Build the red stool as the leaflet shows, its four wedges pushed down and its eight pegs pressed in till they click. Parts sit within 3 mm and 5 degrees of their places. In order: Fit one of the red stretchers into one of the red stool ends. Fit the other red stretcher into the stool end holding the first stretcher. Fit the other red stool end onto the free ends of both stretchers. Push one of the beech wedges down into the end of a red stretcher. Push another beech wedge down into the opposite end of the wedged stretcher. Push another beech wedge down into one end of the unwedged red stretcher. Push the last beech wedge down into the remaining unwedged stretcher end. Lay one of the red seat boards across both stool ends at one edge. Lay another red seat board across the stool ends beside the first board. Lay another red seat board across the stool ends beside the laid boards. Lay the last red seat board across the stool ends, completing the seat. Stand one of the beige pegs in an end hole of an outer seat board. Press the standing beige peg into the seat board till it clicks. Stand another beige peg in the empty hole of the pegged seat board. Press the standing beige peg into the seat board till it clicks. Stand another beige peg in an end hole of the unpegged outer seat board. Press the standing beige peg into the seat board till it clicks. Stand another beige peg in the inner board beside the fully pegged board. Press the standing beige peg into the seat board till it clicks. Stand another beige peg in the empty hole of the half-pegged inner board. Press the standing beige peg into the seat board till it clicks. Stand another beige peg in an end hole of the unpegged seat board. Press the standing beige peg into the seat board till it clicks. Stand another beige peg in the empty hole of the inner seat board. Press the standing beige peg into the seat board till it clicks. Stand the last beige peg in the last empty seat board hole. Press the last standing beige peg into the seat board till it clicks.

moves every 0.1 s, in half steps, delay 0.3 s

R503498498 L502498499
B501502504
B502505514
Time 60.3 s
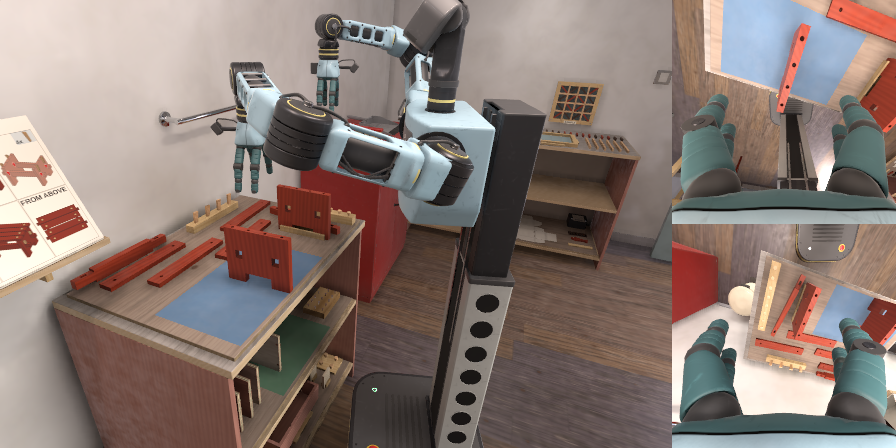C526 R495557570500600500489500401112t519434631i519566631m481566631r481434631e566518594 L454582474500600500511500599112t519566631i519434631m481434631r481566631e486540406

L501500495 B503511529
B505516543
B506521555
R500498491 B507525564
B507527570
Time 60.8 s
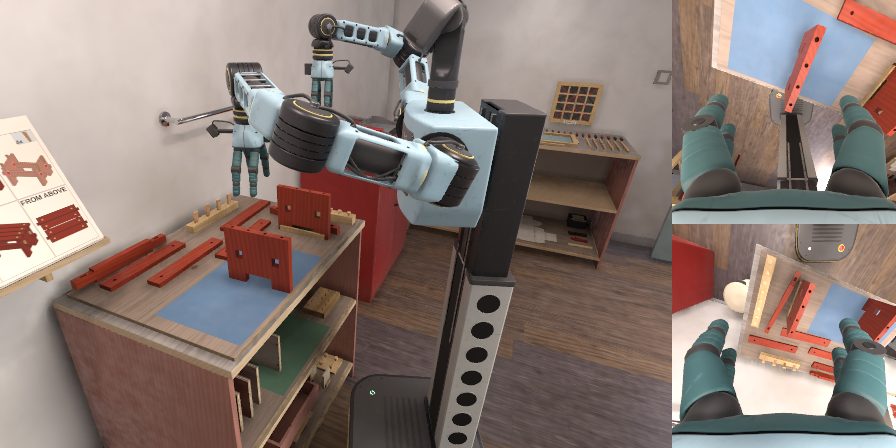C526 R487557560500600499496499400112t519434631i519566631m481566631r481434631e556518589 L453582462500600499503501600112t519566631i519434631m481434631r481566631e490540395

B508528573
B508528574
B508528572
B507526566
B506522558
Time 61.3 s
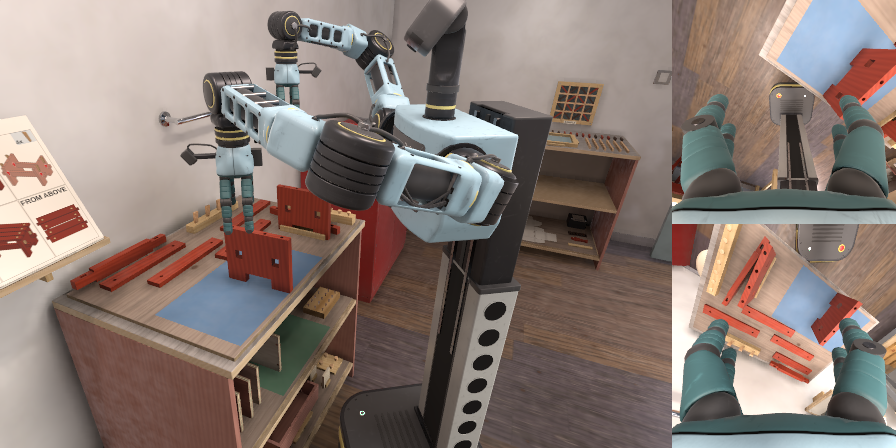C526 R464557521500600500522500402112t519434631i519566631m481566631r481434631e524518567 L457582417500600500478500597112t519566631i519434631m481434631r481566631e510540363

B505517547
B504513534
B502508520
B501503509
B505499511
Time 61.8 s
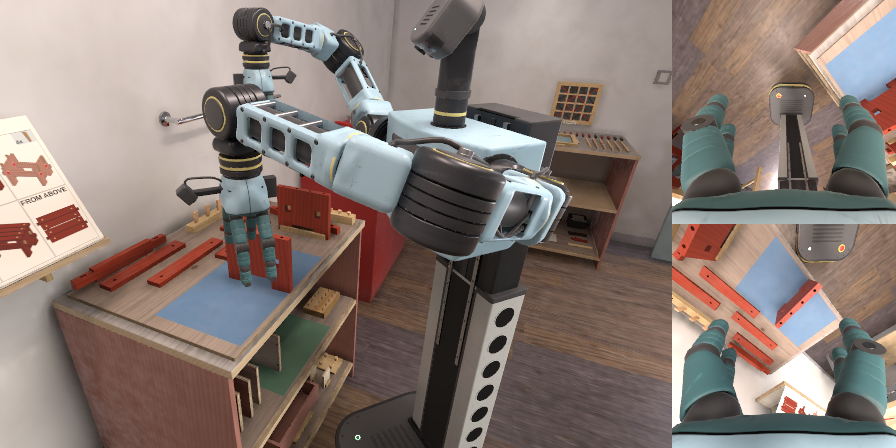C526 R455557487500600500541500409112t519434631i519566631m481566631r481434631e504518545 L468582383500600500459500591112t519566631i519434631m481434631r481566631e531540342

B511498523
B517499538
B523500551
B528500561
B531500568
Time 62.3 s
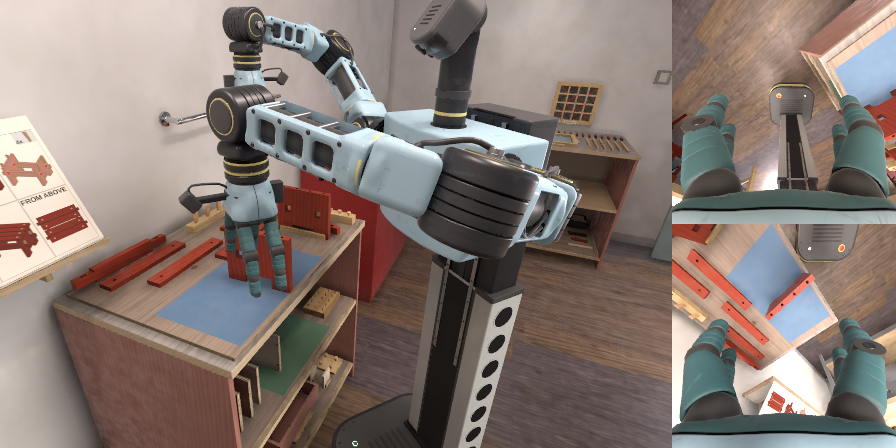C526 R449557478500600499548499412112t519434631i519566631m481566631r481434631e493518537 L470582376500600500452500588112t519566631i519434631m481434631r481566631e535540337

B532500573
B532500575
B532500573
B530500568
B527499561
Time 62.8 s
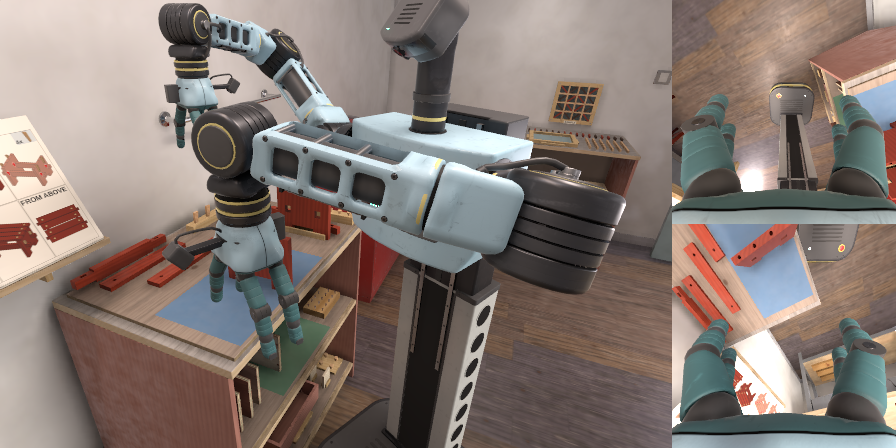C526 R431557438500600500569500427112t519434631i519566631m481566631r481434631e459518508 L477582344500600500431500573112t519566631i519434631m481434631r481566631e551540325

B523499551
B518499539
B511500526
B505500512
hold
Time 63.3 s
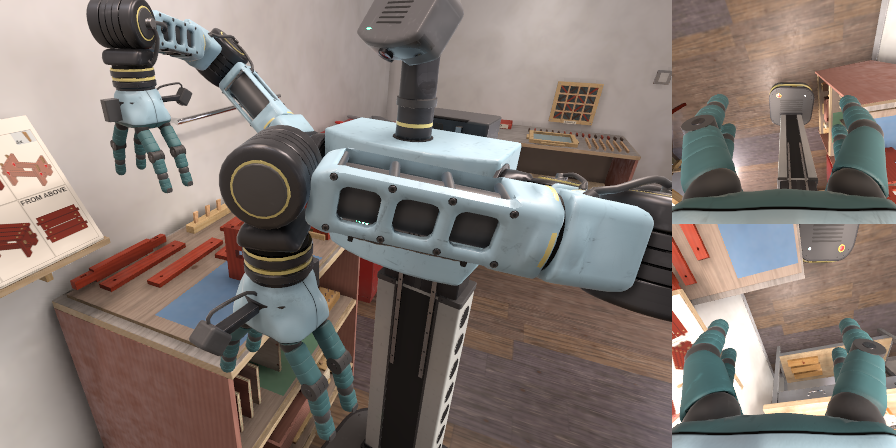C526 R424557403500600500582500443112t519434631i519566631m481566631r481434631e437518478 L489582321500600500418500557112t519566631i519434631m481434631r481566631e565539318

hold
hold
hold
hold
hold
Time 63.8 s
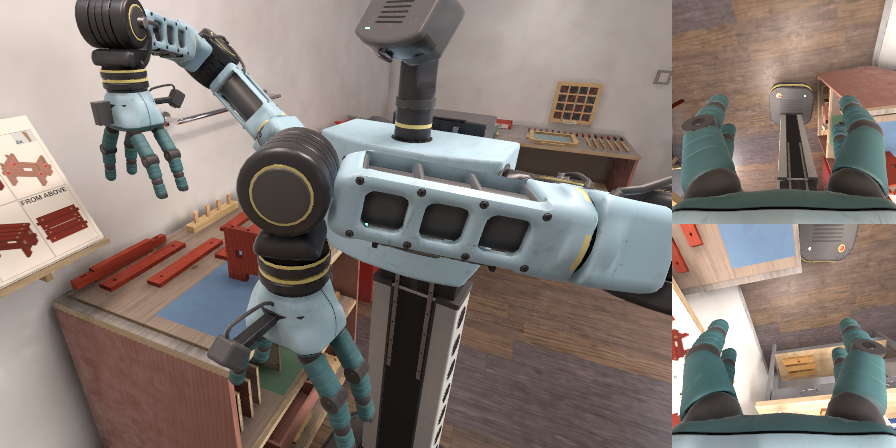C526 R425557401500600500583500445112t519434631i519566631m481566631r481434631e435518474 L491582320500600500416500555112t519566631i519434631m481434631r481566631e567539317

hold
hold
E493495
E471477
E439453
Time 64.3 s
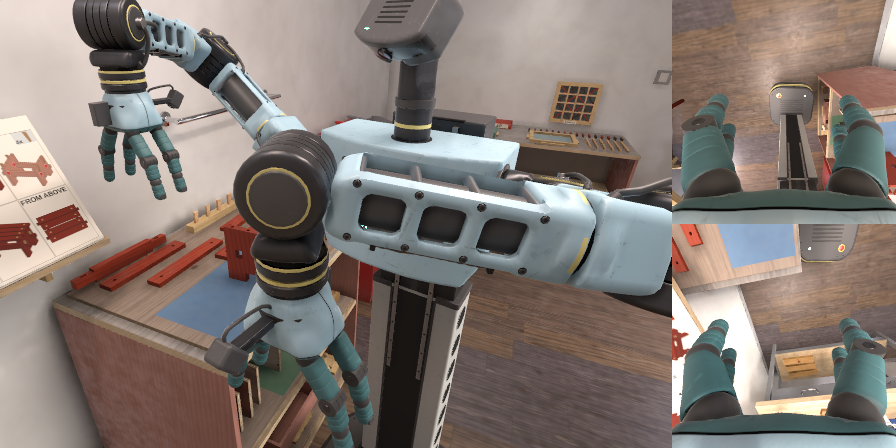C526 R424557400500600500583500445112t519434631i519566631m481566631r481434631e435518474 L491582320500600500416500555112t519566631i519434631m481434631r481566631e566540317

E410430
E396419
E402424
E429445
hold
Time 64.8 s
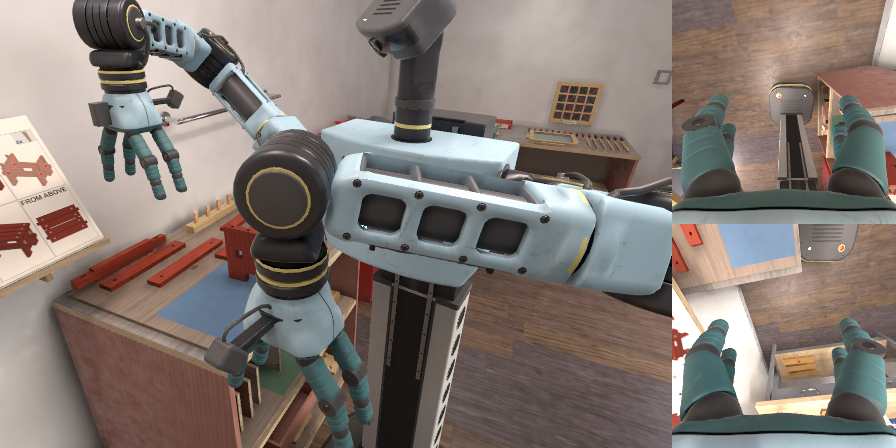C526 R424557400500600500583500445112t519434631i519566631m481566631r481434631e435518474 L491582319500600500416500555112t519566631i519434631m481434631r481566631e566540317

hold
hold
hold
hold
hold
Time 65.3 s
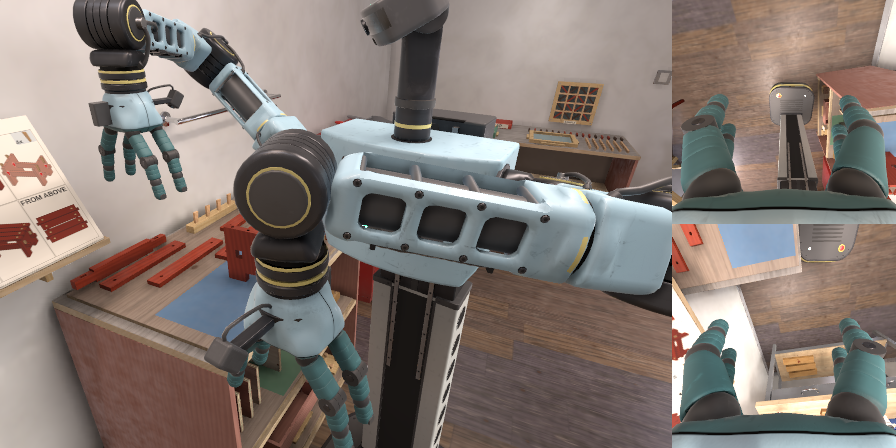C526 R424557400500600500583500445112t519434631i519566631m481566631r481434631e435518474 L491582319500600500416500555112t519566631i519434631m481434631r481566631e566540317

hold
R502498502
R496500506498502500500
R488502512496508498500
R476504522492512496500e498520524
R466510530488516492500e498528532
R460516536486520490500e496540540
R456524538484522488500e490552542
R456536538482522484500e486564540
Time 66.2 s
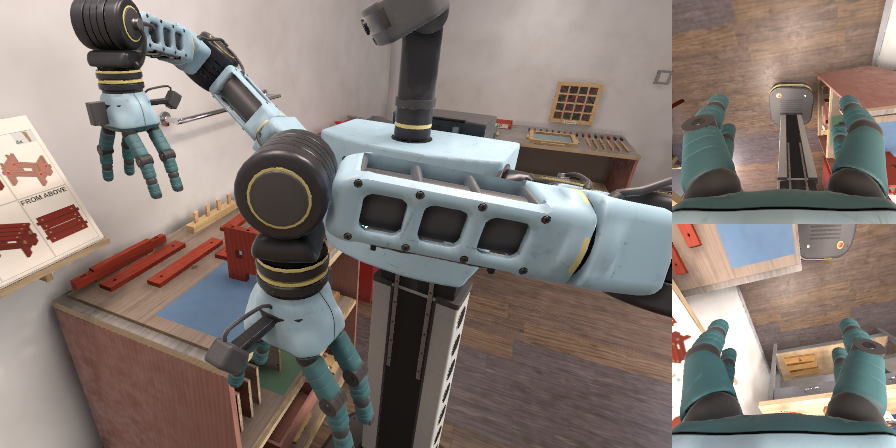C526 R421557402502600497581496441112t519434631i519566631m481566631r481434631e434522478 L491582319500600500416500555112t519566631i519434631m481434631r481566631e566540317

R458548530482520480500e482576538
R464560518482516478500e476586526
R474570502484510476500e470592512
R488578482486504478500e464594496
R502580460488496478500e458592478
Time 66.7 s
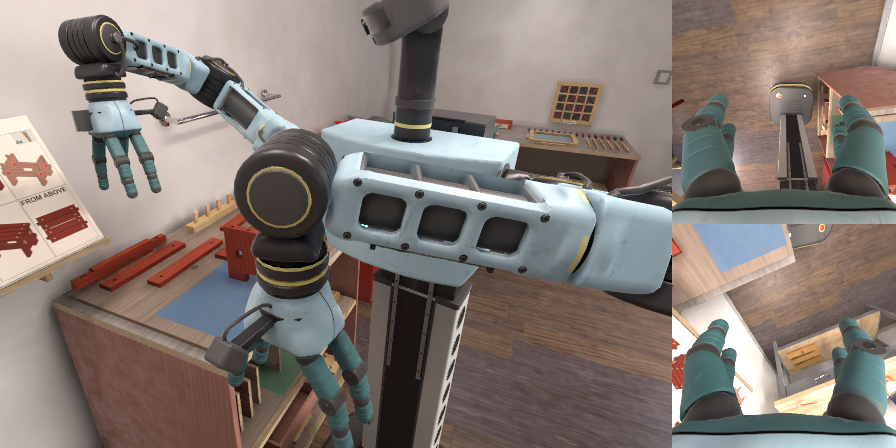C526 R411565410513597482569478431112t519434631i519566631m481566631r481434631e431537487 L491582320500600500416500555112t519566631i519434631m481434631r481566631e566540317

R518576438492488482500e450584456
R530568422496482488500e450570436
R540558412502476496500e452554422
R546548408506474502500e456530412 Le498498502
R548538412508472510500e462506408 Le498496502
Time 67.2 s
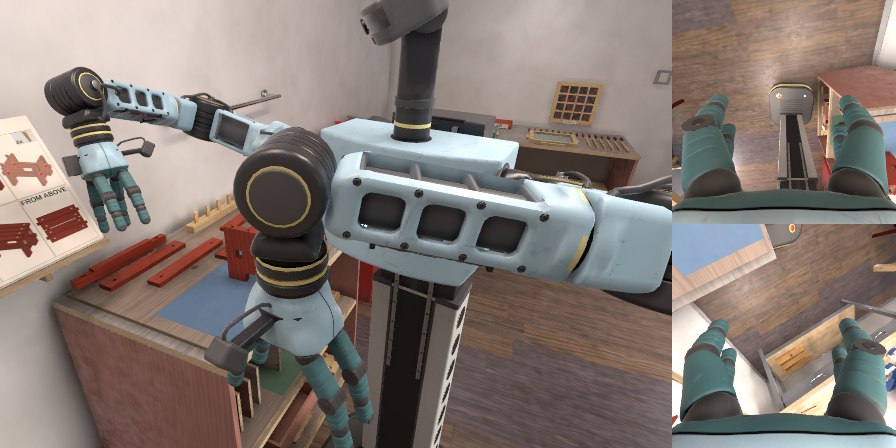C526 R410582402530591472564459435112t519434631i519566631m481566631r481434631e422556482 L491582320500600500416500555112t519566631i519434631m481434631r481566631e567540317

R546528418512470520500e468482406 Le498498502
R538518428516472528500e476462410
R524510444516478532500e486448422
R512504458516482536500e494442432
R500498472516486538500e502436442
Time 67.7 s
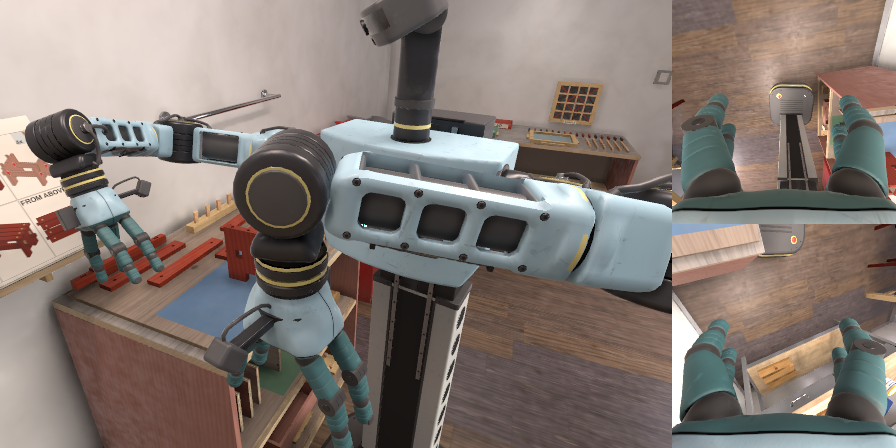C526 R419592383530594485578467447112t519434631i519566631m481566631r481434631e414557463 L491582319500600500416500555112t519566631i519434631m481434631r481566631e567539318

R490492482516490536500e506440452
R482488490514494534500e510442464
R480488496510498530500e512448472
R480488500508500524500e512456482
R484488502506500518500e510468486
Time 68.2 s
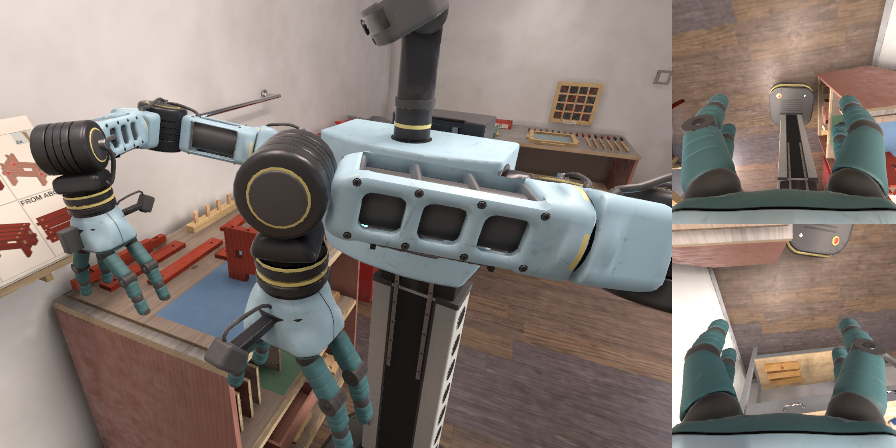C526 R419593375507600499589493455112t519434631i519566631m481566631r481434631e414547452 L491582319500600500416500555112t519566631i519434631m481434631r481566631e567539318

R490492502504500512500e506480490
hold
R502498500
hold
hold
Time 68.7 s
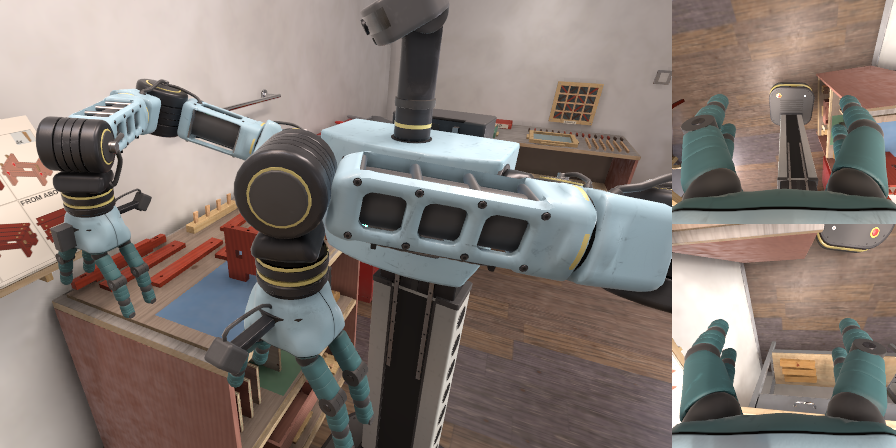C526 R414591375489599506589512456112t519434631i519566631m481566631r481434631e416538448 L491582319500600500416500555112t519566631i519434631m481434631r481566631e567539318

hold
hold
R504498502
R506498504
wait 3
R502498504t500501500i500499500m500499500r500501500
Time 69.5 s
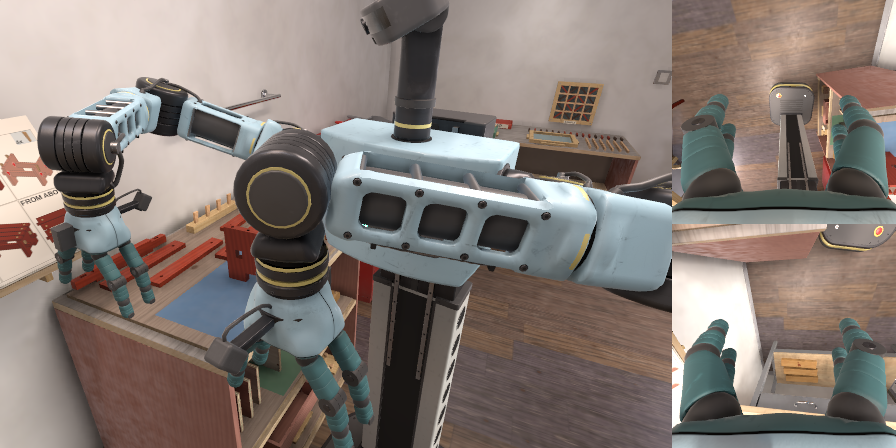C526 R415590375489599506589512456112t519434631i519566631m481566631r481434631e416538448 L491582319500600500416500555112t519566631i519434631m481434631r481566631e567539318

R504502520t500512500i500488500m500488500r500512500
R506510544
R504520584t500511500i500489500m500489500r500511500
R501530620t500511499i500490499m500490499r500510499
R495536644t500511500i500489500m500489500r500511500
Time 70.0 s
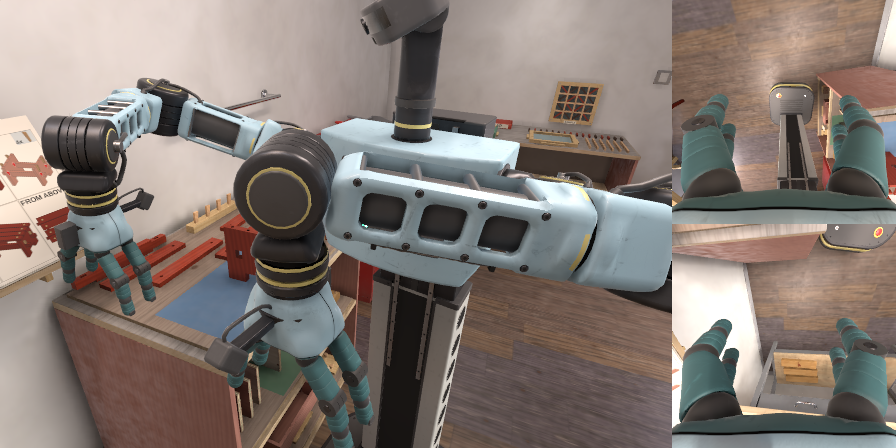C526 R415591378489599506589512456097t519444632i519557632m481557632r481443632e416539452 L491582319500600500416500555112t519566631i519434631m481434631r481566631e567539318

R491540652t500511500i500489500m500489500r500511500
R483542652t500512500i500489500m500489500r500511500
R477544650t500512500i500489500m500489500r500511500e577618622
R469546648t500511500i500489500m500489500r500511500e594590614
R463546650t500505500i500490500m500490500r500510500e608548610
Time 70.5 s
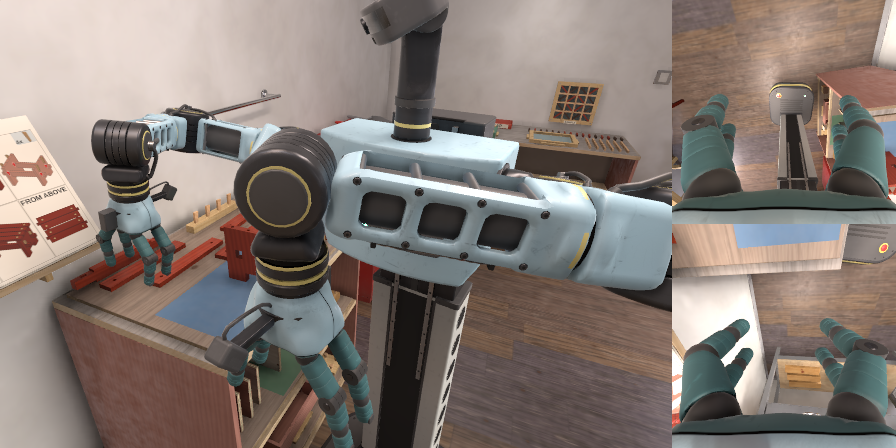C526 R413599408489599504589512456066t519460631i519542631m481542631r481458631e421561480 L491582320500600500416500555112t519566631i519434631m481434631r481566631e567539318

R455546650t500503500i500495500m500495500r500505500e614510602
R447544648t500502499i500497499m500497499r500503499e608480584
R441544644t500508499i500491498m500491498r500509498e596478564
R435544642t500501500i500498500m500498500r500502500
R429546638
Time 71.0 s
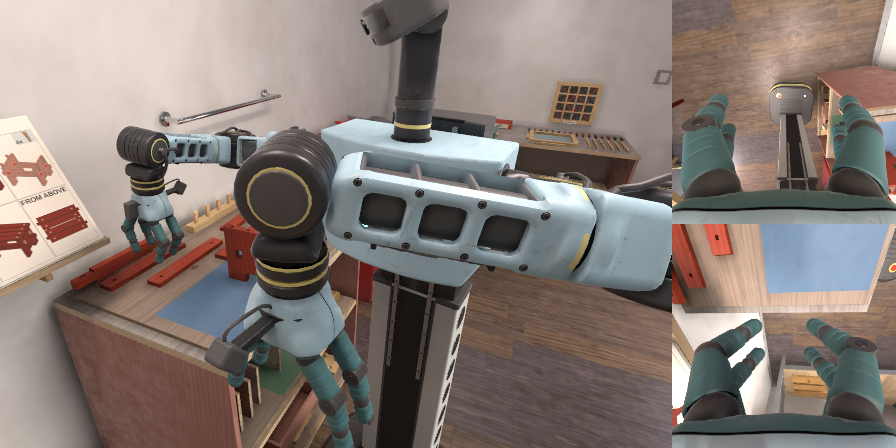C526 R404610440490599504589511456044t519470631i519531631m481531631r481469631e444572503 L491582320500600500416500555112t519566631i519434631m481434631r481566631e567539318

R423546634e540500518
R417548630t500498500e516504506
R413550626i500501500m500501500r500499500e496504498
R409552622e476502490
R404552616e460502482
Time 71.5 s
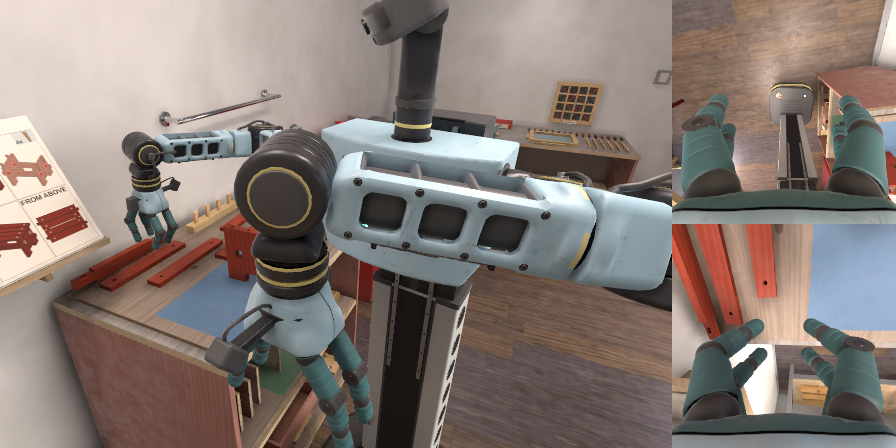C526 R388620469490599505589511456041t519472631i519528631m481528631r481472631e456571510 L491582320500600500416500555112t519566631i519434631m481434631r481566631e567539318

R398554610e444500472
R394556604e426500458
R396562592e414500444
R406564576e404504430
R434556552
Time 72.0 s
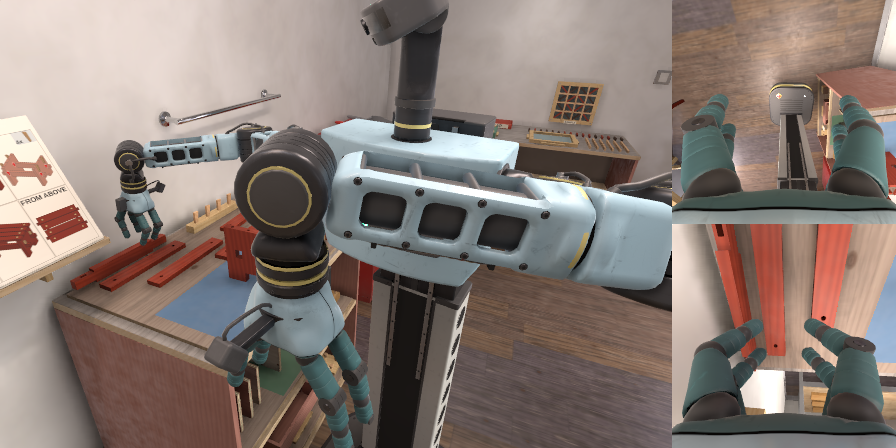C526 R366633494491599504589510456042t519471631i519529631m481529631r481471631e446571505 L491582320500600500416500555112t519566631i519434631m481434631r481566631e567539318

R462542530
R486524514
hold
hold
R502498502
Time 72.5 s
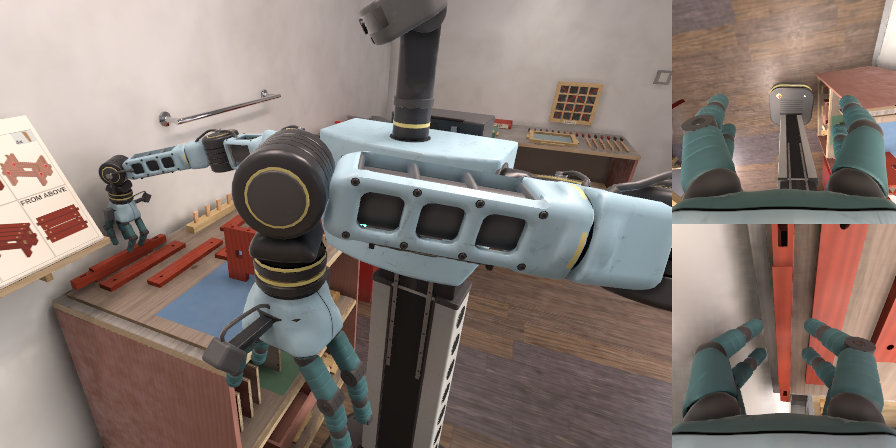C526 R352645505490599505589511456042t519471631i519529631m481529631r481471631e433572494 L491582319500600500416500555112t519566631i519434631m481434631r481566631e567539317

hold
Rt500505500i500495500m500495500r500505500
R504506500
R506514502500498502500t500505500i500495500m500495500r500505500
R506520502t500505500i500495500m500495500r500505500
R504522500t500505500i500495500m500495500r500505500
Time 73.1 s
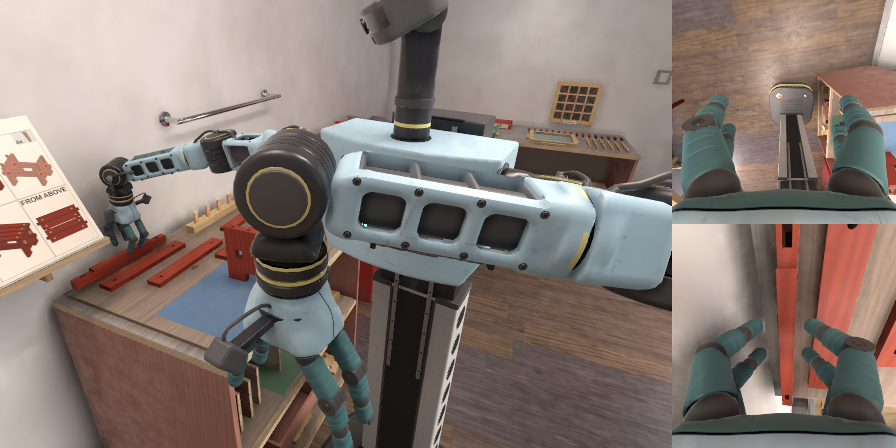C526 R352646505489599506589512456038t519473631i519527631m481527631r481473631e432572493 L491582320500600500416500555112t519566631i519434631m481434631r481566631e567539317

R504524500t500505500i500495500m500495500r500505500
R502522500t500505500i500495500m500495500r500505500
Rt500505500i500495500m500495500r500505500
R502504500t500505500i500495500m500495500r500505500
Rt500499500i500499500m500499500r500505500
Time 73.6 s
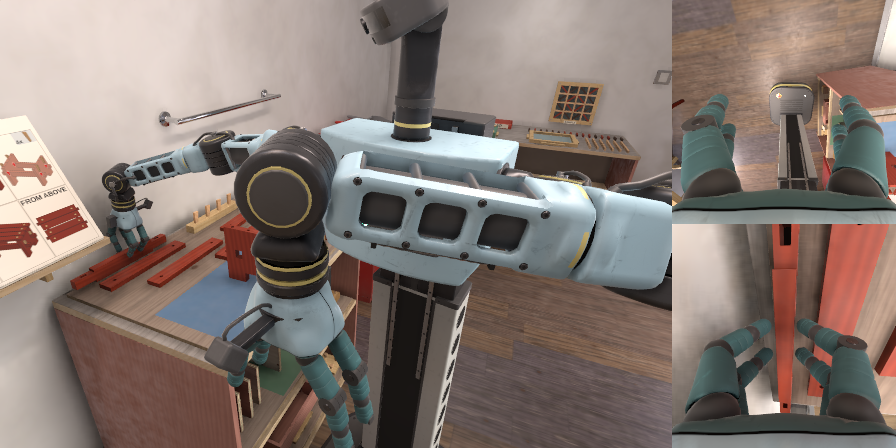C526 R352651506488599506589513457023t519481631i519520631m481520631r481480631e431574492 L491582320500600500416500555112t519566631i519434631m481434631r481566631e567539318

Rt500506498i500491497m500491497r500509497
Rt500517492i500474487m500474487r500525487
Rt500527485i500462475m500462475r500538474
Rt500528484i500459471m500459471r500540471
R504494500r500539473
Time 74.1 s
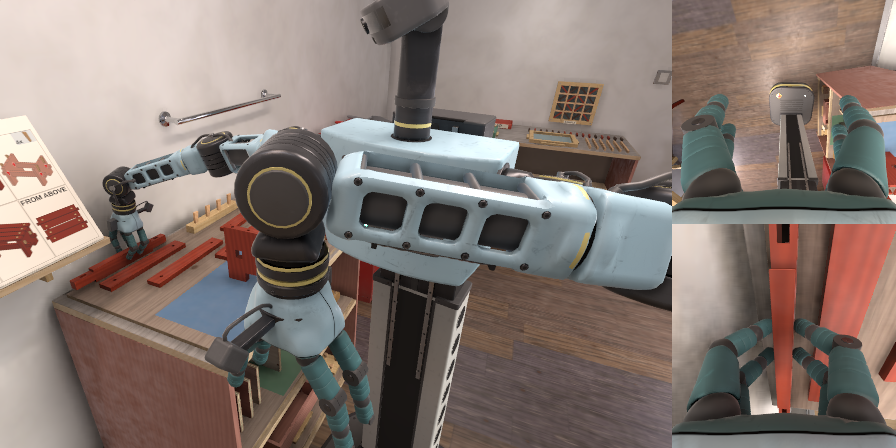C526 R352652506488599506589513457016t519484631i519516631m481516631r481484631e431574491 L491582320500600500416500555112t519566631i519434631m481434631r481566631e567539318

R504482500t500526485
R506466502
R514456508
R524454518
R536462532
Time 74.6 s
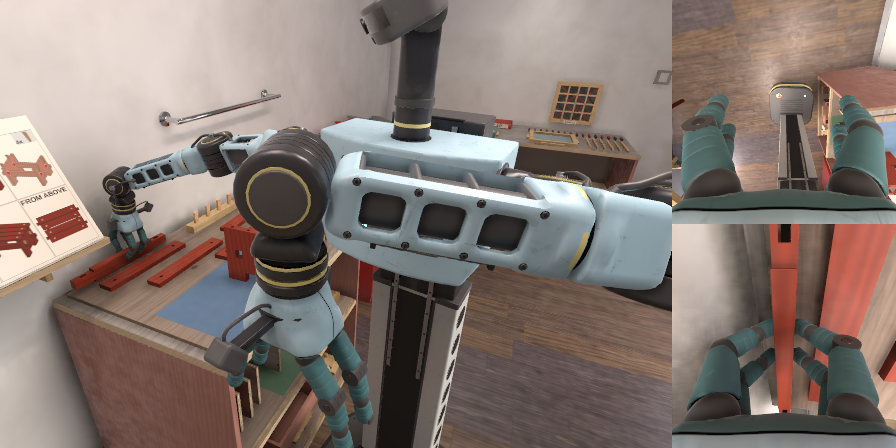C526 R352651506488599506589513457013t519486630i519516631m481515631r481486630e432573493 L491582320500600500416500555112t519566631i519434631m481434631r481566631e567539318

R544470538
R536468532e536500530
R522462518e522500518
R512458496
R510460474
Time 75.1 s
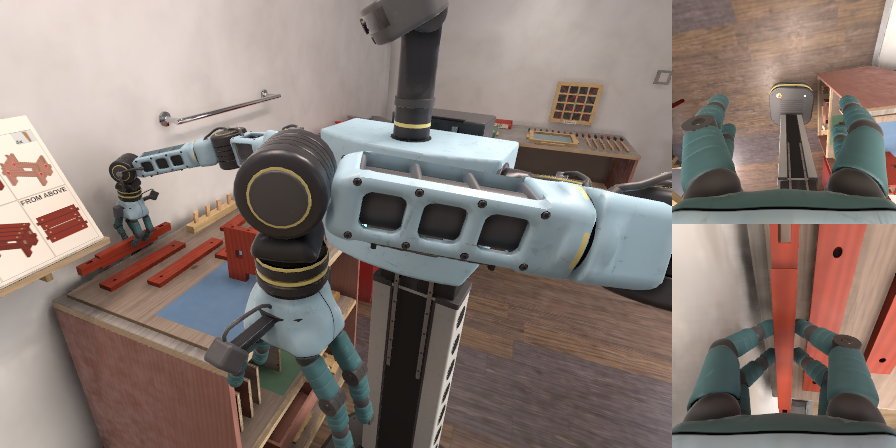C526 R358643511488599506589513457013t519486629i519516631m481515631r481486630e440571501 L491582320500600500416500555112t519566631i519434631m481434631r481566631e567539318

R514468432
R520476400
R522484396500500500500
R518490416
R512496450e498504498
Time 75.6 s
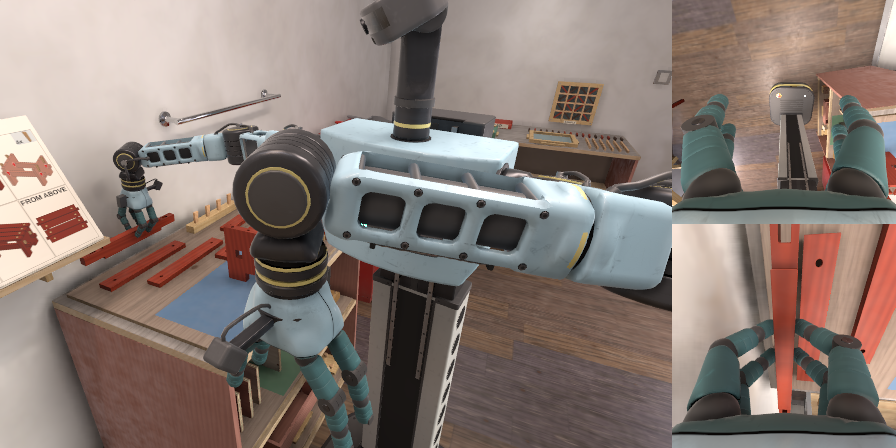C526 R361635505488599506589513457013t519486629i519516631m481515631r481486630e444570503 L491582320500600500416500555112t519566631i519434631m481434631r481566631e567539318

hold
Rt500525486
R504498500
hold
B499500499
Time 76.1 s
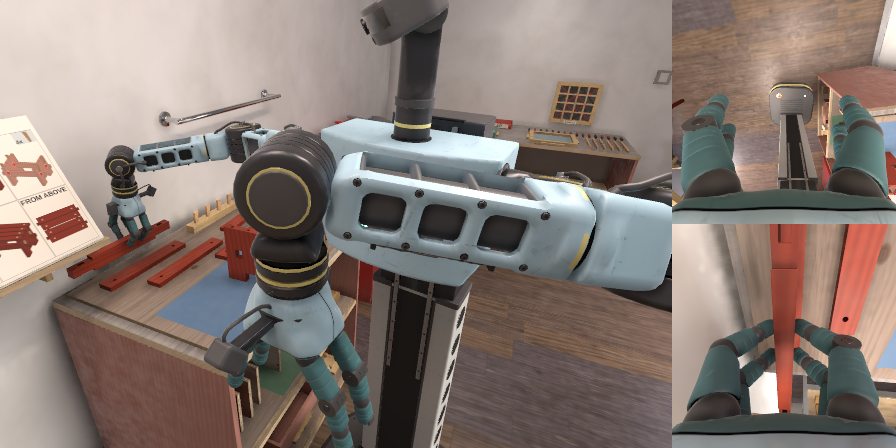C526 R363634491488599506589514457013t519486629i519516631m481515631r481486630e444570504 L491582319500600500416500555112t519566631i519434631m481434631r481566631e567539318

B496500492
B489499478
B480499462
B472498448
B467498438
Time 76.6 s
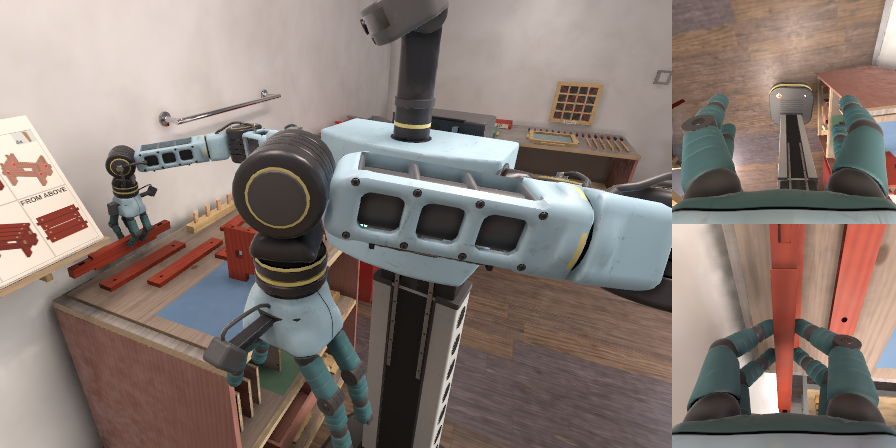C526 R364634493488599506589513456013t519486629i519516631m481515631r481486630e445570505 L490582320500600500417500556112t519566631i519434631m481434631r481566631e566539318

B463499432
B462499429
B463499430
B466499435
R501498497 B470499444
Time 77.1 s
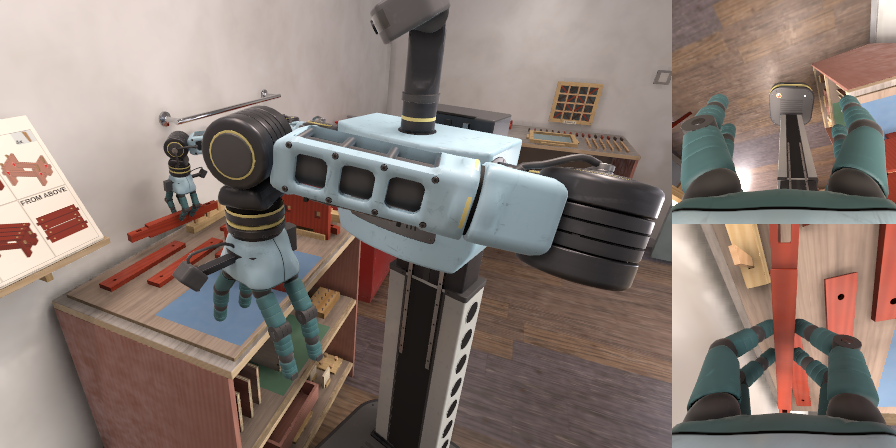C526 R392634545490599508577513437013t519486629i519516631m481515631r481486630e478570542 L477582349500600500431500573112t519566631i519434631m481434631r481566631e549539330

B477499455
B485499470
B493499485
B496497491
B495493482
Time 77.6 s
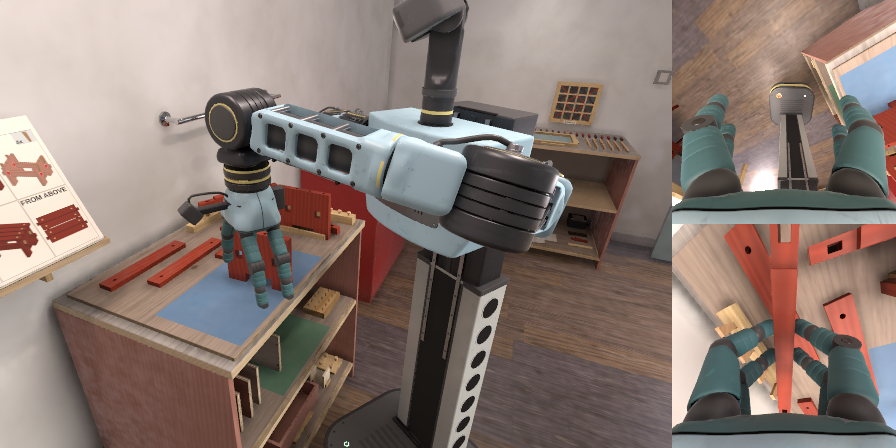C526 R429634587492599510562513423013t519486629i519516631m481515631r481486630e509570563 L471582377500600500448500585112t519566631i519434631m481434631r481566631e538539342

B490487466
B485481451
B480476440
B478473432
B477473429
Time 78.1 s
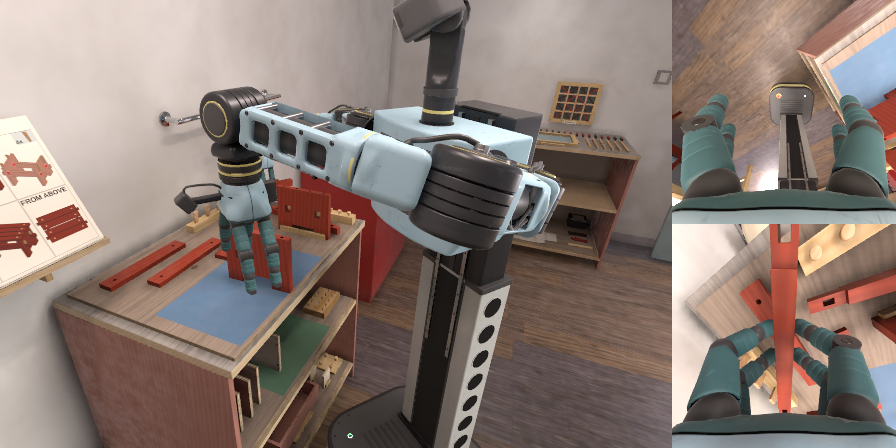C526 R441633601493599512555514418013t519486629i519516631m481515631r481486630e521570575 L465583388500600501455500589112t519566631i519434631m481434631r481566631e528539352

B477473430
Rt500524487i500459470m500459470 B479475435
B482478443
B486483454
B490488468
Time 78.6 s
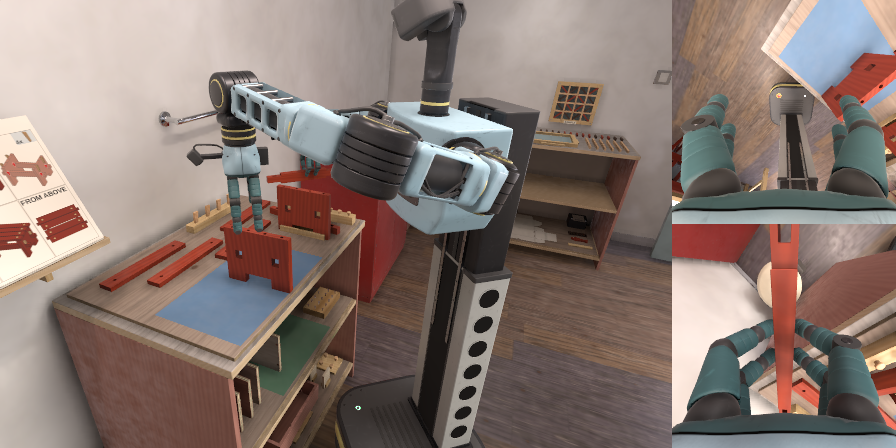C526 R487634646496599512533513406013t519486629i519515631m481515631r481486630e557570599 L457582434500600500479500598112t519566631i519434631m481434631r481566631e508539382

B495494484
hold
hold
hold
hold
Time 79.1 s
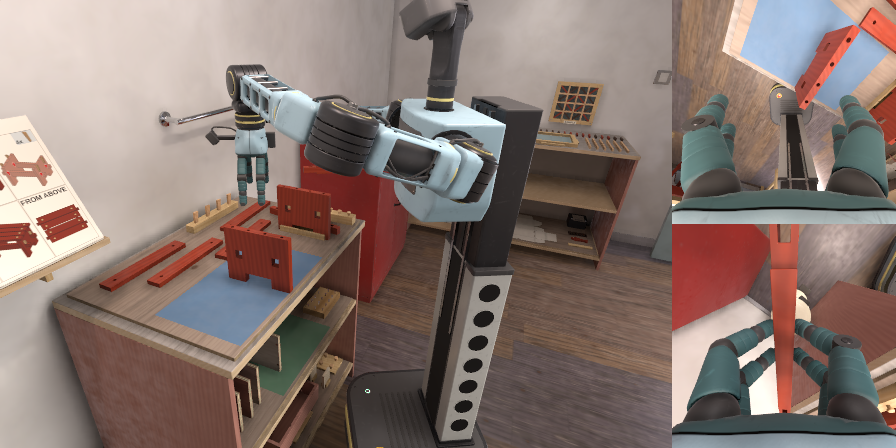C526 R513634663497599513521513403013t519486630i519515631m481515631r481486630e573570606 L457582456500600500492500600112t519566631i519434631m481434631r481566631e502539395

hold
hold
hold
hold
E504502
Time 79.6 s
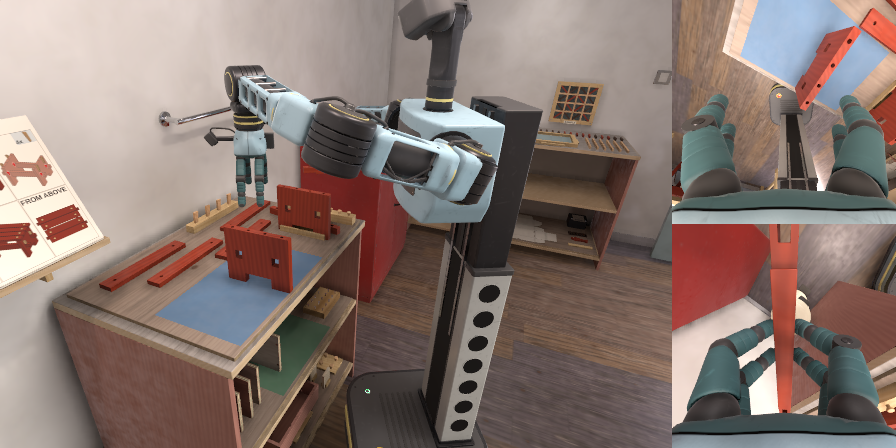C526 R513634662498599513521513403013t519486630i519515631m481515631r481486630e572570606 L457582456500600500492500600112t519566631i519434631m481434631r481566631e502539395

E524513
E555530
E588548
E611560
E616562
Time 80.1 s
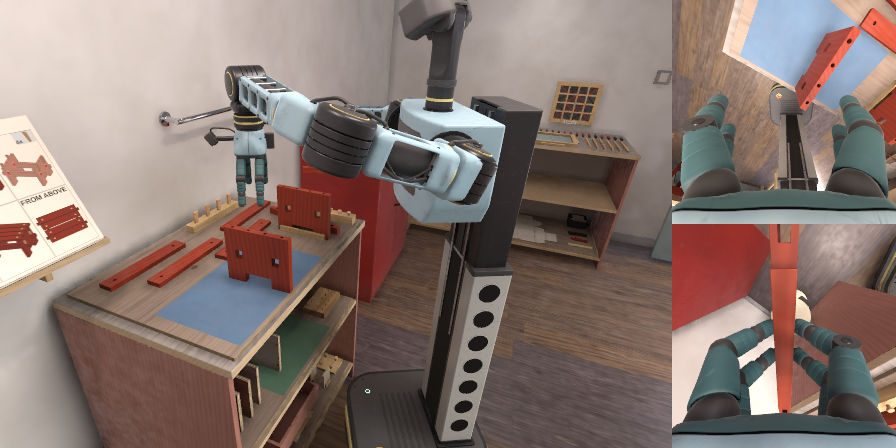C526 R513634662498599513521513403013t519486630i519515631m481515631r481486630e572570606 L456582456500600500491500600112t519566631i519434631m481434631r481566631e502539395

E602555
E570537
hold
hold
hold
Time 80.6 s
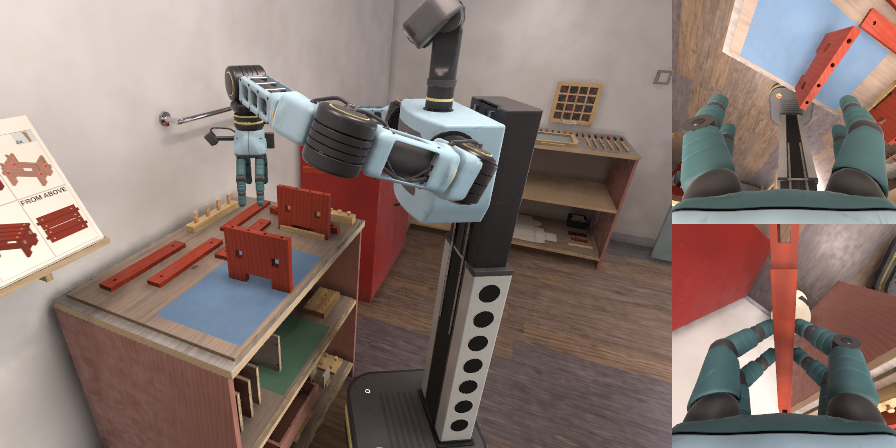C526 R513634662498599513521513403013t519486630i519515631m481515631r481486630e572570606 L456582456500600500491500600112t519566631i519434631m481434631r481566631e502539395

hold
hold
hold
L500510508500504500500t500498500i500502500m500502500r500497500
L497526523500508500500t500488500i500512500m500512500r500488500
L494552545500520500500t500488500i500512500m500512500r500488500
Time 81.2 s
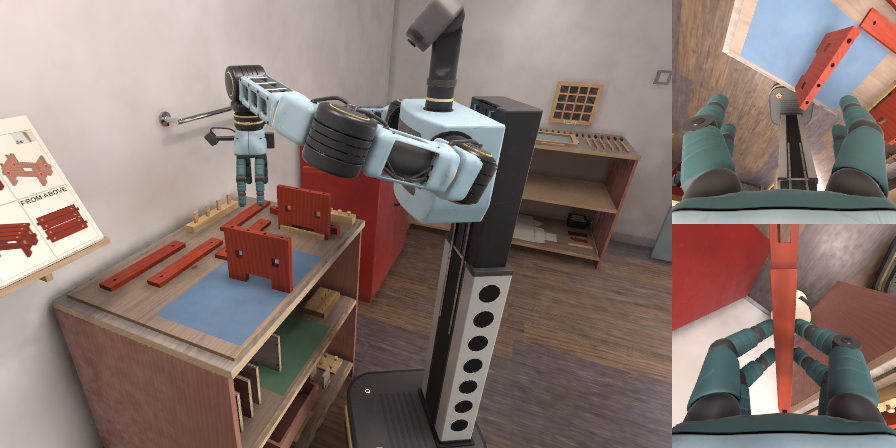C526 R513634662498599513521513403013t519486630i519515631m481515631r481486630e572570606 L456582456500600500491500600112t519566631i519434631m481434631r481566631e502539395

L488572562500534502500t500489500i500511500m500511500r500489500
L485592575500548502500t500489500i500511500m500511500r500489500
Rt500524488m500459469 L484600582500554502500t500489500i500511500m500511500r500489500
L487602575502550501500t500489500i500511500m500511500r500489500
L489596560502540501500t500489500i500511500m500511500r500489500
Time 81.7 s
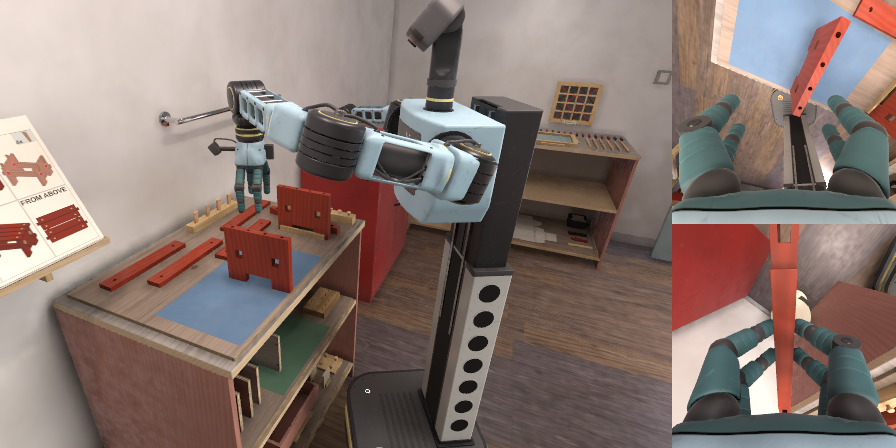C526 R513634662498599513521513403013t519486630i519515631m481515631r481486630e572570606 L454594466500600499510501600086t519551631i519448631m481448631r481552631e497544403

L496578536502526501500t500489500i500511500m500511500r500489500
L499556515t500489500i500511500m500511500r500489500
L503530503t500495500i500510500m500510500r500494500
L501512498t500496500i500505500m500505500r500495500
Lt500497499i500503499m500503499r500497499
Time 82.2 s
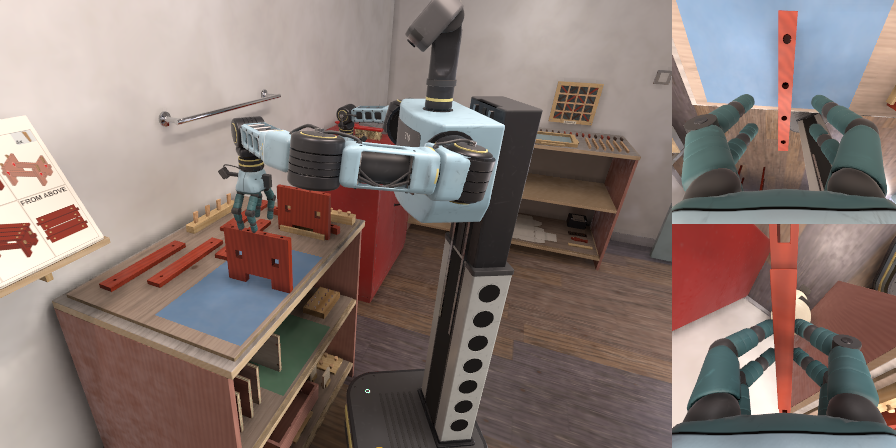C526 R512634662498599513521513403013t519486630i519515631m481515631r481486630e573570606 L452613478501600500536500593056t519535631i519463632m481463632r481537632e493552413

Lt500492498i500509498m500509498r500489498
Lt500499500i500501500m500501500r500498500
hold
Lt500503501
L503498497t500502500i500499500m500499500
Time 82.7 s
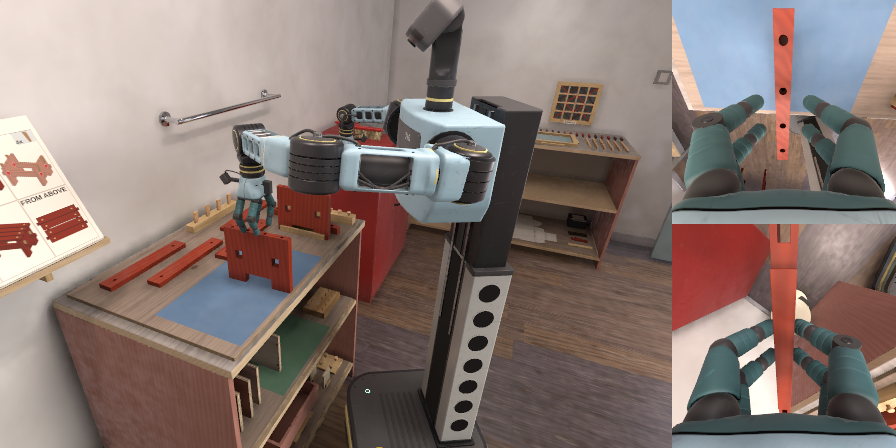C526 R513634662498599513521513403013t519486630i519515631m481515631r481486630e573570606 L451615478500600500537500593037t519526630i519473631m481473631r481527631e492554413

L505498495
hold
hold
hold
L502506500500502500500t500495500i500505500m500505500r500495500
L500516500
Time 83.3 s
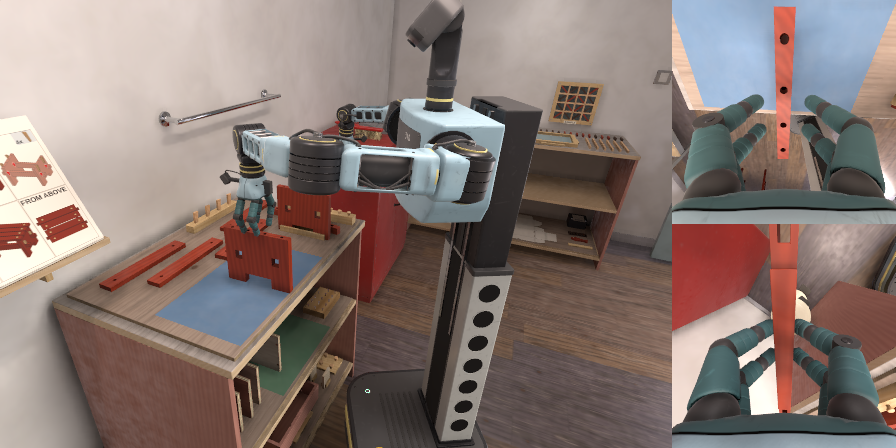C526 R513634662498599513521513403013t519486630i519515631m481515631r481486630e573570606 L452615478500600500537500593042t519529631i519471631m481471631r481529631e492554413

L500524500t500495500i500505500m500505500r500494500
L501528498t500495500i500505500m500505500r500494500
L501530498t500495500i500505500m500505500r500494500
L501528498t500495500i500505500m500505500r500494500
L501520498t500495500i500505500m500505500r500494500
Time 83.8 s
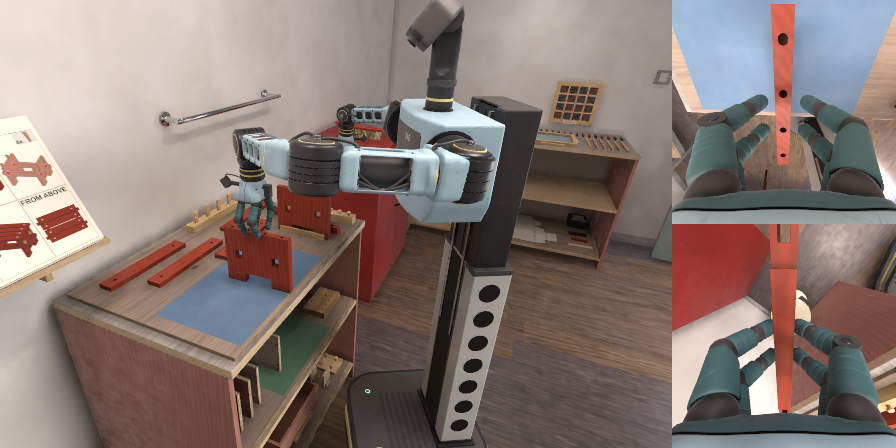C526 R513634662498599513521513403013t519486630i519515631m481515631r481486630e573570606 L451619478500600500538500593030t519523631i519477631m481477631r481523631e492556413

Lt500495500i500505500m500505500r500494500
Lt500495500i500505500m500505500r500494500
Lt500495500i500505500m500505500r500494500
L503498497t500496498i500508497m500507497r500492497
Lt500485493i500524488m500524488r500475487
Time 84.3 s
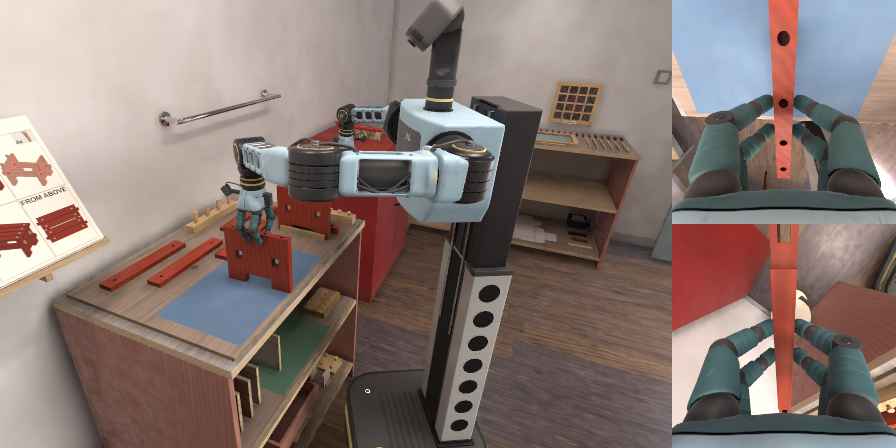C526 R513634662498599513521513403013t519486630i519515631m481515631r481486630e573570606 L451623478500600500538500593015t519515631i519483631m481484631r481515632e492558413

Lt500476486i500538476m500538476r500463475
Lt500473484i500540471m500541471r500460470
hold
L502494500
L502480500
L501464498500498500500
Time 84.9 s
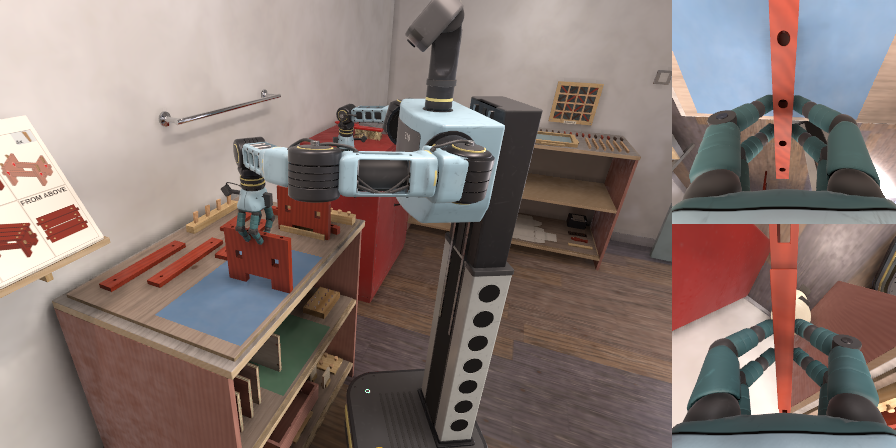C526 R513634662498599513521513403013t519486630i519515631m481515631r481486630e573570606 L451623478500600500538500593011t519513630i519486631m481485631r481513631e492558413

L501456494500488500500
L495458489500472500500
Rt500523489i500459469 L487466478498444500500
L478476468498418500500
L475484463498400500500
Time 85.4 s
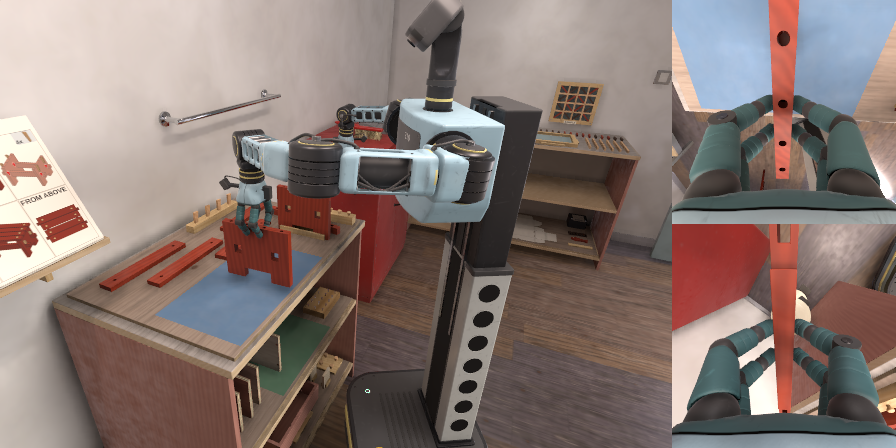C526 R513634662498599513521513403013t519486630i519515631m481515631r481486630e573570606 L451617478500600500531500595011t519513630i519486631m481485631r481513631e492555413

L475488465498390500500e501488498
L478492466496386499500e502488501
L480494468496386499500e501490504
L481496470498386499500e499494504
L479494470498386499500
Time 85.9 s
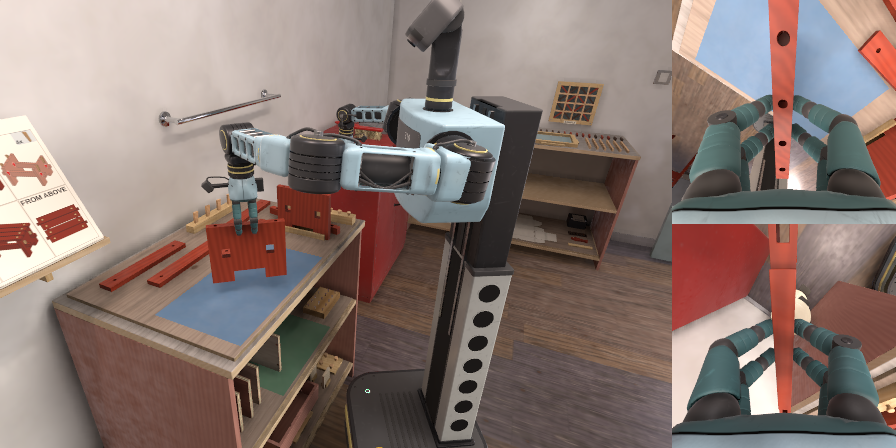C526 R513634662498599513521513403013t519486630i519515630m481515630r481486630e573570606 L445613471501600499459502591011t519513630i519486631m481485631r481513631e493553411

L481496472498386499500
L481498470498386499500
L481498470498386499500
L481498470500386498500
L481500470500386498500
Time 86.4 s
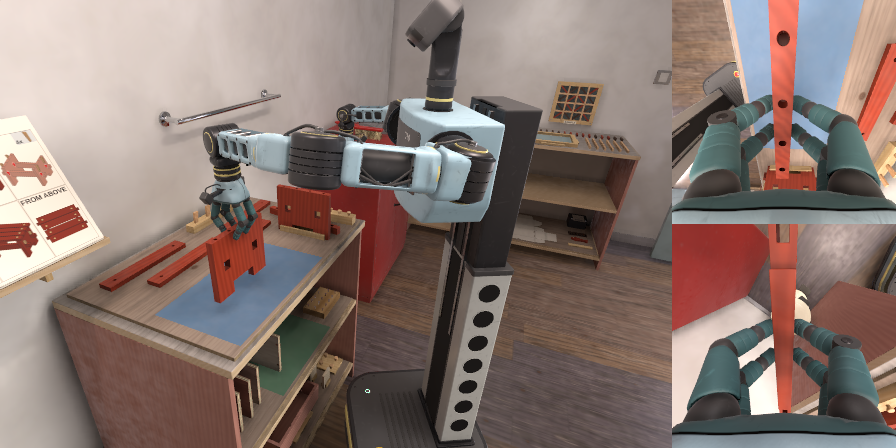C526 R513634662498599513521513403013t519486630i519515630m481515630r481486630e573570606 L440613464504600499404504526011t519513630i519486631m481485631r481513631e493552411

L480502468501386498500t500475486i500540471m500540471
L477504464501388498500
L477508462502390500500
L477514464502406500500
L483518471502424500500
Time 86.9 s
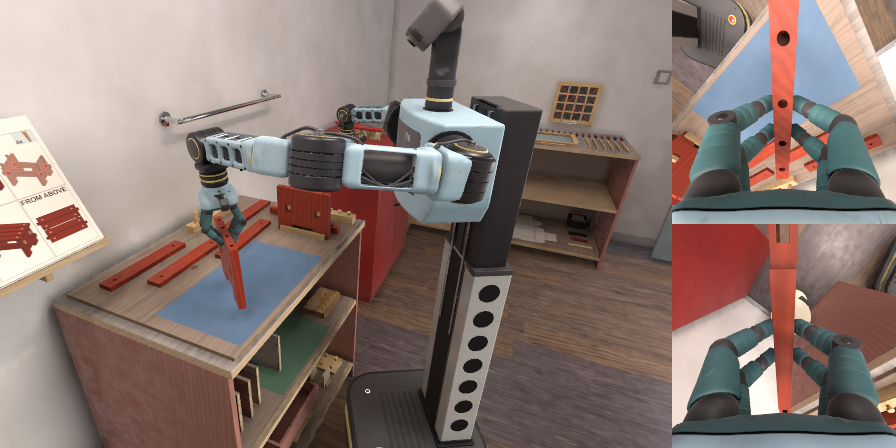C526 R513634662498599513521513403013t519486630i519515630m481515630r481486630e573570606 L435614458505600504418507442011t519513630i519486631m481485631r481513631e493552409

L490526482502454500500
L498528490500478500500
L501520496
hold
hold
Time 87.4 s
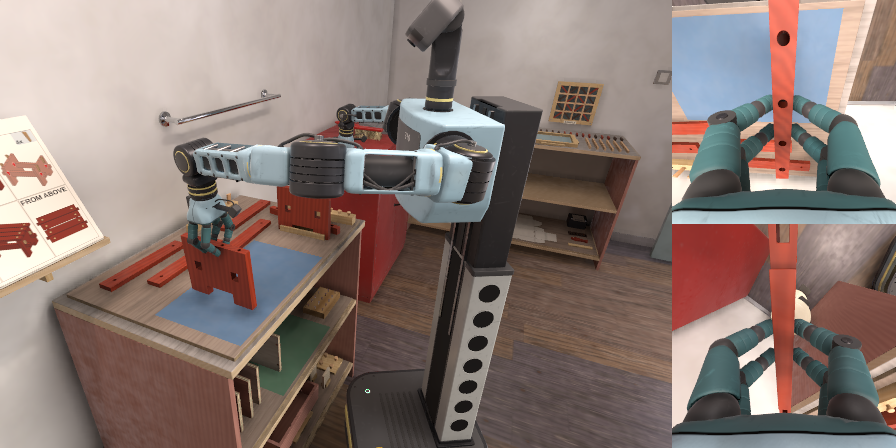C526 R513634662498599513521513403013t519486630i519515630m481515630r481486630e573570606 L431619452503600507458508410011t519513630i519486631m481485631r481513631e494555407

hold
R482496494500498500500 L503504495504498499500
R457496490500496500500 L503512493506496499500
R415496477500492500500 L501514496506496499500
R383494465500488500500e415490522 L501512496
R362492454500482498500e396484520 L501508498
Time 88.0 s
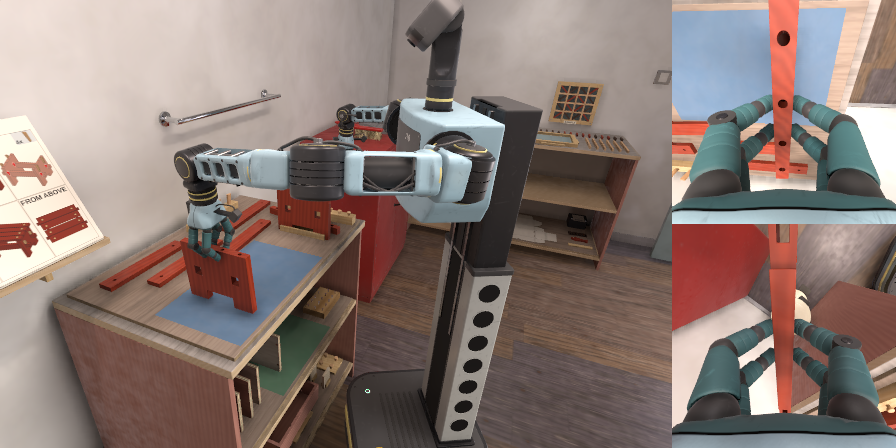C526 R512634662498599513521513403013t519486630i519515630m481515630r481486630e572570606 L431621452503600507459508409011t519513630i519486631m481485631r481513631e494556407

R356490445500478498500e388478513 L503508497
R358490434498476499500e388474503 L503508497
R360492426498472499500 L503512497
R364490417498470499500
R368490409500468498500
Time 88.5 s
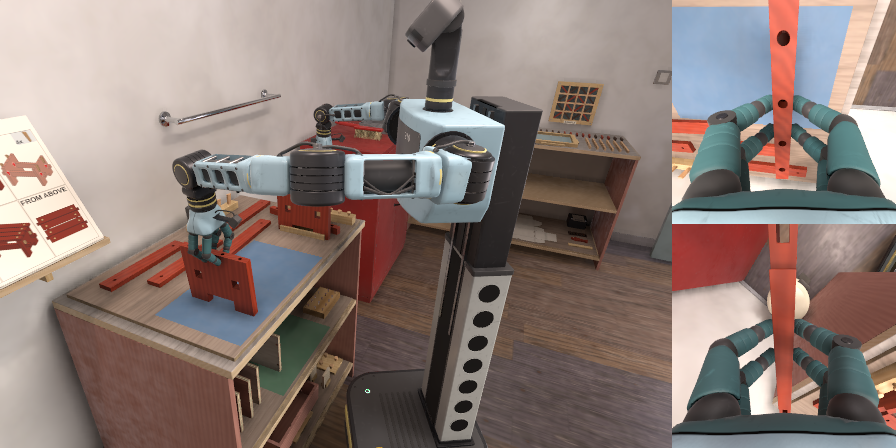C526 R483633653498599512533512406013t519486630i519515630m481515630r481486630e549565610 L431623452504599510460510409011t519513630i519486631m481485631r481512631e494557406

R376490399500466498500
R382492390500466498500
R393492381500464498500
R401492373500464498500e412488457
R413490364500464498500e424486456
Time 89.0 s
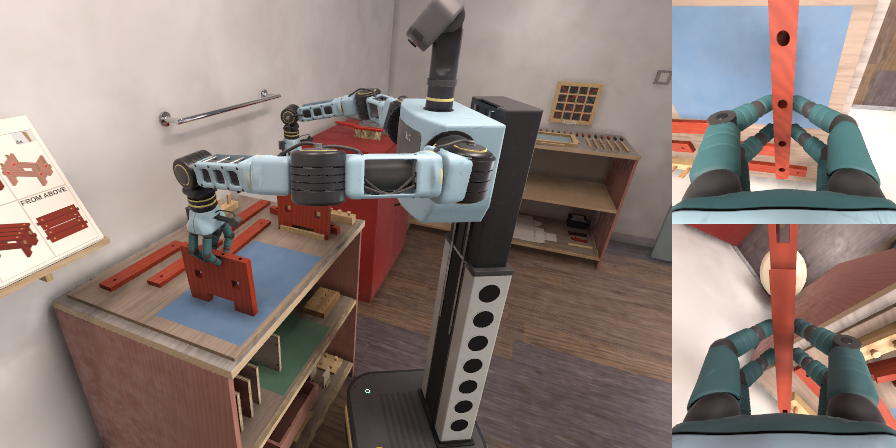C526 R454632634498599510555510417013t519486630i519515630m481515630r481486630e525560606 L431623452503599510460510409011t519513630i519486631m481485631r481512631e494557406

R424490357499466496500e427486451
R437492352499468496500e435490451
R448492348499468496500e444490451
R464492344500470498500e451492456
R476492341500472498500e455490455
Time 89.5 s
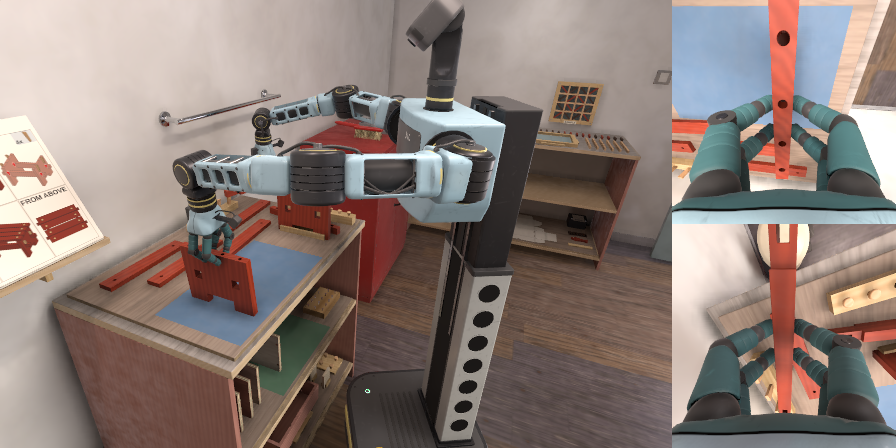C526 R435631609498599510574508433013t519486630i519515630m481515630r481486630e510558598 L431623452503599510460510409011t519513630i519486631m481485631r481512631e494557406

R489494338500474498500 Lt500476487m500540470
R500494338500478498500
R510496338498482499500
R518496340498486499500
R527498340
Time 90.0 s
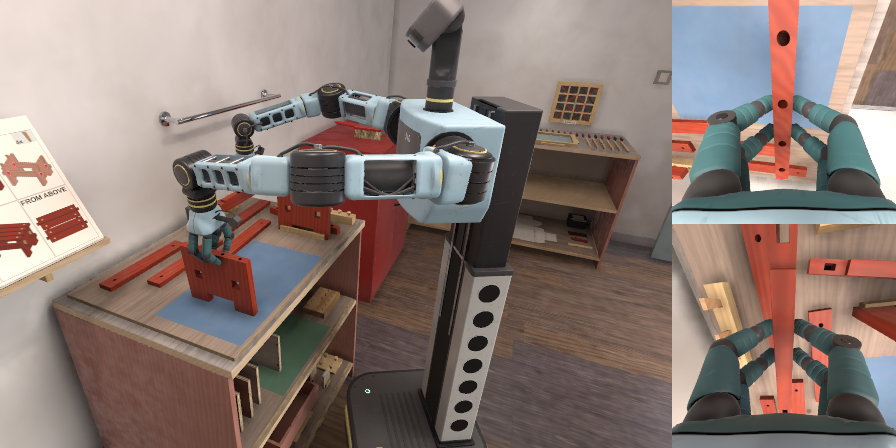C526 R426629571498600510588506453013t519486630i519515630m481515630r481486630e497555586 L431623452503599510460510409011t519513630i519486631m481485631r481512631e494557406

R535498342e464490441
R542500343e465492436
R547502348e465492430
R548504353
R545508364
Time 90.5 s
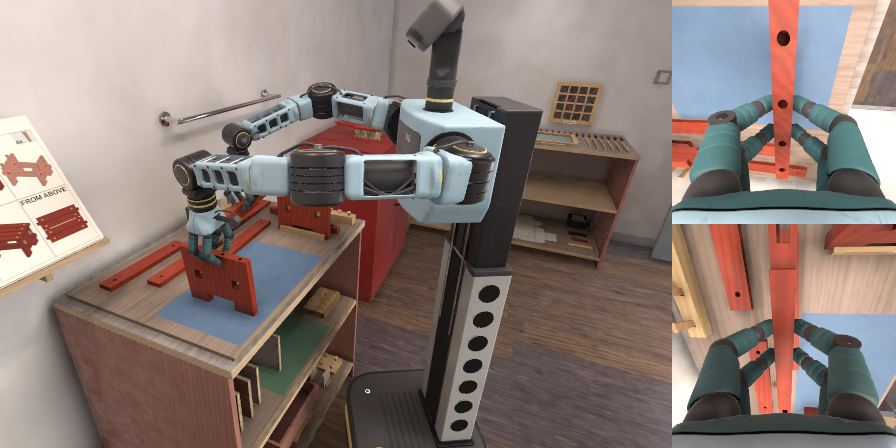C526 R431629535498600509591505460013t519486630i519515630m481515630r481486630e489554574 L431623452504599510460510409011t519513630i519486631m481485631r481512631e494557406

R527512395
R510514428
R500512463
hold
hold
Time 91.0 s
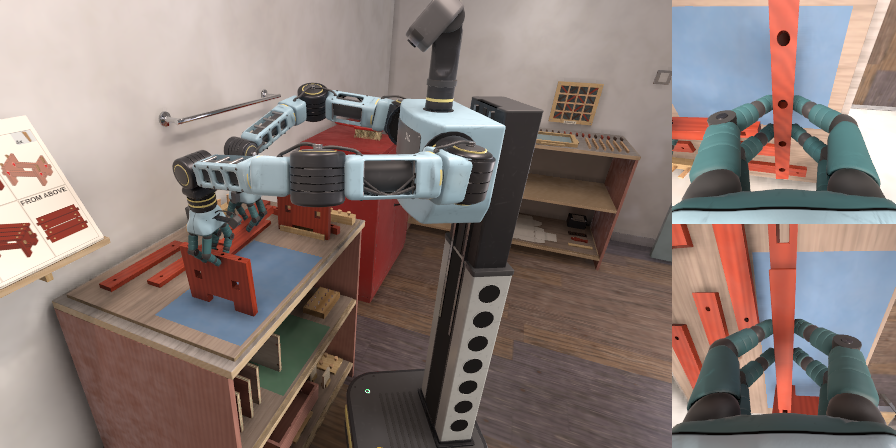C526 R440631506498600509591505460013t519486630i519515630m481515630r481486630e484554559 L431623452503599510460511409011t519513630i519486630m481485630r481512631e494557406

R500498500
hold
R500498498
R497498495500500502500
R491498490
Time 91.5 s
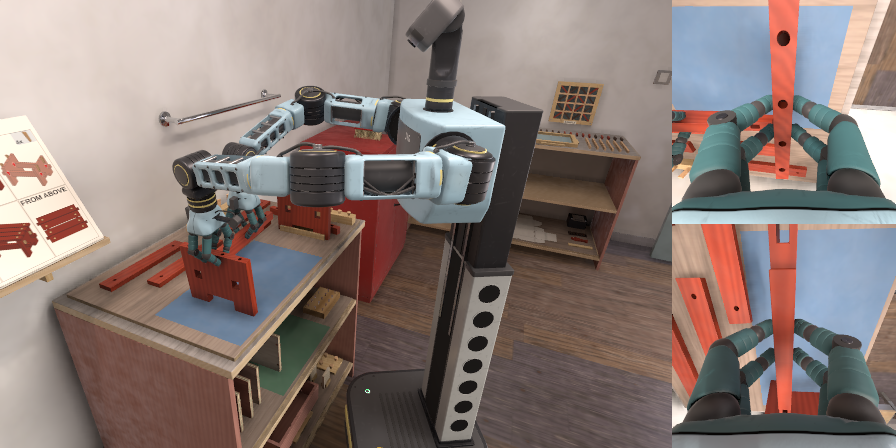C526 R439632503498600509591505460013t519486630i519515630m481515630r481486630e483555557 L431623452503599510460510409011t519513630i519486630m481485630r481512631e494557406

R491498488502500501500
R493500489
R496500491500500502500
R498500492
R496500493
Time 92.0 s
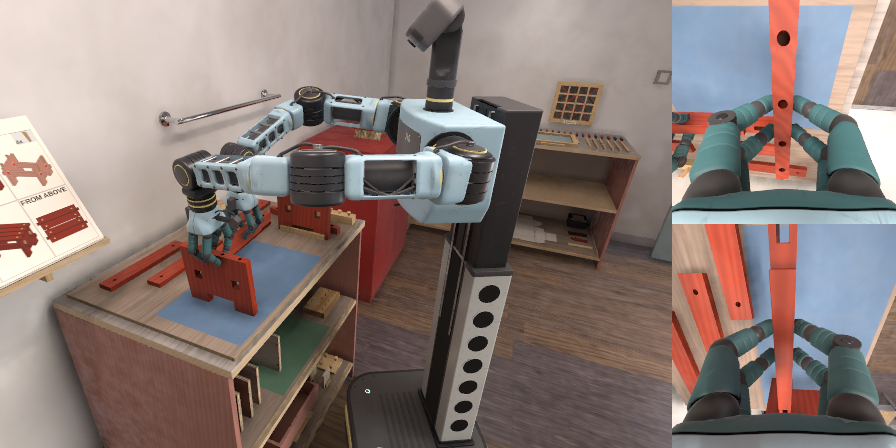C526 R438632501498599510591506460013t519486630i519515630m481515630r481486630e482555555 L431623452503599510460511409011t519513630i519486630m481485630r481512631e494557406

R496500493
hold
R501498496
hold
hold
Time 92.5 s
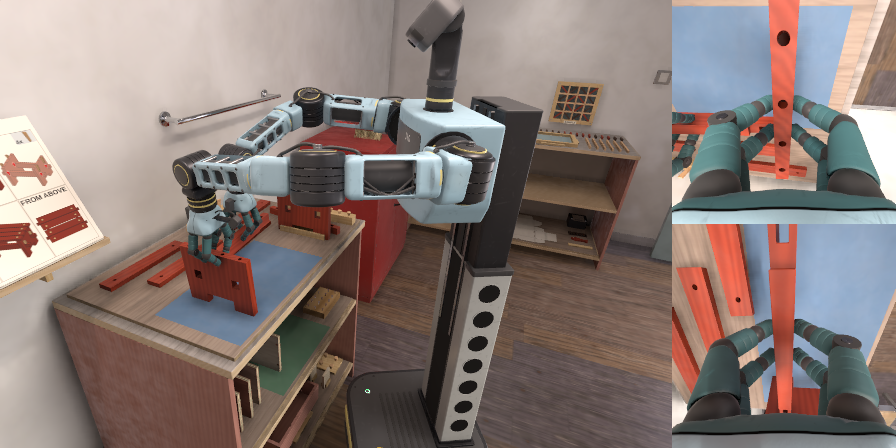C526 R437632500497599510591507460013t519486630i519515630m481515630r481486630e482555553 L431623452503599510460511409011t519513630i519486630m481485630r481512631e494557406

hold
hold
R500500500
hold
R498500500
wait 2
R502498500500500500500
hold
R500498498 Lt500477488i500540470
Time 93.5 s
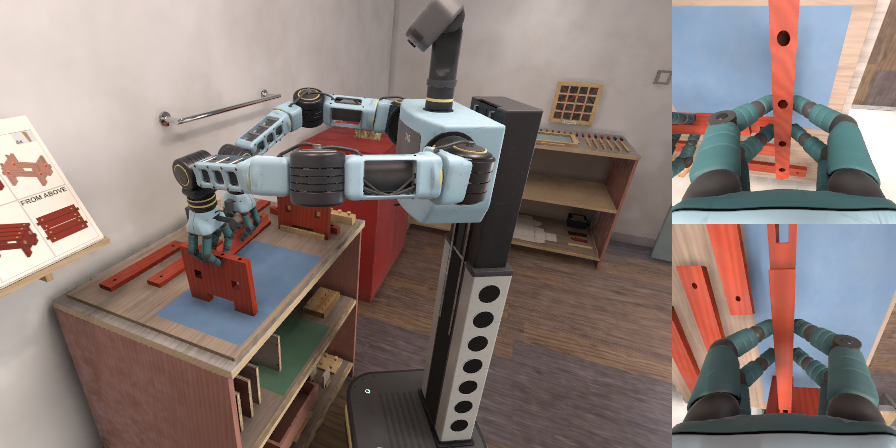C526 R436632499497599510591507460013t519486630i519515630m481515630r481486630e482556553 L431623452503599510460511409011t519513630i519486630m481485630r481512631e494557406

R495500489
R492502475t500523489m500459468
R488502464
R484502457
R484502457
R487504460
R490504474499502502500
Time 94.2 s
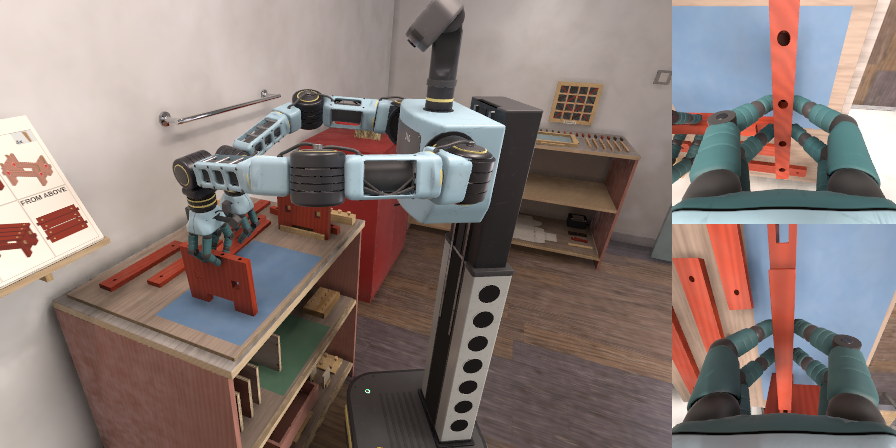C526 R435633495497599510591506460013t518486630i519515630m481515630r481486630e481557547 L431623452503599510460510409011t519513630i519486630m481486630r481513631e494557406

R495504487497502503500
R499504496495500503500
hold
hold
R500500500500500500500
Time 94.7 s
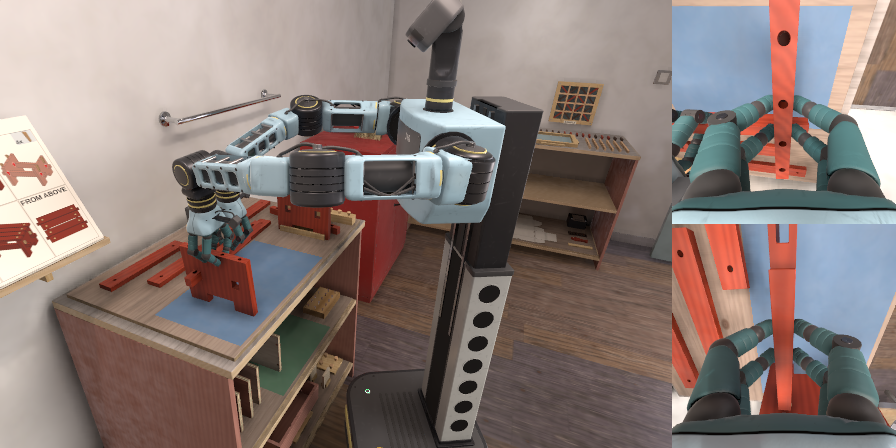C526 R432634489497600509591507459013t518486630i519515630m481515630r481486630e481559541 L431623452503599510460511409011t519513630i519486630m481486630r481513631e494557406

hold
R501498498
Rt500518493i500467480m500466479r500531482
Rt500506498i500488495m500487495r500512496
R500498500t500499500i500501500m500501500r500499500
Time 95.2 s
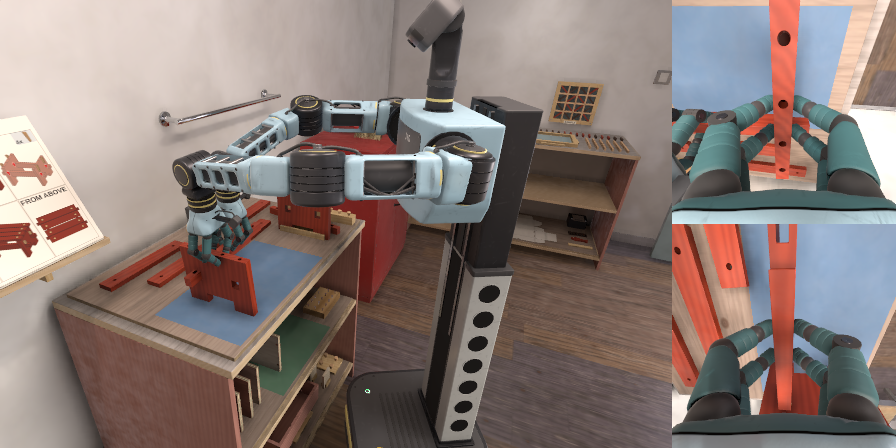C526 R432634489496600508591507460013t518486630i519515630m481515630r481486630e481559541 L431623452503599510460510409011t519513630i519486630m481486630r481513631e494557406

R500496500t500497500i500503500m500503500r500497500
R500492500t500495500i500505500m500505500r500496500
R502478500t500487500i500512500m500512500r500487500
R503460503
R508442517500496500500t500493500r500492500
R514432536500488500500i500503500m500503500
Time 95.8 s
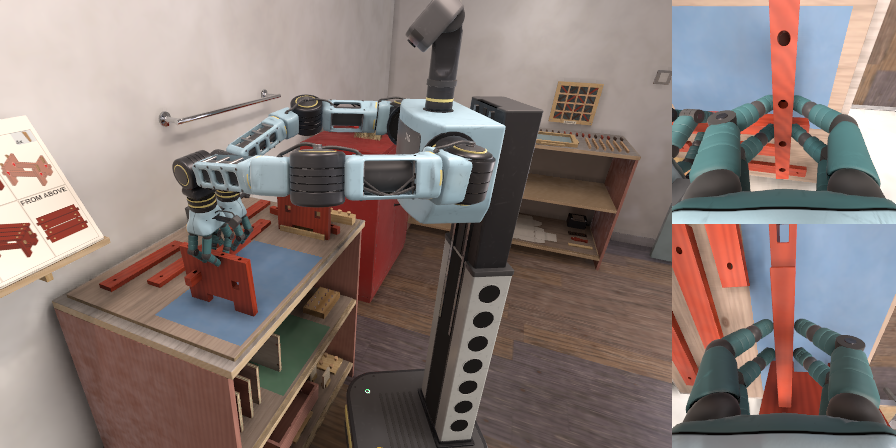C526 R432633488496600508591507460023t519480631i519519631m481519631r481481631e481559542 L431623452503599510460511409011t519513630i519486630m481486630r481513631e494557406

R529432571500476498500r500499500
R541436606499462496500 Lm500541469
R550446628497448497500
R554454637497438497500e557474641
R557462641499432494500
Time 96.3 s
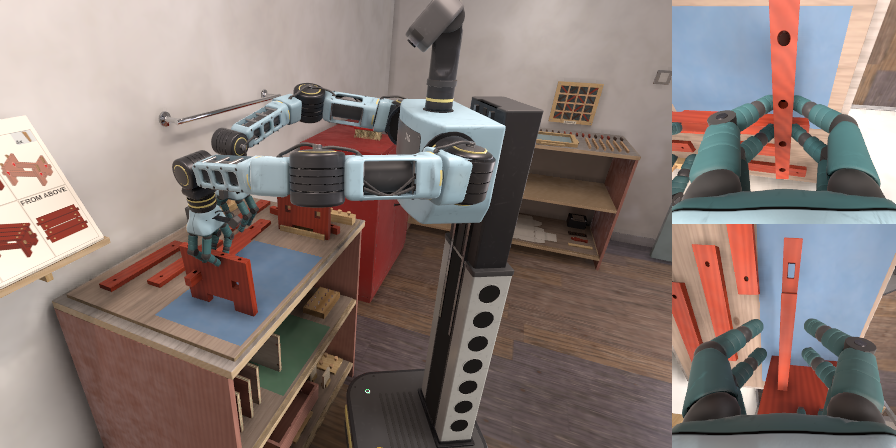C526 R436619499495600507596507471042t519471631i519529631m481529631r481471631e483550556 L431623452503599510460511409011t519513630i519486630m481486630r481513631e494557406

R558466643499426494500
R558470643501422494500
R558474643501420494500
R558482645501422494500
R558488645500424492500
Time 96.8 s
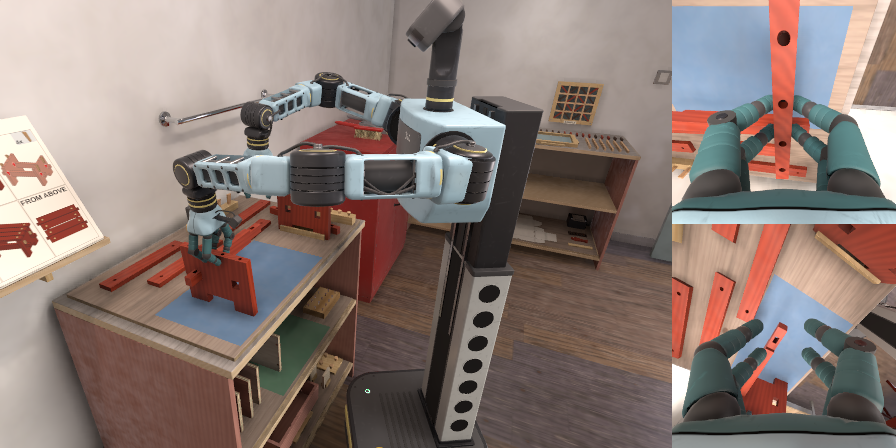C526 R448610530495600501597505523042t519471631i519529631m481529631r481471631e500547587 L431623452503599510460510409011t519513630i519486630m481486630r481513631e494557406

R558498645503430493500
R558510643503436493500
R552534626503448495500
R542562601503460495500
R527596564503476497500
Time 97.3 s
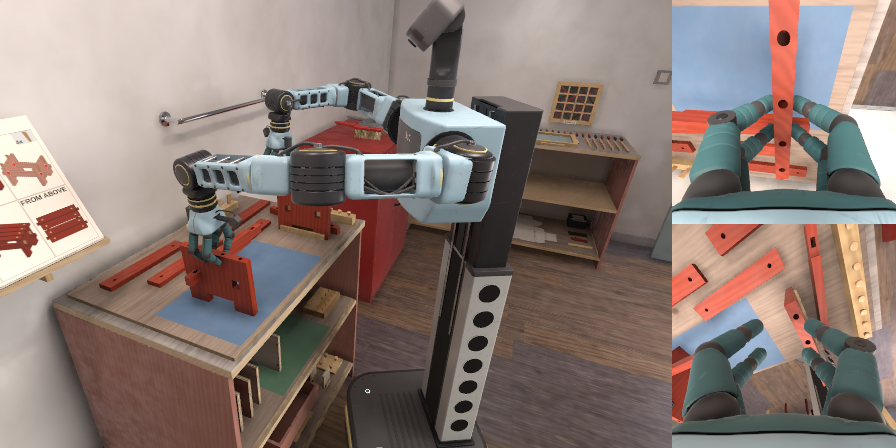C526 R459607559498600499574502568042t519471631i519529631m481529631r481471631e520553603 L431623452503599510460510409011t519513630i519486630m481486630r481513631e494557407

R513622530
R506636509502496500500
R502636500
R501612498
R501580498
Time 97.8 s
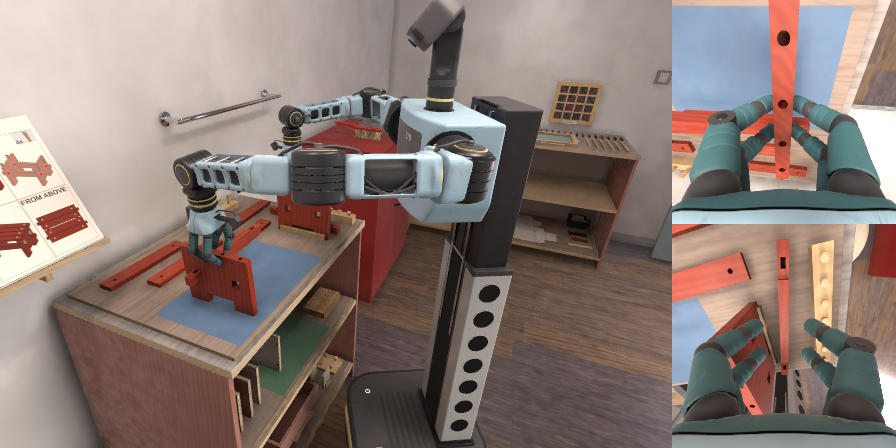C526 R466629576500600500556500583042t519471631i519529631m481529631r481471631e534561609 L431623452503599510460510409011t519513630i519486630m481486630r481513631e494557407

R501544498
hold
R501504498
hold
hold
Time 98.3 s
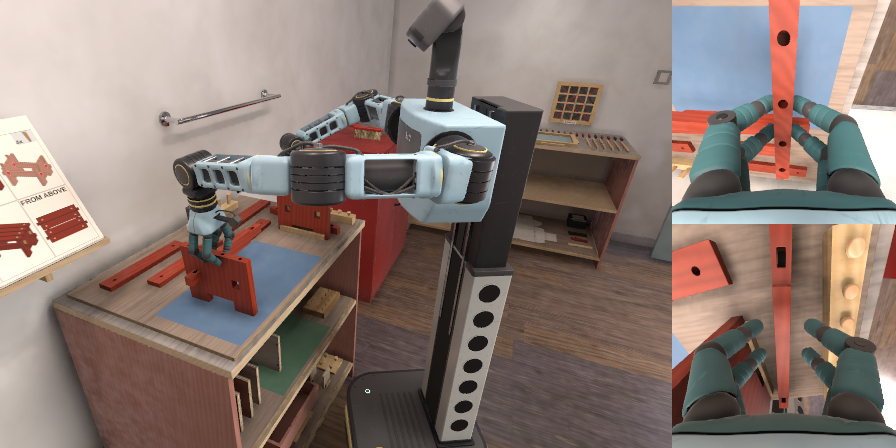C526 R466646576500600500556500583042t519471631i519529631m481529631r481471631e530563608 L431623452503599510460510409011t519513630i519486630m481486630r481513631e494557407

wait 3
R499498496
hold
hold
Lt500478489
hold
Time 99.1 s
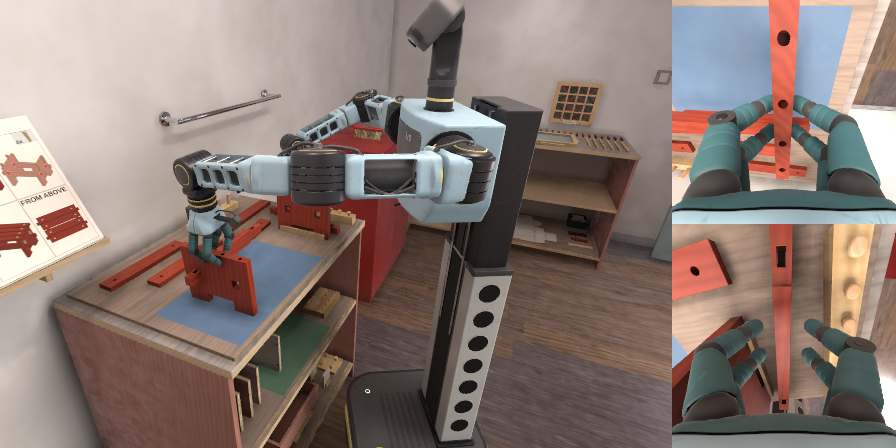C526 R466646576500600500556500583042t519471631i519529631m481529631r481471631e530563608 L431623452503599510460510409011t519513630i519486630m481486630r481513631e494557407

hold
R501506498t500504500i500495500m500495500r500505500
R501514498
R502520500t500504500m500495500r500505500
R502524500t500504500i500495500m500495500r500505500
R501524498t500504500m500495500r500505500
R500524498t500504500i500496500m500495500r500505500
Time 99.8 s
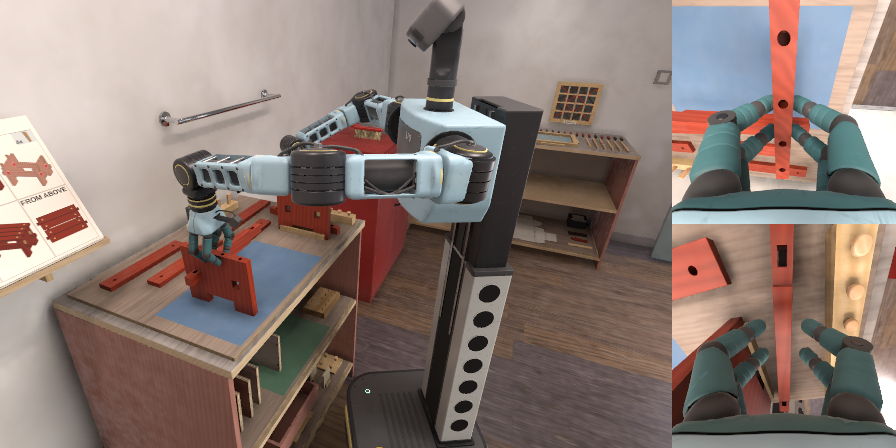C526 R466648576500600500556500583034t519475631i519525631m481524631r481476631e529563607 L431623452503599510460510409011t519513630i519486630m481486630r481513631e494557407

R500516498t500504500i500496500m500495500r500505500
Rt500504500i500496500m500495500r500505500
R501500498t500504500i500496500m500495500r500505500
Rt500504500i500496500m500495500r500503500
Rt500504501i500496501m500501500r500500499
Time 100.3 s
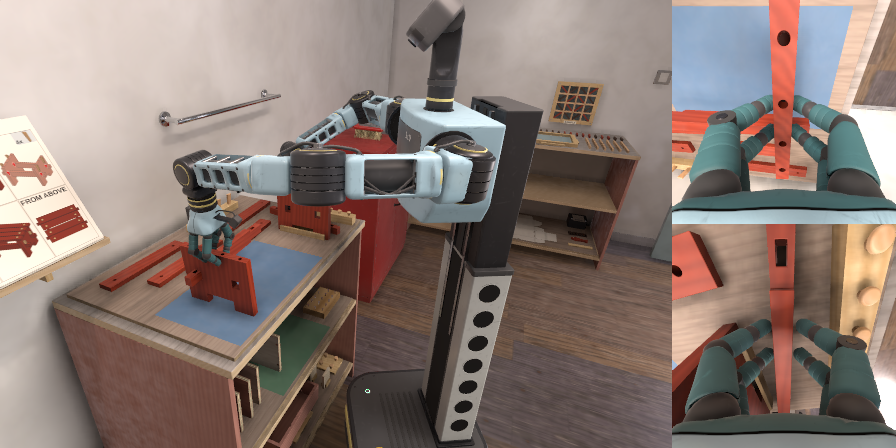C526 R466652576500600500556500583022t519481631i519519631m481517631r481482631e528564607 L431623452503599510460510409011t519513630i519486630m481486630r481513631e494557407

Rt500504499i500493498m500491497r500509497
Rt500515493i500476488m500474487r500527487
R500496498t500524486i500463476m500461475r500539475
R500480498t500527484i500460472m500459471r500542471
R500456498t500526485r500541471
R501418498t500525486
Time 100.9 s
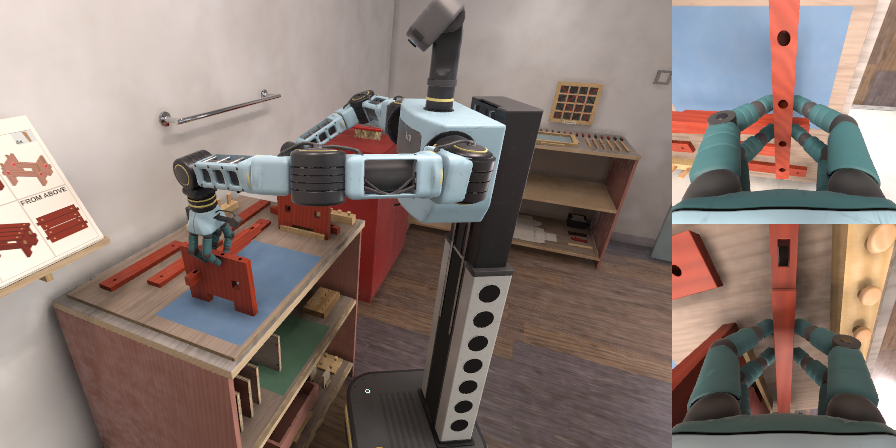C526 R466652576500600500556500583014t519485630i519515631m481515631r481485631e528564607 L431623452503599510460510409011t519513630i519486630m481486630r481513631e494557407

R501384498
R500358498i500461472
R500348498500500498500
R499350496
R494358491
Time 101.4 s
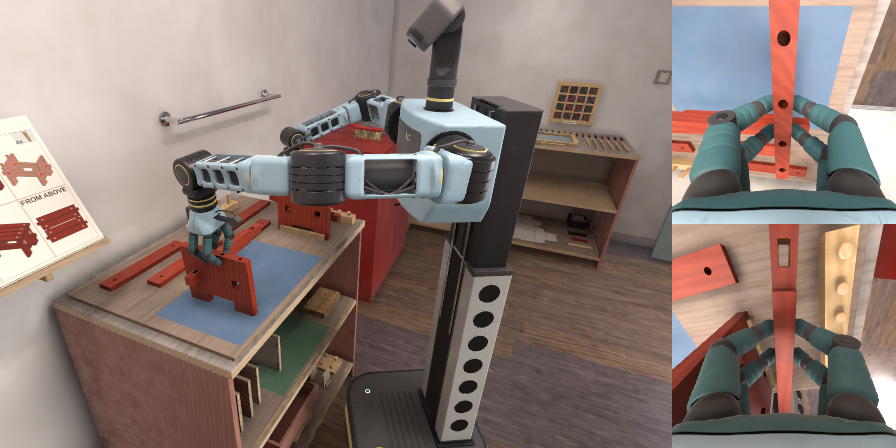C526 R466633576499600500556500583013t519486630i519515631m481515631r481486631e534562609 L431623452503599510460510409011t519513630i519486630m481486630r481513631e494557407

R472384469
R448414444e424464474
R430456411501506498500
R429488389502514500500
R443516369502534501500
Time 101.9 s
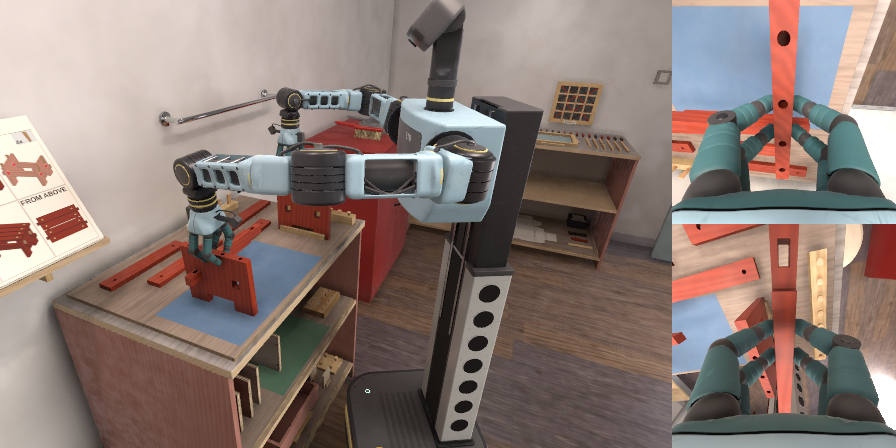C526 R464607574500600500556500583013t518486630i519515631m481515631r481486631e533559608 L431623452503599510460510409011t519513630i519486630m481486630r481513631e494557407

R464534361501556504500
R489546355503578505500
R512554356503592505500e426494437
R533558357503600503500
R548560362503606503500
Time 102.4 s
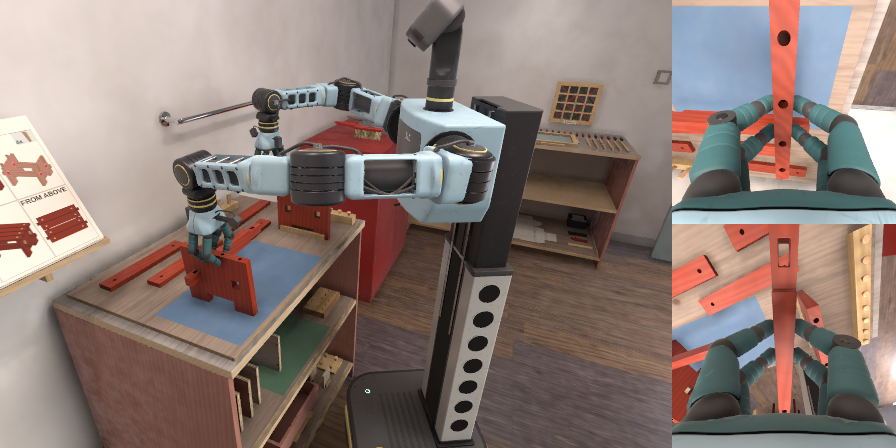C526 R451608545500600502578499562013t518486630i519515631m481515631r481486631e507552595 L431623452503599510460510409011t519513630i519486630m481486630r481513631e494557406

R559562365504604501500
R566564368504598501500
R559562372504582499500
R546560381502564500500e449518405
R523548404500542500500e463518418
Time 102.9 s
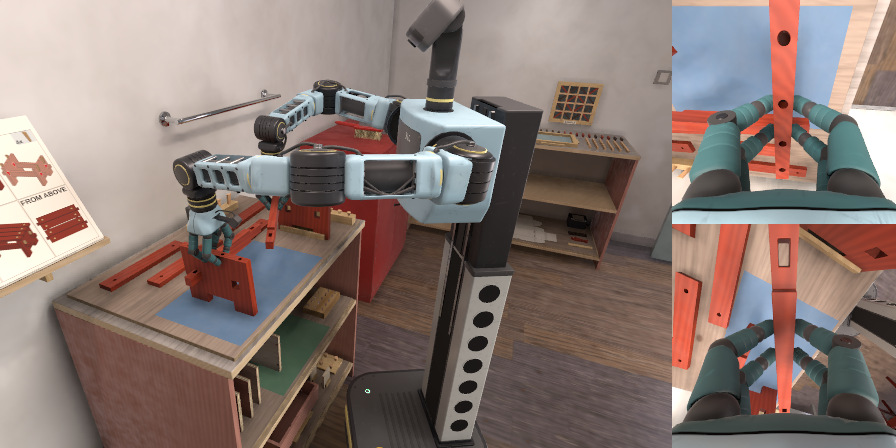C526 R460621515501600507600500490013t518486630i519515631m481515631r481486631e492553579 L431623452503599510460510409011t519513630i519486630m481486630r481513631e494557407

R505534431498522500500
R497520462
hold
hold
hold
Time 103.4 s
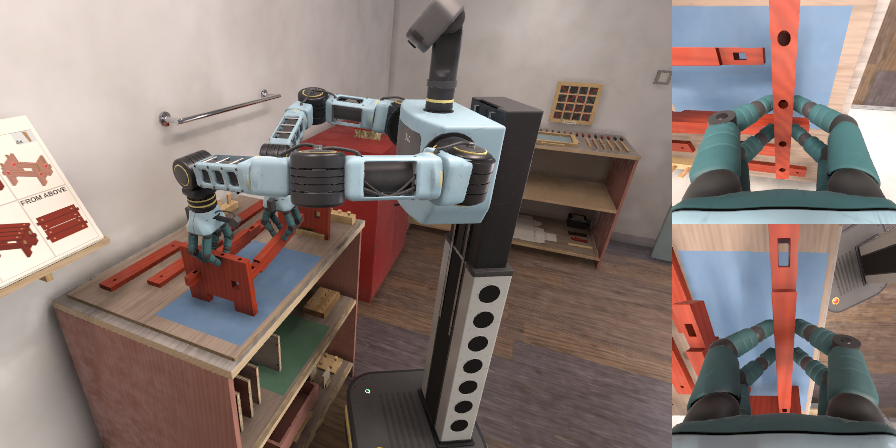C526 R465631496503600508592500460013t518486630i519515631m481515631r481486631e484557562 L431623452503599510460510409011t519513630i519486630m481486630r481513631e494558406

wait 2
Lt500478490m500541468
R500500500
R500500502
hold
Ri500460471m500459470r500540472
hold
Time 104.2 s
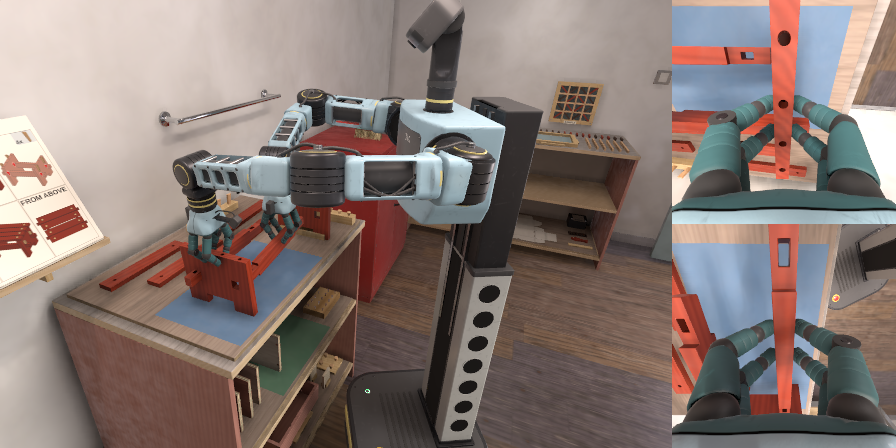C526 R465632495503600507592500460013t518486630i519515631m481515631r481486631e484557562 L431623452503599510460510409011t519513630i519486630m481486630r481513631e494558406

hold
R496498493494502501500
R495498489488502503500
R495498487
R495498489494500501500
R495500489
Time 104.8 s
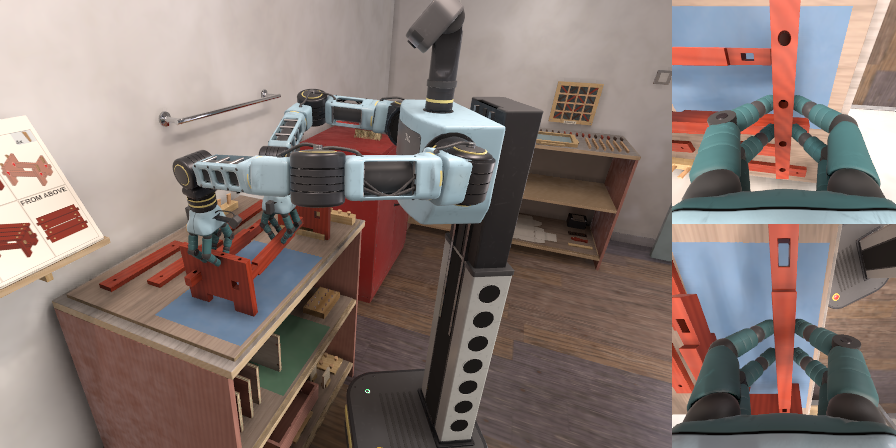C526 R465632494503600505591499459013t518486630i519515631m481515631r481486631e484557563 L431623452503599510460510409011t519513630i519486630m481486630r481513631e494558406

R498500490
R498500490
R498500492
R499500494
hold
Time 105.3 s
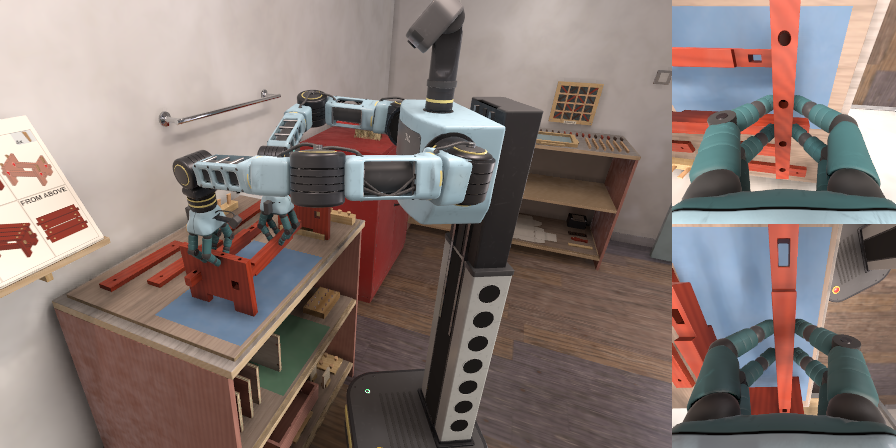C526 R464632492502600502591499460013t518486630i519515631m481515631r481486631e484558562 L431623452503599510460510409011t519513630i519486630m481486630r481513631e494558406

R500498498
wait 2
R495500487
R490500476
R485502462
R482502457
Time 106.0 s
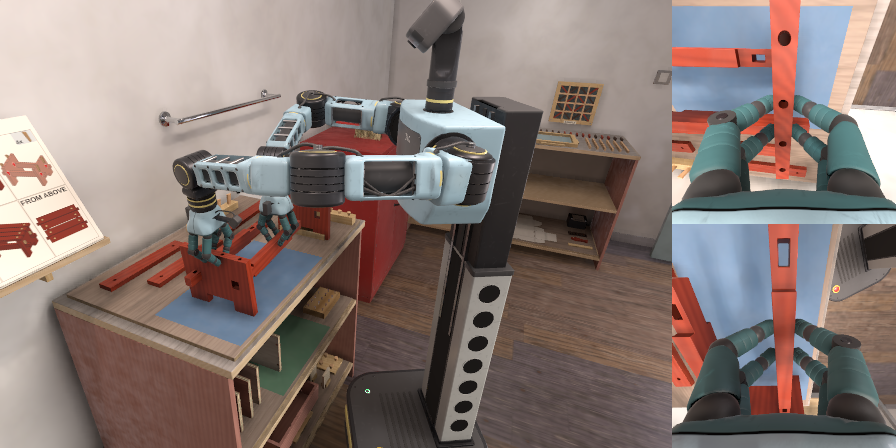C526 R463632492502600502591499460013t518486630i519515631m481515631r481486631e484558561 L431623452503599510460510409011t519513630i519486630m481486630r481513631e494558406

R482502457
R485502460498500500500
R490504474496500501500
R495506487494500501500
Rt500524487i500460470
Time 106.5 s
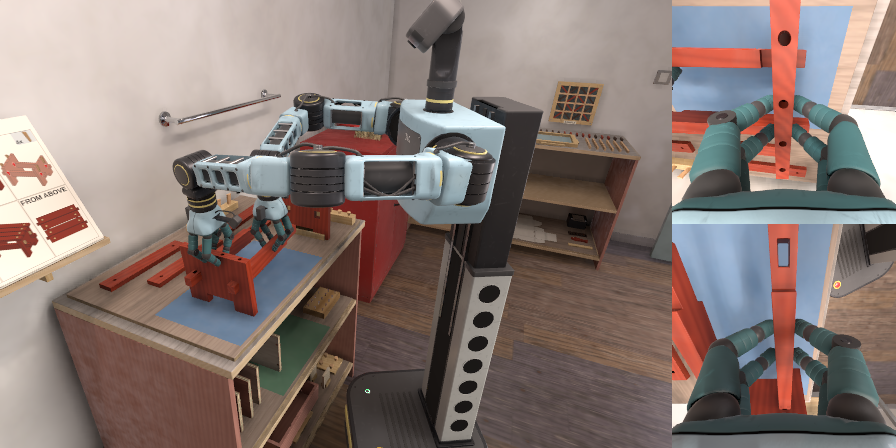C526 R460632483502600502591499460013t518486630i519515631m481515631r481486631e482560552 L431623452503599510460510409011t518513630i519486630m481486630r481513631e494558406

R500502500
hold
hold
Rt500519491i500468480m500467480r500532482
R500498498t500507497i500488495m500488495r500512495
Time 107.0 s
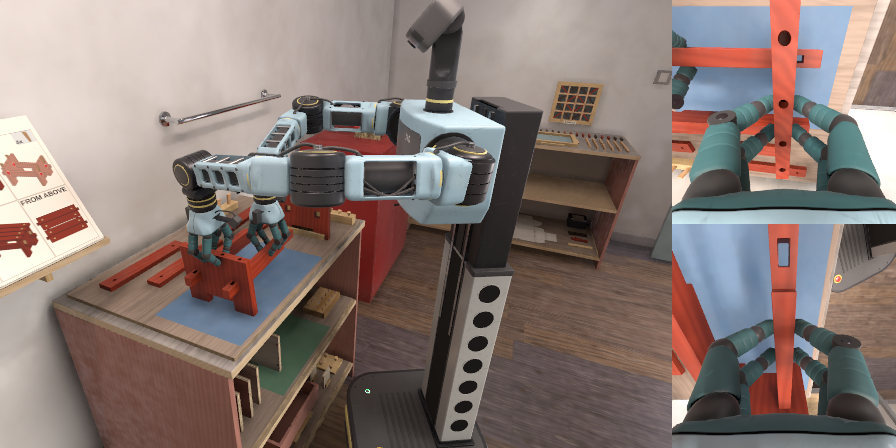C526 R458633481502600500591498460013t518486630i519515630m481515631r481486631e482560551 L431623452503599510460510409011t518513630i519486630m481486630r481513631e494558406

R500496498t500499500i500501500m500501500r500499500
R501492498t500497500i500503500m500503500r500497500
R502476500t500495500i500505500m500505500r500495500
R503456503500498500500t500483501i500516500m500517500r500483500
R504438519500490500500t500485501m500515500
R510428545500478500500t500490501i500511500m500511500r500489500
R521430583500456500500i500504500m500504500
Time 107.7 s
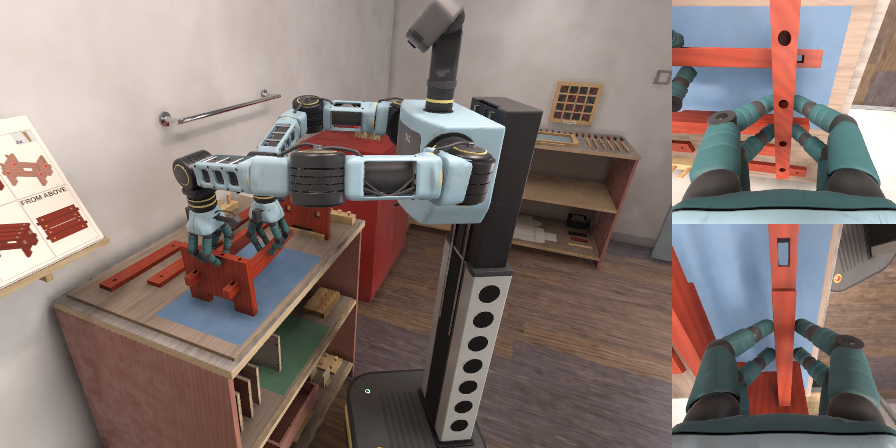C526 R459631481502600500592498460023t518481630i519520631m481520631r481481631e482559552 L431623452503599510460510409011t518513630i519486630m481486630r481513631e494558406

R530438620500432500500
R536448646500410500500
R538456655502394500500e575486637
R540466657502384500500
R541474659502382500500
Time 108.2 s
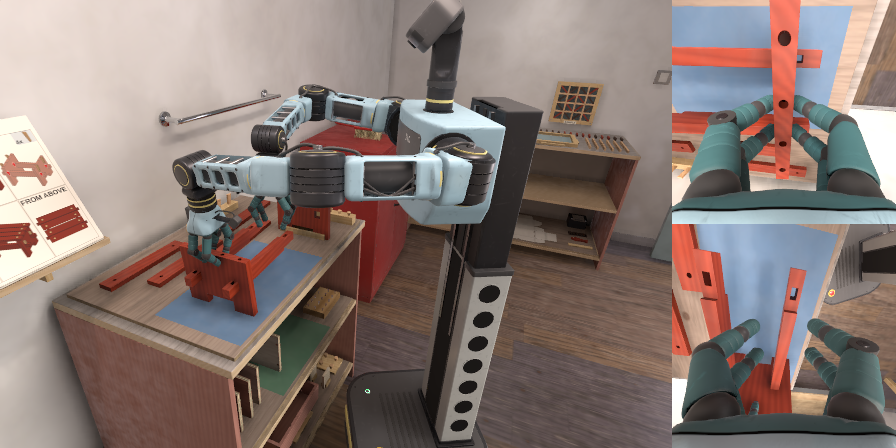C526 R462617493501600499598499482049t518467631i519532631m481532631r481468631e486553565 L431623452503599510460510409011t518513630i519486630m481486630r481513631e494558406

R541480661502386500500
R541488661502394500500
R540504649502412500500
R536520627502434500500
R523536583504458499500
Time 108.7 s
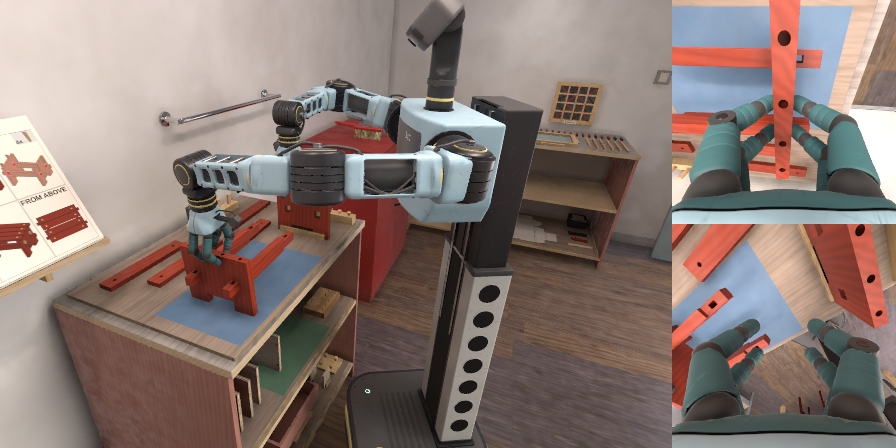C526 R471609532500600499573501568049t518467631i519532631m481533631r481467631e513555600 L431623452503599510460510409011t518513630i519486630m481486630r481513631e494557407

R512542542504478499500
R503532514
R500516502
hold
hold
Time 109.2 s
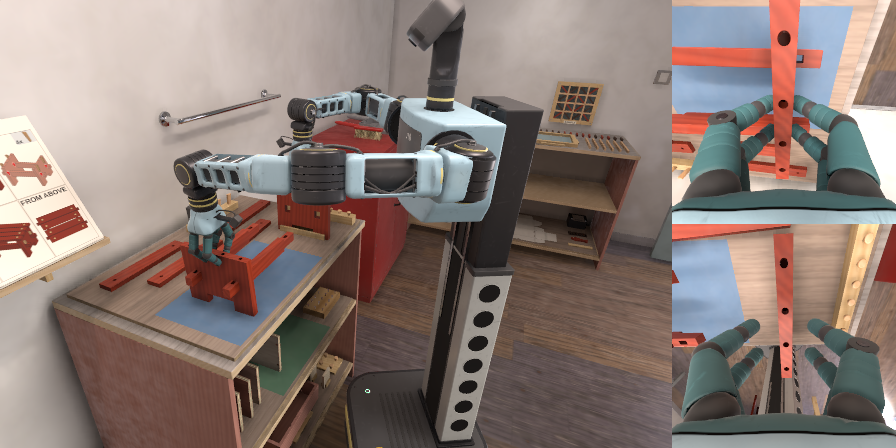C526 R476615553500600500541500591049t518467631i519532631m481533631r481467631e530559608 L431623452503600509460510409011t518513630i519486630m481486630r481513631e494557407

hold
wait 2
R501498496
hold
R501498496
hold
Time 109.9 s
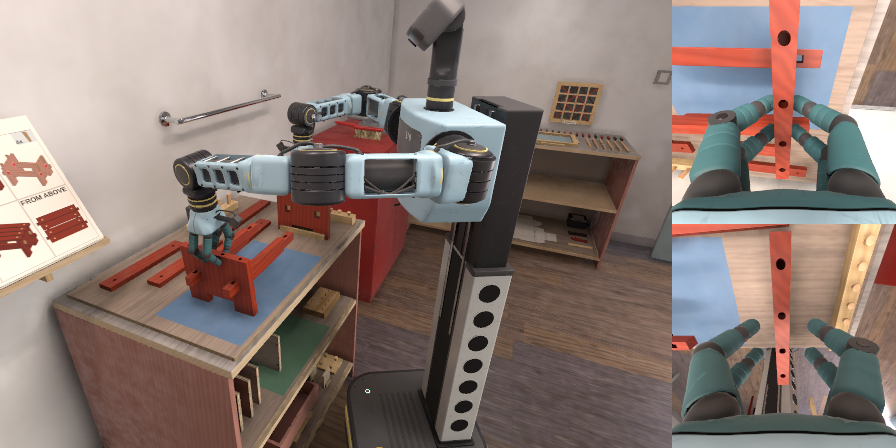C526 R476616553500600500541500591049t518467631i519532631m481533631r481467631e530560608 L431623452503599509460510409011t518513630i519486630m481486630r481513631e494557407

hold
R500520498t500505500i500495500m500495500r500505500
R498542499
R498560499t500505500i500495500m500495500r500505500
R500568498t500505500i500495500m500494500r500505500
R501574498500500500500t500506500i500495500m500494500r500505500
R501570498t500506500i500495500m500494500r500505500
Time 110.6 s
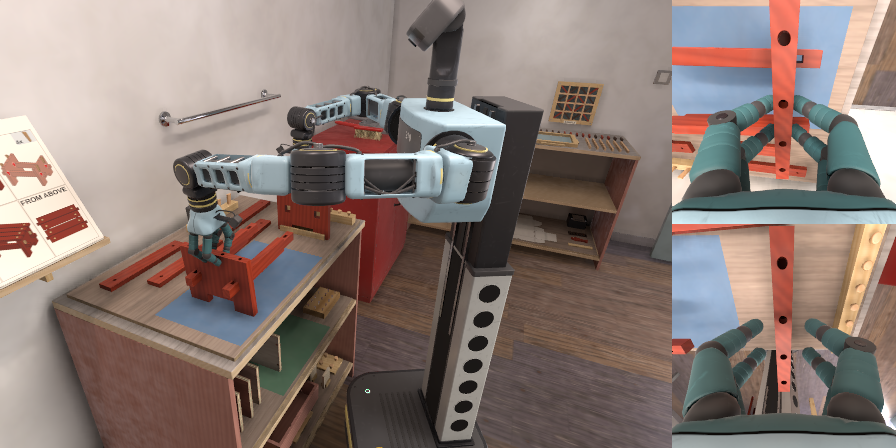C526 R476622553500600500541500591040t518472631i519528631m481528631r481472631e529560607 L431623452503599509460510409011t519513630i519486630m481486630r481513631e494557407

R501548498t500506500i500495500m500494500r500506500
R501522498t500506500i500495500m500494500r500505500
R501506498t500506500i500495500m500494500r500505500
Rt500506500i500495500m500494500r500505500
Rt500506500i500495500m500494500r500505500
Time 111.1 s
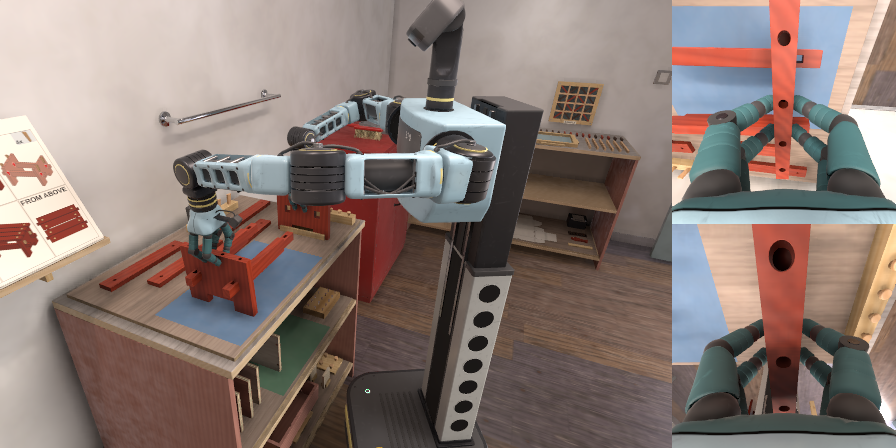C526 R476635553500600500541500591024t518481631i519521631m481520631r481479631e527563607 L431623452503599509460510409011t519513630i519486630m481486630r481513631e494557407

Rt500501500i500495500m500499500r500505500
Ri500495500r500505500
Rt500507497i500492497m500490496r500508497
Rt500519491i500476488m500473487r500524488
Rt500528485i500463476m500460475r500537476
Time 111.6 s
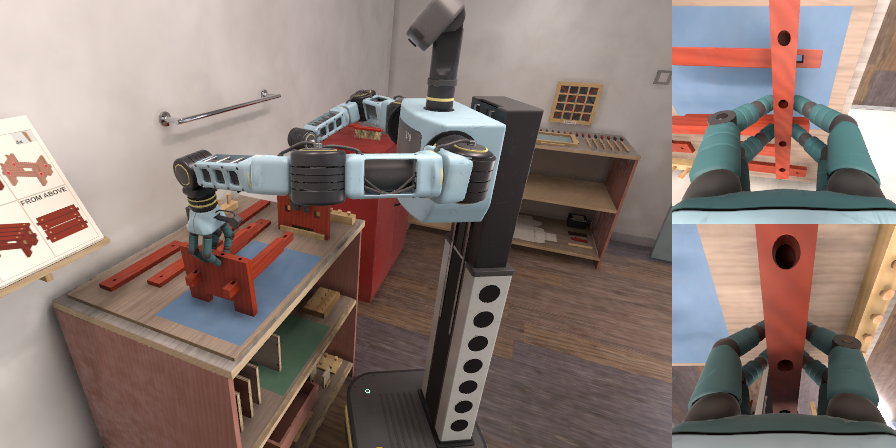C526 R476635553500600500541500591015t518485632i519516632m481516632r481484632e527563607 L431623452503599509460510409011t518513630i519486630m481486630r481513631e494557407

Rt500530482i500460471m500458469r500540471
R500496498
R500482498
R500464498
R499448494
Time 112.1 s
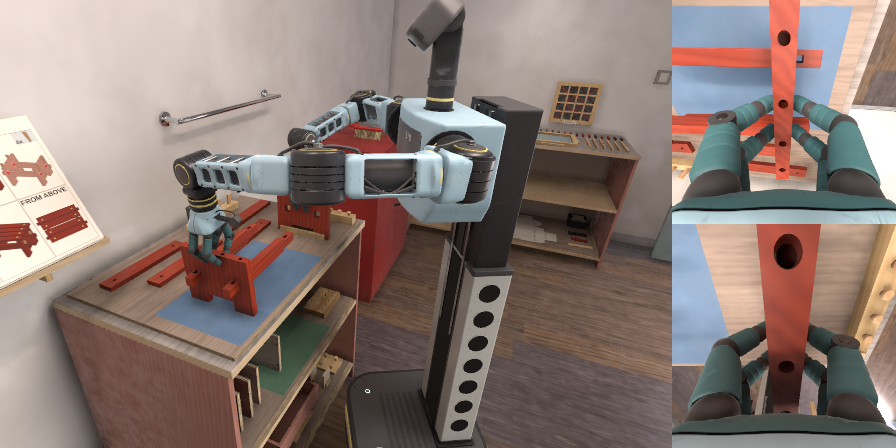C526 R476635553500600500541500591011t518487630i519514631m481514631r481487631e527563607 L431623452503599509460510409011t519513630i519486630m481486630r481513631e494557407

R492442483
R475458454500498500500e450482481 Le499506504
R458480424502496500500e411482459
R441502397504496499500e381484437
R436516381504494499500e372488415
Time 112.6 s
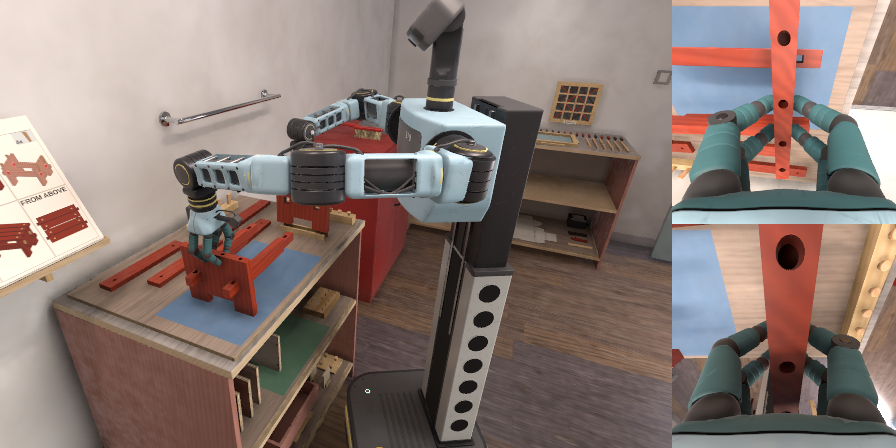C526 R474626551500600500541500591011t519487630i519514631m481514631r481487631e525561606 L431623452503600509460510409011t518513630i519486630m481486630r481513631e494557407

R434526376504494501500e379496405
R440532382
R456528406
R472522433500498502500
R488512464
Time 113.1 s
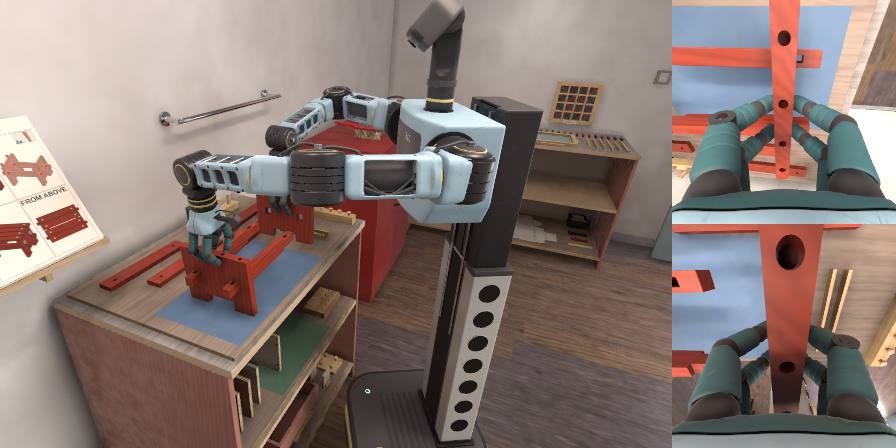C526 R461629526501600503537496593011t519487630i519514631m481514631r481487631e499559588 L431623452503599510460510409011t519513630i519486630m481486630r481513631e494558407

R496506484
hold
R500498498498500500500
hold
Rt500528484i500460471
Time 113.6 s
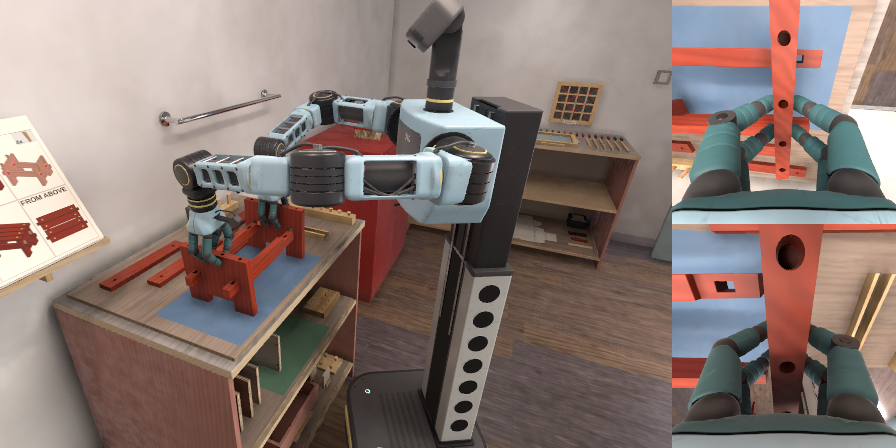C526 R457633518500600504536496593011t519487630i519514631m481514631r481487631e493560581 L431623452503599510460510409011t518513630i519486630m481486630r481513631e494558406

hold
R498500492502498500500
R494500485501498498500
R494500485501498498500
R495500487
hold
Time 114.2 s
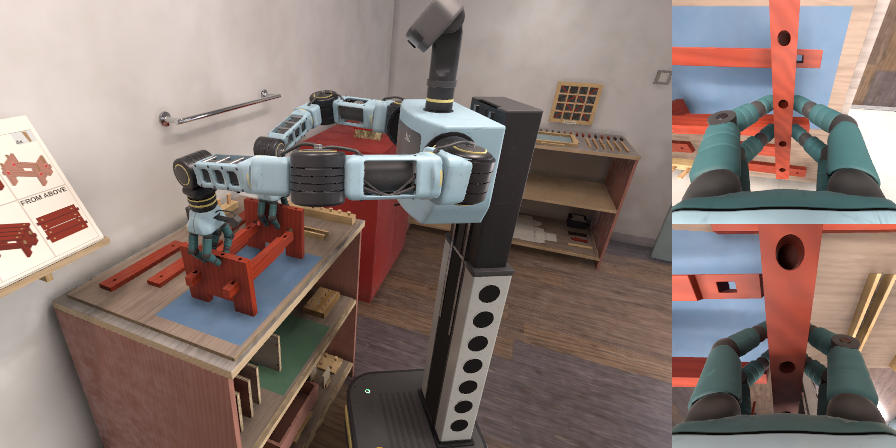C526 R456633517500600503536497593011t519487630i519514631m481514631r481487631e492560580 L431623452503599509460510409011t519513630i519486630m481486630r481513631e494558407

R498498492
R498498492
R498498492
R501498494
R505498495
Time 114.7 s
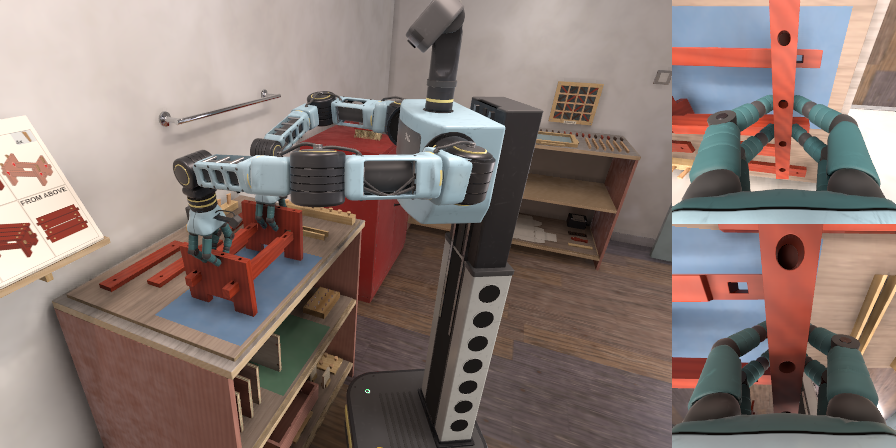C526 R455633515501600504535496594011t519487630i519514631m481514631r481487631e491561578 L431623452503599509460510409011t519513630i519486630m481486630r481513631e494558406

R507498494
R509498494
R509498494
R509498494
R509498494
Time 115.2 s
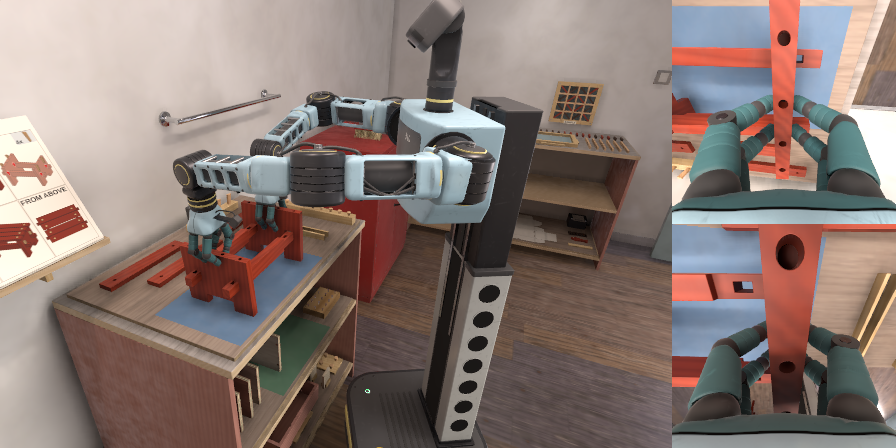C526 R456633514501600504535496593011t519487630i519514631m481514631r481487631e491561577 L431623452503599509460510409011t519513630i519486630m481486630r481513631e494558407

R507498494
R505498495
R503498495502502500500
R501498494502504500500
R499498494500504500500i500460470r500539471
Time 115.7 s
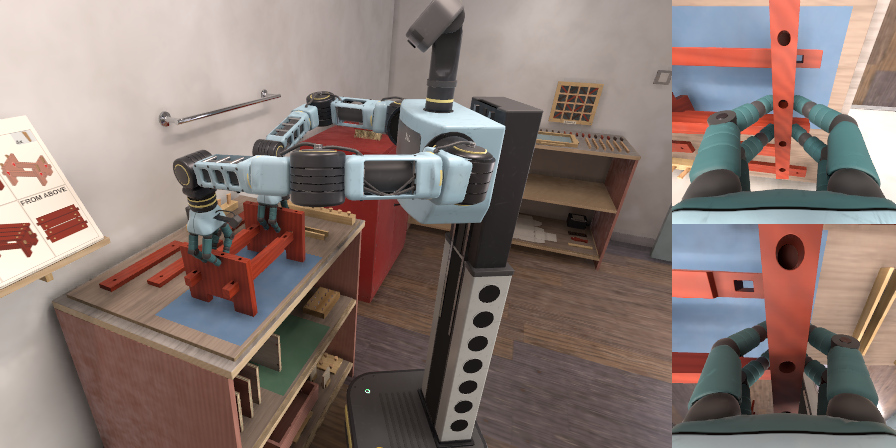C526 R458633513501600504535496594011t519487630i519514631m481514631r481487631e491561577 L431623452503599509460510409011t518513630i519486630m481486630r481513631e494558407

R499498494500504500500
R499498494500504500500
R499498494500504500500
R499498494
hold
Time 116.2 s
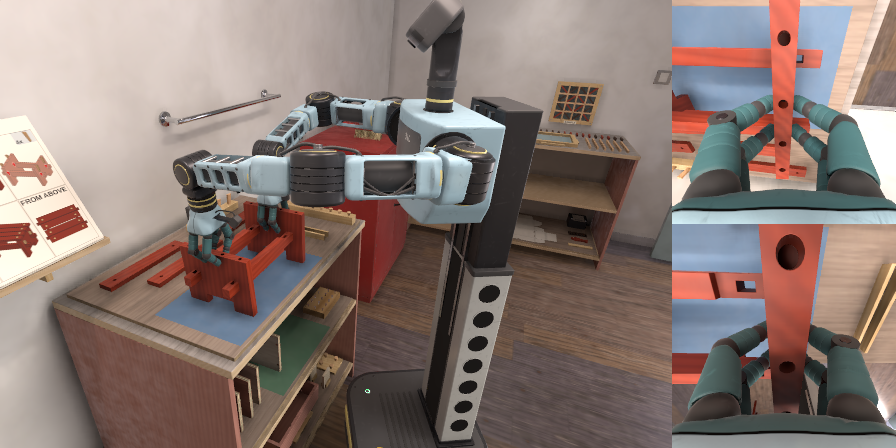C526 R457633512502600504538495593011t519487630i519514631m481514631r481487631e490561576 L431623452503599509460510409011t519513630i519486630m481486630r481513631e494558407

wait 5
R502498500
hold
hold
Rt500527485i500459469
hold
hold
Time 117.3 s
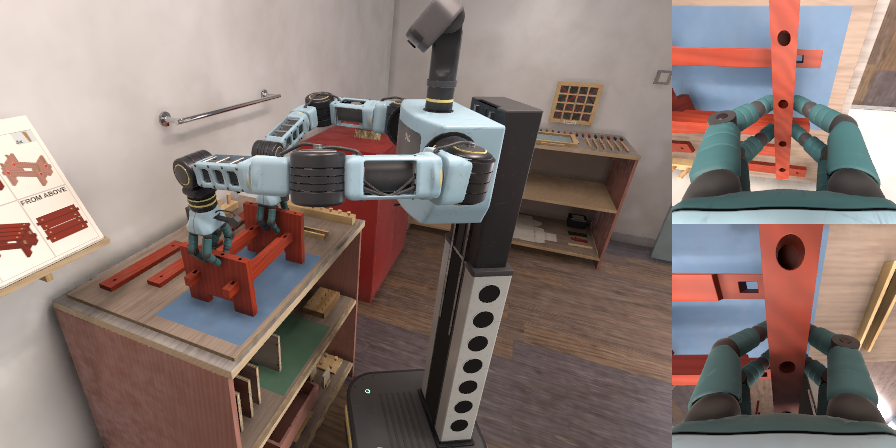C526 R457633512502600504539496592011t519487630i519514631m481514631r481487631e490561576 L431623452503599509460510409011t518513630i519486630m481486630r481513631e494558406

R499500494 L504512501500502500500
R495500489 L504512501498502500500
R494502485498502500500 L505512503497500503500
R494500483 L505512503497500503500
R494500485 L505512503496500501500
R494500485 L505512503496502501500
R494500485498500500500 L505512503496502501500
R494500483 L505512503497500503500
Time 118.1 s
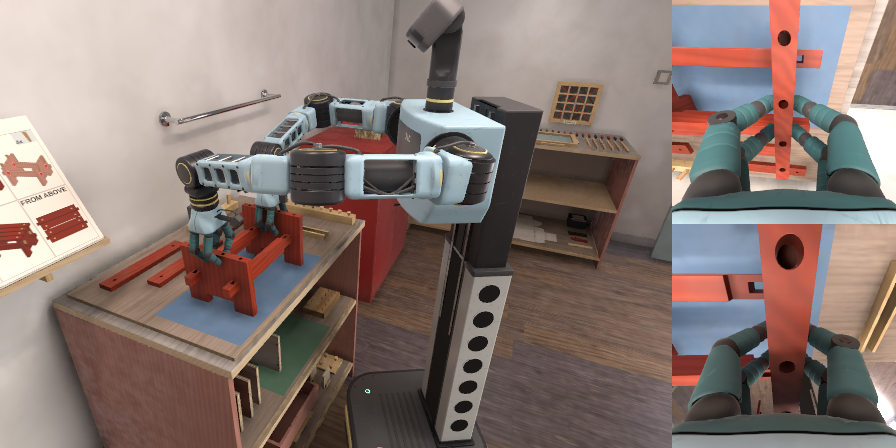C526 R456634509502600503540496592011t519487630i519514631m481514631r481487631e489561574 L431623453502600507460507409011t518513630i519486630m481486630r481513631e494557407

R494500485 L505510503496500501500
R494500485 L505510503496500501500t500478490m500541467r499460470
R494500485498500500500 L505510505494502501500
R494500485
R495500487
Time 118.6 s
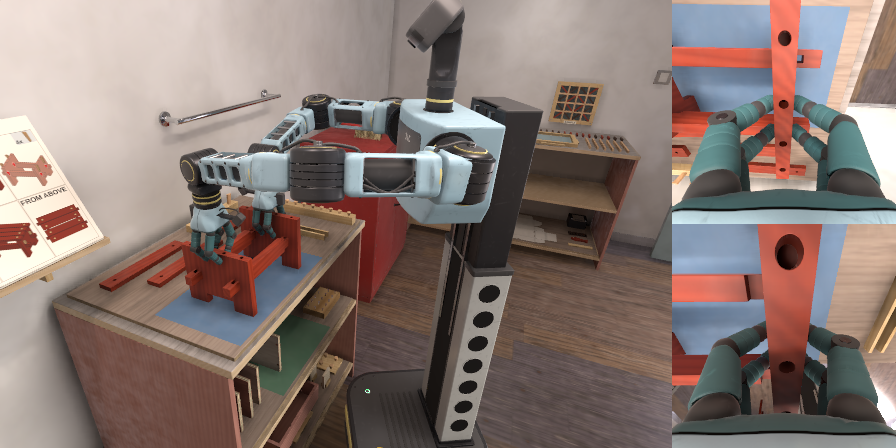C526 R455634506502600502540497592011t519487630i519514631m481514631r481487631e487562571 L432623453501600504460504408011t519513630i519486630m481486630r481513631e493556408

R498500490 L504510499498500500500
R498498492
R498498492
hold
hold
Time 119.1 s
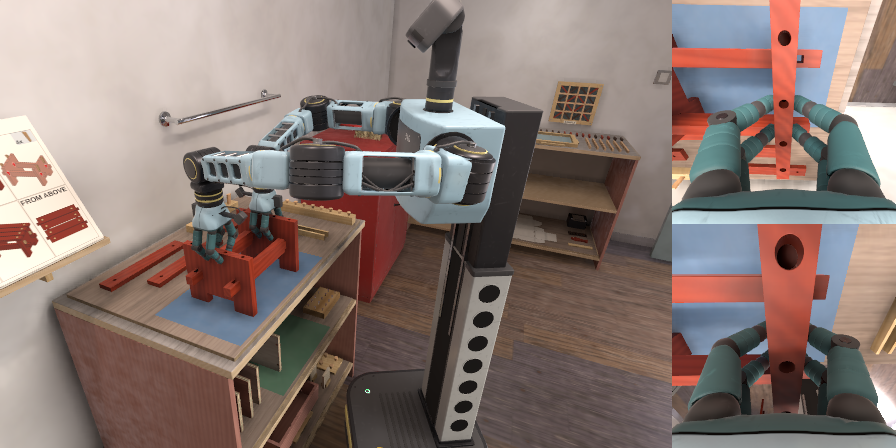C526 R454635503501600502540498592011t519487630i519514631m481514631r481487631e487563569 L432623454500600501460501408011t519513630i519486630m481486630r481513631e493556409

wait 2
Rt500514494i500476487m500476488r500523488 L501508498t500489496i500523488m500524487r500477488
Rt500501500i500501500m500499500r500499500 L503504497t500501500i500501500m500501500r500501500
R502496500t500498500i500502500m500502500r500498500 L503502497t500502500i500498500m500498500r500502500
R502492500t500496500i500504500m500504500r500496500 L503500497t500504500i500496500m500496500r500503500
R502474500t500490500i500509500m500510499r500490500 Lt500510500i500489500m500489500r500511500
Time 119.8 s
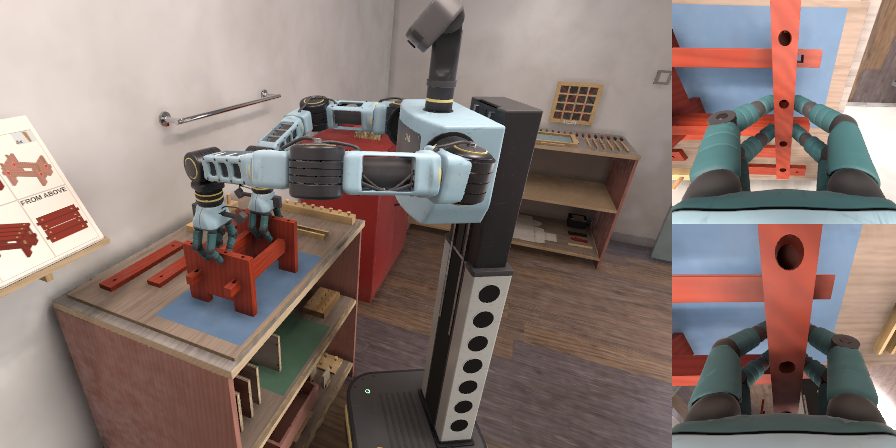C526 R453635503501600501540498592012t519487631i519515631m481514631r481486631e486563568 L432623454500600501460501408012t519514630i519486630m481486630r481514631e493556409

R504448499t500484500i500515500m500515499r500485500 L504492499t500514500i500485500m500485500r500515500
R504414499t500488500i500511500m500511500r500488500 L504474499t500510501i500490501m500490501r500511500
R505392503t500494500i500506500m500506500 L506454499i500495500
R512388524r500498500 L515436484t500501500
R522400552e530454549 L529426467
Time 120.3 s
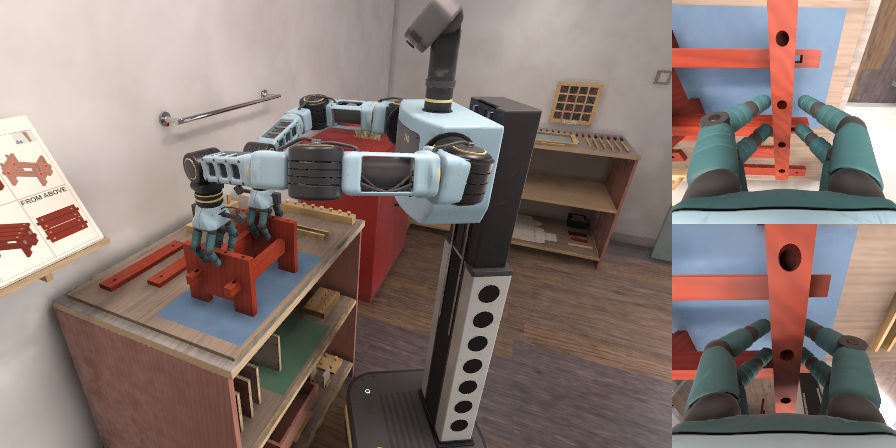C526 R453629503501600501540498592038t519473631i519527631m481527631r481474631e487559569 L432623454500600501460501408037t519527631i519474631m481473631r481526631e493555408

R538426594 L554426432
R552450626 L581434405
R563474648 L598446383
R565486655 L605454375
R565498655 L604462373
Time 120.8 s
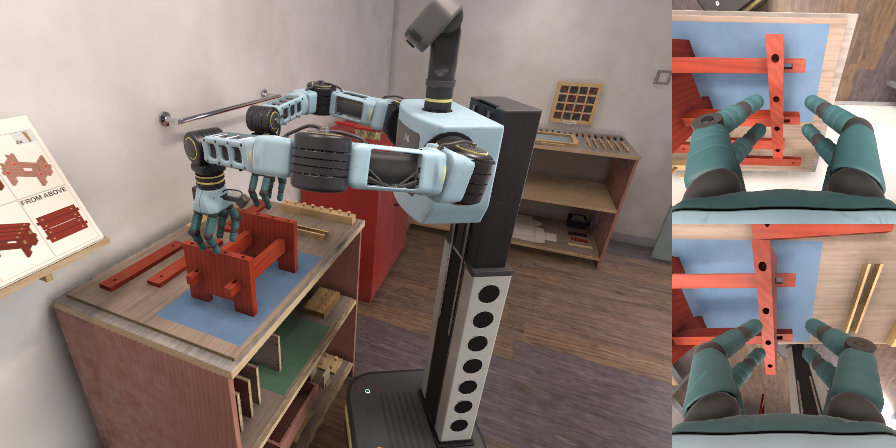C526 R456609511501600501540499592044t519470631i519530631m481530631r481470631e492552578 L436610449500600501460501408042t519529631i519471631m481471631r481529631e497548400

R565504655502500500500 L604468373
R565508655 L604472371e618510407
R565510657 L606472371497500497500
R565512657501500498500 L606474373
R567514657e648542517 L601476378
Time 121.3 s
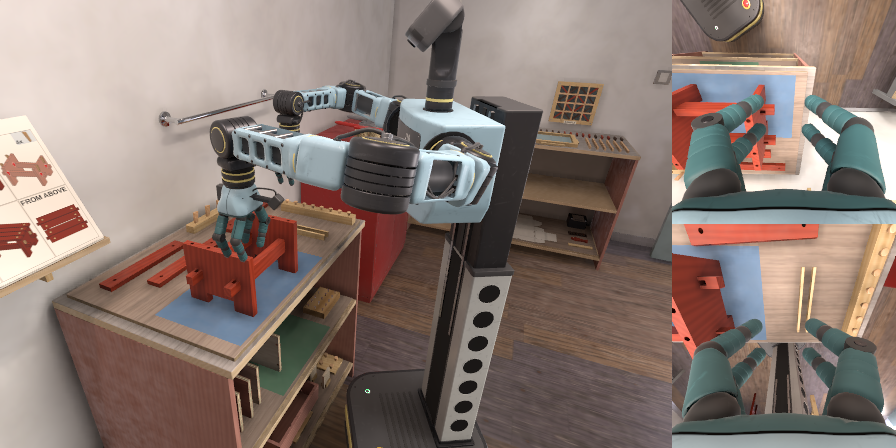C526 R471606547500600500540500592044t519470631i519530631m481530631r481470631e525557606 L460599419499600502460501408042t519529631i519471631m481471631r481529631e523545368

R565516655e634538504 L582482401
R565518655e623536492 L560488429
R563520658502500500500 L532494460
R563520658 L514498482
R565520657e575516479
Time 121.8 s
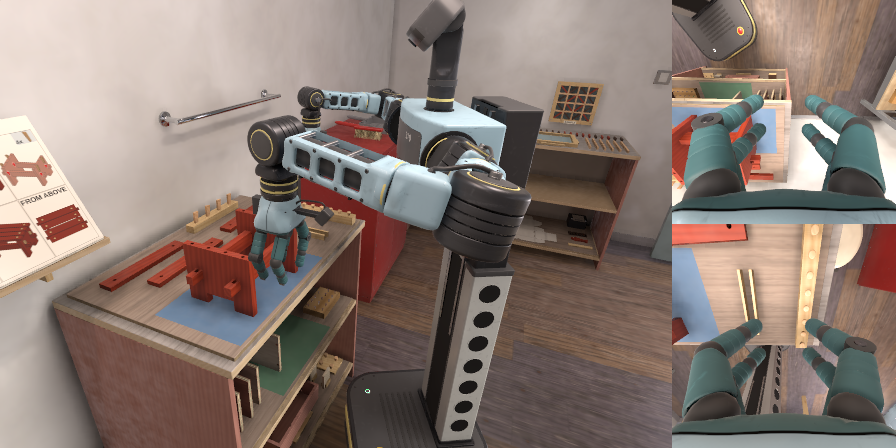C526 R483608578500600500540500592044t519470631i519530631m481530631r481470631e552564610 L479594395499600501460501408042t519529631i519471631m481471631r481529631e546552358

R565520657e559512480
R567522655e543510484
R563520648502500500500e528502489
R553518621e515498494
R539512589e504496499
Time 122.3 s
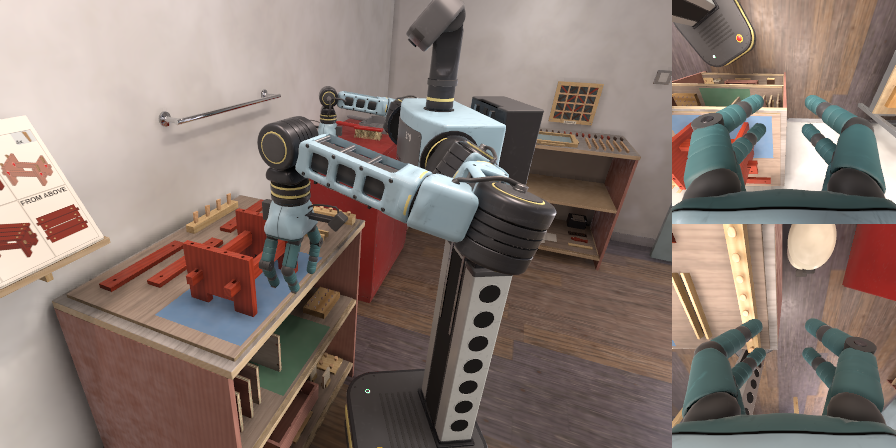C526 R498613616500600499540501592044t519470631i519530631m481530631r481470631e574569606 L483594390500600500460500408042t519529631i519471631m481471631r481529631e550554356

R524506550
R511502522
hold
hold
hold
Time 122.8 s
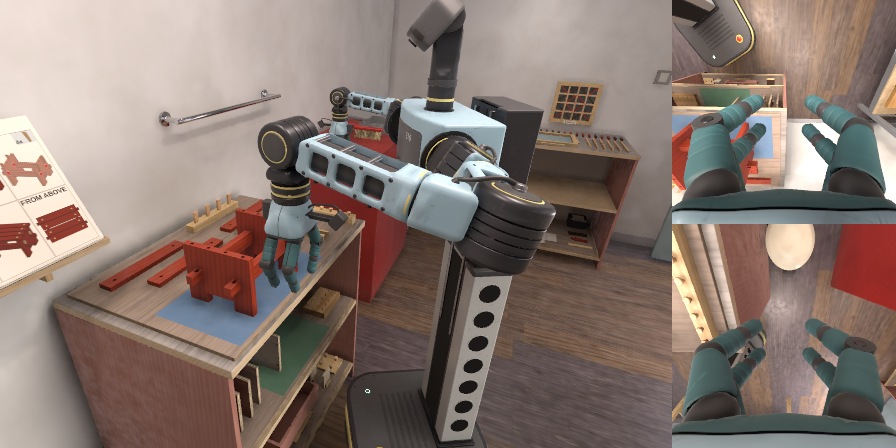C526 R507616637500600499539501592044t519470631i519530631m481530631r481470631e575569605 L483594390500600500460500408042t519529631i519471631m481471631r481529631e550554356

hold
hold
L502500500
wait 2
L502500500 B500500503
B500500513
B500500528
B501500542
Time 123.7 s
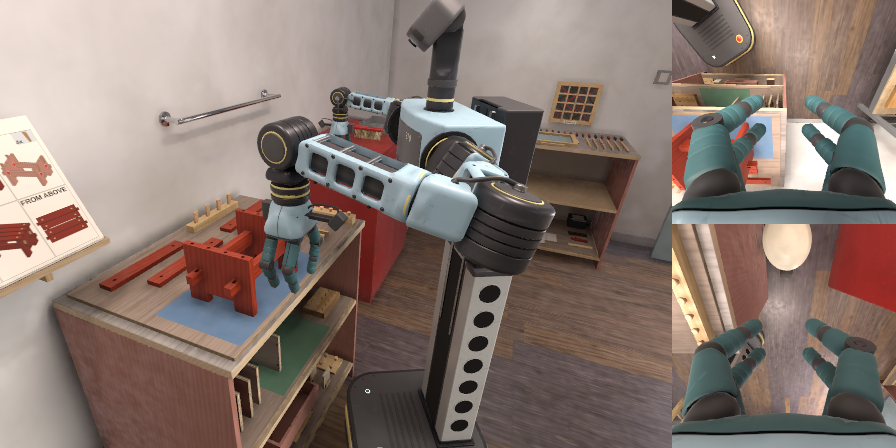C526 R507616638500600500540500592044t519470631i519530631m481530631r481470631e575569605 L483594390500600500460500408042t519529631i519471631m481471631r481529631e550554356

B501500554
B501500564
B500500570
B501499573
B501499574
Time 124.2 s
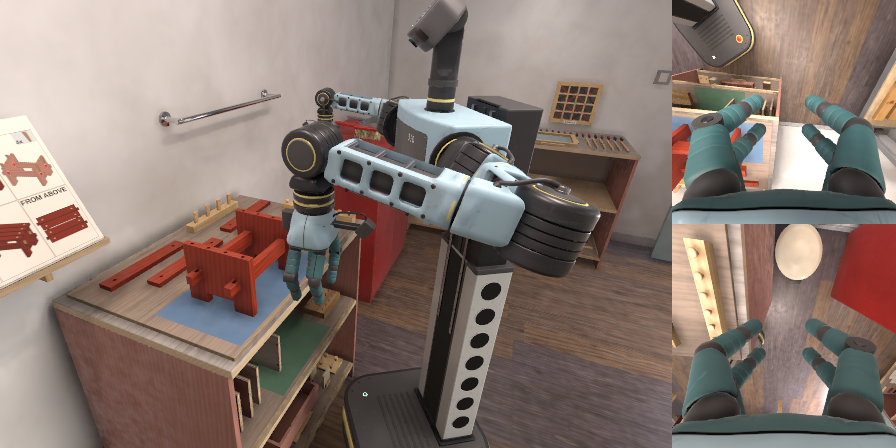C526 R485616627500600500526500597044t519470631i519530631m481530631r481470631e555569604 L497594379500600500473500404042t519529631i519471631m481471631r481529631e572554355

B501500572
B500500565
B500500556
B501500545
B501500532
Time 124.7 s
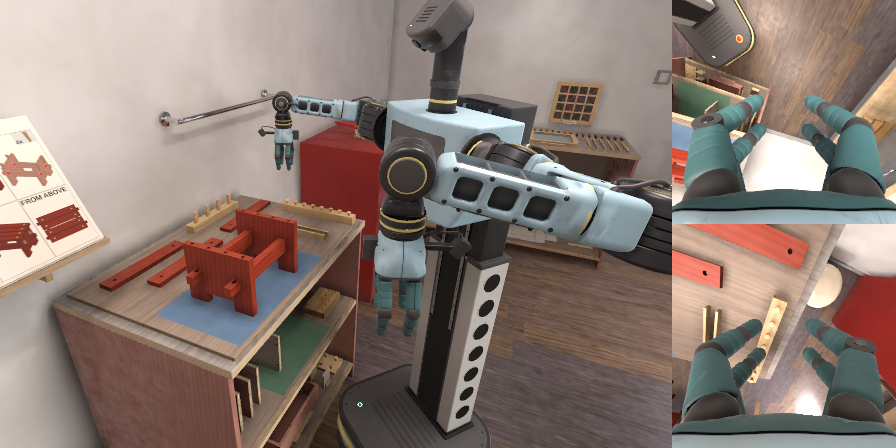C526 R450616599500600500499500600044t519470631i519530631m481530631r481470631e524569595 L528594363500600500500500400042t519529631i519471631m481471631r481529631e605554359

B500500517
hold
hold
hold
hold
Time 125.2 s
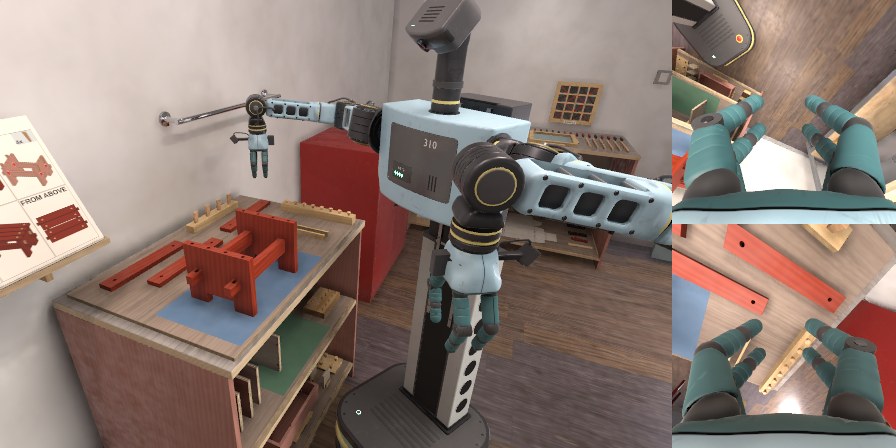C526 R437616582500600500487500599044t519470631i519530631m481530631r481470631e512569590 L543594358500600500512500401042t519529631i519471631m481471631r481529631e618554363

hold
E491499
E467495
E434488
E406483
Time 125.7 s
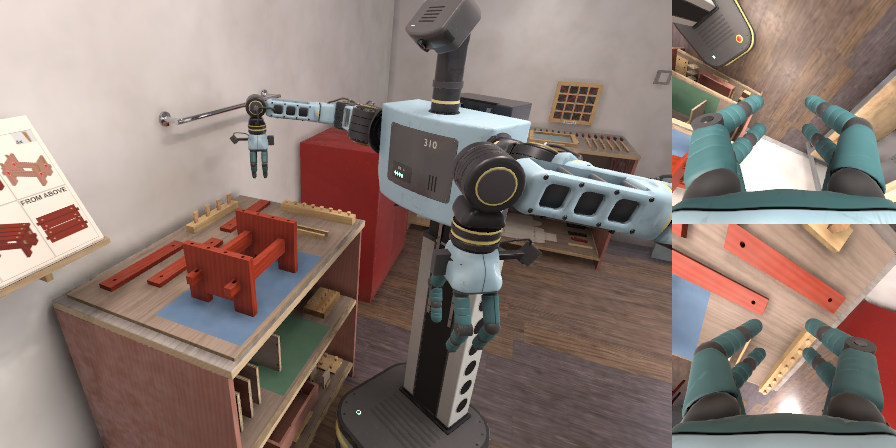C526 R437616583500600500487500599044t519470631i519530631m481530631r481470631e513569590 L543594358500600500512500401042t519529631i519471631m481471631r481529631e618554363

E394481
E403482
E432488
hold
hold
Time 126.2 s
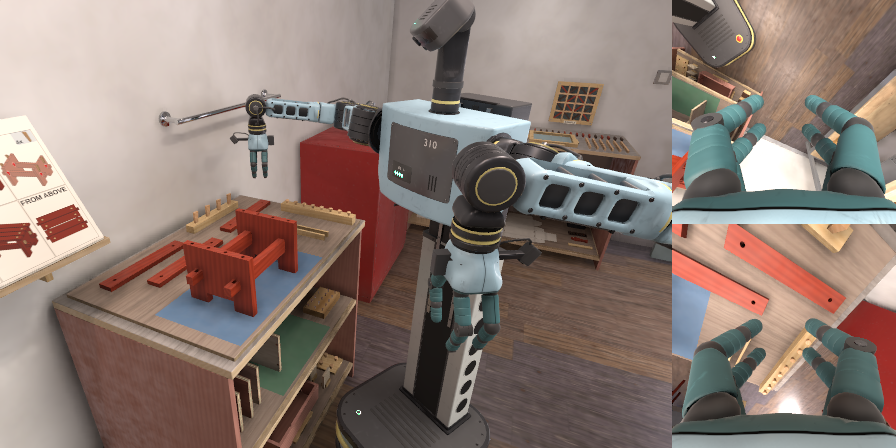C526 R437616583500600500487500599044t519470631i519530631m481530631r481470631e513569590 L543594358500600500512500401042t519529631i519471631m481471631r481529631e618554363

hold
hold
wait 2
R502482501500508500500t500502500i500497500m500497500r500502500
R501460502499518498500t500505500i500495500m500495500r500505500
R497434505497538497500t500505500i500495500m500495500r500505500e485474500
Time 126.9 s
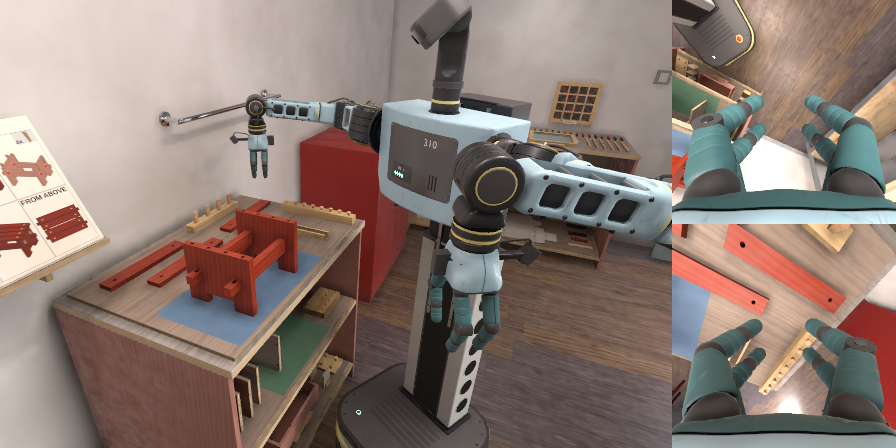C526 R437616583500600500487500599044t519470631i519530631m481530631r481470631e513569590 L543594358500600500512500401042t519529631i519471631m481471631r481529631e618554363

R492420508495556497500t500505500i500495500m500495500r500505500e479456499
R479438514495566497500t500506499i500490498m500490498r500510498e473448499
R467472524495570497500t500501500i500498500m500499500r500501500e467458494 Le498498501
R457518531493582498500t500500501m500501500r500500501e462480492
R453550534491596498500t500499501r500498501e464498491
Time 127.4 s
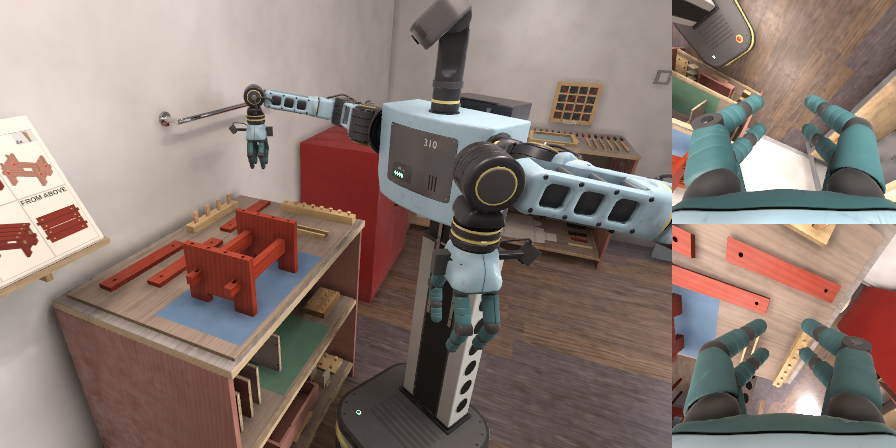C526 R436604584501600498512502599032t519476631i519524631m481524631r481476631e509562590 L543594358500600500512500401042t519529631i519471631m481471631r481529631e618554363

R454570535490608501500m500501500e469506492
R454576537490612503500e473508493
R454576537491614505500e476510494
R452576538491616506500e474510488
R448578539492616508500e469512486
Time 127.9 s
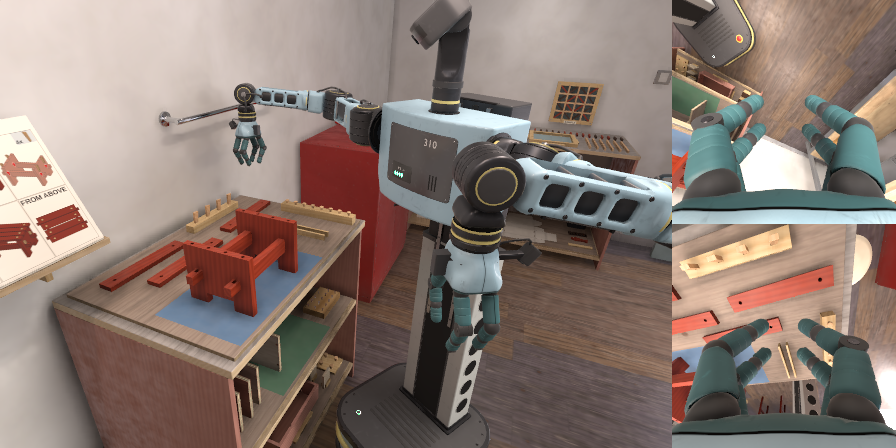C526 R426611590500600490573507568030t519477632i519523631m481523631r481477631e501560588 L543594358500600500512500401042t519529631i519471631m481471631r481529631e618554363

R443580542492612510500e458514482
R440580545494598510500
R440574545498578509500
R454560535500552506500
R471544522501528504500
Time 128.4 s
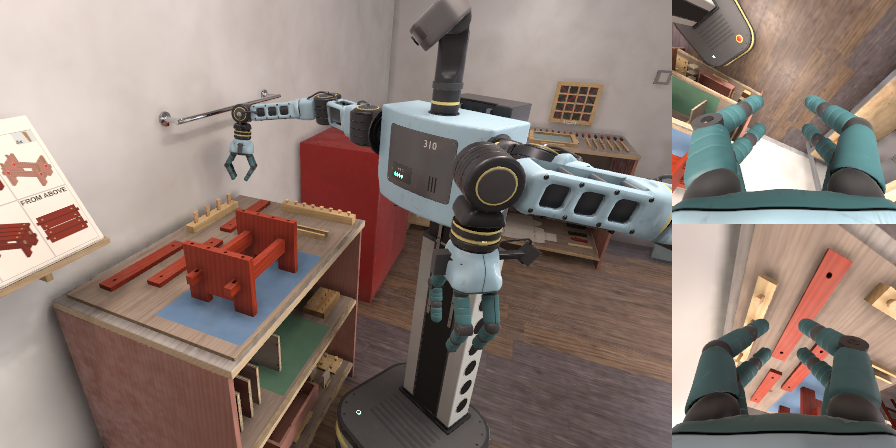C526 R413629599486598489598512487030t519477632i519523631m481523631r481477631e492563584 L543594358500600500512500401042t519529631i519471631m481471631r481529631e618554363

R489526511
hold
R502500501502500501500
hold
R502498499
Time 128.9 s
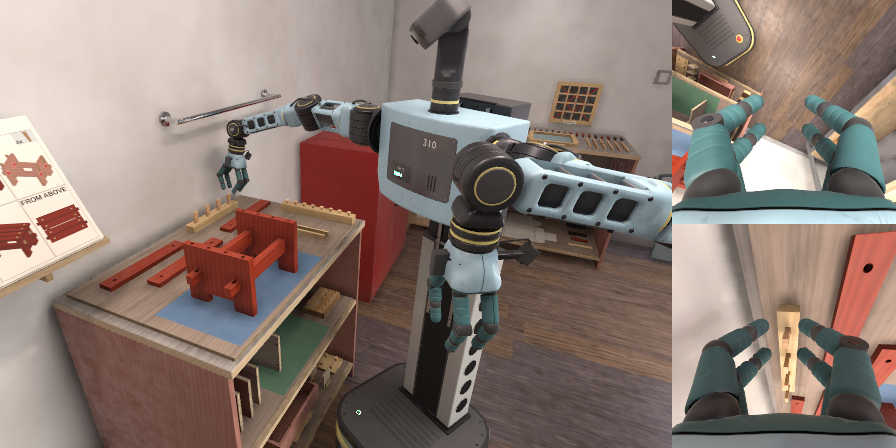C526 R405640605481598493589514457030t519477632i519523631m481523631r481477631e482564578 L543594358500600500512500401042t519529631i519471631m481471631r481529631e618554363

R501500498t500506500i500495500m500496501r500506500
R502510499497500503500
R502520501493500504500t500507499i500495500m500495500r500506500
R503526503t500507500i500495500m500494500r500506500
R503524503t500506500i500495500m500494500r500506500
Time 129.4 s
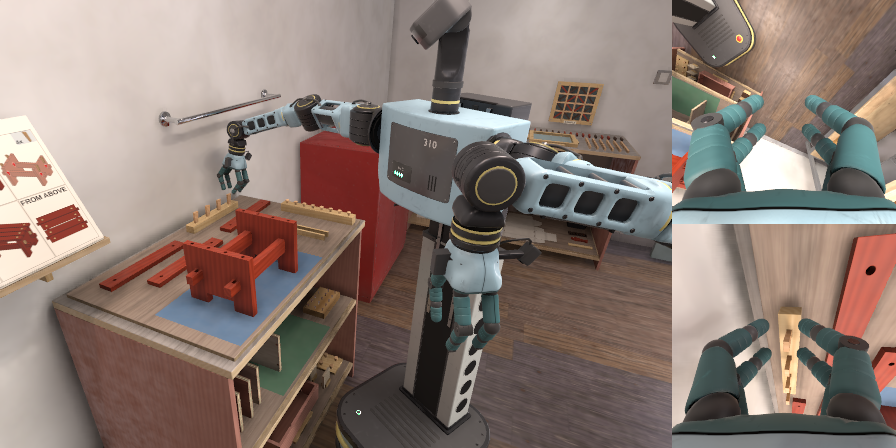C526 R405640605480598494589515458025t519480632i519521631m481521631r481480631e483564578 L543594358500600500512500401042t519529631i519471631m481471631r481529631e618554363

R502516501t500505500i500495500m500494500r500506500
Rt500506500i500495500m500494500r500506500
Rt500506500i500495500m500494500r500506500
Rt500506500i500495500m500494500r500506500
Ri500495499m500499499r500501499
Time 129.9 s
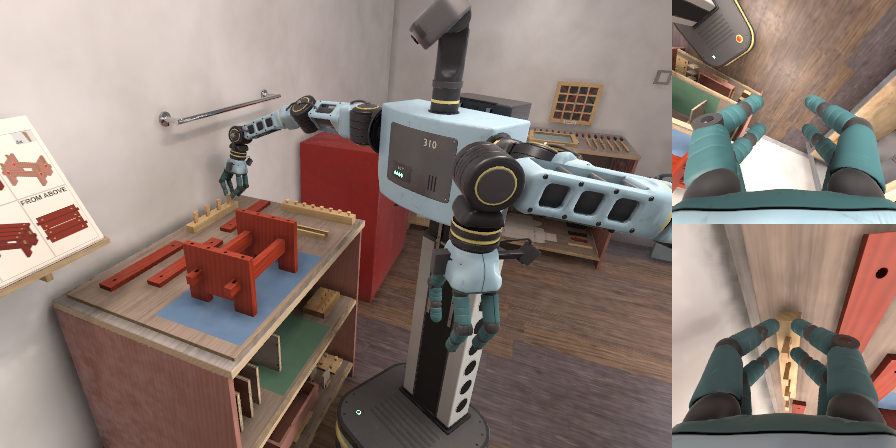C526 R405646605479597491589515457008t519489631i519514631m481513631r481488631e480565576 L543594358500600500512500401042t519529631i519471631m481471631r481529631e618554363

Ri500495500
Rt500504498i500495498m500492497r500508497
Rt500505497i500493497m500489496r500511496
Rt500504498i500495497m500491497r500509497
R502494499
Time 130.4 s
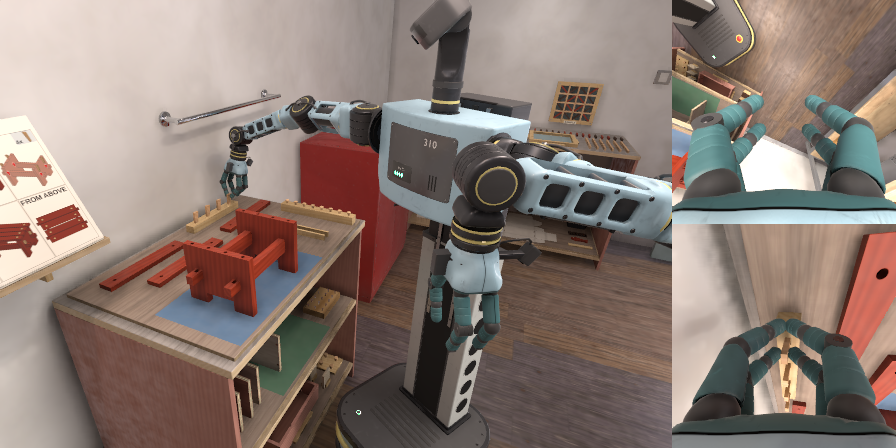C526 R405646605479597491589515457000t519495632i519508632m481512632r481490632e480565576 L543594358500600500512500401042t519529631i519471631m481471631r481529631e618554363

R502482499i500496498r500508497
R504466499
R503450497
R509444489i500496498
R522444461t500502498
R541444429499500498500
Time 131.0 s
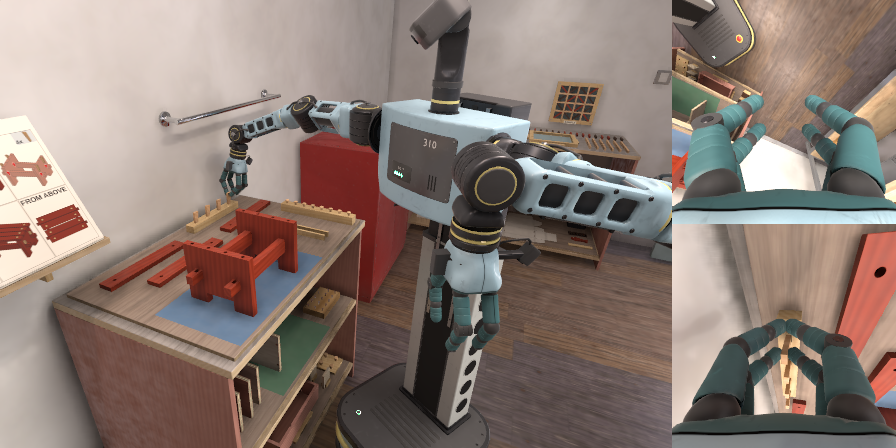C526 R405642605479597491589515457000t519496631i519509631m481511632r481491632e483564578 L543594358500600500512500401042t519529631i519471631m481471631r481529631e618554363

R557442397499498496500t500502499
R570440375498498494500
R576444361496498493500
R579448356495498491500e559484517
R581454356495496489500e544488511
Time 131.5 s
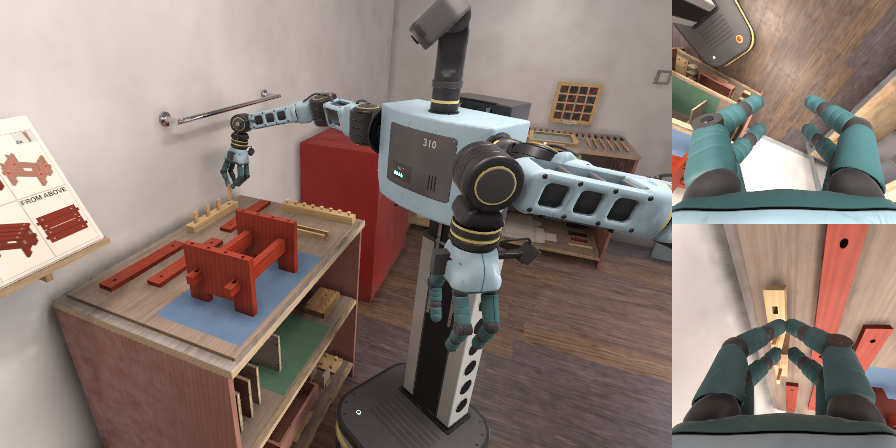C526 R412630592480598491589514457000t519495630i519508630m481511632r481491632e500561587 L543594358500600500512500401042t519529631i519471631m481471631r481529631e618554363

R581458356497496488500e529494507
R581460356496496486500i500497499e513496503
R578462354494496487500
R577470350495496489500
R575478351495498489500
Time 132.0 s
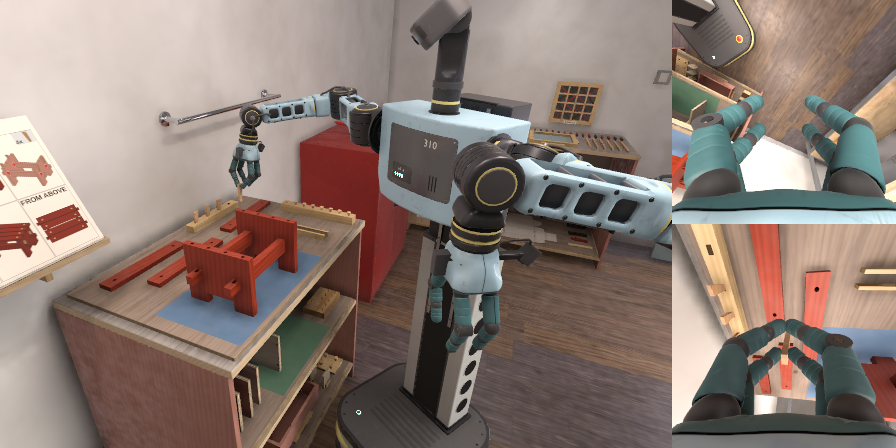C526 R429619561485598490591509459000t519495631i519508630m481511632r481491632e510558590 L543594358500600500512500401042t519529631i519471631m481471631r481529631e618554363

R563494360e448504485
R547514377496498493500
R525534410496498495500
R509544442t500502499
R501534473
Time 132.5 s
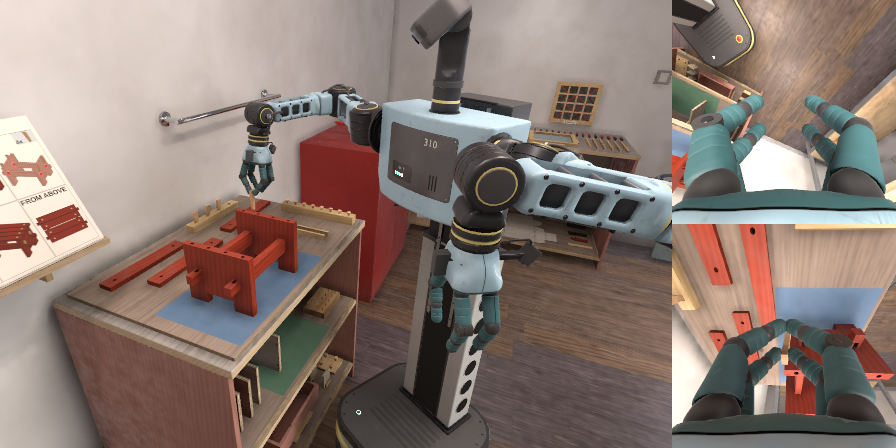C526 R444614529491599489591504460000t519496631i519509631m481511632r481491632e502558588 L543594358500600500512500401042t519529631i519471631m481471631r481529631e618554363

hold
hold
R502500499
hold
hold
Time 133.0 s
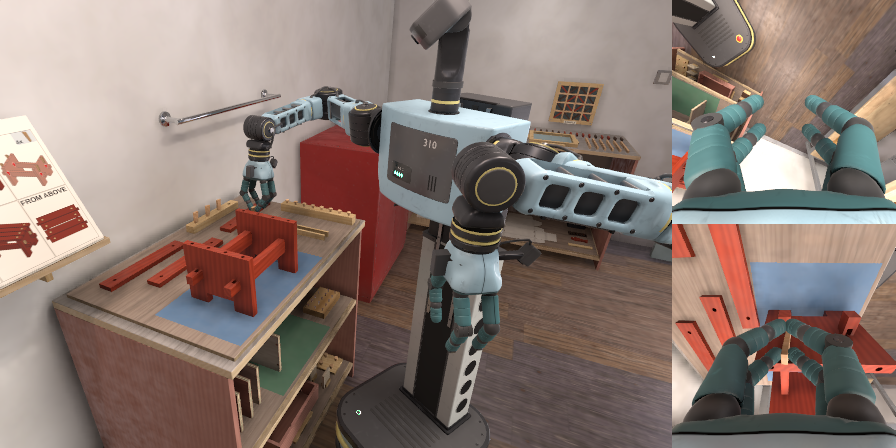C526 R445620519493599488592501460000t519495631i519509631m481511632r481491632e496558586 L543594358500600500512500401042t519529631i519471631m481471631r481529631e618554363

R502500499501502504500
R501502498504502507500
R501502498505504509500
R503502495505504511500
R501502496505504511500
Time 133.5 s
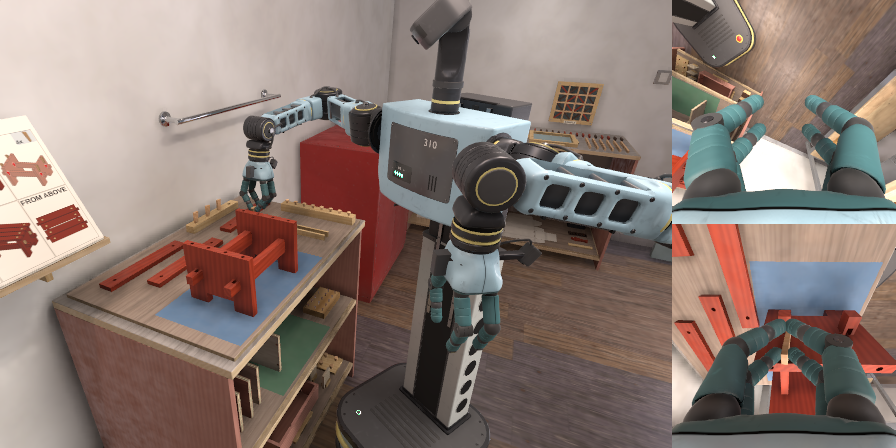C526 R445620519492599488592502460000t519495631i519509631m481511632r481491632e496558586 L543594358500600500512500401042t519529631i519471631m481471631r481529631e618554363

R501504498505504511500
R502504499
R502504501
R502504501
R502506501
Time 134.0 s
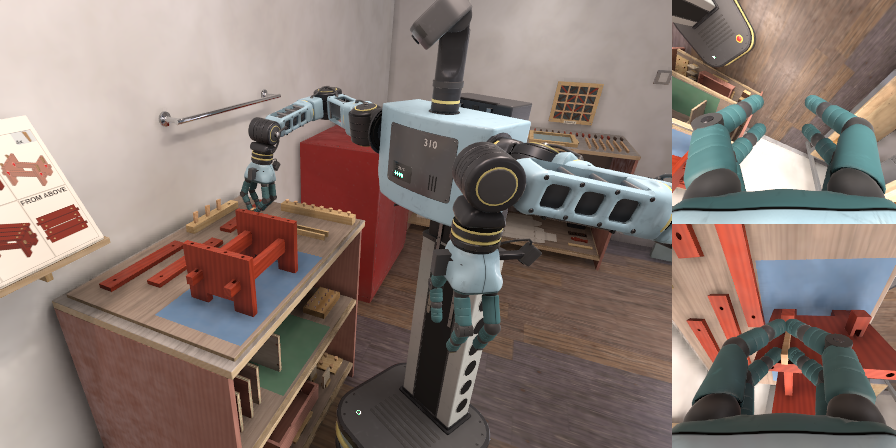C526 R445621518484598492590511457000t519495631i519509631m481511632r481491632e496558585 L543594358500600500512500401042t519529631i519471631m481471631r481529631e618554363

R502508499
R502508499
R502506501
R502504501
hold
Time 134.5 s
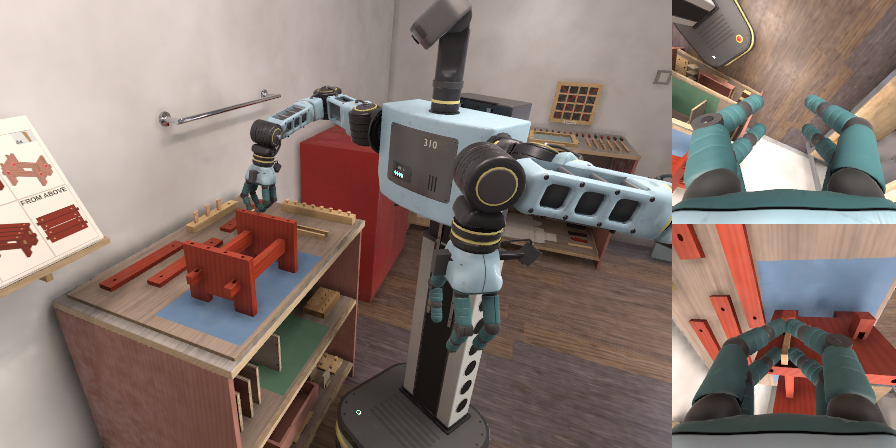C526 R445623518484598493590512457000t519495631i519509631m481511632r481491632e496558585 L543594358500600500512500401042t519529631i519471631m481471631r481529631e618554363

hold
R501500502
hold
hold
hold
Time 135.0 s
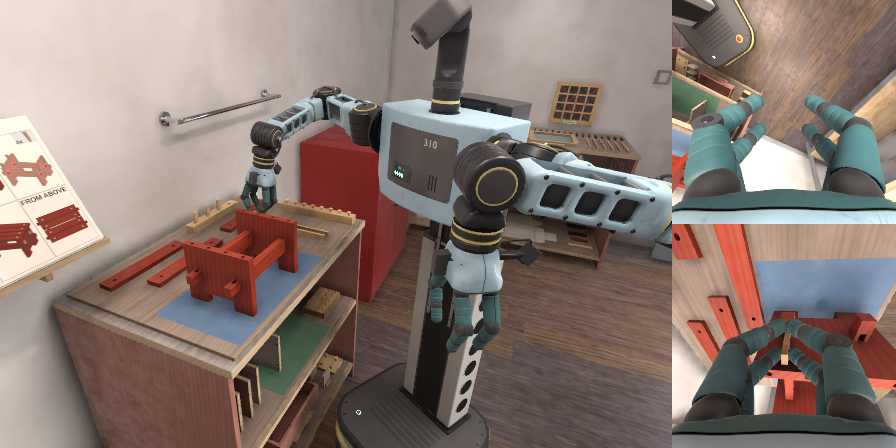C526 R445624518484598493590512457000t519495631i519509631m481511632r481491632e496558585 L543594358500600500512500401042t519529631i519471631m481471631r481529631e618554363

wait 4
R502506501504502499500
R502514499507502496500
R502518499
R500518500
R502518499
R502516501
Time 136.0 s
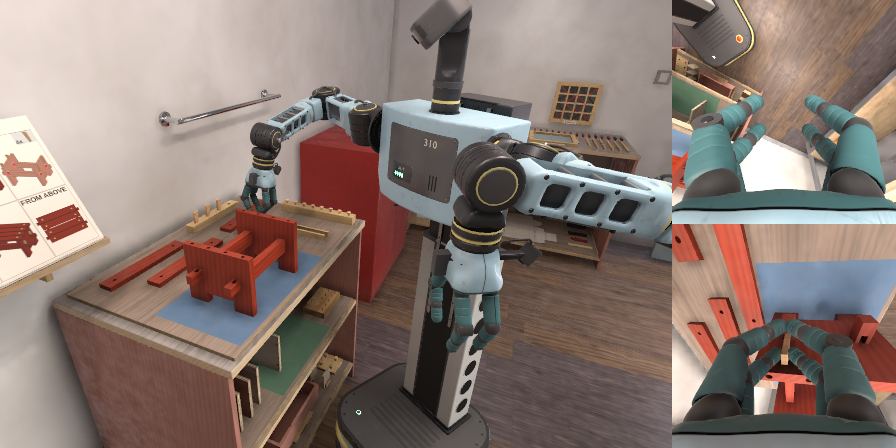C526 R445625518485599495589512457000t519495631i519509631m481511632r481491632e493558584 L543594358500600500512500401042t519529631i519471631m481471631r481529631e618554363

R502510501
R502506501
hold
hold
hold
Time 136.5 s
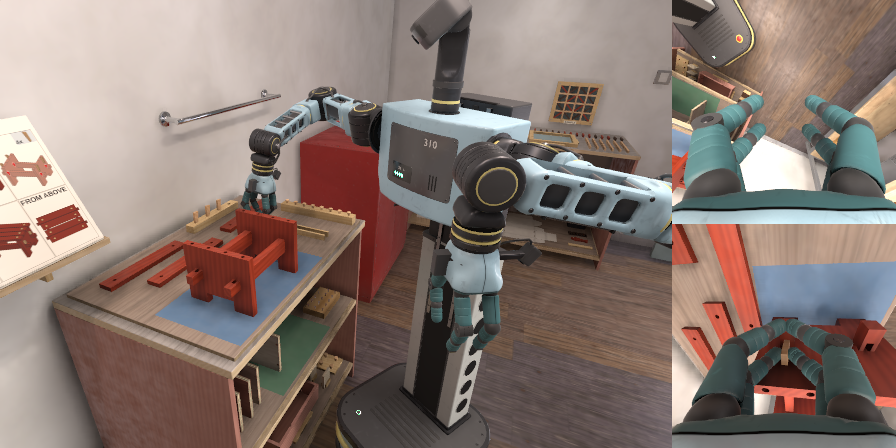C526 R445628518485599496589512457000t519495631i519509631m481511632r481491632e493558584 L543594358500600500512500401042t519529631i519471631m481471631r481529631e618554363

Rt500500499i500499499m500494498r500507498
R501500502t500494500i500504500m500499499r500500499
R501498502t500487500i500509500m500505499r500494499
R501494502499500498500t500487501i500510501m500507500r500492499
R500480500492496492500m500508500r500492499
R502468499485492483500m500504500r500495500
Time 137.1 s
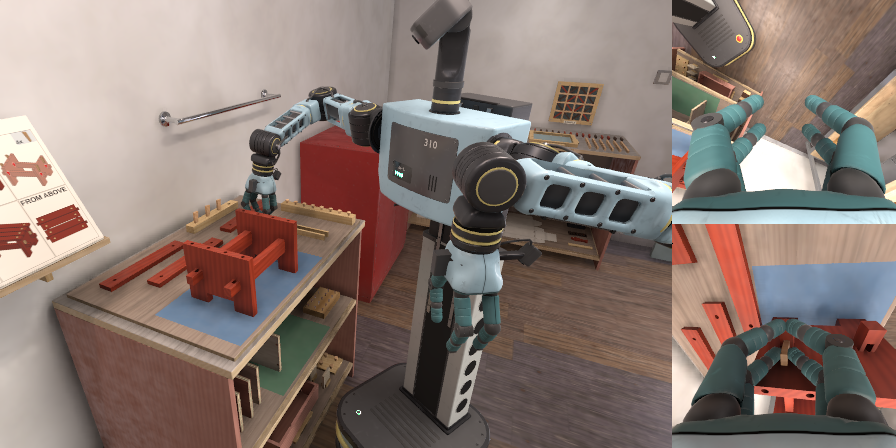C526 R445629518485599496589512457000t519494630i519509630m481511631r481490632e493558584 L543594358500600500512500401042t519529631i519471631m481471631r481529631e618554363

R515472494486492485500t500499500i500501500r500498500
R528484488
R526498491t500501500
R517504493
R506508498
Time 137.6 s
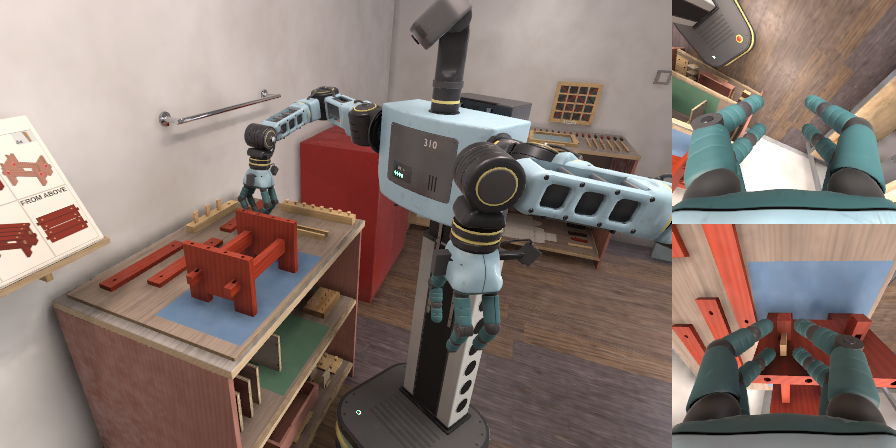C526 R446624517493599488592502460021t519481631i519519631m481518631r481482631e495558585 L543594358500600500512500401042t519529631i519471631m481471631r481529631e618554363

R502508499
R501510502
R502512501
R502512499
hold
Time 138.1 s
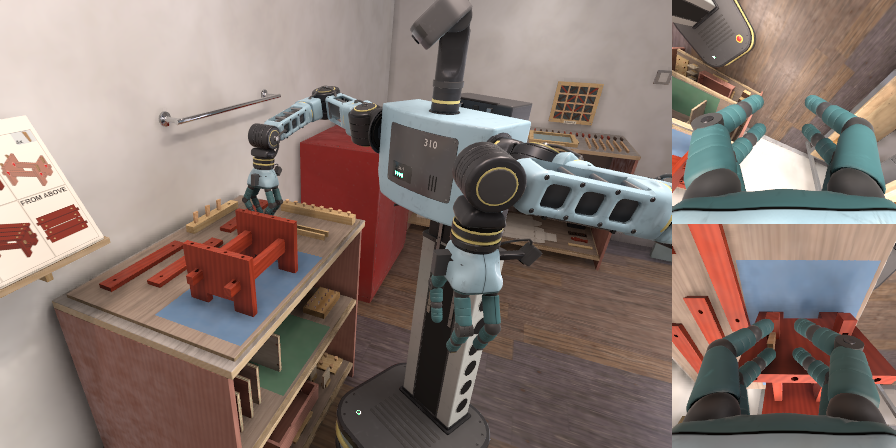C526 R449625516493599488592501460020t519482631i519518631m481518631r481483630e495557585 L543594358500600500512500401042t519529631i519471631m481471631r481529631e618554363

Rr500497502
Rr500497503
hold
R499508498t500495500i500505500m500505500r500491503
R499498498498498494500r500489503
R498488499i500504500r500488503
R490486501r500490503e496508499
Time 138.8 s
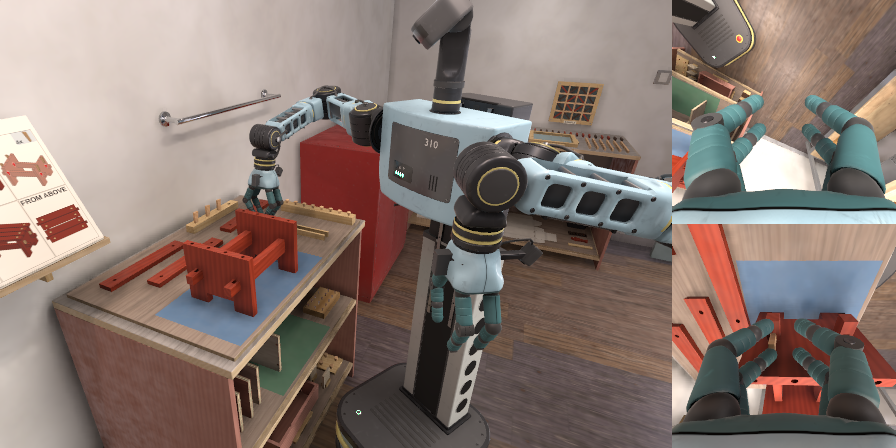C526 R449625516492599488591502460021t519482631i519519631m481518631r481484630e495557585 L543594358500600500512500401042t519529631i519471631m481471631r481529631e618554363

R483488507r500496501
R482492511r500502499
R482492511r500504498
R488494508500500500500
Rr500502499
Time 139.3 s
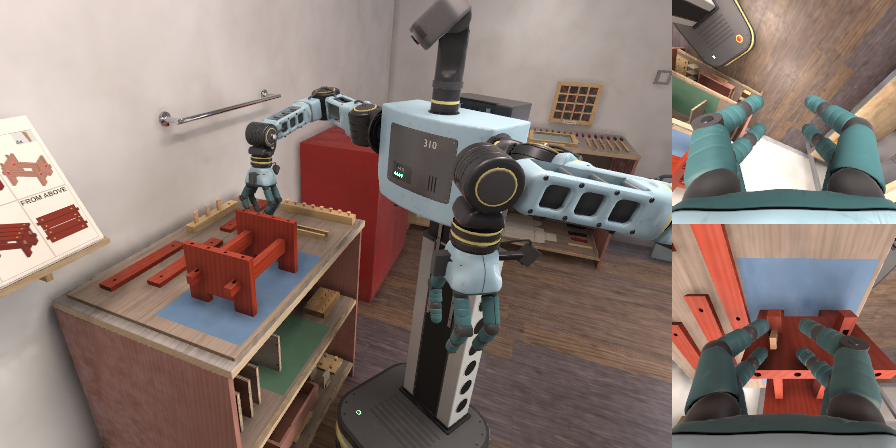C526 R447623516495599487592499461030t519477631i519523631m481523631r481472633e494558585 L543594358500600500512500401042t519529631i519471631m481471631r481529631e618554363

Rr500501500
R501500502r500501500
hold
hold
R504502505497502503500
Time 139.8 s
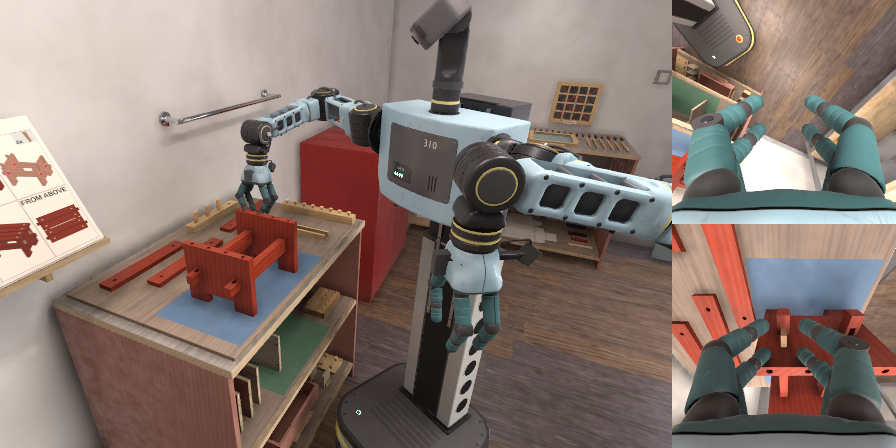C526 R445623518495599487592499461030t519477631i519523631m481523631r481477631e494558585 L543594358500600500512500401042t519529631i519471631m481471631r481529631e618554363

R506504509491502505500
R508506512488502508500
R508506512486502508500
R508506512488502508500
R508506512488502508500
hold
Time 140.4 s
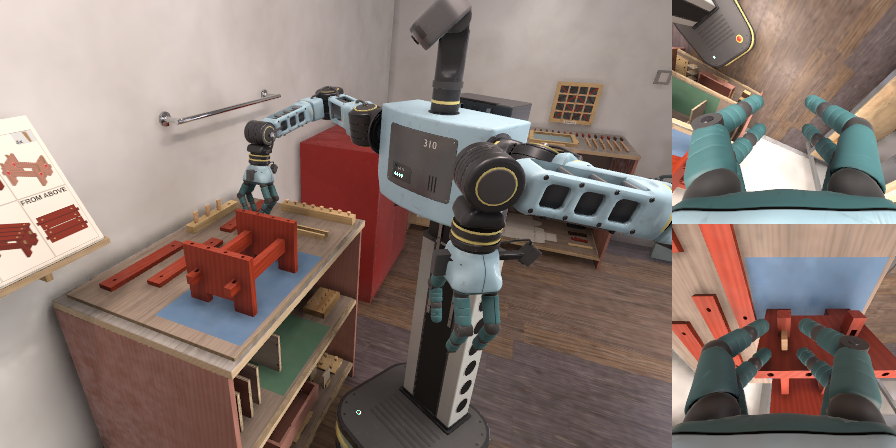C526 R445624519491598481591500459030t519477631i519523631m481523631r481477631e499557587 L543594358500600500512500401042t519529631i519471631m481471631r481529631e618554363

hold
hold
hold
R500508500t500505500i500494500m500495500r500505500
R499518496
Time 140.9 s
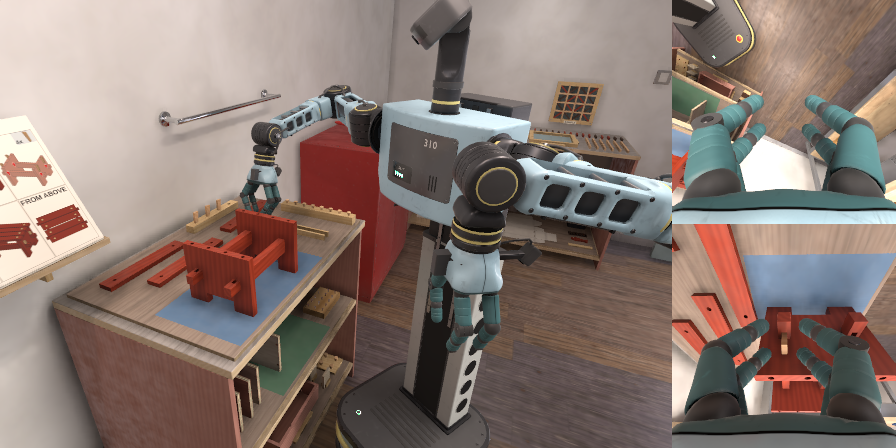C526 R446625520488596476591501459030t519477631i519523631m481523631r481477631e504557588 L543594358500600500512500401042t519529631i519471631m481471631r481529631e618554363

R498524494t500505500m500495500r500505500
R498524494t500505500i500494500m500495500r500505500
R499516496t500505500i500494500m500495500r500505500
R502508499t500505500i500494500m500495500r500505500
Rt500505500i500494500m500495500r500505500
Rt500505500i500494500m500495500r500505500
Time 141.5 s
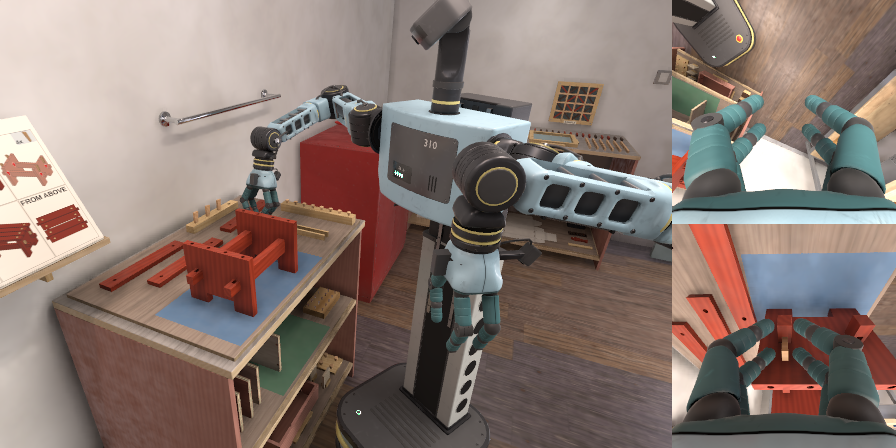C526 R445629519488596476591501459016t519484631i519516631m481516631r481483631e502557587 L543594358500600500512500401042t519529631i519471631m481471631r481529631e618554363

Rt500505500i500494500m500495500r500505500
Rt500506500i500494500m500495500r500505500
Rt500502499i500496499m500496499r500504499
Rt500509495i500486492m500485492r500516492
Rt500511493i500482489m500481489r500520489
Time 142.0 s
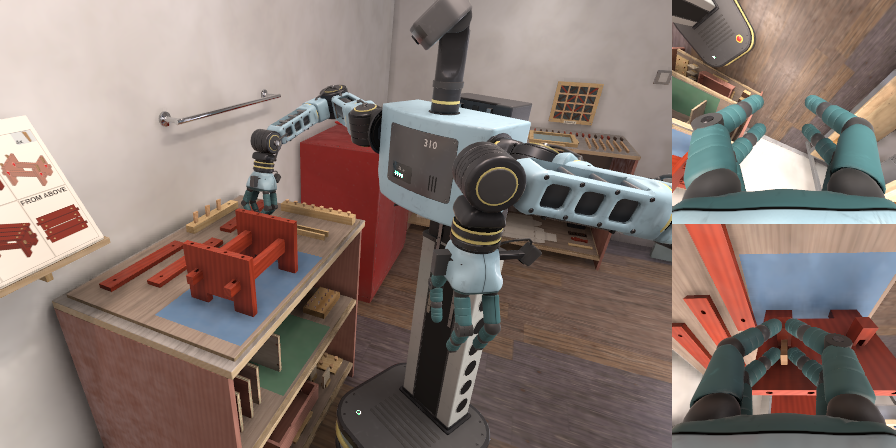C526 R445629519488596476591501459000t519492631i519507631m481511631r481489632e502557588 L543594358500600500512500401042t519529631i519471631m481471631r481529631e618554363

Rt500504498i500493496m500491496r500509496
Rt500501500i500498499m500496498r500504498
Rt500499500i500499499
Rt500500499
Rt500501499
R500496500
R500492500
R499488496507500496500i500497499
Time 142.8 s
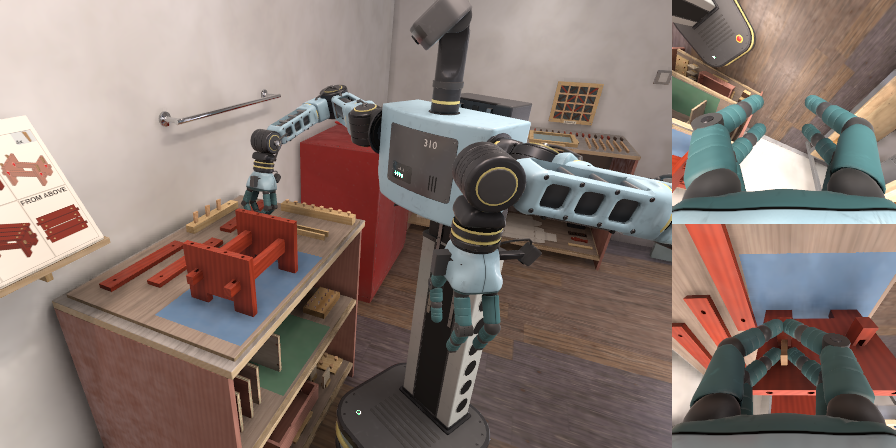C526 R445629519488596476591501459000t519492630i519506630m481510631r481490631e502557588 L543594358500600500512500401042t519529631i519471631m481471631r481529631e618554363

R498488494516500491500t500502500
R497490490522498490500
R495492491522498490500
R498500492517498493500
R499508498
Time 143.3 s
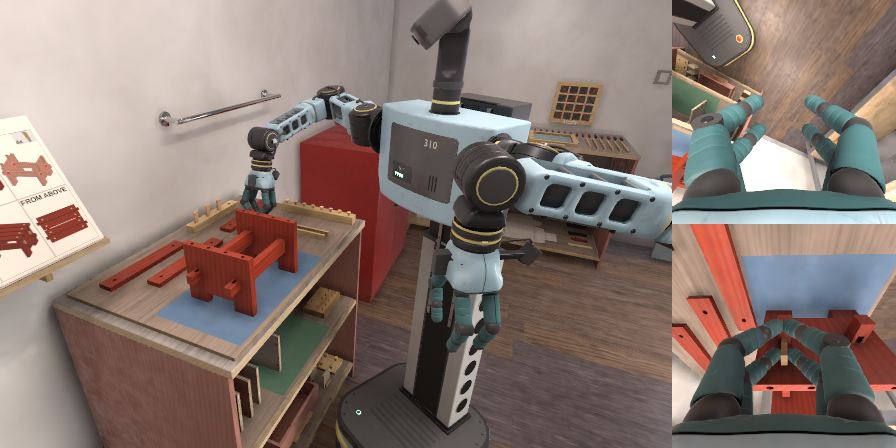C526 R445627519492598483591500459000t519493630i519506630m481510631r481490631e497558586 L543594358500600500512500401042t519529631i519471631m481471631r481529631e618554363

R502512501
hold
R502504501
hold
hold
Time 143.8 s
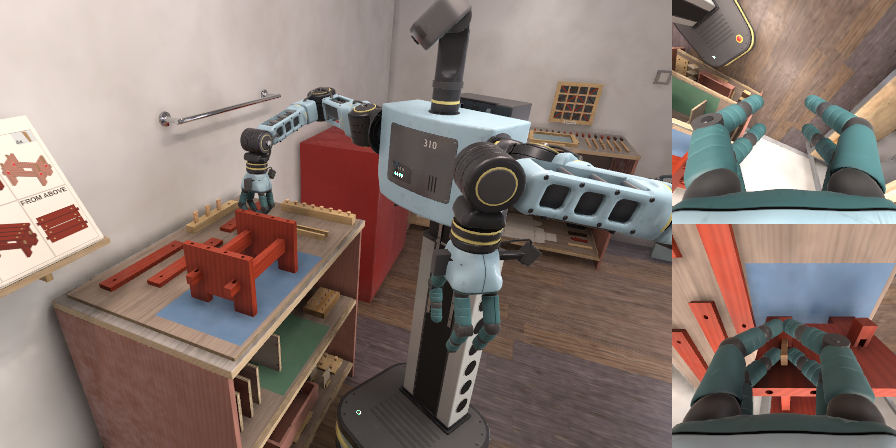C526 R444629518495599491591501460000t519493631i519506630m481510631r481490631e492558583 L543594358500600500512500401042t519529631i519471631m481471631r481529631e618554363

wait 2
R502498501t500501500i500498499m500496499r500504499
R502496501t500496500i500504500m500501499r500499499
Rt500491500i500510500m500506500r500494500
R502492499t500490500i500511501m500507500r500493500
R502480499496500501500m500506500r500494500
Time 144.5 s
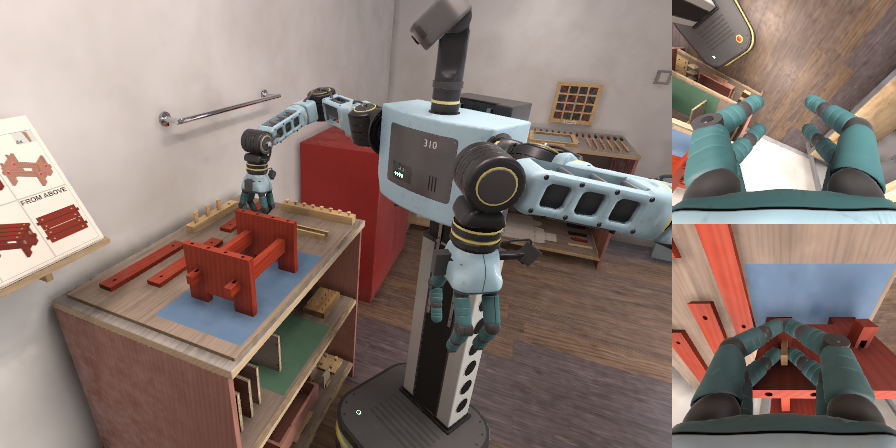C526 R444629518495599490591501460000t519492631i519507630m481511631r481489631e492558583 L543594358500600500512500401042t519529631i519471631m481471631r481529631e618554363

R505470496494498502500
R519474493i500502500m500502500
R530486488
R528498490
R515504496
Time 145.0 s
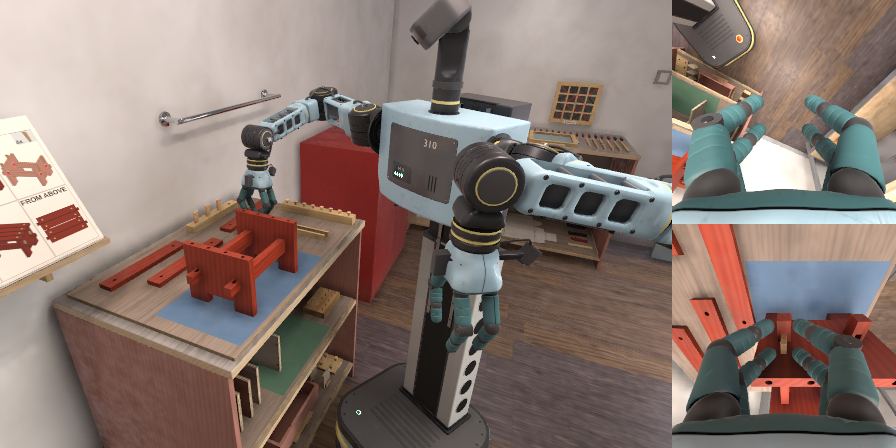C526 R445625517494599488592500460019t519482631i519517631m481518631r481482631e494558584 L543594358500600500512500401042t519529631i519471631m481471631r481529631e618554363

R506506498
R500506500
R501506502
R502506501
hold
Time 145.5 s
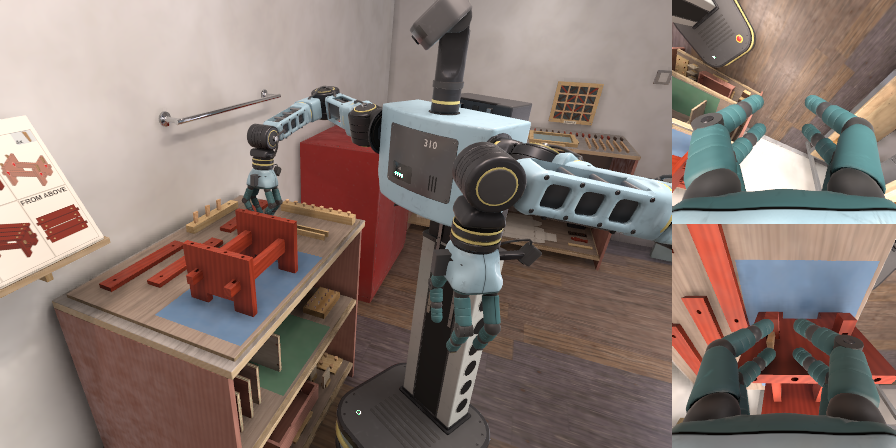C526 R449625516495599488592500460020t519482631i519518631m481518631r481482631e494558585 L543594358500600500512500401042t519529631i519471631m481471631r481529631e618554363

hold
hold
R501480502t500495500i500505500m500505500r500495500e505506505
R501458502e507508504
R497434505
R494428514
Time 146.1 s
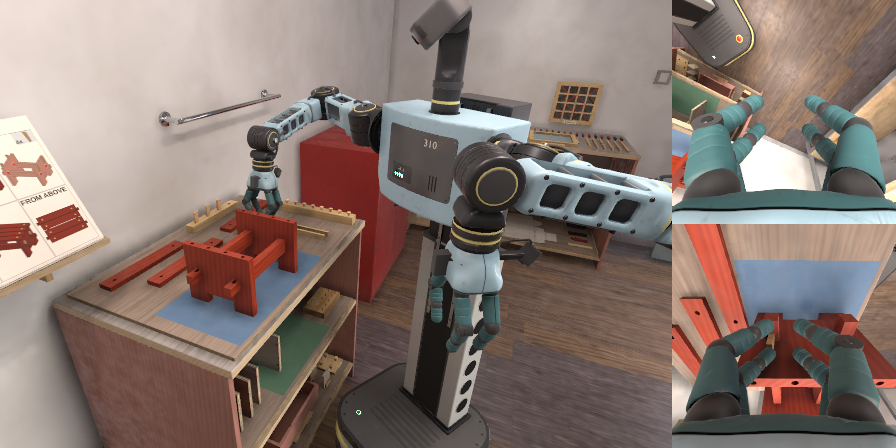C526 R449626516495599488592500460020t519482631i519518631m481518631r481482631e494558585 L543594358500600500512500401042t519529631i519471631m481471631r481529631e618554363

R473444545501500502500
R449470580
R432500608501502504500
R422518623502502506500e525502510
R419532628505502509500e516504506
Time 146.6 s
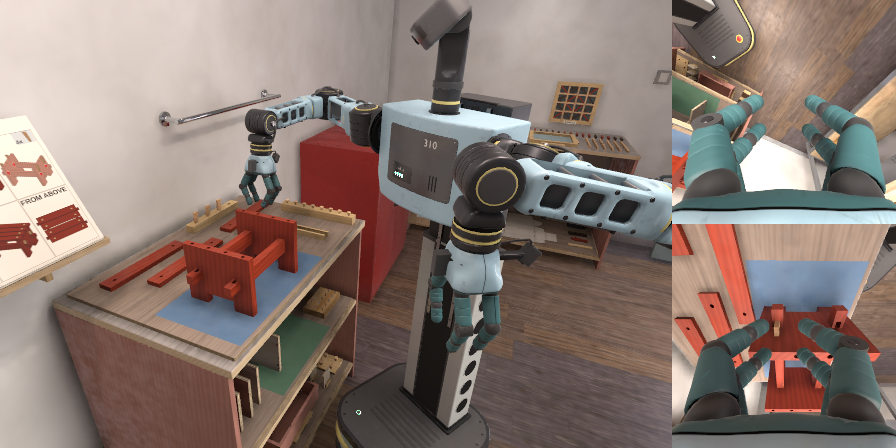C526 R446614520494599488592501460030t519477631i519523631m481523631r481477631e498558586 L543594358500600500512500401042t519529631i519471631m481471631r481529631e618554363

R419538630505502509500e507502502
R419542630505502511500e496502499
R421544627505502511500e482508495
R421546627507502511500
R421550627507504511500
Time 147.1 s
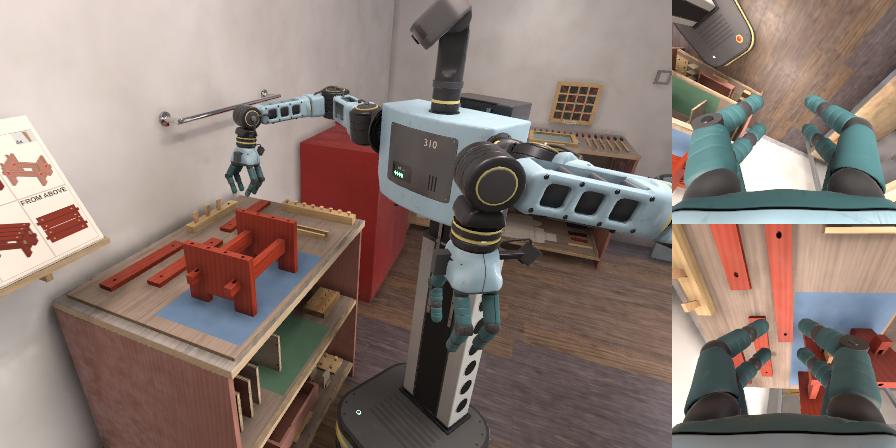C526 R428619547490599489591505459030t519477631i519523631m481523631r481477631e501558587 L543594358500600500512500401042t519529631i519471631m481471631r481529631e618554363

R421552627507504511500
R422554623505502509500
R429552613504502507500
R439550595504502507500
R460544565
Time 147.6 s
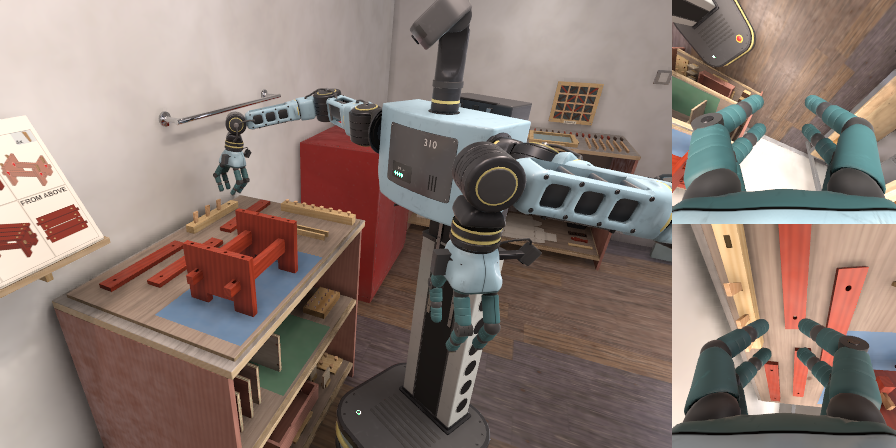C526 R410630575484598492590511458030t519477631i519523631m481523631r481477631e492560584 L543594358500600500512500401042t519529631i519471631m481471631r481529631e618554363

R480536534
R494522514
hold
R502500501502500501500
hold
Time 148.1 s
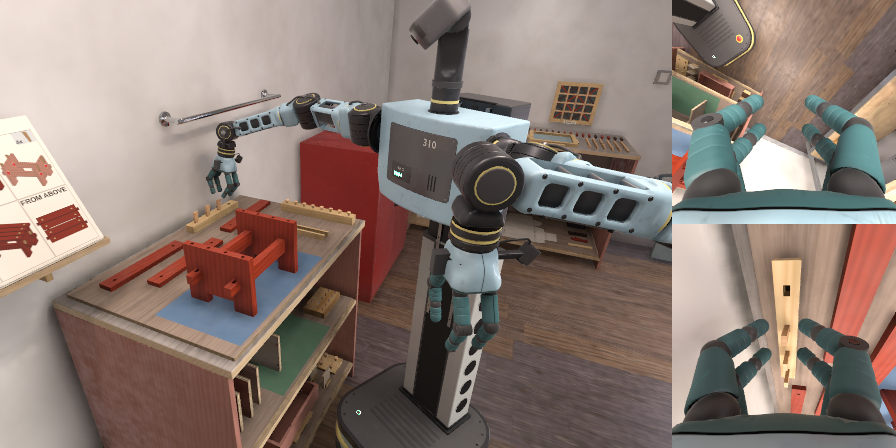C526 R399640591481598493589514457030t519477631i519523631m481523631r481477631e481563576 L543594358500600500512500401042t519529631i519471631m481471631r481529631e618554363

R502498499
R502500499t500504500i500495500m500496500r500505500
R502510499497500503500
R502520501493500504500t500504500i500495500m500496500
R502524501t500504500i500495500m500496500r500505500
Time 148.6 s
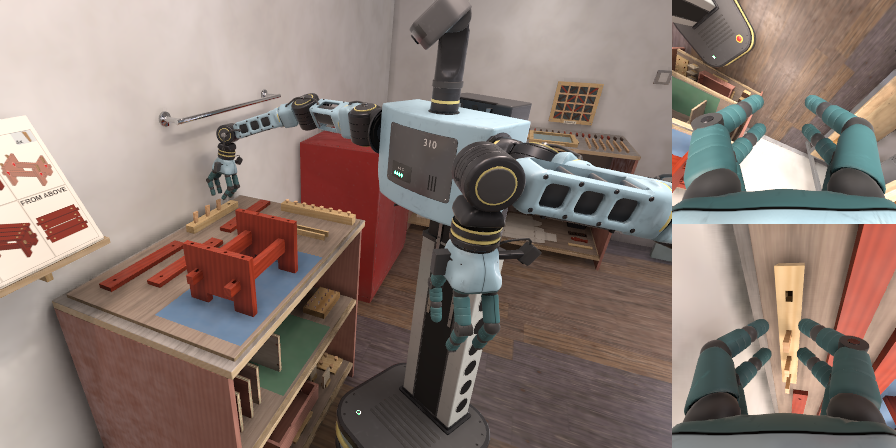C526 R399640592480598494589515457029t519477631i519523631m481523631r481477631e481563576 L543594358500600500512500401042t519529631i519471631m481471631r481529631e618554363

R502524501t500504500i500495500m500496500r500505500
R502516501t500504500i500495500m500496500
Rt500504500i500495500m500496500r500505500
Rt500504500i500495500m500496500r500505500
Rt500504500i500495500m500496500r500505500
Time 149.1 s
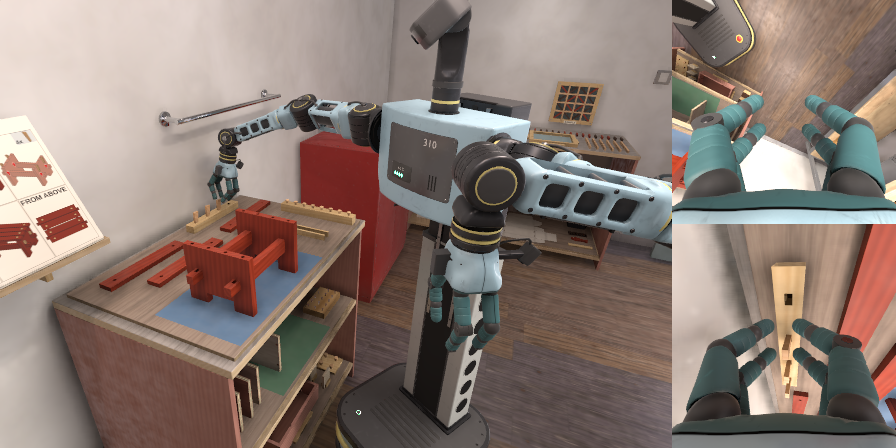C526 R399645592479597491589515457015t519484631i519515631m481517631r481485631e479564575 L543594358500600500512500401042t519529631i519471631m481471631r481529631e618554363

Rt500504500i500495500m500496500r500505500
Rt500504500i500495500m500496500r500505500
Rt500504500i500495500m500501500r500499500
Rt500504501i500497500m500501500r500499500
Rt500501500m500498499r500503499
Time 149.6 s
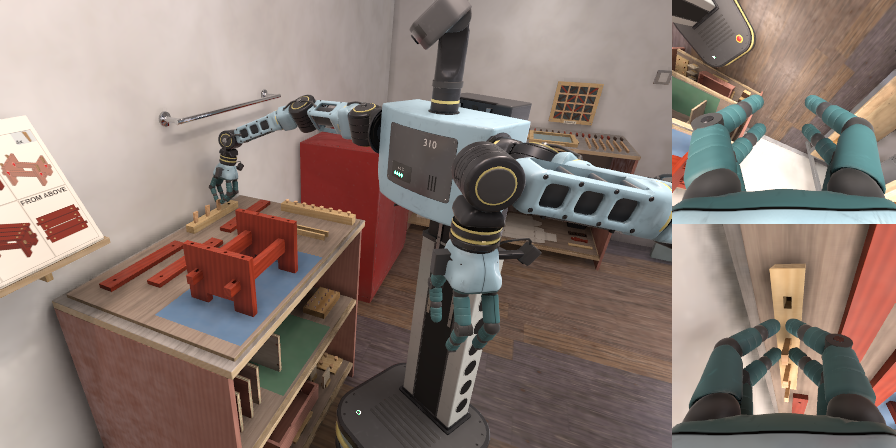C526 R399646592479597491589515457002t519490631i519508631m481512631r481490631e479564575 L543594358500600500512500401042t519529631i519471631m481471631r481529631e618554363

R502496499t500506497i500489495m500488496r500513495
R502482499t500502498i500494497m500493498r500508497
R502466499r500506498
R504450499
R505440496
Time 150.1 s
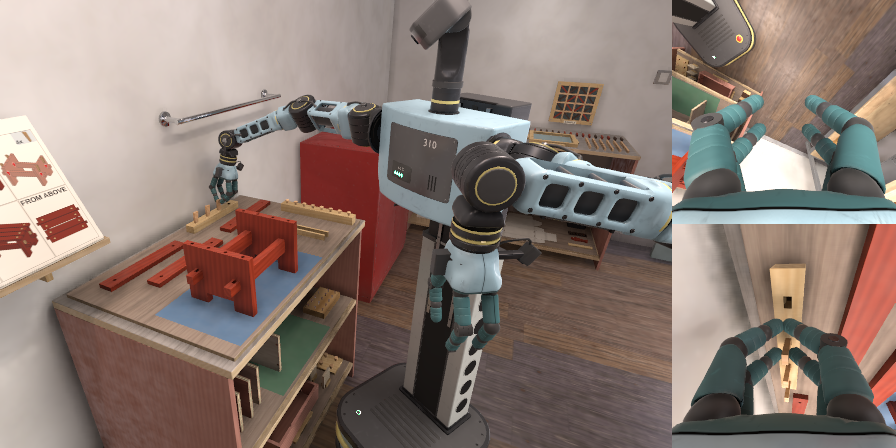C526 R399645592479597491589515457000t519493631i519505631m481512631r481492631e479564575 L543594358500600500512500401042t519529631i519471631m481471631r481529631e618554363

R516420491
R531402483t500502499i500496498e559486540
R556388468e586488549
R580388451
R599400431
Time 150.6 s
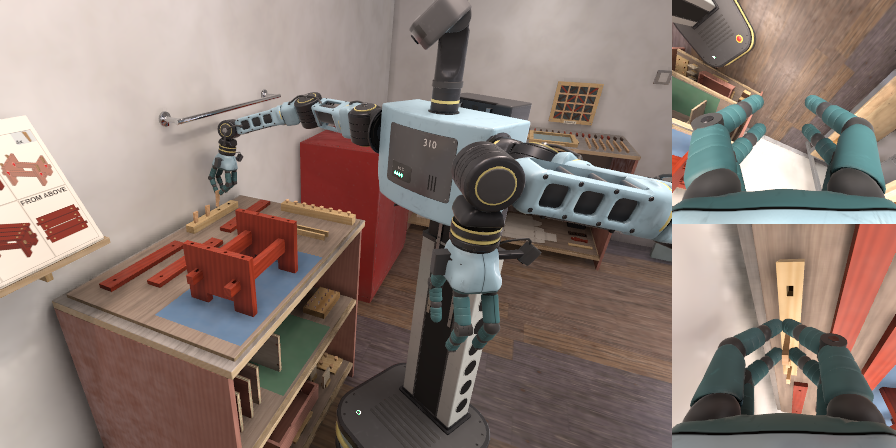C526 R400633591479597491589515457000t519492631i519505631m481512631r481491631e487561581 L543594358500600500512500401042t519529631i519471631m481471631r481529631e618554363

R610414418t500502499
R610428408498494499500i500497498e596490524
R608440400497484497500e581496515
R602450395498460494500e563502510
R597458391498432494500e538504504
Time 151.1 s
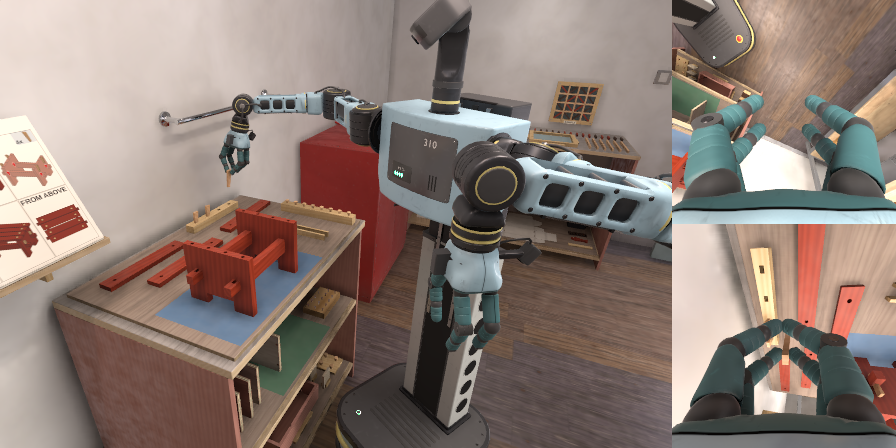C526 R419611578478597492589517457000t519492631i519505631m481512631r481492631e509558590 L543594358500600500512500401042t519529631i519471631m481471631r481529631e618554363

R585466388498406492500e513502501
R573472389499390490500e483506498
R562478392501382489500e457506495
R550480395502378491500e440508492
R542484397502378493500
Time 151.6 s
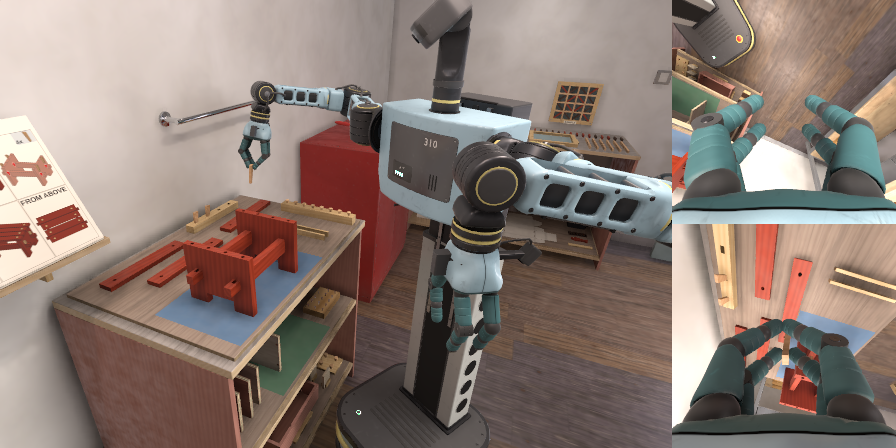C526 R440600554485598484599515498000t519492630i519505631m481512631r481492631e517558591 L543594358500600500512500401042t519529631i519471631m481471631r481529631e618554363

R535486399502378493500
R528488399504380493500
R522490399505380495500
R516494398503382497500
R511494397504382499500
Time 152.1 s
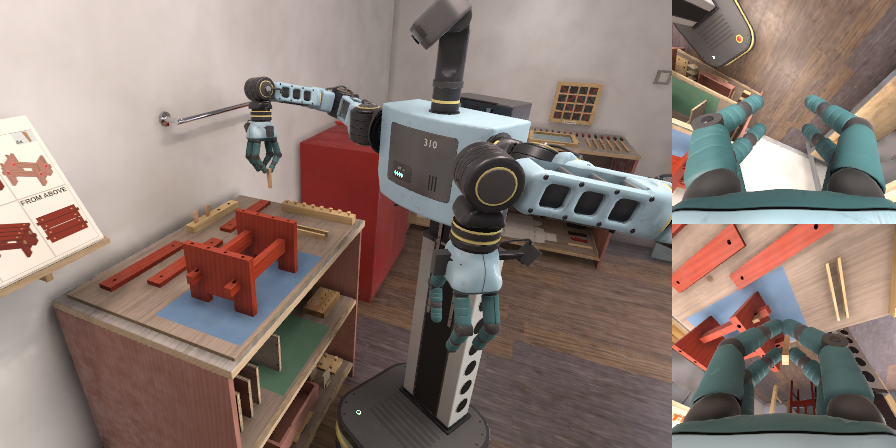C526 R450596532506599485562508578000t519492630i519505631m481512631r481492631e501559587 L543594358500600500512500401042t519529631i519471631m481471631r481529631e618554363

R505496395504384501500
R498496393505384503500
R490500387503386503500
R479502379503388503500e405502381 Le500502500
R466506368501394504500
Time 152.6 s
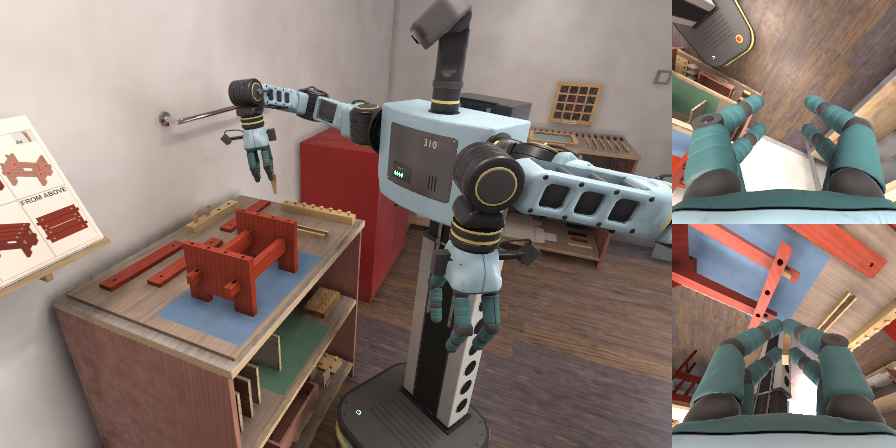C526 R452595509515599501476503597000t519492630i519505631m481512631r481492631e476559572 L543594358500600500512500401042t519529631i519471631m481471631r481529631e618554363

R454508361502404506500e429488360 Le500502500
R441514359499434504500e447474359
R427518362499464504500e464468361
R415524370
R405530379497496503500
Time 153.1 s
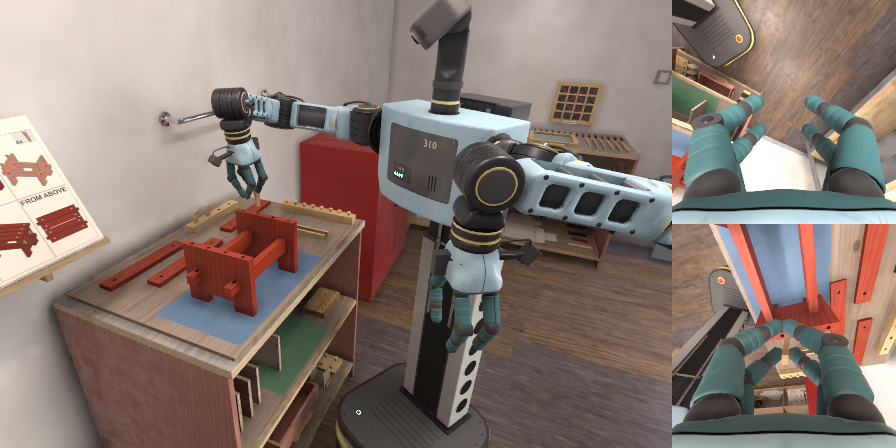C526 R445596480508599513413500549000t519492630i519505631m481512631r481492631e457558543 L543594358500600500512500401042t519529631i519471631m481471631r481529631e618554363

R396542392
R394556407
R413574441
R437584476
R469578508
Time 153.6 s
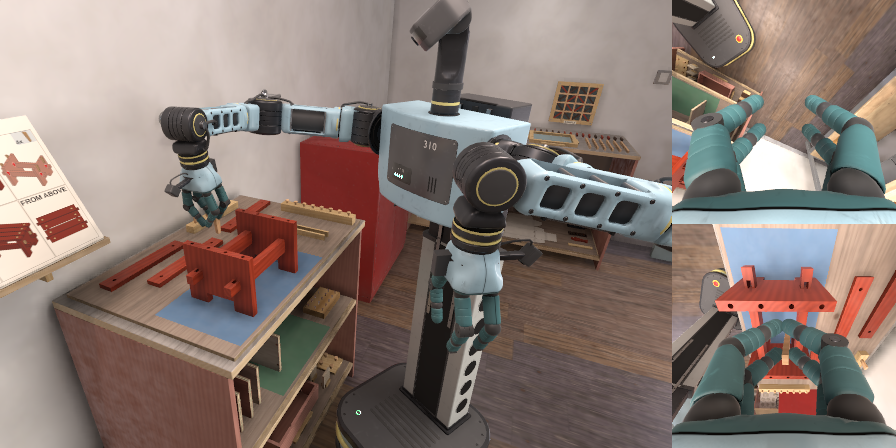C526 R425603452507599514408501539000t519492630i519505631m481512631r481492631e455557510 L543594358500600500512500401042t519529631i519471631m481471631r481529631e618555363

R490560525
R499536525
hold
hold
R502500501
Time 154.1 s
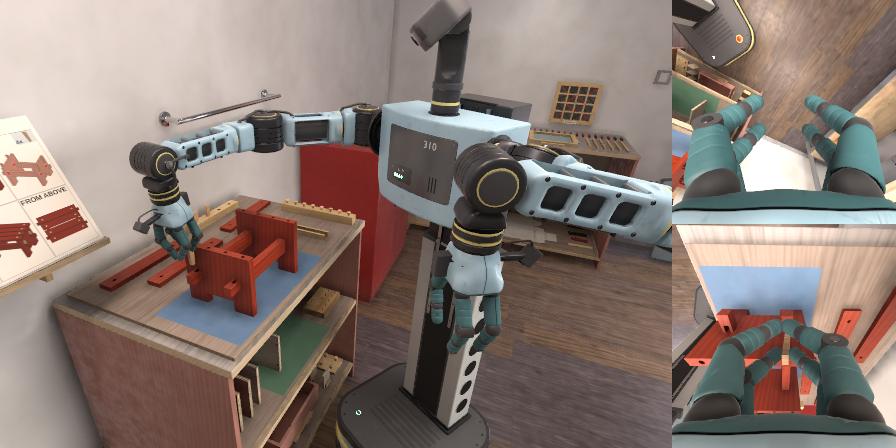C526 R415619448506599514408500539000t519492630i519505631m481512631r481492631e456563504 L543594358500600500512500401042t519529631i519471631m481471631r481529631e618555363

hold
hold
hold
hold
R501500504
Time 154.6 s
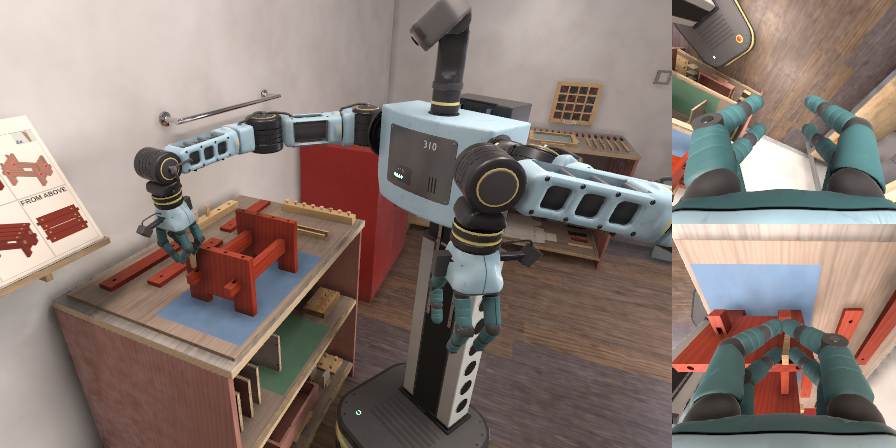C526 R415620449505599513408499540000t519492630i519505631m481512631r481492631e456563505 L543594358500600500512500401042t519529631i519471631m481471631r481529631e618555363

R499500504
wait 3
R503500503499502498500
R504502505498502494500
R504504505496504493500
R502504506496504493500
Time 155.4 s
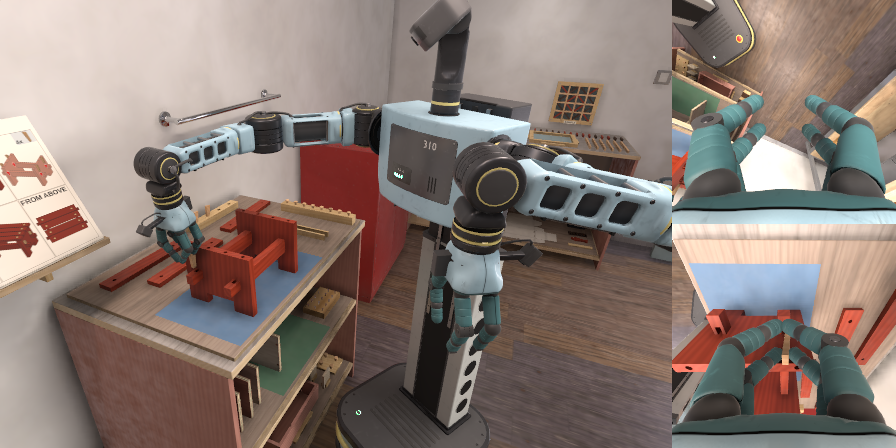C526 R415620449505599513408500540000t519492630i519505631m481512631r481492631e456563505 L543594358500600500512500401042t519529631i519471631m481471631r481529631e618555363

R502504506496504493500
R504502505496502493500
R503502503
R503504503
hold
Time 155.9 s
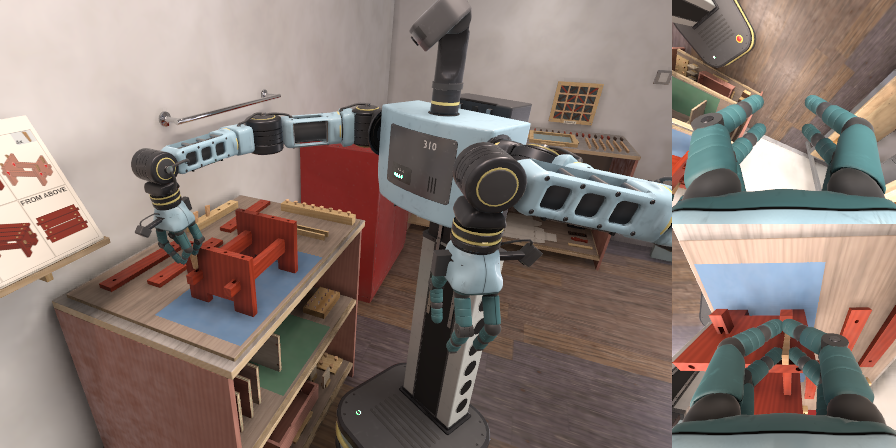C526 R415621450511599510409505542000t519492630i519505631m481512631r481492631e456564505 L543594358500600500512500401042t519529631i519471631m481471631r481529631e618555363

R501506504
R501506502
R501508502
R502506501
R503506503
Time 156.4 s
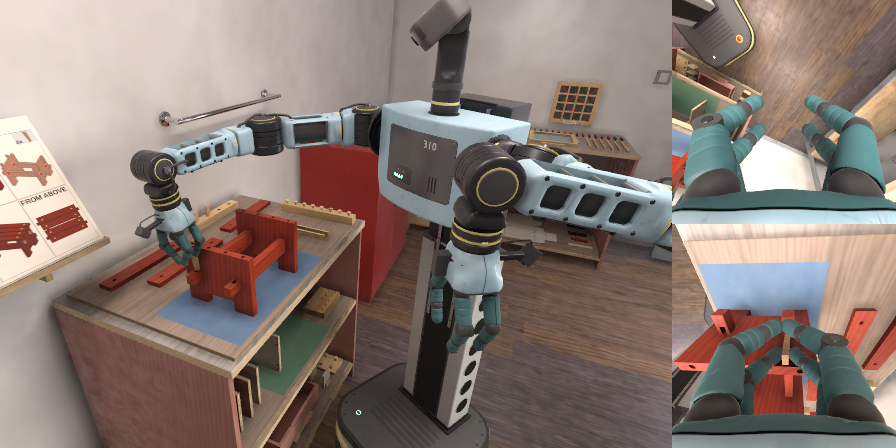C526 R415622450512599510410507542000t519492630i519505631m481512631r481492631e456565505 L543594358500600500512500401042t519529631i519471631m481471631r481529631e618555363

hold
hold
hold
R502508506499502498500
R502516508
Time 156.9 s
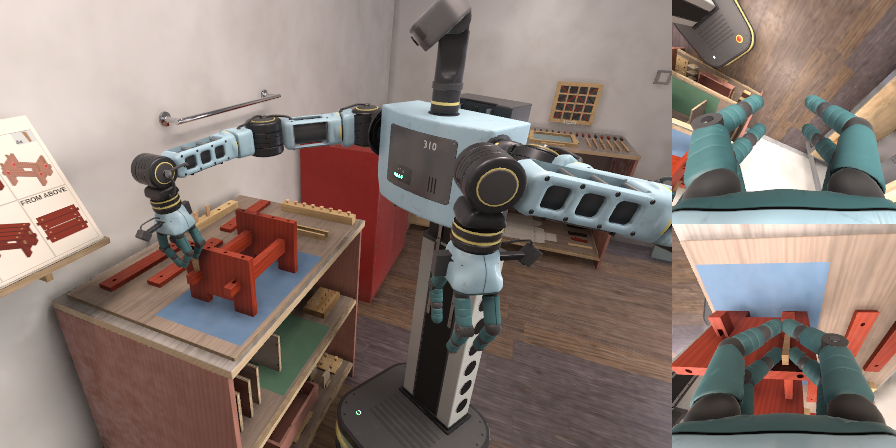C526 R415624450512599510410507542000t519492630i519505631m481512631r481492631e456565505 L543594358500600500512500401042t519529631i519471631m481471631r481529631e618555363

R502520508
R502520506
R501518504
R503516503
R502510501
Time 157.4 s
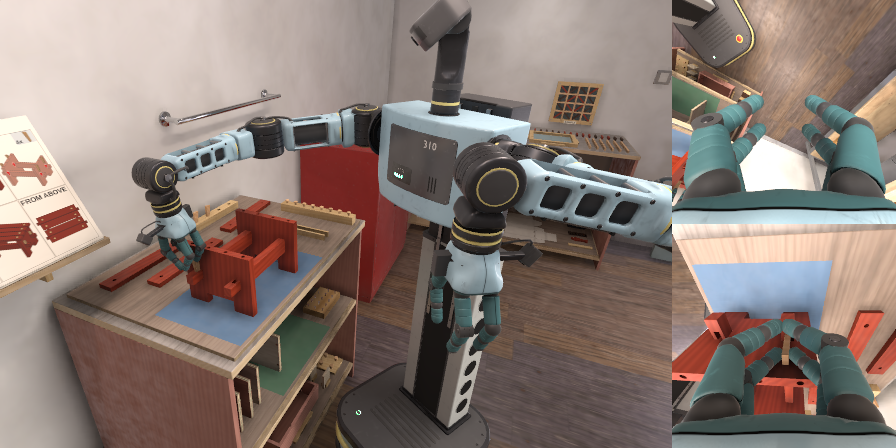C526 R415627451513599509410508543000t519492630i519505631m481512631r481492631e456567505 L543594358500600500512500401042t519529631i519471631m481471631r481529631e618555363

R501506502
R501502502
hold
hold
hold
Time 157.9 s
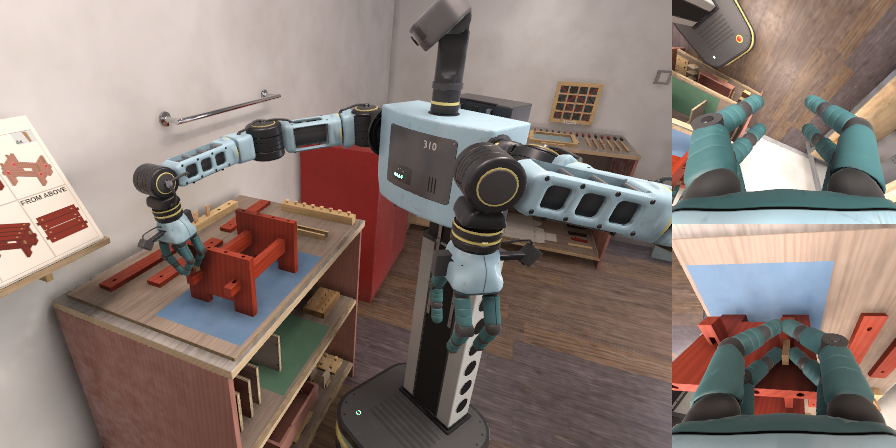C526 R415629451513599509410508543000t519492630i519505631m481512631r481492631e457568505 L543594358500600500512500401042t519529631i519471631m481471631r481529631e618555363

hold
Rt500500499i500498499m500495498r500504498
R502496501t500496500i500504500m500500499r500499499
Rt500491501i500511501m500504500r500493500
R503492503501498502500t500491501i500512501m500506500r500491500
R504480505503496510500r500492500
R505468505505492517500i500505500
R518472499r500498500
R531484492502496508500
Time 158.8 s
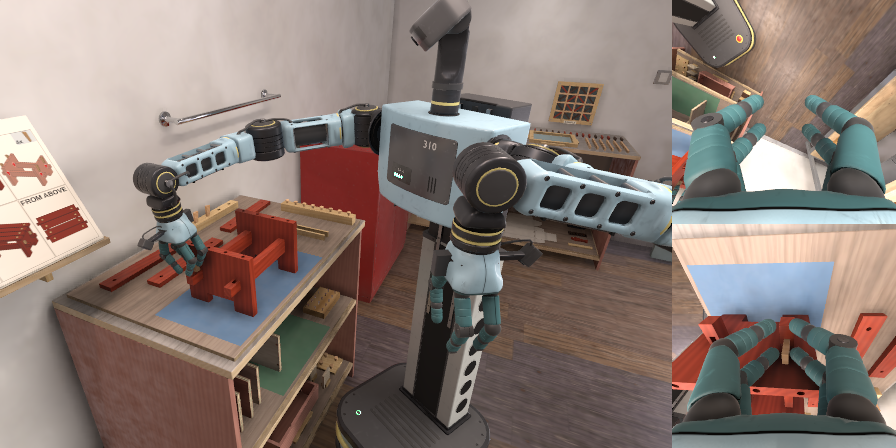C526 R415628451511599510409506542017t519483631i519516631m481517631r481484631e456567506 L543594358500600500512500401042t519529631i519471631m481471631r481529631e618555363

R529498492
R515504496
R506506500
R501506502
R501506502
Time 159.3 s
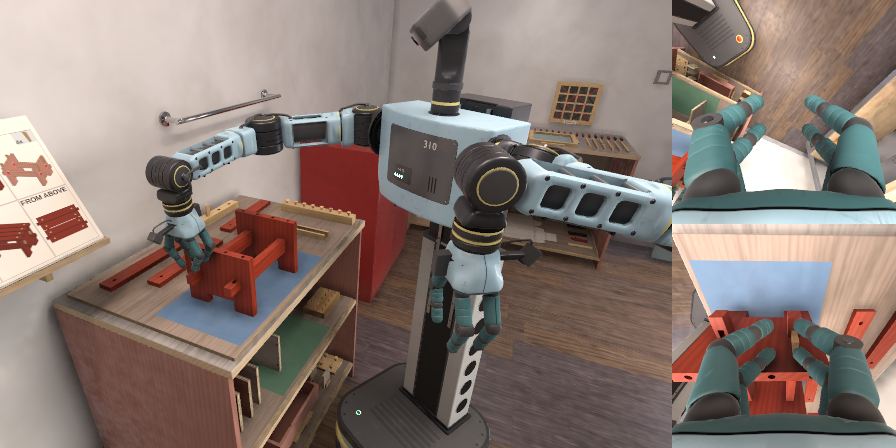C526 R419625449504599512408499539020t519482631i519518631m481518631r481482631e455565509 L543594358500600500512500401042t519529631i519471631m481471631r481529631e618555363

hold
hold
hold
R503482503t500495500i500505500m500505500r500495500
R503458503500502500500m500506500
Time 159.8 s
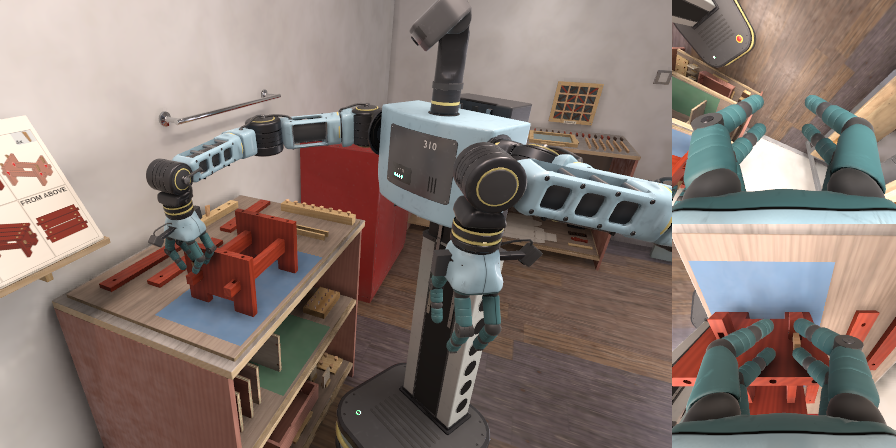C526 R420626449505599512408499539020t519482631i519518631m481518631r481482631e456566509 L543594358500600500512500401042t519529631i519471631m481471631r481529631e618555363

R504426505500506500500
R506404515500512500500m500502500
R516400545499526498500
R528410581499542498500
R534438617497560497500
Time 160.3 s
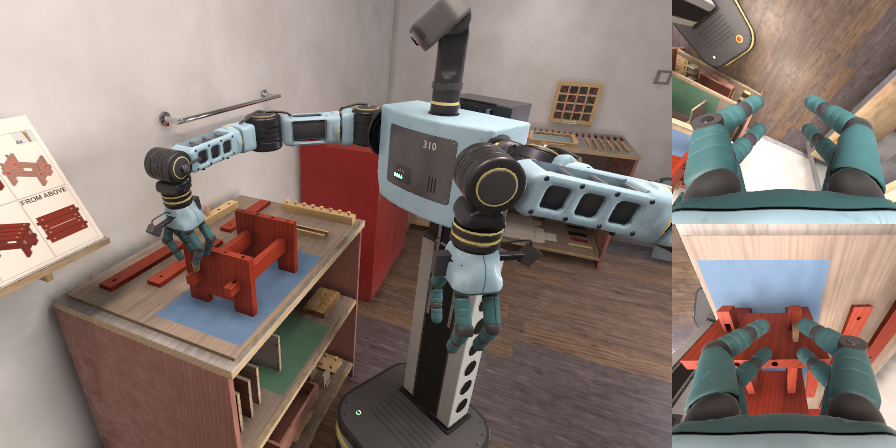C526 R420615450505599512409499542030t519477631i519523631m481523631r481477631e455561510 L543594358500600500512500401042t519529631i519471631m481471631r481529631e618555363

R535466642497576497500
R528492654496588495500
R520508658496598495500e542508654
R510520657496606495500e557508646
R503528655496612495500e570508636
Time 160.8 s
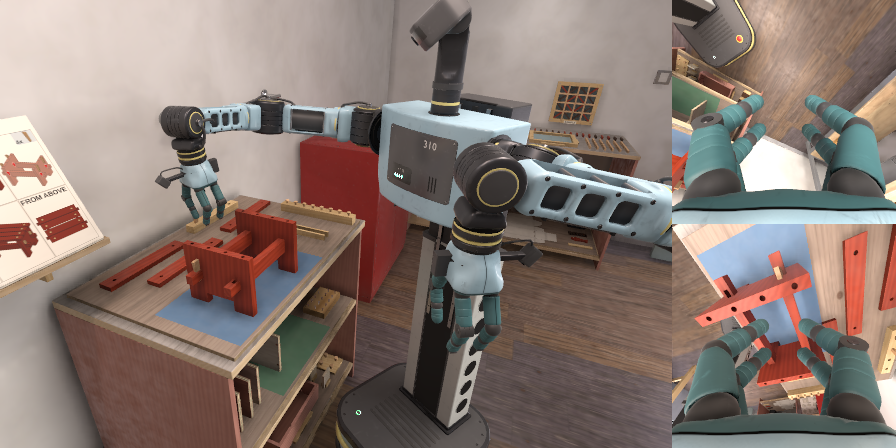C526 R426603474510599506438502578030t519477631i519523631m481523631r481477631e456559538 L543594358500600501512501401042t519529631i519471631m481471631r481529631e618555363

R495534651495614495500
R488538646495616497500
R481540642496614499500
R475542637496614501500
R468542635497614503500
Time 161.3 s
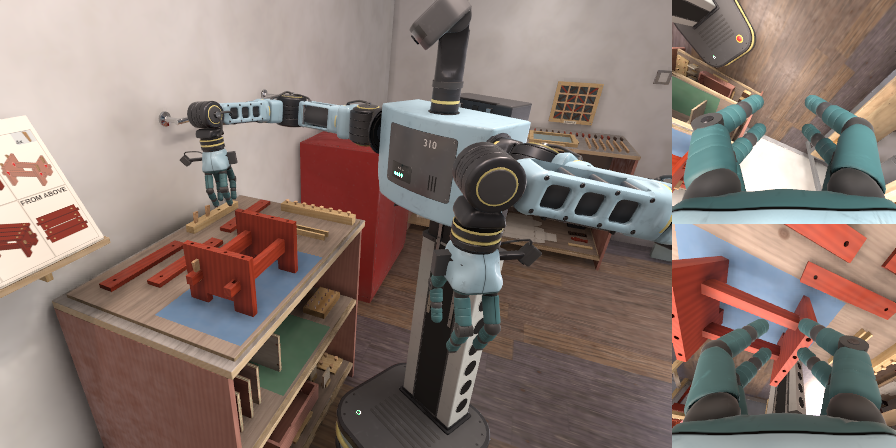C526 R427608504512599493508506599030t519477631i519523631m481523631r481477631e468560563 L543594358500600501512500401042t519529631i519471631m481471631r481529631e618554363

R462544633497614505500
R453546633497612505500
R445548633497610505500e535502522
R439552633500606506500e515504510
R431552629500600506500e496506499
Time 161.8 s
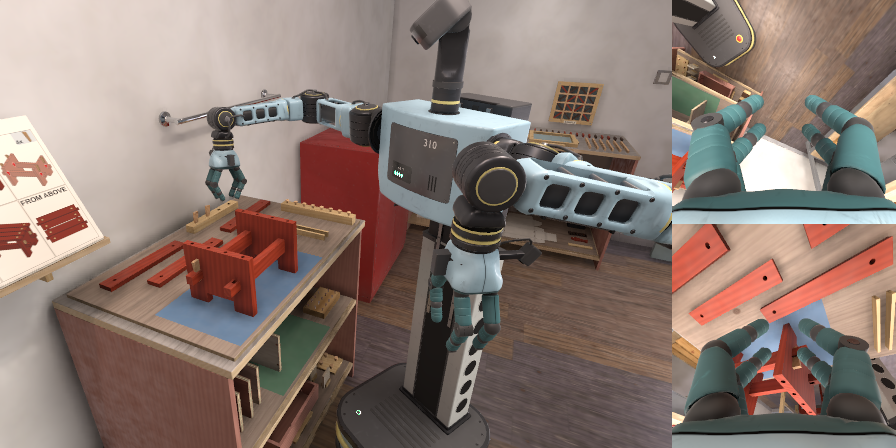C526 R418619537498598483587511549030t519477631i519523631m481523631r481477631e487560581 L543594358500600500512500401042t519529631i519471631m481471631r481529631e618554363

R424554624502590506500e473506485
R421554619502578506500
R425552605504560505500
R437546588504544505500
R459540557503526503500
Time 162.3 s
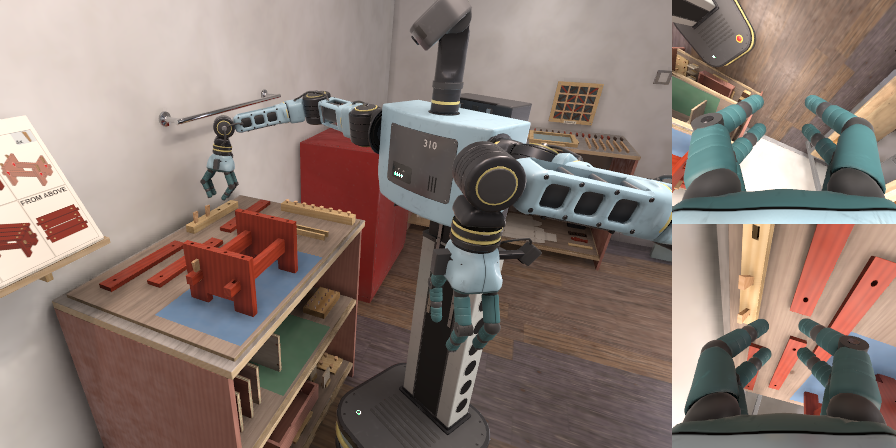C526 R404630563485598488598513482030t519477631i519523631m481523631r481477631e488561581 L543594358500600500512500401042t519529631i519471631m481471631r481529631e618554363

R481534528
R494522508
R500508500502500501500
hold
hold
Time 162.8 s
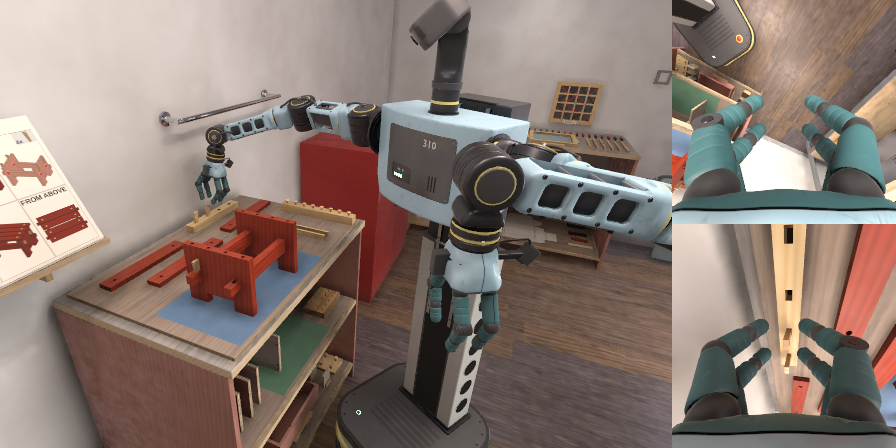C526 R393640578480598493589515457030t519477631i519523631m481523631r481477631e477564573 L543594358500600500512500401042t519529631i519471631m481471631r481529631e618554363

hold
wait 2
R503498497
R503498495
hold
hold
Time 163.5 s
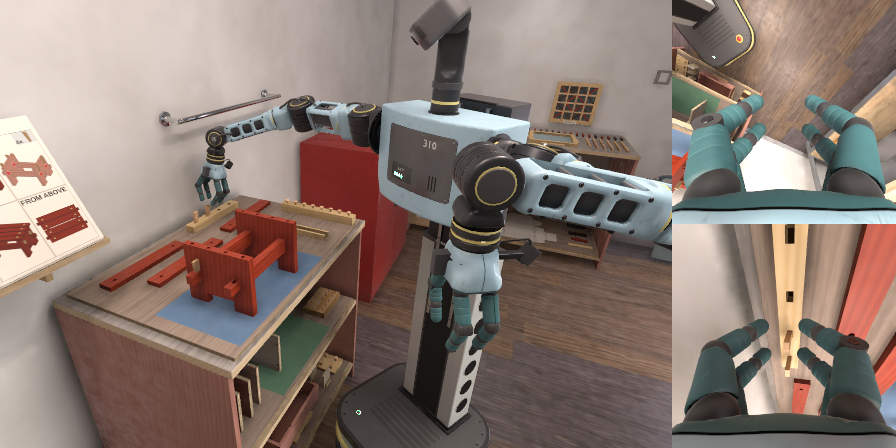C526 R393640578480598494589515457030t519477631i519523631m481523631r481477631e477564573 L543594358500600500512500401042t519529631i519471631m481471631r481529631e618554363

hold
hold
R502510501496500501500t500505500i500494500m500495500r500505500
R503520503492500502500
R504528505t500505500i500494500m500495500r500505500
R501524504t500505500i500494500m500495500r500505500
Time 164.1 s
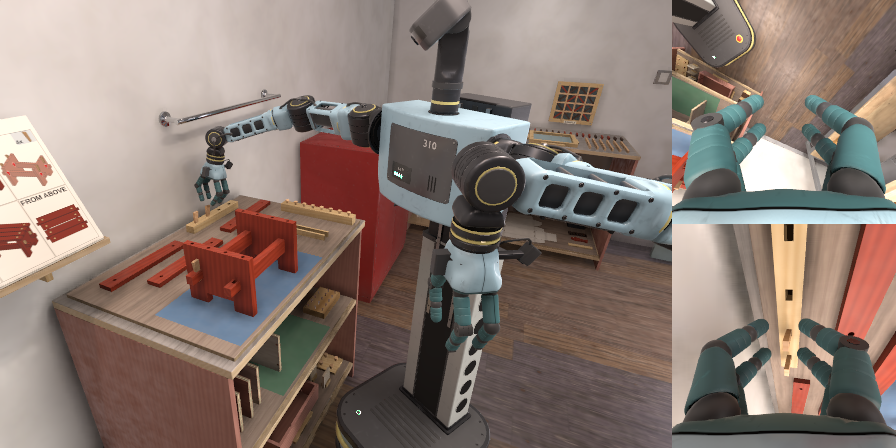C526 R393641577480598493589515457028t519478631i519522631m481522631r481478631e477564573 L543594358500600500512500401042t519529631i519471631m481471631r481529631e618554363

R502516501t500505500i500494500m500495500r500505500
R502506499501500502500t500505500i500494500m500495500r500505500
Rt500505500i500494500m500495500r500505500
Rt500505500i500494500m500495500r500505500
Rt500505500i500494500m500495500r500505500
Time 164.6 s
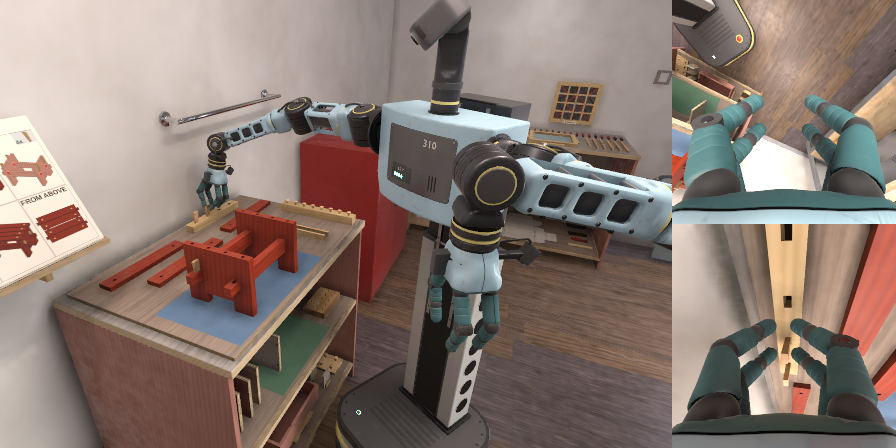C526 R393646578479597491589515457010t519486631i519513631m481515631r481485631e476566572 L543594358500600500512500401042t519529631i519471631m481471631r481529631e618554363

Rt500505500i500495500m500495500r500505500
Ri500498500m500499500r500501500
Rt500506497i500490495m500489495r500511495
Rt500513492i500478486m500477487r500523487
R502496499t500508495i500485492m500484492r500516492
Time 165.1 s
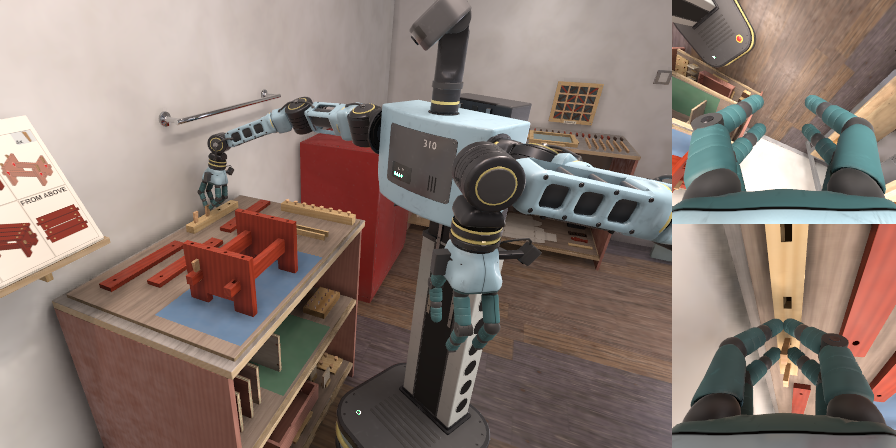C526 R393645578479597491589515457000t519493631i519506632m481511632r481490632e476565572 L543594358500600500512500401042t519529631i519471631m481471631r481529631e618554363

R502482499t500501499i500496498m500495498r500505498
R502466499t500500499i500498499m500496498
R504452499t500500499r500505498
R507446494
R527450470t500501500
R549458443t500502500
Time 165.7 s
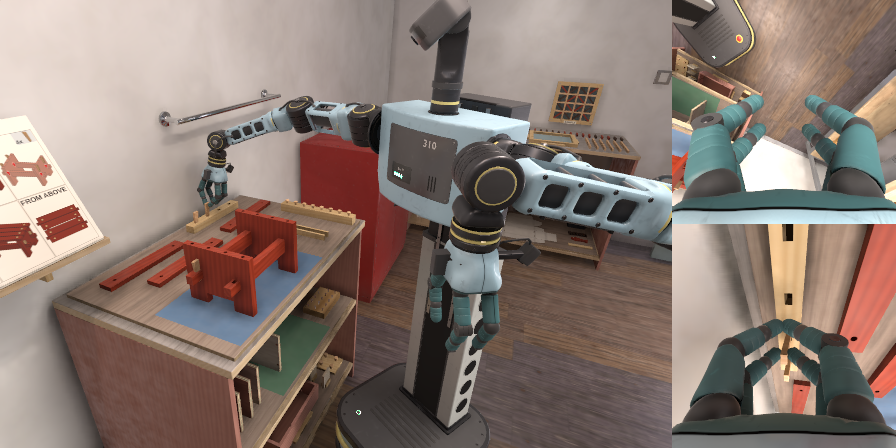C526 R393641578479597491589515457000t519492630i519505631m481511631r481490631e477564574 L543594358500600500512500401042t519529631i519471631m481471631r481529631e618554363

R575466411e569484548 Le499500498
R593470392e572488543
R602474379e566490536
R600480381e552490525
R583486401e535490515
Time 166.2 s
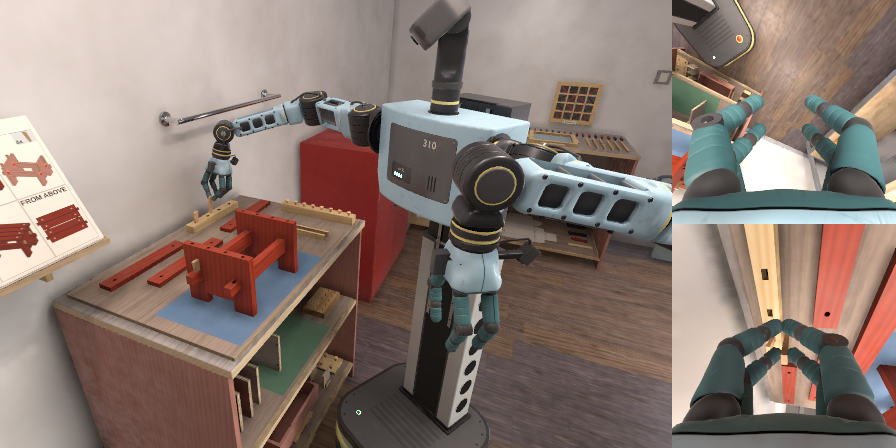C526 R404632565478597492589516457000t519492630i519505631m481511631r481490631e489560582 L543594358500600500512500401042t519529631i519471631m481471631r481529631e618554363

R562492429e521494509
R535496461e509498504
R516498483
hold
hold
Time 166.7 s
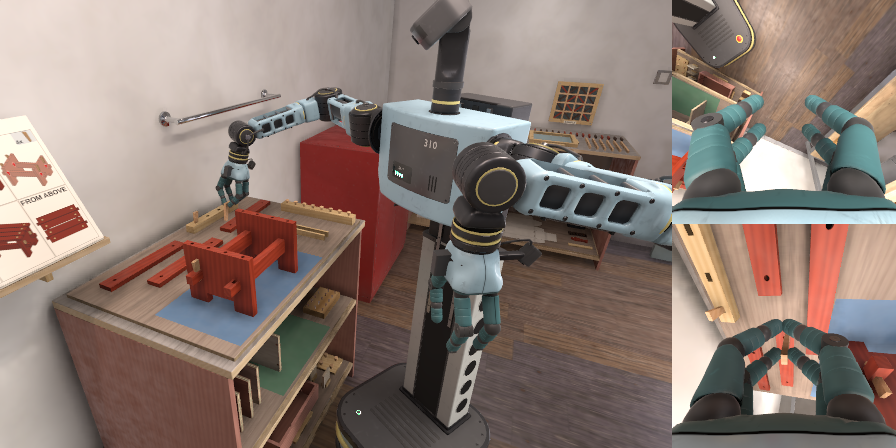C526 R420629545478597492589516457000t519492630i519505631m481511631r481490631e498559586 L543594358500600500512500401042t519529631i519471631m481471631r481529631e618554363

R502500499
hold
Rt500503499i500496498
hold
B497504495
B491514481
Rt500502499i500497498 B483527463
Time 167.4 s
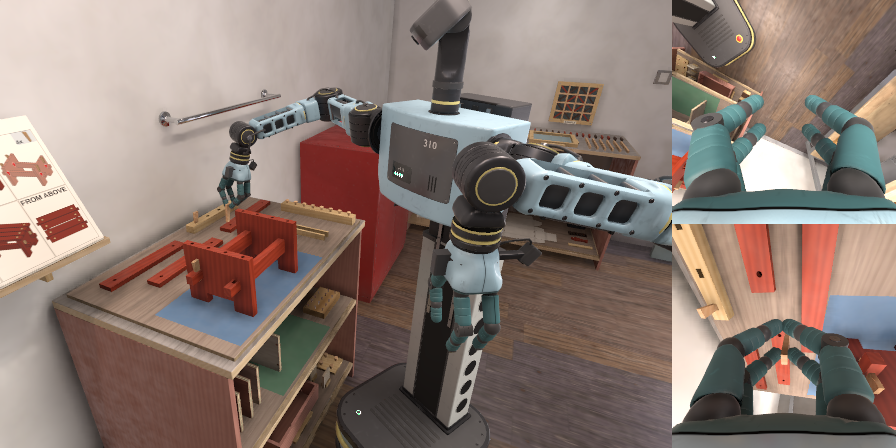C526 R421629545479597491589515457000t519492630i519505630m481511631r481490631e497559586 L543594358500600500512500401042t519529631i519471631m481471631r481529631e618555363

B477535451
Ri500497499 B476536450
Ri500497499 B481529460
Rt500501500 B489516478
hold
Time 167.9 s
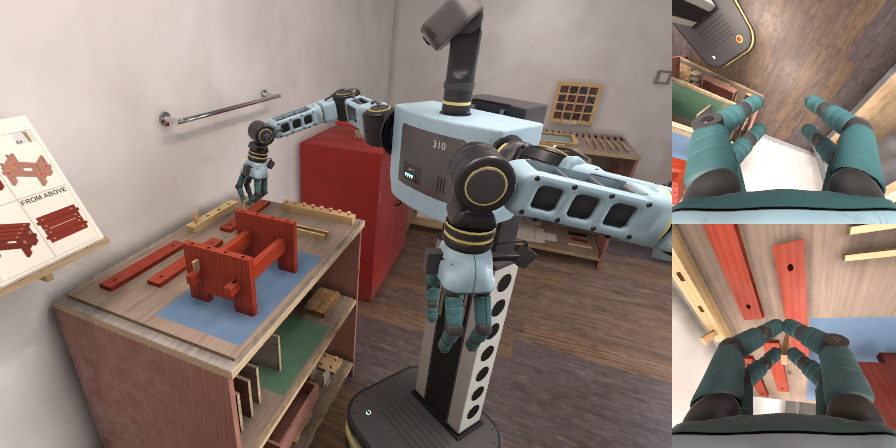C526 R442629556478597493583515447000t519492630i519506630m481511631r481490631e527559589 L542594357500600500501500400042t519529631i519471631m481471631r481529631e617555352

hold
Rt500502499
Ri500496499
R510492498
hold
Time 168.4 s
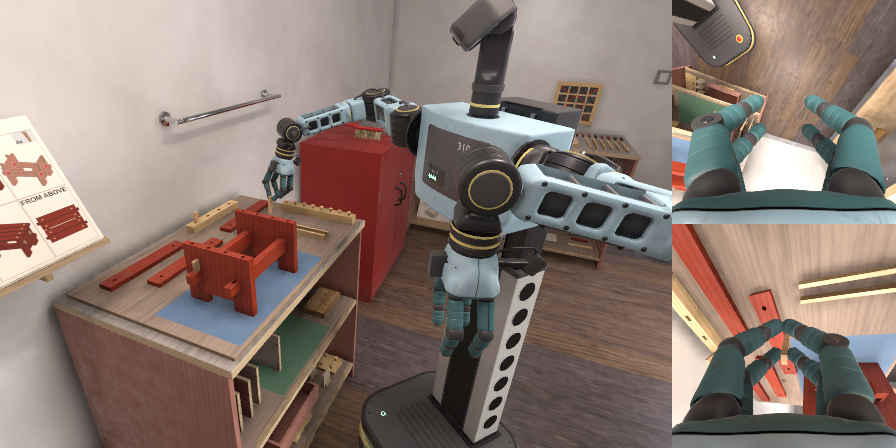C526 R452629561478597495580515442000t519492631i519506630m481511631r481490631e535559589 L541594356500600500495500400042t519529631i519471631m481471631r481529631e616554348

hold
hold
hold
hold
hold
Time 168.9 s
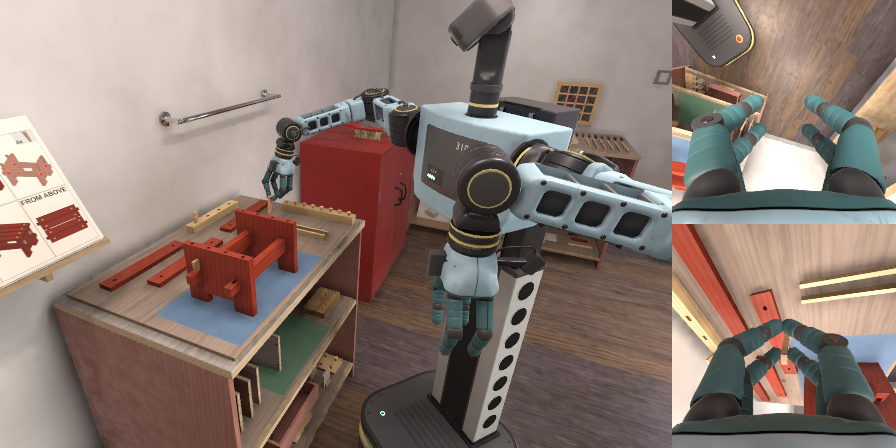C526 R452629561477597495580515442000t519492630i519505631m481511631r481490631e535559589 L541594356500600500495500400042t519529631i519471631m481471631r481529631e616555348

hold
hold
R509492482
R519482460499498498500
R535466424497492495500
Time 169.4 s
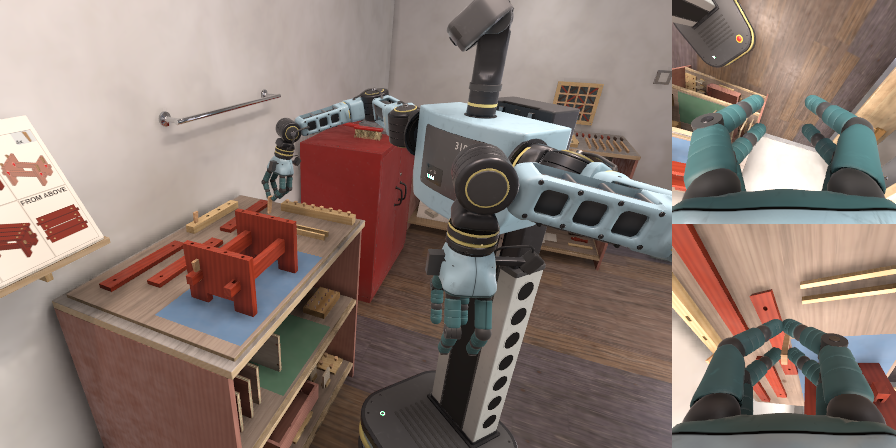C526 R452629561478597495580515442000t519492630i519505631m481511631r481490631e535559589 L541594356500600500495500400042t519529631i519471631m481471631r481529631e616555349

R548454394496488491500
R557446372497482488500
R559446362496480486500
R559450358495478485500
R558458358495480485500
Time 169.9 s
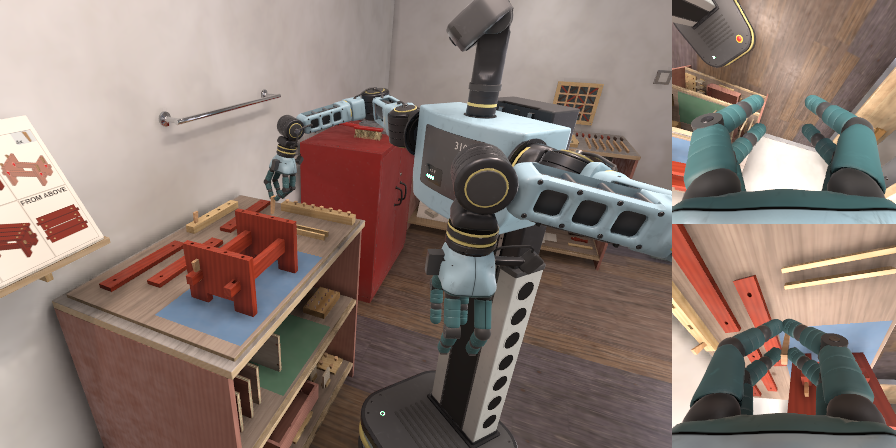C526 R458623547481598492583512446000t519492630i519505631m481511631r481490631e534558588 L541594356500600500495500400042t519529631i519471631m481471631r481529631e616555349

R547478370496484486500
R533500387496488491500
R515524418
R502536448
R498530477
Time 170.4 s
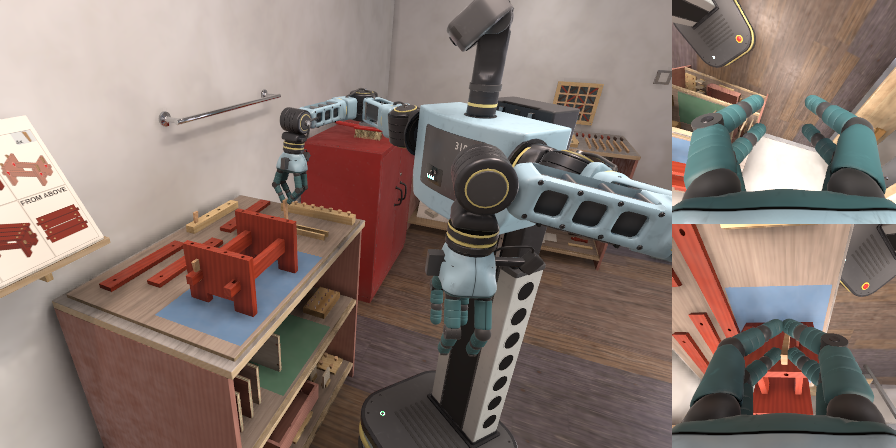C526 R470614516492599489591502458000t519492630i519505631m481511631r481490631e519560583 L541594356500600500495500400042t519529631i519471631m481471631r481529631e616555349

R498514492i500497498
hold
hold
hold
hold
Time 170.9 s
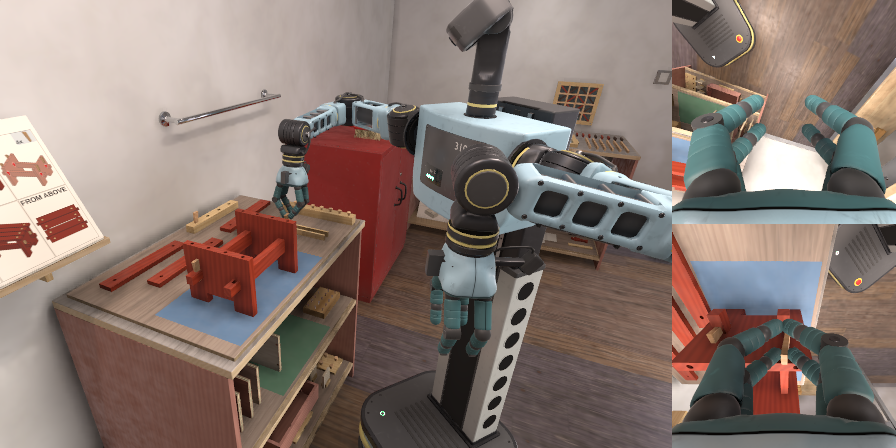C526 R470620507494599487592501460000t519492630i519505631m481511631r481490631e513562580 L541594356500600500495500400042t519529631i519471631m481471631r481529631e616555349

hold
R502500504
hold
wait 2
R500500500502502504500
R502502499503502505500
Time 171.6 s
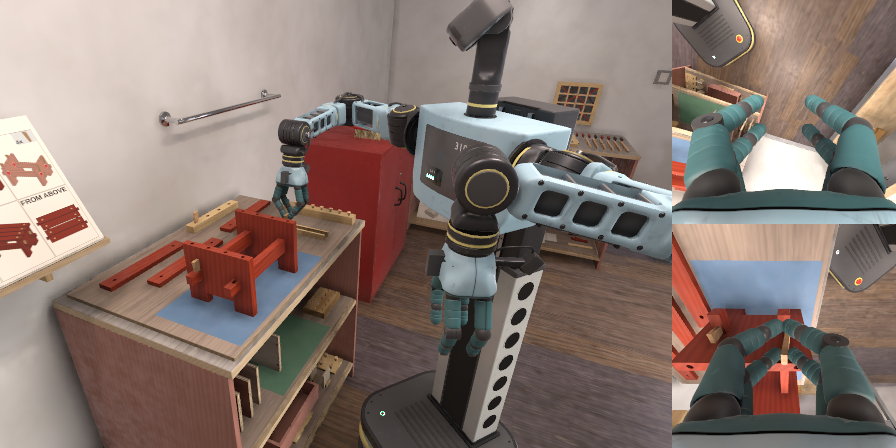C526 R470620507494599487592501460000t519492630i519505630m481511631r481490631e513561580 L541594356500600500495500400042t519529631i519471631m481471631r481529631e616555349

R501504497504504509500
R503504496504504509500
R501504497505504511500
R502504499504504509500
R502504499
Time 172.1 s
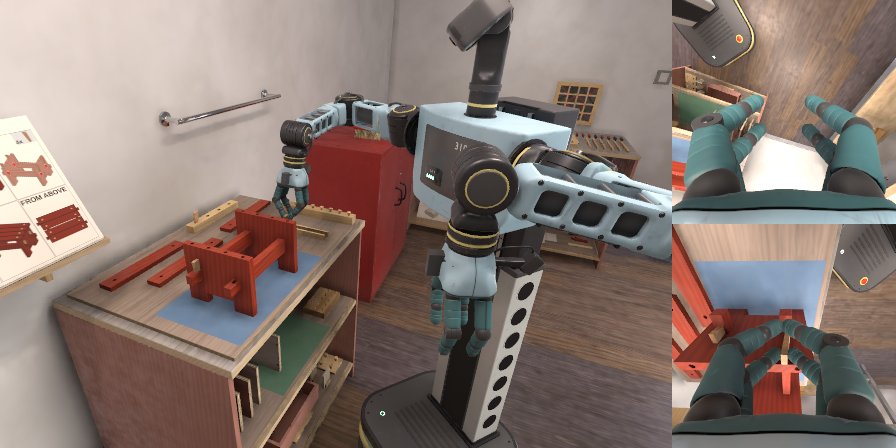C526 R470621507489599489591505458000t519492630i519505630m481511631r481490631e513562580 L541594356500600500495500400042t519529631i519471631m481471631r481529631e616555349

R503504501
R503504501
R503506501
R503506501
R503506501
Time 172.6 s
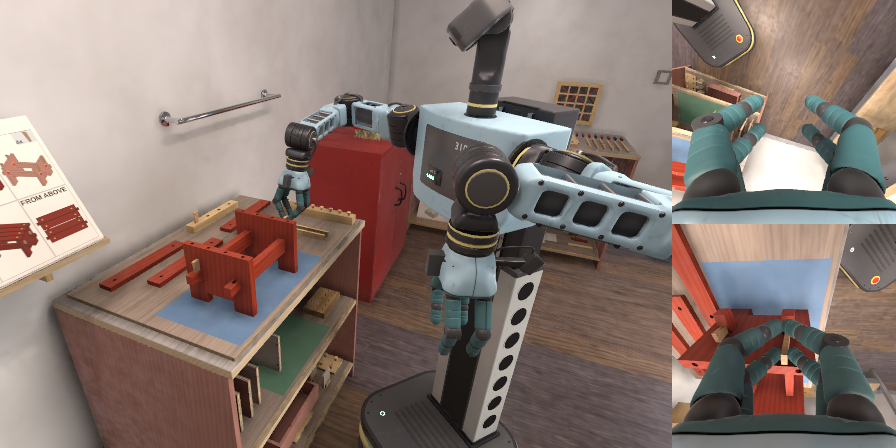C526 R470622507485599492590510457000t519492630i519505630m481511631r481490631e513562580 L541594356500600500495500400042t519529631i519471631m481471631r481529631e616555349

R501506502
R501506502
hold
R503502501
hold
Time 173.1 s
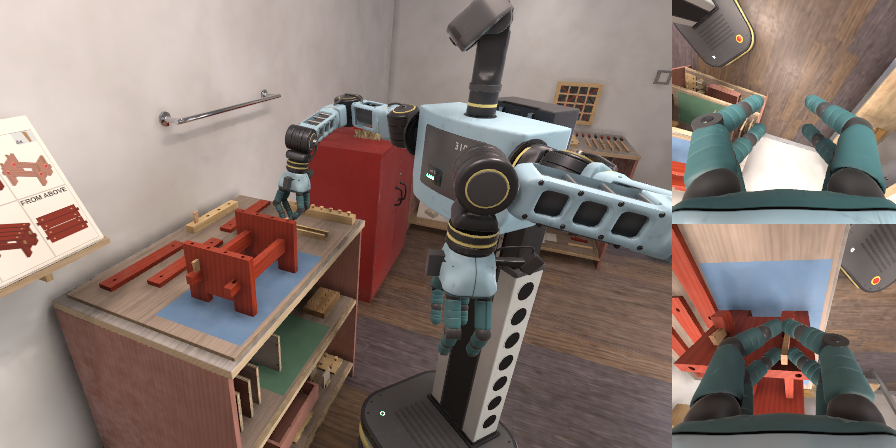C526 R470623507485599492590510457000t519492630i519505630m481511631r481490631e513562580 L541594356500600500495500400042t519529631i519471631m481471631r481529631e616555349

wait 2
R500506496504500500500
R499512494508500498500
R499518494
R500518496
R502516499
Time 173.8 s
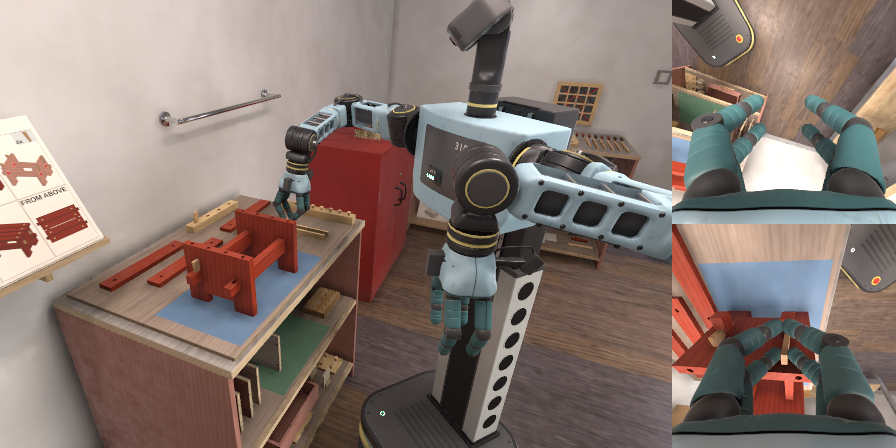C526 R470624507485599493590510457000t519492630i519505630m481511631r481490631e511563579 L541594356500600500495500400042t519529631i519471631m481471631r481529631e616555349

R503514501
R501512502
hold
hold
R503500501
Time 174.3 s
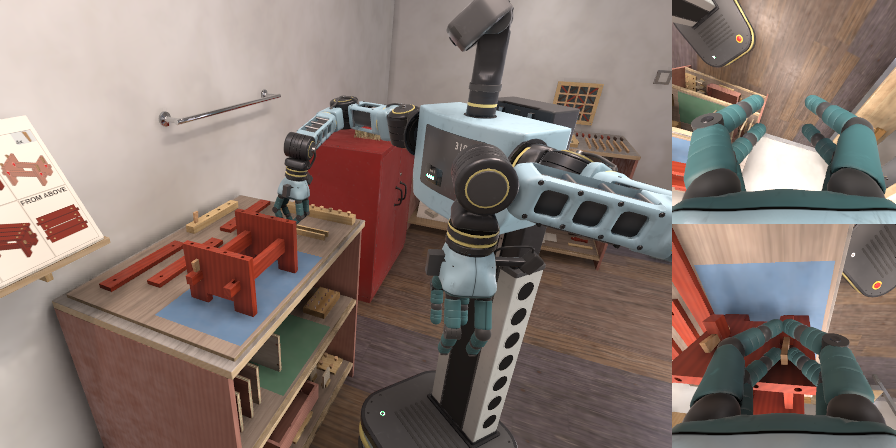C526 R470628506486599495590511457000t519492630i519505630m481511631r481490631e509564578 L541594356500600500495500400042t519529631i519471631m481471631r481529631e616555349

hold
hold
Rt500501500i500498499m500496498r500504498
R503496501t500497500i500504500m500500499r500499499
Rt500492501i500510501m500505500r500494500
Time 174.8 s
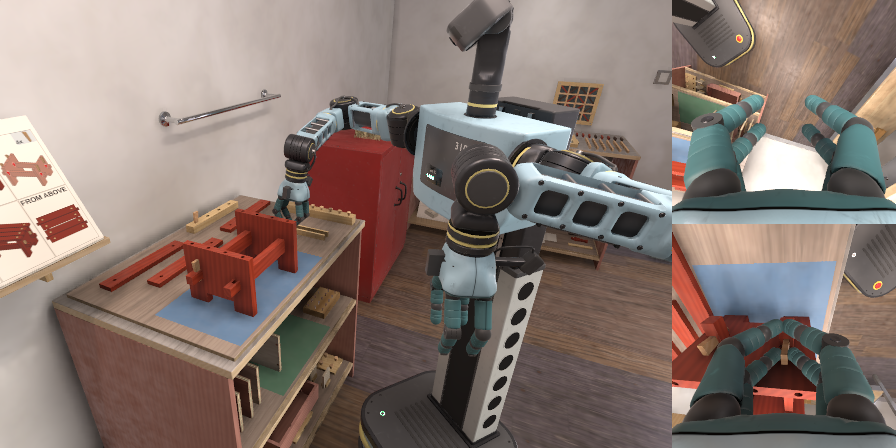C526 R470629506486599495590511457000t519492630i519505630m481511631r481490631e510564578 L541594356500600500495500400042t519529631i519471631m481471631r481529631e616555349

R501492502499500498500t500490501i500512501m500507500r500492500
R498482501493496490500
R495470503490494483500t500497500
R482474508489494485500
R471486514
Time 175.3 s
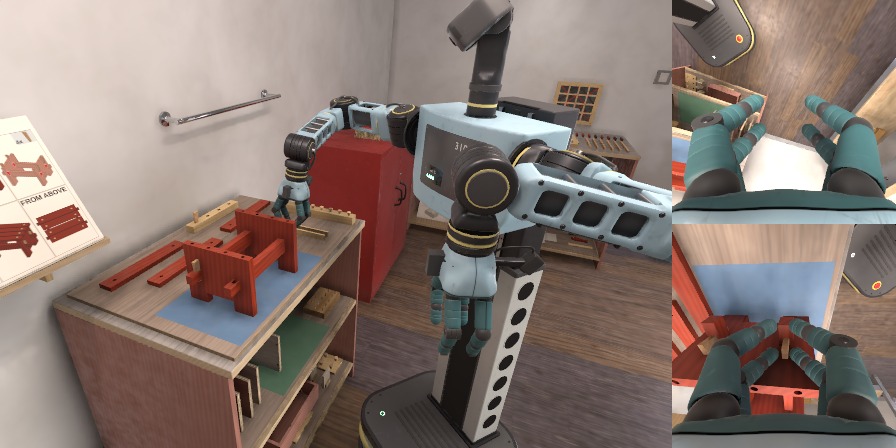C526 R470627506488599494590508458017t519483631i519516631m481516631r481483631e510563578 L541594356500600500495500400042t519529631i519471631m481471631r481529631e616555349

R475498512
R486504507
R497506504500500500500
R501508502
R503508501
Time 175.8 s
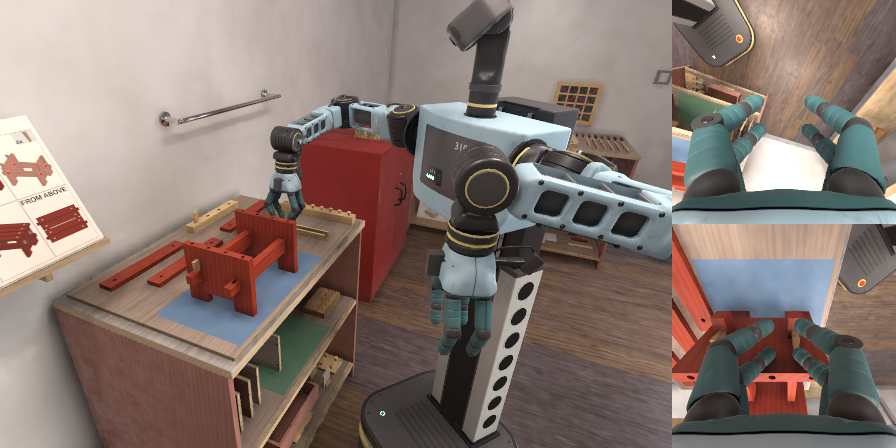C526 R465625508495599489592500460020t519482631i519518631m481518631r481482631e510563578 L541594356500600500495500400042t519529631i519471631m481471631r481529631e616555349

R503508501
R503506501
hold
hold
hold
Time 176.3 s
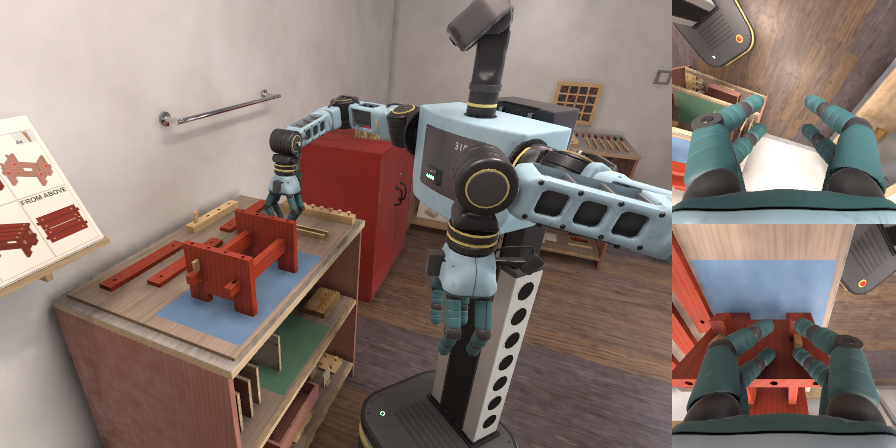C526 R465626508495599489592500460020t519482631i519518631m481518631r481482631e510563578 L541594356500600500495500400042t519529631i519471631m481471631r481529631e616555349

R503480501
R503462501
R502438504
R499430512
R490442540502500499500
R479468574505500497500
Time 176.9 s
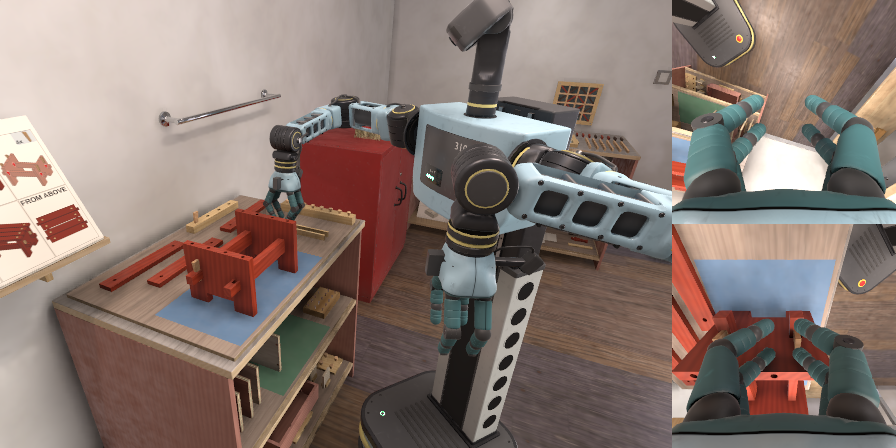C526 R465621508495599489592500460020t519482631i519518631m481518631r481482631e510562578 L541594356500600500495500400042t519529631i519471631m481471631r481529631e616555349

R470496607507500497500
R464516627509500496500
R462528637511500495500e538500520 Le497500499
R462534637511500495500e526502514
R463536634512500497500e521502512
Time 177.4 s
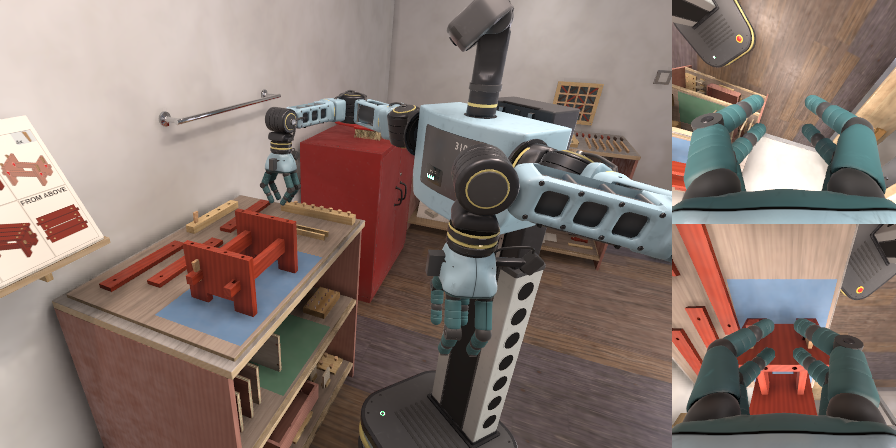C526 R460615525497600492592500460020t519482631i519518631m481518631r481482631e517560582 L541594356500600500495500400042t519529631i519471631m481471631r481529631e616555349

R466536626510500498500e511500506
R472530601508500498500e506502504
R481522573
R492510539
hold
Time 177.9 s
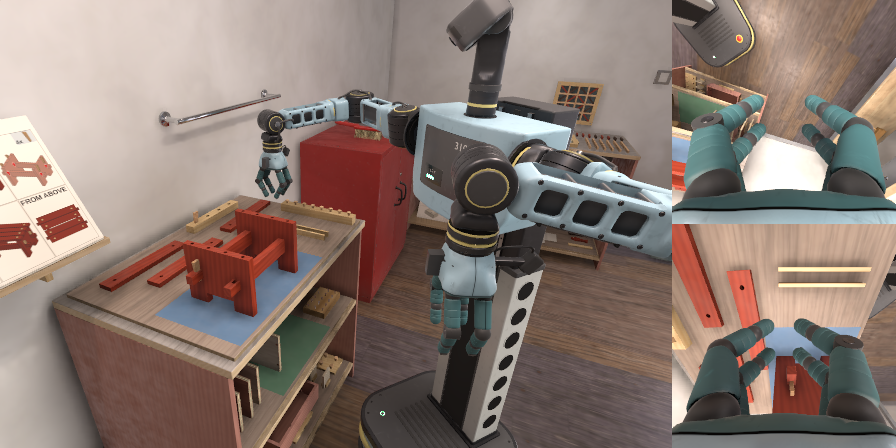C526 R452623553500600498592499460020t519482631i519518631m481518631r481482631e522560585 L541594356500600500495500400042t519529631i519471631m481471631r481529631e616554349

R501500502
hold
hold
hold
hold
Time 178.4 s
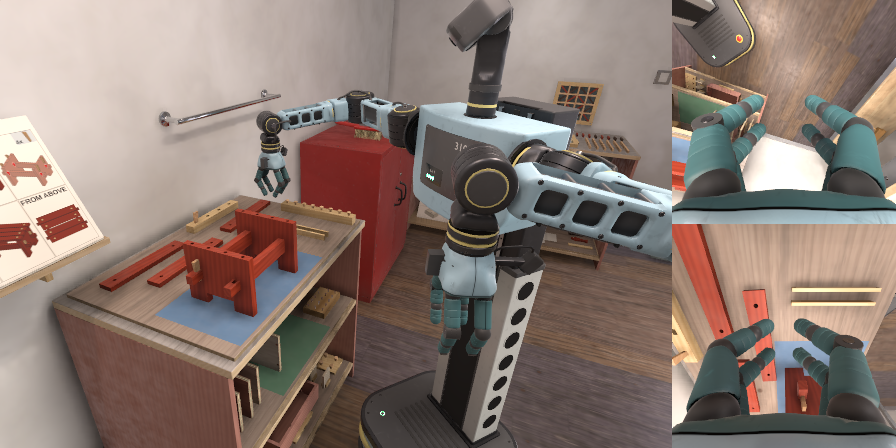C526 R451624558500600500592500460020t519482631i519518631m481518631r481482631e522560585 L541594356500600500495500400042t519529631i519471631m481471631r481529631e616554349

B504497505
B514490518
B527482535
B536476547
B538475549
B533479542
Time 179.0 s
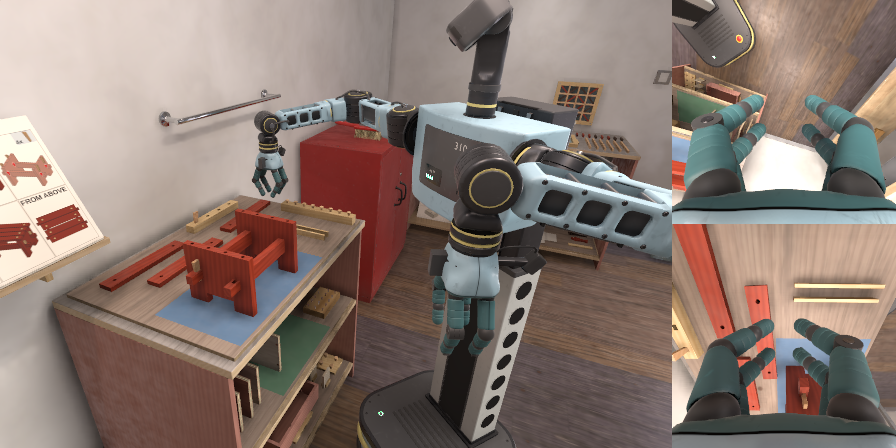C526 R445623554499600500593501463020t519482631i519518631m481518631r481482631e510560582 L543594355499600500499500400042t519529631i519471631m481471631r481529631e616554351

B520487526
hold
hold
hold
hold
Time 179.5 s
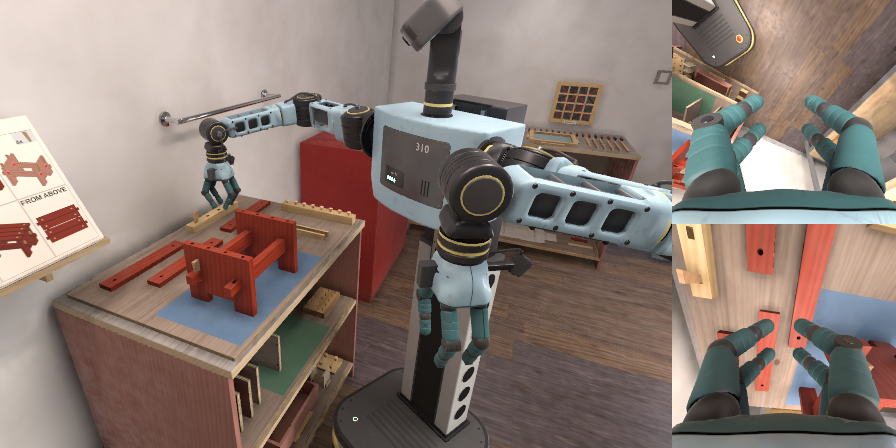C526 R414625534501600500597499476020t519482631i519518631m481518631r481482631e482560573 L538594351501600500513500401042t519529631i519471631m481471631r481529631e615555357

hold
hold
hold
hold
hold
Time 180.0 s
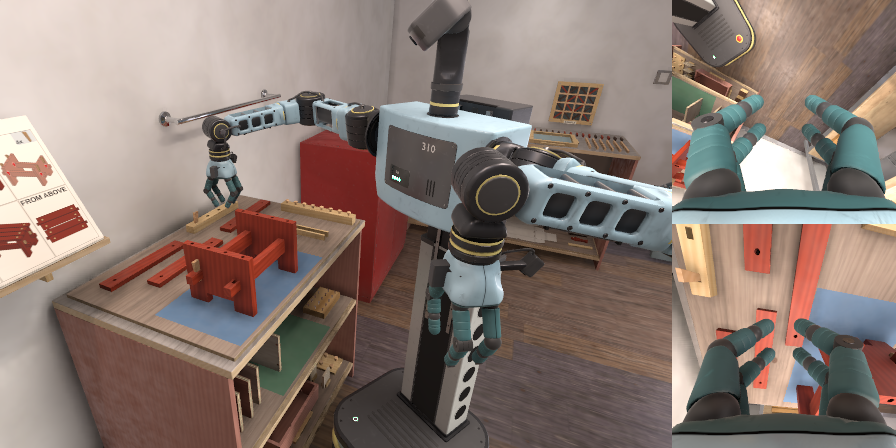C526 R416624534500600500597500476020t519482631i519518631m481518631r481482631e482560573 L540594351500600500512500401042t519529631i519471631m481471631r481529631e615554357

hold
hold
hold
R488504516499502502500t500495500i500505500m500505500r500495500
R472510533497504505500
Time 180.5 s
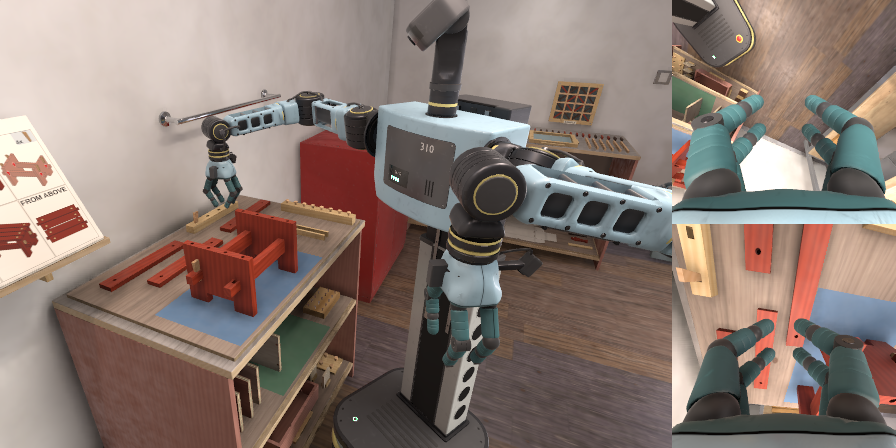C526 R416624535500600500597500476020t519482631i519518631m481518631r481482631e482560573 L540594352500600500512500401042t519529631i519471631m481471631r481529631e615554357

R444522561496510509500r500496500
R419532584493516514500t500498500
R403540601491520521500
R398544606490522525500
R407544600494520522500
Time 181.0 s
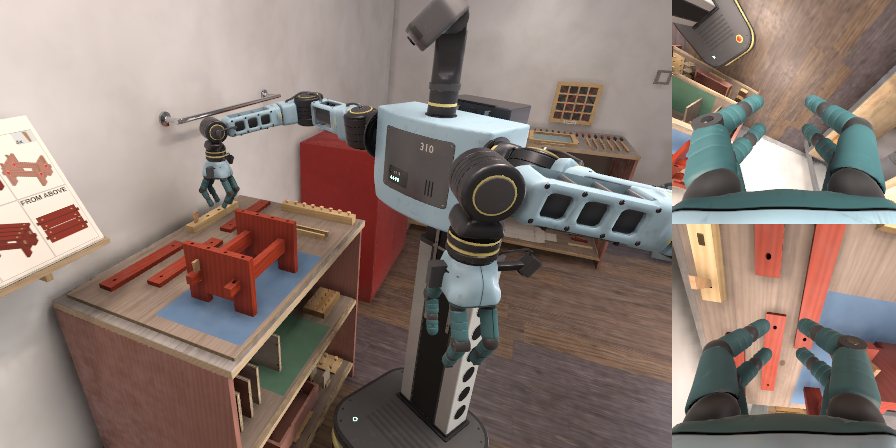C526 R410627541497600498596502472029t519478631i519523631m481522631r481477631e480561572 L540594352500600500512500401042t519529631i519471631m481471631r481529631e615554357

R424544585497516519500
R449538555499510513500
R475532530
R492520510
hold
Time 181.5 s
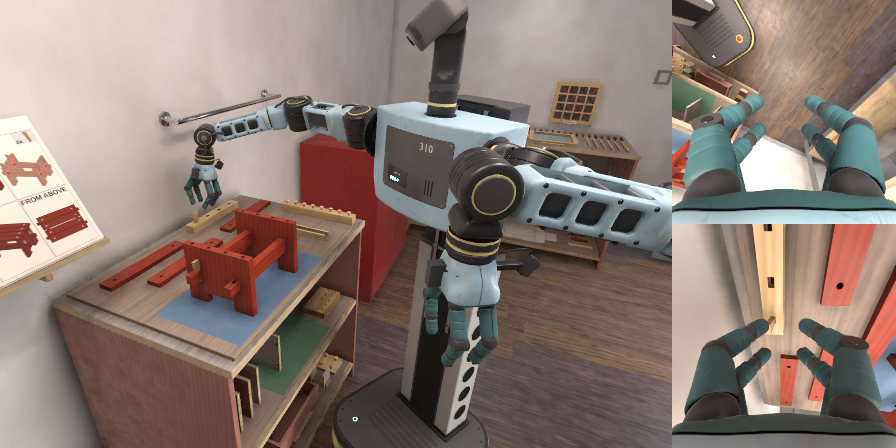C526 R389637562483598493590513459030t519477631i519523631m481523631r481477631e472564565 L540594352500600500512500401042t519529631i519471631m481471631r481529631e615554357

hold
hold
hold
hold
hold
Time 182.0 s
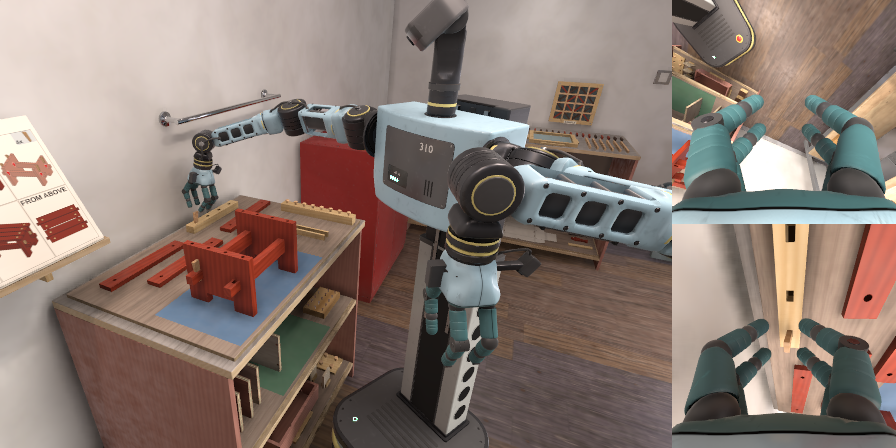C526 R387640564481598494589515458030t519477631i519523631m481523631r481477631e471565564 L540594352500600500512500401042t519529631i519471631m481471631r481529631e615554357

R501498498
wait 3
R504508501497500503500t500505500i500494500m500495500r500505500
R505518503495502503500
R505526505495502503500t500505500i500494500r500505500
R505524503t500505500i500494500m500495500r500505500
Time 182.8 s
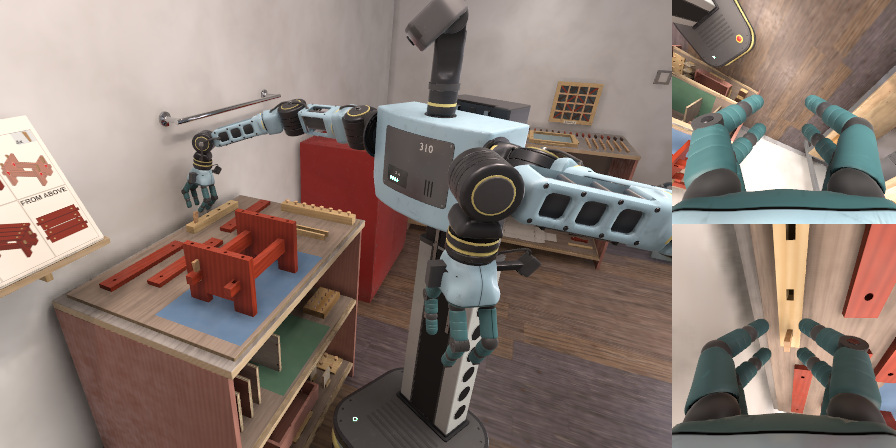C526 R386640564481598494589515458030t519477631i519523631m481523631r481477631e471565564 L540594352500600500512500401042t519529631i519471631m481471631r481529631e615554357

R504516501t500505500i500494500m500495500r500505500
Rt500505500i500494500r500505500
Rt500505500i500494500m500495500r500505500
Rt500505500i500494500m500495500r500505500
Rt500505500i500494500r500505500
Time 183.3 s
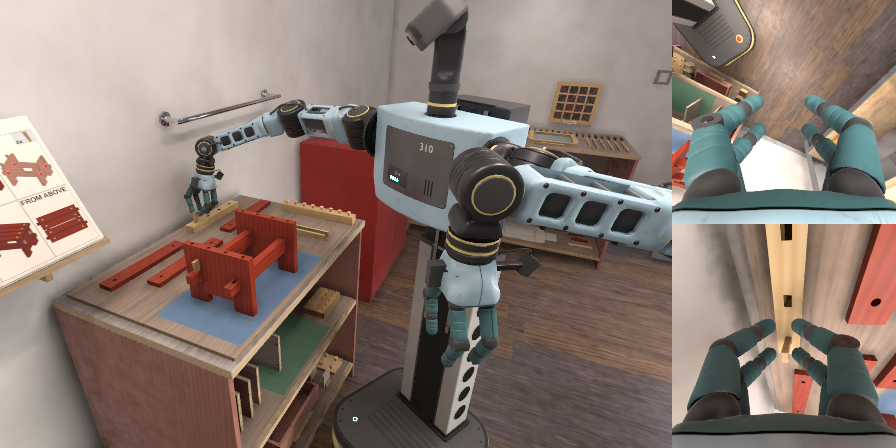C526 R387645564479597491589515457012t519485631i519514631m481515631r481485631e471566564 L540594352500600500512500401042t519529631i519471631m481471631r481529631e615554357

Rt500505500i500495500m500495500r500505500
Rt500502499i500498499m500499499r500501499
Rt500506496i500490494m500489495r500510495
Rt500514492i500477486m500477487r500523487
R502496499t500516491i500475484m500474485r500526485
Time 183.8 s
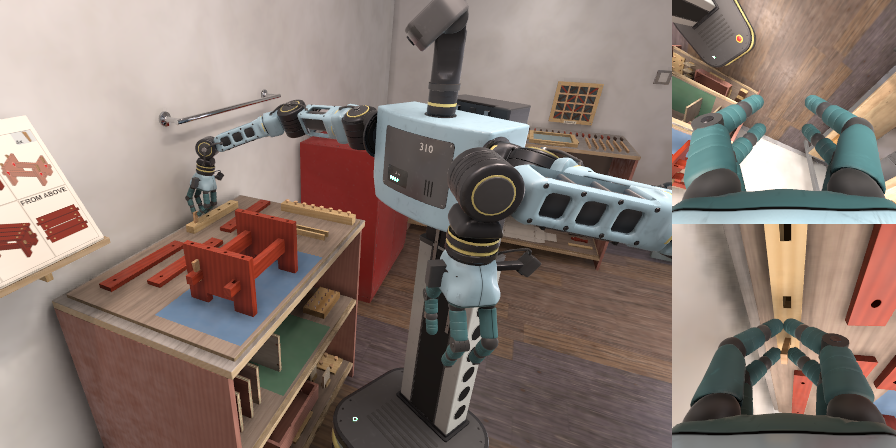C526 R387645564479597491589515457000t519492631i519507632m481511632r481489632e471566564 L540594352500600500512500401042t519529631i519471631m481471631r481529631e615554357

R502482499t500509496i500485492m500484492r500517492
R502466499t500502499i500495497m500493497r500507497
R502452499t500499500i500499499m500497499r500504499
R505446495500498500500t500499500i500499499
R513446470500490500500
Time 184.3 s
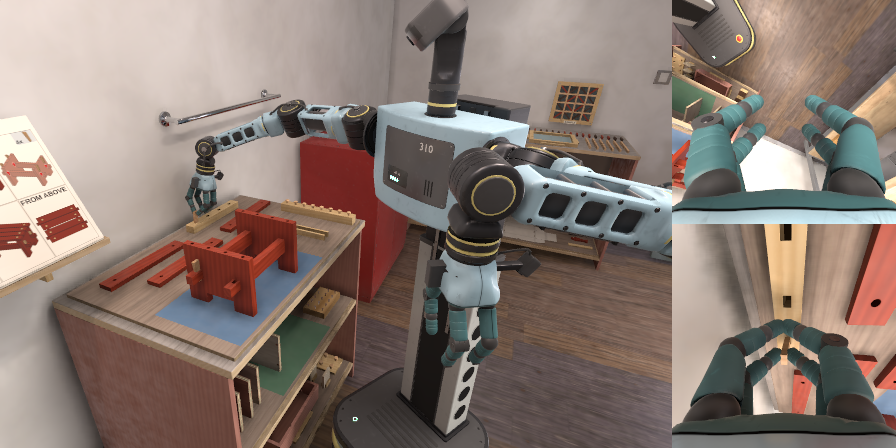C526 R387644564479597491589515457000t519494630i519504630m481510630r481491631e471566565 L540594352500600500512500401042t519529631i519471631m481471631r481529631e615554357

R523448438499478498500
R532446402499462498500
R539442377499448498500
R542440362499434496500t500505498i500492496m500489496r500511495
R543440360499422496500t500515492i500478487m500476487r500524486
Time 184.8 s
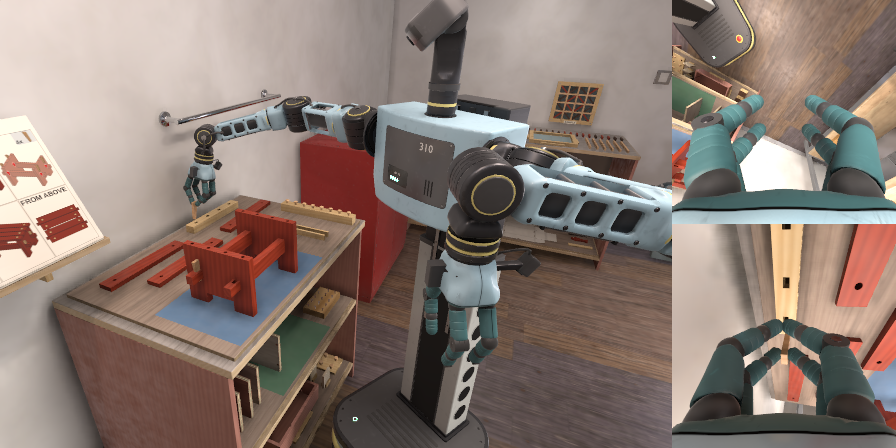C526 R389633557480597490592515464000t519492630i519506630m481511631r481490631e475562568 L540594352500600500512500401042t519529631i519471631m481471631r481529631e615554357

R544444357500410494500t500510495i500485492m500483491r500517491
R544444356500402494500t500502499i500496498m500493497r500507497
R543446354502396493500t500499501i500500499m500496499r500503499
R543446354503390495500e442500439 Le501500502
R543448354503386495500e438494425
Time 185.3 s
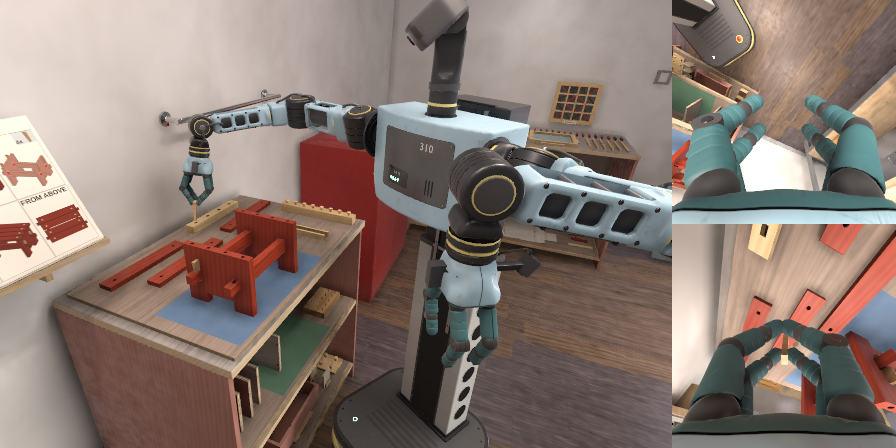C526 R398620527490598482598513518000t519493629i519504629m481510630r481491630e473562566 L540594352500600500512500401042t519529631i519471631m481471631r481529631e615554357

R545448353503384497500
R547452353505382497500t500509495i500485492m500482491r500517491
R547454353506384498500t500518489i500473482m500470481r500530481
R549456352504384499500t500519488i500472480m500467478r500533478
R551458352504386501500t500512493i500481488m500476486r500524486
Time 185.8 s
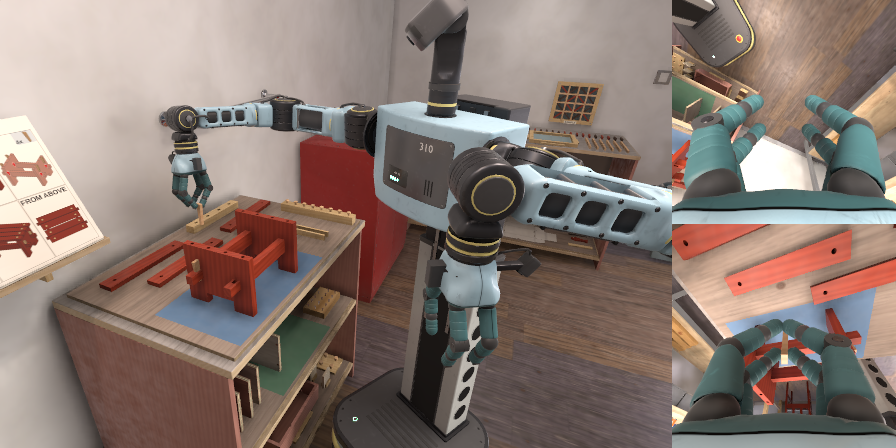C526 R408609495509599486550508586000t519492630i519506629m481511631r481490631e460561550 L540594352500600500512500401042t519529631i519471631m481471631r481529631e615554357

R555462350504388501500t500505497i500490494m500485492r500515492
R559468351505394503500t500498501i500499500m500494498r500506498e481476360
R564480352503400503500t500497501i500503501m500497499r500503499e494478363 Le498504499
R569494357501408504500
R572522377501420502500i500501500
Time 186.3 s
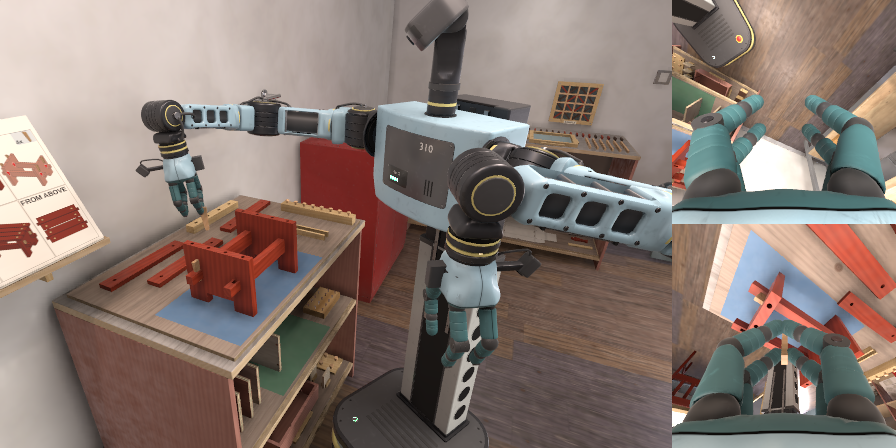C526 R418600462515599502465503594000t519493629i519504628m481510631r481491630e451558521 L540594351500600500512500401042t519529631i519471631m481471631r481529631e615554357

R574548405501434502500t500509495i500487492m500482491r500517491
R565582456499446502500t500518489i500474482m500470481r500530481
R554602502499458502500t500521487i500470477m500465475r500535475
R537596529498474501500t500514493i500478486m500472483r500528483
R522572535t500508497i500487493m500480490r500519490
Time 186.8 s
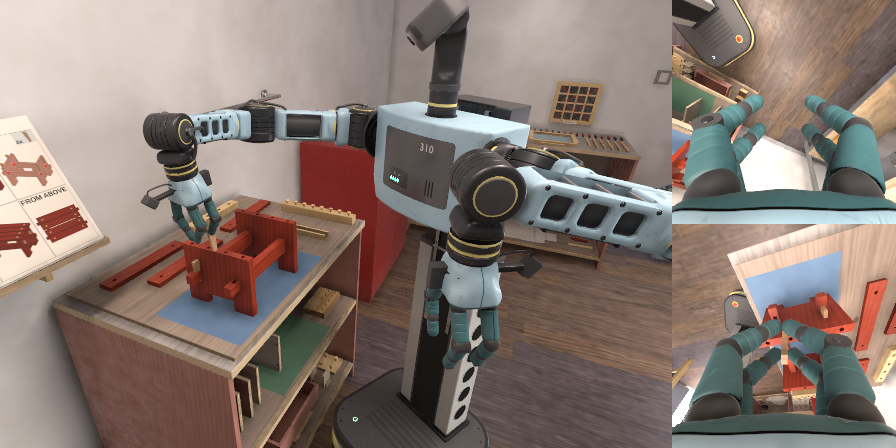C526 R434603434508599513416500554000t519492628i519504628m481510631r481491630e452559500 L540594351500600500512500401042t519529631i519471631m481471631r481529631e615555357

R511538524t500501499i500496498m500489495r500510495
R506516513t500496502i500504502m500497499r500503499
hold
Rt500498501
Rt500509496i500488494m500482492r500517492
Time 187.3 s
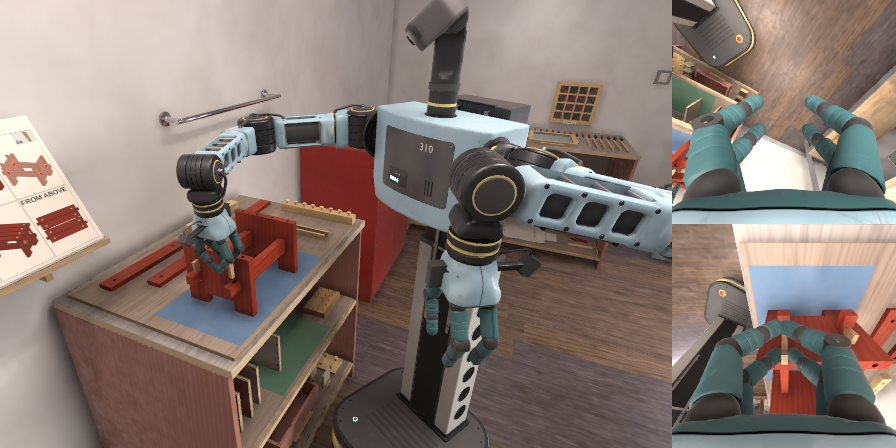C526 R440620438505599513408500540000t519492629i519504628m481510631r481491630e451565506 L540594351500600500512500401042t519529631i519471631m481471631r481529631e615555357

Rt500519490i500474483m500470482r500530482
Rt500521487i500471477m500465475r500535475
R499500504t500514491i500479485m500472482r500528482
Rt500508496i500488492m500480489r500520489
R500500506t500501499i500497498m500489495r500511495
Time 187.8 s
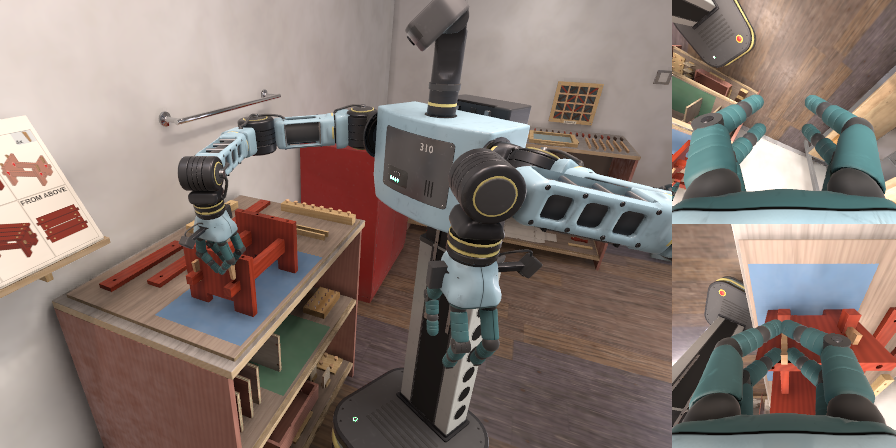C526 R440620438506599513409500540000t519493628i519503628m481509631r481491630e451565507 L540594351500600500512500401042t519529631i519471631m481471631r481529631e615555357

Rt500496502i500505502m500497499r500503499
R501498504
hold
Rt500509496i500488493m500482491r500517491
Rt500519490i500474483m500470481r500530481
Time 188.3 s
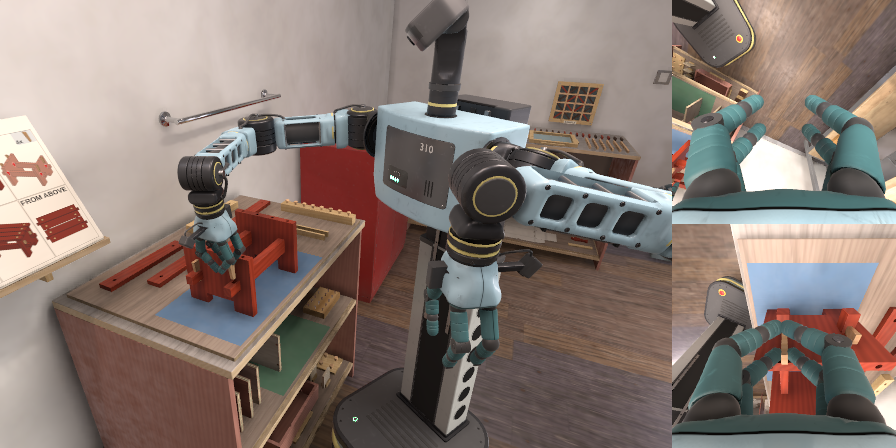C526 R440620439506599513409500540000t519490629i519505628m481511631r481490631e451565507 L540594351500600500512500401042t519529631i519471631m481471631r481529631e615555357

Rt500521487i500471478m500465475r500535475
Rt500513492i500480487m500473483r500527483
Rt500507497i500489494m500481490r500519490
Rt500500501i500499499m500490496r500509496
Rt500496502i500505502m500497499r500503499
Ri500505502
hold
Rt500508496i500489495m500484492r500516492
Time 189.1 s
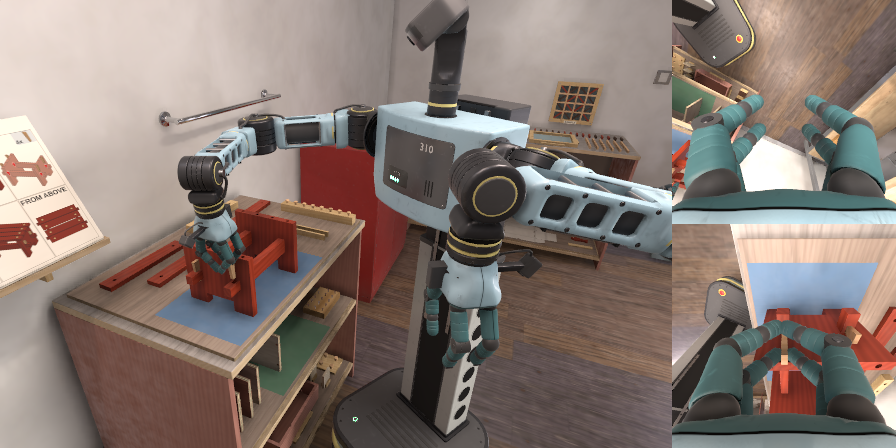C526 R440620439506599513409500540000t519491629i519504627m481510631r481491630e451565507 L540594351500600500512500401042t519529631i519471631m481471631r481529631e615555357

Rt500518490i500475484m500471482r500529482
Rt500521487i500470478m500465475r500535475
Rt500515492i500479485m500471482r500529482
Rt500508496i500488492m500479489r500520489
Rt500501500i500497498m500488495r500511495
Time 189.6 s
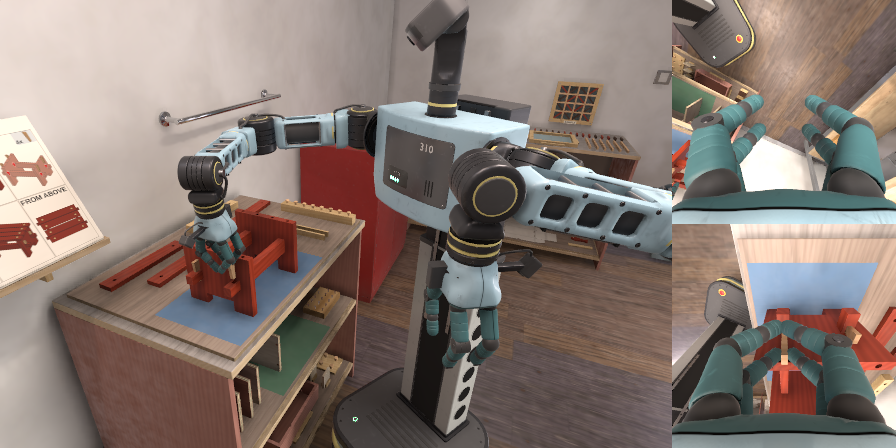C526 R440620439506599513409500540000t519493628i519503627m481510630r481492630e451565507 L540594351500600500512500401042t519529631i519471631m481471631r481529631e615555357

Rt500496502i500505502m500497499r500503499
Rt500496502m500496499
hold
Rt500507497i500490495m500484492r500516492
Rt500518491i500475485m500471483r500528483
Rt500522487i500470478m500465475r500535475
Rt500517491i500476484m500469480r500531480
Rt500511495i500485491m500477487r500523487
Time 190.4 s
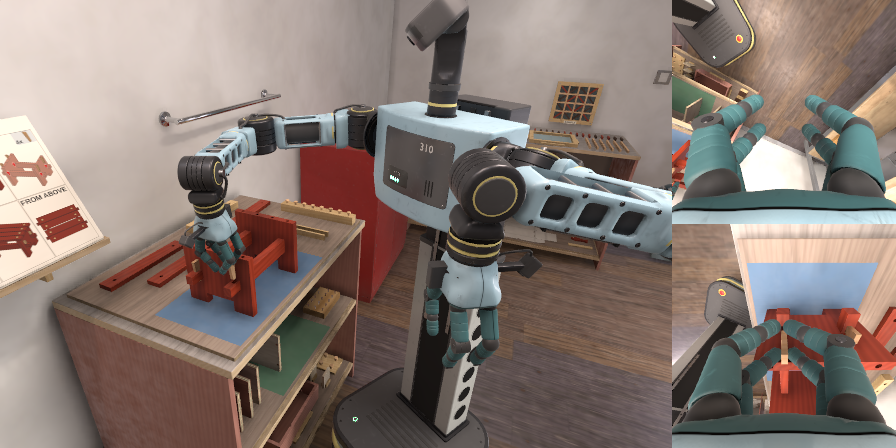C526 R440620439506599513409500540000t519492628i519504627m481510631r481491630e451565507 L540594351500600500512500401042t519529631i519471631m481471631r481529631e615555357

Rt500504498i500494497m500485493r500514493
Rt500497501i500504502m500495498r500505498
Rt500496502i500505502m500496499r500503499
hold
Rt500505499i500494498m500488495r500512495
Rt500516492i500479488m500474486r500525486
Rt500523486i500469478m500464475r500535475
Rt500516490i500477484m500470480r500530480
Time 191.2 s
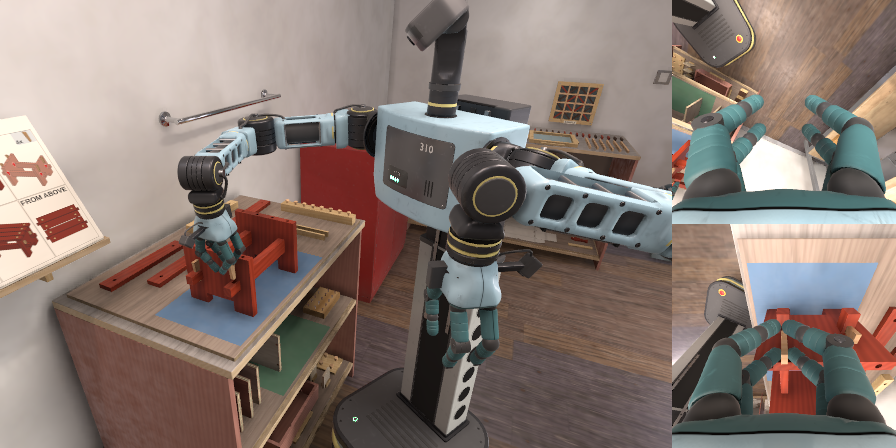C526 R440620439506599513409500540002t519489630i519507628m481511631r481490631e451565507 L540594351500600500512500401042t519529631i519471631m481471631r481529631e615555357

Rt500509495i500486491m500479488r500522488
Rt500503499i500495497m500488494r500513494
Rt500497502i500505502m500497499r500503499
Rt500497502
Rm500496498
Rt500507497i500491496m500485493r500515493
Rt500517490i500477485m500472483r500528483
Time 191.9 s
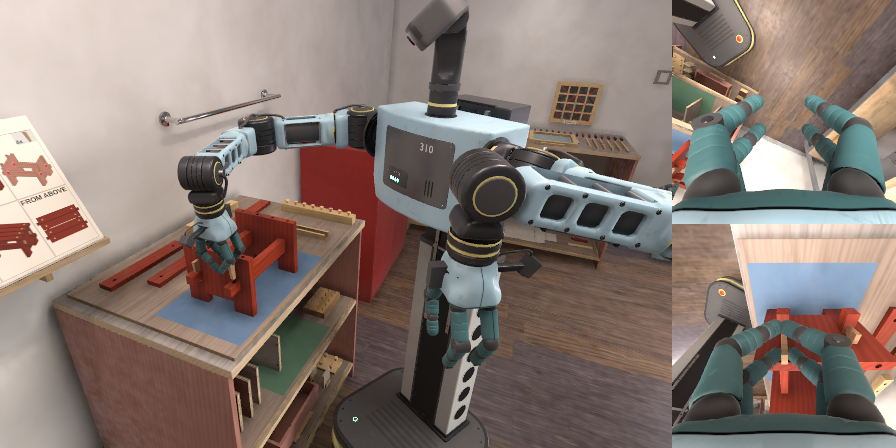C526 R440620439506599513409500540000t519490630i519505628m481511631r481490631e451565507 L540594351500600500512500401042t519529631i519471631m481471631r481529631e615555357

Rt500522486i500470477m500465475r500535475
Rt500515491i500478484m500470481r500530481
Rt500508495i500486491m500478488r500521488
Rt500502499i500495498m500487494r500512494
Rt500496502i500505502m500497499r500503499
hold
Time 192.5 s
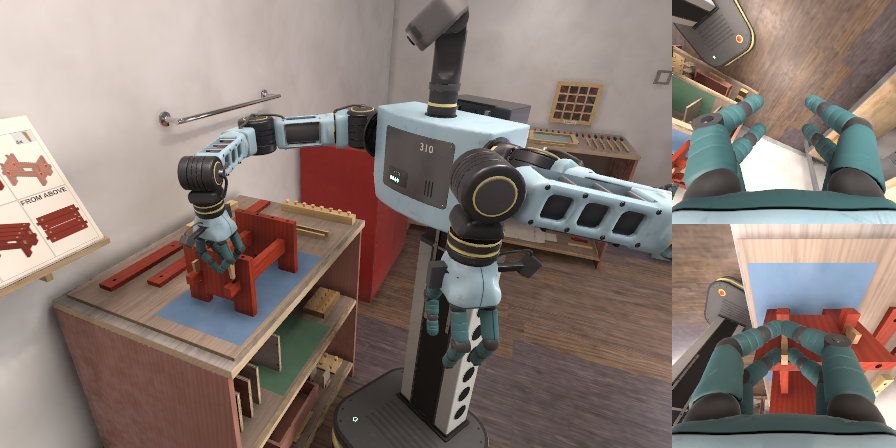C526 R440620439506599513409500540000t519492628i519503627m481510630r481491630e451565507 L540594351500600500512500401042t519529631i519471631m481471631r481529631e615555357

hold
Rt500507497i500491496m500485493r500515493
Rt500517491i500477486m500472484r500528484
Rt500522487i500470478m500465475r500535475
Rt500517490i500476483m500469479r500531479
Rt500510495i500485491m500477487r500523487
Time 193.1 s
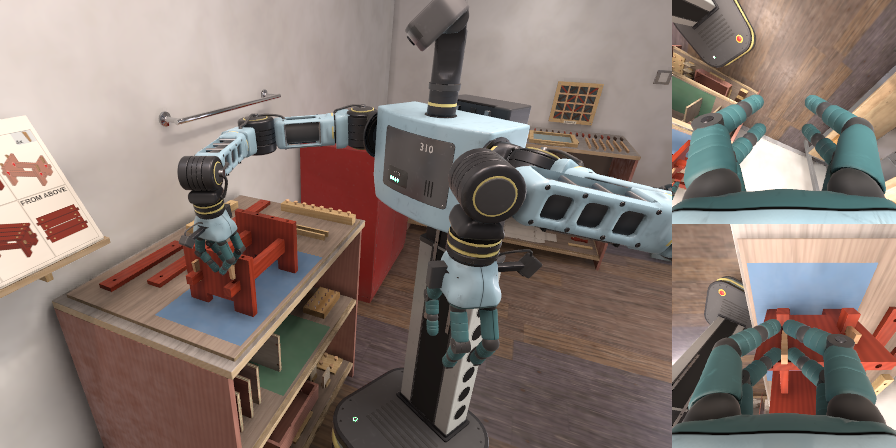C526 R440620439506599513409500540000t519492629i519504627m481510631r481491631e451565507 L540594351500600500512500401042t519529631i519471631m481471631r481529631e615555357

Rt500504498i500494497m500486493r500514493
Rt500497501i500503501m500495498r500505498
Rt500496502i500505502m500496499r500503499
hold
Rt500503499i500497499m500491496r500509496
Rt500514493i500482490m500477487r500523487
Rt500522487i500470479m500466476r500534476
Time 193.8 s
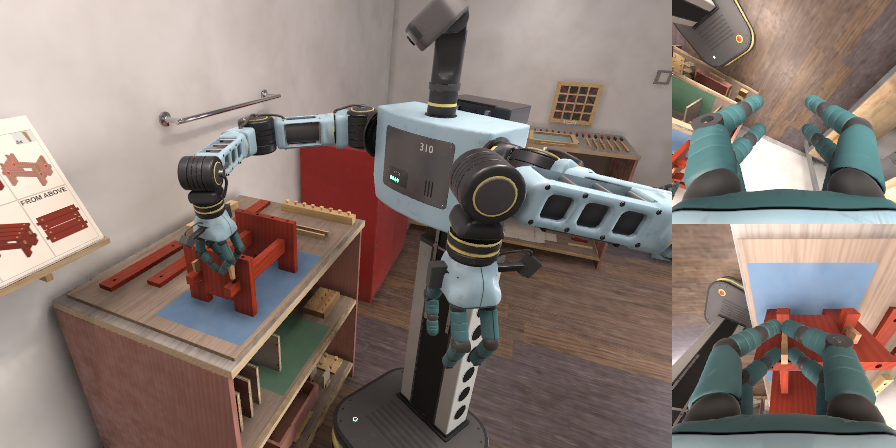C526 R440620439506599513409500540001t519489630i519506628m481511631r481490631e451565507 L540594351500600500512500401042t519529631i519471631m481471631r481529631e615555357

Rt500519489i500474481m500467478r500533477
Rt500512494i500483489m500475486r500525486
Rt500505498i500492495m500484492r500516492
Rt500499501i500501500m500493497r500507497
Rt500496502i500505502m500497499r500503499
hold
Rt500501499i500498499m500491496r500509496
Rt500513494i500483490m500477488r500523488
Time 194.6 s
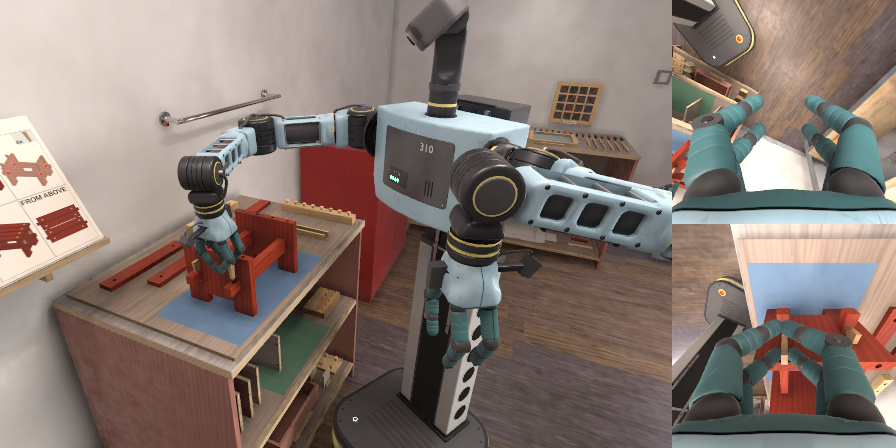C526 R440620439506599513409500540000t519491629i519505628m481510630r481490631e451565507 L540594351500600500512500401042t519529631i519471631m481471631r481529631e615555357

Rt500522487i500471479m500466477r500534477
Rt500518489i500475482m500467478r500533478
Rt500511494i500483490m500475486r500525486
Rt500505498i500492496m500484492r500516492
Rt500498501i500501501m500493497r500507497
Rt500496502i500505503m500497499r500503499
Ri500505502
Rt500501499i500499499m500491496r500509496
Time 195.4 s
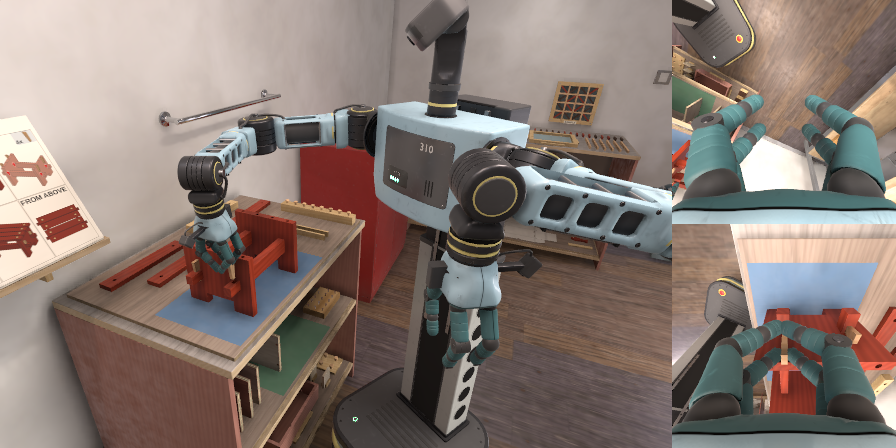C526 R440620439506599513409500540000t519492628i519503627m481510630r481491631e451565507 L540594351500600500512500401042t519529631i519471631m481471631r481529631e615555357

Rt500512494i500483490m500477488r500523488
Rt500521487i500471478m500466477r500534476
Rt500518489i500475481m500467478r500533477
Rt500511494i500484490m500475486r500525485
Rt500504498i500493496m500484492r500516492
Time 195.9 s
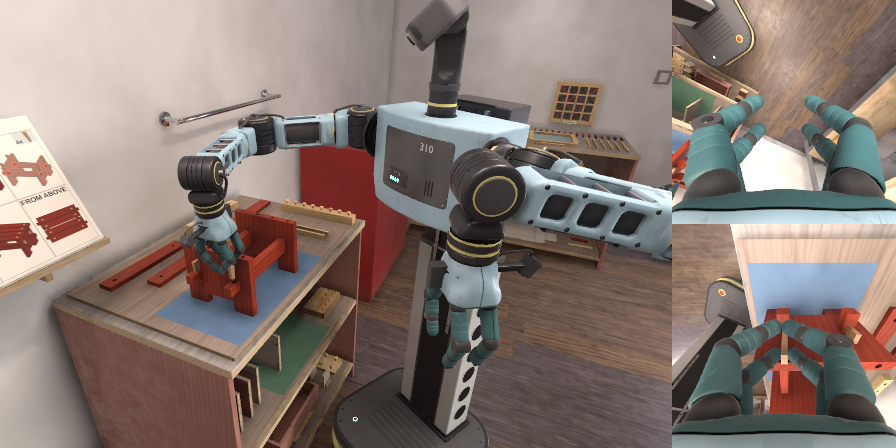C526 R440620439506599513409500540000t519492628i519503627m481509630r481491631e451565507 L540594351500600500512500401042t519529631i519471631m481471631r481529631e615555357

Rt500498501i500502501m500493497r500507497
Rt500496503i500506503m500497499r500503499
Rt500496502
R501502502t500504499i500495498m500488495r500512495
R503504503502498499500t500515492i500479488m500475486r500525485
R503506503503498497500t500523486i500469477m500465475r500536474
R505508503t500517490i500476483m500469479r500531479
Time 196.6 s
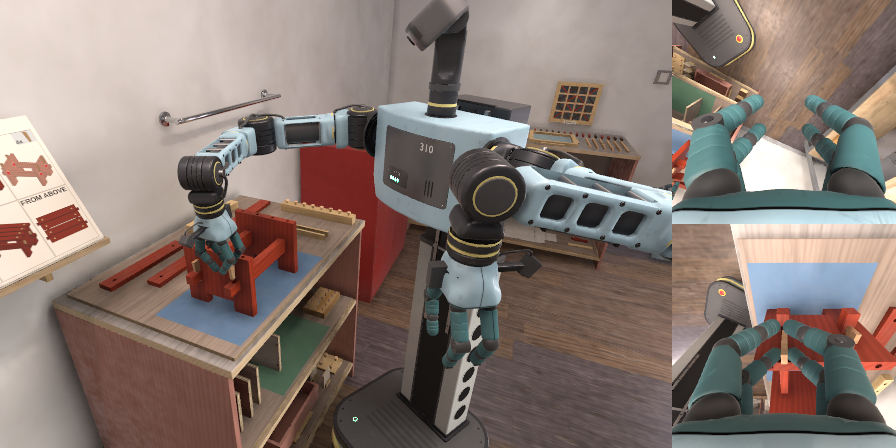C526 R440620439506599513409500540001t519489630i519507628m481510631r481490631e451565507 L540594351500600500512500401042t519529631i519471631m481471631r481529631e615555357

R505508503503500497500t500510495i500485491m500477487r500523487
R503506503t500504499i500494497m500486494r500514493
R501504504t500497502i500504502m500495498r500505498
R501504502t500496502i500505502m500497499r500503499
R501506502t500497501
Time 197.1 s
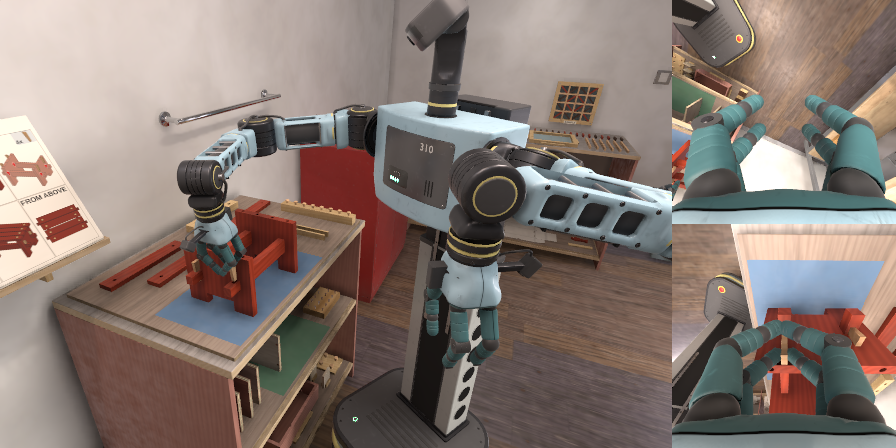C526 R440622439507599515408501540000t519492628i519503627m481509630r481491630e452566506 L540594351500600500512500401042t519529631i519471631m481471631r481529631e615555357

R501506502t500505498i500494498m500488495r500512495
R501508504t500516492i500479488m500475486r500525486
R501506504t500523486i500469477m500465475r500536474
R501506502t500517490i500476483m500469480r500532479
R501502502t500510494i500484490m500477487r500523486
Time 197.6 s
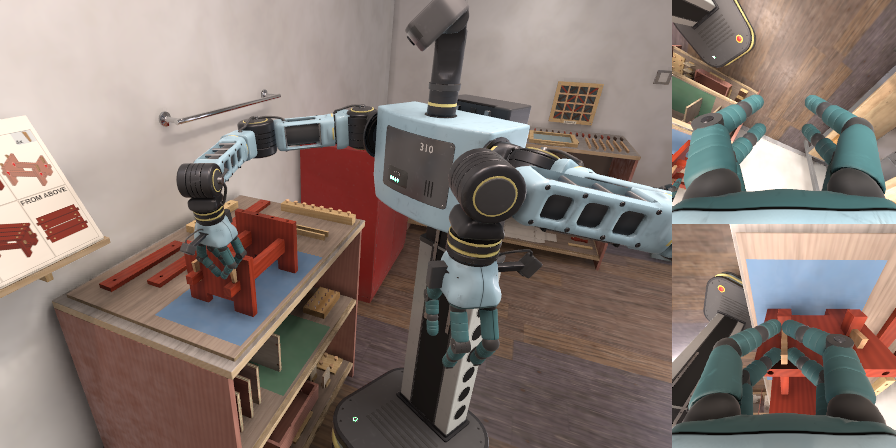C526 R440623439508598516408501540000t519492629i519503627m481510631r481491631e452566505 L540594351500600500512500401042t519529631i519471631m481471631r481529631e615555357

Rt500504498i500493496m500486493r500514493
Rt500497501i500503501m500495498r500505498
Rt500497502i500505502m500497499r500504499
hold
Rt500505498i500493497m500487494r500513494
Rt500516492i500478487m500474485r500527484
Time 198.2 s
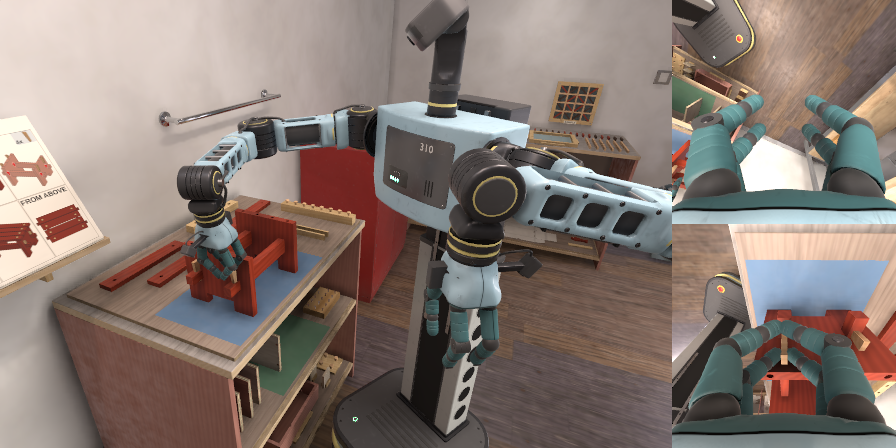C526 R440624439507599516408501540000t519490629i519504627m481510631r481490631e452567506 L540594351500600500512500401042t519529631i519471631m481471631r481529631e615555357

Rt500523486i500470477m500465475r500535474
Rt500517490i500477483m500469480r500531479
Rt500510495i500485491m500478488r500522488
Rt500503499i500495497m500487494r500513494
Rt500497502i500504502m500496499r500504499
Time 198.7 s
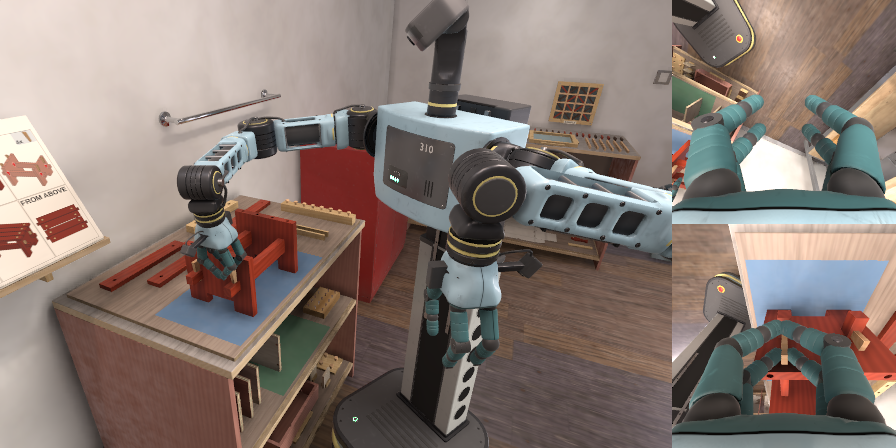C526 R440624439507599515408501540000t519492629i519503627m481510630r481491631e452567506 L540594351500600500512500401042t519529631i519471631m481471631r481529631e615555357

Rt500497502i500505502m500497499r500503499
Rt500497501
Rt500505498i500494498m500488495r500512495
Rt500515492i500479488m500475486r500525485
Rt500523486i500469477m500464475r500535474
Rt500517489i500475482m500469479r500531478
Rt500511495i500484490m500477487r500523487
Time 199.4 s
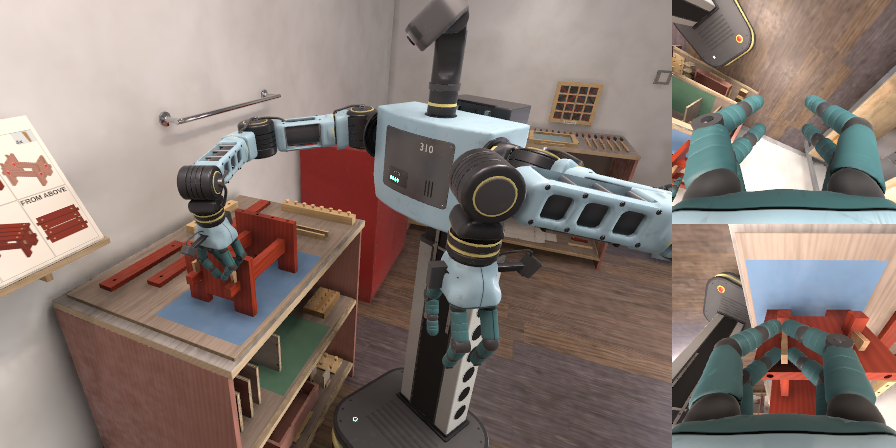C526 R440624439507599515408501540000t519492629i519504627m481510631r481491631e452567506 L540594351500600500512500401042t519529631i519471631m481471631r481529631e615555357

Rt500504498i500493496m500486493r500514493
Rt500497501i500503501m500495498r500505498
Rt500496502i500505502m500497499r500503499
Rt500497501
Rt500506498i500493497m500487494r500513494
Rt500516492i500478487m500473485r500526485
Rt500523486i500469477m500464475r500535474
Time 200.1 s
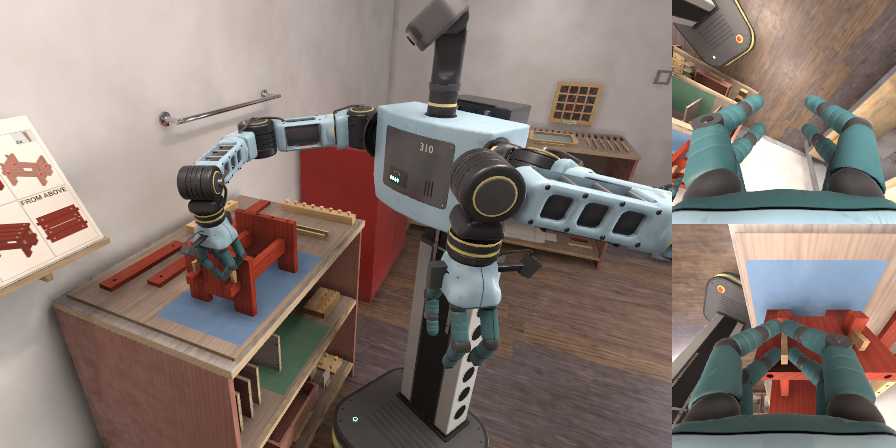C526 R440624439507599515408501540001t519489630i519506628m481511631r481490631e452567506 L540594351500600500512500401042t519529631i519471631m481471631r481529631e615555357

Rt500518490i500475482m500468479r500532479
Rt500511494i500483489m500476486r500524486
Rt500504498i500492496m500485493r500515493
Rt500498501i500502501m500494498r500506498
Rt500496502i500505502m500497499r500504499
Rt500497501
Rt500502499i500497498m500490495r500510495
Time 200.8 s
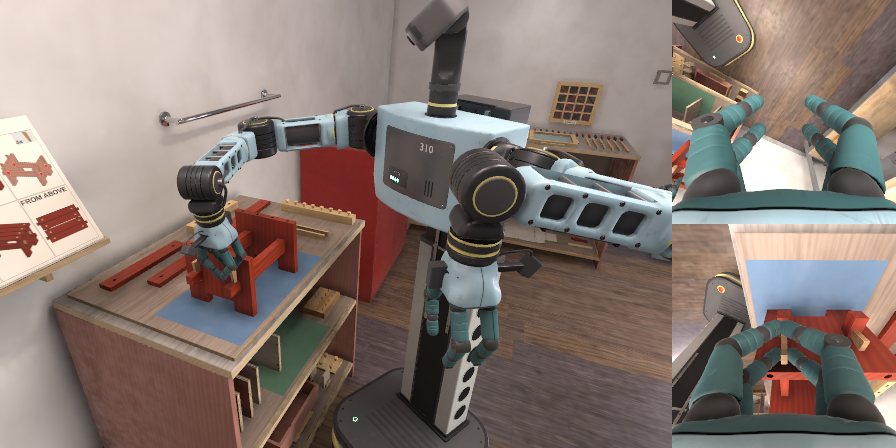C526 R440624439507599515408501540000t519491629i519504627m481510631r481491631e452567506 L540594351500600500512500401042t519529631i519471631m481471631r481529631e615555357

Rt500514493i500481488m500476486r500524486
Rt500522487i500470478m500465476r500535475
Rt500518490i500476483m500468479r500532479
Rt500511494i500484490m500476486r500524486
Rt500504498i500493496m500485492r500515492
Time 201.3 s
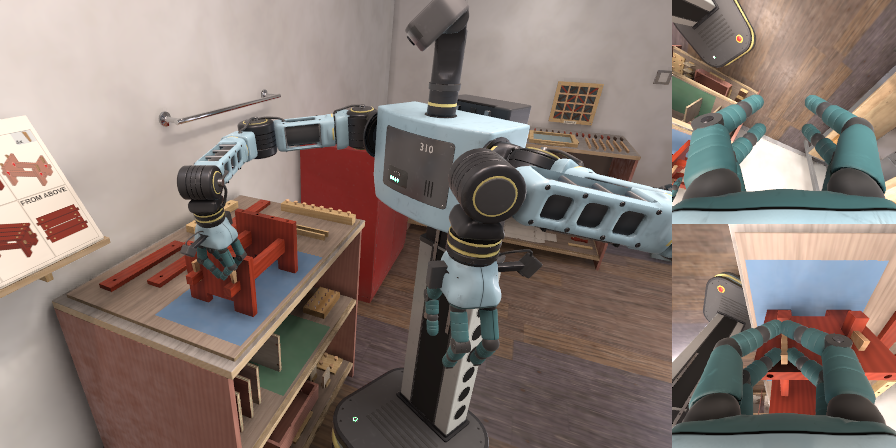C526 R440624439507599515408501540000t519492628i519503626m481509630r481491630e452567506 L540594351500600500512500401042t519529631i519471631m481471631r481529631e615555357

Rt500498502i500503502m500494498r500506498
Rt500496502i500506503m500497499r500503499
Ri500505502
Rt500501499i500499500m500493497r500508497
Rt500513494i500483491m500479489r500522489
Rt500522488i500470480m500467478r500533478
Rt500519489i500473480m500466477r500533477
Rt500512494i500482488m500474485r500526485
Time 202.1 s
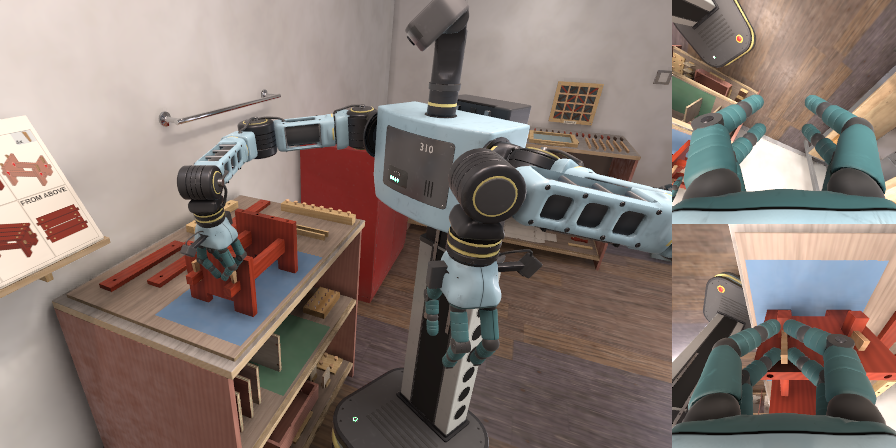C526 R440624439507599515408501540000t519492629i519504628m481510631r481491631e452567506 L540594351500600500512500401042t519529631i519471631m481471631r481529631e615555357

Rt500506497i500490494m500483491r500517491
Rt500499501i500500499m500492497r500508497
Rt500496502i500505502m500497499r500503499
hold
Rr500504498
Rt500510495i500486492m500481490r500519490
Rt500520489i500473482m500469480r500531480
Rt500521487i500471478m500465475r500535475
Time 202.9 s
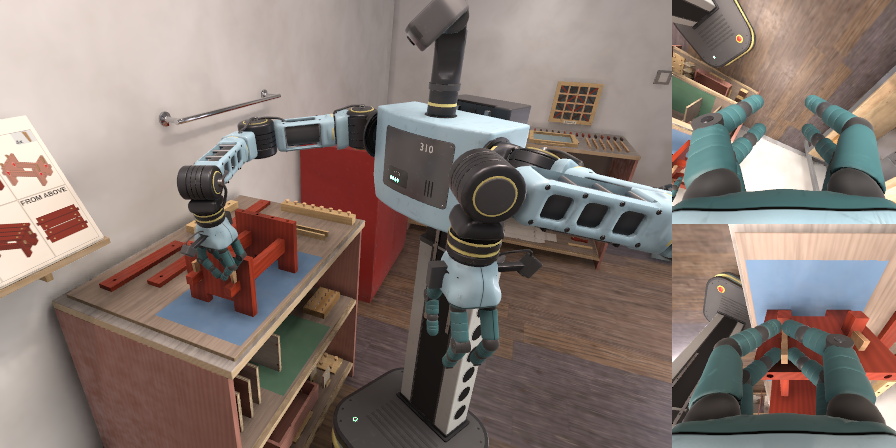C526 R440624439507599515408501540002t519489630i519507629m481511631r481490631e452567506 L540594351500600500512500401042t519529631i519471631m481471631r481529631e615555357

Rt500513492i500480487m500473483r500527483
Rt500507497i500489494m500481491r500519490
Rt500500501i500498499m500490496r500510495
Rt500496502i500505503m500497499r500503499
Ri500505502
Rt500499500i500502501m500494498r500506498
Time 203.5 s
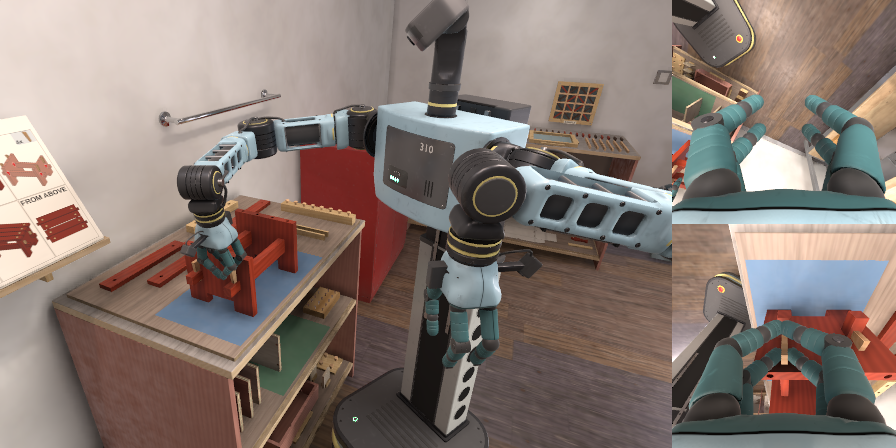C526 R440624439507599515408501540000t519492628i519503627m481510630r481491630e452567506 L540594351500600500512500401042t519529631i519471631m481471631r481529631e615555357

Rt500510495i500485492m500480490r500520490
Rt500520488i500472481m500468479r500532479
Rt500520488i500472479m500466476r500534476
Rt500513493i500482487m500473484r500527483
Rt500506497i500490494m500482491r500518490
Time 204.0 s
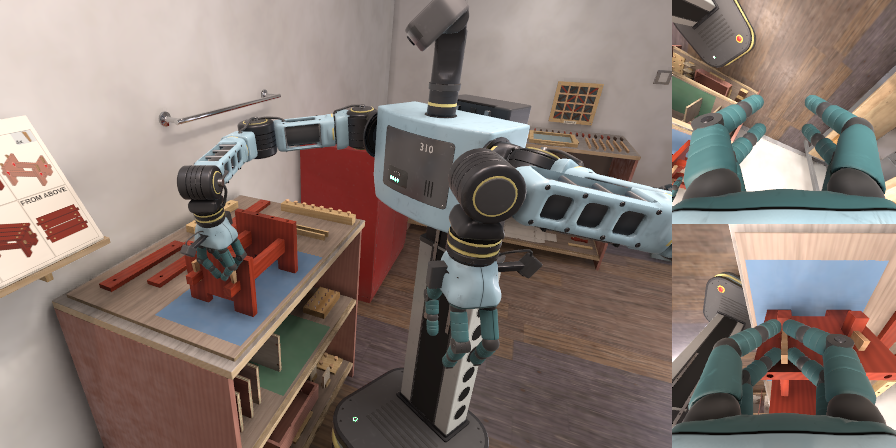C526 R440624439507599515408501540000t519492628i519503627m481510631r481491631e452567506 L540594351500600500512500401042t519529631i519471631m481471631r481529631e615555357

Rt500500501i500500499m500491497r500509496
Rt500496502i500505502m500497499r500503499
Rt500496502i500505502
Rt500499500i500501500m500493497r500507497
Rt500511494i500484491m500478488r500522488
Rt500521488i500471481m500467478r500533478
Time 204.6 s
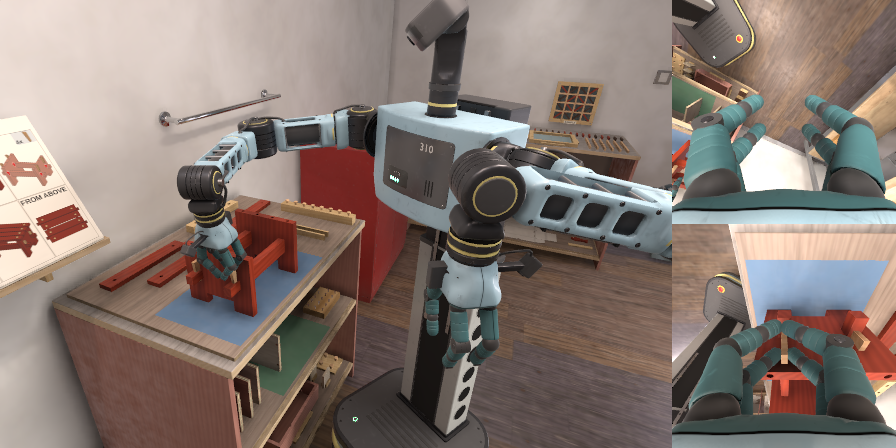C526 R440624439507599515408501540001t519489630i519507628m481511631r481490631e452567506 L540594351500600500512500401042t519529631i519471631m481471631r481529631e615555357

Rt500520488i500473480m500466476r500534475
Rt500513494i500482489m500474485r500527484
Rt500506497i500491495m500482491r500518491
Rt500500501i500501500m500491496r500509496
Rt500496502i500506503m500497499r500503499
hold
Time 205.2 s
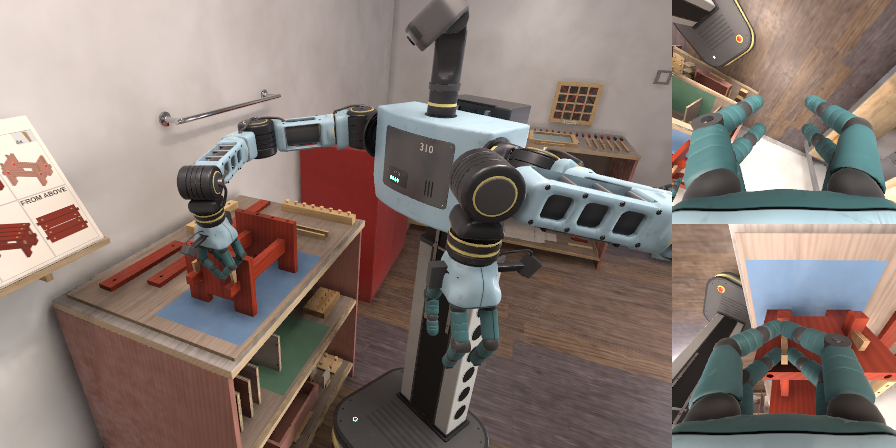C526 R440624439507599515408501540000t519492628i519503626m481510630r481491631e452567506 L540594351500600500512500401042t519529631i519471631m481471631r481529631e615555357

Rt500499500i500502501m500494498r500506498
Rt500511495i500485492m500480490r500520490
Rt500520489i500472481m500468479r500532479
Rt500520488i500472479m500465475r500535475
Rt500514492i500480486m500471482r500529481
Rt500508496i500488493m500479489r500521489
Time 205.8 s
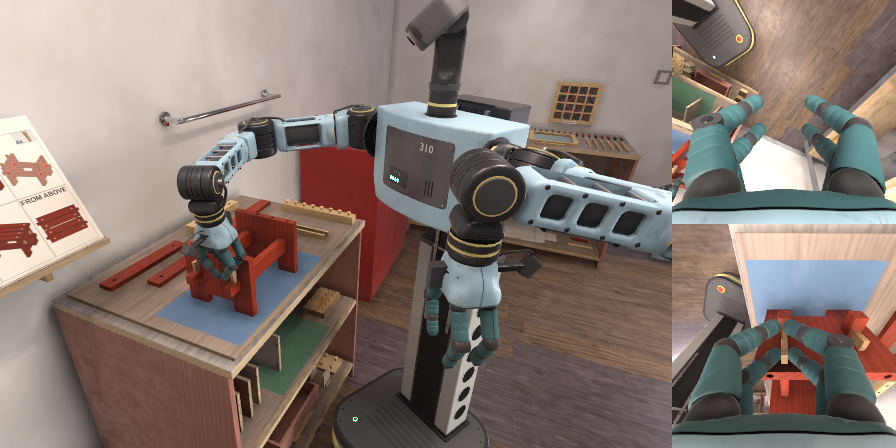C526 R440624439507599515408501540000t519492628i519503627m481510631r481491631e452567506 L540594351500600500512500401042t519529631i519471631m481471631r481529631e615555357

Rt500501500i500497499m500488495r500512495
Rt500496502i500506503m500497499r500503499
Ri500506502
Rt500497501r500504498
Rt500507497i500490495m500484493r500516492
Rt500518490i500475484m500471482r500529482
Rt500523487i500469478m500465475r500535475
Rt500516491i500477484m500470480r500531480
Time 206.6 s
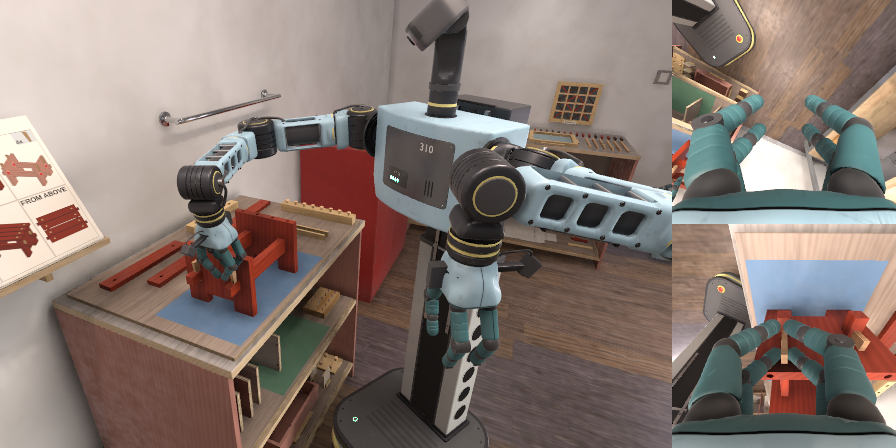C526 R440624439507599515408501540003t519489630i519508628m481511631r481490631e452567506 L540594351500600500512500401042t519529631i519471631m481471631r481529631e615555357

Rt500510495i500486491m500478487r500523487
Rt500503499i500495498m500487494r500514494
R503506505498498501500t500496502i500505502m500496498r500504498
R504514507496498499500t500496502m500497499r500504499
R504518507
R502518506t500508496i500489494m500483491r500517491
R501516504t500519490i500475484m500470482r500530481
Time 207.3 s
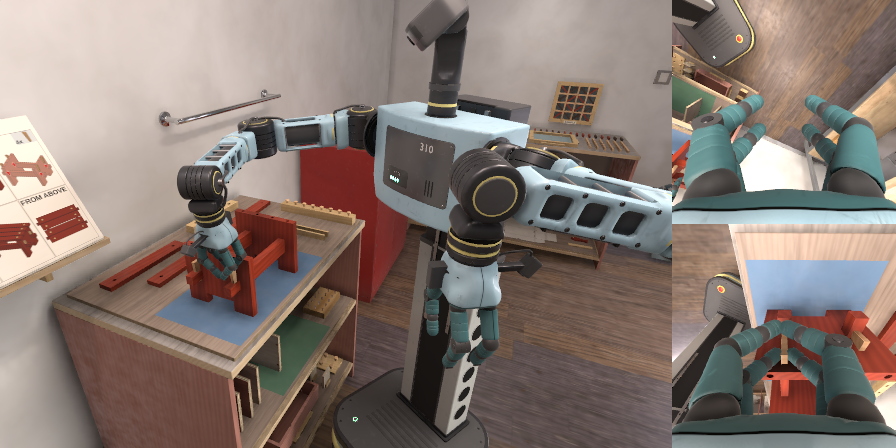C526 R440624439507599515408501540000t519491629i519504627m481510631r481491631e452567506 L540594351500600500512500401042t519529631i519471631m481471631r481529631e615555357

R501516504t500522487i500471479m500465475r500535475
R501512502t500514492i500480487m500472482r500528482
Rt500508496i500489494m500480490r500520489
R501502502t500501499i500498499m500489495r500511495
Rt500496502i500506503m500497499r500503499
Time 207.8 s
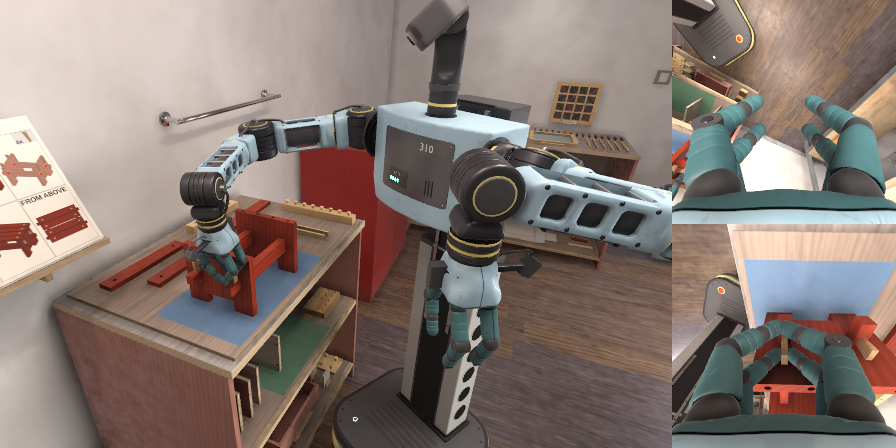C526 R441629439508599514408502539000t519493628i519502626m481509630r481492630e452569507 L540594351500600500512500401042t519529631i519471631m481471631r481529631e615555357

hold
hold
Rt500510496i500487493m500481491r500519491
Rt500520489i500473482m500469480r500531480
Rt500521487i500471478m500465475r500535475
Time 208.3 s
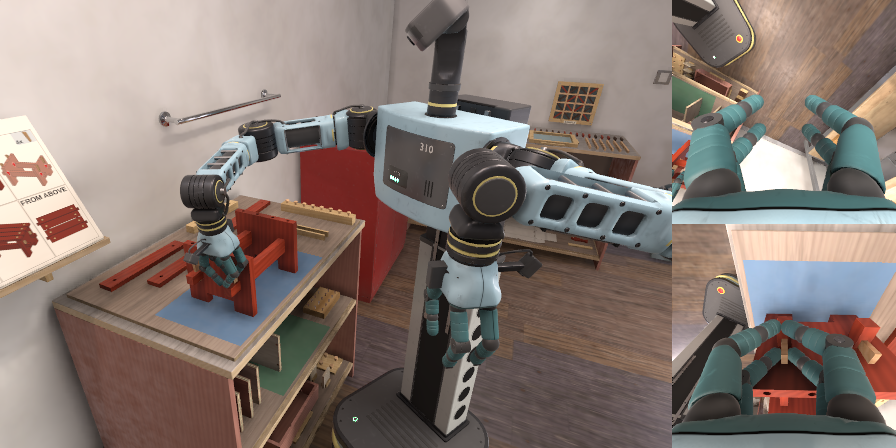C526 R441629439508599514408502539002t519489630i519507628m481511631r481490631e452569507 L540594351500600500512500401042t519529631i519471631m481471631r481529631e615555357

Rt500513492i500481487m500473483r500527483
Rt500507497i500490494m500481490r500519490
Rt500500501i500499499m500490496r500510495
Rt500496502i500506503m500497499r500503499
Ri500505502
Rt500499500i500502501m500494498r500506498
Rt500510495i500485492m500480490r500520489
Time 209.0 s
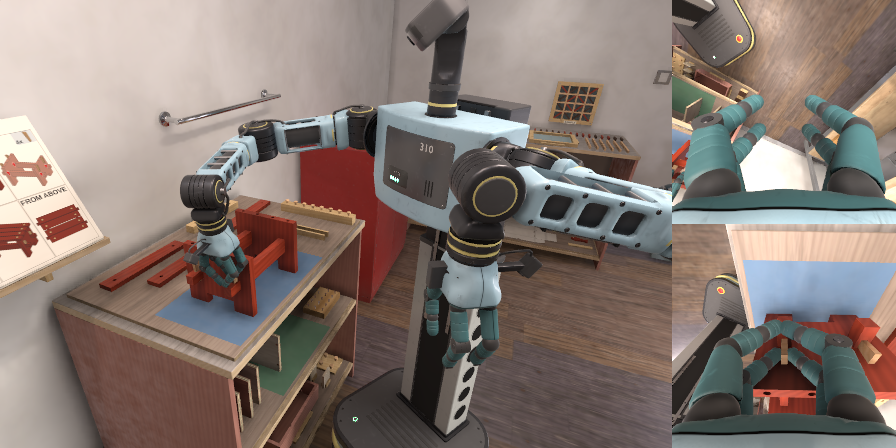C526 R441629439508599514408502539000t519491629i519504627m481510631r481491631e452569507 L540594351500600500512500401042t519529631i519471631m481471631r481529631e615555357

Rt500520488i500472481m500468479r500532478
Rt500520488i500472480m500466476r500534476
Rt500513493i500482488m500473484r500526484
Rt500506498i500491495m500482491r500518491
Rt500499501i500500499m500491497r500509497
Rt500496502i500506502m500497499r500503499
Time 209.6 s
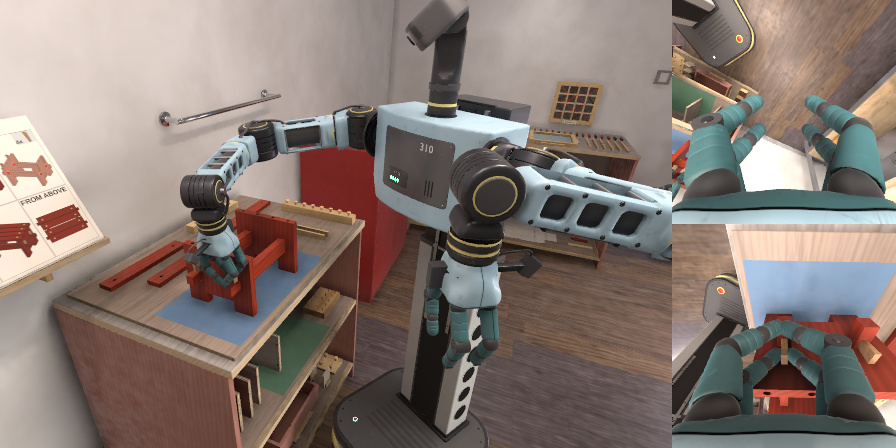C526 R441629439508599514408502539000t519492628i519503627m481509630r481491630e452569507 L540594351500600500512500401042t519529631i519471631m481471631r481529631e615555357

Ri500505502
hold
Rt500509496i500488494m500482491r500518491
Rt500519490i500474484m500470481r500530481
Rt500522487i500470478m500465475r500535475
Rt500515492i500478486m500471482r500529482
Rt500509496i500487493m500480489r500521489
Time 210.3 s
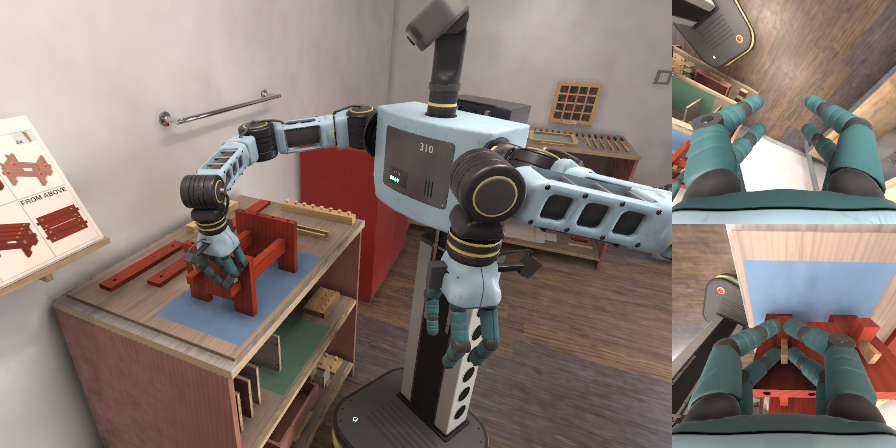C526 R441629439508599514408502539000t519492629i519504627m481510631r481491631e452569507 L540594351500600500512500401042t519529631i519471631m481471631r481529631e615555357

Rt500502499i500497499m500489495r500512495
Rt500496502i500505503m500497499r500503499
Ri500505502
hold
Rt500508496i500490494m500484492r500516492
Rt500518490i500475484m500471482r500529482
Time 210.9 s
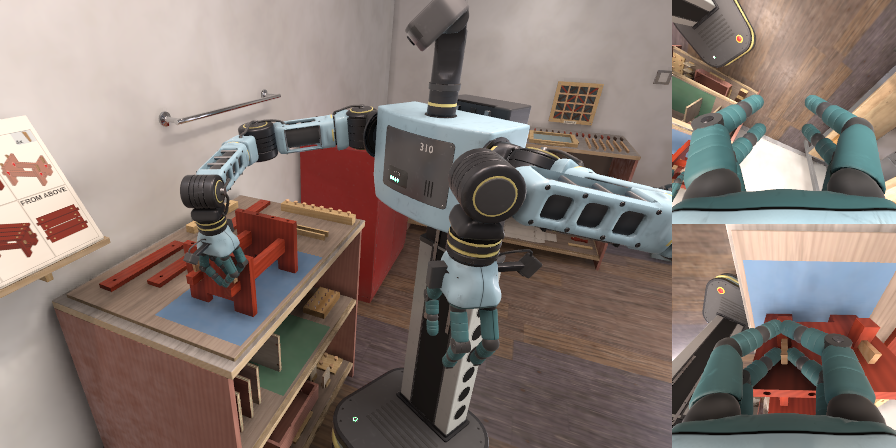C526 R441629439508599514408502539000t519490630i519505628m481510631r481490631e452569507 L540594351500600500512500401042t519529631i519471631m481471631r481529631e615555357

Rt500522487i500470478m500465475r500535475
Rt500514492i500479486m500472483r500528482
Rt500508496i500488493m500480490r500520489
Rt500501500i500498499m500489496r500511495
Rt500496502i500505502m500497499r500503499
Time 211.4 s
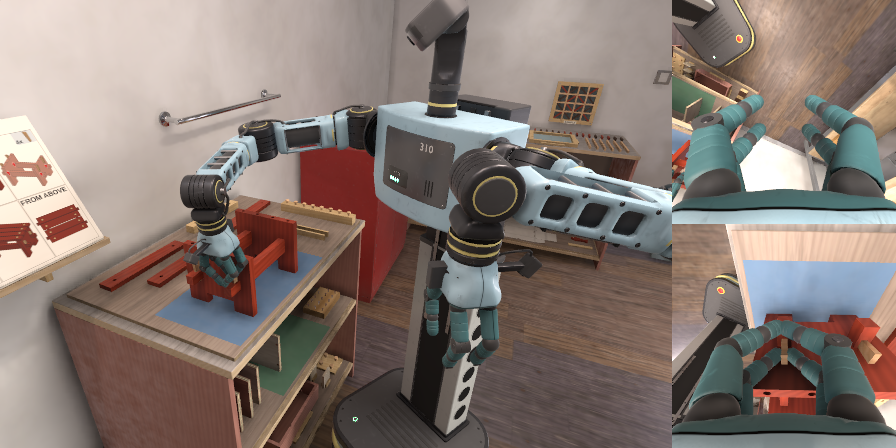C526 R441629439508599514408502539000t519493628i519502626m481509630r481491630e452569507 L540594351500600500512500401042t519529631i519471631m481471631r481529631e615555357

Ri500505502
hold
Rt500510495i500487493m500481490r500519490
Rt500520489i500473482m500469480r500531480
Rt500521487i500471478m500465475r500535475
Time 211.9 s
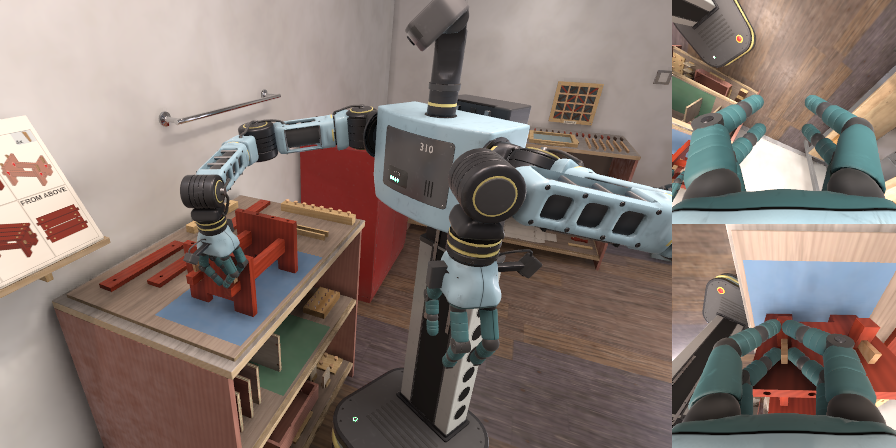C526 R441629439508599514408502539002t519489630i519507628m481511631r481490631e452569507 L540594351500600500512500401042t519529631i519471631m481471631r481529631e615555357

Rt500513492i500481487m500473483r500527483
Rt500507497i500490494m500481491r500519490
Rt500500501i500499500m500490496r500510496
Rt500496502i500505503m500497499r500503499
hold
Rt500499500i500502501m500494498r500506498
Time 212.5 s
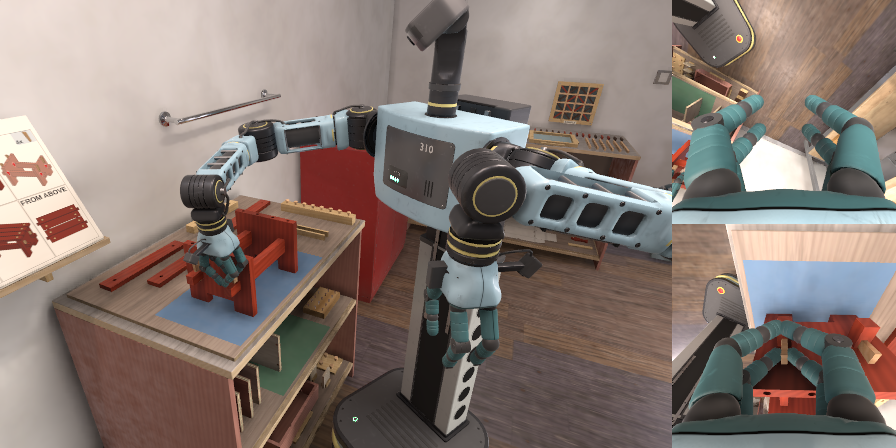C526 R441629439508599514408502539000t519492629i519503626m481510631r481491631e452569507 L540594351500600500512500401042t519529631i519471631m481471631r481529631e615555357

Rt500511495i500486492m500480490r500520490
Rt500520489i500473481m500468480r500532479
Rt500520488i500472479m500466476r500534475
Rt500512493i500481488m500474484r500527484
Rt500506497i500490494m500482490r500518490
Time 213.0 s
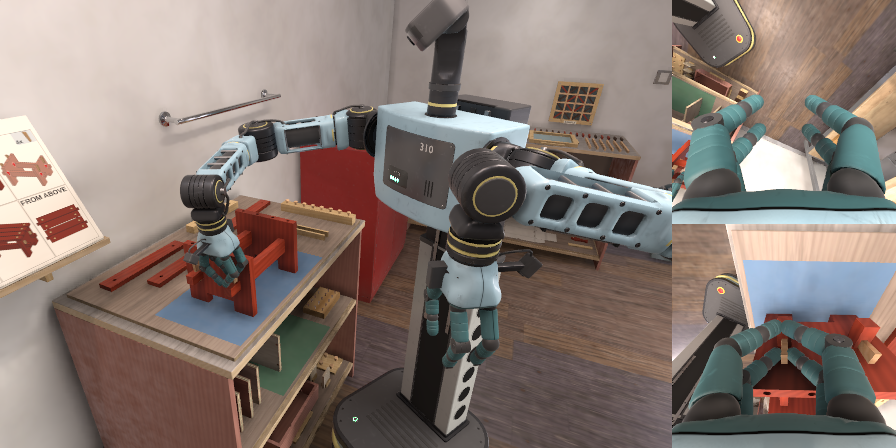C526 R441629439508599514408502539000t519493628i519503627m481509631r481491631e452569507 L540594351500600500512500401042t519529631i519471631m481471631r481529631e615555357

Rt500499501i500499500m500491496r500509496
Rt500496502i500505502m500497499r500503499
Ri500505502
Rt500499500i500501500m500493497r500507497
Rt500511494i500485491m500479488r500522488
Rt500521488i500472480m500467478r500533478
Rt500519489i500474481m500467477r500534477
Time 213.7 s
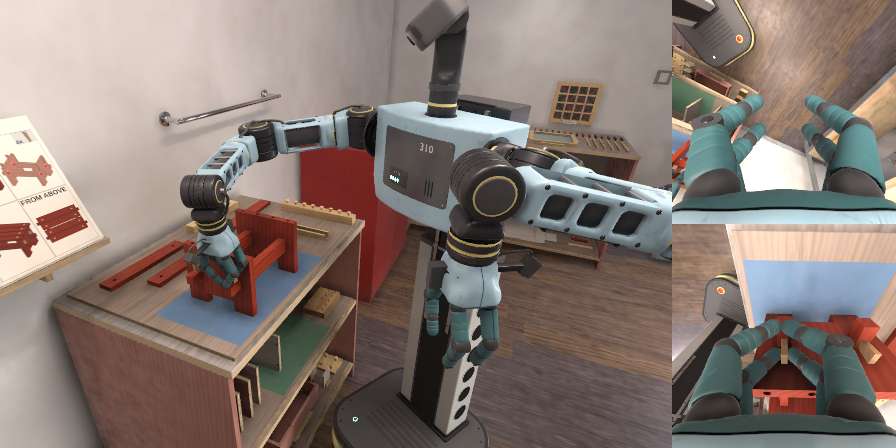C526 R441629439508599514408502539002t519489630i519507628m481511631r481490631e452569507 L540594351500600500512500401042t519529631i519471631m481471631r481529631e615555357

Rt500512494i500483489m500474485r500526484
Rt500505498i500492496m500483492r500517491
Rt500499501i500501501m500492497r500508497
Rt500496502i500506503m500497499r500503499
hold
Rt500499501i500502501m500494498r500506498
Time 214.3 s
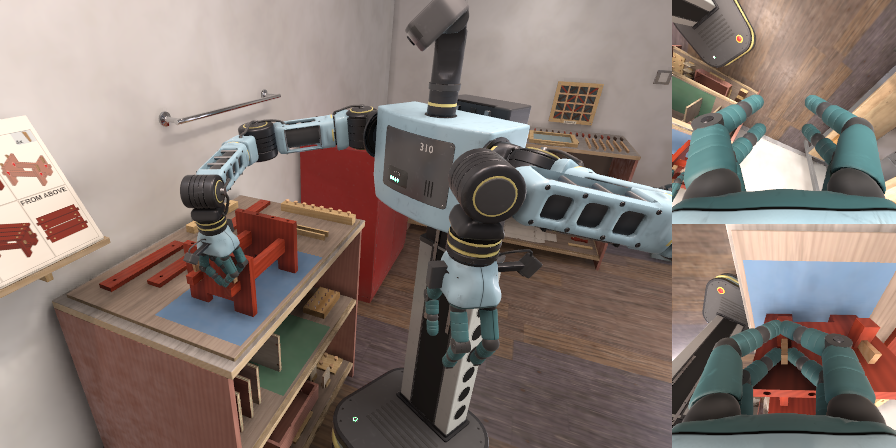C526 R441629439508599514408502539000t519491628i519503626m481510631r481491631e452569507 L540594351500600500512500401042t519529631i519471631m481471631r481529631e615555357

Rt500511495i500485492m500480490r500520489
Rt500520488i500472481m500468479r500532479
Rt500520487i500472479m500466476r500534475
Rt500512493i500482488m500473484r500527484
Rt500506498i500491495m500482491r500518491
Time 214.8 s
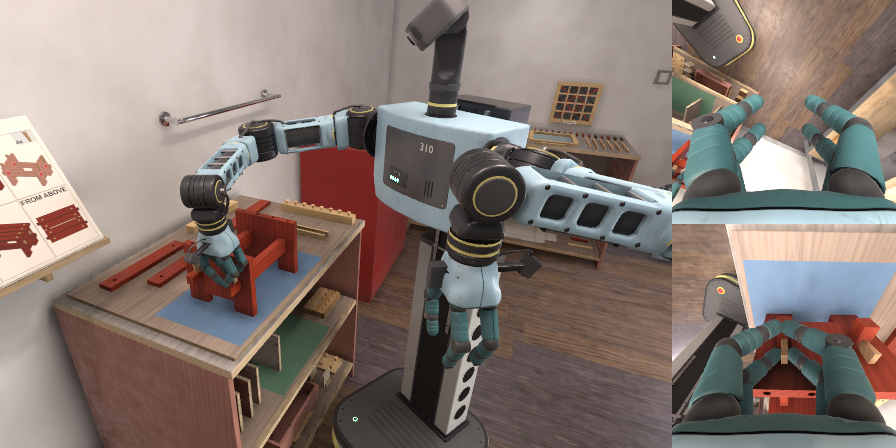C526 R441629439508599514408502539000t519493628i519503626m481509630r481491630e452569507 L540594351500600500512500401042t519529631i519471631m481471631r481529631e615555357

Rt500499501i500500501m500491496r500509496
Rt500496502i500506503m500497499r500503499
Rt500496502
Rt500494501i500508502m500499499r500501499
R502496501t500491501i500512502m500504500r500496500
Rt500491501i500513502m500507500r500493500
R501490502m500507500r500492500
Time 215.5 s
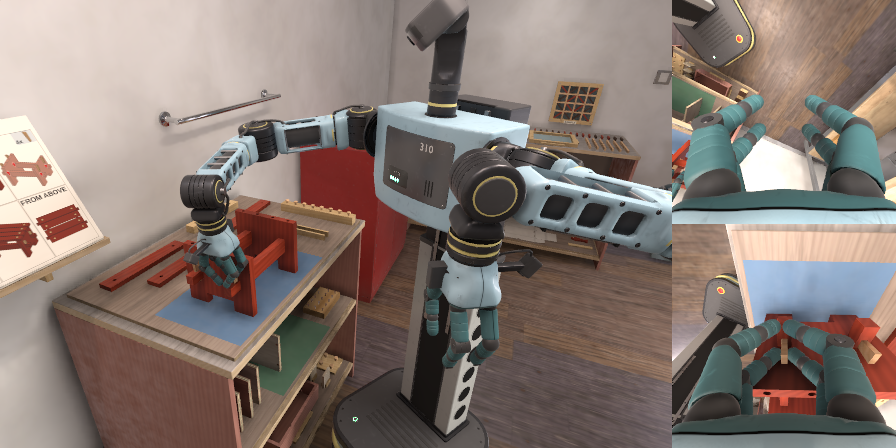C526 R441629439508599514408502539003t519488630i519507629m481511631r481490631e452569507 L540594351500600500512500401042t519529631i519471631m481471631r481529631e615555357

R502478506497500505500t500498500i500505500r500495500
R498468509496502507500i500501500m500502500
R485474514t500501500
R471486516t500501500i500499500
R475498513t500502500
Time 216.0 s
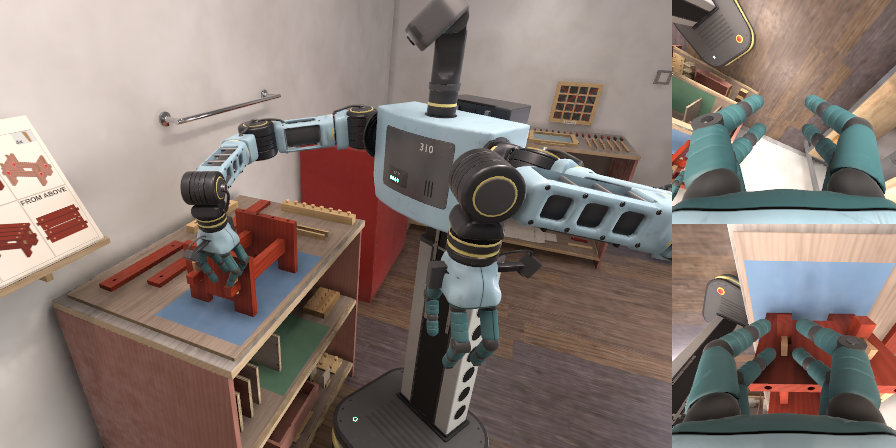C526 R441626440506599513408500539025t519479631i519521631m481518631r481482631e451568508 L540594351500600500512500401042t519529631i519471631m481471631r481529631e615555357

R488504508i500499500
R497506503
R501506502i500499500
R501506502t500501500i500499500
R501506504
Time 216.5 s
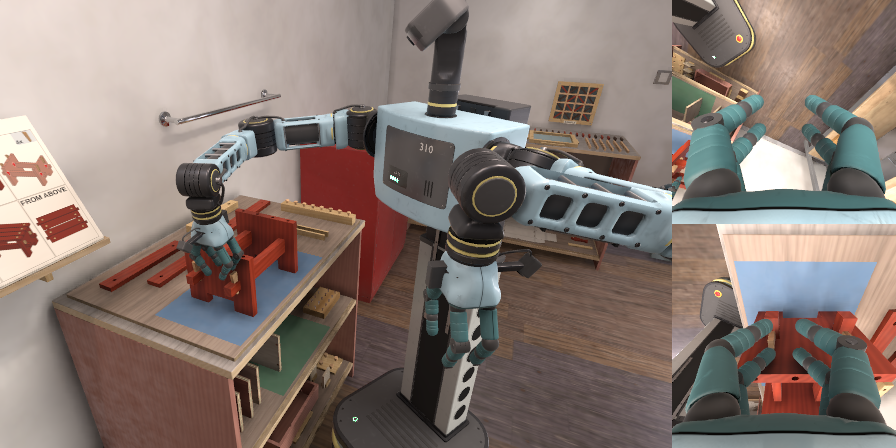C526 R437625442505599512408500540022t519481631i519520631m481518631r481482631e451567510 L540594351500600500512500401042t519529631i519471631m481471631r481529631e615555357

hold
hold
hold
R502478501t500492500i500507500m500508500r500492500
R503454503t500480500i500519500m500520500r500480500
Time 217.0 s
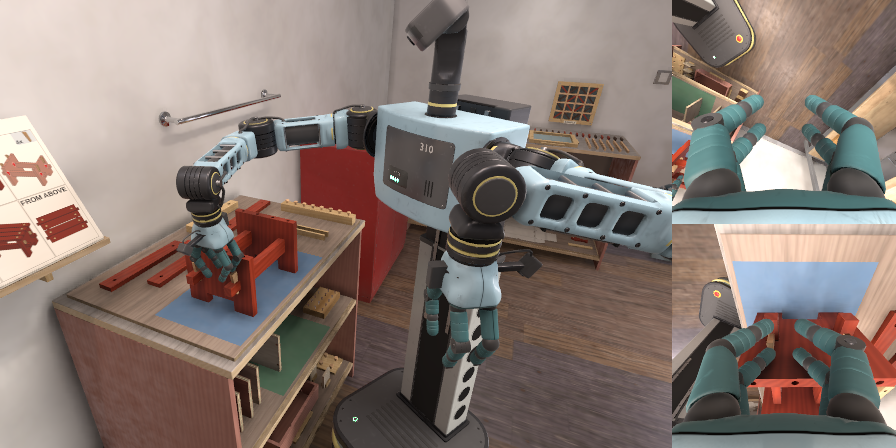C526 R436626442505599512408500540020t519482631i519519631m481518631r481482631e451568510 L540594351500600500512500401042t519529631i519471631m481471631r481529631e615555357

R501432510500502500500t500480500i500520500m500521500r500479500
R498426523500508500500t500486500i500515500m500515500r500485500
R494434562500520500500
R489448605500534500500
R486464640498550501500
R485476659498564501500
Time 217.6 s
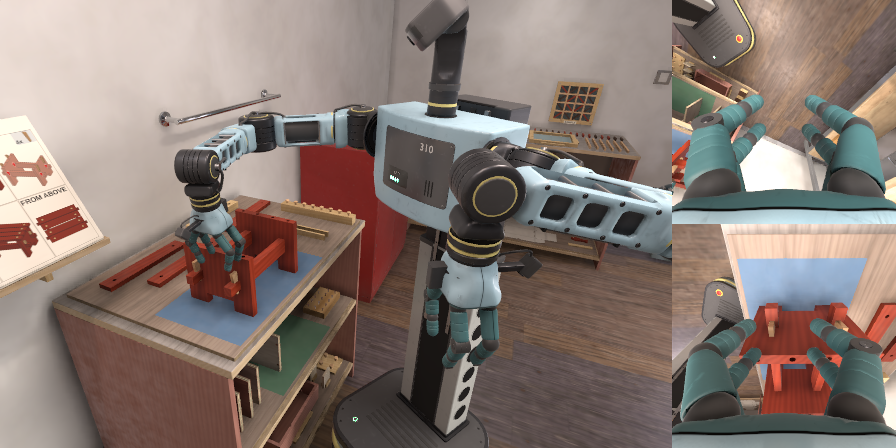C526 R436615444505599512409499542061t519461631i519538631m481538631r481462631e451563514 L540594351500600500512500401042t519529631i519471631m481471631r481529631e615555357

R485486666498578501500
R483492666498586501500
R483496666499596502500
R485500666501602502500
R485504666501608502500
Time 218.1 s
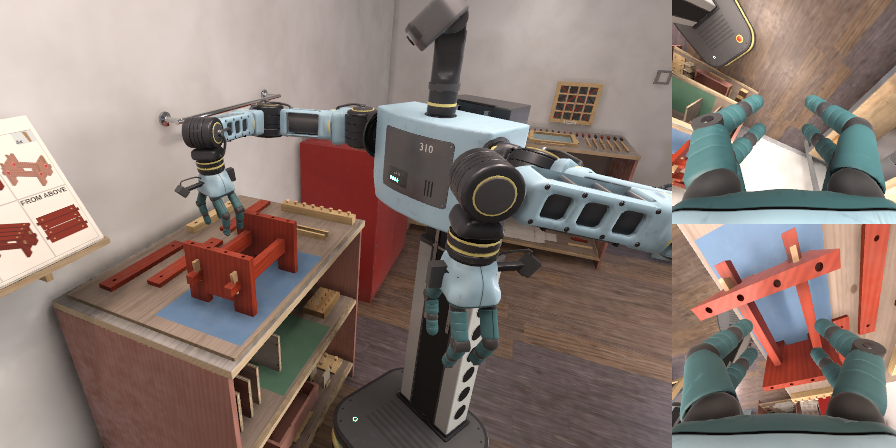C526 R433608475508600506437500577064t519460631i519540631m481540631r481460631e458562546 L540594352500600500512500401042t519529631i519471631m481471631r481529631e615555357

R485506666501612504500
R485510668503616503500
R485514668503618503500e594498570
R485520666505618503500e590500557
R486526663505618503500e578506543
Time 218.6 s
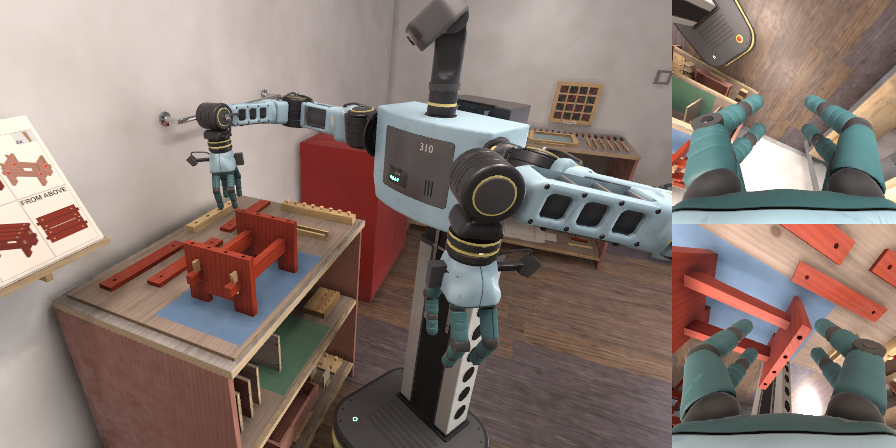C526 R429609511507600498511501599064t519460631i519540631m481540631r481460631e478560570 L540594352500600500512500401042t519529631i519471631m481471631r481529631e615555357

R486534663505616503500
R486542661507612502500
R485554659507606502500
R485566653507600502500
R487584642506590500500
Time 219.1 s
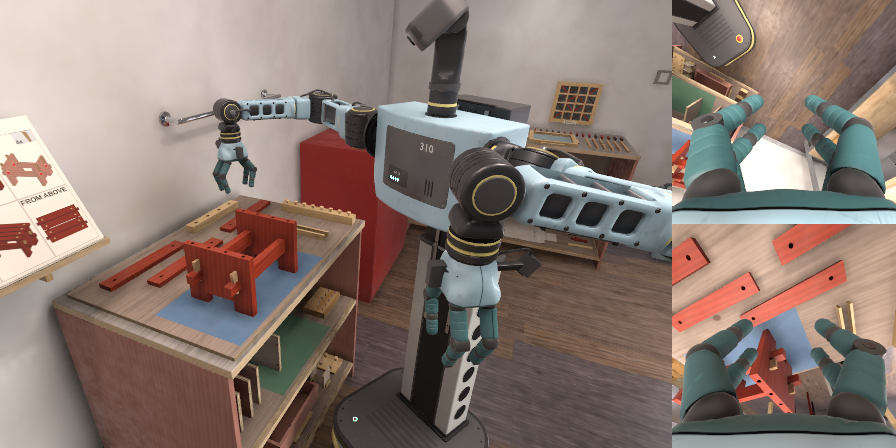C526 R426613543503600495580500560064t519460631i519540631m481540631r481460631e493560579 L540594352500600500512500401042t519529631i519471631m481471631r481529631e615555357

R489602627506582500500e487510497
R492622600506568500500e473516493
R495630572506556500500e463520485 Le502502499
R499614542504538501500
R499586521505522503500
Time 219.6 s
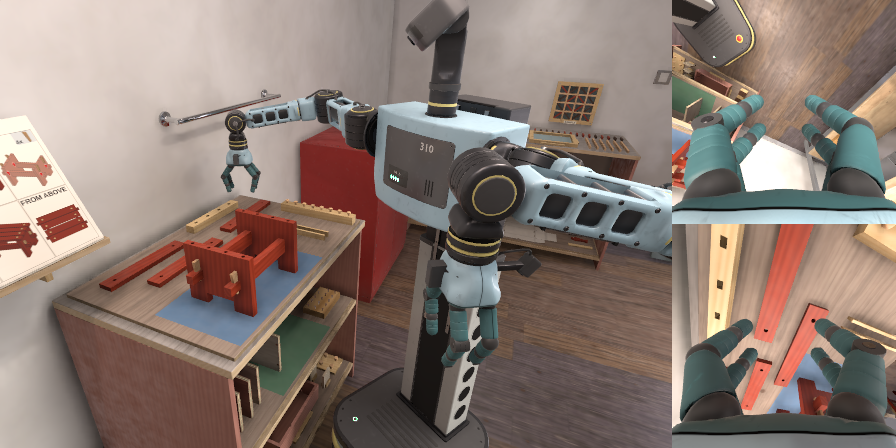C526 R422629576501600497600498490064t519460631i519540631m481540631r481460631e496560580 L540594352500600500512500401042t519529631i519471631m481471631r481529631e615555357

R502548508
R502520501
hold
hold
hold
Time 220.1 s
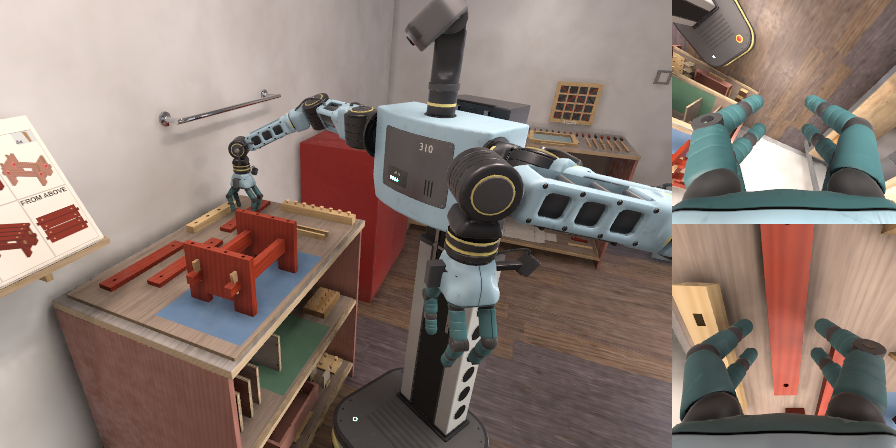C526 R421652585501600500593499463064t519460631i519540631m481540631r481460631e489563577 L540594352500600500512500401042t519529631i519471631m481471631r481529631e615555357

hold
hold
R504498499
R503498497
R503498497
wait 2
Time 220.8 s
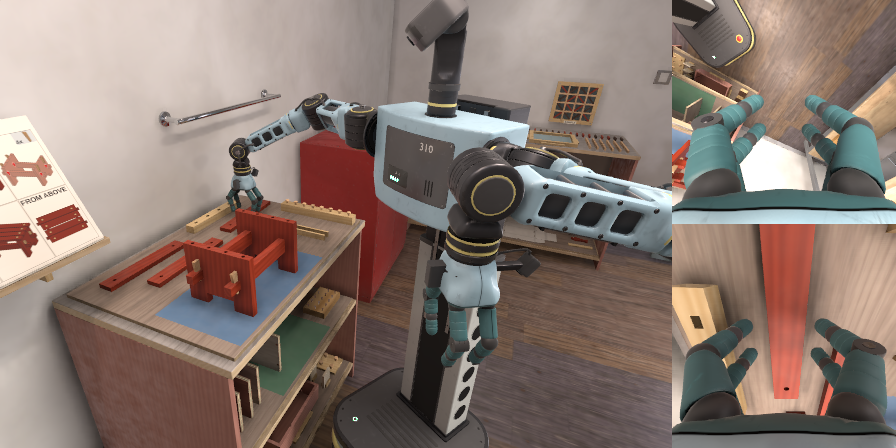C526 R421652585500600500593500463064t519460631i519540631m481540631r481460631e489563577 L540594352500600500512500401042t519529631i519471631m481471631r481529631e615555357

hold
R504506501t500505500i500495500m500495500r500505500
R507516502498500501500
R505522503t500505500i500495500m500495500r500505500
R502522501t500505500i500495500m500495500r500505500
R502516501t500505500i500495500m500495500r500505500
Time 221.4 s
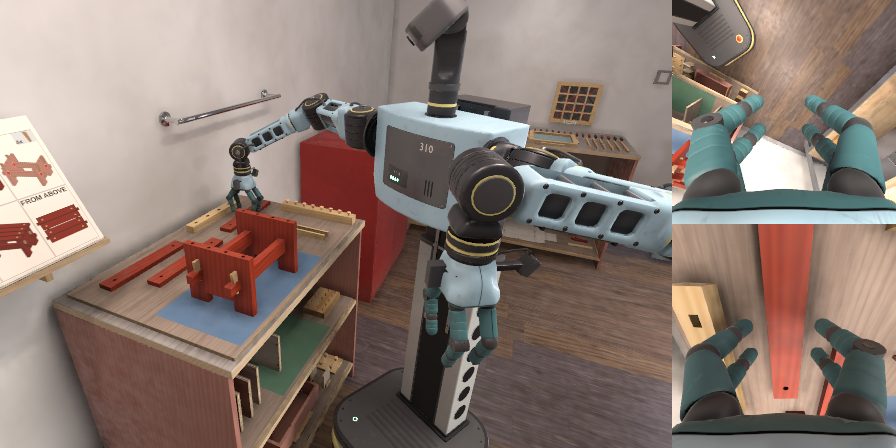C526 R422653585500600500593500463060t519462631i519538631m481538631r481462631e489563577 L540594352500600500512500401042t519529631i519471631m481471631r481529631e615555357

Rt500505500i500495500m500495500r500505500
Rt500505500i500495500m500495500r500505500
Rt500505500i500495500m500495500r500505500
Rt500505500i500495500m500495500r500506500
Rt500500499i500501500m500499500r500502500
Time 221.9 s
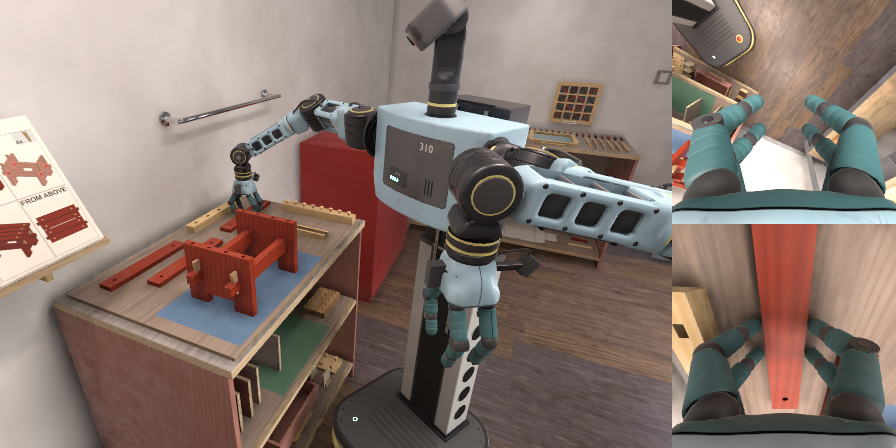C526 R422657585500600499593500463045t519469631i519531631m481531631r481469631e488564576 L540594352500600500512500401042t519529631i519471631m481471631r481529631e615555357

Rt500511497i500483496m500483496r500517496
Rt500522492i500467487m500467487r500533487
Rt500530488i500456478m500456477r500543477
R502496499t500529488
R502478499
R500458494i500457478
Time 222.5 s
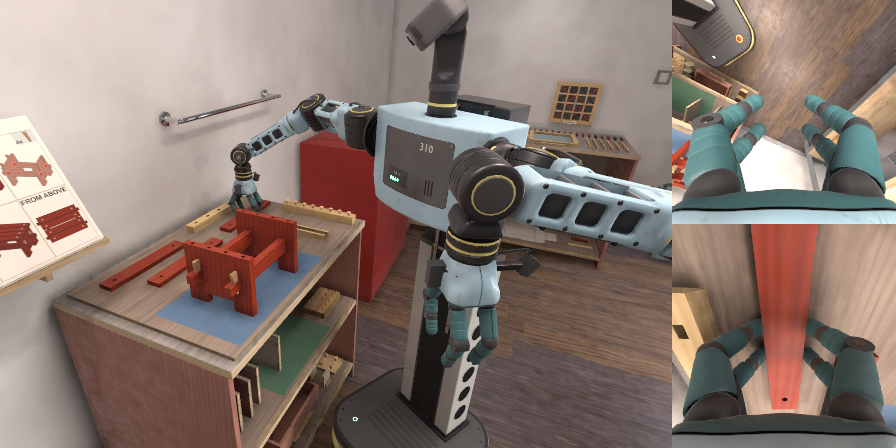C526 R422657585500600499593500463037t519474630i519528631m481527631r481474631e488564576 L540594352500600500512500401042t519529631i519471631m481471631r481529631e615555357

R494434469
R486418440
R479410406
R476410382e491498498
R479414369499502498500e483502492
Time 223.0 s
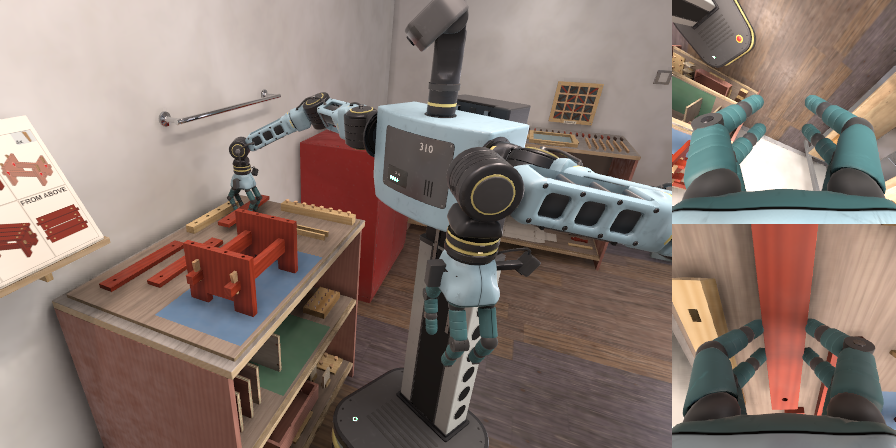C526 R420647581500600500593500463037t519474630i519527631m481527631r481474631e491562578 L540594352500600500512500401042t519529631i519471631m481471631r481529631e615555357

R481418362e474504486
R489424360
R494426357
R502430354498502501500
R507432351
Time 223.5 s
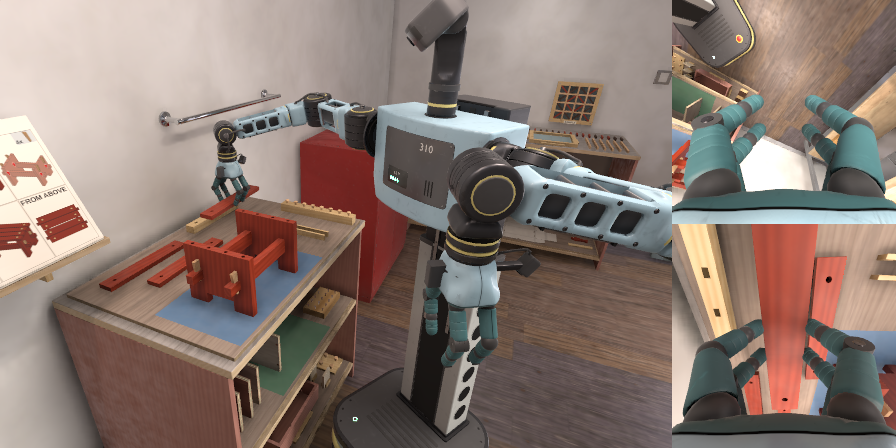C526 R416629553500600500592500462037t519474630i519527631m481527631r481474631e487562576 L540594352500600500512500401042t519529631i519471631m481471631r481529631e615555357

R513436349
R518440350
R526446350
R532454350
R539470355500502500500e441494433
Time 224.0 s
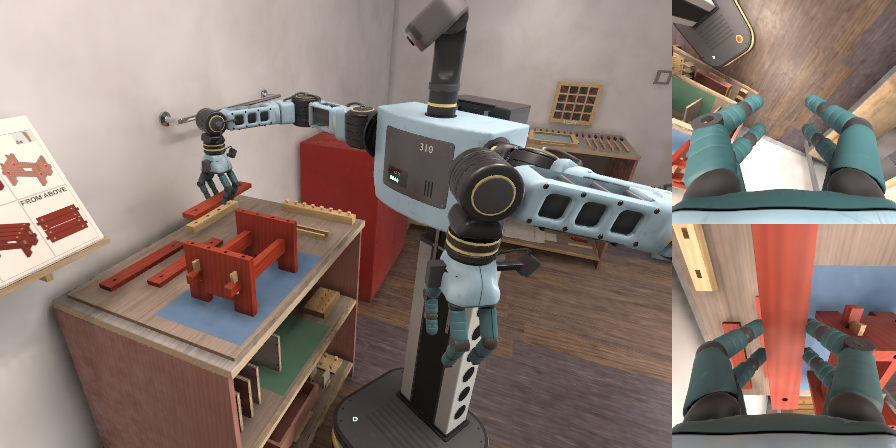C526 R417614520500600500592500461037t519474630i519527631m481527631r481474631e476561569 L540594352500600500512500401042t519529631i519471631m481471631r481529631e615555357

R542490364e444492432
R537518399
R526542437
R515548473
R508540492
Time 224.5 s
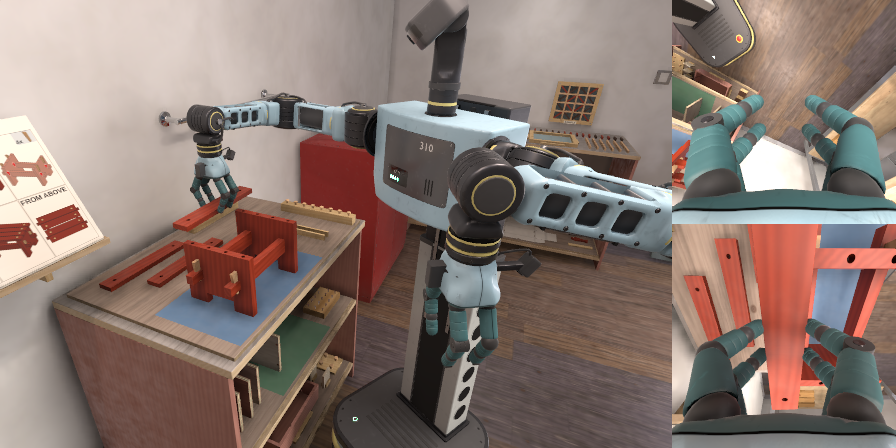C526 R424609490500600501592501460037t519474630i519527631m481527631r481474631e463560555 L540594351500600500512500401042t519529631i519471631m481471631r481529631e615554357

R502522499
hold
hold
hold
R502496501
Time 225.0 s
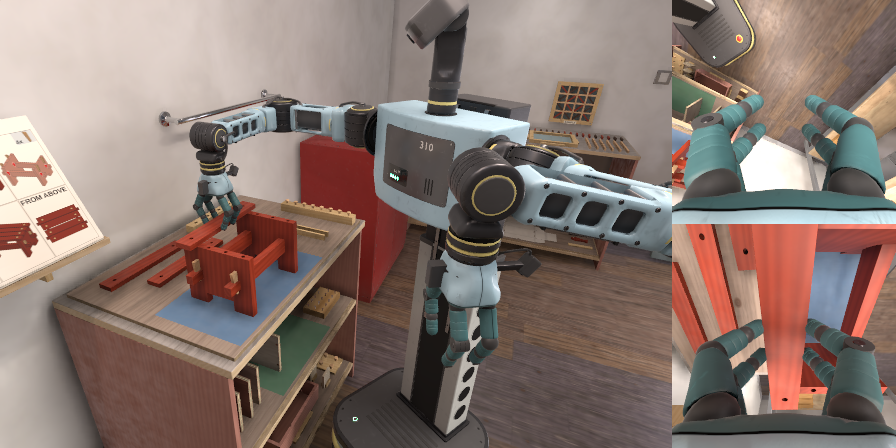C526 R426617486500600500592500460037t519474630i519527631m481527631r481474631e462562553 L540594352500600500512500401042t519529631i519471631m481471631r481529631e615554357

R502494501
R501494504499500498500
R502496506499500496500t500527490i500457477m500457477
hold
R503502503
hold
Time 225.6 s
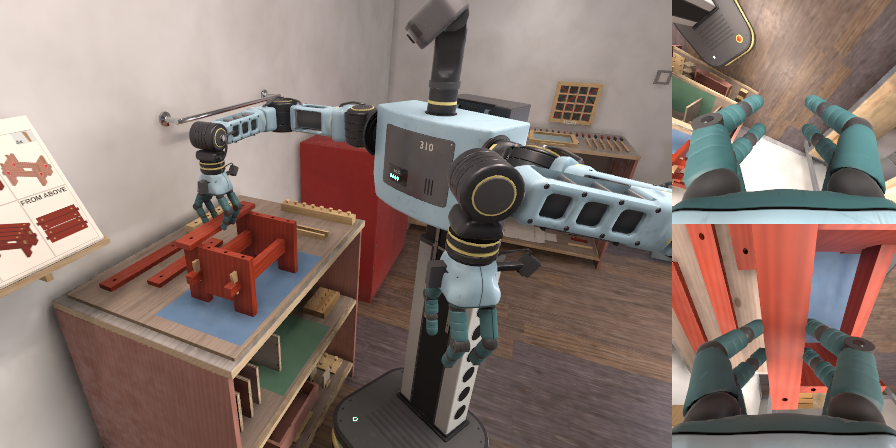C526 R426616486501600500592499460037t519474630i519527631m481527631r481474631e462562554 L540594351500600500512500401042t519529631i519471631m481471631r481529631e615554357

R502504501
hold
hold
R502500499499500498500
hold
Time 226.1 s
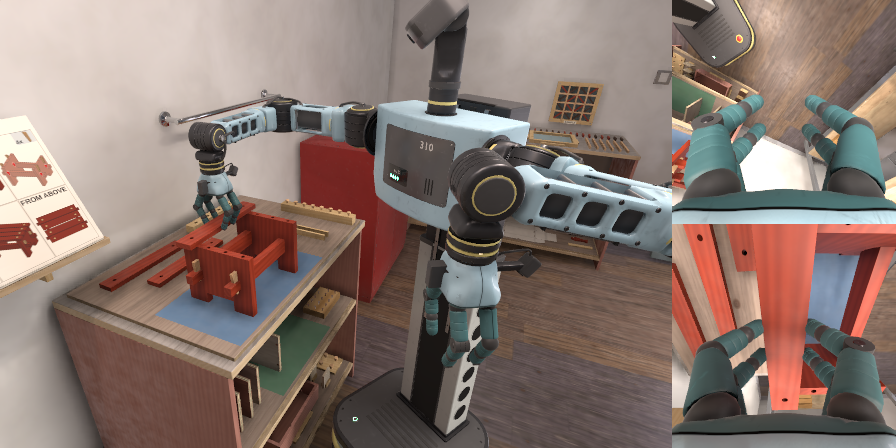C526 R426617487502600499592498460037t519474630i519527631m481527631r481474631e462562554 L540594351500600500512500401042t519529631i519471631m481471631r481529631e615554357

hold
R501498502t500521493i500466485m500466485r500533486
Rt500507498i500487497m500487497r500512497
R502496501t500499500i500501500m500501500r500499500
R502492501t500497500i500503500m500503500r500497500
R502476501t500496500i500505500m500505500r500495500
R497458503t500487501i500512500m500512500r500487500
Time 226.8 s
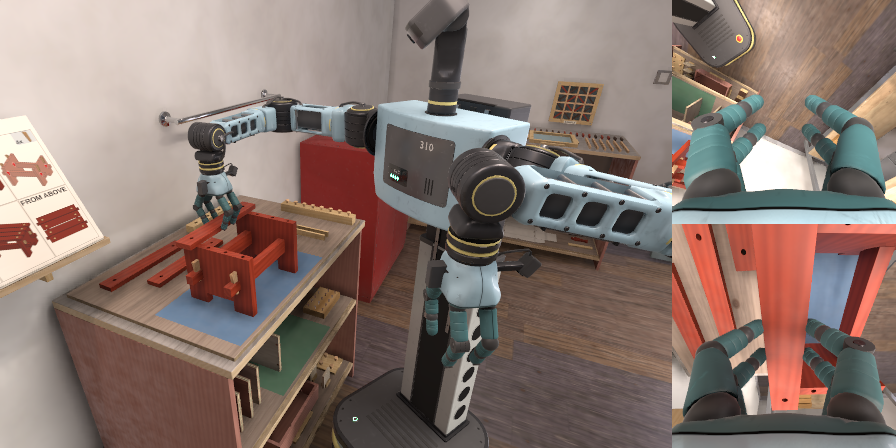C526 R426617486502600499592497460038t519474630i519528631m481528631r481474631e462562554 L540594351500600500512500401042t519529631i519471631m481471631r481529631e615554357

R475446515t500489501i500510500
R449446533i500507500m500507500r500492500
R412472551501500502500t500498500i500502500m500502500r500497500
R389506565
R385552566
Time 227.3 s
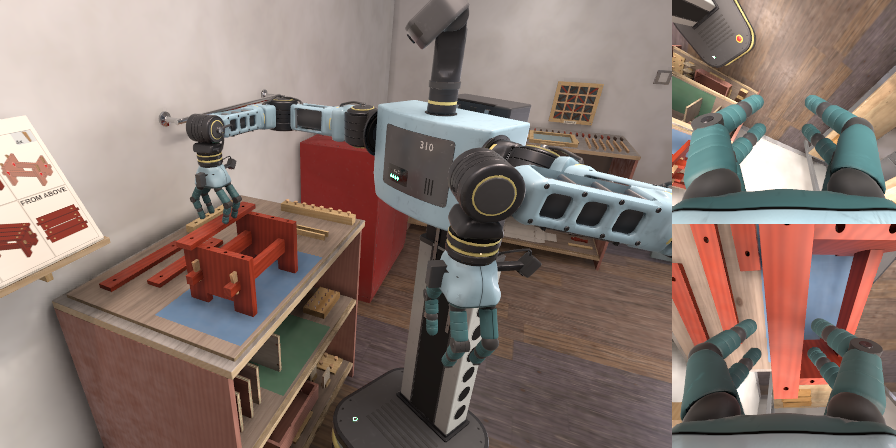C526 R423610488503600499592497460062t519461631i519539631m481539631r481461631e462560553 L540594351500600500512500401042t519529631i519471631m481471631r481529631e615554357

R398590561
R422622548501500504500e484522473
R445642535
R466648521502500506500
R481646513
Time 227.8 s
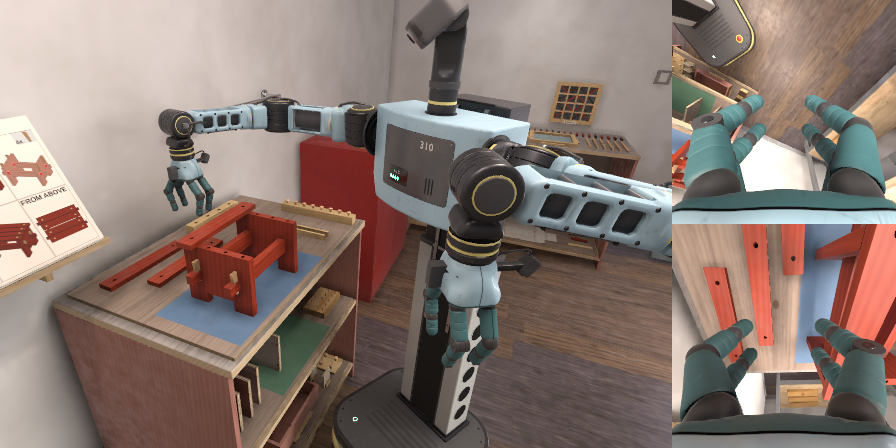C526 R401617500503600499592497460064t519460631i519540631m481540631r481460631e459563548 L540594352500600500512500401042t519529631i519471631m481471631r481529631e615554357

R492622508
R499590504
R502550501
R504522501
hold
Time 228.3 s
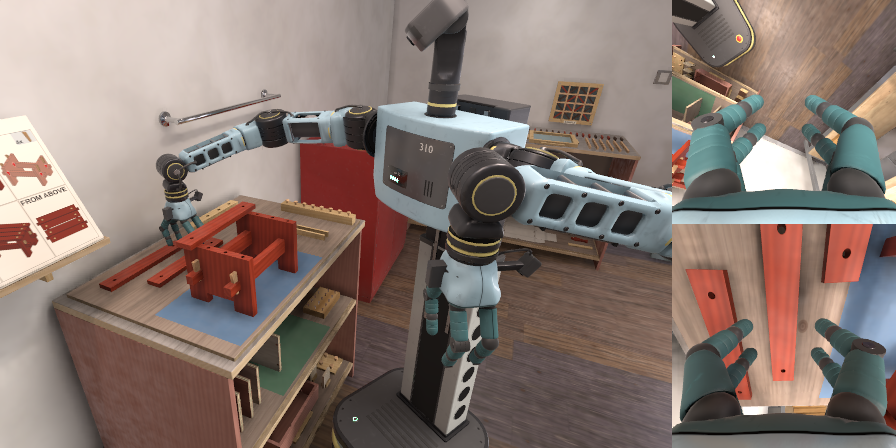C526 R394647504502600500592498460064t519460631i519540631m481540631r481460631e456571542 L540594351500600500512500401042t519529631i519471631m481471631r481529631e615555357

hold
hold
R501510502501502502500t500505500i500495500m500495500r500505500
R501518504
R501526504t500505500i500495500m500495500r500505500
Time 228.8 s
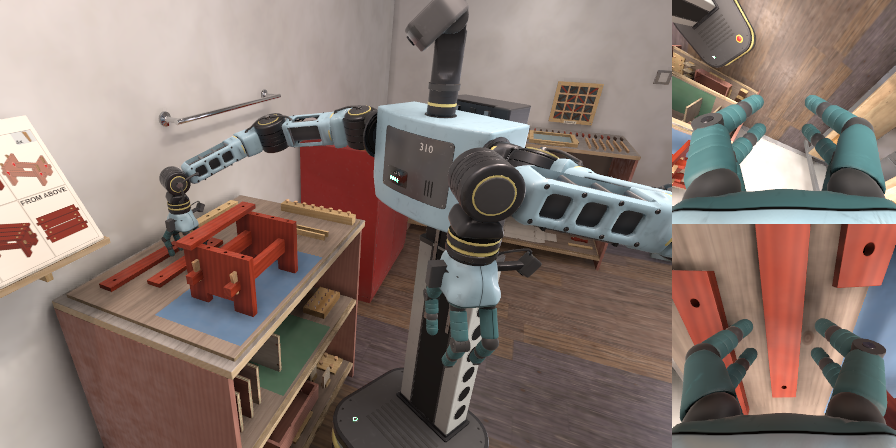C526 R394652504501600500592499460064t519460631i519540631m481540631r481460631e457572541 L540594352500600500512500401042t519529631i519471631m481471631r481529631e615555357

R501524502t500505500i500495500m500495500r500505500
R502516501t500505500i500495500m500495500r500505500
Rt500505500i500495500m500495500r500505500
Rt500505500i500495500m500495500r500505500
Rt500505500i500495500m500495500r500505500
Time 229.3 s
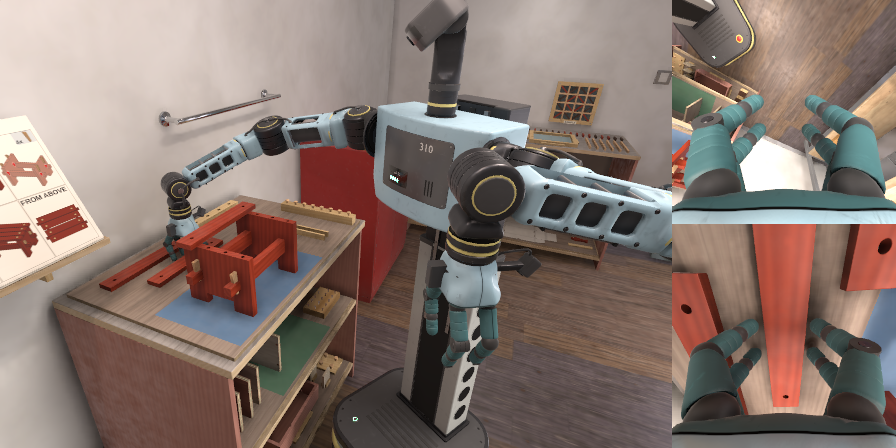C526 R394656505500600500591500459051t519467631i519534631m481534631r481466631e456574540 L540594352500600500512500401042t519529631i519471631m481471631r481529631e615555357

Rt500505500i500495500m500495500r500505500
Rt500500499i500499500m500499500r500505500
Rt500506499i500491498m500491498r500509498
Rt500518494i500473491m500473491r500525491
Rt500528489i500459481m500459480r500539481
R502496499t500530487i500456477m500456477r500542477
R502480499t500528488r500541478
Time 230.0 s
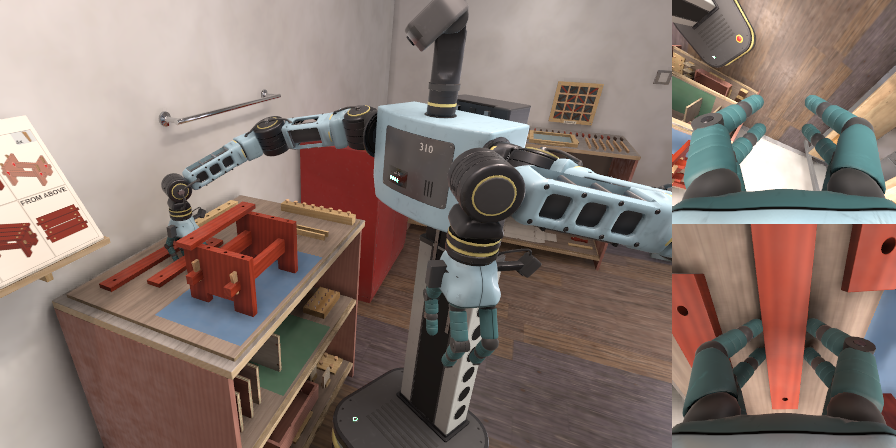C526 R394657505500600500591500459040t519473631i519529631m481529631r481473631e456574540 L540594351500600500512500401042t519529631i519471631m481471631r481529631e615555357

R502456499
R504420499
R510388497
R521364492
R531354485
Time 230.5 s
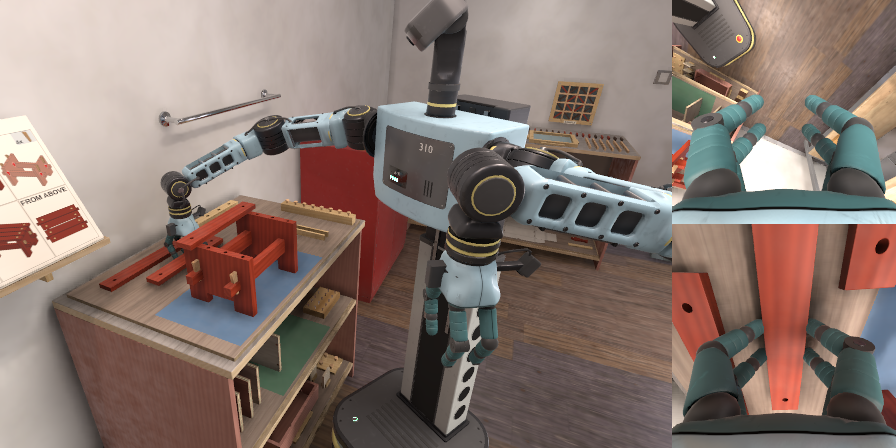C526 R394653505500600500591500459037t519475630i519528631m481528631r481474630e457571542 L540594351500600500512500401042t519529631i519471631m481471631r481529631e615555357

R548354477
R564362468
R584376457
R598392449
R612412441e509478510
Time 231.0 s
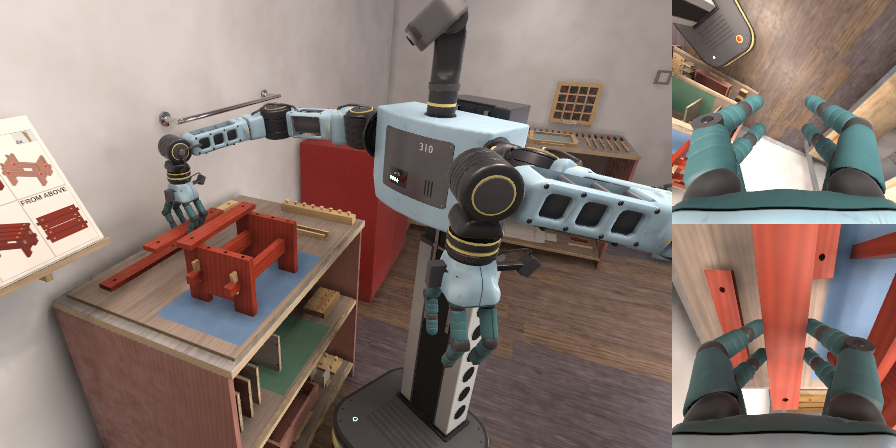C526 R400623501499600500591501459037t519475630i519528631m481528631r481474630e460563551 L540594352500600500512500401042t519529631i519471631m481471631r481529631e615555357

R622434436e503480503
R629464432
R627494435
R606532447499498498500
R576560461
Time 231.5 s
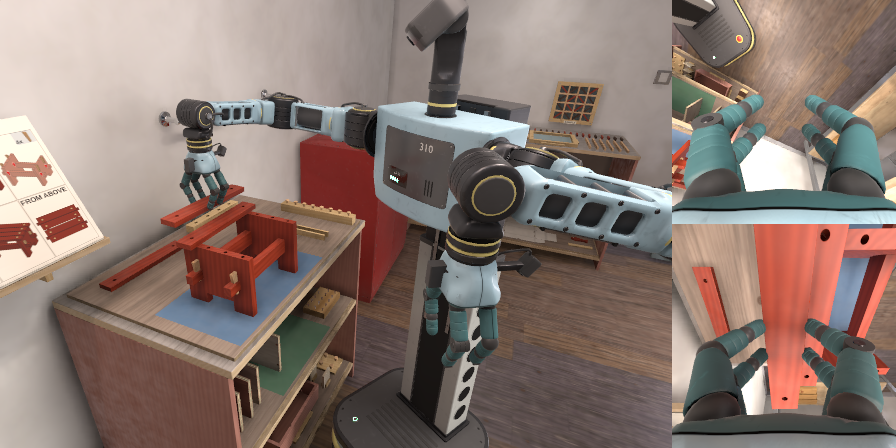C526 R423603489499600500591501459037t519475630i519528631m481528631r481474630e462559554 L540594351500600500512500401042t519529631i519471631m481471631r481529631e615555357

R542566480
R518556491
R506544500
R504534501
R504520501
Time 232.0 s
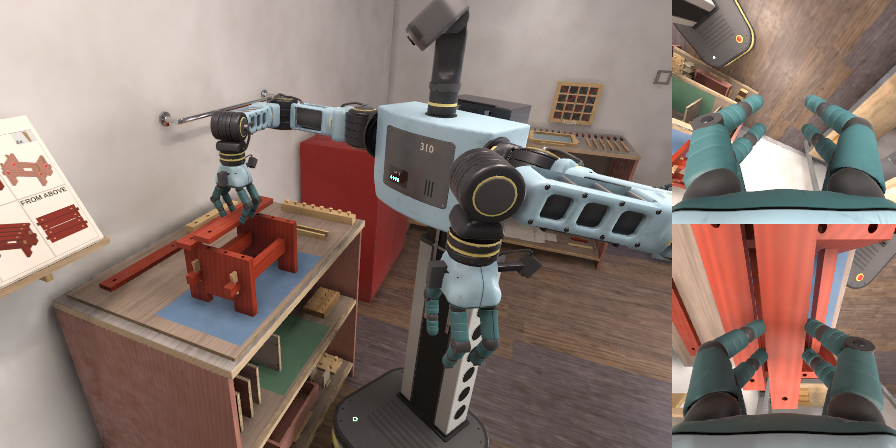C526 R440612479499600500592501460037t519475630i519528631m481528631r481474630e462561553 L540594351500600500512500401042t519529631i519471631m481471631r481529631e615555357

hold
hold
hold
R502504501t500515496i500476492m500476492r500523492
R502502501501500502500t500501500i500500501m500500501r500501500
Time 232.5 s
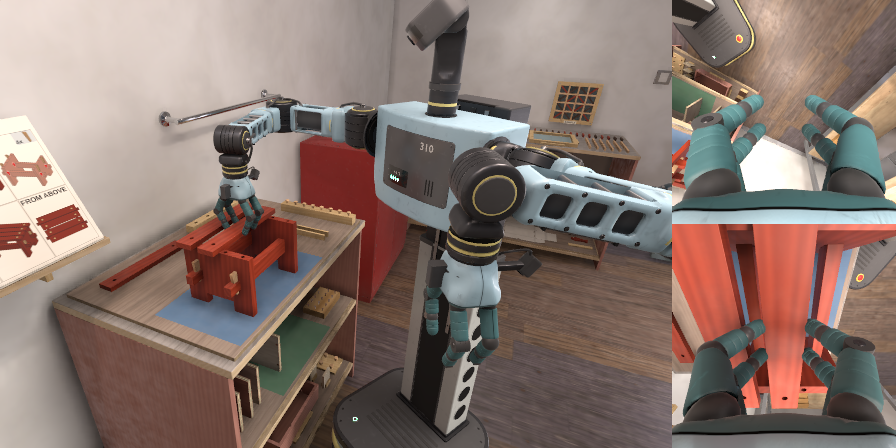C526 R441617479500600500592500460037t519475630i519528631m481527631r481474631e462562553 L540594352500600500512500401042t519529631i519471631m481471631r481529631e615555357

R504498501506500513500t500498500i500502500m500502500r500498500
R506496498511500526500t500496500i500504500m500504500r500496500
R508492498516502535500
R506490498516502537500
R499492502511500526500t500499500r500498500
R488494508t500498501
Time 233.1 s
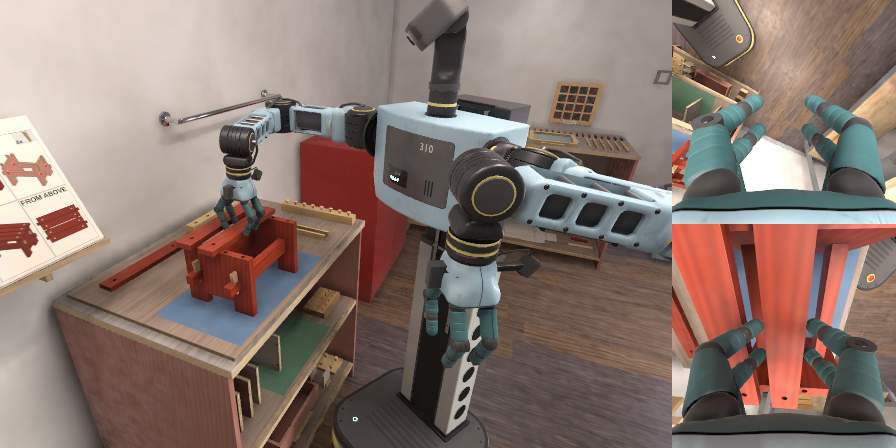C526 R441616479488599505591513460045t519470630i519532631m481531631r481470631e461562552 L540594351500600500512500401042t519529631i519471631m481471631r481529631e615555357

R482498511
R480498512
R486500510
R491498506
hold
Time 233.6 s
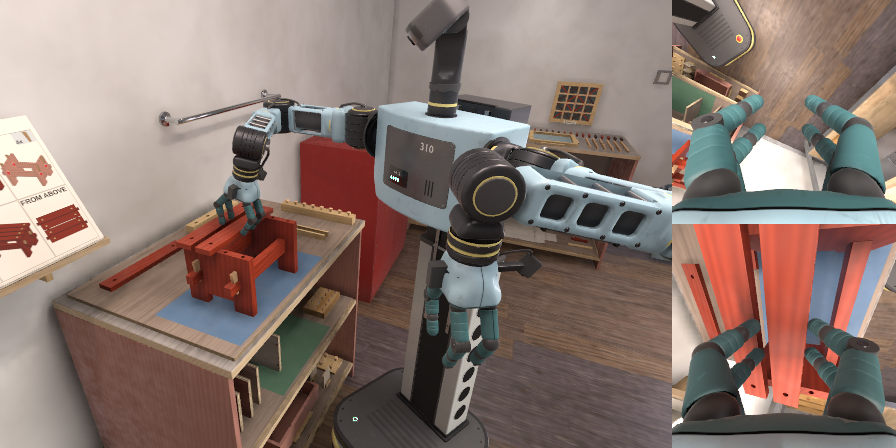C526 R438615480477597510589525461049t519468631i519533631m481532631r481468631e460562551 L540594351500600500512500401042t519529631i519471631m481471631r481529631e615555357

R499500502
hold
R501500502
hold
hold
R504480501r500499500
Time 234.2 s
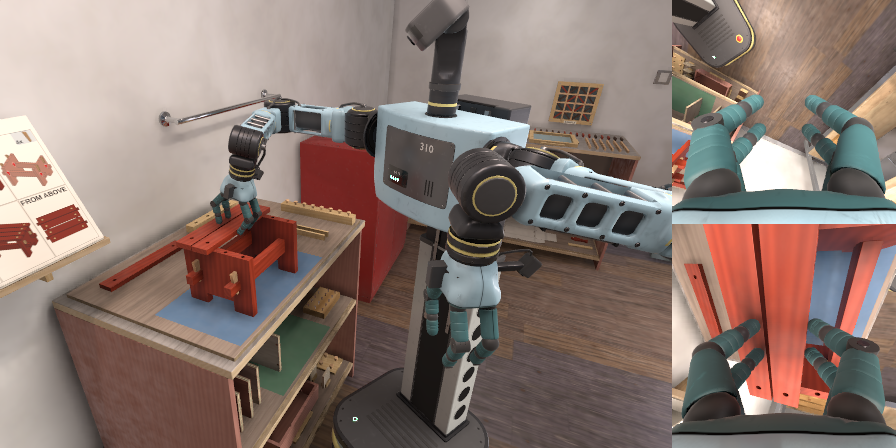C526 R437615481477597510589525461049t519468631i519533631m481532631r481468631e461562551 L540594351500600500512500401042t519529631i519471631m481471631r481529631e615555357

R503462503
R499448519499498498500
R491448542499500496500
R478462580496500493500
R465478615495500489500
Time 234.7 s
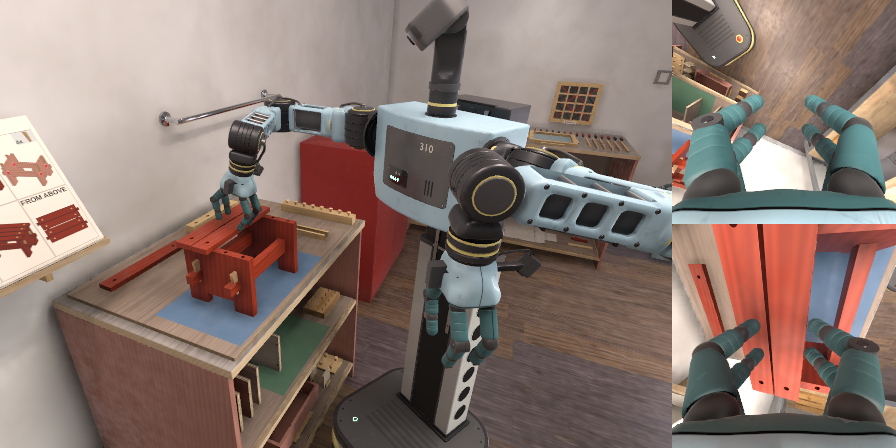C526 R437610482477597510589525461049t519468631i519533631m481532631r481468631e461561552 L540594351500600500512500401042t519529631i519471631m481471631r481529631e615555357

R457494638493500483500
R452504645493500481500
R452510645493500481500
R452514644493500481500e557510543 Le499500498
R453516639493500483500
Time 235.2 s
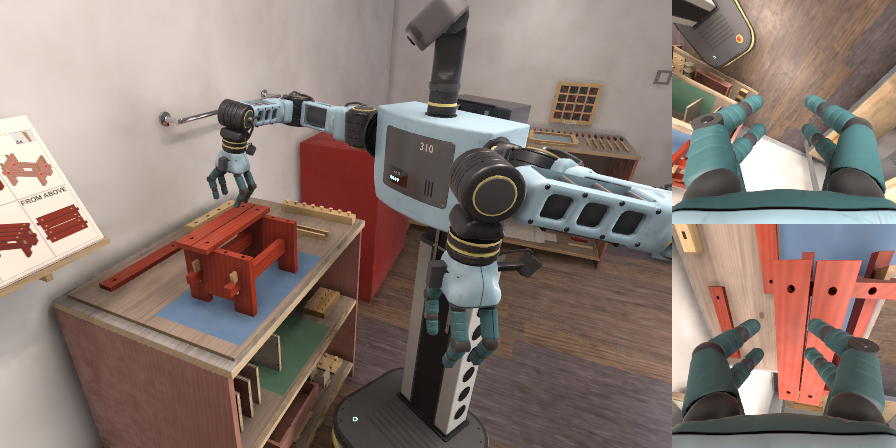C526 R430605506487599505591514461049t519468631i519533631m481532631r481468631e475560568 L540594352500600500512500401042t519529631i519471631m481471631r481529631e615555357

R455518632494500487500
R465516607498500492500
R477510577499500496500
R488504540
R496500516502500499500
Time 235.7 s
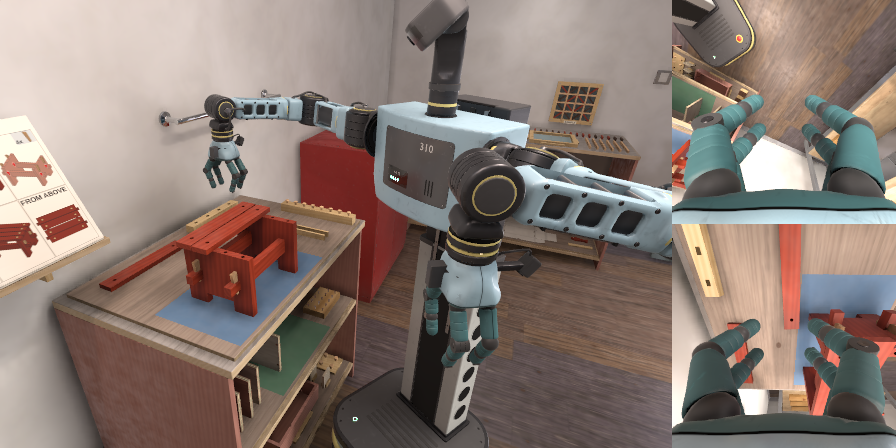C526 R419609535499600499592501460049t519468631i519533631m481532631r481468631e485562575 L540594352500600500512500401042t519529631i519471631m481471631r481529631e615555357

hold
R502500499
hold
B501500500
B507503504
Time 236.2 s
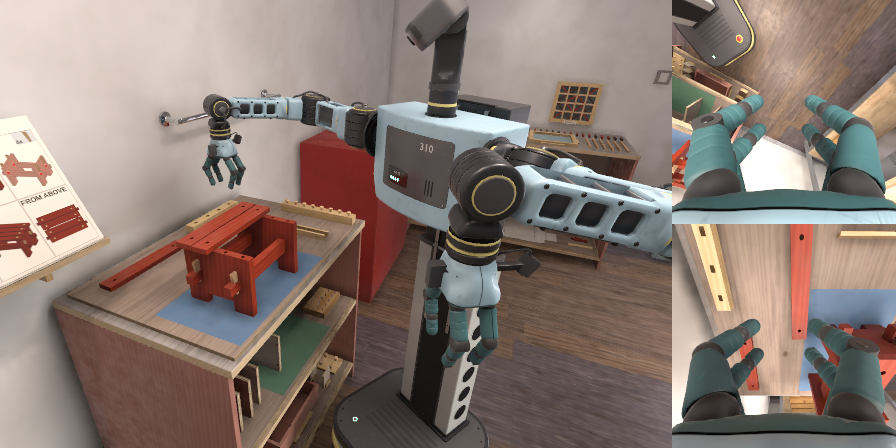C526 R418610540500600500592500460049t519468631i519533631m481532631r481468631e485561575 L540594351500600500512500401042t519529631i519471631m481471631r481529631e615555357

R502498499 B518507510
B530513517
B541518522
B549521527
B553522529
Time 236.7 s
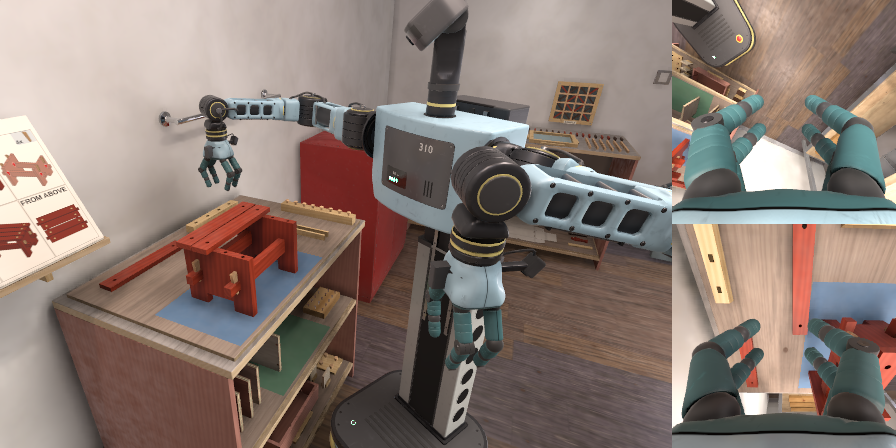C526 R413610531500600499593500463049t519468631i519533631m481532631r481468631e479561567 L540593346500600500515500401042t519529631i519471631m481471631r481529631e614555352

B553523529
B549522528
B543519524
B534514519
B523509513
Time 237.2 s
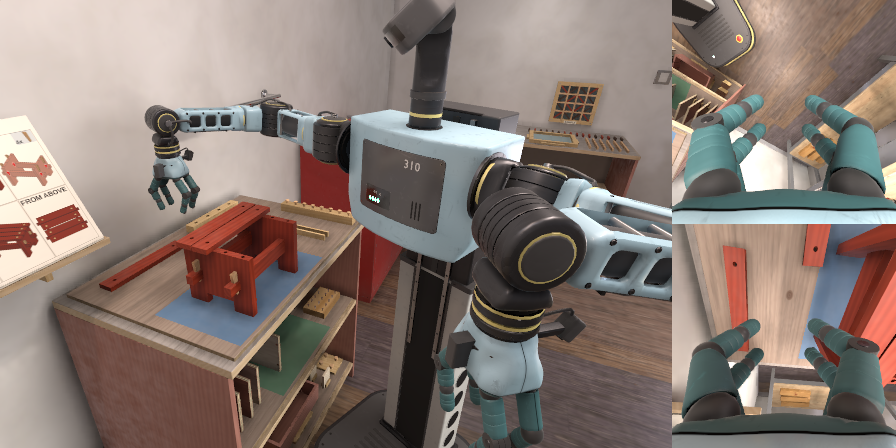C526 R393610487500600500596500473049t519468631i519533631m481532631r481468631e456561531 L538594316500600501525500403042t519529631i519471631m481471631r481529631e612555331

B510504506
hold
hold
hold
hold
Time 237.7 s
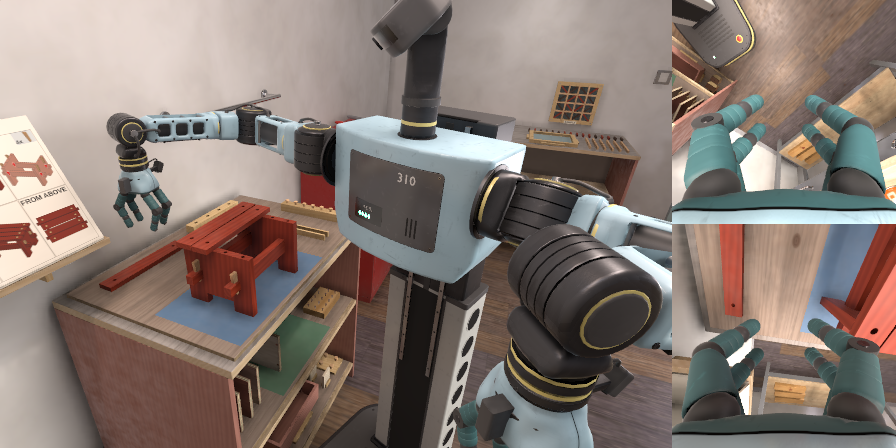C526 R387610470500600500597500477049t519468631i519533631m481532631r481468631e448561517 L540594305500600501529501404042t519529631i519471631m481471631r481529631e613555324

hold
hold
hold
hold
R491514515500502500500t500492500i500508500m500508500r500492500
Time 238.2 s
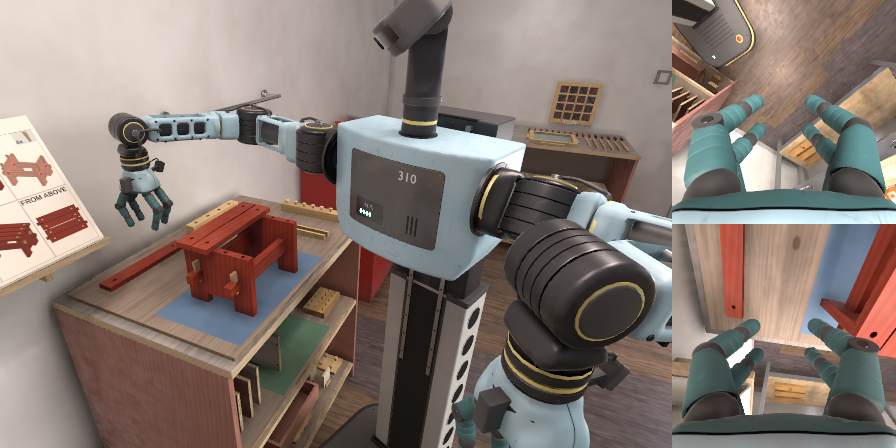C526 R387610470500600500597500477049t519468631i519533631m481532631r481468631e448561517 L539594305500600501529500404042t519529631i519471631m481471631r481529631e612555323

R479534530500504500500
R457566556500508500500
R443590578500514500500i500503500
R434608592500520500500
R431616597500522502500
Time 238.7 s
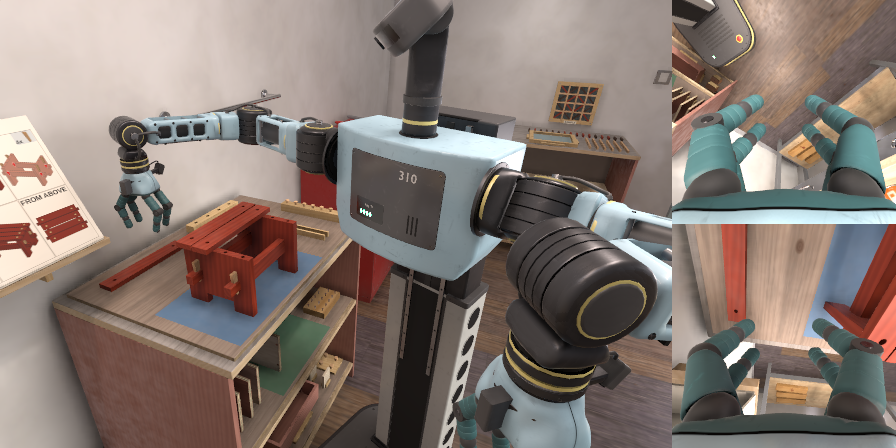C526 R383615475500600500597499475062t519461631i519539631m481539631r481461631e448561517 L540594306500600500529500404042t519529631i519471631m481471631r481529631e612555323

R434622592500522502500
R441622584500518504500
R459604560502512504500
R477580536
R491546515502504504500
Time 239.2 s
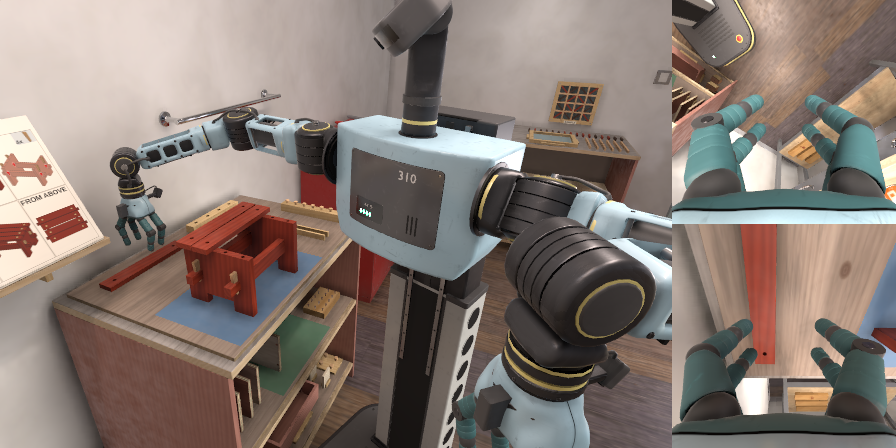C526 R369641495502600499592497460064t519460631i519540631m481540631r481460631e440563509 L540594306500600500529500404042t519529631i519471631m481471631r481529631e612555324

hold
hold
hold
L502500500
R502500500t500505500i500495500m500495500r500505500
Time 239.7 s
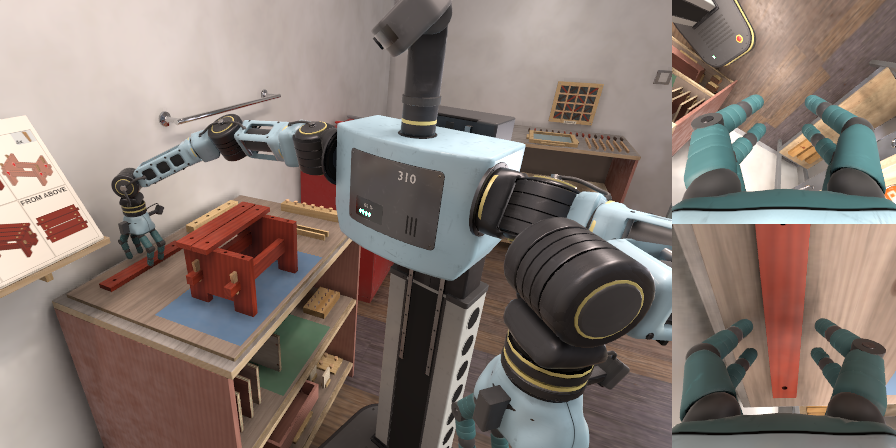C526 R365652499500600500590499457064t519460631i519540631m481540631r481460631e435566503 L540594306500600500529500404042t519529631i519471631m481471631r481529631e613555324

R502508500
R502518500t500505500i500495500m500495500r500505500
R500524500t500505500i500495500m500495500r500505500
R500524500t500505500i500495500m500495500r500505500
R502516500t500505500i500495500m500495500r500505500
Rt500505500i500495500m500495500r500505500
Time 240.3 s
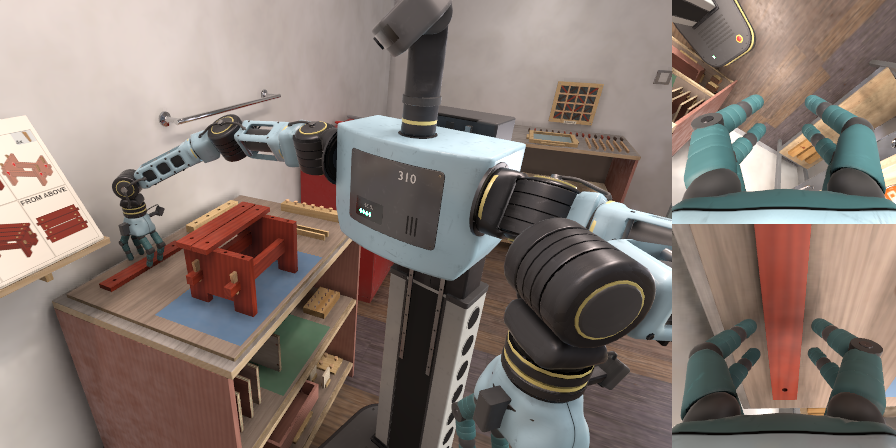C526 R365654499500600500590500457054t519465631i519535631m481535631r481465631e435567502 L540594306500600500529500404042t519529631i519471631m481471631r481529631e612555323

Rt500505500i500495500m500495500r500505500
Rt500505500i500495500m500495500r500505500
Rt500501500i500499500m500499500r500505500
Rt500507498i500490498m500490498r500509498
Rt500518494i500473490m500473490r500525491
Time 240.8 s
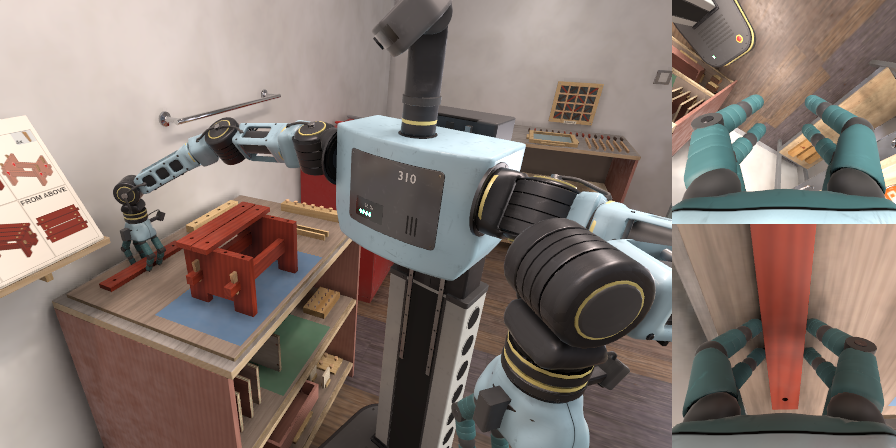C526 R365657499500600500590500457041t519472631i519529631m481529631r481471631e434568501 L540594306500600500529500404042t519529631i519471631m481471631r481529631e612555324

Rt500528489i500459480m500458480r500539481
Rt500529487i500456477m500456477r500542478
R502494500r500541479
R502478500t500528488
R506460495
R526442479
R552430455
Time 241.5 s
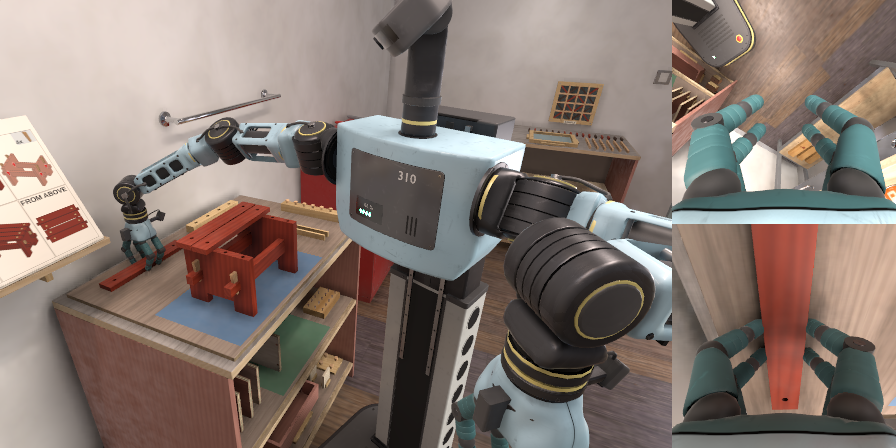C526 R365656499500600500590500457037t519474630i519528631m481527631r481474630e434568502 L539594306500600500529500404042t519529631i519471631m481471631r481529631e612555324

R578426432
R593428419500498500500e560484561
R584444426e548494544 Le500504498
R563460444
R537480468
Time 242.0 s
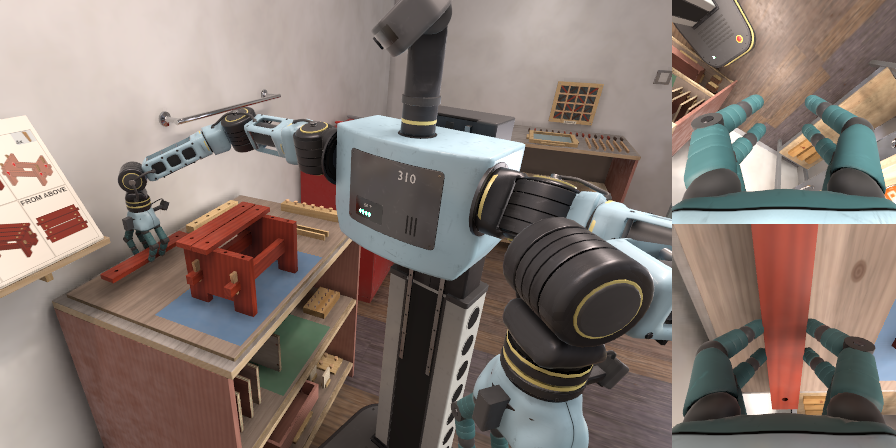C526 R374644491500600500590500457037t519474630i519528631m481527631r481474630e442563511 L540594306500600500529500404042t519529631i519471631m481471631r481529631e612555323

hold
hold
hold
hold
hold
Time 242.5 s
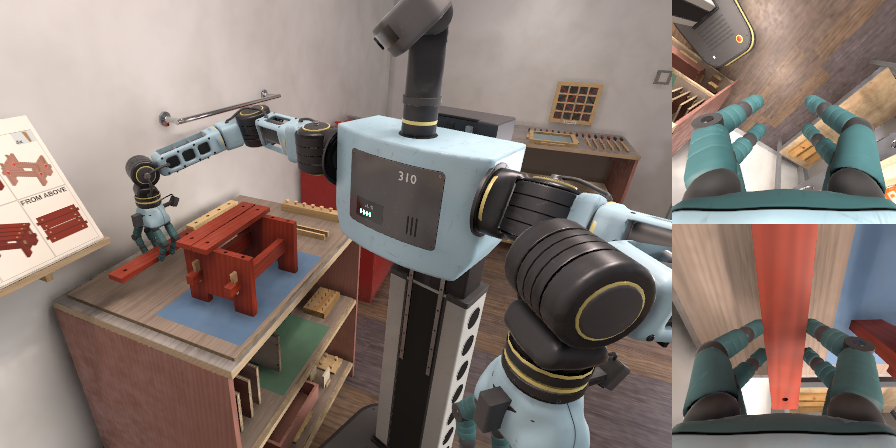C526 R385637481500600500591500458037t519474630i519528631m481527631r481474630e449562518 L540594306500600500529500404042t519529631i519471631m481471631r481529631e612555323

B500500495
B500501487
B500502477
B500502468
B501503459
B501503451
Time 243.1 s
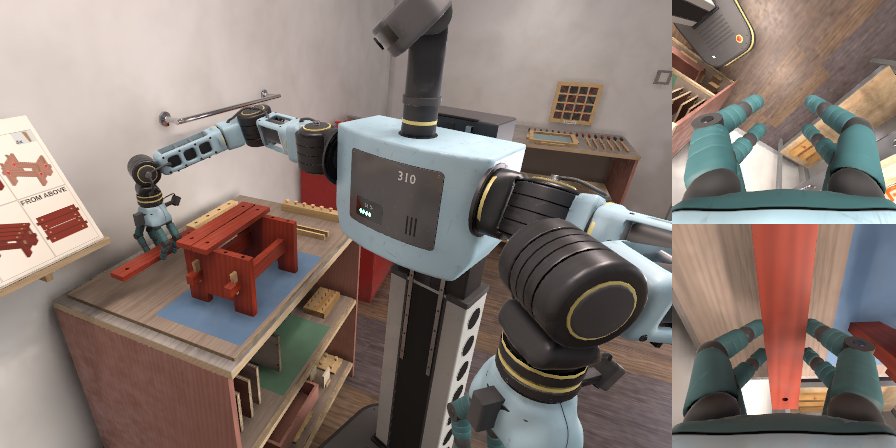C526 R386638485500600500590500456037t519474630i519528631m481527631r481474630e452562521 L536594306500600500527500404042t519529631i519471631m481471631r481529631e609555321

B501504443
B501504437
B501505431
B501505426
B501505422
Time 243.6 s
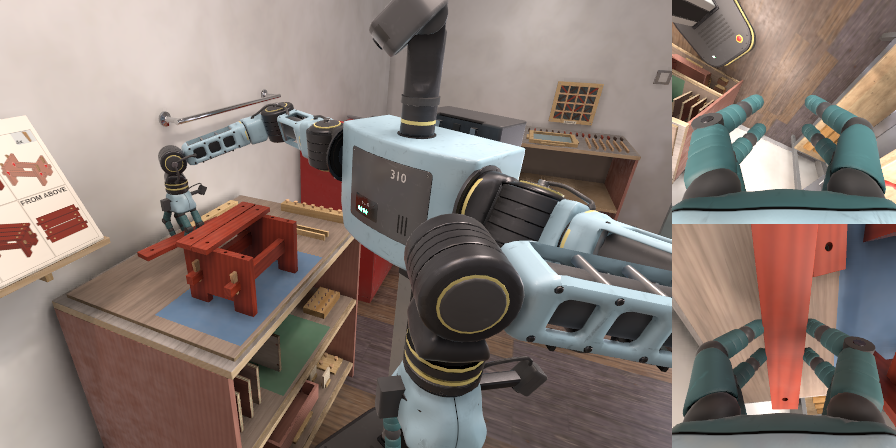C526 R398638511500600500580500441037t519474630i519528631m481527631r481474630e471562536 L515594308500600500509500400042t519529631i519471631m481471631r481529631e586555309

B501505420
B501506418
B501506417
B501505418
B501505420
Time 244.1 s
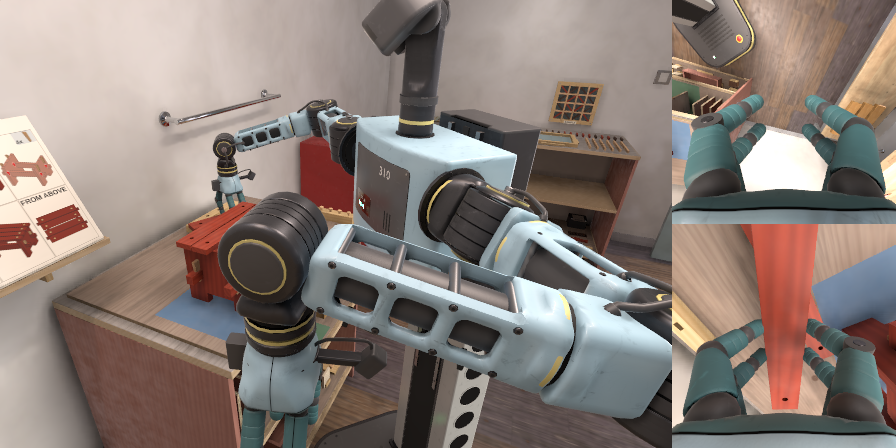C526 R427638547500600500560500420037t519474630i519528631m481527631r481474630e505562550 L481594320500600500481500402042t519529631i519471631m481471631r481529631e550555300

B501505423
B501505427
B501505433
B501504439
B501504445
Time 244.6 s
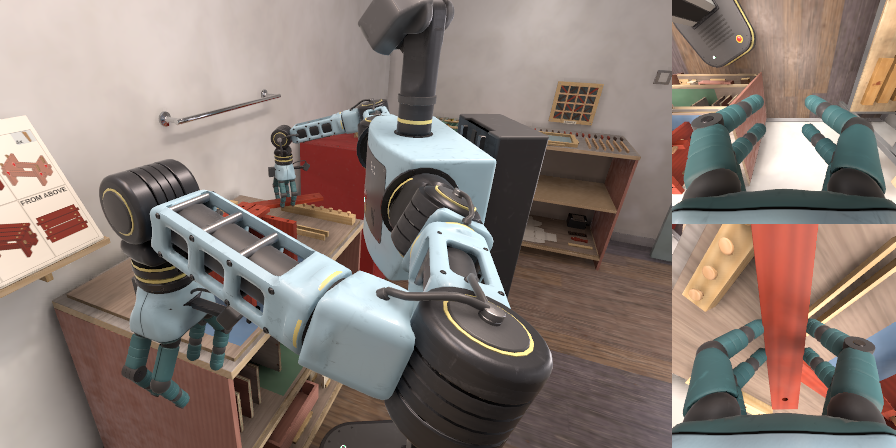C526 R467638575500600500534500406037t519474630i519528631m481527631r481474630e542562555 L452594341500600500453500412042t519529631i519471631m481471631r481529631e512555303

B501503453
Rt500527490 B501503461
B500502470
B500501480
B500500490
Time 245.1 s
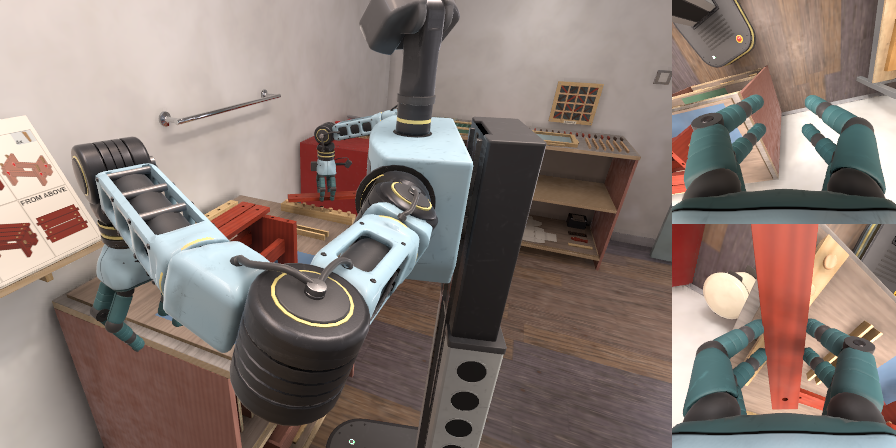C526 R499638586500600500514500401037t519474630i519528631m481527631r481474630e566562552 L435594361500600500435500424042t519529631i519471631m481471631r481529631e488555310

hold
hold
hold
hold
R500478496500498500500
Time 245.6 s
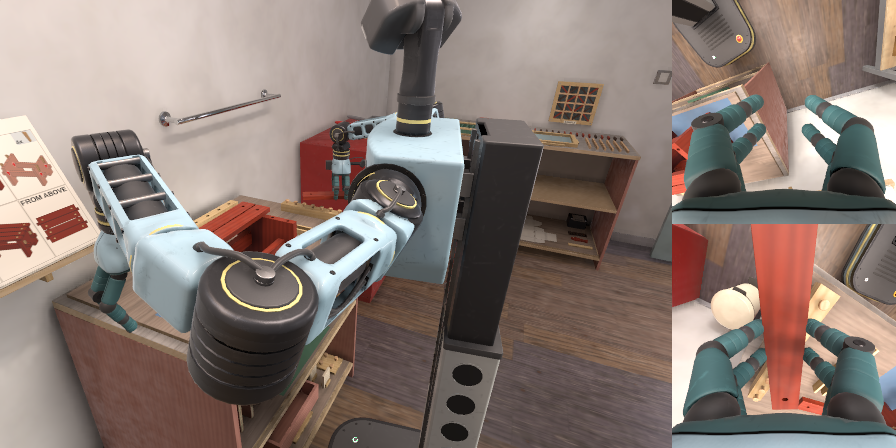C526 R507638588500600500509500400037t519474630i519527631m481527631r481474630e571562551 L432594367500600500432500427042t519529631i519471631m481471631r481529631e483555312

R498456490500496500500
R486424467500490500500
R475406440500484500500
R460404409500476500500
R450414389500472500500
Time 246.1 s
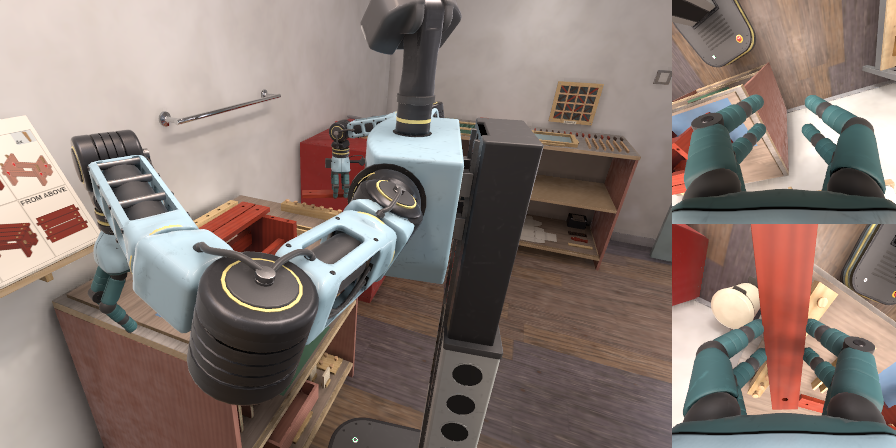C526 R507633587500600500510500401037t519474630i519527631m481527631r481474630e572561550 L432594366500600500432500427042t519529631i519471631m481471631r481529631e483555312

R443430375500468500500
R438444366498464499500
R438456362498460499500
R436466361498458499500
R435472358498456499500
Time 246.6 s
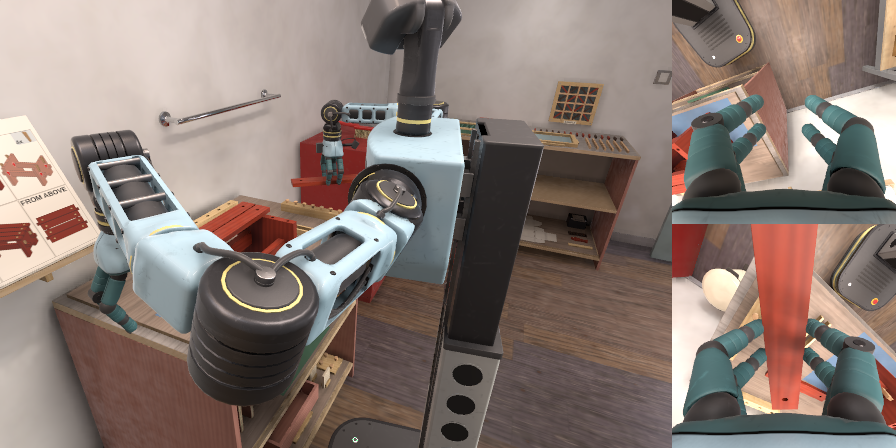C526 R496614566500600501529501404037t519474630i519527631m481527631r481474630e571560551 L432594366500600500432500427042t519529631i519471631m481471631r481529631e483555312

R435476358497454501500
R436480356497454501500
R434484355497454501500e379494509 Le502500501
R435488354498456499500
R434492355500458500500
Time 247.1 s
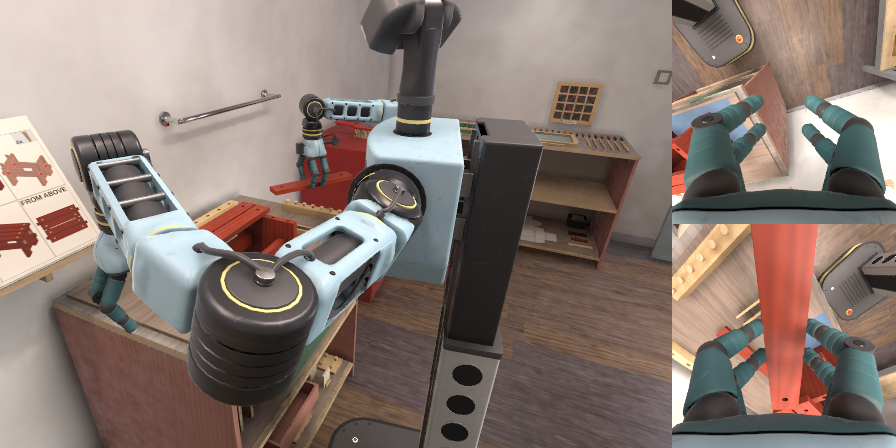C526 R482607536500600501559501419037t519474630i519527631m481527631r481474630e553561555 L432594366500600500432500427042t519529631i519471631m481471631r481529631e483555312

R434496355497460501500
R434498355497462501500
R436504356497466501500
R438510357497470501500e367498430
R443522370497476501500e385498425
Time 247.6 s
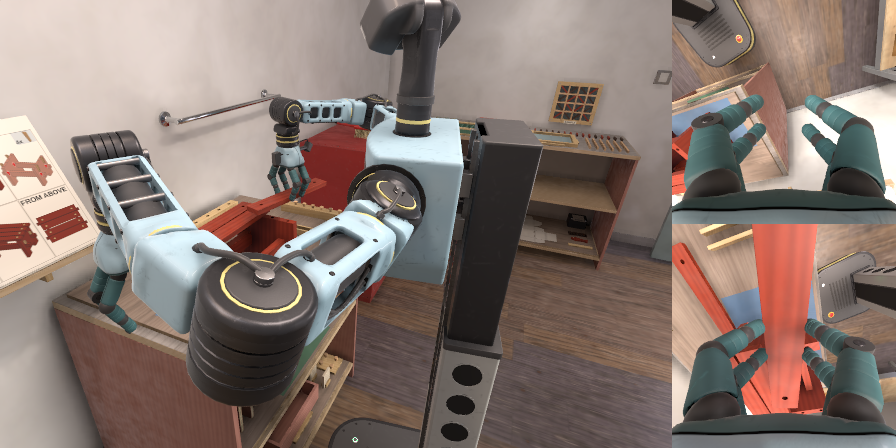C526 R467606505500600501581500442037t519474630i519528631m481527631r481474630e522559552 L432594366500600500432500427042t519529631i519471631m481471631r481529631e483555312

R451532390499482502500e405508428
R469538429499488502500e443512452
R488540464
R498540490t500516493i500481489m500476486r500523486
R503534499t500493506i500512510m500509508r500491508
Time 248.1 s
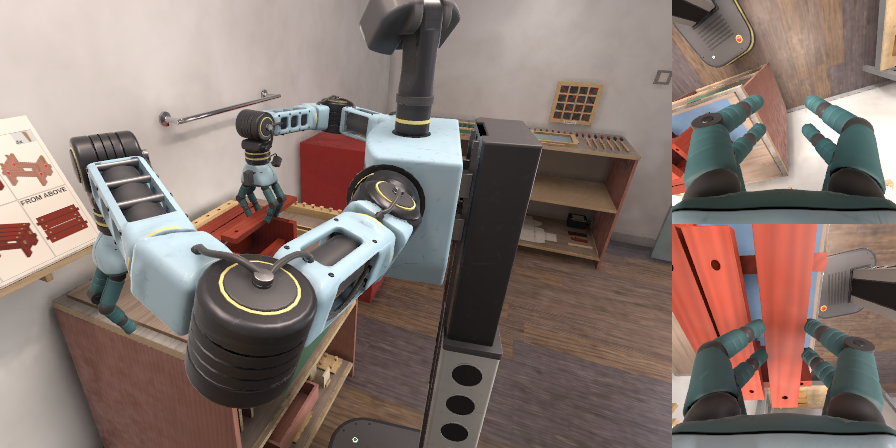C526 R453610477501600501591500459004t519488626i519508625m481508625r481492625e498560537 L432594366500600500432500427042t519529631i519471631m481471631r481529631e484555312

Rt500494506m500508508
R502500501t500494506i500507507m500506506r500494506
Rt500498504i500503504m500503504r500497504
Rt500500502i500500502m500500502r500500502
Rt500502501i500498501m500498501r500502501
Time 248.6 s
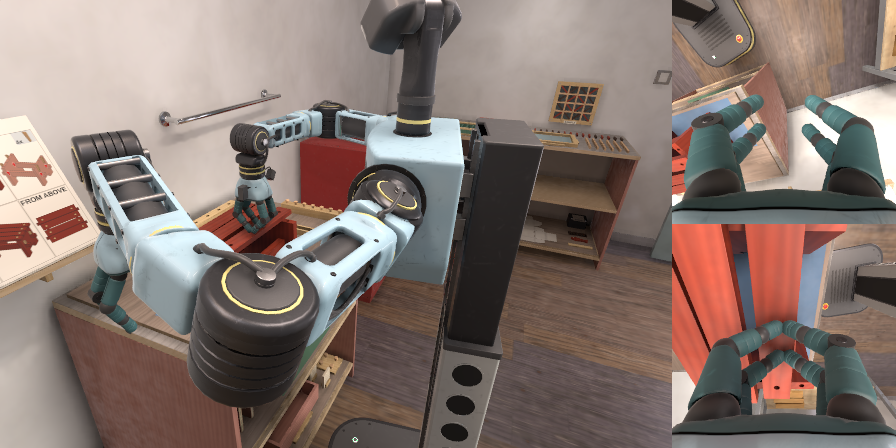C526 R453614474499600501592501460000t519491628i519507628m481507628r481492628e497561536 L433594366500600500432500427042t519529631i519471631m481471631r481529631e484555312

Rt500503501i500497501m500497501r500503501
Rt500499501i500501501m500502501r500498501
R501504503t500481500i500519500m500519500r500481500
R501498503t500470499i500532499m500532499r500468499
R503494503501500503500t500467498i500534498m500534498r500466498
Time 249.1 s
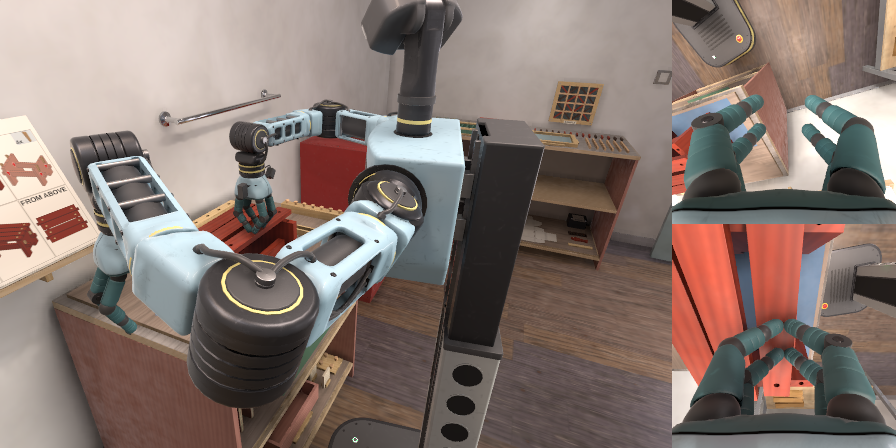C526 R452614474500600500592500460000t519493631i519507631m481507631r481493631e497561536 L432594366500600500432500427042t519529631i519471631m481471631r481529631e483555312

R504492506503502508500t500476497i500516499m500515499r500472497
R506494507506502511500t500497500i500501500m500501500r500494499
R507496508505502513500t500507502i500495501m500495501r500506501
R506498507505502513500t500509502r500510502
R505498509505502513500t500506501
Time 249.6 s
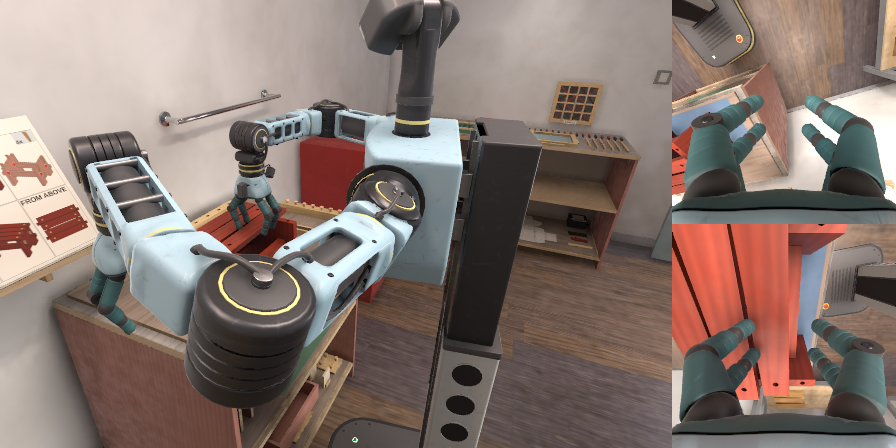C526 R452613474497600501592503460064t519457629i519538630m481538630r481458629e497560537 L432594366500600500432500427042t519529631i519471631m481471631r481529631e484555312

R504498511507502514500
R505498509506502511500i500499500
R505496509506502511500
R505496509505502513500
R505498509505502513500
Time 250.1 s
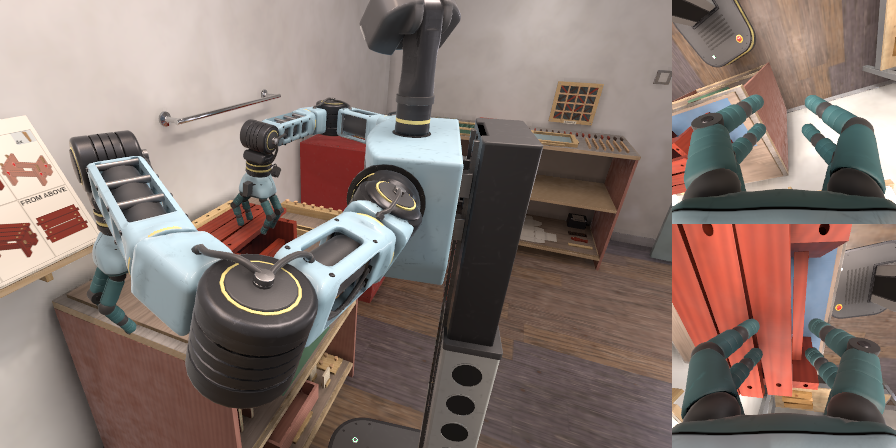C526 R452613476487599506590514459050t519467631i519533631m481533631r481467631e499559538 L432594366500600500432500427042t519529631i519471631m481471631r481529631e484555312

R505498509505502513500
R504504506505500509500
R503514503504500506500
R501520503
R499520502
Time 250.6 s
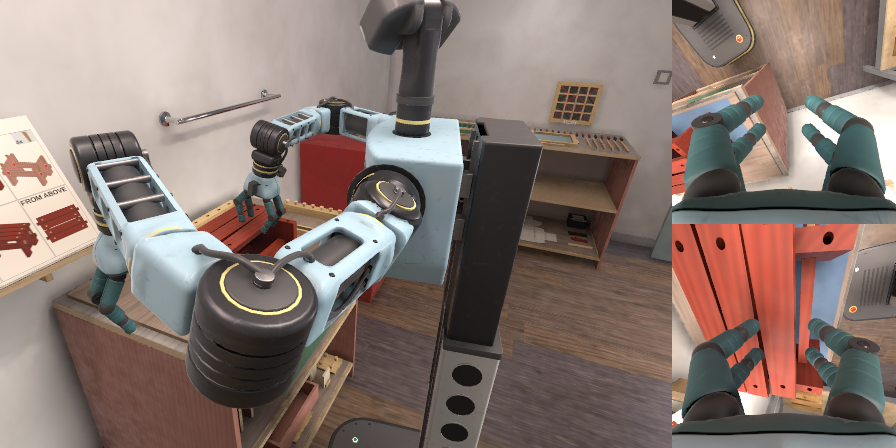C526 R453612478478597510588524458049t519468631i519533631m481533631r481467631e501559540 L432594366500600500432500427042t519529631i519471631m481471631r481529631e484555312

R498512504
R497506503500498500500
R496502505
R494500504500496500500
R493500506
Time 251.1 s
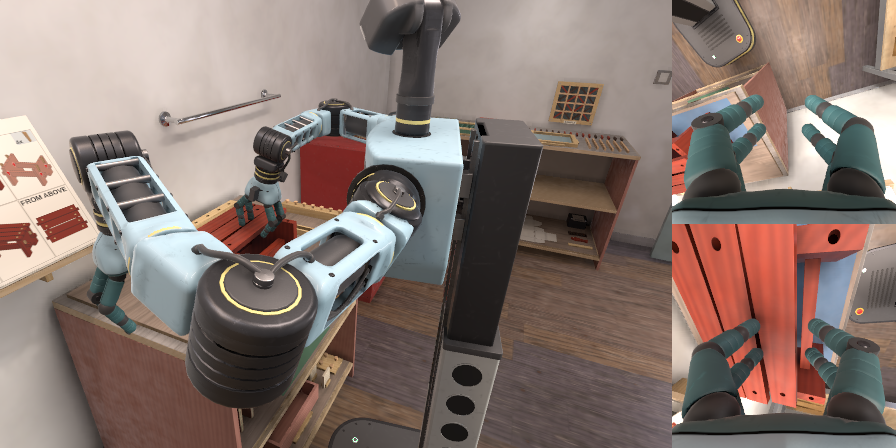C526 R452616479476596511587526459049t519468631i519533631m481533631r481467631e501560540 L432594366500600500432500427042t519529631i519471631m481471631r481529631e484555312

R493498506500496500500
R496498505
R498498504
R499500502
R499500502
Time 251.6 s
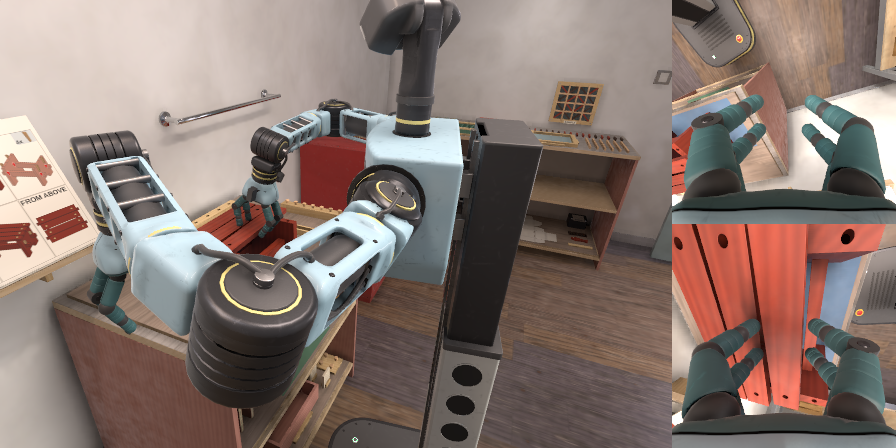C526 R450616479476597511588526461049t519468631i519533631m481533631r481467631e501561540 L432594366500600500432500427042t519529631i519471631m481471631r481529631e484555312

hold
hold
hold
hold
hold
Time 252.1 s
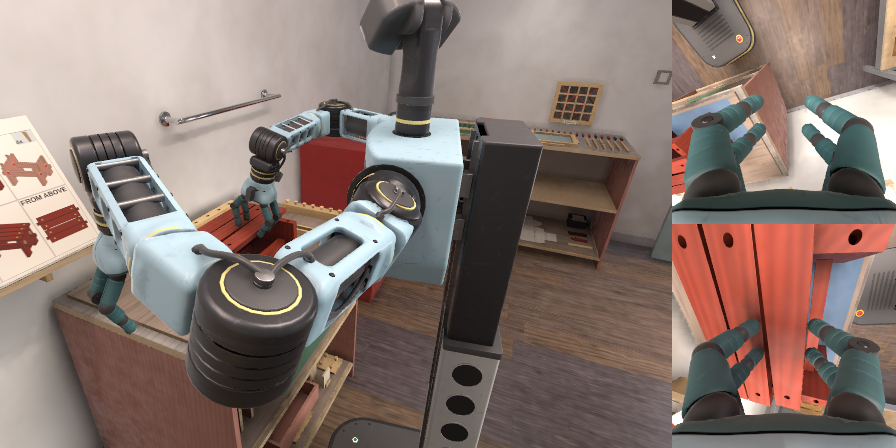C526 R450616480476597511588526461049t519468631i519533631m481533631r481467631e501561540 L432594366500600500432500427042t519529631i519471631m481471631r481529631e484555312

R503500503
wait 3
R506478501
R508458502
R512444517
R515444540
R522456582
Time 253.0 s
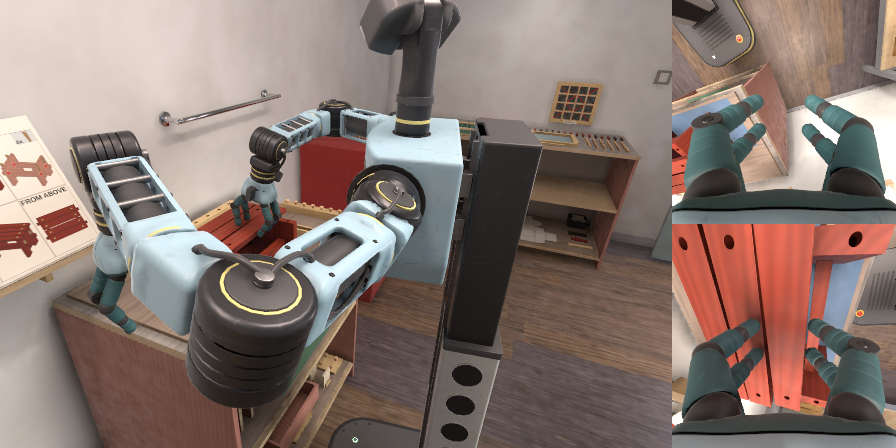C526 R450614480476597511588526461049t519468631i519533631m481533631r481467631e502559540 L432594366500600500432500427042t519529631i519471631m481471631r481529631e484555312

R527474623
R533492649e629504564
R534506656e634510553
R530524641e617510534
R524538616
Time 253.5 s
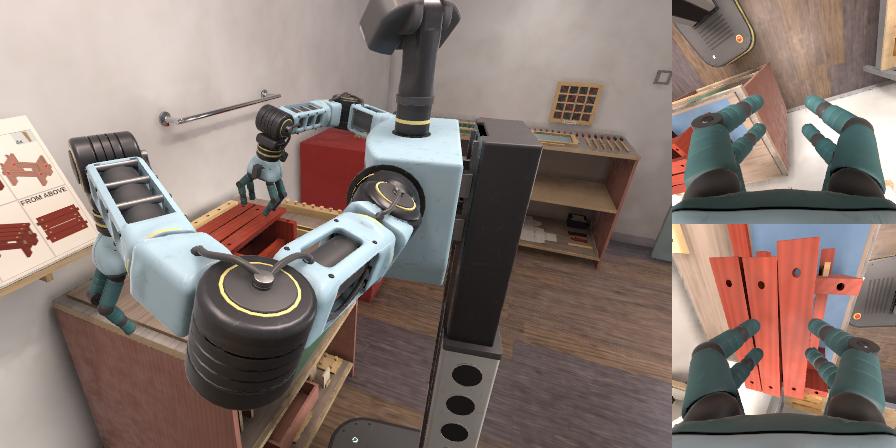C526 R454605495476596510588526461049t519468631i519533631m481533631r481467631e518558550 L432594366500600500432501427042t519529631i519471631m481471631r481529631e484555312

R515548573
R508548535
R505534509500500500500
hold
R503504499
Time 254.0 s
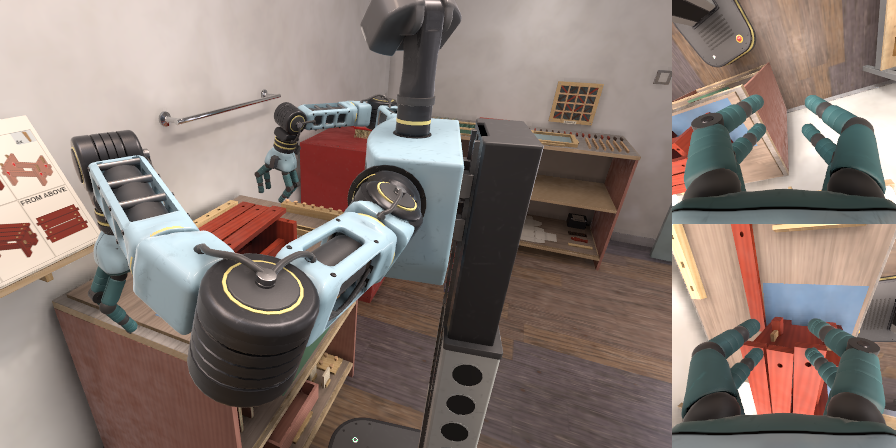C526 R459610520476597510588526461049t519468631i519533631m481533631r481467631e537560555 L432594366500600500432500427042t519529631i519471631m481471631r481529631e483556312

hold
hold
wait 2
R501498498
hold
hold
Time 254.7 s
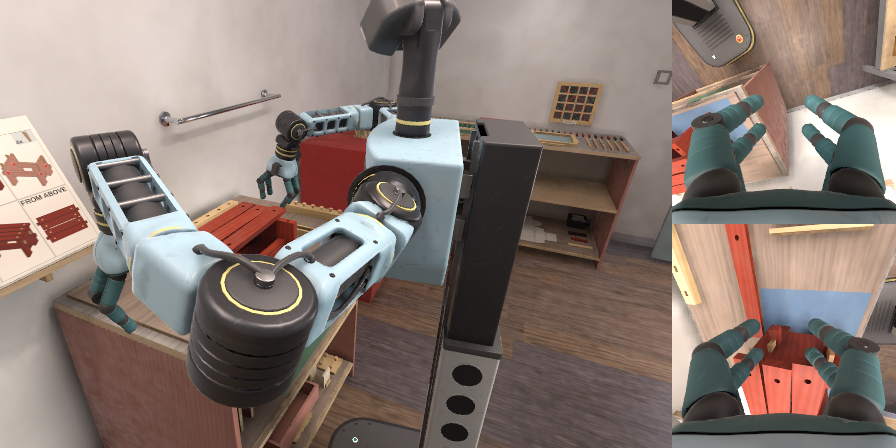C526 R459615522476597510588526461049t519468631i519533631m481533631r481467631e538561555 L432594366500600500432500427042t519529631i519471631m481471631r481529631e483556312

hold
R500498496
R498500490
R497500488
R499500488
R501498489
R501498489
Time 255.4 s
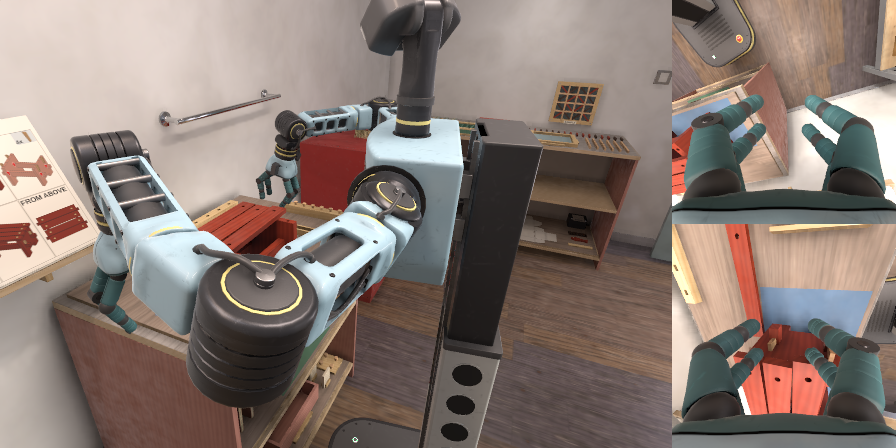C526 R458615520476597510588526461049t519468631i519533631m481533631r481467631e536561555 L432594366500600500432500427042t519529631i519471631m481471631r481529631e483556312

R501498489
R501500489
R501500489
R502500490
hold
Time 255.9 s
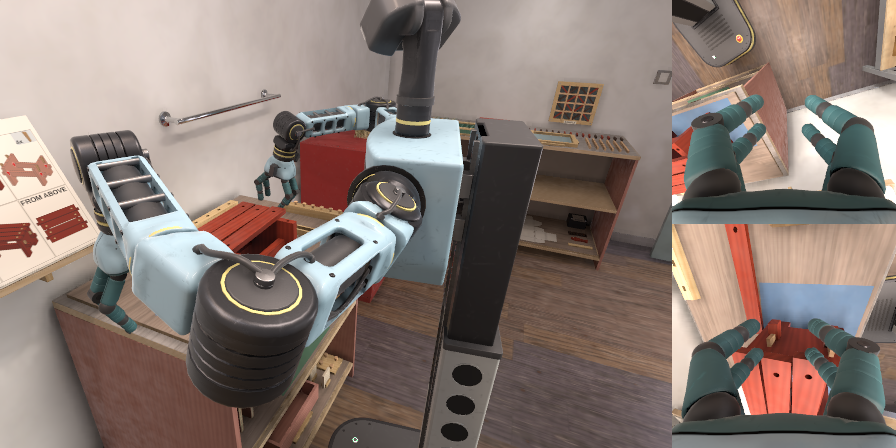C526 R458614518476597510588526461049t519468631i519533631m481533631r481467631e534561555 L432594366500600500432500427042t519529631i519471631m481471631r481529631e483556312

hold
hold
R501498498
R499498497
R500498496
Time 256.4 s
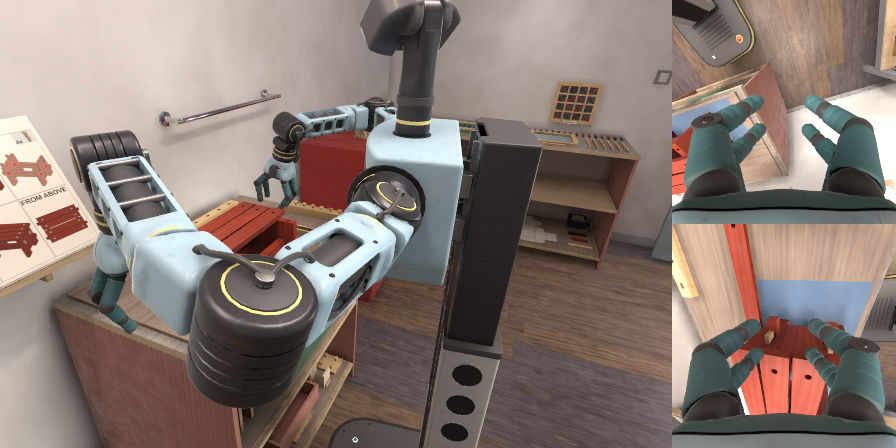C526 R458615517476597510588526461049t519468631i519533631m481533631r481467631e534561555 L432594366500600500432500427042t519529631i519471631m481471631r481529631e483556312

R500500496
hold
hold
hold
hold
R504480502t500494500i500506500m500506500r500494500
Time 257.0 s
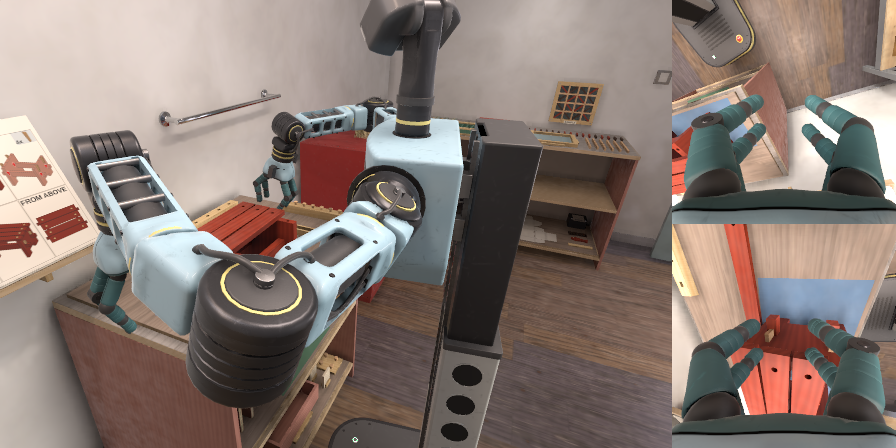C526 R457615516476597510588526461049t519468631i519533631m481533631r481467631e533561555 L432594366500600500432500427042t519529631i519471631m481471631r481529631e483556312

R505464509t500492500i500507500m500507500r500493500
R504460526501500498500
R499476546499500497500
R484516569497498492500i500502500
R465554590495498487500
R445588591492496483500
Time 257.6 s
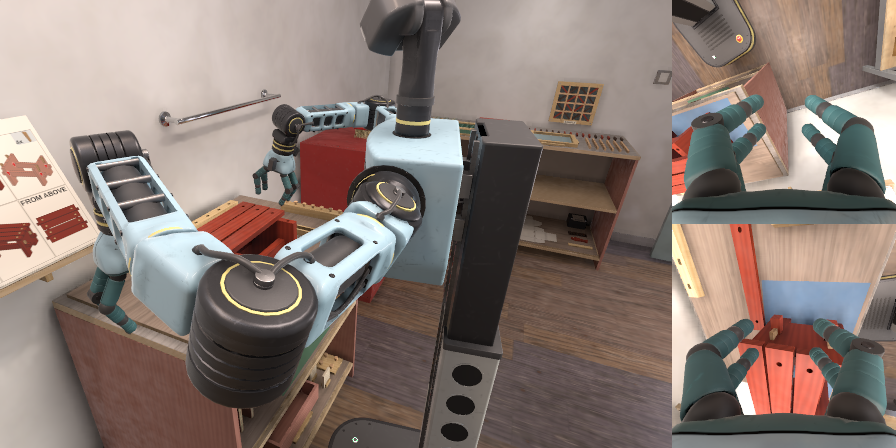C526 R457609520477597510589525461063t519460631i519539631m481539631r481461631e535560555 L432594366500600500432500427042t519529631i519471631m481471631r481529631e483556312

R431604583493496481500
R418614564494496480500
R411616545494496480500
R408618524495496482500
R414614509497498488500
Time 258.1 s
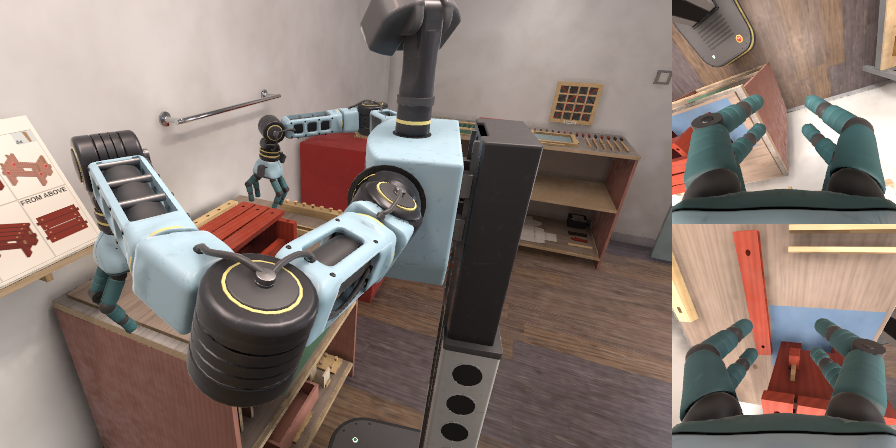C526 R445627538490599503592510463064t519460631i519540631m481539631r481461631e525564553 L432594366500600500432500427042t519529631i519471631m481471631r481529631e483556312

R440596501499500493500
R470572499501500498500
R490540498
hold
hold
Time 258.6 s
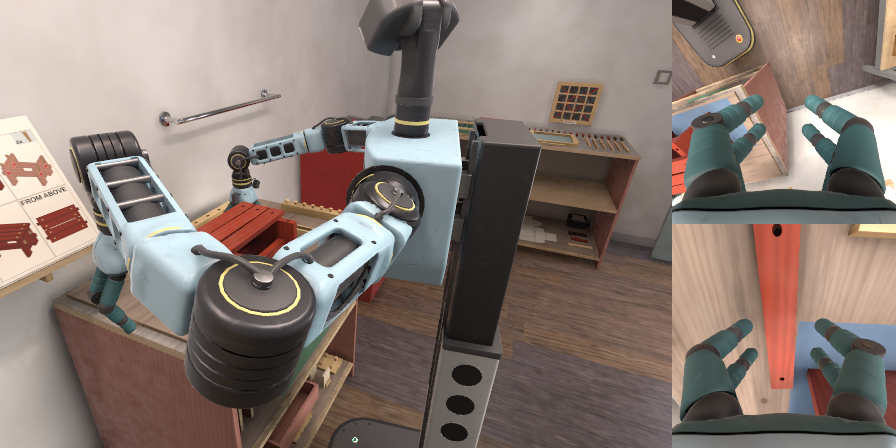C526 R429650541501600499593499464064t519460631i519540631m481539631r481461631e503574540 L432594366500600500432500427042t519529631i519471631m481471631r481529631e484556312

hold
hold
R500510500t500505500i500495500m500495500r500505500
R502520501
R502526501t500505500i500495500m500495500r500505500
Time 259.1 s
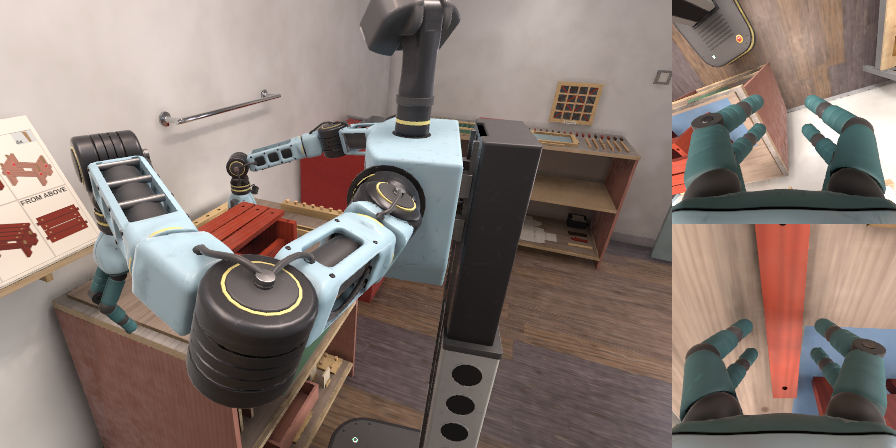C526 R429652541500600500593500464064t519460631i519540631m481539631r481461631e502575539 L432594366500600500432500427042t519529631i519471631m481471631r481529631e484556312

R503526499t500505500i500495500m500495500r500505500
Rt500505500i500495500m500495500r500505500
R503508499t500505500i500495500m500495500r500505500
Rt500505500i500495500m500495500r500505500
Rt500505500i500495500m500495500r500505500
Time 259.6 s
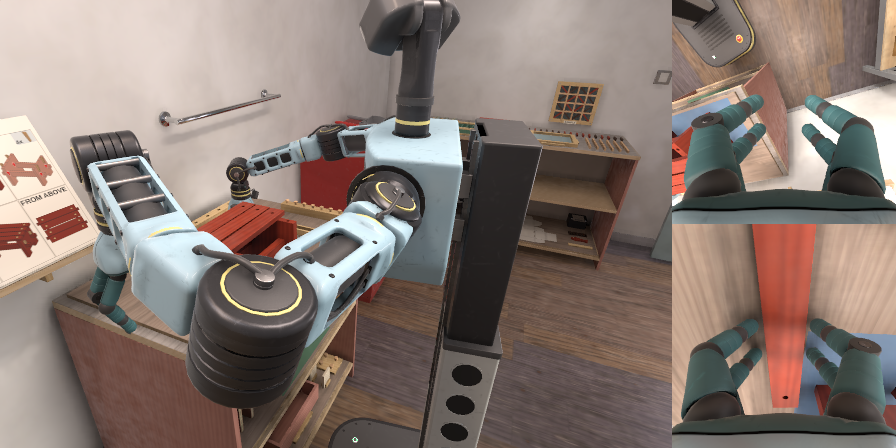C526 R429657541500600500593500464049t519468631i519533631m481533631r481467631e501578538 L432594366500600500432500427042t519529631i519471631m481471631r481529631e484556312

Rt500505500i500495500m500495500r500505500
R502500501t500502500i500499500m500499500r500501500
Rt500511497i500483496m500483496r500517496
Rt500522492i500467487m500467487r500533487
Rt500530487i500456477m500456477r500544477
R503496499t500528488r500542478
R502480501
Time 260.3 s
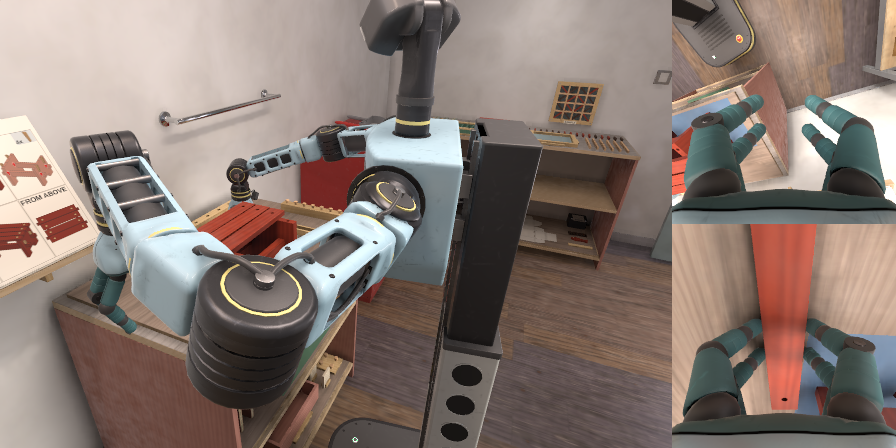C526 R429657541500600500593500464039t519473631i519528631m481528631r481473631e501578538 L432594366500600500432500427042t519529631i519471631m481471631r481529631e484556312

R502456501e505474509
R502414501t500527489
R503376499
R503350499
R503340499
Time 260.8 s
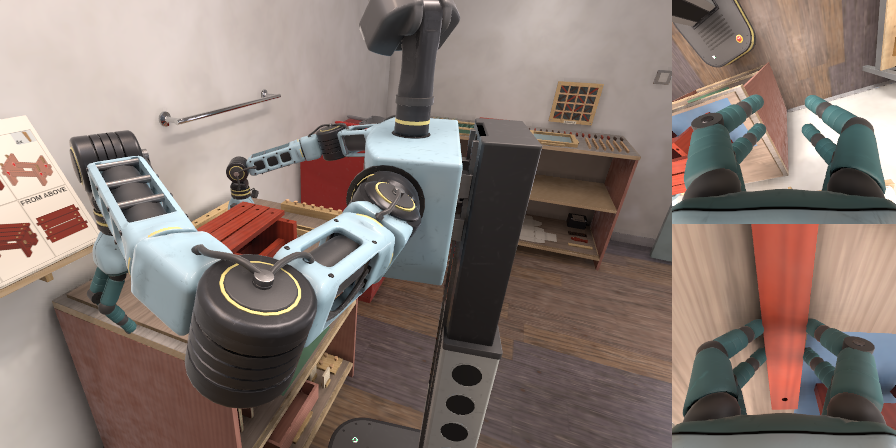C526 R429653541500600500593500464037t519474630i519528631m481527631r481474631e503574540 L432594366500600500432500427042t519529631i519471631m481471631r481529631e484555312

R503344499
R505356494
R518384466
R535412433
R553442394
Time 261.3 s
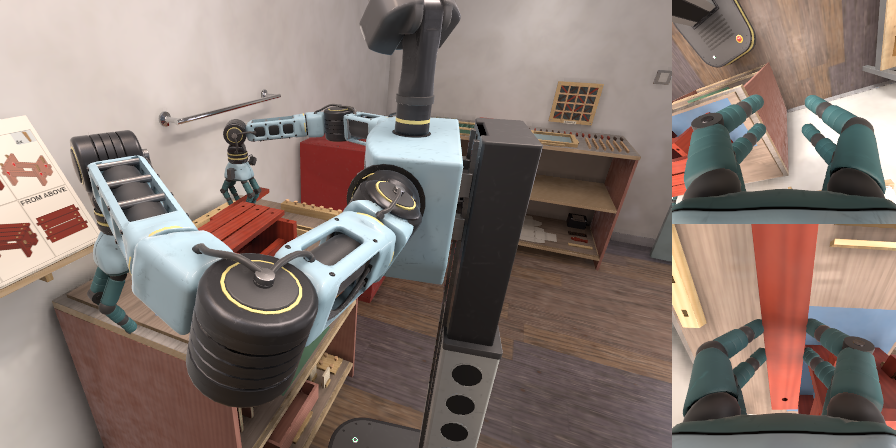C526 R429621541500600500593500464037t519474630i519528631m481527631r481474631e506561543 L432594366500600500432500427042t519529631i519471631m481471631r481529631e484555312

R565460372498502499500
R572476357e513486506
R575484352498504499500
R575494350
R575500350
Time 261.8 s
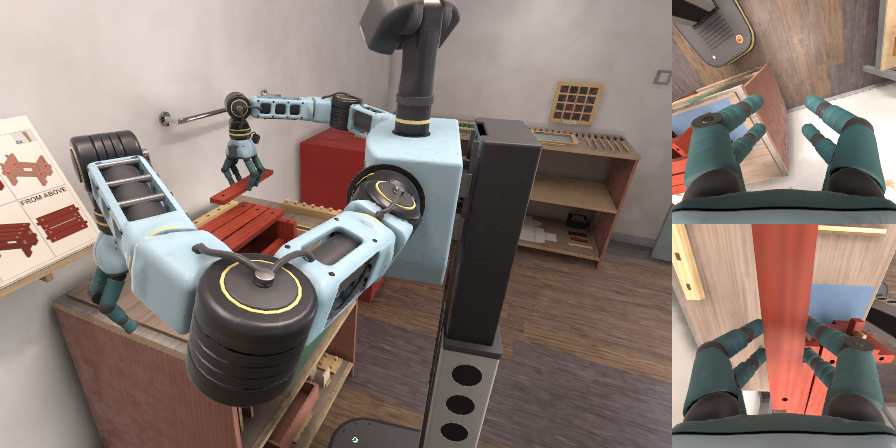C526 R438605522499600501593501463037t519474630i519528631m481527631r481474631e511557546 L432594366500600500432500427042t519529631i519471631m481471631r481529631e484556312

R575506352497502497500
R574514353
R569528364498502499500
R561540381498502499500
R544548419
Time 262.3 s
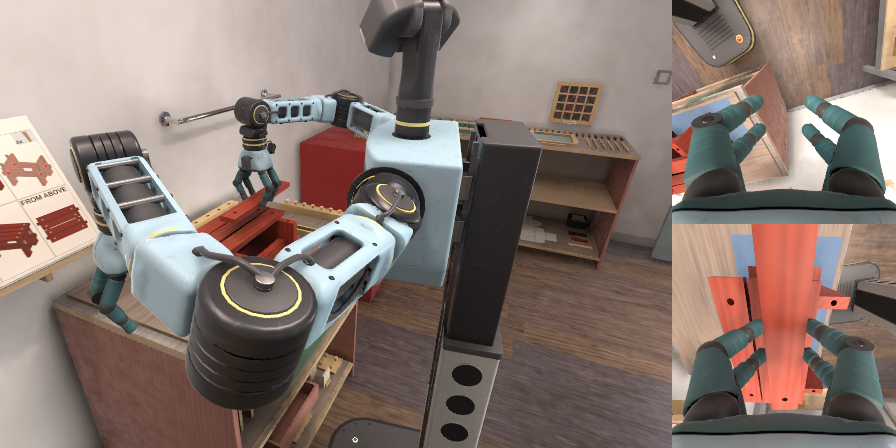C526 R453604489499600501592501461037t519474630i519528631m481527631r481474631e506555543 L432594366500600500432500427042t519529631i519471631m481471631r481529631e483556312

R524548458
R511544485
R503536497
R504522502
hold
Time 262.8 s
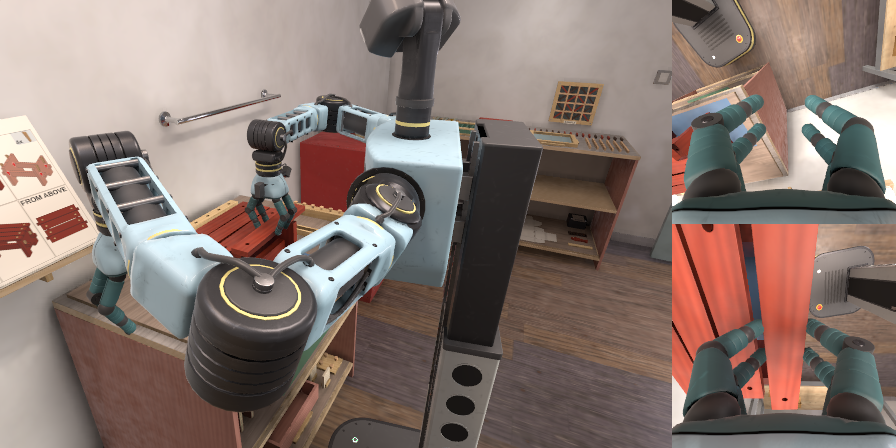C526 R463614470500600501592500460037t519474630i519528631m481527631r481474631e498558537 L432594366500600500432500427042t519529631i519471631m481471631r481529631e483556312

hold
hold
R502500501t500520493i500465485m500466485r500533486
R502498501501500503500t500507498i500487497m500487497r500512497
R504494500505500513500t500499500i500501500m500501500r500499500
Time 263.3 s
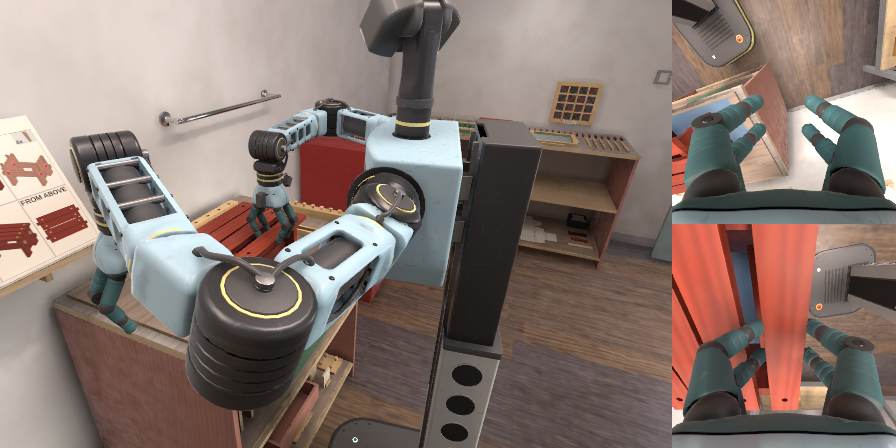C526 R463617470500600500592500460037t519474630i519528631m481527631r481474631e498560537 L432594366500600500432500427042t519529631i519471631m481471631r481529631e483556312

R507490499510500527500t500497500i500503500m500503500r500497500
R507486499515502535500t500497500i500504500m500504500r500496500
R507486499516502536500
R499490502511500525500
R490496507505500513500t500498501r500498500
R482498510
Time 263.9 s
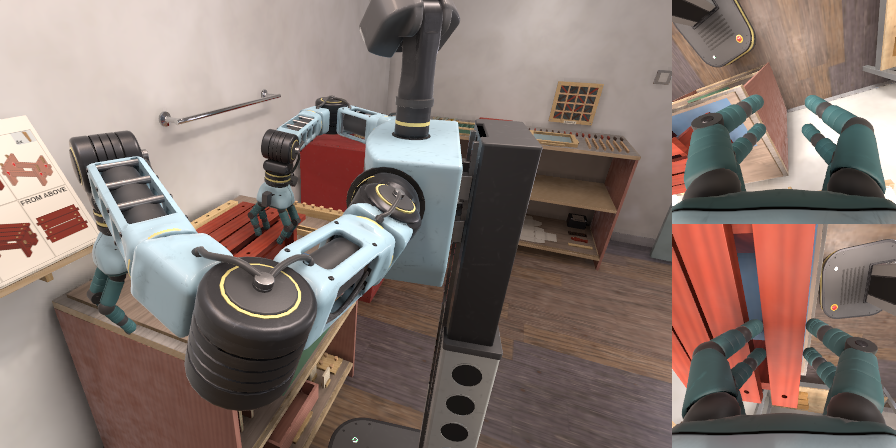C526 R463615470482598508590520460045t519470630i519532631m481531631r481470631e498557537 L432594366500600500432500427042t519529631i519471631m481471631r481529631e483556312

R480500511
R486500507500498500500
R494500504
R499498502
hold
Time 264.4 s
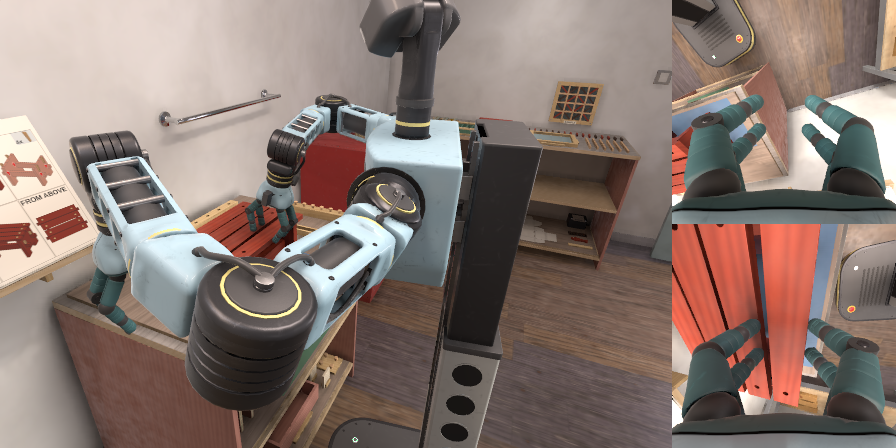C526 R460615471476597510588526461048t519468631i519533631m481532631r481468631e498557537 L432594366500600500432500427042t519529631i519471631m481471631r481529631e483556312

R501498503
R501500503
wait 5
Rt500499500
R504500502
hold
hold
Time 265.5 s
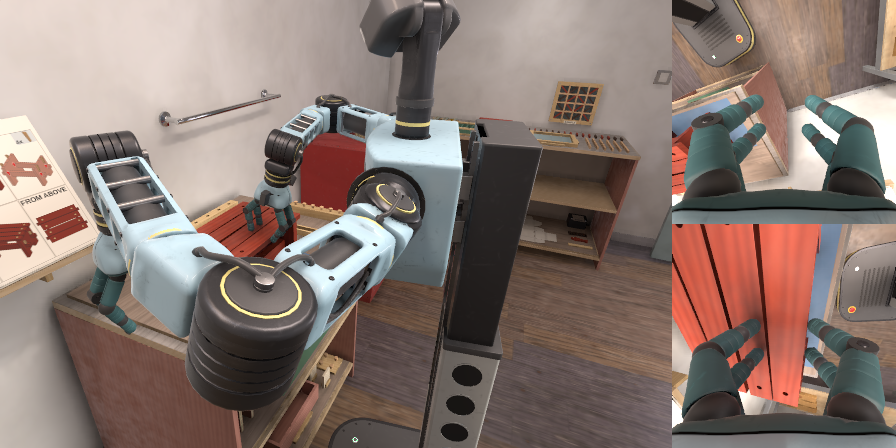C526 R459615471476597510589526462049t519467631i519533631m481532631r481468631e499557537 L432594366500600500432500427042t519529631i519471631m481471631r481529631e483556312

R504478502
R506456505
R506438525500496500500
R506436553499488497500
R507450596500478496500
R510472632498468495500
R520494654499460493500
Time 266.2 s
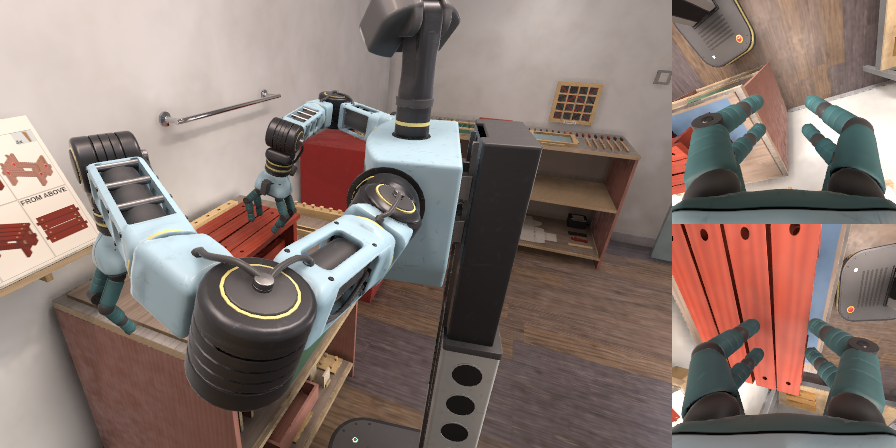C526 R460606475476597509590525464049t519467631i519533631m481532631r481468631e503554541 L432594366500600500432501427042t519529631i519471631m481471631r481529631e483556312

R529510658499452493500
R538522656502446492500
R546530653502442490500
R555536648503438488500
R564540644503436488500
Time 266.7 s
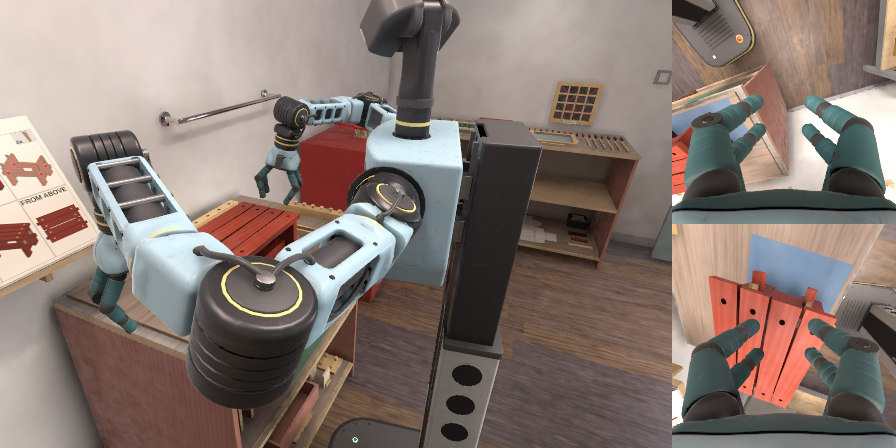C526 R464604506480598500598520494049t519467631i519533631m481532631r481468631e534559555 L432594366500600500432500427042t519529631i519471631m481471631r481529631e483556312

R574546637505434489500
R582550632507432490500
R590552625507434490500e584512479 Le498500499
R595554618509434491500
R601560610509438491500
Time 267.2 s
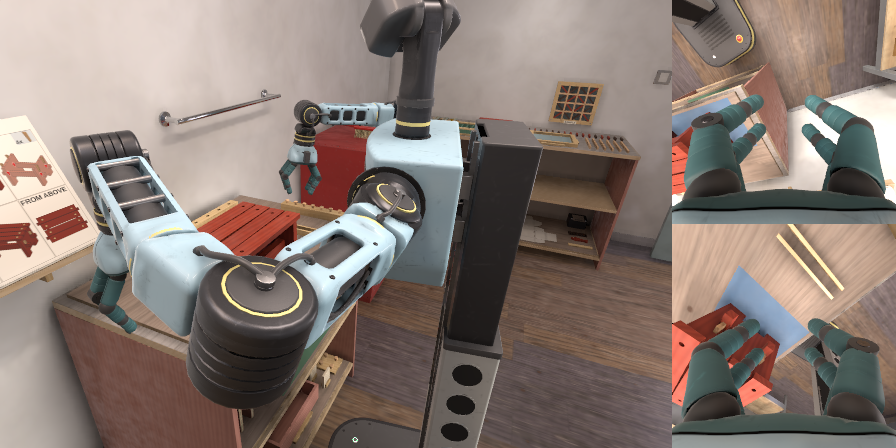C526 R478613538489599494590513541049t519467631i519533631m481532631r481468631e560562554 L432594366500600500432500427042t519529631i519471631m481471631r481529631e483556312

R608564605509440491500
R613570594508446493500
R617576585510450493500e564502466 Le497500501
R613586571509458495500
R599594557506466496500
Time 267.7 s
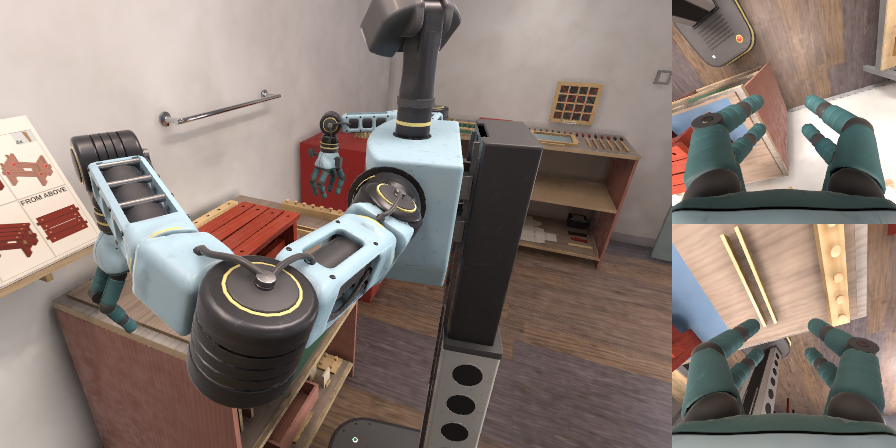C526 R500627562497600496562505578049t519467631i519533631m481532631r481468631e576563548 L432594366500600500432500427042t519529631i519471631m481471631r481529631e483556312

R570586534505478498500
R538570517503488499500
R514540504503494499500
R504518500
hold
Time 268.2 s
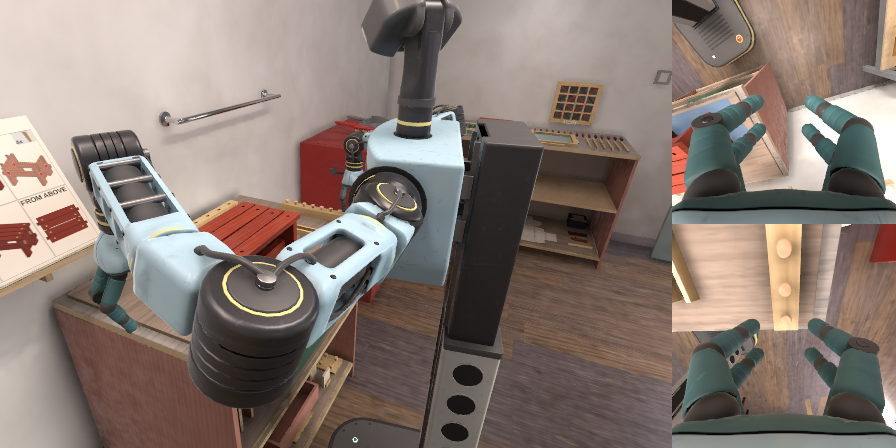C526 R519645574500600499542501591049t519467631i519533631m481532631r481468631e584563544 L432594366500600500432500427042t519529631i519471631m481471631r481529631e483556312

hold
R501498498
hold
hold
R499498497
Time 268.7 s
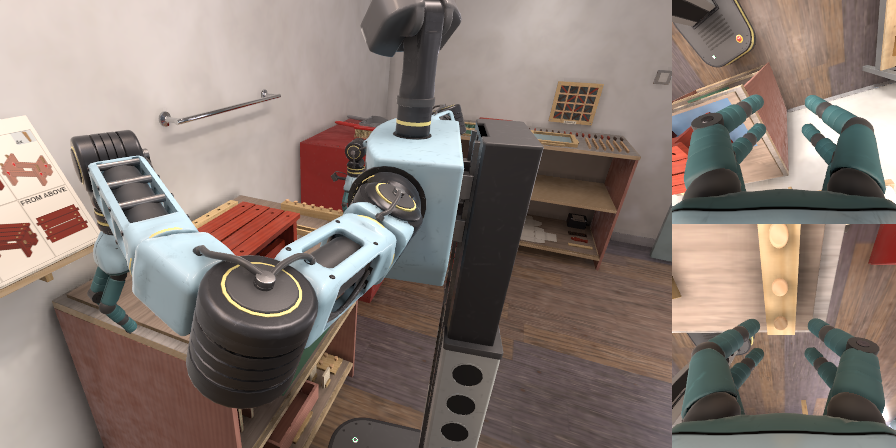C526 R520648574500600500541500591049t519467631i519533631m481532631r481468631e583563544 L432594366500600500432500427042t519529631i519471631m481471631r481529631e483556312

hold
R499498497
hold
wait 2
R502504496t500505500i500495500m500495500r500505500
R502510495500502500500
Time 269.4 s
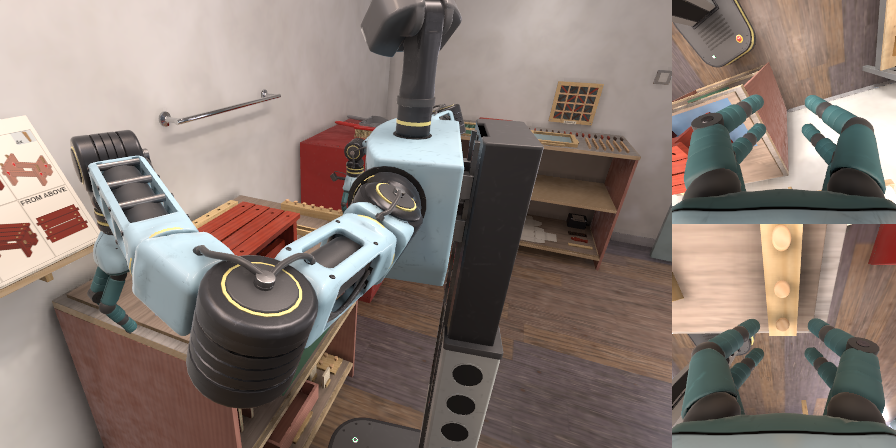C526 R519648574500600500541500591049t519467631i519533631m481532631r481468631e583563544 L432594366500600500432500427042t519529631i519471631m481471631r481529631e483556312

Rt500505500i500495500m500495500
Rt500505500i500495500m500495500r500504500
R503500499t500505500i500495500m500495500r500504500
Rt500505500i500495500m500495500r500504500
Rt500505500i500495500m500495500r500504500
Rt500505500i500495500m500495500r500504500
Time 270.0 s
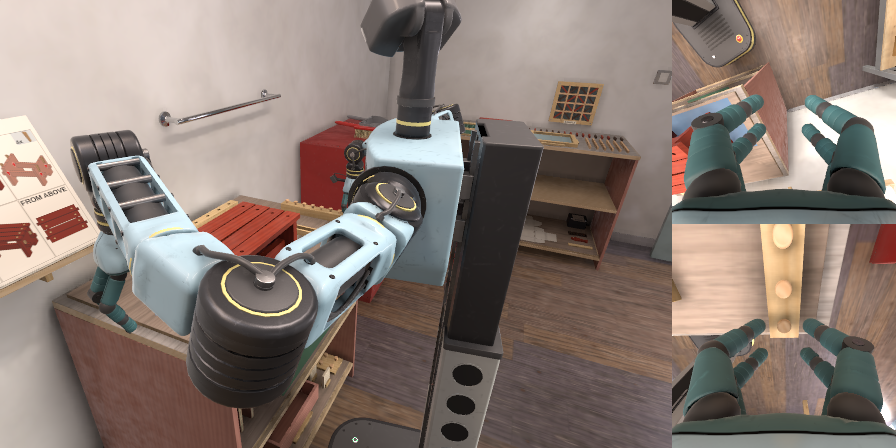C526 R519649573500600500542500591036t519474631i519527631m481526631r481473631e583563544 L432594366500600500432500427042t519529631i519471631m481471631r481529631e483556312

Rt500505500i500495500m500495500r500504500
Rt500505500i500495500m500495500r500504500
Rt500505500i500495500m500495500r500504500
Rt500505500i500495500m500495500r500504500
Rt500505500i500495500m500495500r500499500
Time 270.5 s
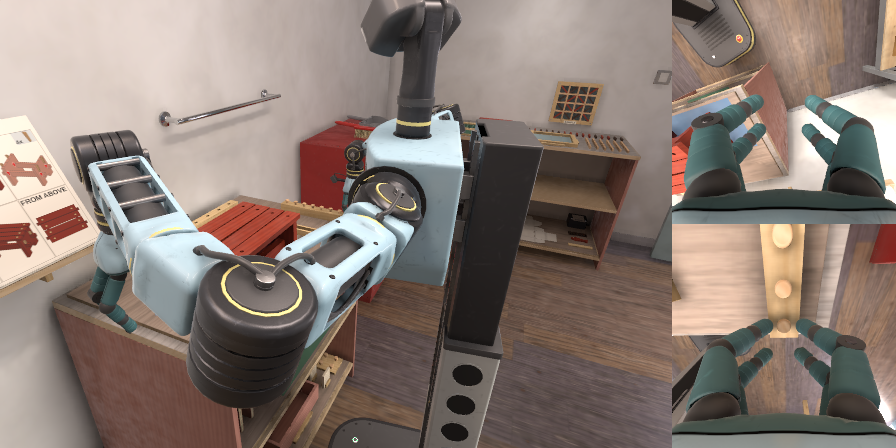C526 R519649573500600500542500591020t519483631i519519631m481518631r481480631e583563544 L432594366500600500432500427042t519529631i519471631m481471631r481529631e483556312

Rt500505500i500495500m500495500
Rt500500499i500499500m500495500
Rt500499499i500500499m500495500
Rm500495500
Rm500495500
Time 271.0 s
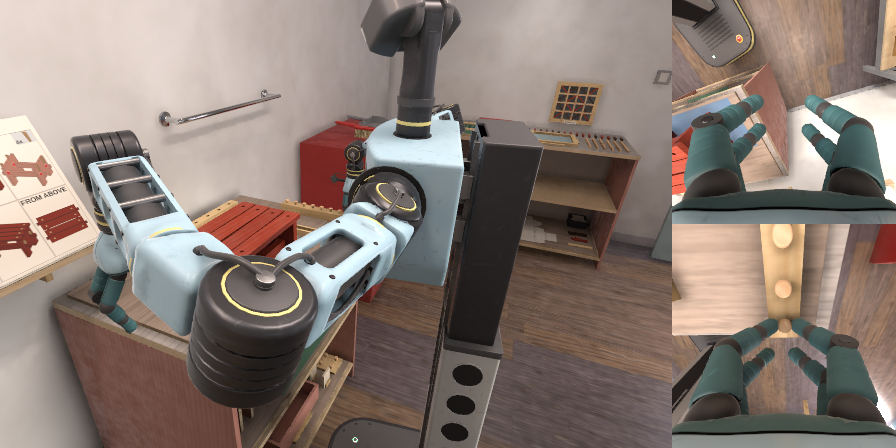C526 R519649573500600500542500591012t519487632i519515632m481511631r481480631e583563544 L432594366500600500432500427042t519529631i519471631m481471631r481529631e483556312

Rt500502500i500495499m500498499r500502500
R503496499t500505498i500490497m500494497r500508498
R503484499t500506498e507506494
R501468498t500506498i500491497m500495497r500507498
R499450497502498501500
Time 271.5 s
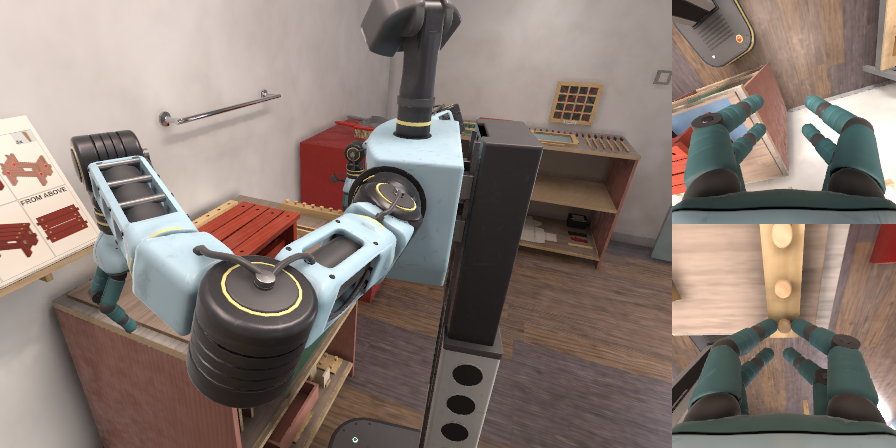C526 R519649573500600500542500591012t519486631i519514631m481505630r481482630e583563544 L432594366500600500432500427042t519529631i519471631m481471631r481529631e483556312

R491440491500494500500m500498499
R466428473500484500500
R437422451500472500500
R410420432500458500500e456502528
R395424421500446500500e434506538
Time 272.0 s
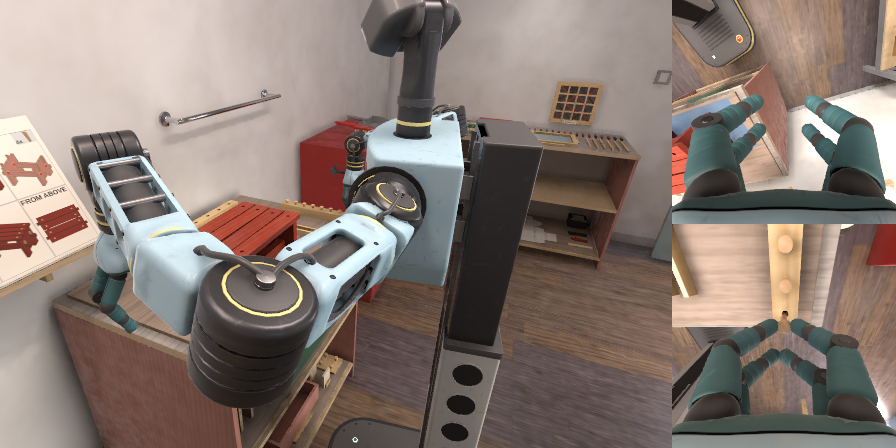C526 R517639572500600500538500592011t519487631i519514631m481502628r481487629e585563543 L432594366500600500432500427042t519529631i519471631m481471631r481529631e483556312

R386428417500434500500e416506543
R385432414500426500500
R383436414498422499500
R384440412498418499500
R382442411497416501500
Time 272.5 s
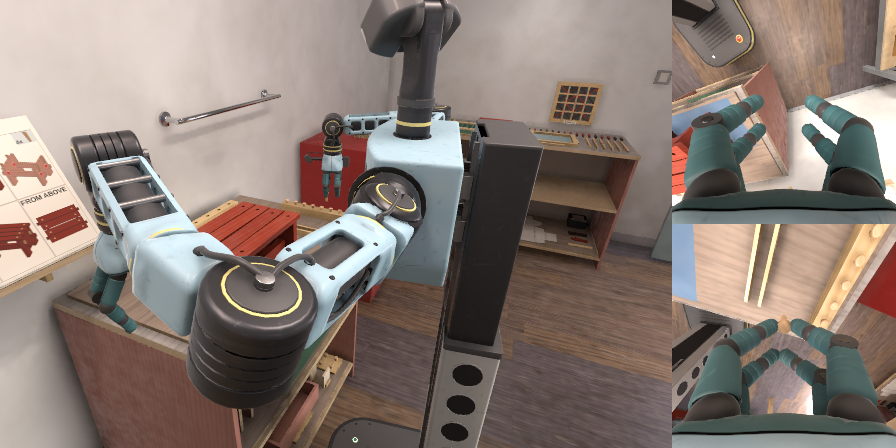C526 R494622556500600501497499600011t519487631i519514631m481502628r481487629e571563551 L432594366500600500432500427042t519529631i519471631m481471631r481529631e483556312

R381446410499416502500
R379448409499420502500
R379450409499424502500e357476485
R377454408499430502500
R379462409499438502500
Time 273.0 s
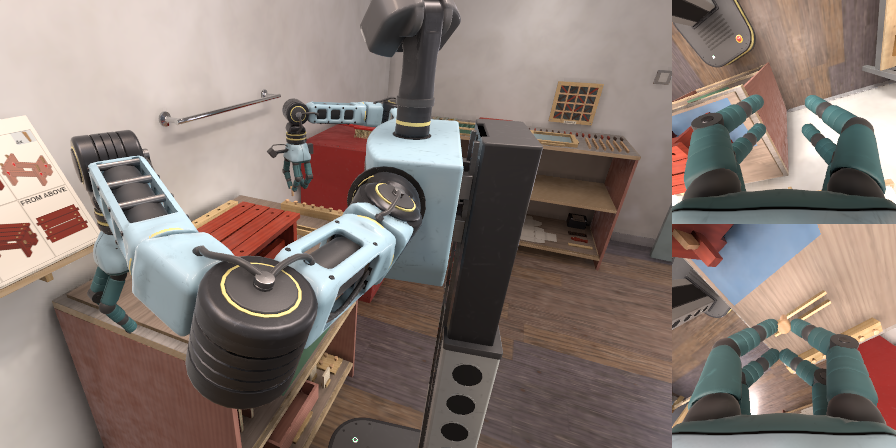C526 R468609536501600501438500578011t519487631i519514631m481502628r481487629e541561556 L432594366500600500432500427042t519529631i519471631m481471631r481529631e483556312

R392478418499452502500
R410498432499468502500
R444520459499482502500
R473532481
R495528498
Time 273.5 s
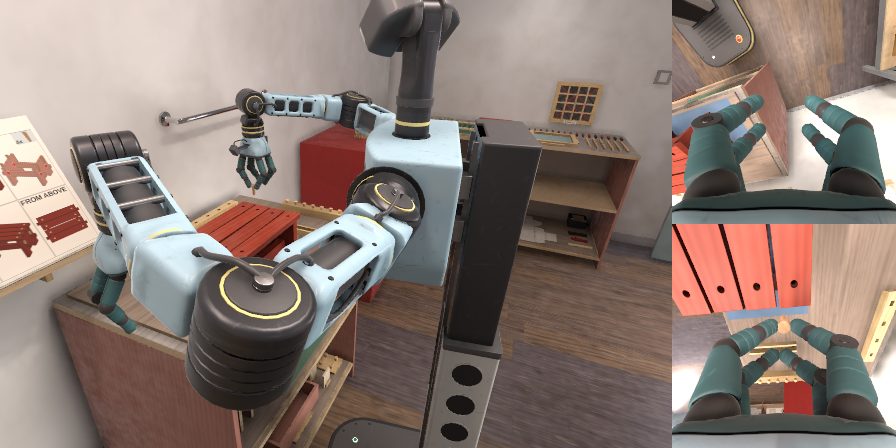C526 R442603517501600500410501544011t519487631i519514631m481502628r481487629e512557547 L432594366500600500432500427042t519529631i519471631m481471631r481529631e483556312

hold
hold
R504500502
hold
hold
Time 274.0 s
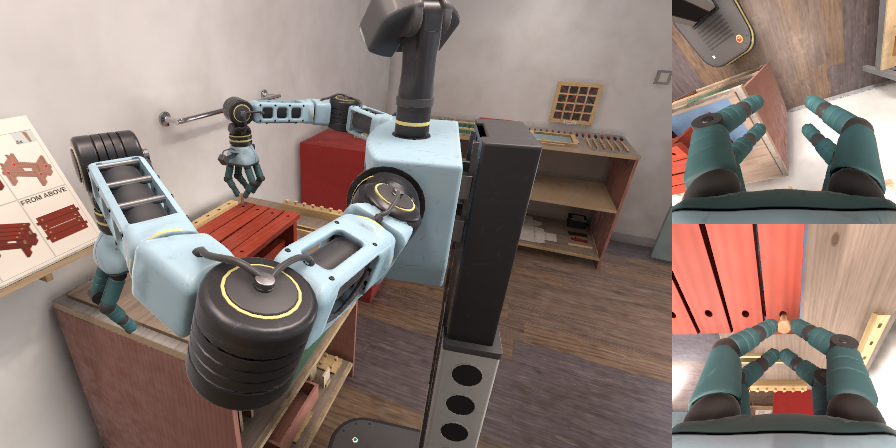C526 R438607515500600500409500541011t519487631i519514631m481502628r481487629e508558545 L432594366500600500432500427042t519529631i519471631m481471631r481529631e483556312

R504502500503500503500
R505506498504500506500
R503510497
R503512497
R503512499
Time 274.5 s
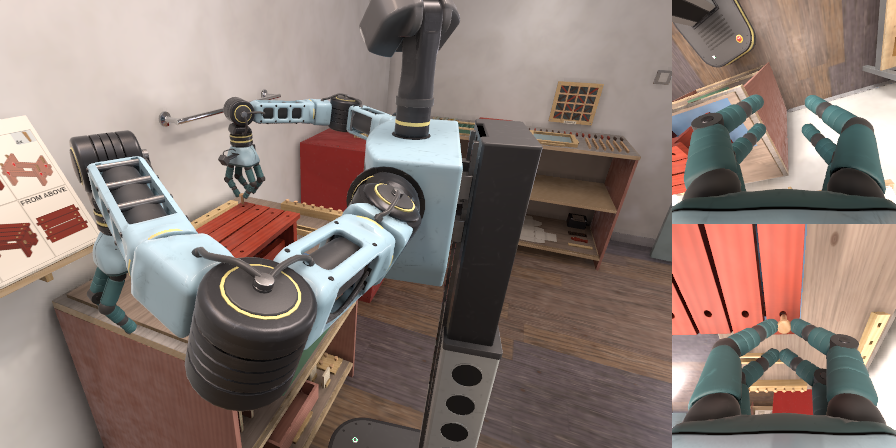C526 R438608515499600501409498541011t519487631i519514631m481502628r481487629e509558545 L432594366500600500432500427042t519529631i519471631m481471631r481529631e483556312

R503510499
hold
hold
R502500501
hold
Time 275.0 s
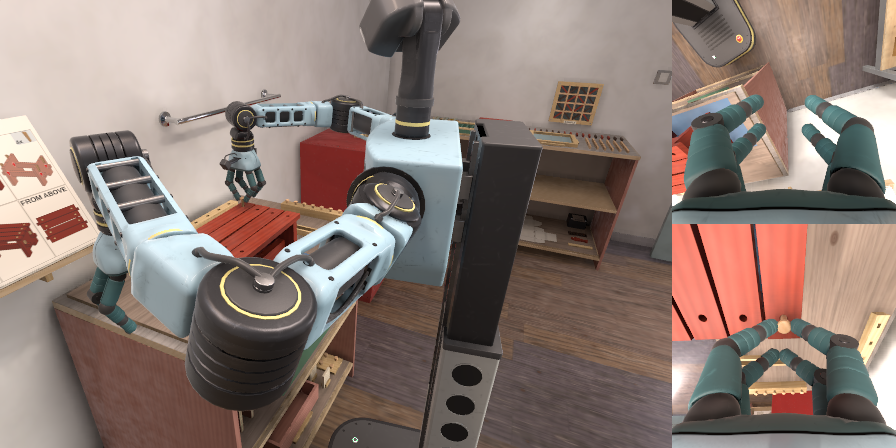C526 R439610514498600502409497541011t519487631i519514631m481502628r481487629e509559546 L432594366500600500432500427042t519529631i519471631m481471631r481529631e483556312

hold
hold
hold
R504500500
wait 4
R500500500
R500502500
hold
R503502499
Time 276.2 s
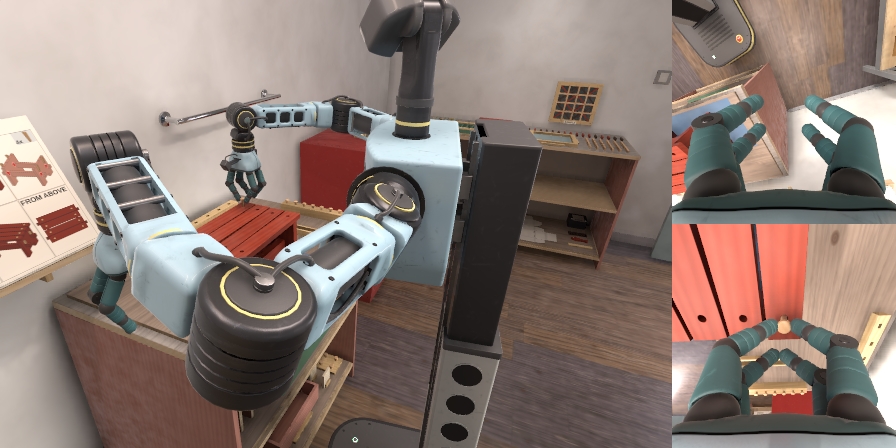C526 R439610514498600502409497541011t519487631i519514631m481502628r481487629e509559546 L432594366500600500432500427042t519529631i519471631m481471631r481529631e483556312

hold
hold
hold
Rt500503499i500496499m500499500r500501500
Rt500499500i500499500m500499500r500499500
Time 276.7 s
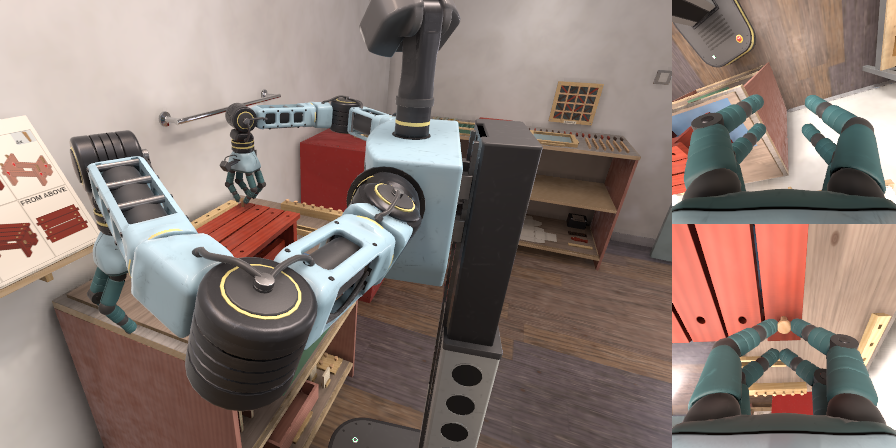C526 R438611514498600502409497541011t519487631i519514631m481502628r481487629e509560546 L432594366500600500432500427042t519529631i519471631m481471631r481529631e483556312

Rt500498500i500502500m500502500r500498500
Rt500496500i500504500m500505500r500496500
Rt500491500i500510500m500517501r500491501
Ri500508500m500517502r500493501
Rt500495500i500505500m500514502r500495501
Rm500508501r500497501
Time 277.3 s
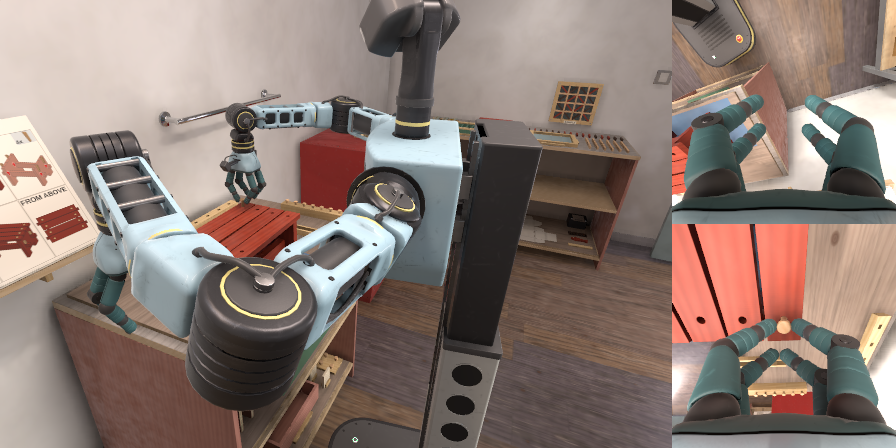C526 R438611514498600502409497541017t519484631i519517631m481505629r481485629e509560546 L432594366500600500432500427042t519529631i519471631m481471631r481529631e483556312

Rm500505501
hold
R502498501
R502496501
R502494501
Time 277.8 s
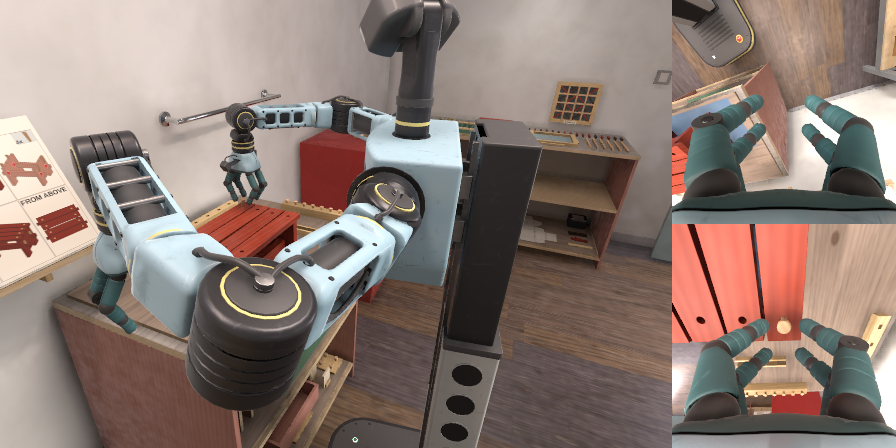C526 R438611514498600502409497541030t519477631i519523631m481522631r481478631e509560546 L432594366500600500432500427042t519529631i519471631m481471631r481529631e483556312

R502492501
R502488501503500497500
R502484501509500495500
R502480501513498491500
R502480501514498489500
R503482499513500491500
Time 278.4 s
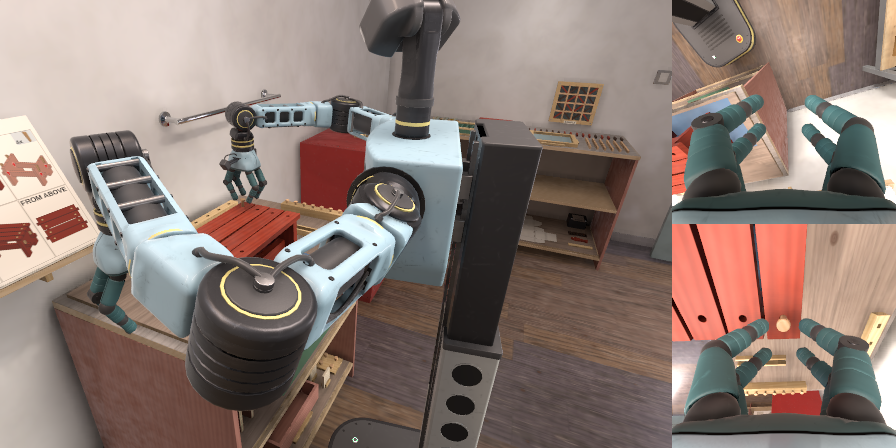C526 R438609514499600503409498541030t519477631i519523631m481522631r481478631e508559545 L432594366500600500432500427042t519529631i519471631m481471631r481529631e483556312

hold
R502494501503500497500
R502498501
hold
hold
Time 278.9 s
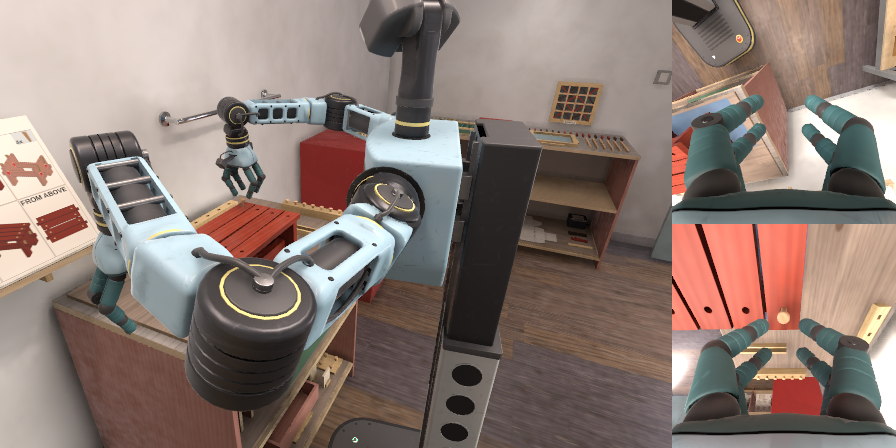C526 R438606514505599511409500541030t519477631i519523631m481522631r481478631e504557542 L432594366500600500432500427042t519529631i519471631m481471631r481529631e483556312

Rt500505500i500494500m500495500r500504500
hold
Rt500505500i500494500m500495500r500504500
R504500502t500505500i500494499m500495500r500504500
Rt500505500i500494499m500495500r500504500
Rt500505500i500494500m500495500r500504500
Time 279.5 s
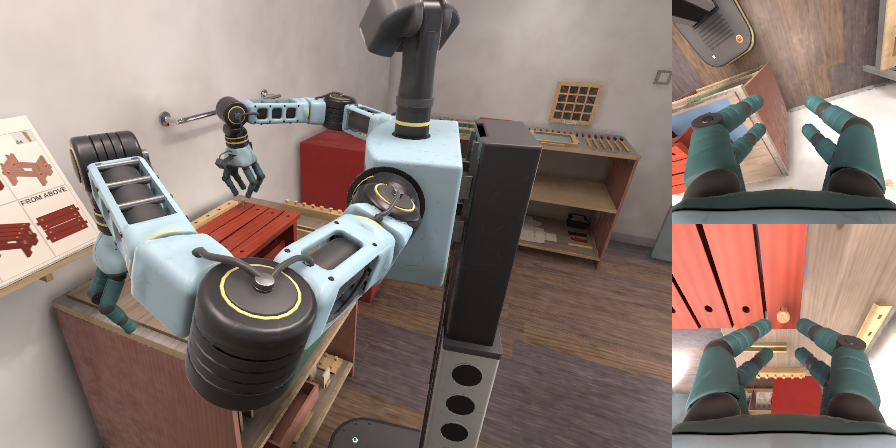C526 R438606514505599511408500540021t519481631i519519631m481519631r481481631e504557542 L432594366500600500432500427042t519529631i519471631m481471631r481529631e483556312

R503500499t500505500m500495500r500504500
Rt500505500i500496500m500495500r500504500
Rt500505500i500495500m500495500r500504500
R504502500t500505500i500495500m500495500r500504500
R504512502t500505500i500495500m500495500r500504500
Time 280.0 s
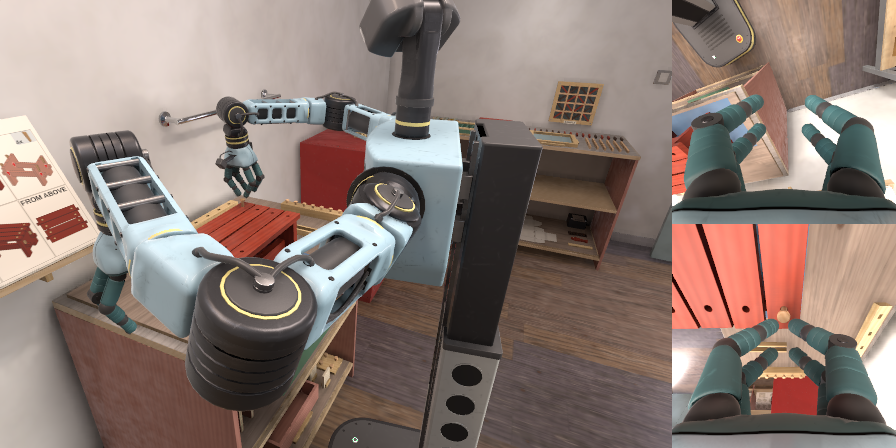C526 R438606514505599511408500540006t519489631i519511631m481512631r481486631e504557542 L432594366500600500432500427042t519529631i519471631m481471631r481529631e483556312

R502524501i500496500m500496500r500504500
R502536501m500497500r500504501
R502540501t500501499i500498499r500504500
R504538502t500503499i500495498m500496499r500503499
R503534503500500500500t500507497i500489495m500490495r500508495
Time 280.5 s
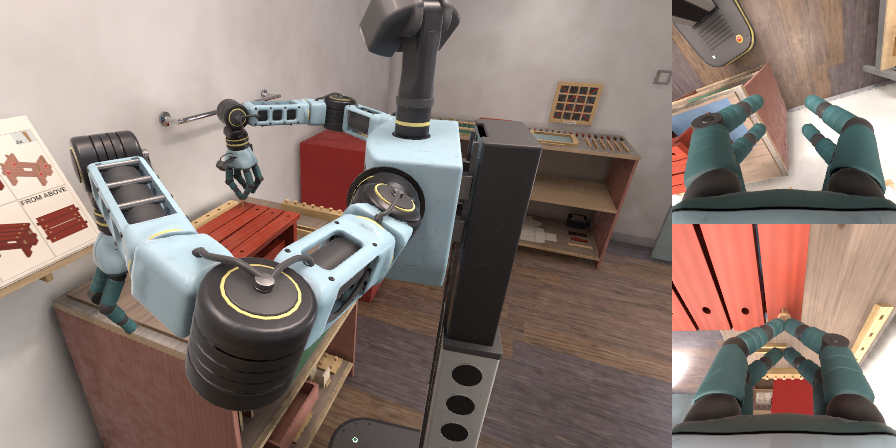C526 R438609514505599511408500540000t519494632i519507632m481506631r481491631e504558542 L432594366500600500432500427042t519529631i519471631m481471631r481529631e483556312

Rt500511495i500483492m500484492r500514493
Rt500512494i500481491m500484491r500515492
R501520503
hold
hold
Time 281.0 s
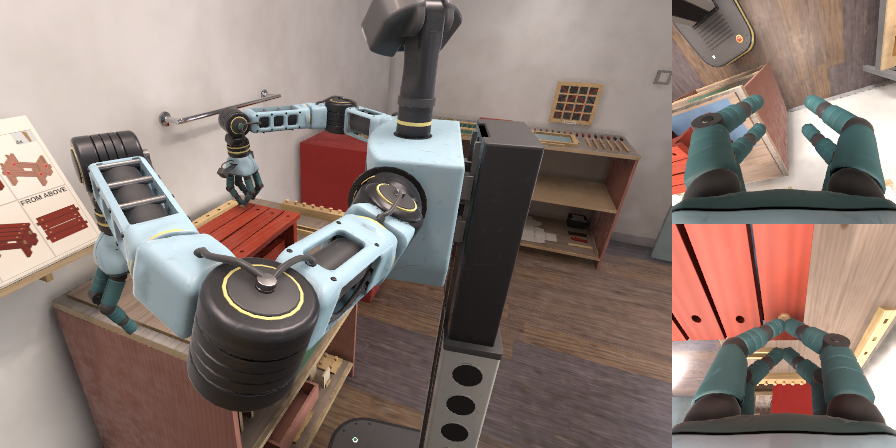C526 R439612514504599511408499540000t519494631i519508631m481504631r481493631e505559543 L432594366500600500432500427042t519529631i519471631m481471631r481529631e483556312

R504500502i500482492
R506482505t500505497i500489495m500493495r500508496
R522470519t500493499i500504498m500507499r500495499
R546466539t500485500i500514499m500517500r500486500
R579484563t500485501i500516501m500517501r500485501
R604508585500504500500t500490501
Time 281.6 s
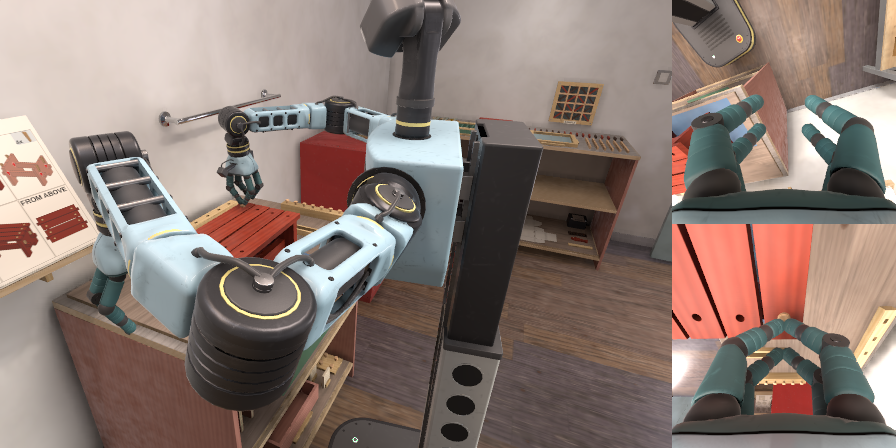C526 R439611515505599511408500540000t519493630i519506630m481506630r481492630e506559543 L431594366501600500432501427042t519529631i519471631m481471631r481529631e483556312

R615528599500518500500
R616540602498534499500
R614546601496558500500
R615550599495576502500
R616552597494594504500
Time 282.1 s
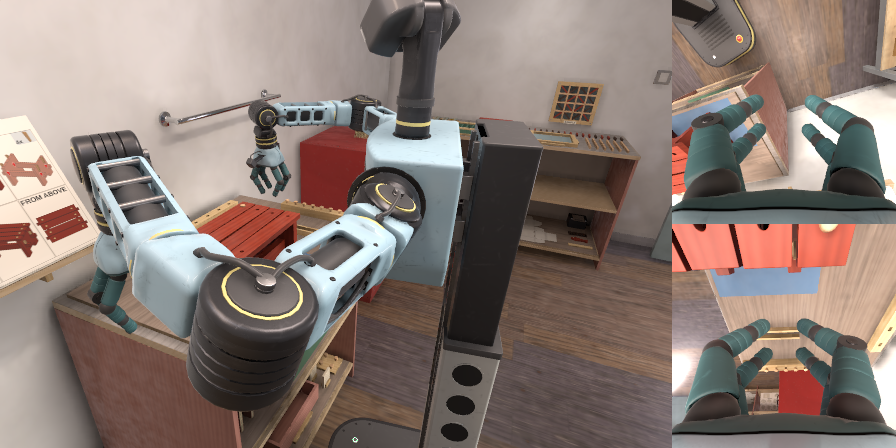C526 R460612533504599510412499548028t519478631i519522631m481522631r481478631e529561554 L432594366500600500432500427042t519529631i519471631m481471631r481529631e483556312

R616556597496604505500
R614558596497610507500
R614562596498610508500e610506476 Le498500499
R612566595498606508500e599506471
R610570592499598506500e580506469
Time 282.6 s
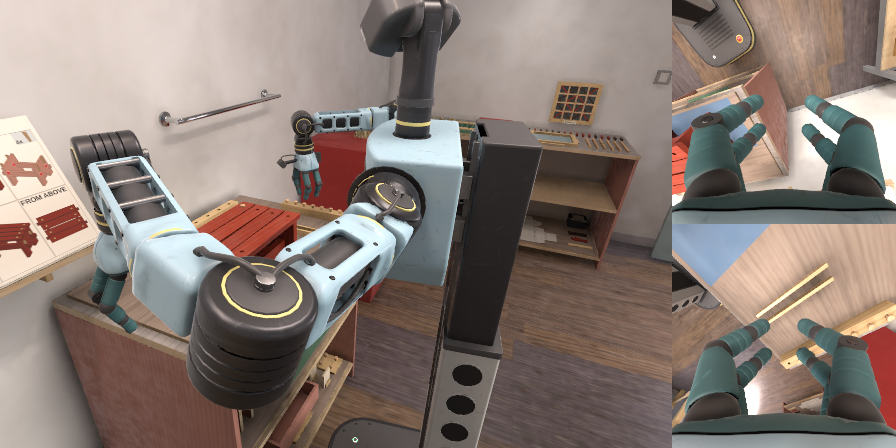C526 R485624555505600502465500594028t519478631i519522631m481522631r481478631e558563554 L432594366500600500432500427042t519529631i519471631m481471631r481529631e483556312

R600574583502580505500e561502473
R585576570503560503500
R556570546504536502500
R529556522502518501500
R510532507
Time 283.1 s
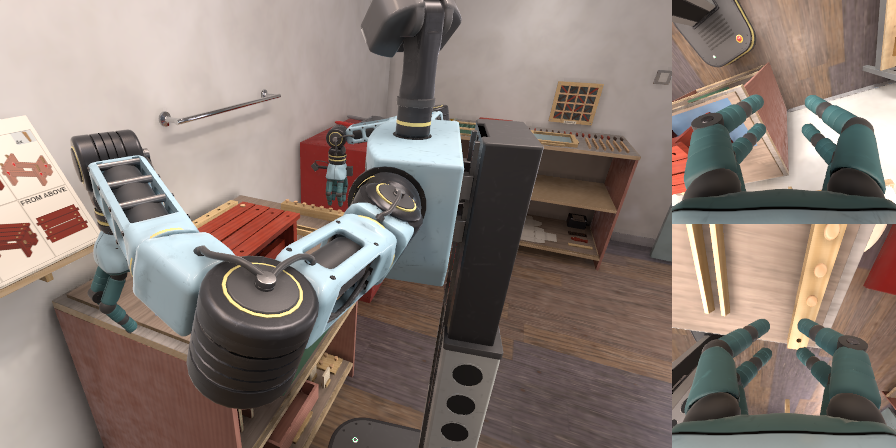C526 R508640575500600499533501594028t519478631i519522631m481522631r481478631e576564548 L432594366500600500432500427042t519529631i519471631m481471631r481529631e483556312

hold
R501502498
hold
hold
hold
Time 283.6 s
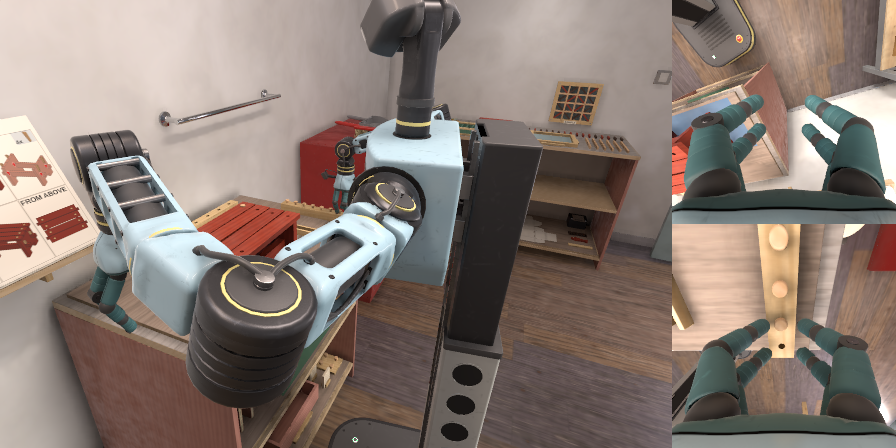C526 R511648578500600500541500591028t519478631i519522631m481522631r481478631e576564548 L432594366500600500432500427042t519529631i519471631m481471631r481529631e483556312

hold
R499498497
hold
R499498497
hold
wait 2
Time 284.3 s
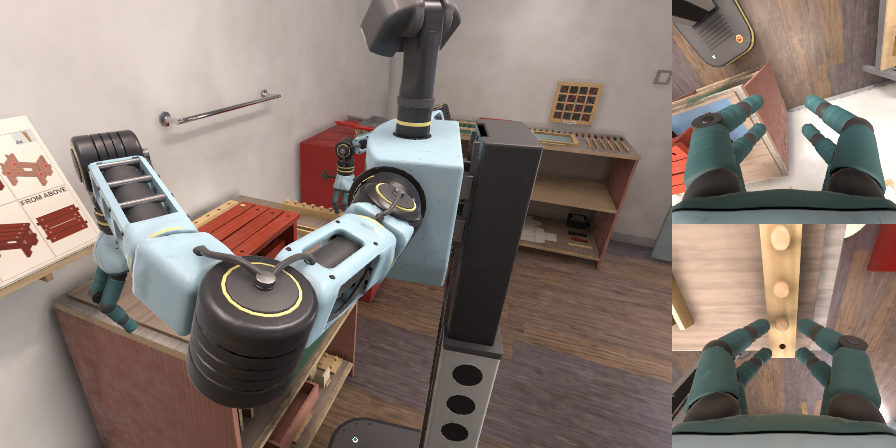C526 R511648578500600500541500591028t519478631i519522631m481522631r481478631e576564549 L432594366500600500432500427042t519529631i519471631m481471631r481529631e483556312

R502504496t500505500i500494500m500495500r500505500
R502508495501502498500
R502508495t500505500i500494500m500495500r500505500
Rt500505500i500494500m500495500r500505500
Rt500505500i500494500m500495500r500505500
Rt500505500i500494500m500495500r500505500
Rt500501500i500499500m500495500r500505500
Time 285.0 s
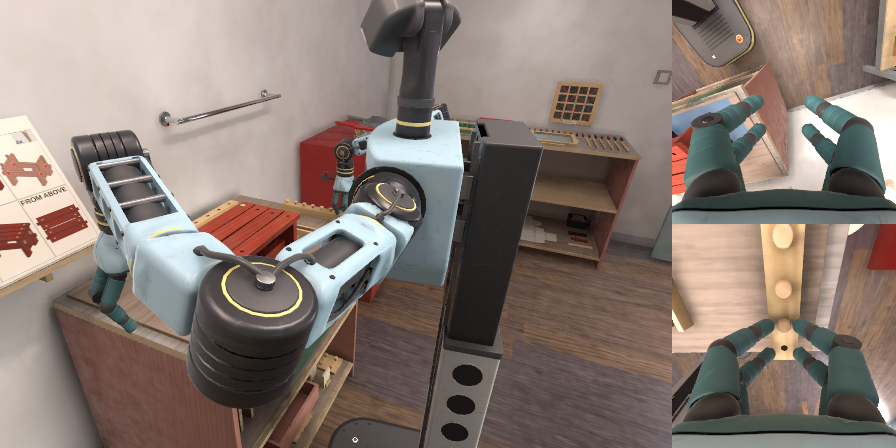C526 R511649577501600500541500591017t519483631i519516631m481518631r481483631e575564549 L432594366500600500432500427042t519529631i519471631m481471631r481529631e483556312

Rm500495500r500505500
Rt500500499m500495500r500505500
Ri500499499m500495500r500505500
Rm500495500r500505500
Rt500504499i500493498m500497498r500503498
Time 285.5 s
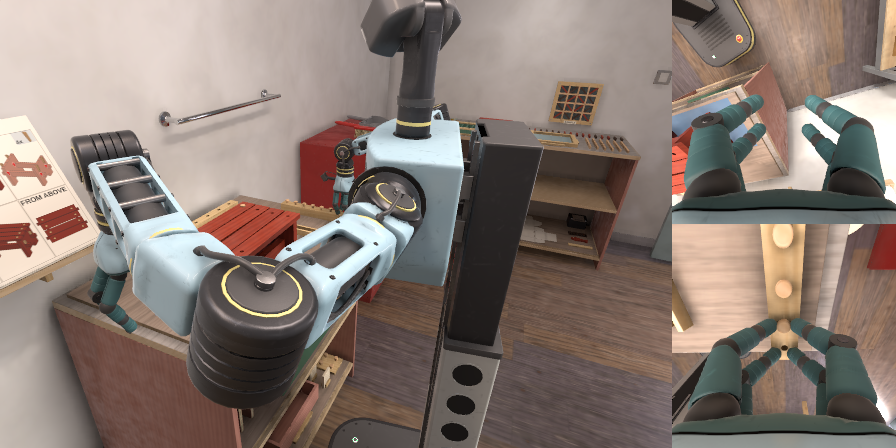C526 R511649577501600500541500591013t519485632i519514632m481510631r481490631e575564549 L432594366500600500432500427042t519529631i519471631m481471631r481529631e483556312

Rt500507498i500489496m500493496r500507496
R503496499t500506499i500491497m500495497r500505497
R503484499i500491497
R501466498t500505498m500495498r500505498
R498450495500498500500
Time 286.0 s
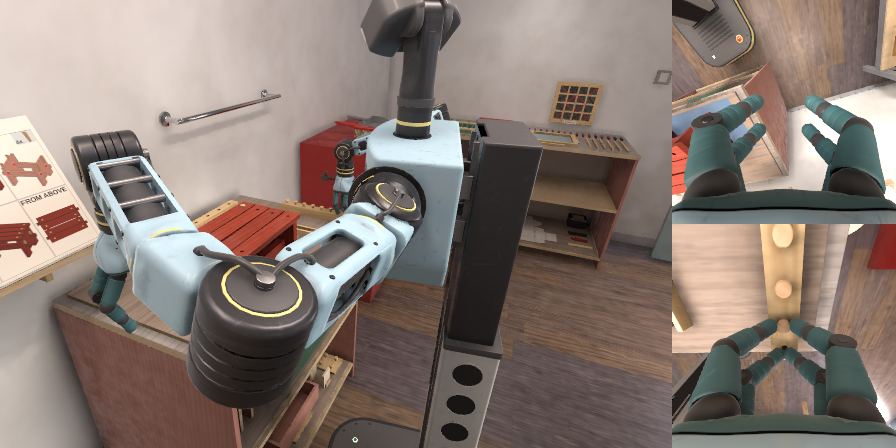C526 R511649577501600500541500591011t519486631i519513631m481506630r481494630e575564549 L432594366500600500432500427042t519529631i519471631m481471631r481529631e483556312

R491438487500496500500
R467428461500490500500t500506498i500490496m500494497r500506497e503502497
R443420432500482500500e488504508
R422418407500474500500e468504516
R412420394498466499500e450502523
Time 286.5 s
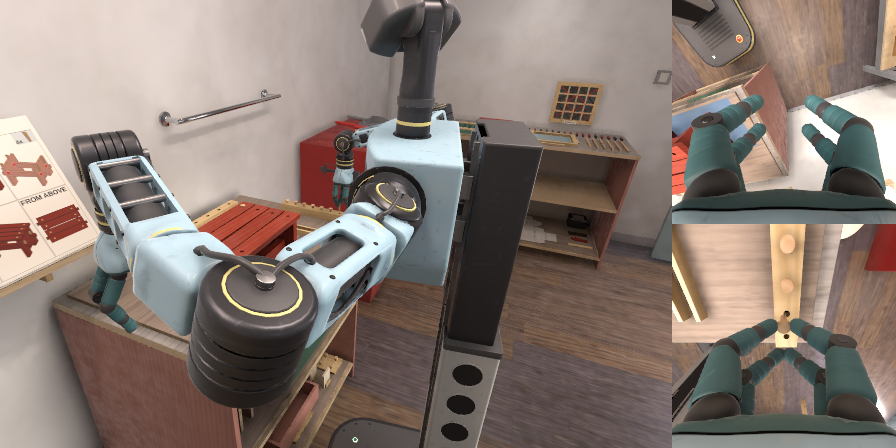C526 R509638575501600500539500592010t519487631i519513632m481506630r481494630e577563548 L432594366500600500432500427042t519529631i519471631m481471631r481529631e483556312

R408426388498460499500
R406430384498454499500
R406434384500450500500
R405434382499448502500
R404438383499444502500
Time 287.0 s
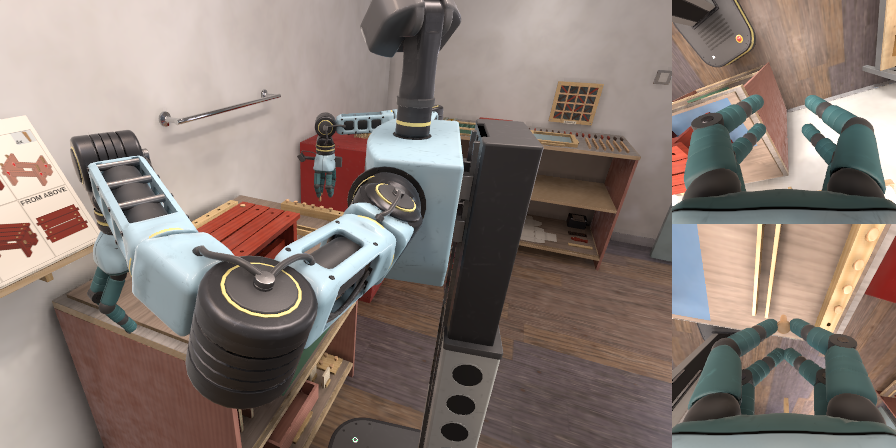C526 R490621552501600501514499599010t519487631i519513631m481506630r481494630e566563552 L432594366500600500432500427042t519529631i519471631m481471631r481529631e483556312

R403440381497442501500
R403442381497440501500e357478492
R403444381497440501500e356470478
R403446381499440502500
R401448380499440502500
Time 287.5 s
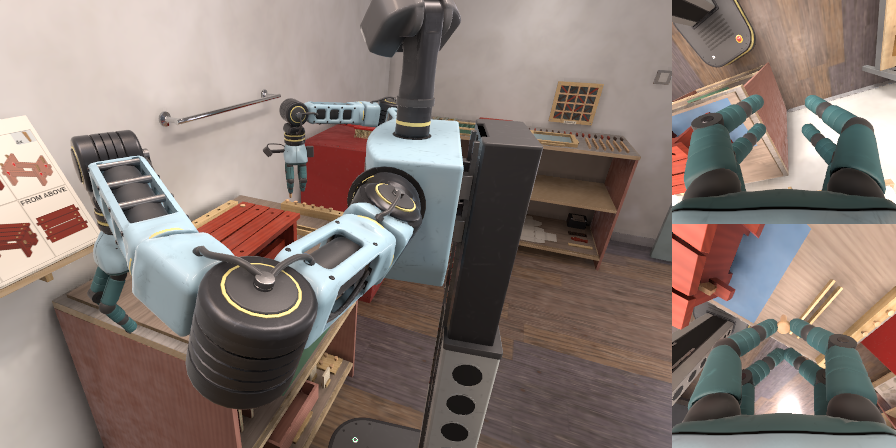C526 R468608527501600501472499596010t519487631i519513631m481506630r481494630e538560555 L432594366500600500432500427042t519529631i519471631m481471631r481529631e483556312

R400452377499442502500
R398456376497444501500
R398464376499448502500
R398470376499450502500
R396484376498456504500
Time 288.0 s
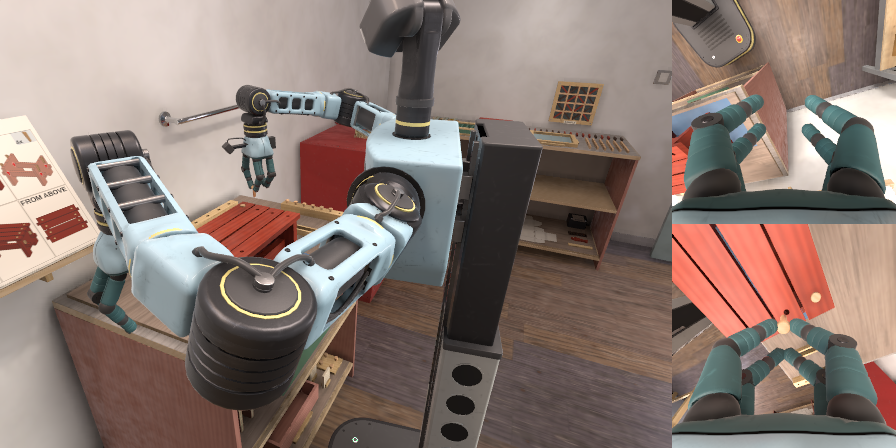C526 R446596500501600501433500574010t519487631i519513631m481506630r481494630e507554543 L432594366500600500432500427042t519529631i519471631m481471631r481529631e483556312

R400500377498460504500
R412534394498468504500
R431564416499474502500
R456576451498484504500
R481570480498490504500
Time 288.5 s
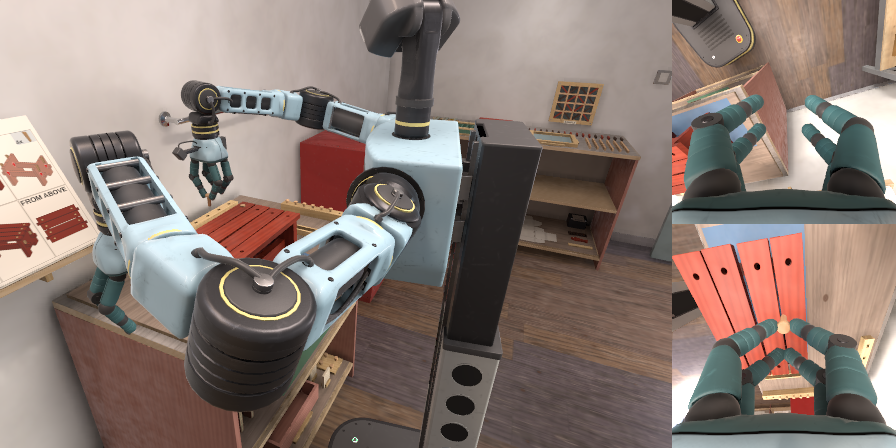C526 R423594473501600500412501548010t519487631i519513631m481506630r481494630e484552517 L432594366500600500432500427042t519529631i519471631m481471631r481529631e483556312

R495546498
R501522503
hold
hold
hold
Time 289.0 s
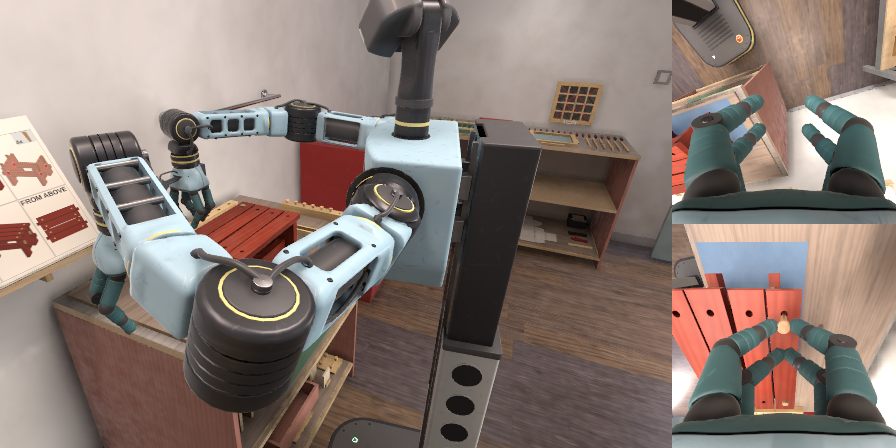C526 R417607466500600500408500540010t519487631i519513631m481506630r481494630e480557510 L432594366500600500432500427042t519529631i519471631m481471631r481529631e483556312

hold
hold
R505498504
R506498505
hold
R505500504
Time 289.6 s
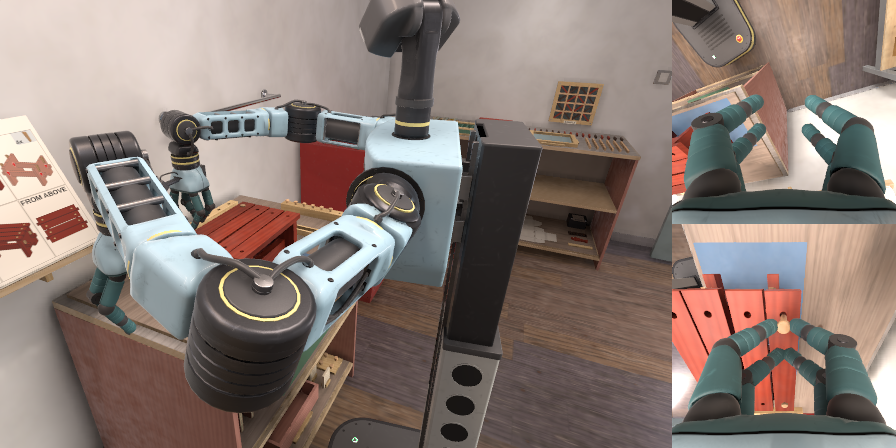C526 R417607466500600500409500540010t519487631i519513631m481506630r481494630e480557510 L432594366500600500432500427042t519529631i519471631m481471631r481529631e483556312

R503500503
hold
hold
R503500499503500499500
R501502498
R502504496504500500500
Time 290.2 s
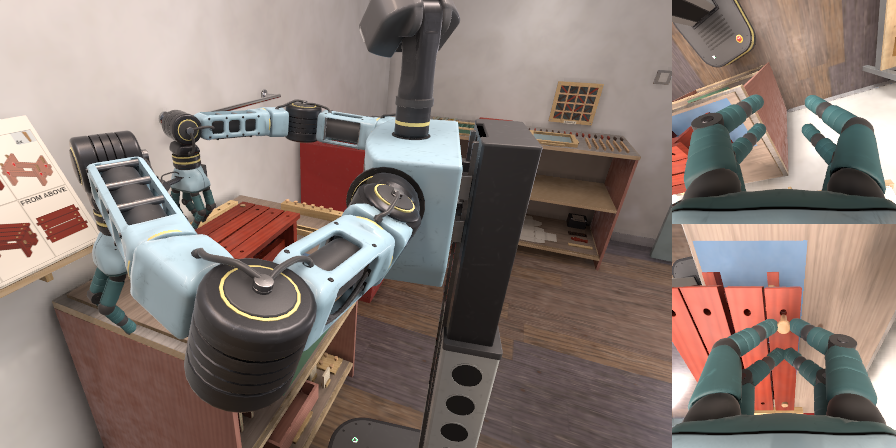C526 R417607467500600500409500540010t519487631i519513631m481506630r481494630e481557511 L432594366500600500432500427042t519529631i519471631m481471631r481529631e483556312

R502506496504500500500
R502506496
R503508499
R502510501
R504510502
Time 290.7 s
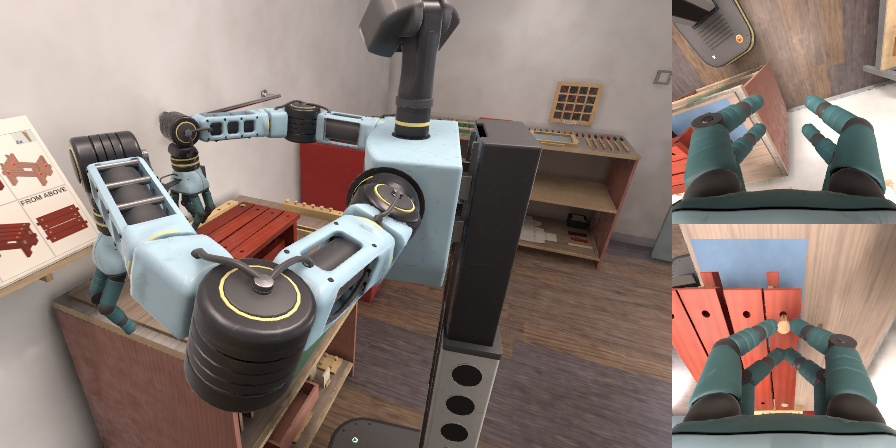C526 R417608466500600503409499540010t519487631i519513631m481506630r481494630e480557509 L432594366500600500432500427042t519529631i519471631m481471631r481529631e483556312

R502506501
hold
R504500502
hold
hold
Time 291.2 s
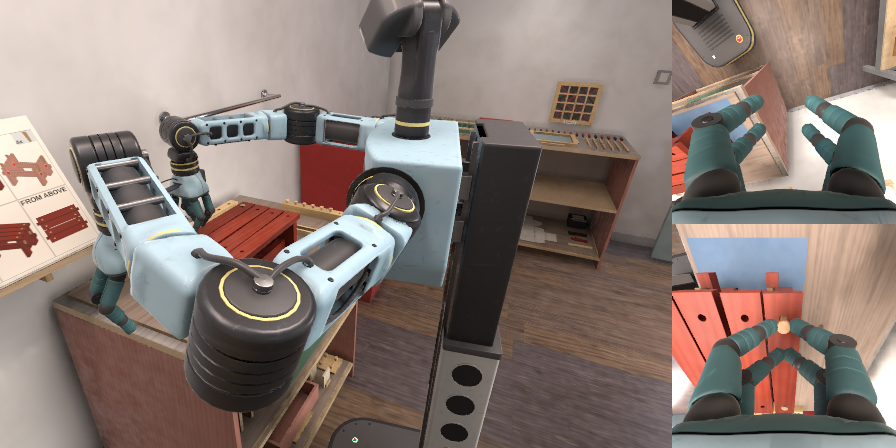C526 R417610466500600503409499540010t519487631i519513631m481506630r481494630e480558508 L432594366500600500432500427042t519529631i519471631m481471631r481529631e483556312

hold
R504500502
R504502502
R502504501
hold
hold
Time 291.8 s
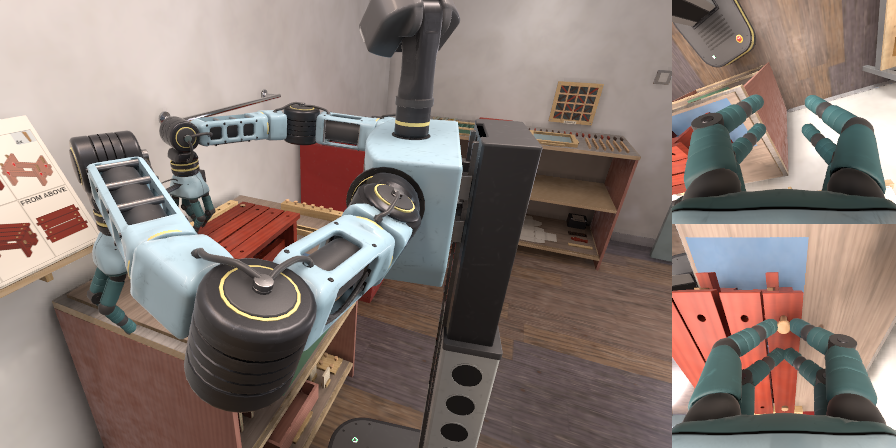C526 R417610466500600503409499540010t519487631i519513631m481506630r481494630e480558509 L432594366500600500432500427042t519529631i519471631m481471631r481529631e483556312

Ri500496499m500493498r500507498
Rt500501501i500501502m500498501r500502501
Ri500500503
R504498502t500502501i500499502
Rt500504501
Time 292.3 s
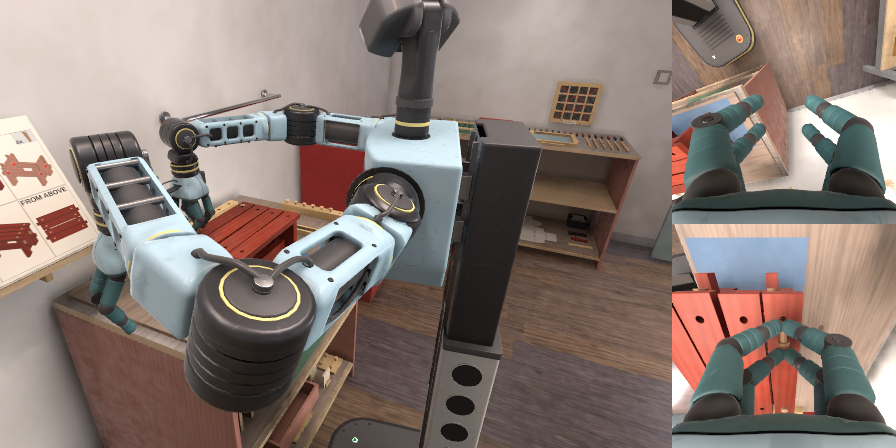C526 R417611466500600503409499540000t519491630i519506630m481507631r481493631e480559508 L432594366500600500432500427042t519529631i519471631m481471631r481529631e483556312

R504492502t500488500i500514500m500513499r500487499
R504482502t500485499i500517499m500516499r500484499
R504470502t500486499
R504460502r500492500
R504454500i500503500
R504452502
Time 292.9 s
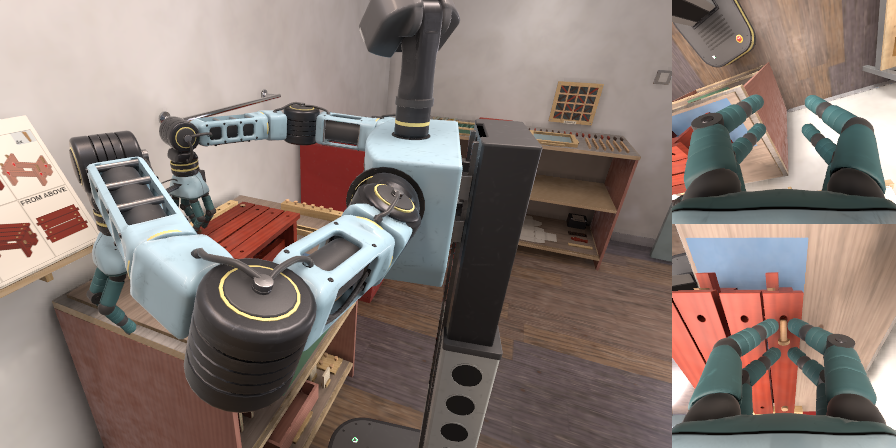C526 R417609466500600503409499540021t519481631i519518631m481518631r481483631e480557508 L432594366500600500432500427042t519529631i519471631m481471631r481529631e483556312

R504462502
R502478501
hold
hold
hold
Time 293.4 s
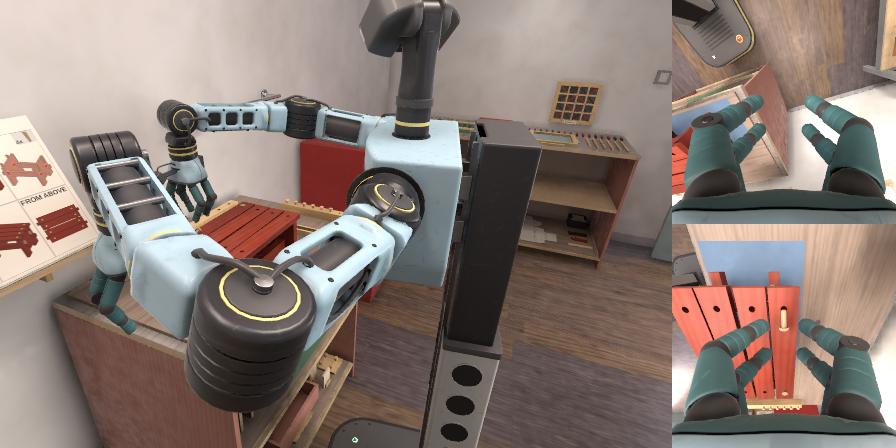C526 R417600466500600503409499541030t519477631i519523631m481523631r481478631e480554508 L432594366500600500432500427042t519529631i519471631m481471631r481529631e483556312

hold
hold
hold
R504498500
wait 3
Ri500501500r500499500
Rt500494502i500507502m500507502r500493502
Rt500480504i500520504m500520504r500479504
Rt500468503i500534502m500534502r500466502
Rt500468499i500536498m500536498r500464498
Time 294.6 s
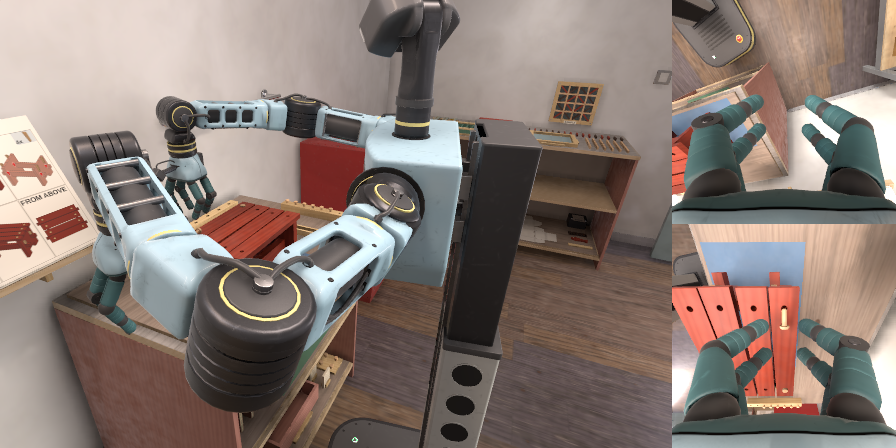C526 R417600466500600503409499540031t519476631i519523631m481523631r481477631e480553507 L432594366500600500432500427042t519529631i519471631m481471631r481529631e483556312

Rt500476496m500526496r500474496
hold
hold
hold
R505502504500514500500t500506500i500495500m500494500r500505500
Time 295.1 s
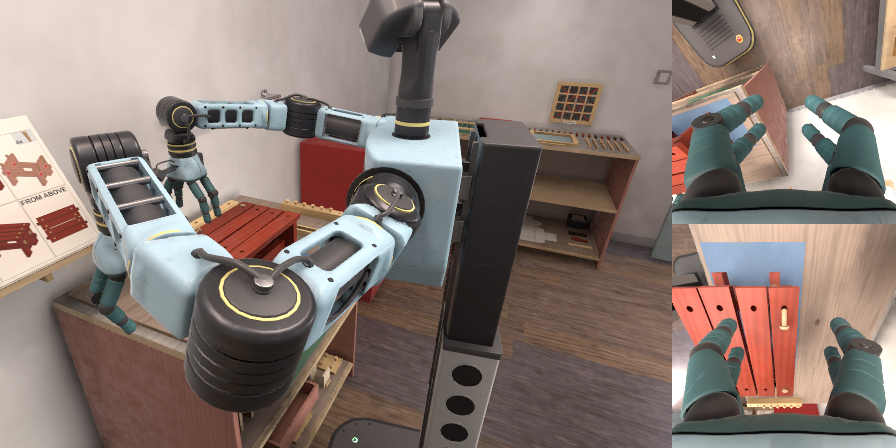C526 R417600466500600503409499540109t519437632i519562632m481562632r481437632e480553507 L432594366500600500432500427042t519529631i519471631m481471631r481529631e483556312

R504504506500530500500t500512500i500488500m500488500r500512500
R505506509500558500500t500512500m500488500
R505508509498584499500t500511499i500490499m500489499r500510499
R507508510497602501500t500511499i500490499m500489499r500510499e501498507
R507508510499610502500t500512493i500489497m500489495r500511498
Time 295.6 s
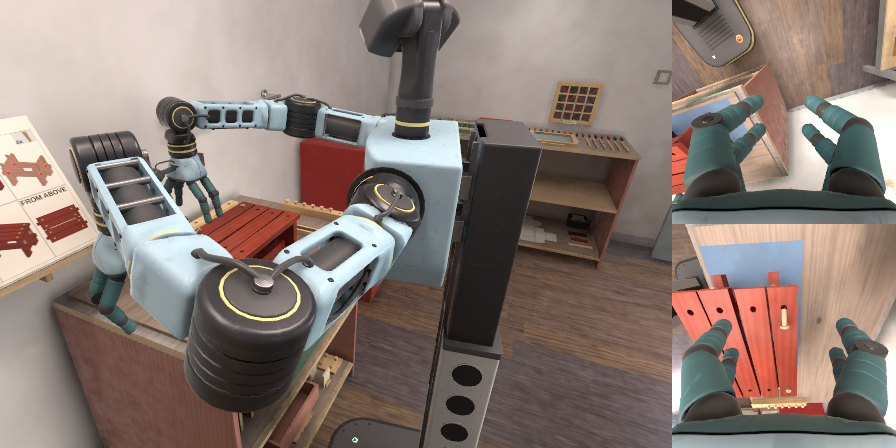C526 R417600466501600503414499550099t519443631i519558632m481557632r481442632e480554508 L432594366500600500432500427042t519529631i519471631m481471631r481529631e483556312

R507506510501614503500t500514487i500488490m500487488r500512491
R506508507499614502500t500516483i500484484m500483482r500515485
R506506507499614502500t500513486i500485484m500486485r500515483
R506508507499614502500t500509491i500488488m500489489r500512487
R505506509500616500500t500509495i500491491m500491493r500509490
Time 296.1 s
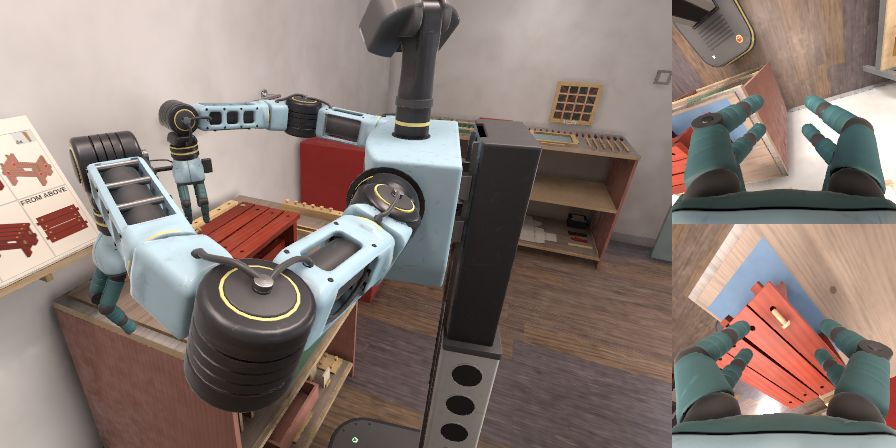C526 R418602468502600501476499597061t519463622i519541626m481539624r481459627e481554510 L432594366500600500432500427042t519529631i519471631m481471631r481529631e483556312

R506506507500616500500t500508498i500492495m500492496r500509495
R506506507500616500500t500503499i500492497m500493498r500509497
R506508507501614503500t500503500i500498499r500503499
R506508507502614501500t500501499i500499499m500499499r500501499
R506508507502614501500t500504499i500497498m500497498r500503498
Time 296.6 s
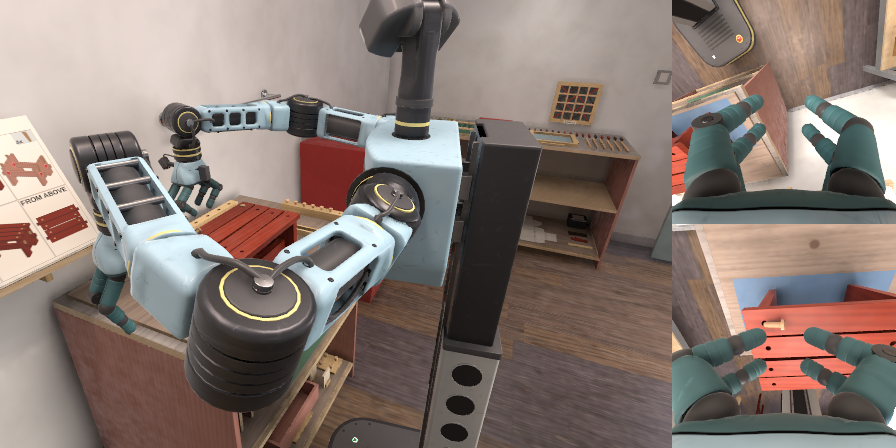C526 R418604469501600499560500580028t519479609i519523610m481522610r481476610e482554512 L432594366500600500432500427042t519529631i519471631m481471631r481529631e483556312

R504508506500614500500t500501500i500499500m500499500r500501500
R504508506500612500500t500502500i500497499m500497499r500503499
R504510506500598500500t500499501i500499501m500500501r500501501
R506512505500578500500
R505518504500548500500t500499500
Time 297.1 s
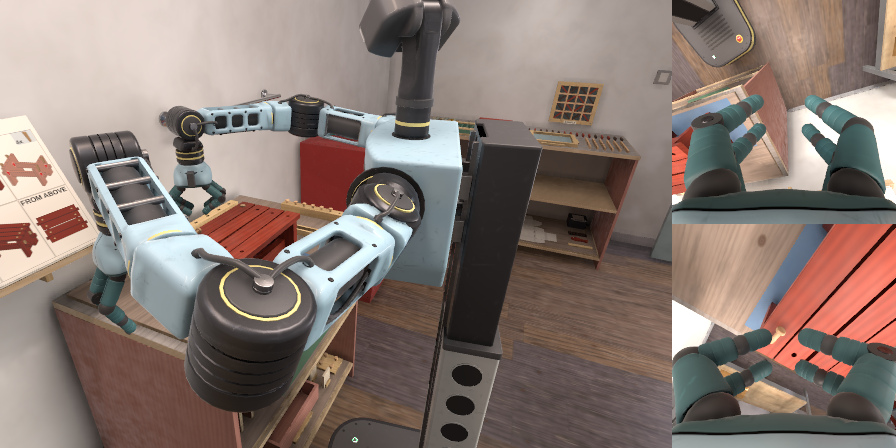C526 R419606470500600500600500505022t519482609i519520608m481519608r481480609e482554514 L432594366500600500432500427042t519529631i519471631m481471631r481529631e483556312

R503524503500524500500
R504518502
R504510502
R504502502
hold
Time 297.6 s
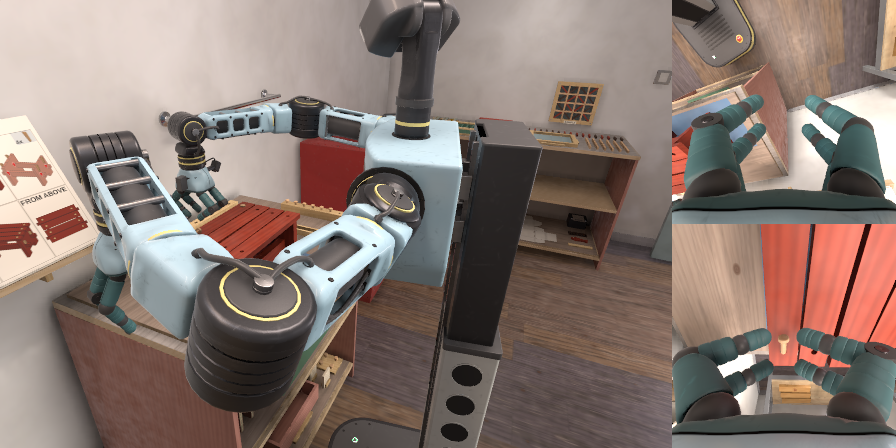C526 R419610471500600500592500460021t519481609i519519609m481518609r481481609e482556514 L432594366500600500432500427042t519529631i519471631m481471631r481529631e483556312

hold
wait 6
R502508501 Le500490500
R502518501
R504524502
R503526503
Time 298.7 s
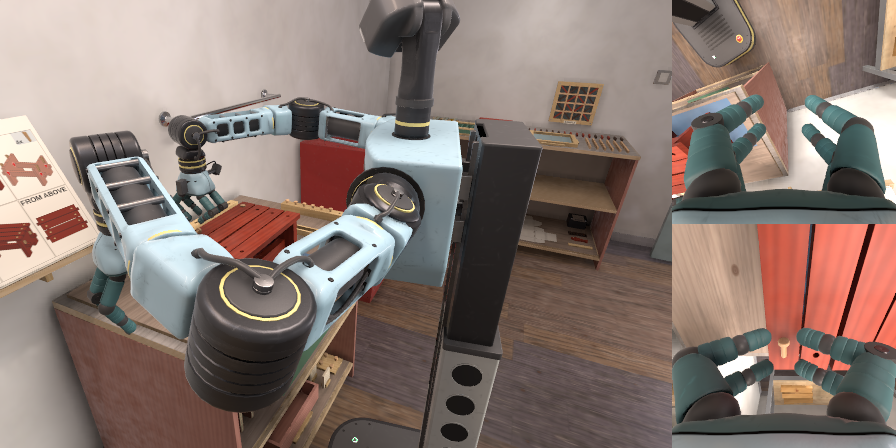C526 R419611471500600500592500460021t519481609i519519609m481518609r481481609e482556515 L432594366500600500432500427042t519529631i519471631m481471631r481529631e483556312

R501524503
R501524503
R502520501
R504514502
R504510502
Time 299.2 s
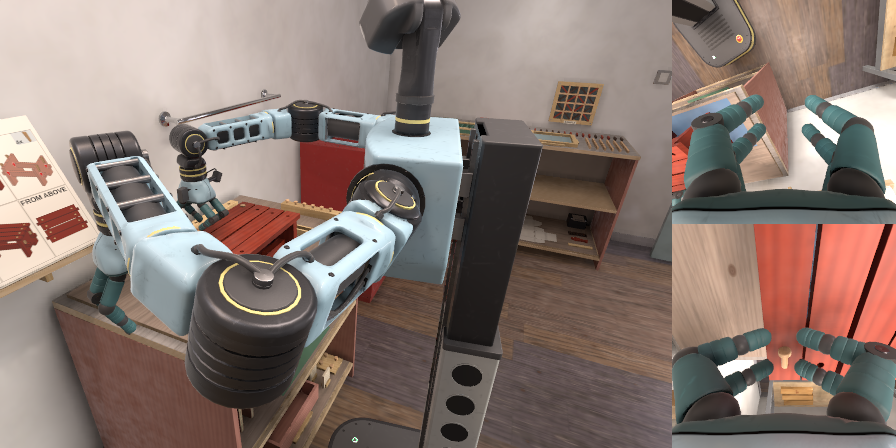C526 R419617471500600500592500460021t519481609i519519609m481518609r481481609e482558515 L432594366500600500432500427042t519529631i519471631m481471631r481529631e484555312

R504508502
hold
hold
hold
hold
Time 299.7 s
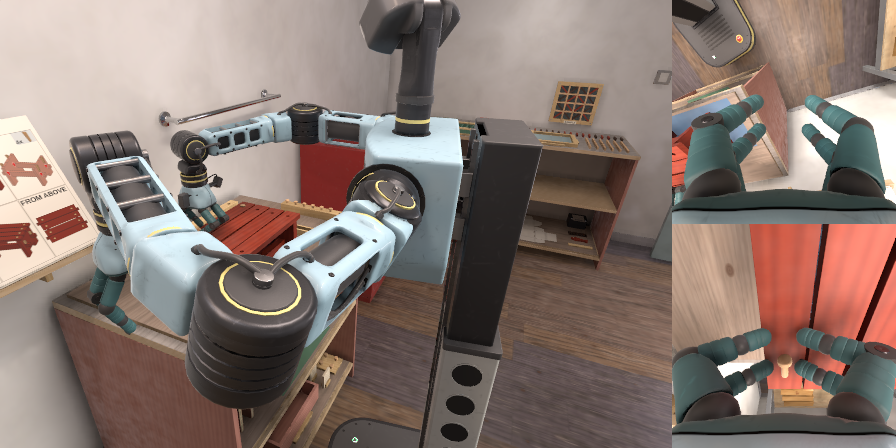C526 R419619471500600500592500460021t519481609i519519609m481518609r481481609e482559515 L432594366500600500432500427042t519529631i519471631m481471631r481529631e484555312

Rt500505500i500495500m500495500r500505500
hold
Rt500505500i500495500m500495500r500505500
Rt500505500i500495500m500495500r500505500
Rt500505500i500495500m500495500r500505500
Rt500505500i500495500m500495500r500505500
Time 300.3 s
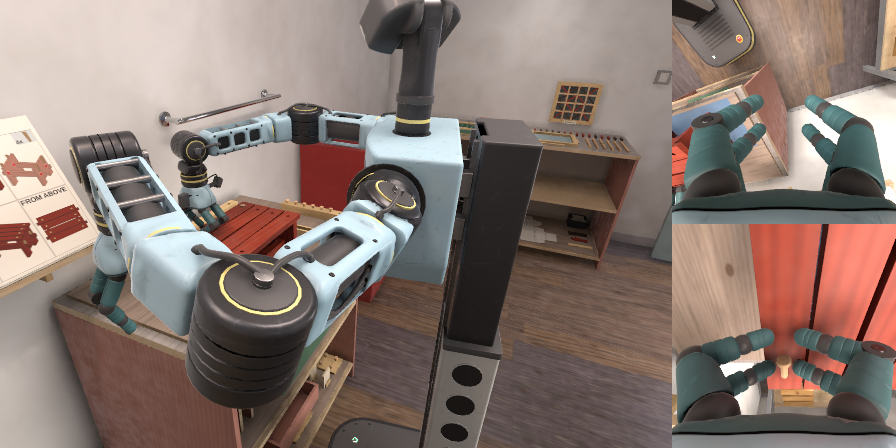C526 R419619471500600500592500460013t519486609i519515609m481515609r481485609e482559515 L432594366500600500432500427042t519529631i519471631m481471631r481529631e484555312

Rt500505500i500495500m500495500r500505500
Rt500505500i500495500m500501500r500499500
Ri500495500
Rt500500499i500499499m500497498r500503498
Rt500501498i500498497m500495497r500505497
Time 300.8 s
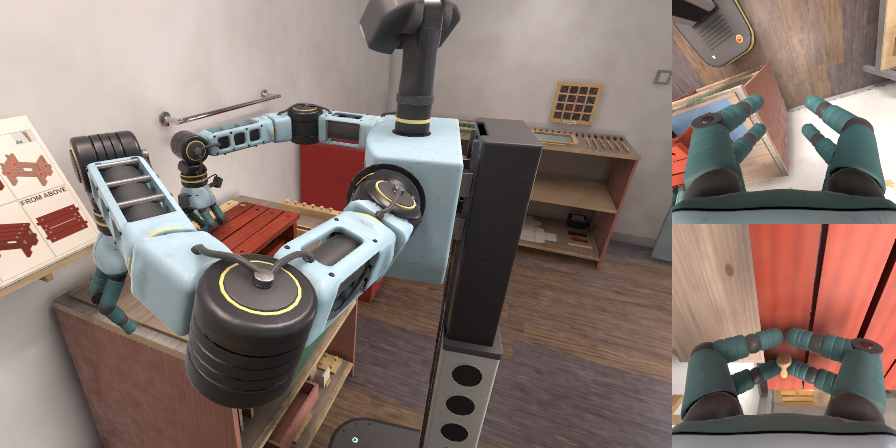C526 R419619471500600500592500460000t519493609i519508609m481510609r481490609e482559515 L432594366500600500432500427042t519529631i519471631m481471631r481529631e484555312

Rt500501498
Ri500497498m500495498r500505498
Rt500502499
hold
hold
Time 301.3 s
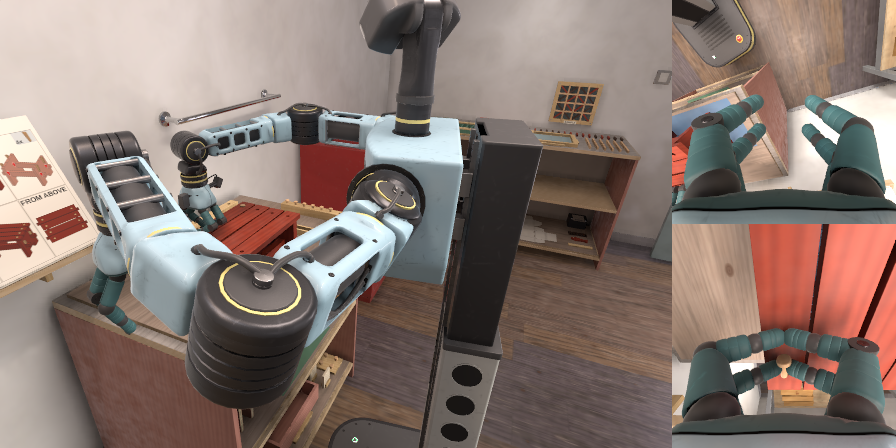C526 R419619471500600500592500460000t519494608i519507608m481509609r481490609e482559515 L432594366500600500432500427042t519529631i519471631m481471631r481529631e484555312

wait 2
Rt500501500i500499500m500497499r500503499
R502494501
R502486501i500499499
R502480501t500501499
R504476502
R504476502
R504476502
R504476502
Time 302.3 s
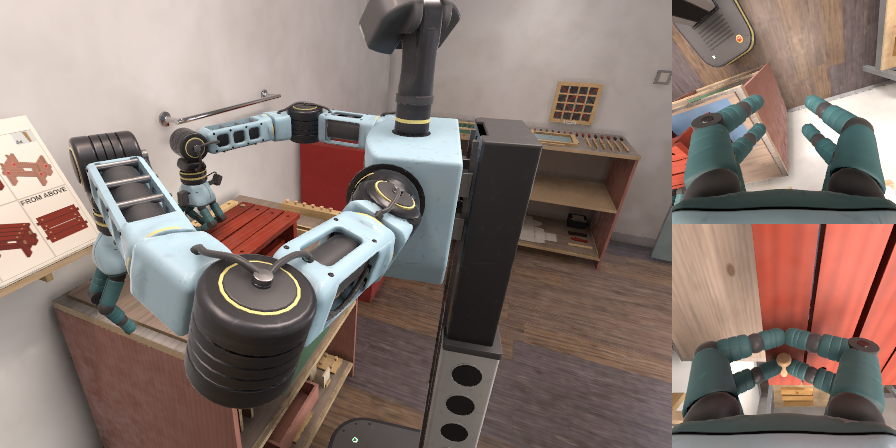C526 R419617471500600500592500460000t519494609i519507609m481510610r481490610e482558515 L432594366500600500432500427042t519529631i519471631m481471631r481529631e484555312

R504478502
R502484501
hold
hold
hold
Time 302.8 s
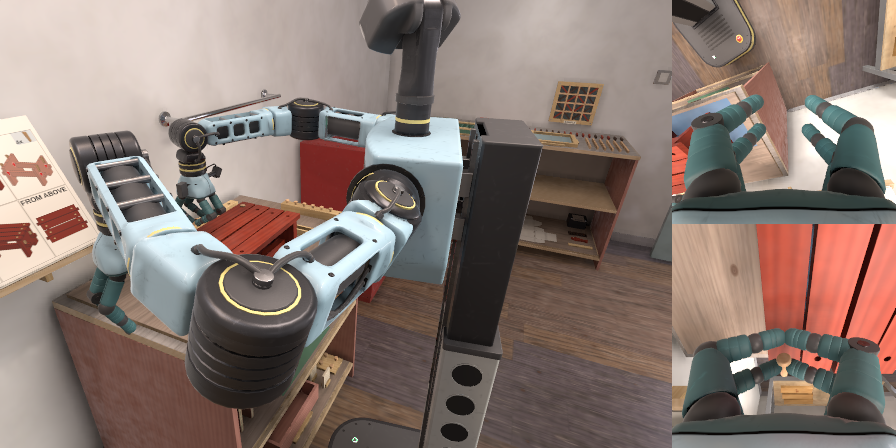C526 R419612471500600500592500460000t519494608i519507609m481510610r481490610e482556515 L432594366500600500432500427042t519529631i519471631m481471631r481529631e484555312

R504486502
R504470502
R504444502
R504428502
R504430502
R504446502
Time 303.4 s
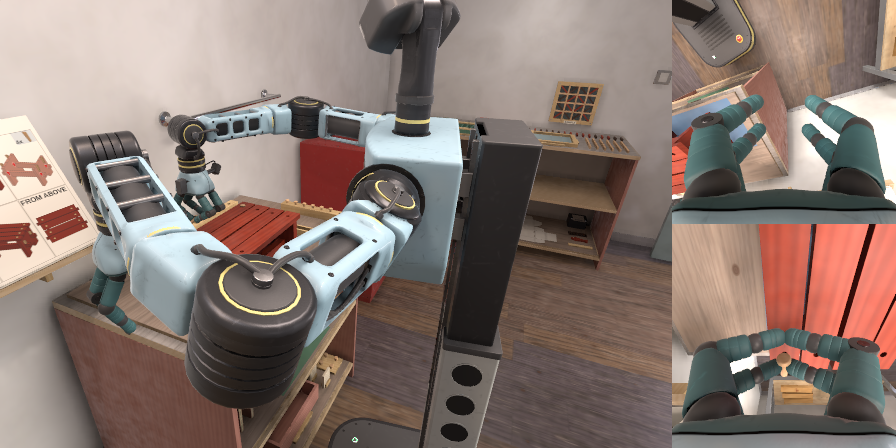C526 R419608471500600500592500460000t519494608i519507609m481510610r481490610e482554514 L432594366500600500432500427042t519529631i519471631m481471631r481529631e484555312

R504470502
R502486501
hold
hold
hold
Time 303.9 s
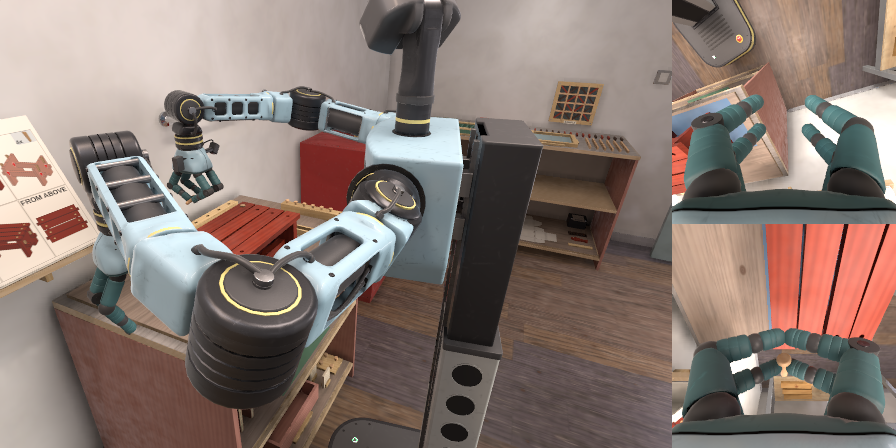C526 R419597471500600500592500460000t519494608i519507609m481510610r481490610e483549513 L432594366500600500432500427042t519529631i519471631m481471631r481529631e484555312

B497501500
B488502500
B476504500
B463506499
B452508499
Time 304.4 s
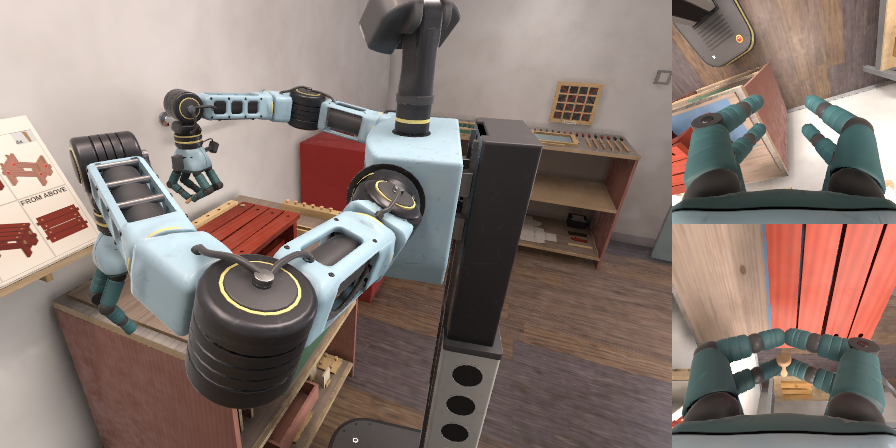C526 R420597470501600500592499460000t519494608i519507609m481510610r481490610e484549512 L433594365501600500432501427042t519529631i519471631m481471631r481529631e486555311

B444510500
B439511500
B437511499
B437511499
B441510499
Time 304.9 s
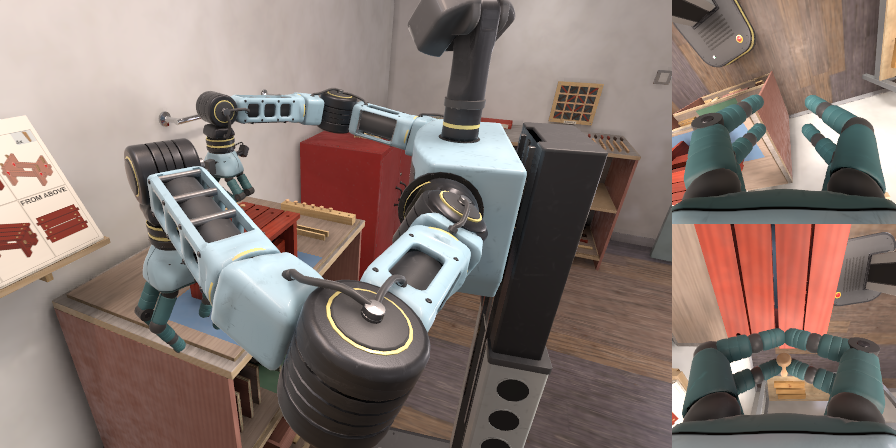C526 R445596459500600500592500460000t519494608i519507609m481510610r481490610e509549502 L458594354500600500431500427042t519529631i519471631m481471631r481529631e510555300

B447509500
B456507500
B466506500
B479504499
B491502500
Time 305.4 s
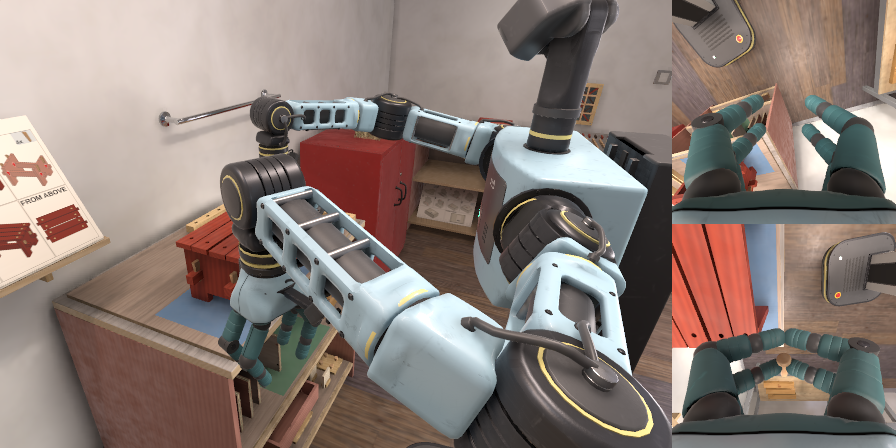C526 R471596448500600500592500460000t519494608i519507609m481510610r481490610e532549491 L484594343500600500431500427042t519529631i519471631m481471631r481529631e532555290

hold
hold
hold
hold
hold
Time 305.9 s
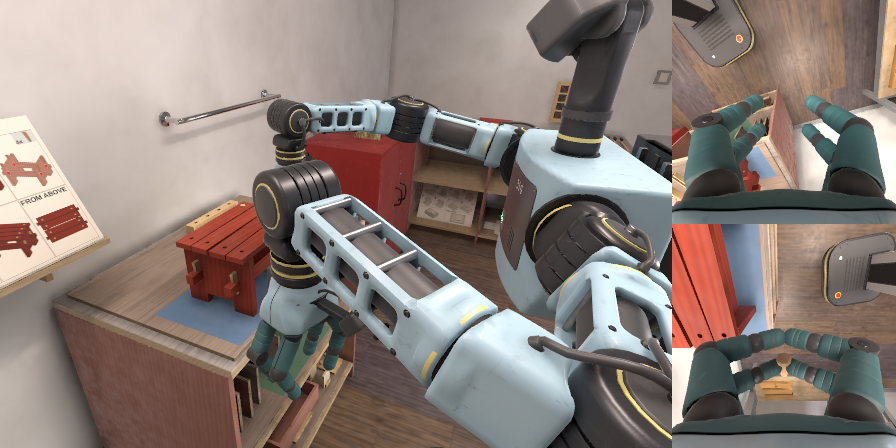C526 R477597445500600500592500460000t519494608i519507609m481510610r481490610e541549487 L490594340501600500431501427042t519529631i519471631m481471631r481529631e541555286

hold
hold
hold
hold
hold
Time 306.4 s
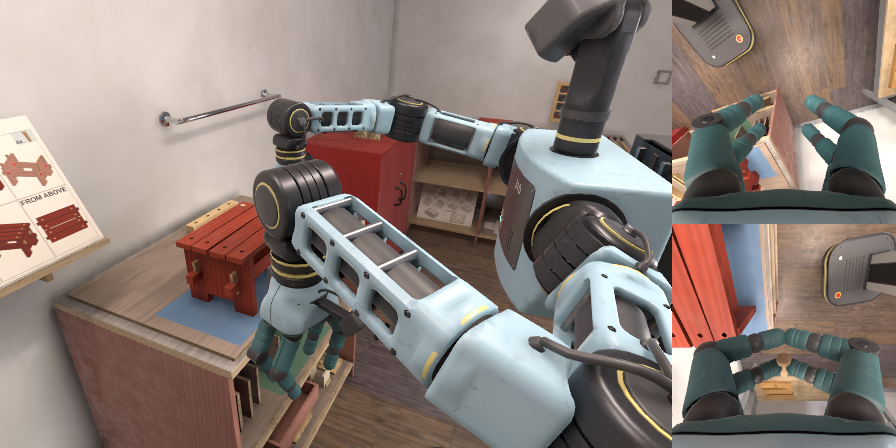C526 R478596444500600500592500460000t519494608i519507609m481510610r481490610e542549487 L490594340500600500431500427042t519529631i519471631m481471631r481529631e542555286

hold
R504472502
R504444502
R504410500
R505390498
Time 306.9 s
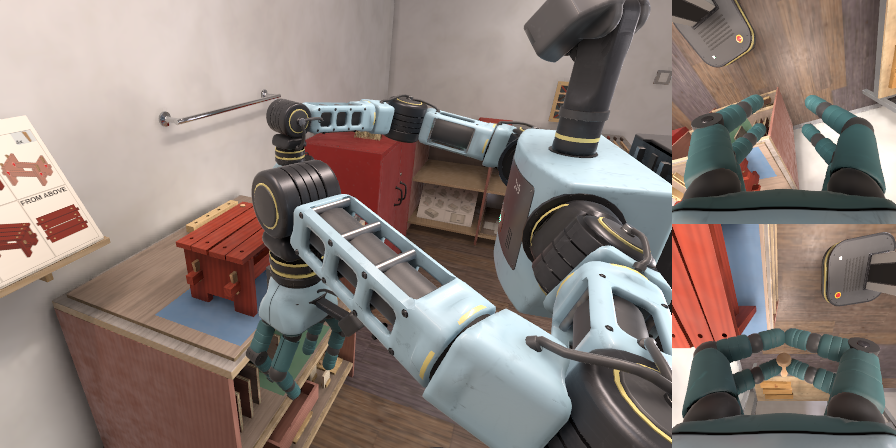C526 R478595445500600500592500460000t519494608i519507609m481510610r481490610e542549487 L490594340500600500431500427042t519529631i519471631m481471631r481529631e542555286

R504392500
R504412500
R504448502
R504476502
hold
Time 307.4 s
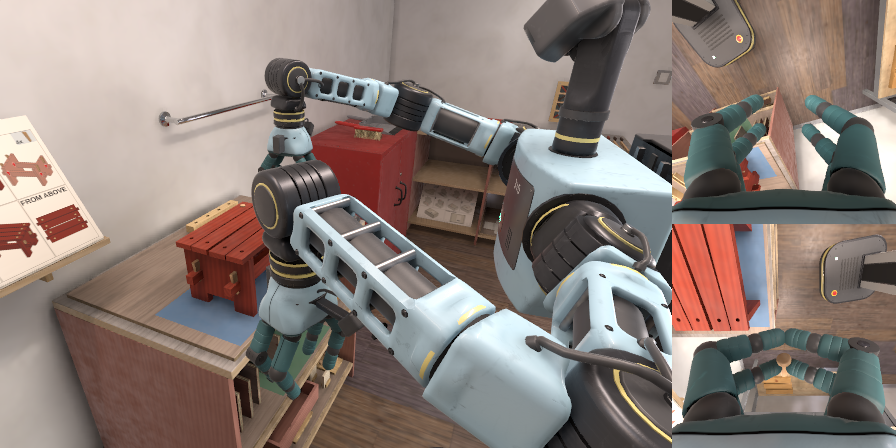C526 R478574444500600500592500460000t519494608i519507609m481510610r481490610e542540482 L490594340500600500431500427042t519529631i519471631m481471631r481529631e542555286

hold
hold
R509506519
R514516542
R523532581
R531544611
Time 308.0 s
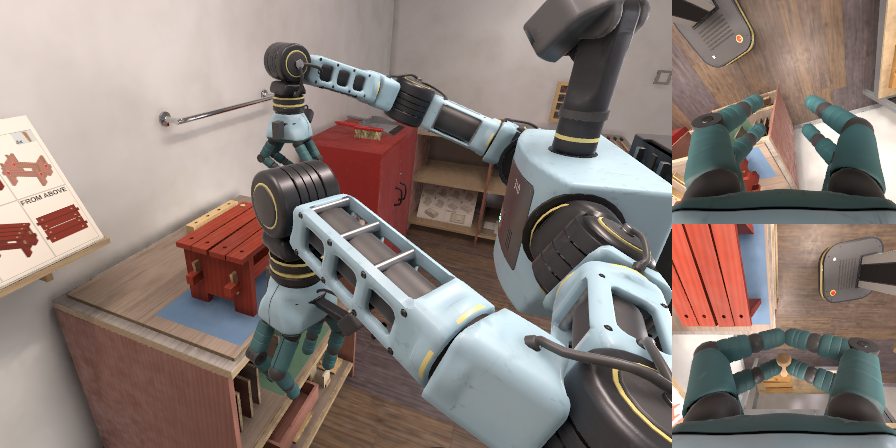C526 R478572444500600500592500460000t519494608i519507609m481510610r481490610e542538481 L490594340500600500431500427042t519529631i519471631m481471631r481529631e542555286

R537554631
R540556639501498498500
R541558637506496496500
R539556636516494494500
R540558635527490488500
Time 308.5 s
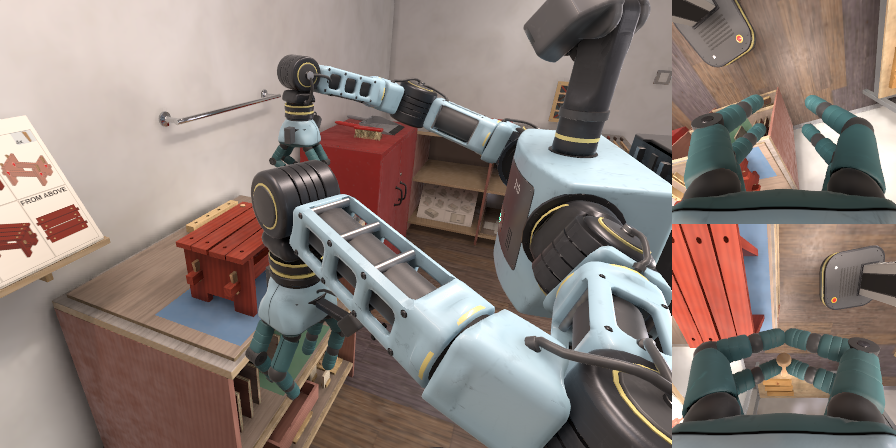C526 R483580465500600500592500460000t519494608i519507609m481510610r481490610e551544501 L490594340500600500431500427042t519529631i519471631m481471631r481529631e542555286

R538558634537486486500
R538558634545484483500
R538560634551480484500
R538560634558478484500
R539562632562476484500e524510520
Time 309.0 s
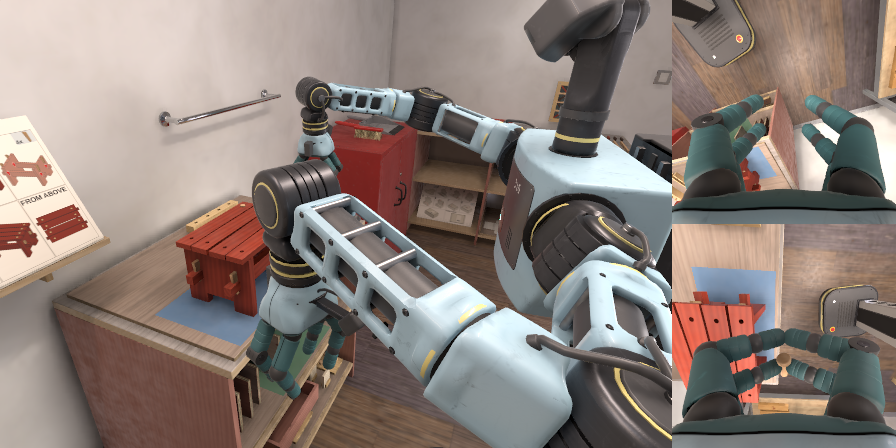C526 R492593495506599516594500467000t519494608i519507609m481510610r481490610e561549513 L490594340500600500431500427042t519529631i519471631m481471631r481529631e542555286

R539562632566476486500
R539562632569476489500
R539564632570474492500
R538566634569474494500
R538568634567476497500
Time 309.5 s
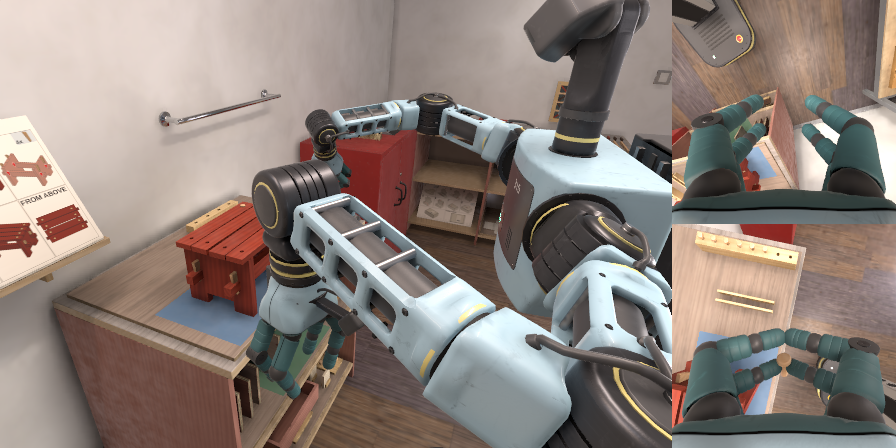C526 R500607526510581558599500483000t519494608i519507609m481510610r481490610e568553518 L490594340500600500431500427042t519529631i519471631m481471631r481529631e542555286

R538572634564476500500
R539574632556478501500
R538576629552480502500e502548501
R535578617542482504500
R527578600531486503500
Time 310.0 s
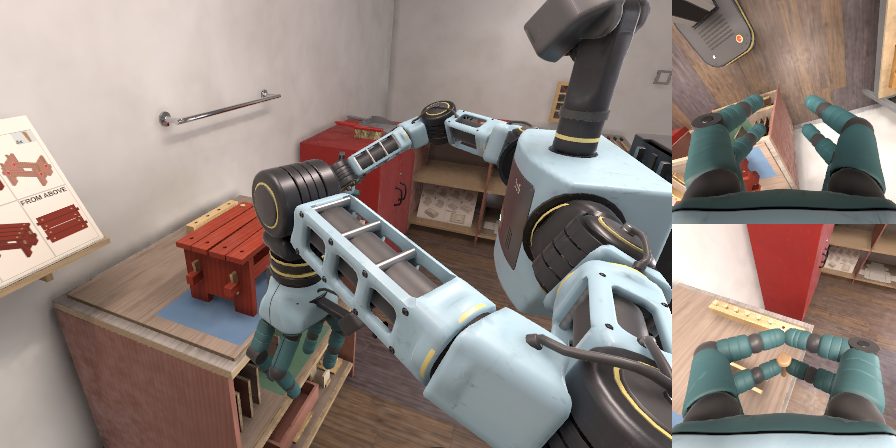C526 R508622557500543590600500500000t519494608i519507609m481509610r481490610e574561522 L490594340500600500431500427042t519529631i519471631m481471631r481529631e542555286

R519568566519490502500
R509556533510494502500
R503532508
hold
hold
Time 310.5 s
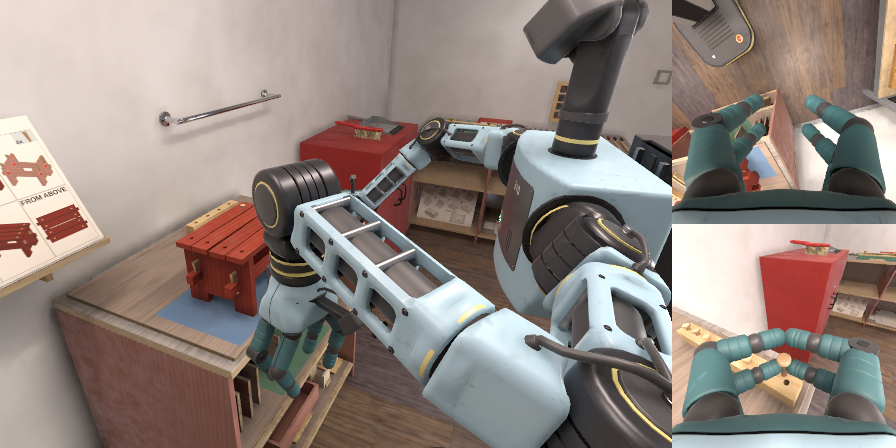C526 R515638579490518598599499510000t519494608i519507609m481509610r481490610e571573520 L490594340500600500431500427042t519529631i519471631m481471631r481529631e542556286

R501498498500500500500
hold
R500500500
R500504500500506500500
R501508498500510500500
R502512496500514500500
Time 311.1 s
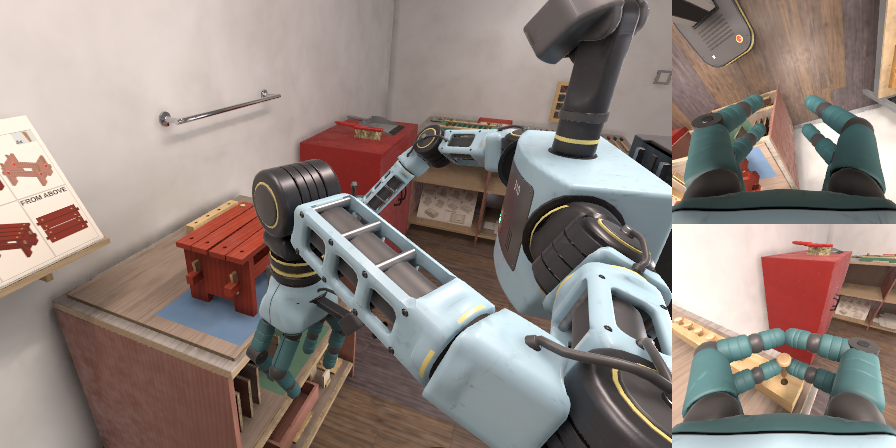C526 R515641580489517598599500511000t519494608i519507609m481509610r481490610e571574519 L490594340500600500431500427042t519529631i519471631m481471631r481529631e542556286

R504512495500514500500
R503512497
R503508497
R503506499
R503506499
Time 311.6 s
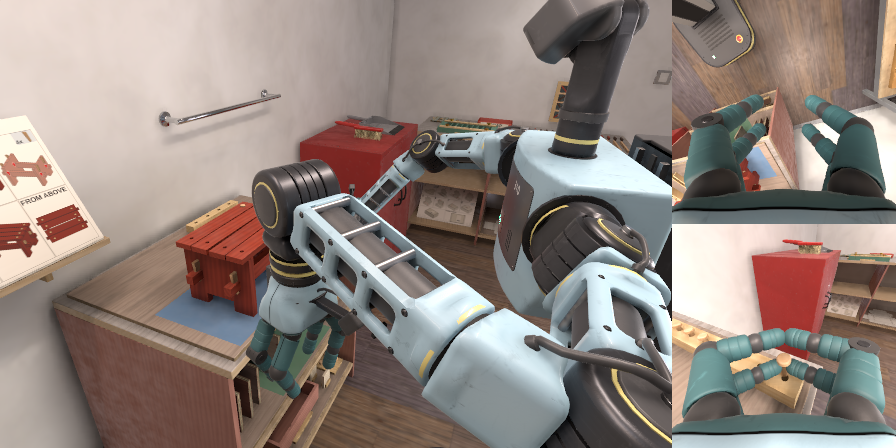C526 R515644579498517599600500503000t519494608i519507609m481509610r481490610e567578516 L490594340500600500431500427042t519529631i519471631m481471631r481529631e542556286

R503506499
R501506498
R501506498
R502506501
hold
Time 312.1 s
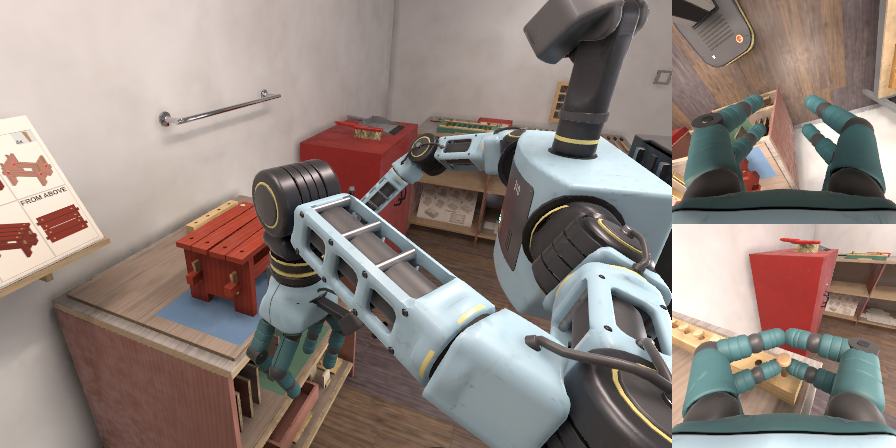C526 R515646579498517599600500502000t519494608i519507609m481509610r481490610e566579515 L490594340500600500431500427042t519529631i519471631m481471631r481529631e542556286

hold
hold
hold
hold
R501498498
R499498497
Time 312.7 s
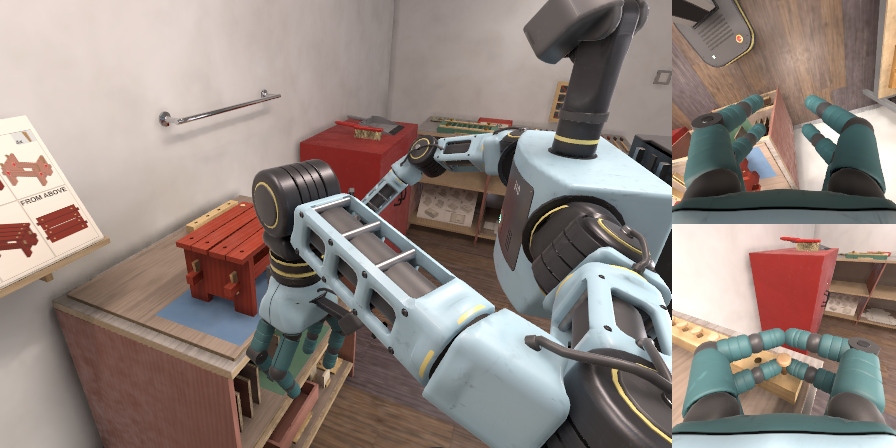C526 R515647579498517598600500502000t519494608i519507609m481509610r481490610e566580515 L490594340500600500431500427042t519529631i519471631m481471631r481529631e542556286

hold
R501498498
hold
hold
R501498498
R502498496t500496500i500502499m500501498r500500498
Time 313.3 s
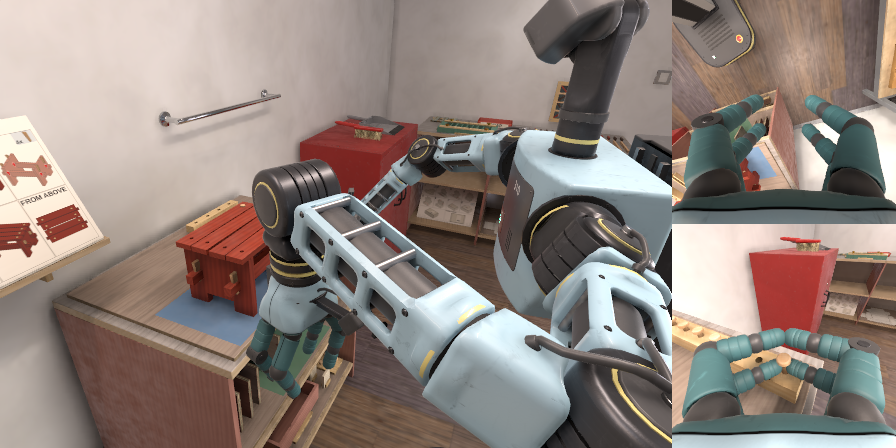C526 R515646579498517598600499502000t519494608i519507609m481510610r481490610e566580515 L490594340500600500431500427042t519529631i519471631m481471631r481529631e542556286

R502496495t500489500i500509500m500507499r500493499
Rt500488501i500514501m500511500r500488500
Rt500488501m500511500r500489500
Rm500507500
Rt500496500
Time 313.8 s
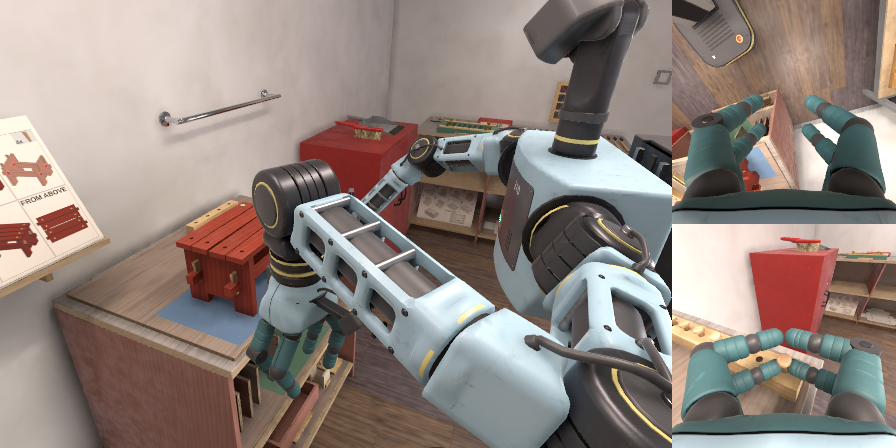C526 R515646579498517599600500502009t519487609i519512608m481513609r481487609e566579515 L490594340500600500431500427042t519529631i519471631m481471631r481529631e542556286

R502498496
R502492486
R502484472
R503480464
R503482464
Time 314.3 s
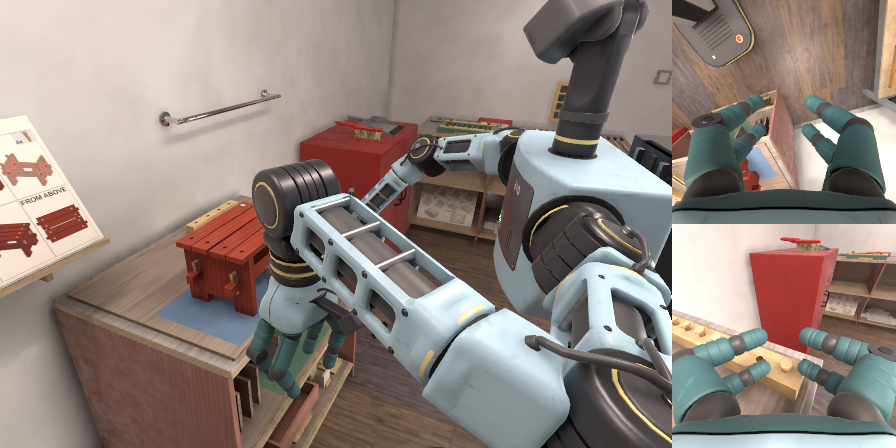C526 R515646578498517598600500502028t519478609i519521609m481522609r481478609e566579515 L490594340500600500431500427042t519529631i519471631m481471631r481529631e542556286

R502488477
hold
hold
R503498499
hold
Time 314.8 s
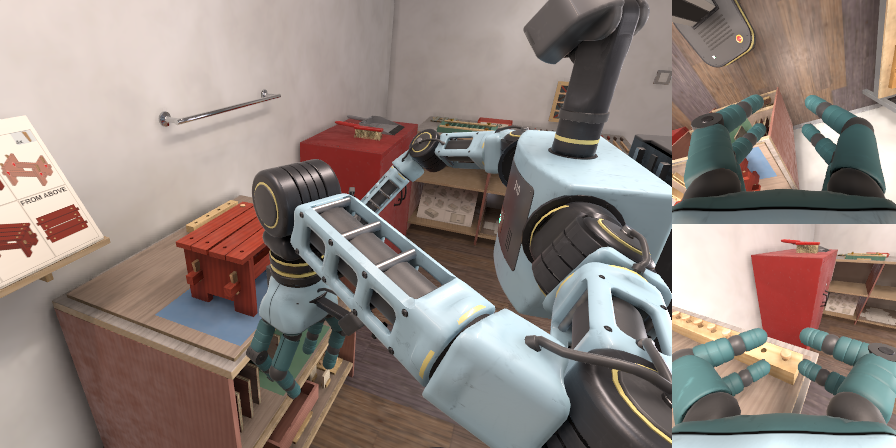C526 R515643572498517598600500503028t519478609i519522609m481522609r481478609e567576517 L490594340500600500431500427042t519529631i519471631m481471631r481529631e542556286

hold
Ri500501500
Rt500495507i500506507m500505507r500495507
Rt500482517i500519518m500519518r500481518
Rt500468520i500534521m500534521r500466521
Rt500465514i500534515m500534515r500466515
Rt500477506i500527506m500527506r500473506
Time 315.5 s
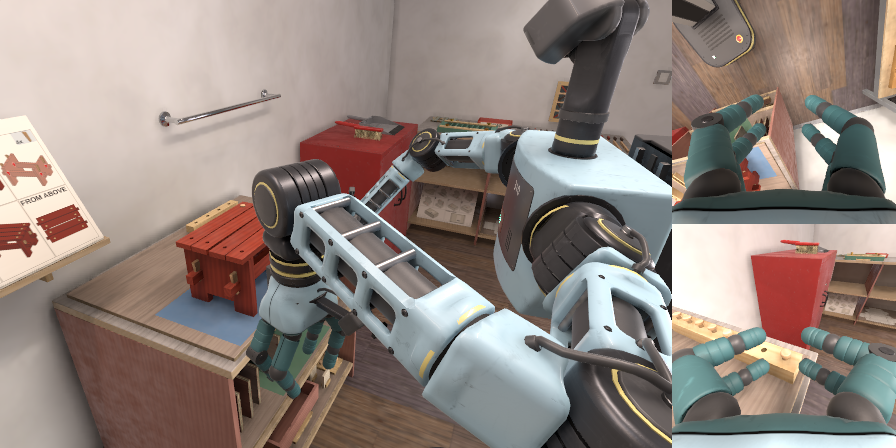C526 R515643572498517598600500502041t519471618i519528617m481528617r481472617e567576517 L490594340500600500431500427042t519529631i519471631m481471631r481529631e542556286

Rt500488500i500515500
Rt500495499
hold
R503496499
R503482499
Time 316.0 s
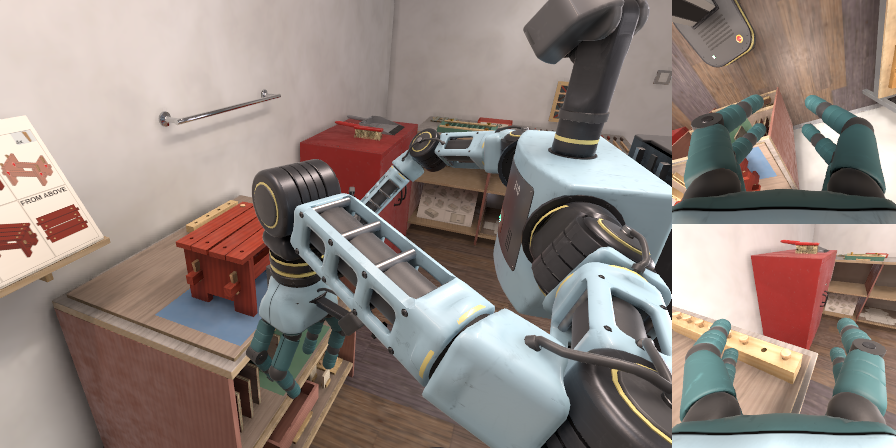C526 R515643572498517598600500502112t519435631i519565631m481565631r481434631e567576517 L490594340500600500431500427042t519529631i519471631m481471631r481529631e542556286

R502460501
R502430501
R502406501
R503390499e537434525
R503384499
R503384499
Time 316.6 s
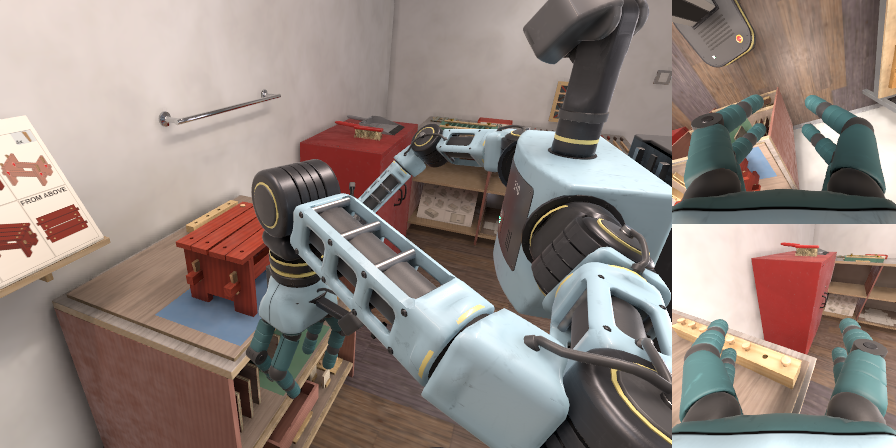C526 R515635572498517598600500502112t519434631i519566631m481566631r481434631e571569520 L490594340500600500431500427042t519529631i519471631m481471631r481529631e542556286

R502388501
R502406501
R502430501
R502460501
hold
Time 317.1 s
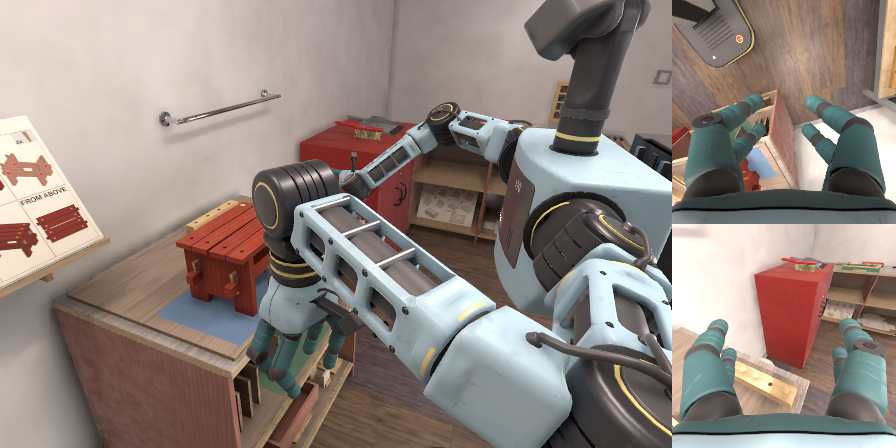C526 R515610572497518598600500503112t519434631i519566631m481566631r481434631e581557525 L490594340500600500431500427042t519529631i519471631m481471631r481529631e542555286

R503494499
hold
hold
hold
R503504499495502496500
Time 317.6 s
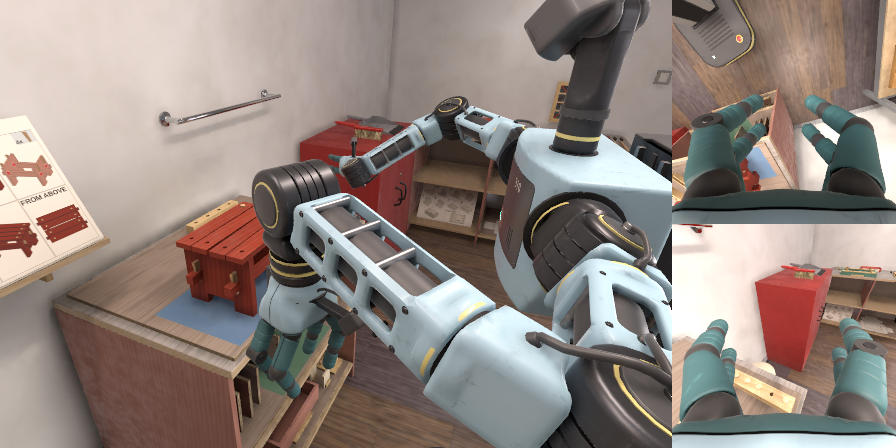C526 R515603572498517598600500502112t519434631i519566631m481566631r481434631e583556526 L490594340500600500431500427042t519529631i519471631m481471631r481529631e542555286

R504518495486504483500
R507538490469504466500
R508560477449500448500
R508576458429492435500
R504584434411478429500e496504498
R494582407397464431500
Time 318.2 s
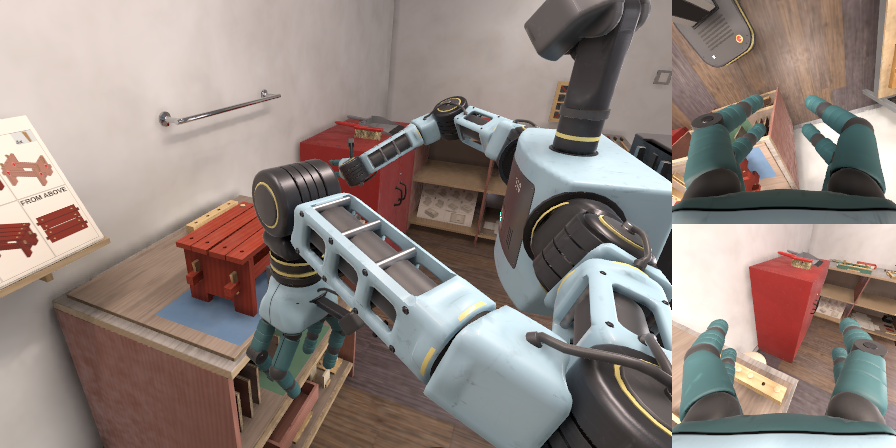C526 R516609570504533594598482502112t519434631i519566631m481566631r481434631e581556525 L490594340500600500431500427042t519529631i519471631m481471631r481529631e542555286

R480572384390448443500
R466552366388438460500
R455530361395432479500
R452508368406434495500
R454492389423442505500
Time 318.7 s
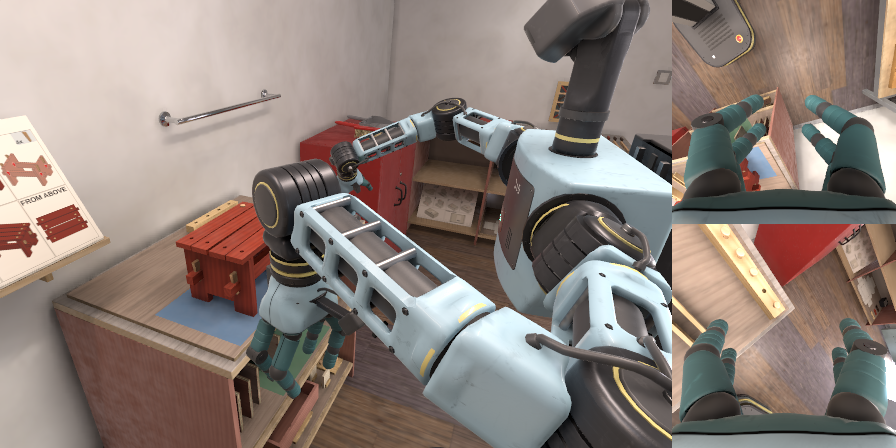C526 R513628548512585551573458554112t519434631i519566631m481566631r481434631e580557524 L490594340500600500431500427042t519529631i519471631m481471631r481529631e542555286

R465484418445458510500
R477486450467474509500
R491492476
hold
R503498499497500501500
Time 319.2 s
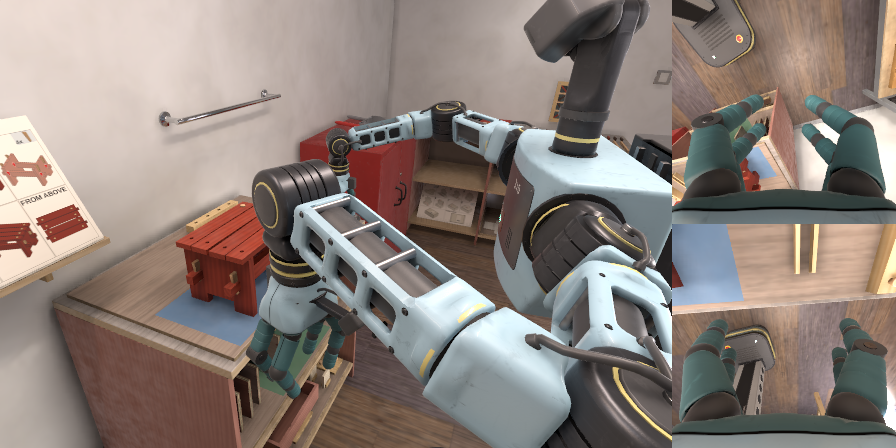C526 R504628525501600503542497591112t519434631i519566631m481566631r481434631e579558524 L490594340500600500431500427042t519529631i519471631m481471631r481529631e542555286

hold
hold
B502499500
B509496500
B520492500
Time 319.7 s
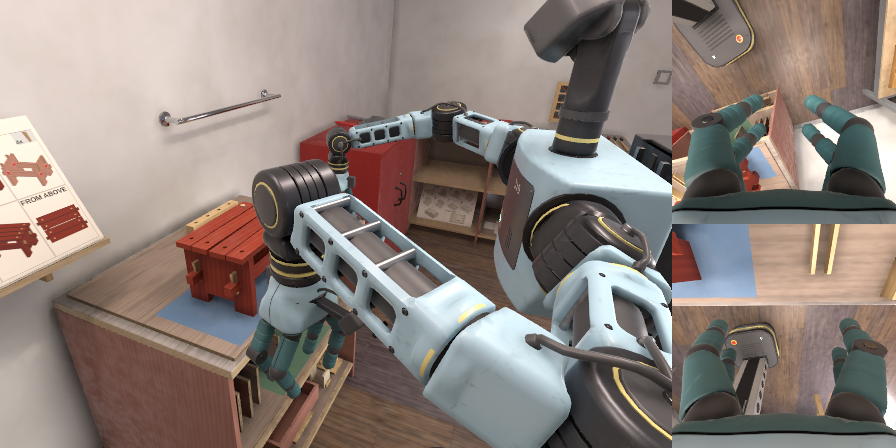C526 R504628524500600500541500591112t519434631i519566631m481566631r481434631e579558524 L490594340500600500431500427042t519529631i519471631m481471631r481529631e542555286

B532487501
B542483501
B547481501
B548481501
B545482501
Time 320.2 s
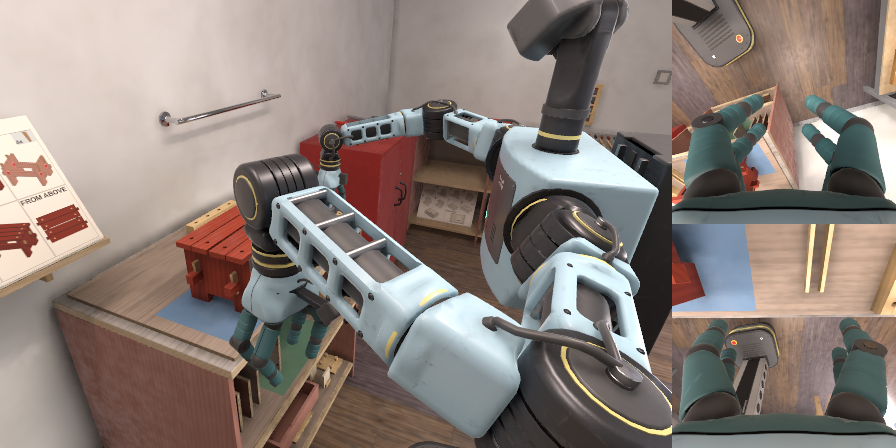C526 R495627530500600500541500591112t519434631i519566631m481566631r481434631e572558529 L482594346500600501431500427042t519529631i519471631m481471631r481529631e535555291

B539484500
B529488500
B516493500
hold
hold
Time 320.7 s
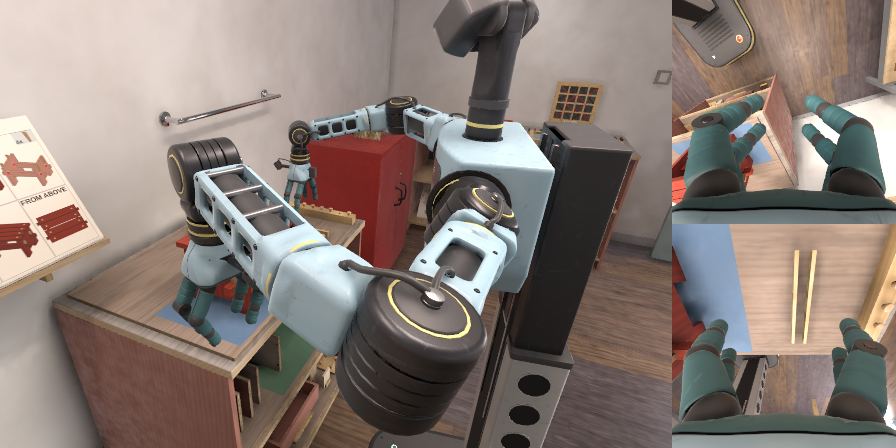C526 R473628546500600500541500591112t519434631i519566631m481566631r481434631e549558547 L460594363501600500432500427042t519529631i519471631m481471631r481529631e512555308

hold
hold
R495504502
hold
hold
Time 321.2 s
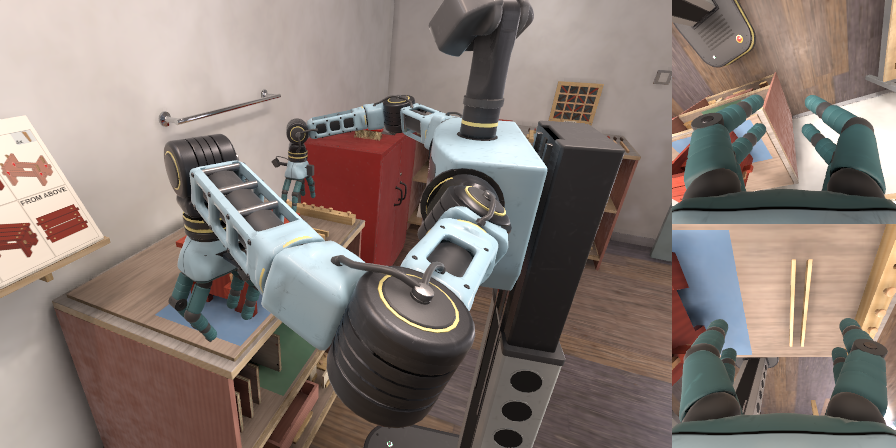C526 R473627546500600500541500591112t519434631i519566631m481566631r481434631e548558548 L461594362500600500432500427042t519529631i519471631m481471631r481529631e512555308

hold
hold
hold
hold
R518502508t500505500i500495500m500496500r500505500
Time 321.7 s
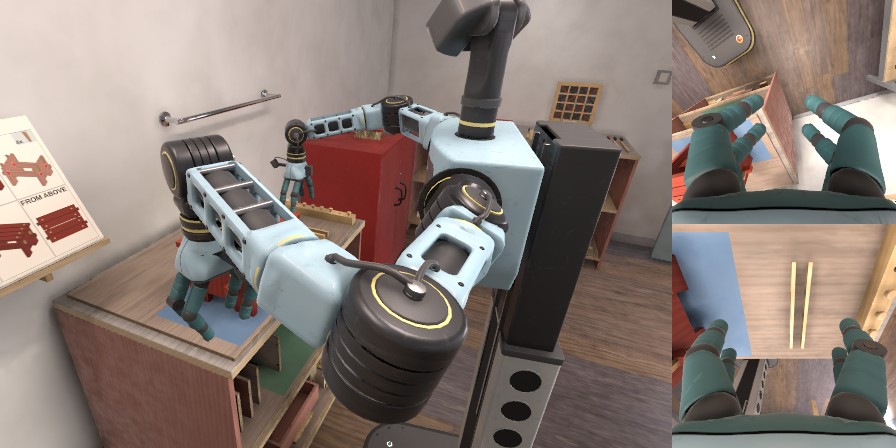C526 R472628547500600500541500591112t519434631i519566631m481566631r481434631e548558547 L460594363500600500432500427042t519529631i519471631m481471631r481529631e511555309

R539506520t500512500i500488500m500488500r500512500
R574512540t500512500i500488500
R602520556t500512500i500489500m500490499r500510499
R620526568t500512500i500489500m500490499r500510499
R628530572t500512500i500489500m500489500r500511500
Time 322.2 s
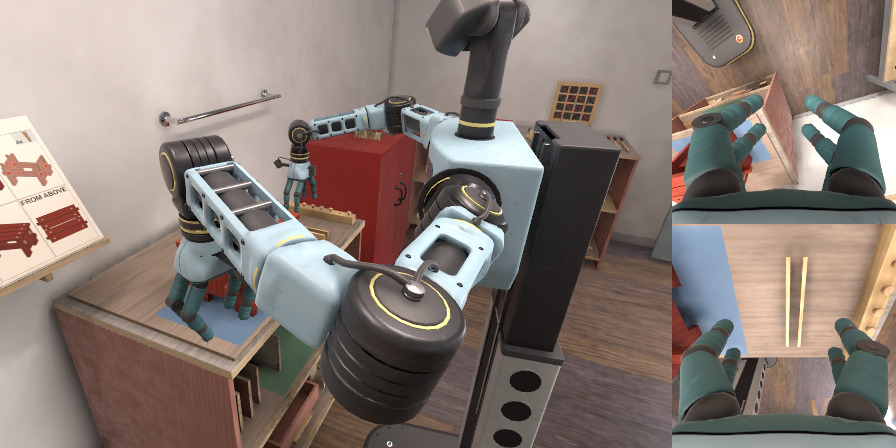C526 R478629550500600500541500591096t519444631i519556631m481556632r481444632e553559549 L459594363500600500432500427042t519529631i519471631m481471631r481529631e511555309

R630534572t500511500i500489500m500489500r500512500
R629540570t500512500i500489500m500488500r500512500
R620548564t500512500i500489500m500489500r500512500
R604556556t500512500i500488500m500488500r500512500
R570558539t500511500i500488500m500488500r500512500
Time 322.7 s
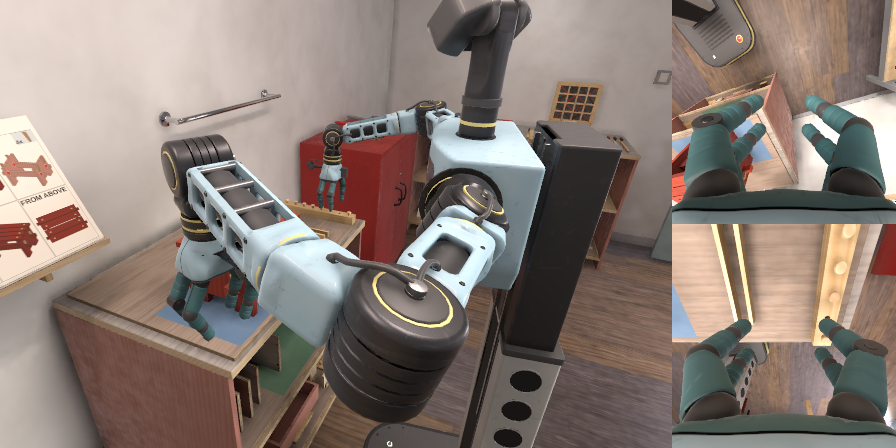C526 R505636566499600500541501591063t519462631i519541631m481541631r481459631e579563552 L460594363500600500432500427042t519529631i519471631m481471631r481529631e511555309

R536550518t500505500i500488500m500488500r500512500
R513532506t500504500i500494500m500495500r500505500
R503514499t500501500m500498500
R501502498t500506498i500493498m500493498r500506498
Rt500501500i500498500m500498500r500501500
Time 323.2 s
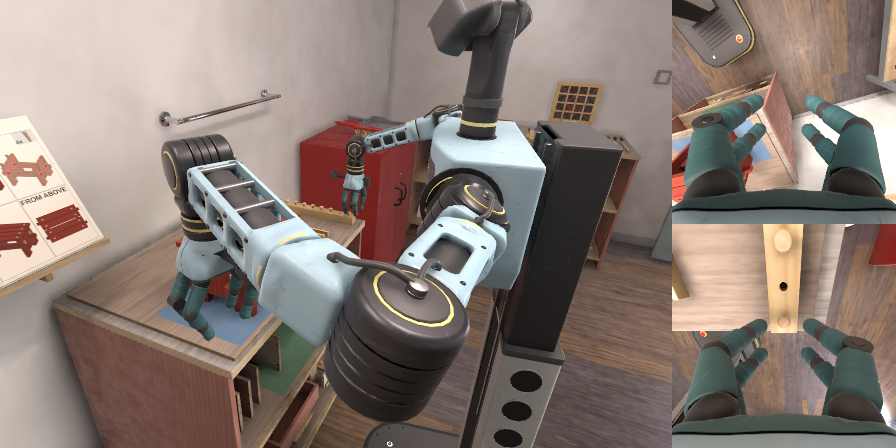C526 R519647574500600500541500591035t519475631i519526632m481526631r481474631e587564551 L460594363500600500432500427042t519529631i519471631m481471631r481529631e511555309

Rt500504499i500493498m500493498r500507498
Rt500503501i500496501m500496501r500504501
R501504498501502498500t500504500i500496500m500496500
R502508496t500504501i500497501m500497501r500503501
R503508497499502497500t500505500i500495500m500495500r500505500
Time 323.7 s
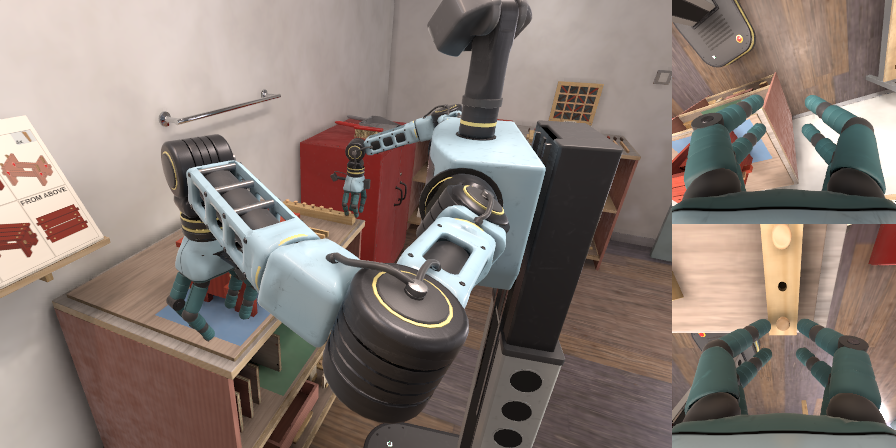C526 R519648574500600500541500591024t519480631i519520630m481521630r481479630e587564551 L460594363500600500432500427042t519529631i519471631m481471631r481529631e511555309

Rt500505500r500505500
Rt500505500i500495500m500495500r500505500
Rt500501500i500499500m500495500r500505500
Rt500499500m500495500r500505500
Ri500500499m500495500r500505500
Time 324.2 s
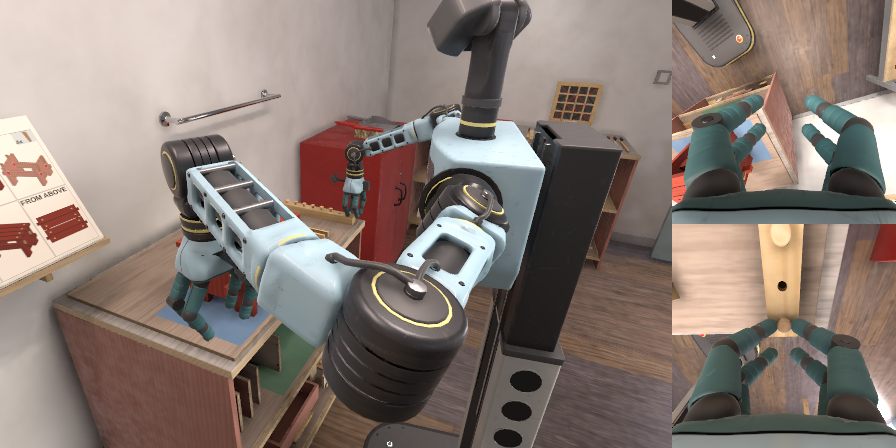C526 R520649573501600499542500591012t519486631i519515631m481514631r481486631e586564551 L459594363500600500432500427042t519529631i519471631m481471631r481529631e511555309

Rm500495500r500505500
Rm500495500r500505500
Rt500502500i500499500m500499500r500501500
Rt500505498i500494498m500496497r500505497
Rt500507497i500491497m500493496r500507496
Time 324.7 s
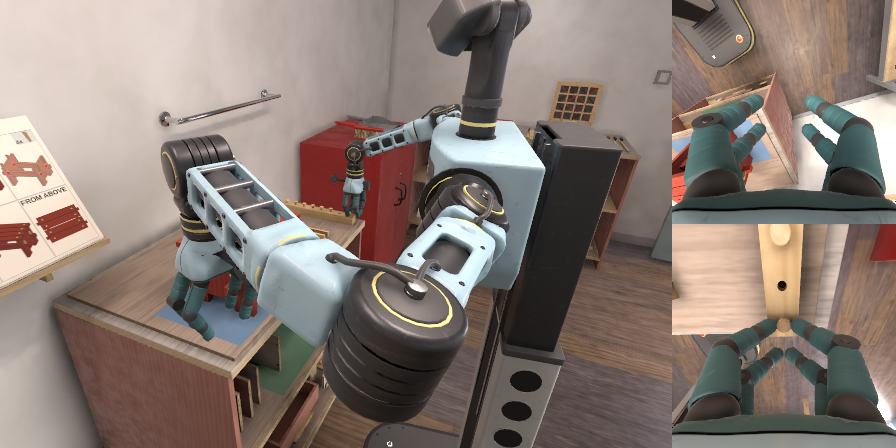C526 R520649573502600499542500591014t519485632i519515631m481507631r481493631e586564551 L459594363500600500432500427042t519529631i519471631m481471631r481529631e511555309

R501496498
R501482498t500505498i500491497m500493497r500507497
R501464498
R497446497
R487434490
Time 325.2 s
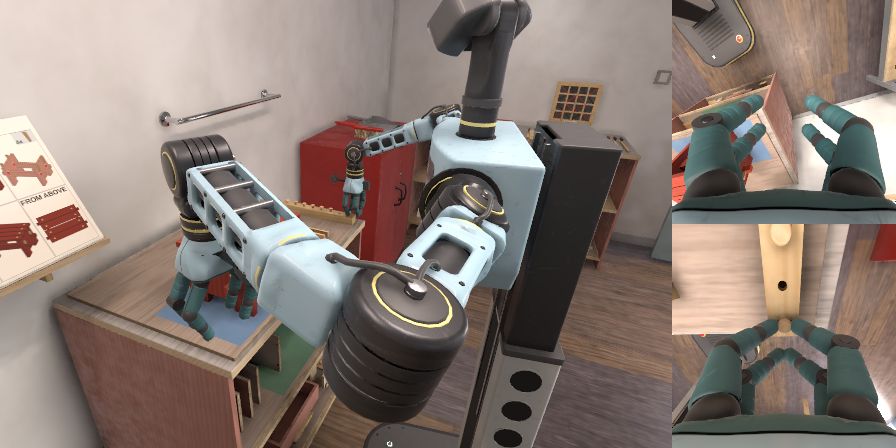C526 R520648573502600499542500591011t519488630i519514631m481506630r481494630e586564551 L459594363500600500432500427042t519529631i519471631m481471631r481529631e511555309

R455424468
R420422444
R390426423
R377436413e396478507 Le499500502
R371444408e381472501
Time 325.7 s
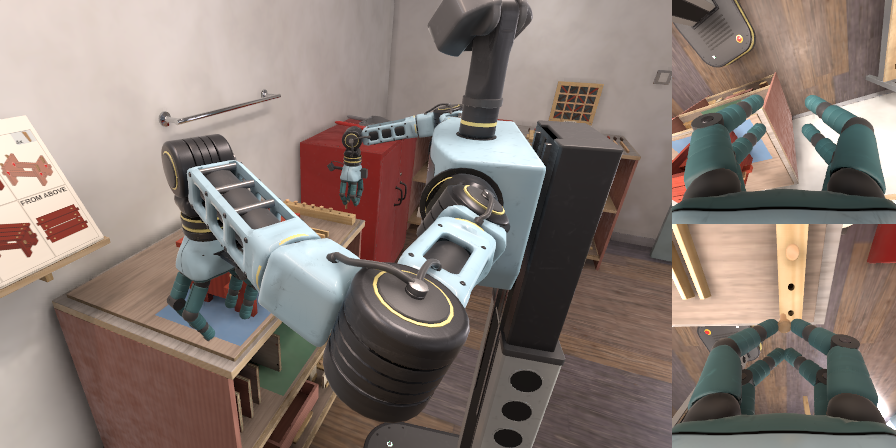C526 R513634569501600500542500591010t519487630i519514631m481506630r481494630e585563551 L460594363500600500432500427042t519529631i519471631m481471631r481529631e511555309

R371448408
R371452408
R376458410
R400466426
R428476445
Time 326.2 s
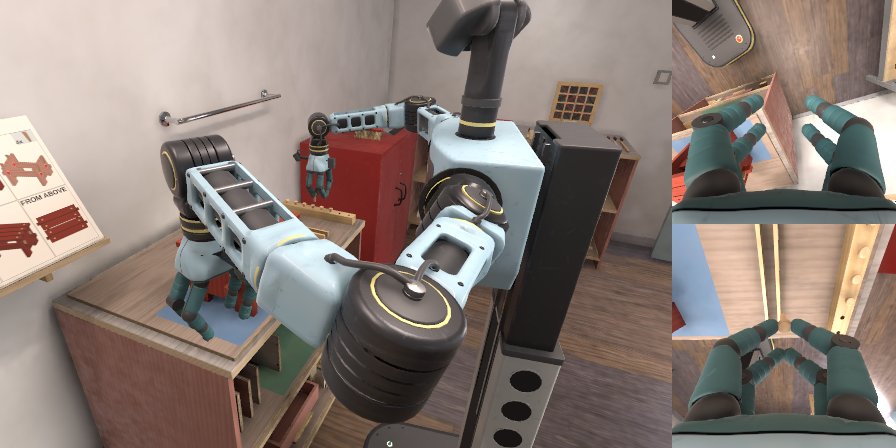C526 R487623551502600500542499591010t519487630i519514631m481506630r481494630e565559552 L459594363500600500432500427042t519529631i519471631m481471631r481529631e511555309

R462486472
R485494489
hold
hold
hold
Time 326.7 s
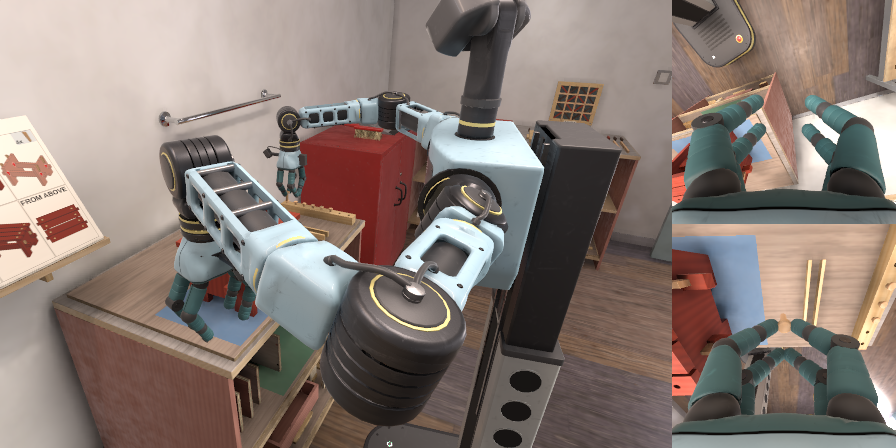C526 R468617538502600500542499591010t519487630i519514631m481506630r481494630e544555546 L459594363500600500432500427042t519529631i519471631m481471631r481529631e511555309

hold
hold
B504498504
B514491517
B527483534
B537478546
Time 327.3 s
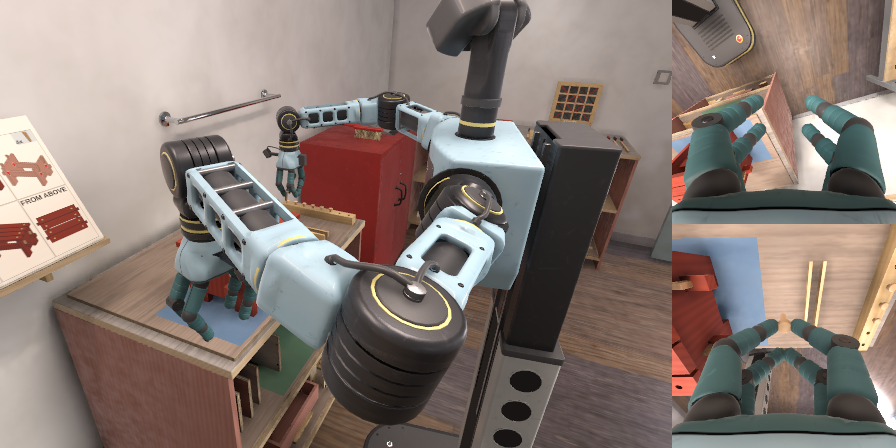C526 R468616538501600500541500591010t519487630i519514631m481506630r481494630e543555546 L460594363500600500432500427042t519529631i519471631m481471631r481529631e511555309

B540476548
B536479543
B525485530
hold
hold
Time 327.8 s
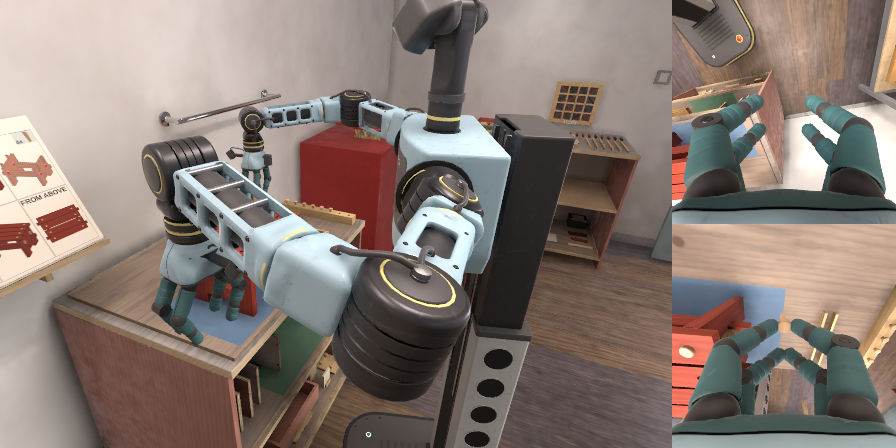C526 R435618536502600499527500596010t519487630i519514631m481506630r481494630e509555554 L453594361501600500444500417042t519529631i519471631m481471631r481529631e514555315

hold
hold
hold
hold
hold
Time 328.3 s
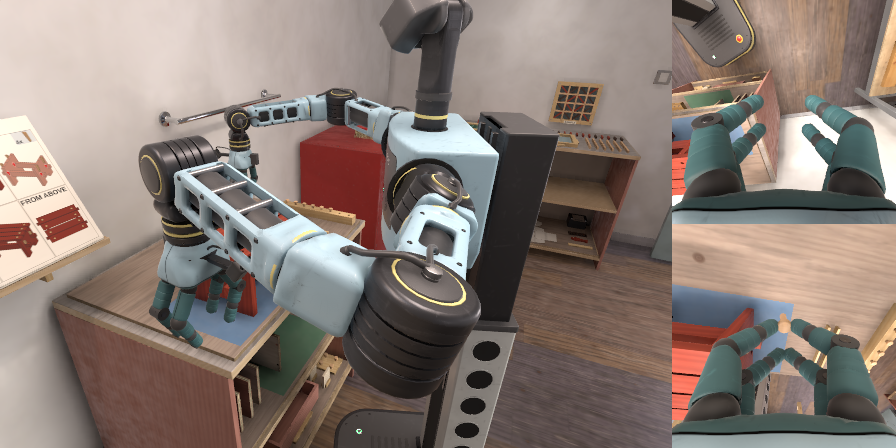C526 R433616534501600500525500597010t519487630i519514631m481506630r481494630e505555555 L455594359500600500445500416042t519529631i519471631m481471631r481529631e515556315

hold
hold
hold
Rt500504499i500490496
hold
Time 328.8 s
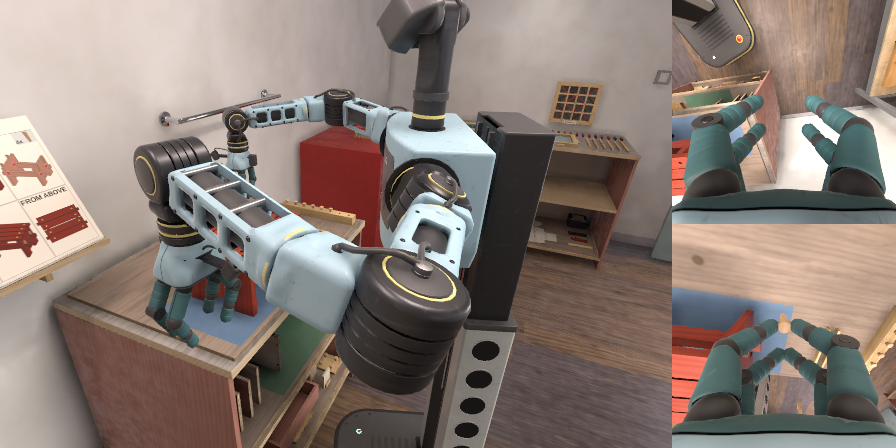C526 R432617534502600500525500597010t519487630i519514631m481506630r481494630e505555555 L454594360500600500445500416042t519529631i519471631m481471631r481529631e514556315

R503496499
R502480497500496500500
R501460488500488500500
R493436461500474500500
R486424429500458500500
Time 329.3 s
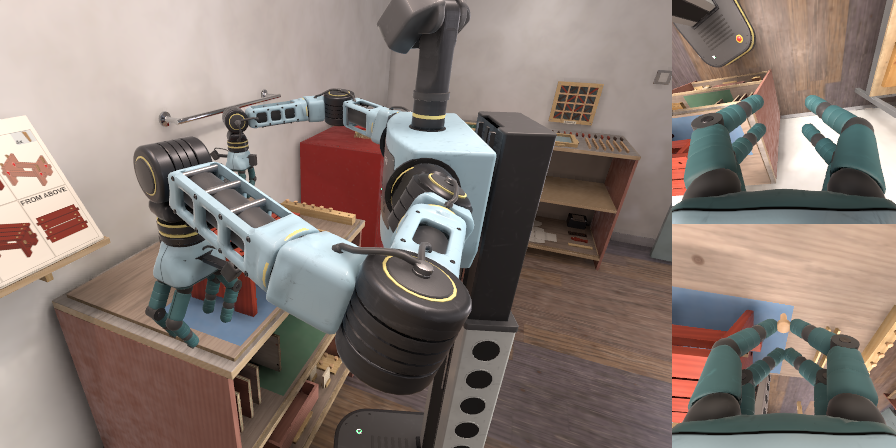C526 R432616534502600500525500597010t519487631i519513630m481506630r481494630e505555555 L454594360500600500445500416042t519529631i519471631m481471631r481529631e514555315

R478428398500440500500
R476442376499424502500
R472458364499412502500
R471470359499406502500
R471482356499404502500e433484410
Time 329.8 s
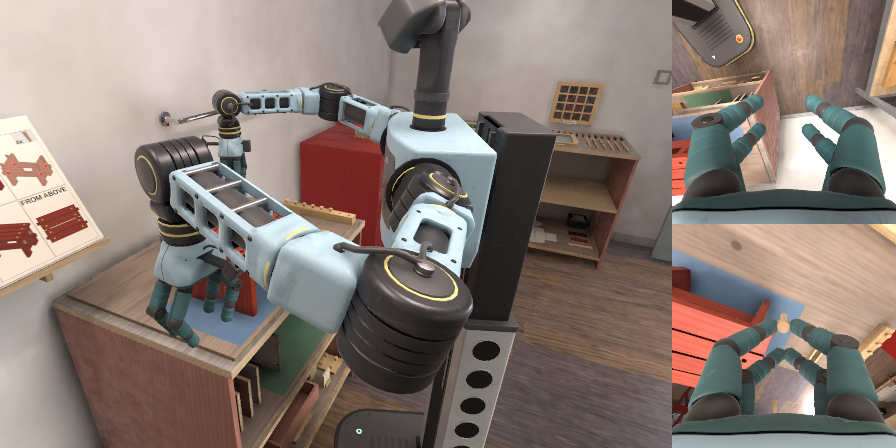C526 R428602518501600500490500599010t519487631i519513630m481506630r481494630e498550548 L454594360500600500445500416042t519529631i519471631m481471631r481529631e514555315

R470490353499406502500
R470498353499412502500
R471510359497422501500
R476528379497438501500
R483542405497456501500
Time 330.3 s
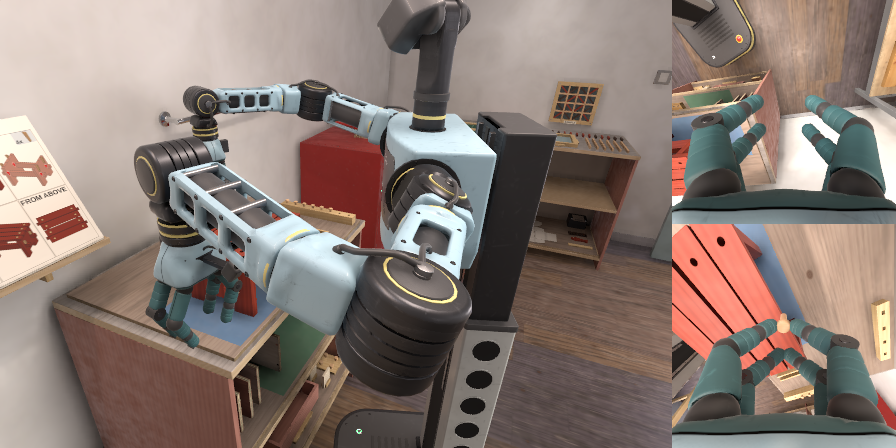C526 R421598486501600501427500568010t519487631i519513630m481506630r481494630e484547528 L454594360500600500445500416042t519529631i519471631m481471631r481529631e514556315

R490548444499476502500
R496544478498490503500
R499528497
R502512504
R503502502500500500500
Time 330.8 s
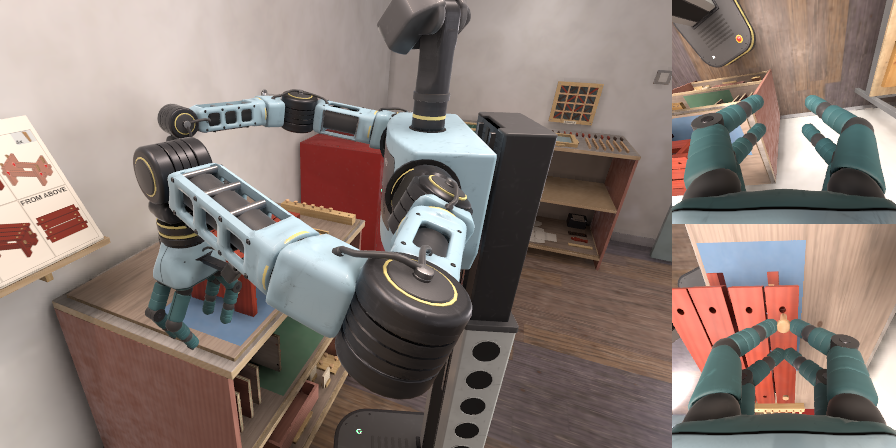C526 R417606466501600500409501541010t519487631i519513630m481506630r481494630e478552513 L454594359500600500445500416042t519529631i519471631m481471631r481529631e514556315

R503498502
hold
hold
R505502503504500501500
R506504502508500498500
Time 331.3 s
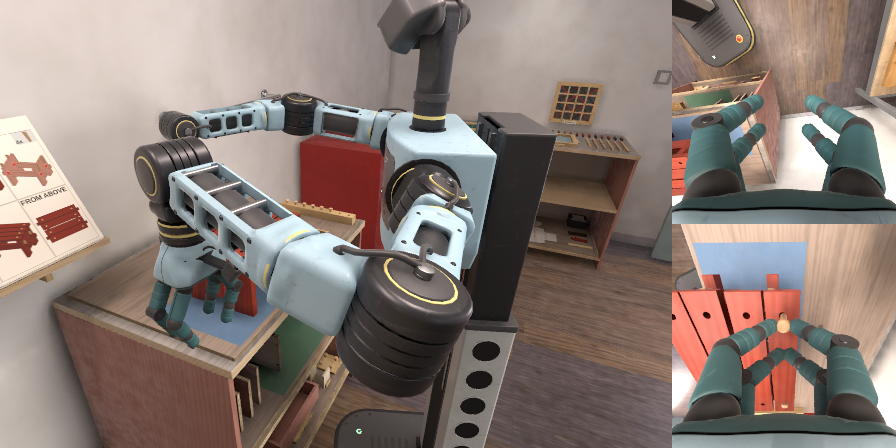C526 R417607466500600500409500541010t519487631i519513630m481506630r481494630e478553513 L454594359500600500445500416042t519529631i519471631m481471631r481529631e514556315

R507508500
R504510501
R503510499
R502510501
hold
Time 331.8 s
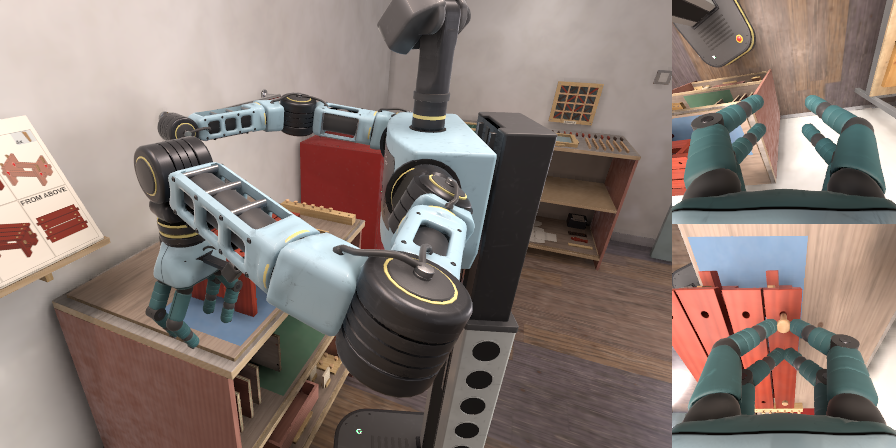C526 R417609466501600504409500541010t519487631i519513630m481506630r481494630e477553511 L454594359500600500445500416042t519529631i519471631m481471631r481529631e514556315

Ri500492497
hold
hold
hold
hold
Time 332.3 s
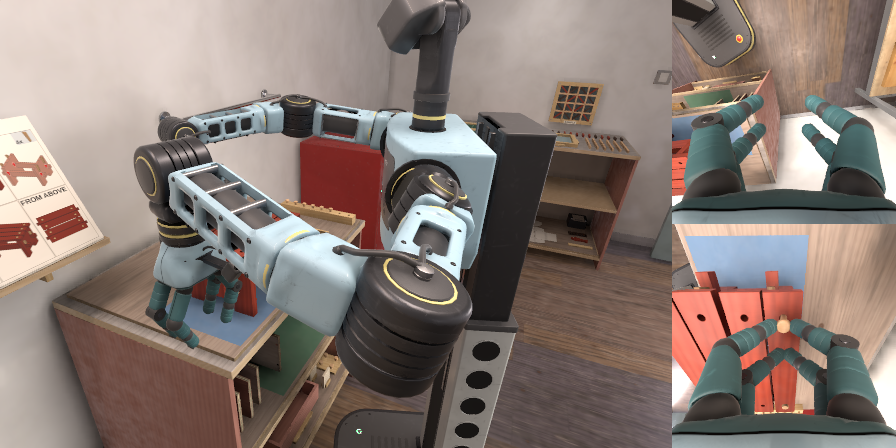C526 R417610466501600504409500541010t519487631i519513630m481506630r481494630e477553511 L454594360500600500445500416042t519529631i519471631m481471631r481529631e514556315

R505500503
hold
hold
hold
hold
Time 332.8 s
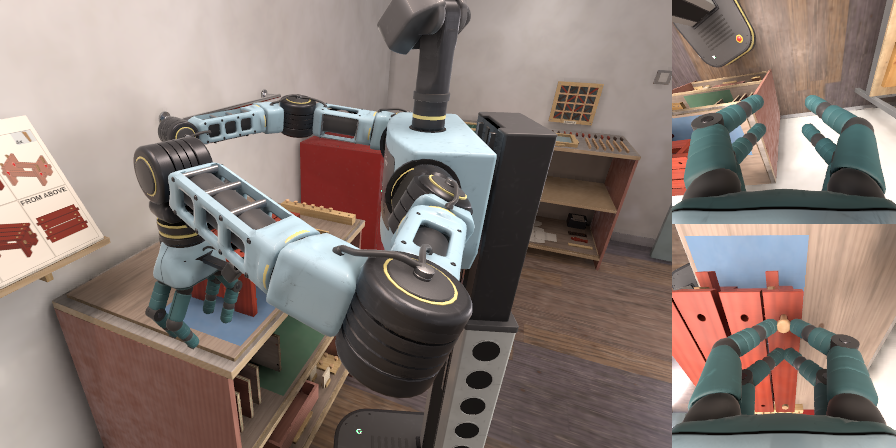C526 R417610466501600504409500541010t519487631i519513630m481506630r481494630e477553512 L454594360500600500445500416042t519529631i519471631m481471631r481529631e514556315

hold
R503500502
R503502502
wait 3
Rt500504499i500494498m500495498r500505498
Rt500501499i500498499m500498499r500502499
Rt500499500i500501500m500501500r500499500
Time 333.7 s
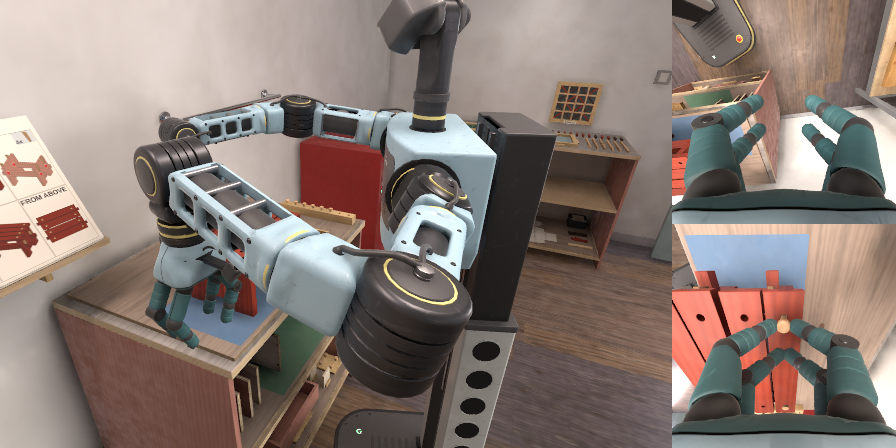C526 R417611466501600504409500541010t519487631i519513630m481506630r481494630e477554512 L454594360500600500445500416042t519529631i519471631m481471631r481529631e514556315

Rt500497500i500503500m500503500r500497500
Rt500495500i500505500m500505500r500495500
Rt500489500i500511500m500514500r500485500
Rt500493500i500507501m500513501
Rt500497500
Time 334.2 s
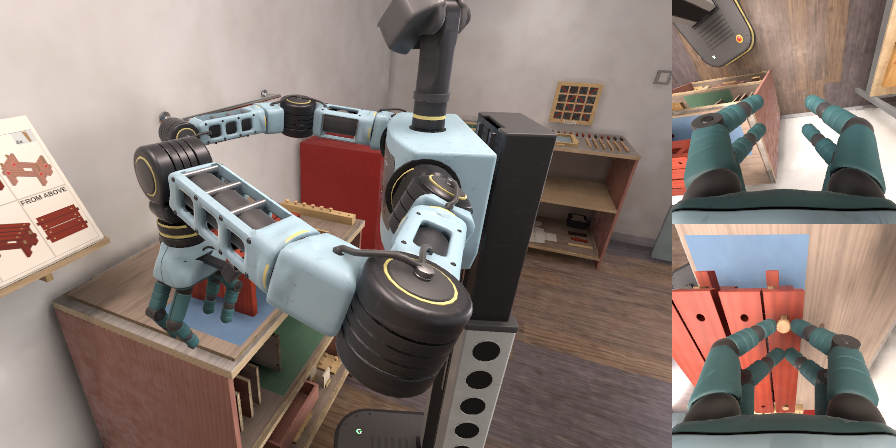C526 R417611466501600504409500541015t519484631i519515630m481508630r481492630e477554512 L454594360500600500445500416042t519529631i519471631m481471631r481529631e514556315

Rm500505500r500495500
hold
hold
Rm500501500
hold
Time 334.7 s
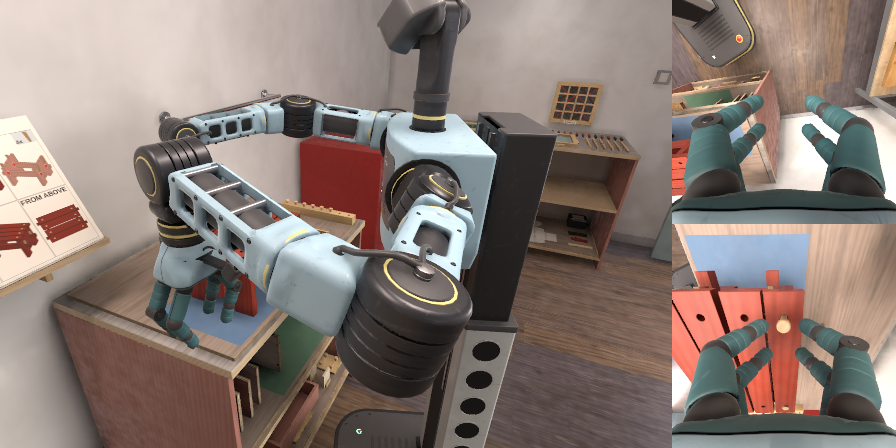C526 R417611466501600504409500541030t519477631i519523631m481523631r481477631e477554512 L454594360500600500445500416042t519529631i519471631m481471631r481529631e514556315

hold
R503496502
R503494502
R502490501
R501486503504500498500
R501482503508500496500
R502480501511500495500
R502480501511500495500
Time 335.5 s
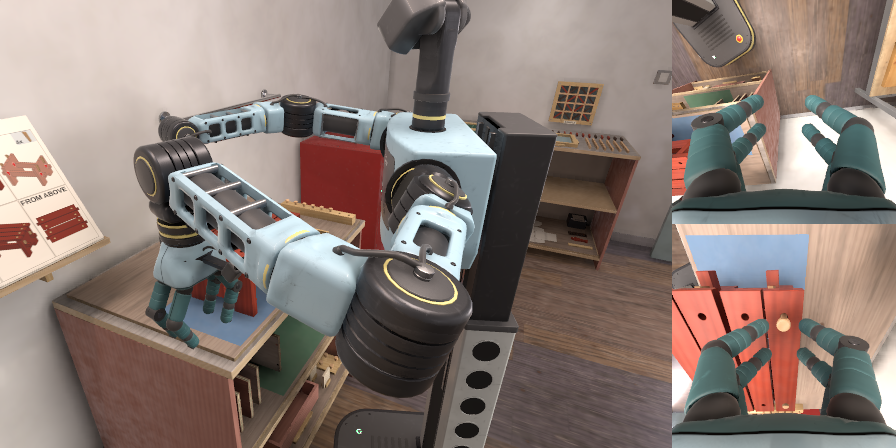C526 R417609466502600504409500541030t519477631i519523631m481523631r481477631e477553511 L454594360500600500445500416042t519529631i519471631m481471631r481529631e514556315

R502486501508500496500
hold
hold
hold
Rt500505500i500494500m500496500r500504500
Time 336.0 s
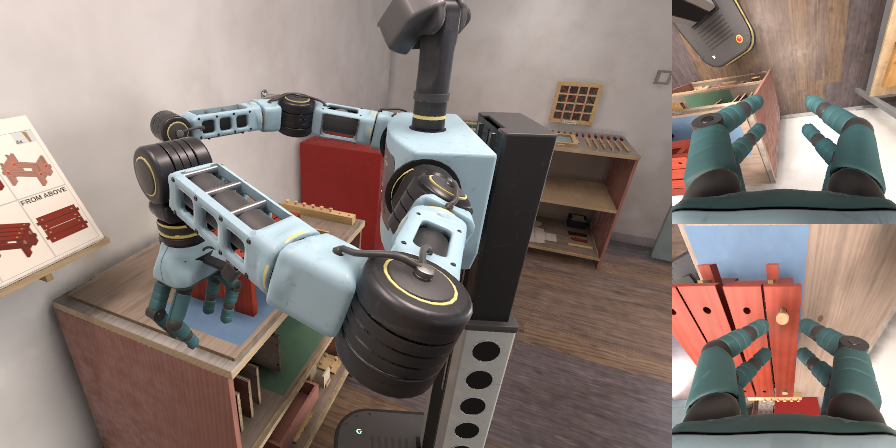C526 R417606466505599511409500541030t519477631i519523631m481523631r481477631e477552506 L454594359500600500445500416042t519529631i519471631m481471631r481529631e514556315

hold
Rt500505500i500494500m500496501
Rt500505500i500494500m500496501r500504501
R503500502t500505500i500494500m500495500r500504501
Rt500505500i500494500m500494500r500504500
Rt500505500i500494500m500494500r500506500
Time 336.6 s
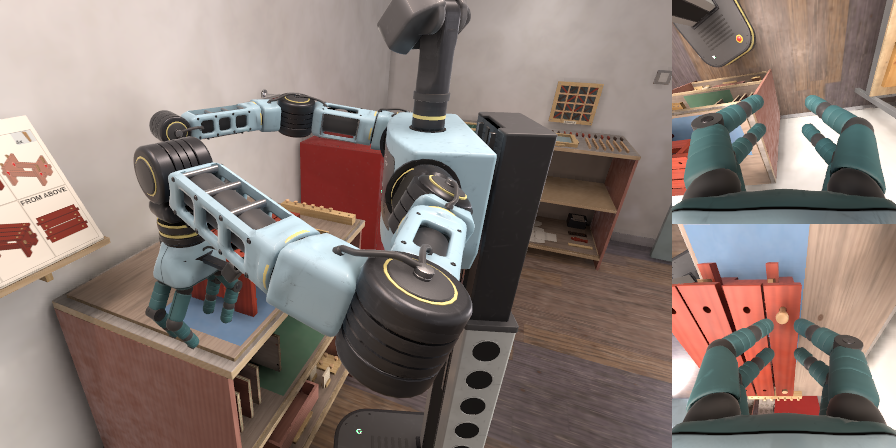C526 R417606466505599511409500541017t519483631i519517631m481519631r481481631e477552505 L454594359500600500445500416042t519529631i519471631m481471631r481529631e514556315

Rt500505500i500494500m500494500r500506500
Rt500505500i500494500m500494500r500505500
Rt500505500i500495500m500494500r500506500
Rt500505500m500494500r500506500
Rr500506500
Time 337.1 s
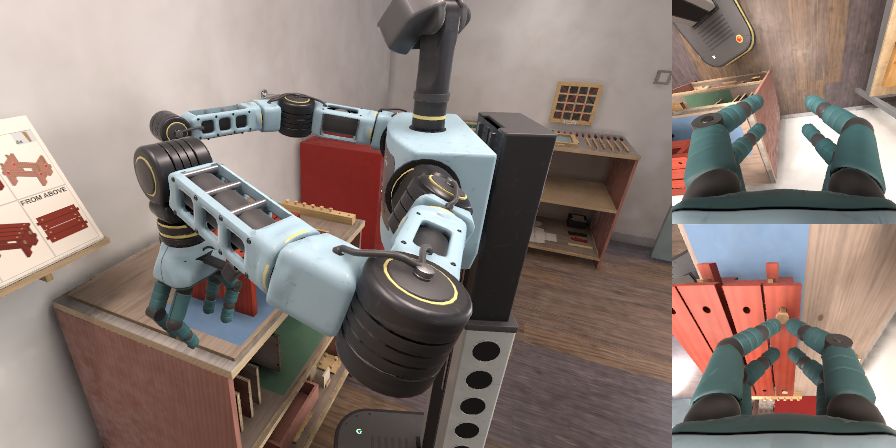C526 R417606466505599511409500541001t519491631i519508631m481510631r481489631e477552505 L454594360500600500445500416042t519529631i519471631m481471631r481529631e514556315

Rt500504498i500493497m500495498r500504498
Rt500505498m500494497r500505497
R505500503i500493497
Rt500505498i500492497m500494497r500506498
Rr500506498
Rt500504498i500493497
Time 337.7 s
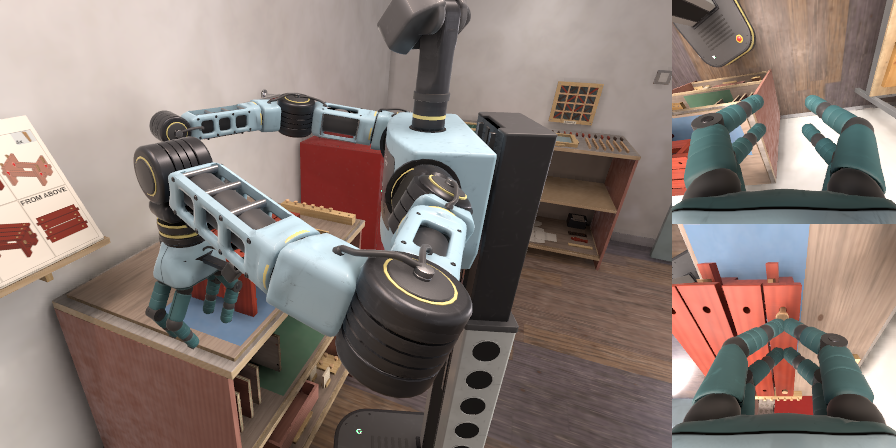C526 R417606466505599511409500541000t519494632i519506632m481505631r481493631e477552506 L454594360500600500445500416042t519529631i519471631m481471631r481529631e514556315

R503502502r500505498
R503512502
R503524502i500494497m500495498
R502536504t500503498
R502544504t500505498i500492496m500493497r500507497
R499540504t500503499i500494497m500495498r500505498
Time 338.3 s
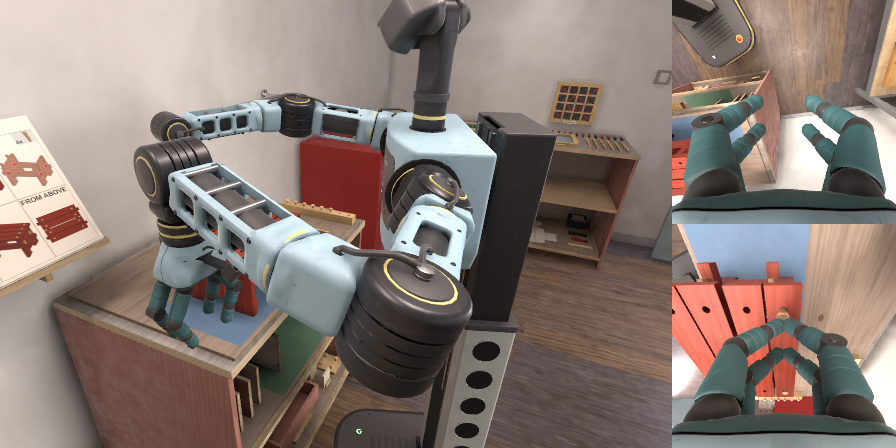C526 R417607466505599511409500541000t519494631i519506632m481505631r481493631e476552506 L454594359500600500445500416042t519529631i519471631m481471631r481529631e514556315

R499536504t500505498i500488495m500490496r500509496
R501526506t500506498i500485494m500489495r500511495
Rt500507498i500484493m500488494r500512494
R498524506t500508497i500482492m500487493r500513493
Ri500481491m500486492r500515492
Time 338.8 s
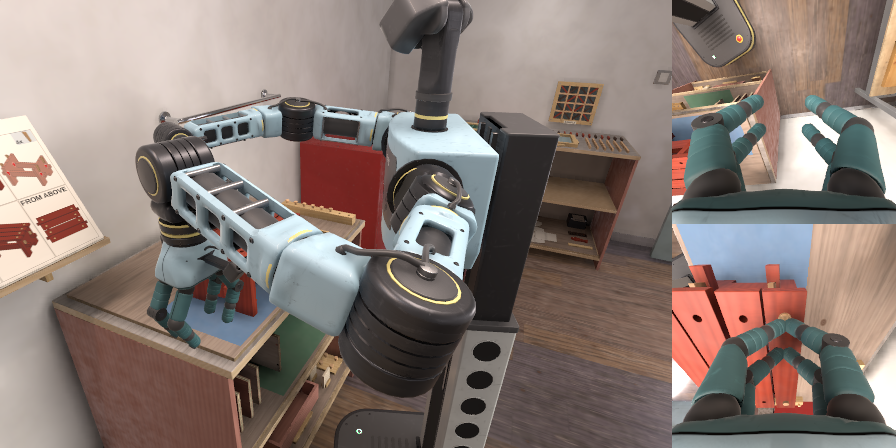C526 R418612466505599510409500541000t519496630i519508632m481505631r481493631e476555506 L455594359500600500445500416042t519529631i519471631m481471631r481529631e514555316

Rt500510496i500479490m500484492r500516492
R498520506
R498502506t500504498i500487494m500492495r500509495
R502480508t500491501i500503498m500506499r500495499
R517454529503506499500t500483501i500514499m500516500r500485500
R540432552502512501500t500484501i500516500m500517501r500484501
R570436585499522502500r500488501
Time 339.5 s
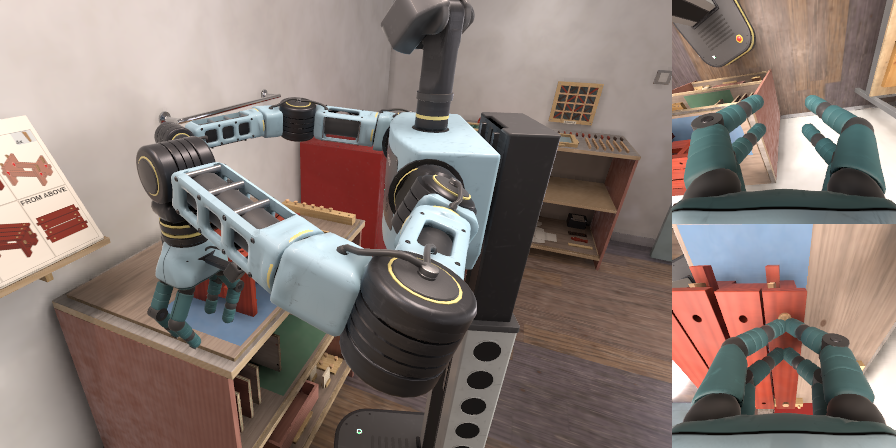C526 R417612466505599510409501541000t519495630i519507631m481505631r481493631e476555507 L454594359500600500445500416042t519529631i519471631m481471631r481529631e514556316

R591456611499528502500m500506500
R600480630498536499500e573486648
R601496635498542499500e588496641
R601508635498550499500e600506630
R602514634497554501500e612516619
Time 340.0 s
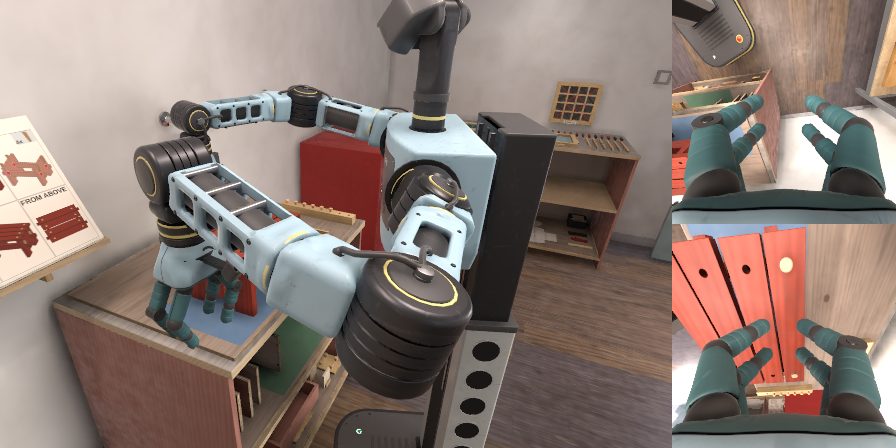C526 R429601482504599509415499553028t519477631i519522631m481522631r481478631e485548531 L454594360500600500445500416042t519529631i519471631m481471631r481529631e514556315

R604518635497556501500e623526607
R604522635497558501500e633530592
R604528635497560501500
R603532632499562502500
R602536631499562502500
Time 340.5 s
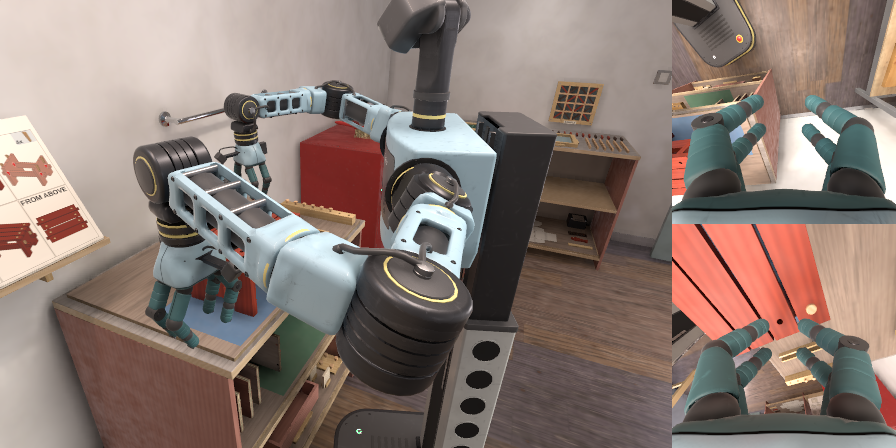C526 R450604511505600504441500581029t519477631i519522631m481522631r481477631e511552558 L454594360500600500445501416042t519529631i519471631m481471631r481529631e514555315

R602538631501562503500
R603544629501560503500
R601548628501558503500e639542492
R599554627502556501500e627538481
R596562625502554501500e616534473
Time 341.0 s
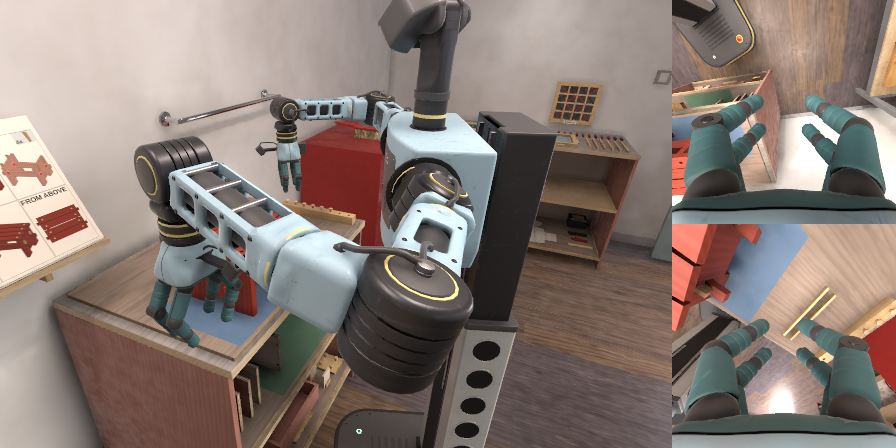C526 R472611541503600500484501599029t519477631i519522631m481522631r481477631e545562567 L454594360500600500445500416042t519529631i519471631m481471631r481529631e514555315

R594574621502548501500e599526469
R589586615503544502500e580522468
R578604598503536502500e557516474
R563616578503530502500e533508484
R542606551502520501500e511502495
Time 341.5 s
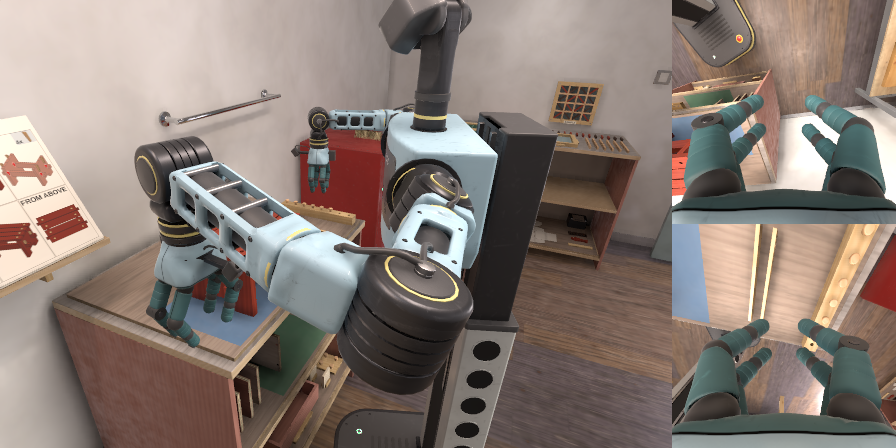C526 R493625568501600498524501597029t519477631i519522631m481522631r481477631e570569562 L454594360500600500445500416042t519529631i519471631m481471631r481529631e514556316

R523582526503512499500e500502500
R509546508
R503520502
R503504499502500501500
hold
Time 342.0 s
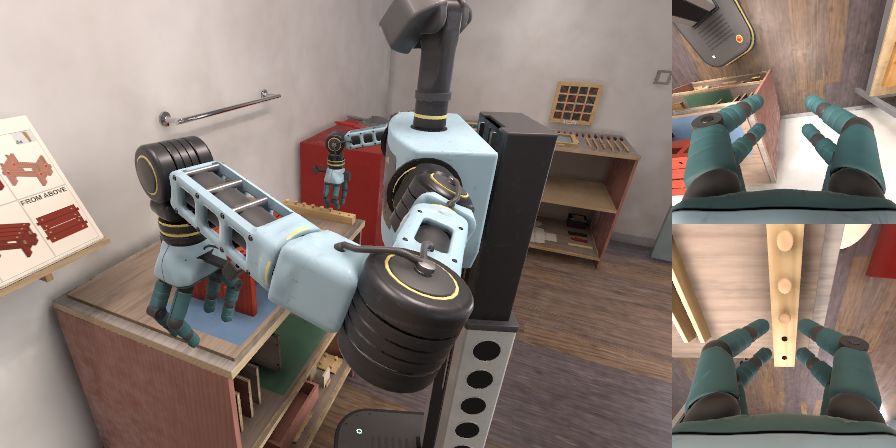C526 R503647581501600499541501591029t519477631i519522631m481522631r481477631e573570560 L454594360500600500445500416042t519529631i519471631m481471631r481529631e514555316

hold
hold
hold
R499500497
hold
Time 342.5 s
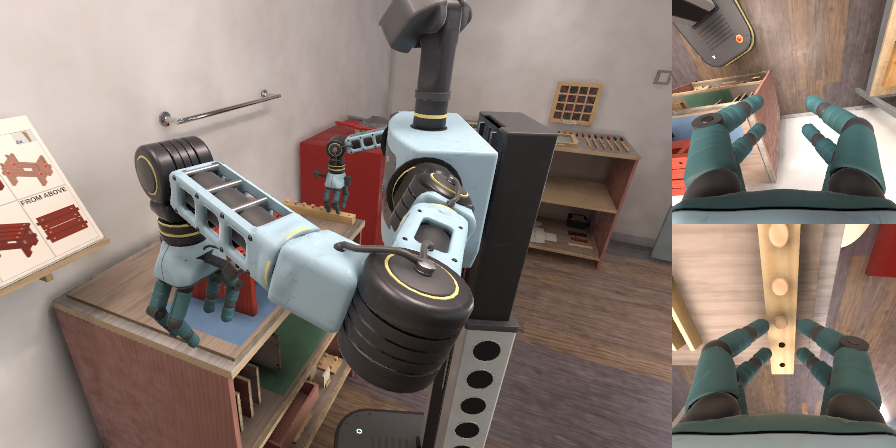C526 R503648581500600500541500591029t519477631i519522631m481522631r481477631e573570560 L454594360500600500445500416042t519529631i519471631m481471631r481529631e514555316

R499498497
hold
R501498498
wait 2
R501504498t500505500i500495500m500495500r500505500
R501508498498500499500
R501508498t500505500m500495500r500505500
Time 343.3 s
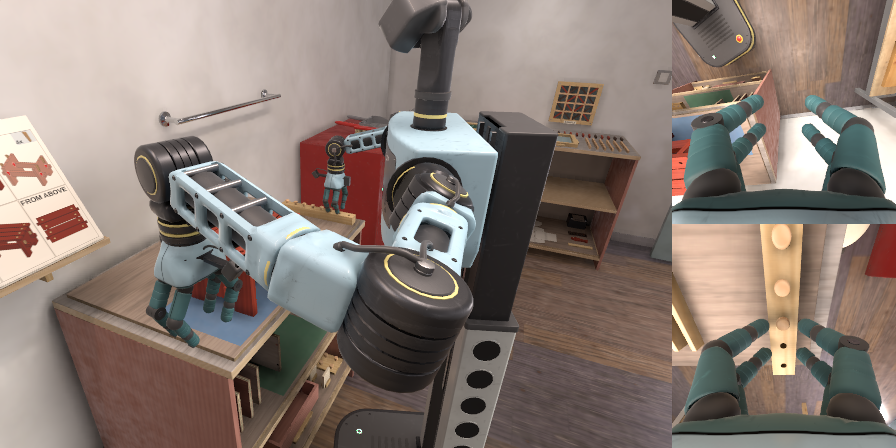C526 R503648581500600500541500591029t519477631i519522631m481522631r481477631e573570560 L454594360500600500445500416042t519529631i519471631m481471631r481529631e514555316

R503504499t500505500i500495500m500495500r500505500
Rt500505500i500495500m500495500r500505500
Rt500505500m500495500r500505500
Rt500505500i500495500m500495500r500505500
Rt500500499i500501500m500495500r500505500
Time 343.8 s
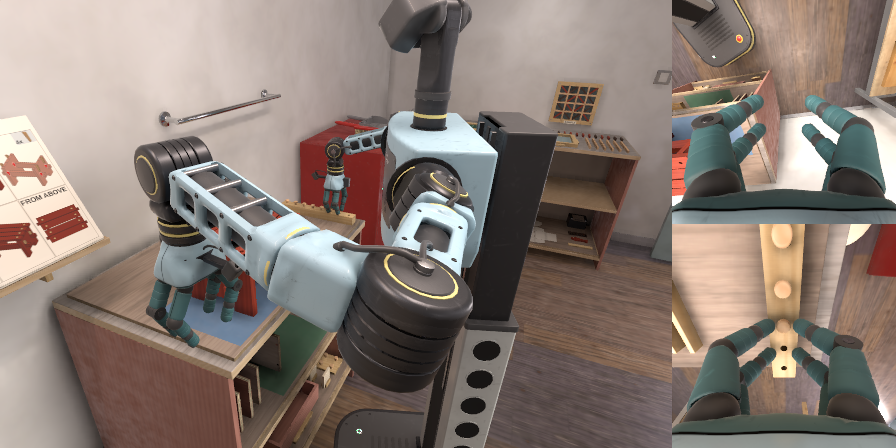C526 R503649581501600499541500591016t519484631i519516631m481516631r481484631e572570561 L454594360500600500445500416042t519529631i519471631m481471631r481529631e514555316

Rm500495500r500505500
Rt500499499i500500499m500495500r500505500
Rm500495500r500505500
Rt500501500i500497499m500498499r500502499
Rt500505499i500492498m500494497r500506497
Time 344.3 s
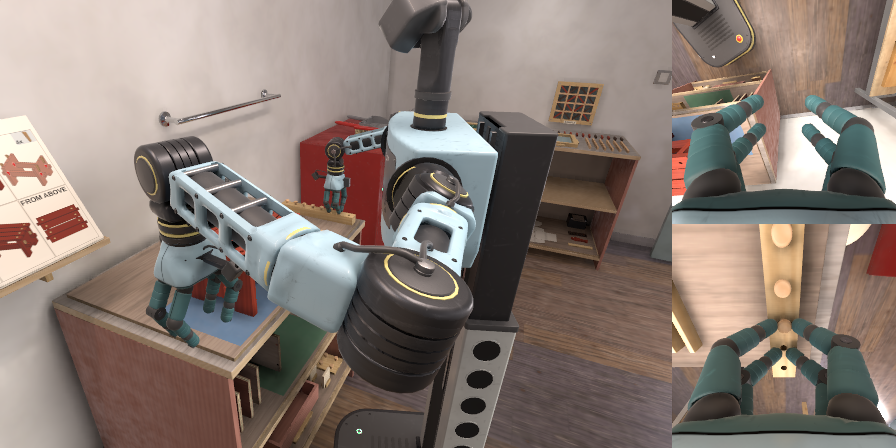C526 R503649581501600499541500591014t519486631i519516631m481508631r481492631e572570561 L454594360500600500445500416042t519529631i519471631m481471631r481529631e514555316

R501496498t500506498i500491497m500493496r500508496
R501484498
R501466498i500492497
R501448496500498500500
R494436488500494500500e511502495
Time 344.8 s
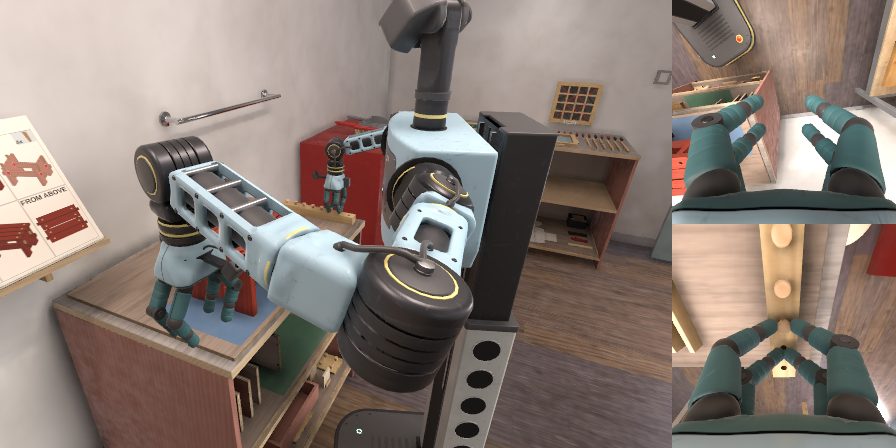C526 R503649581501600499541500591011t519487630i519514631m481506630r481494631e572570561 L454594360500600500445500416042t519529631i519471631m481471631r481529631e514555316

R473424462500480500500e496500502
R452416433500466500500e478494511
R431414406500448500500e455492520
R421418392500434500500
R415422383500420500500
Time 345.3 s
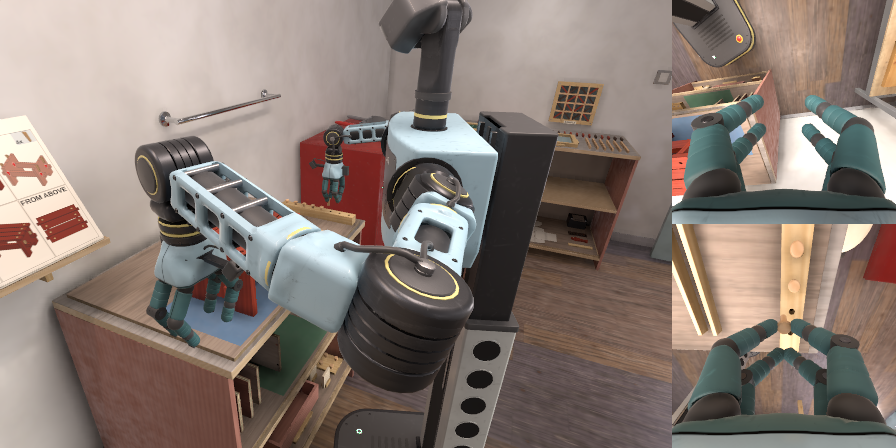C526 R499634575500600499532500595011t519487630i519514631m481506630r481494631e573569560 L454594360500600500445500416042t519529631i519471631m481471631r481529631e514555316

R415426380500412500500
R412430378499406502500
R410434377497404501500
R409438374497404501500
R408440373497408501500
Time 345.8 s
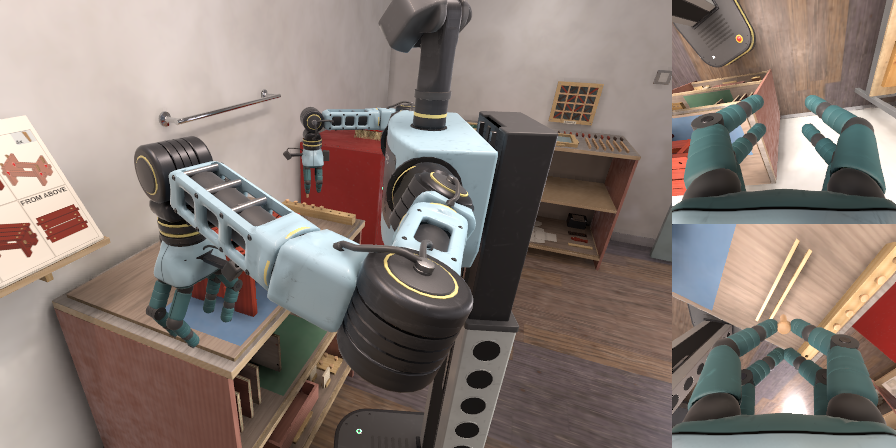C526 R480617551500600501473499596011t519487630i519514631m481506630r481494631e555564566 L454594360500600500445500416042t519529631i519471631m481471631r481529631e514555316

R407446370499414502500
R409452371499424502500e356452459
R417470382499440502500e373458451
R430490401497458501500e396468450
R455516435497476501500
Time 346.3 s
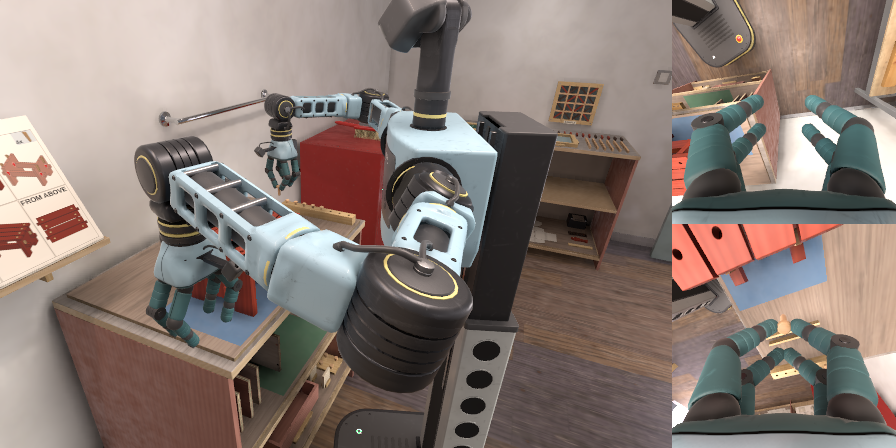C526 R459604523500600501419500558011t519487630i519514631m481506630r481494631e524555564 L454594360500600500445500416042t519529631i519471631m481471631r481529631e514555315

R478532468
R494528491499496502500
hold
hold
hold
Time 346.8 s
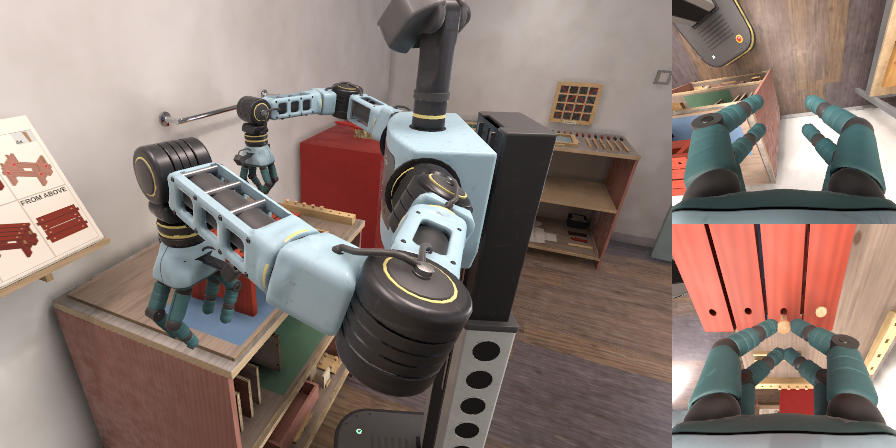C526 R449607509501600500409501541011t519487630i519514631m481506630r481494631e509552557 L454594360500600500445500416042t519529631i519471631m481471631r481529631e514555315

hold
R502504497505500503500
R503506495510500507500
R503510495510500507500
R502510497
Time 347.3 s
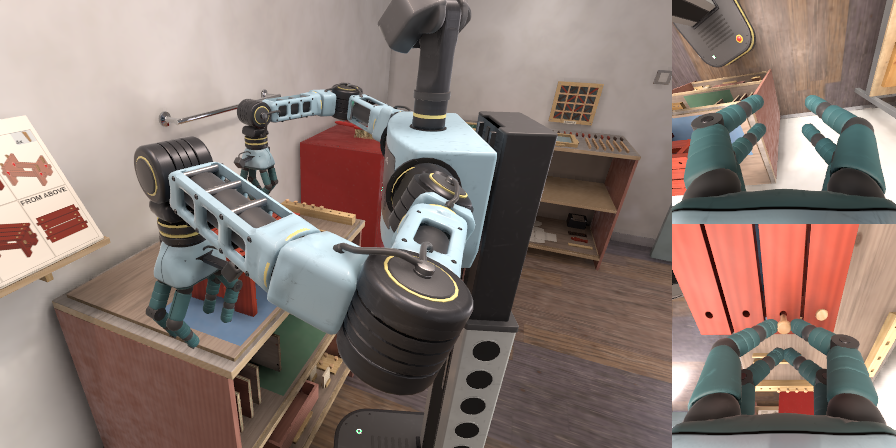C526 R449608509500600501409500541011t519487630i519514631m481506630r481494631e509552557 L454594360500600500445500416042t519529631i519471631m481471631r481529631e514555315

R501512498
R502510501
R502508501
hold
hold
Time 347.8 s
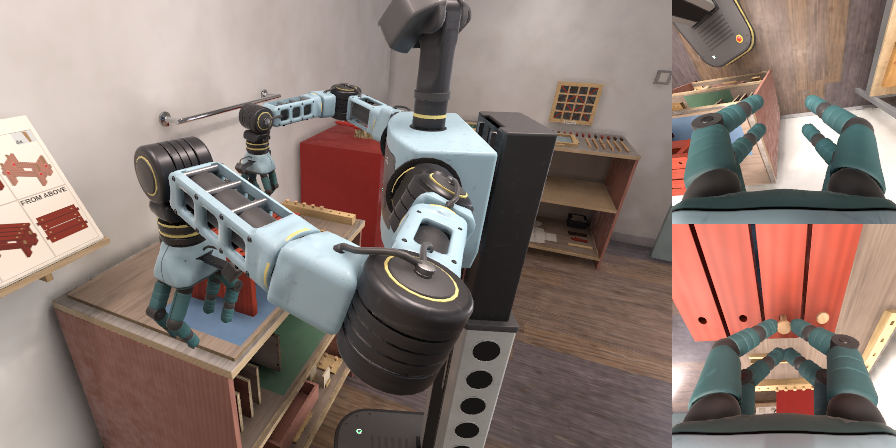C526 R449610509497600505409495541011t519487630i519514631m481506630r481494631e508552556 L454594360500600500445500416042t519529631i519471631m481471631r481529631e514555315

hold
hold
hold
R503498502
hold
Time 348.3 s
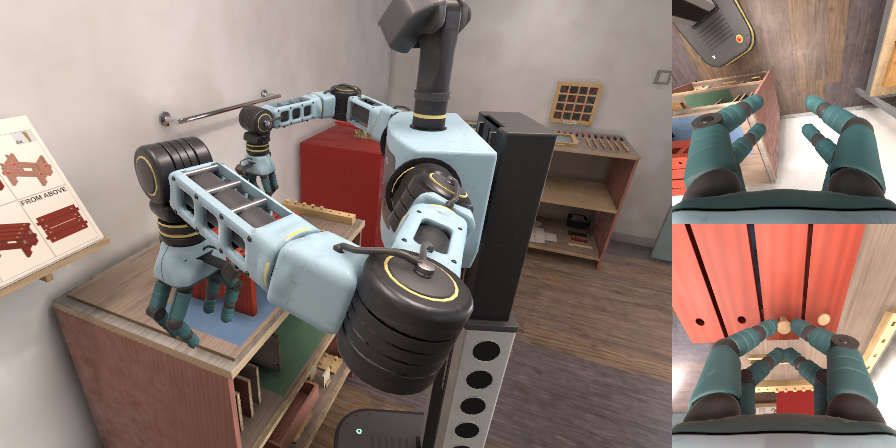C526 R449611509497600505409495541011t519487630i519514631m481506630r481494631e508552556 L454594360500600500445500416042t519529631i519471631m481471631r481529631e514555315

hold
hold
R503500499
hold
R503502499
R504502501
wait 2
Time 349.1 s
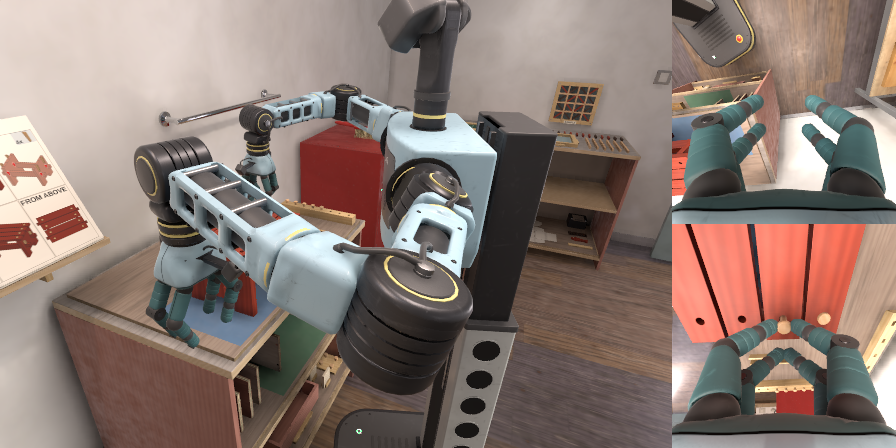C526 R449611509497600505409495541011t519487630i519514631m481506630r481494631e509552557 L454594360500600500445500416042t519529631i519471631m481471631r481529631e514555315

R502500501
hold
hold
Rt500503499i500494498m500495498r500505498
R503500499t500501499i500498499m500498499r500502499
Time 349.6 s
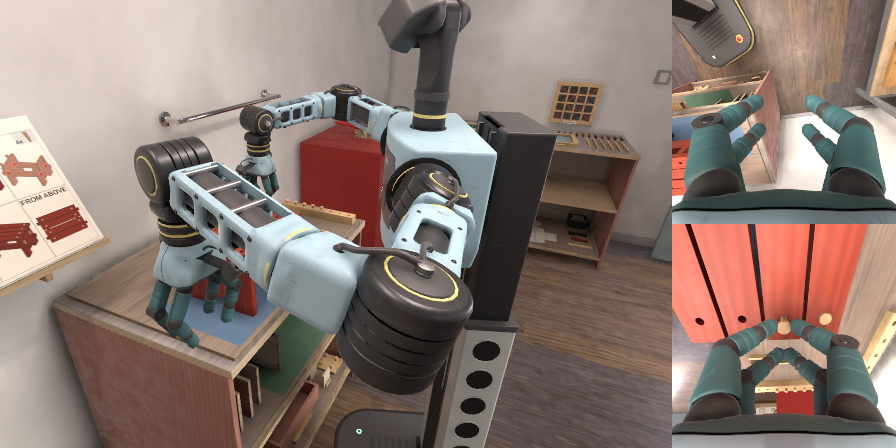C526 R450611509497600505409495541011t519487630i519514631m481506630r481494631e509552557 L454594360500600500445500416042t519529631i519471631m481471631r481529631e514555315

Rt500499500i500501500m500501500r500499500
Rt500497500i500503500m500503500r500497500
Rt500495500i500505500m500505500r500495500
Rt500489500i500511500m500514500r500485500
Rt500493500i500507500m500514500
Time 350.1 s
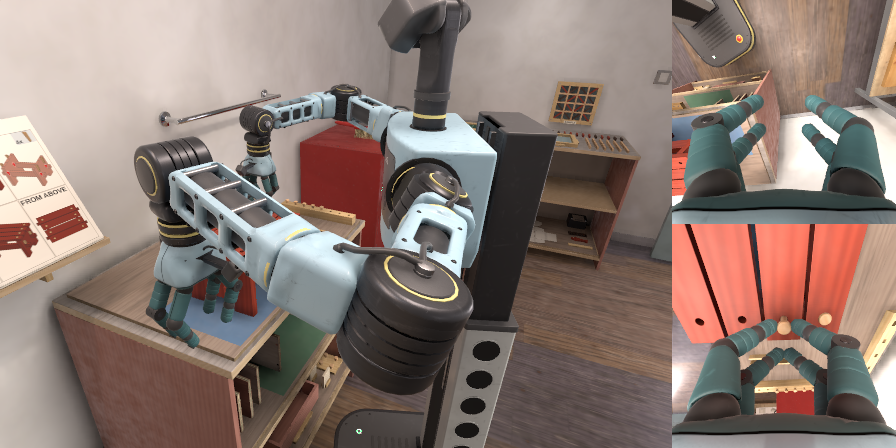C526 R450611509497600505409495541014t519485630i519515631m481508630r481492631e509552557 L454594360500600500445500416042t519529631i519471631m481471631r481529631e514555315

Ri500504500
Rm500505500
hold
hold
hold
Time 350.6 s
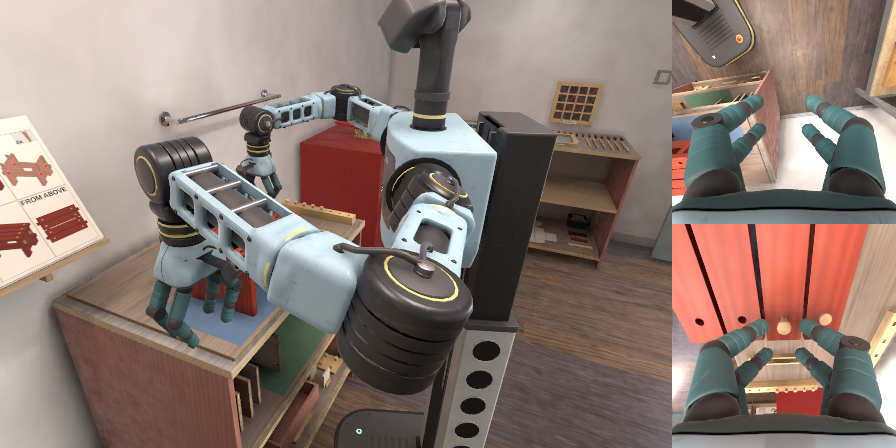C526 R450611509497600505409495541030t519477630i519523631m481522631r481478631e509552557 L454594360500600500445500416042t519529631i519471631m481471631r481529631e514555315

hold
R502498501
R502496501
R502492501
R503490499501500498500
R502486501503500495500
R500482500507500490500
R499480502508498488500
R500480500508498488500
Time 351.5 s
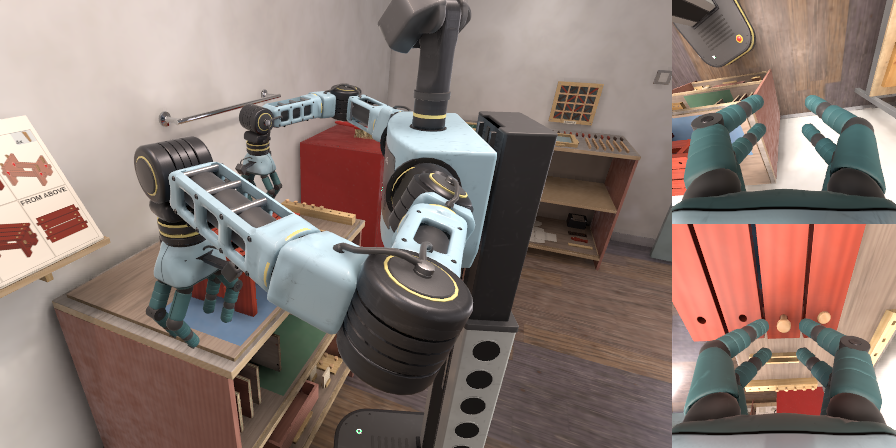C526 R450610509498600506409496541030t519477630i519523631m481522631r481477631e508552556 L454594360500600500445500416042t519529631i519471631m481471631r481529631e514555315

R500486500507500493500
hold
R502496501
hold
hold
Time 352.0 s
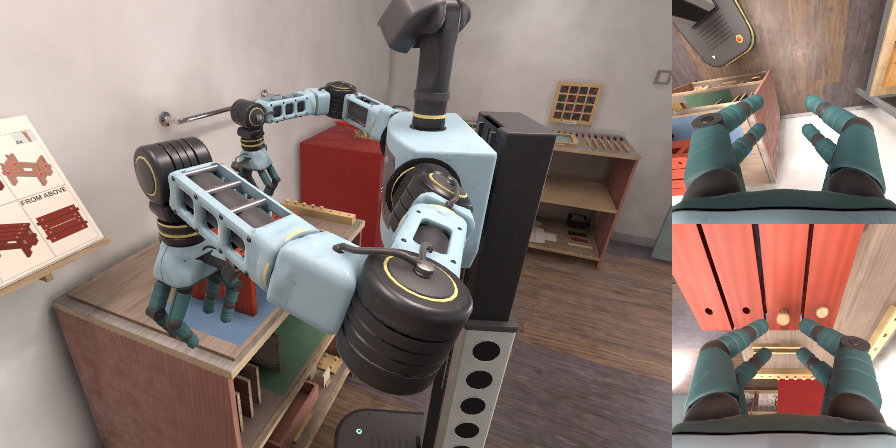C526 R449606509505599511409500540030t519477630i519523631m481522631r481477631e504550553 L454594360500600500445500416042t519529631i519471631m481471631r481529631e514555315

Rt500504500i500496500m500496500r500505500
hold
R504502501i500496500
Rt500503500i500496500m500496500r500505500
Rt500503500i500496500
R503500502t500503500i500496500m500496500r500504500
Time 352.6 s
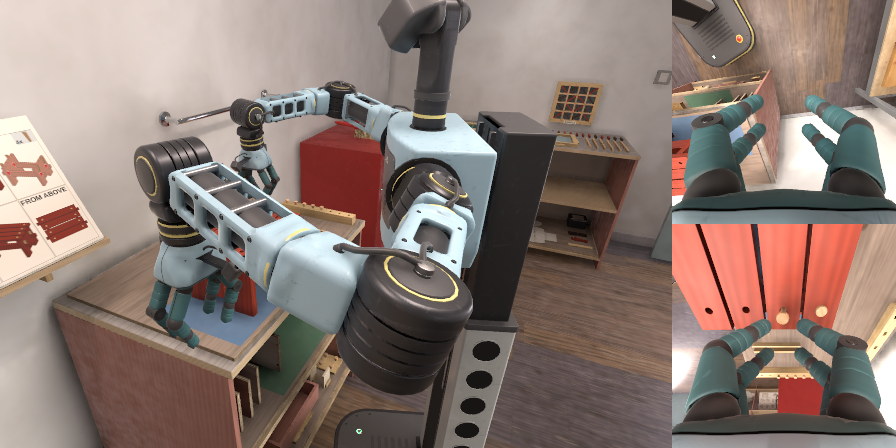C526 R449606509505599511409500541023t519480630i519520631m481519631r481481631e504550553 L454594360500600500445500416042t519529631i519471631m481471631r481529631e514555315

Rt500503500i500496500m500496500r500505500
Rt500503500i500496500
Rt500503500i500496500m500496500r500505500
R503502502t500503500i500496500r500505500
R502512501t500503500i500496500m500496500r500505500
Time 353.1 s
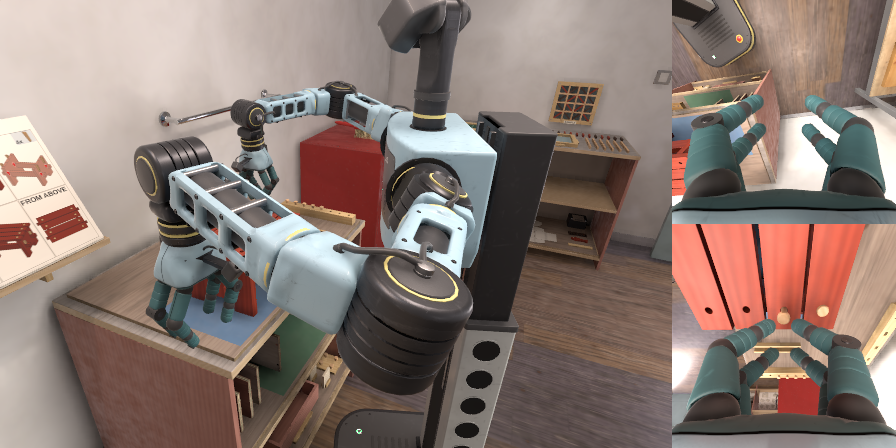C526 R450606509505599511409500541013t519485630i519514631m481514631r481488631e505550553 L454594360500600500445500416042t519529631i519471631m481471631r481529631e514555315

R502524501t500503500i500496500m500496500r500505500
R500536500t500498500i500501500r500504500
R500540500499500502500m500496500
R502536501
R503528502t500498501m500496500
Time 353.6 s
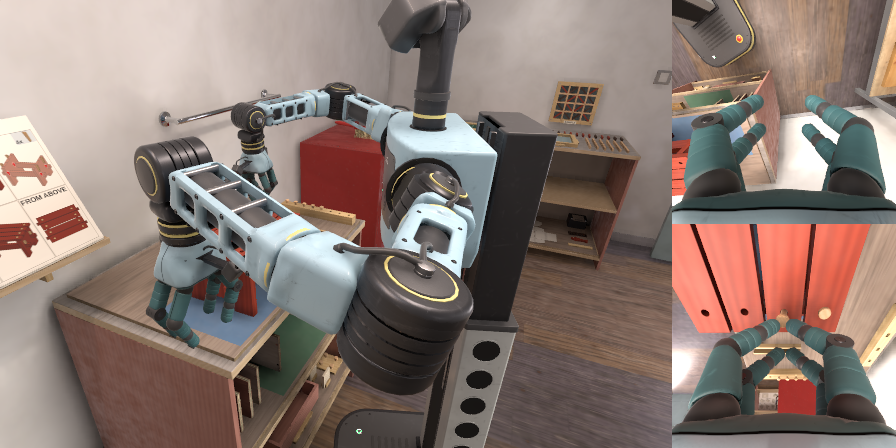C526 R449610509505599511409500541005t519488630i519510631m481509631r481494631e504551553 L454594360500600500445500416042t519529631i519471631m481471631r481529631e514555315

R503516502t500502500i500496499m500497499r500505498
R503516502t500506498i500490497m500491496r500511495
Rt500509496i500483493m500486492r500516491
Rt500510496m500485492r500516491
Rt500509497
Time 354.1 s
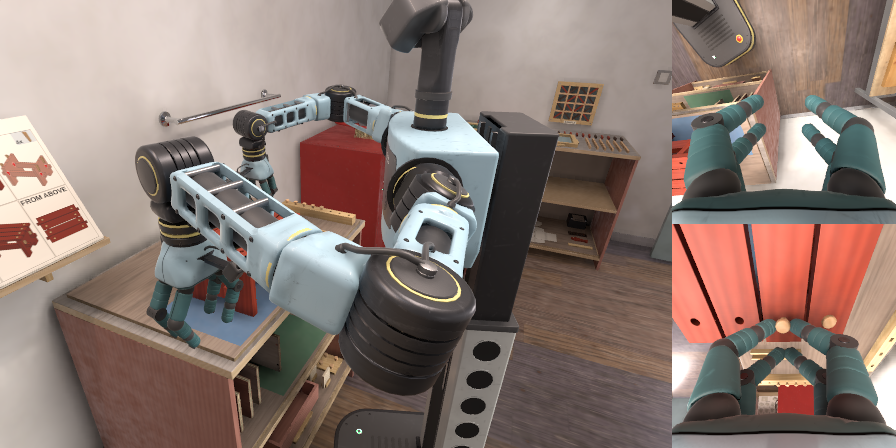C526 R449613509504599510409499541011t518485630i519513631m481507631r481495631e505553554 L454594359500600500445500416042t519529631i519471631m481471631r481529631e514555316

R504512501
R504498501
R504484501503500495500
R503468499
R503458499503498495500
R504466498e494478491
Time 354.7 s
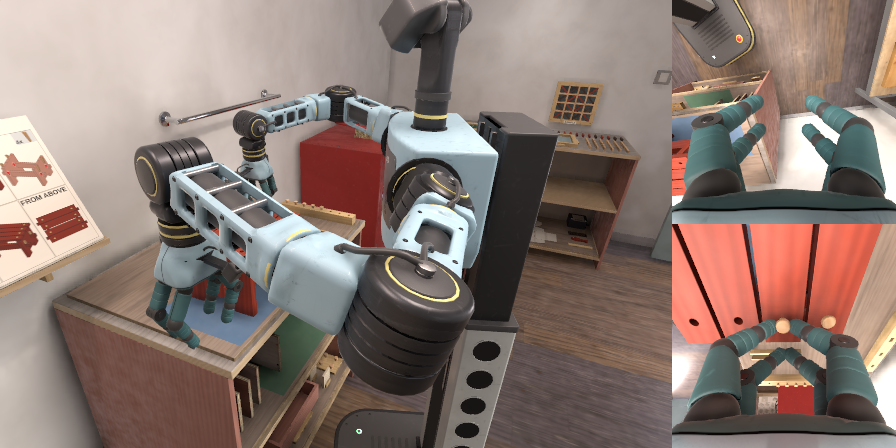C526 R449613509505599510409500541009t518486630i519512630m481507631r481496631e505553554 L454594360500600500445500416042t519529631i519471631m481471631r481529631e514555316

R506482499501500498500e498488496
Ri500492497m500485493r500516492e496492495
Rt500499503i500503504m500497501r500500501
Ri500502504
R502500501t500501502i500500503m500497500r500501500
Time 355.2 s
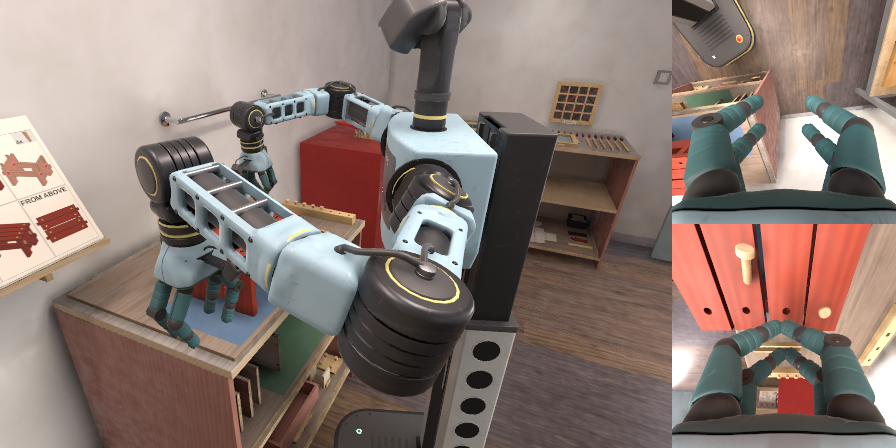C526 R450607509507599512409501540000t518491628i519503627m481507631r481496631e504550553 L454594360500600500445500416042t519529631i519471631m481471631r481529631e514556315

Rt500504500i500499501r500502499
Rt500506500
Rt500504498i500494497m500492496r500507496
Rt500504498i500493497r500508497
Rr500507497
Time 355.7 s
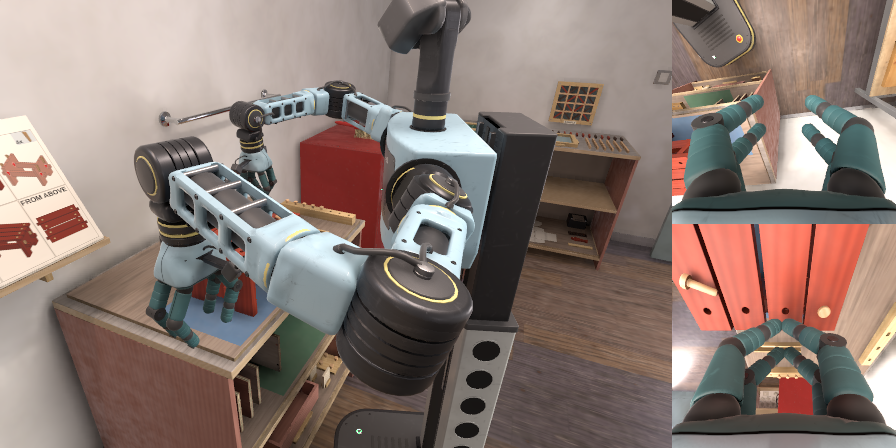C526 R450607509507599512409501541000t518492632i519506632m481507632r481493632e504550553 L454594360500600500445500416042t519529631i519471631m481471631r481529631e514556315

Rm500493497r500507497
hold
hold
Ri500494497m500494497r500506497
Ri500495497
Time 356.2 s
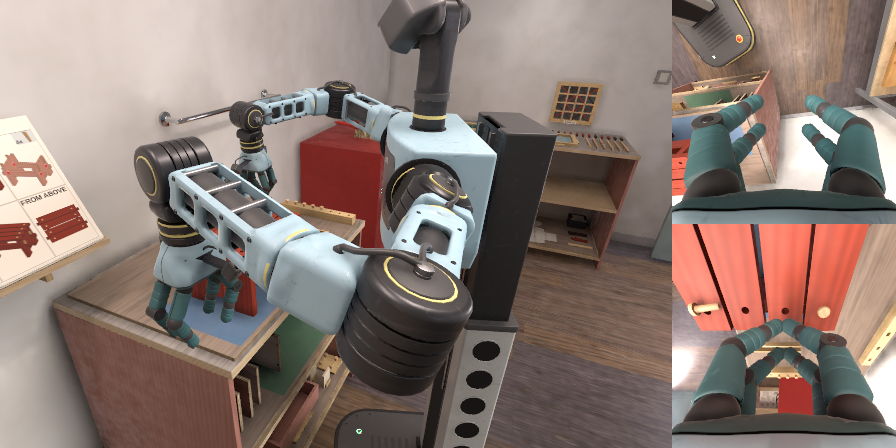C526 R450607509507599512409501541000t518493631i519505631m481506632r481494632e504550553 L454594360500600500445500416042t519529631i519471631m481471631r481529631e514556315

Rt500503498
hold
Rt500502499i500496498m500495498r500505498
Rt500492503i500506503m500506502r500494502
Rt500473506i500527506m500525505r500473505
Rt500456504i500549504m500544504r500454504
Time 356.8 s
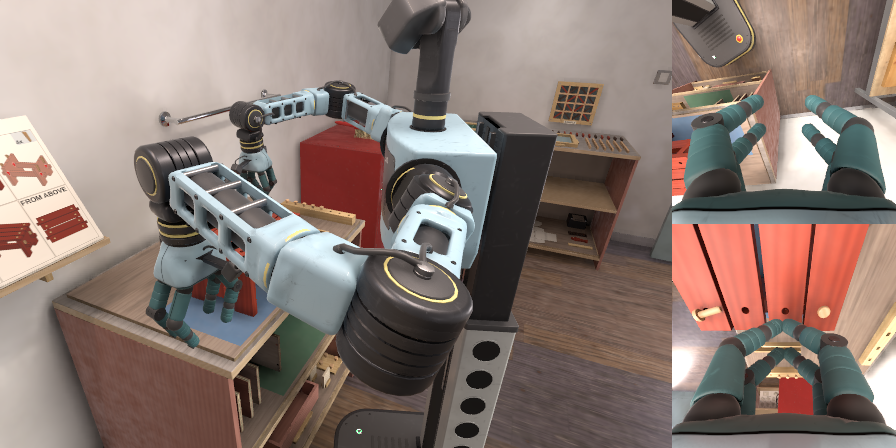C526 R450607509507599512409501541000t518492631i519505631m481506631r481494632e504550553 L454594360500600500445500416042t519529631i519471631m481471631r481529631e514556315

Rt500453498i500549500m500548500r500453500
Ri500536496m500536496r500464496
Rt500483495i500522494m500524494r500477494
hold
hold
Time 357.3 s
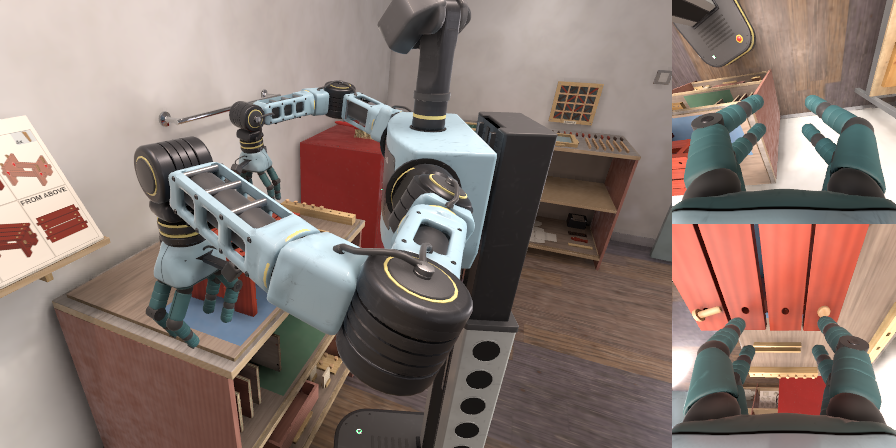C526 R450607509507599512409501541099t518440634i519555635m481554635r481446635e504550553 L454594360500600500445500416042t519529631i519471631m481471631r481529631e514556315

R508498496500514500500t500506500i500495499m500495499r500505499
R515498493499532502500t500512500i500489500m500489500r500512500
R522496489499562502500t500511500i500489500m500489500
R526496487498588503500t500510499i500490499m500490499r500510499
R529494486498608503500t500511499i500490499m500490499r500510499
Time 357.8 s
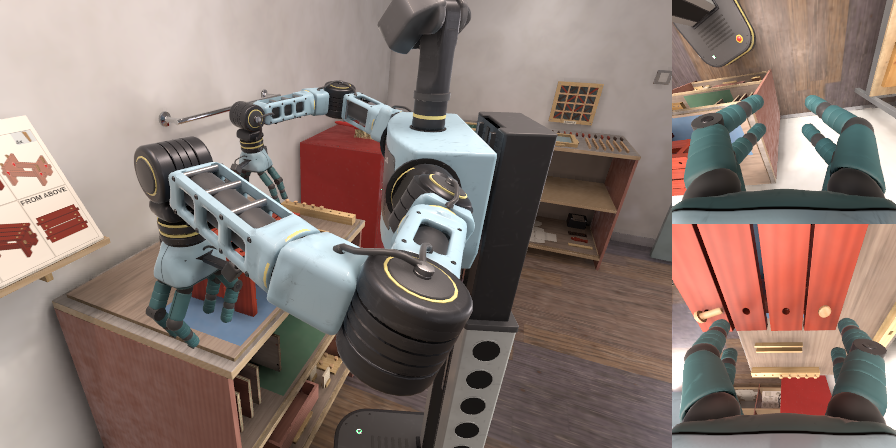C526 R450607509507599511412501547104t518441632i519560632m481560632r481440632e504550553 L454594360500600500445500416042t519529631i519471631m481471631r481529631e514556315

R528496488498618503500t500511496i500489498m500489498r500510499
R525496488498622503500t500513488i500488491m500488491r500511492e520500514
R524496490498622503500t500517482i500485485m500485485r500513486e521496512
R522496489501622503500t500514485i500485483m500485483r500516483e521494512
R521498490501622503500t500510490i500488487m500488487r500513486e523498513
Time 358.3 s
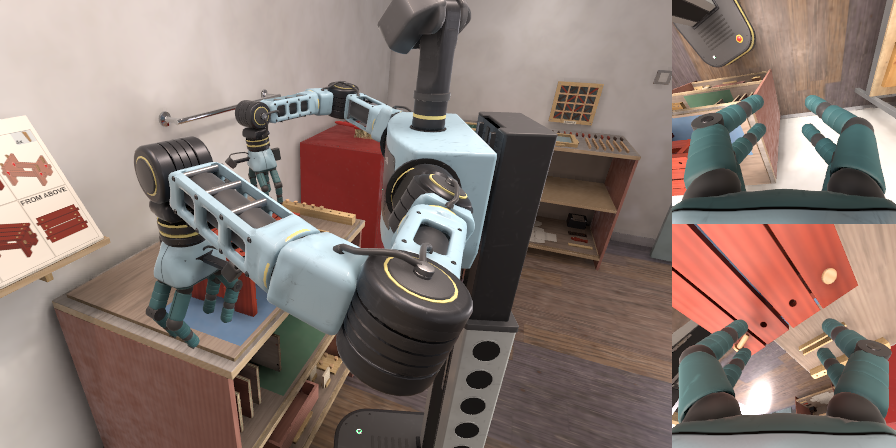C526 R456606505510599502472501596068t518459627i519543629m481543629r481456630e507550555 L454594360500600500445500416042t519529631i519471631m481471631r481529631e514556315

R521498490501622503500t500508495i500491491m500491491r500510490e523500513
R521498490501622503500t500508497i500491495m500491495r500508494e524502514
R522496489503620502500t500502499i500491497m500491497r500508497e519502511
R521496490503620502500t500501499i500501500m500501500r500501500e515496506
R520498489503622502500t500506497i500496496m500496496r500505496
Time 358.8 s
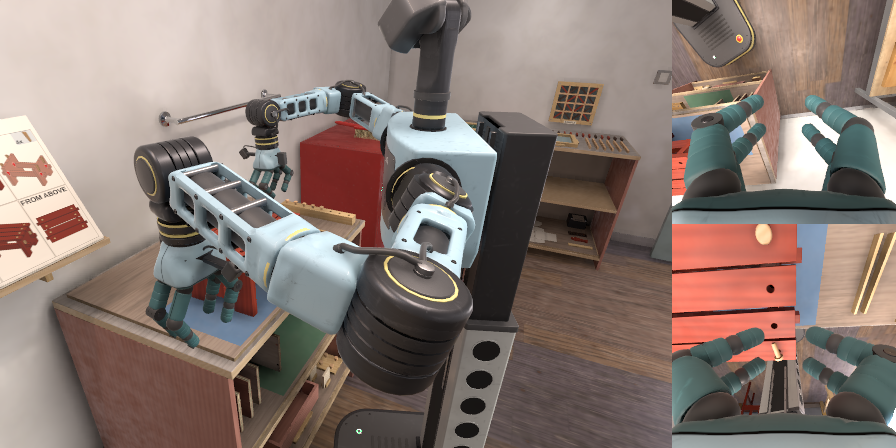C526 R460606503506600494561501579031t519478610i519525611m481525611r481475611e513550559 L454594360500600500445500416042t519529631i519471631m481471631r481529631e514555315

R520498489503622499500t500503500i500497499m500497499r500503499
R521498490503622499500t500502499i500493497m500493497r500506497
R522498489503622499500t500499501i500498501m500498501r500502501
R522498489503622499500e501490498
R521498488502622497500r500499501e496484495
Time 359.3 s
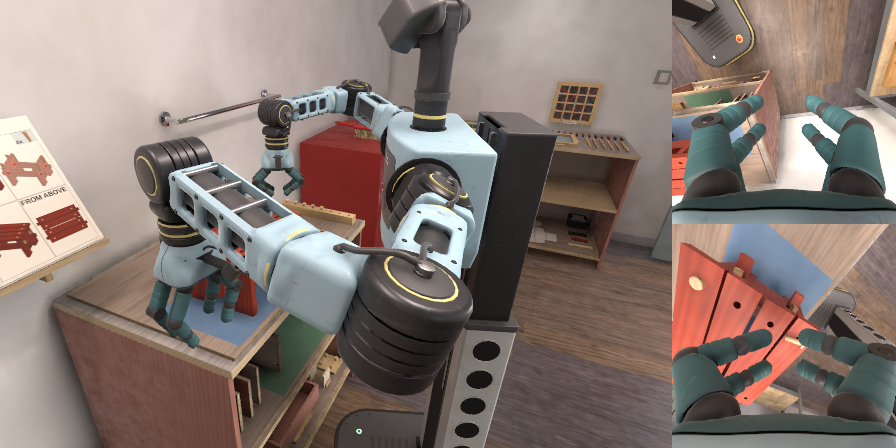C526 R464606500499600495600501498021t519482608i519519608m481519608r481481608e516549560 L454594360500600500445500416042t519529631i519471631m481471631r481529631e514555315

R521498488502622497500
R524500487501622496500
R525502485501622496500
R527504485501618496500
R526510487499606497500
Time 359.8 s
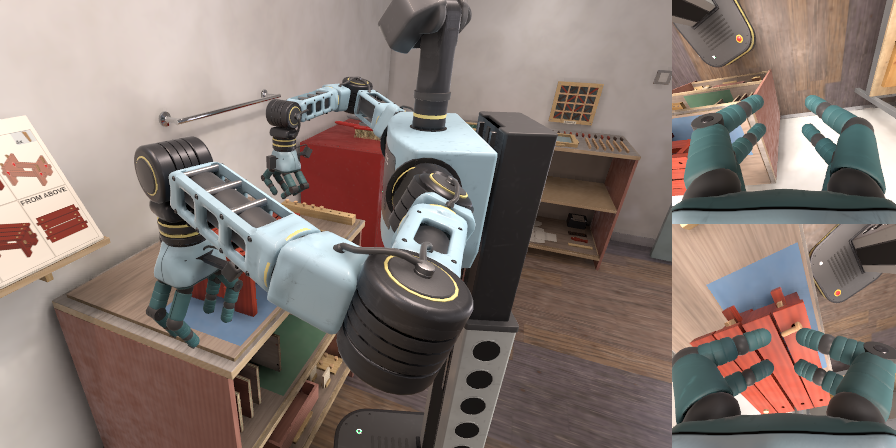C526 R469605498498600499558501418021t519481609i519518609m481518609r481481609e516547559 L454594360500600500445500416042t519529631i519471631m481471631r481529631e514555315

R524514487499588497500e497494498
R517524493499558497500
R509528497498530499500
R504522501
hold
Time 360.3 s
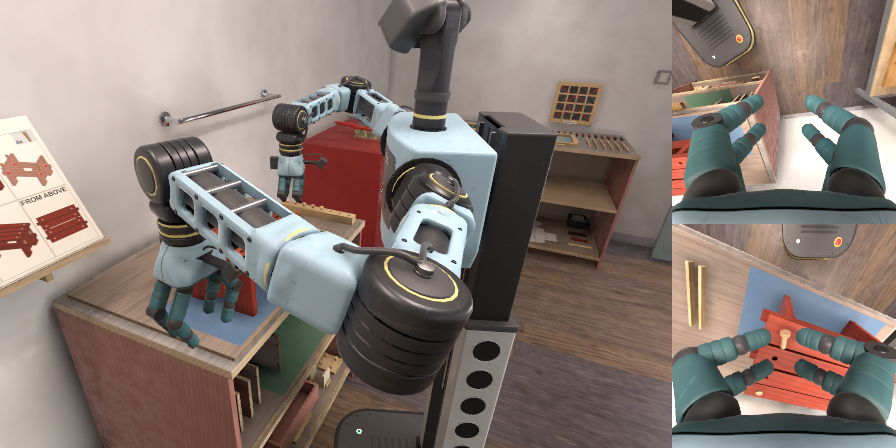C526 R474608495500600500486500401021t519481609i519518609m481518609r481481609e515546559 L454594360500600500445500416042t519529631i519471631m481471631r481529631e514555315

R502502501500500500500
hold
hold
R503508499
R503518499
R502524501
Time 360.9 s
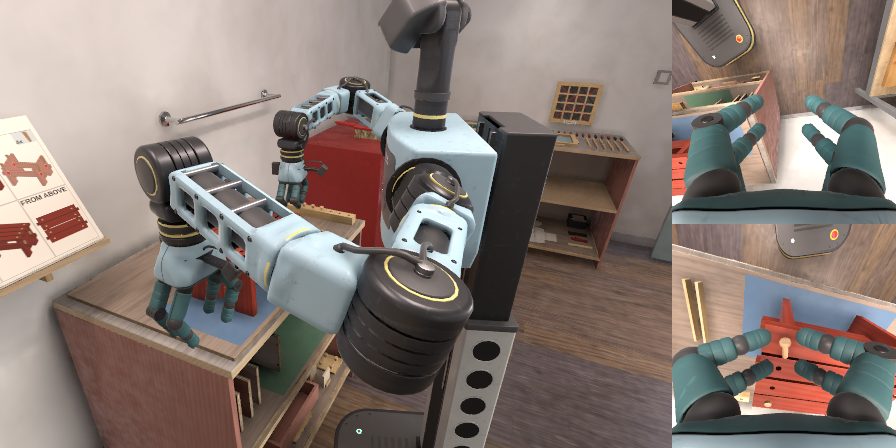C526 R474611495500600500482500402021t519481609i519518609m481518609r481481609e515547559 L454594360500600500445500416042t519529631i519471631m481471631r481529631e514555315

R500526500
R500526500
R503524499
R502518501
R503514499
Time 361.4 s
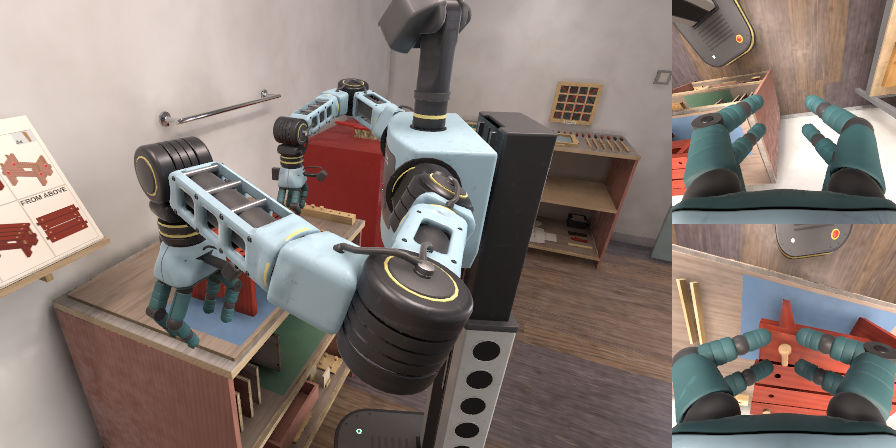C526 R474616495500600500482500402021t519481609i519518609m481518609r481481609e514549559 L454594360500600500445500416042t519529631i519471631m481471631r481529631e514555315

R502510501
R502508501
R502506501
hold
hold
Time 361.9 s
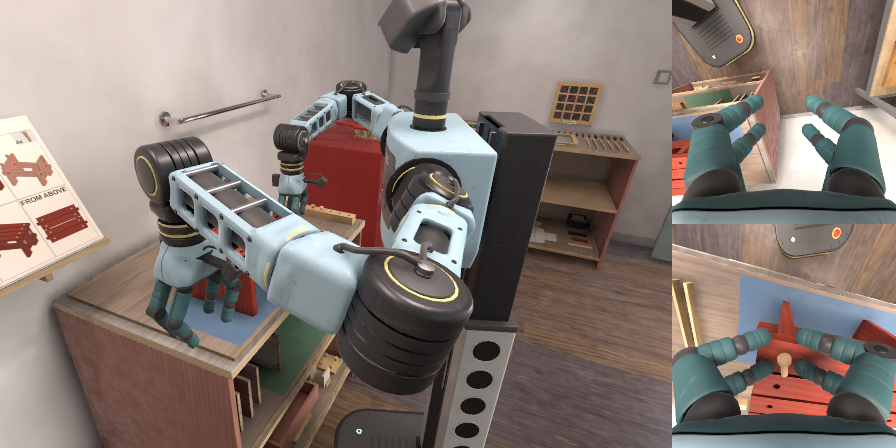C526 R474619495500600500482500402021t519481609i519518609m481518609r481481609e513550559 L454594360500600500445500416042t519529631i519471631m481471631r481529631e514555315

Rt500505500i500495500m500496501r500504501
R502502501501500498500
Rt500505500i500495500m500496501r500504501
Rt500505500i500495500m500496501r500504501
Rt500505500i500495500m500496501r500504501
Rt500505500i500495500m500496501r500504501
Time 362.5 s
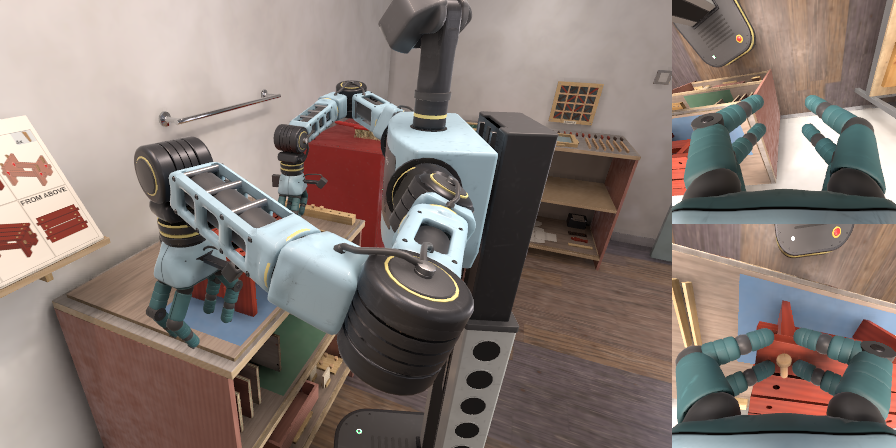C526 R473619494500600500482500402014t519485609i519515609m481515608r481484608e513550559 L454594360500600500445500416042t519529631i519471631m481471631r481529631e514555316

Rt500505500i500495500m500496500r500504500
Rt500505500i500495500m500500501r500500501
Rt500500499i500499500m500499500r500501500
Rt500500498i500498497m500497498r500503498
Rt500499499i500499498m500498499r500502499
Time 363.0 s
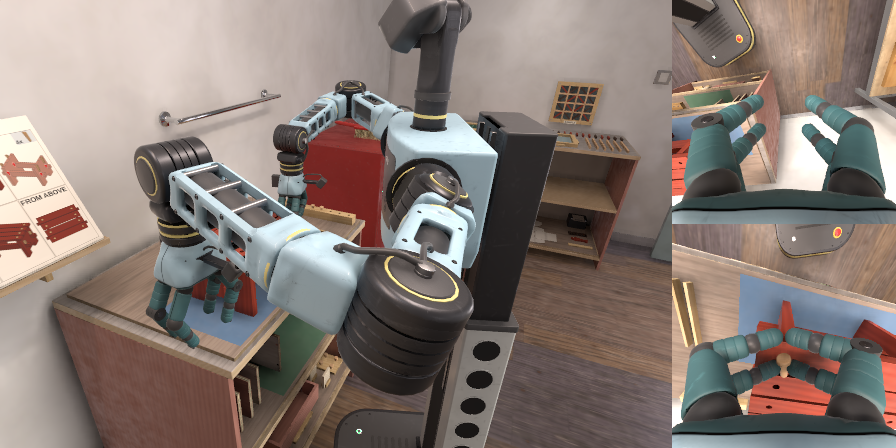C526 R473619494500600500482500402000t519493609i519508609m481510609r481489609e513550558 L454594360500600500445500416042t519529631i519471631m481471631r481529631e514555316

Rt500501499i500498498m500497498r500503498
R504502501t500501500i500500499m500498499r500502499
Ri500499499r500503499
Rr500502500
Ri500499500
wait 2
Ri500499499
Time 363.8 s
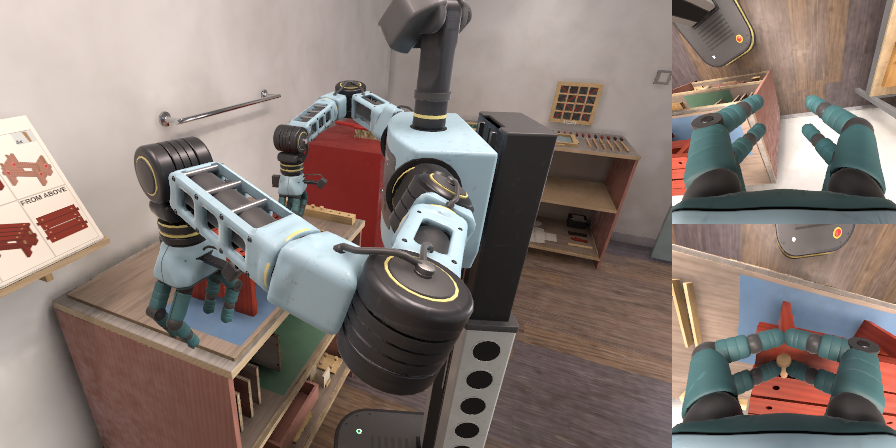C526 R474619494500600500482500402000t519493608i519507609m481510608r481490608e513550558 L454594360500600500445500416042t519529631i519471631m481471631r481529631e514555315

R502494501
R502486501
R502480501
R502476501
R502476501
R503476499
R503478499
R502480501
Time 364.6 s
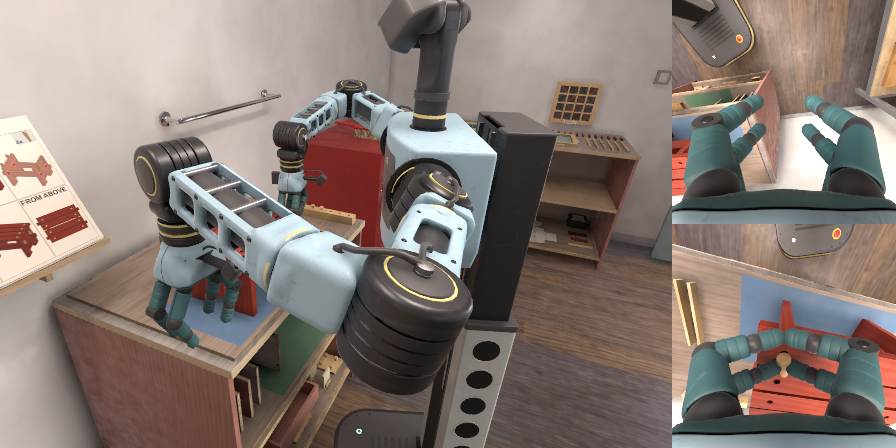C526 R473616494500600500482500402000t519493608i519507608m481510608r481490609e513549559 L454594360500600500445500416042t519529631i519471631m481471631r481529631e514555315

R502486501
R502492501
hold
hold
hold
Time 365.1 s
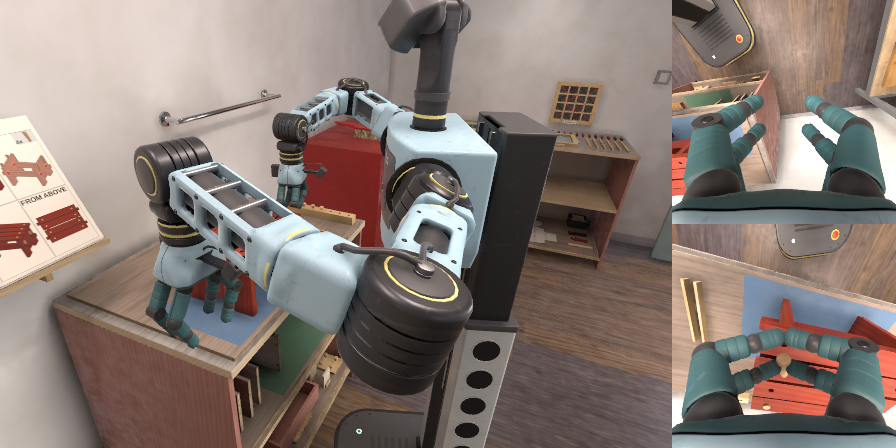C526 R474612494500600500482500402000t519493608i519507608m481510608r481490609e514548559 L454594360500600500445500416042t519529631i519471631m481471631r481529631e514555315

R502492501499504497500
R502486501497510491500
R498484499492530473500
R494484498485550455500e479496488
R491486499473568440500e482504490
R488488499463578433500
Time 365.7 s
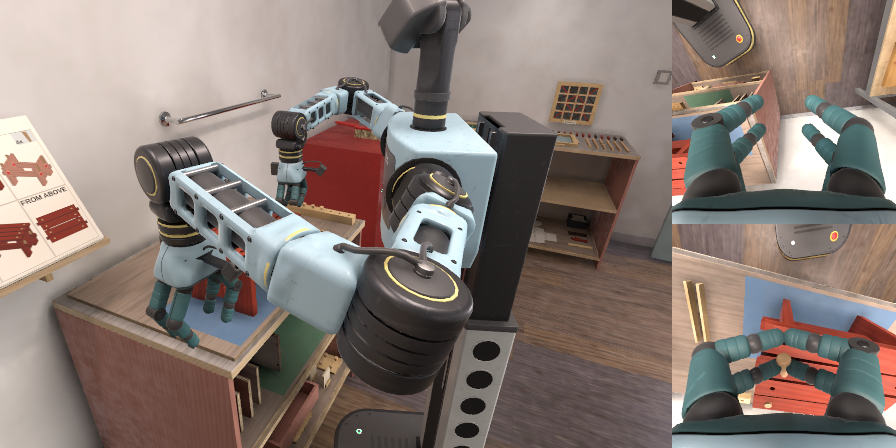C526 R474610494504600499478500402000t519493608i519507608m481510608r481490609e513547558 L454594360500600500445500416042t519529631i519471631m481471631r481529631e514555315

R492490502453582434500
R493492503444582440500e536534525
R498494503436584448500e559538534
R498494503429584456500
R499494502423584467500
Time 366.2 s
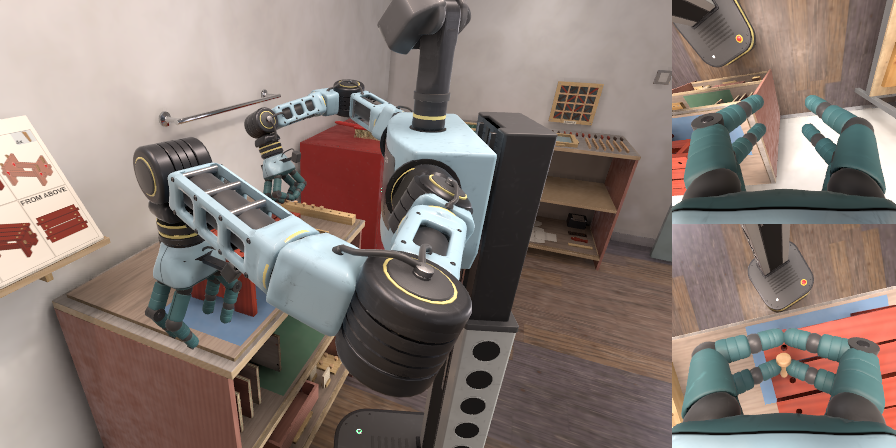C526 R472607493539584463431500428000t519493608i519507608m481510608r481490609e513552559 L454594360500600500445500416042t519529631i519471631m481471631r481529631e514556315

R498494499422582475500
R498496496430574486500
R497498493441562493500
R499508494462540498500
R501518496480520501500
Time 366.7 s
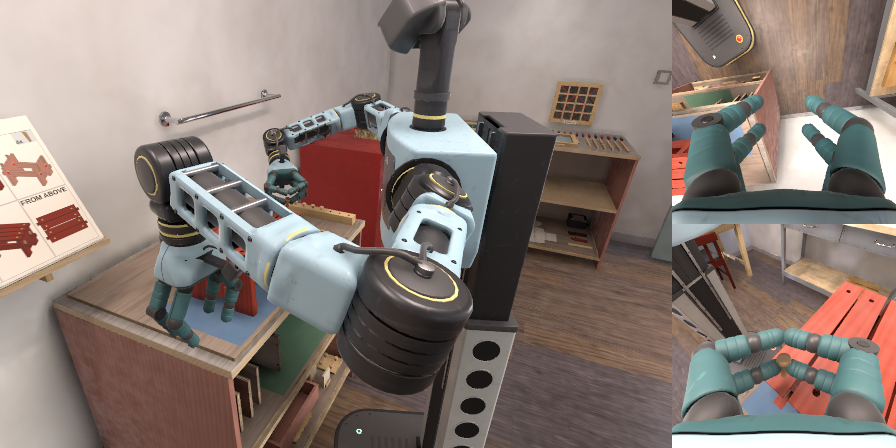C526 R471605492515536408401501484000t519493608i519507608m481510608r481490609e533562566 L454594360500600500445500416042t519529631i519471631m481471631r481529631e514556315

R501518498
hold
hold
hold
hold
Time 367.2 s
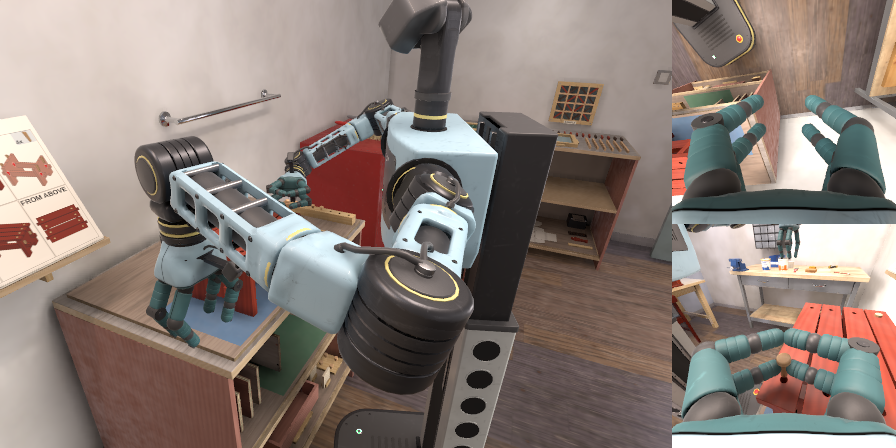C526 R469607491493515401400501508000t519493608i519507608m481510608r481490609e538565567 L454594360500600500445500416042t519529631i519471631m481471631r481529631e514555316

hold
hold
hold
R501498498
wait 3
R503504499
R504508501
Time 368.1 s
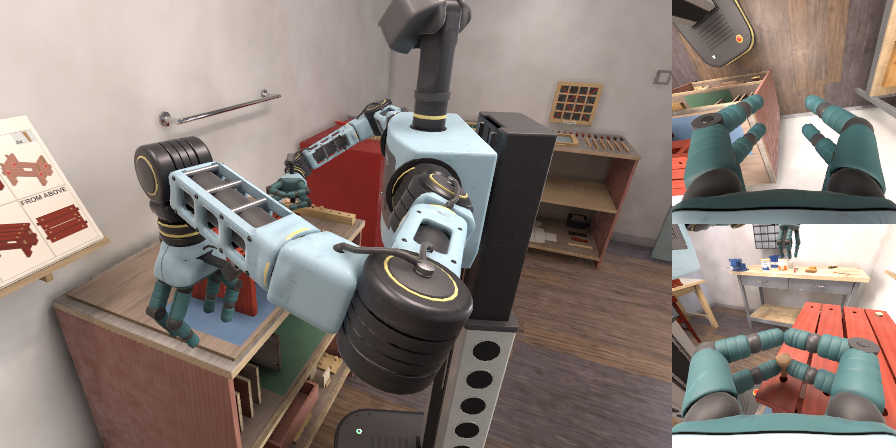C526 R469607491493515401400501507000t519493608i519507608m481510608r481490609e538565567 L454594360500600500445500416042t519529631i519471631m481471631r481529631e514555316

R504510501
R503510499
R503510499
R503510499
R502508501
hold
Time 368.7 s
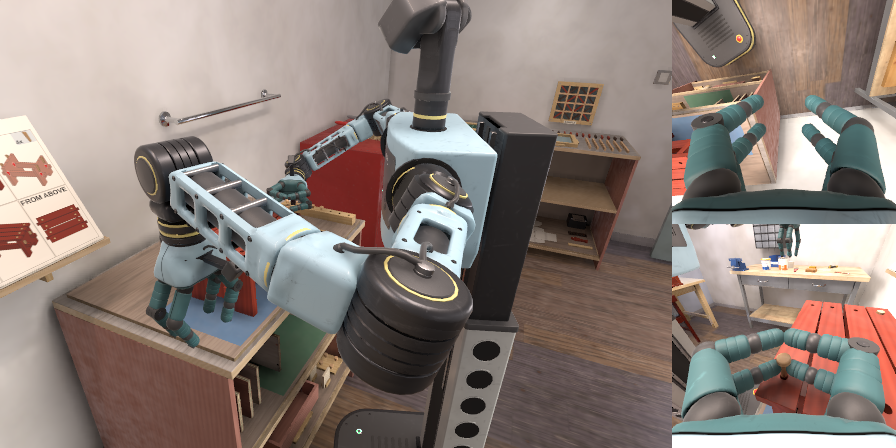C526 R470609491493515401400501507000t519493608i519507608m481510608r481490609e537565567 L454594360500600500445500416042t519529631i519471631m481471631r481529631e514555316

R500502500
R501502498
R501502498
hold
hold
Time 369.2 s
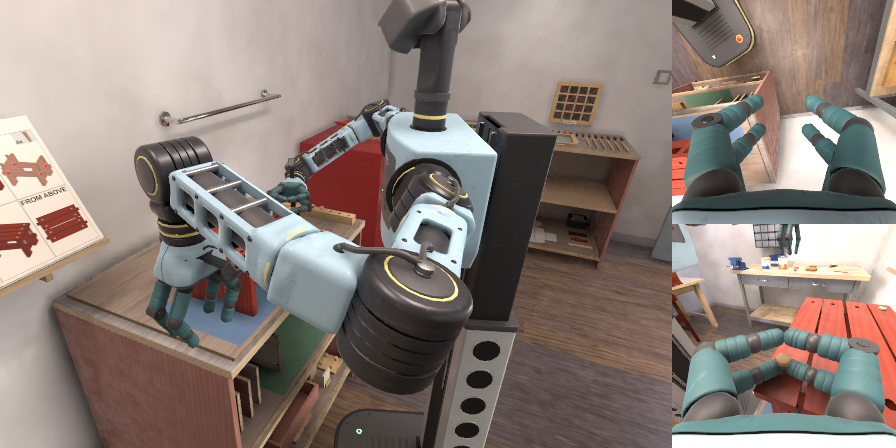C526 R469610491493515401400501507000t519493608i519507608m481510608r481490609e537565567 L454594360500600500445500416042t519529631i519471631m481471631r481529631e514555316

hold
hold
R502500501
hold
hold
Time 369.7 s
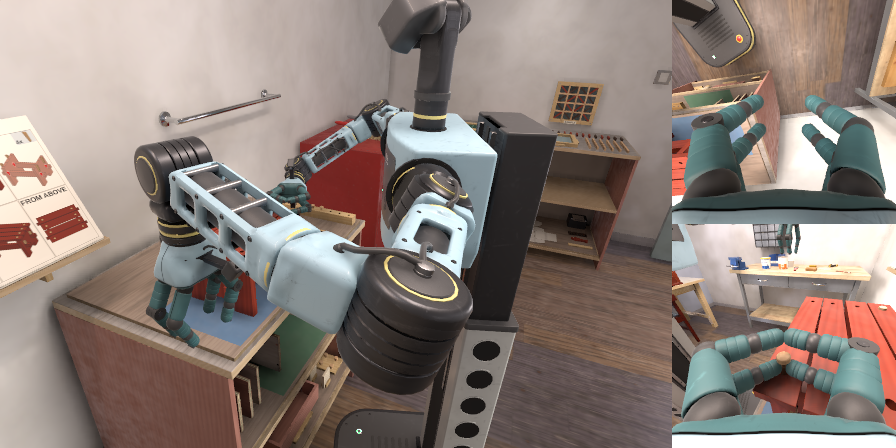C526 R469611491493515401400501507000t519493608i519507608m481509608r481490609e537565567 L454594360500600500445500416042t519529631i519471631m481471631r481529631e514555316

R502500501
hold
hold
hold
Rt500498500i500501500m500500499r500500499
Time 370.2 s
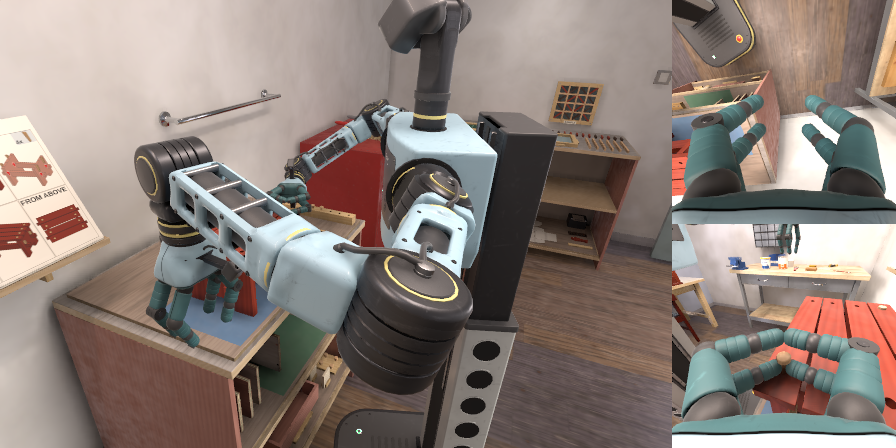C526 R469611491493515401400501507000t519493608i519507608m481509608r481490609e536565567 L454594360500600500445500416042t519529631i519471631m481471631r481529631e514555316

Rt500493501i500506501m500505501r500495500
Rt500487501i500512501m500511501r500490500
Rt500487501i500513501m500512501r500489501
Ri500510500r500492500
hold
hold
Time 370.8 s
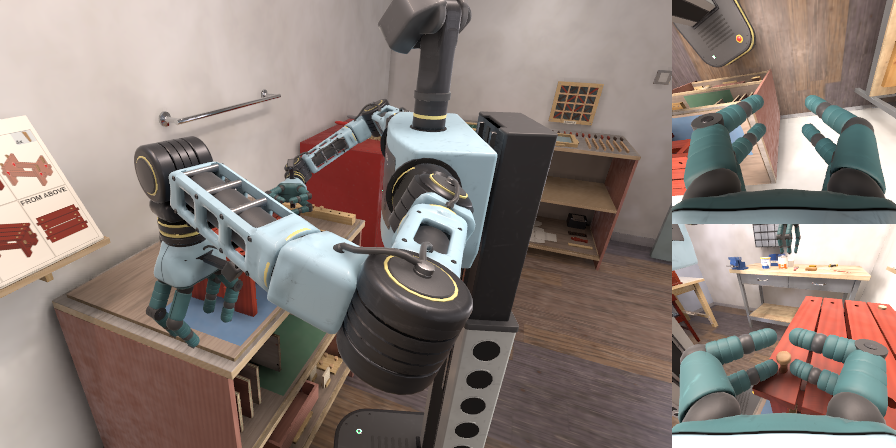C526 R469611491493515401400501507019t519482609i519517609m481518609r481482609e536565567 L454594360500600500445500416042t519529631i519471631m481471631r481529631e514555316

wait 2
R503498499
hold
R503496499
R503494507
R503490517
R503476534
R506456555
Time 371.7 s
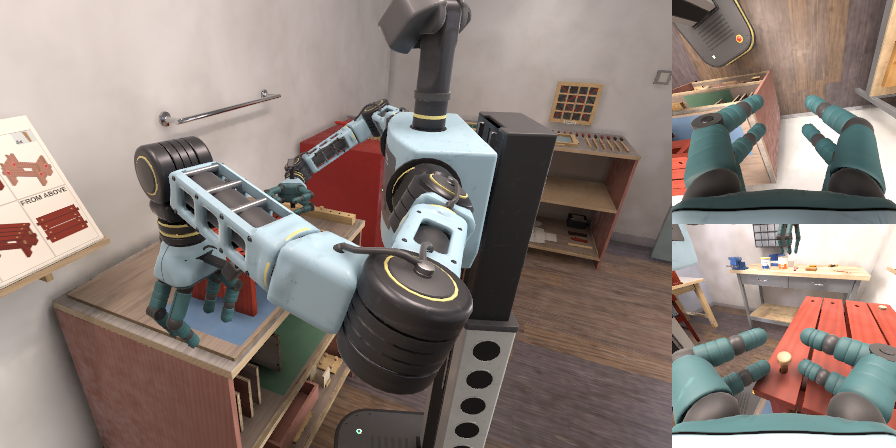C526 R469611491493515401400501507028t519478610i519522609m481522609r481478609e537565567 L454594360500600500445500416042t519529631i519471631m481471631r481529631e514555316

R507434563
R507414556
R505422538
R504450519
hold
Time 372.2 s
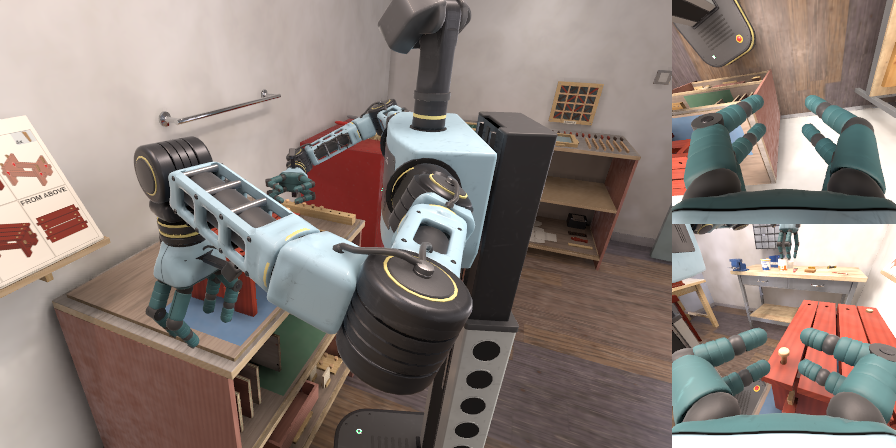C526 R470602501493515401400501508028t519478610i519522609m481522609r481478609e545564567 L454594360500600500445500416042t519529631i519471631m481471631r481529631e514555316

R502496501497500501500
hold
hold
hold
Rt500499502i500502502m500501502r500498502
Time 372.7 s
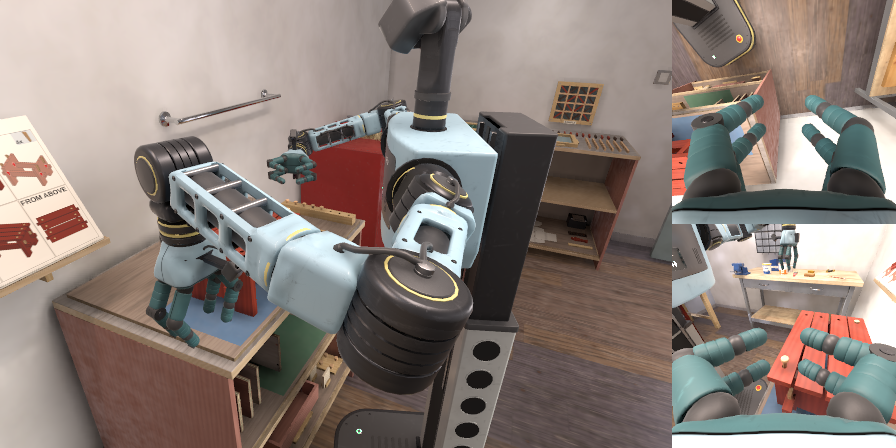C526 R470594505493514401400501507028t519478610i519522609m481522609r481478609e547564567 L454594360500600500445500416042t519529631i519471631m481471631r481529631e514555316

R501498498t500489512i500511512m500511512r500489512
Rt500475520i500527521m500527521r500473521
Rt500463518i500535519m500535519r500465519
Rt500469509i500532511m500532511r500468511
Ri500518503m500518503r500482503
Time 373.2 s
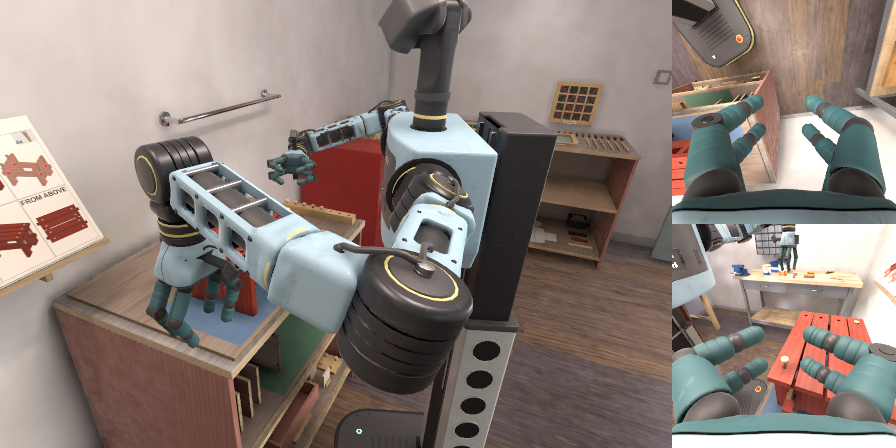C526 R470594505493514401400501507051t519466622i519533621m481533621r481467621e547564567 L454594360500600500445500416042t519529631i519471631m481471631r481529631e514555316

Rt500493500i500510500m500510500r500490500
hold
Rt500499500
R503498499504494512500t500512500i500489500m500489500r500512500
R501494498509484536500r500512500
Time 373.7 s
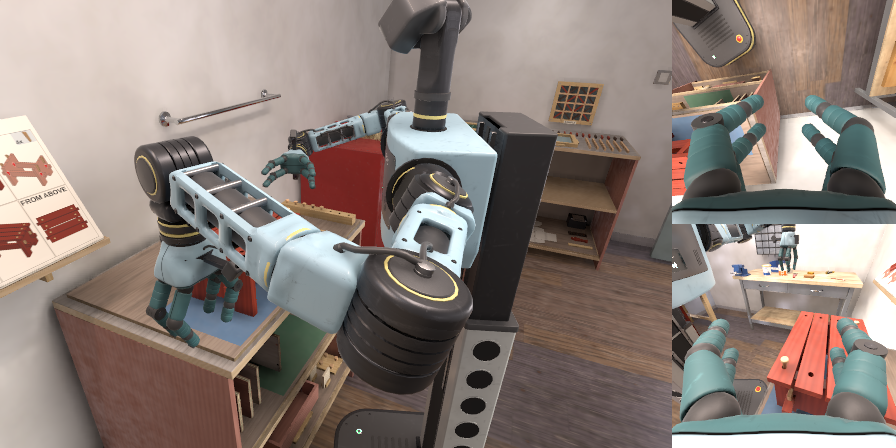C526 R470594505493514401400501507112t519434632i519565631m481565632r481435631e547564567 L454594360500600500445500416042t519529631i519471631m481471631r481529631e514555316

R499490497513474558500t500510499i500489499m500490499r500511499
R501488496514466571500t500509499i500490499m500491499r500510499
R501488496514462578500t500510499i500489499m500490499r500511499
R501488496512456584500t500511500i500488500m500489500r500512500
R501488496512452588500t500512500i500488500m500488500r500512500
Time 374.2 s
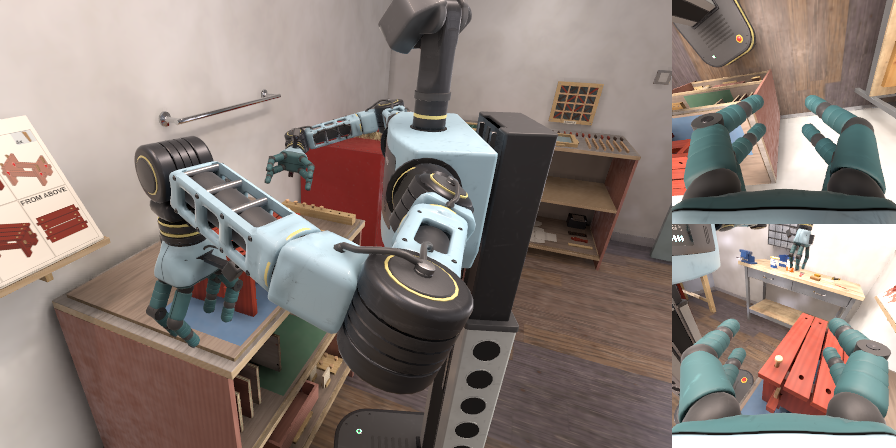C526 R470593505501520402404472493088t519448631i519552631m481553631r481448631e544563567 L454594360500600500445500416042t519529631i519471631m481471631r481529631e514555316

R501486496510448592500t500512500i500487500m500488500r500513500
R502486494506444594500t500512500i500488500m500488500r500512500e459482496 Le498500503
R502488494503438594500t500512500i500488500m500488500r500512500
R502490494502434596500t500510500i500489500m500488500r500511500
R502490494499430597500t500505500i500495500m500495500r500505500
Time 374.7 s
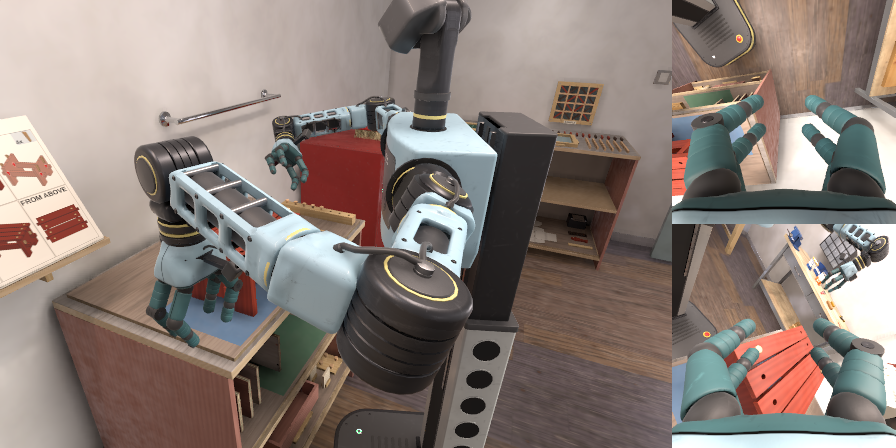C526 R470590504518535408451422461052t519466631i519534631m481536631r481466631e535561567 L454594360500600500445500416042t519529631i519471631m481471631r481529631e514556316

R502490494497426595500t500503500i500495500m500495500r500505500
R502492494493420595500t500503499i500496499m500496499r500504499
R503494492492414592500t500508498i500489497m500488497r500511497
R503496492491410591500t500502499i500497499m500496499r500503499e465480488
R503500492489406587500t500498501i500501501m500500501r500498501
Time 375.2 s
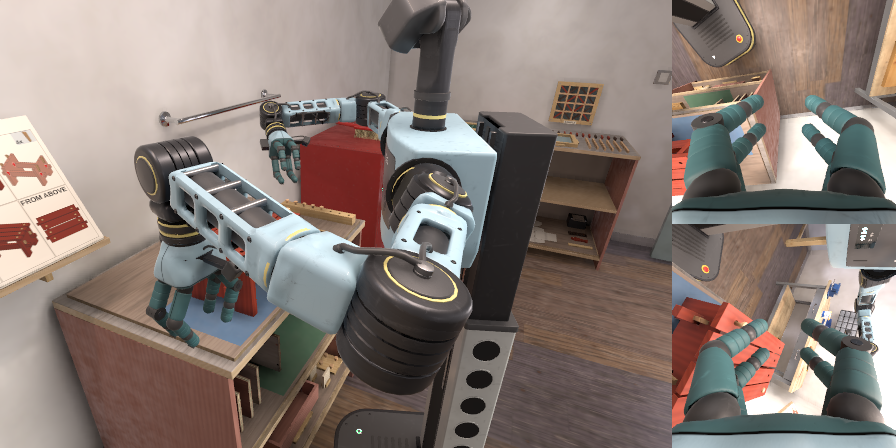C526 R471589503533553422539417460032t519476631i519524631m481525631r481476631e527558565 L454594360500600500445500416042t519529631i519471631m481471631r481529631e514556316

R503502492486404583500
R505504493486400580500t500498501i500503501
R505506493487398576500
R505508493487394571500m500501500
R503510492488392567500
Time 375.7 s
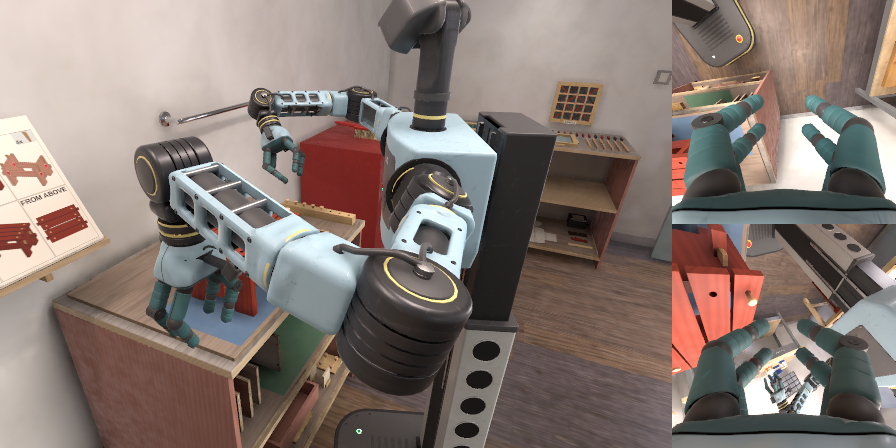C526 R471590502540572444591463517029t519477631i519522631m481522631r481478631e520555562 L454594360500600500445500416042t519529631i519471631m481471631r481529631e514556316

R503512492488390560500e476492489
R503514492490390554500e479488488
R505514493492392550500
R506516495494392544500
R505516496496394541500
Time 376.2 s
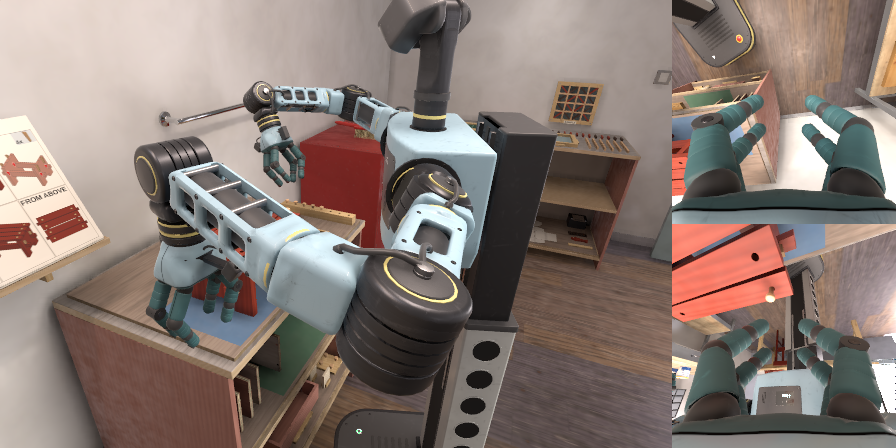C526 R471592501536588469553508584030t519477631i519523631m481523631r481477631e515553560 L454594360500600500445500416042t519529631i519471631m481471631r481529631e514556316

R505520496498394535500
R503520495500398532500
R505520493503402527500
R505518493504406522500e491496496
R506518495506410519500
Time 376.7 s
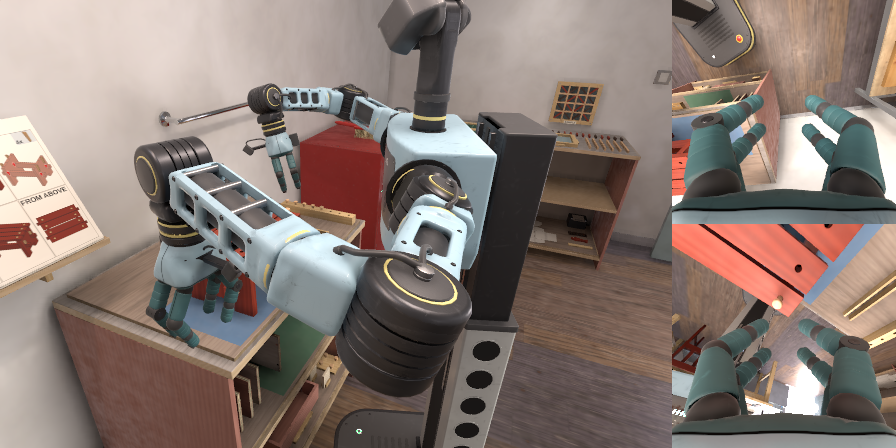C526 R471597500524597491471516594030t519477631i519523631m481523631r481477631e512553559 L454594360500600500445500416042t519529631i519471631m481471631r481529631e514556316

R505518496509416516500
R505518496510420514500
R504522498508438510500
R503530499504464505500
R504530501
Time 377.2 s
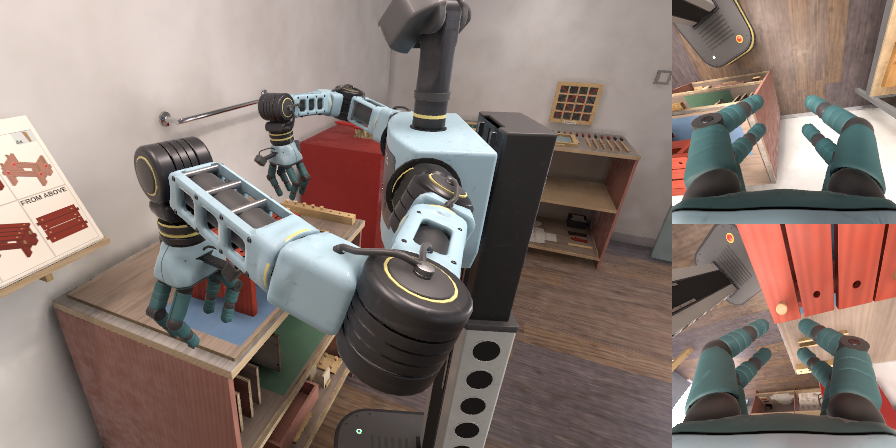C526 R472601499509599508416503554030t519477631i519523631m481523631r481477631e510553558 L454594360500600500445500416042t519529631i519471631m481471631r481529631e514556315

hold
R502506501
hold
hold
Rt500505500i500495500m500494500r500505500
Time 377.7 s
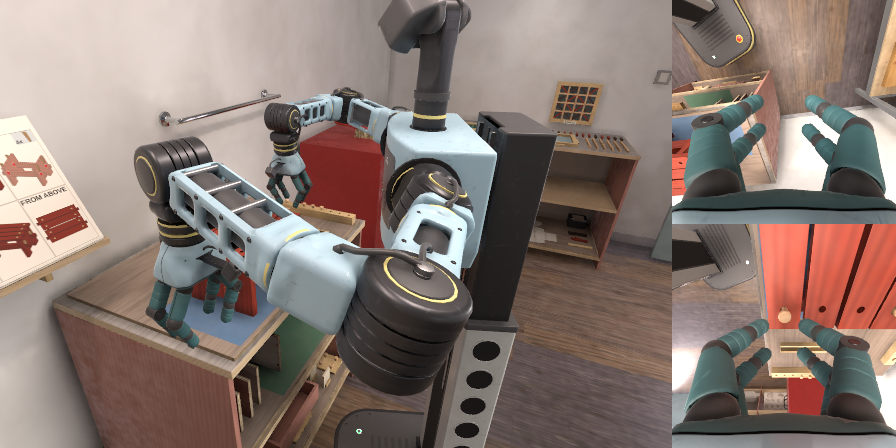C526 R472606499505599511409500540030t519477631i519523631m481523631r481477631e510555558 L454594360500600500445500416042t519529631i519471631m481471631r481529631e514556316

hold
Rt500505500i500495500r500505500
Rt500505500i500495500m500494500r500505500
Rt500505500i500495500m500494500r500505500
Rt500505500i500495500m500494500r500505500
Rt500505500i500495500m500494500r500505500
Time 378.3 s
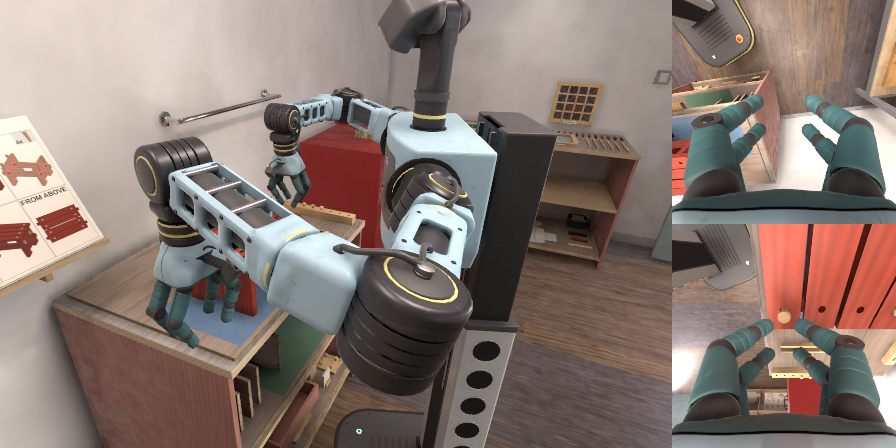C526 R472606499505599511409500541018t519483631i519517631m481517631r481483631e510555558 L454594360500600500445500416042t519529631i519471631m481471631r481529631e514556315

Rt500505500i500495500m500494500r500505500
Rt500505500i500495500m500494500r500505500
Rt500505500i500495500m500494500r500505500
Rt500505500i500495500r500505500
Rt500502500i500497500m500499500r500503500
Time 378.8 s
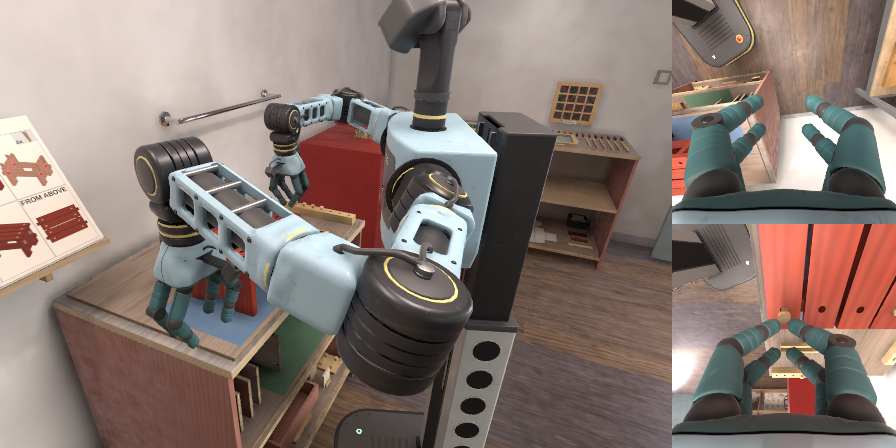C526 R472606499505599511409500541003t519491631i519510631m481508631r481490631e510555558 L454594360500600500445500416042t519529631i519471631m481471631r481529631e514556315

Rt500507496i500490495m500488494r500511495
R502500501t500510495i500485493m500484492r500515493
Rt500504498i500494497m500493497r500506497
R500502500t500503499i500495498
Ri500496498m500495498r500505498
Rt500503499
hold
Rr500505498
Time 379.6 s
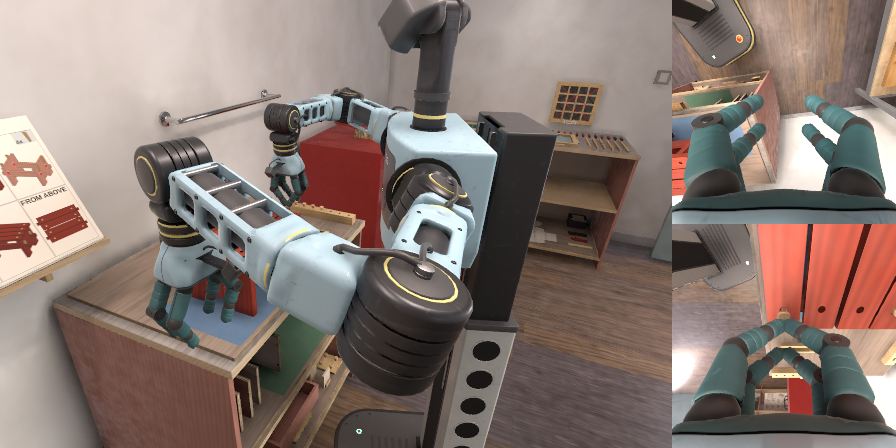C526 R472606499505599511409500541000t519495631i519507631m481505631r481493631e510555558 L454594360500600500445500416042t519529631i519471631m481471631r481529631e514556315

R502500501t500502499
hold
Ri500496498m500495497
hold
Rm500496497
Rr500504498
hold
Rr500504498
R503500502
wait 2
Rm500496498
Rr500503498
hold
R503502499
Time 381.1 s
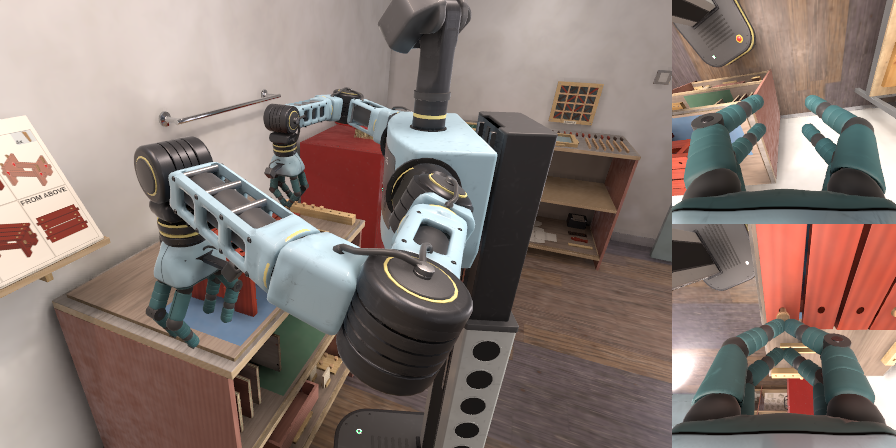C526 R471607499505599511409500541000t519494631i519507631m481506630r481493630e510555558 L454594360500600500445500416042t519529631i519471631m481471631r481529631e514556315

R503512499
R504524501t500502499
R503534502
R502540504t500505497i500491495m500490495r500509495
R501538503t500506496i500488494m500488494r500512494
R499534504t500511494i500480489m500480489r500519490
Rt500508497i500486493m500486493r500513494
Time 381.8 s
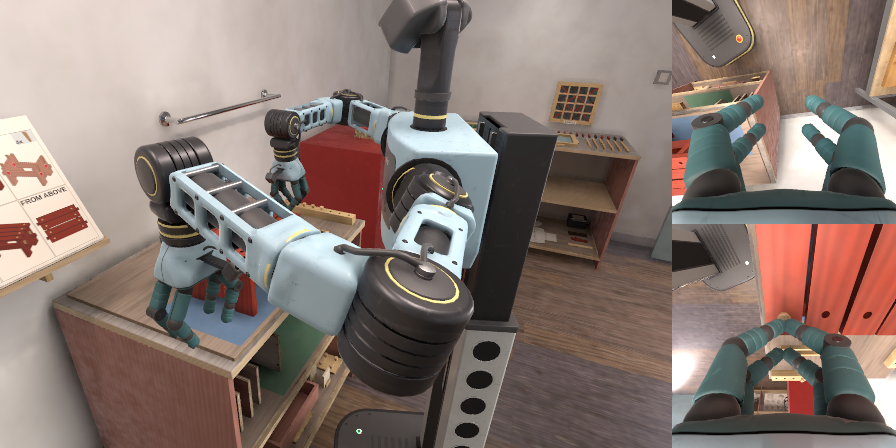C526 R472611499505599511409500540000t519495630i519508631m481505630r481493630e510557558 L454594359500600500445500416042t519529631i519471631m481471631r481529631e514556316

Rt500504500i500492498m500492498r500507498
hold
Rt500504500m500492497r500508497
Rm500491496
R499520504i500490496
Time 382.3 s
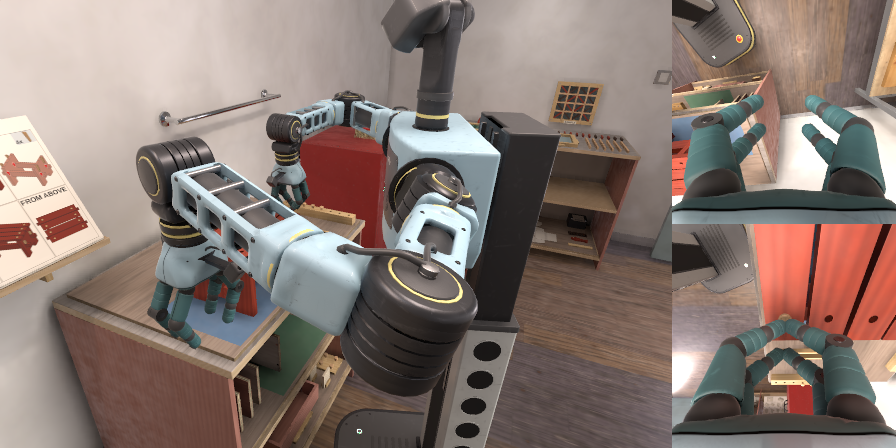C526 R472612499504599510409500540000t518496629i519508630m481505631r481493630e511558558 L455594359500600500445500416042t519529631i519471631m481471631r481529631e514555316

R499506504t500499501i500495498m500497498r500504498
R500488507t500489502i500506500m500509500r500493500e498488499
R504474522503506499500t500482502i500513500m500517500r500486500
R512466542502512501500t500484501i500514500m500516500r500486500
R525480576502526501500
R535502607499538502500
R538526631497554501500
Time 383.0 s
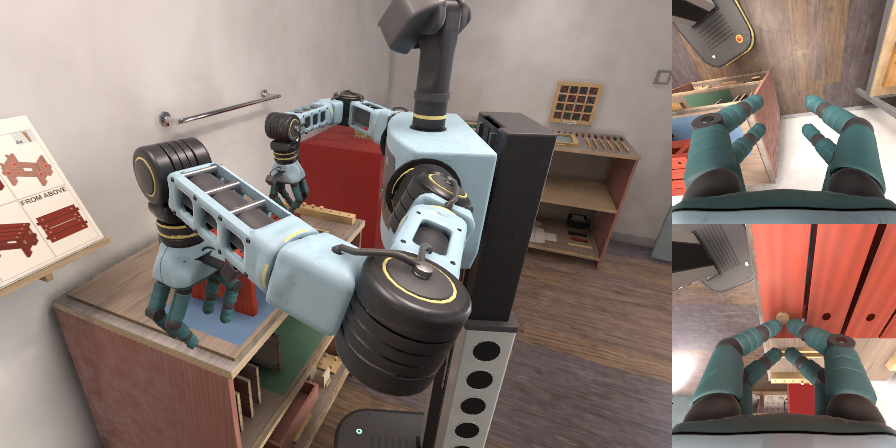C526 R471611500505599510409501541010t518487631i519513631m481511631r481487631e511557559 L453594360501600500445500416042t519529631i519471631m481471631r481529631e514556316

R539538641496566502500m500501500
R539546641498578503500
R540550639498584506500
R541554638498588506500
R541556638500590507500e596516488 Le497500501
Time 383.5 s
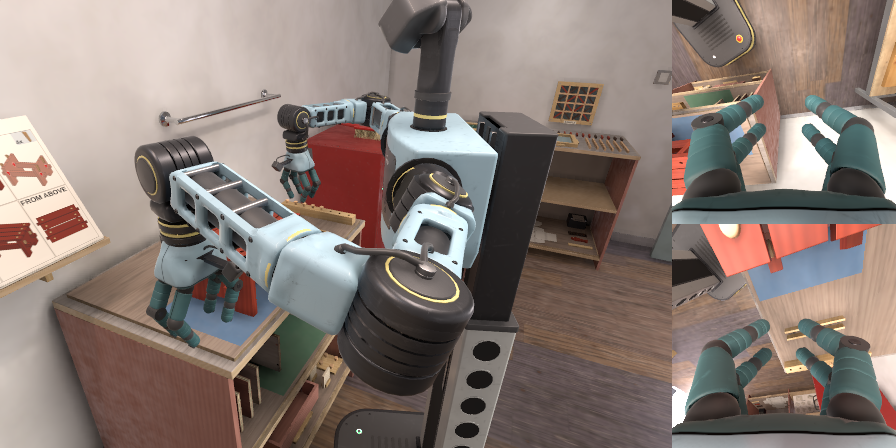C526 R479613526507600505430501572029t518478631i519523631m481522631r481478631e541561567 L454594360500600500445500416042t519529631i519471631m481471631r481529631e514556316

R539560637501590506500
R538564635501588506500
R538568635503582507500
R538572631503572507500e528504490
R536578620504558505500e513508495
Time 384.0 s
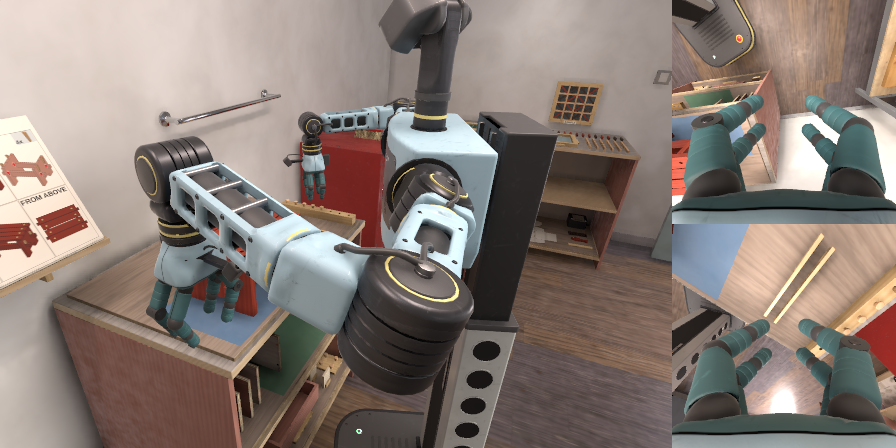C526 R487625556504600499490501600029t518478631i519523631m481522631r481478631e562564565 L454594360500600500445500416042t519529631i519471631m481471631r481529631e514556316

R530580601505546503500
R519570567505528503500
R511556534503516502500
R505532511
hold
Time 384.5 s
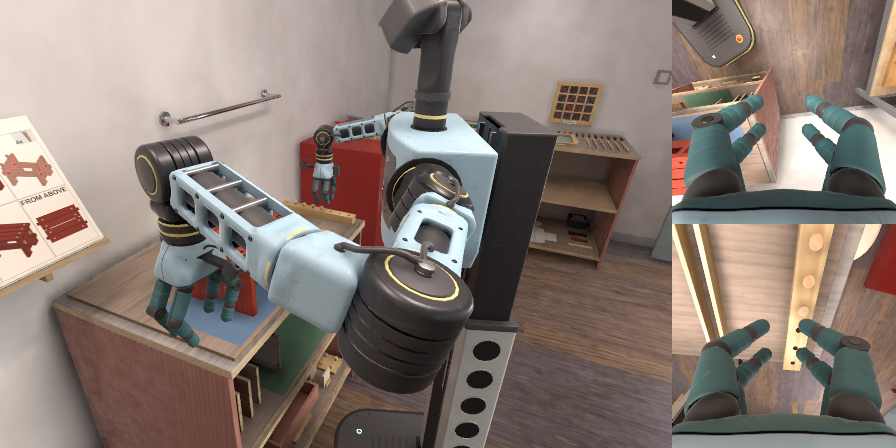C526 R494642582501600499537501593029t518478631i519523631m481522631r481478631e564564564 L454594360500600500445500416042t519529631i519471631m481471631r481529631e514555316

R501502498
hold
hold
hold
hold
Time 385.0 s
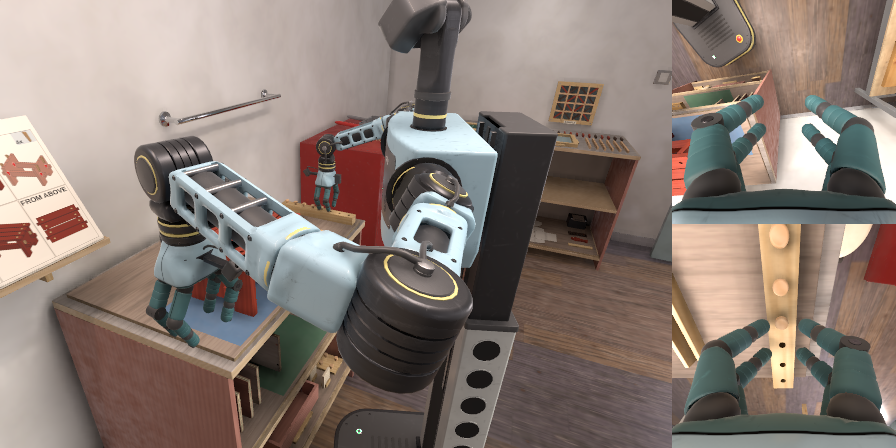C526 R495648585500600500541500591029t518478631i519523631m481522631r481478631e563564564 L454594360500600500445500416042t519529631i519471631m481471631r481529631e514555316

hold
R501498498
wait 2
R499504497t500504500i500496500m500495500r500504500
R501510496499498497500
Rt500504500r500504500
Rt500504500i500496500m500495500r500504500
R501500498t500504500i500496500m500495500r500504500
Rt500504500m500495500r500504500
Rt500504500i500496500m500495500r500504500
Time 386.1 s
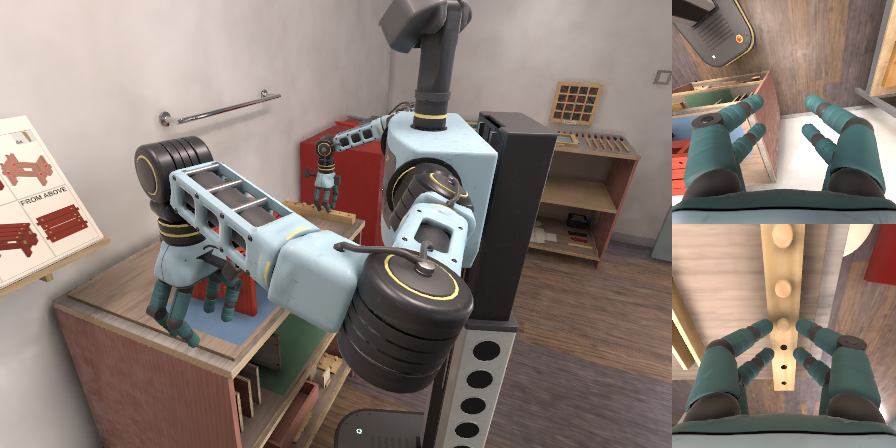C526 R495649584501600500541500591021t518482631i519519631m481518631r481481631e562564565 L454594360500600500445500416042t519529631i519471631m481471631r481529631e514555316

Rt500504500i500496500m500495500r500504500
Rt501500500i500499500m500495500r500504500
Rt500499500i500501500m500495500r500504500
Rm500495500r500504500
Rm500496500r500504500
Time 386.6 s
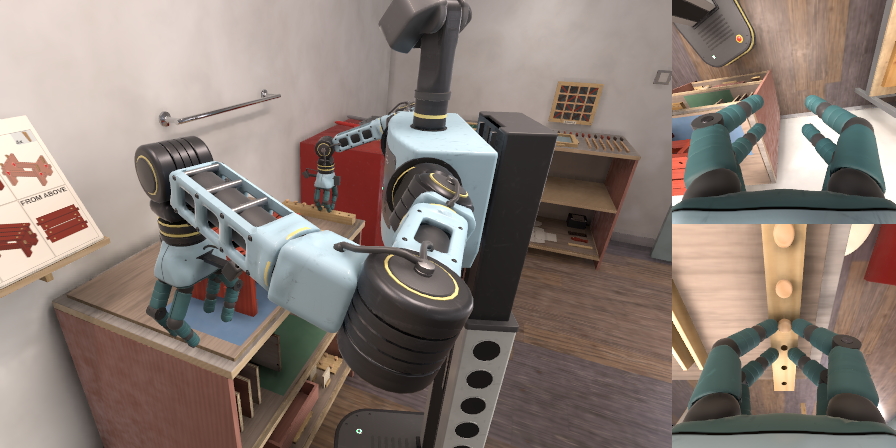C526 R495649584501600500540500591012t518487631i519515631m481510631r481487631e562564565 L454594360500600500445500416042t519529631i519471631m481471631r481529631e514555316

Rr500504500
R503496499r500504500
R503484499r500503500
R501466498t500504499i500494498m500494497r500505498
R499448494500498500500t500505500i500495500m500498500r500504500
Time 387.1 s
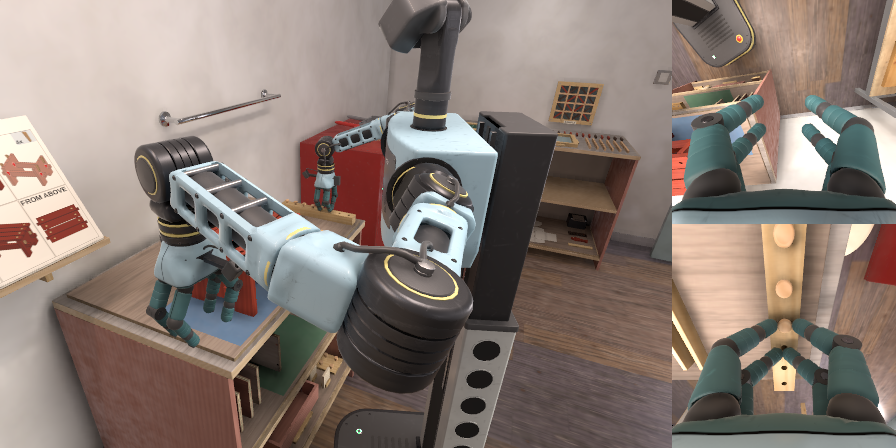C526 R495649584501600500540500591015t518486631i519516631m481506631r481492631e562564565 L454594360500600500445500416042t519529631i519471631m481471631r481529631e514555316

R495436487500494500500t500501500i500501500m500499499r500502499
R478424461500482500500t500502498i500496498m500494497r500506497
R458416430500466500500t500504497i500491496m500490495r500509495e491500503
R441414403500448500500t500504498i500491497r500509496e470500508
R432418387500434500500e453502511
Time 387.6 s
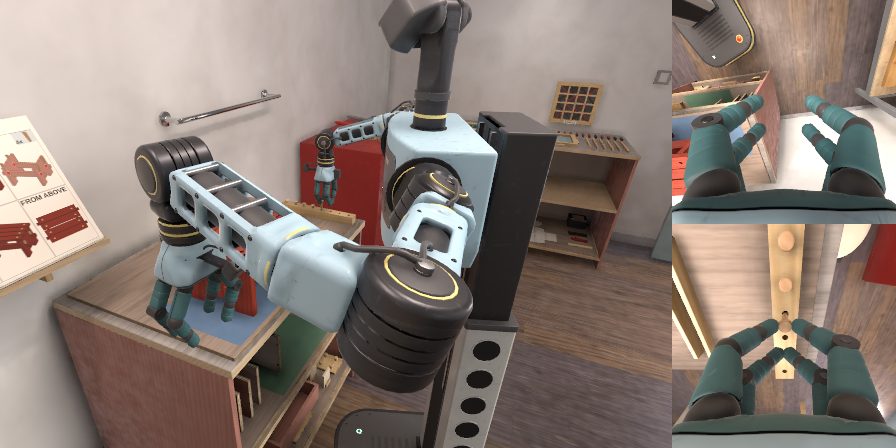C526 R494640583501600500538500592013t518487631i519516631m481506632r481493632e565564564 L454594360500600500445500416042t519529631i519471631m481471631r481529631e514555316

R429422378500422500500t500504499i500493498
R427426374498412499500
R426430371497406501500
R425434370497402501500
R422438366497404501500
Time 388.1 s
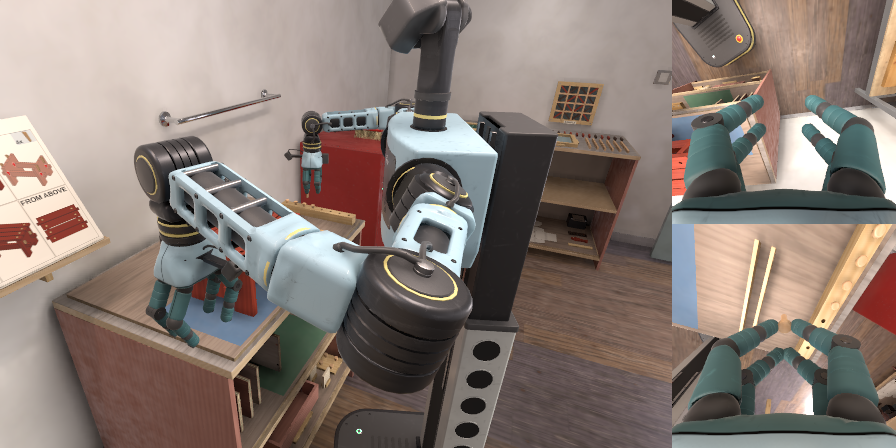C526 R480622561501600501494499600011t518487630i519514630m481505631r481494631e554563566 L454594360500600500445500416042t519529631i519471631m481471631r481529631e514555316

R421440365497408501500
R421446365499416502500
R421452365499424502500e369464461
R430472376497440501500e381472454
R441492396497458501500e402476452
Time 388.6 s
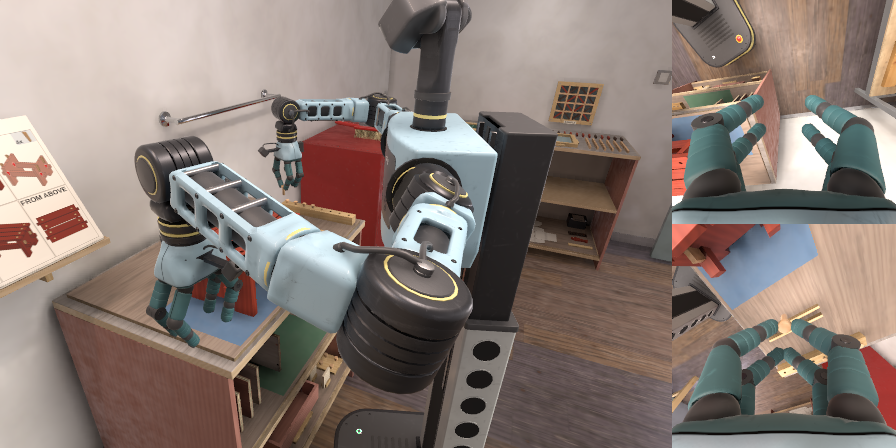C526 R463608532501600501430500571011t518487630i519514630m481505631r481494631e528558565 L454594360500600500445500416042t519529631i519471631m481471631r481529631e514555316

R463516433497476501500e438496467
R483530469499488502500
R497526491
hold
R502504501
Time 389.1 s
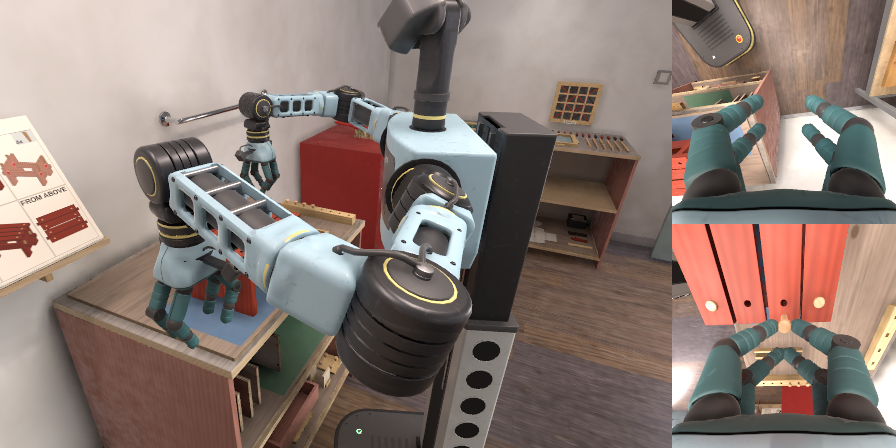C526 R449605510501600500409501541011t518487630i519514630m481505631r481494631e509555557 L454594359500600500445500416042t519529631i519471631m481471631r481529631e514556315

hold
hold
R501502498503500502500
R504506498505500503500
R504508498505500503500
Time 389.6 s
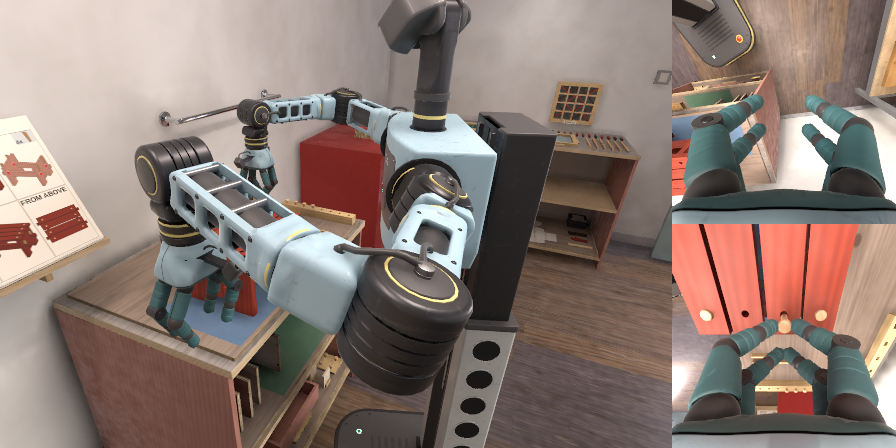C526 R449607509500600500408500540011t518487630i519514630m481505631r481494631e509555557 L454594360500600500445500416042t519529631i519471631m481471631r481529631e514556315

R503508499
R503508499
R503508499
R504508501
R504506501
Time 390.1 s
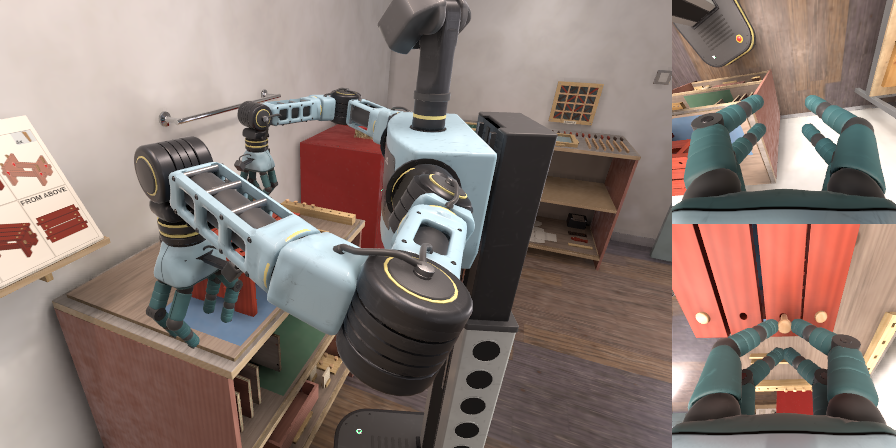C526 R449609509498600503409497540011t518487630i519514630m481505631r481494631e509556557 L454594360500600500445500416042t519529631i519471631m481471631r481529631e514556315

hold
R503500499
hold
hold
R504500501
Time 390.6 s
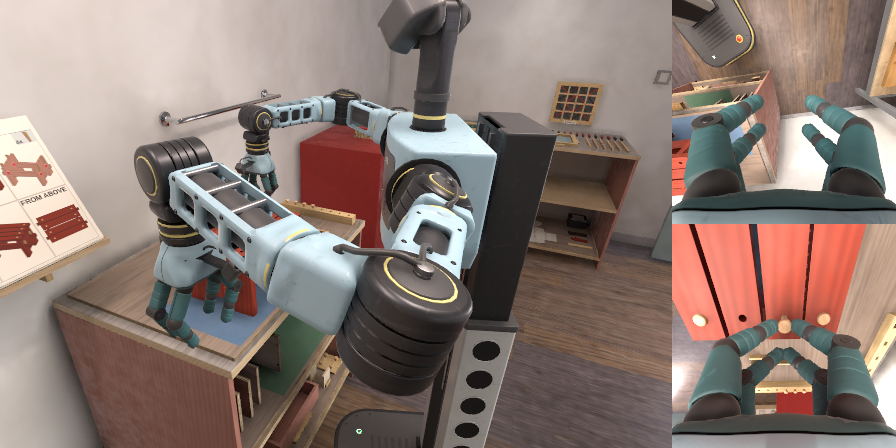C526 R449610509499600503408498540011t518487630i519514630m481505631r481494631e509556557 L454594360500600500445500416042t519529631i519471631m481471631r481529631e514556315

hold
R504502501
hold
hold
hold
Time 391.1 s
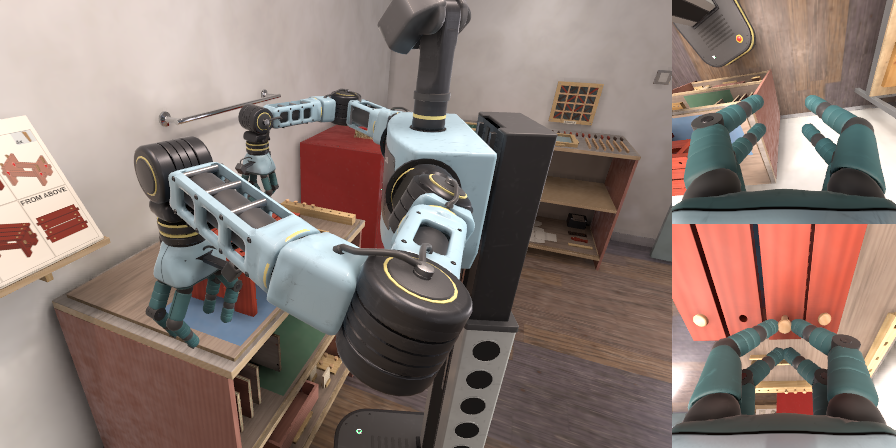C526 R450610509498600503408497540011t518487630i519514630m481505631r481494631e509556557 L454594360500600500445500416042t519529631i519471631m481471631r481529631e514556315

hold
hold
R503500502
hold
hold
hold
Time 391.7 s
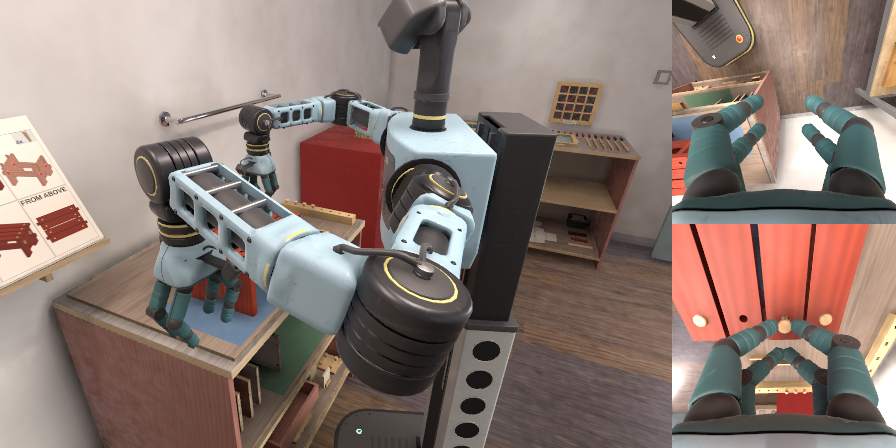C526 R450611509498600503409498540011t518487630i519514630m481505631r481494631e509556557 L454594360500600500445500416042t519529631i519471631m481471631r481529631e514556315

Rt500503499i500495498m500493497r500506497
Rt500501499i500498499m500498499r500502499
Rt500499500i500501500m500501500r500499500
Rt500497500i500503500m500503500r500497500
Rt500495500i500505500m500505500r500495500
Rt500489500i500511500m500516500r500485500
Rt500493500i500507500
Ri500503501
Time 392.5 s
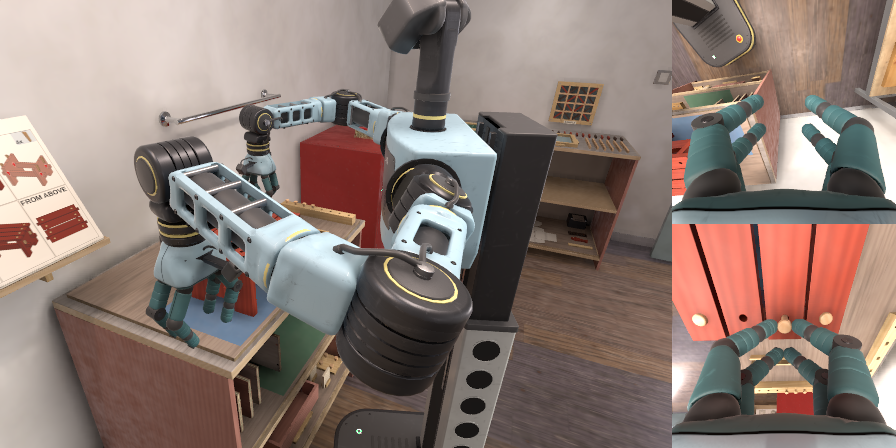C526 R450611509498600503409498540015t518485630i519517631m481508631r481491631e509556557 L454594360500600500445500416042t519529631i519471631m481471631r481529631e514556315

hold
Rt500500501
Ri500499500
hold
hold
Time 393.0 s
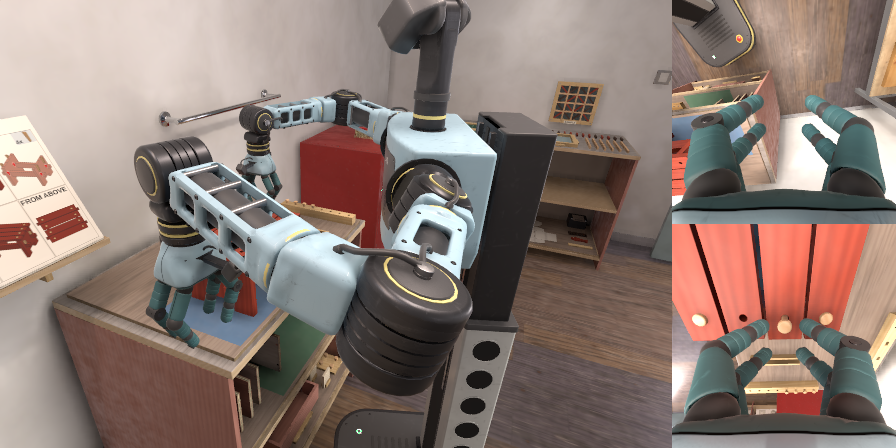C526 R450611509499600503409498540030t518477631i519523631m481523631r481477631e509556557 L454594360500600500445500416042t519529631i519471631m481471631r481529631e514556315

R503498499
R503496499
R503494499
R502490501
R502486501505500496500
R500482500510500492500
R498480499512502489500
R498480499512500489500
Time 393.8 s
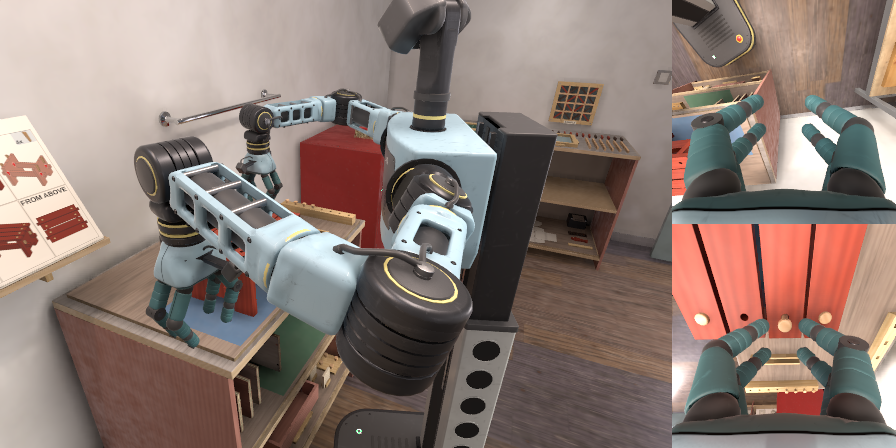C526 R450609509499600503408498540030t518477631i519523631m481523631r481477631e509556557 L454594360500600500445500416042t519529631i519471631m481471631r481529631e514556315

R500486500509500494500
hold
R502498501
hold
hold
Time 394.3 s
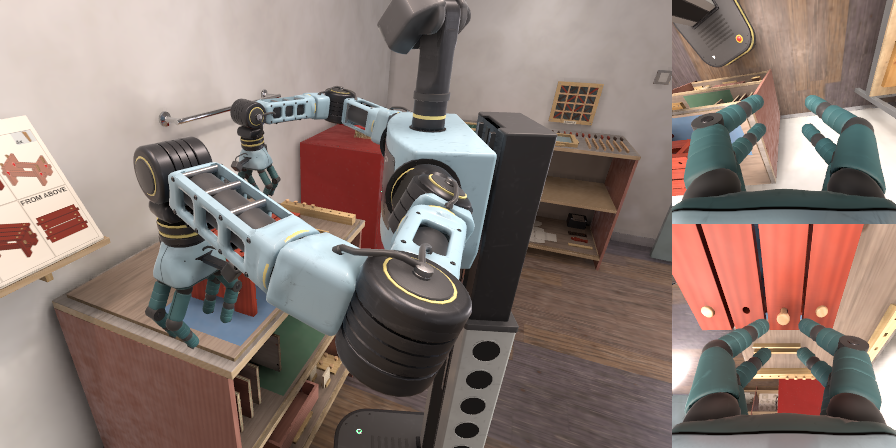C526 R449606509505599511409500540030t518477631i519523631m481523631r481477631e504554554 L454594360500600500445500416042t519529631i519471631m481471631r481529631e514556315

Rt500506500i500494500m500494500r500505500
hold
Rt500506500i500494500m500494500r500505500
Rt500506500i500494500m500494500r500505500
Rt500506500i500494500m500494500r500505500
Rt500506500i500494500m500494500r500505500
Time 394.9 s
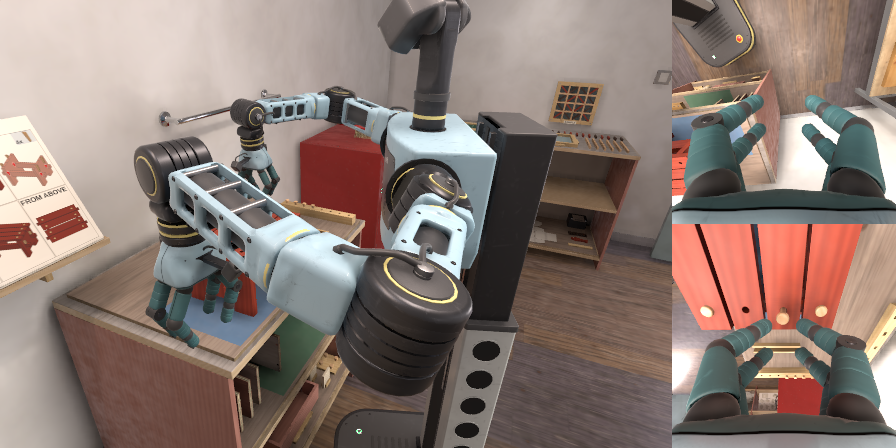C526 R449606509505599511409500540022t518481632i519519631m481519631r481480631e504554554 L454594360500600500445500416042t519529631i519471631m481471631r481529631e514556315

Rt500506500i500494500m500494500r500505500
Rt500506500i500494500m500494500r500505500
Rt500506500i500494500m500494500r500505500
Ri500495500m500495500r500505500
Rr500505500
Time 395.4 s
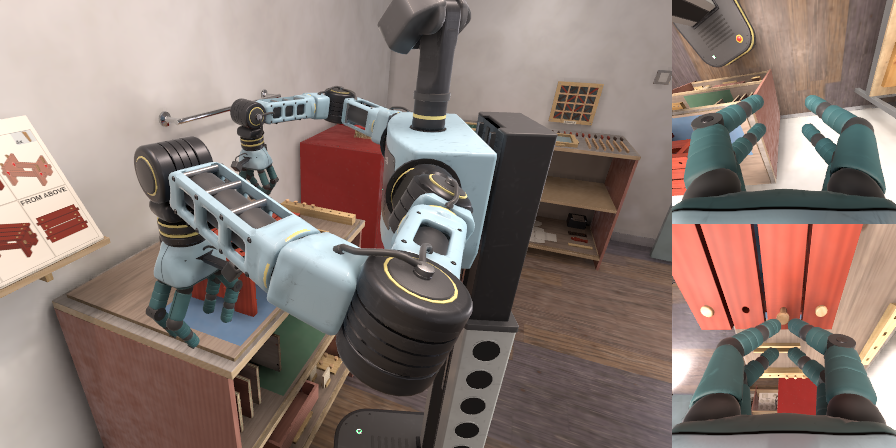C526 R449606509505599511409500540003t518491632i519510631m481510631r481487631e504554554 L454594360500600500445500416042t519529631i519471631m481471631r481529631e514556315

Rt500503498i500496498m500498499r500502499
R503500502t500504498i500494497m500496498r500503498
Rm500495498r500503498
R504502501t500505498i500492497m500494497r500505498
hold
hold
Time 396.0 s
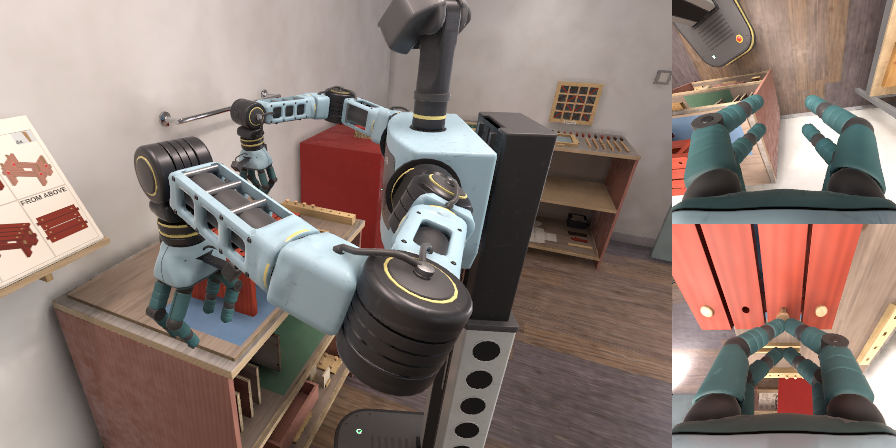C526 R449606509505599511409500540000t518495632i519507632m481505631r481492631e504554554 L454594360500600500445500416042t519529631i519471631m481471631r481529631e514556315

R502500501m500495498
Rt500504498i500493497
hold
Rt500503498i500494497
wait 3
R503512499
R503524499
R502536501t500503498i500495497
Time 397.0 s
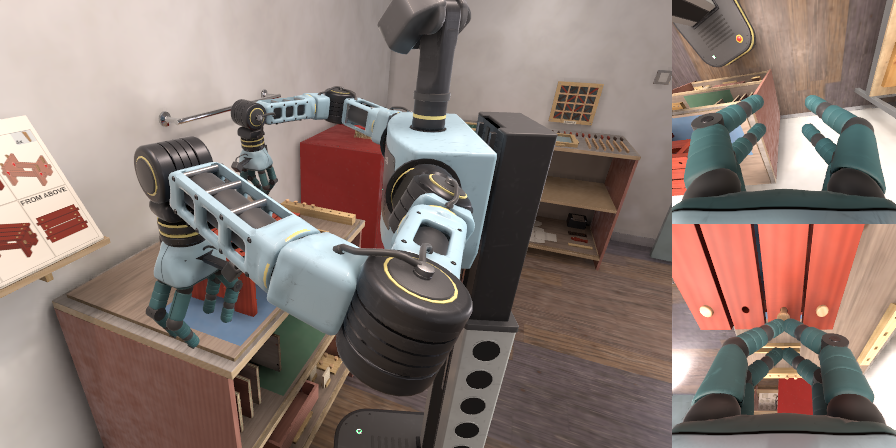C526 R449606509505599511409500540000t518494631i519507631m481505631r481492631e504554554 L454594360500600500445500416042t519529631i519471631m481471631r481529631e514556315

R502542501r500504498
R501538503t500502499i500495498m500496498
R499534504t500506498i500491496m500492496r500508496
R502524504t500506499i500490496r500508497
Ri500489496
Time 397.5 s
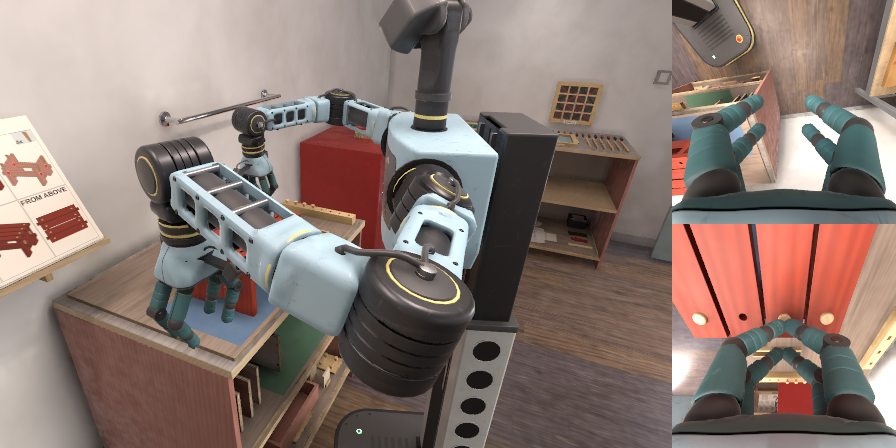C526 R450612509505599511409500540000t518495630i519508631m481505631r481492631e504556554 L454594359500600500445500416042t519529631i519471631m481471631r481529631e514556316

R499522504t500507499i500487495m500490496r500509496
Rt500507498i500485494m500489495r500511495
Rt500508497i500483493m500488494r500512494
R498520506m500488494
R498504506t500502499i500489495m500495496r500506497
R500484510502502497500t500490501i500503499m500508500r500494500
R510472528502508497500t500482501i500513499m500517500r500486500
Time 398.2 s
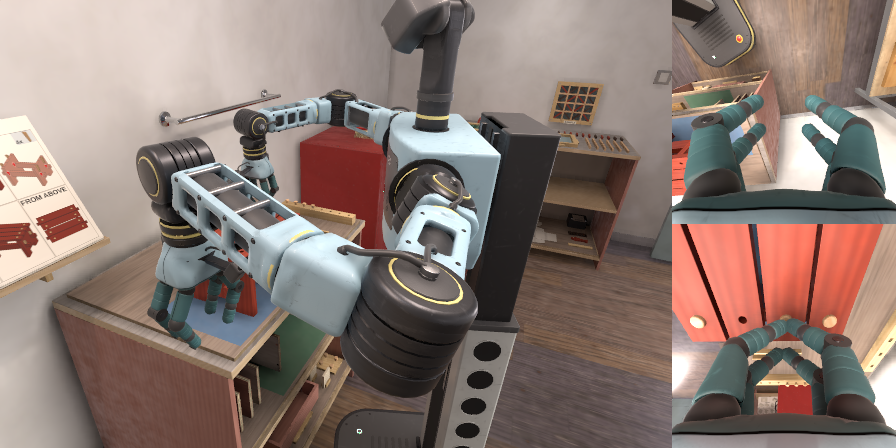C526 R450612509504599510408499540000t518497630i519509632m481504631r481493631e504556554 L455594359500600500445500416042t519529631i519471631m481471631r481529631e514556316

R527468553500518500500t500483501i500515500m500517501r500486501
R548486589499534502500
R563512619498552503500
R569536640498568503500
R570550645498582503500
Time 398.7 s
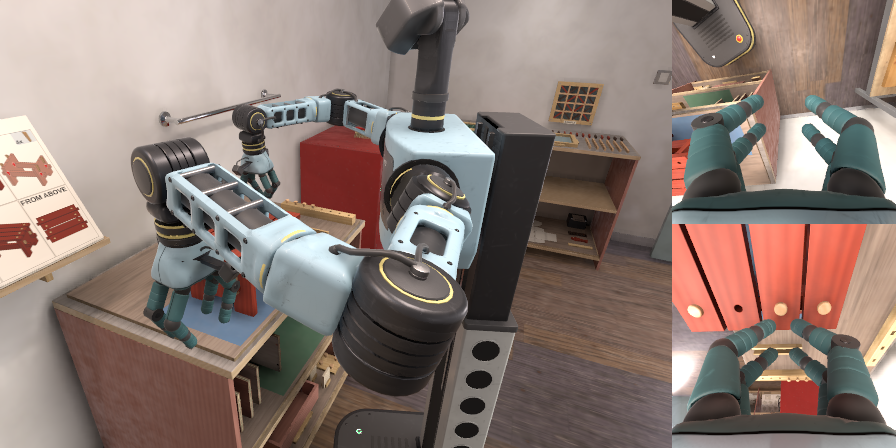C526 R451609515505599510411500546024t518479631i519519631m481519631r481481631e511556559 L453594360500600500445501416042t519529631i519471631m481471631r481529631e514556315

R568556644497592505500r500499500
R569560643497598505500
R570564641498598506500
R570566638500598507500
R568572637501594506500
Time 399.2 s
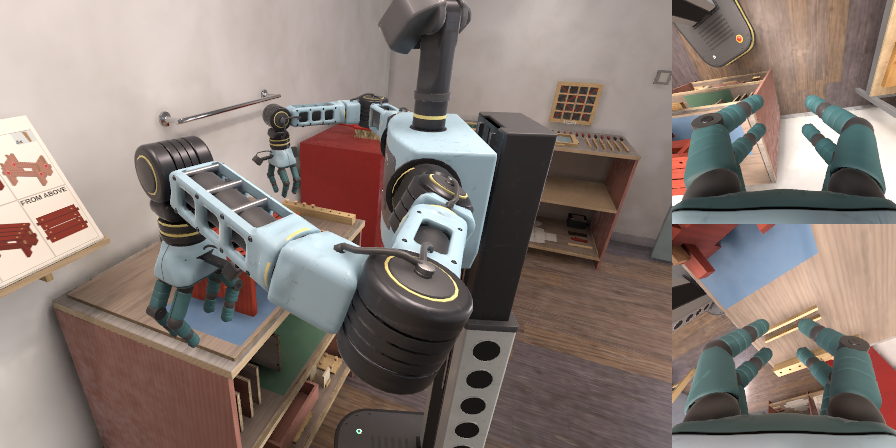C526 R465616542506600504445500583029t518477631i519523631m481523631r481478631e533561566 L454594360500600500445500416042t519529631i519471631m481471631r481529631e514556316

R566576636503586507500e559510495 Le496500499
R562584625504572505500e541510494
R553588610504556505500
R536580574503536502500
R520564538503518502500
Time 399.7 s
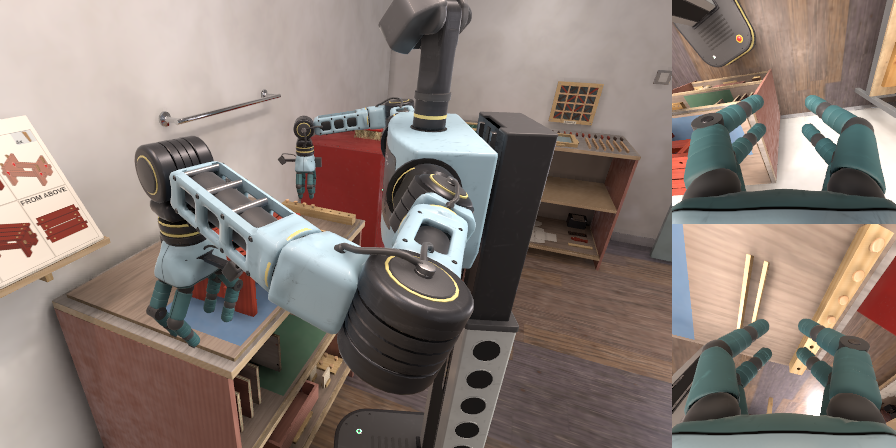C526 R481633576502600499521501598029t518477631i519523631m481523631r481478631e555563566 L454594360500600500445500416042t519529631i519471631m481471631r481529631e514556316

R506538512
hold
hold
hold
R501498498500500500500
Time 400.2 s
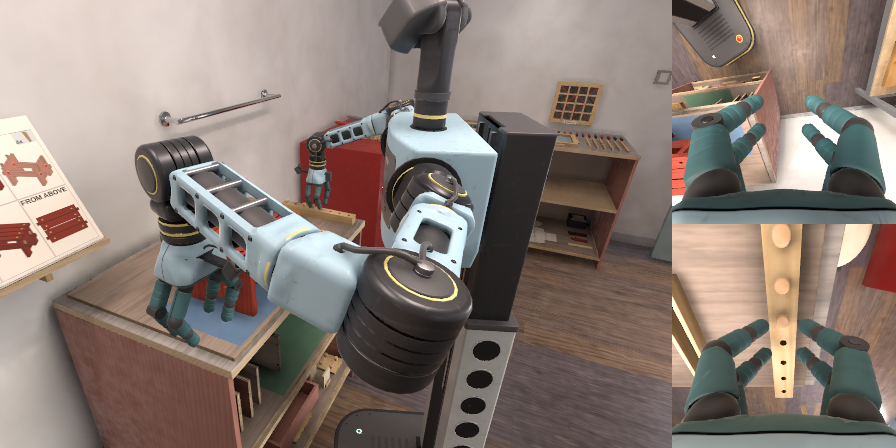C526 R487648588500600500541500591029t518477631i519523631m481523631r481478631e554564566 L454594360500600500445500416042t519529631i519471631m481471631r481529631e514556316

R500500500t500506500i500496500m500494500r500505500
R498504499
R499508497498500499500t500506500i500496500m500494500r500505500
R499508497t500506500i500496500m500494500r500505500
R501504498t500506500i500496500m500494500r500505500
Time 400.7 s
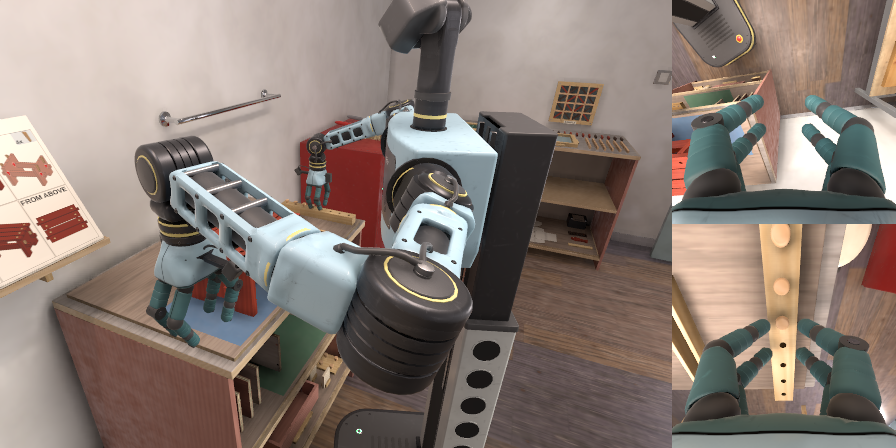C526 R487648588500600500541500591023t518481631i519520631m481519631r481481631e554564566 L454594360500600500445500416042t519529631i519471631m481471631r481529631e514556316

Rt500506500i500496500m500494500r500505500
Rt500501500i500496500m500494500r500505500
Ri500501500m500494500r500505500
Ri500501500m500494500r500505500
Rm500495500r500505500
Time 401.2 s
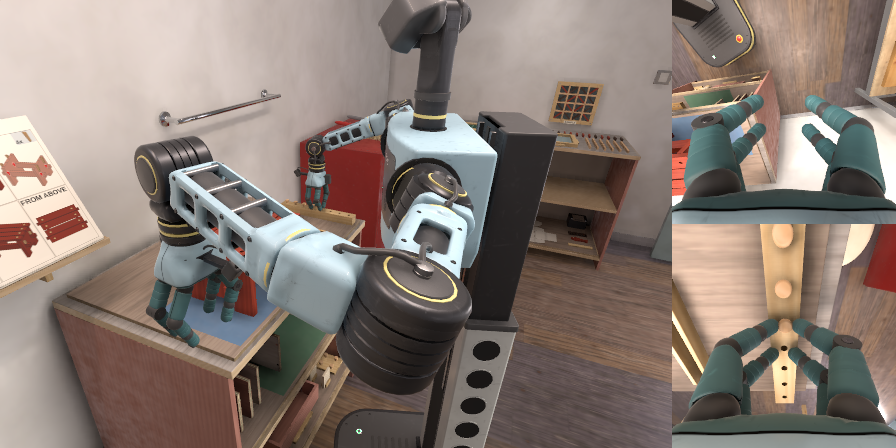C526 R486649588501600499541500591013t518487632i519516631m481511631r481487631e553564567 L454594360500600500445500416042t519529631i519471631m481471631r481529631e514556316

Rr500505500
Rt500504499i500496499m500496498r500503499
Rt500507497i500491497m500492495r500508496
Rm500491495
R503496499t500507497i500492497r500508496
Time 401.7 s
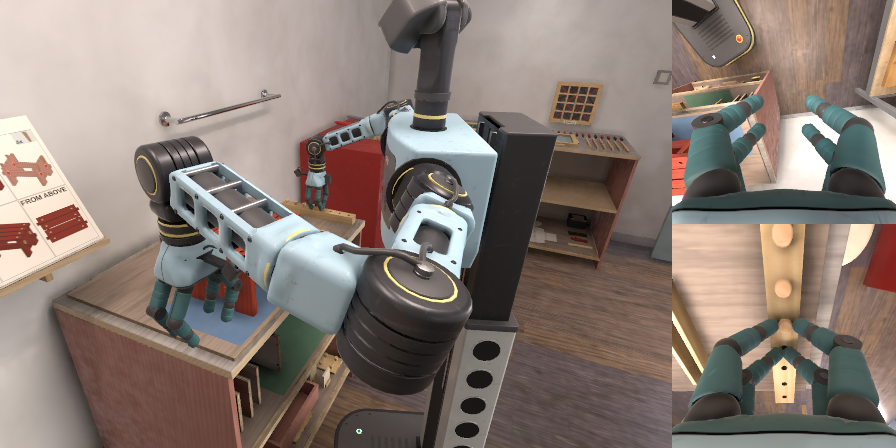C526 R487649588501600499541500591013t518487632i519517631m481506632r481492632e553564567 L454594360500600500445500416042t519529631i519471631m481471631r481529631e514556316

R503484499
R503466499
R499450497499498502500t500506498i500492497
R495440487499496502500
R481428458500490500500
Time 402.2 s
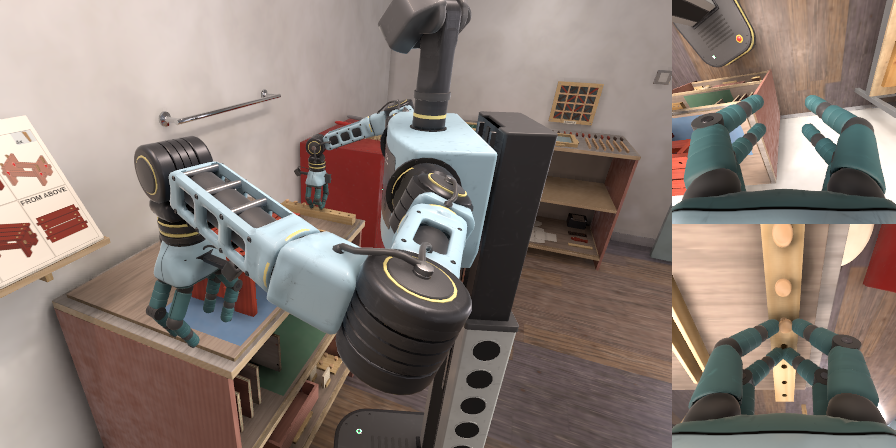C526 R487647588501600499541500591011t518489631i519515631m481505631r481493631e554564566 L454594360500600500445500416042t519529631i519471631m481471631r481529631e514556316

R466420423500484500500
R453418395500474500500
R448420379500466500500
R443426371500460500500
R442430370498456499500
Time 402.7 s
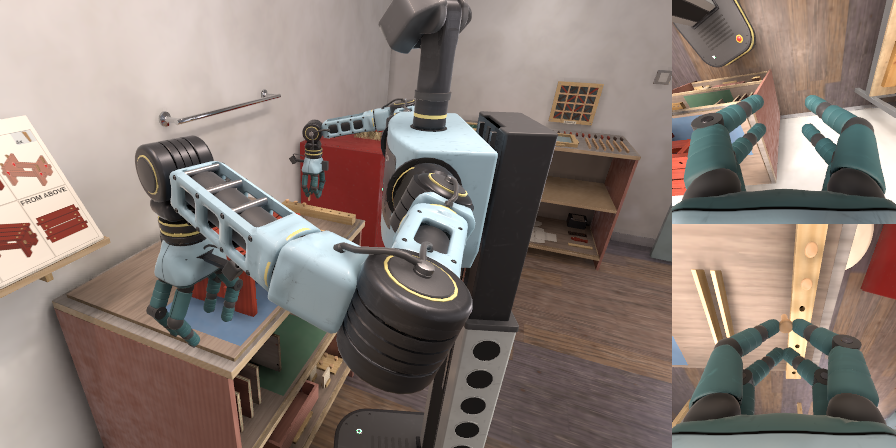C526 R481631577500600499532501595011t518489631i519515631m481505631r481493631e556563566 L454594360500600500445500416042t519529631i519471631m481471631r481529631e514556316

R441434367498450499500
R440436366498446499500
R439438363500444500500e400482494 Le502500501
R439438363498442499500e389474484
R441440364499440502500
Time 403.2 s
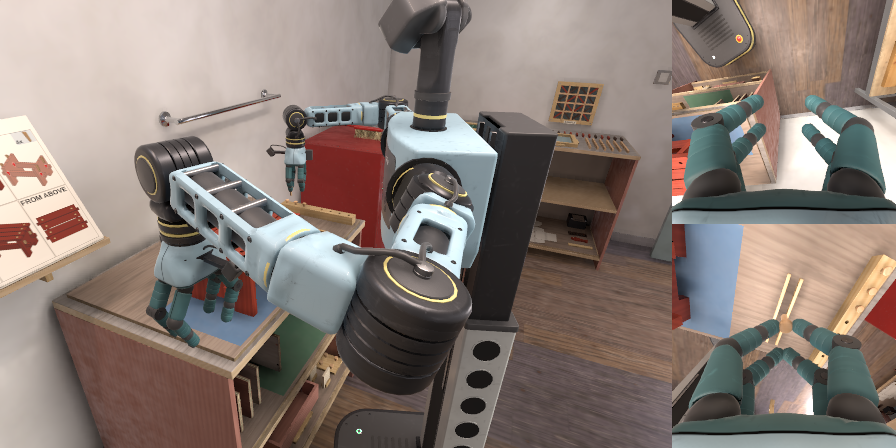C526 R469617552500600500503500600011t518489631i519515631m481505631r481493631e546562567 L454594360500600500445500416042t519529631i519471631m481471631r481529631e514556316

R441442364497440501500
R440446361497440501500
R439450360497440501500
R438454357499442502500e383462424
R436456356499444502500e389466414
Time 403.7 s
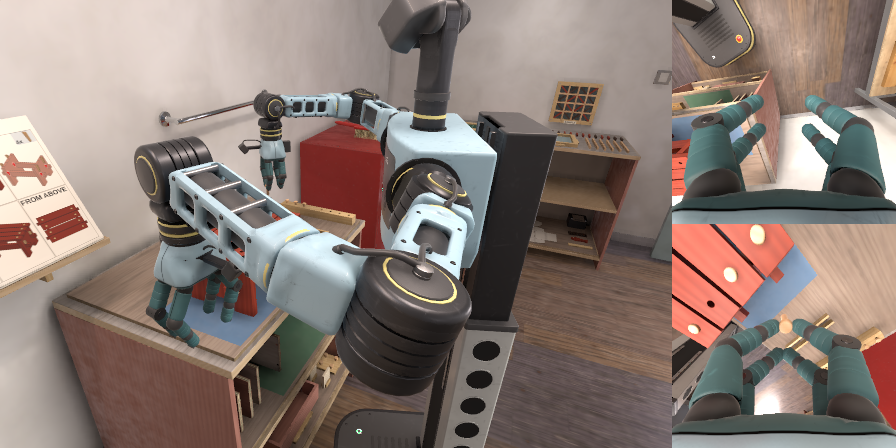C526 R454603519501600500455500589011t518489631i519515631m481505631r481493631e517555561 L454594360500600500445500416042t519529631i519471631m481471631r481529631e514556316

R436462356499446502500e394470400
R436470356499450502500e400478387
R436484356499454502500e412488381
R437502359498460503500e422494373
R446536378498468503500
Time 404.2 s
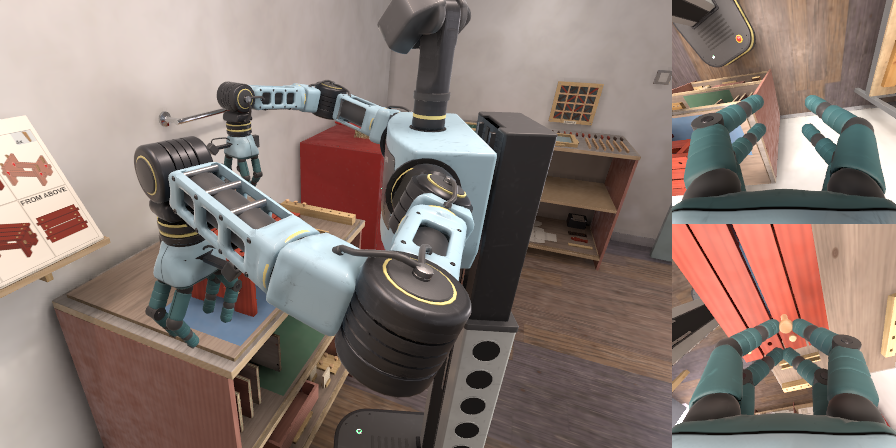C526 R441594490501600501424500565011t518489631i519515631m481505631r481493631e497549546 L454594360500600500445500416042t519529631i519471631m481471631r481529631e514556316

R459566404498474503500
R475574444498484503500
R489566478
R498544496499498502500
hold
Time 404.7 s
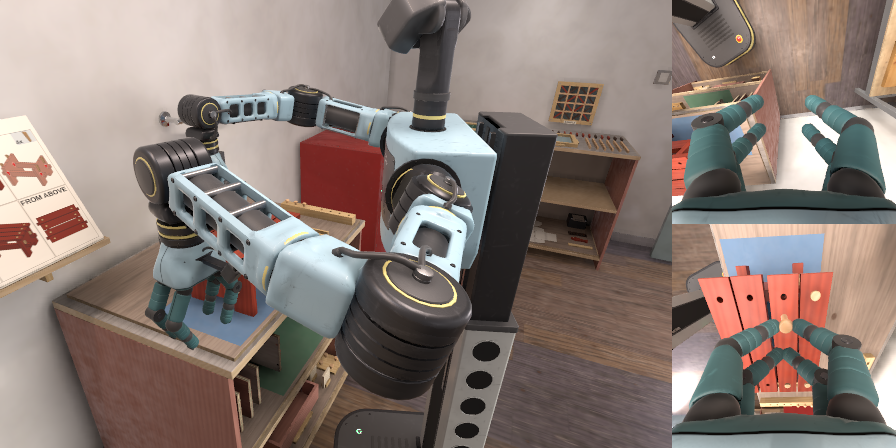C526 R428602462501600501409500542011t518489631i519515631m481505631r481493631e480551519 L454594359500600500445500416042t519529631i519471631m481471631r481529631e514556315

hold
hold
hold
R503504502503500507500
R508508503505500513500
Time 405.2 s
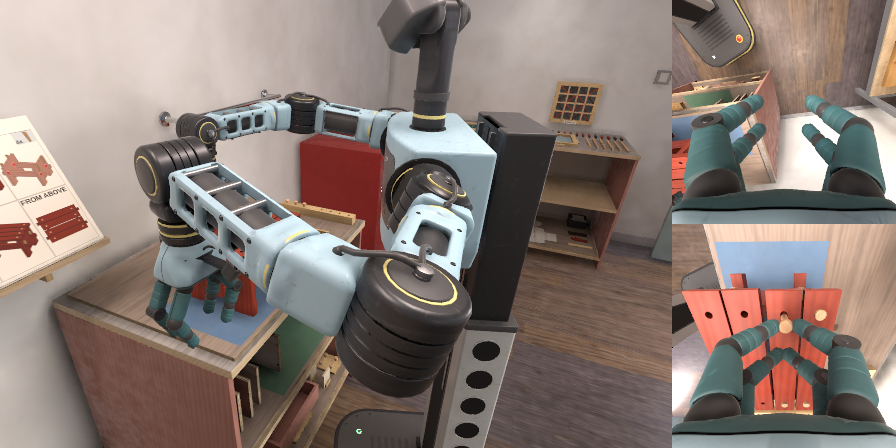C526 R428607461500600500409500541011t518489631i519515631m481505631r481493631e479553518 L454594360500600500445500416042t519529631i519471631m481471631r481529631e514556315

R509510501505500513500
R506510502504500508500
R503508499
R502508501
R504506501
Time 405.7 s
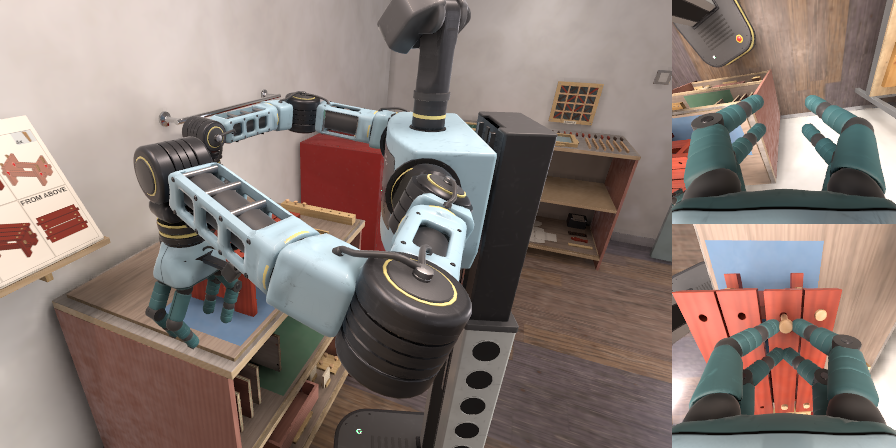C526 R429609461493600503409493541011t518489631i519515631m481505631r481493631e479553520 L454594360500600500445500416042t519529631i519471631m481471631r481529631e514556315

R506504502
R506502502
hold
hold
hold
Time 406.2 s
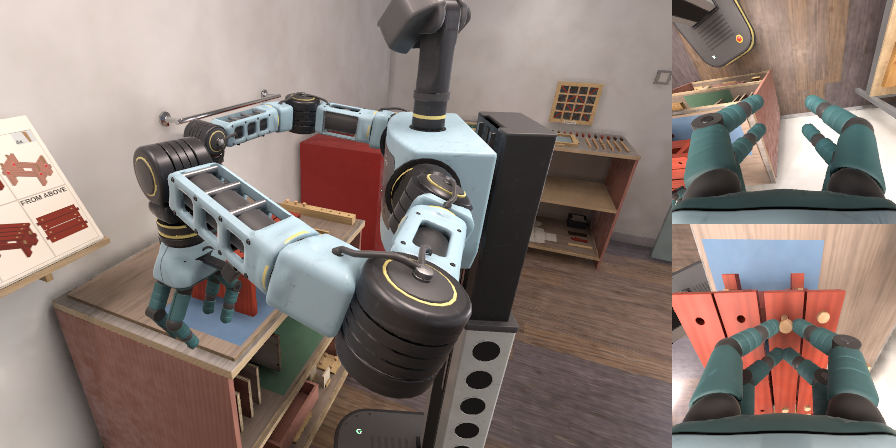C526 R429610461493600504409492541011t518489631i519515631m481505631r481493631e479553520 L454594360500600500445500416042t519529631i519471631m481471631r481529631e514556315

hold
R504500501
R504502501
hold
R502502501
hold
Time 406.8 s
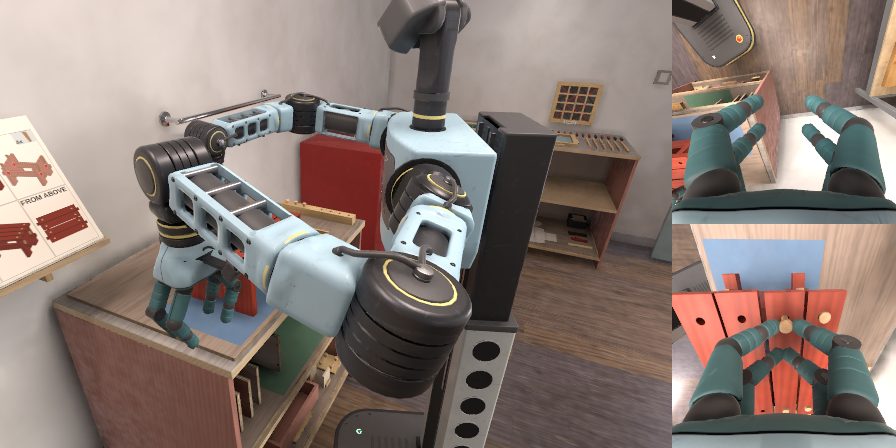C526 R429611461493600504409492541011t518489631i519516631m481505631r481493631e479554520 L454594360500600500445500416042t519529631i519471631m481471631r481529631e514556315

Rt500505499i500490497
hold
hold
Rt500504499i500493498m500494498r500506498
Rt500502499i500498499m500498499r500502499
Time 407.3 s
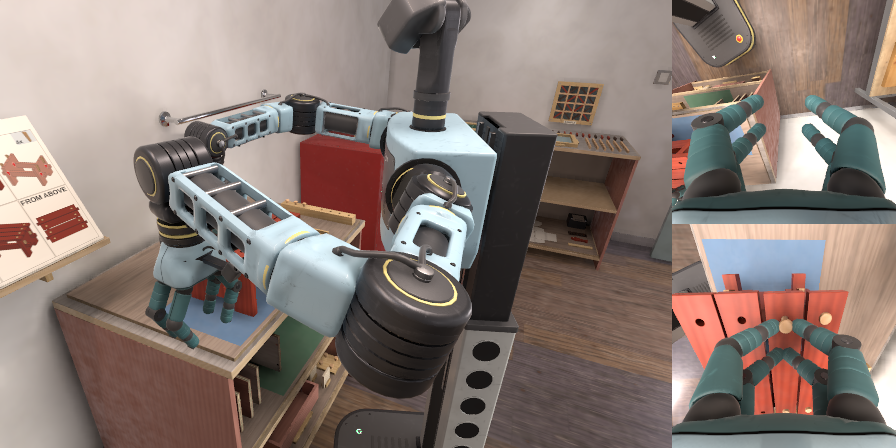C526 R429611461493600504409492541011t518488631i519515631m481505631r481493631e479554520 L454594360500600500445500416042t519529631i519471631m481471631r481529631e514556315

Rt500499500i500502500m500501500r500499500
Rt500497500i500504500m500503500r500497500
Rt500495500i500505500m500505500r500495500
Rt500488499i500512500m500516500r500486500
Rt500491499i500507500
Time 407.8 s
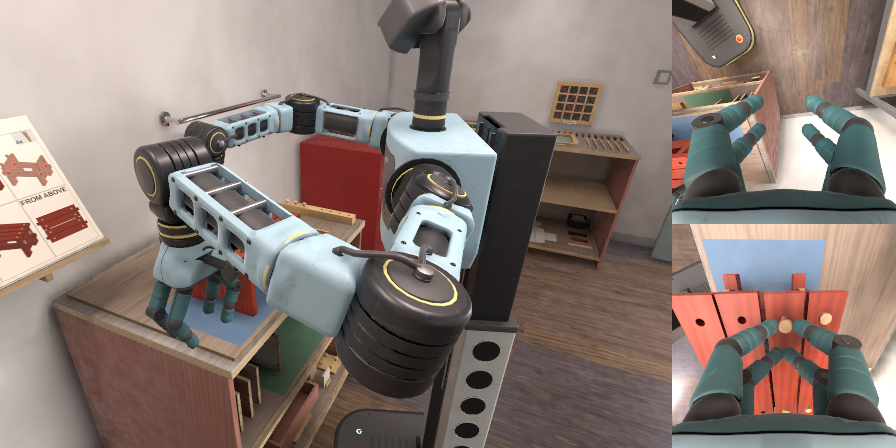C526 R429611461493600504409492541014t518487632i519517631m481507631r481491631e479554520 L454594360500600500445500416042t519529631i519471631m481471631r481529631e514556315

Rt500495500i500502500
Ri500498500
Rr500498500
Rm500501500
hold
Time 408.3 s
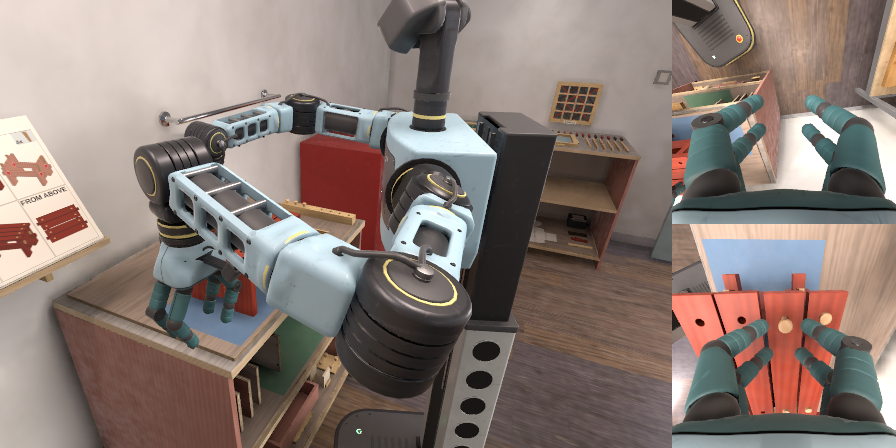C526 R429611461493600504409492541031t518477631i519524631m481522631r481478631e479554520 L454594360500600500445500416042t519529631i519471631m481471631r481529631e514556315

hold
R503498502
R503496502
R503492502
R502490504501500498500
R499486504505500493500
R498482503508500488500
R496478502510500482500
R498478503510500482500
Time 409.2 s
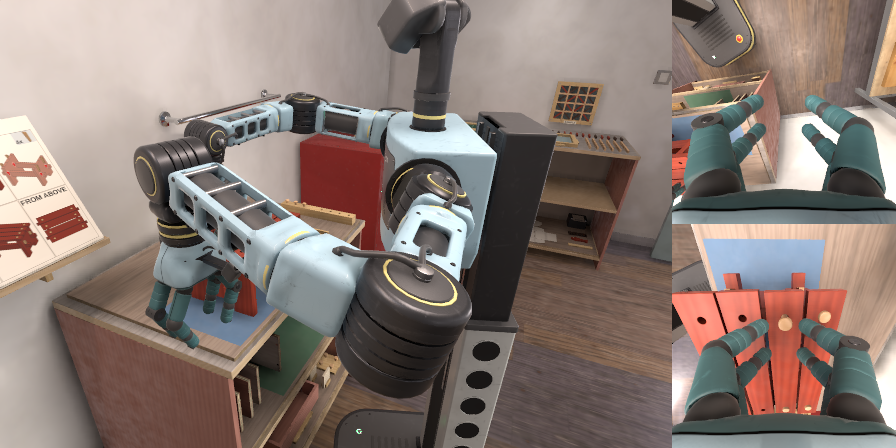C526 R429610461495600505409493541030t518477632i519523631m481523631r481477631e479553519 L454594360500600500445500416042t519529631i519471631m481471631r481529631e514556315

R501484503508500488500
hold
R503498502501500498500
hold
hold
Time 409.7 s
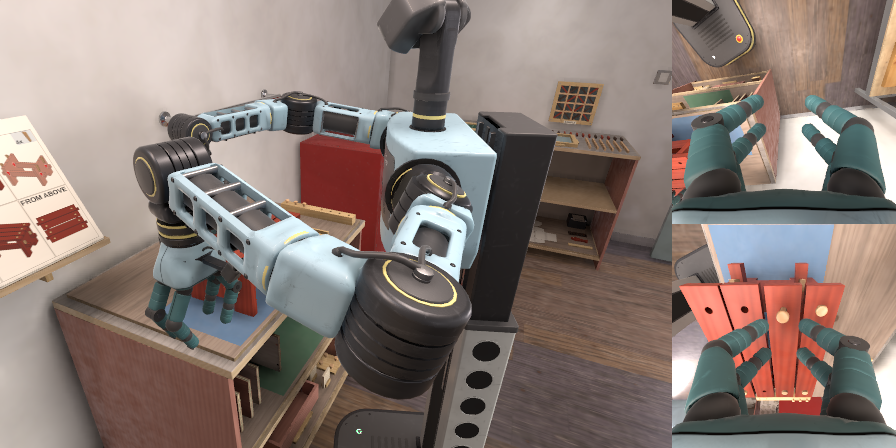C526 R428606461505599511409500540030t518477632i519523631m481523631r481477631e478552512 L454594359500600500445500416042t519529631i519471631m481471631r481529631e514556315

Rt500506500i500495500m500495500r500505500
hold
Rt500506500i500495500m500495500r500505500
Rt500506500i500495500m500495500r500505500
Rt500506500i500495500m500495500r500505500
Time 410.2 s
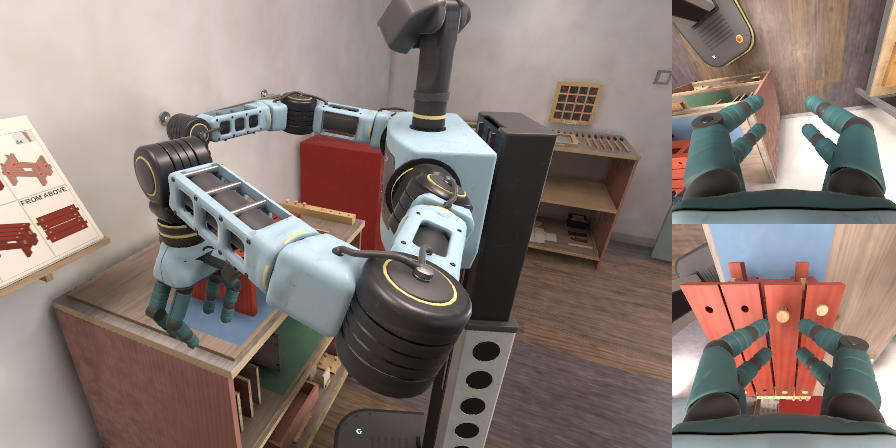C526 R428606461505599511409500540023t518481632i519520631m481520631r481480631e477552512 L454594360500600500445500416042t519529631i519471631m481471631r481529631e514556315

Rt500506500i500495500m500495500r500505500
Rt500506500i500495500m500495500r500505500
Rt500506499i500495500m500495500r500505500
Rt500506499i500495500m500495500r500505500
Ri500495500m500495500r500505500
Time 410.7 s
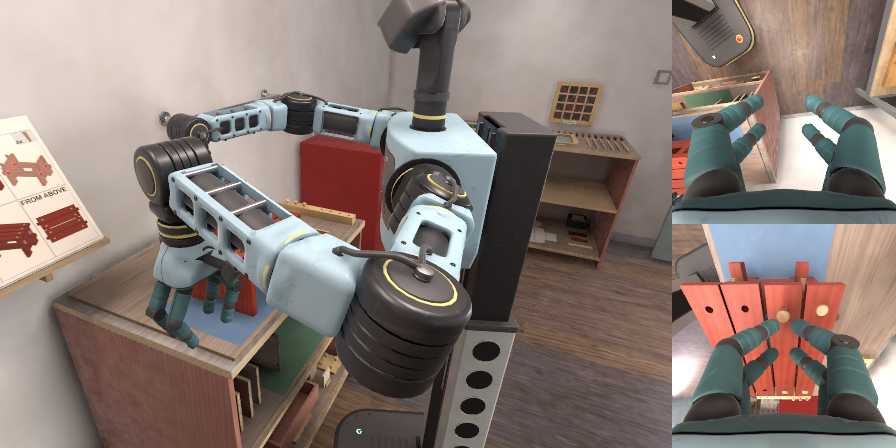C526 R428606461505599511409500540009t518489632i519514631m481513631r481486631e477552512 L454594360500600500445500416042t519529631i519471631m481471631r481529631e514556315

Ri500495500m500495500r500505500
R502500501i500495500m500496500r500505500
Rt500507497i500490495m500490495r500510495
Rt500505498i500494497m500494497r500506497
hold
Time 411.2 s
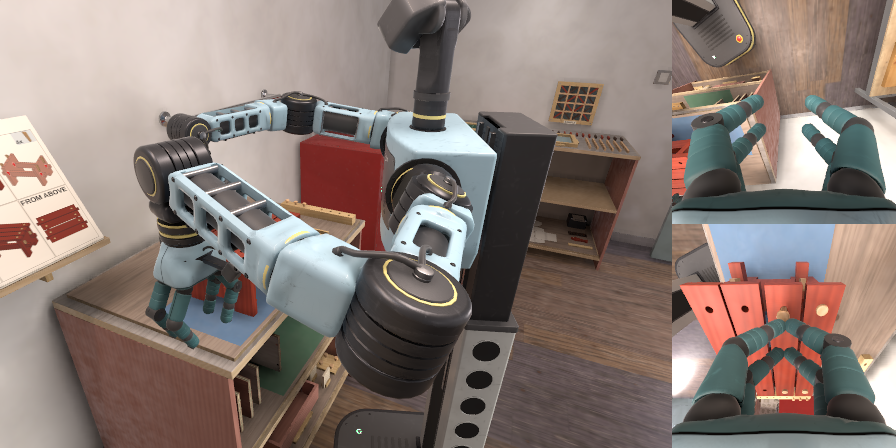C526 R428606461505599511409500540000t518494631i519508632m481507632r481493632e477552512 L454594360500600500445500416042t519529631i519471631m481471631r481529631e514556315

R503500499
hold
hold
Rt500503499i500495498m500496498r500504498
R503500502
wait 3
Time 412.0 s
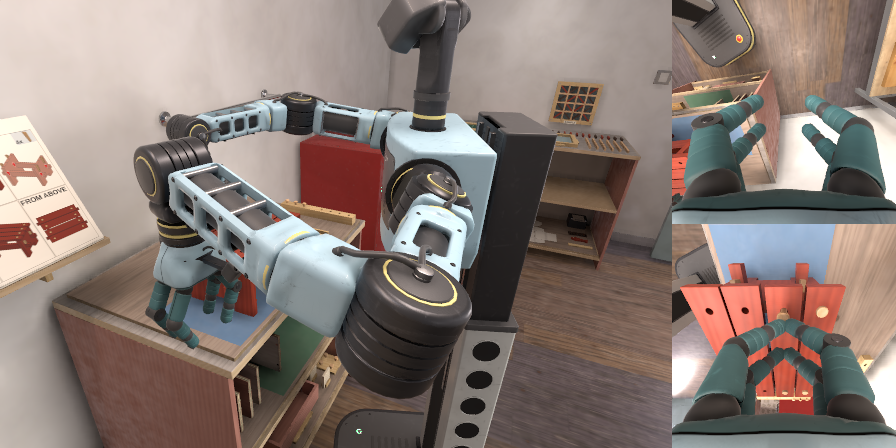C526 R428607461505599511409500540000t518495631i519508631m481506631r481494631e477552512 L454594360500600500445500416042t519529631i519471631m481471631r481529631e514556315

R503512502i500496498
R503524502t500503499
R503536502
R502540504t500506497i500490495m500490495r500510495
R501538506t500514491i500476485m500477485r500523485
R501534506t501520485i500465473m500467474r500533474
Ri500465474
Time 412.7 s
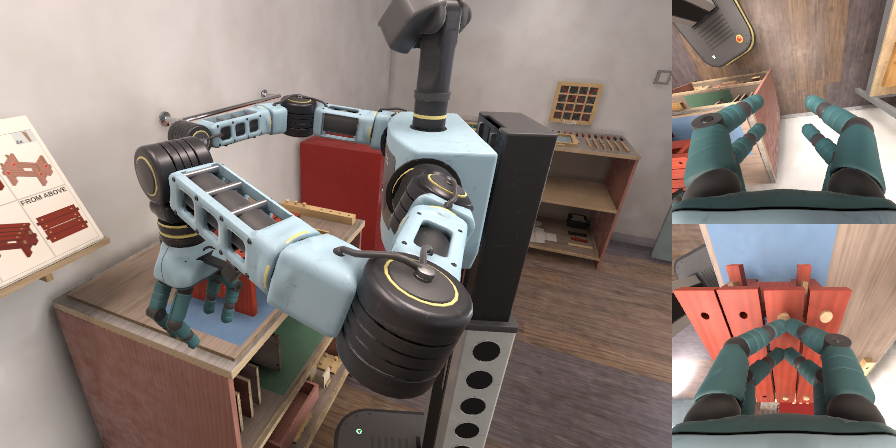C526 R429611461505599511409500540000t518497630i519509631m481506631r481494631e477554512 L454594359500600500445500416042t519529631i519471631m481471631r481529631e514556315

Rt501520487i500465474m500467475r500533475
Rt500520488
Ri500465475
hold
R502516504t500520489
R502498504t500511494i500474484m500477485r500523485
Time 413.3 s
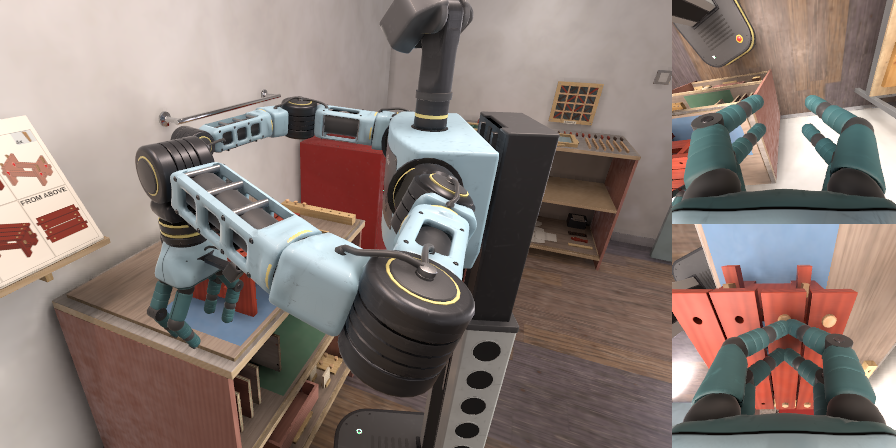C526 R428613461504599510409500540000t518499627i519508630m481505630r481495630e477555513 L454594360500600500445500416042t519529631i519471631m481471631r481529631e514556316

R504478508t500493501i500496496m500499497r500501497
R513452531501506498500t500480503i500512501m500516501r500484501
R526432561500514500500t500481503i500515502m500517502r500483502
R543440600499522502500i500514502
R553460631499530502500
R557482649498536499500m500503500r500497500
R558496655498542499500e583502626
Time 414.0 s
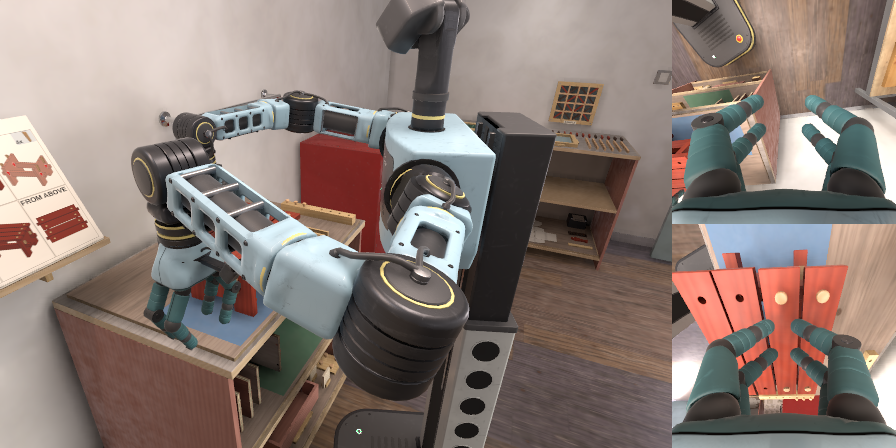C526 R430605467505599510411500545021t518480631i519517631m481518631r481482631e479552517 L454594359500600500445501416042t519529631i519471631m481471631r481529631e514556315

R558508655497548501500e593506615
R561514654497552501500
R561518654499556502500
R561522654499558502500
R561528654499560502500
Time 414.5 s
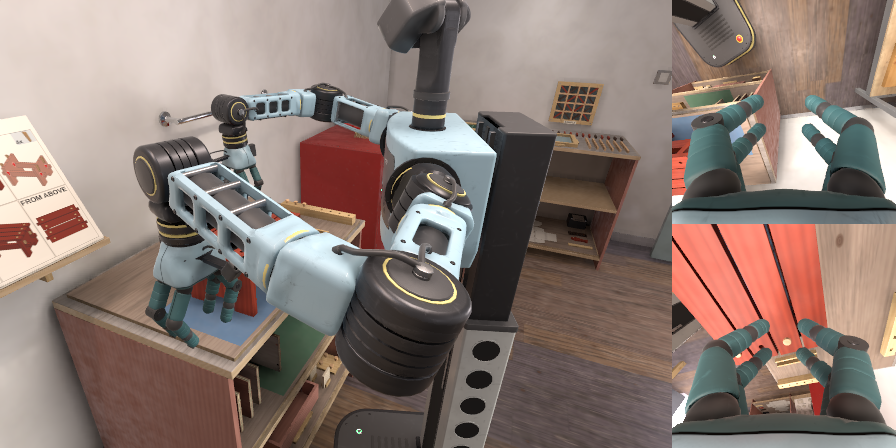C526 R444603503506600505431500572029t518478631i519522631m481522631r481478631e499551549 L454594360500600500445501416042t519529631i519471631m481471631r481529631e514556315

R561532651499562502500
R561536651499562502500
R559540650501562503500
R559544650501560503500
R560550649502560504500
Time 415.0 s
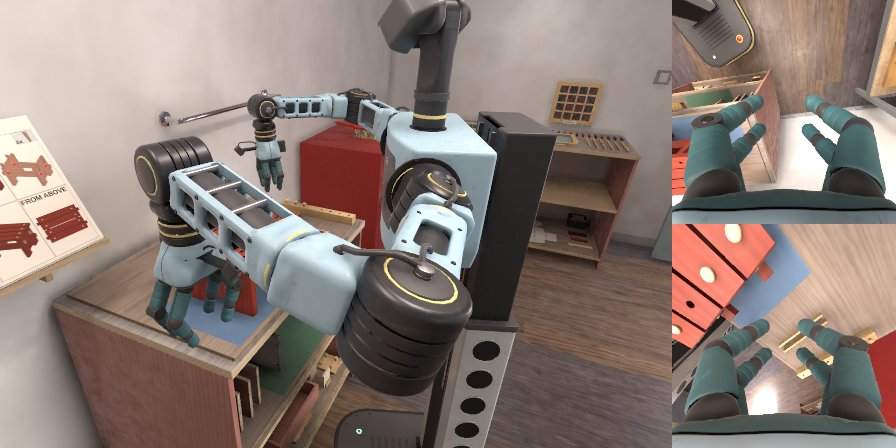C526 R457609536505600500470501595029t518478631i519522631m481522631r481478631e525558564 L454594360500600500445500416042t519529631i519471631m481471631r481529631e514556315

R559556647502556504500
R558564642502552504500
R555574638503548502500
R552586628503544502500
R545602611503536502500
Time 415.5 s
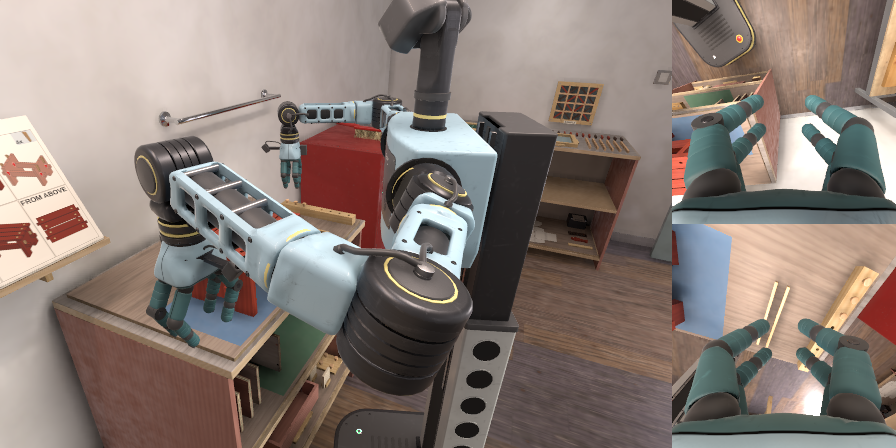C526 R469620568502600498513502599029t518478631i519522631m481522631r481478631e544562567 L454594360500600500445500416042t519529631i519471631m481471631r481529631e514556315

R536614588503530502500
R525604556503520502500
R515580527
R508546510503504502500
hold
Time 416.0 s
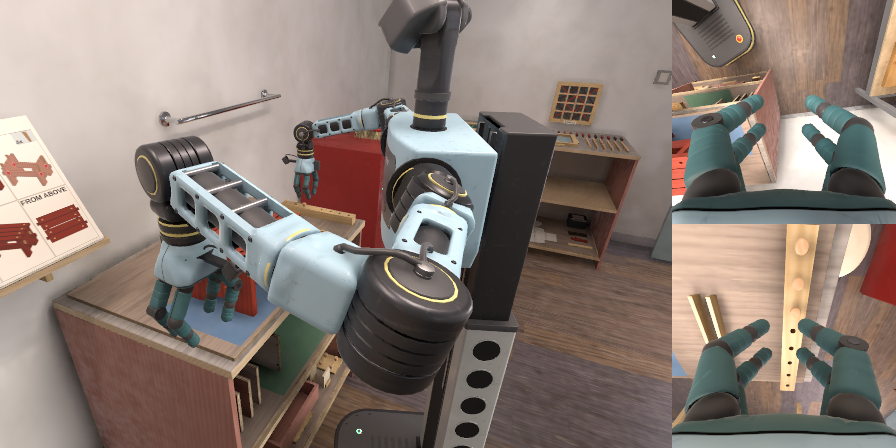C526 R478642591501600498539501592029t518478631i519522631m481522631r481478631e546563567 L454594360500600500445500416042t519529631i519471631m481471631r481529631e514556316

hold
hold
hold
hold
hold
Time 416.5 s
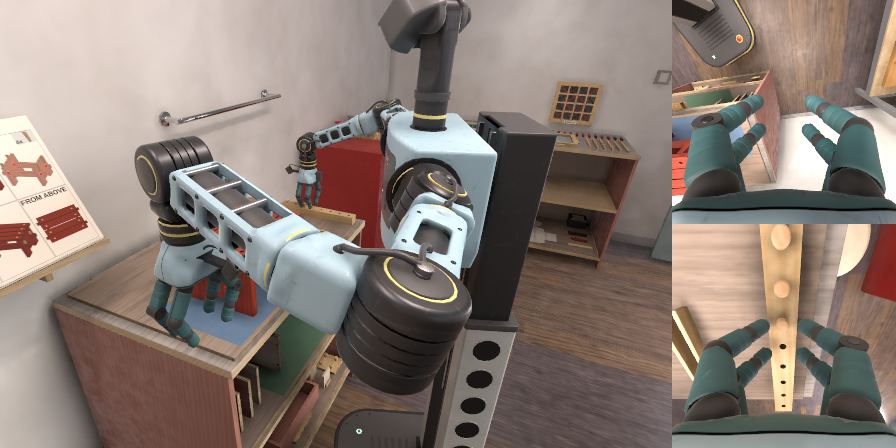C526 R478648592500600500541500591029t518478631i519522631m481522631r481478631e544564567 L454594360500600500445500416042t519529631i519471631m481471631r481529631e514556316

R499498497
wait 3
R502504497t500505500i500495500m500495500r500505500
R503508495499500497500
Rt500506500i500495500m500495500r500505500
Rt500506500i500495500m500495500r500505500
Rt500506500i500495500m500495500r500505500
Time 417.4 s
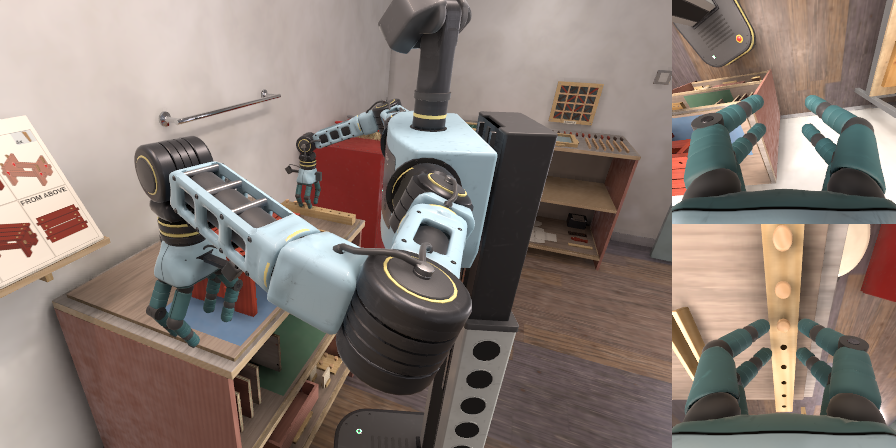C526 R478649592500600500541500591024t518480631i519520631m481520631r481480631e544564567 L454594360500600500445500416042t519529631i519471631m481471631r481529631e514556316

Rt500506500i500495500m500495500r500505500
Rt500501500i500499500m500495500r500505500
Ri500501500m500495500r500505500
Rm500495500r500505500
Rm500495500r500505500
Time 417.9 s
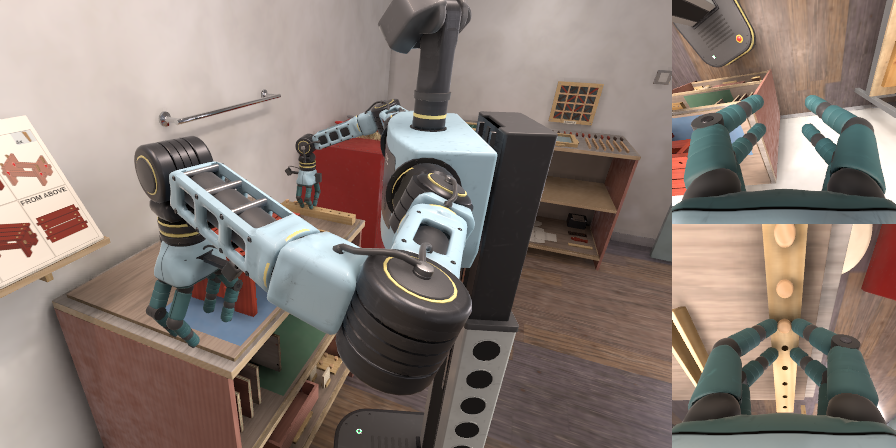C526 R478649592501600499541500591012t518487632i519515632m481513631r481487631e544564567 L454594360500600500445500416042t519529631i519471631m481471631r481529631e514556316

Rm500495500r500505500
Rt500504499i500495499m500497499r500503499
Rt500507497i500490496m500493496r500507496
R503496499
R502482501t500508498i500491497m500493497r500507497
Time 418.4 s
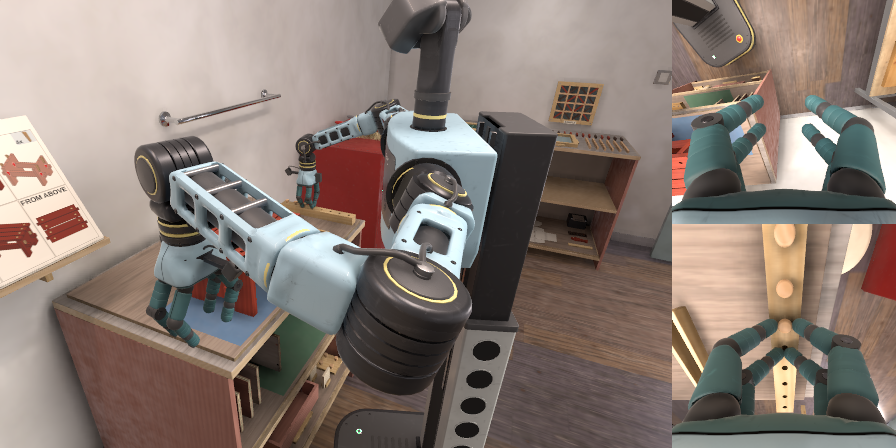C526 R478649592501600499541500591014t518486632i519516632m481507631r481493632e544564567 L454594360500600500445500416042t519529631i519471631m481471631r481529631e514556316

R503466499t500507498r500507497
R501448496
R499436484500494500500t500506498
R491422453500480500500
R485414417500466500500
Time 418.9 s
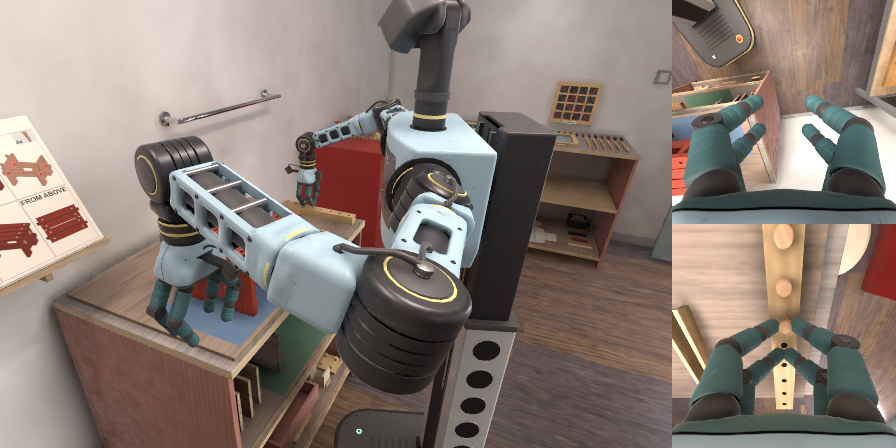C526 R478646592501600499541500591010t518489631i519515631m481506631r481494631e546564567 L454594360500600500445500416042t519529631i519471631m481471631r481529631e514556316

R478412385500448500500
R476416366500434500500
R472422357499420502500
R472428354497412501500
R471432351498406499500
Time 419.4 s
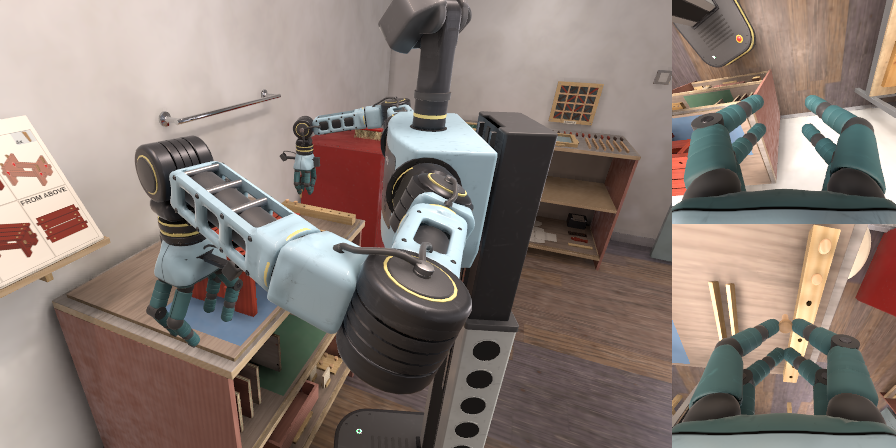C526 R475628577501600500519500598010t518489631i519515631m481506631r481494631e550562567 L454594360500600500445500416042t519529631i519471631m481471631r481529631e514556316

R471434349498404499500
R470438346498404499500
R472440344497408498500e406488488
R471446341498414499500e394482480
R472452344497424501500e387476470
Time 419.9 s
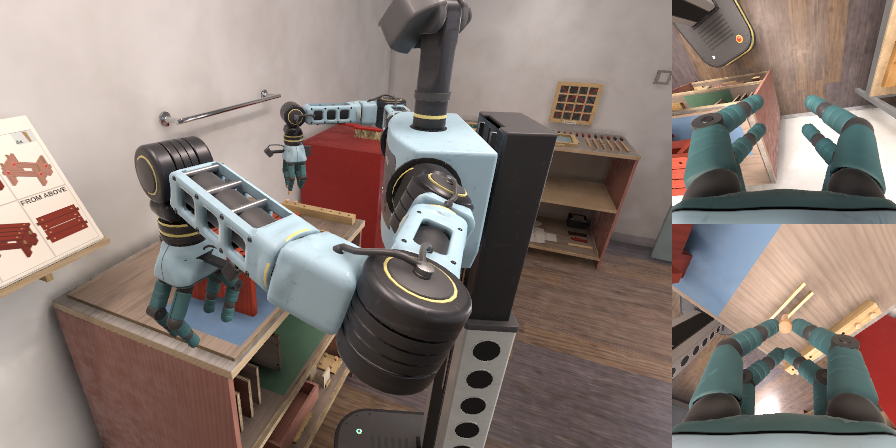C526 R468613545500600501452499588010t518489631i519515631m481506631r481494631e539561567 L454594360500600500445500416042t519529631i519471631m481471631r481529631e514556316

R474472358497442501500
R478490380497458501500
R487516420498474499500
R497532459
R502528487
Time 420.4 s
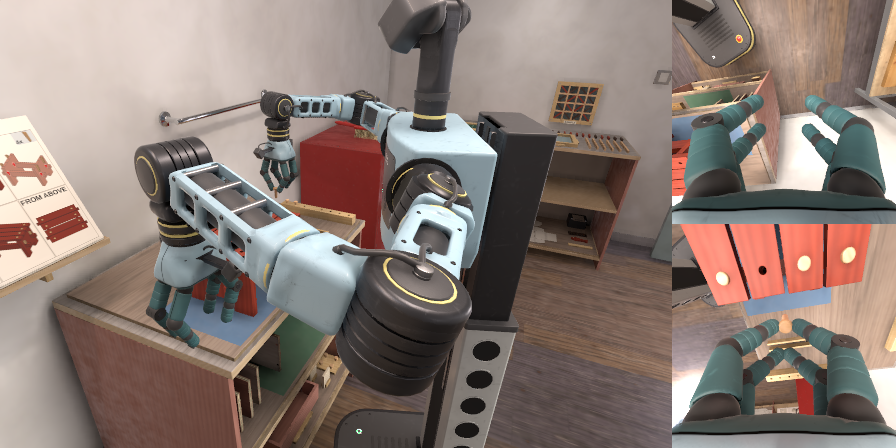C526 R462603512500600501412499548010t518489631i519515631m481506631r481494631e517557561 L454594360500600500445500416042t519529631i519471631m481471631r481529631e514556316

hold
hold
hold
hold
R503506499499500502500
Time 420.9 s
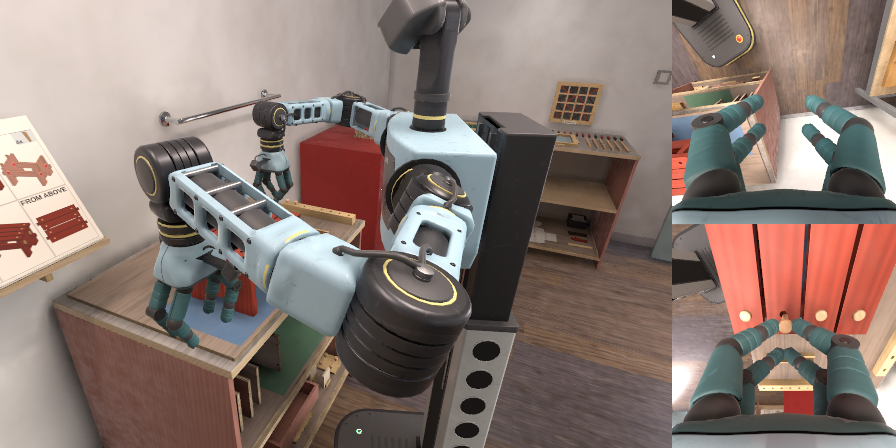C526 R460607504500600500409500541010t518489631i519515631m481506631r481494631e513558559 L454594360500600500445500416042t519529631i519471631m481471631r481529631e514556315

R506512499498500503500
R506514502
R506512502
R503512502
R503510499
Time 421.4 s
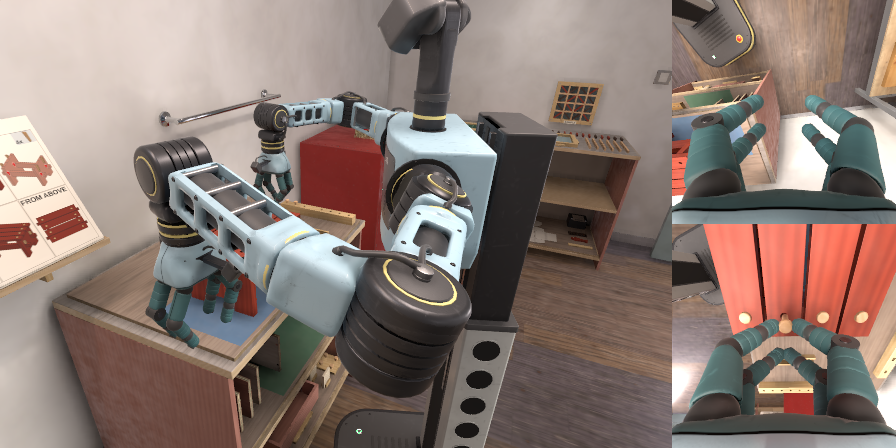C526 R461609504499600499409499541010t518489631i519515631m481506631r481494631e514559560 L454594360500600500445500416042t519529631i519471631m481471631r481529631e514556316

R503508499
hold
R502500501t500505498i500489496
hold
hold
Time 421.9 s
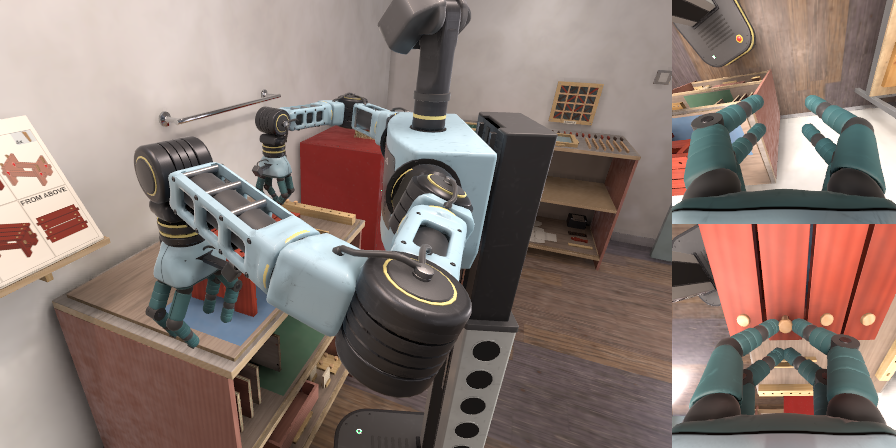C526 R461611504499600499409499541010t518489631i519515631m481506631r481494631e514560560 L454594360500600500445500416042t519529631i519471631m481471631r481529631e514556315

hold
hold
R503500502
hold
hold
hold
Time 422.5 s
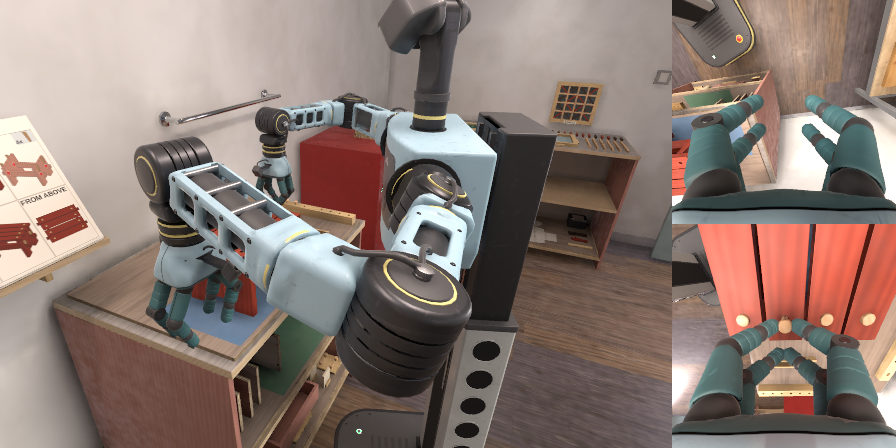C526 R461611504499600499409499541010t518488631i519515631m481506631r481494631e514560560 L454594360500600500445500416042t519529631i519471631m481471631r481529631e514556316

hold
hold
hold
R503500499
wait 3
Rt500504499i500493498m500495498r500505498
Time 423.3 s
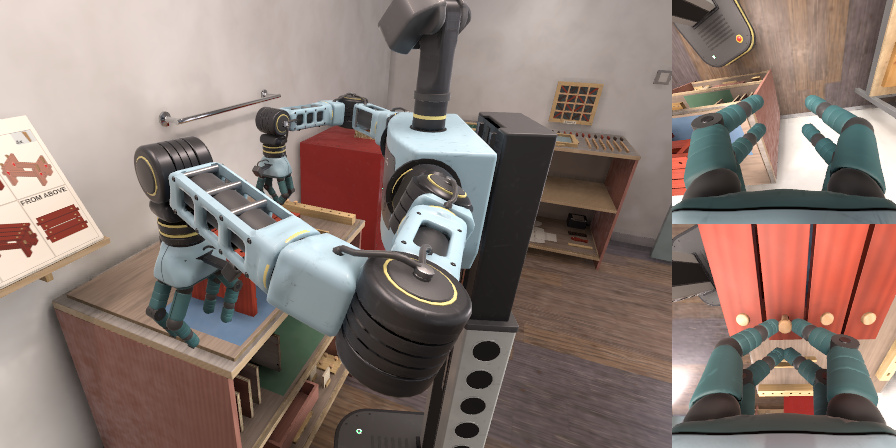C526 R461611504499600499409499541010t518488631i519515631m481506631r481494631e514560560 L454594360500600500445500416042t519529631i519471631m481471631r481529631e514556316

Rt500501499i500497499m500498499r500502499
Rt500499500i500501500m500501500r500499500
Rt500497500i500503500m500503500r500497500
Rt500495500i500505500m500505500r500495500
Rt500488499i500512499m500515500r500485500
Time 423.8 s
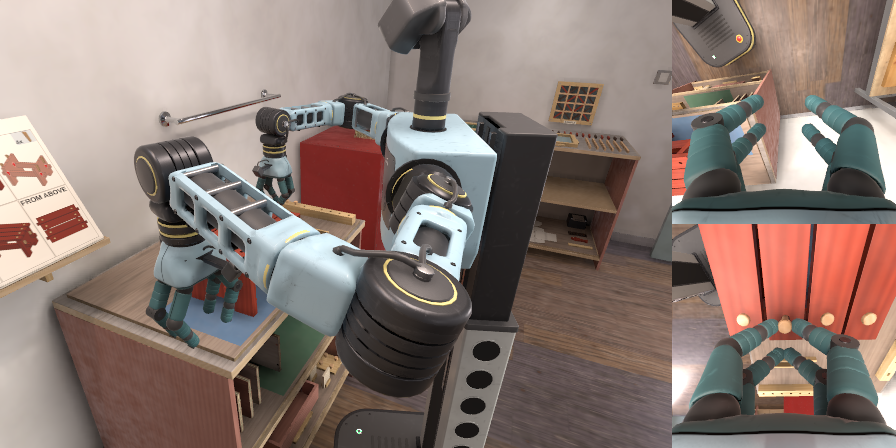C526 R461611504499600499409499541012t518487631i519515631m481507631r481493631e514560560 L454594360500600500445500416042t519529631i519471631m481471631r481529631e514556316

Rt500492499i500508499
Rt500495500i500503500
Rm500505500
hold
Ri500499500
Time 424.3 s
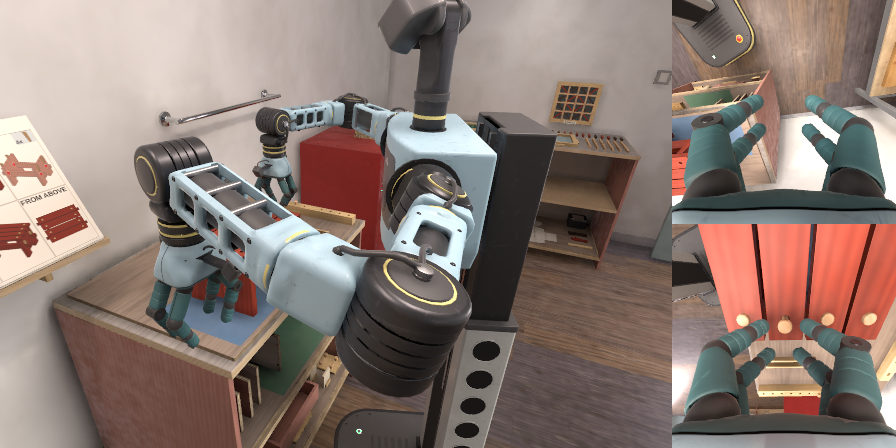C526 R461611504499600499409499541032t518477631i519525631m481521631r481479631e514560560 L454594360500600500445500416042t519529631i519471631m481471631r481529631e514556316

Rt500501500
hold
R502498501
R502496501
R502492501
R503490499
R501486498507500497500
R498482499512500494500
R497480498518500491500
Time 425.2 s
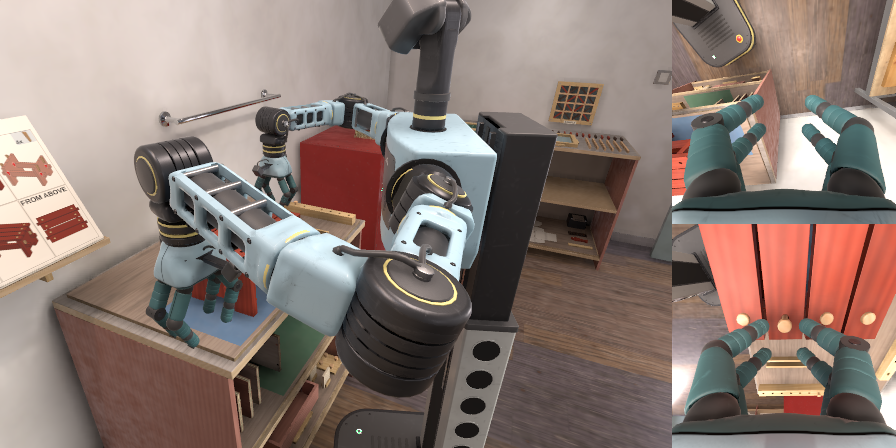C526 R461611504499600499409499541030t518477631i519524631m481523631r481477631e514559560 L454594360500600500445500416042t519529631i519471631m481471631r481529631e514556316

R497480498518500491500
R499484497
hold
hold
hold
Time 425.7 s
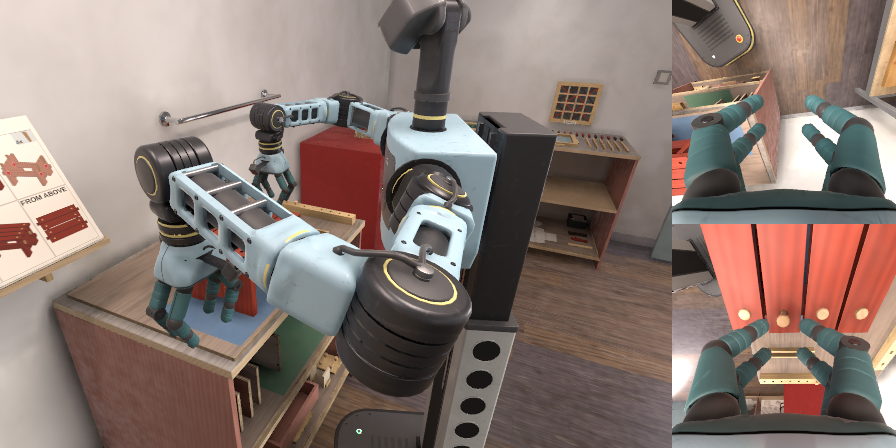C526 R460607504504599509409500541030t518477631i519524631m481523631r481477631e508557556 L454594360500600500445500416042t519529631i519471631m481471631r481529631e514556316

hold
R502500501t500505500i500495500m500495500r500504500
hold
Rt500505500i500495500m500495500r500504500
R503500502t500505500i500495500m500495500r500504500
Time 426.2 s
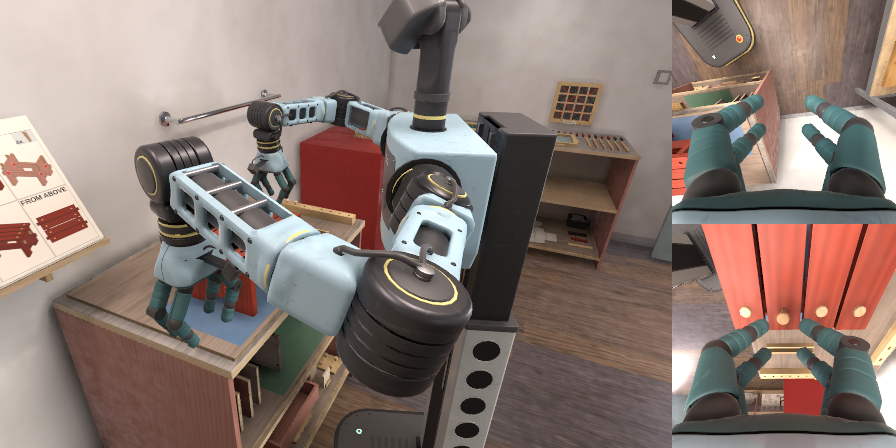C526 R460606504505599511409500541030t518477631i519523631m481523631r481477631e507557556 L454594360500600500445500416042t519529631i519471631m481471631r481529631e514556316

Rt500505500i500495500m500495500r500504500
Rt500505500i500495500m500495500r500504500
Rt500505500i500495500m500495500r500504500
Rt500505500i500495500m500495500r500504500
Rt500505500i500495500m500495500r500504500
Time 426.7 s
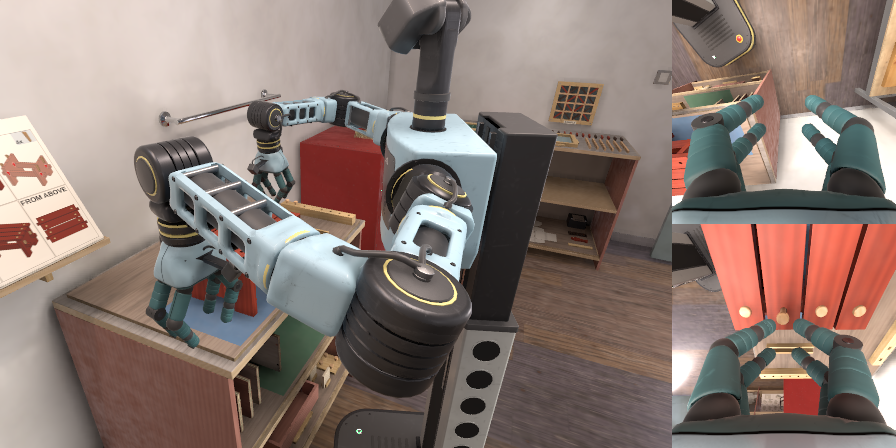C526 R460606504505599511409500541014t518486631i519516631m481515631r481484631e508557556 L454594360500600500445500416042t519529631i519471631m481471631r481529631e514556316

Rt500505500i500495500m500495500r500504500
Rt500505500i500495500m500495500r500504500
Ri500495500m500495500r500504500
Rm500497500r500504500
Rr500504500
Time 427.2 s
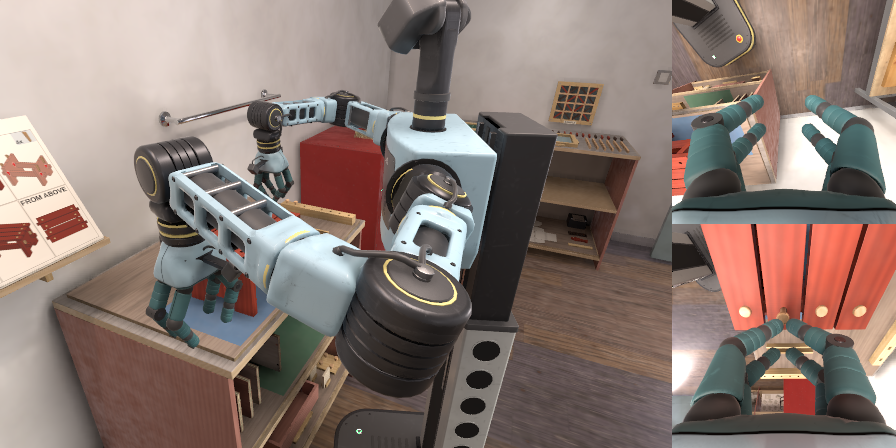C526 R460606504505599511409500541000t518493631i519509631m481508631r481489631e508557556 L454594360500600500445500416042t519529631i519471631m481471631r481529631e514556316

Ri500496498m500498499r500501499
Rt500505498i500493497m500494498r500504498
R503500502
Rr500505498
R503502502r500504498
Rm500496498
hold
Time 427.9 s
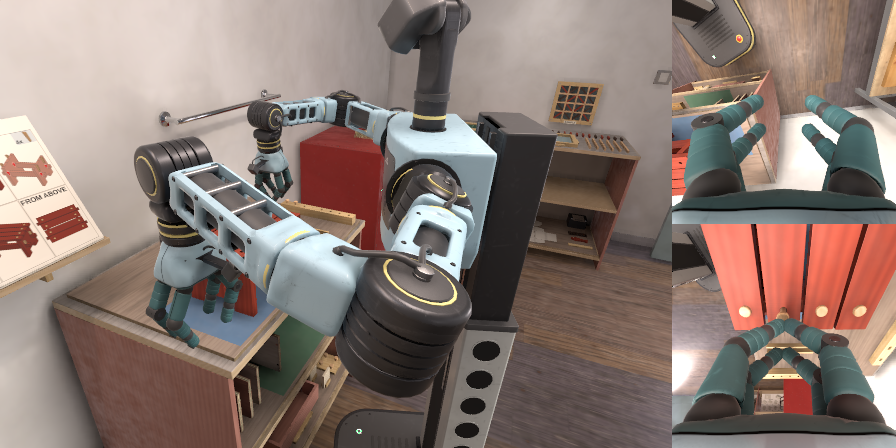C526 R460606504505599511409500541000t518495632i519507632m481504631r481492631e508557557 L454594360500600500445500416042t519529631i519471631m481471631r481529631e514556316

Rt500504498
hold
Rt500503498i500494497
Rm500495498r500505498
hold
R503502499
R503512499
R503524499i500495497
R500534500r500504498
R500540500i500495498m500496498
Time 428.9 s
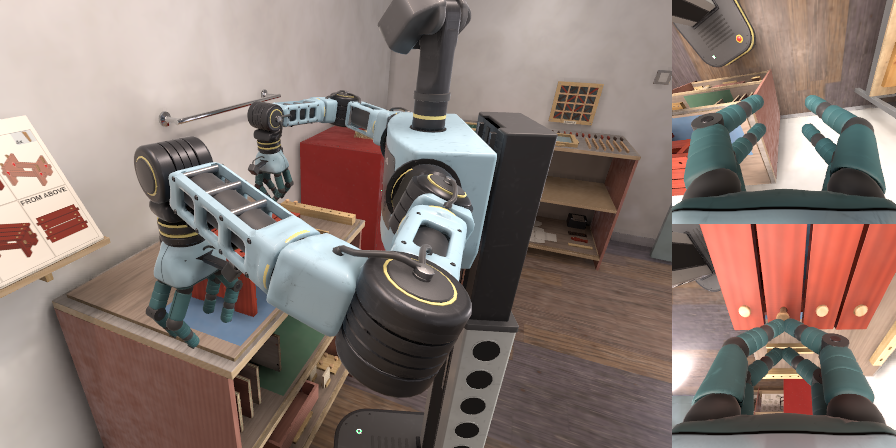C526 R461607504505599511409500541000t518494631i519507631m481504631r481492631e508558557 L454594360500600500445500416042t519529631i519471631m481471631r481529631e514556316

R501536503t500502499i500495498
R502532504501500498500t500510494i500482490m500483490r500517491
R501524506t500516491i500474484m500476484r500525486
Rt500512494i500479489m500482489r500518490
Rt500509497i500485494m500489494r500512495
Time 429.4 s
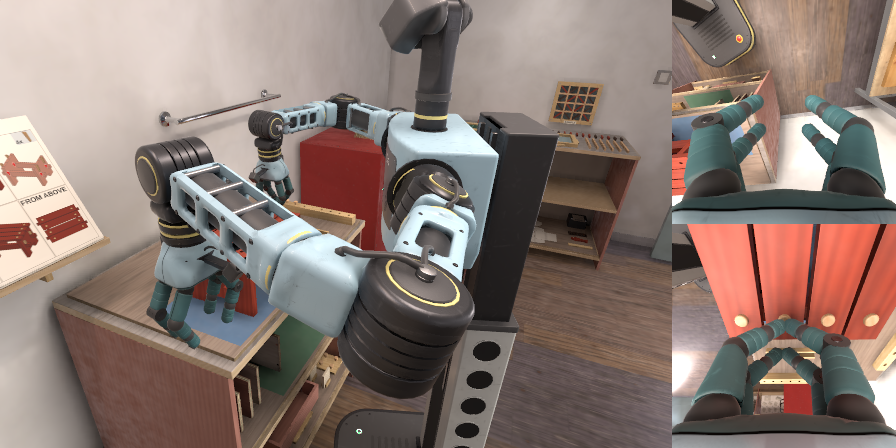C526 R461612504504599510409500541000t518495630i519508631m481504631r481492630e508559557 L454594359500600500445500416042t519529631i519471631m481471631r481529631e514556316

Rt500506499i500490497m500493497r500507498
Rt500505499i500491497
R499520504t501506499i500490497m500493497r500507497
R498504506t501500500i500495498m500499498r500502498
R499486509t500490501i500506500m500510500r500493500
R502474526503506499500t500483501i500513500m500517500r500486500
R507466546500512500500t500484501i500514501m500516501
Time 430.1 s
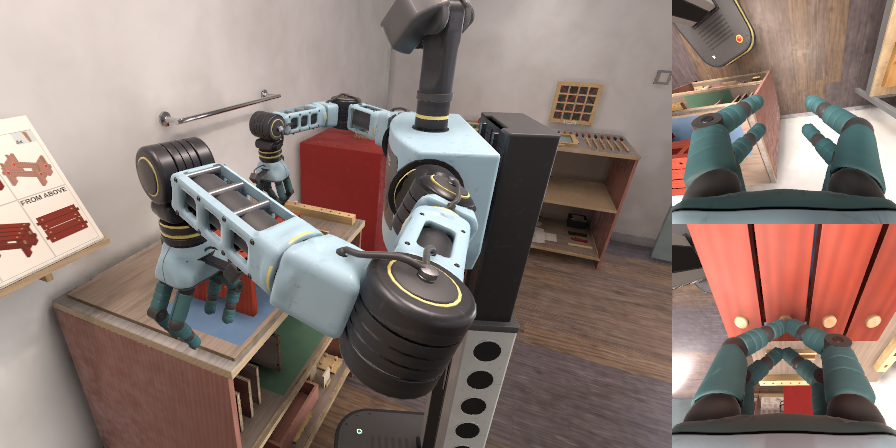C526 R461612504504599509409500541000t518496630i519508631m481504631r481492631e508560557 L454594359500600500445500416042t519529631i519471631m481471631r481529631e514556316

R515480583499526502500i500510500e560494532
R517504616499540502500m500505500e579502537
R518526639499556502500e591510536
R515540647496566502500e592512529
R517548648498576503500
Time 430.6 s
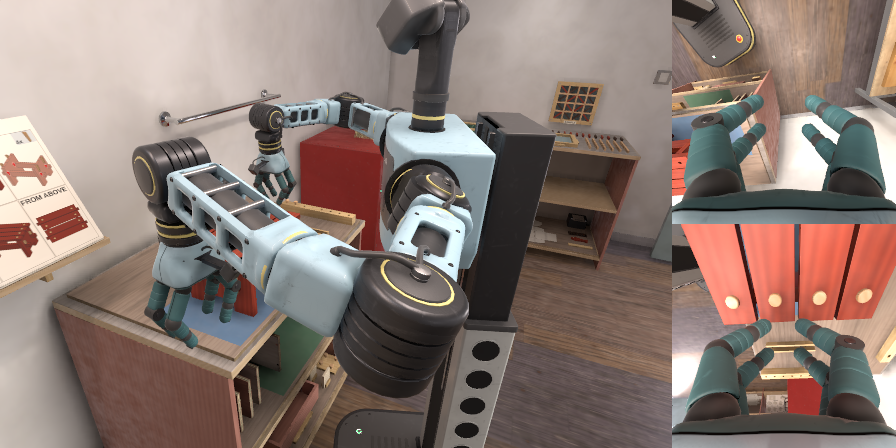C526 R461608514505599509413500550027t519478631i519521631m481521631r481479631e517559562 L454594360500600500445500416042t519529631i519471631m481471631r481529631e514556315

R517550648497582505500
R518554646498588506500
R518556646498590506500
R516560645501588506500
R518564643503586507500
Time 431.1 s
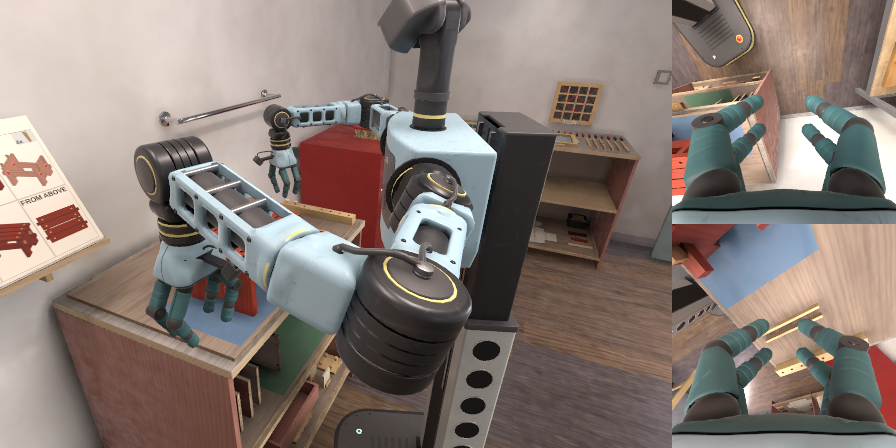C526 R465617546506600502451501587029t519477631i519522631m481522631r481478631e536561567 L454594360500600500445500416042t519529631i519471631m481471631r481529631e514556315

R517568641503580507500
R517572638503572507500
R516578625504558505500
R514580607504546505500
R507572571505528503500
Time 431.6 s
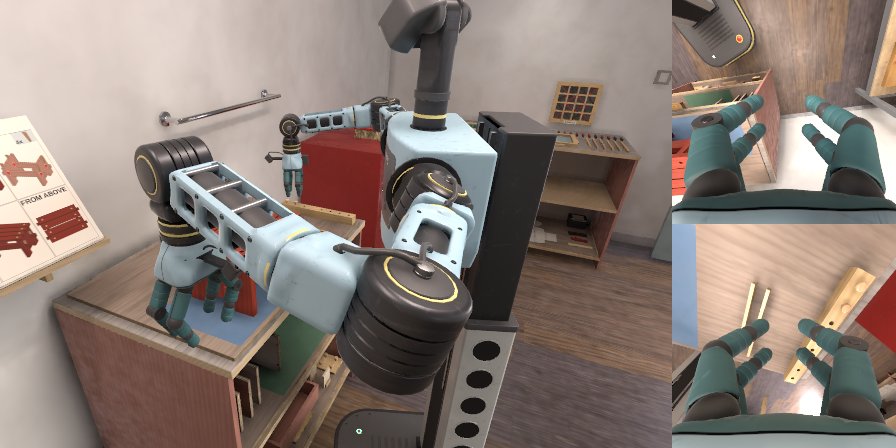C526 R468632578503600498515502599029t519477631i519522631m481522631r481478631e541563567 L454594360500600500445500416042t519529631i519471631m481471631r481529631e514556315

R504558537503516502500
R500534510
hold
hold
hold
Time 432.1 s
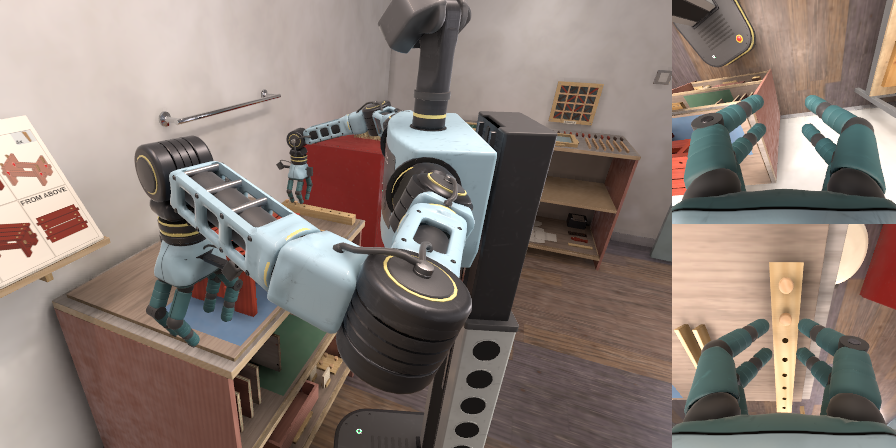C526 R470647596500600499541501591029t519477631i519522631m481522631r481478631e535566566 L454594360500600500445500416042t519529631i519471631m481471631r481529631e514556316

hold
hold
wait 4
R502502497t500506500i500495500m500495500r500504500
R502506497499500497500
R502506497t500506500m500495500
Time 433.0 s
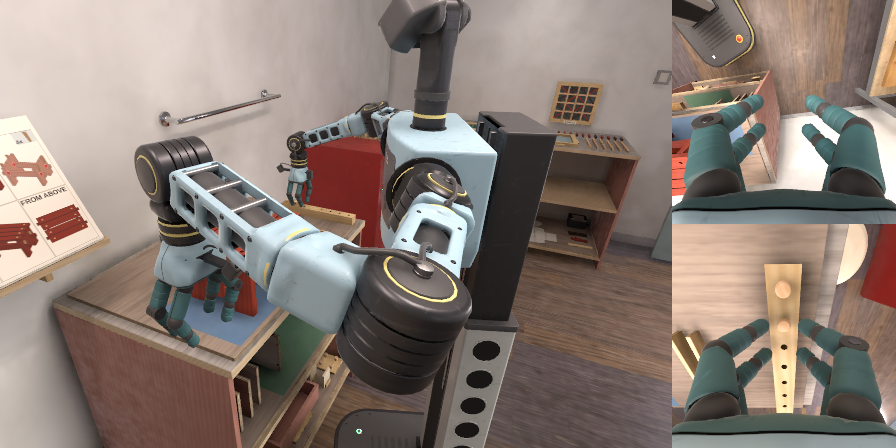C526 R470648596500600499541501591029t519477631i519522631m481522631r481478631e535566566 L454594360500600500445500416042t519529631i519471631m481471631r481529631e514556315

Rt500506500i500495500m500495500r500504500
Rt500506500i500495500m500495500r500504500
Rt500506499m500495500r500504500
Rt500501499i500501500m500495500r500504500
Rm500495500r500504501
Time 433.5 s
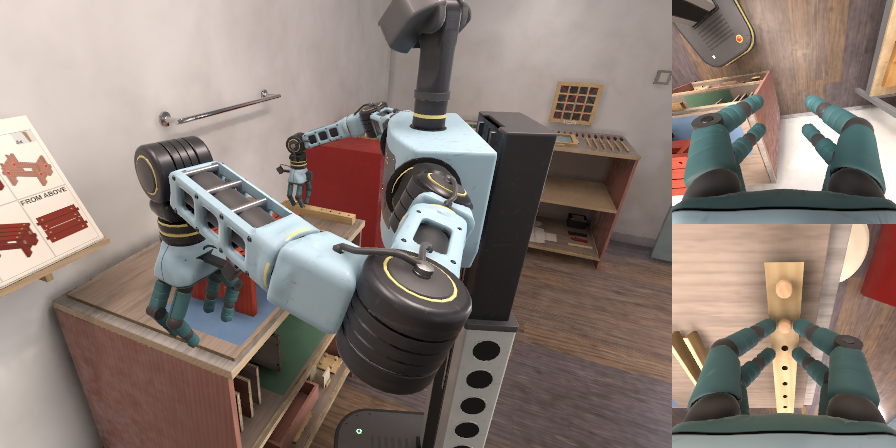C526 R470649595501600499541500591015t519486631i519516631m481516631r481483631e534566566 L454594360500600500445500416042t519529631i519471631m481471631r481529631e514556315

Rm500495500r500504501
Ri500499500m500495500r500504500
Rt500499500m500495500r500506500
Rm500496500r500506500
Rr500505500
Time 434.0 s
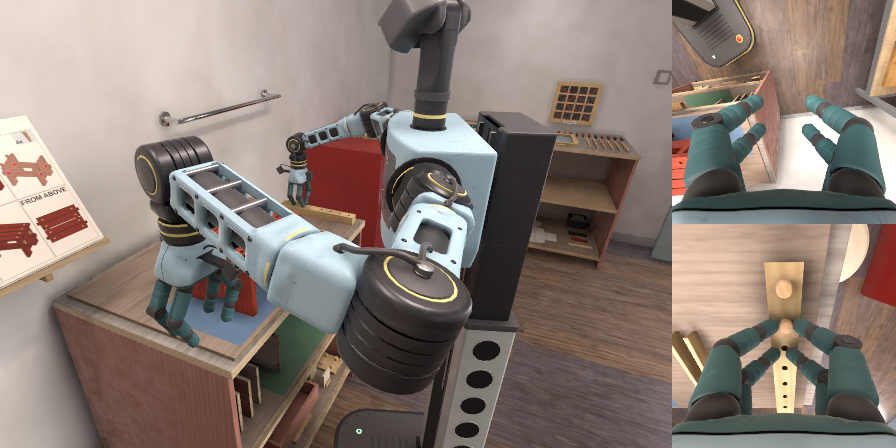C526 R470649595501600499541500591014t519487631i519517631m481508631r481489631e534566566 L454594360500600500445500416042t519529631i519471631m481471631r481529631e514556315

R503496499t500503499i500494498m500496498r500504498
R503484499t500506498i500490496m500491495r500508495
R501466498i500491497
R502450494500498500500m500492496r500507496
R500438483500496500500
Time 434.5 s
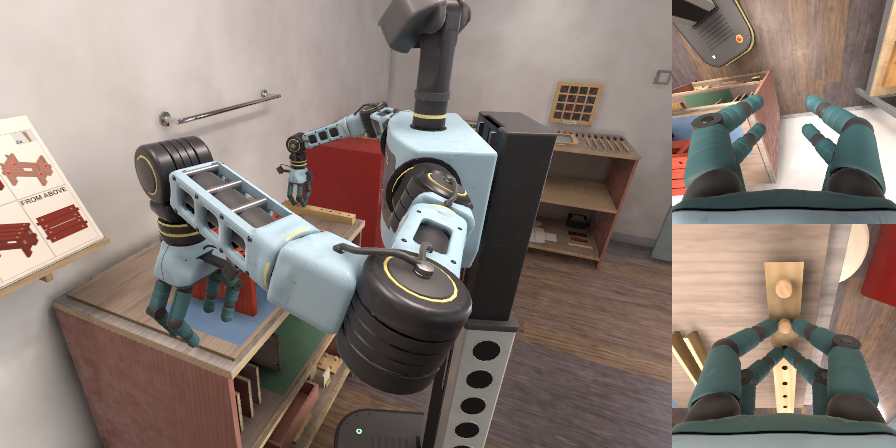C526 R470649595501600499541500591011t519487630i519515631m481505631r481493631e535566566 L454594360500600500445500416042t519529631i519471631m481471631r481529631e514556315

R493426451500490500500
R483420415500482500500
R476418384500472500500
R473420367500466500500
R471424359500460500500
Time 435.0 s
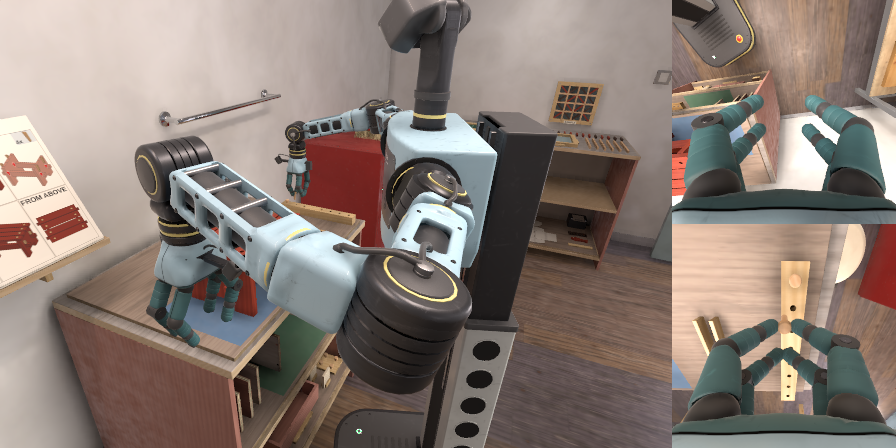C526 R468635588501600499536500593011t519487630i519514631m481505630r481493630e540563567 L454594360500600500445500416042t519529631i519471631m481471631r481529631e514556315

R472430354498456499500
R470434353498450499500
R471436351498448499500e444488493 Le502500501
R470438350498444499500e431484487
R470438350498442499500e424478484
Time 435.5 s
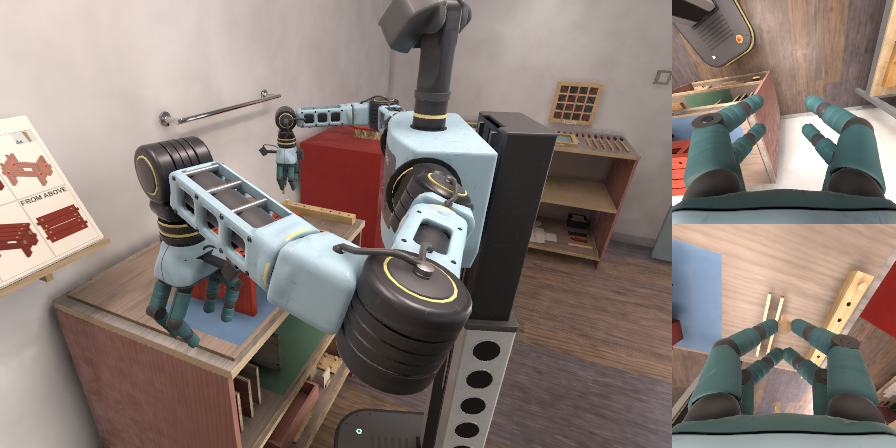C526 R462619558501600501506499600011t519487630i519514631m481505630r481493630e538562567 L454594360500600500445500416042t519529631i519471631m481471631r481529631e514556316

R470442350498440499500
R471444349497440501500
R469446347497438501500
R470450346497440501500
R469454345498442499500
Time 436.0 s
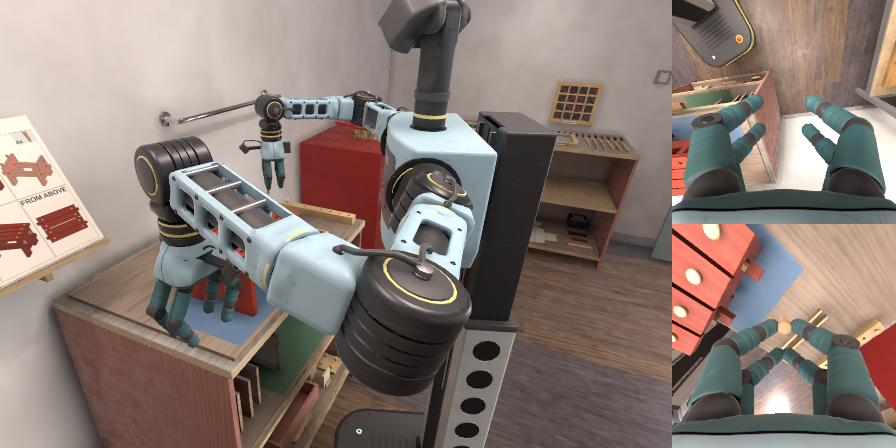C526 R455605525501600501463499593011t519487630i519514631m481505630r481493630e520558563 L454594360500600500445500416042t519529631i519471631m481471631r481529631e514556316

R470458343497444501500e393472419
R468462342497446501500e400470409
R469470340497450501500
R469484340497454501500
R470502343497460501500
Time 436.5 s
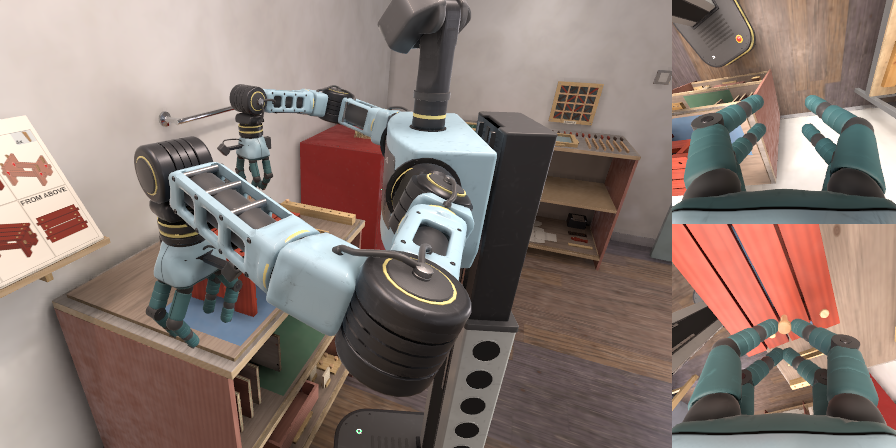C526 R448596495500600501430500571011t519487630i519514631m481505630r481493630e501554552 L454594360500600500445500416042t519529631i519471631m481471631r481529631e514556315

R475534364497466501500
R480564391499474502500
R489576434498482503500
R496568471
R500544493
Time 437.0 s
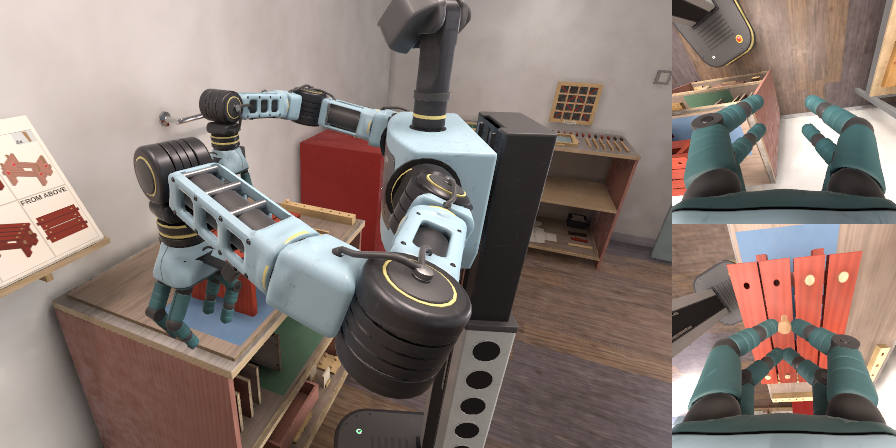C526 R440598460501600501410501544011t519487630i519514631m481505630r481493630e481552524 L454594359500600500445500416042t519529631i519471631m481471631r481529631e514556315

hold
hold
hold
hold
hold
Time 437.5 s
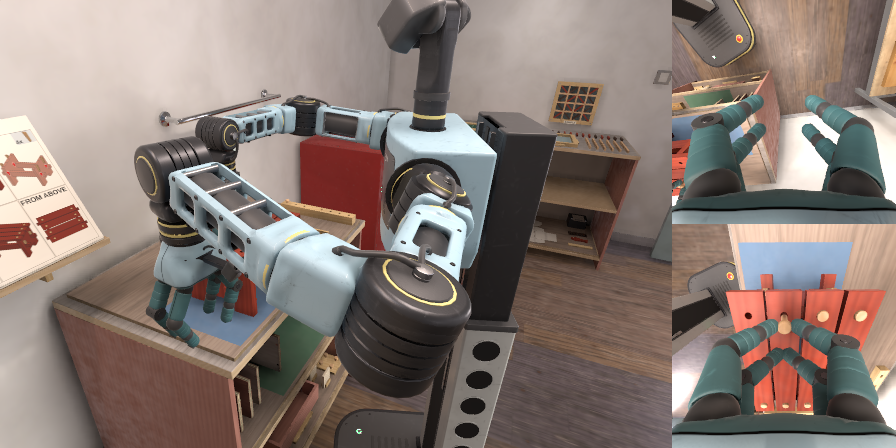C526 R440607456500600500409500541011t519487630i519514631m481505630r481493630e480556521 L454594360500600500445500416042t519529631i519471631m481471631r481529631e514556315

hold
R504500505
hold
R504498505
hold
R503498502
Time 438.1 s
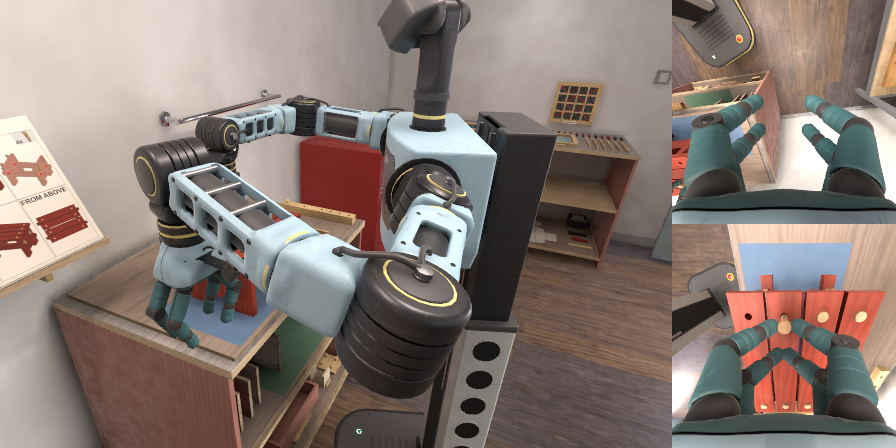C526 R440607456500600500409500541011t519487630i519514631m481505630r481493630e480556522 L454594360500600500445500416042t519529631i519471631m481471631r481529631e514556315

hold
hold
R502504501503500499500
R503508499506500499500
R503510499
R502510501
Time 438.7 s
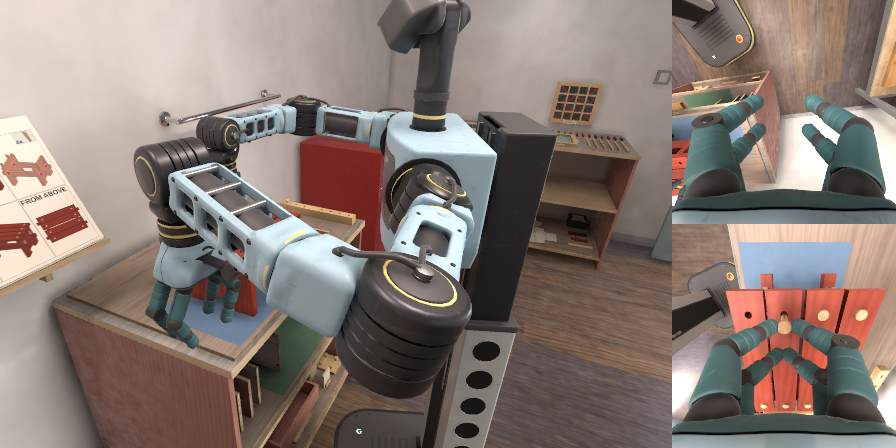C526 R440608456500600500409500541011t519487630i519514631m481505630r481493630e480556522 L454594360500600500445500416042t519529631i519471631m481471631r481529631e514556315

R501510503
R502510504
hold
R503504502
hold
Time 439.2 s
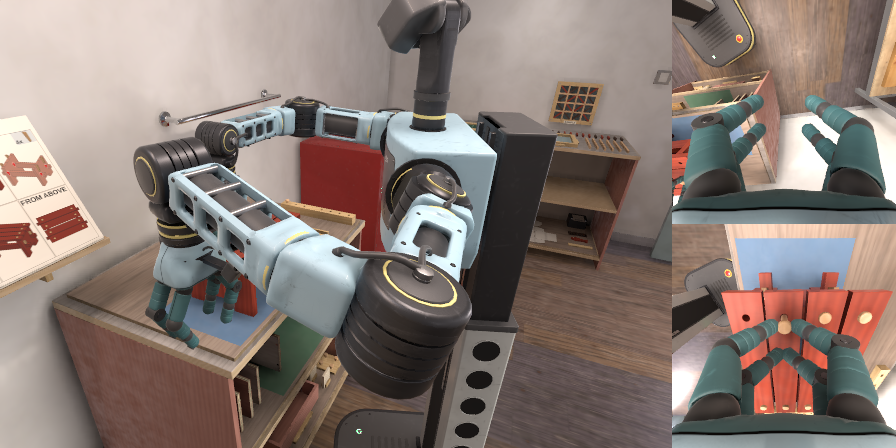C526 R440610456500600502409499541011t519487630i519514631m481505630r481493630e479557520 L454594360500600500445500416042t519529631i519471631m481471631r481529631e514556315

hold
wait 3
R501502503
hold
hold
hold
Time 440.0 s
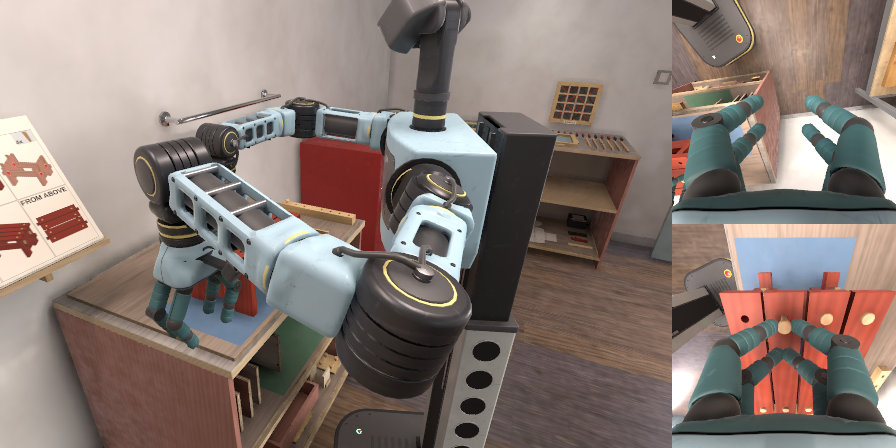C526 R440611456500600502409499541011t519487630i519514631m481505630r481493630e479557520 L454594360500600500445500416042t519529631i519471631m481471631r481529631e514556315

R503500502t500504499i500495499m500494498r500506498
Rt500501499i500498499m500498499r500502499
Rt500499500i500501500m500501500r500499500
Rt500496500i500503500m500503500r500497500
Rt500495500i500505500m500505500r500495500
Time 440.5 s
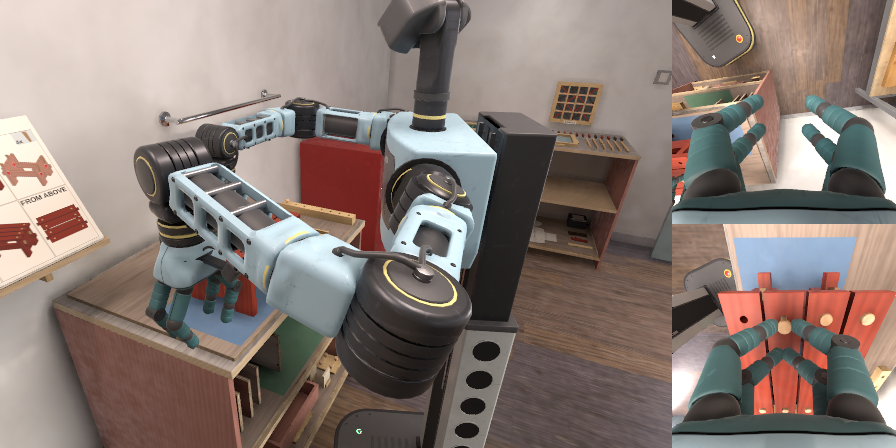C526 R440611456500600502409499541011t519488630i519515631m481505631r481493631e479557520 L454594360500600500445500416042t519529631i519471631m481471631r481529631e514556315

Rt500489500i500511500m500516500r500487500
Rt500493501i500506500r500487500
Ri500503500
hold
hold
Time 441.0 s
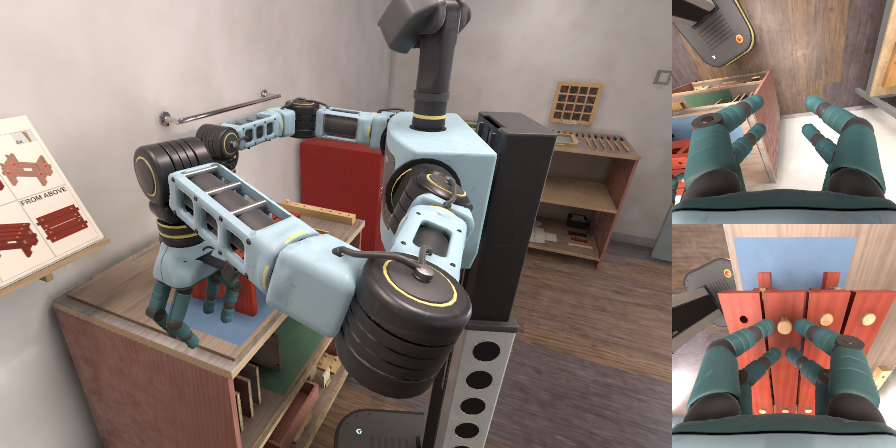C526 R440611456500600502409499541027t519479630i519522631m481515631r481484631e479557520 L454594360500600500445500416042t519529631i519471631m481471631r481529631e514556315

Rm500501500
Rm500501500
hold
R502498501
R502496501
R502492501
R503490502502500501500
R503486502507500497500
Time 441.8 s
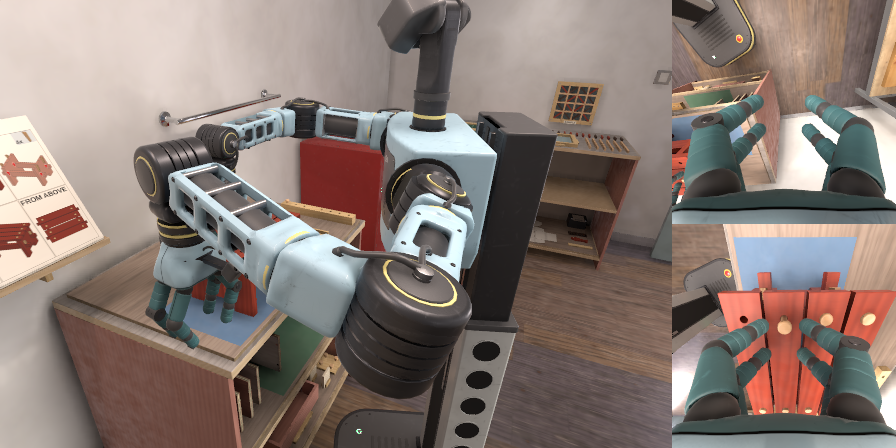C526 R440611456500600502409499541031t519477631i519524631m481523631r481477631e479557520 L454594360500600500445500416042t519529631i519471631m481471631r481529631e514556315

R502482501511500495500
R502480501513500492500
R502480501512500494500
R502486501509500494500
R503492502
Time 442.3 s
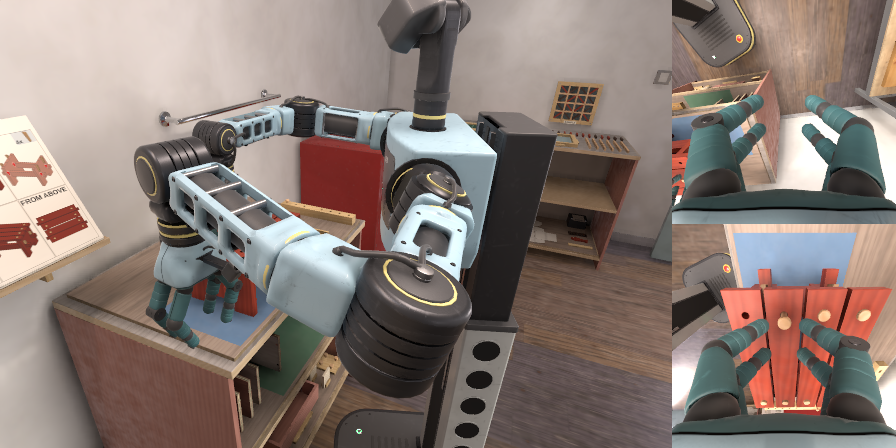C526 R439608456503600508409499541031t519477631i519524631m481523631r481477631e478555517 L454594360500600500445500416042t519529631i519471631m481471631r481529631e514556315

hold
hold
hold
Rt500506500i500495500m500495500r500504500
hold
Rt500506500i500495500r500504500
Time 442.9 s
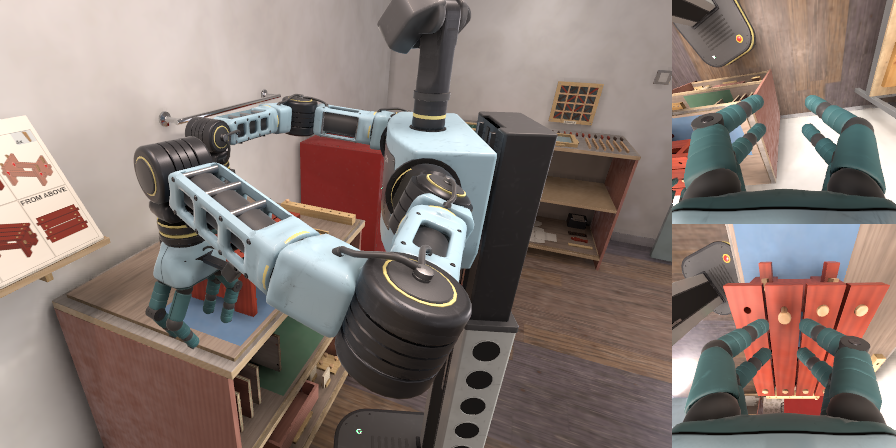C526 R440606456505599512409500541031t519477631i519524631m481523631r481477631e478554515 L454594360500600500445500416042t519529631i519471631m481471631r481529631e514556315

Rt500506500i500495500m500495500r500504500
R502500504t500506500i500495500m500495500r500504500
Rt500506500i500495500r500504500
Rt500506500i500495500m500495500r500504500
Rt500506500i500495500m500495500r500504500
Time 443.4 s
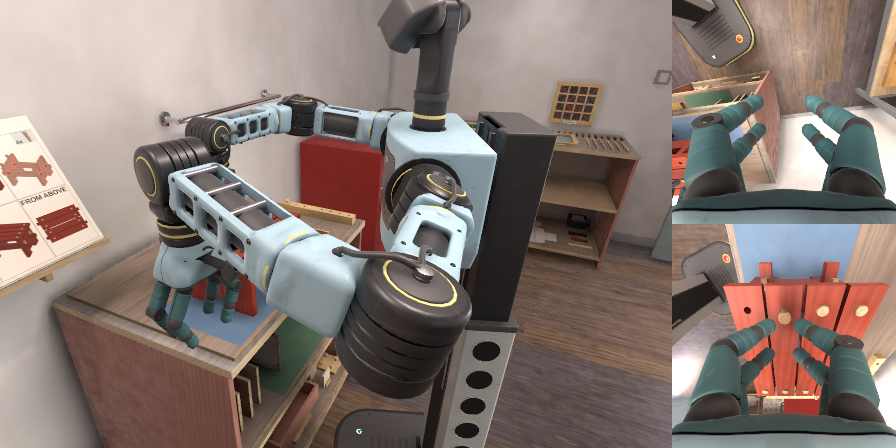C526 R440606456505599512409500541016t519485631i519517631m481517631r481482631e478554515 L454594360500600500445500416042t519529631i519471631m481471631r481529631e514556315

R502500501t500506500i500495500m500495500r500504500
Ri500495500m500495500r500504500
Ri500495500m500495500r500504500
R503500502i500495500m500495500r500504500
Rt500504498i500495498m500497499r500503499
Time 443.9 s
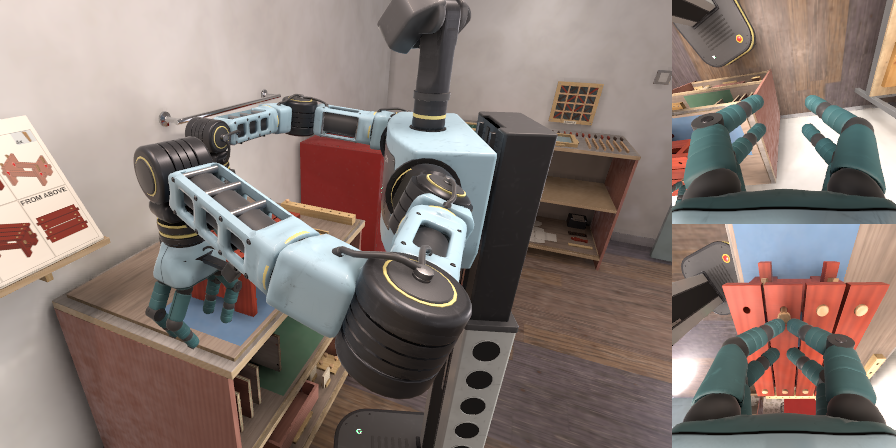C526 R439606456505599512409500541000t519495632i519510631m481509631r481488631e478554515 L454594360500600500445500416042t519529631i519471631m481471631r481529631e514556315

Ri500494497m500496498r500504498
Ri500494497
Rt500504498
R503500502r500503499
R504504501
R504512501
R504522501i500495498
R503532502t500505498
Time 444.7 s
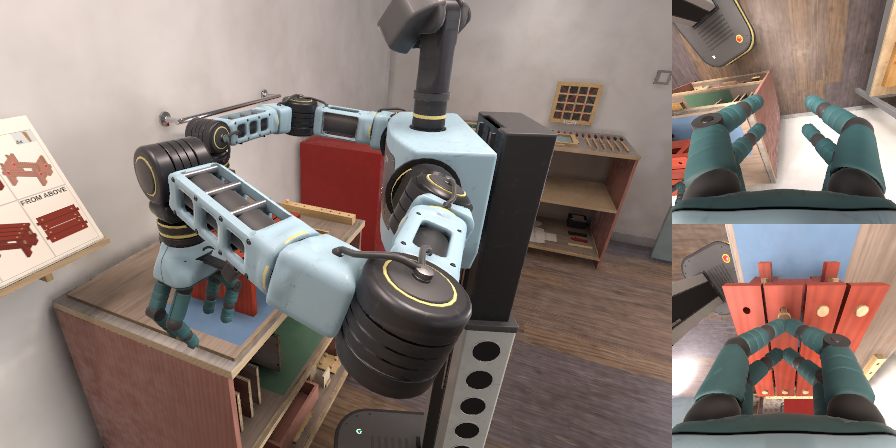C526 R440607456505599512409500541000t519496631i519508631m481505630r481492630e478554515 L454594360500600500445500416042t519529631i519471631m481471631r481529631e514556315

R503540502t500507497i500491496m500494497r500506498
R502538504t500508497i500490496
R504532505i500489495m500493497r500507497
R503524507t500509497i500487495m500492497r500508497
Rt500510496i500486494m500491496r500509496
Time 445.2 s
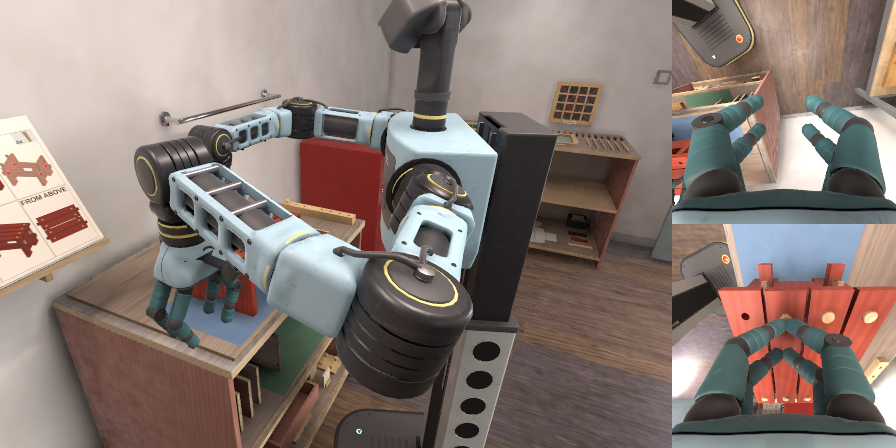C526 R440612456505599511409500541000t519496631i519509631m481505630r481492630e478557515 L454594359500600500445500416042t519529631i519471631m481471631r481529631e514556315

R501522506i500484493m500490495r500510495
R501522506502500497500t500511495i500483493m500489494r500511495
Rt500512494i500482492m500488493r500512494
R501520506r500513494
R501504506t500505497i500489495m500495497r500506497
R500484510t500491500i500502499m500508501r500494500
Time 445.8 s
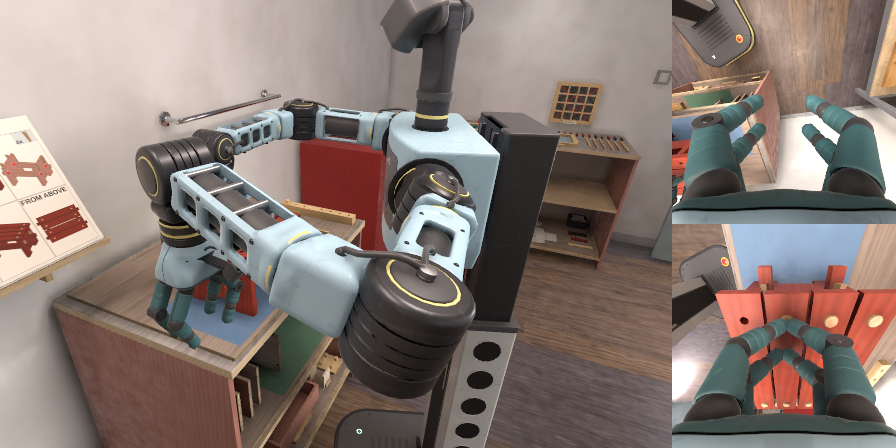C526 R440612456504599510409500540000t519496631i519510631m481504630r481493630e478557516 L454594359500600500445500416042t519529631i519471631m481471631r481529631e514556316

R505456528502504497500t500483500i500512500m500517501r500486501
R511434554500510500500t500482500i500514501m500517501r500485501
R520436591499518502500t500489500
R526456625499526502500e544480598
R524478648500532500500e559490611
R524494655498538499500
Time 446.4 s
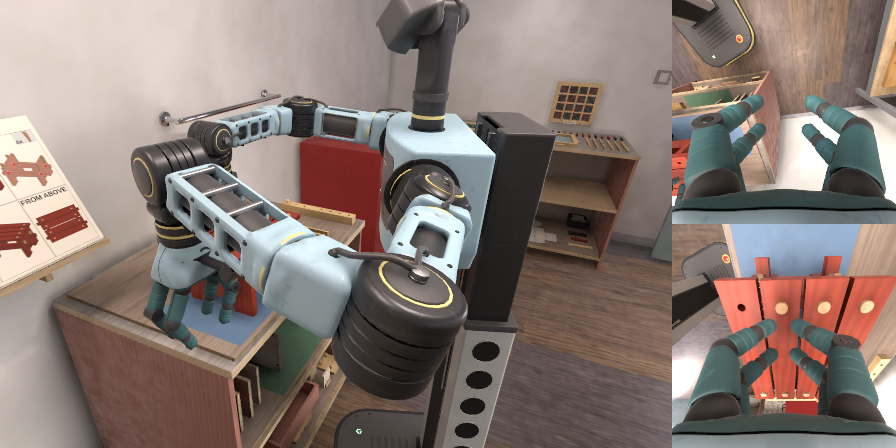C526 R440605462505599510410500544024t519480631i519519631m481519631r481481631e480553523 L453594360500600500445501416042t519529631i519471631m481471631r481529631e514556315

R524504655497542501500
R526508656499546502500
R526514656499550502500
R527518655499552502500
R527522655499554502500
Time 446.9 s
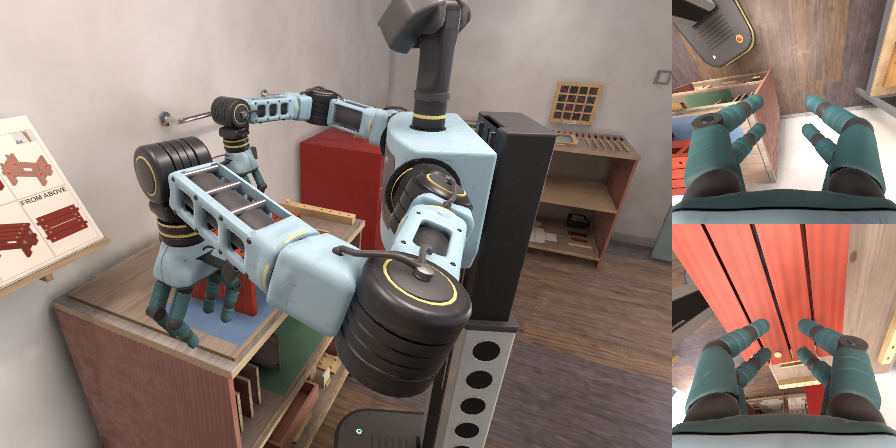C526 R445602493506600507425500566029t519478631i519522631m481523631r481477631e497554547 L454594360500600500445501416042t519529631i519471631m481471631r481529631e514556315

R527526655501556503500
R527530655501558503500
R527532655499558504500
R525536654499556504500
R526538652502556504500
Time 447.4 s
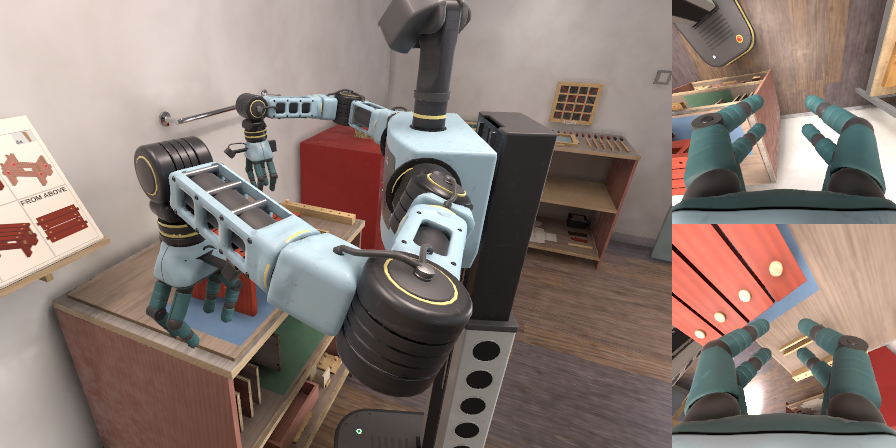C526 R451606527506600502457501590029t519478631i519522631m481523631r481477631e517558562 L454594360500600500445500416042t519529631i519471631m481471631r481529631e514556315

R526544649502554504500
R526548649502554504500
R525554646502550504500
R525562644502546504500
R524572638504542505500
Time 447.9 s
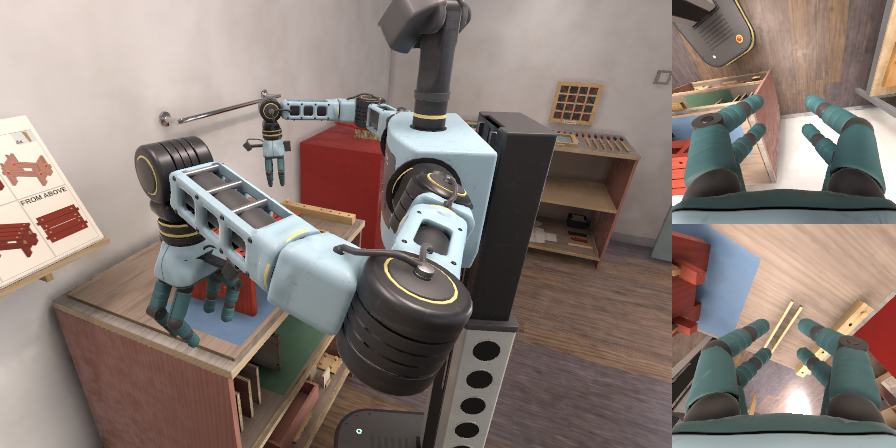C526 R456615560504600499498501600029t519478631i519522631m481523631r481477631e531561566 L454594360500600500445500416042t519529631i519471631m481471631r481529631e514556315

R522584630505538503500e484510499
R520600609505532503500e469514496
R514608585503526502500
R510596553503516502500
R506574526503510502500
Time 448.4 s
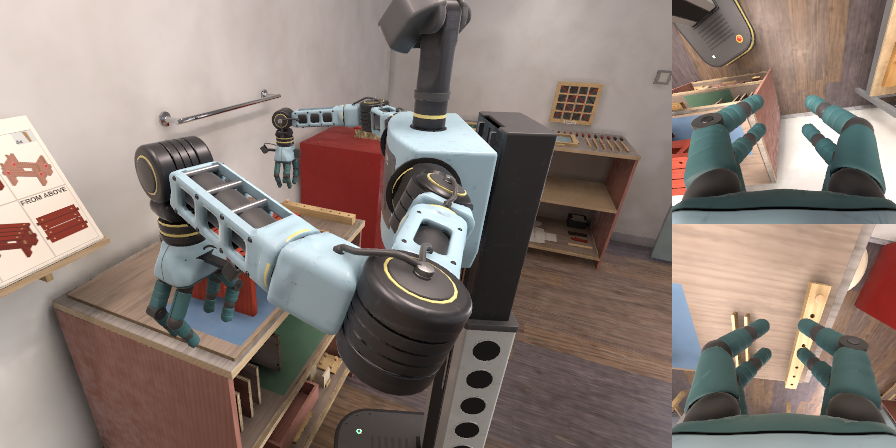C526 R461631591502600498531501595029t519478631i519522631m481523631r481477631e530564566 L454594360500600500445500416042t519529631i519471631m481471631r481529631e514556315

R504542508
hold
hold
R501500498
hold
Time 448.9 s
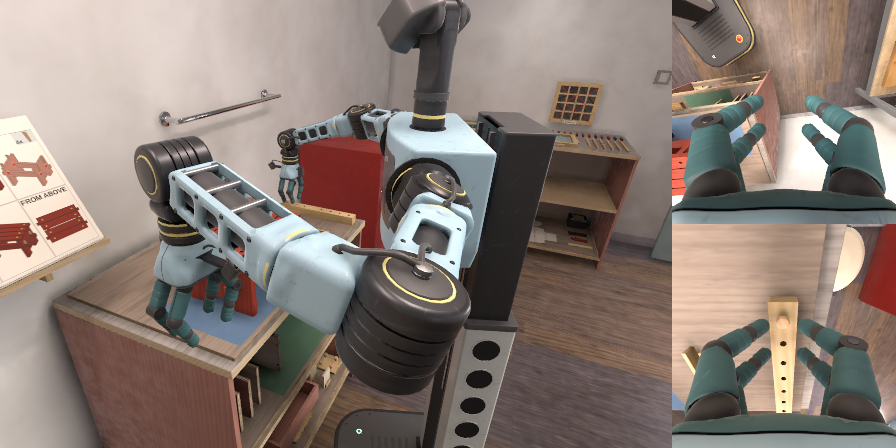C526 R462647600501600499541501591029t519478631i519522631m481523631r481477631e525568564 L454594360500600500445500416042t519529631i519471631m481471631r481529631e514556315

Rt500505500i500494500m500496500r500504500
R499504497501500498500
R501508496499500497500t500505500i500494500m500496500r500504500
R501508496t500505500i500494500m500496500r500504500
Rt500505500i500494500m500496500r500504500
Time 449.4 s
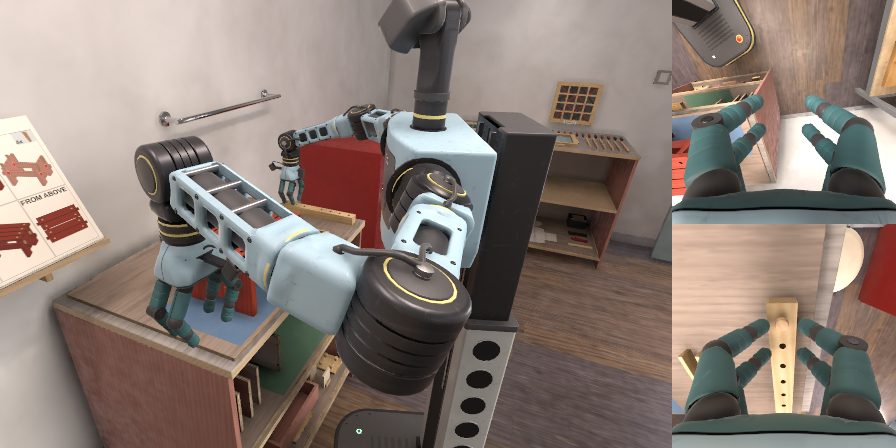C526 R462648600500600499541500591027t519479631i519522631m481522631r481478631e525568564 L454594360500600500445500416042t519529631i519471631m481471631r481529631e514556315

Rt500505500i500494500m500496500r500504500
Rt500499500i500499499m500496500r500504500
Rt500499500m500496500r500504500
Rm500496500r500504500
Rm500496500r500504500
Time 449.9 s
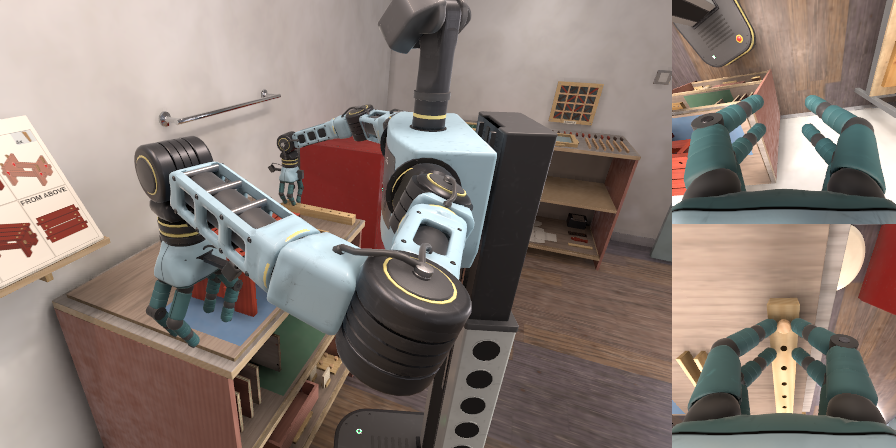C526 R462649599501600499541500591013t519486631i519515632m481516631r481484631e524568564 L454594360500600500445500416042t519529631i519471631m481471631r481529631e514556316

Rm500496500r500504500
Rm500496500r500504500
Ri500500501m500496500r500504500
Rm500496500r500504500
R503496499i500499500m500498500r500502500
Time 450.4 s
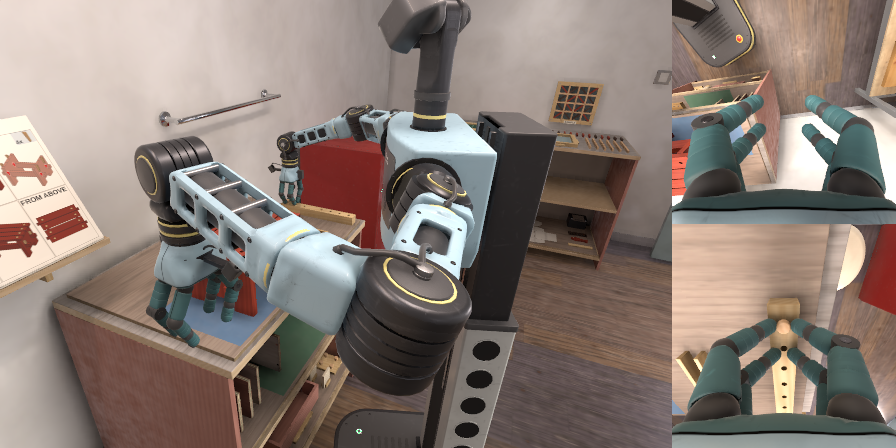C526 R462649599501600499541500591014t519485631i519515631m481510631r481490631e524568564 L454594360500600500445500416042t519529631i519471631m481471631r481529631e514556316

R503482499t500504499i500493498m500495498r500504498
R501466498t500507498i500490496m500492496r500508496
R501448491500498500500
R500436478500494500500
R497424444500488500500
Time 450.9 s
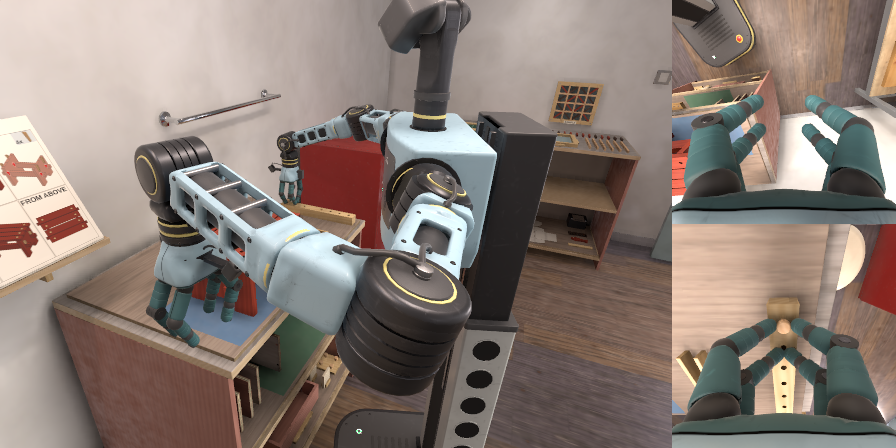C526 R462648599502600499541500591012t519486631i519514631m481507631r481493631e525568564 L454594360500600500445500416042t519529631i519471631m481471631r481529631e514556315

R494418406500482500500
R492418375500474500500
R491422358500466500500
R491426351498460499500
R491430348498456499500
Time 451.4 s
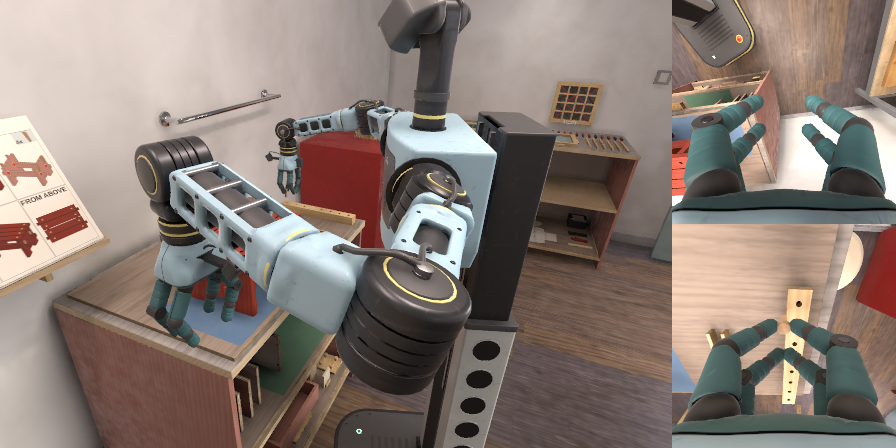C526 R461635591501600500535500594011t519487631i519513631m481506630r481494630e531564566 L454594360500600500445500416042t519529631i519471631m481471631r481529631e514556316

R491434348498450499500
R490436345498446499500
R492440343498444499500e452484491 Le499500502
R491440341497442498500e437482486
R491442341496440499500e427476479
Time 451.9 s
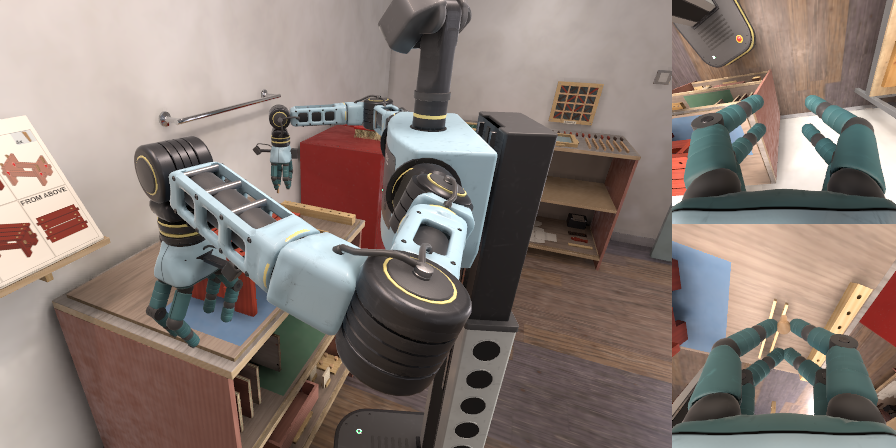C526 R458617556501600501502499600011t519487631i519513631m481506630r481494630e533561566 L454594360500600500445500416042t519529631i519471631m481471631r481529631e514556316

R491444341496440499500
R491448341497440501500
R489450339498440499500
R491454338498442499500
R490458335498444499500e394468424
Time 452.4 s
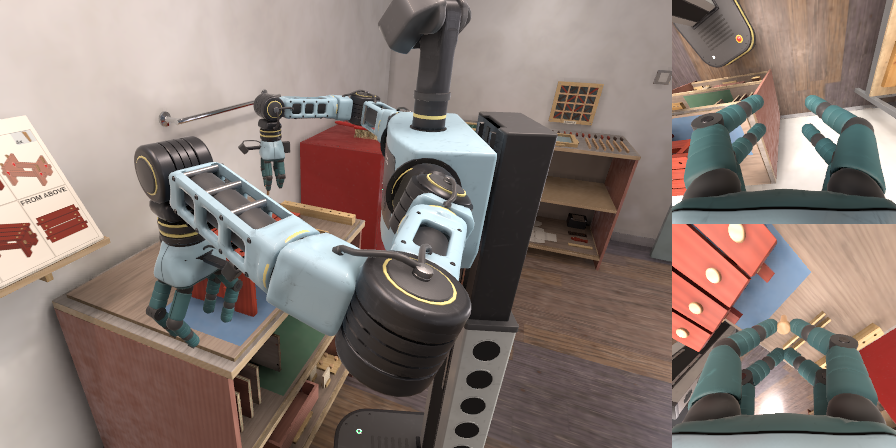C526 R456605525501600501463499593010t519487631i519513631m481506630r481494630e521557563 L454594360500600500445500416042t519529631i519471631m481471631r481529631e514556316

R491464333497446501500e399468413
R491470333497450501500e402470399
R492484332496454499500e409482389
R491500333496460499500e418490380
R492534353497466501500
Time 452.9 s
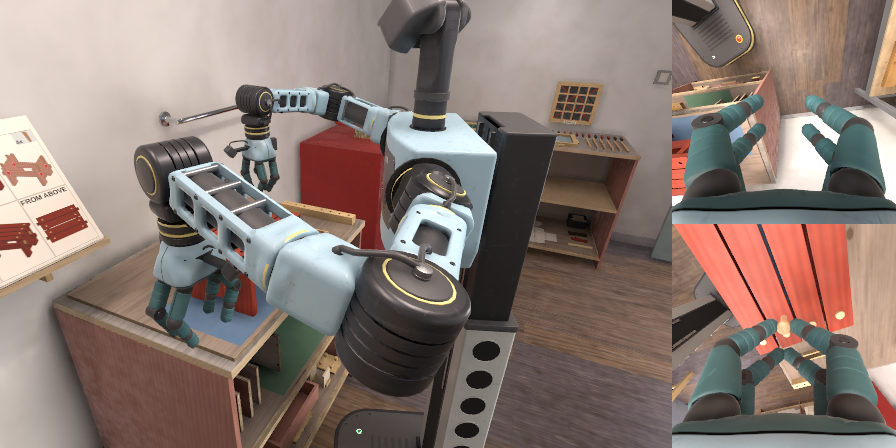C526 R453595486500600502424499565010t519487631i519513631m481506630r481494630e494550545 L454594360500600500445500416042t519529631i519471631m481471631r481529631e514556315

R494562382497474501500
R500576427497482501500
R502570465
R504546491
hold
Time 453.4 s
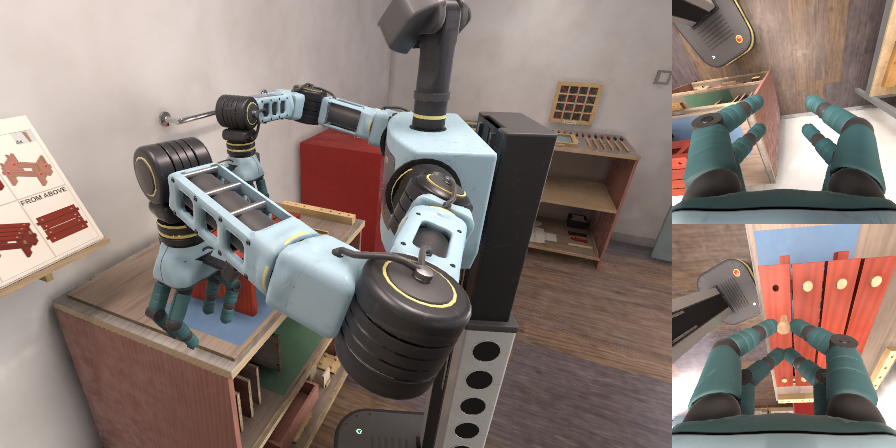C526 R451600454501600501410500543010t519487631i519513631m481506630r481494630e481551523 L454594359500600500445500416042t519529631i519471631m481471631r481529631e514556315

hold
hold
hold
R502500501
hold
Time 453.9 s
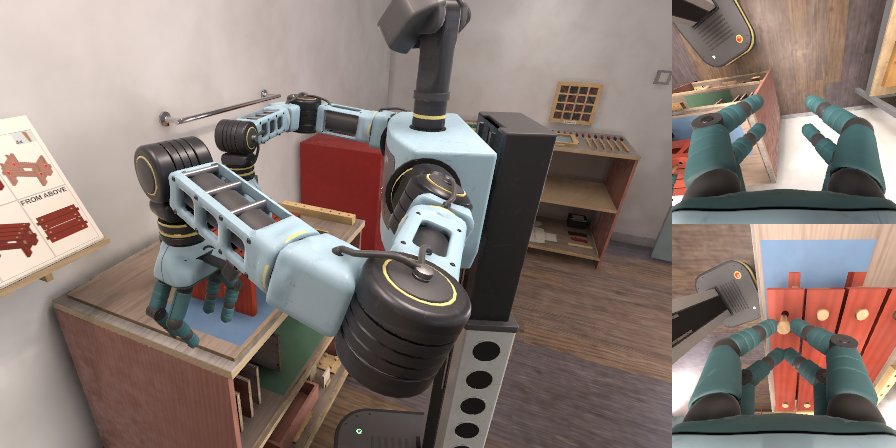C526 R451608451501600500409500541010t519487631i519513631m481506630r481494630e480554522 L454594360500600500445500416042t519529631i519471631m481471631r481529631e514556315

R501502503
R499504502501500498500
R497506501
R499508502503500499500
R501508503
R502508501
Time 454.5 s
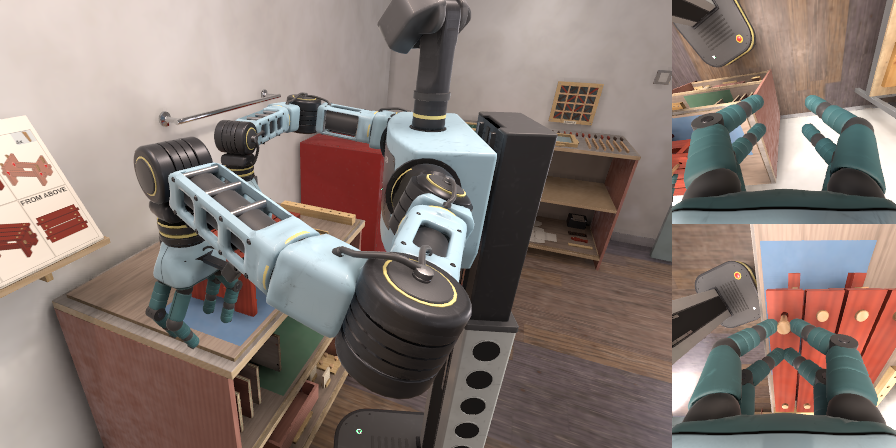C526 R450608451501600501409501541010t519487631i519513631m481506630r481494630e480554521 L454594360500600500445500416042t519529631i519471631m481471631r481529631e514556315

R503508502
R504506501
hold
hold
hold
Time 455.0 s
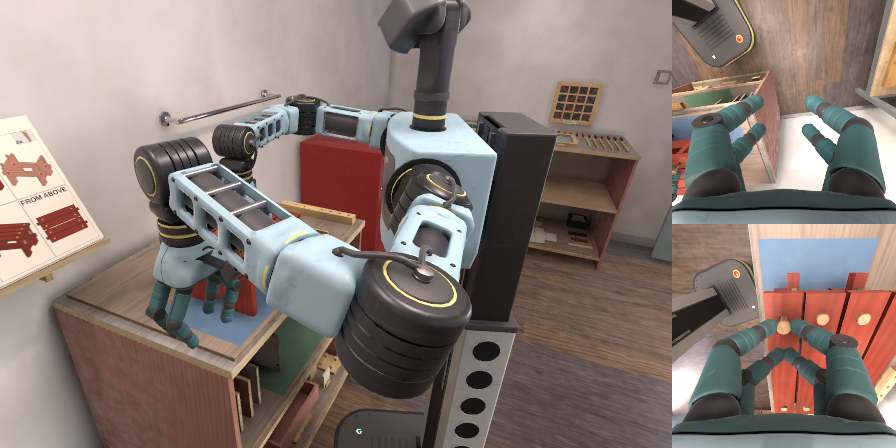C526 R450610451501600502409500541010t519487631i519513631m481506630r481494630e480555521 L454594360500600500445500416042t519529631i519471631m481471631r481529631e514556315

R503500502
R505500503
R505502503
R503502502
hold
hold
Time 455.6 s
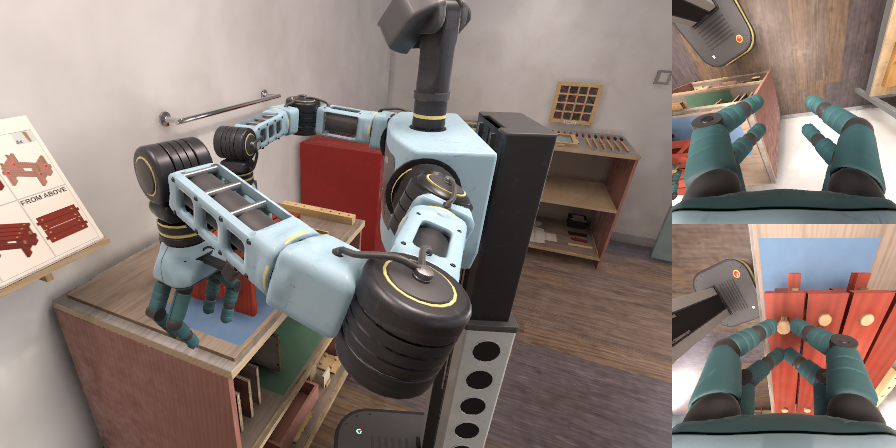C526 R450611451501600502409500541010t519487631i519513631m481506630r481494630e480555521 L454594360500600500445500416042t519529631i519471631m481471631r481529631e514556315

Rt500504498i500494498m500495498r500505498
Rt500502499i500498499m500498499r500502499
Rt500499500i500501500m500501500r500499500
Rt500497500i500503500m500503500r500497500
Rt500495500i500505500m500505500r500495500
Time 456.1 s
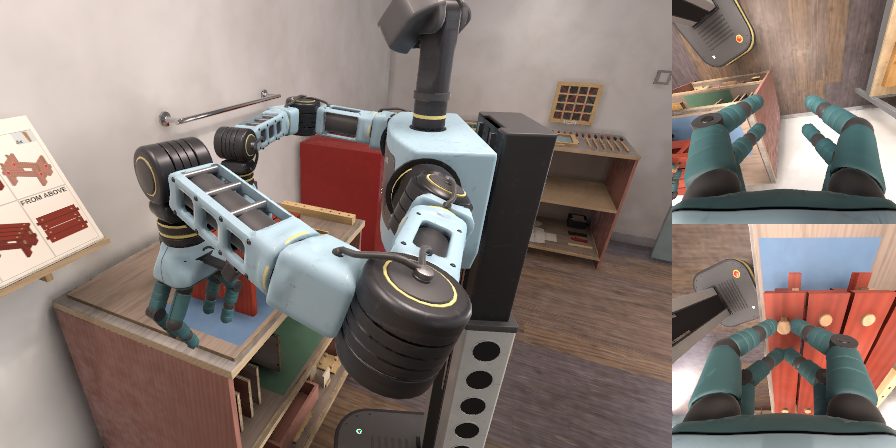C526 R450611451501600502409500541011t519487631i519514631m481506630r481494630e480555521 L454594360500600500445500416042t519529631i519471631m481471631r481529631e514556315

Rt500488500i500511500m500515500r500486500
Rt500493500i500507500r500486500
hold
R503500502m500505500r500495500
hold
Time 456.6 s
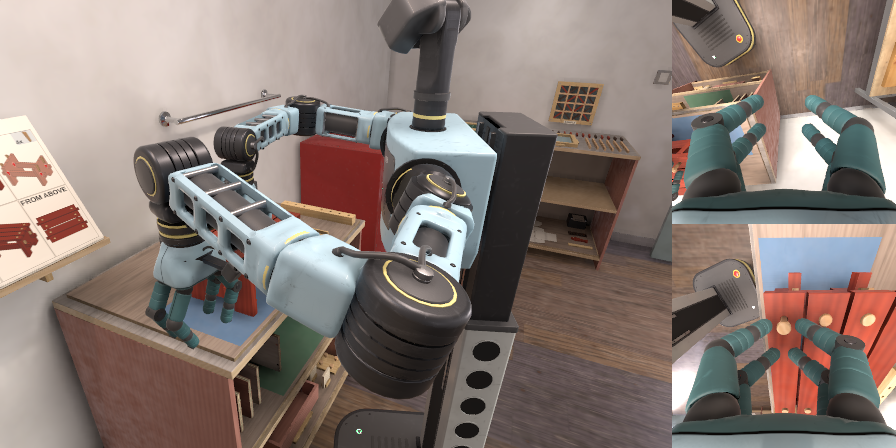C526 R450611451501600502409500541030t519477631i519523631m481518631r481482631e480555521 L454594360500600500445500416042t519529631i519471631m481471631r481529631e514556315

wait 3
R502498501
R502496501
R502492501
R503490502
R503486502505500496500
R501482503511500495500
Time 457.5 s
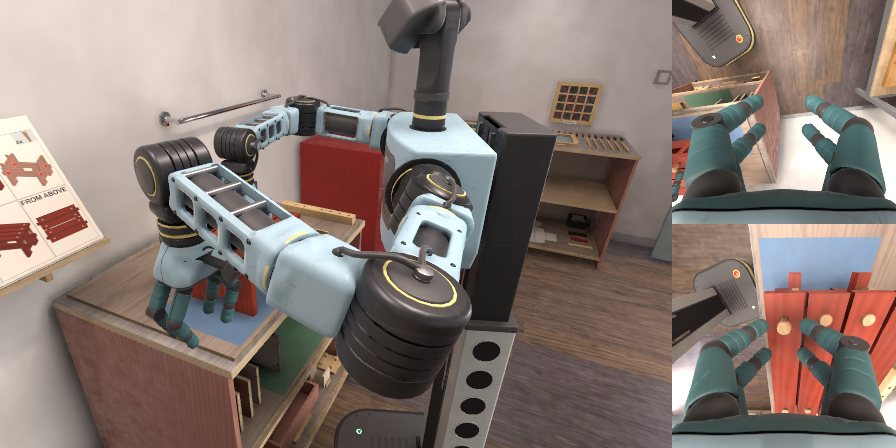C526 R450611451501600502409500541031t519477631i519523631m481523631r481478631e480555521 L454594360500600500445500416042t519529631i519471631m481471631r481529631e514556315

R501480503513498495500
R502480501513498495500
R502486501511500495500
hold
hold
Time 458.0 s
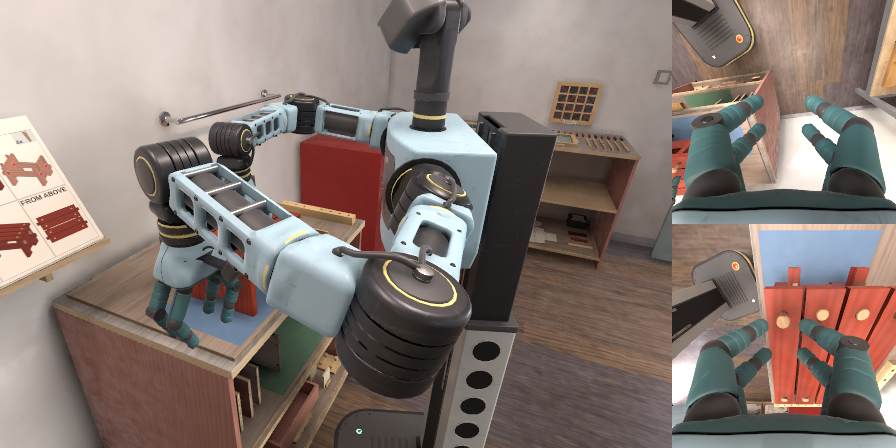C526 R450608451504600508408501540031t519477631i519523631m481523631r481478631e479553518 L454594359500600500445500416042t519529631i519471631m481471631r481529631e514556315

hold
Rt500504500i500495500m500496500r500504500
R503500502
Rt500504500i500495500m500496500r500504500
R503500502t500504500i500495500m500496500r500504500
R503500502499500502500t500504500i500495500m500496500r500504500
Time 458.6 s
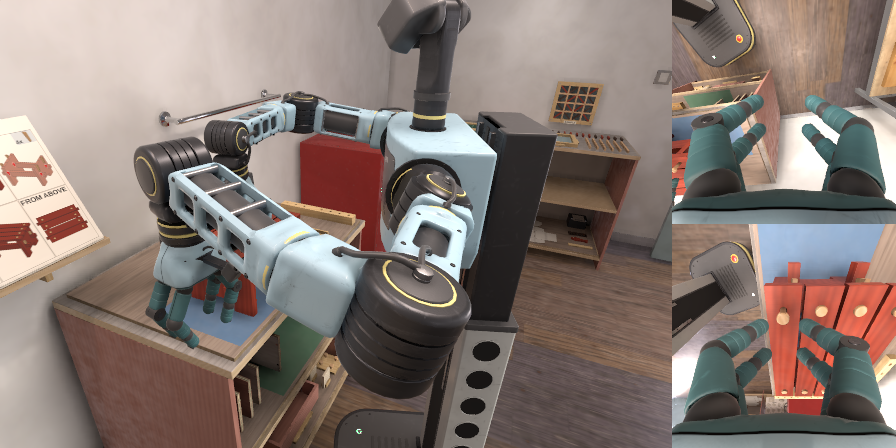C526 R450606451506599511409501540029t519477631i519523631m481522631r481478631e478552515 L454594360500600500445500416042t519529631i519471631m481471631r481529631e514556315

Rt500504500i500495500m500496500r500504500
R503500502t500504500i500495500m500496500r500504500
Rt500504500i500495500m500496500r500504500
Rt500504500i500495500m500496500r500504500
Rt500504500i500495500m500496500r500504500
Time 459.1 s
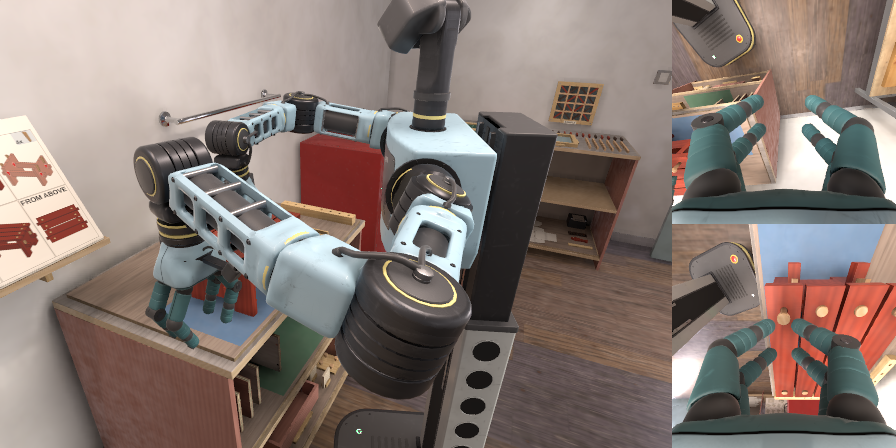C526 R450607451505599511409500540013t519485631i519514631m481515631r481485631e478552516 L454594360500600500445500416042t519529631i519471631m481471631r481529631e514556315

R503500502t500504500i500495500m500496500r500504500
Rt500504500i500495499m500496500r500504500
Rt500504500i500496499m500496500r500504500
R502500501t500504500i500498500m500496500r500504500
Rt500501500i500499500m500499500r500500501
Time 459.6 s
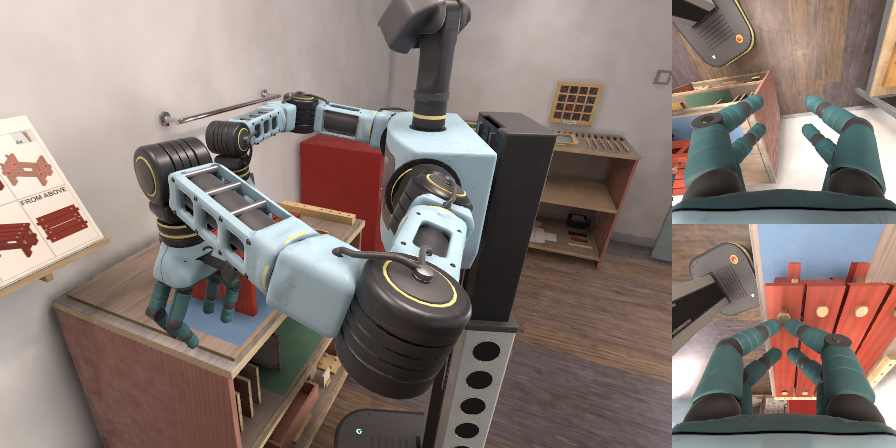C526 R451607451505599511409500540000t519491631i519507631m481510631r481490631e478552516 L454594360500600500445500416042t519529631i519471631m481471631r481529631e514556315

R502502501t500504498i500493497m500495498r500504498
R502512501r500505498
R501524503m500495498
R501534503
R502542504t500506498i500490496m500492497r500508497
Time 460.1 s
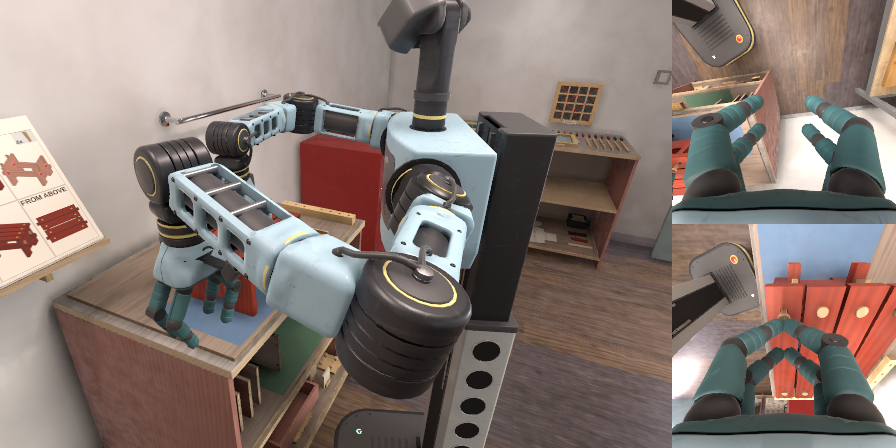C526 R450607451505599511409500540000t519493631i519506631m481507631r481493631e478553516 L454594360500600500445500416042t519529631i519471631m481471631r481529631e514556315

R502540504
R503538507t500507497i500489495m500491496r500509496
Rt500508497i500487495m500490496
Rt500509497i500486494m500489495r500511495
Rt500510496i500485493m500488494r500512494
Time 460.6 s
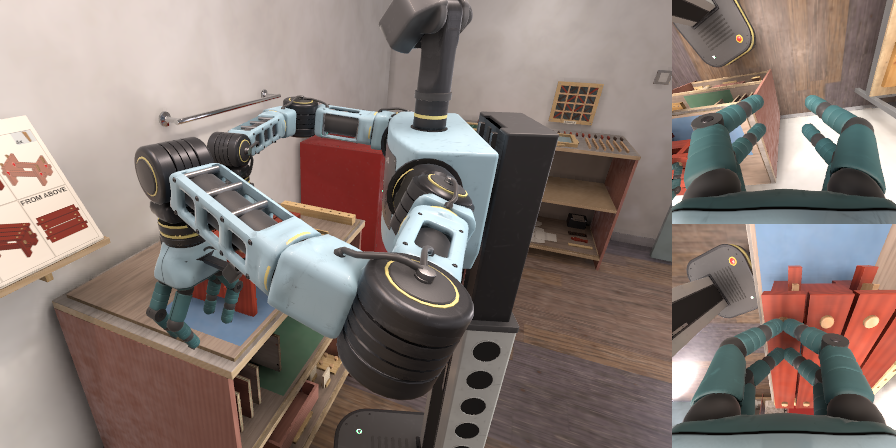C526 R450613451504599510409500540000t519493631i519506631m481506631r481494631e478555516 L454594359500600500445500416042t519529631i519471631m481471631r481529631e514556316

Rt500511496i500483493m500487493r500513493
Rt500511495i500482491m500486492r500515492
R503520507
R503502507t500502499i500493497m500496497r500504497
R505482511t500484501i500515501m500517501r500483501
R514458522t500471501i500530501m500530501r500469501
R527440538t500471500i500531501m500530501r500470501
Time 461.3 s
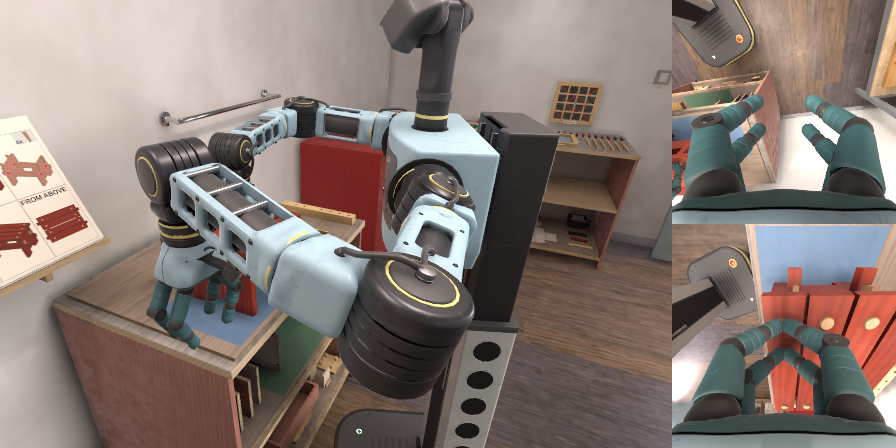C526 R450613451504599509409500540000t519492631i519506631m481506630r481494630e478556516 L454594359500600500445500416042t519529631i519471631m481471631r481529631e514556316

R549438573t500483499
R568450605t500494499
R579462628e568484623
R580472631e579490618
R567480607
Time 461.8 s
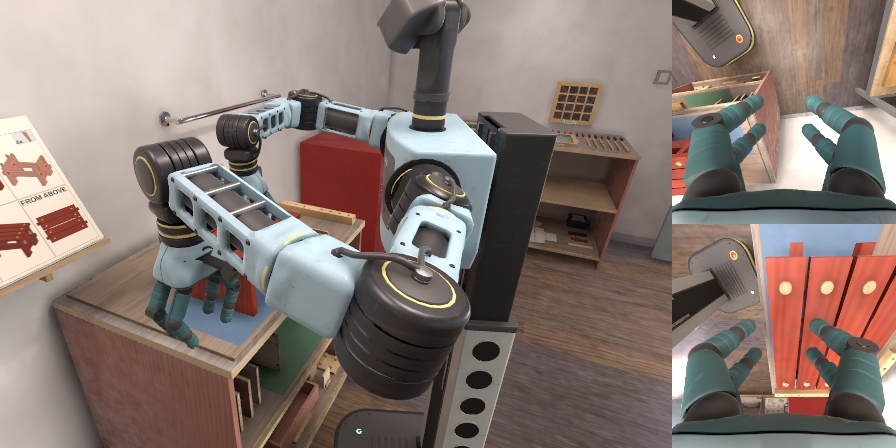C526 R457602462504599510408500540058t519462631i519536632m481536631r481463631e483551528 L454594359500600500445501416042t519529631i519471631m481471631r481529631e514556315

R551488577
R529494542
hold
R504498505
hold
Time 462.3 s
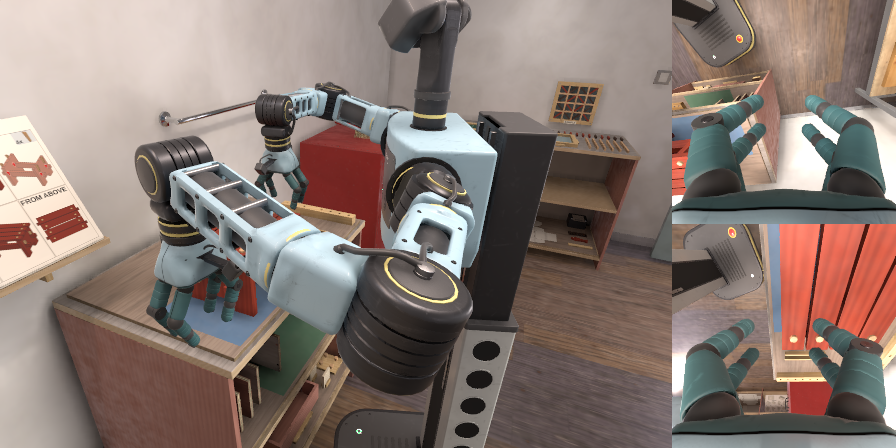C526 R470598483504599510408500540060t519462631i519538631m481538631r481462631e497550548 L454594360500600500445500416042t519529631i519471631m481471631r481529631e514556315

hold
hold
hold
hold
hold
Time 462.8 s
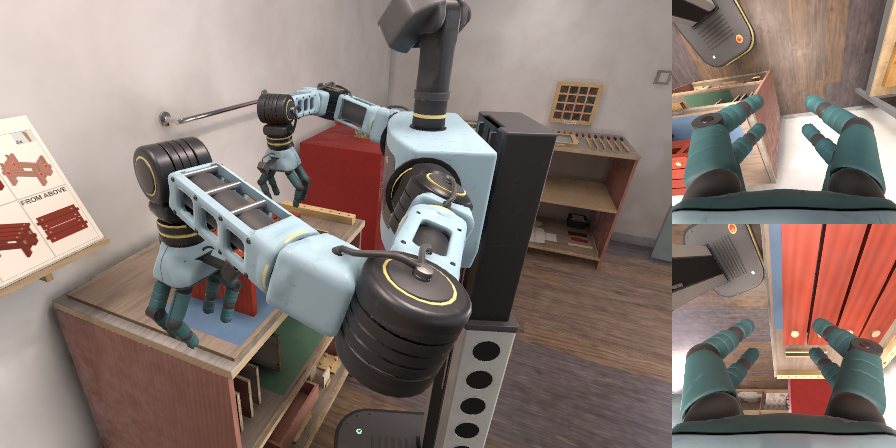C526 R470598484505599511409500540060t519462631i519538631m481538631r481462631e498550548 L454594360500600500445500416042t519529631i519471631m481471631r481529631e514556315

hold
hold
hold
hold
hold
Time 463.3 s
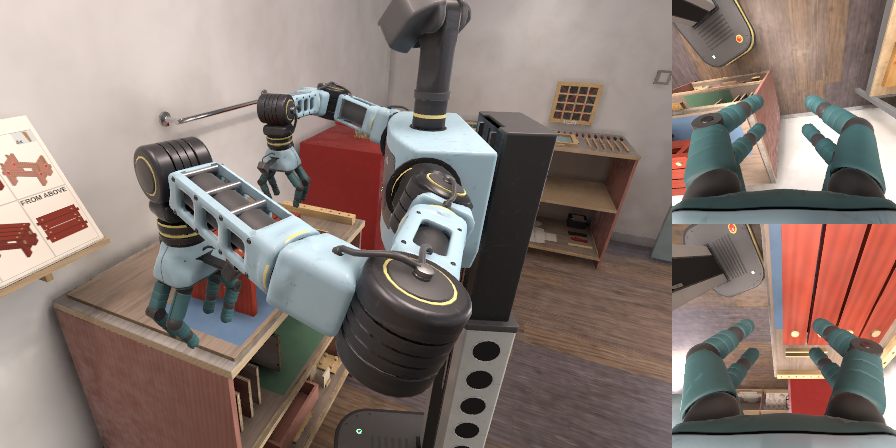C526 R470598484505599511409500540060t519462631i519538631m481538631r481462631e498550548 L454594360500600500445500416042t519529631i519471631m481471631r481529631e514556315

done
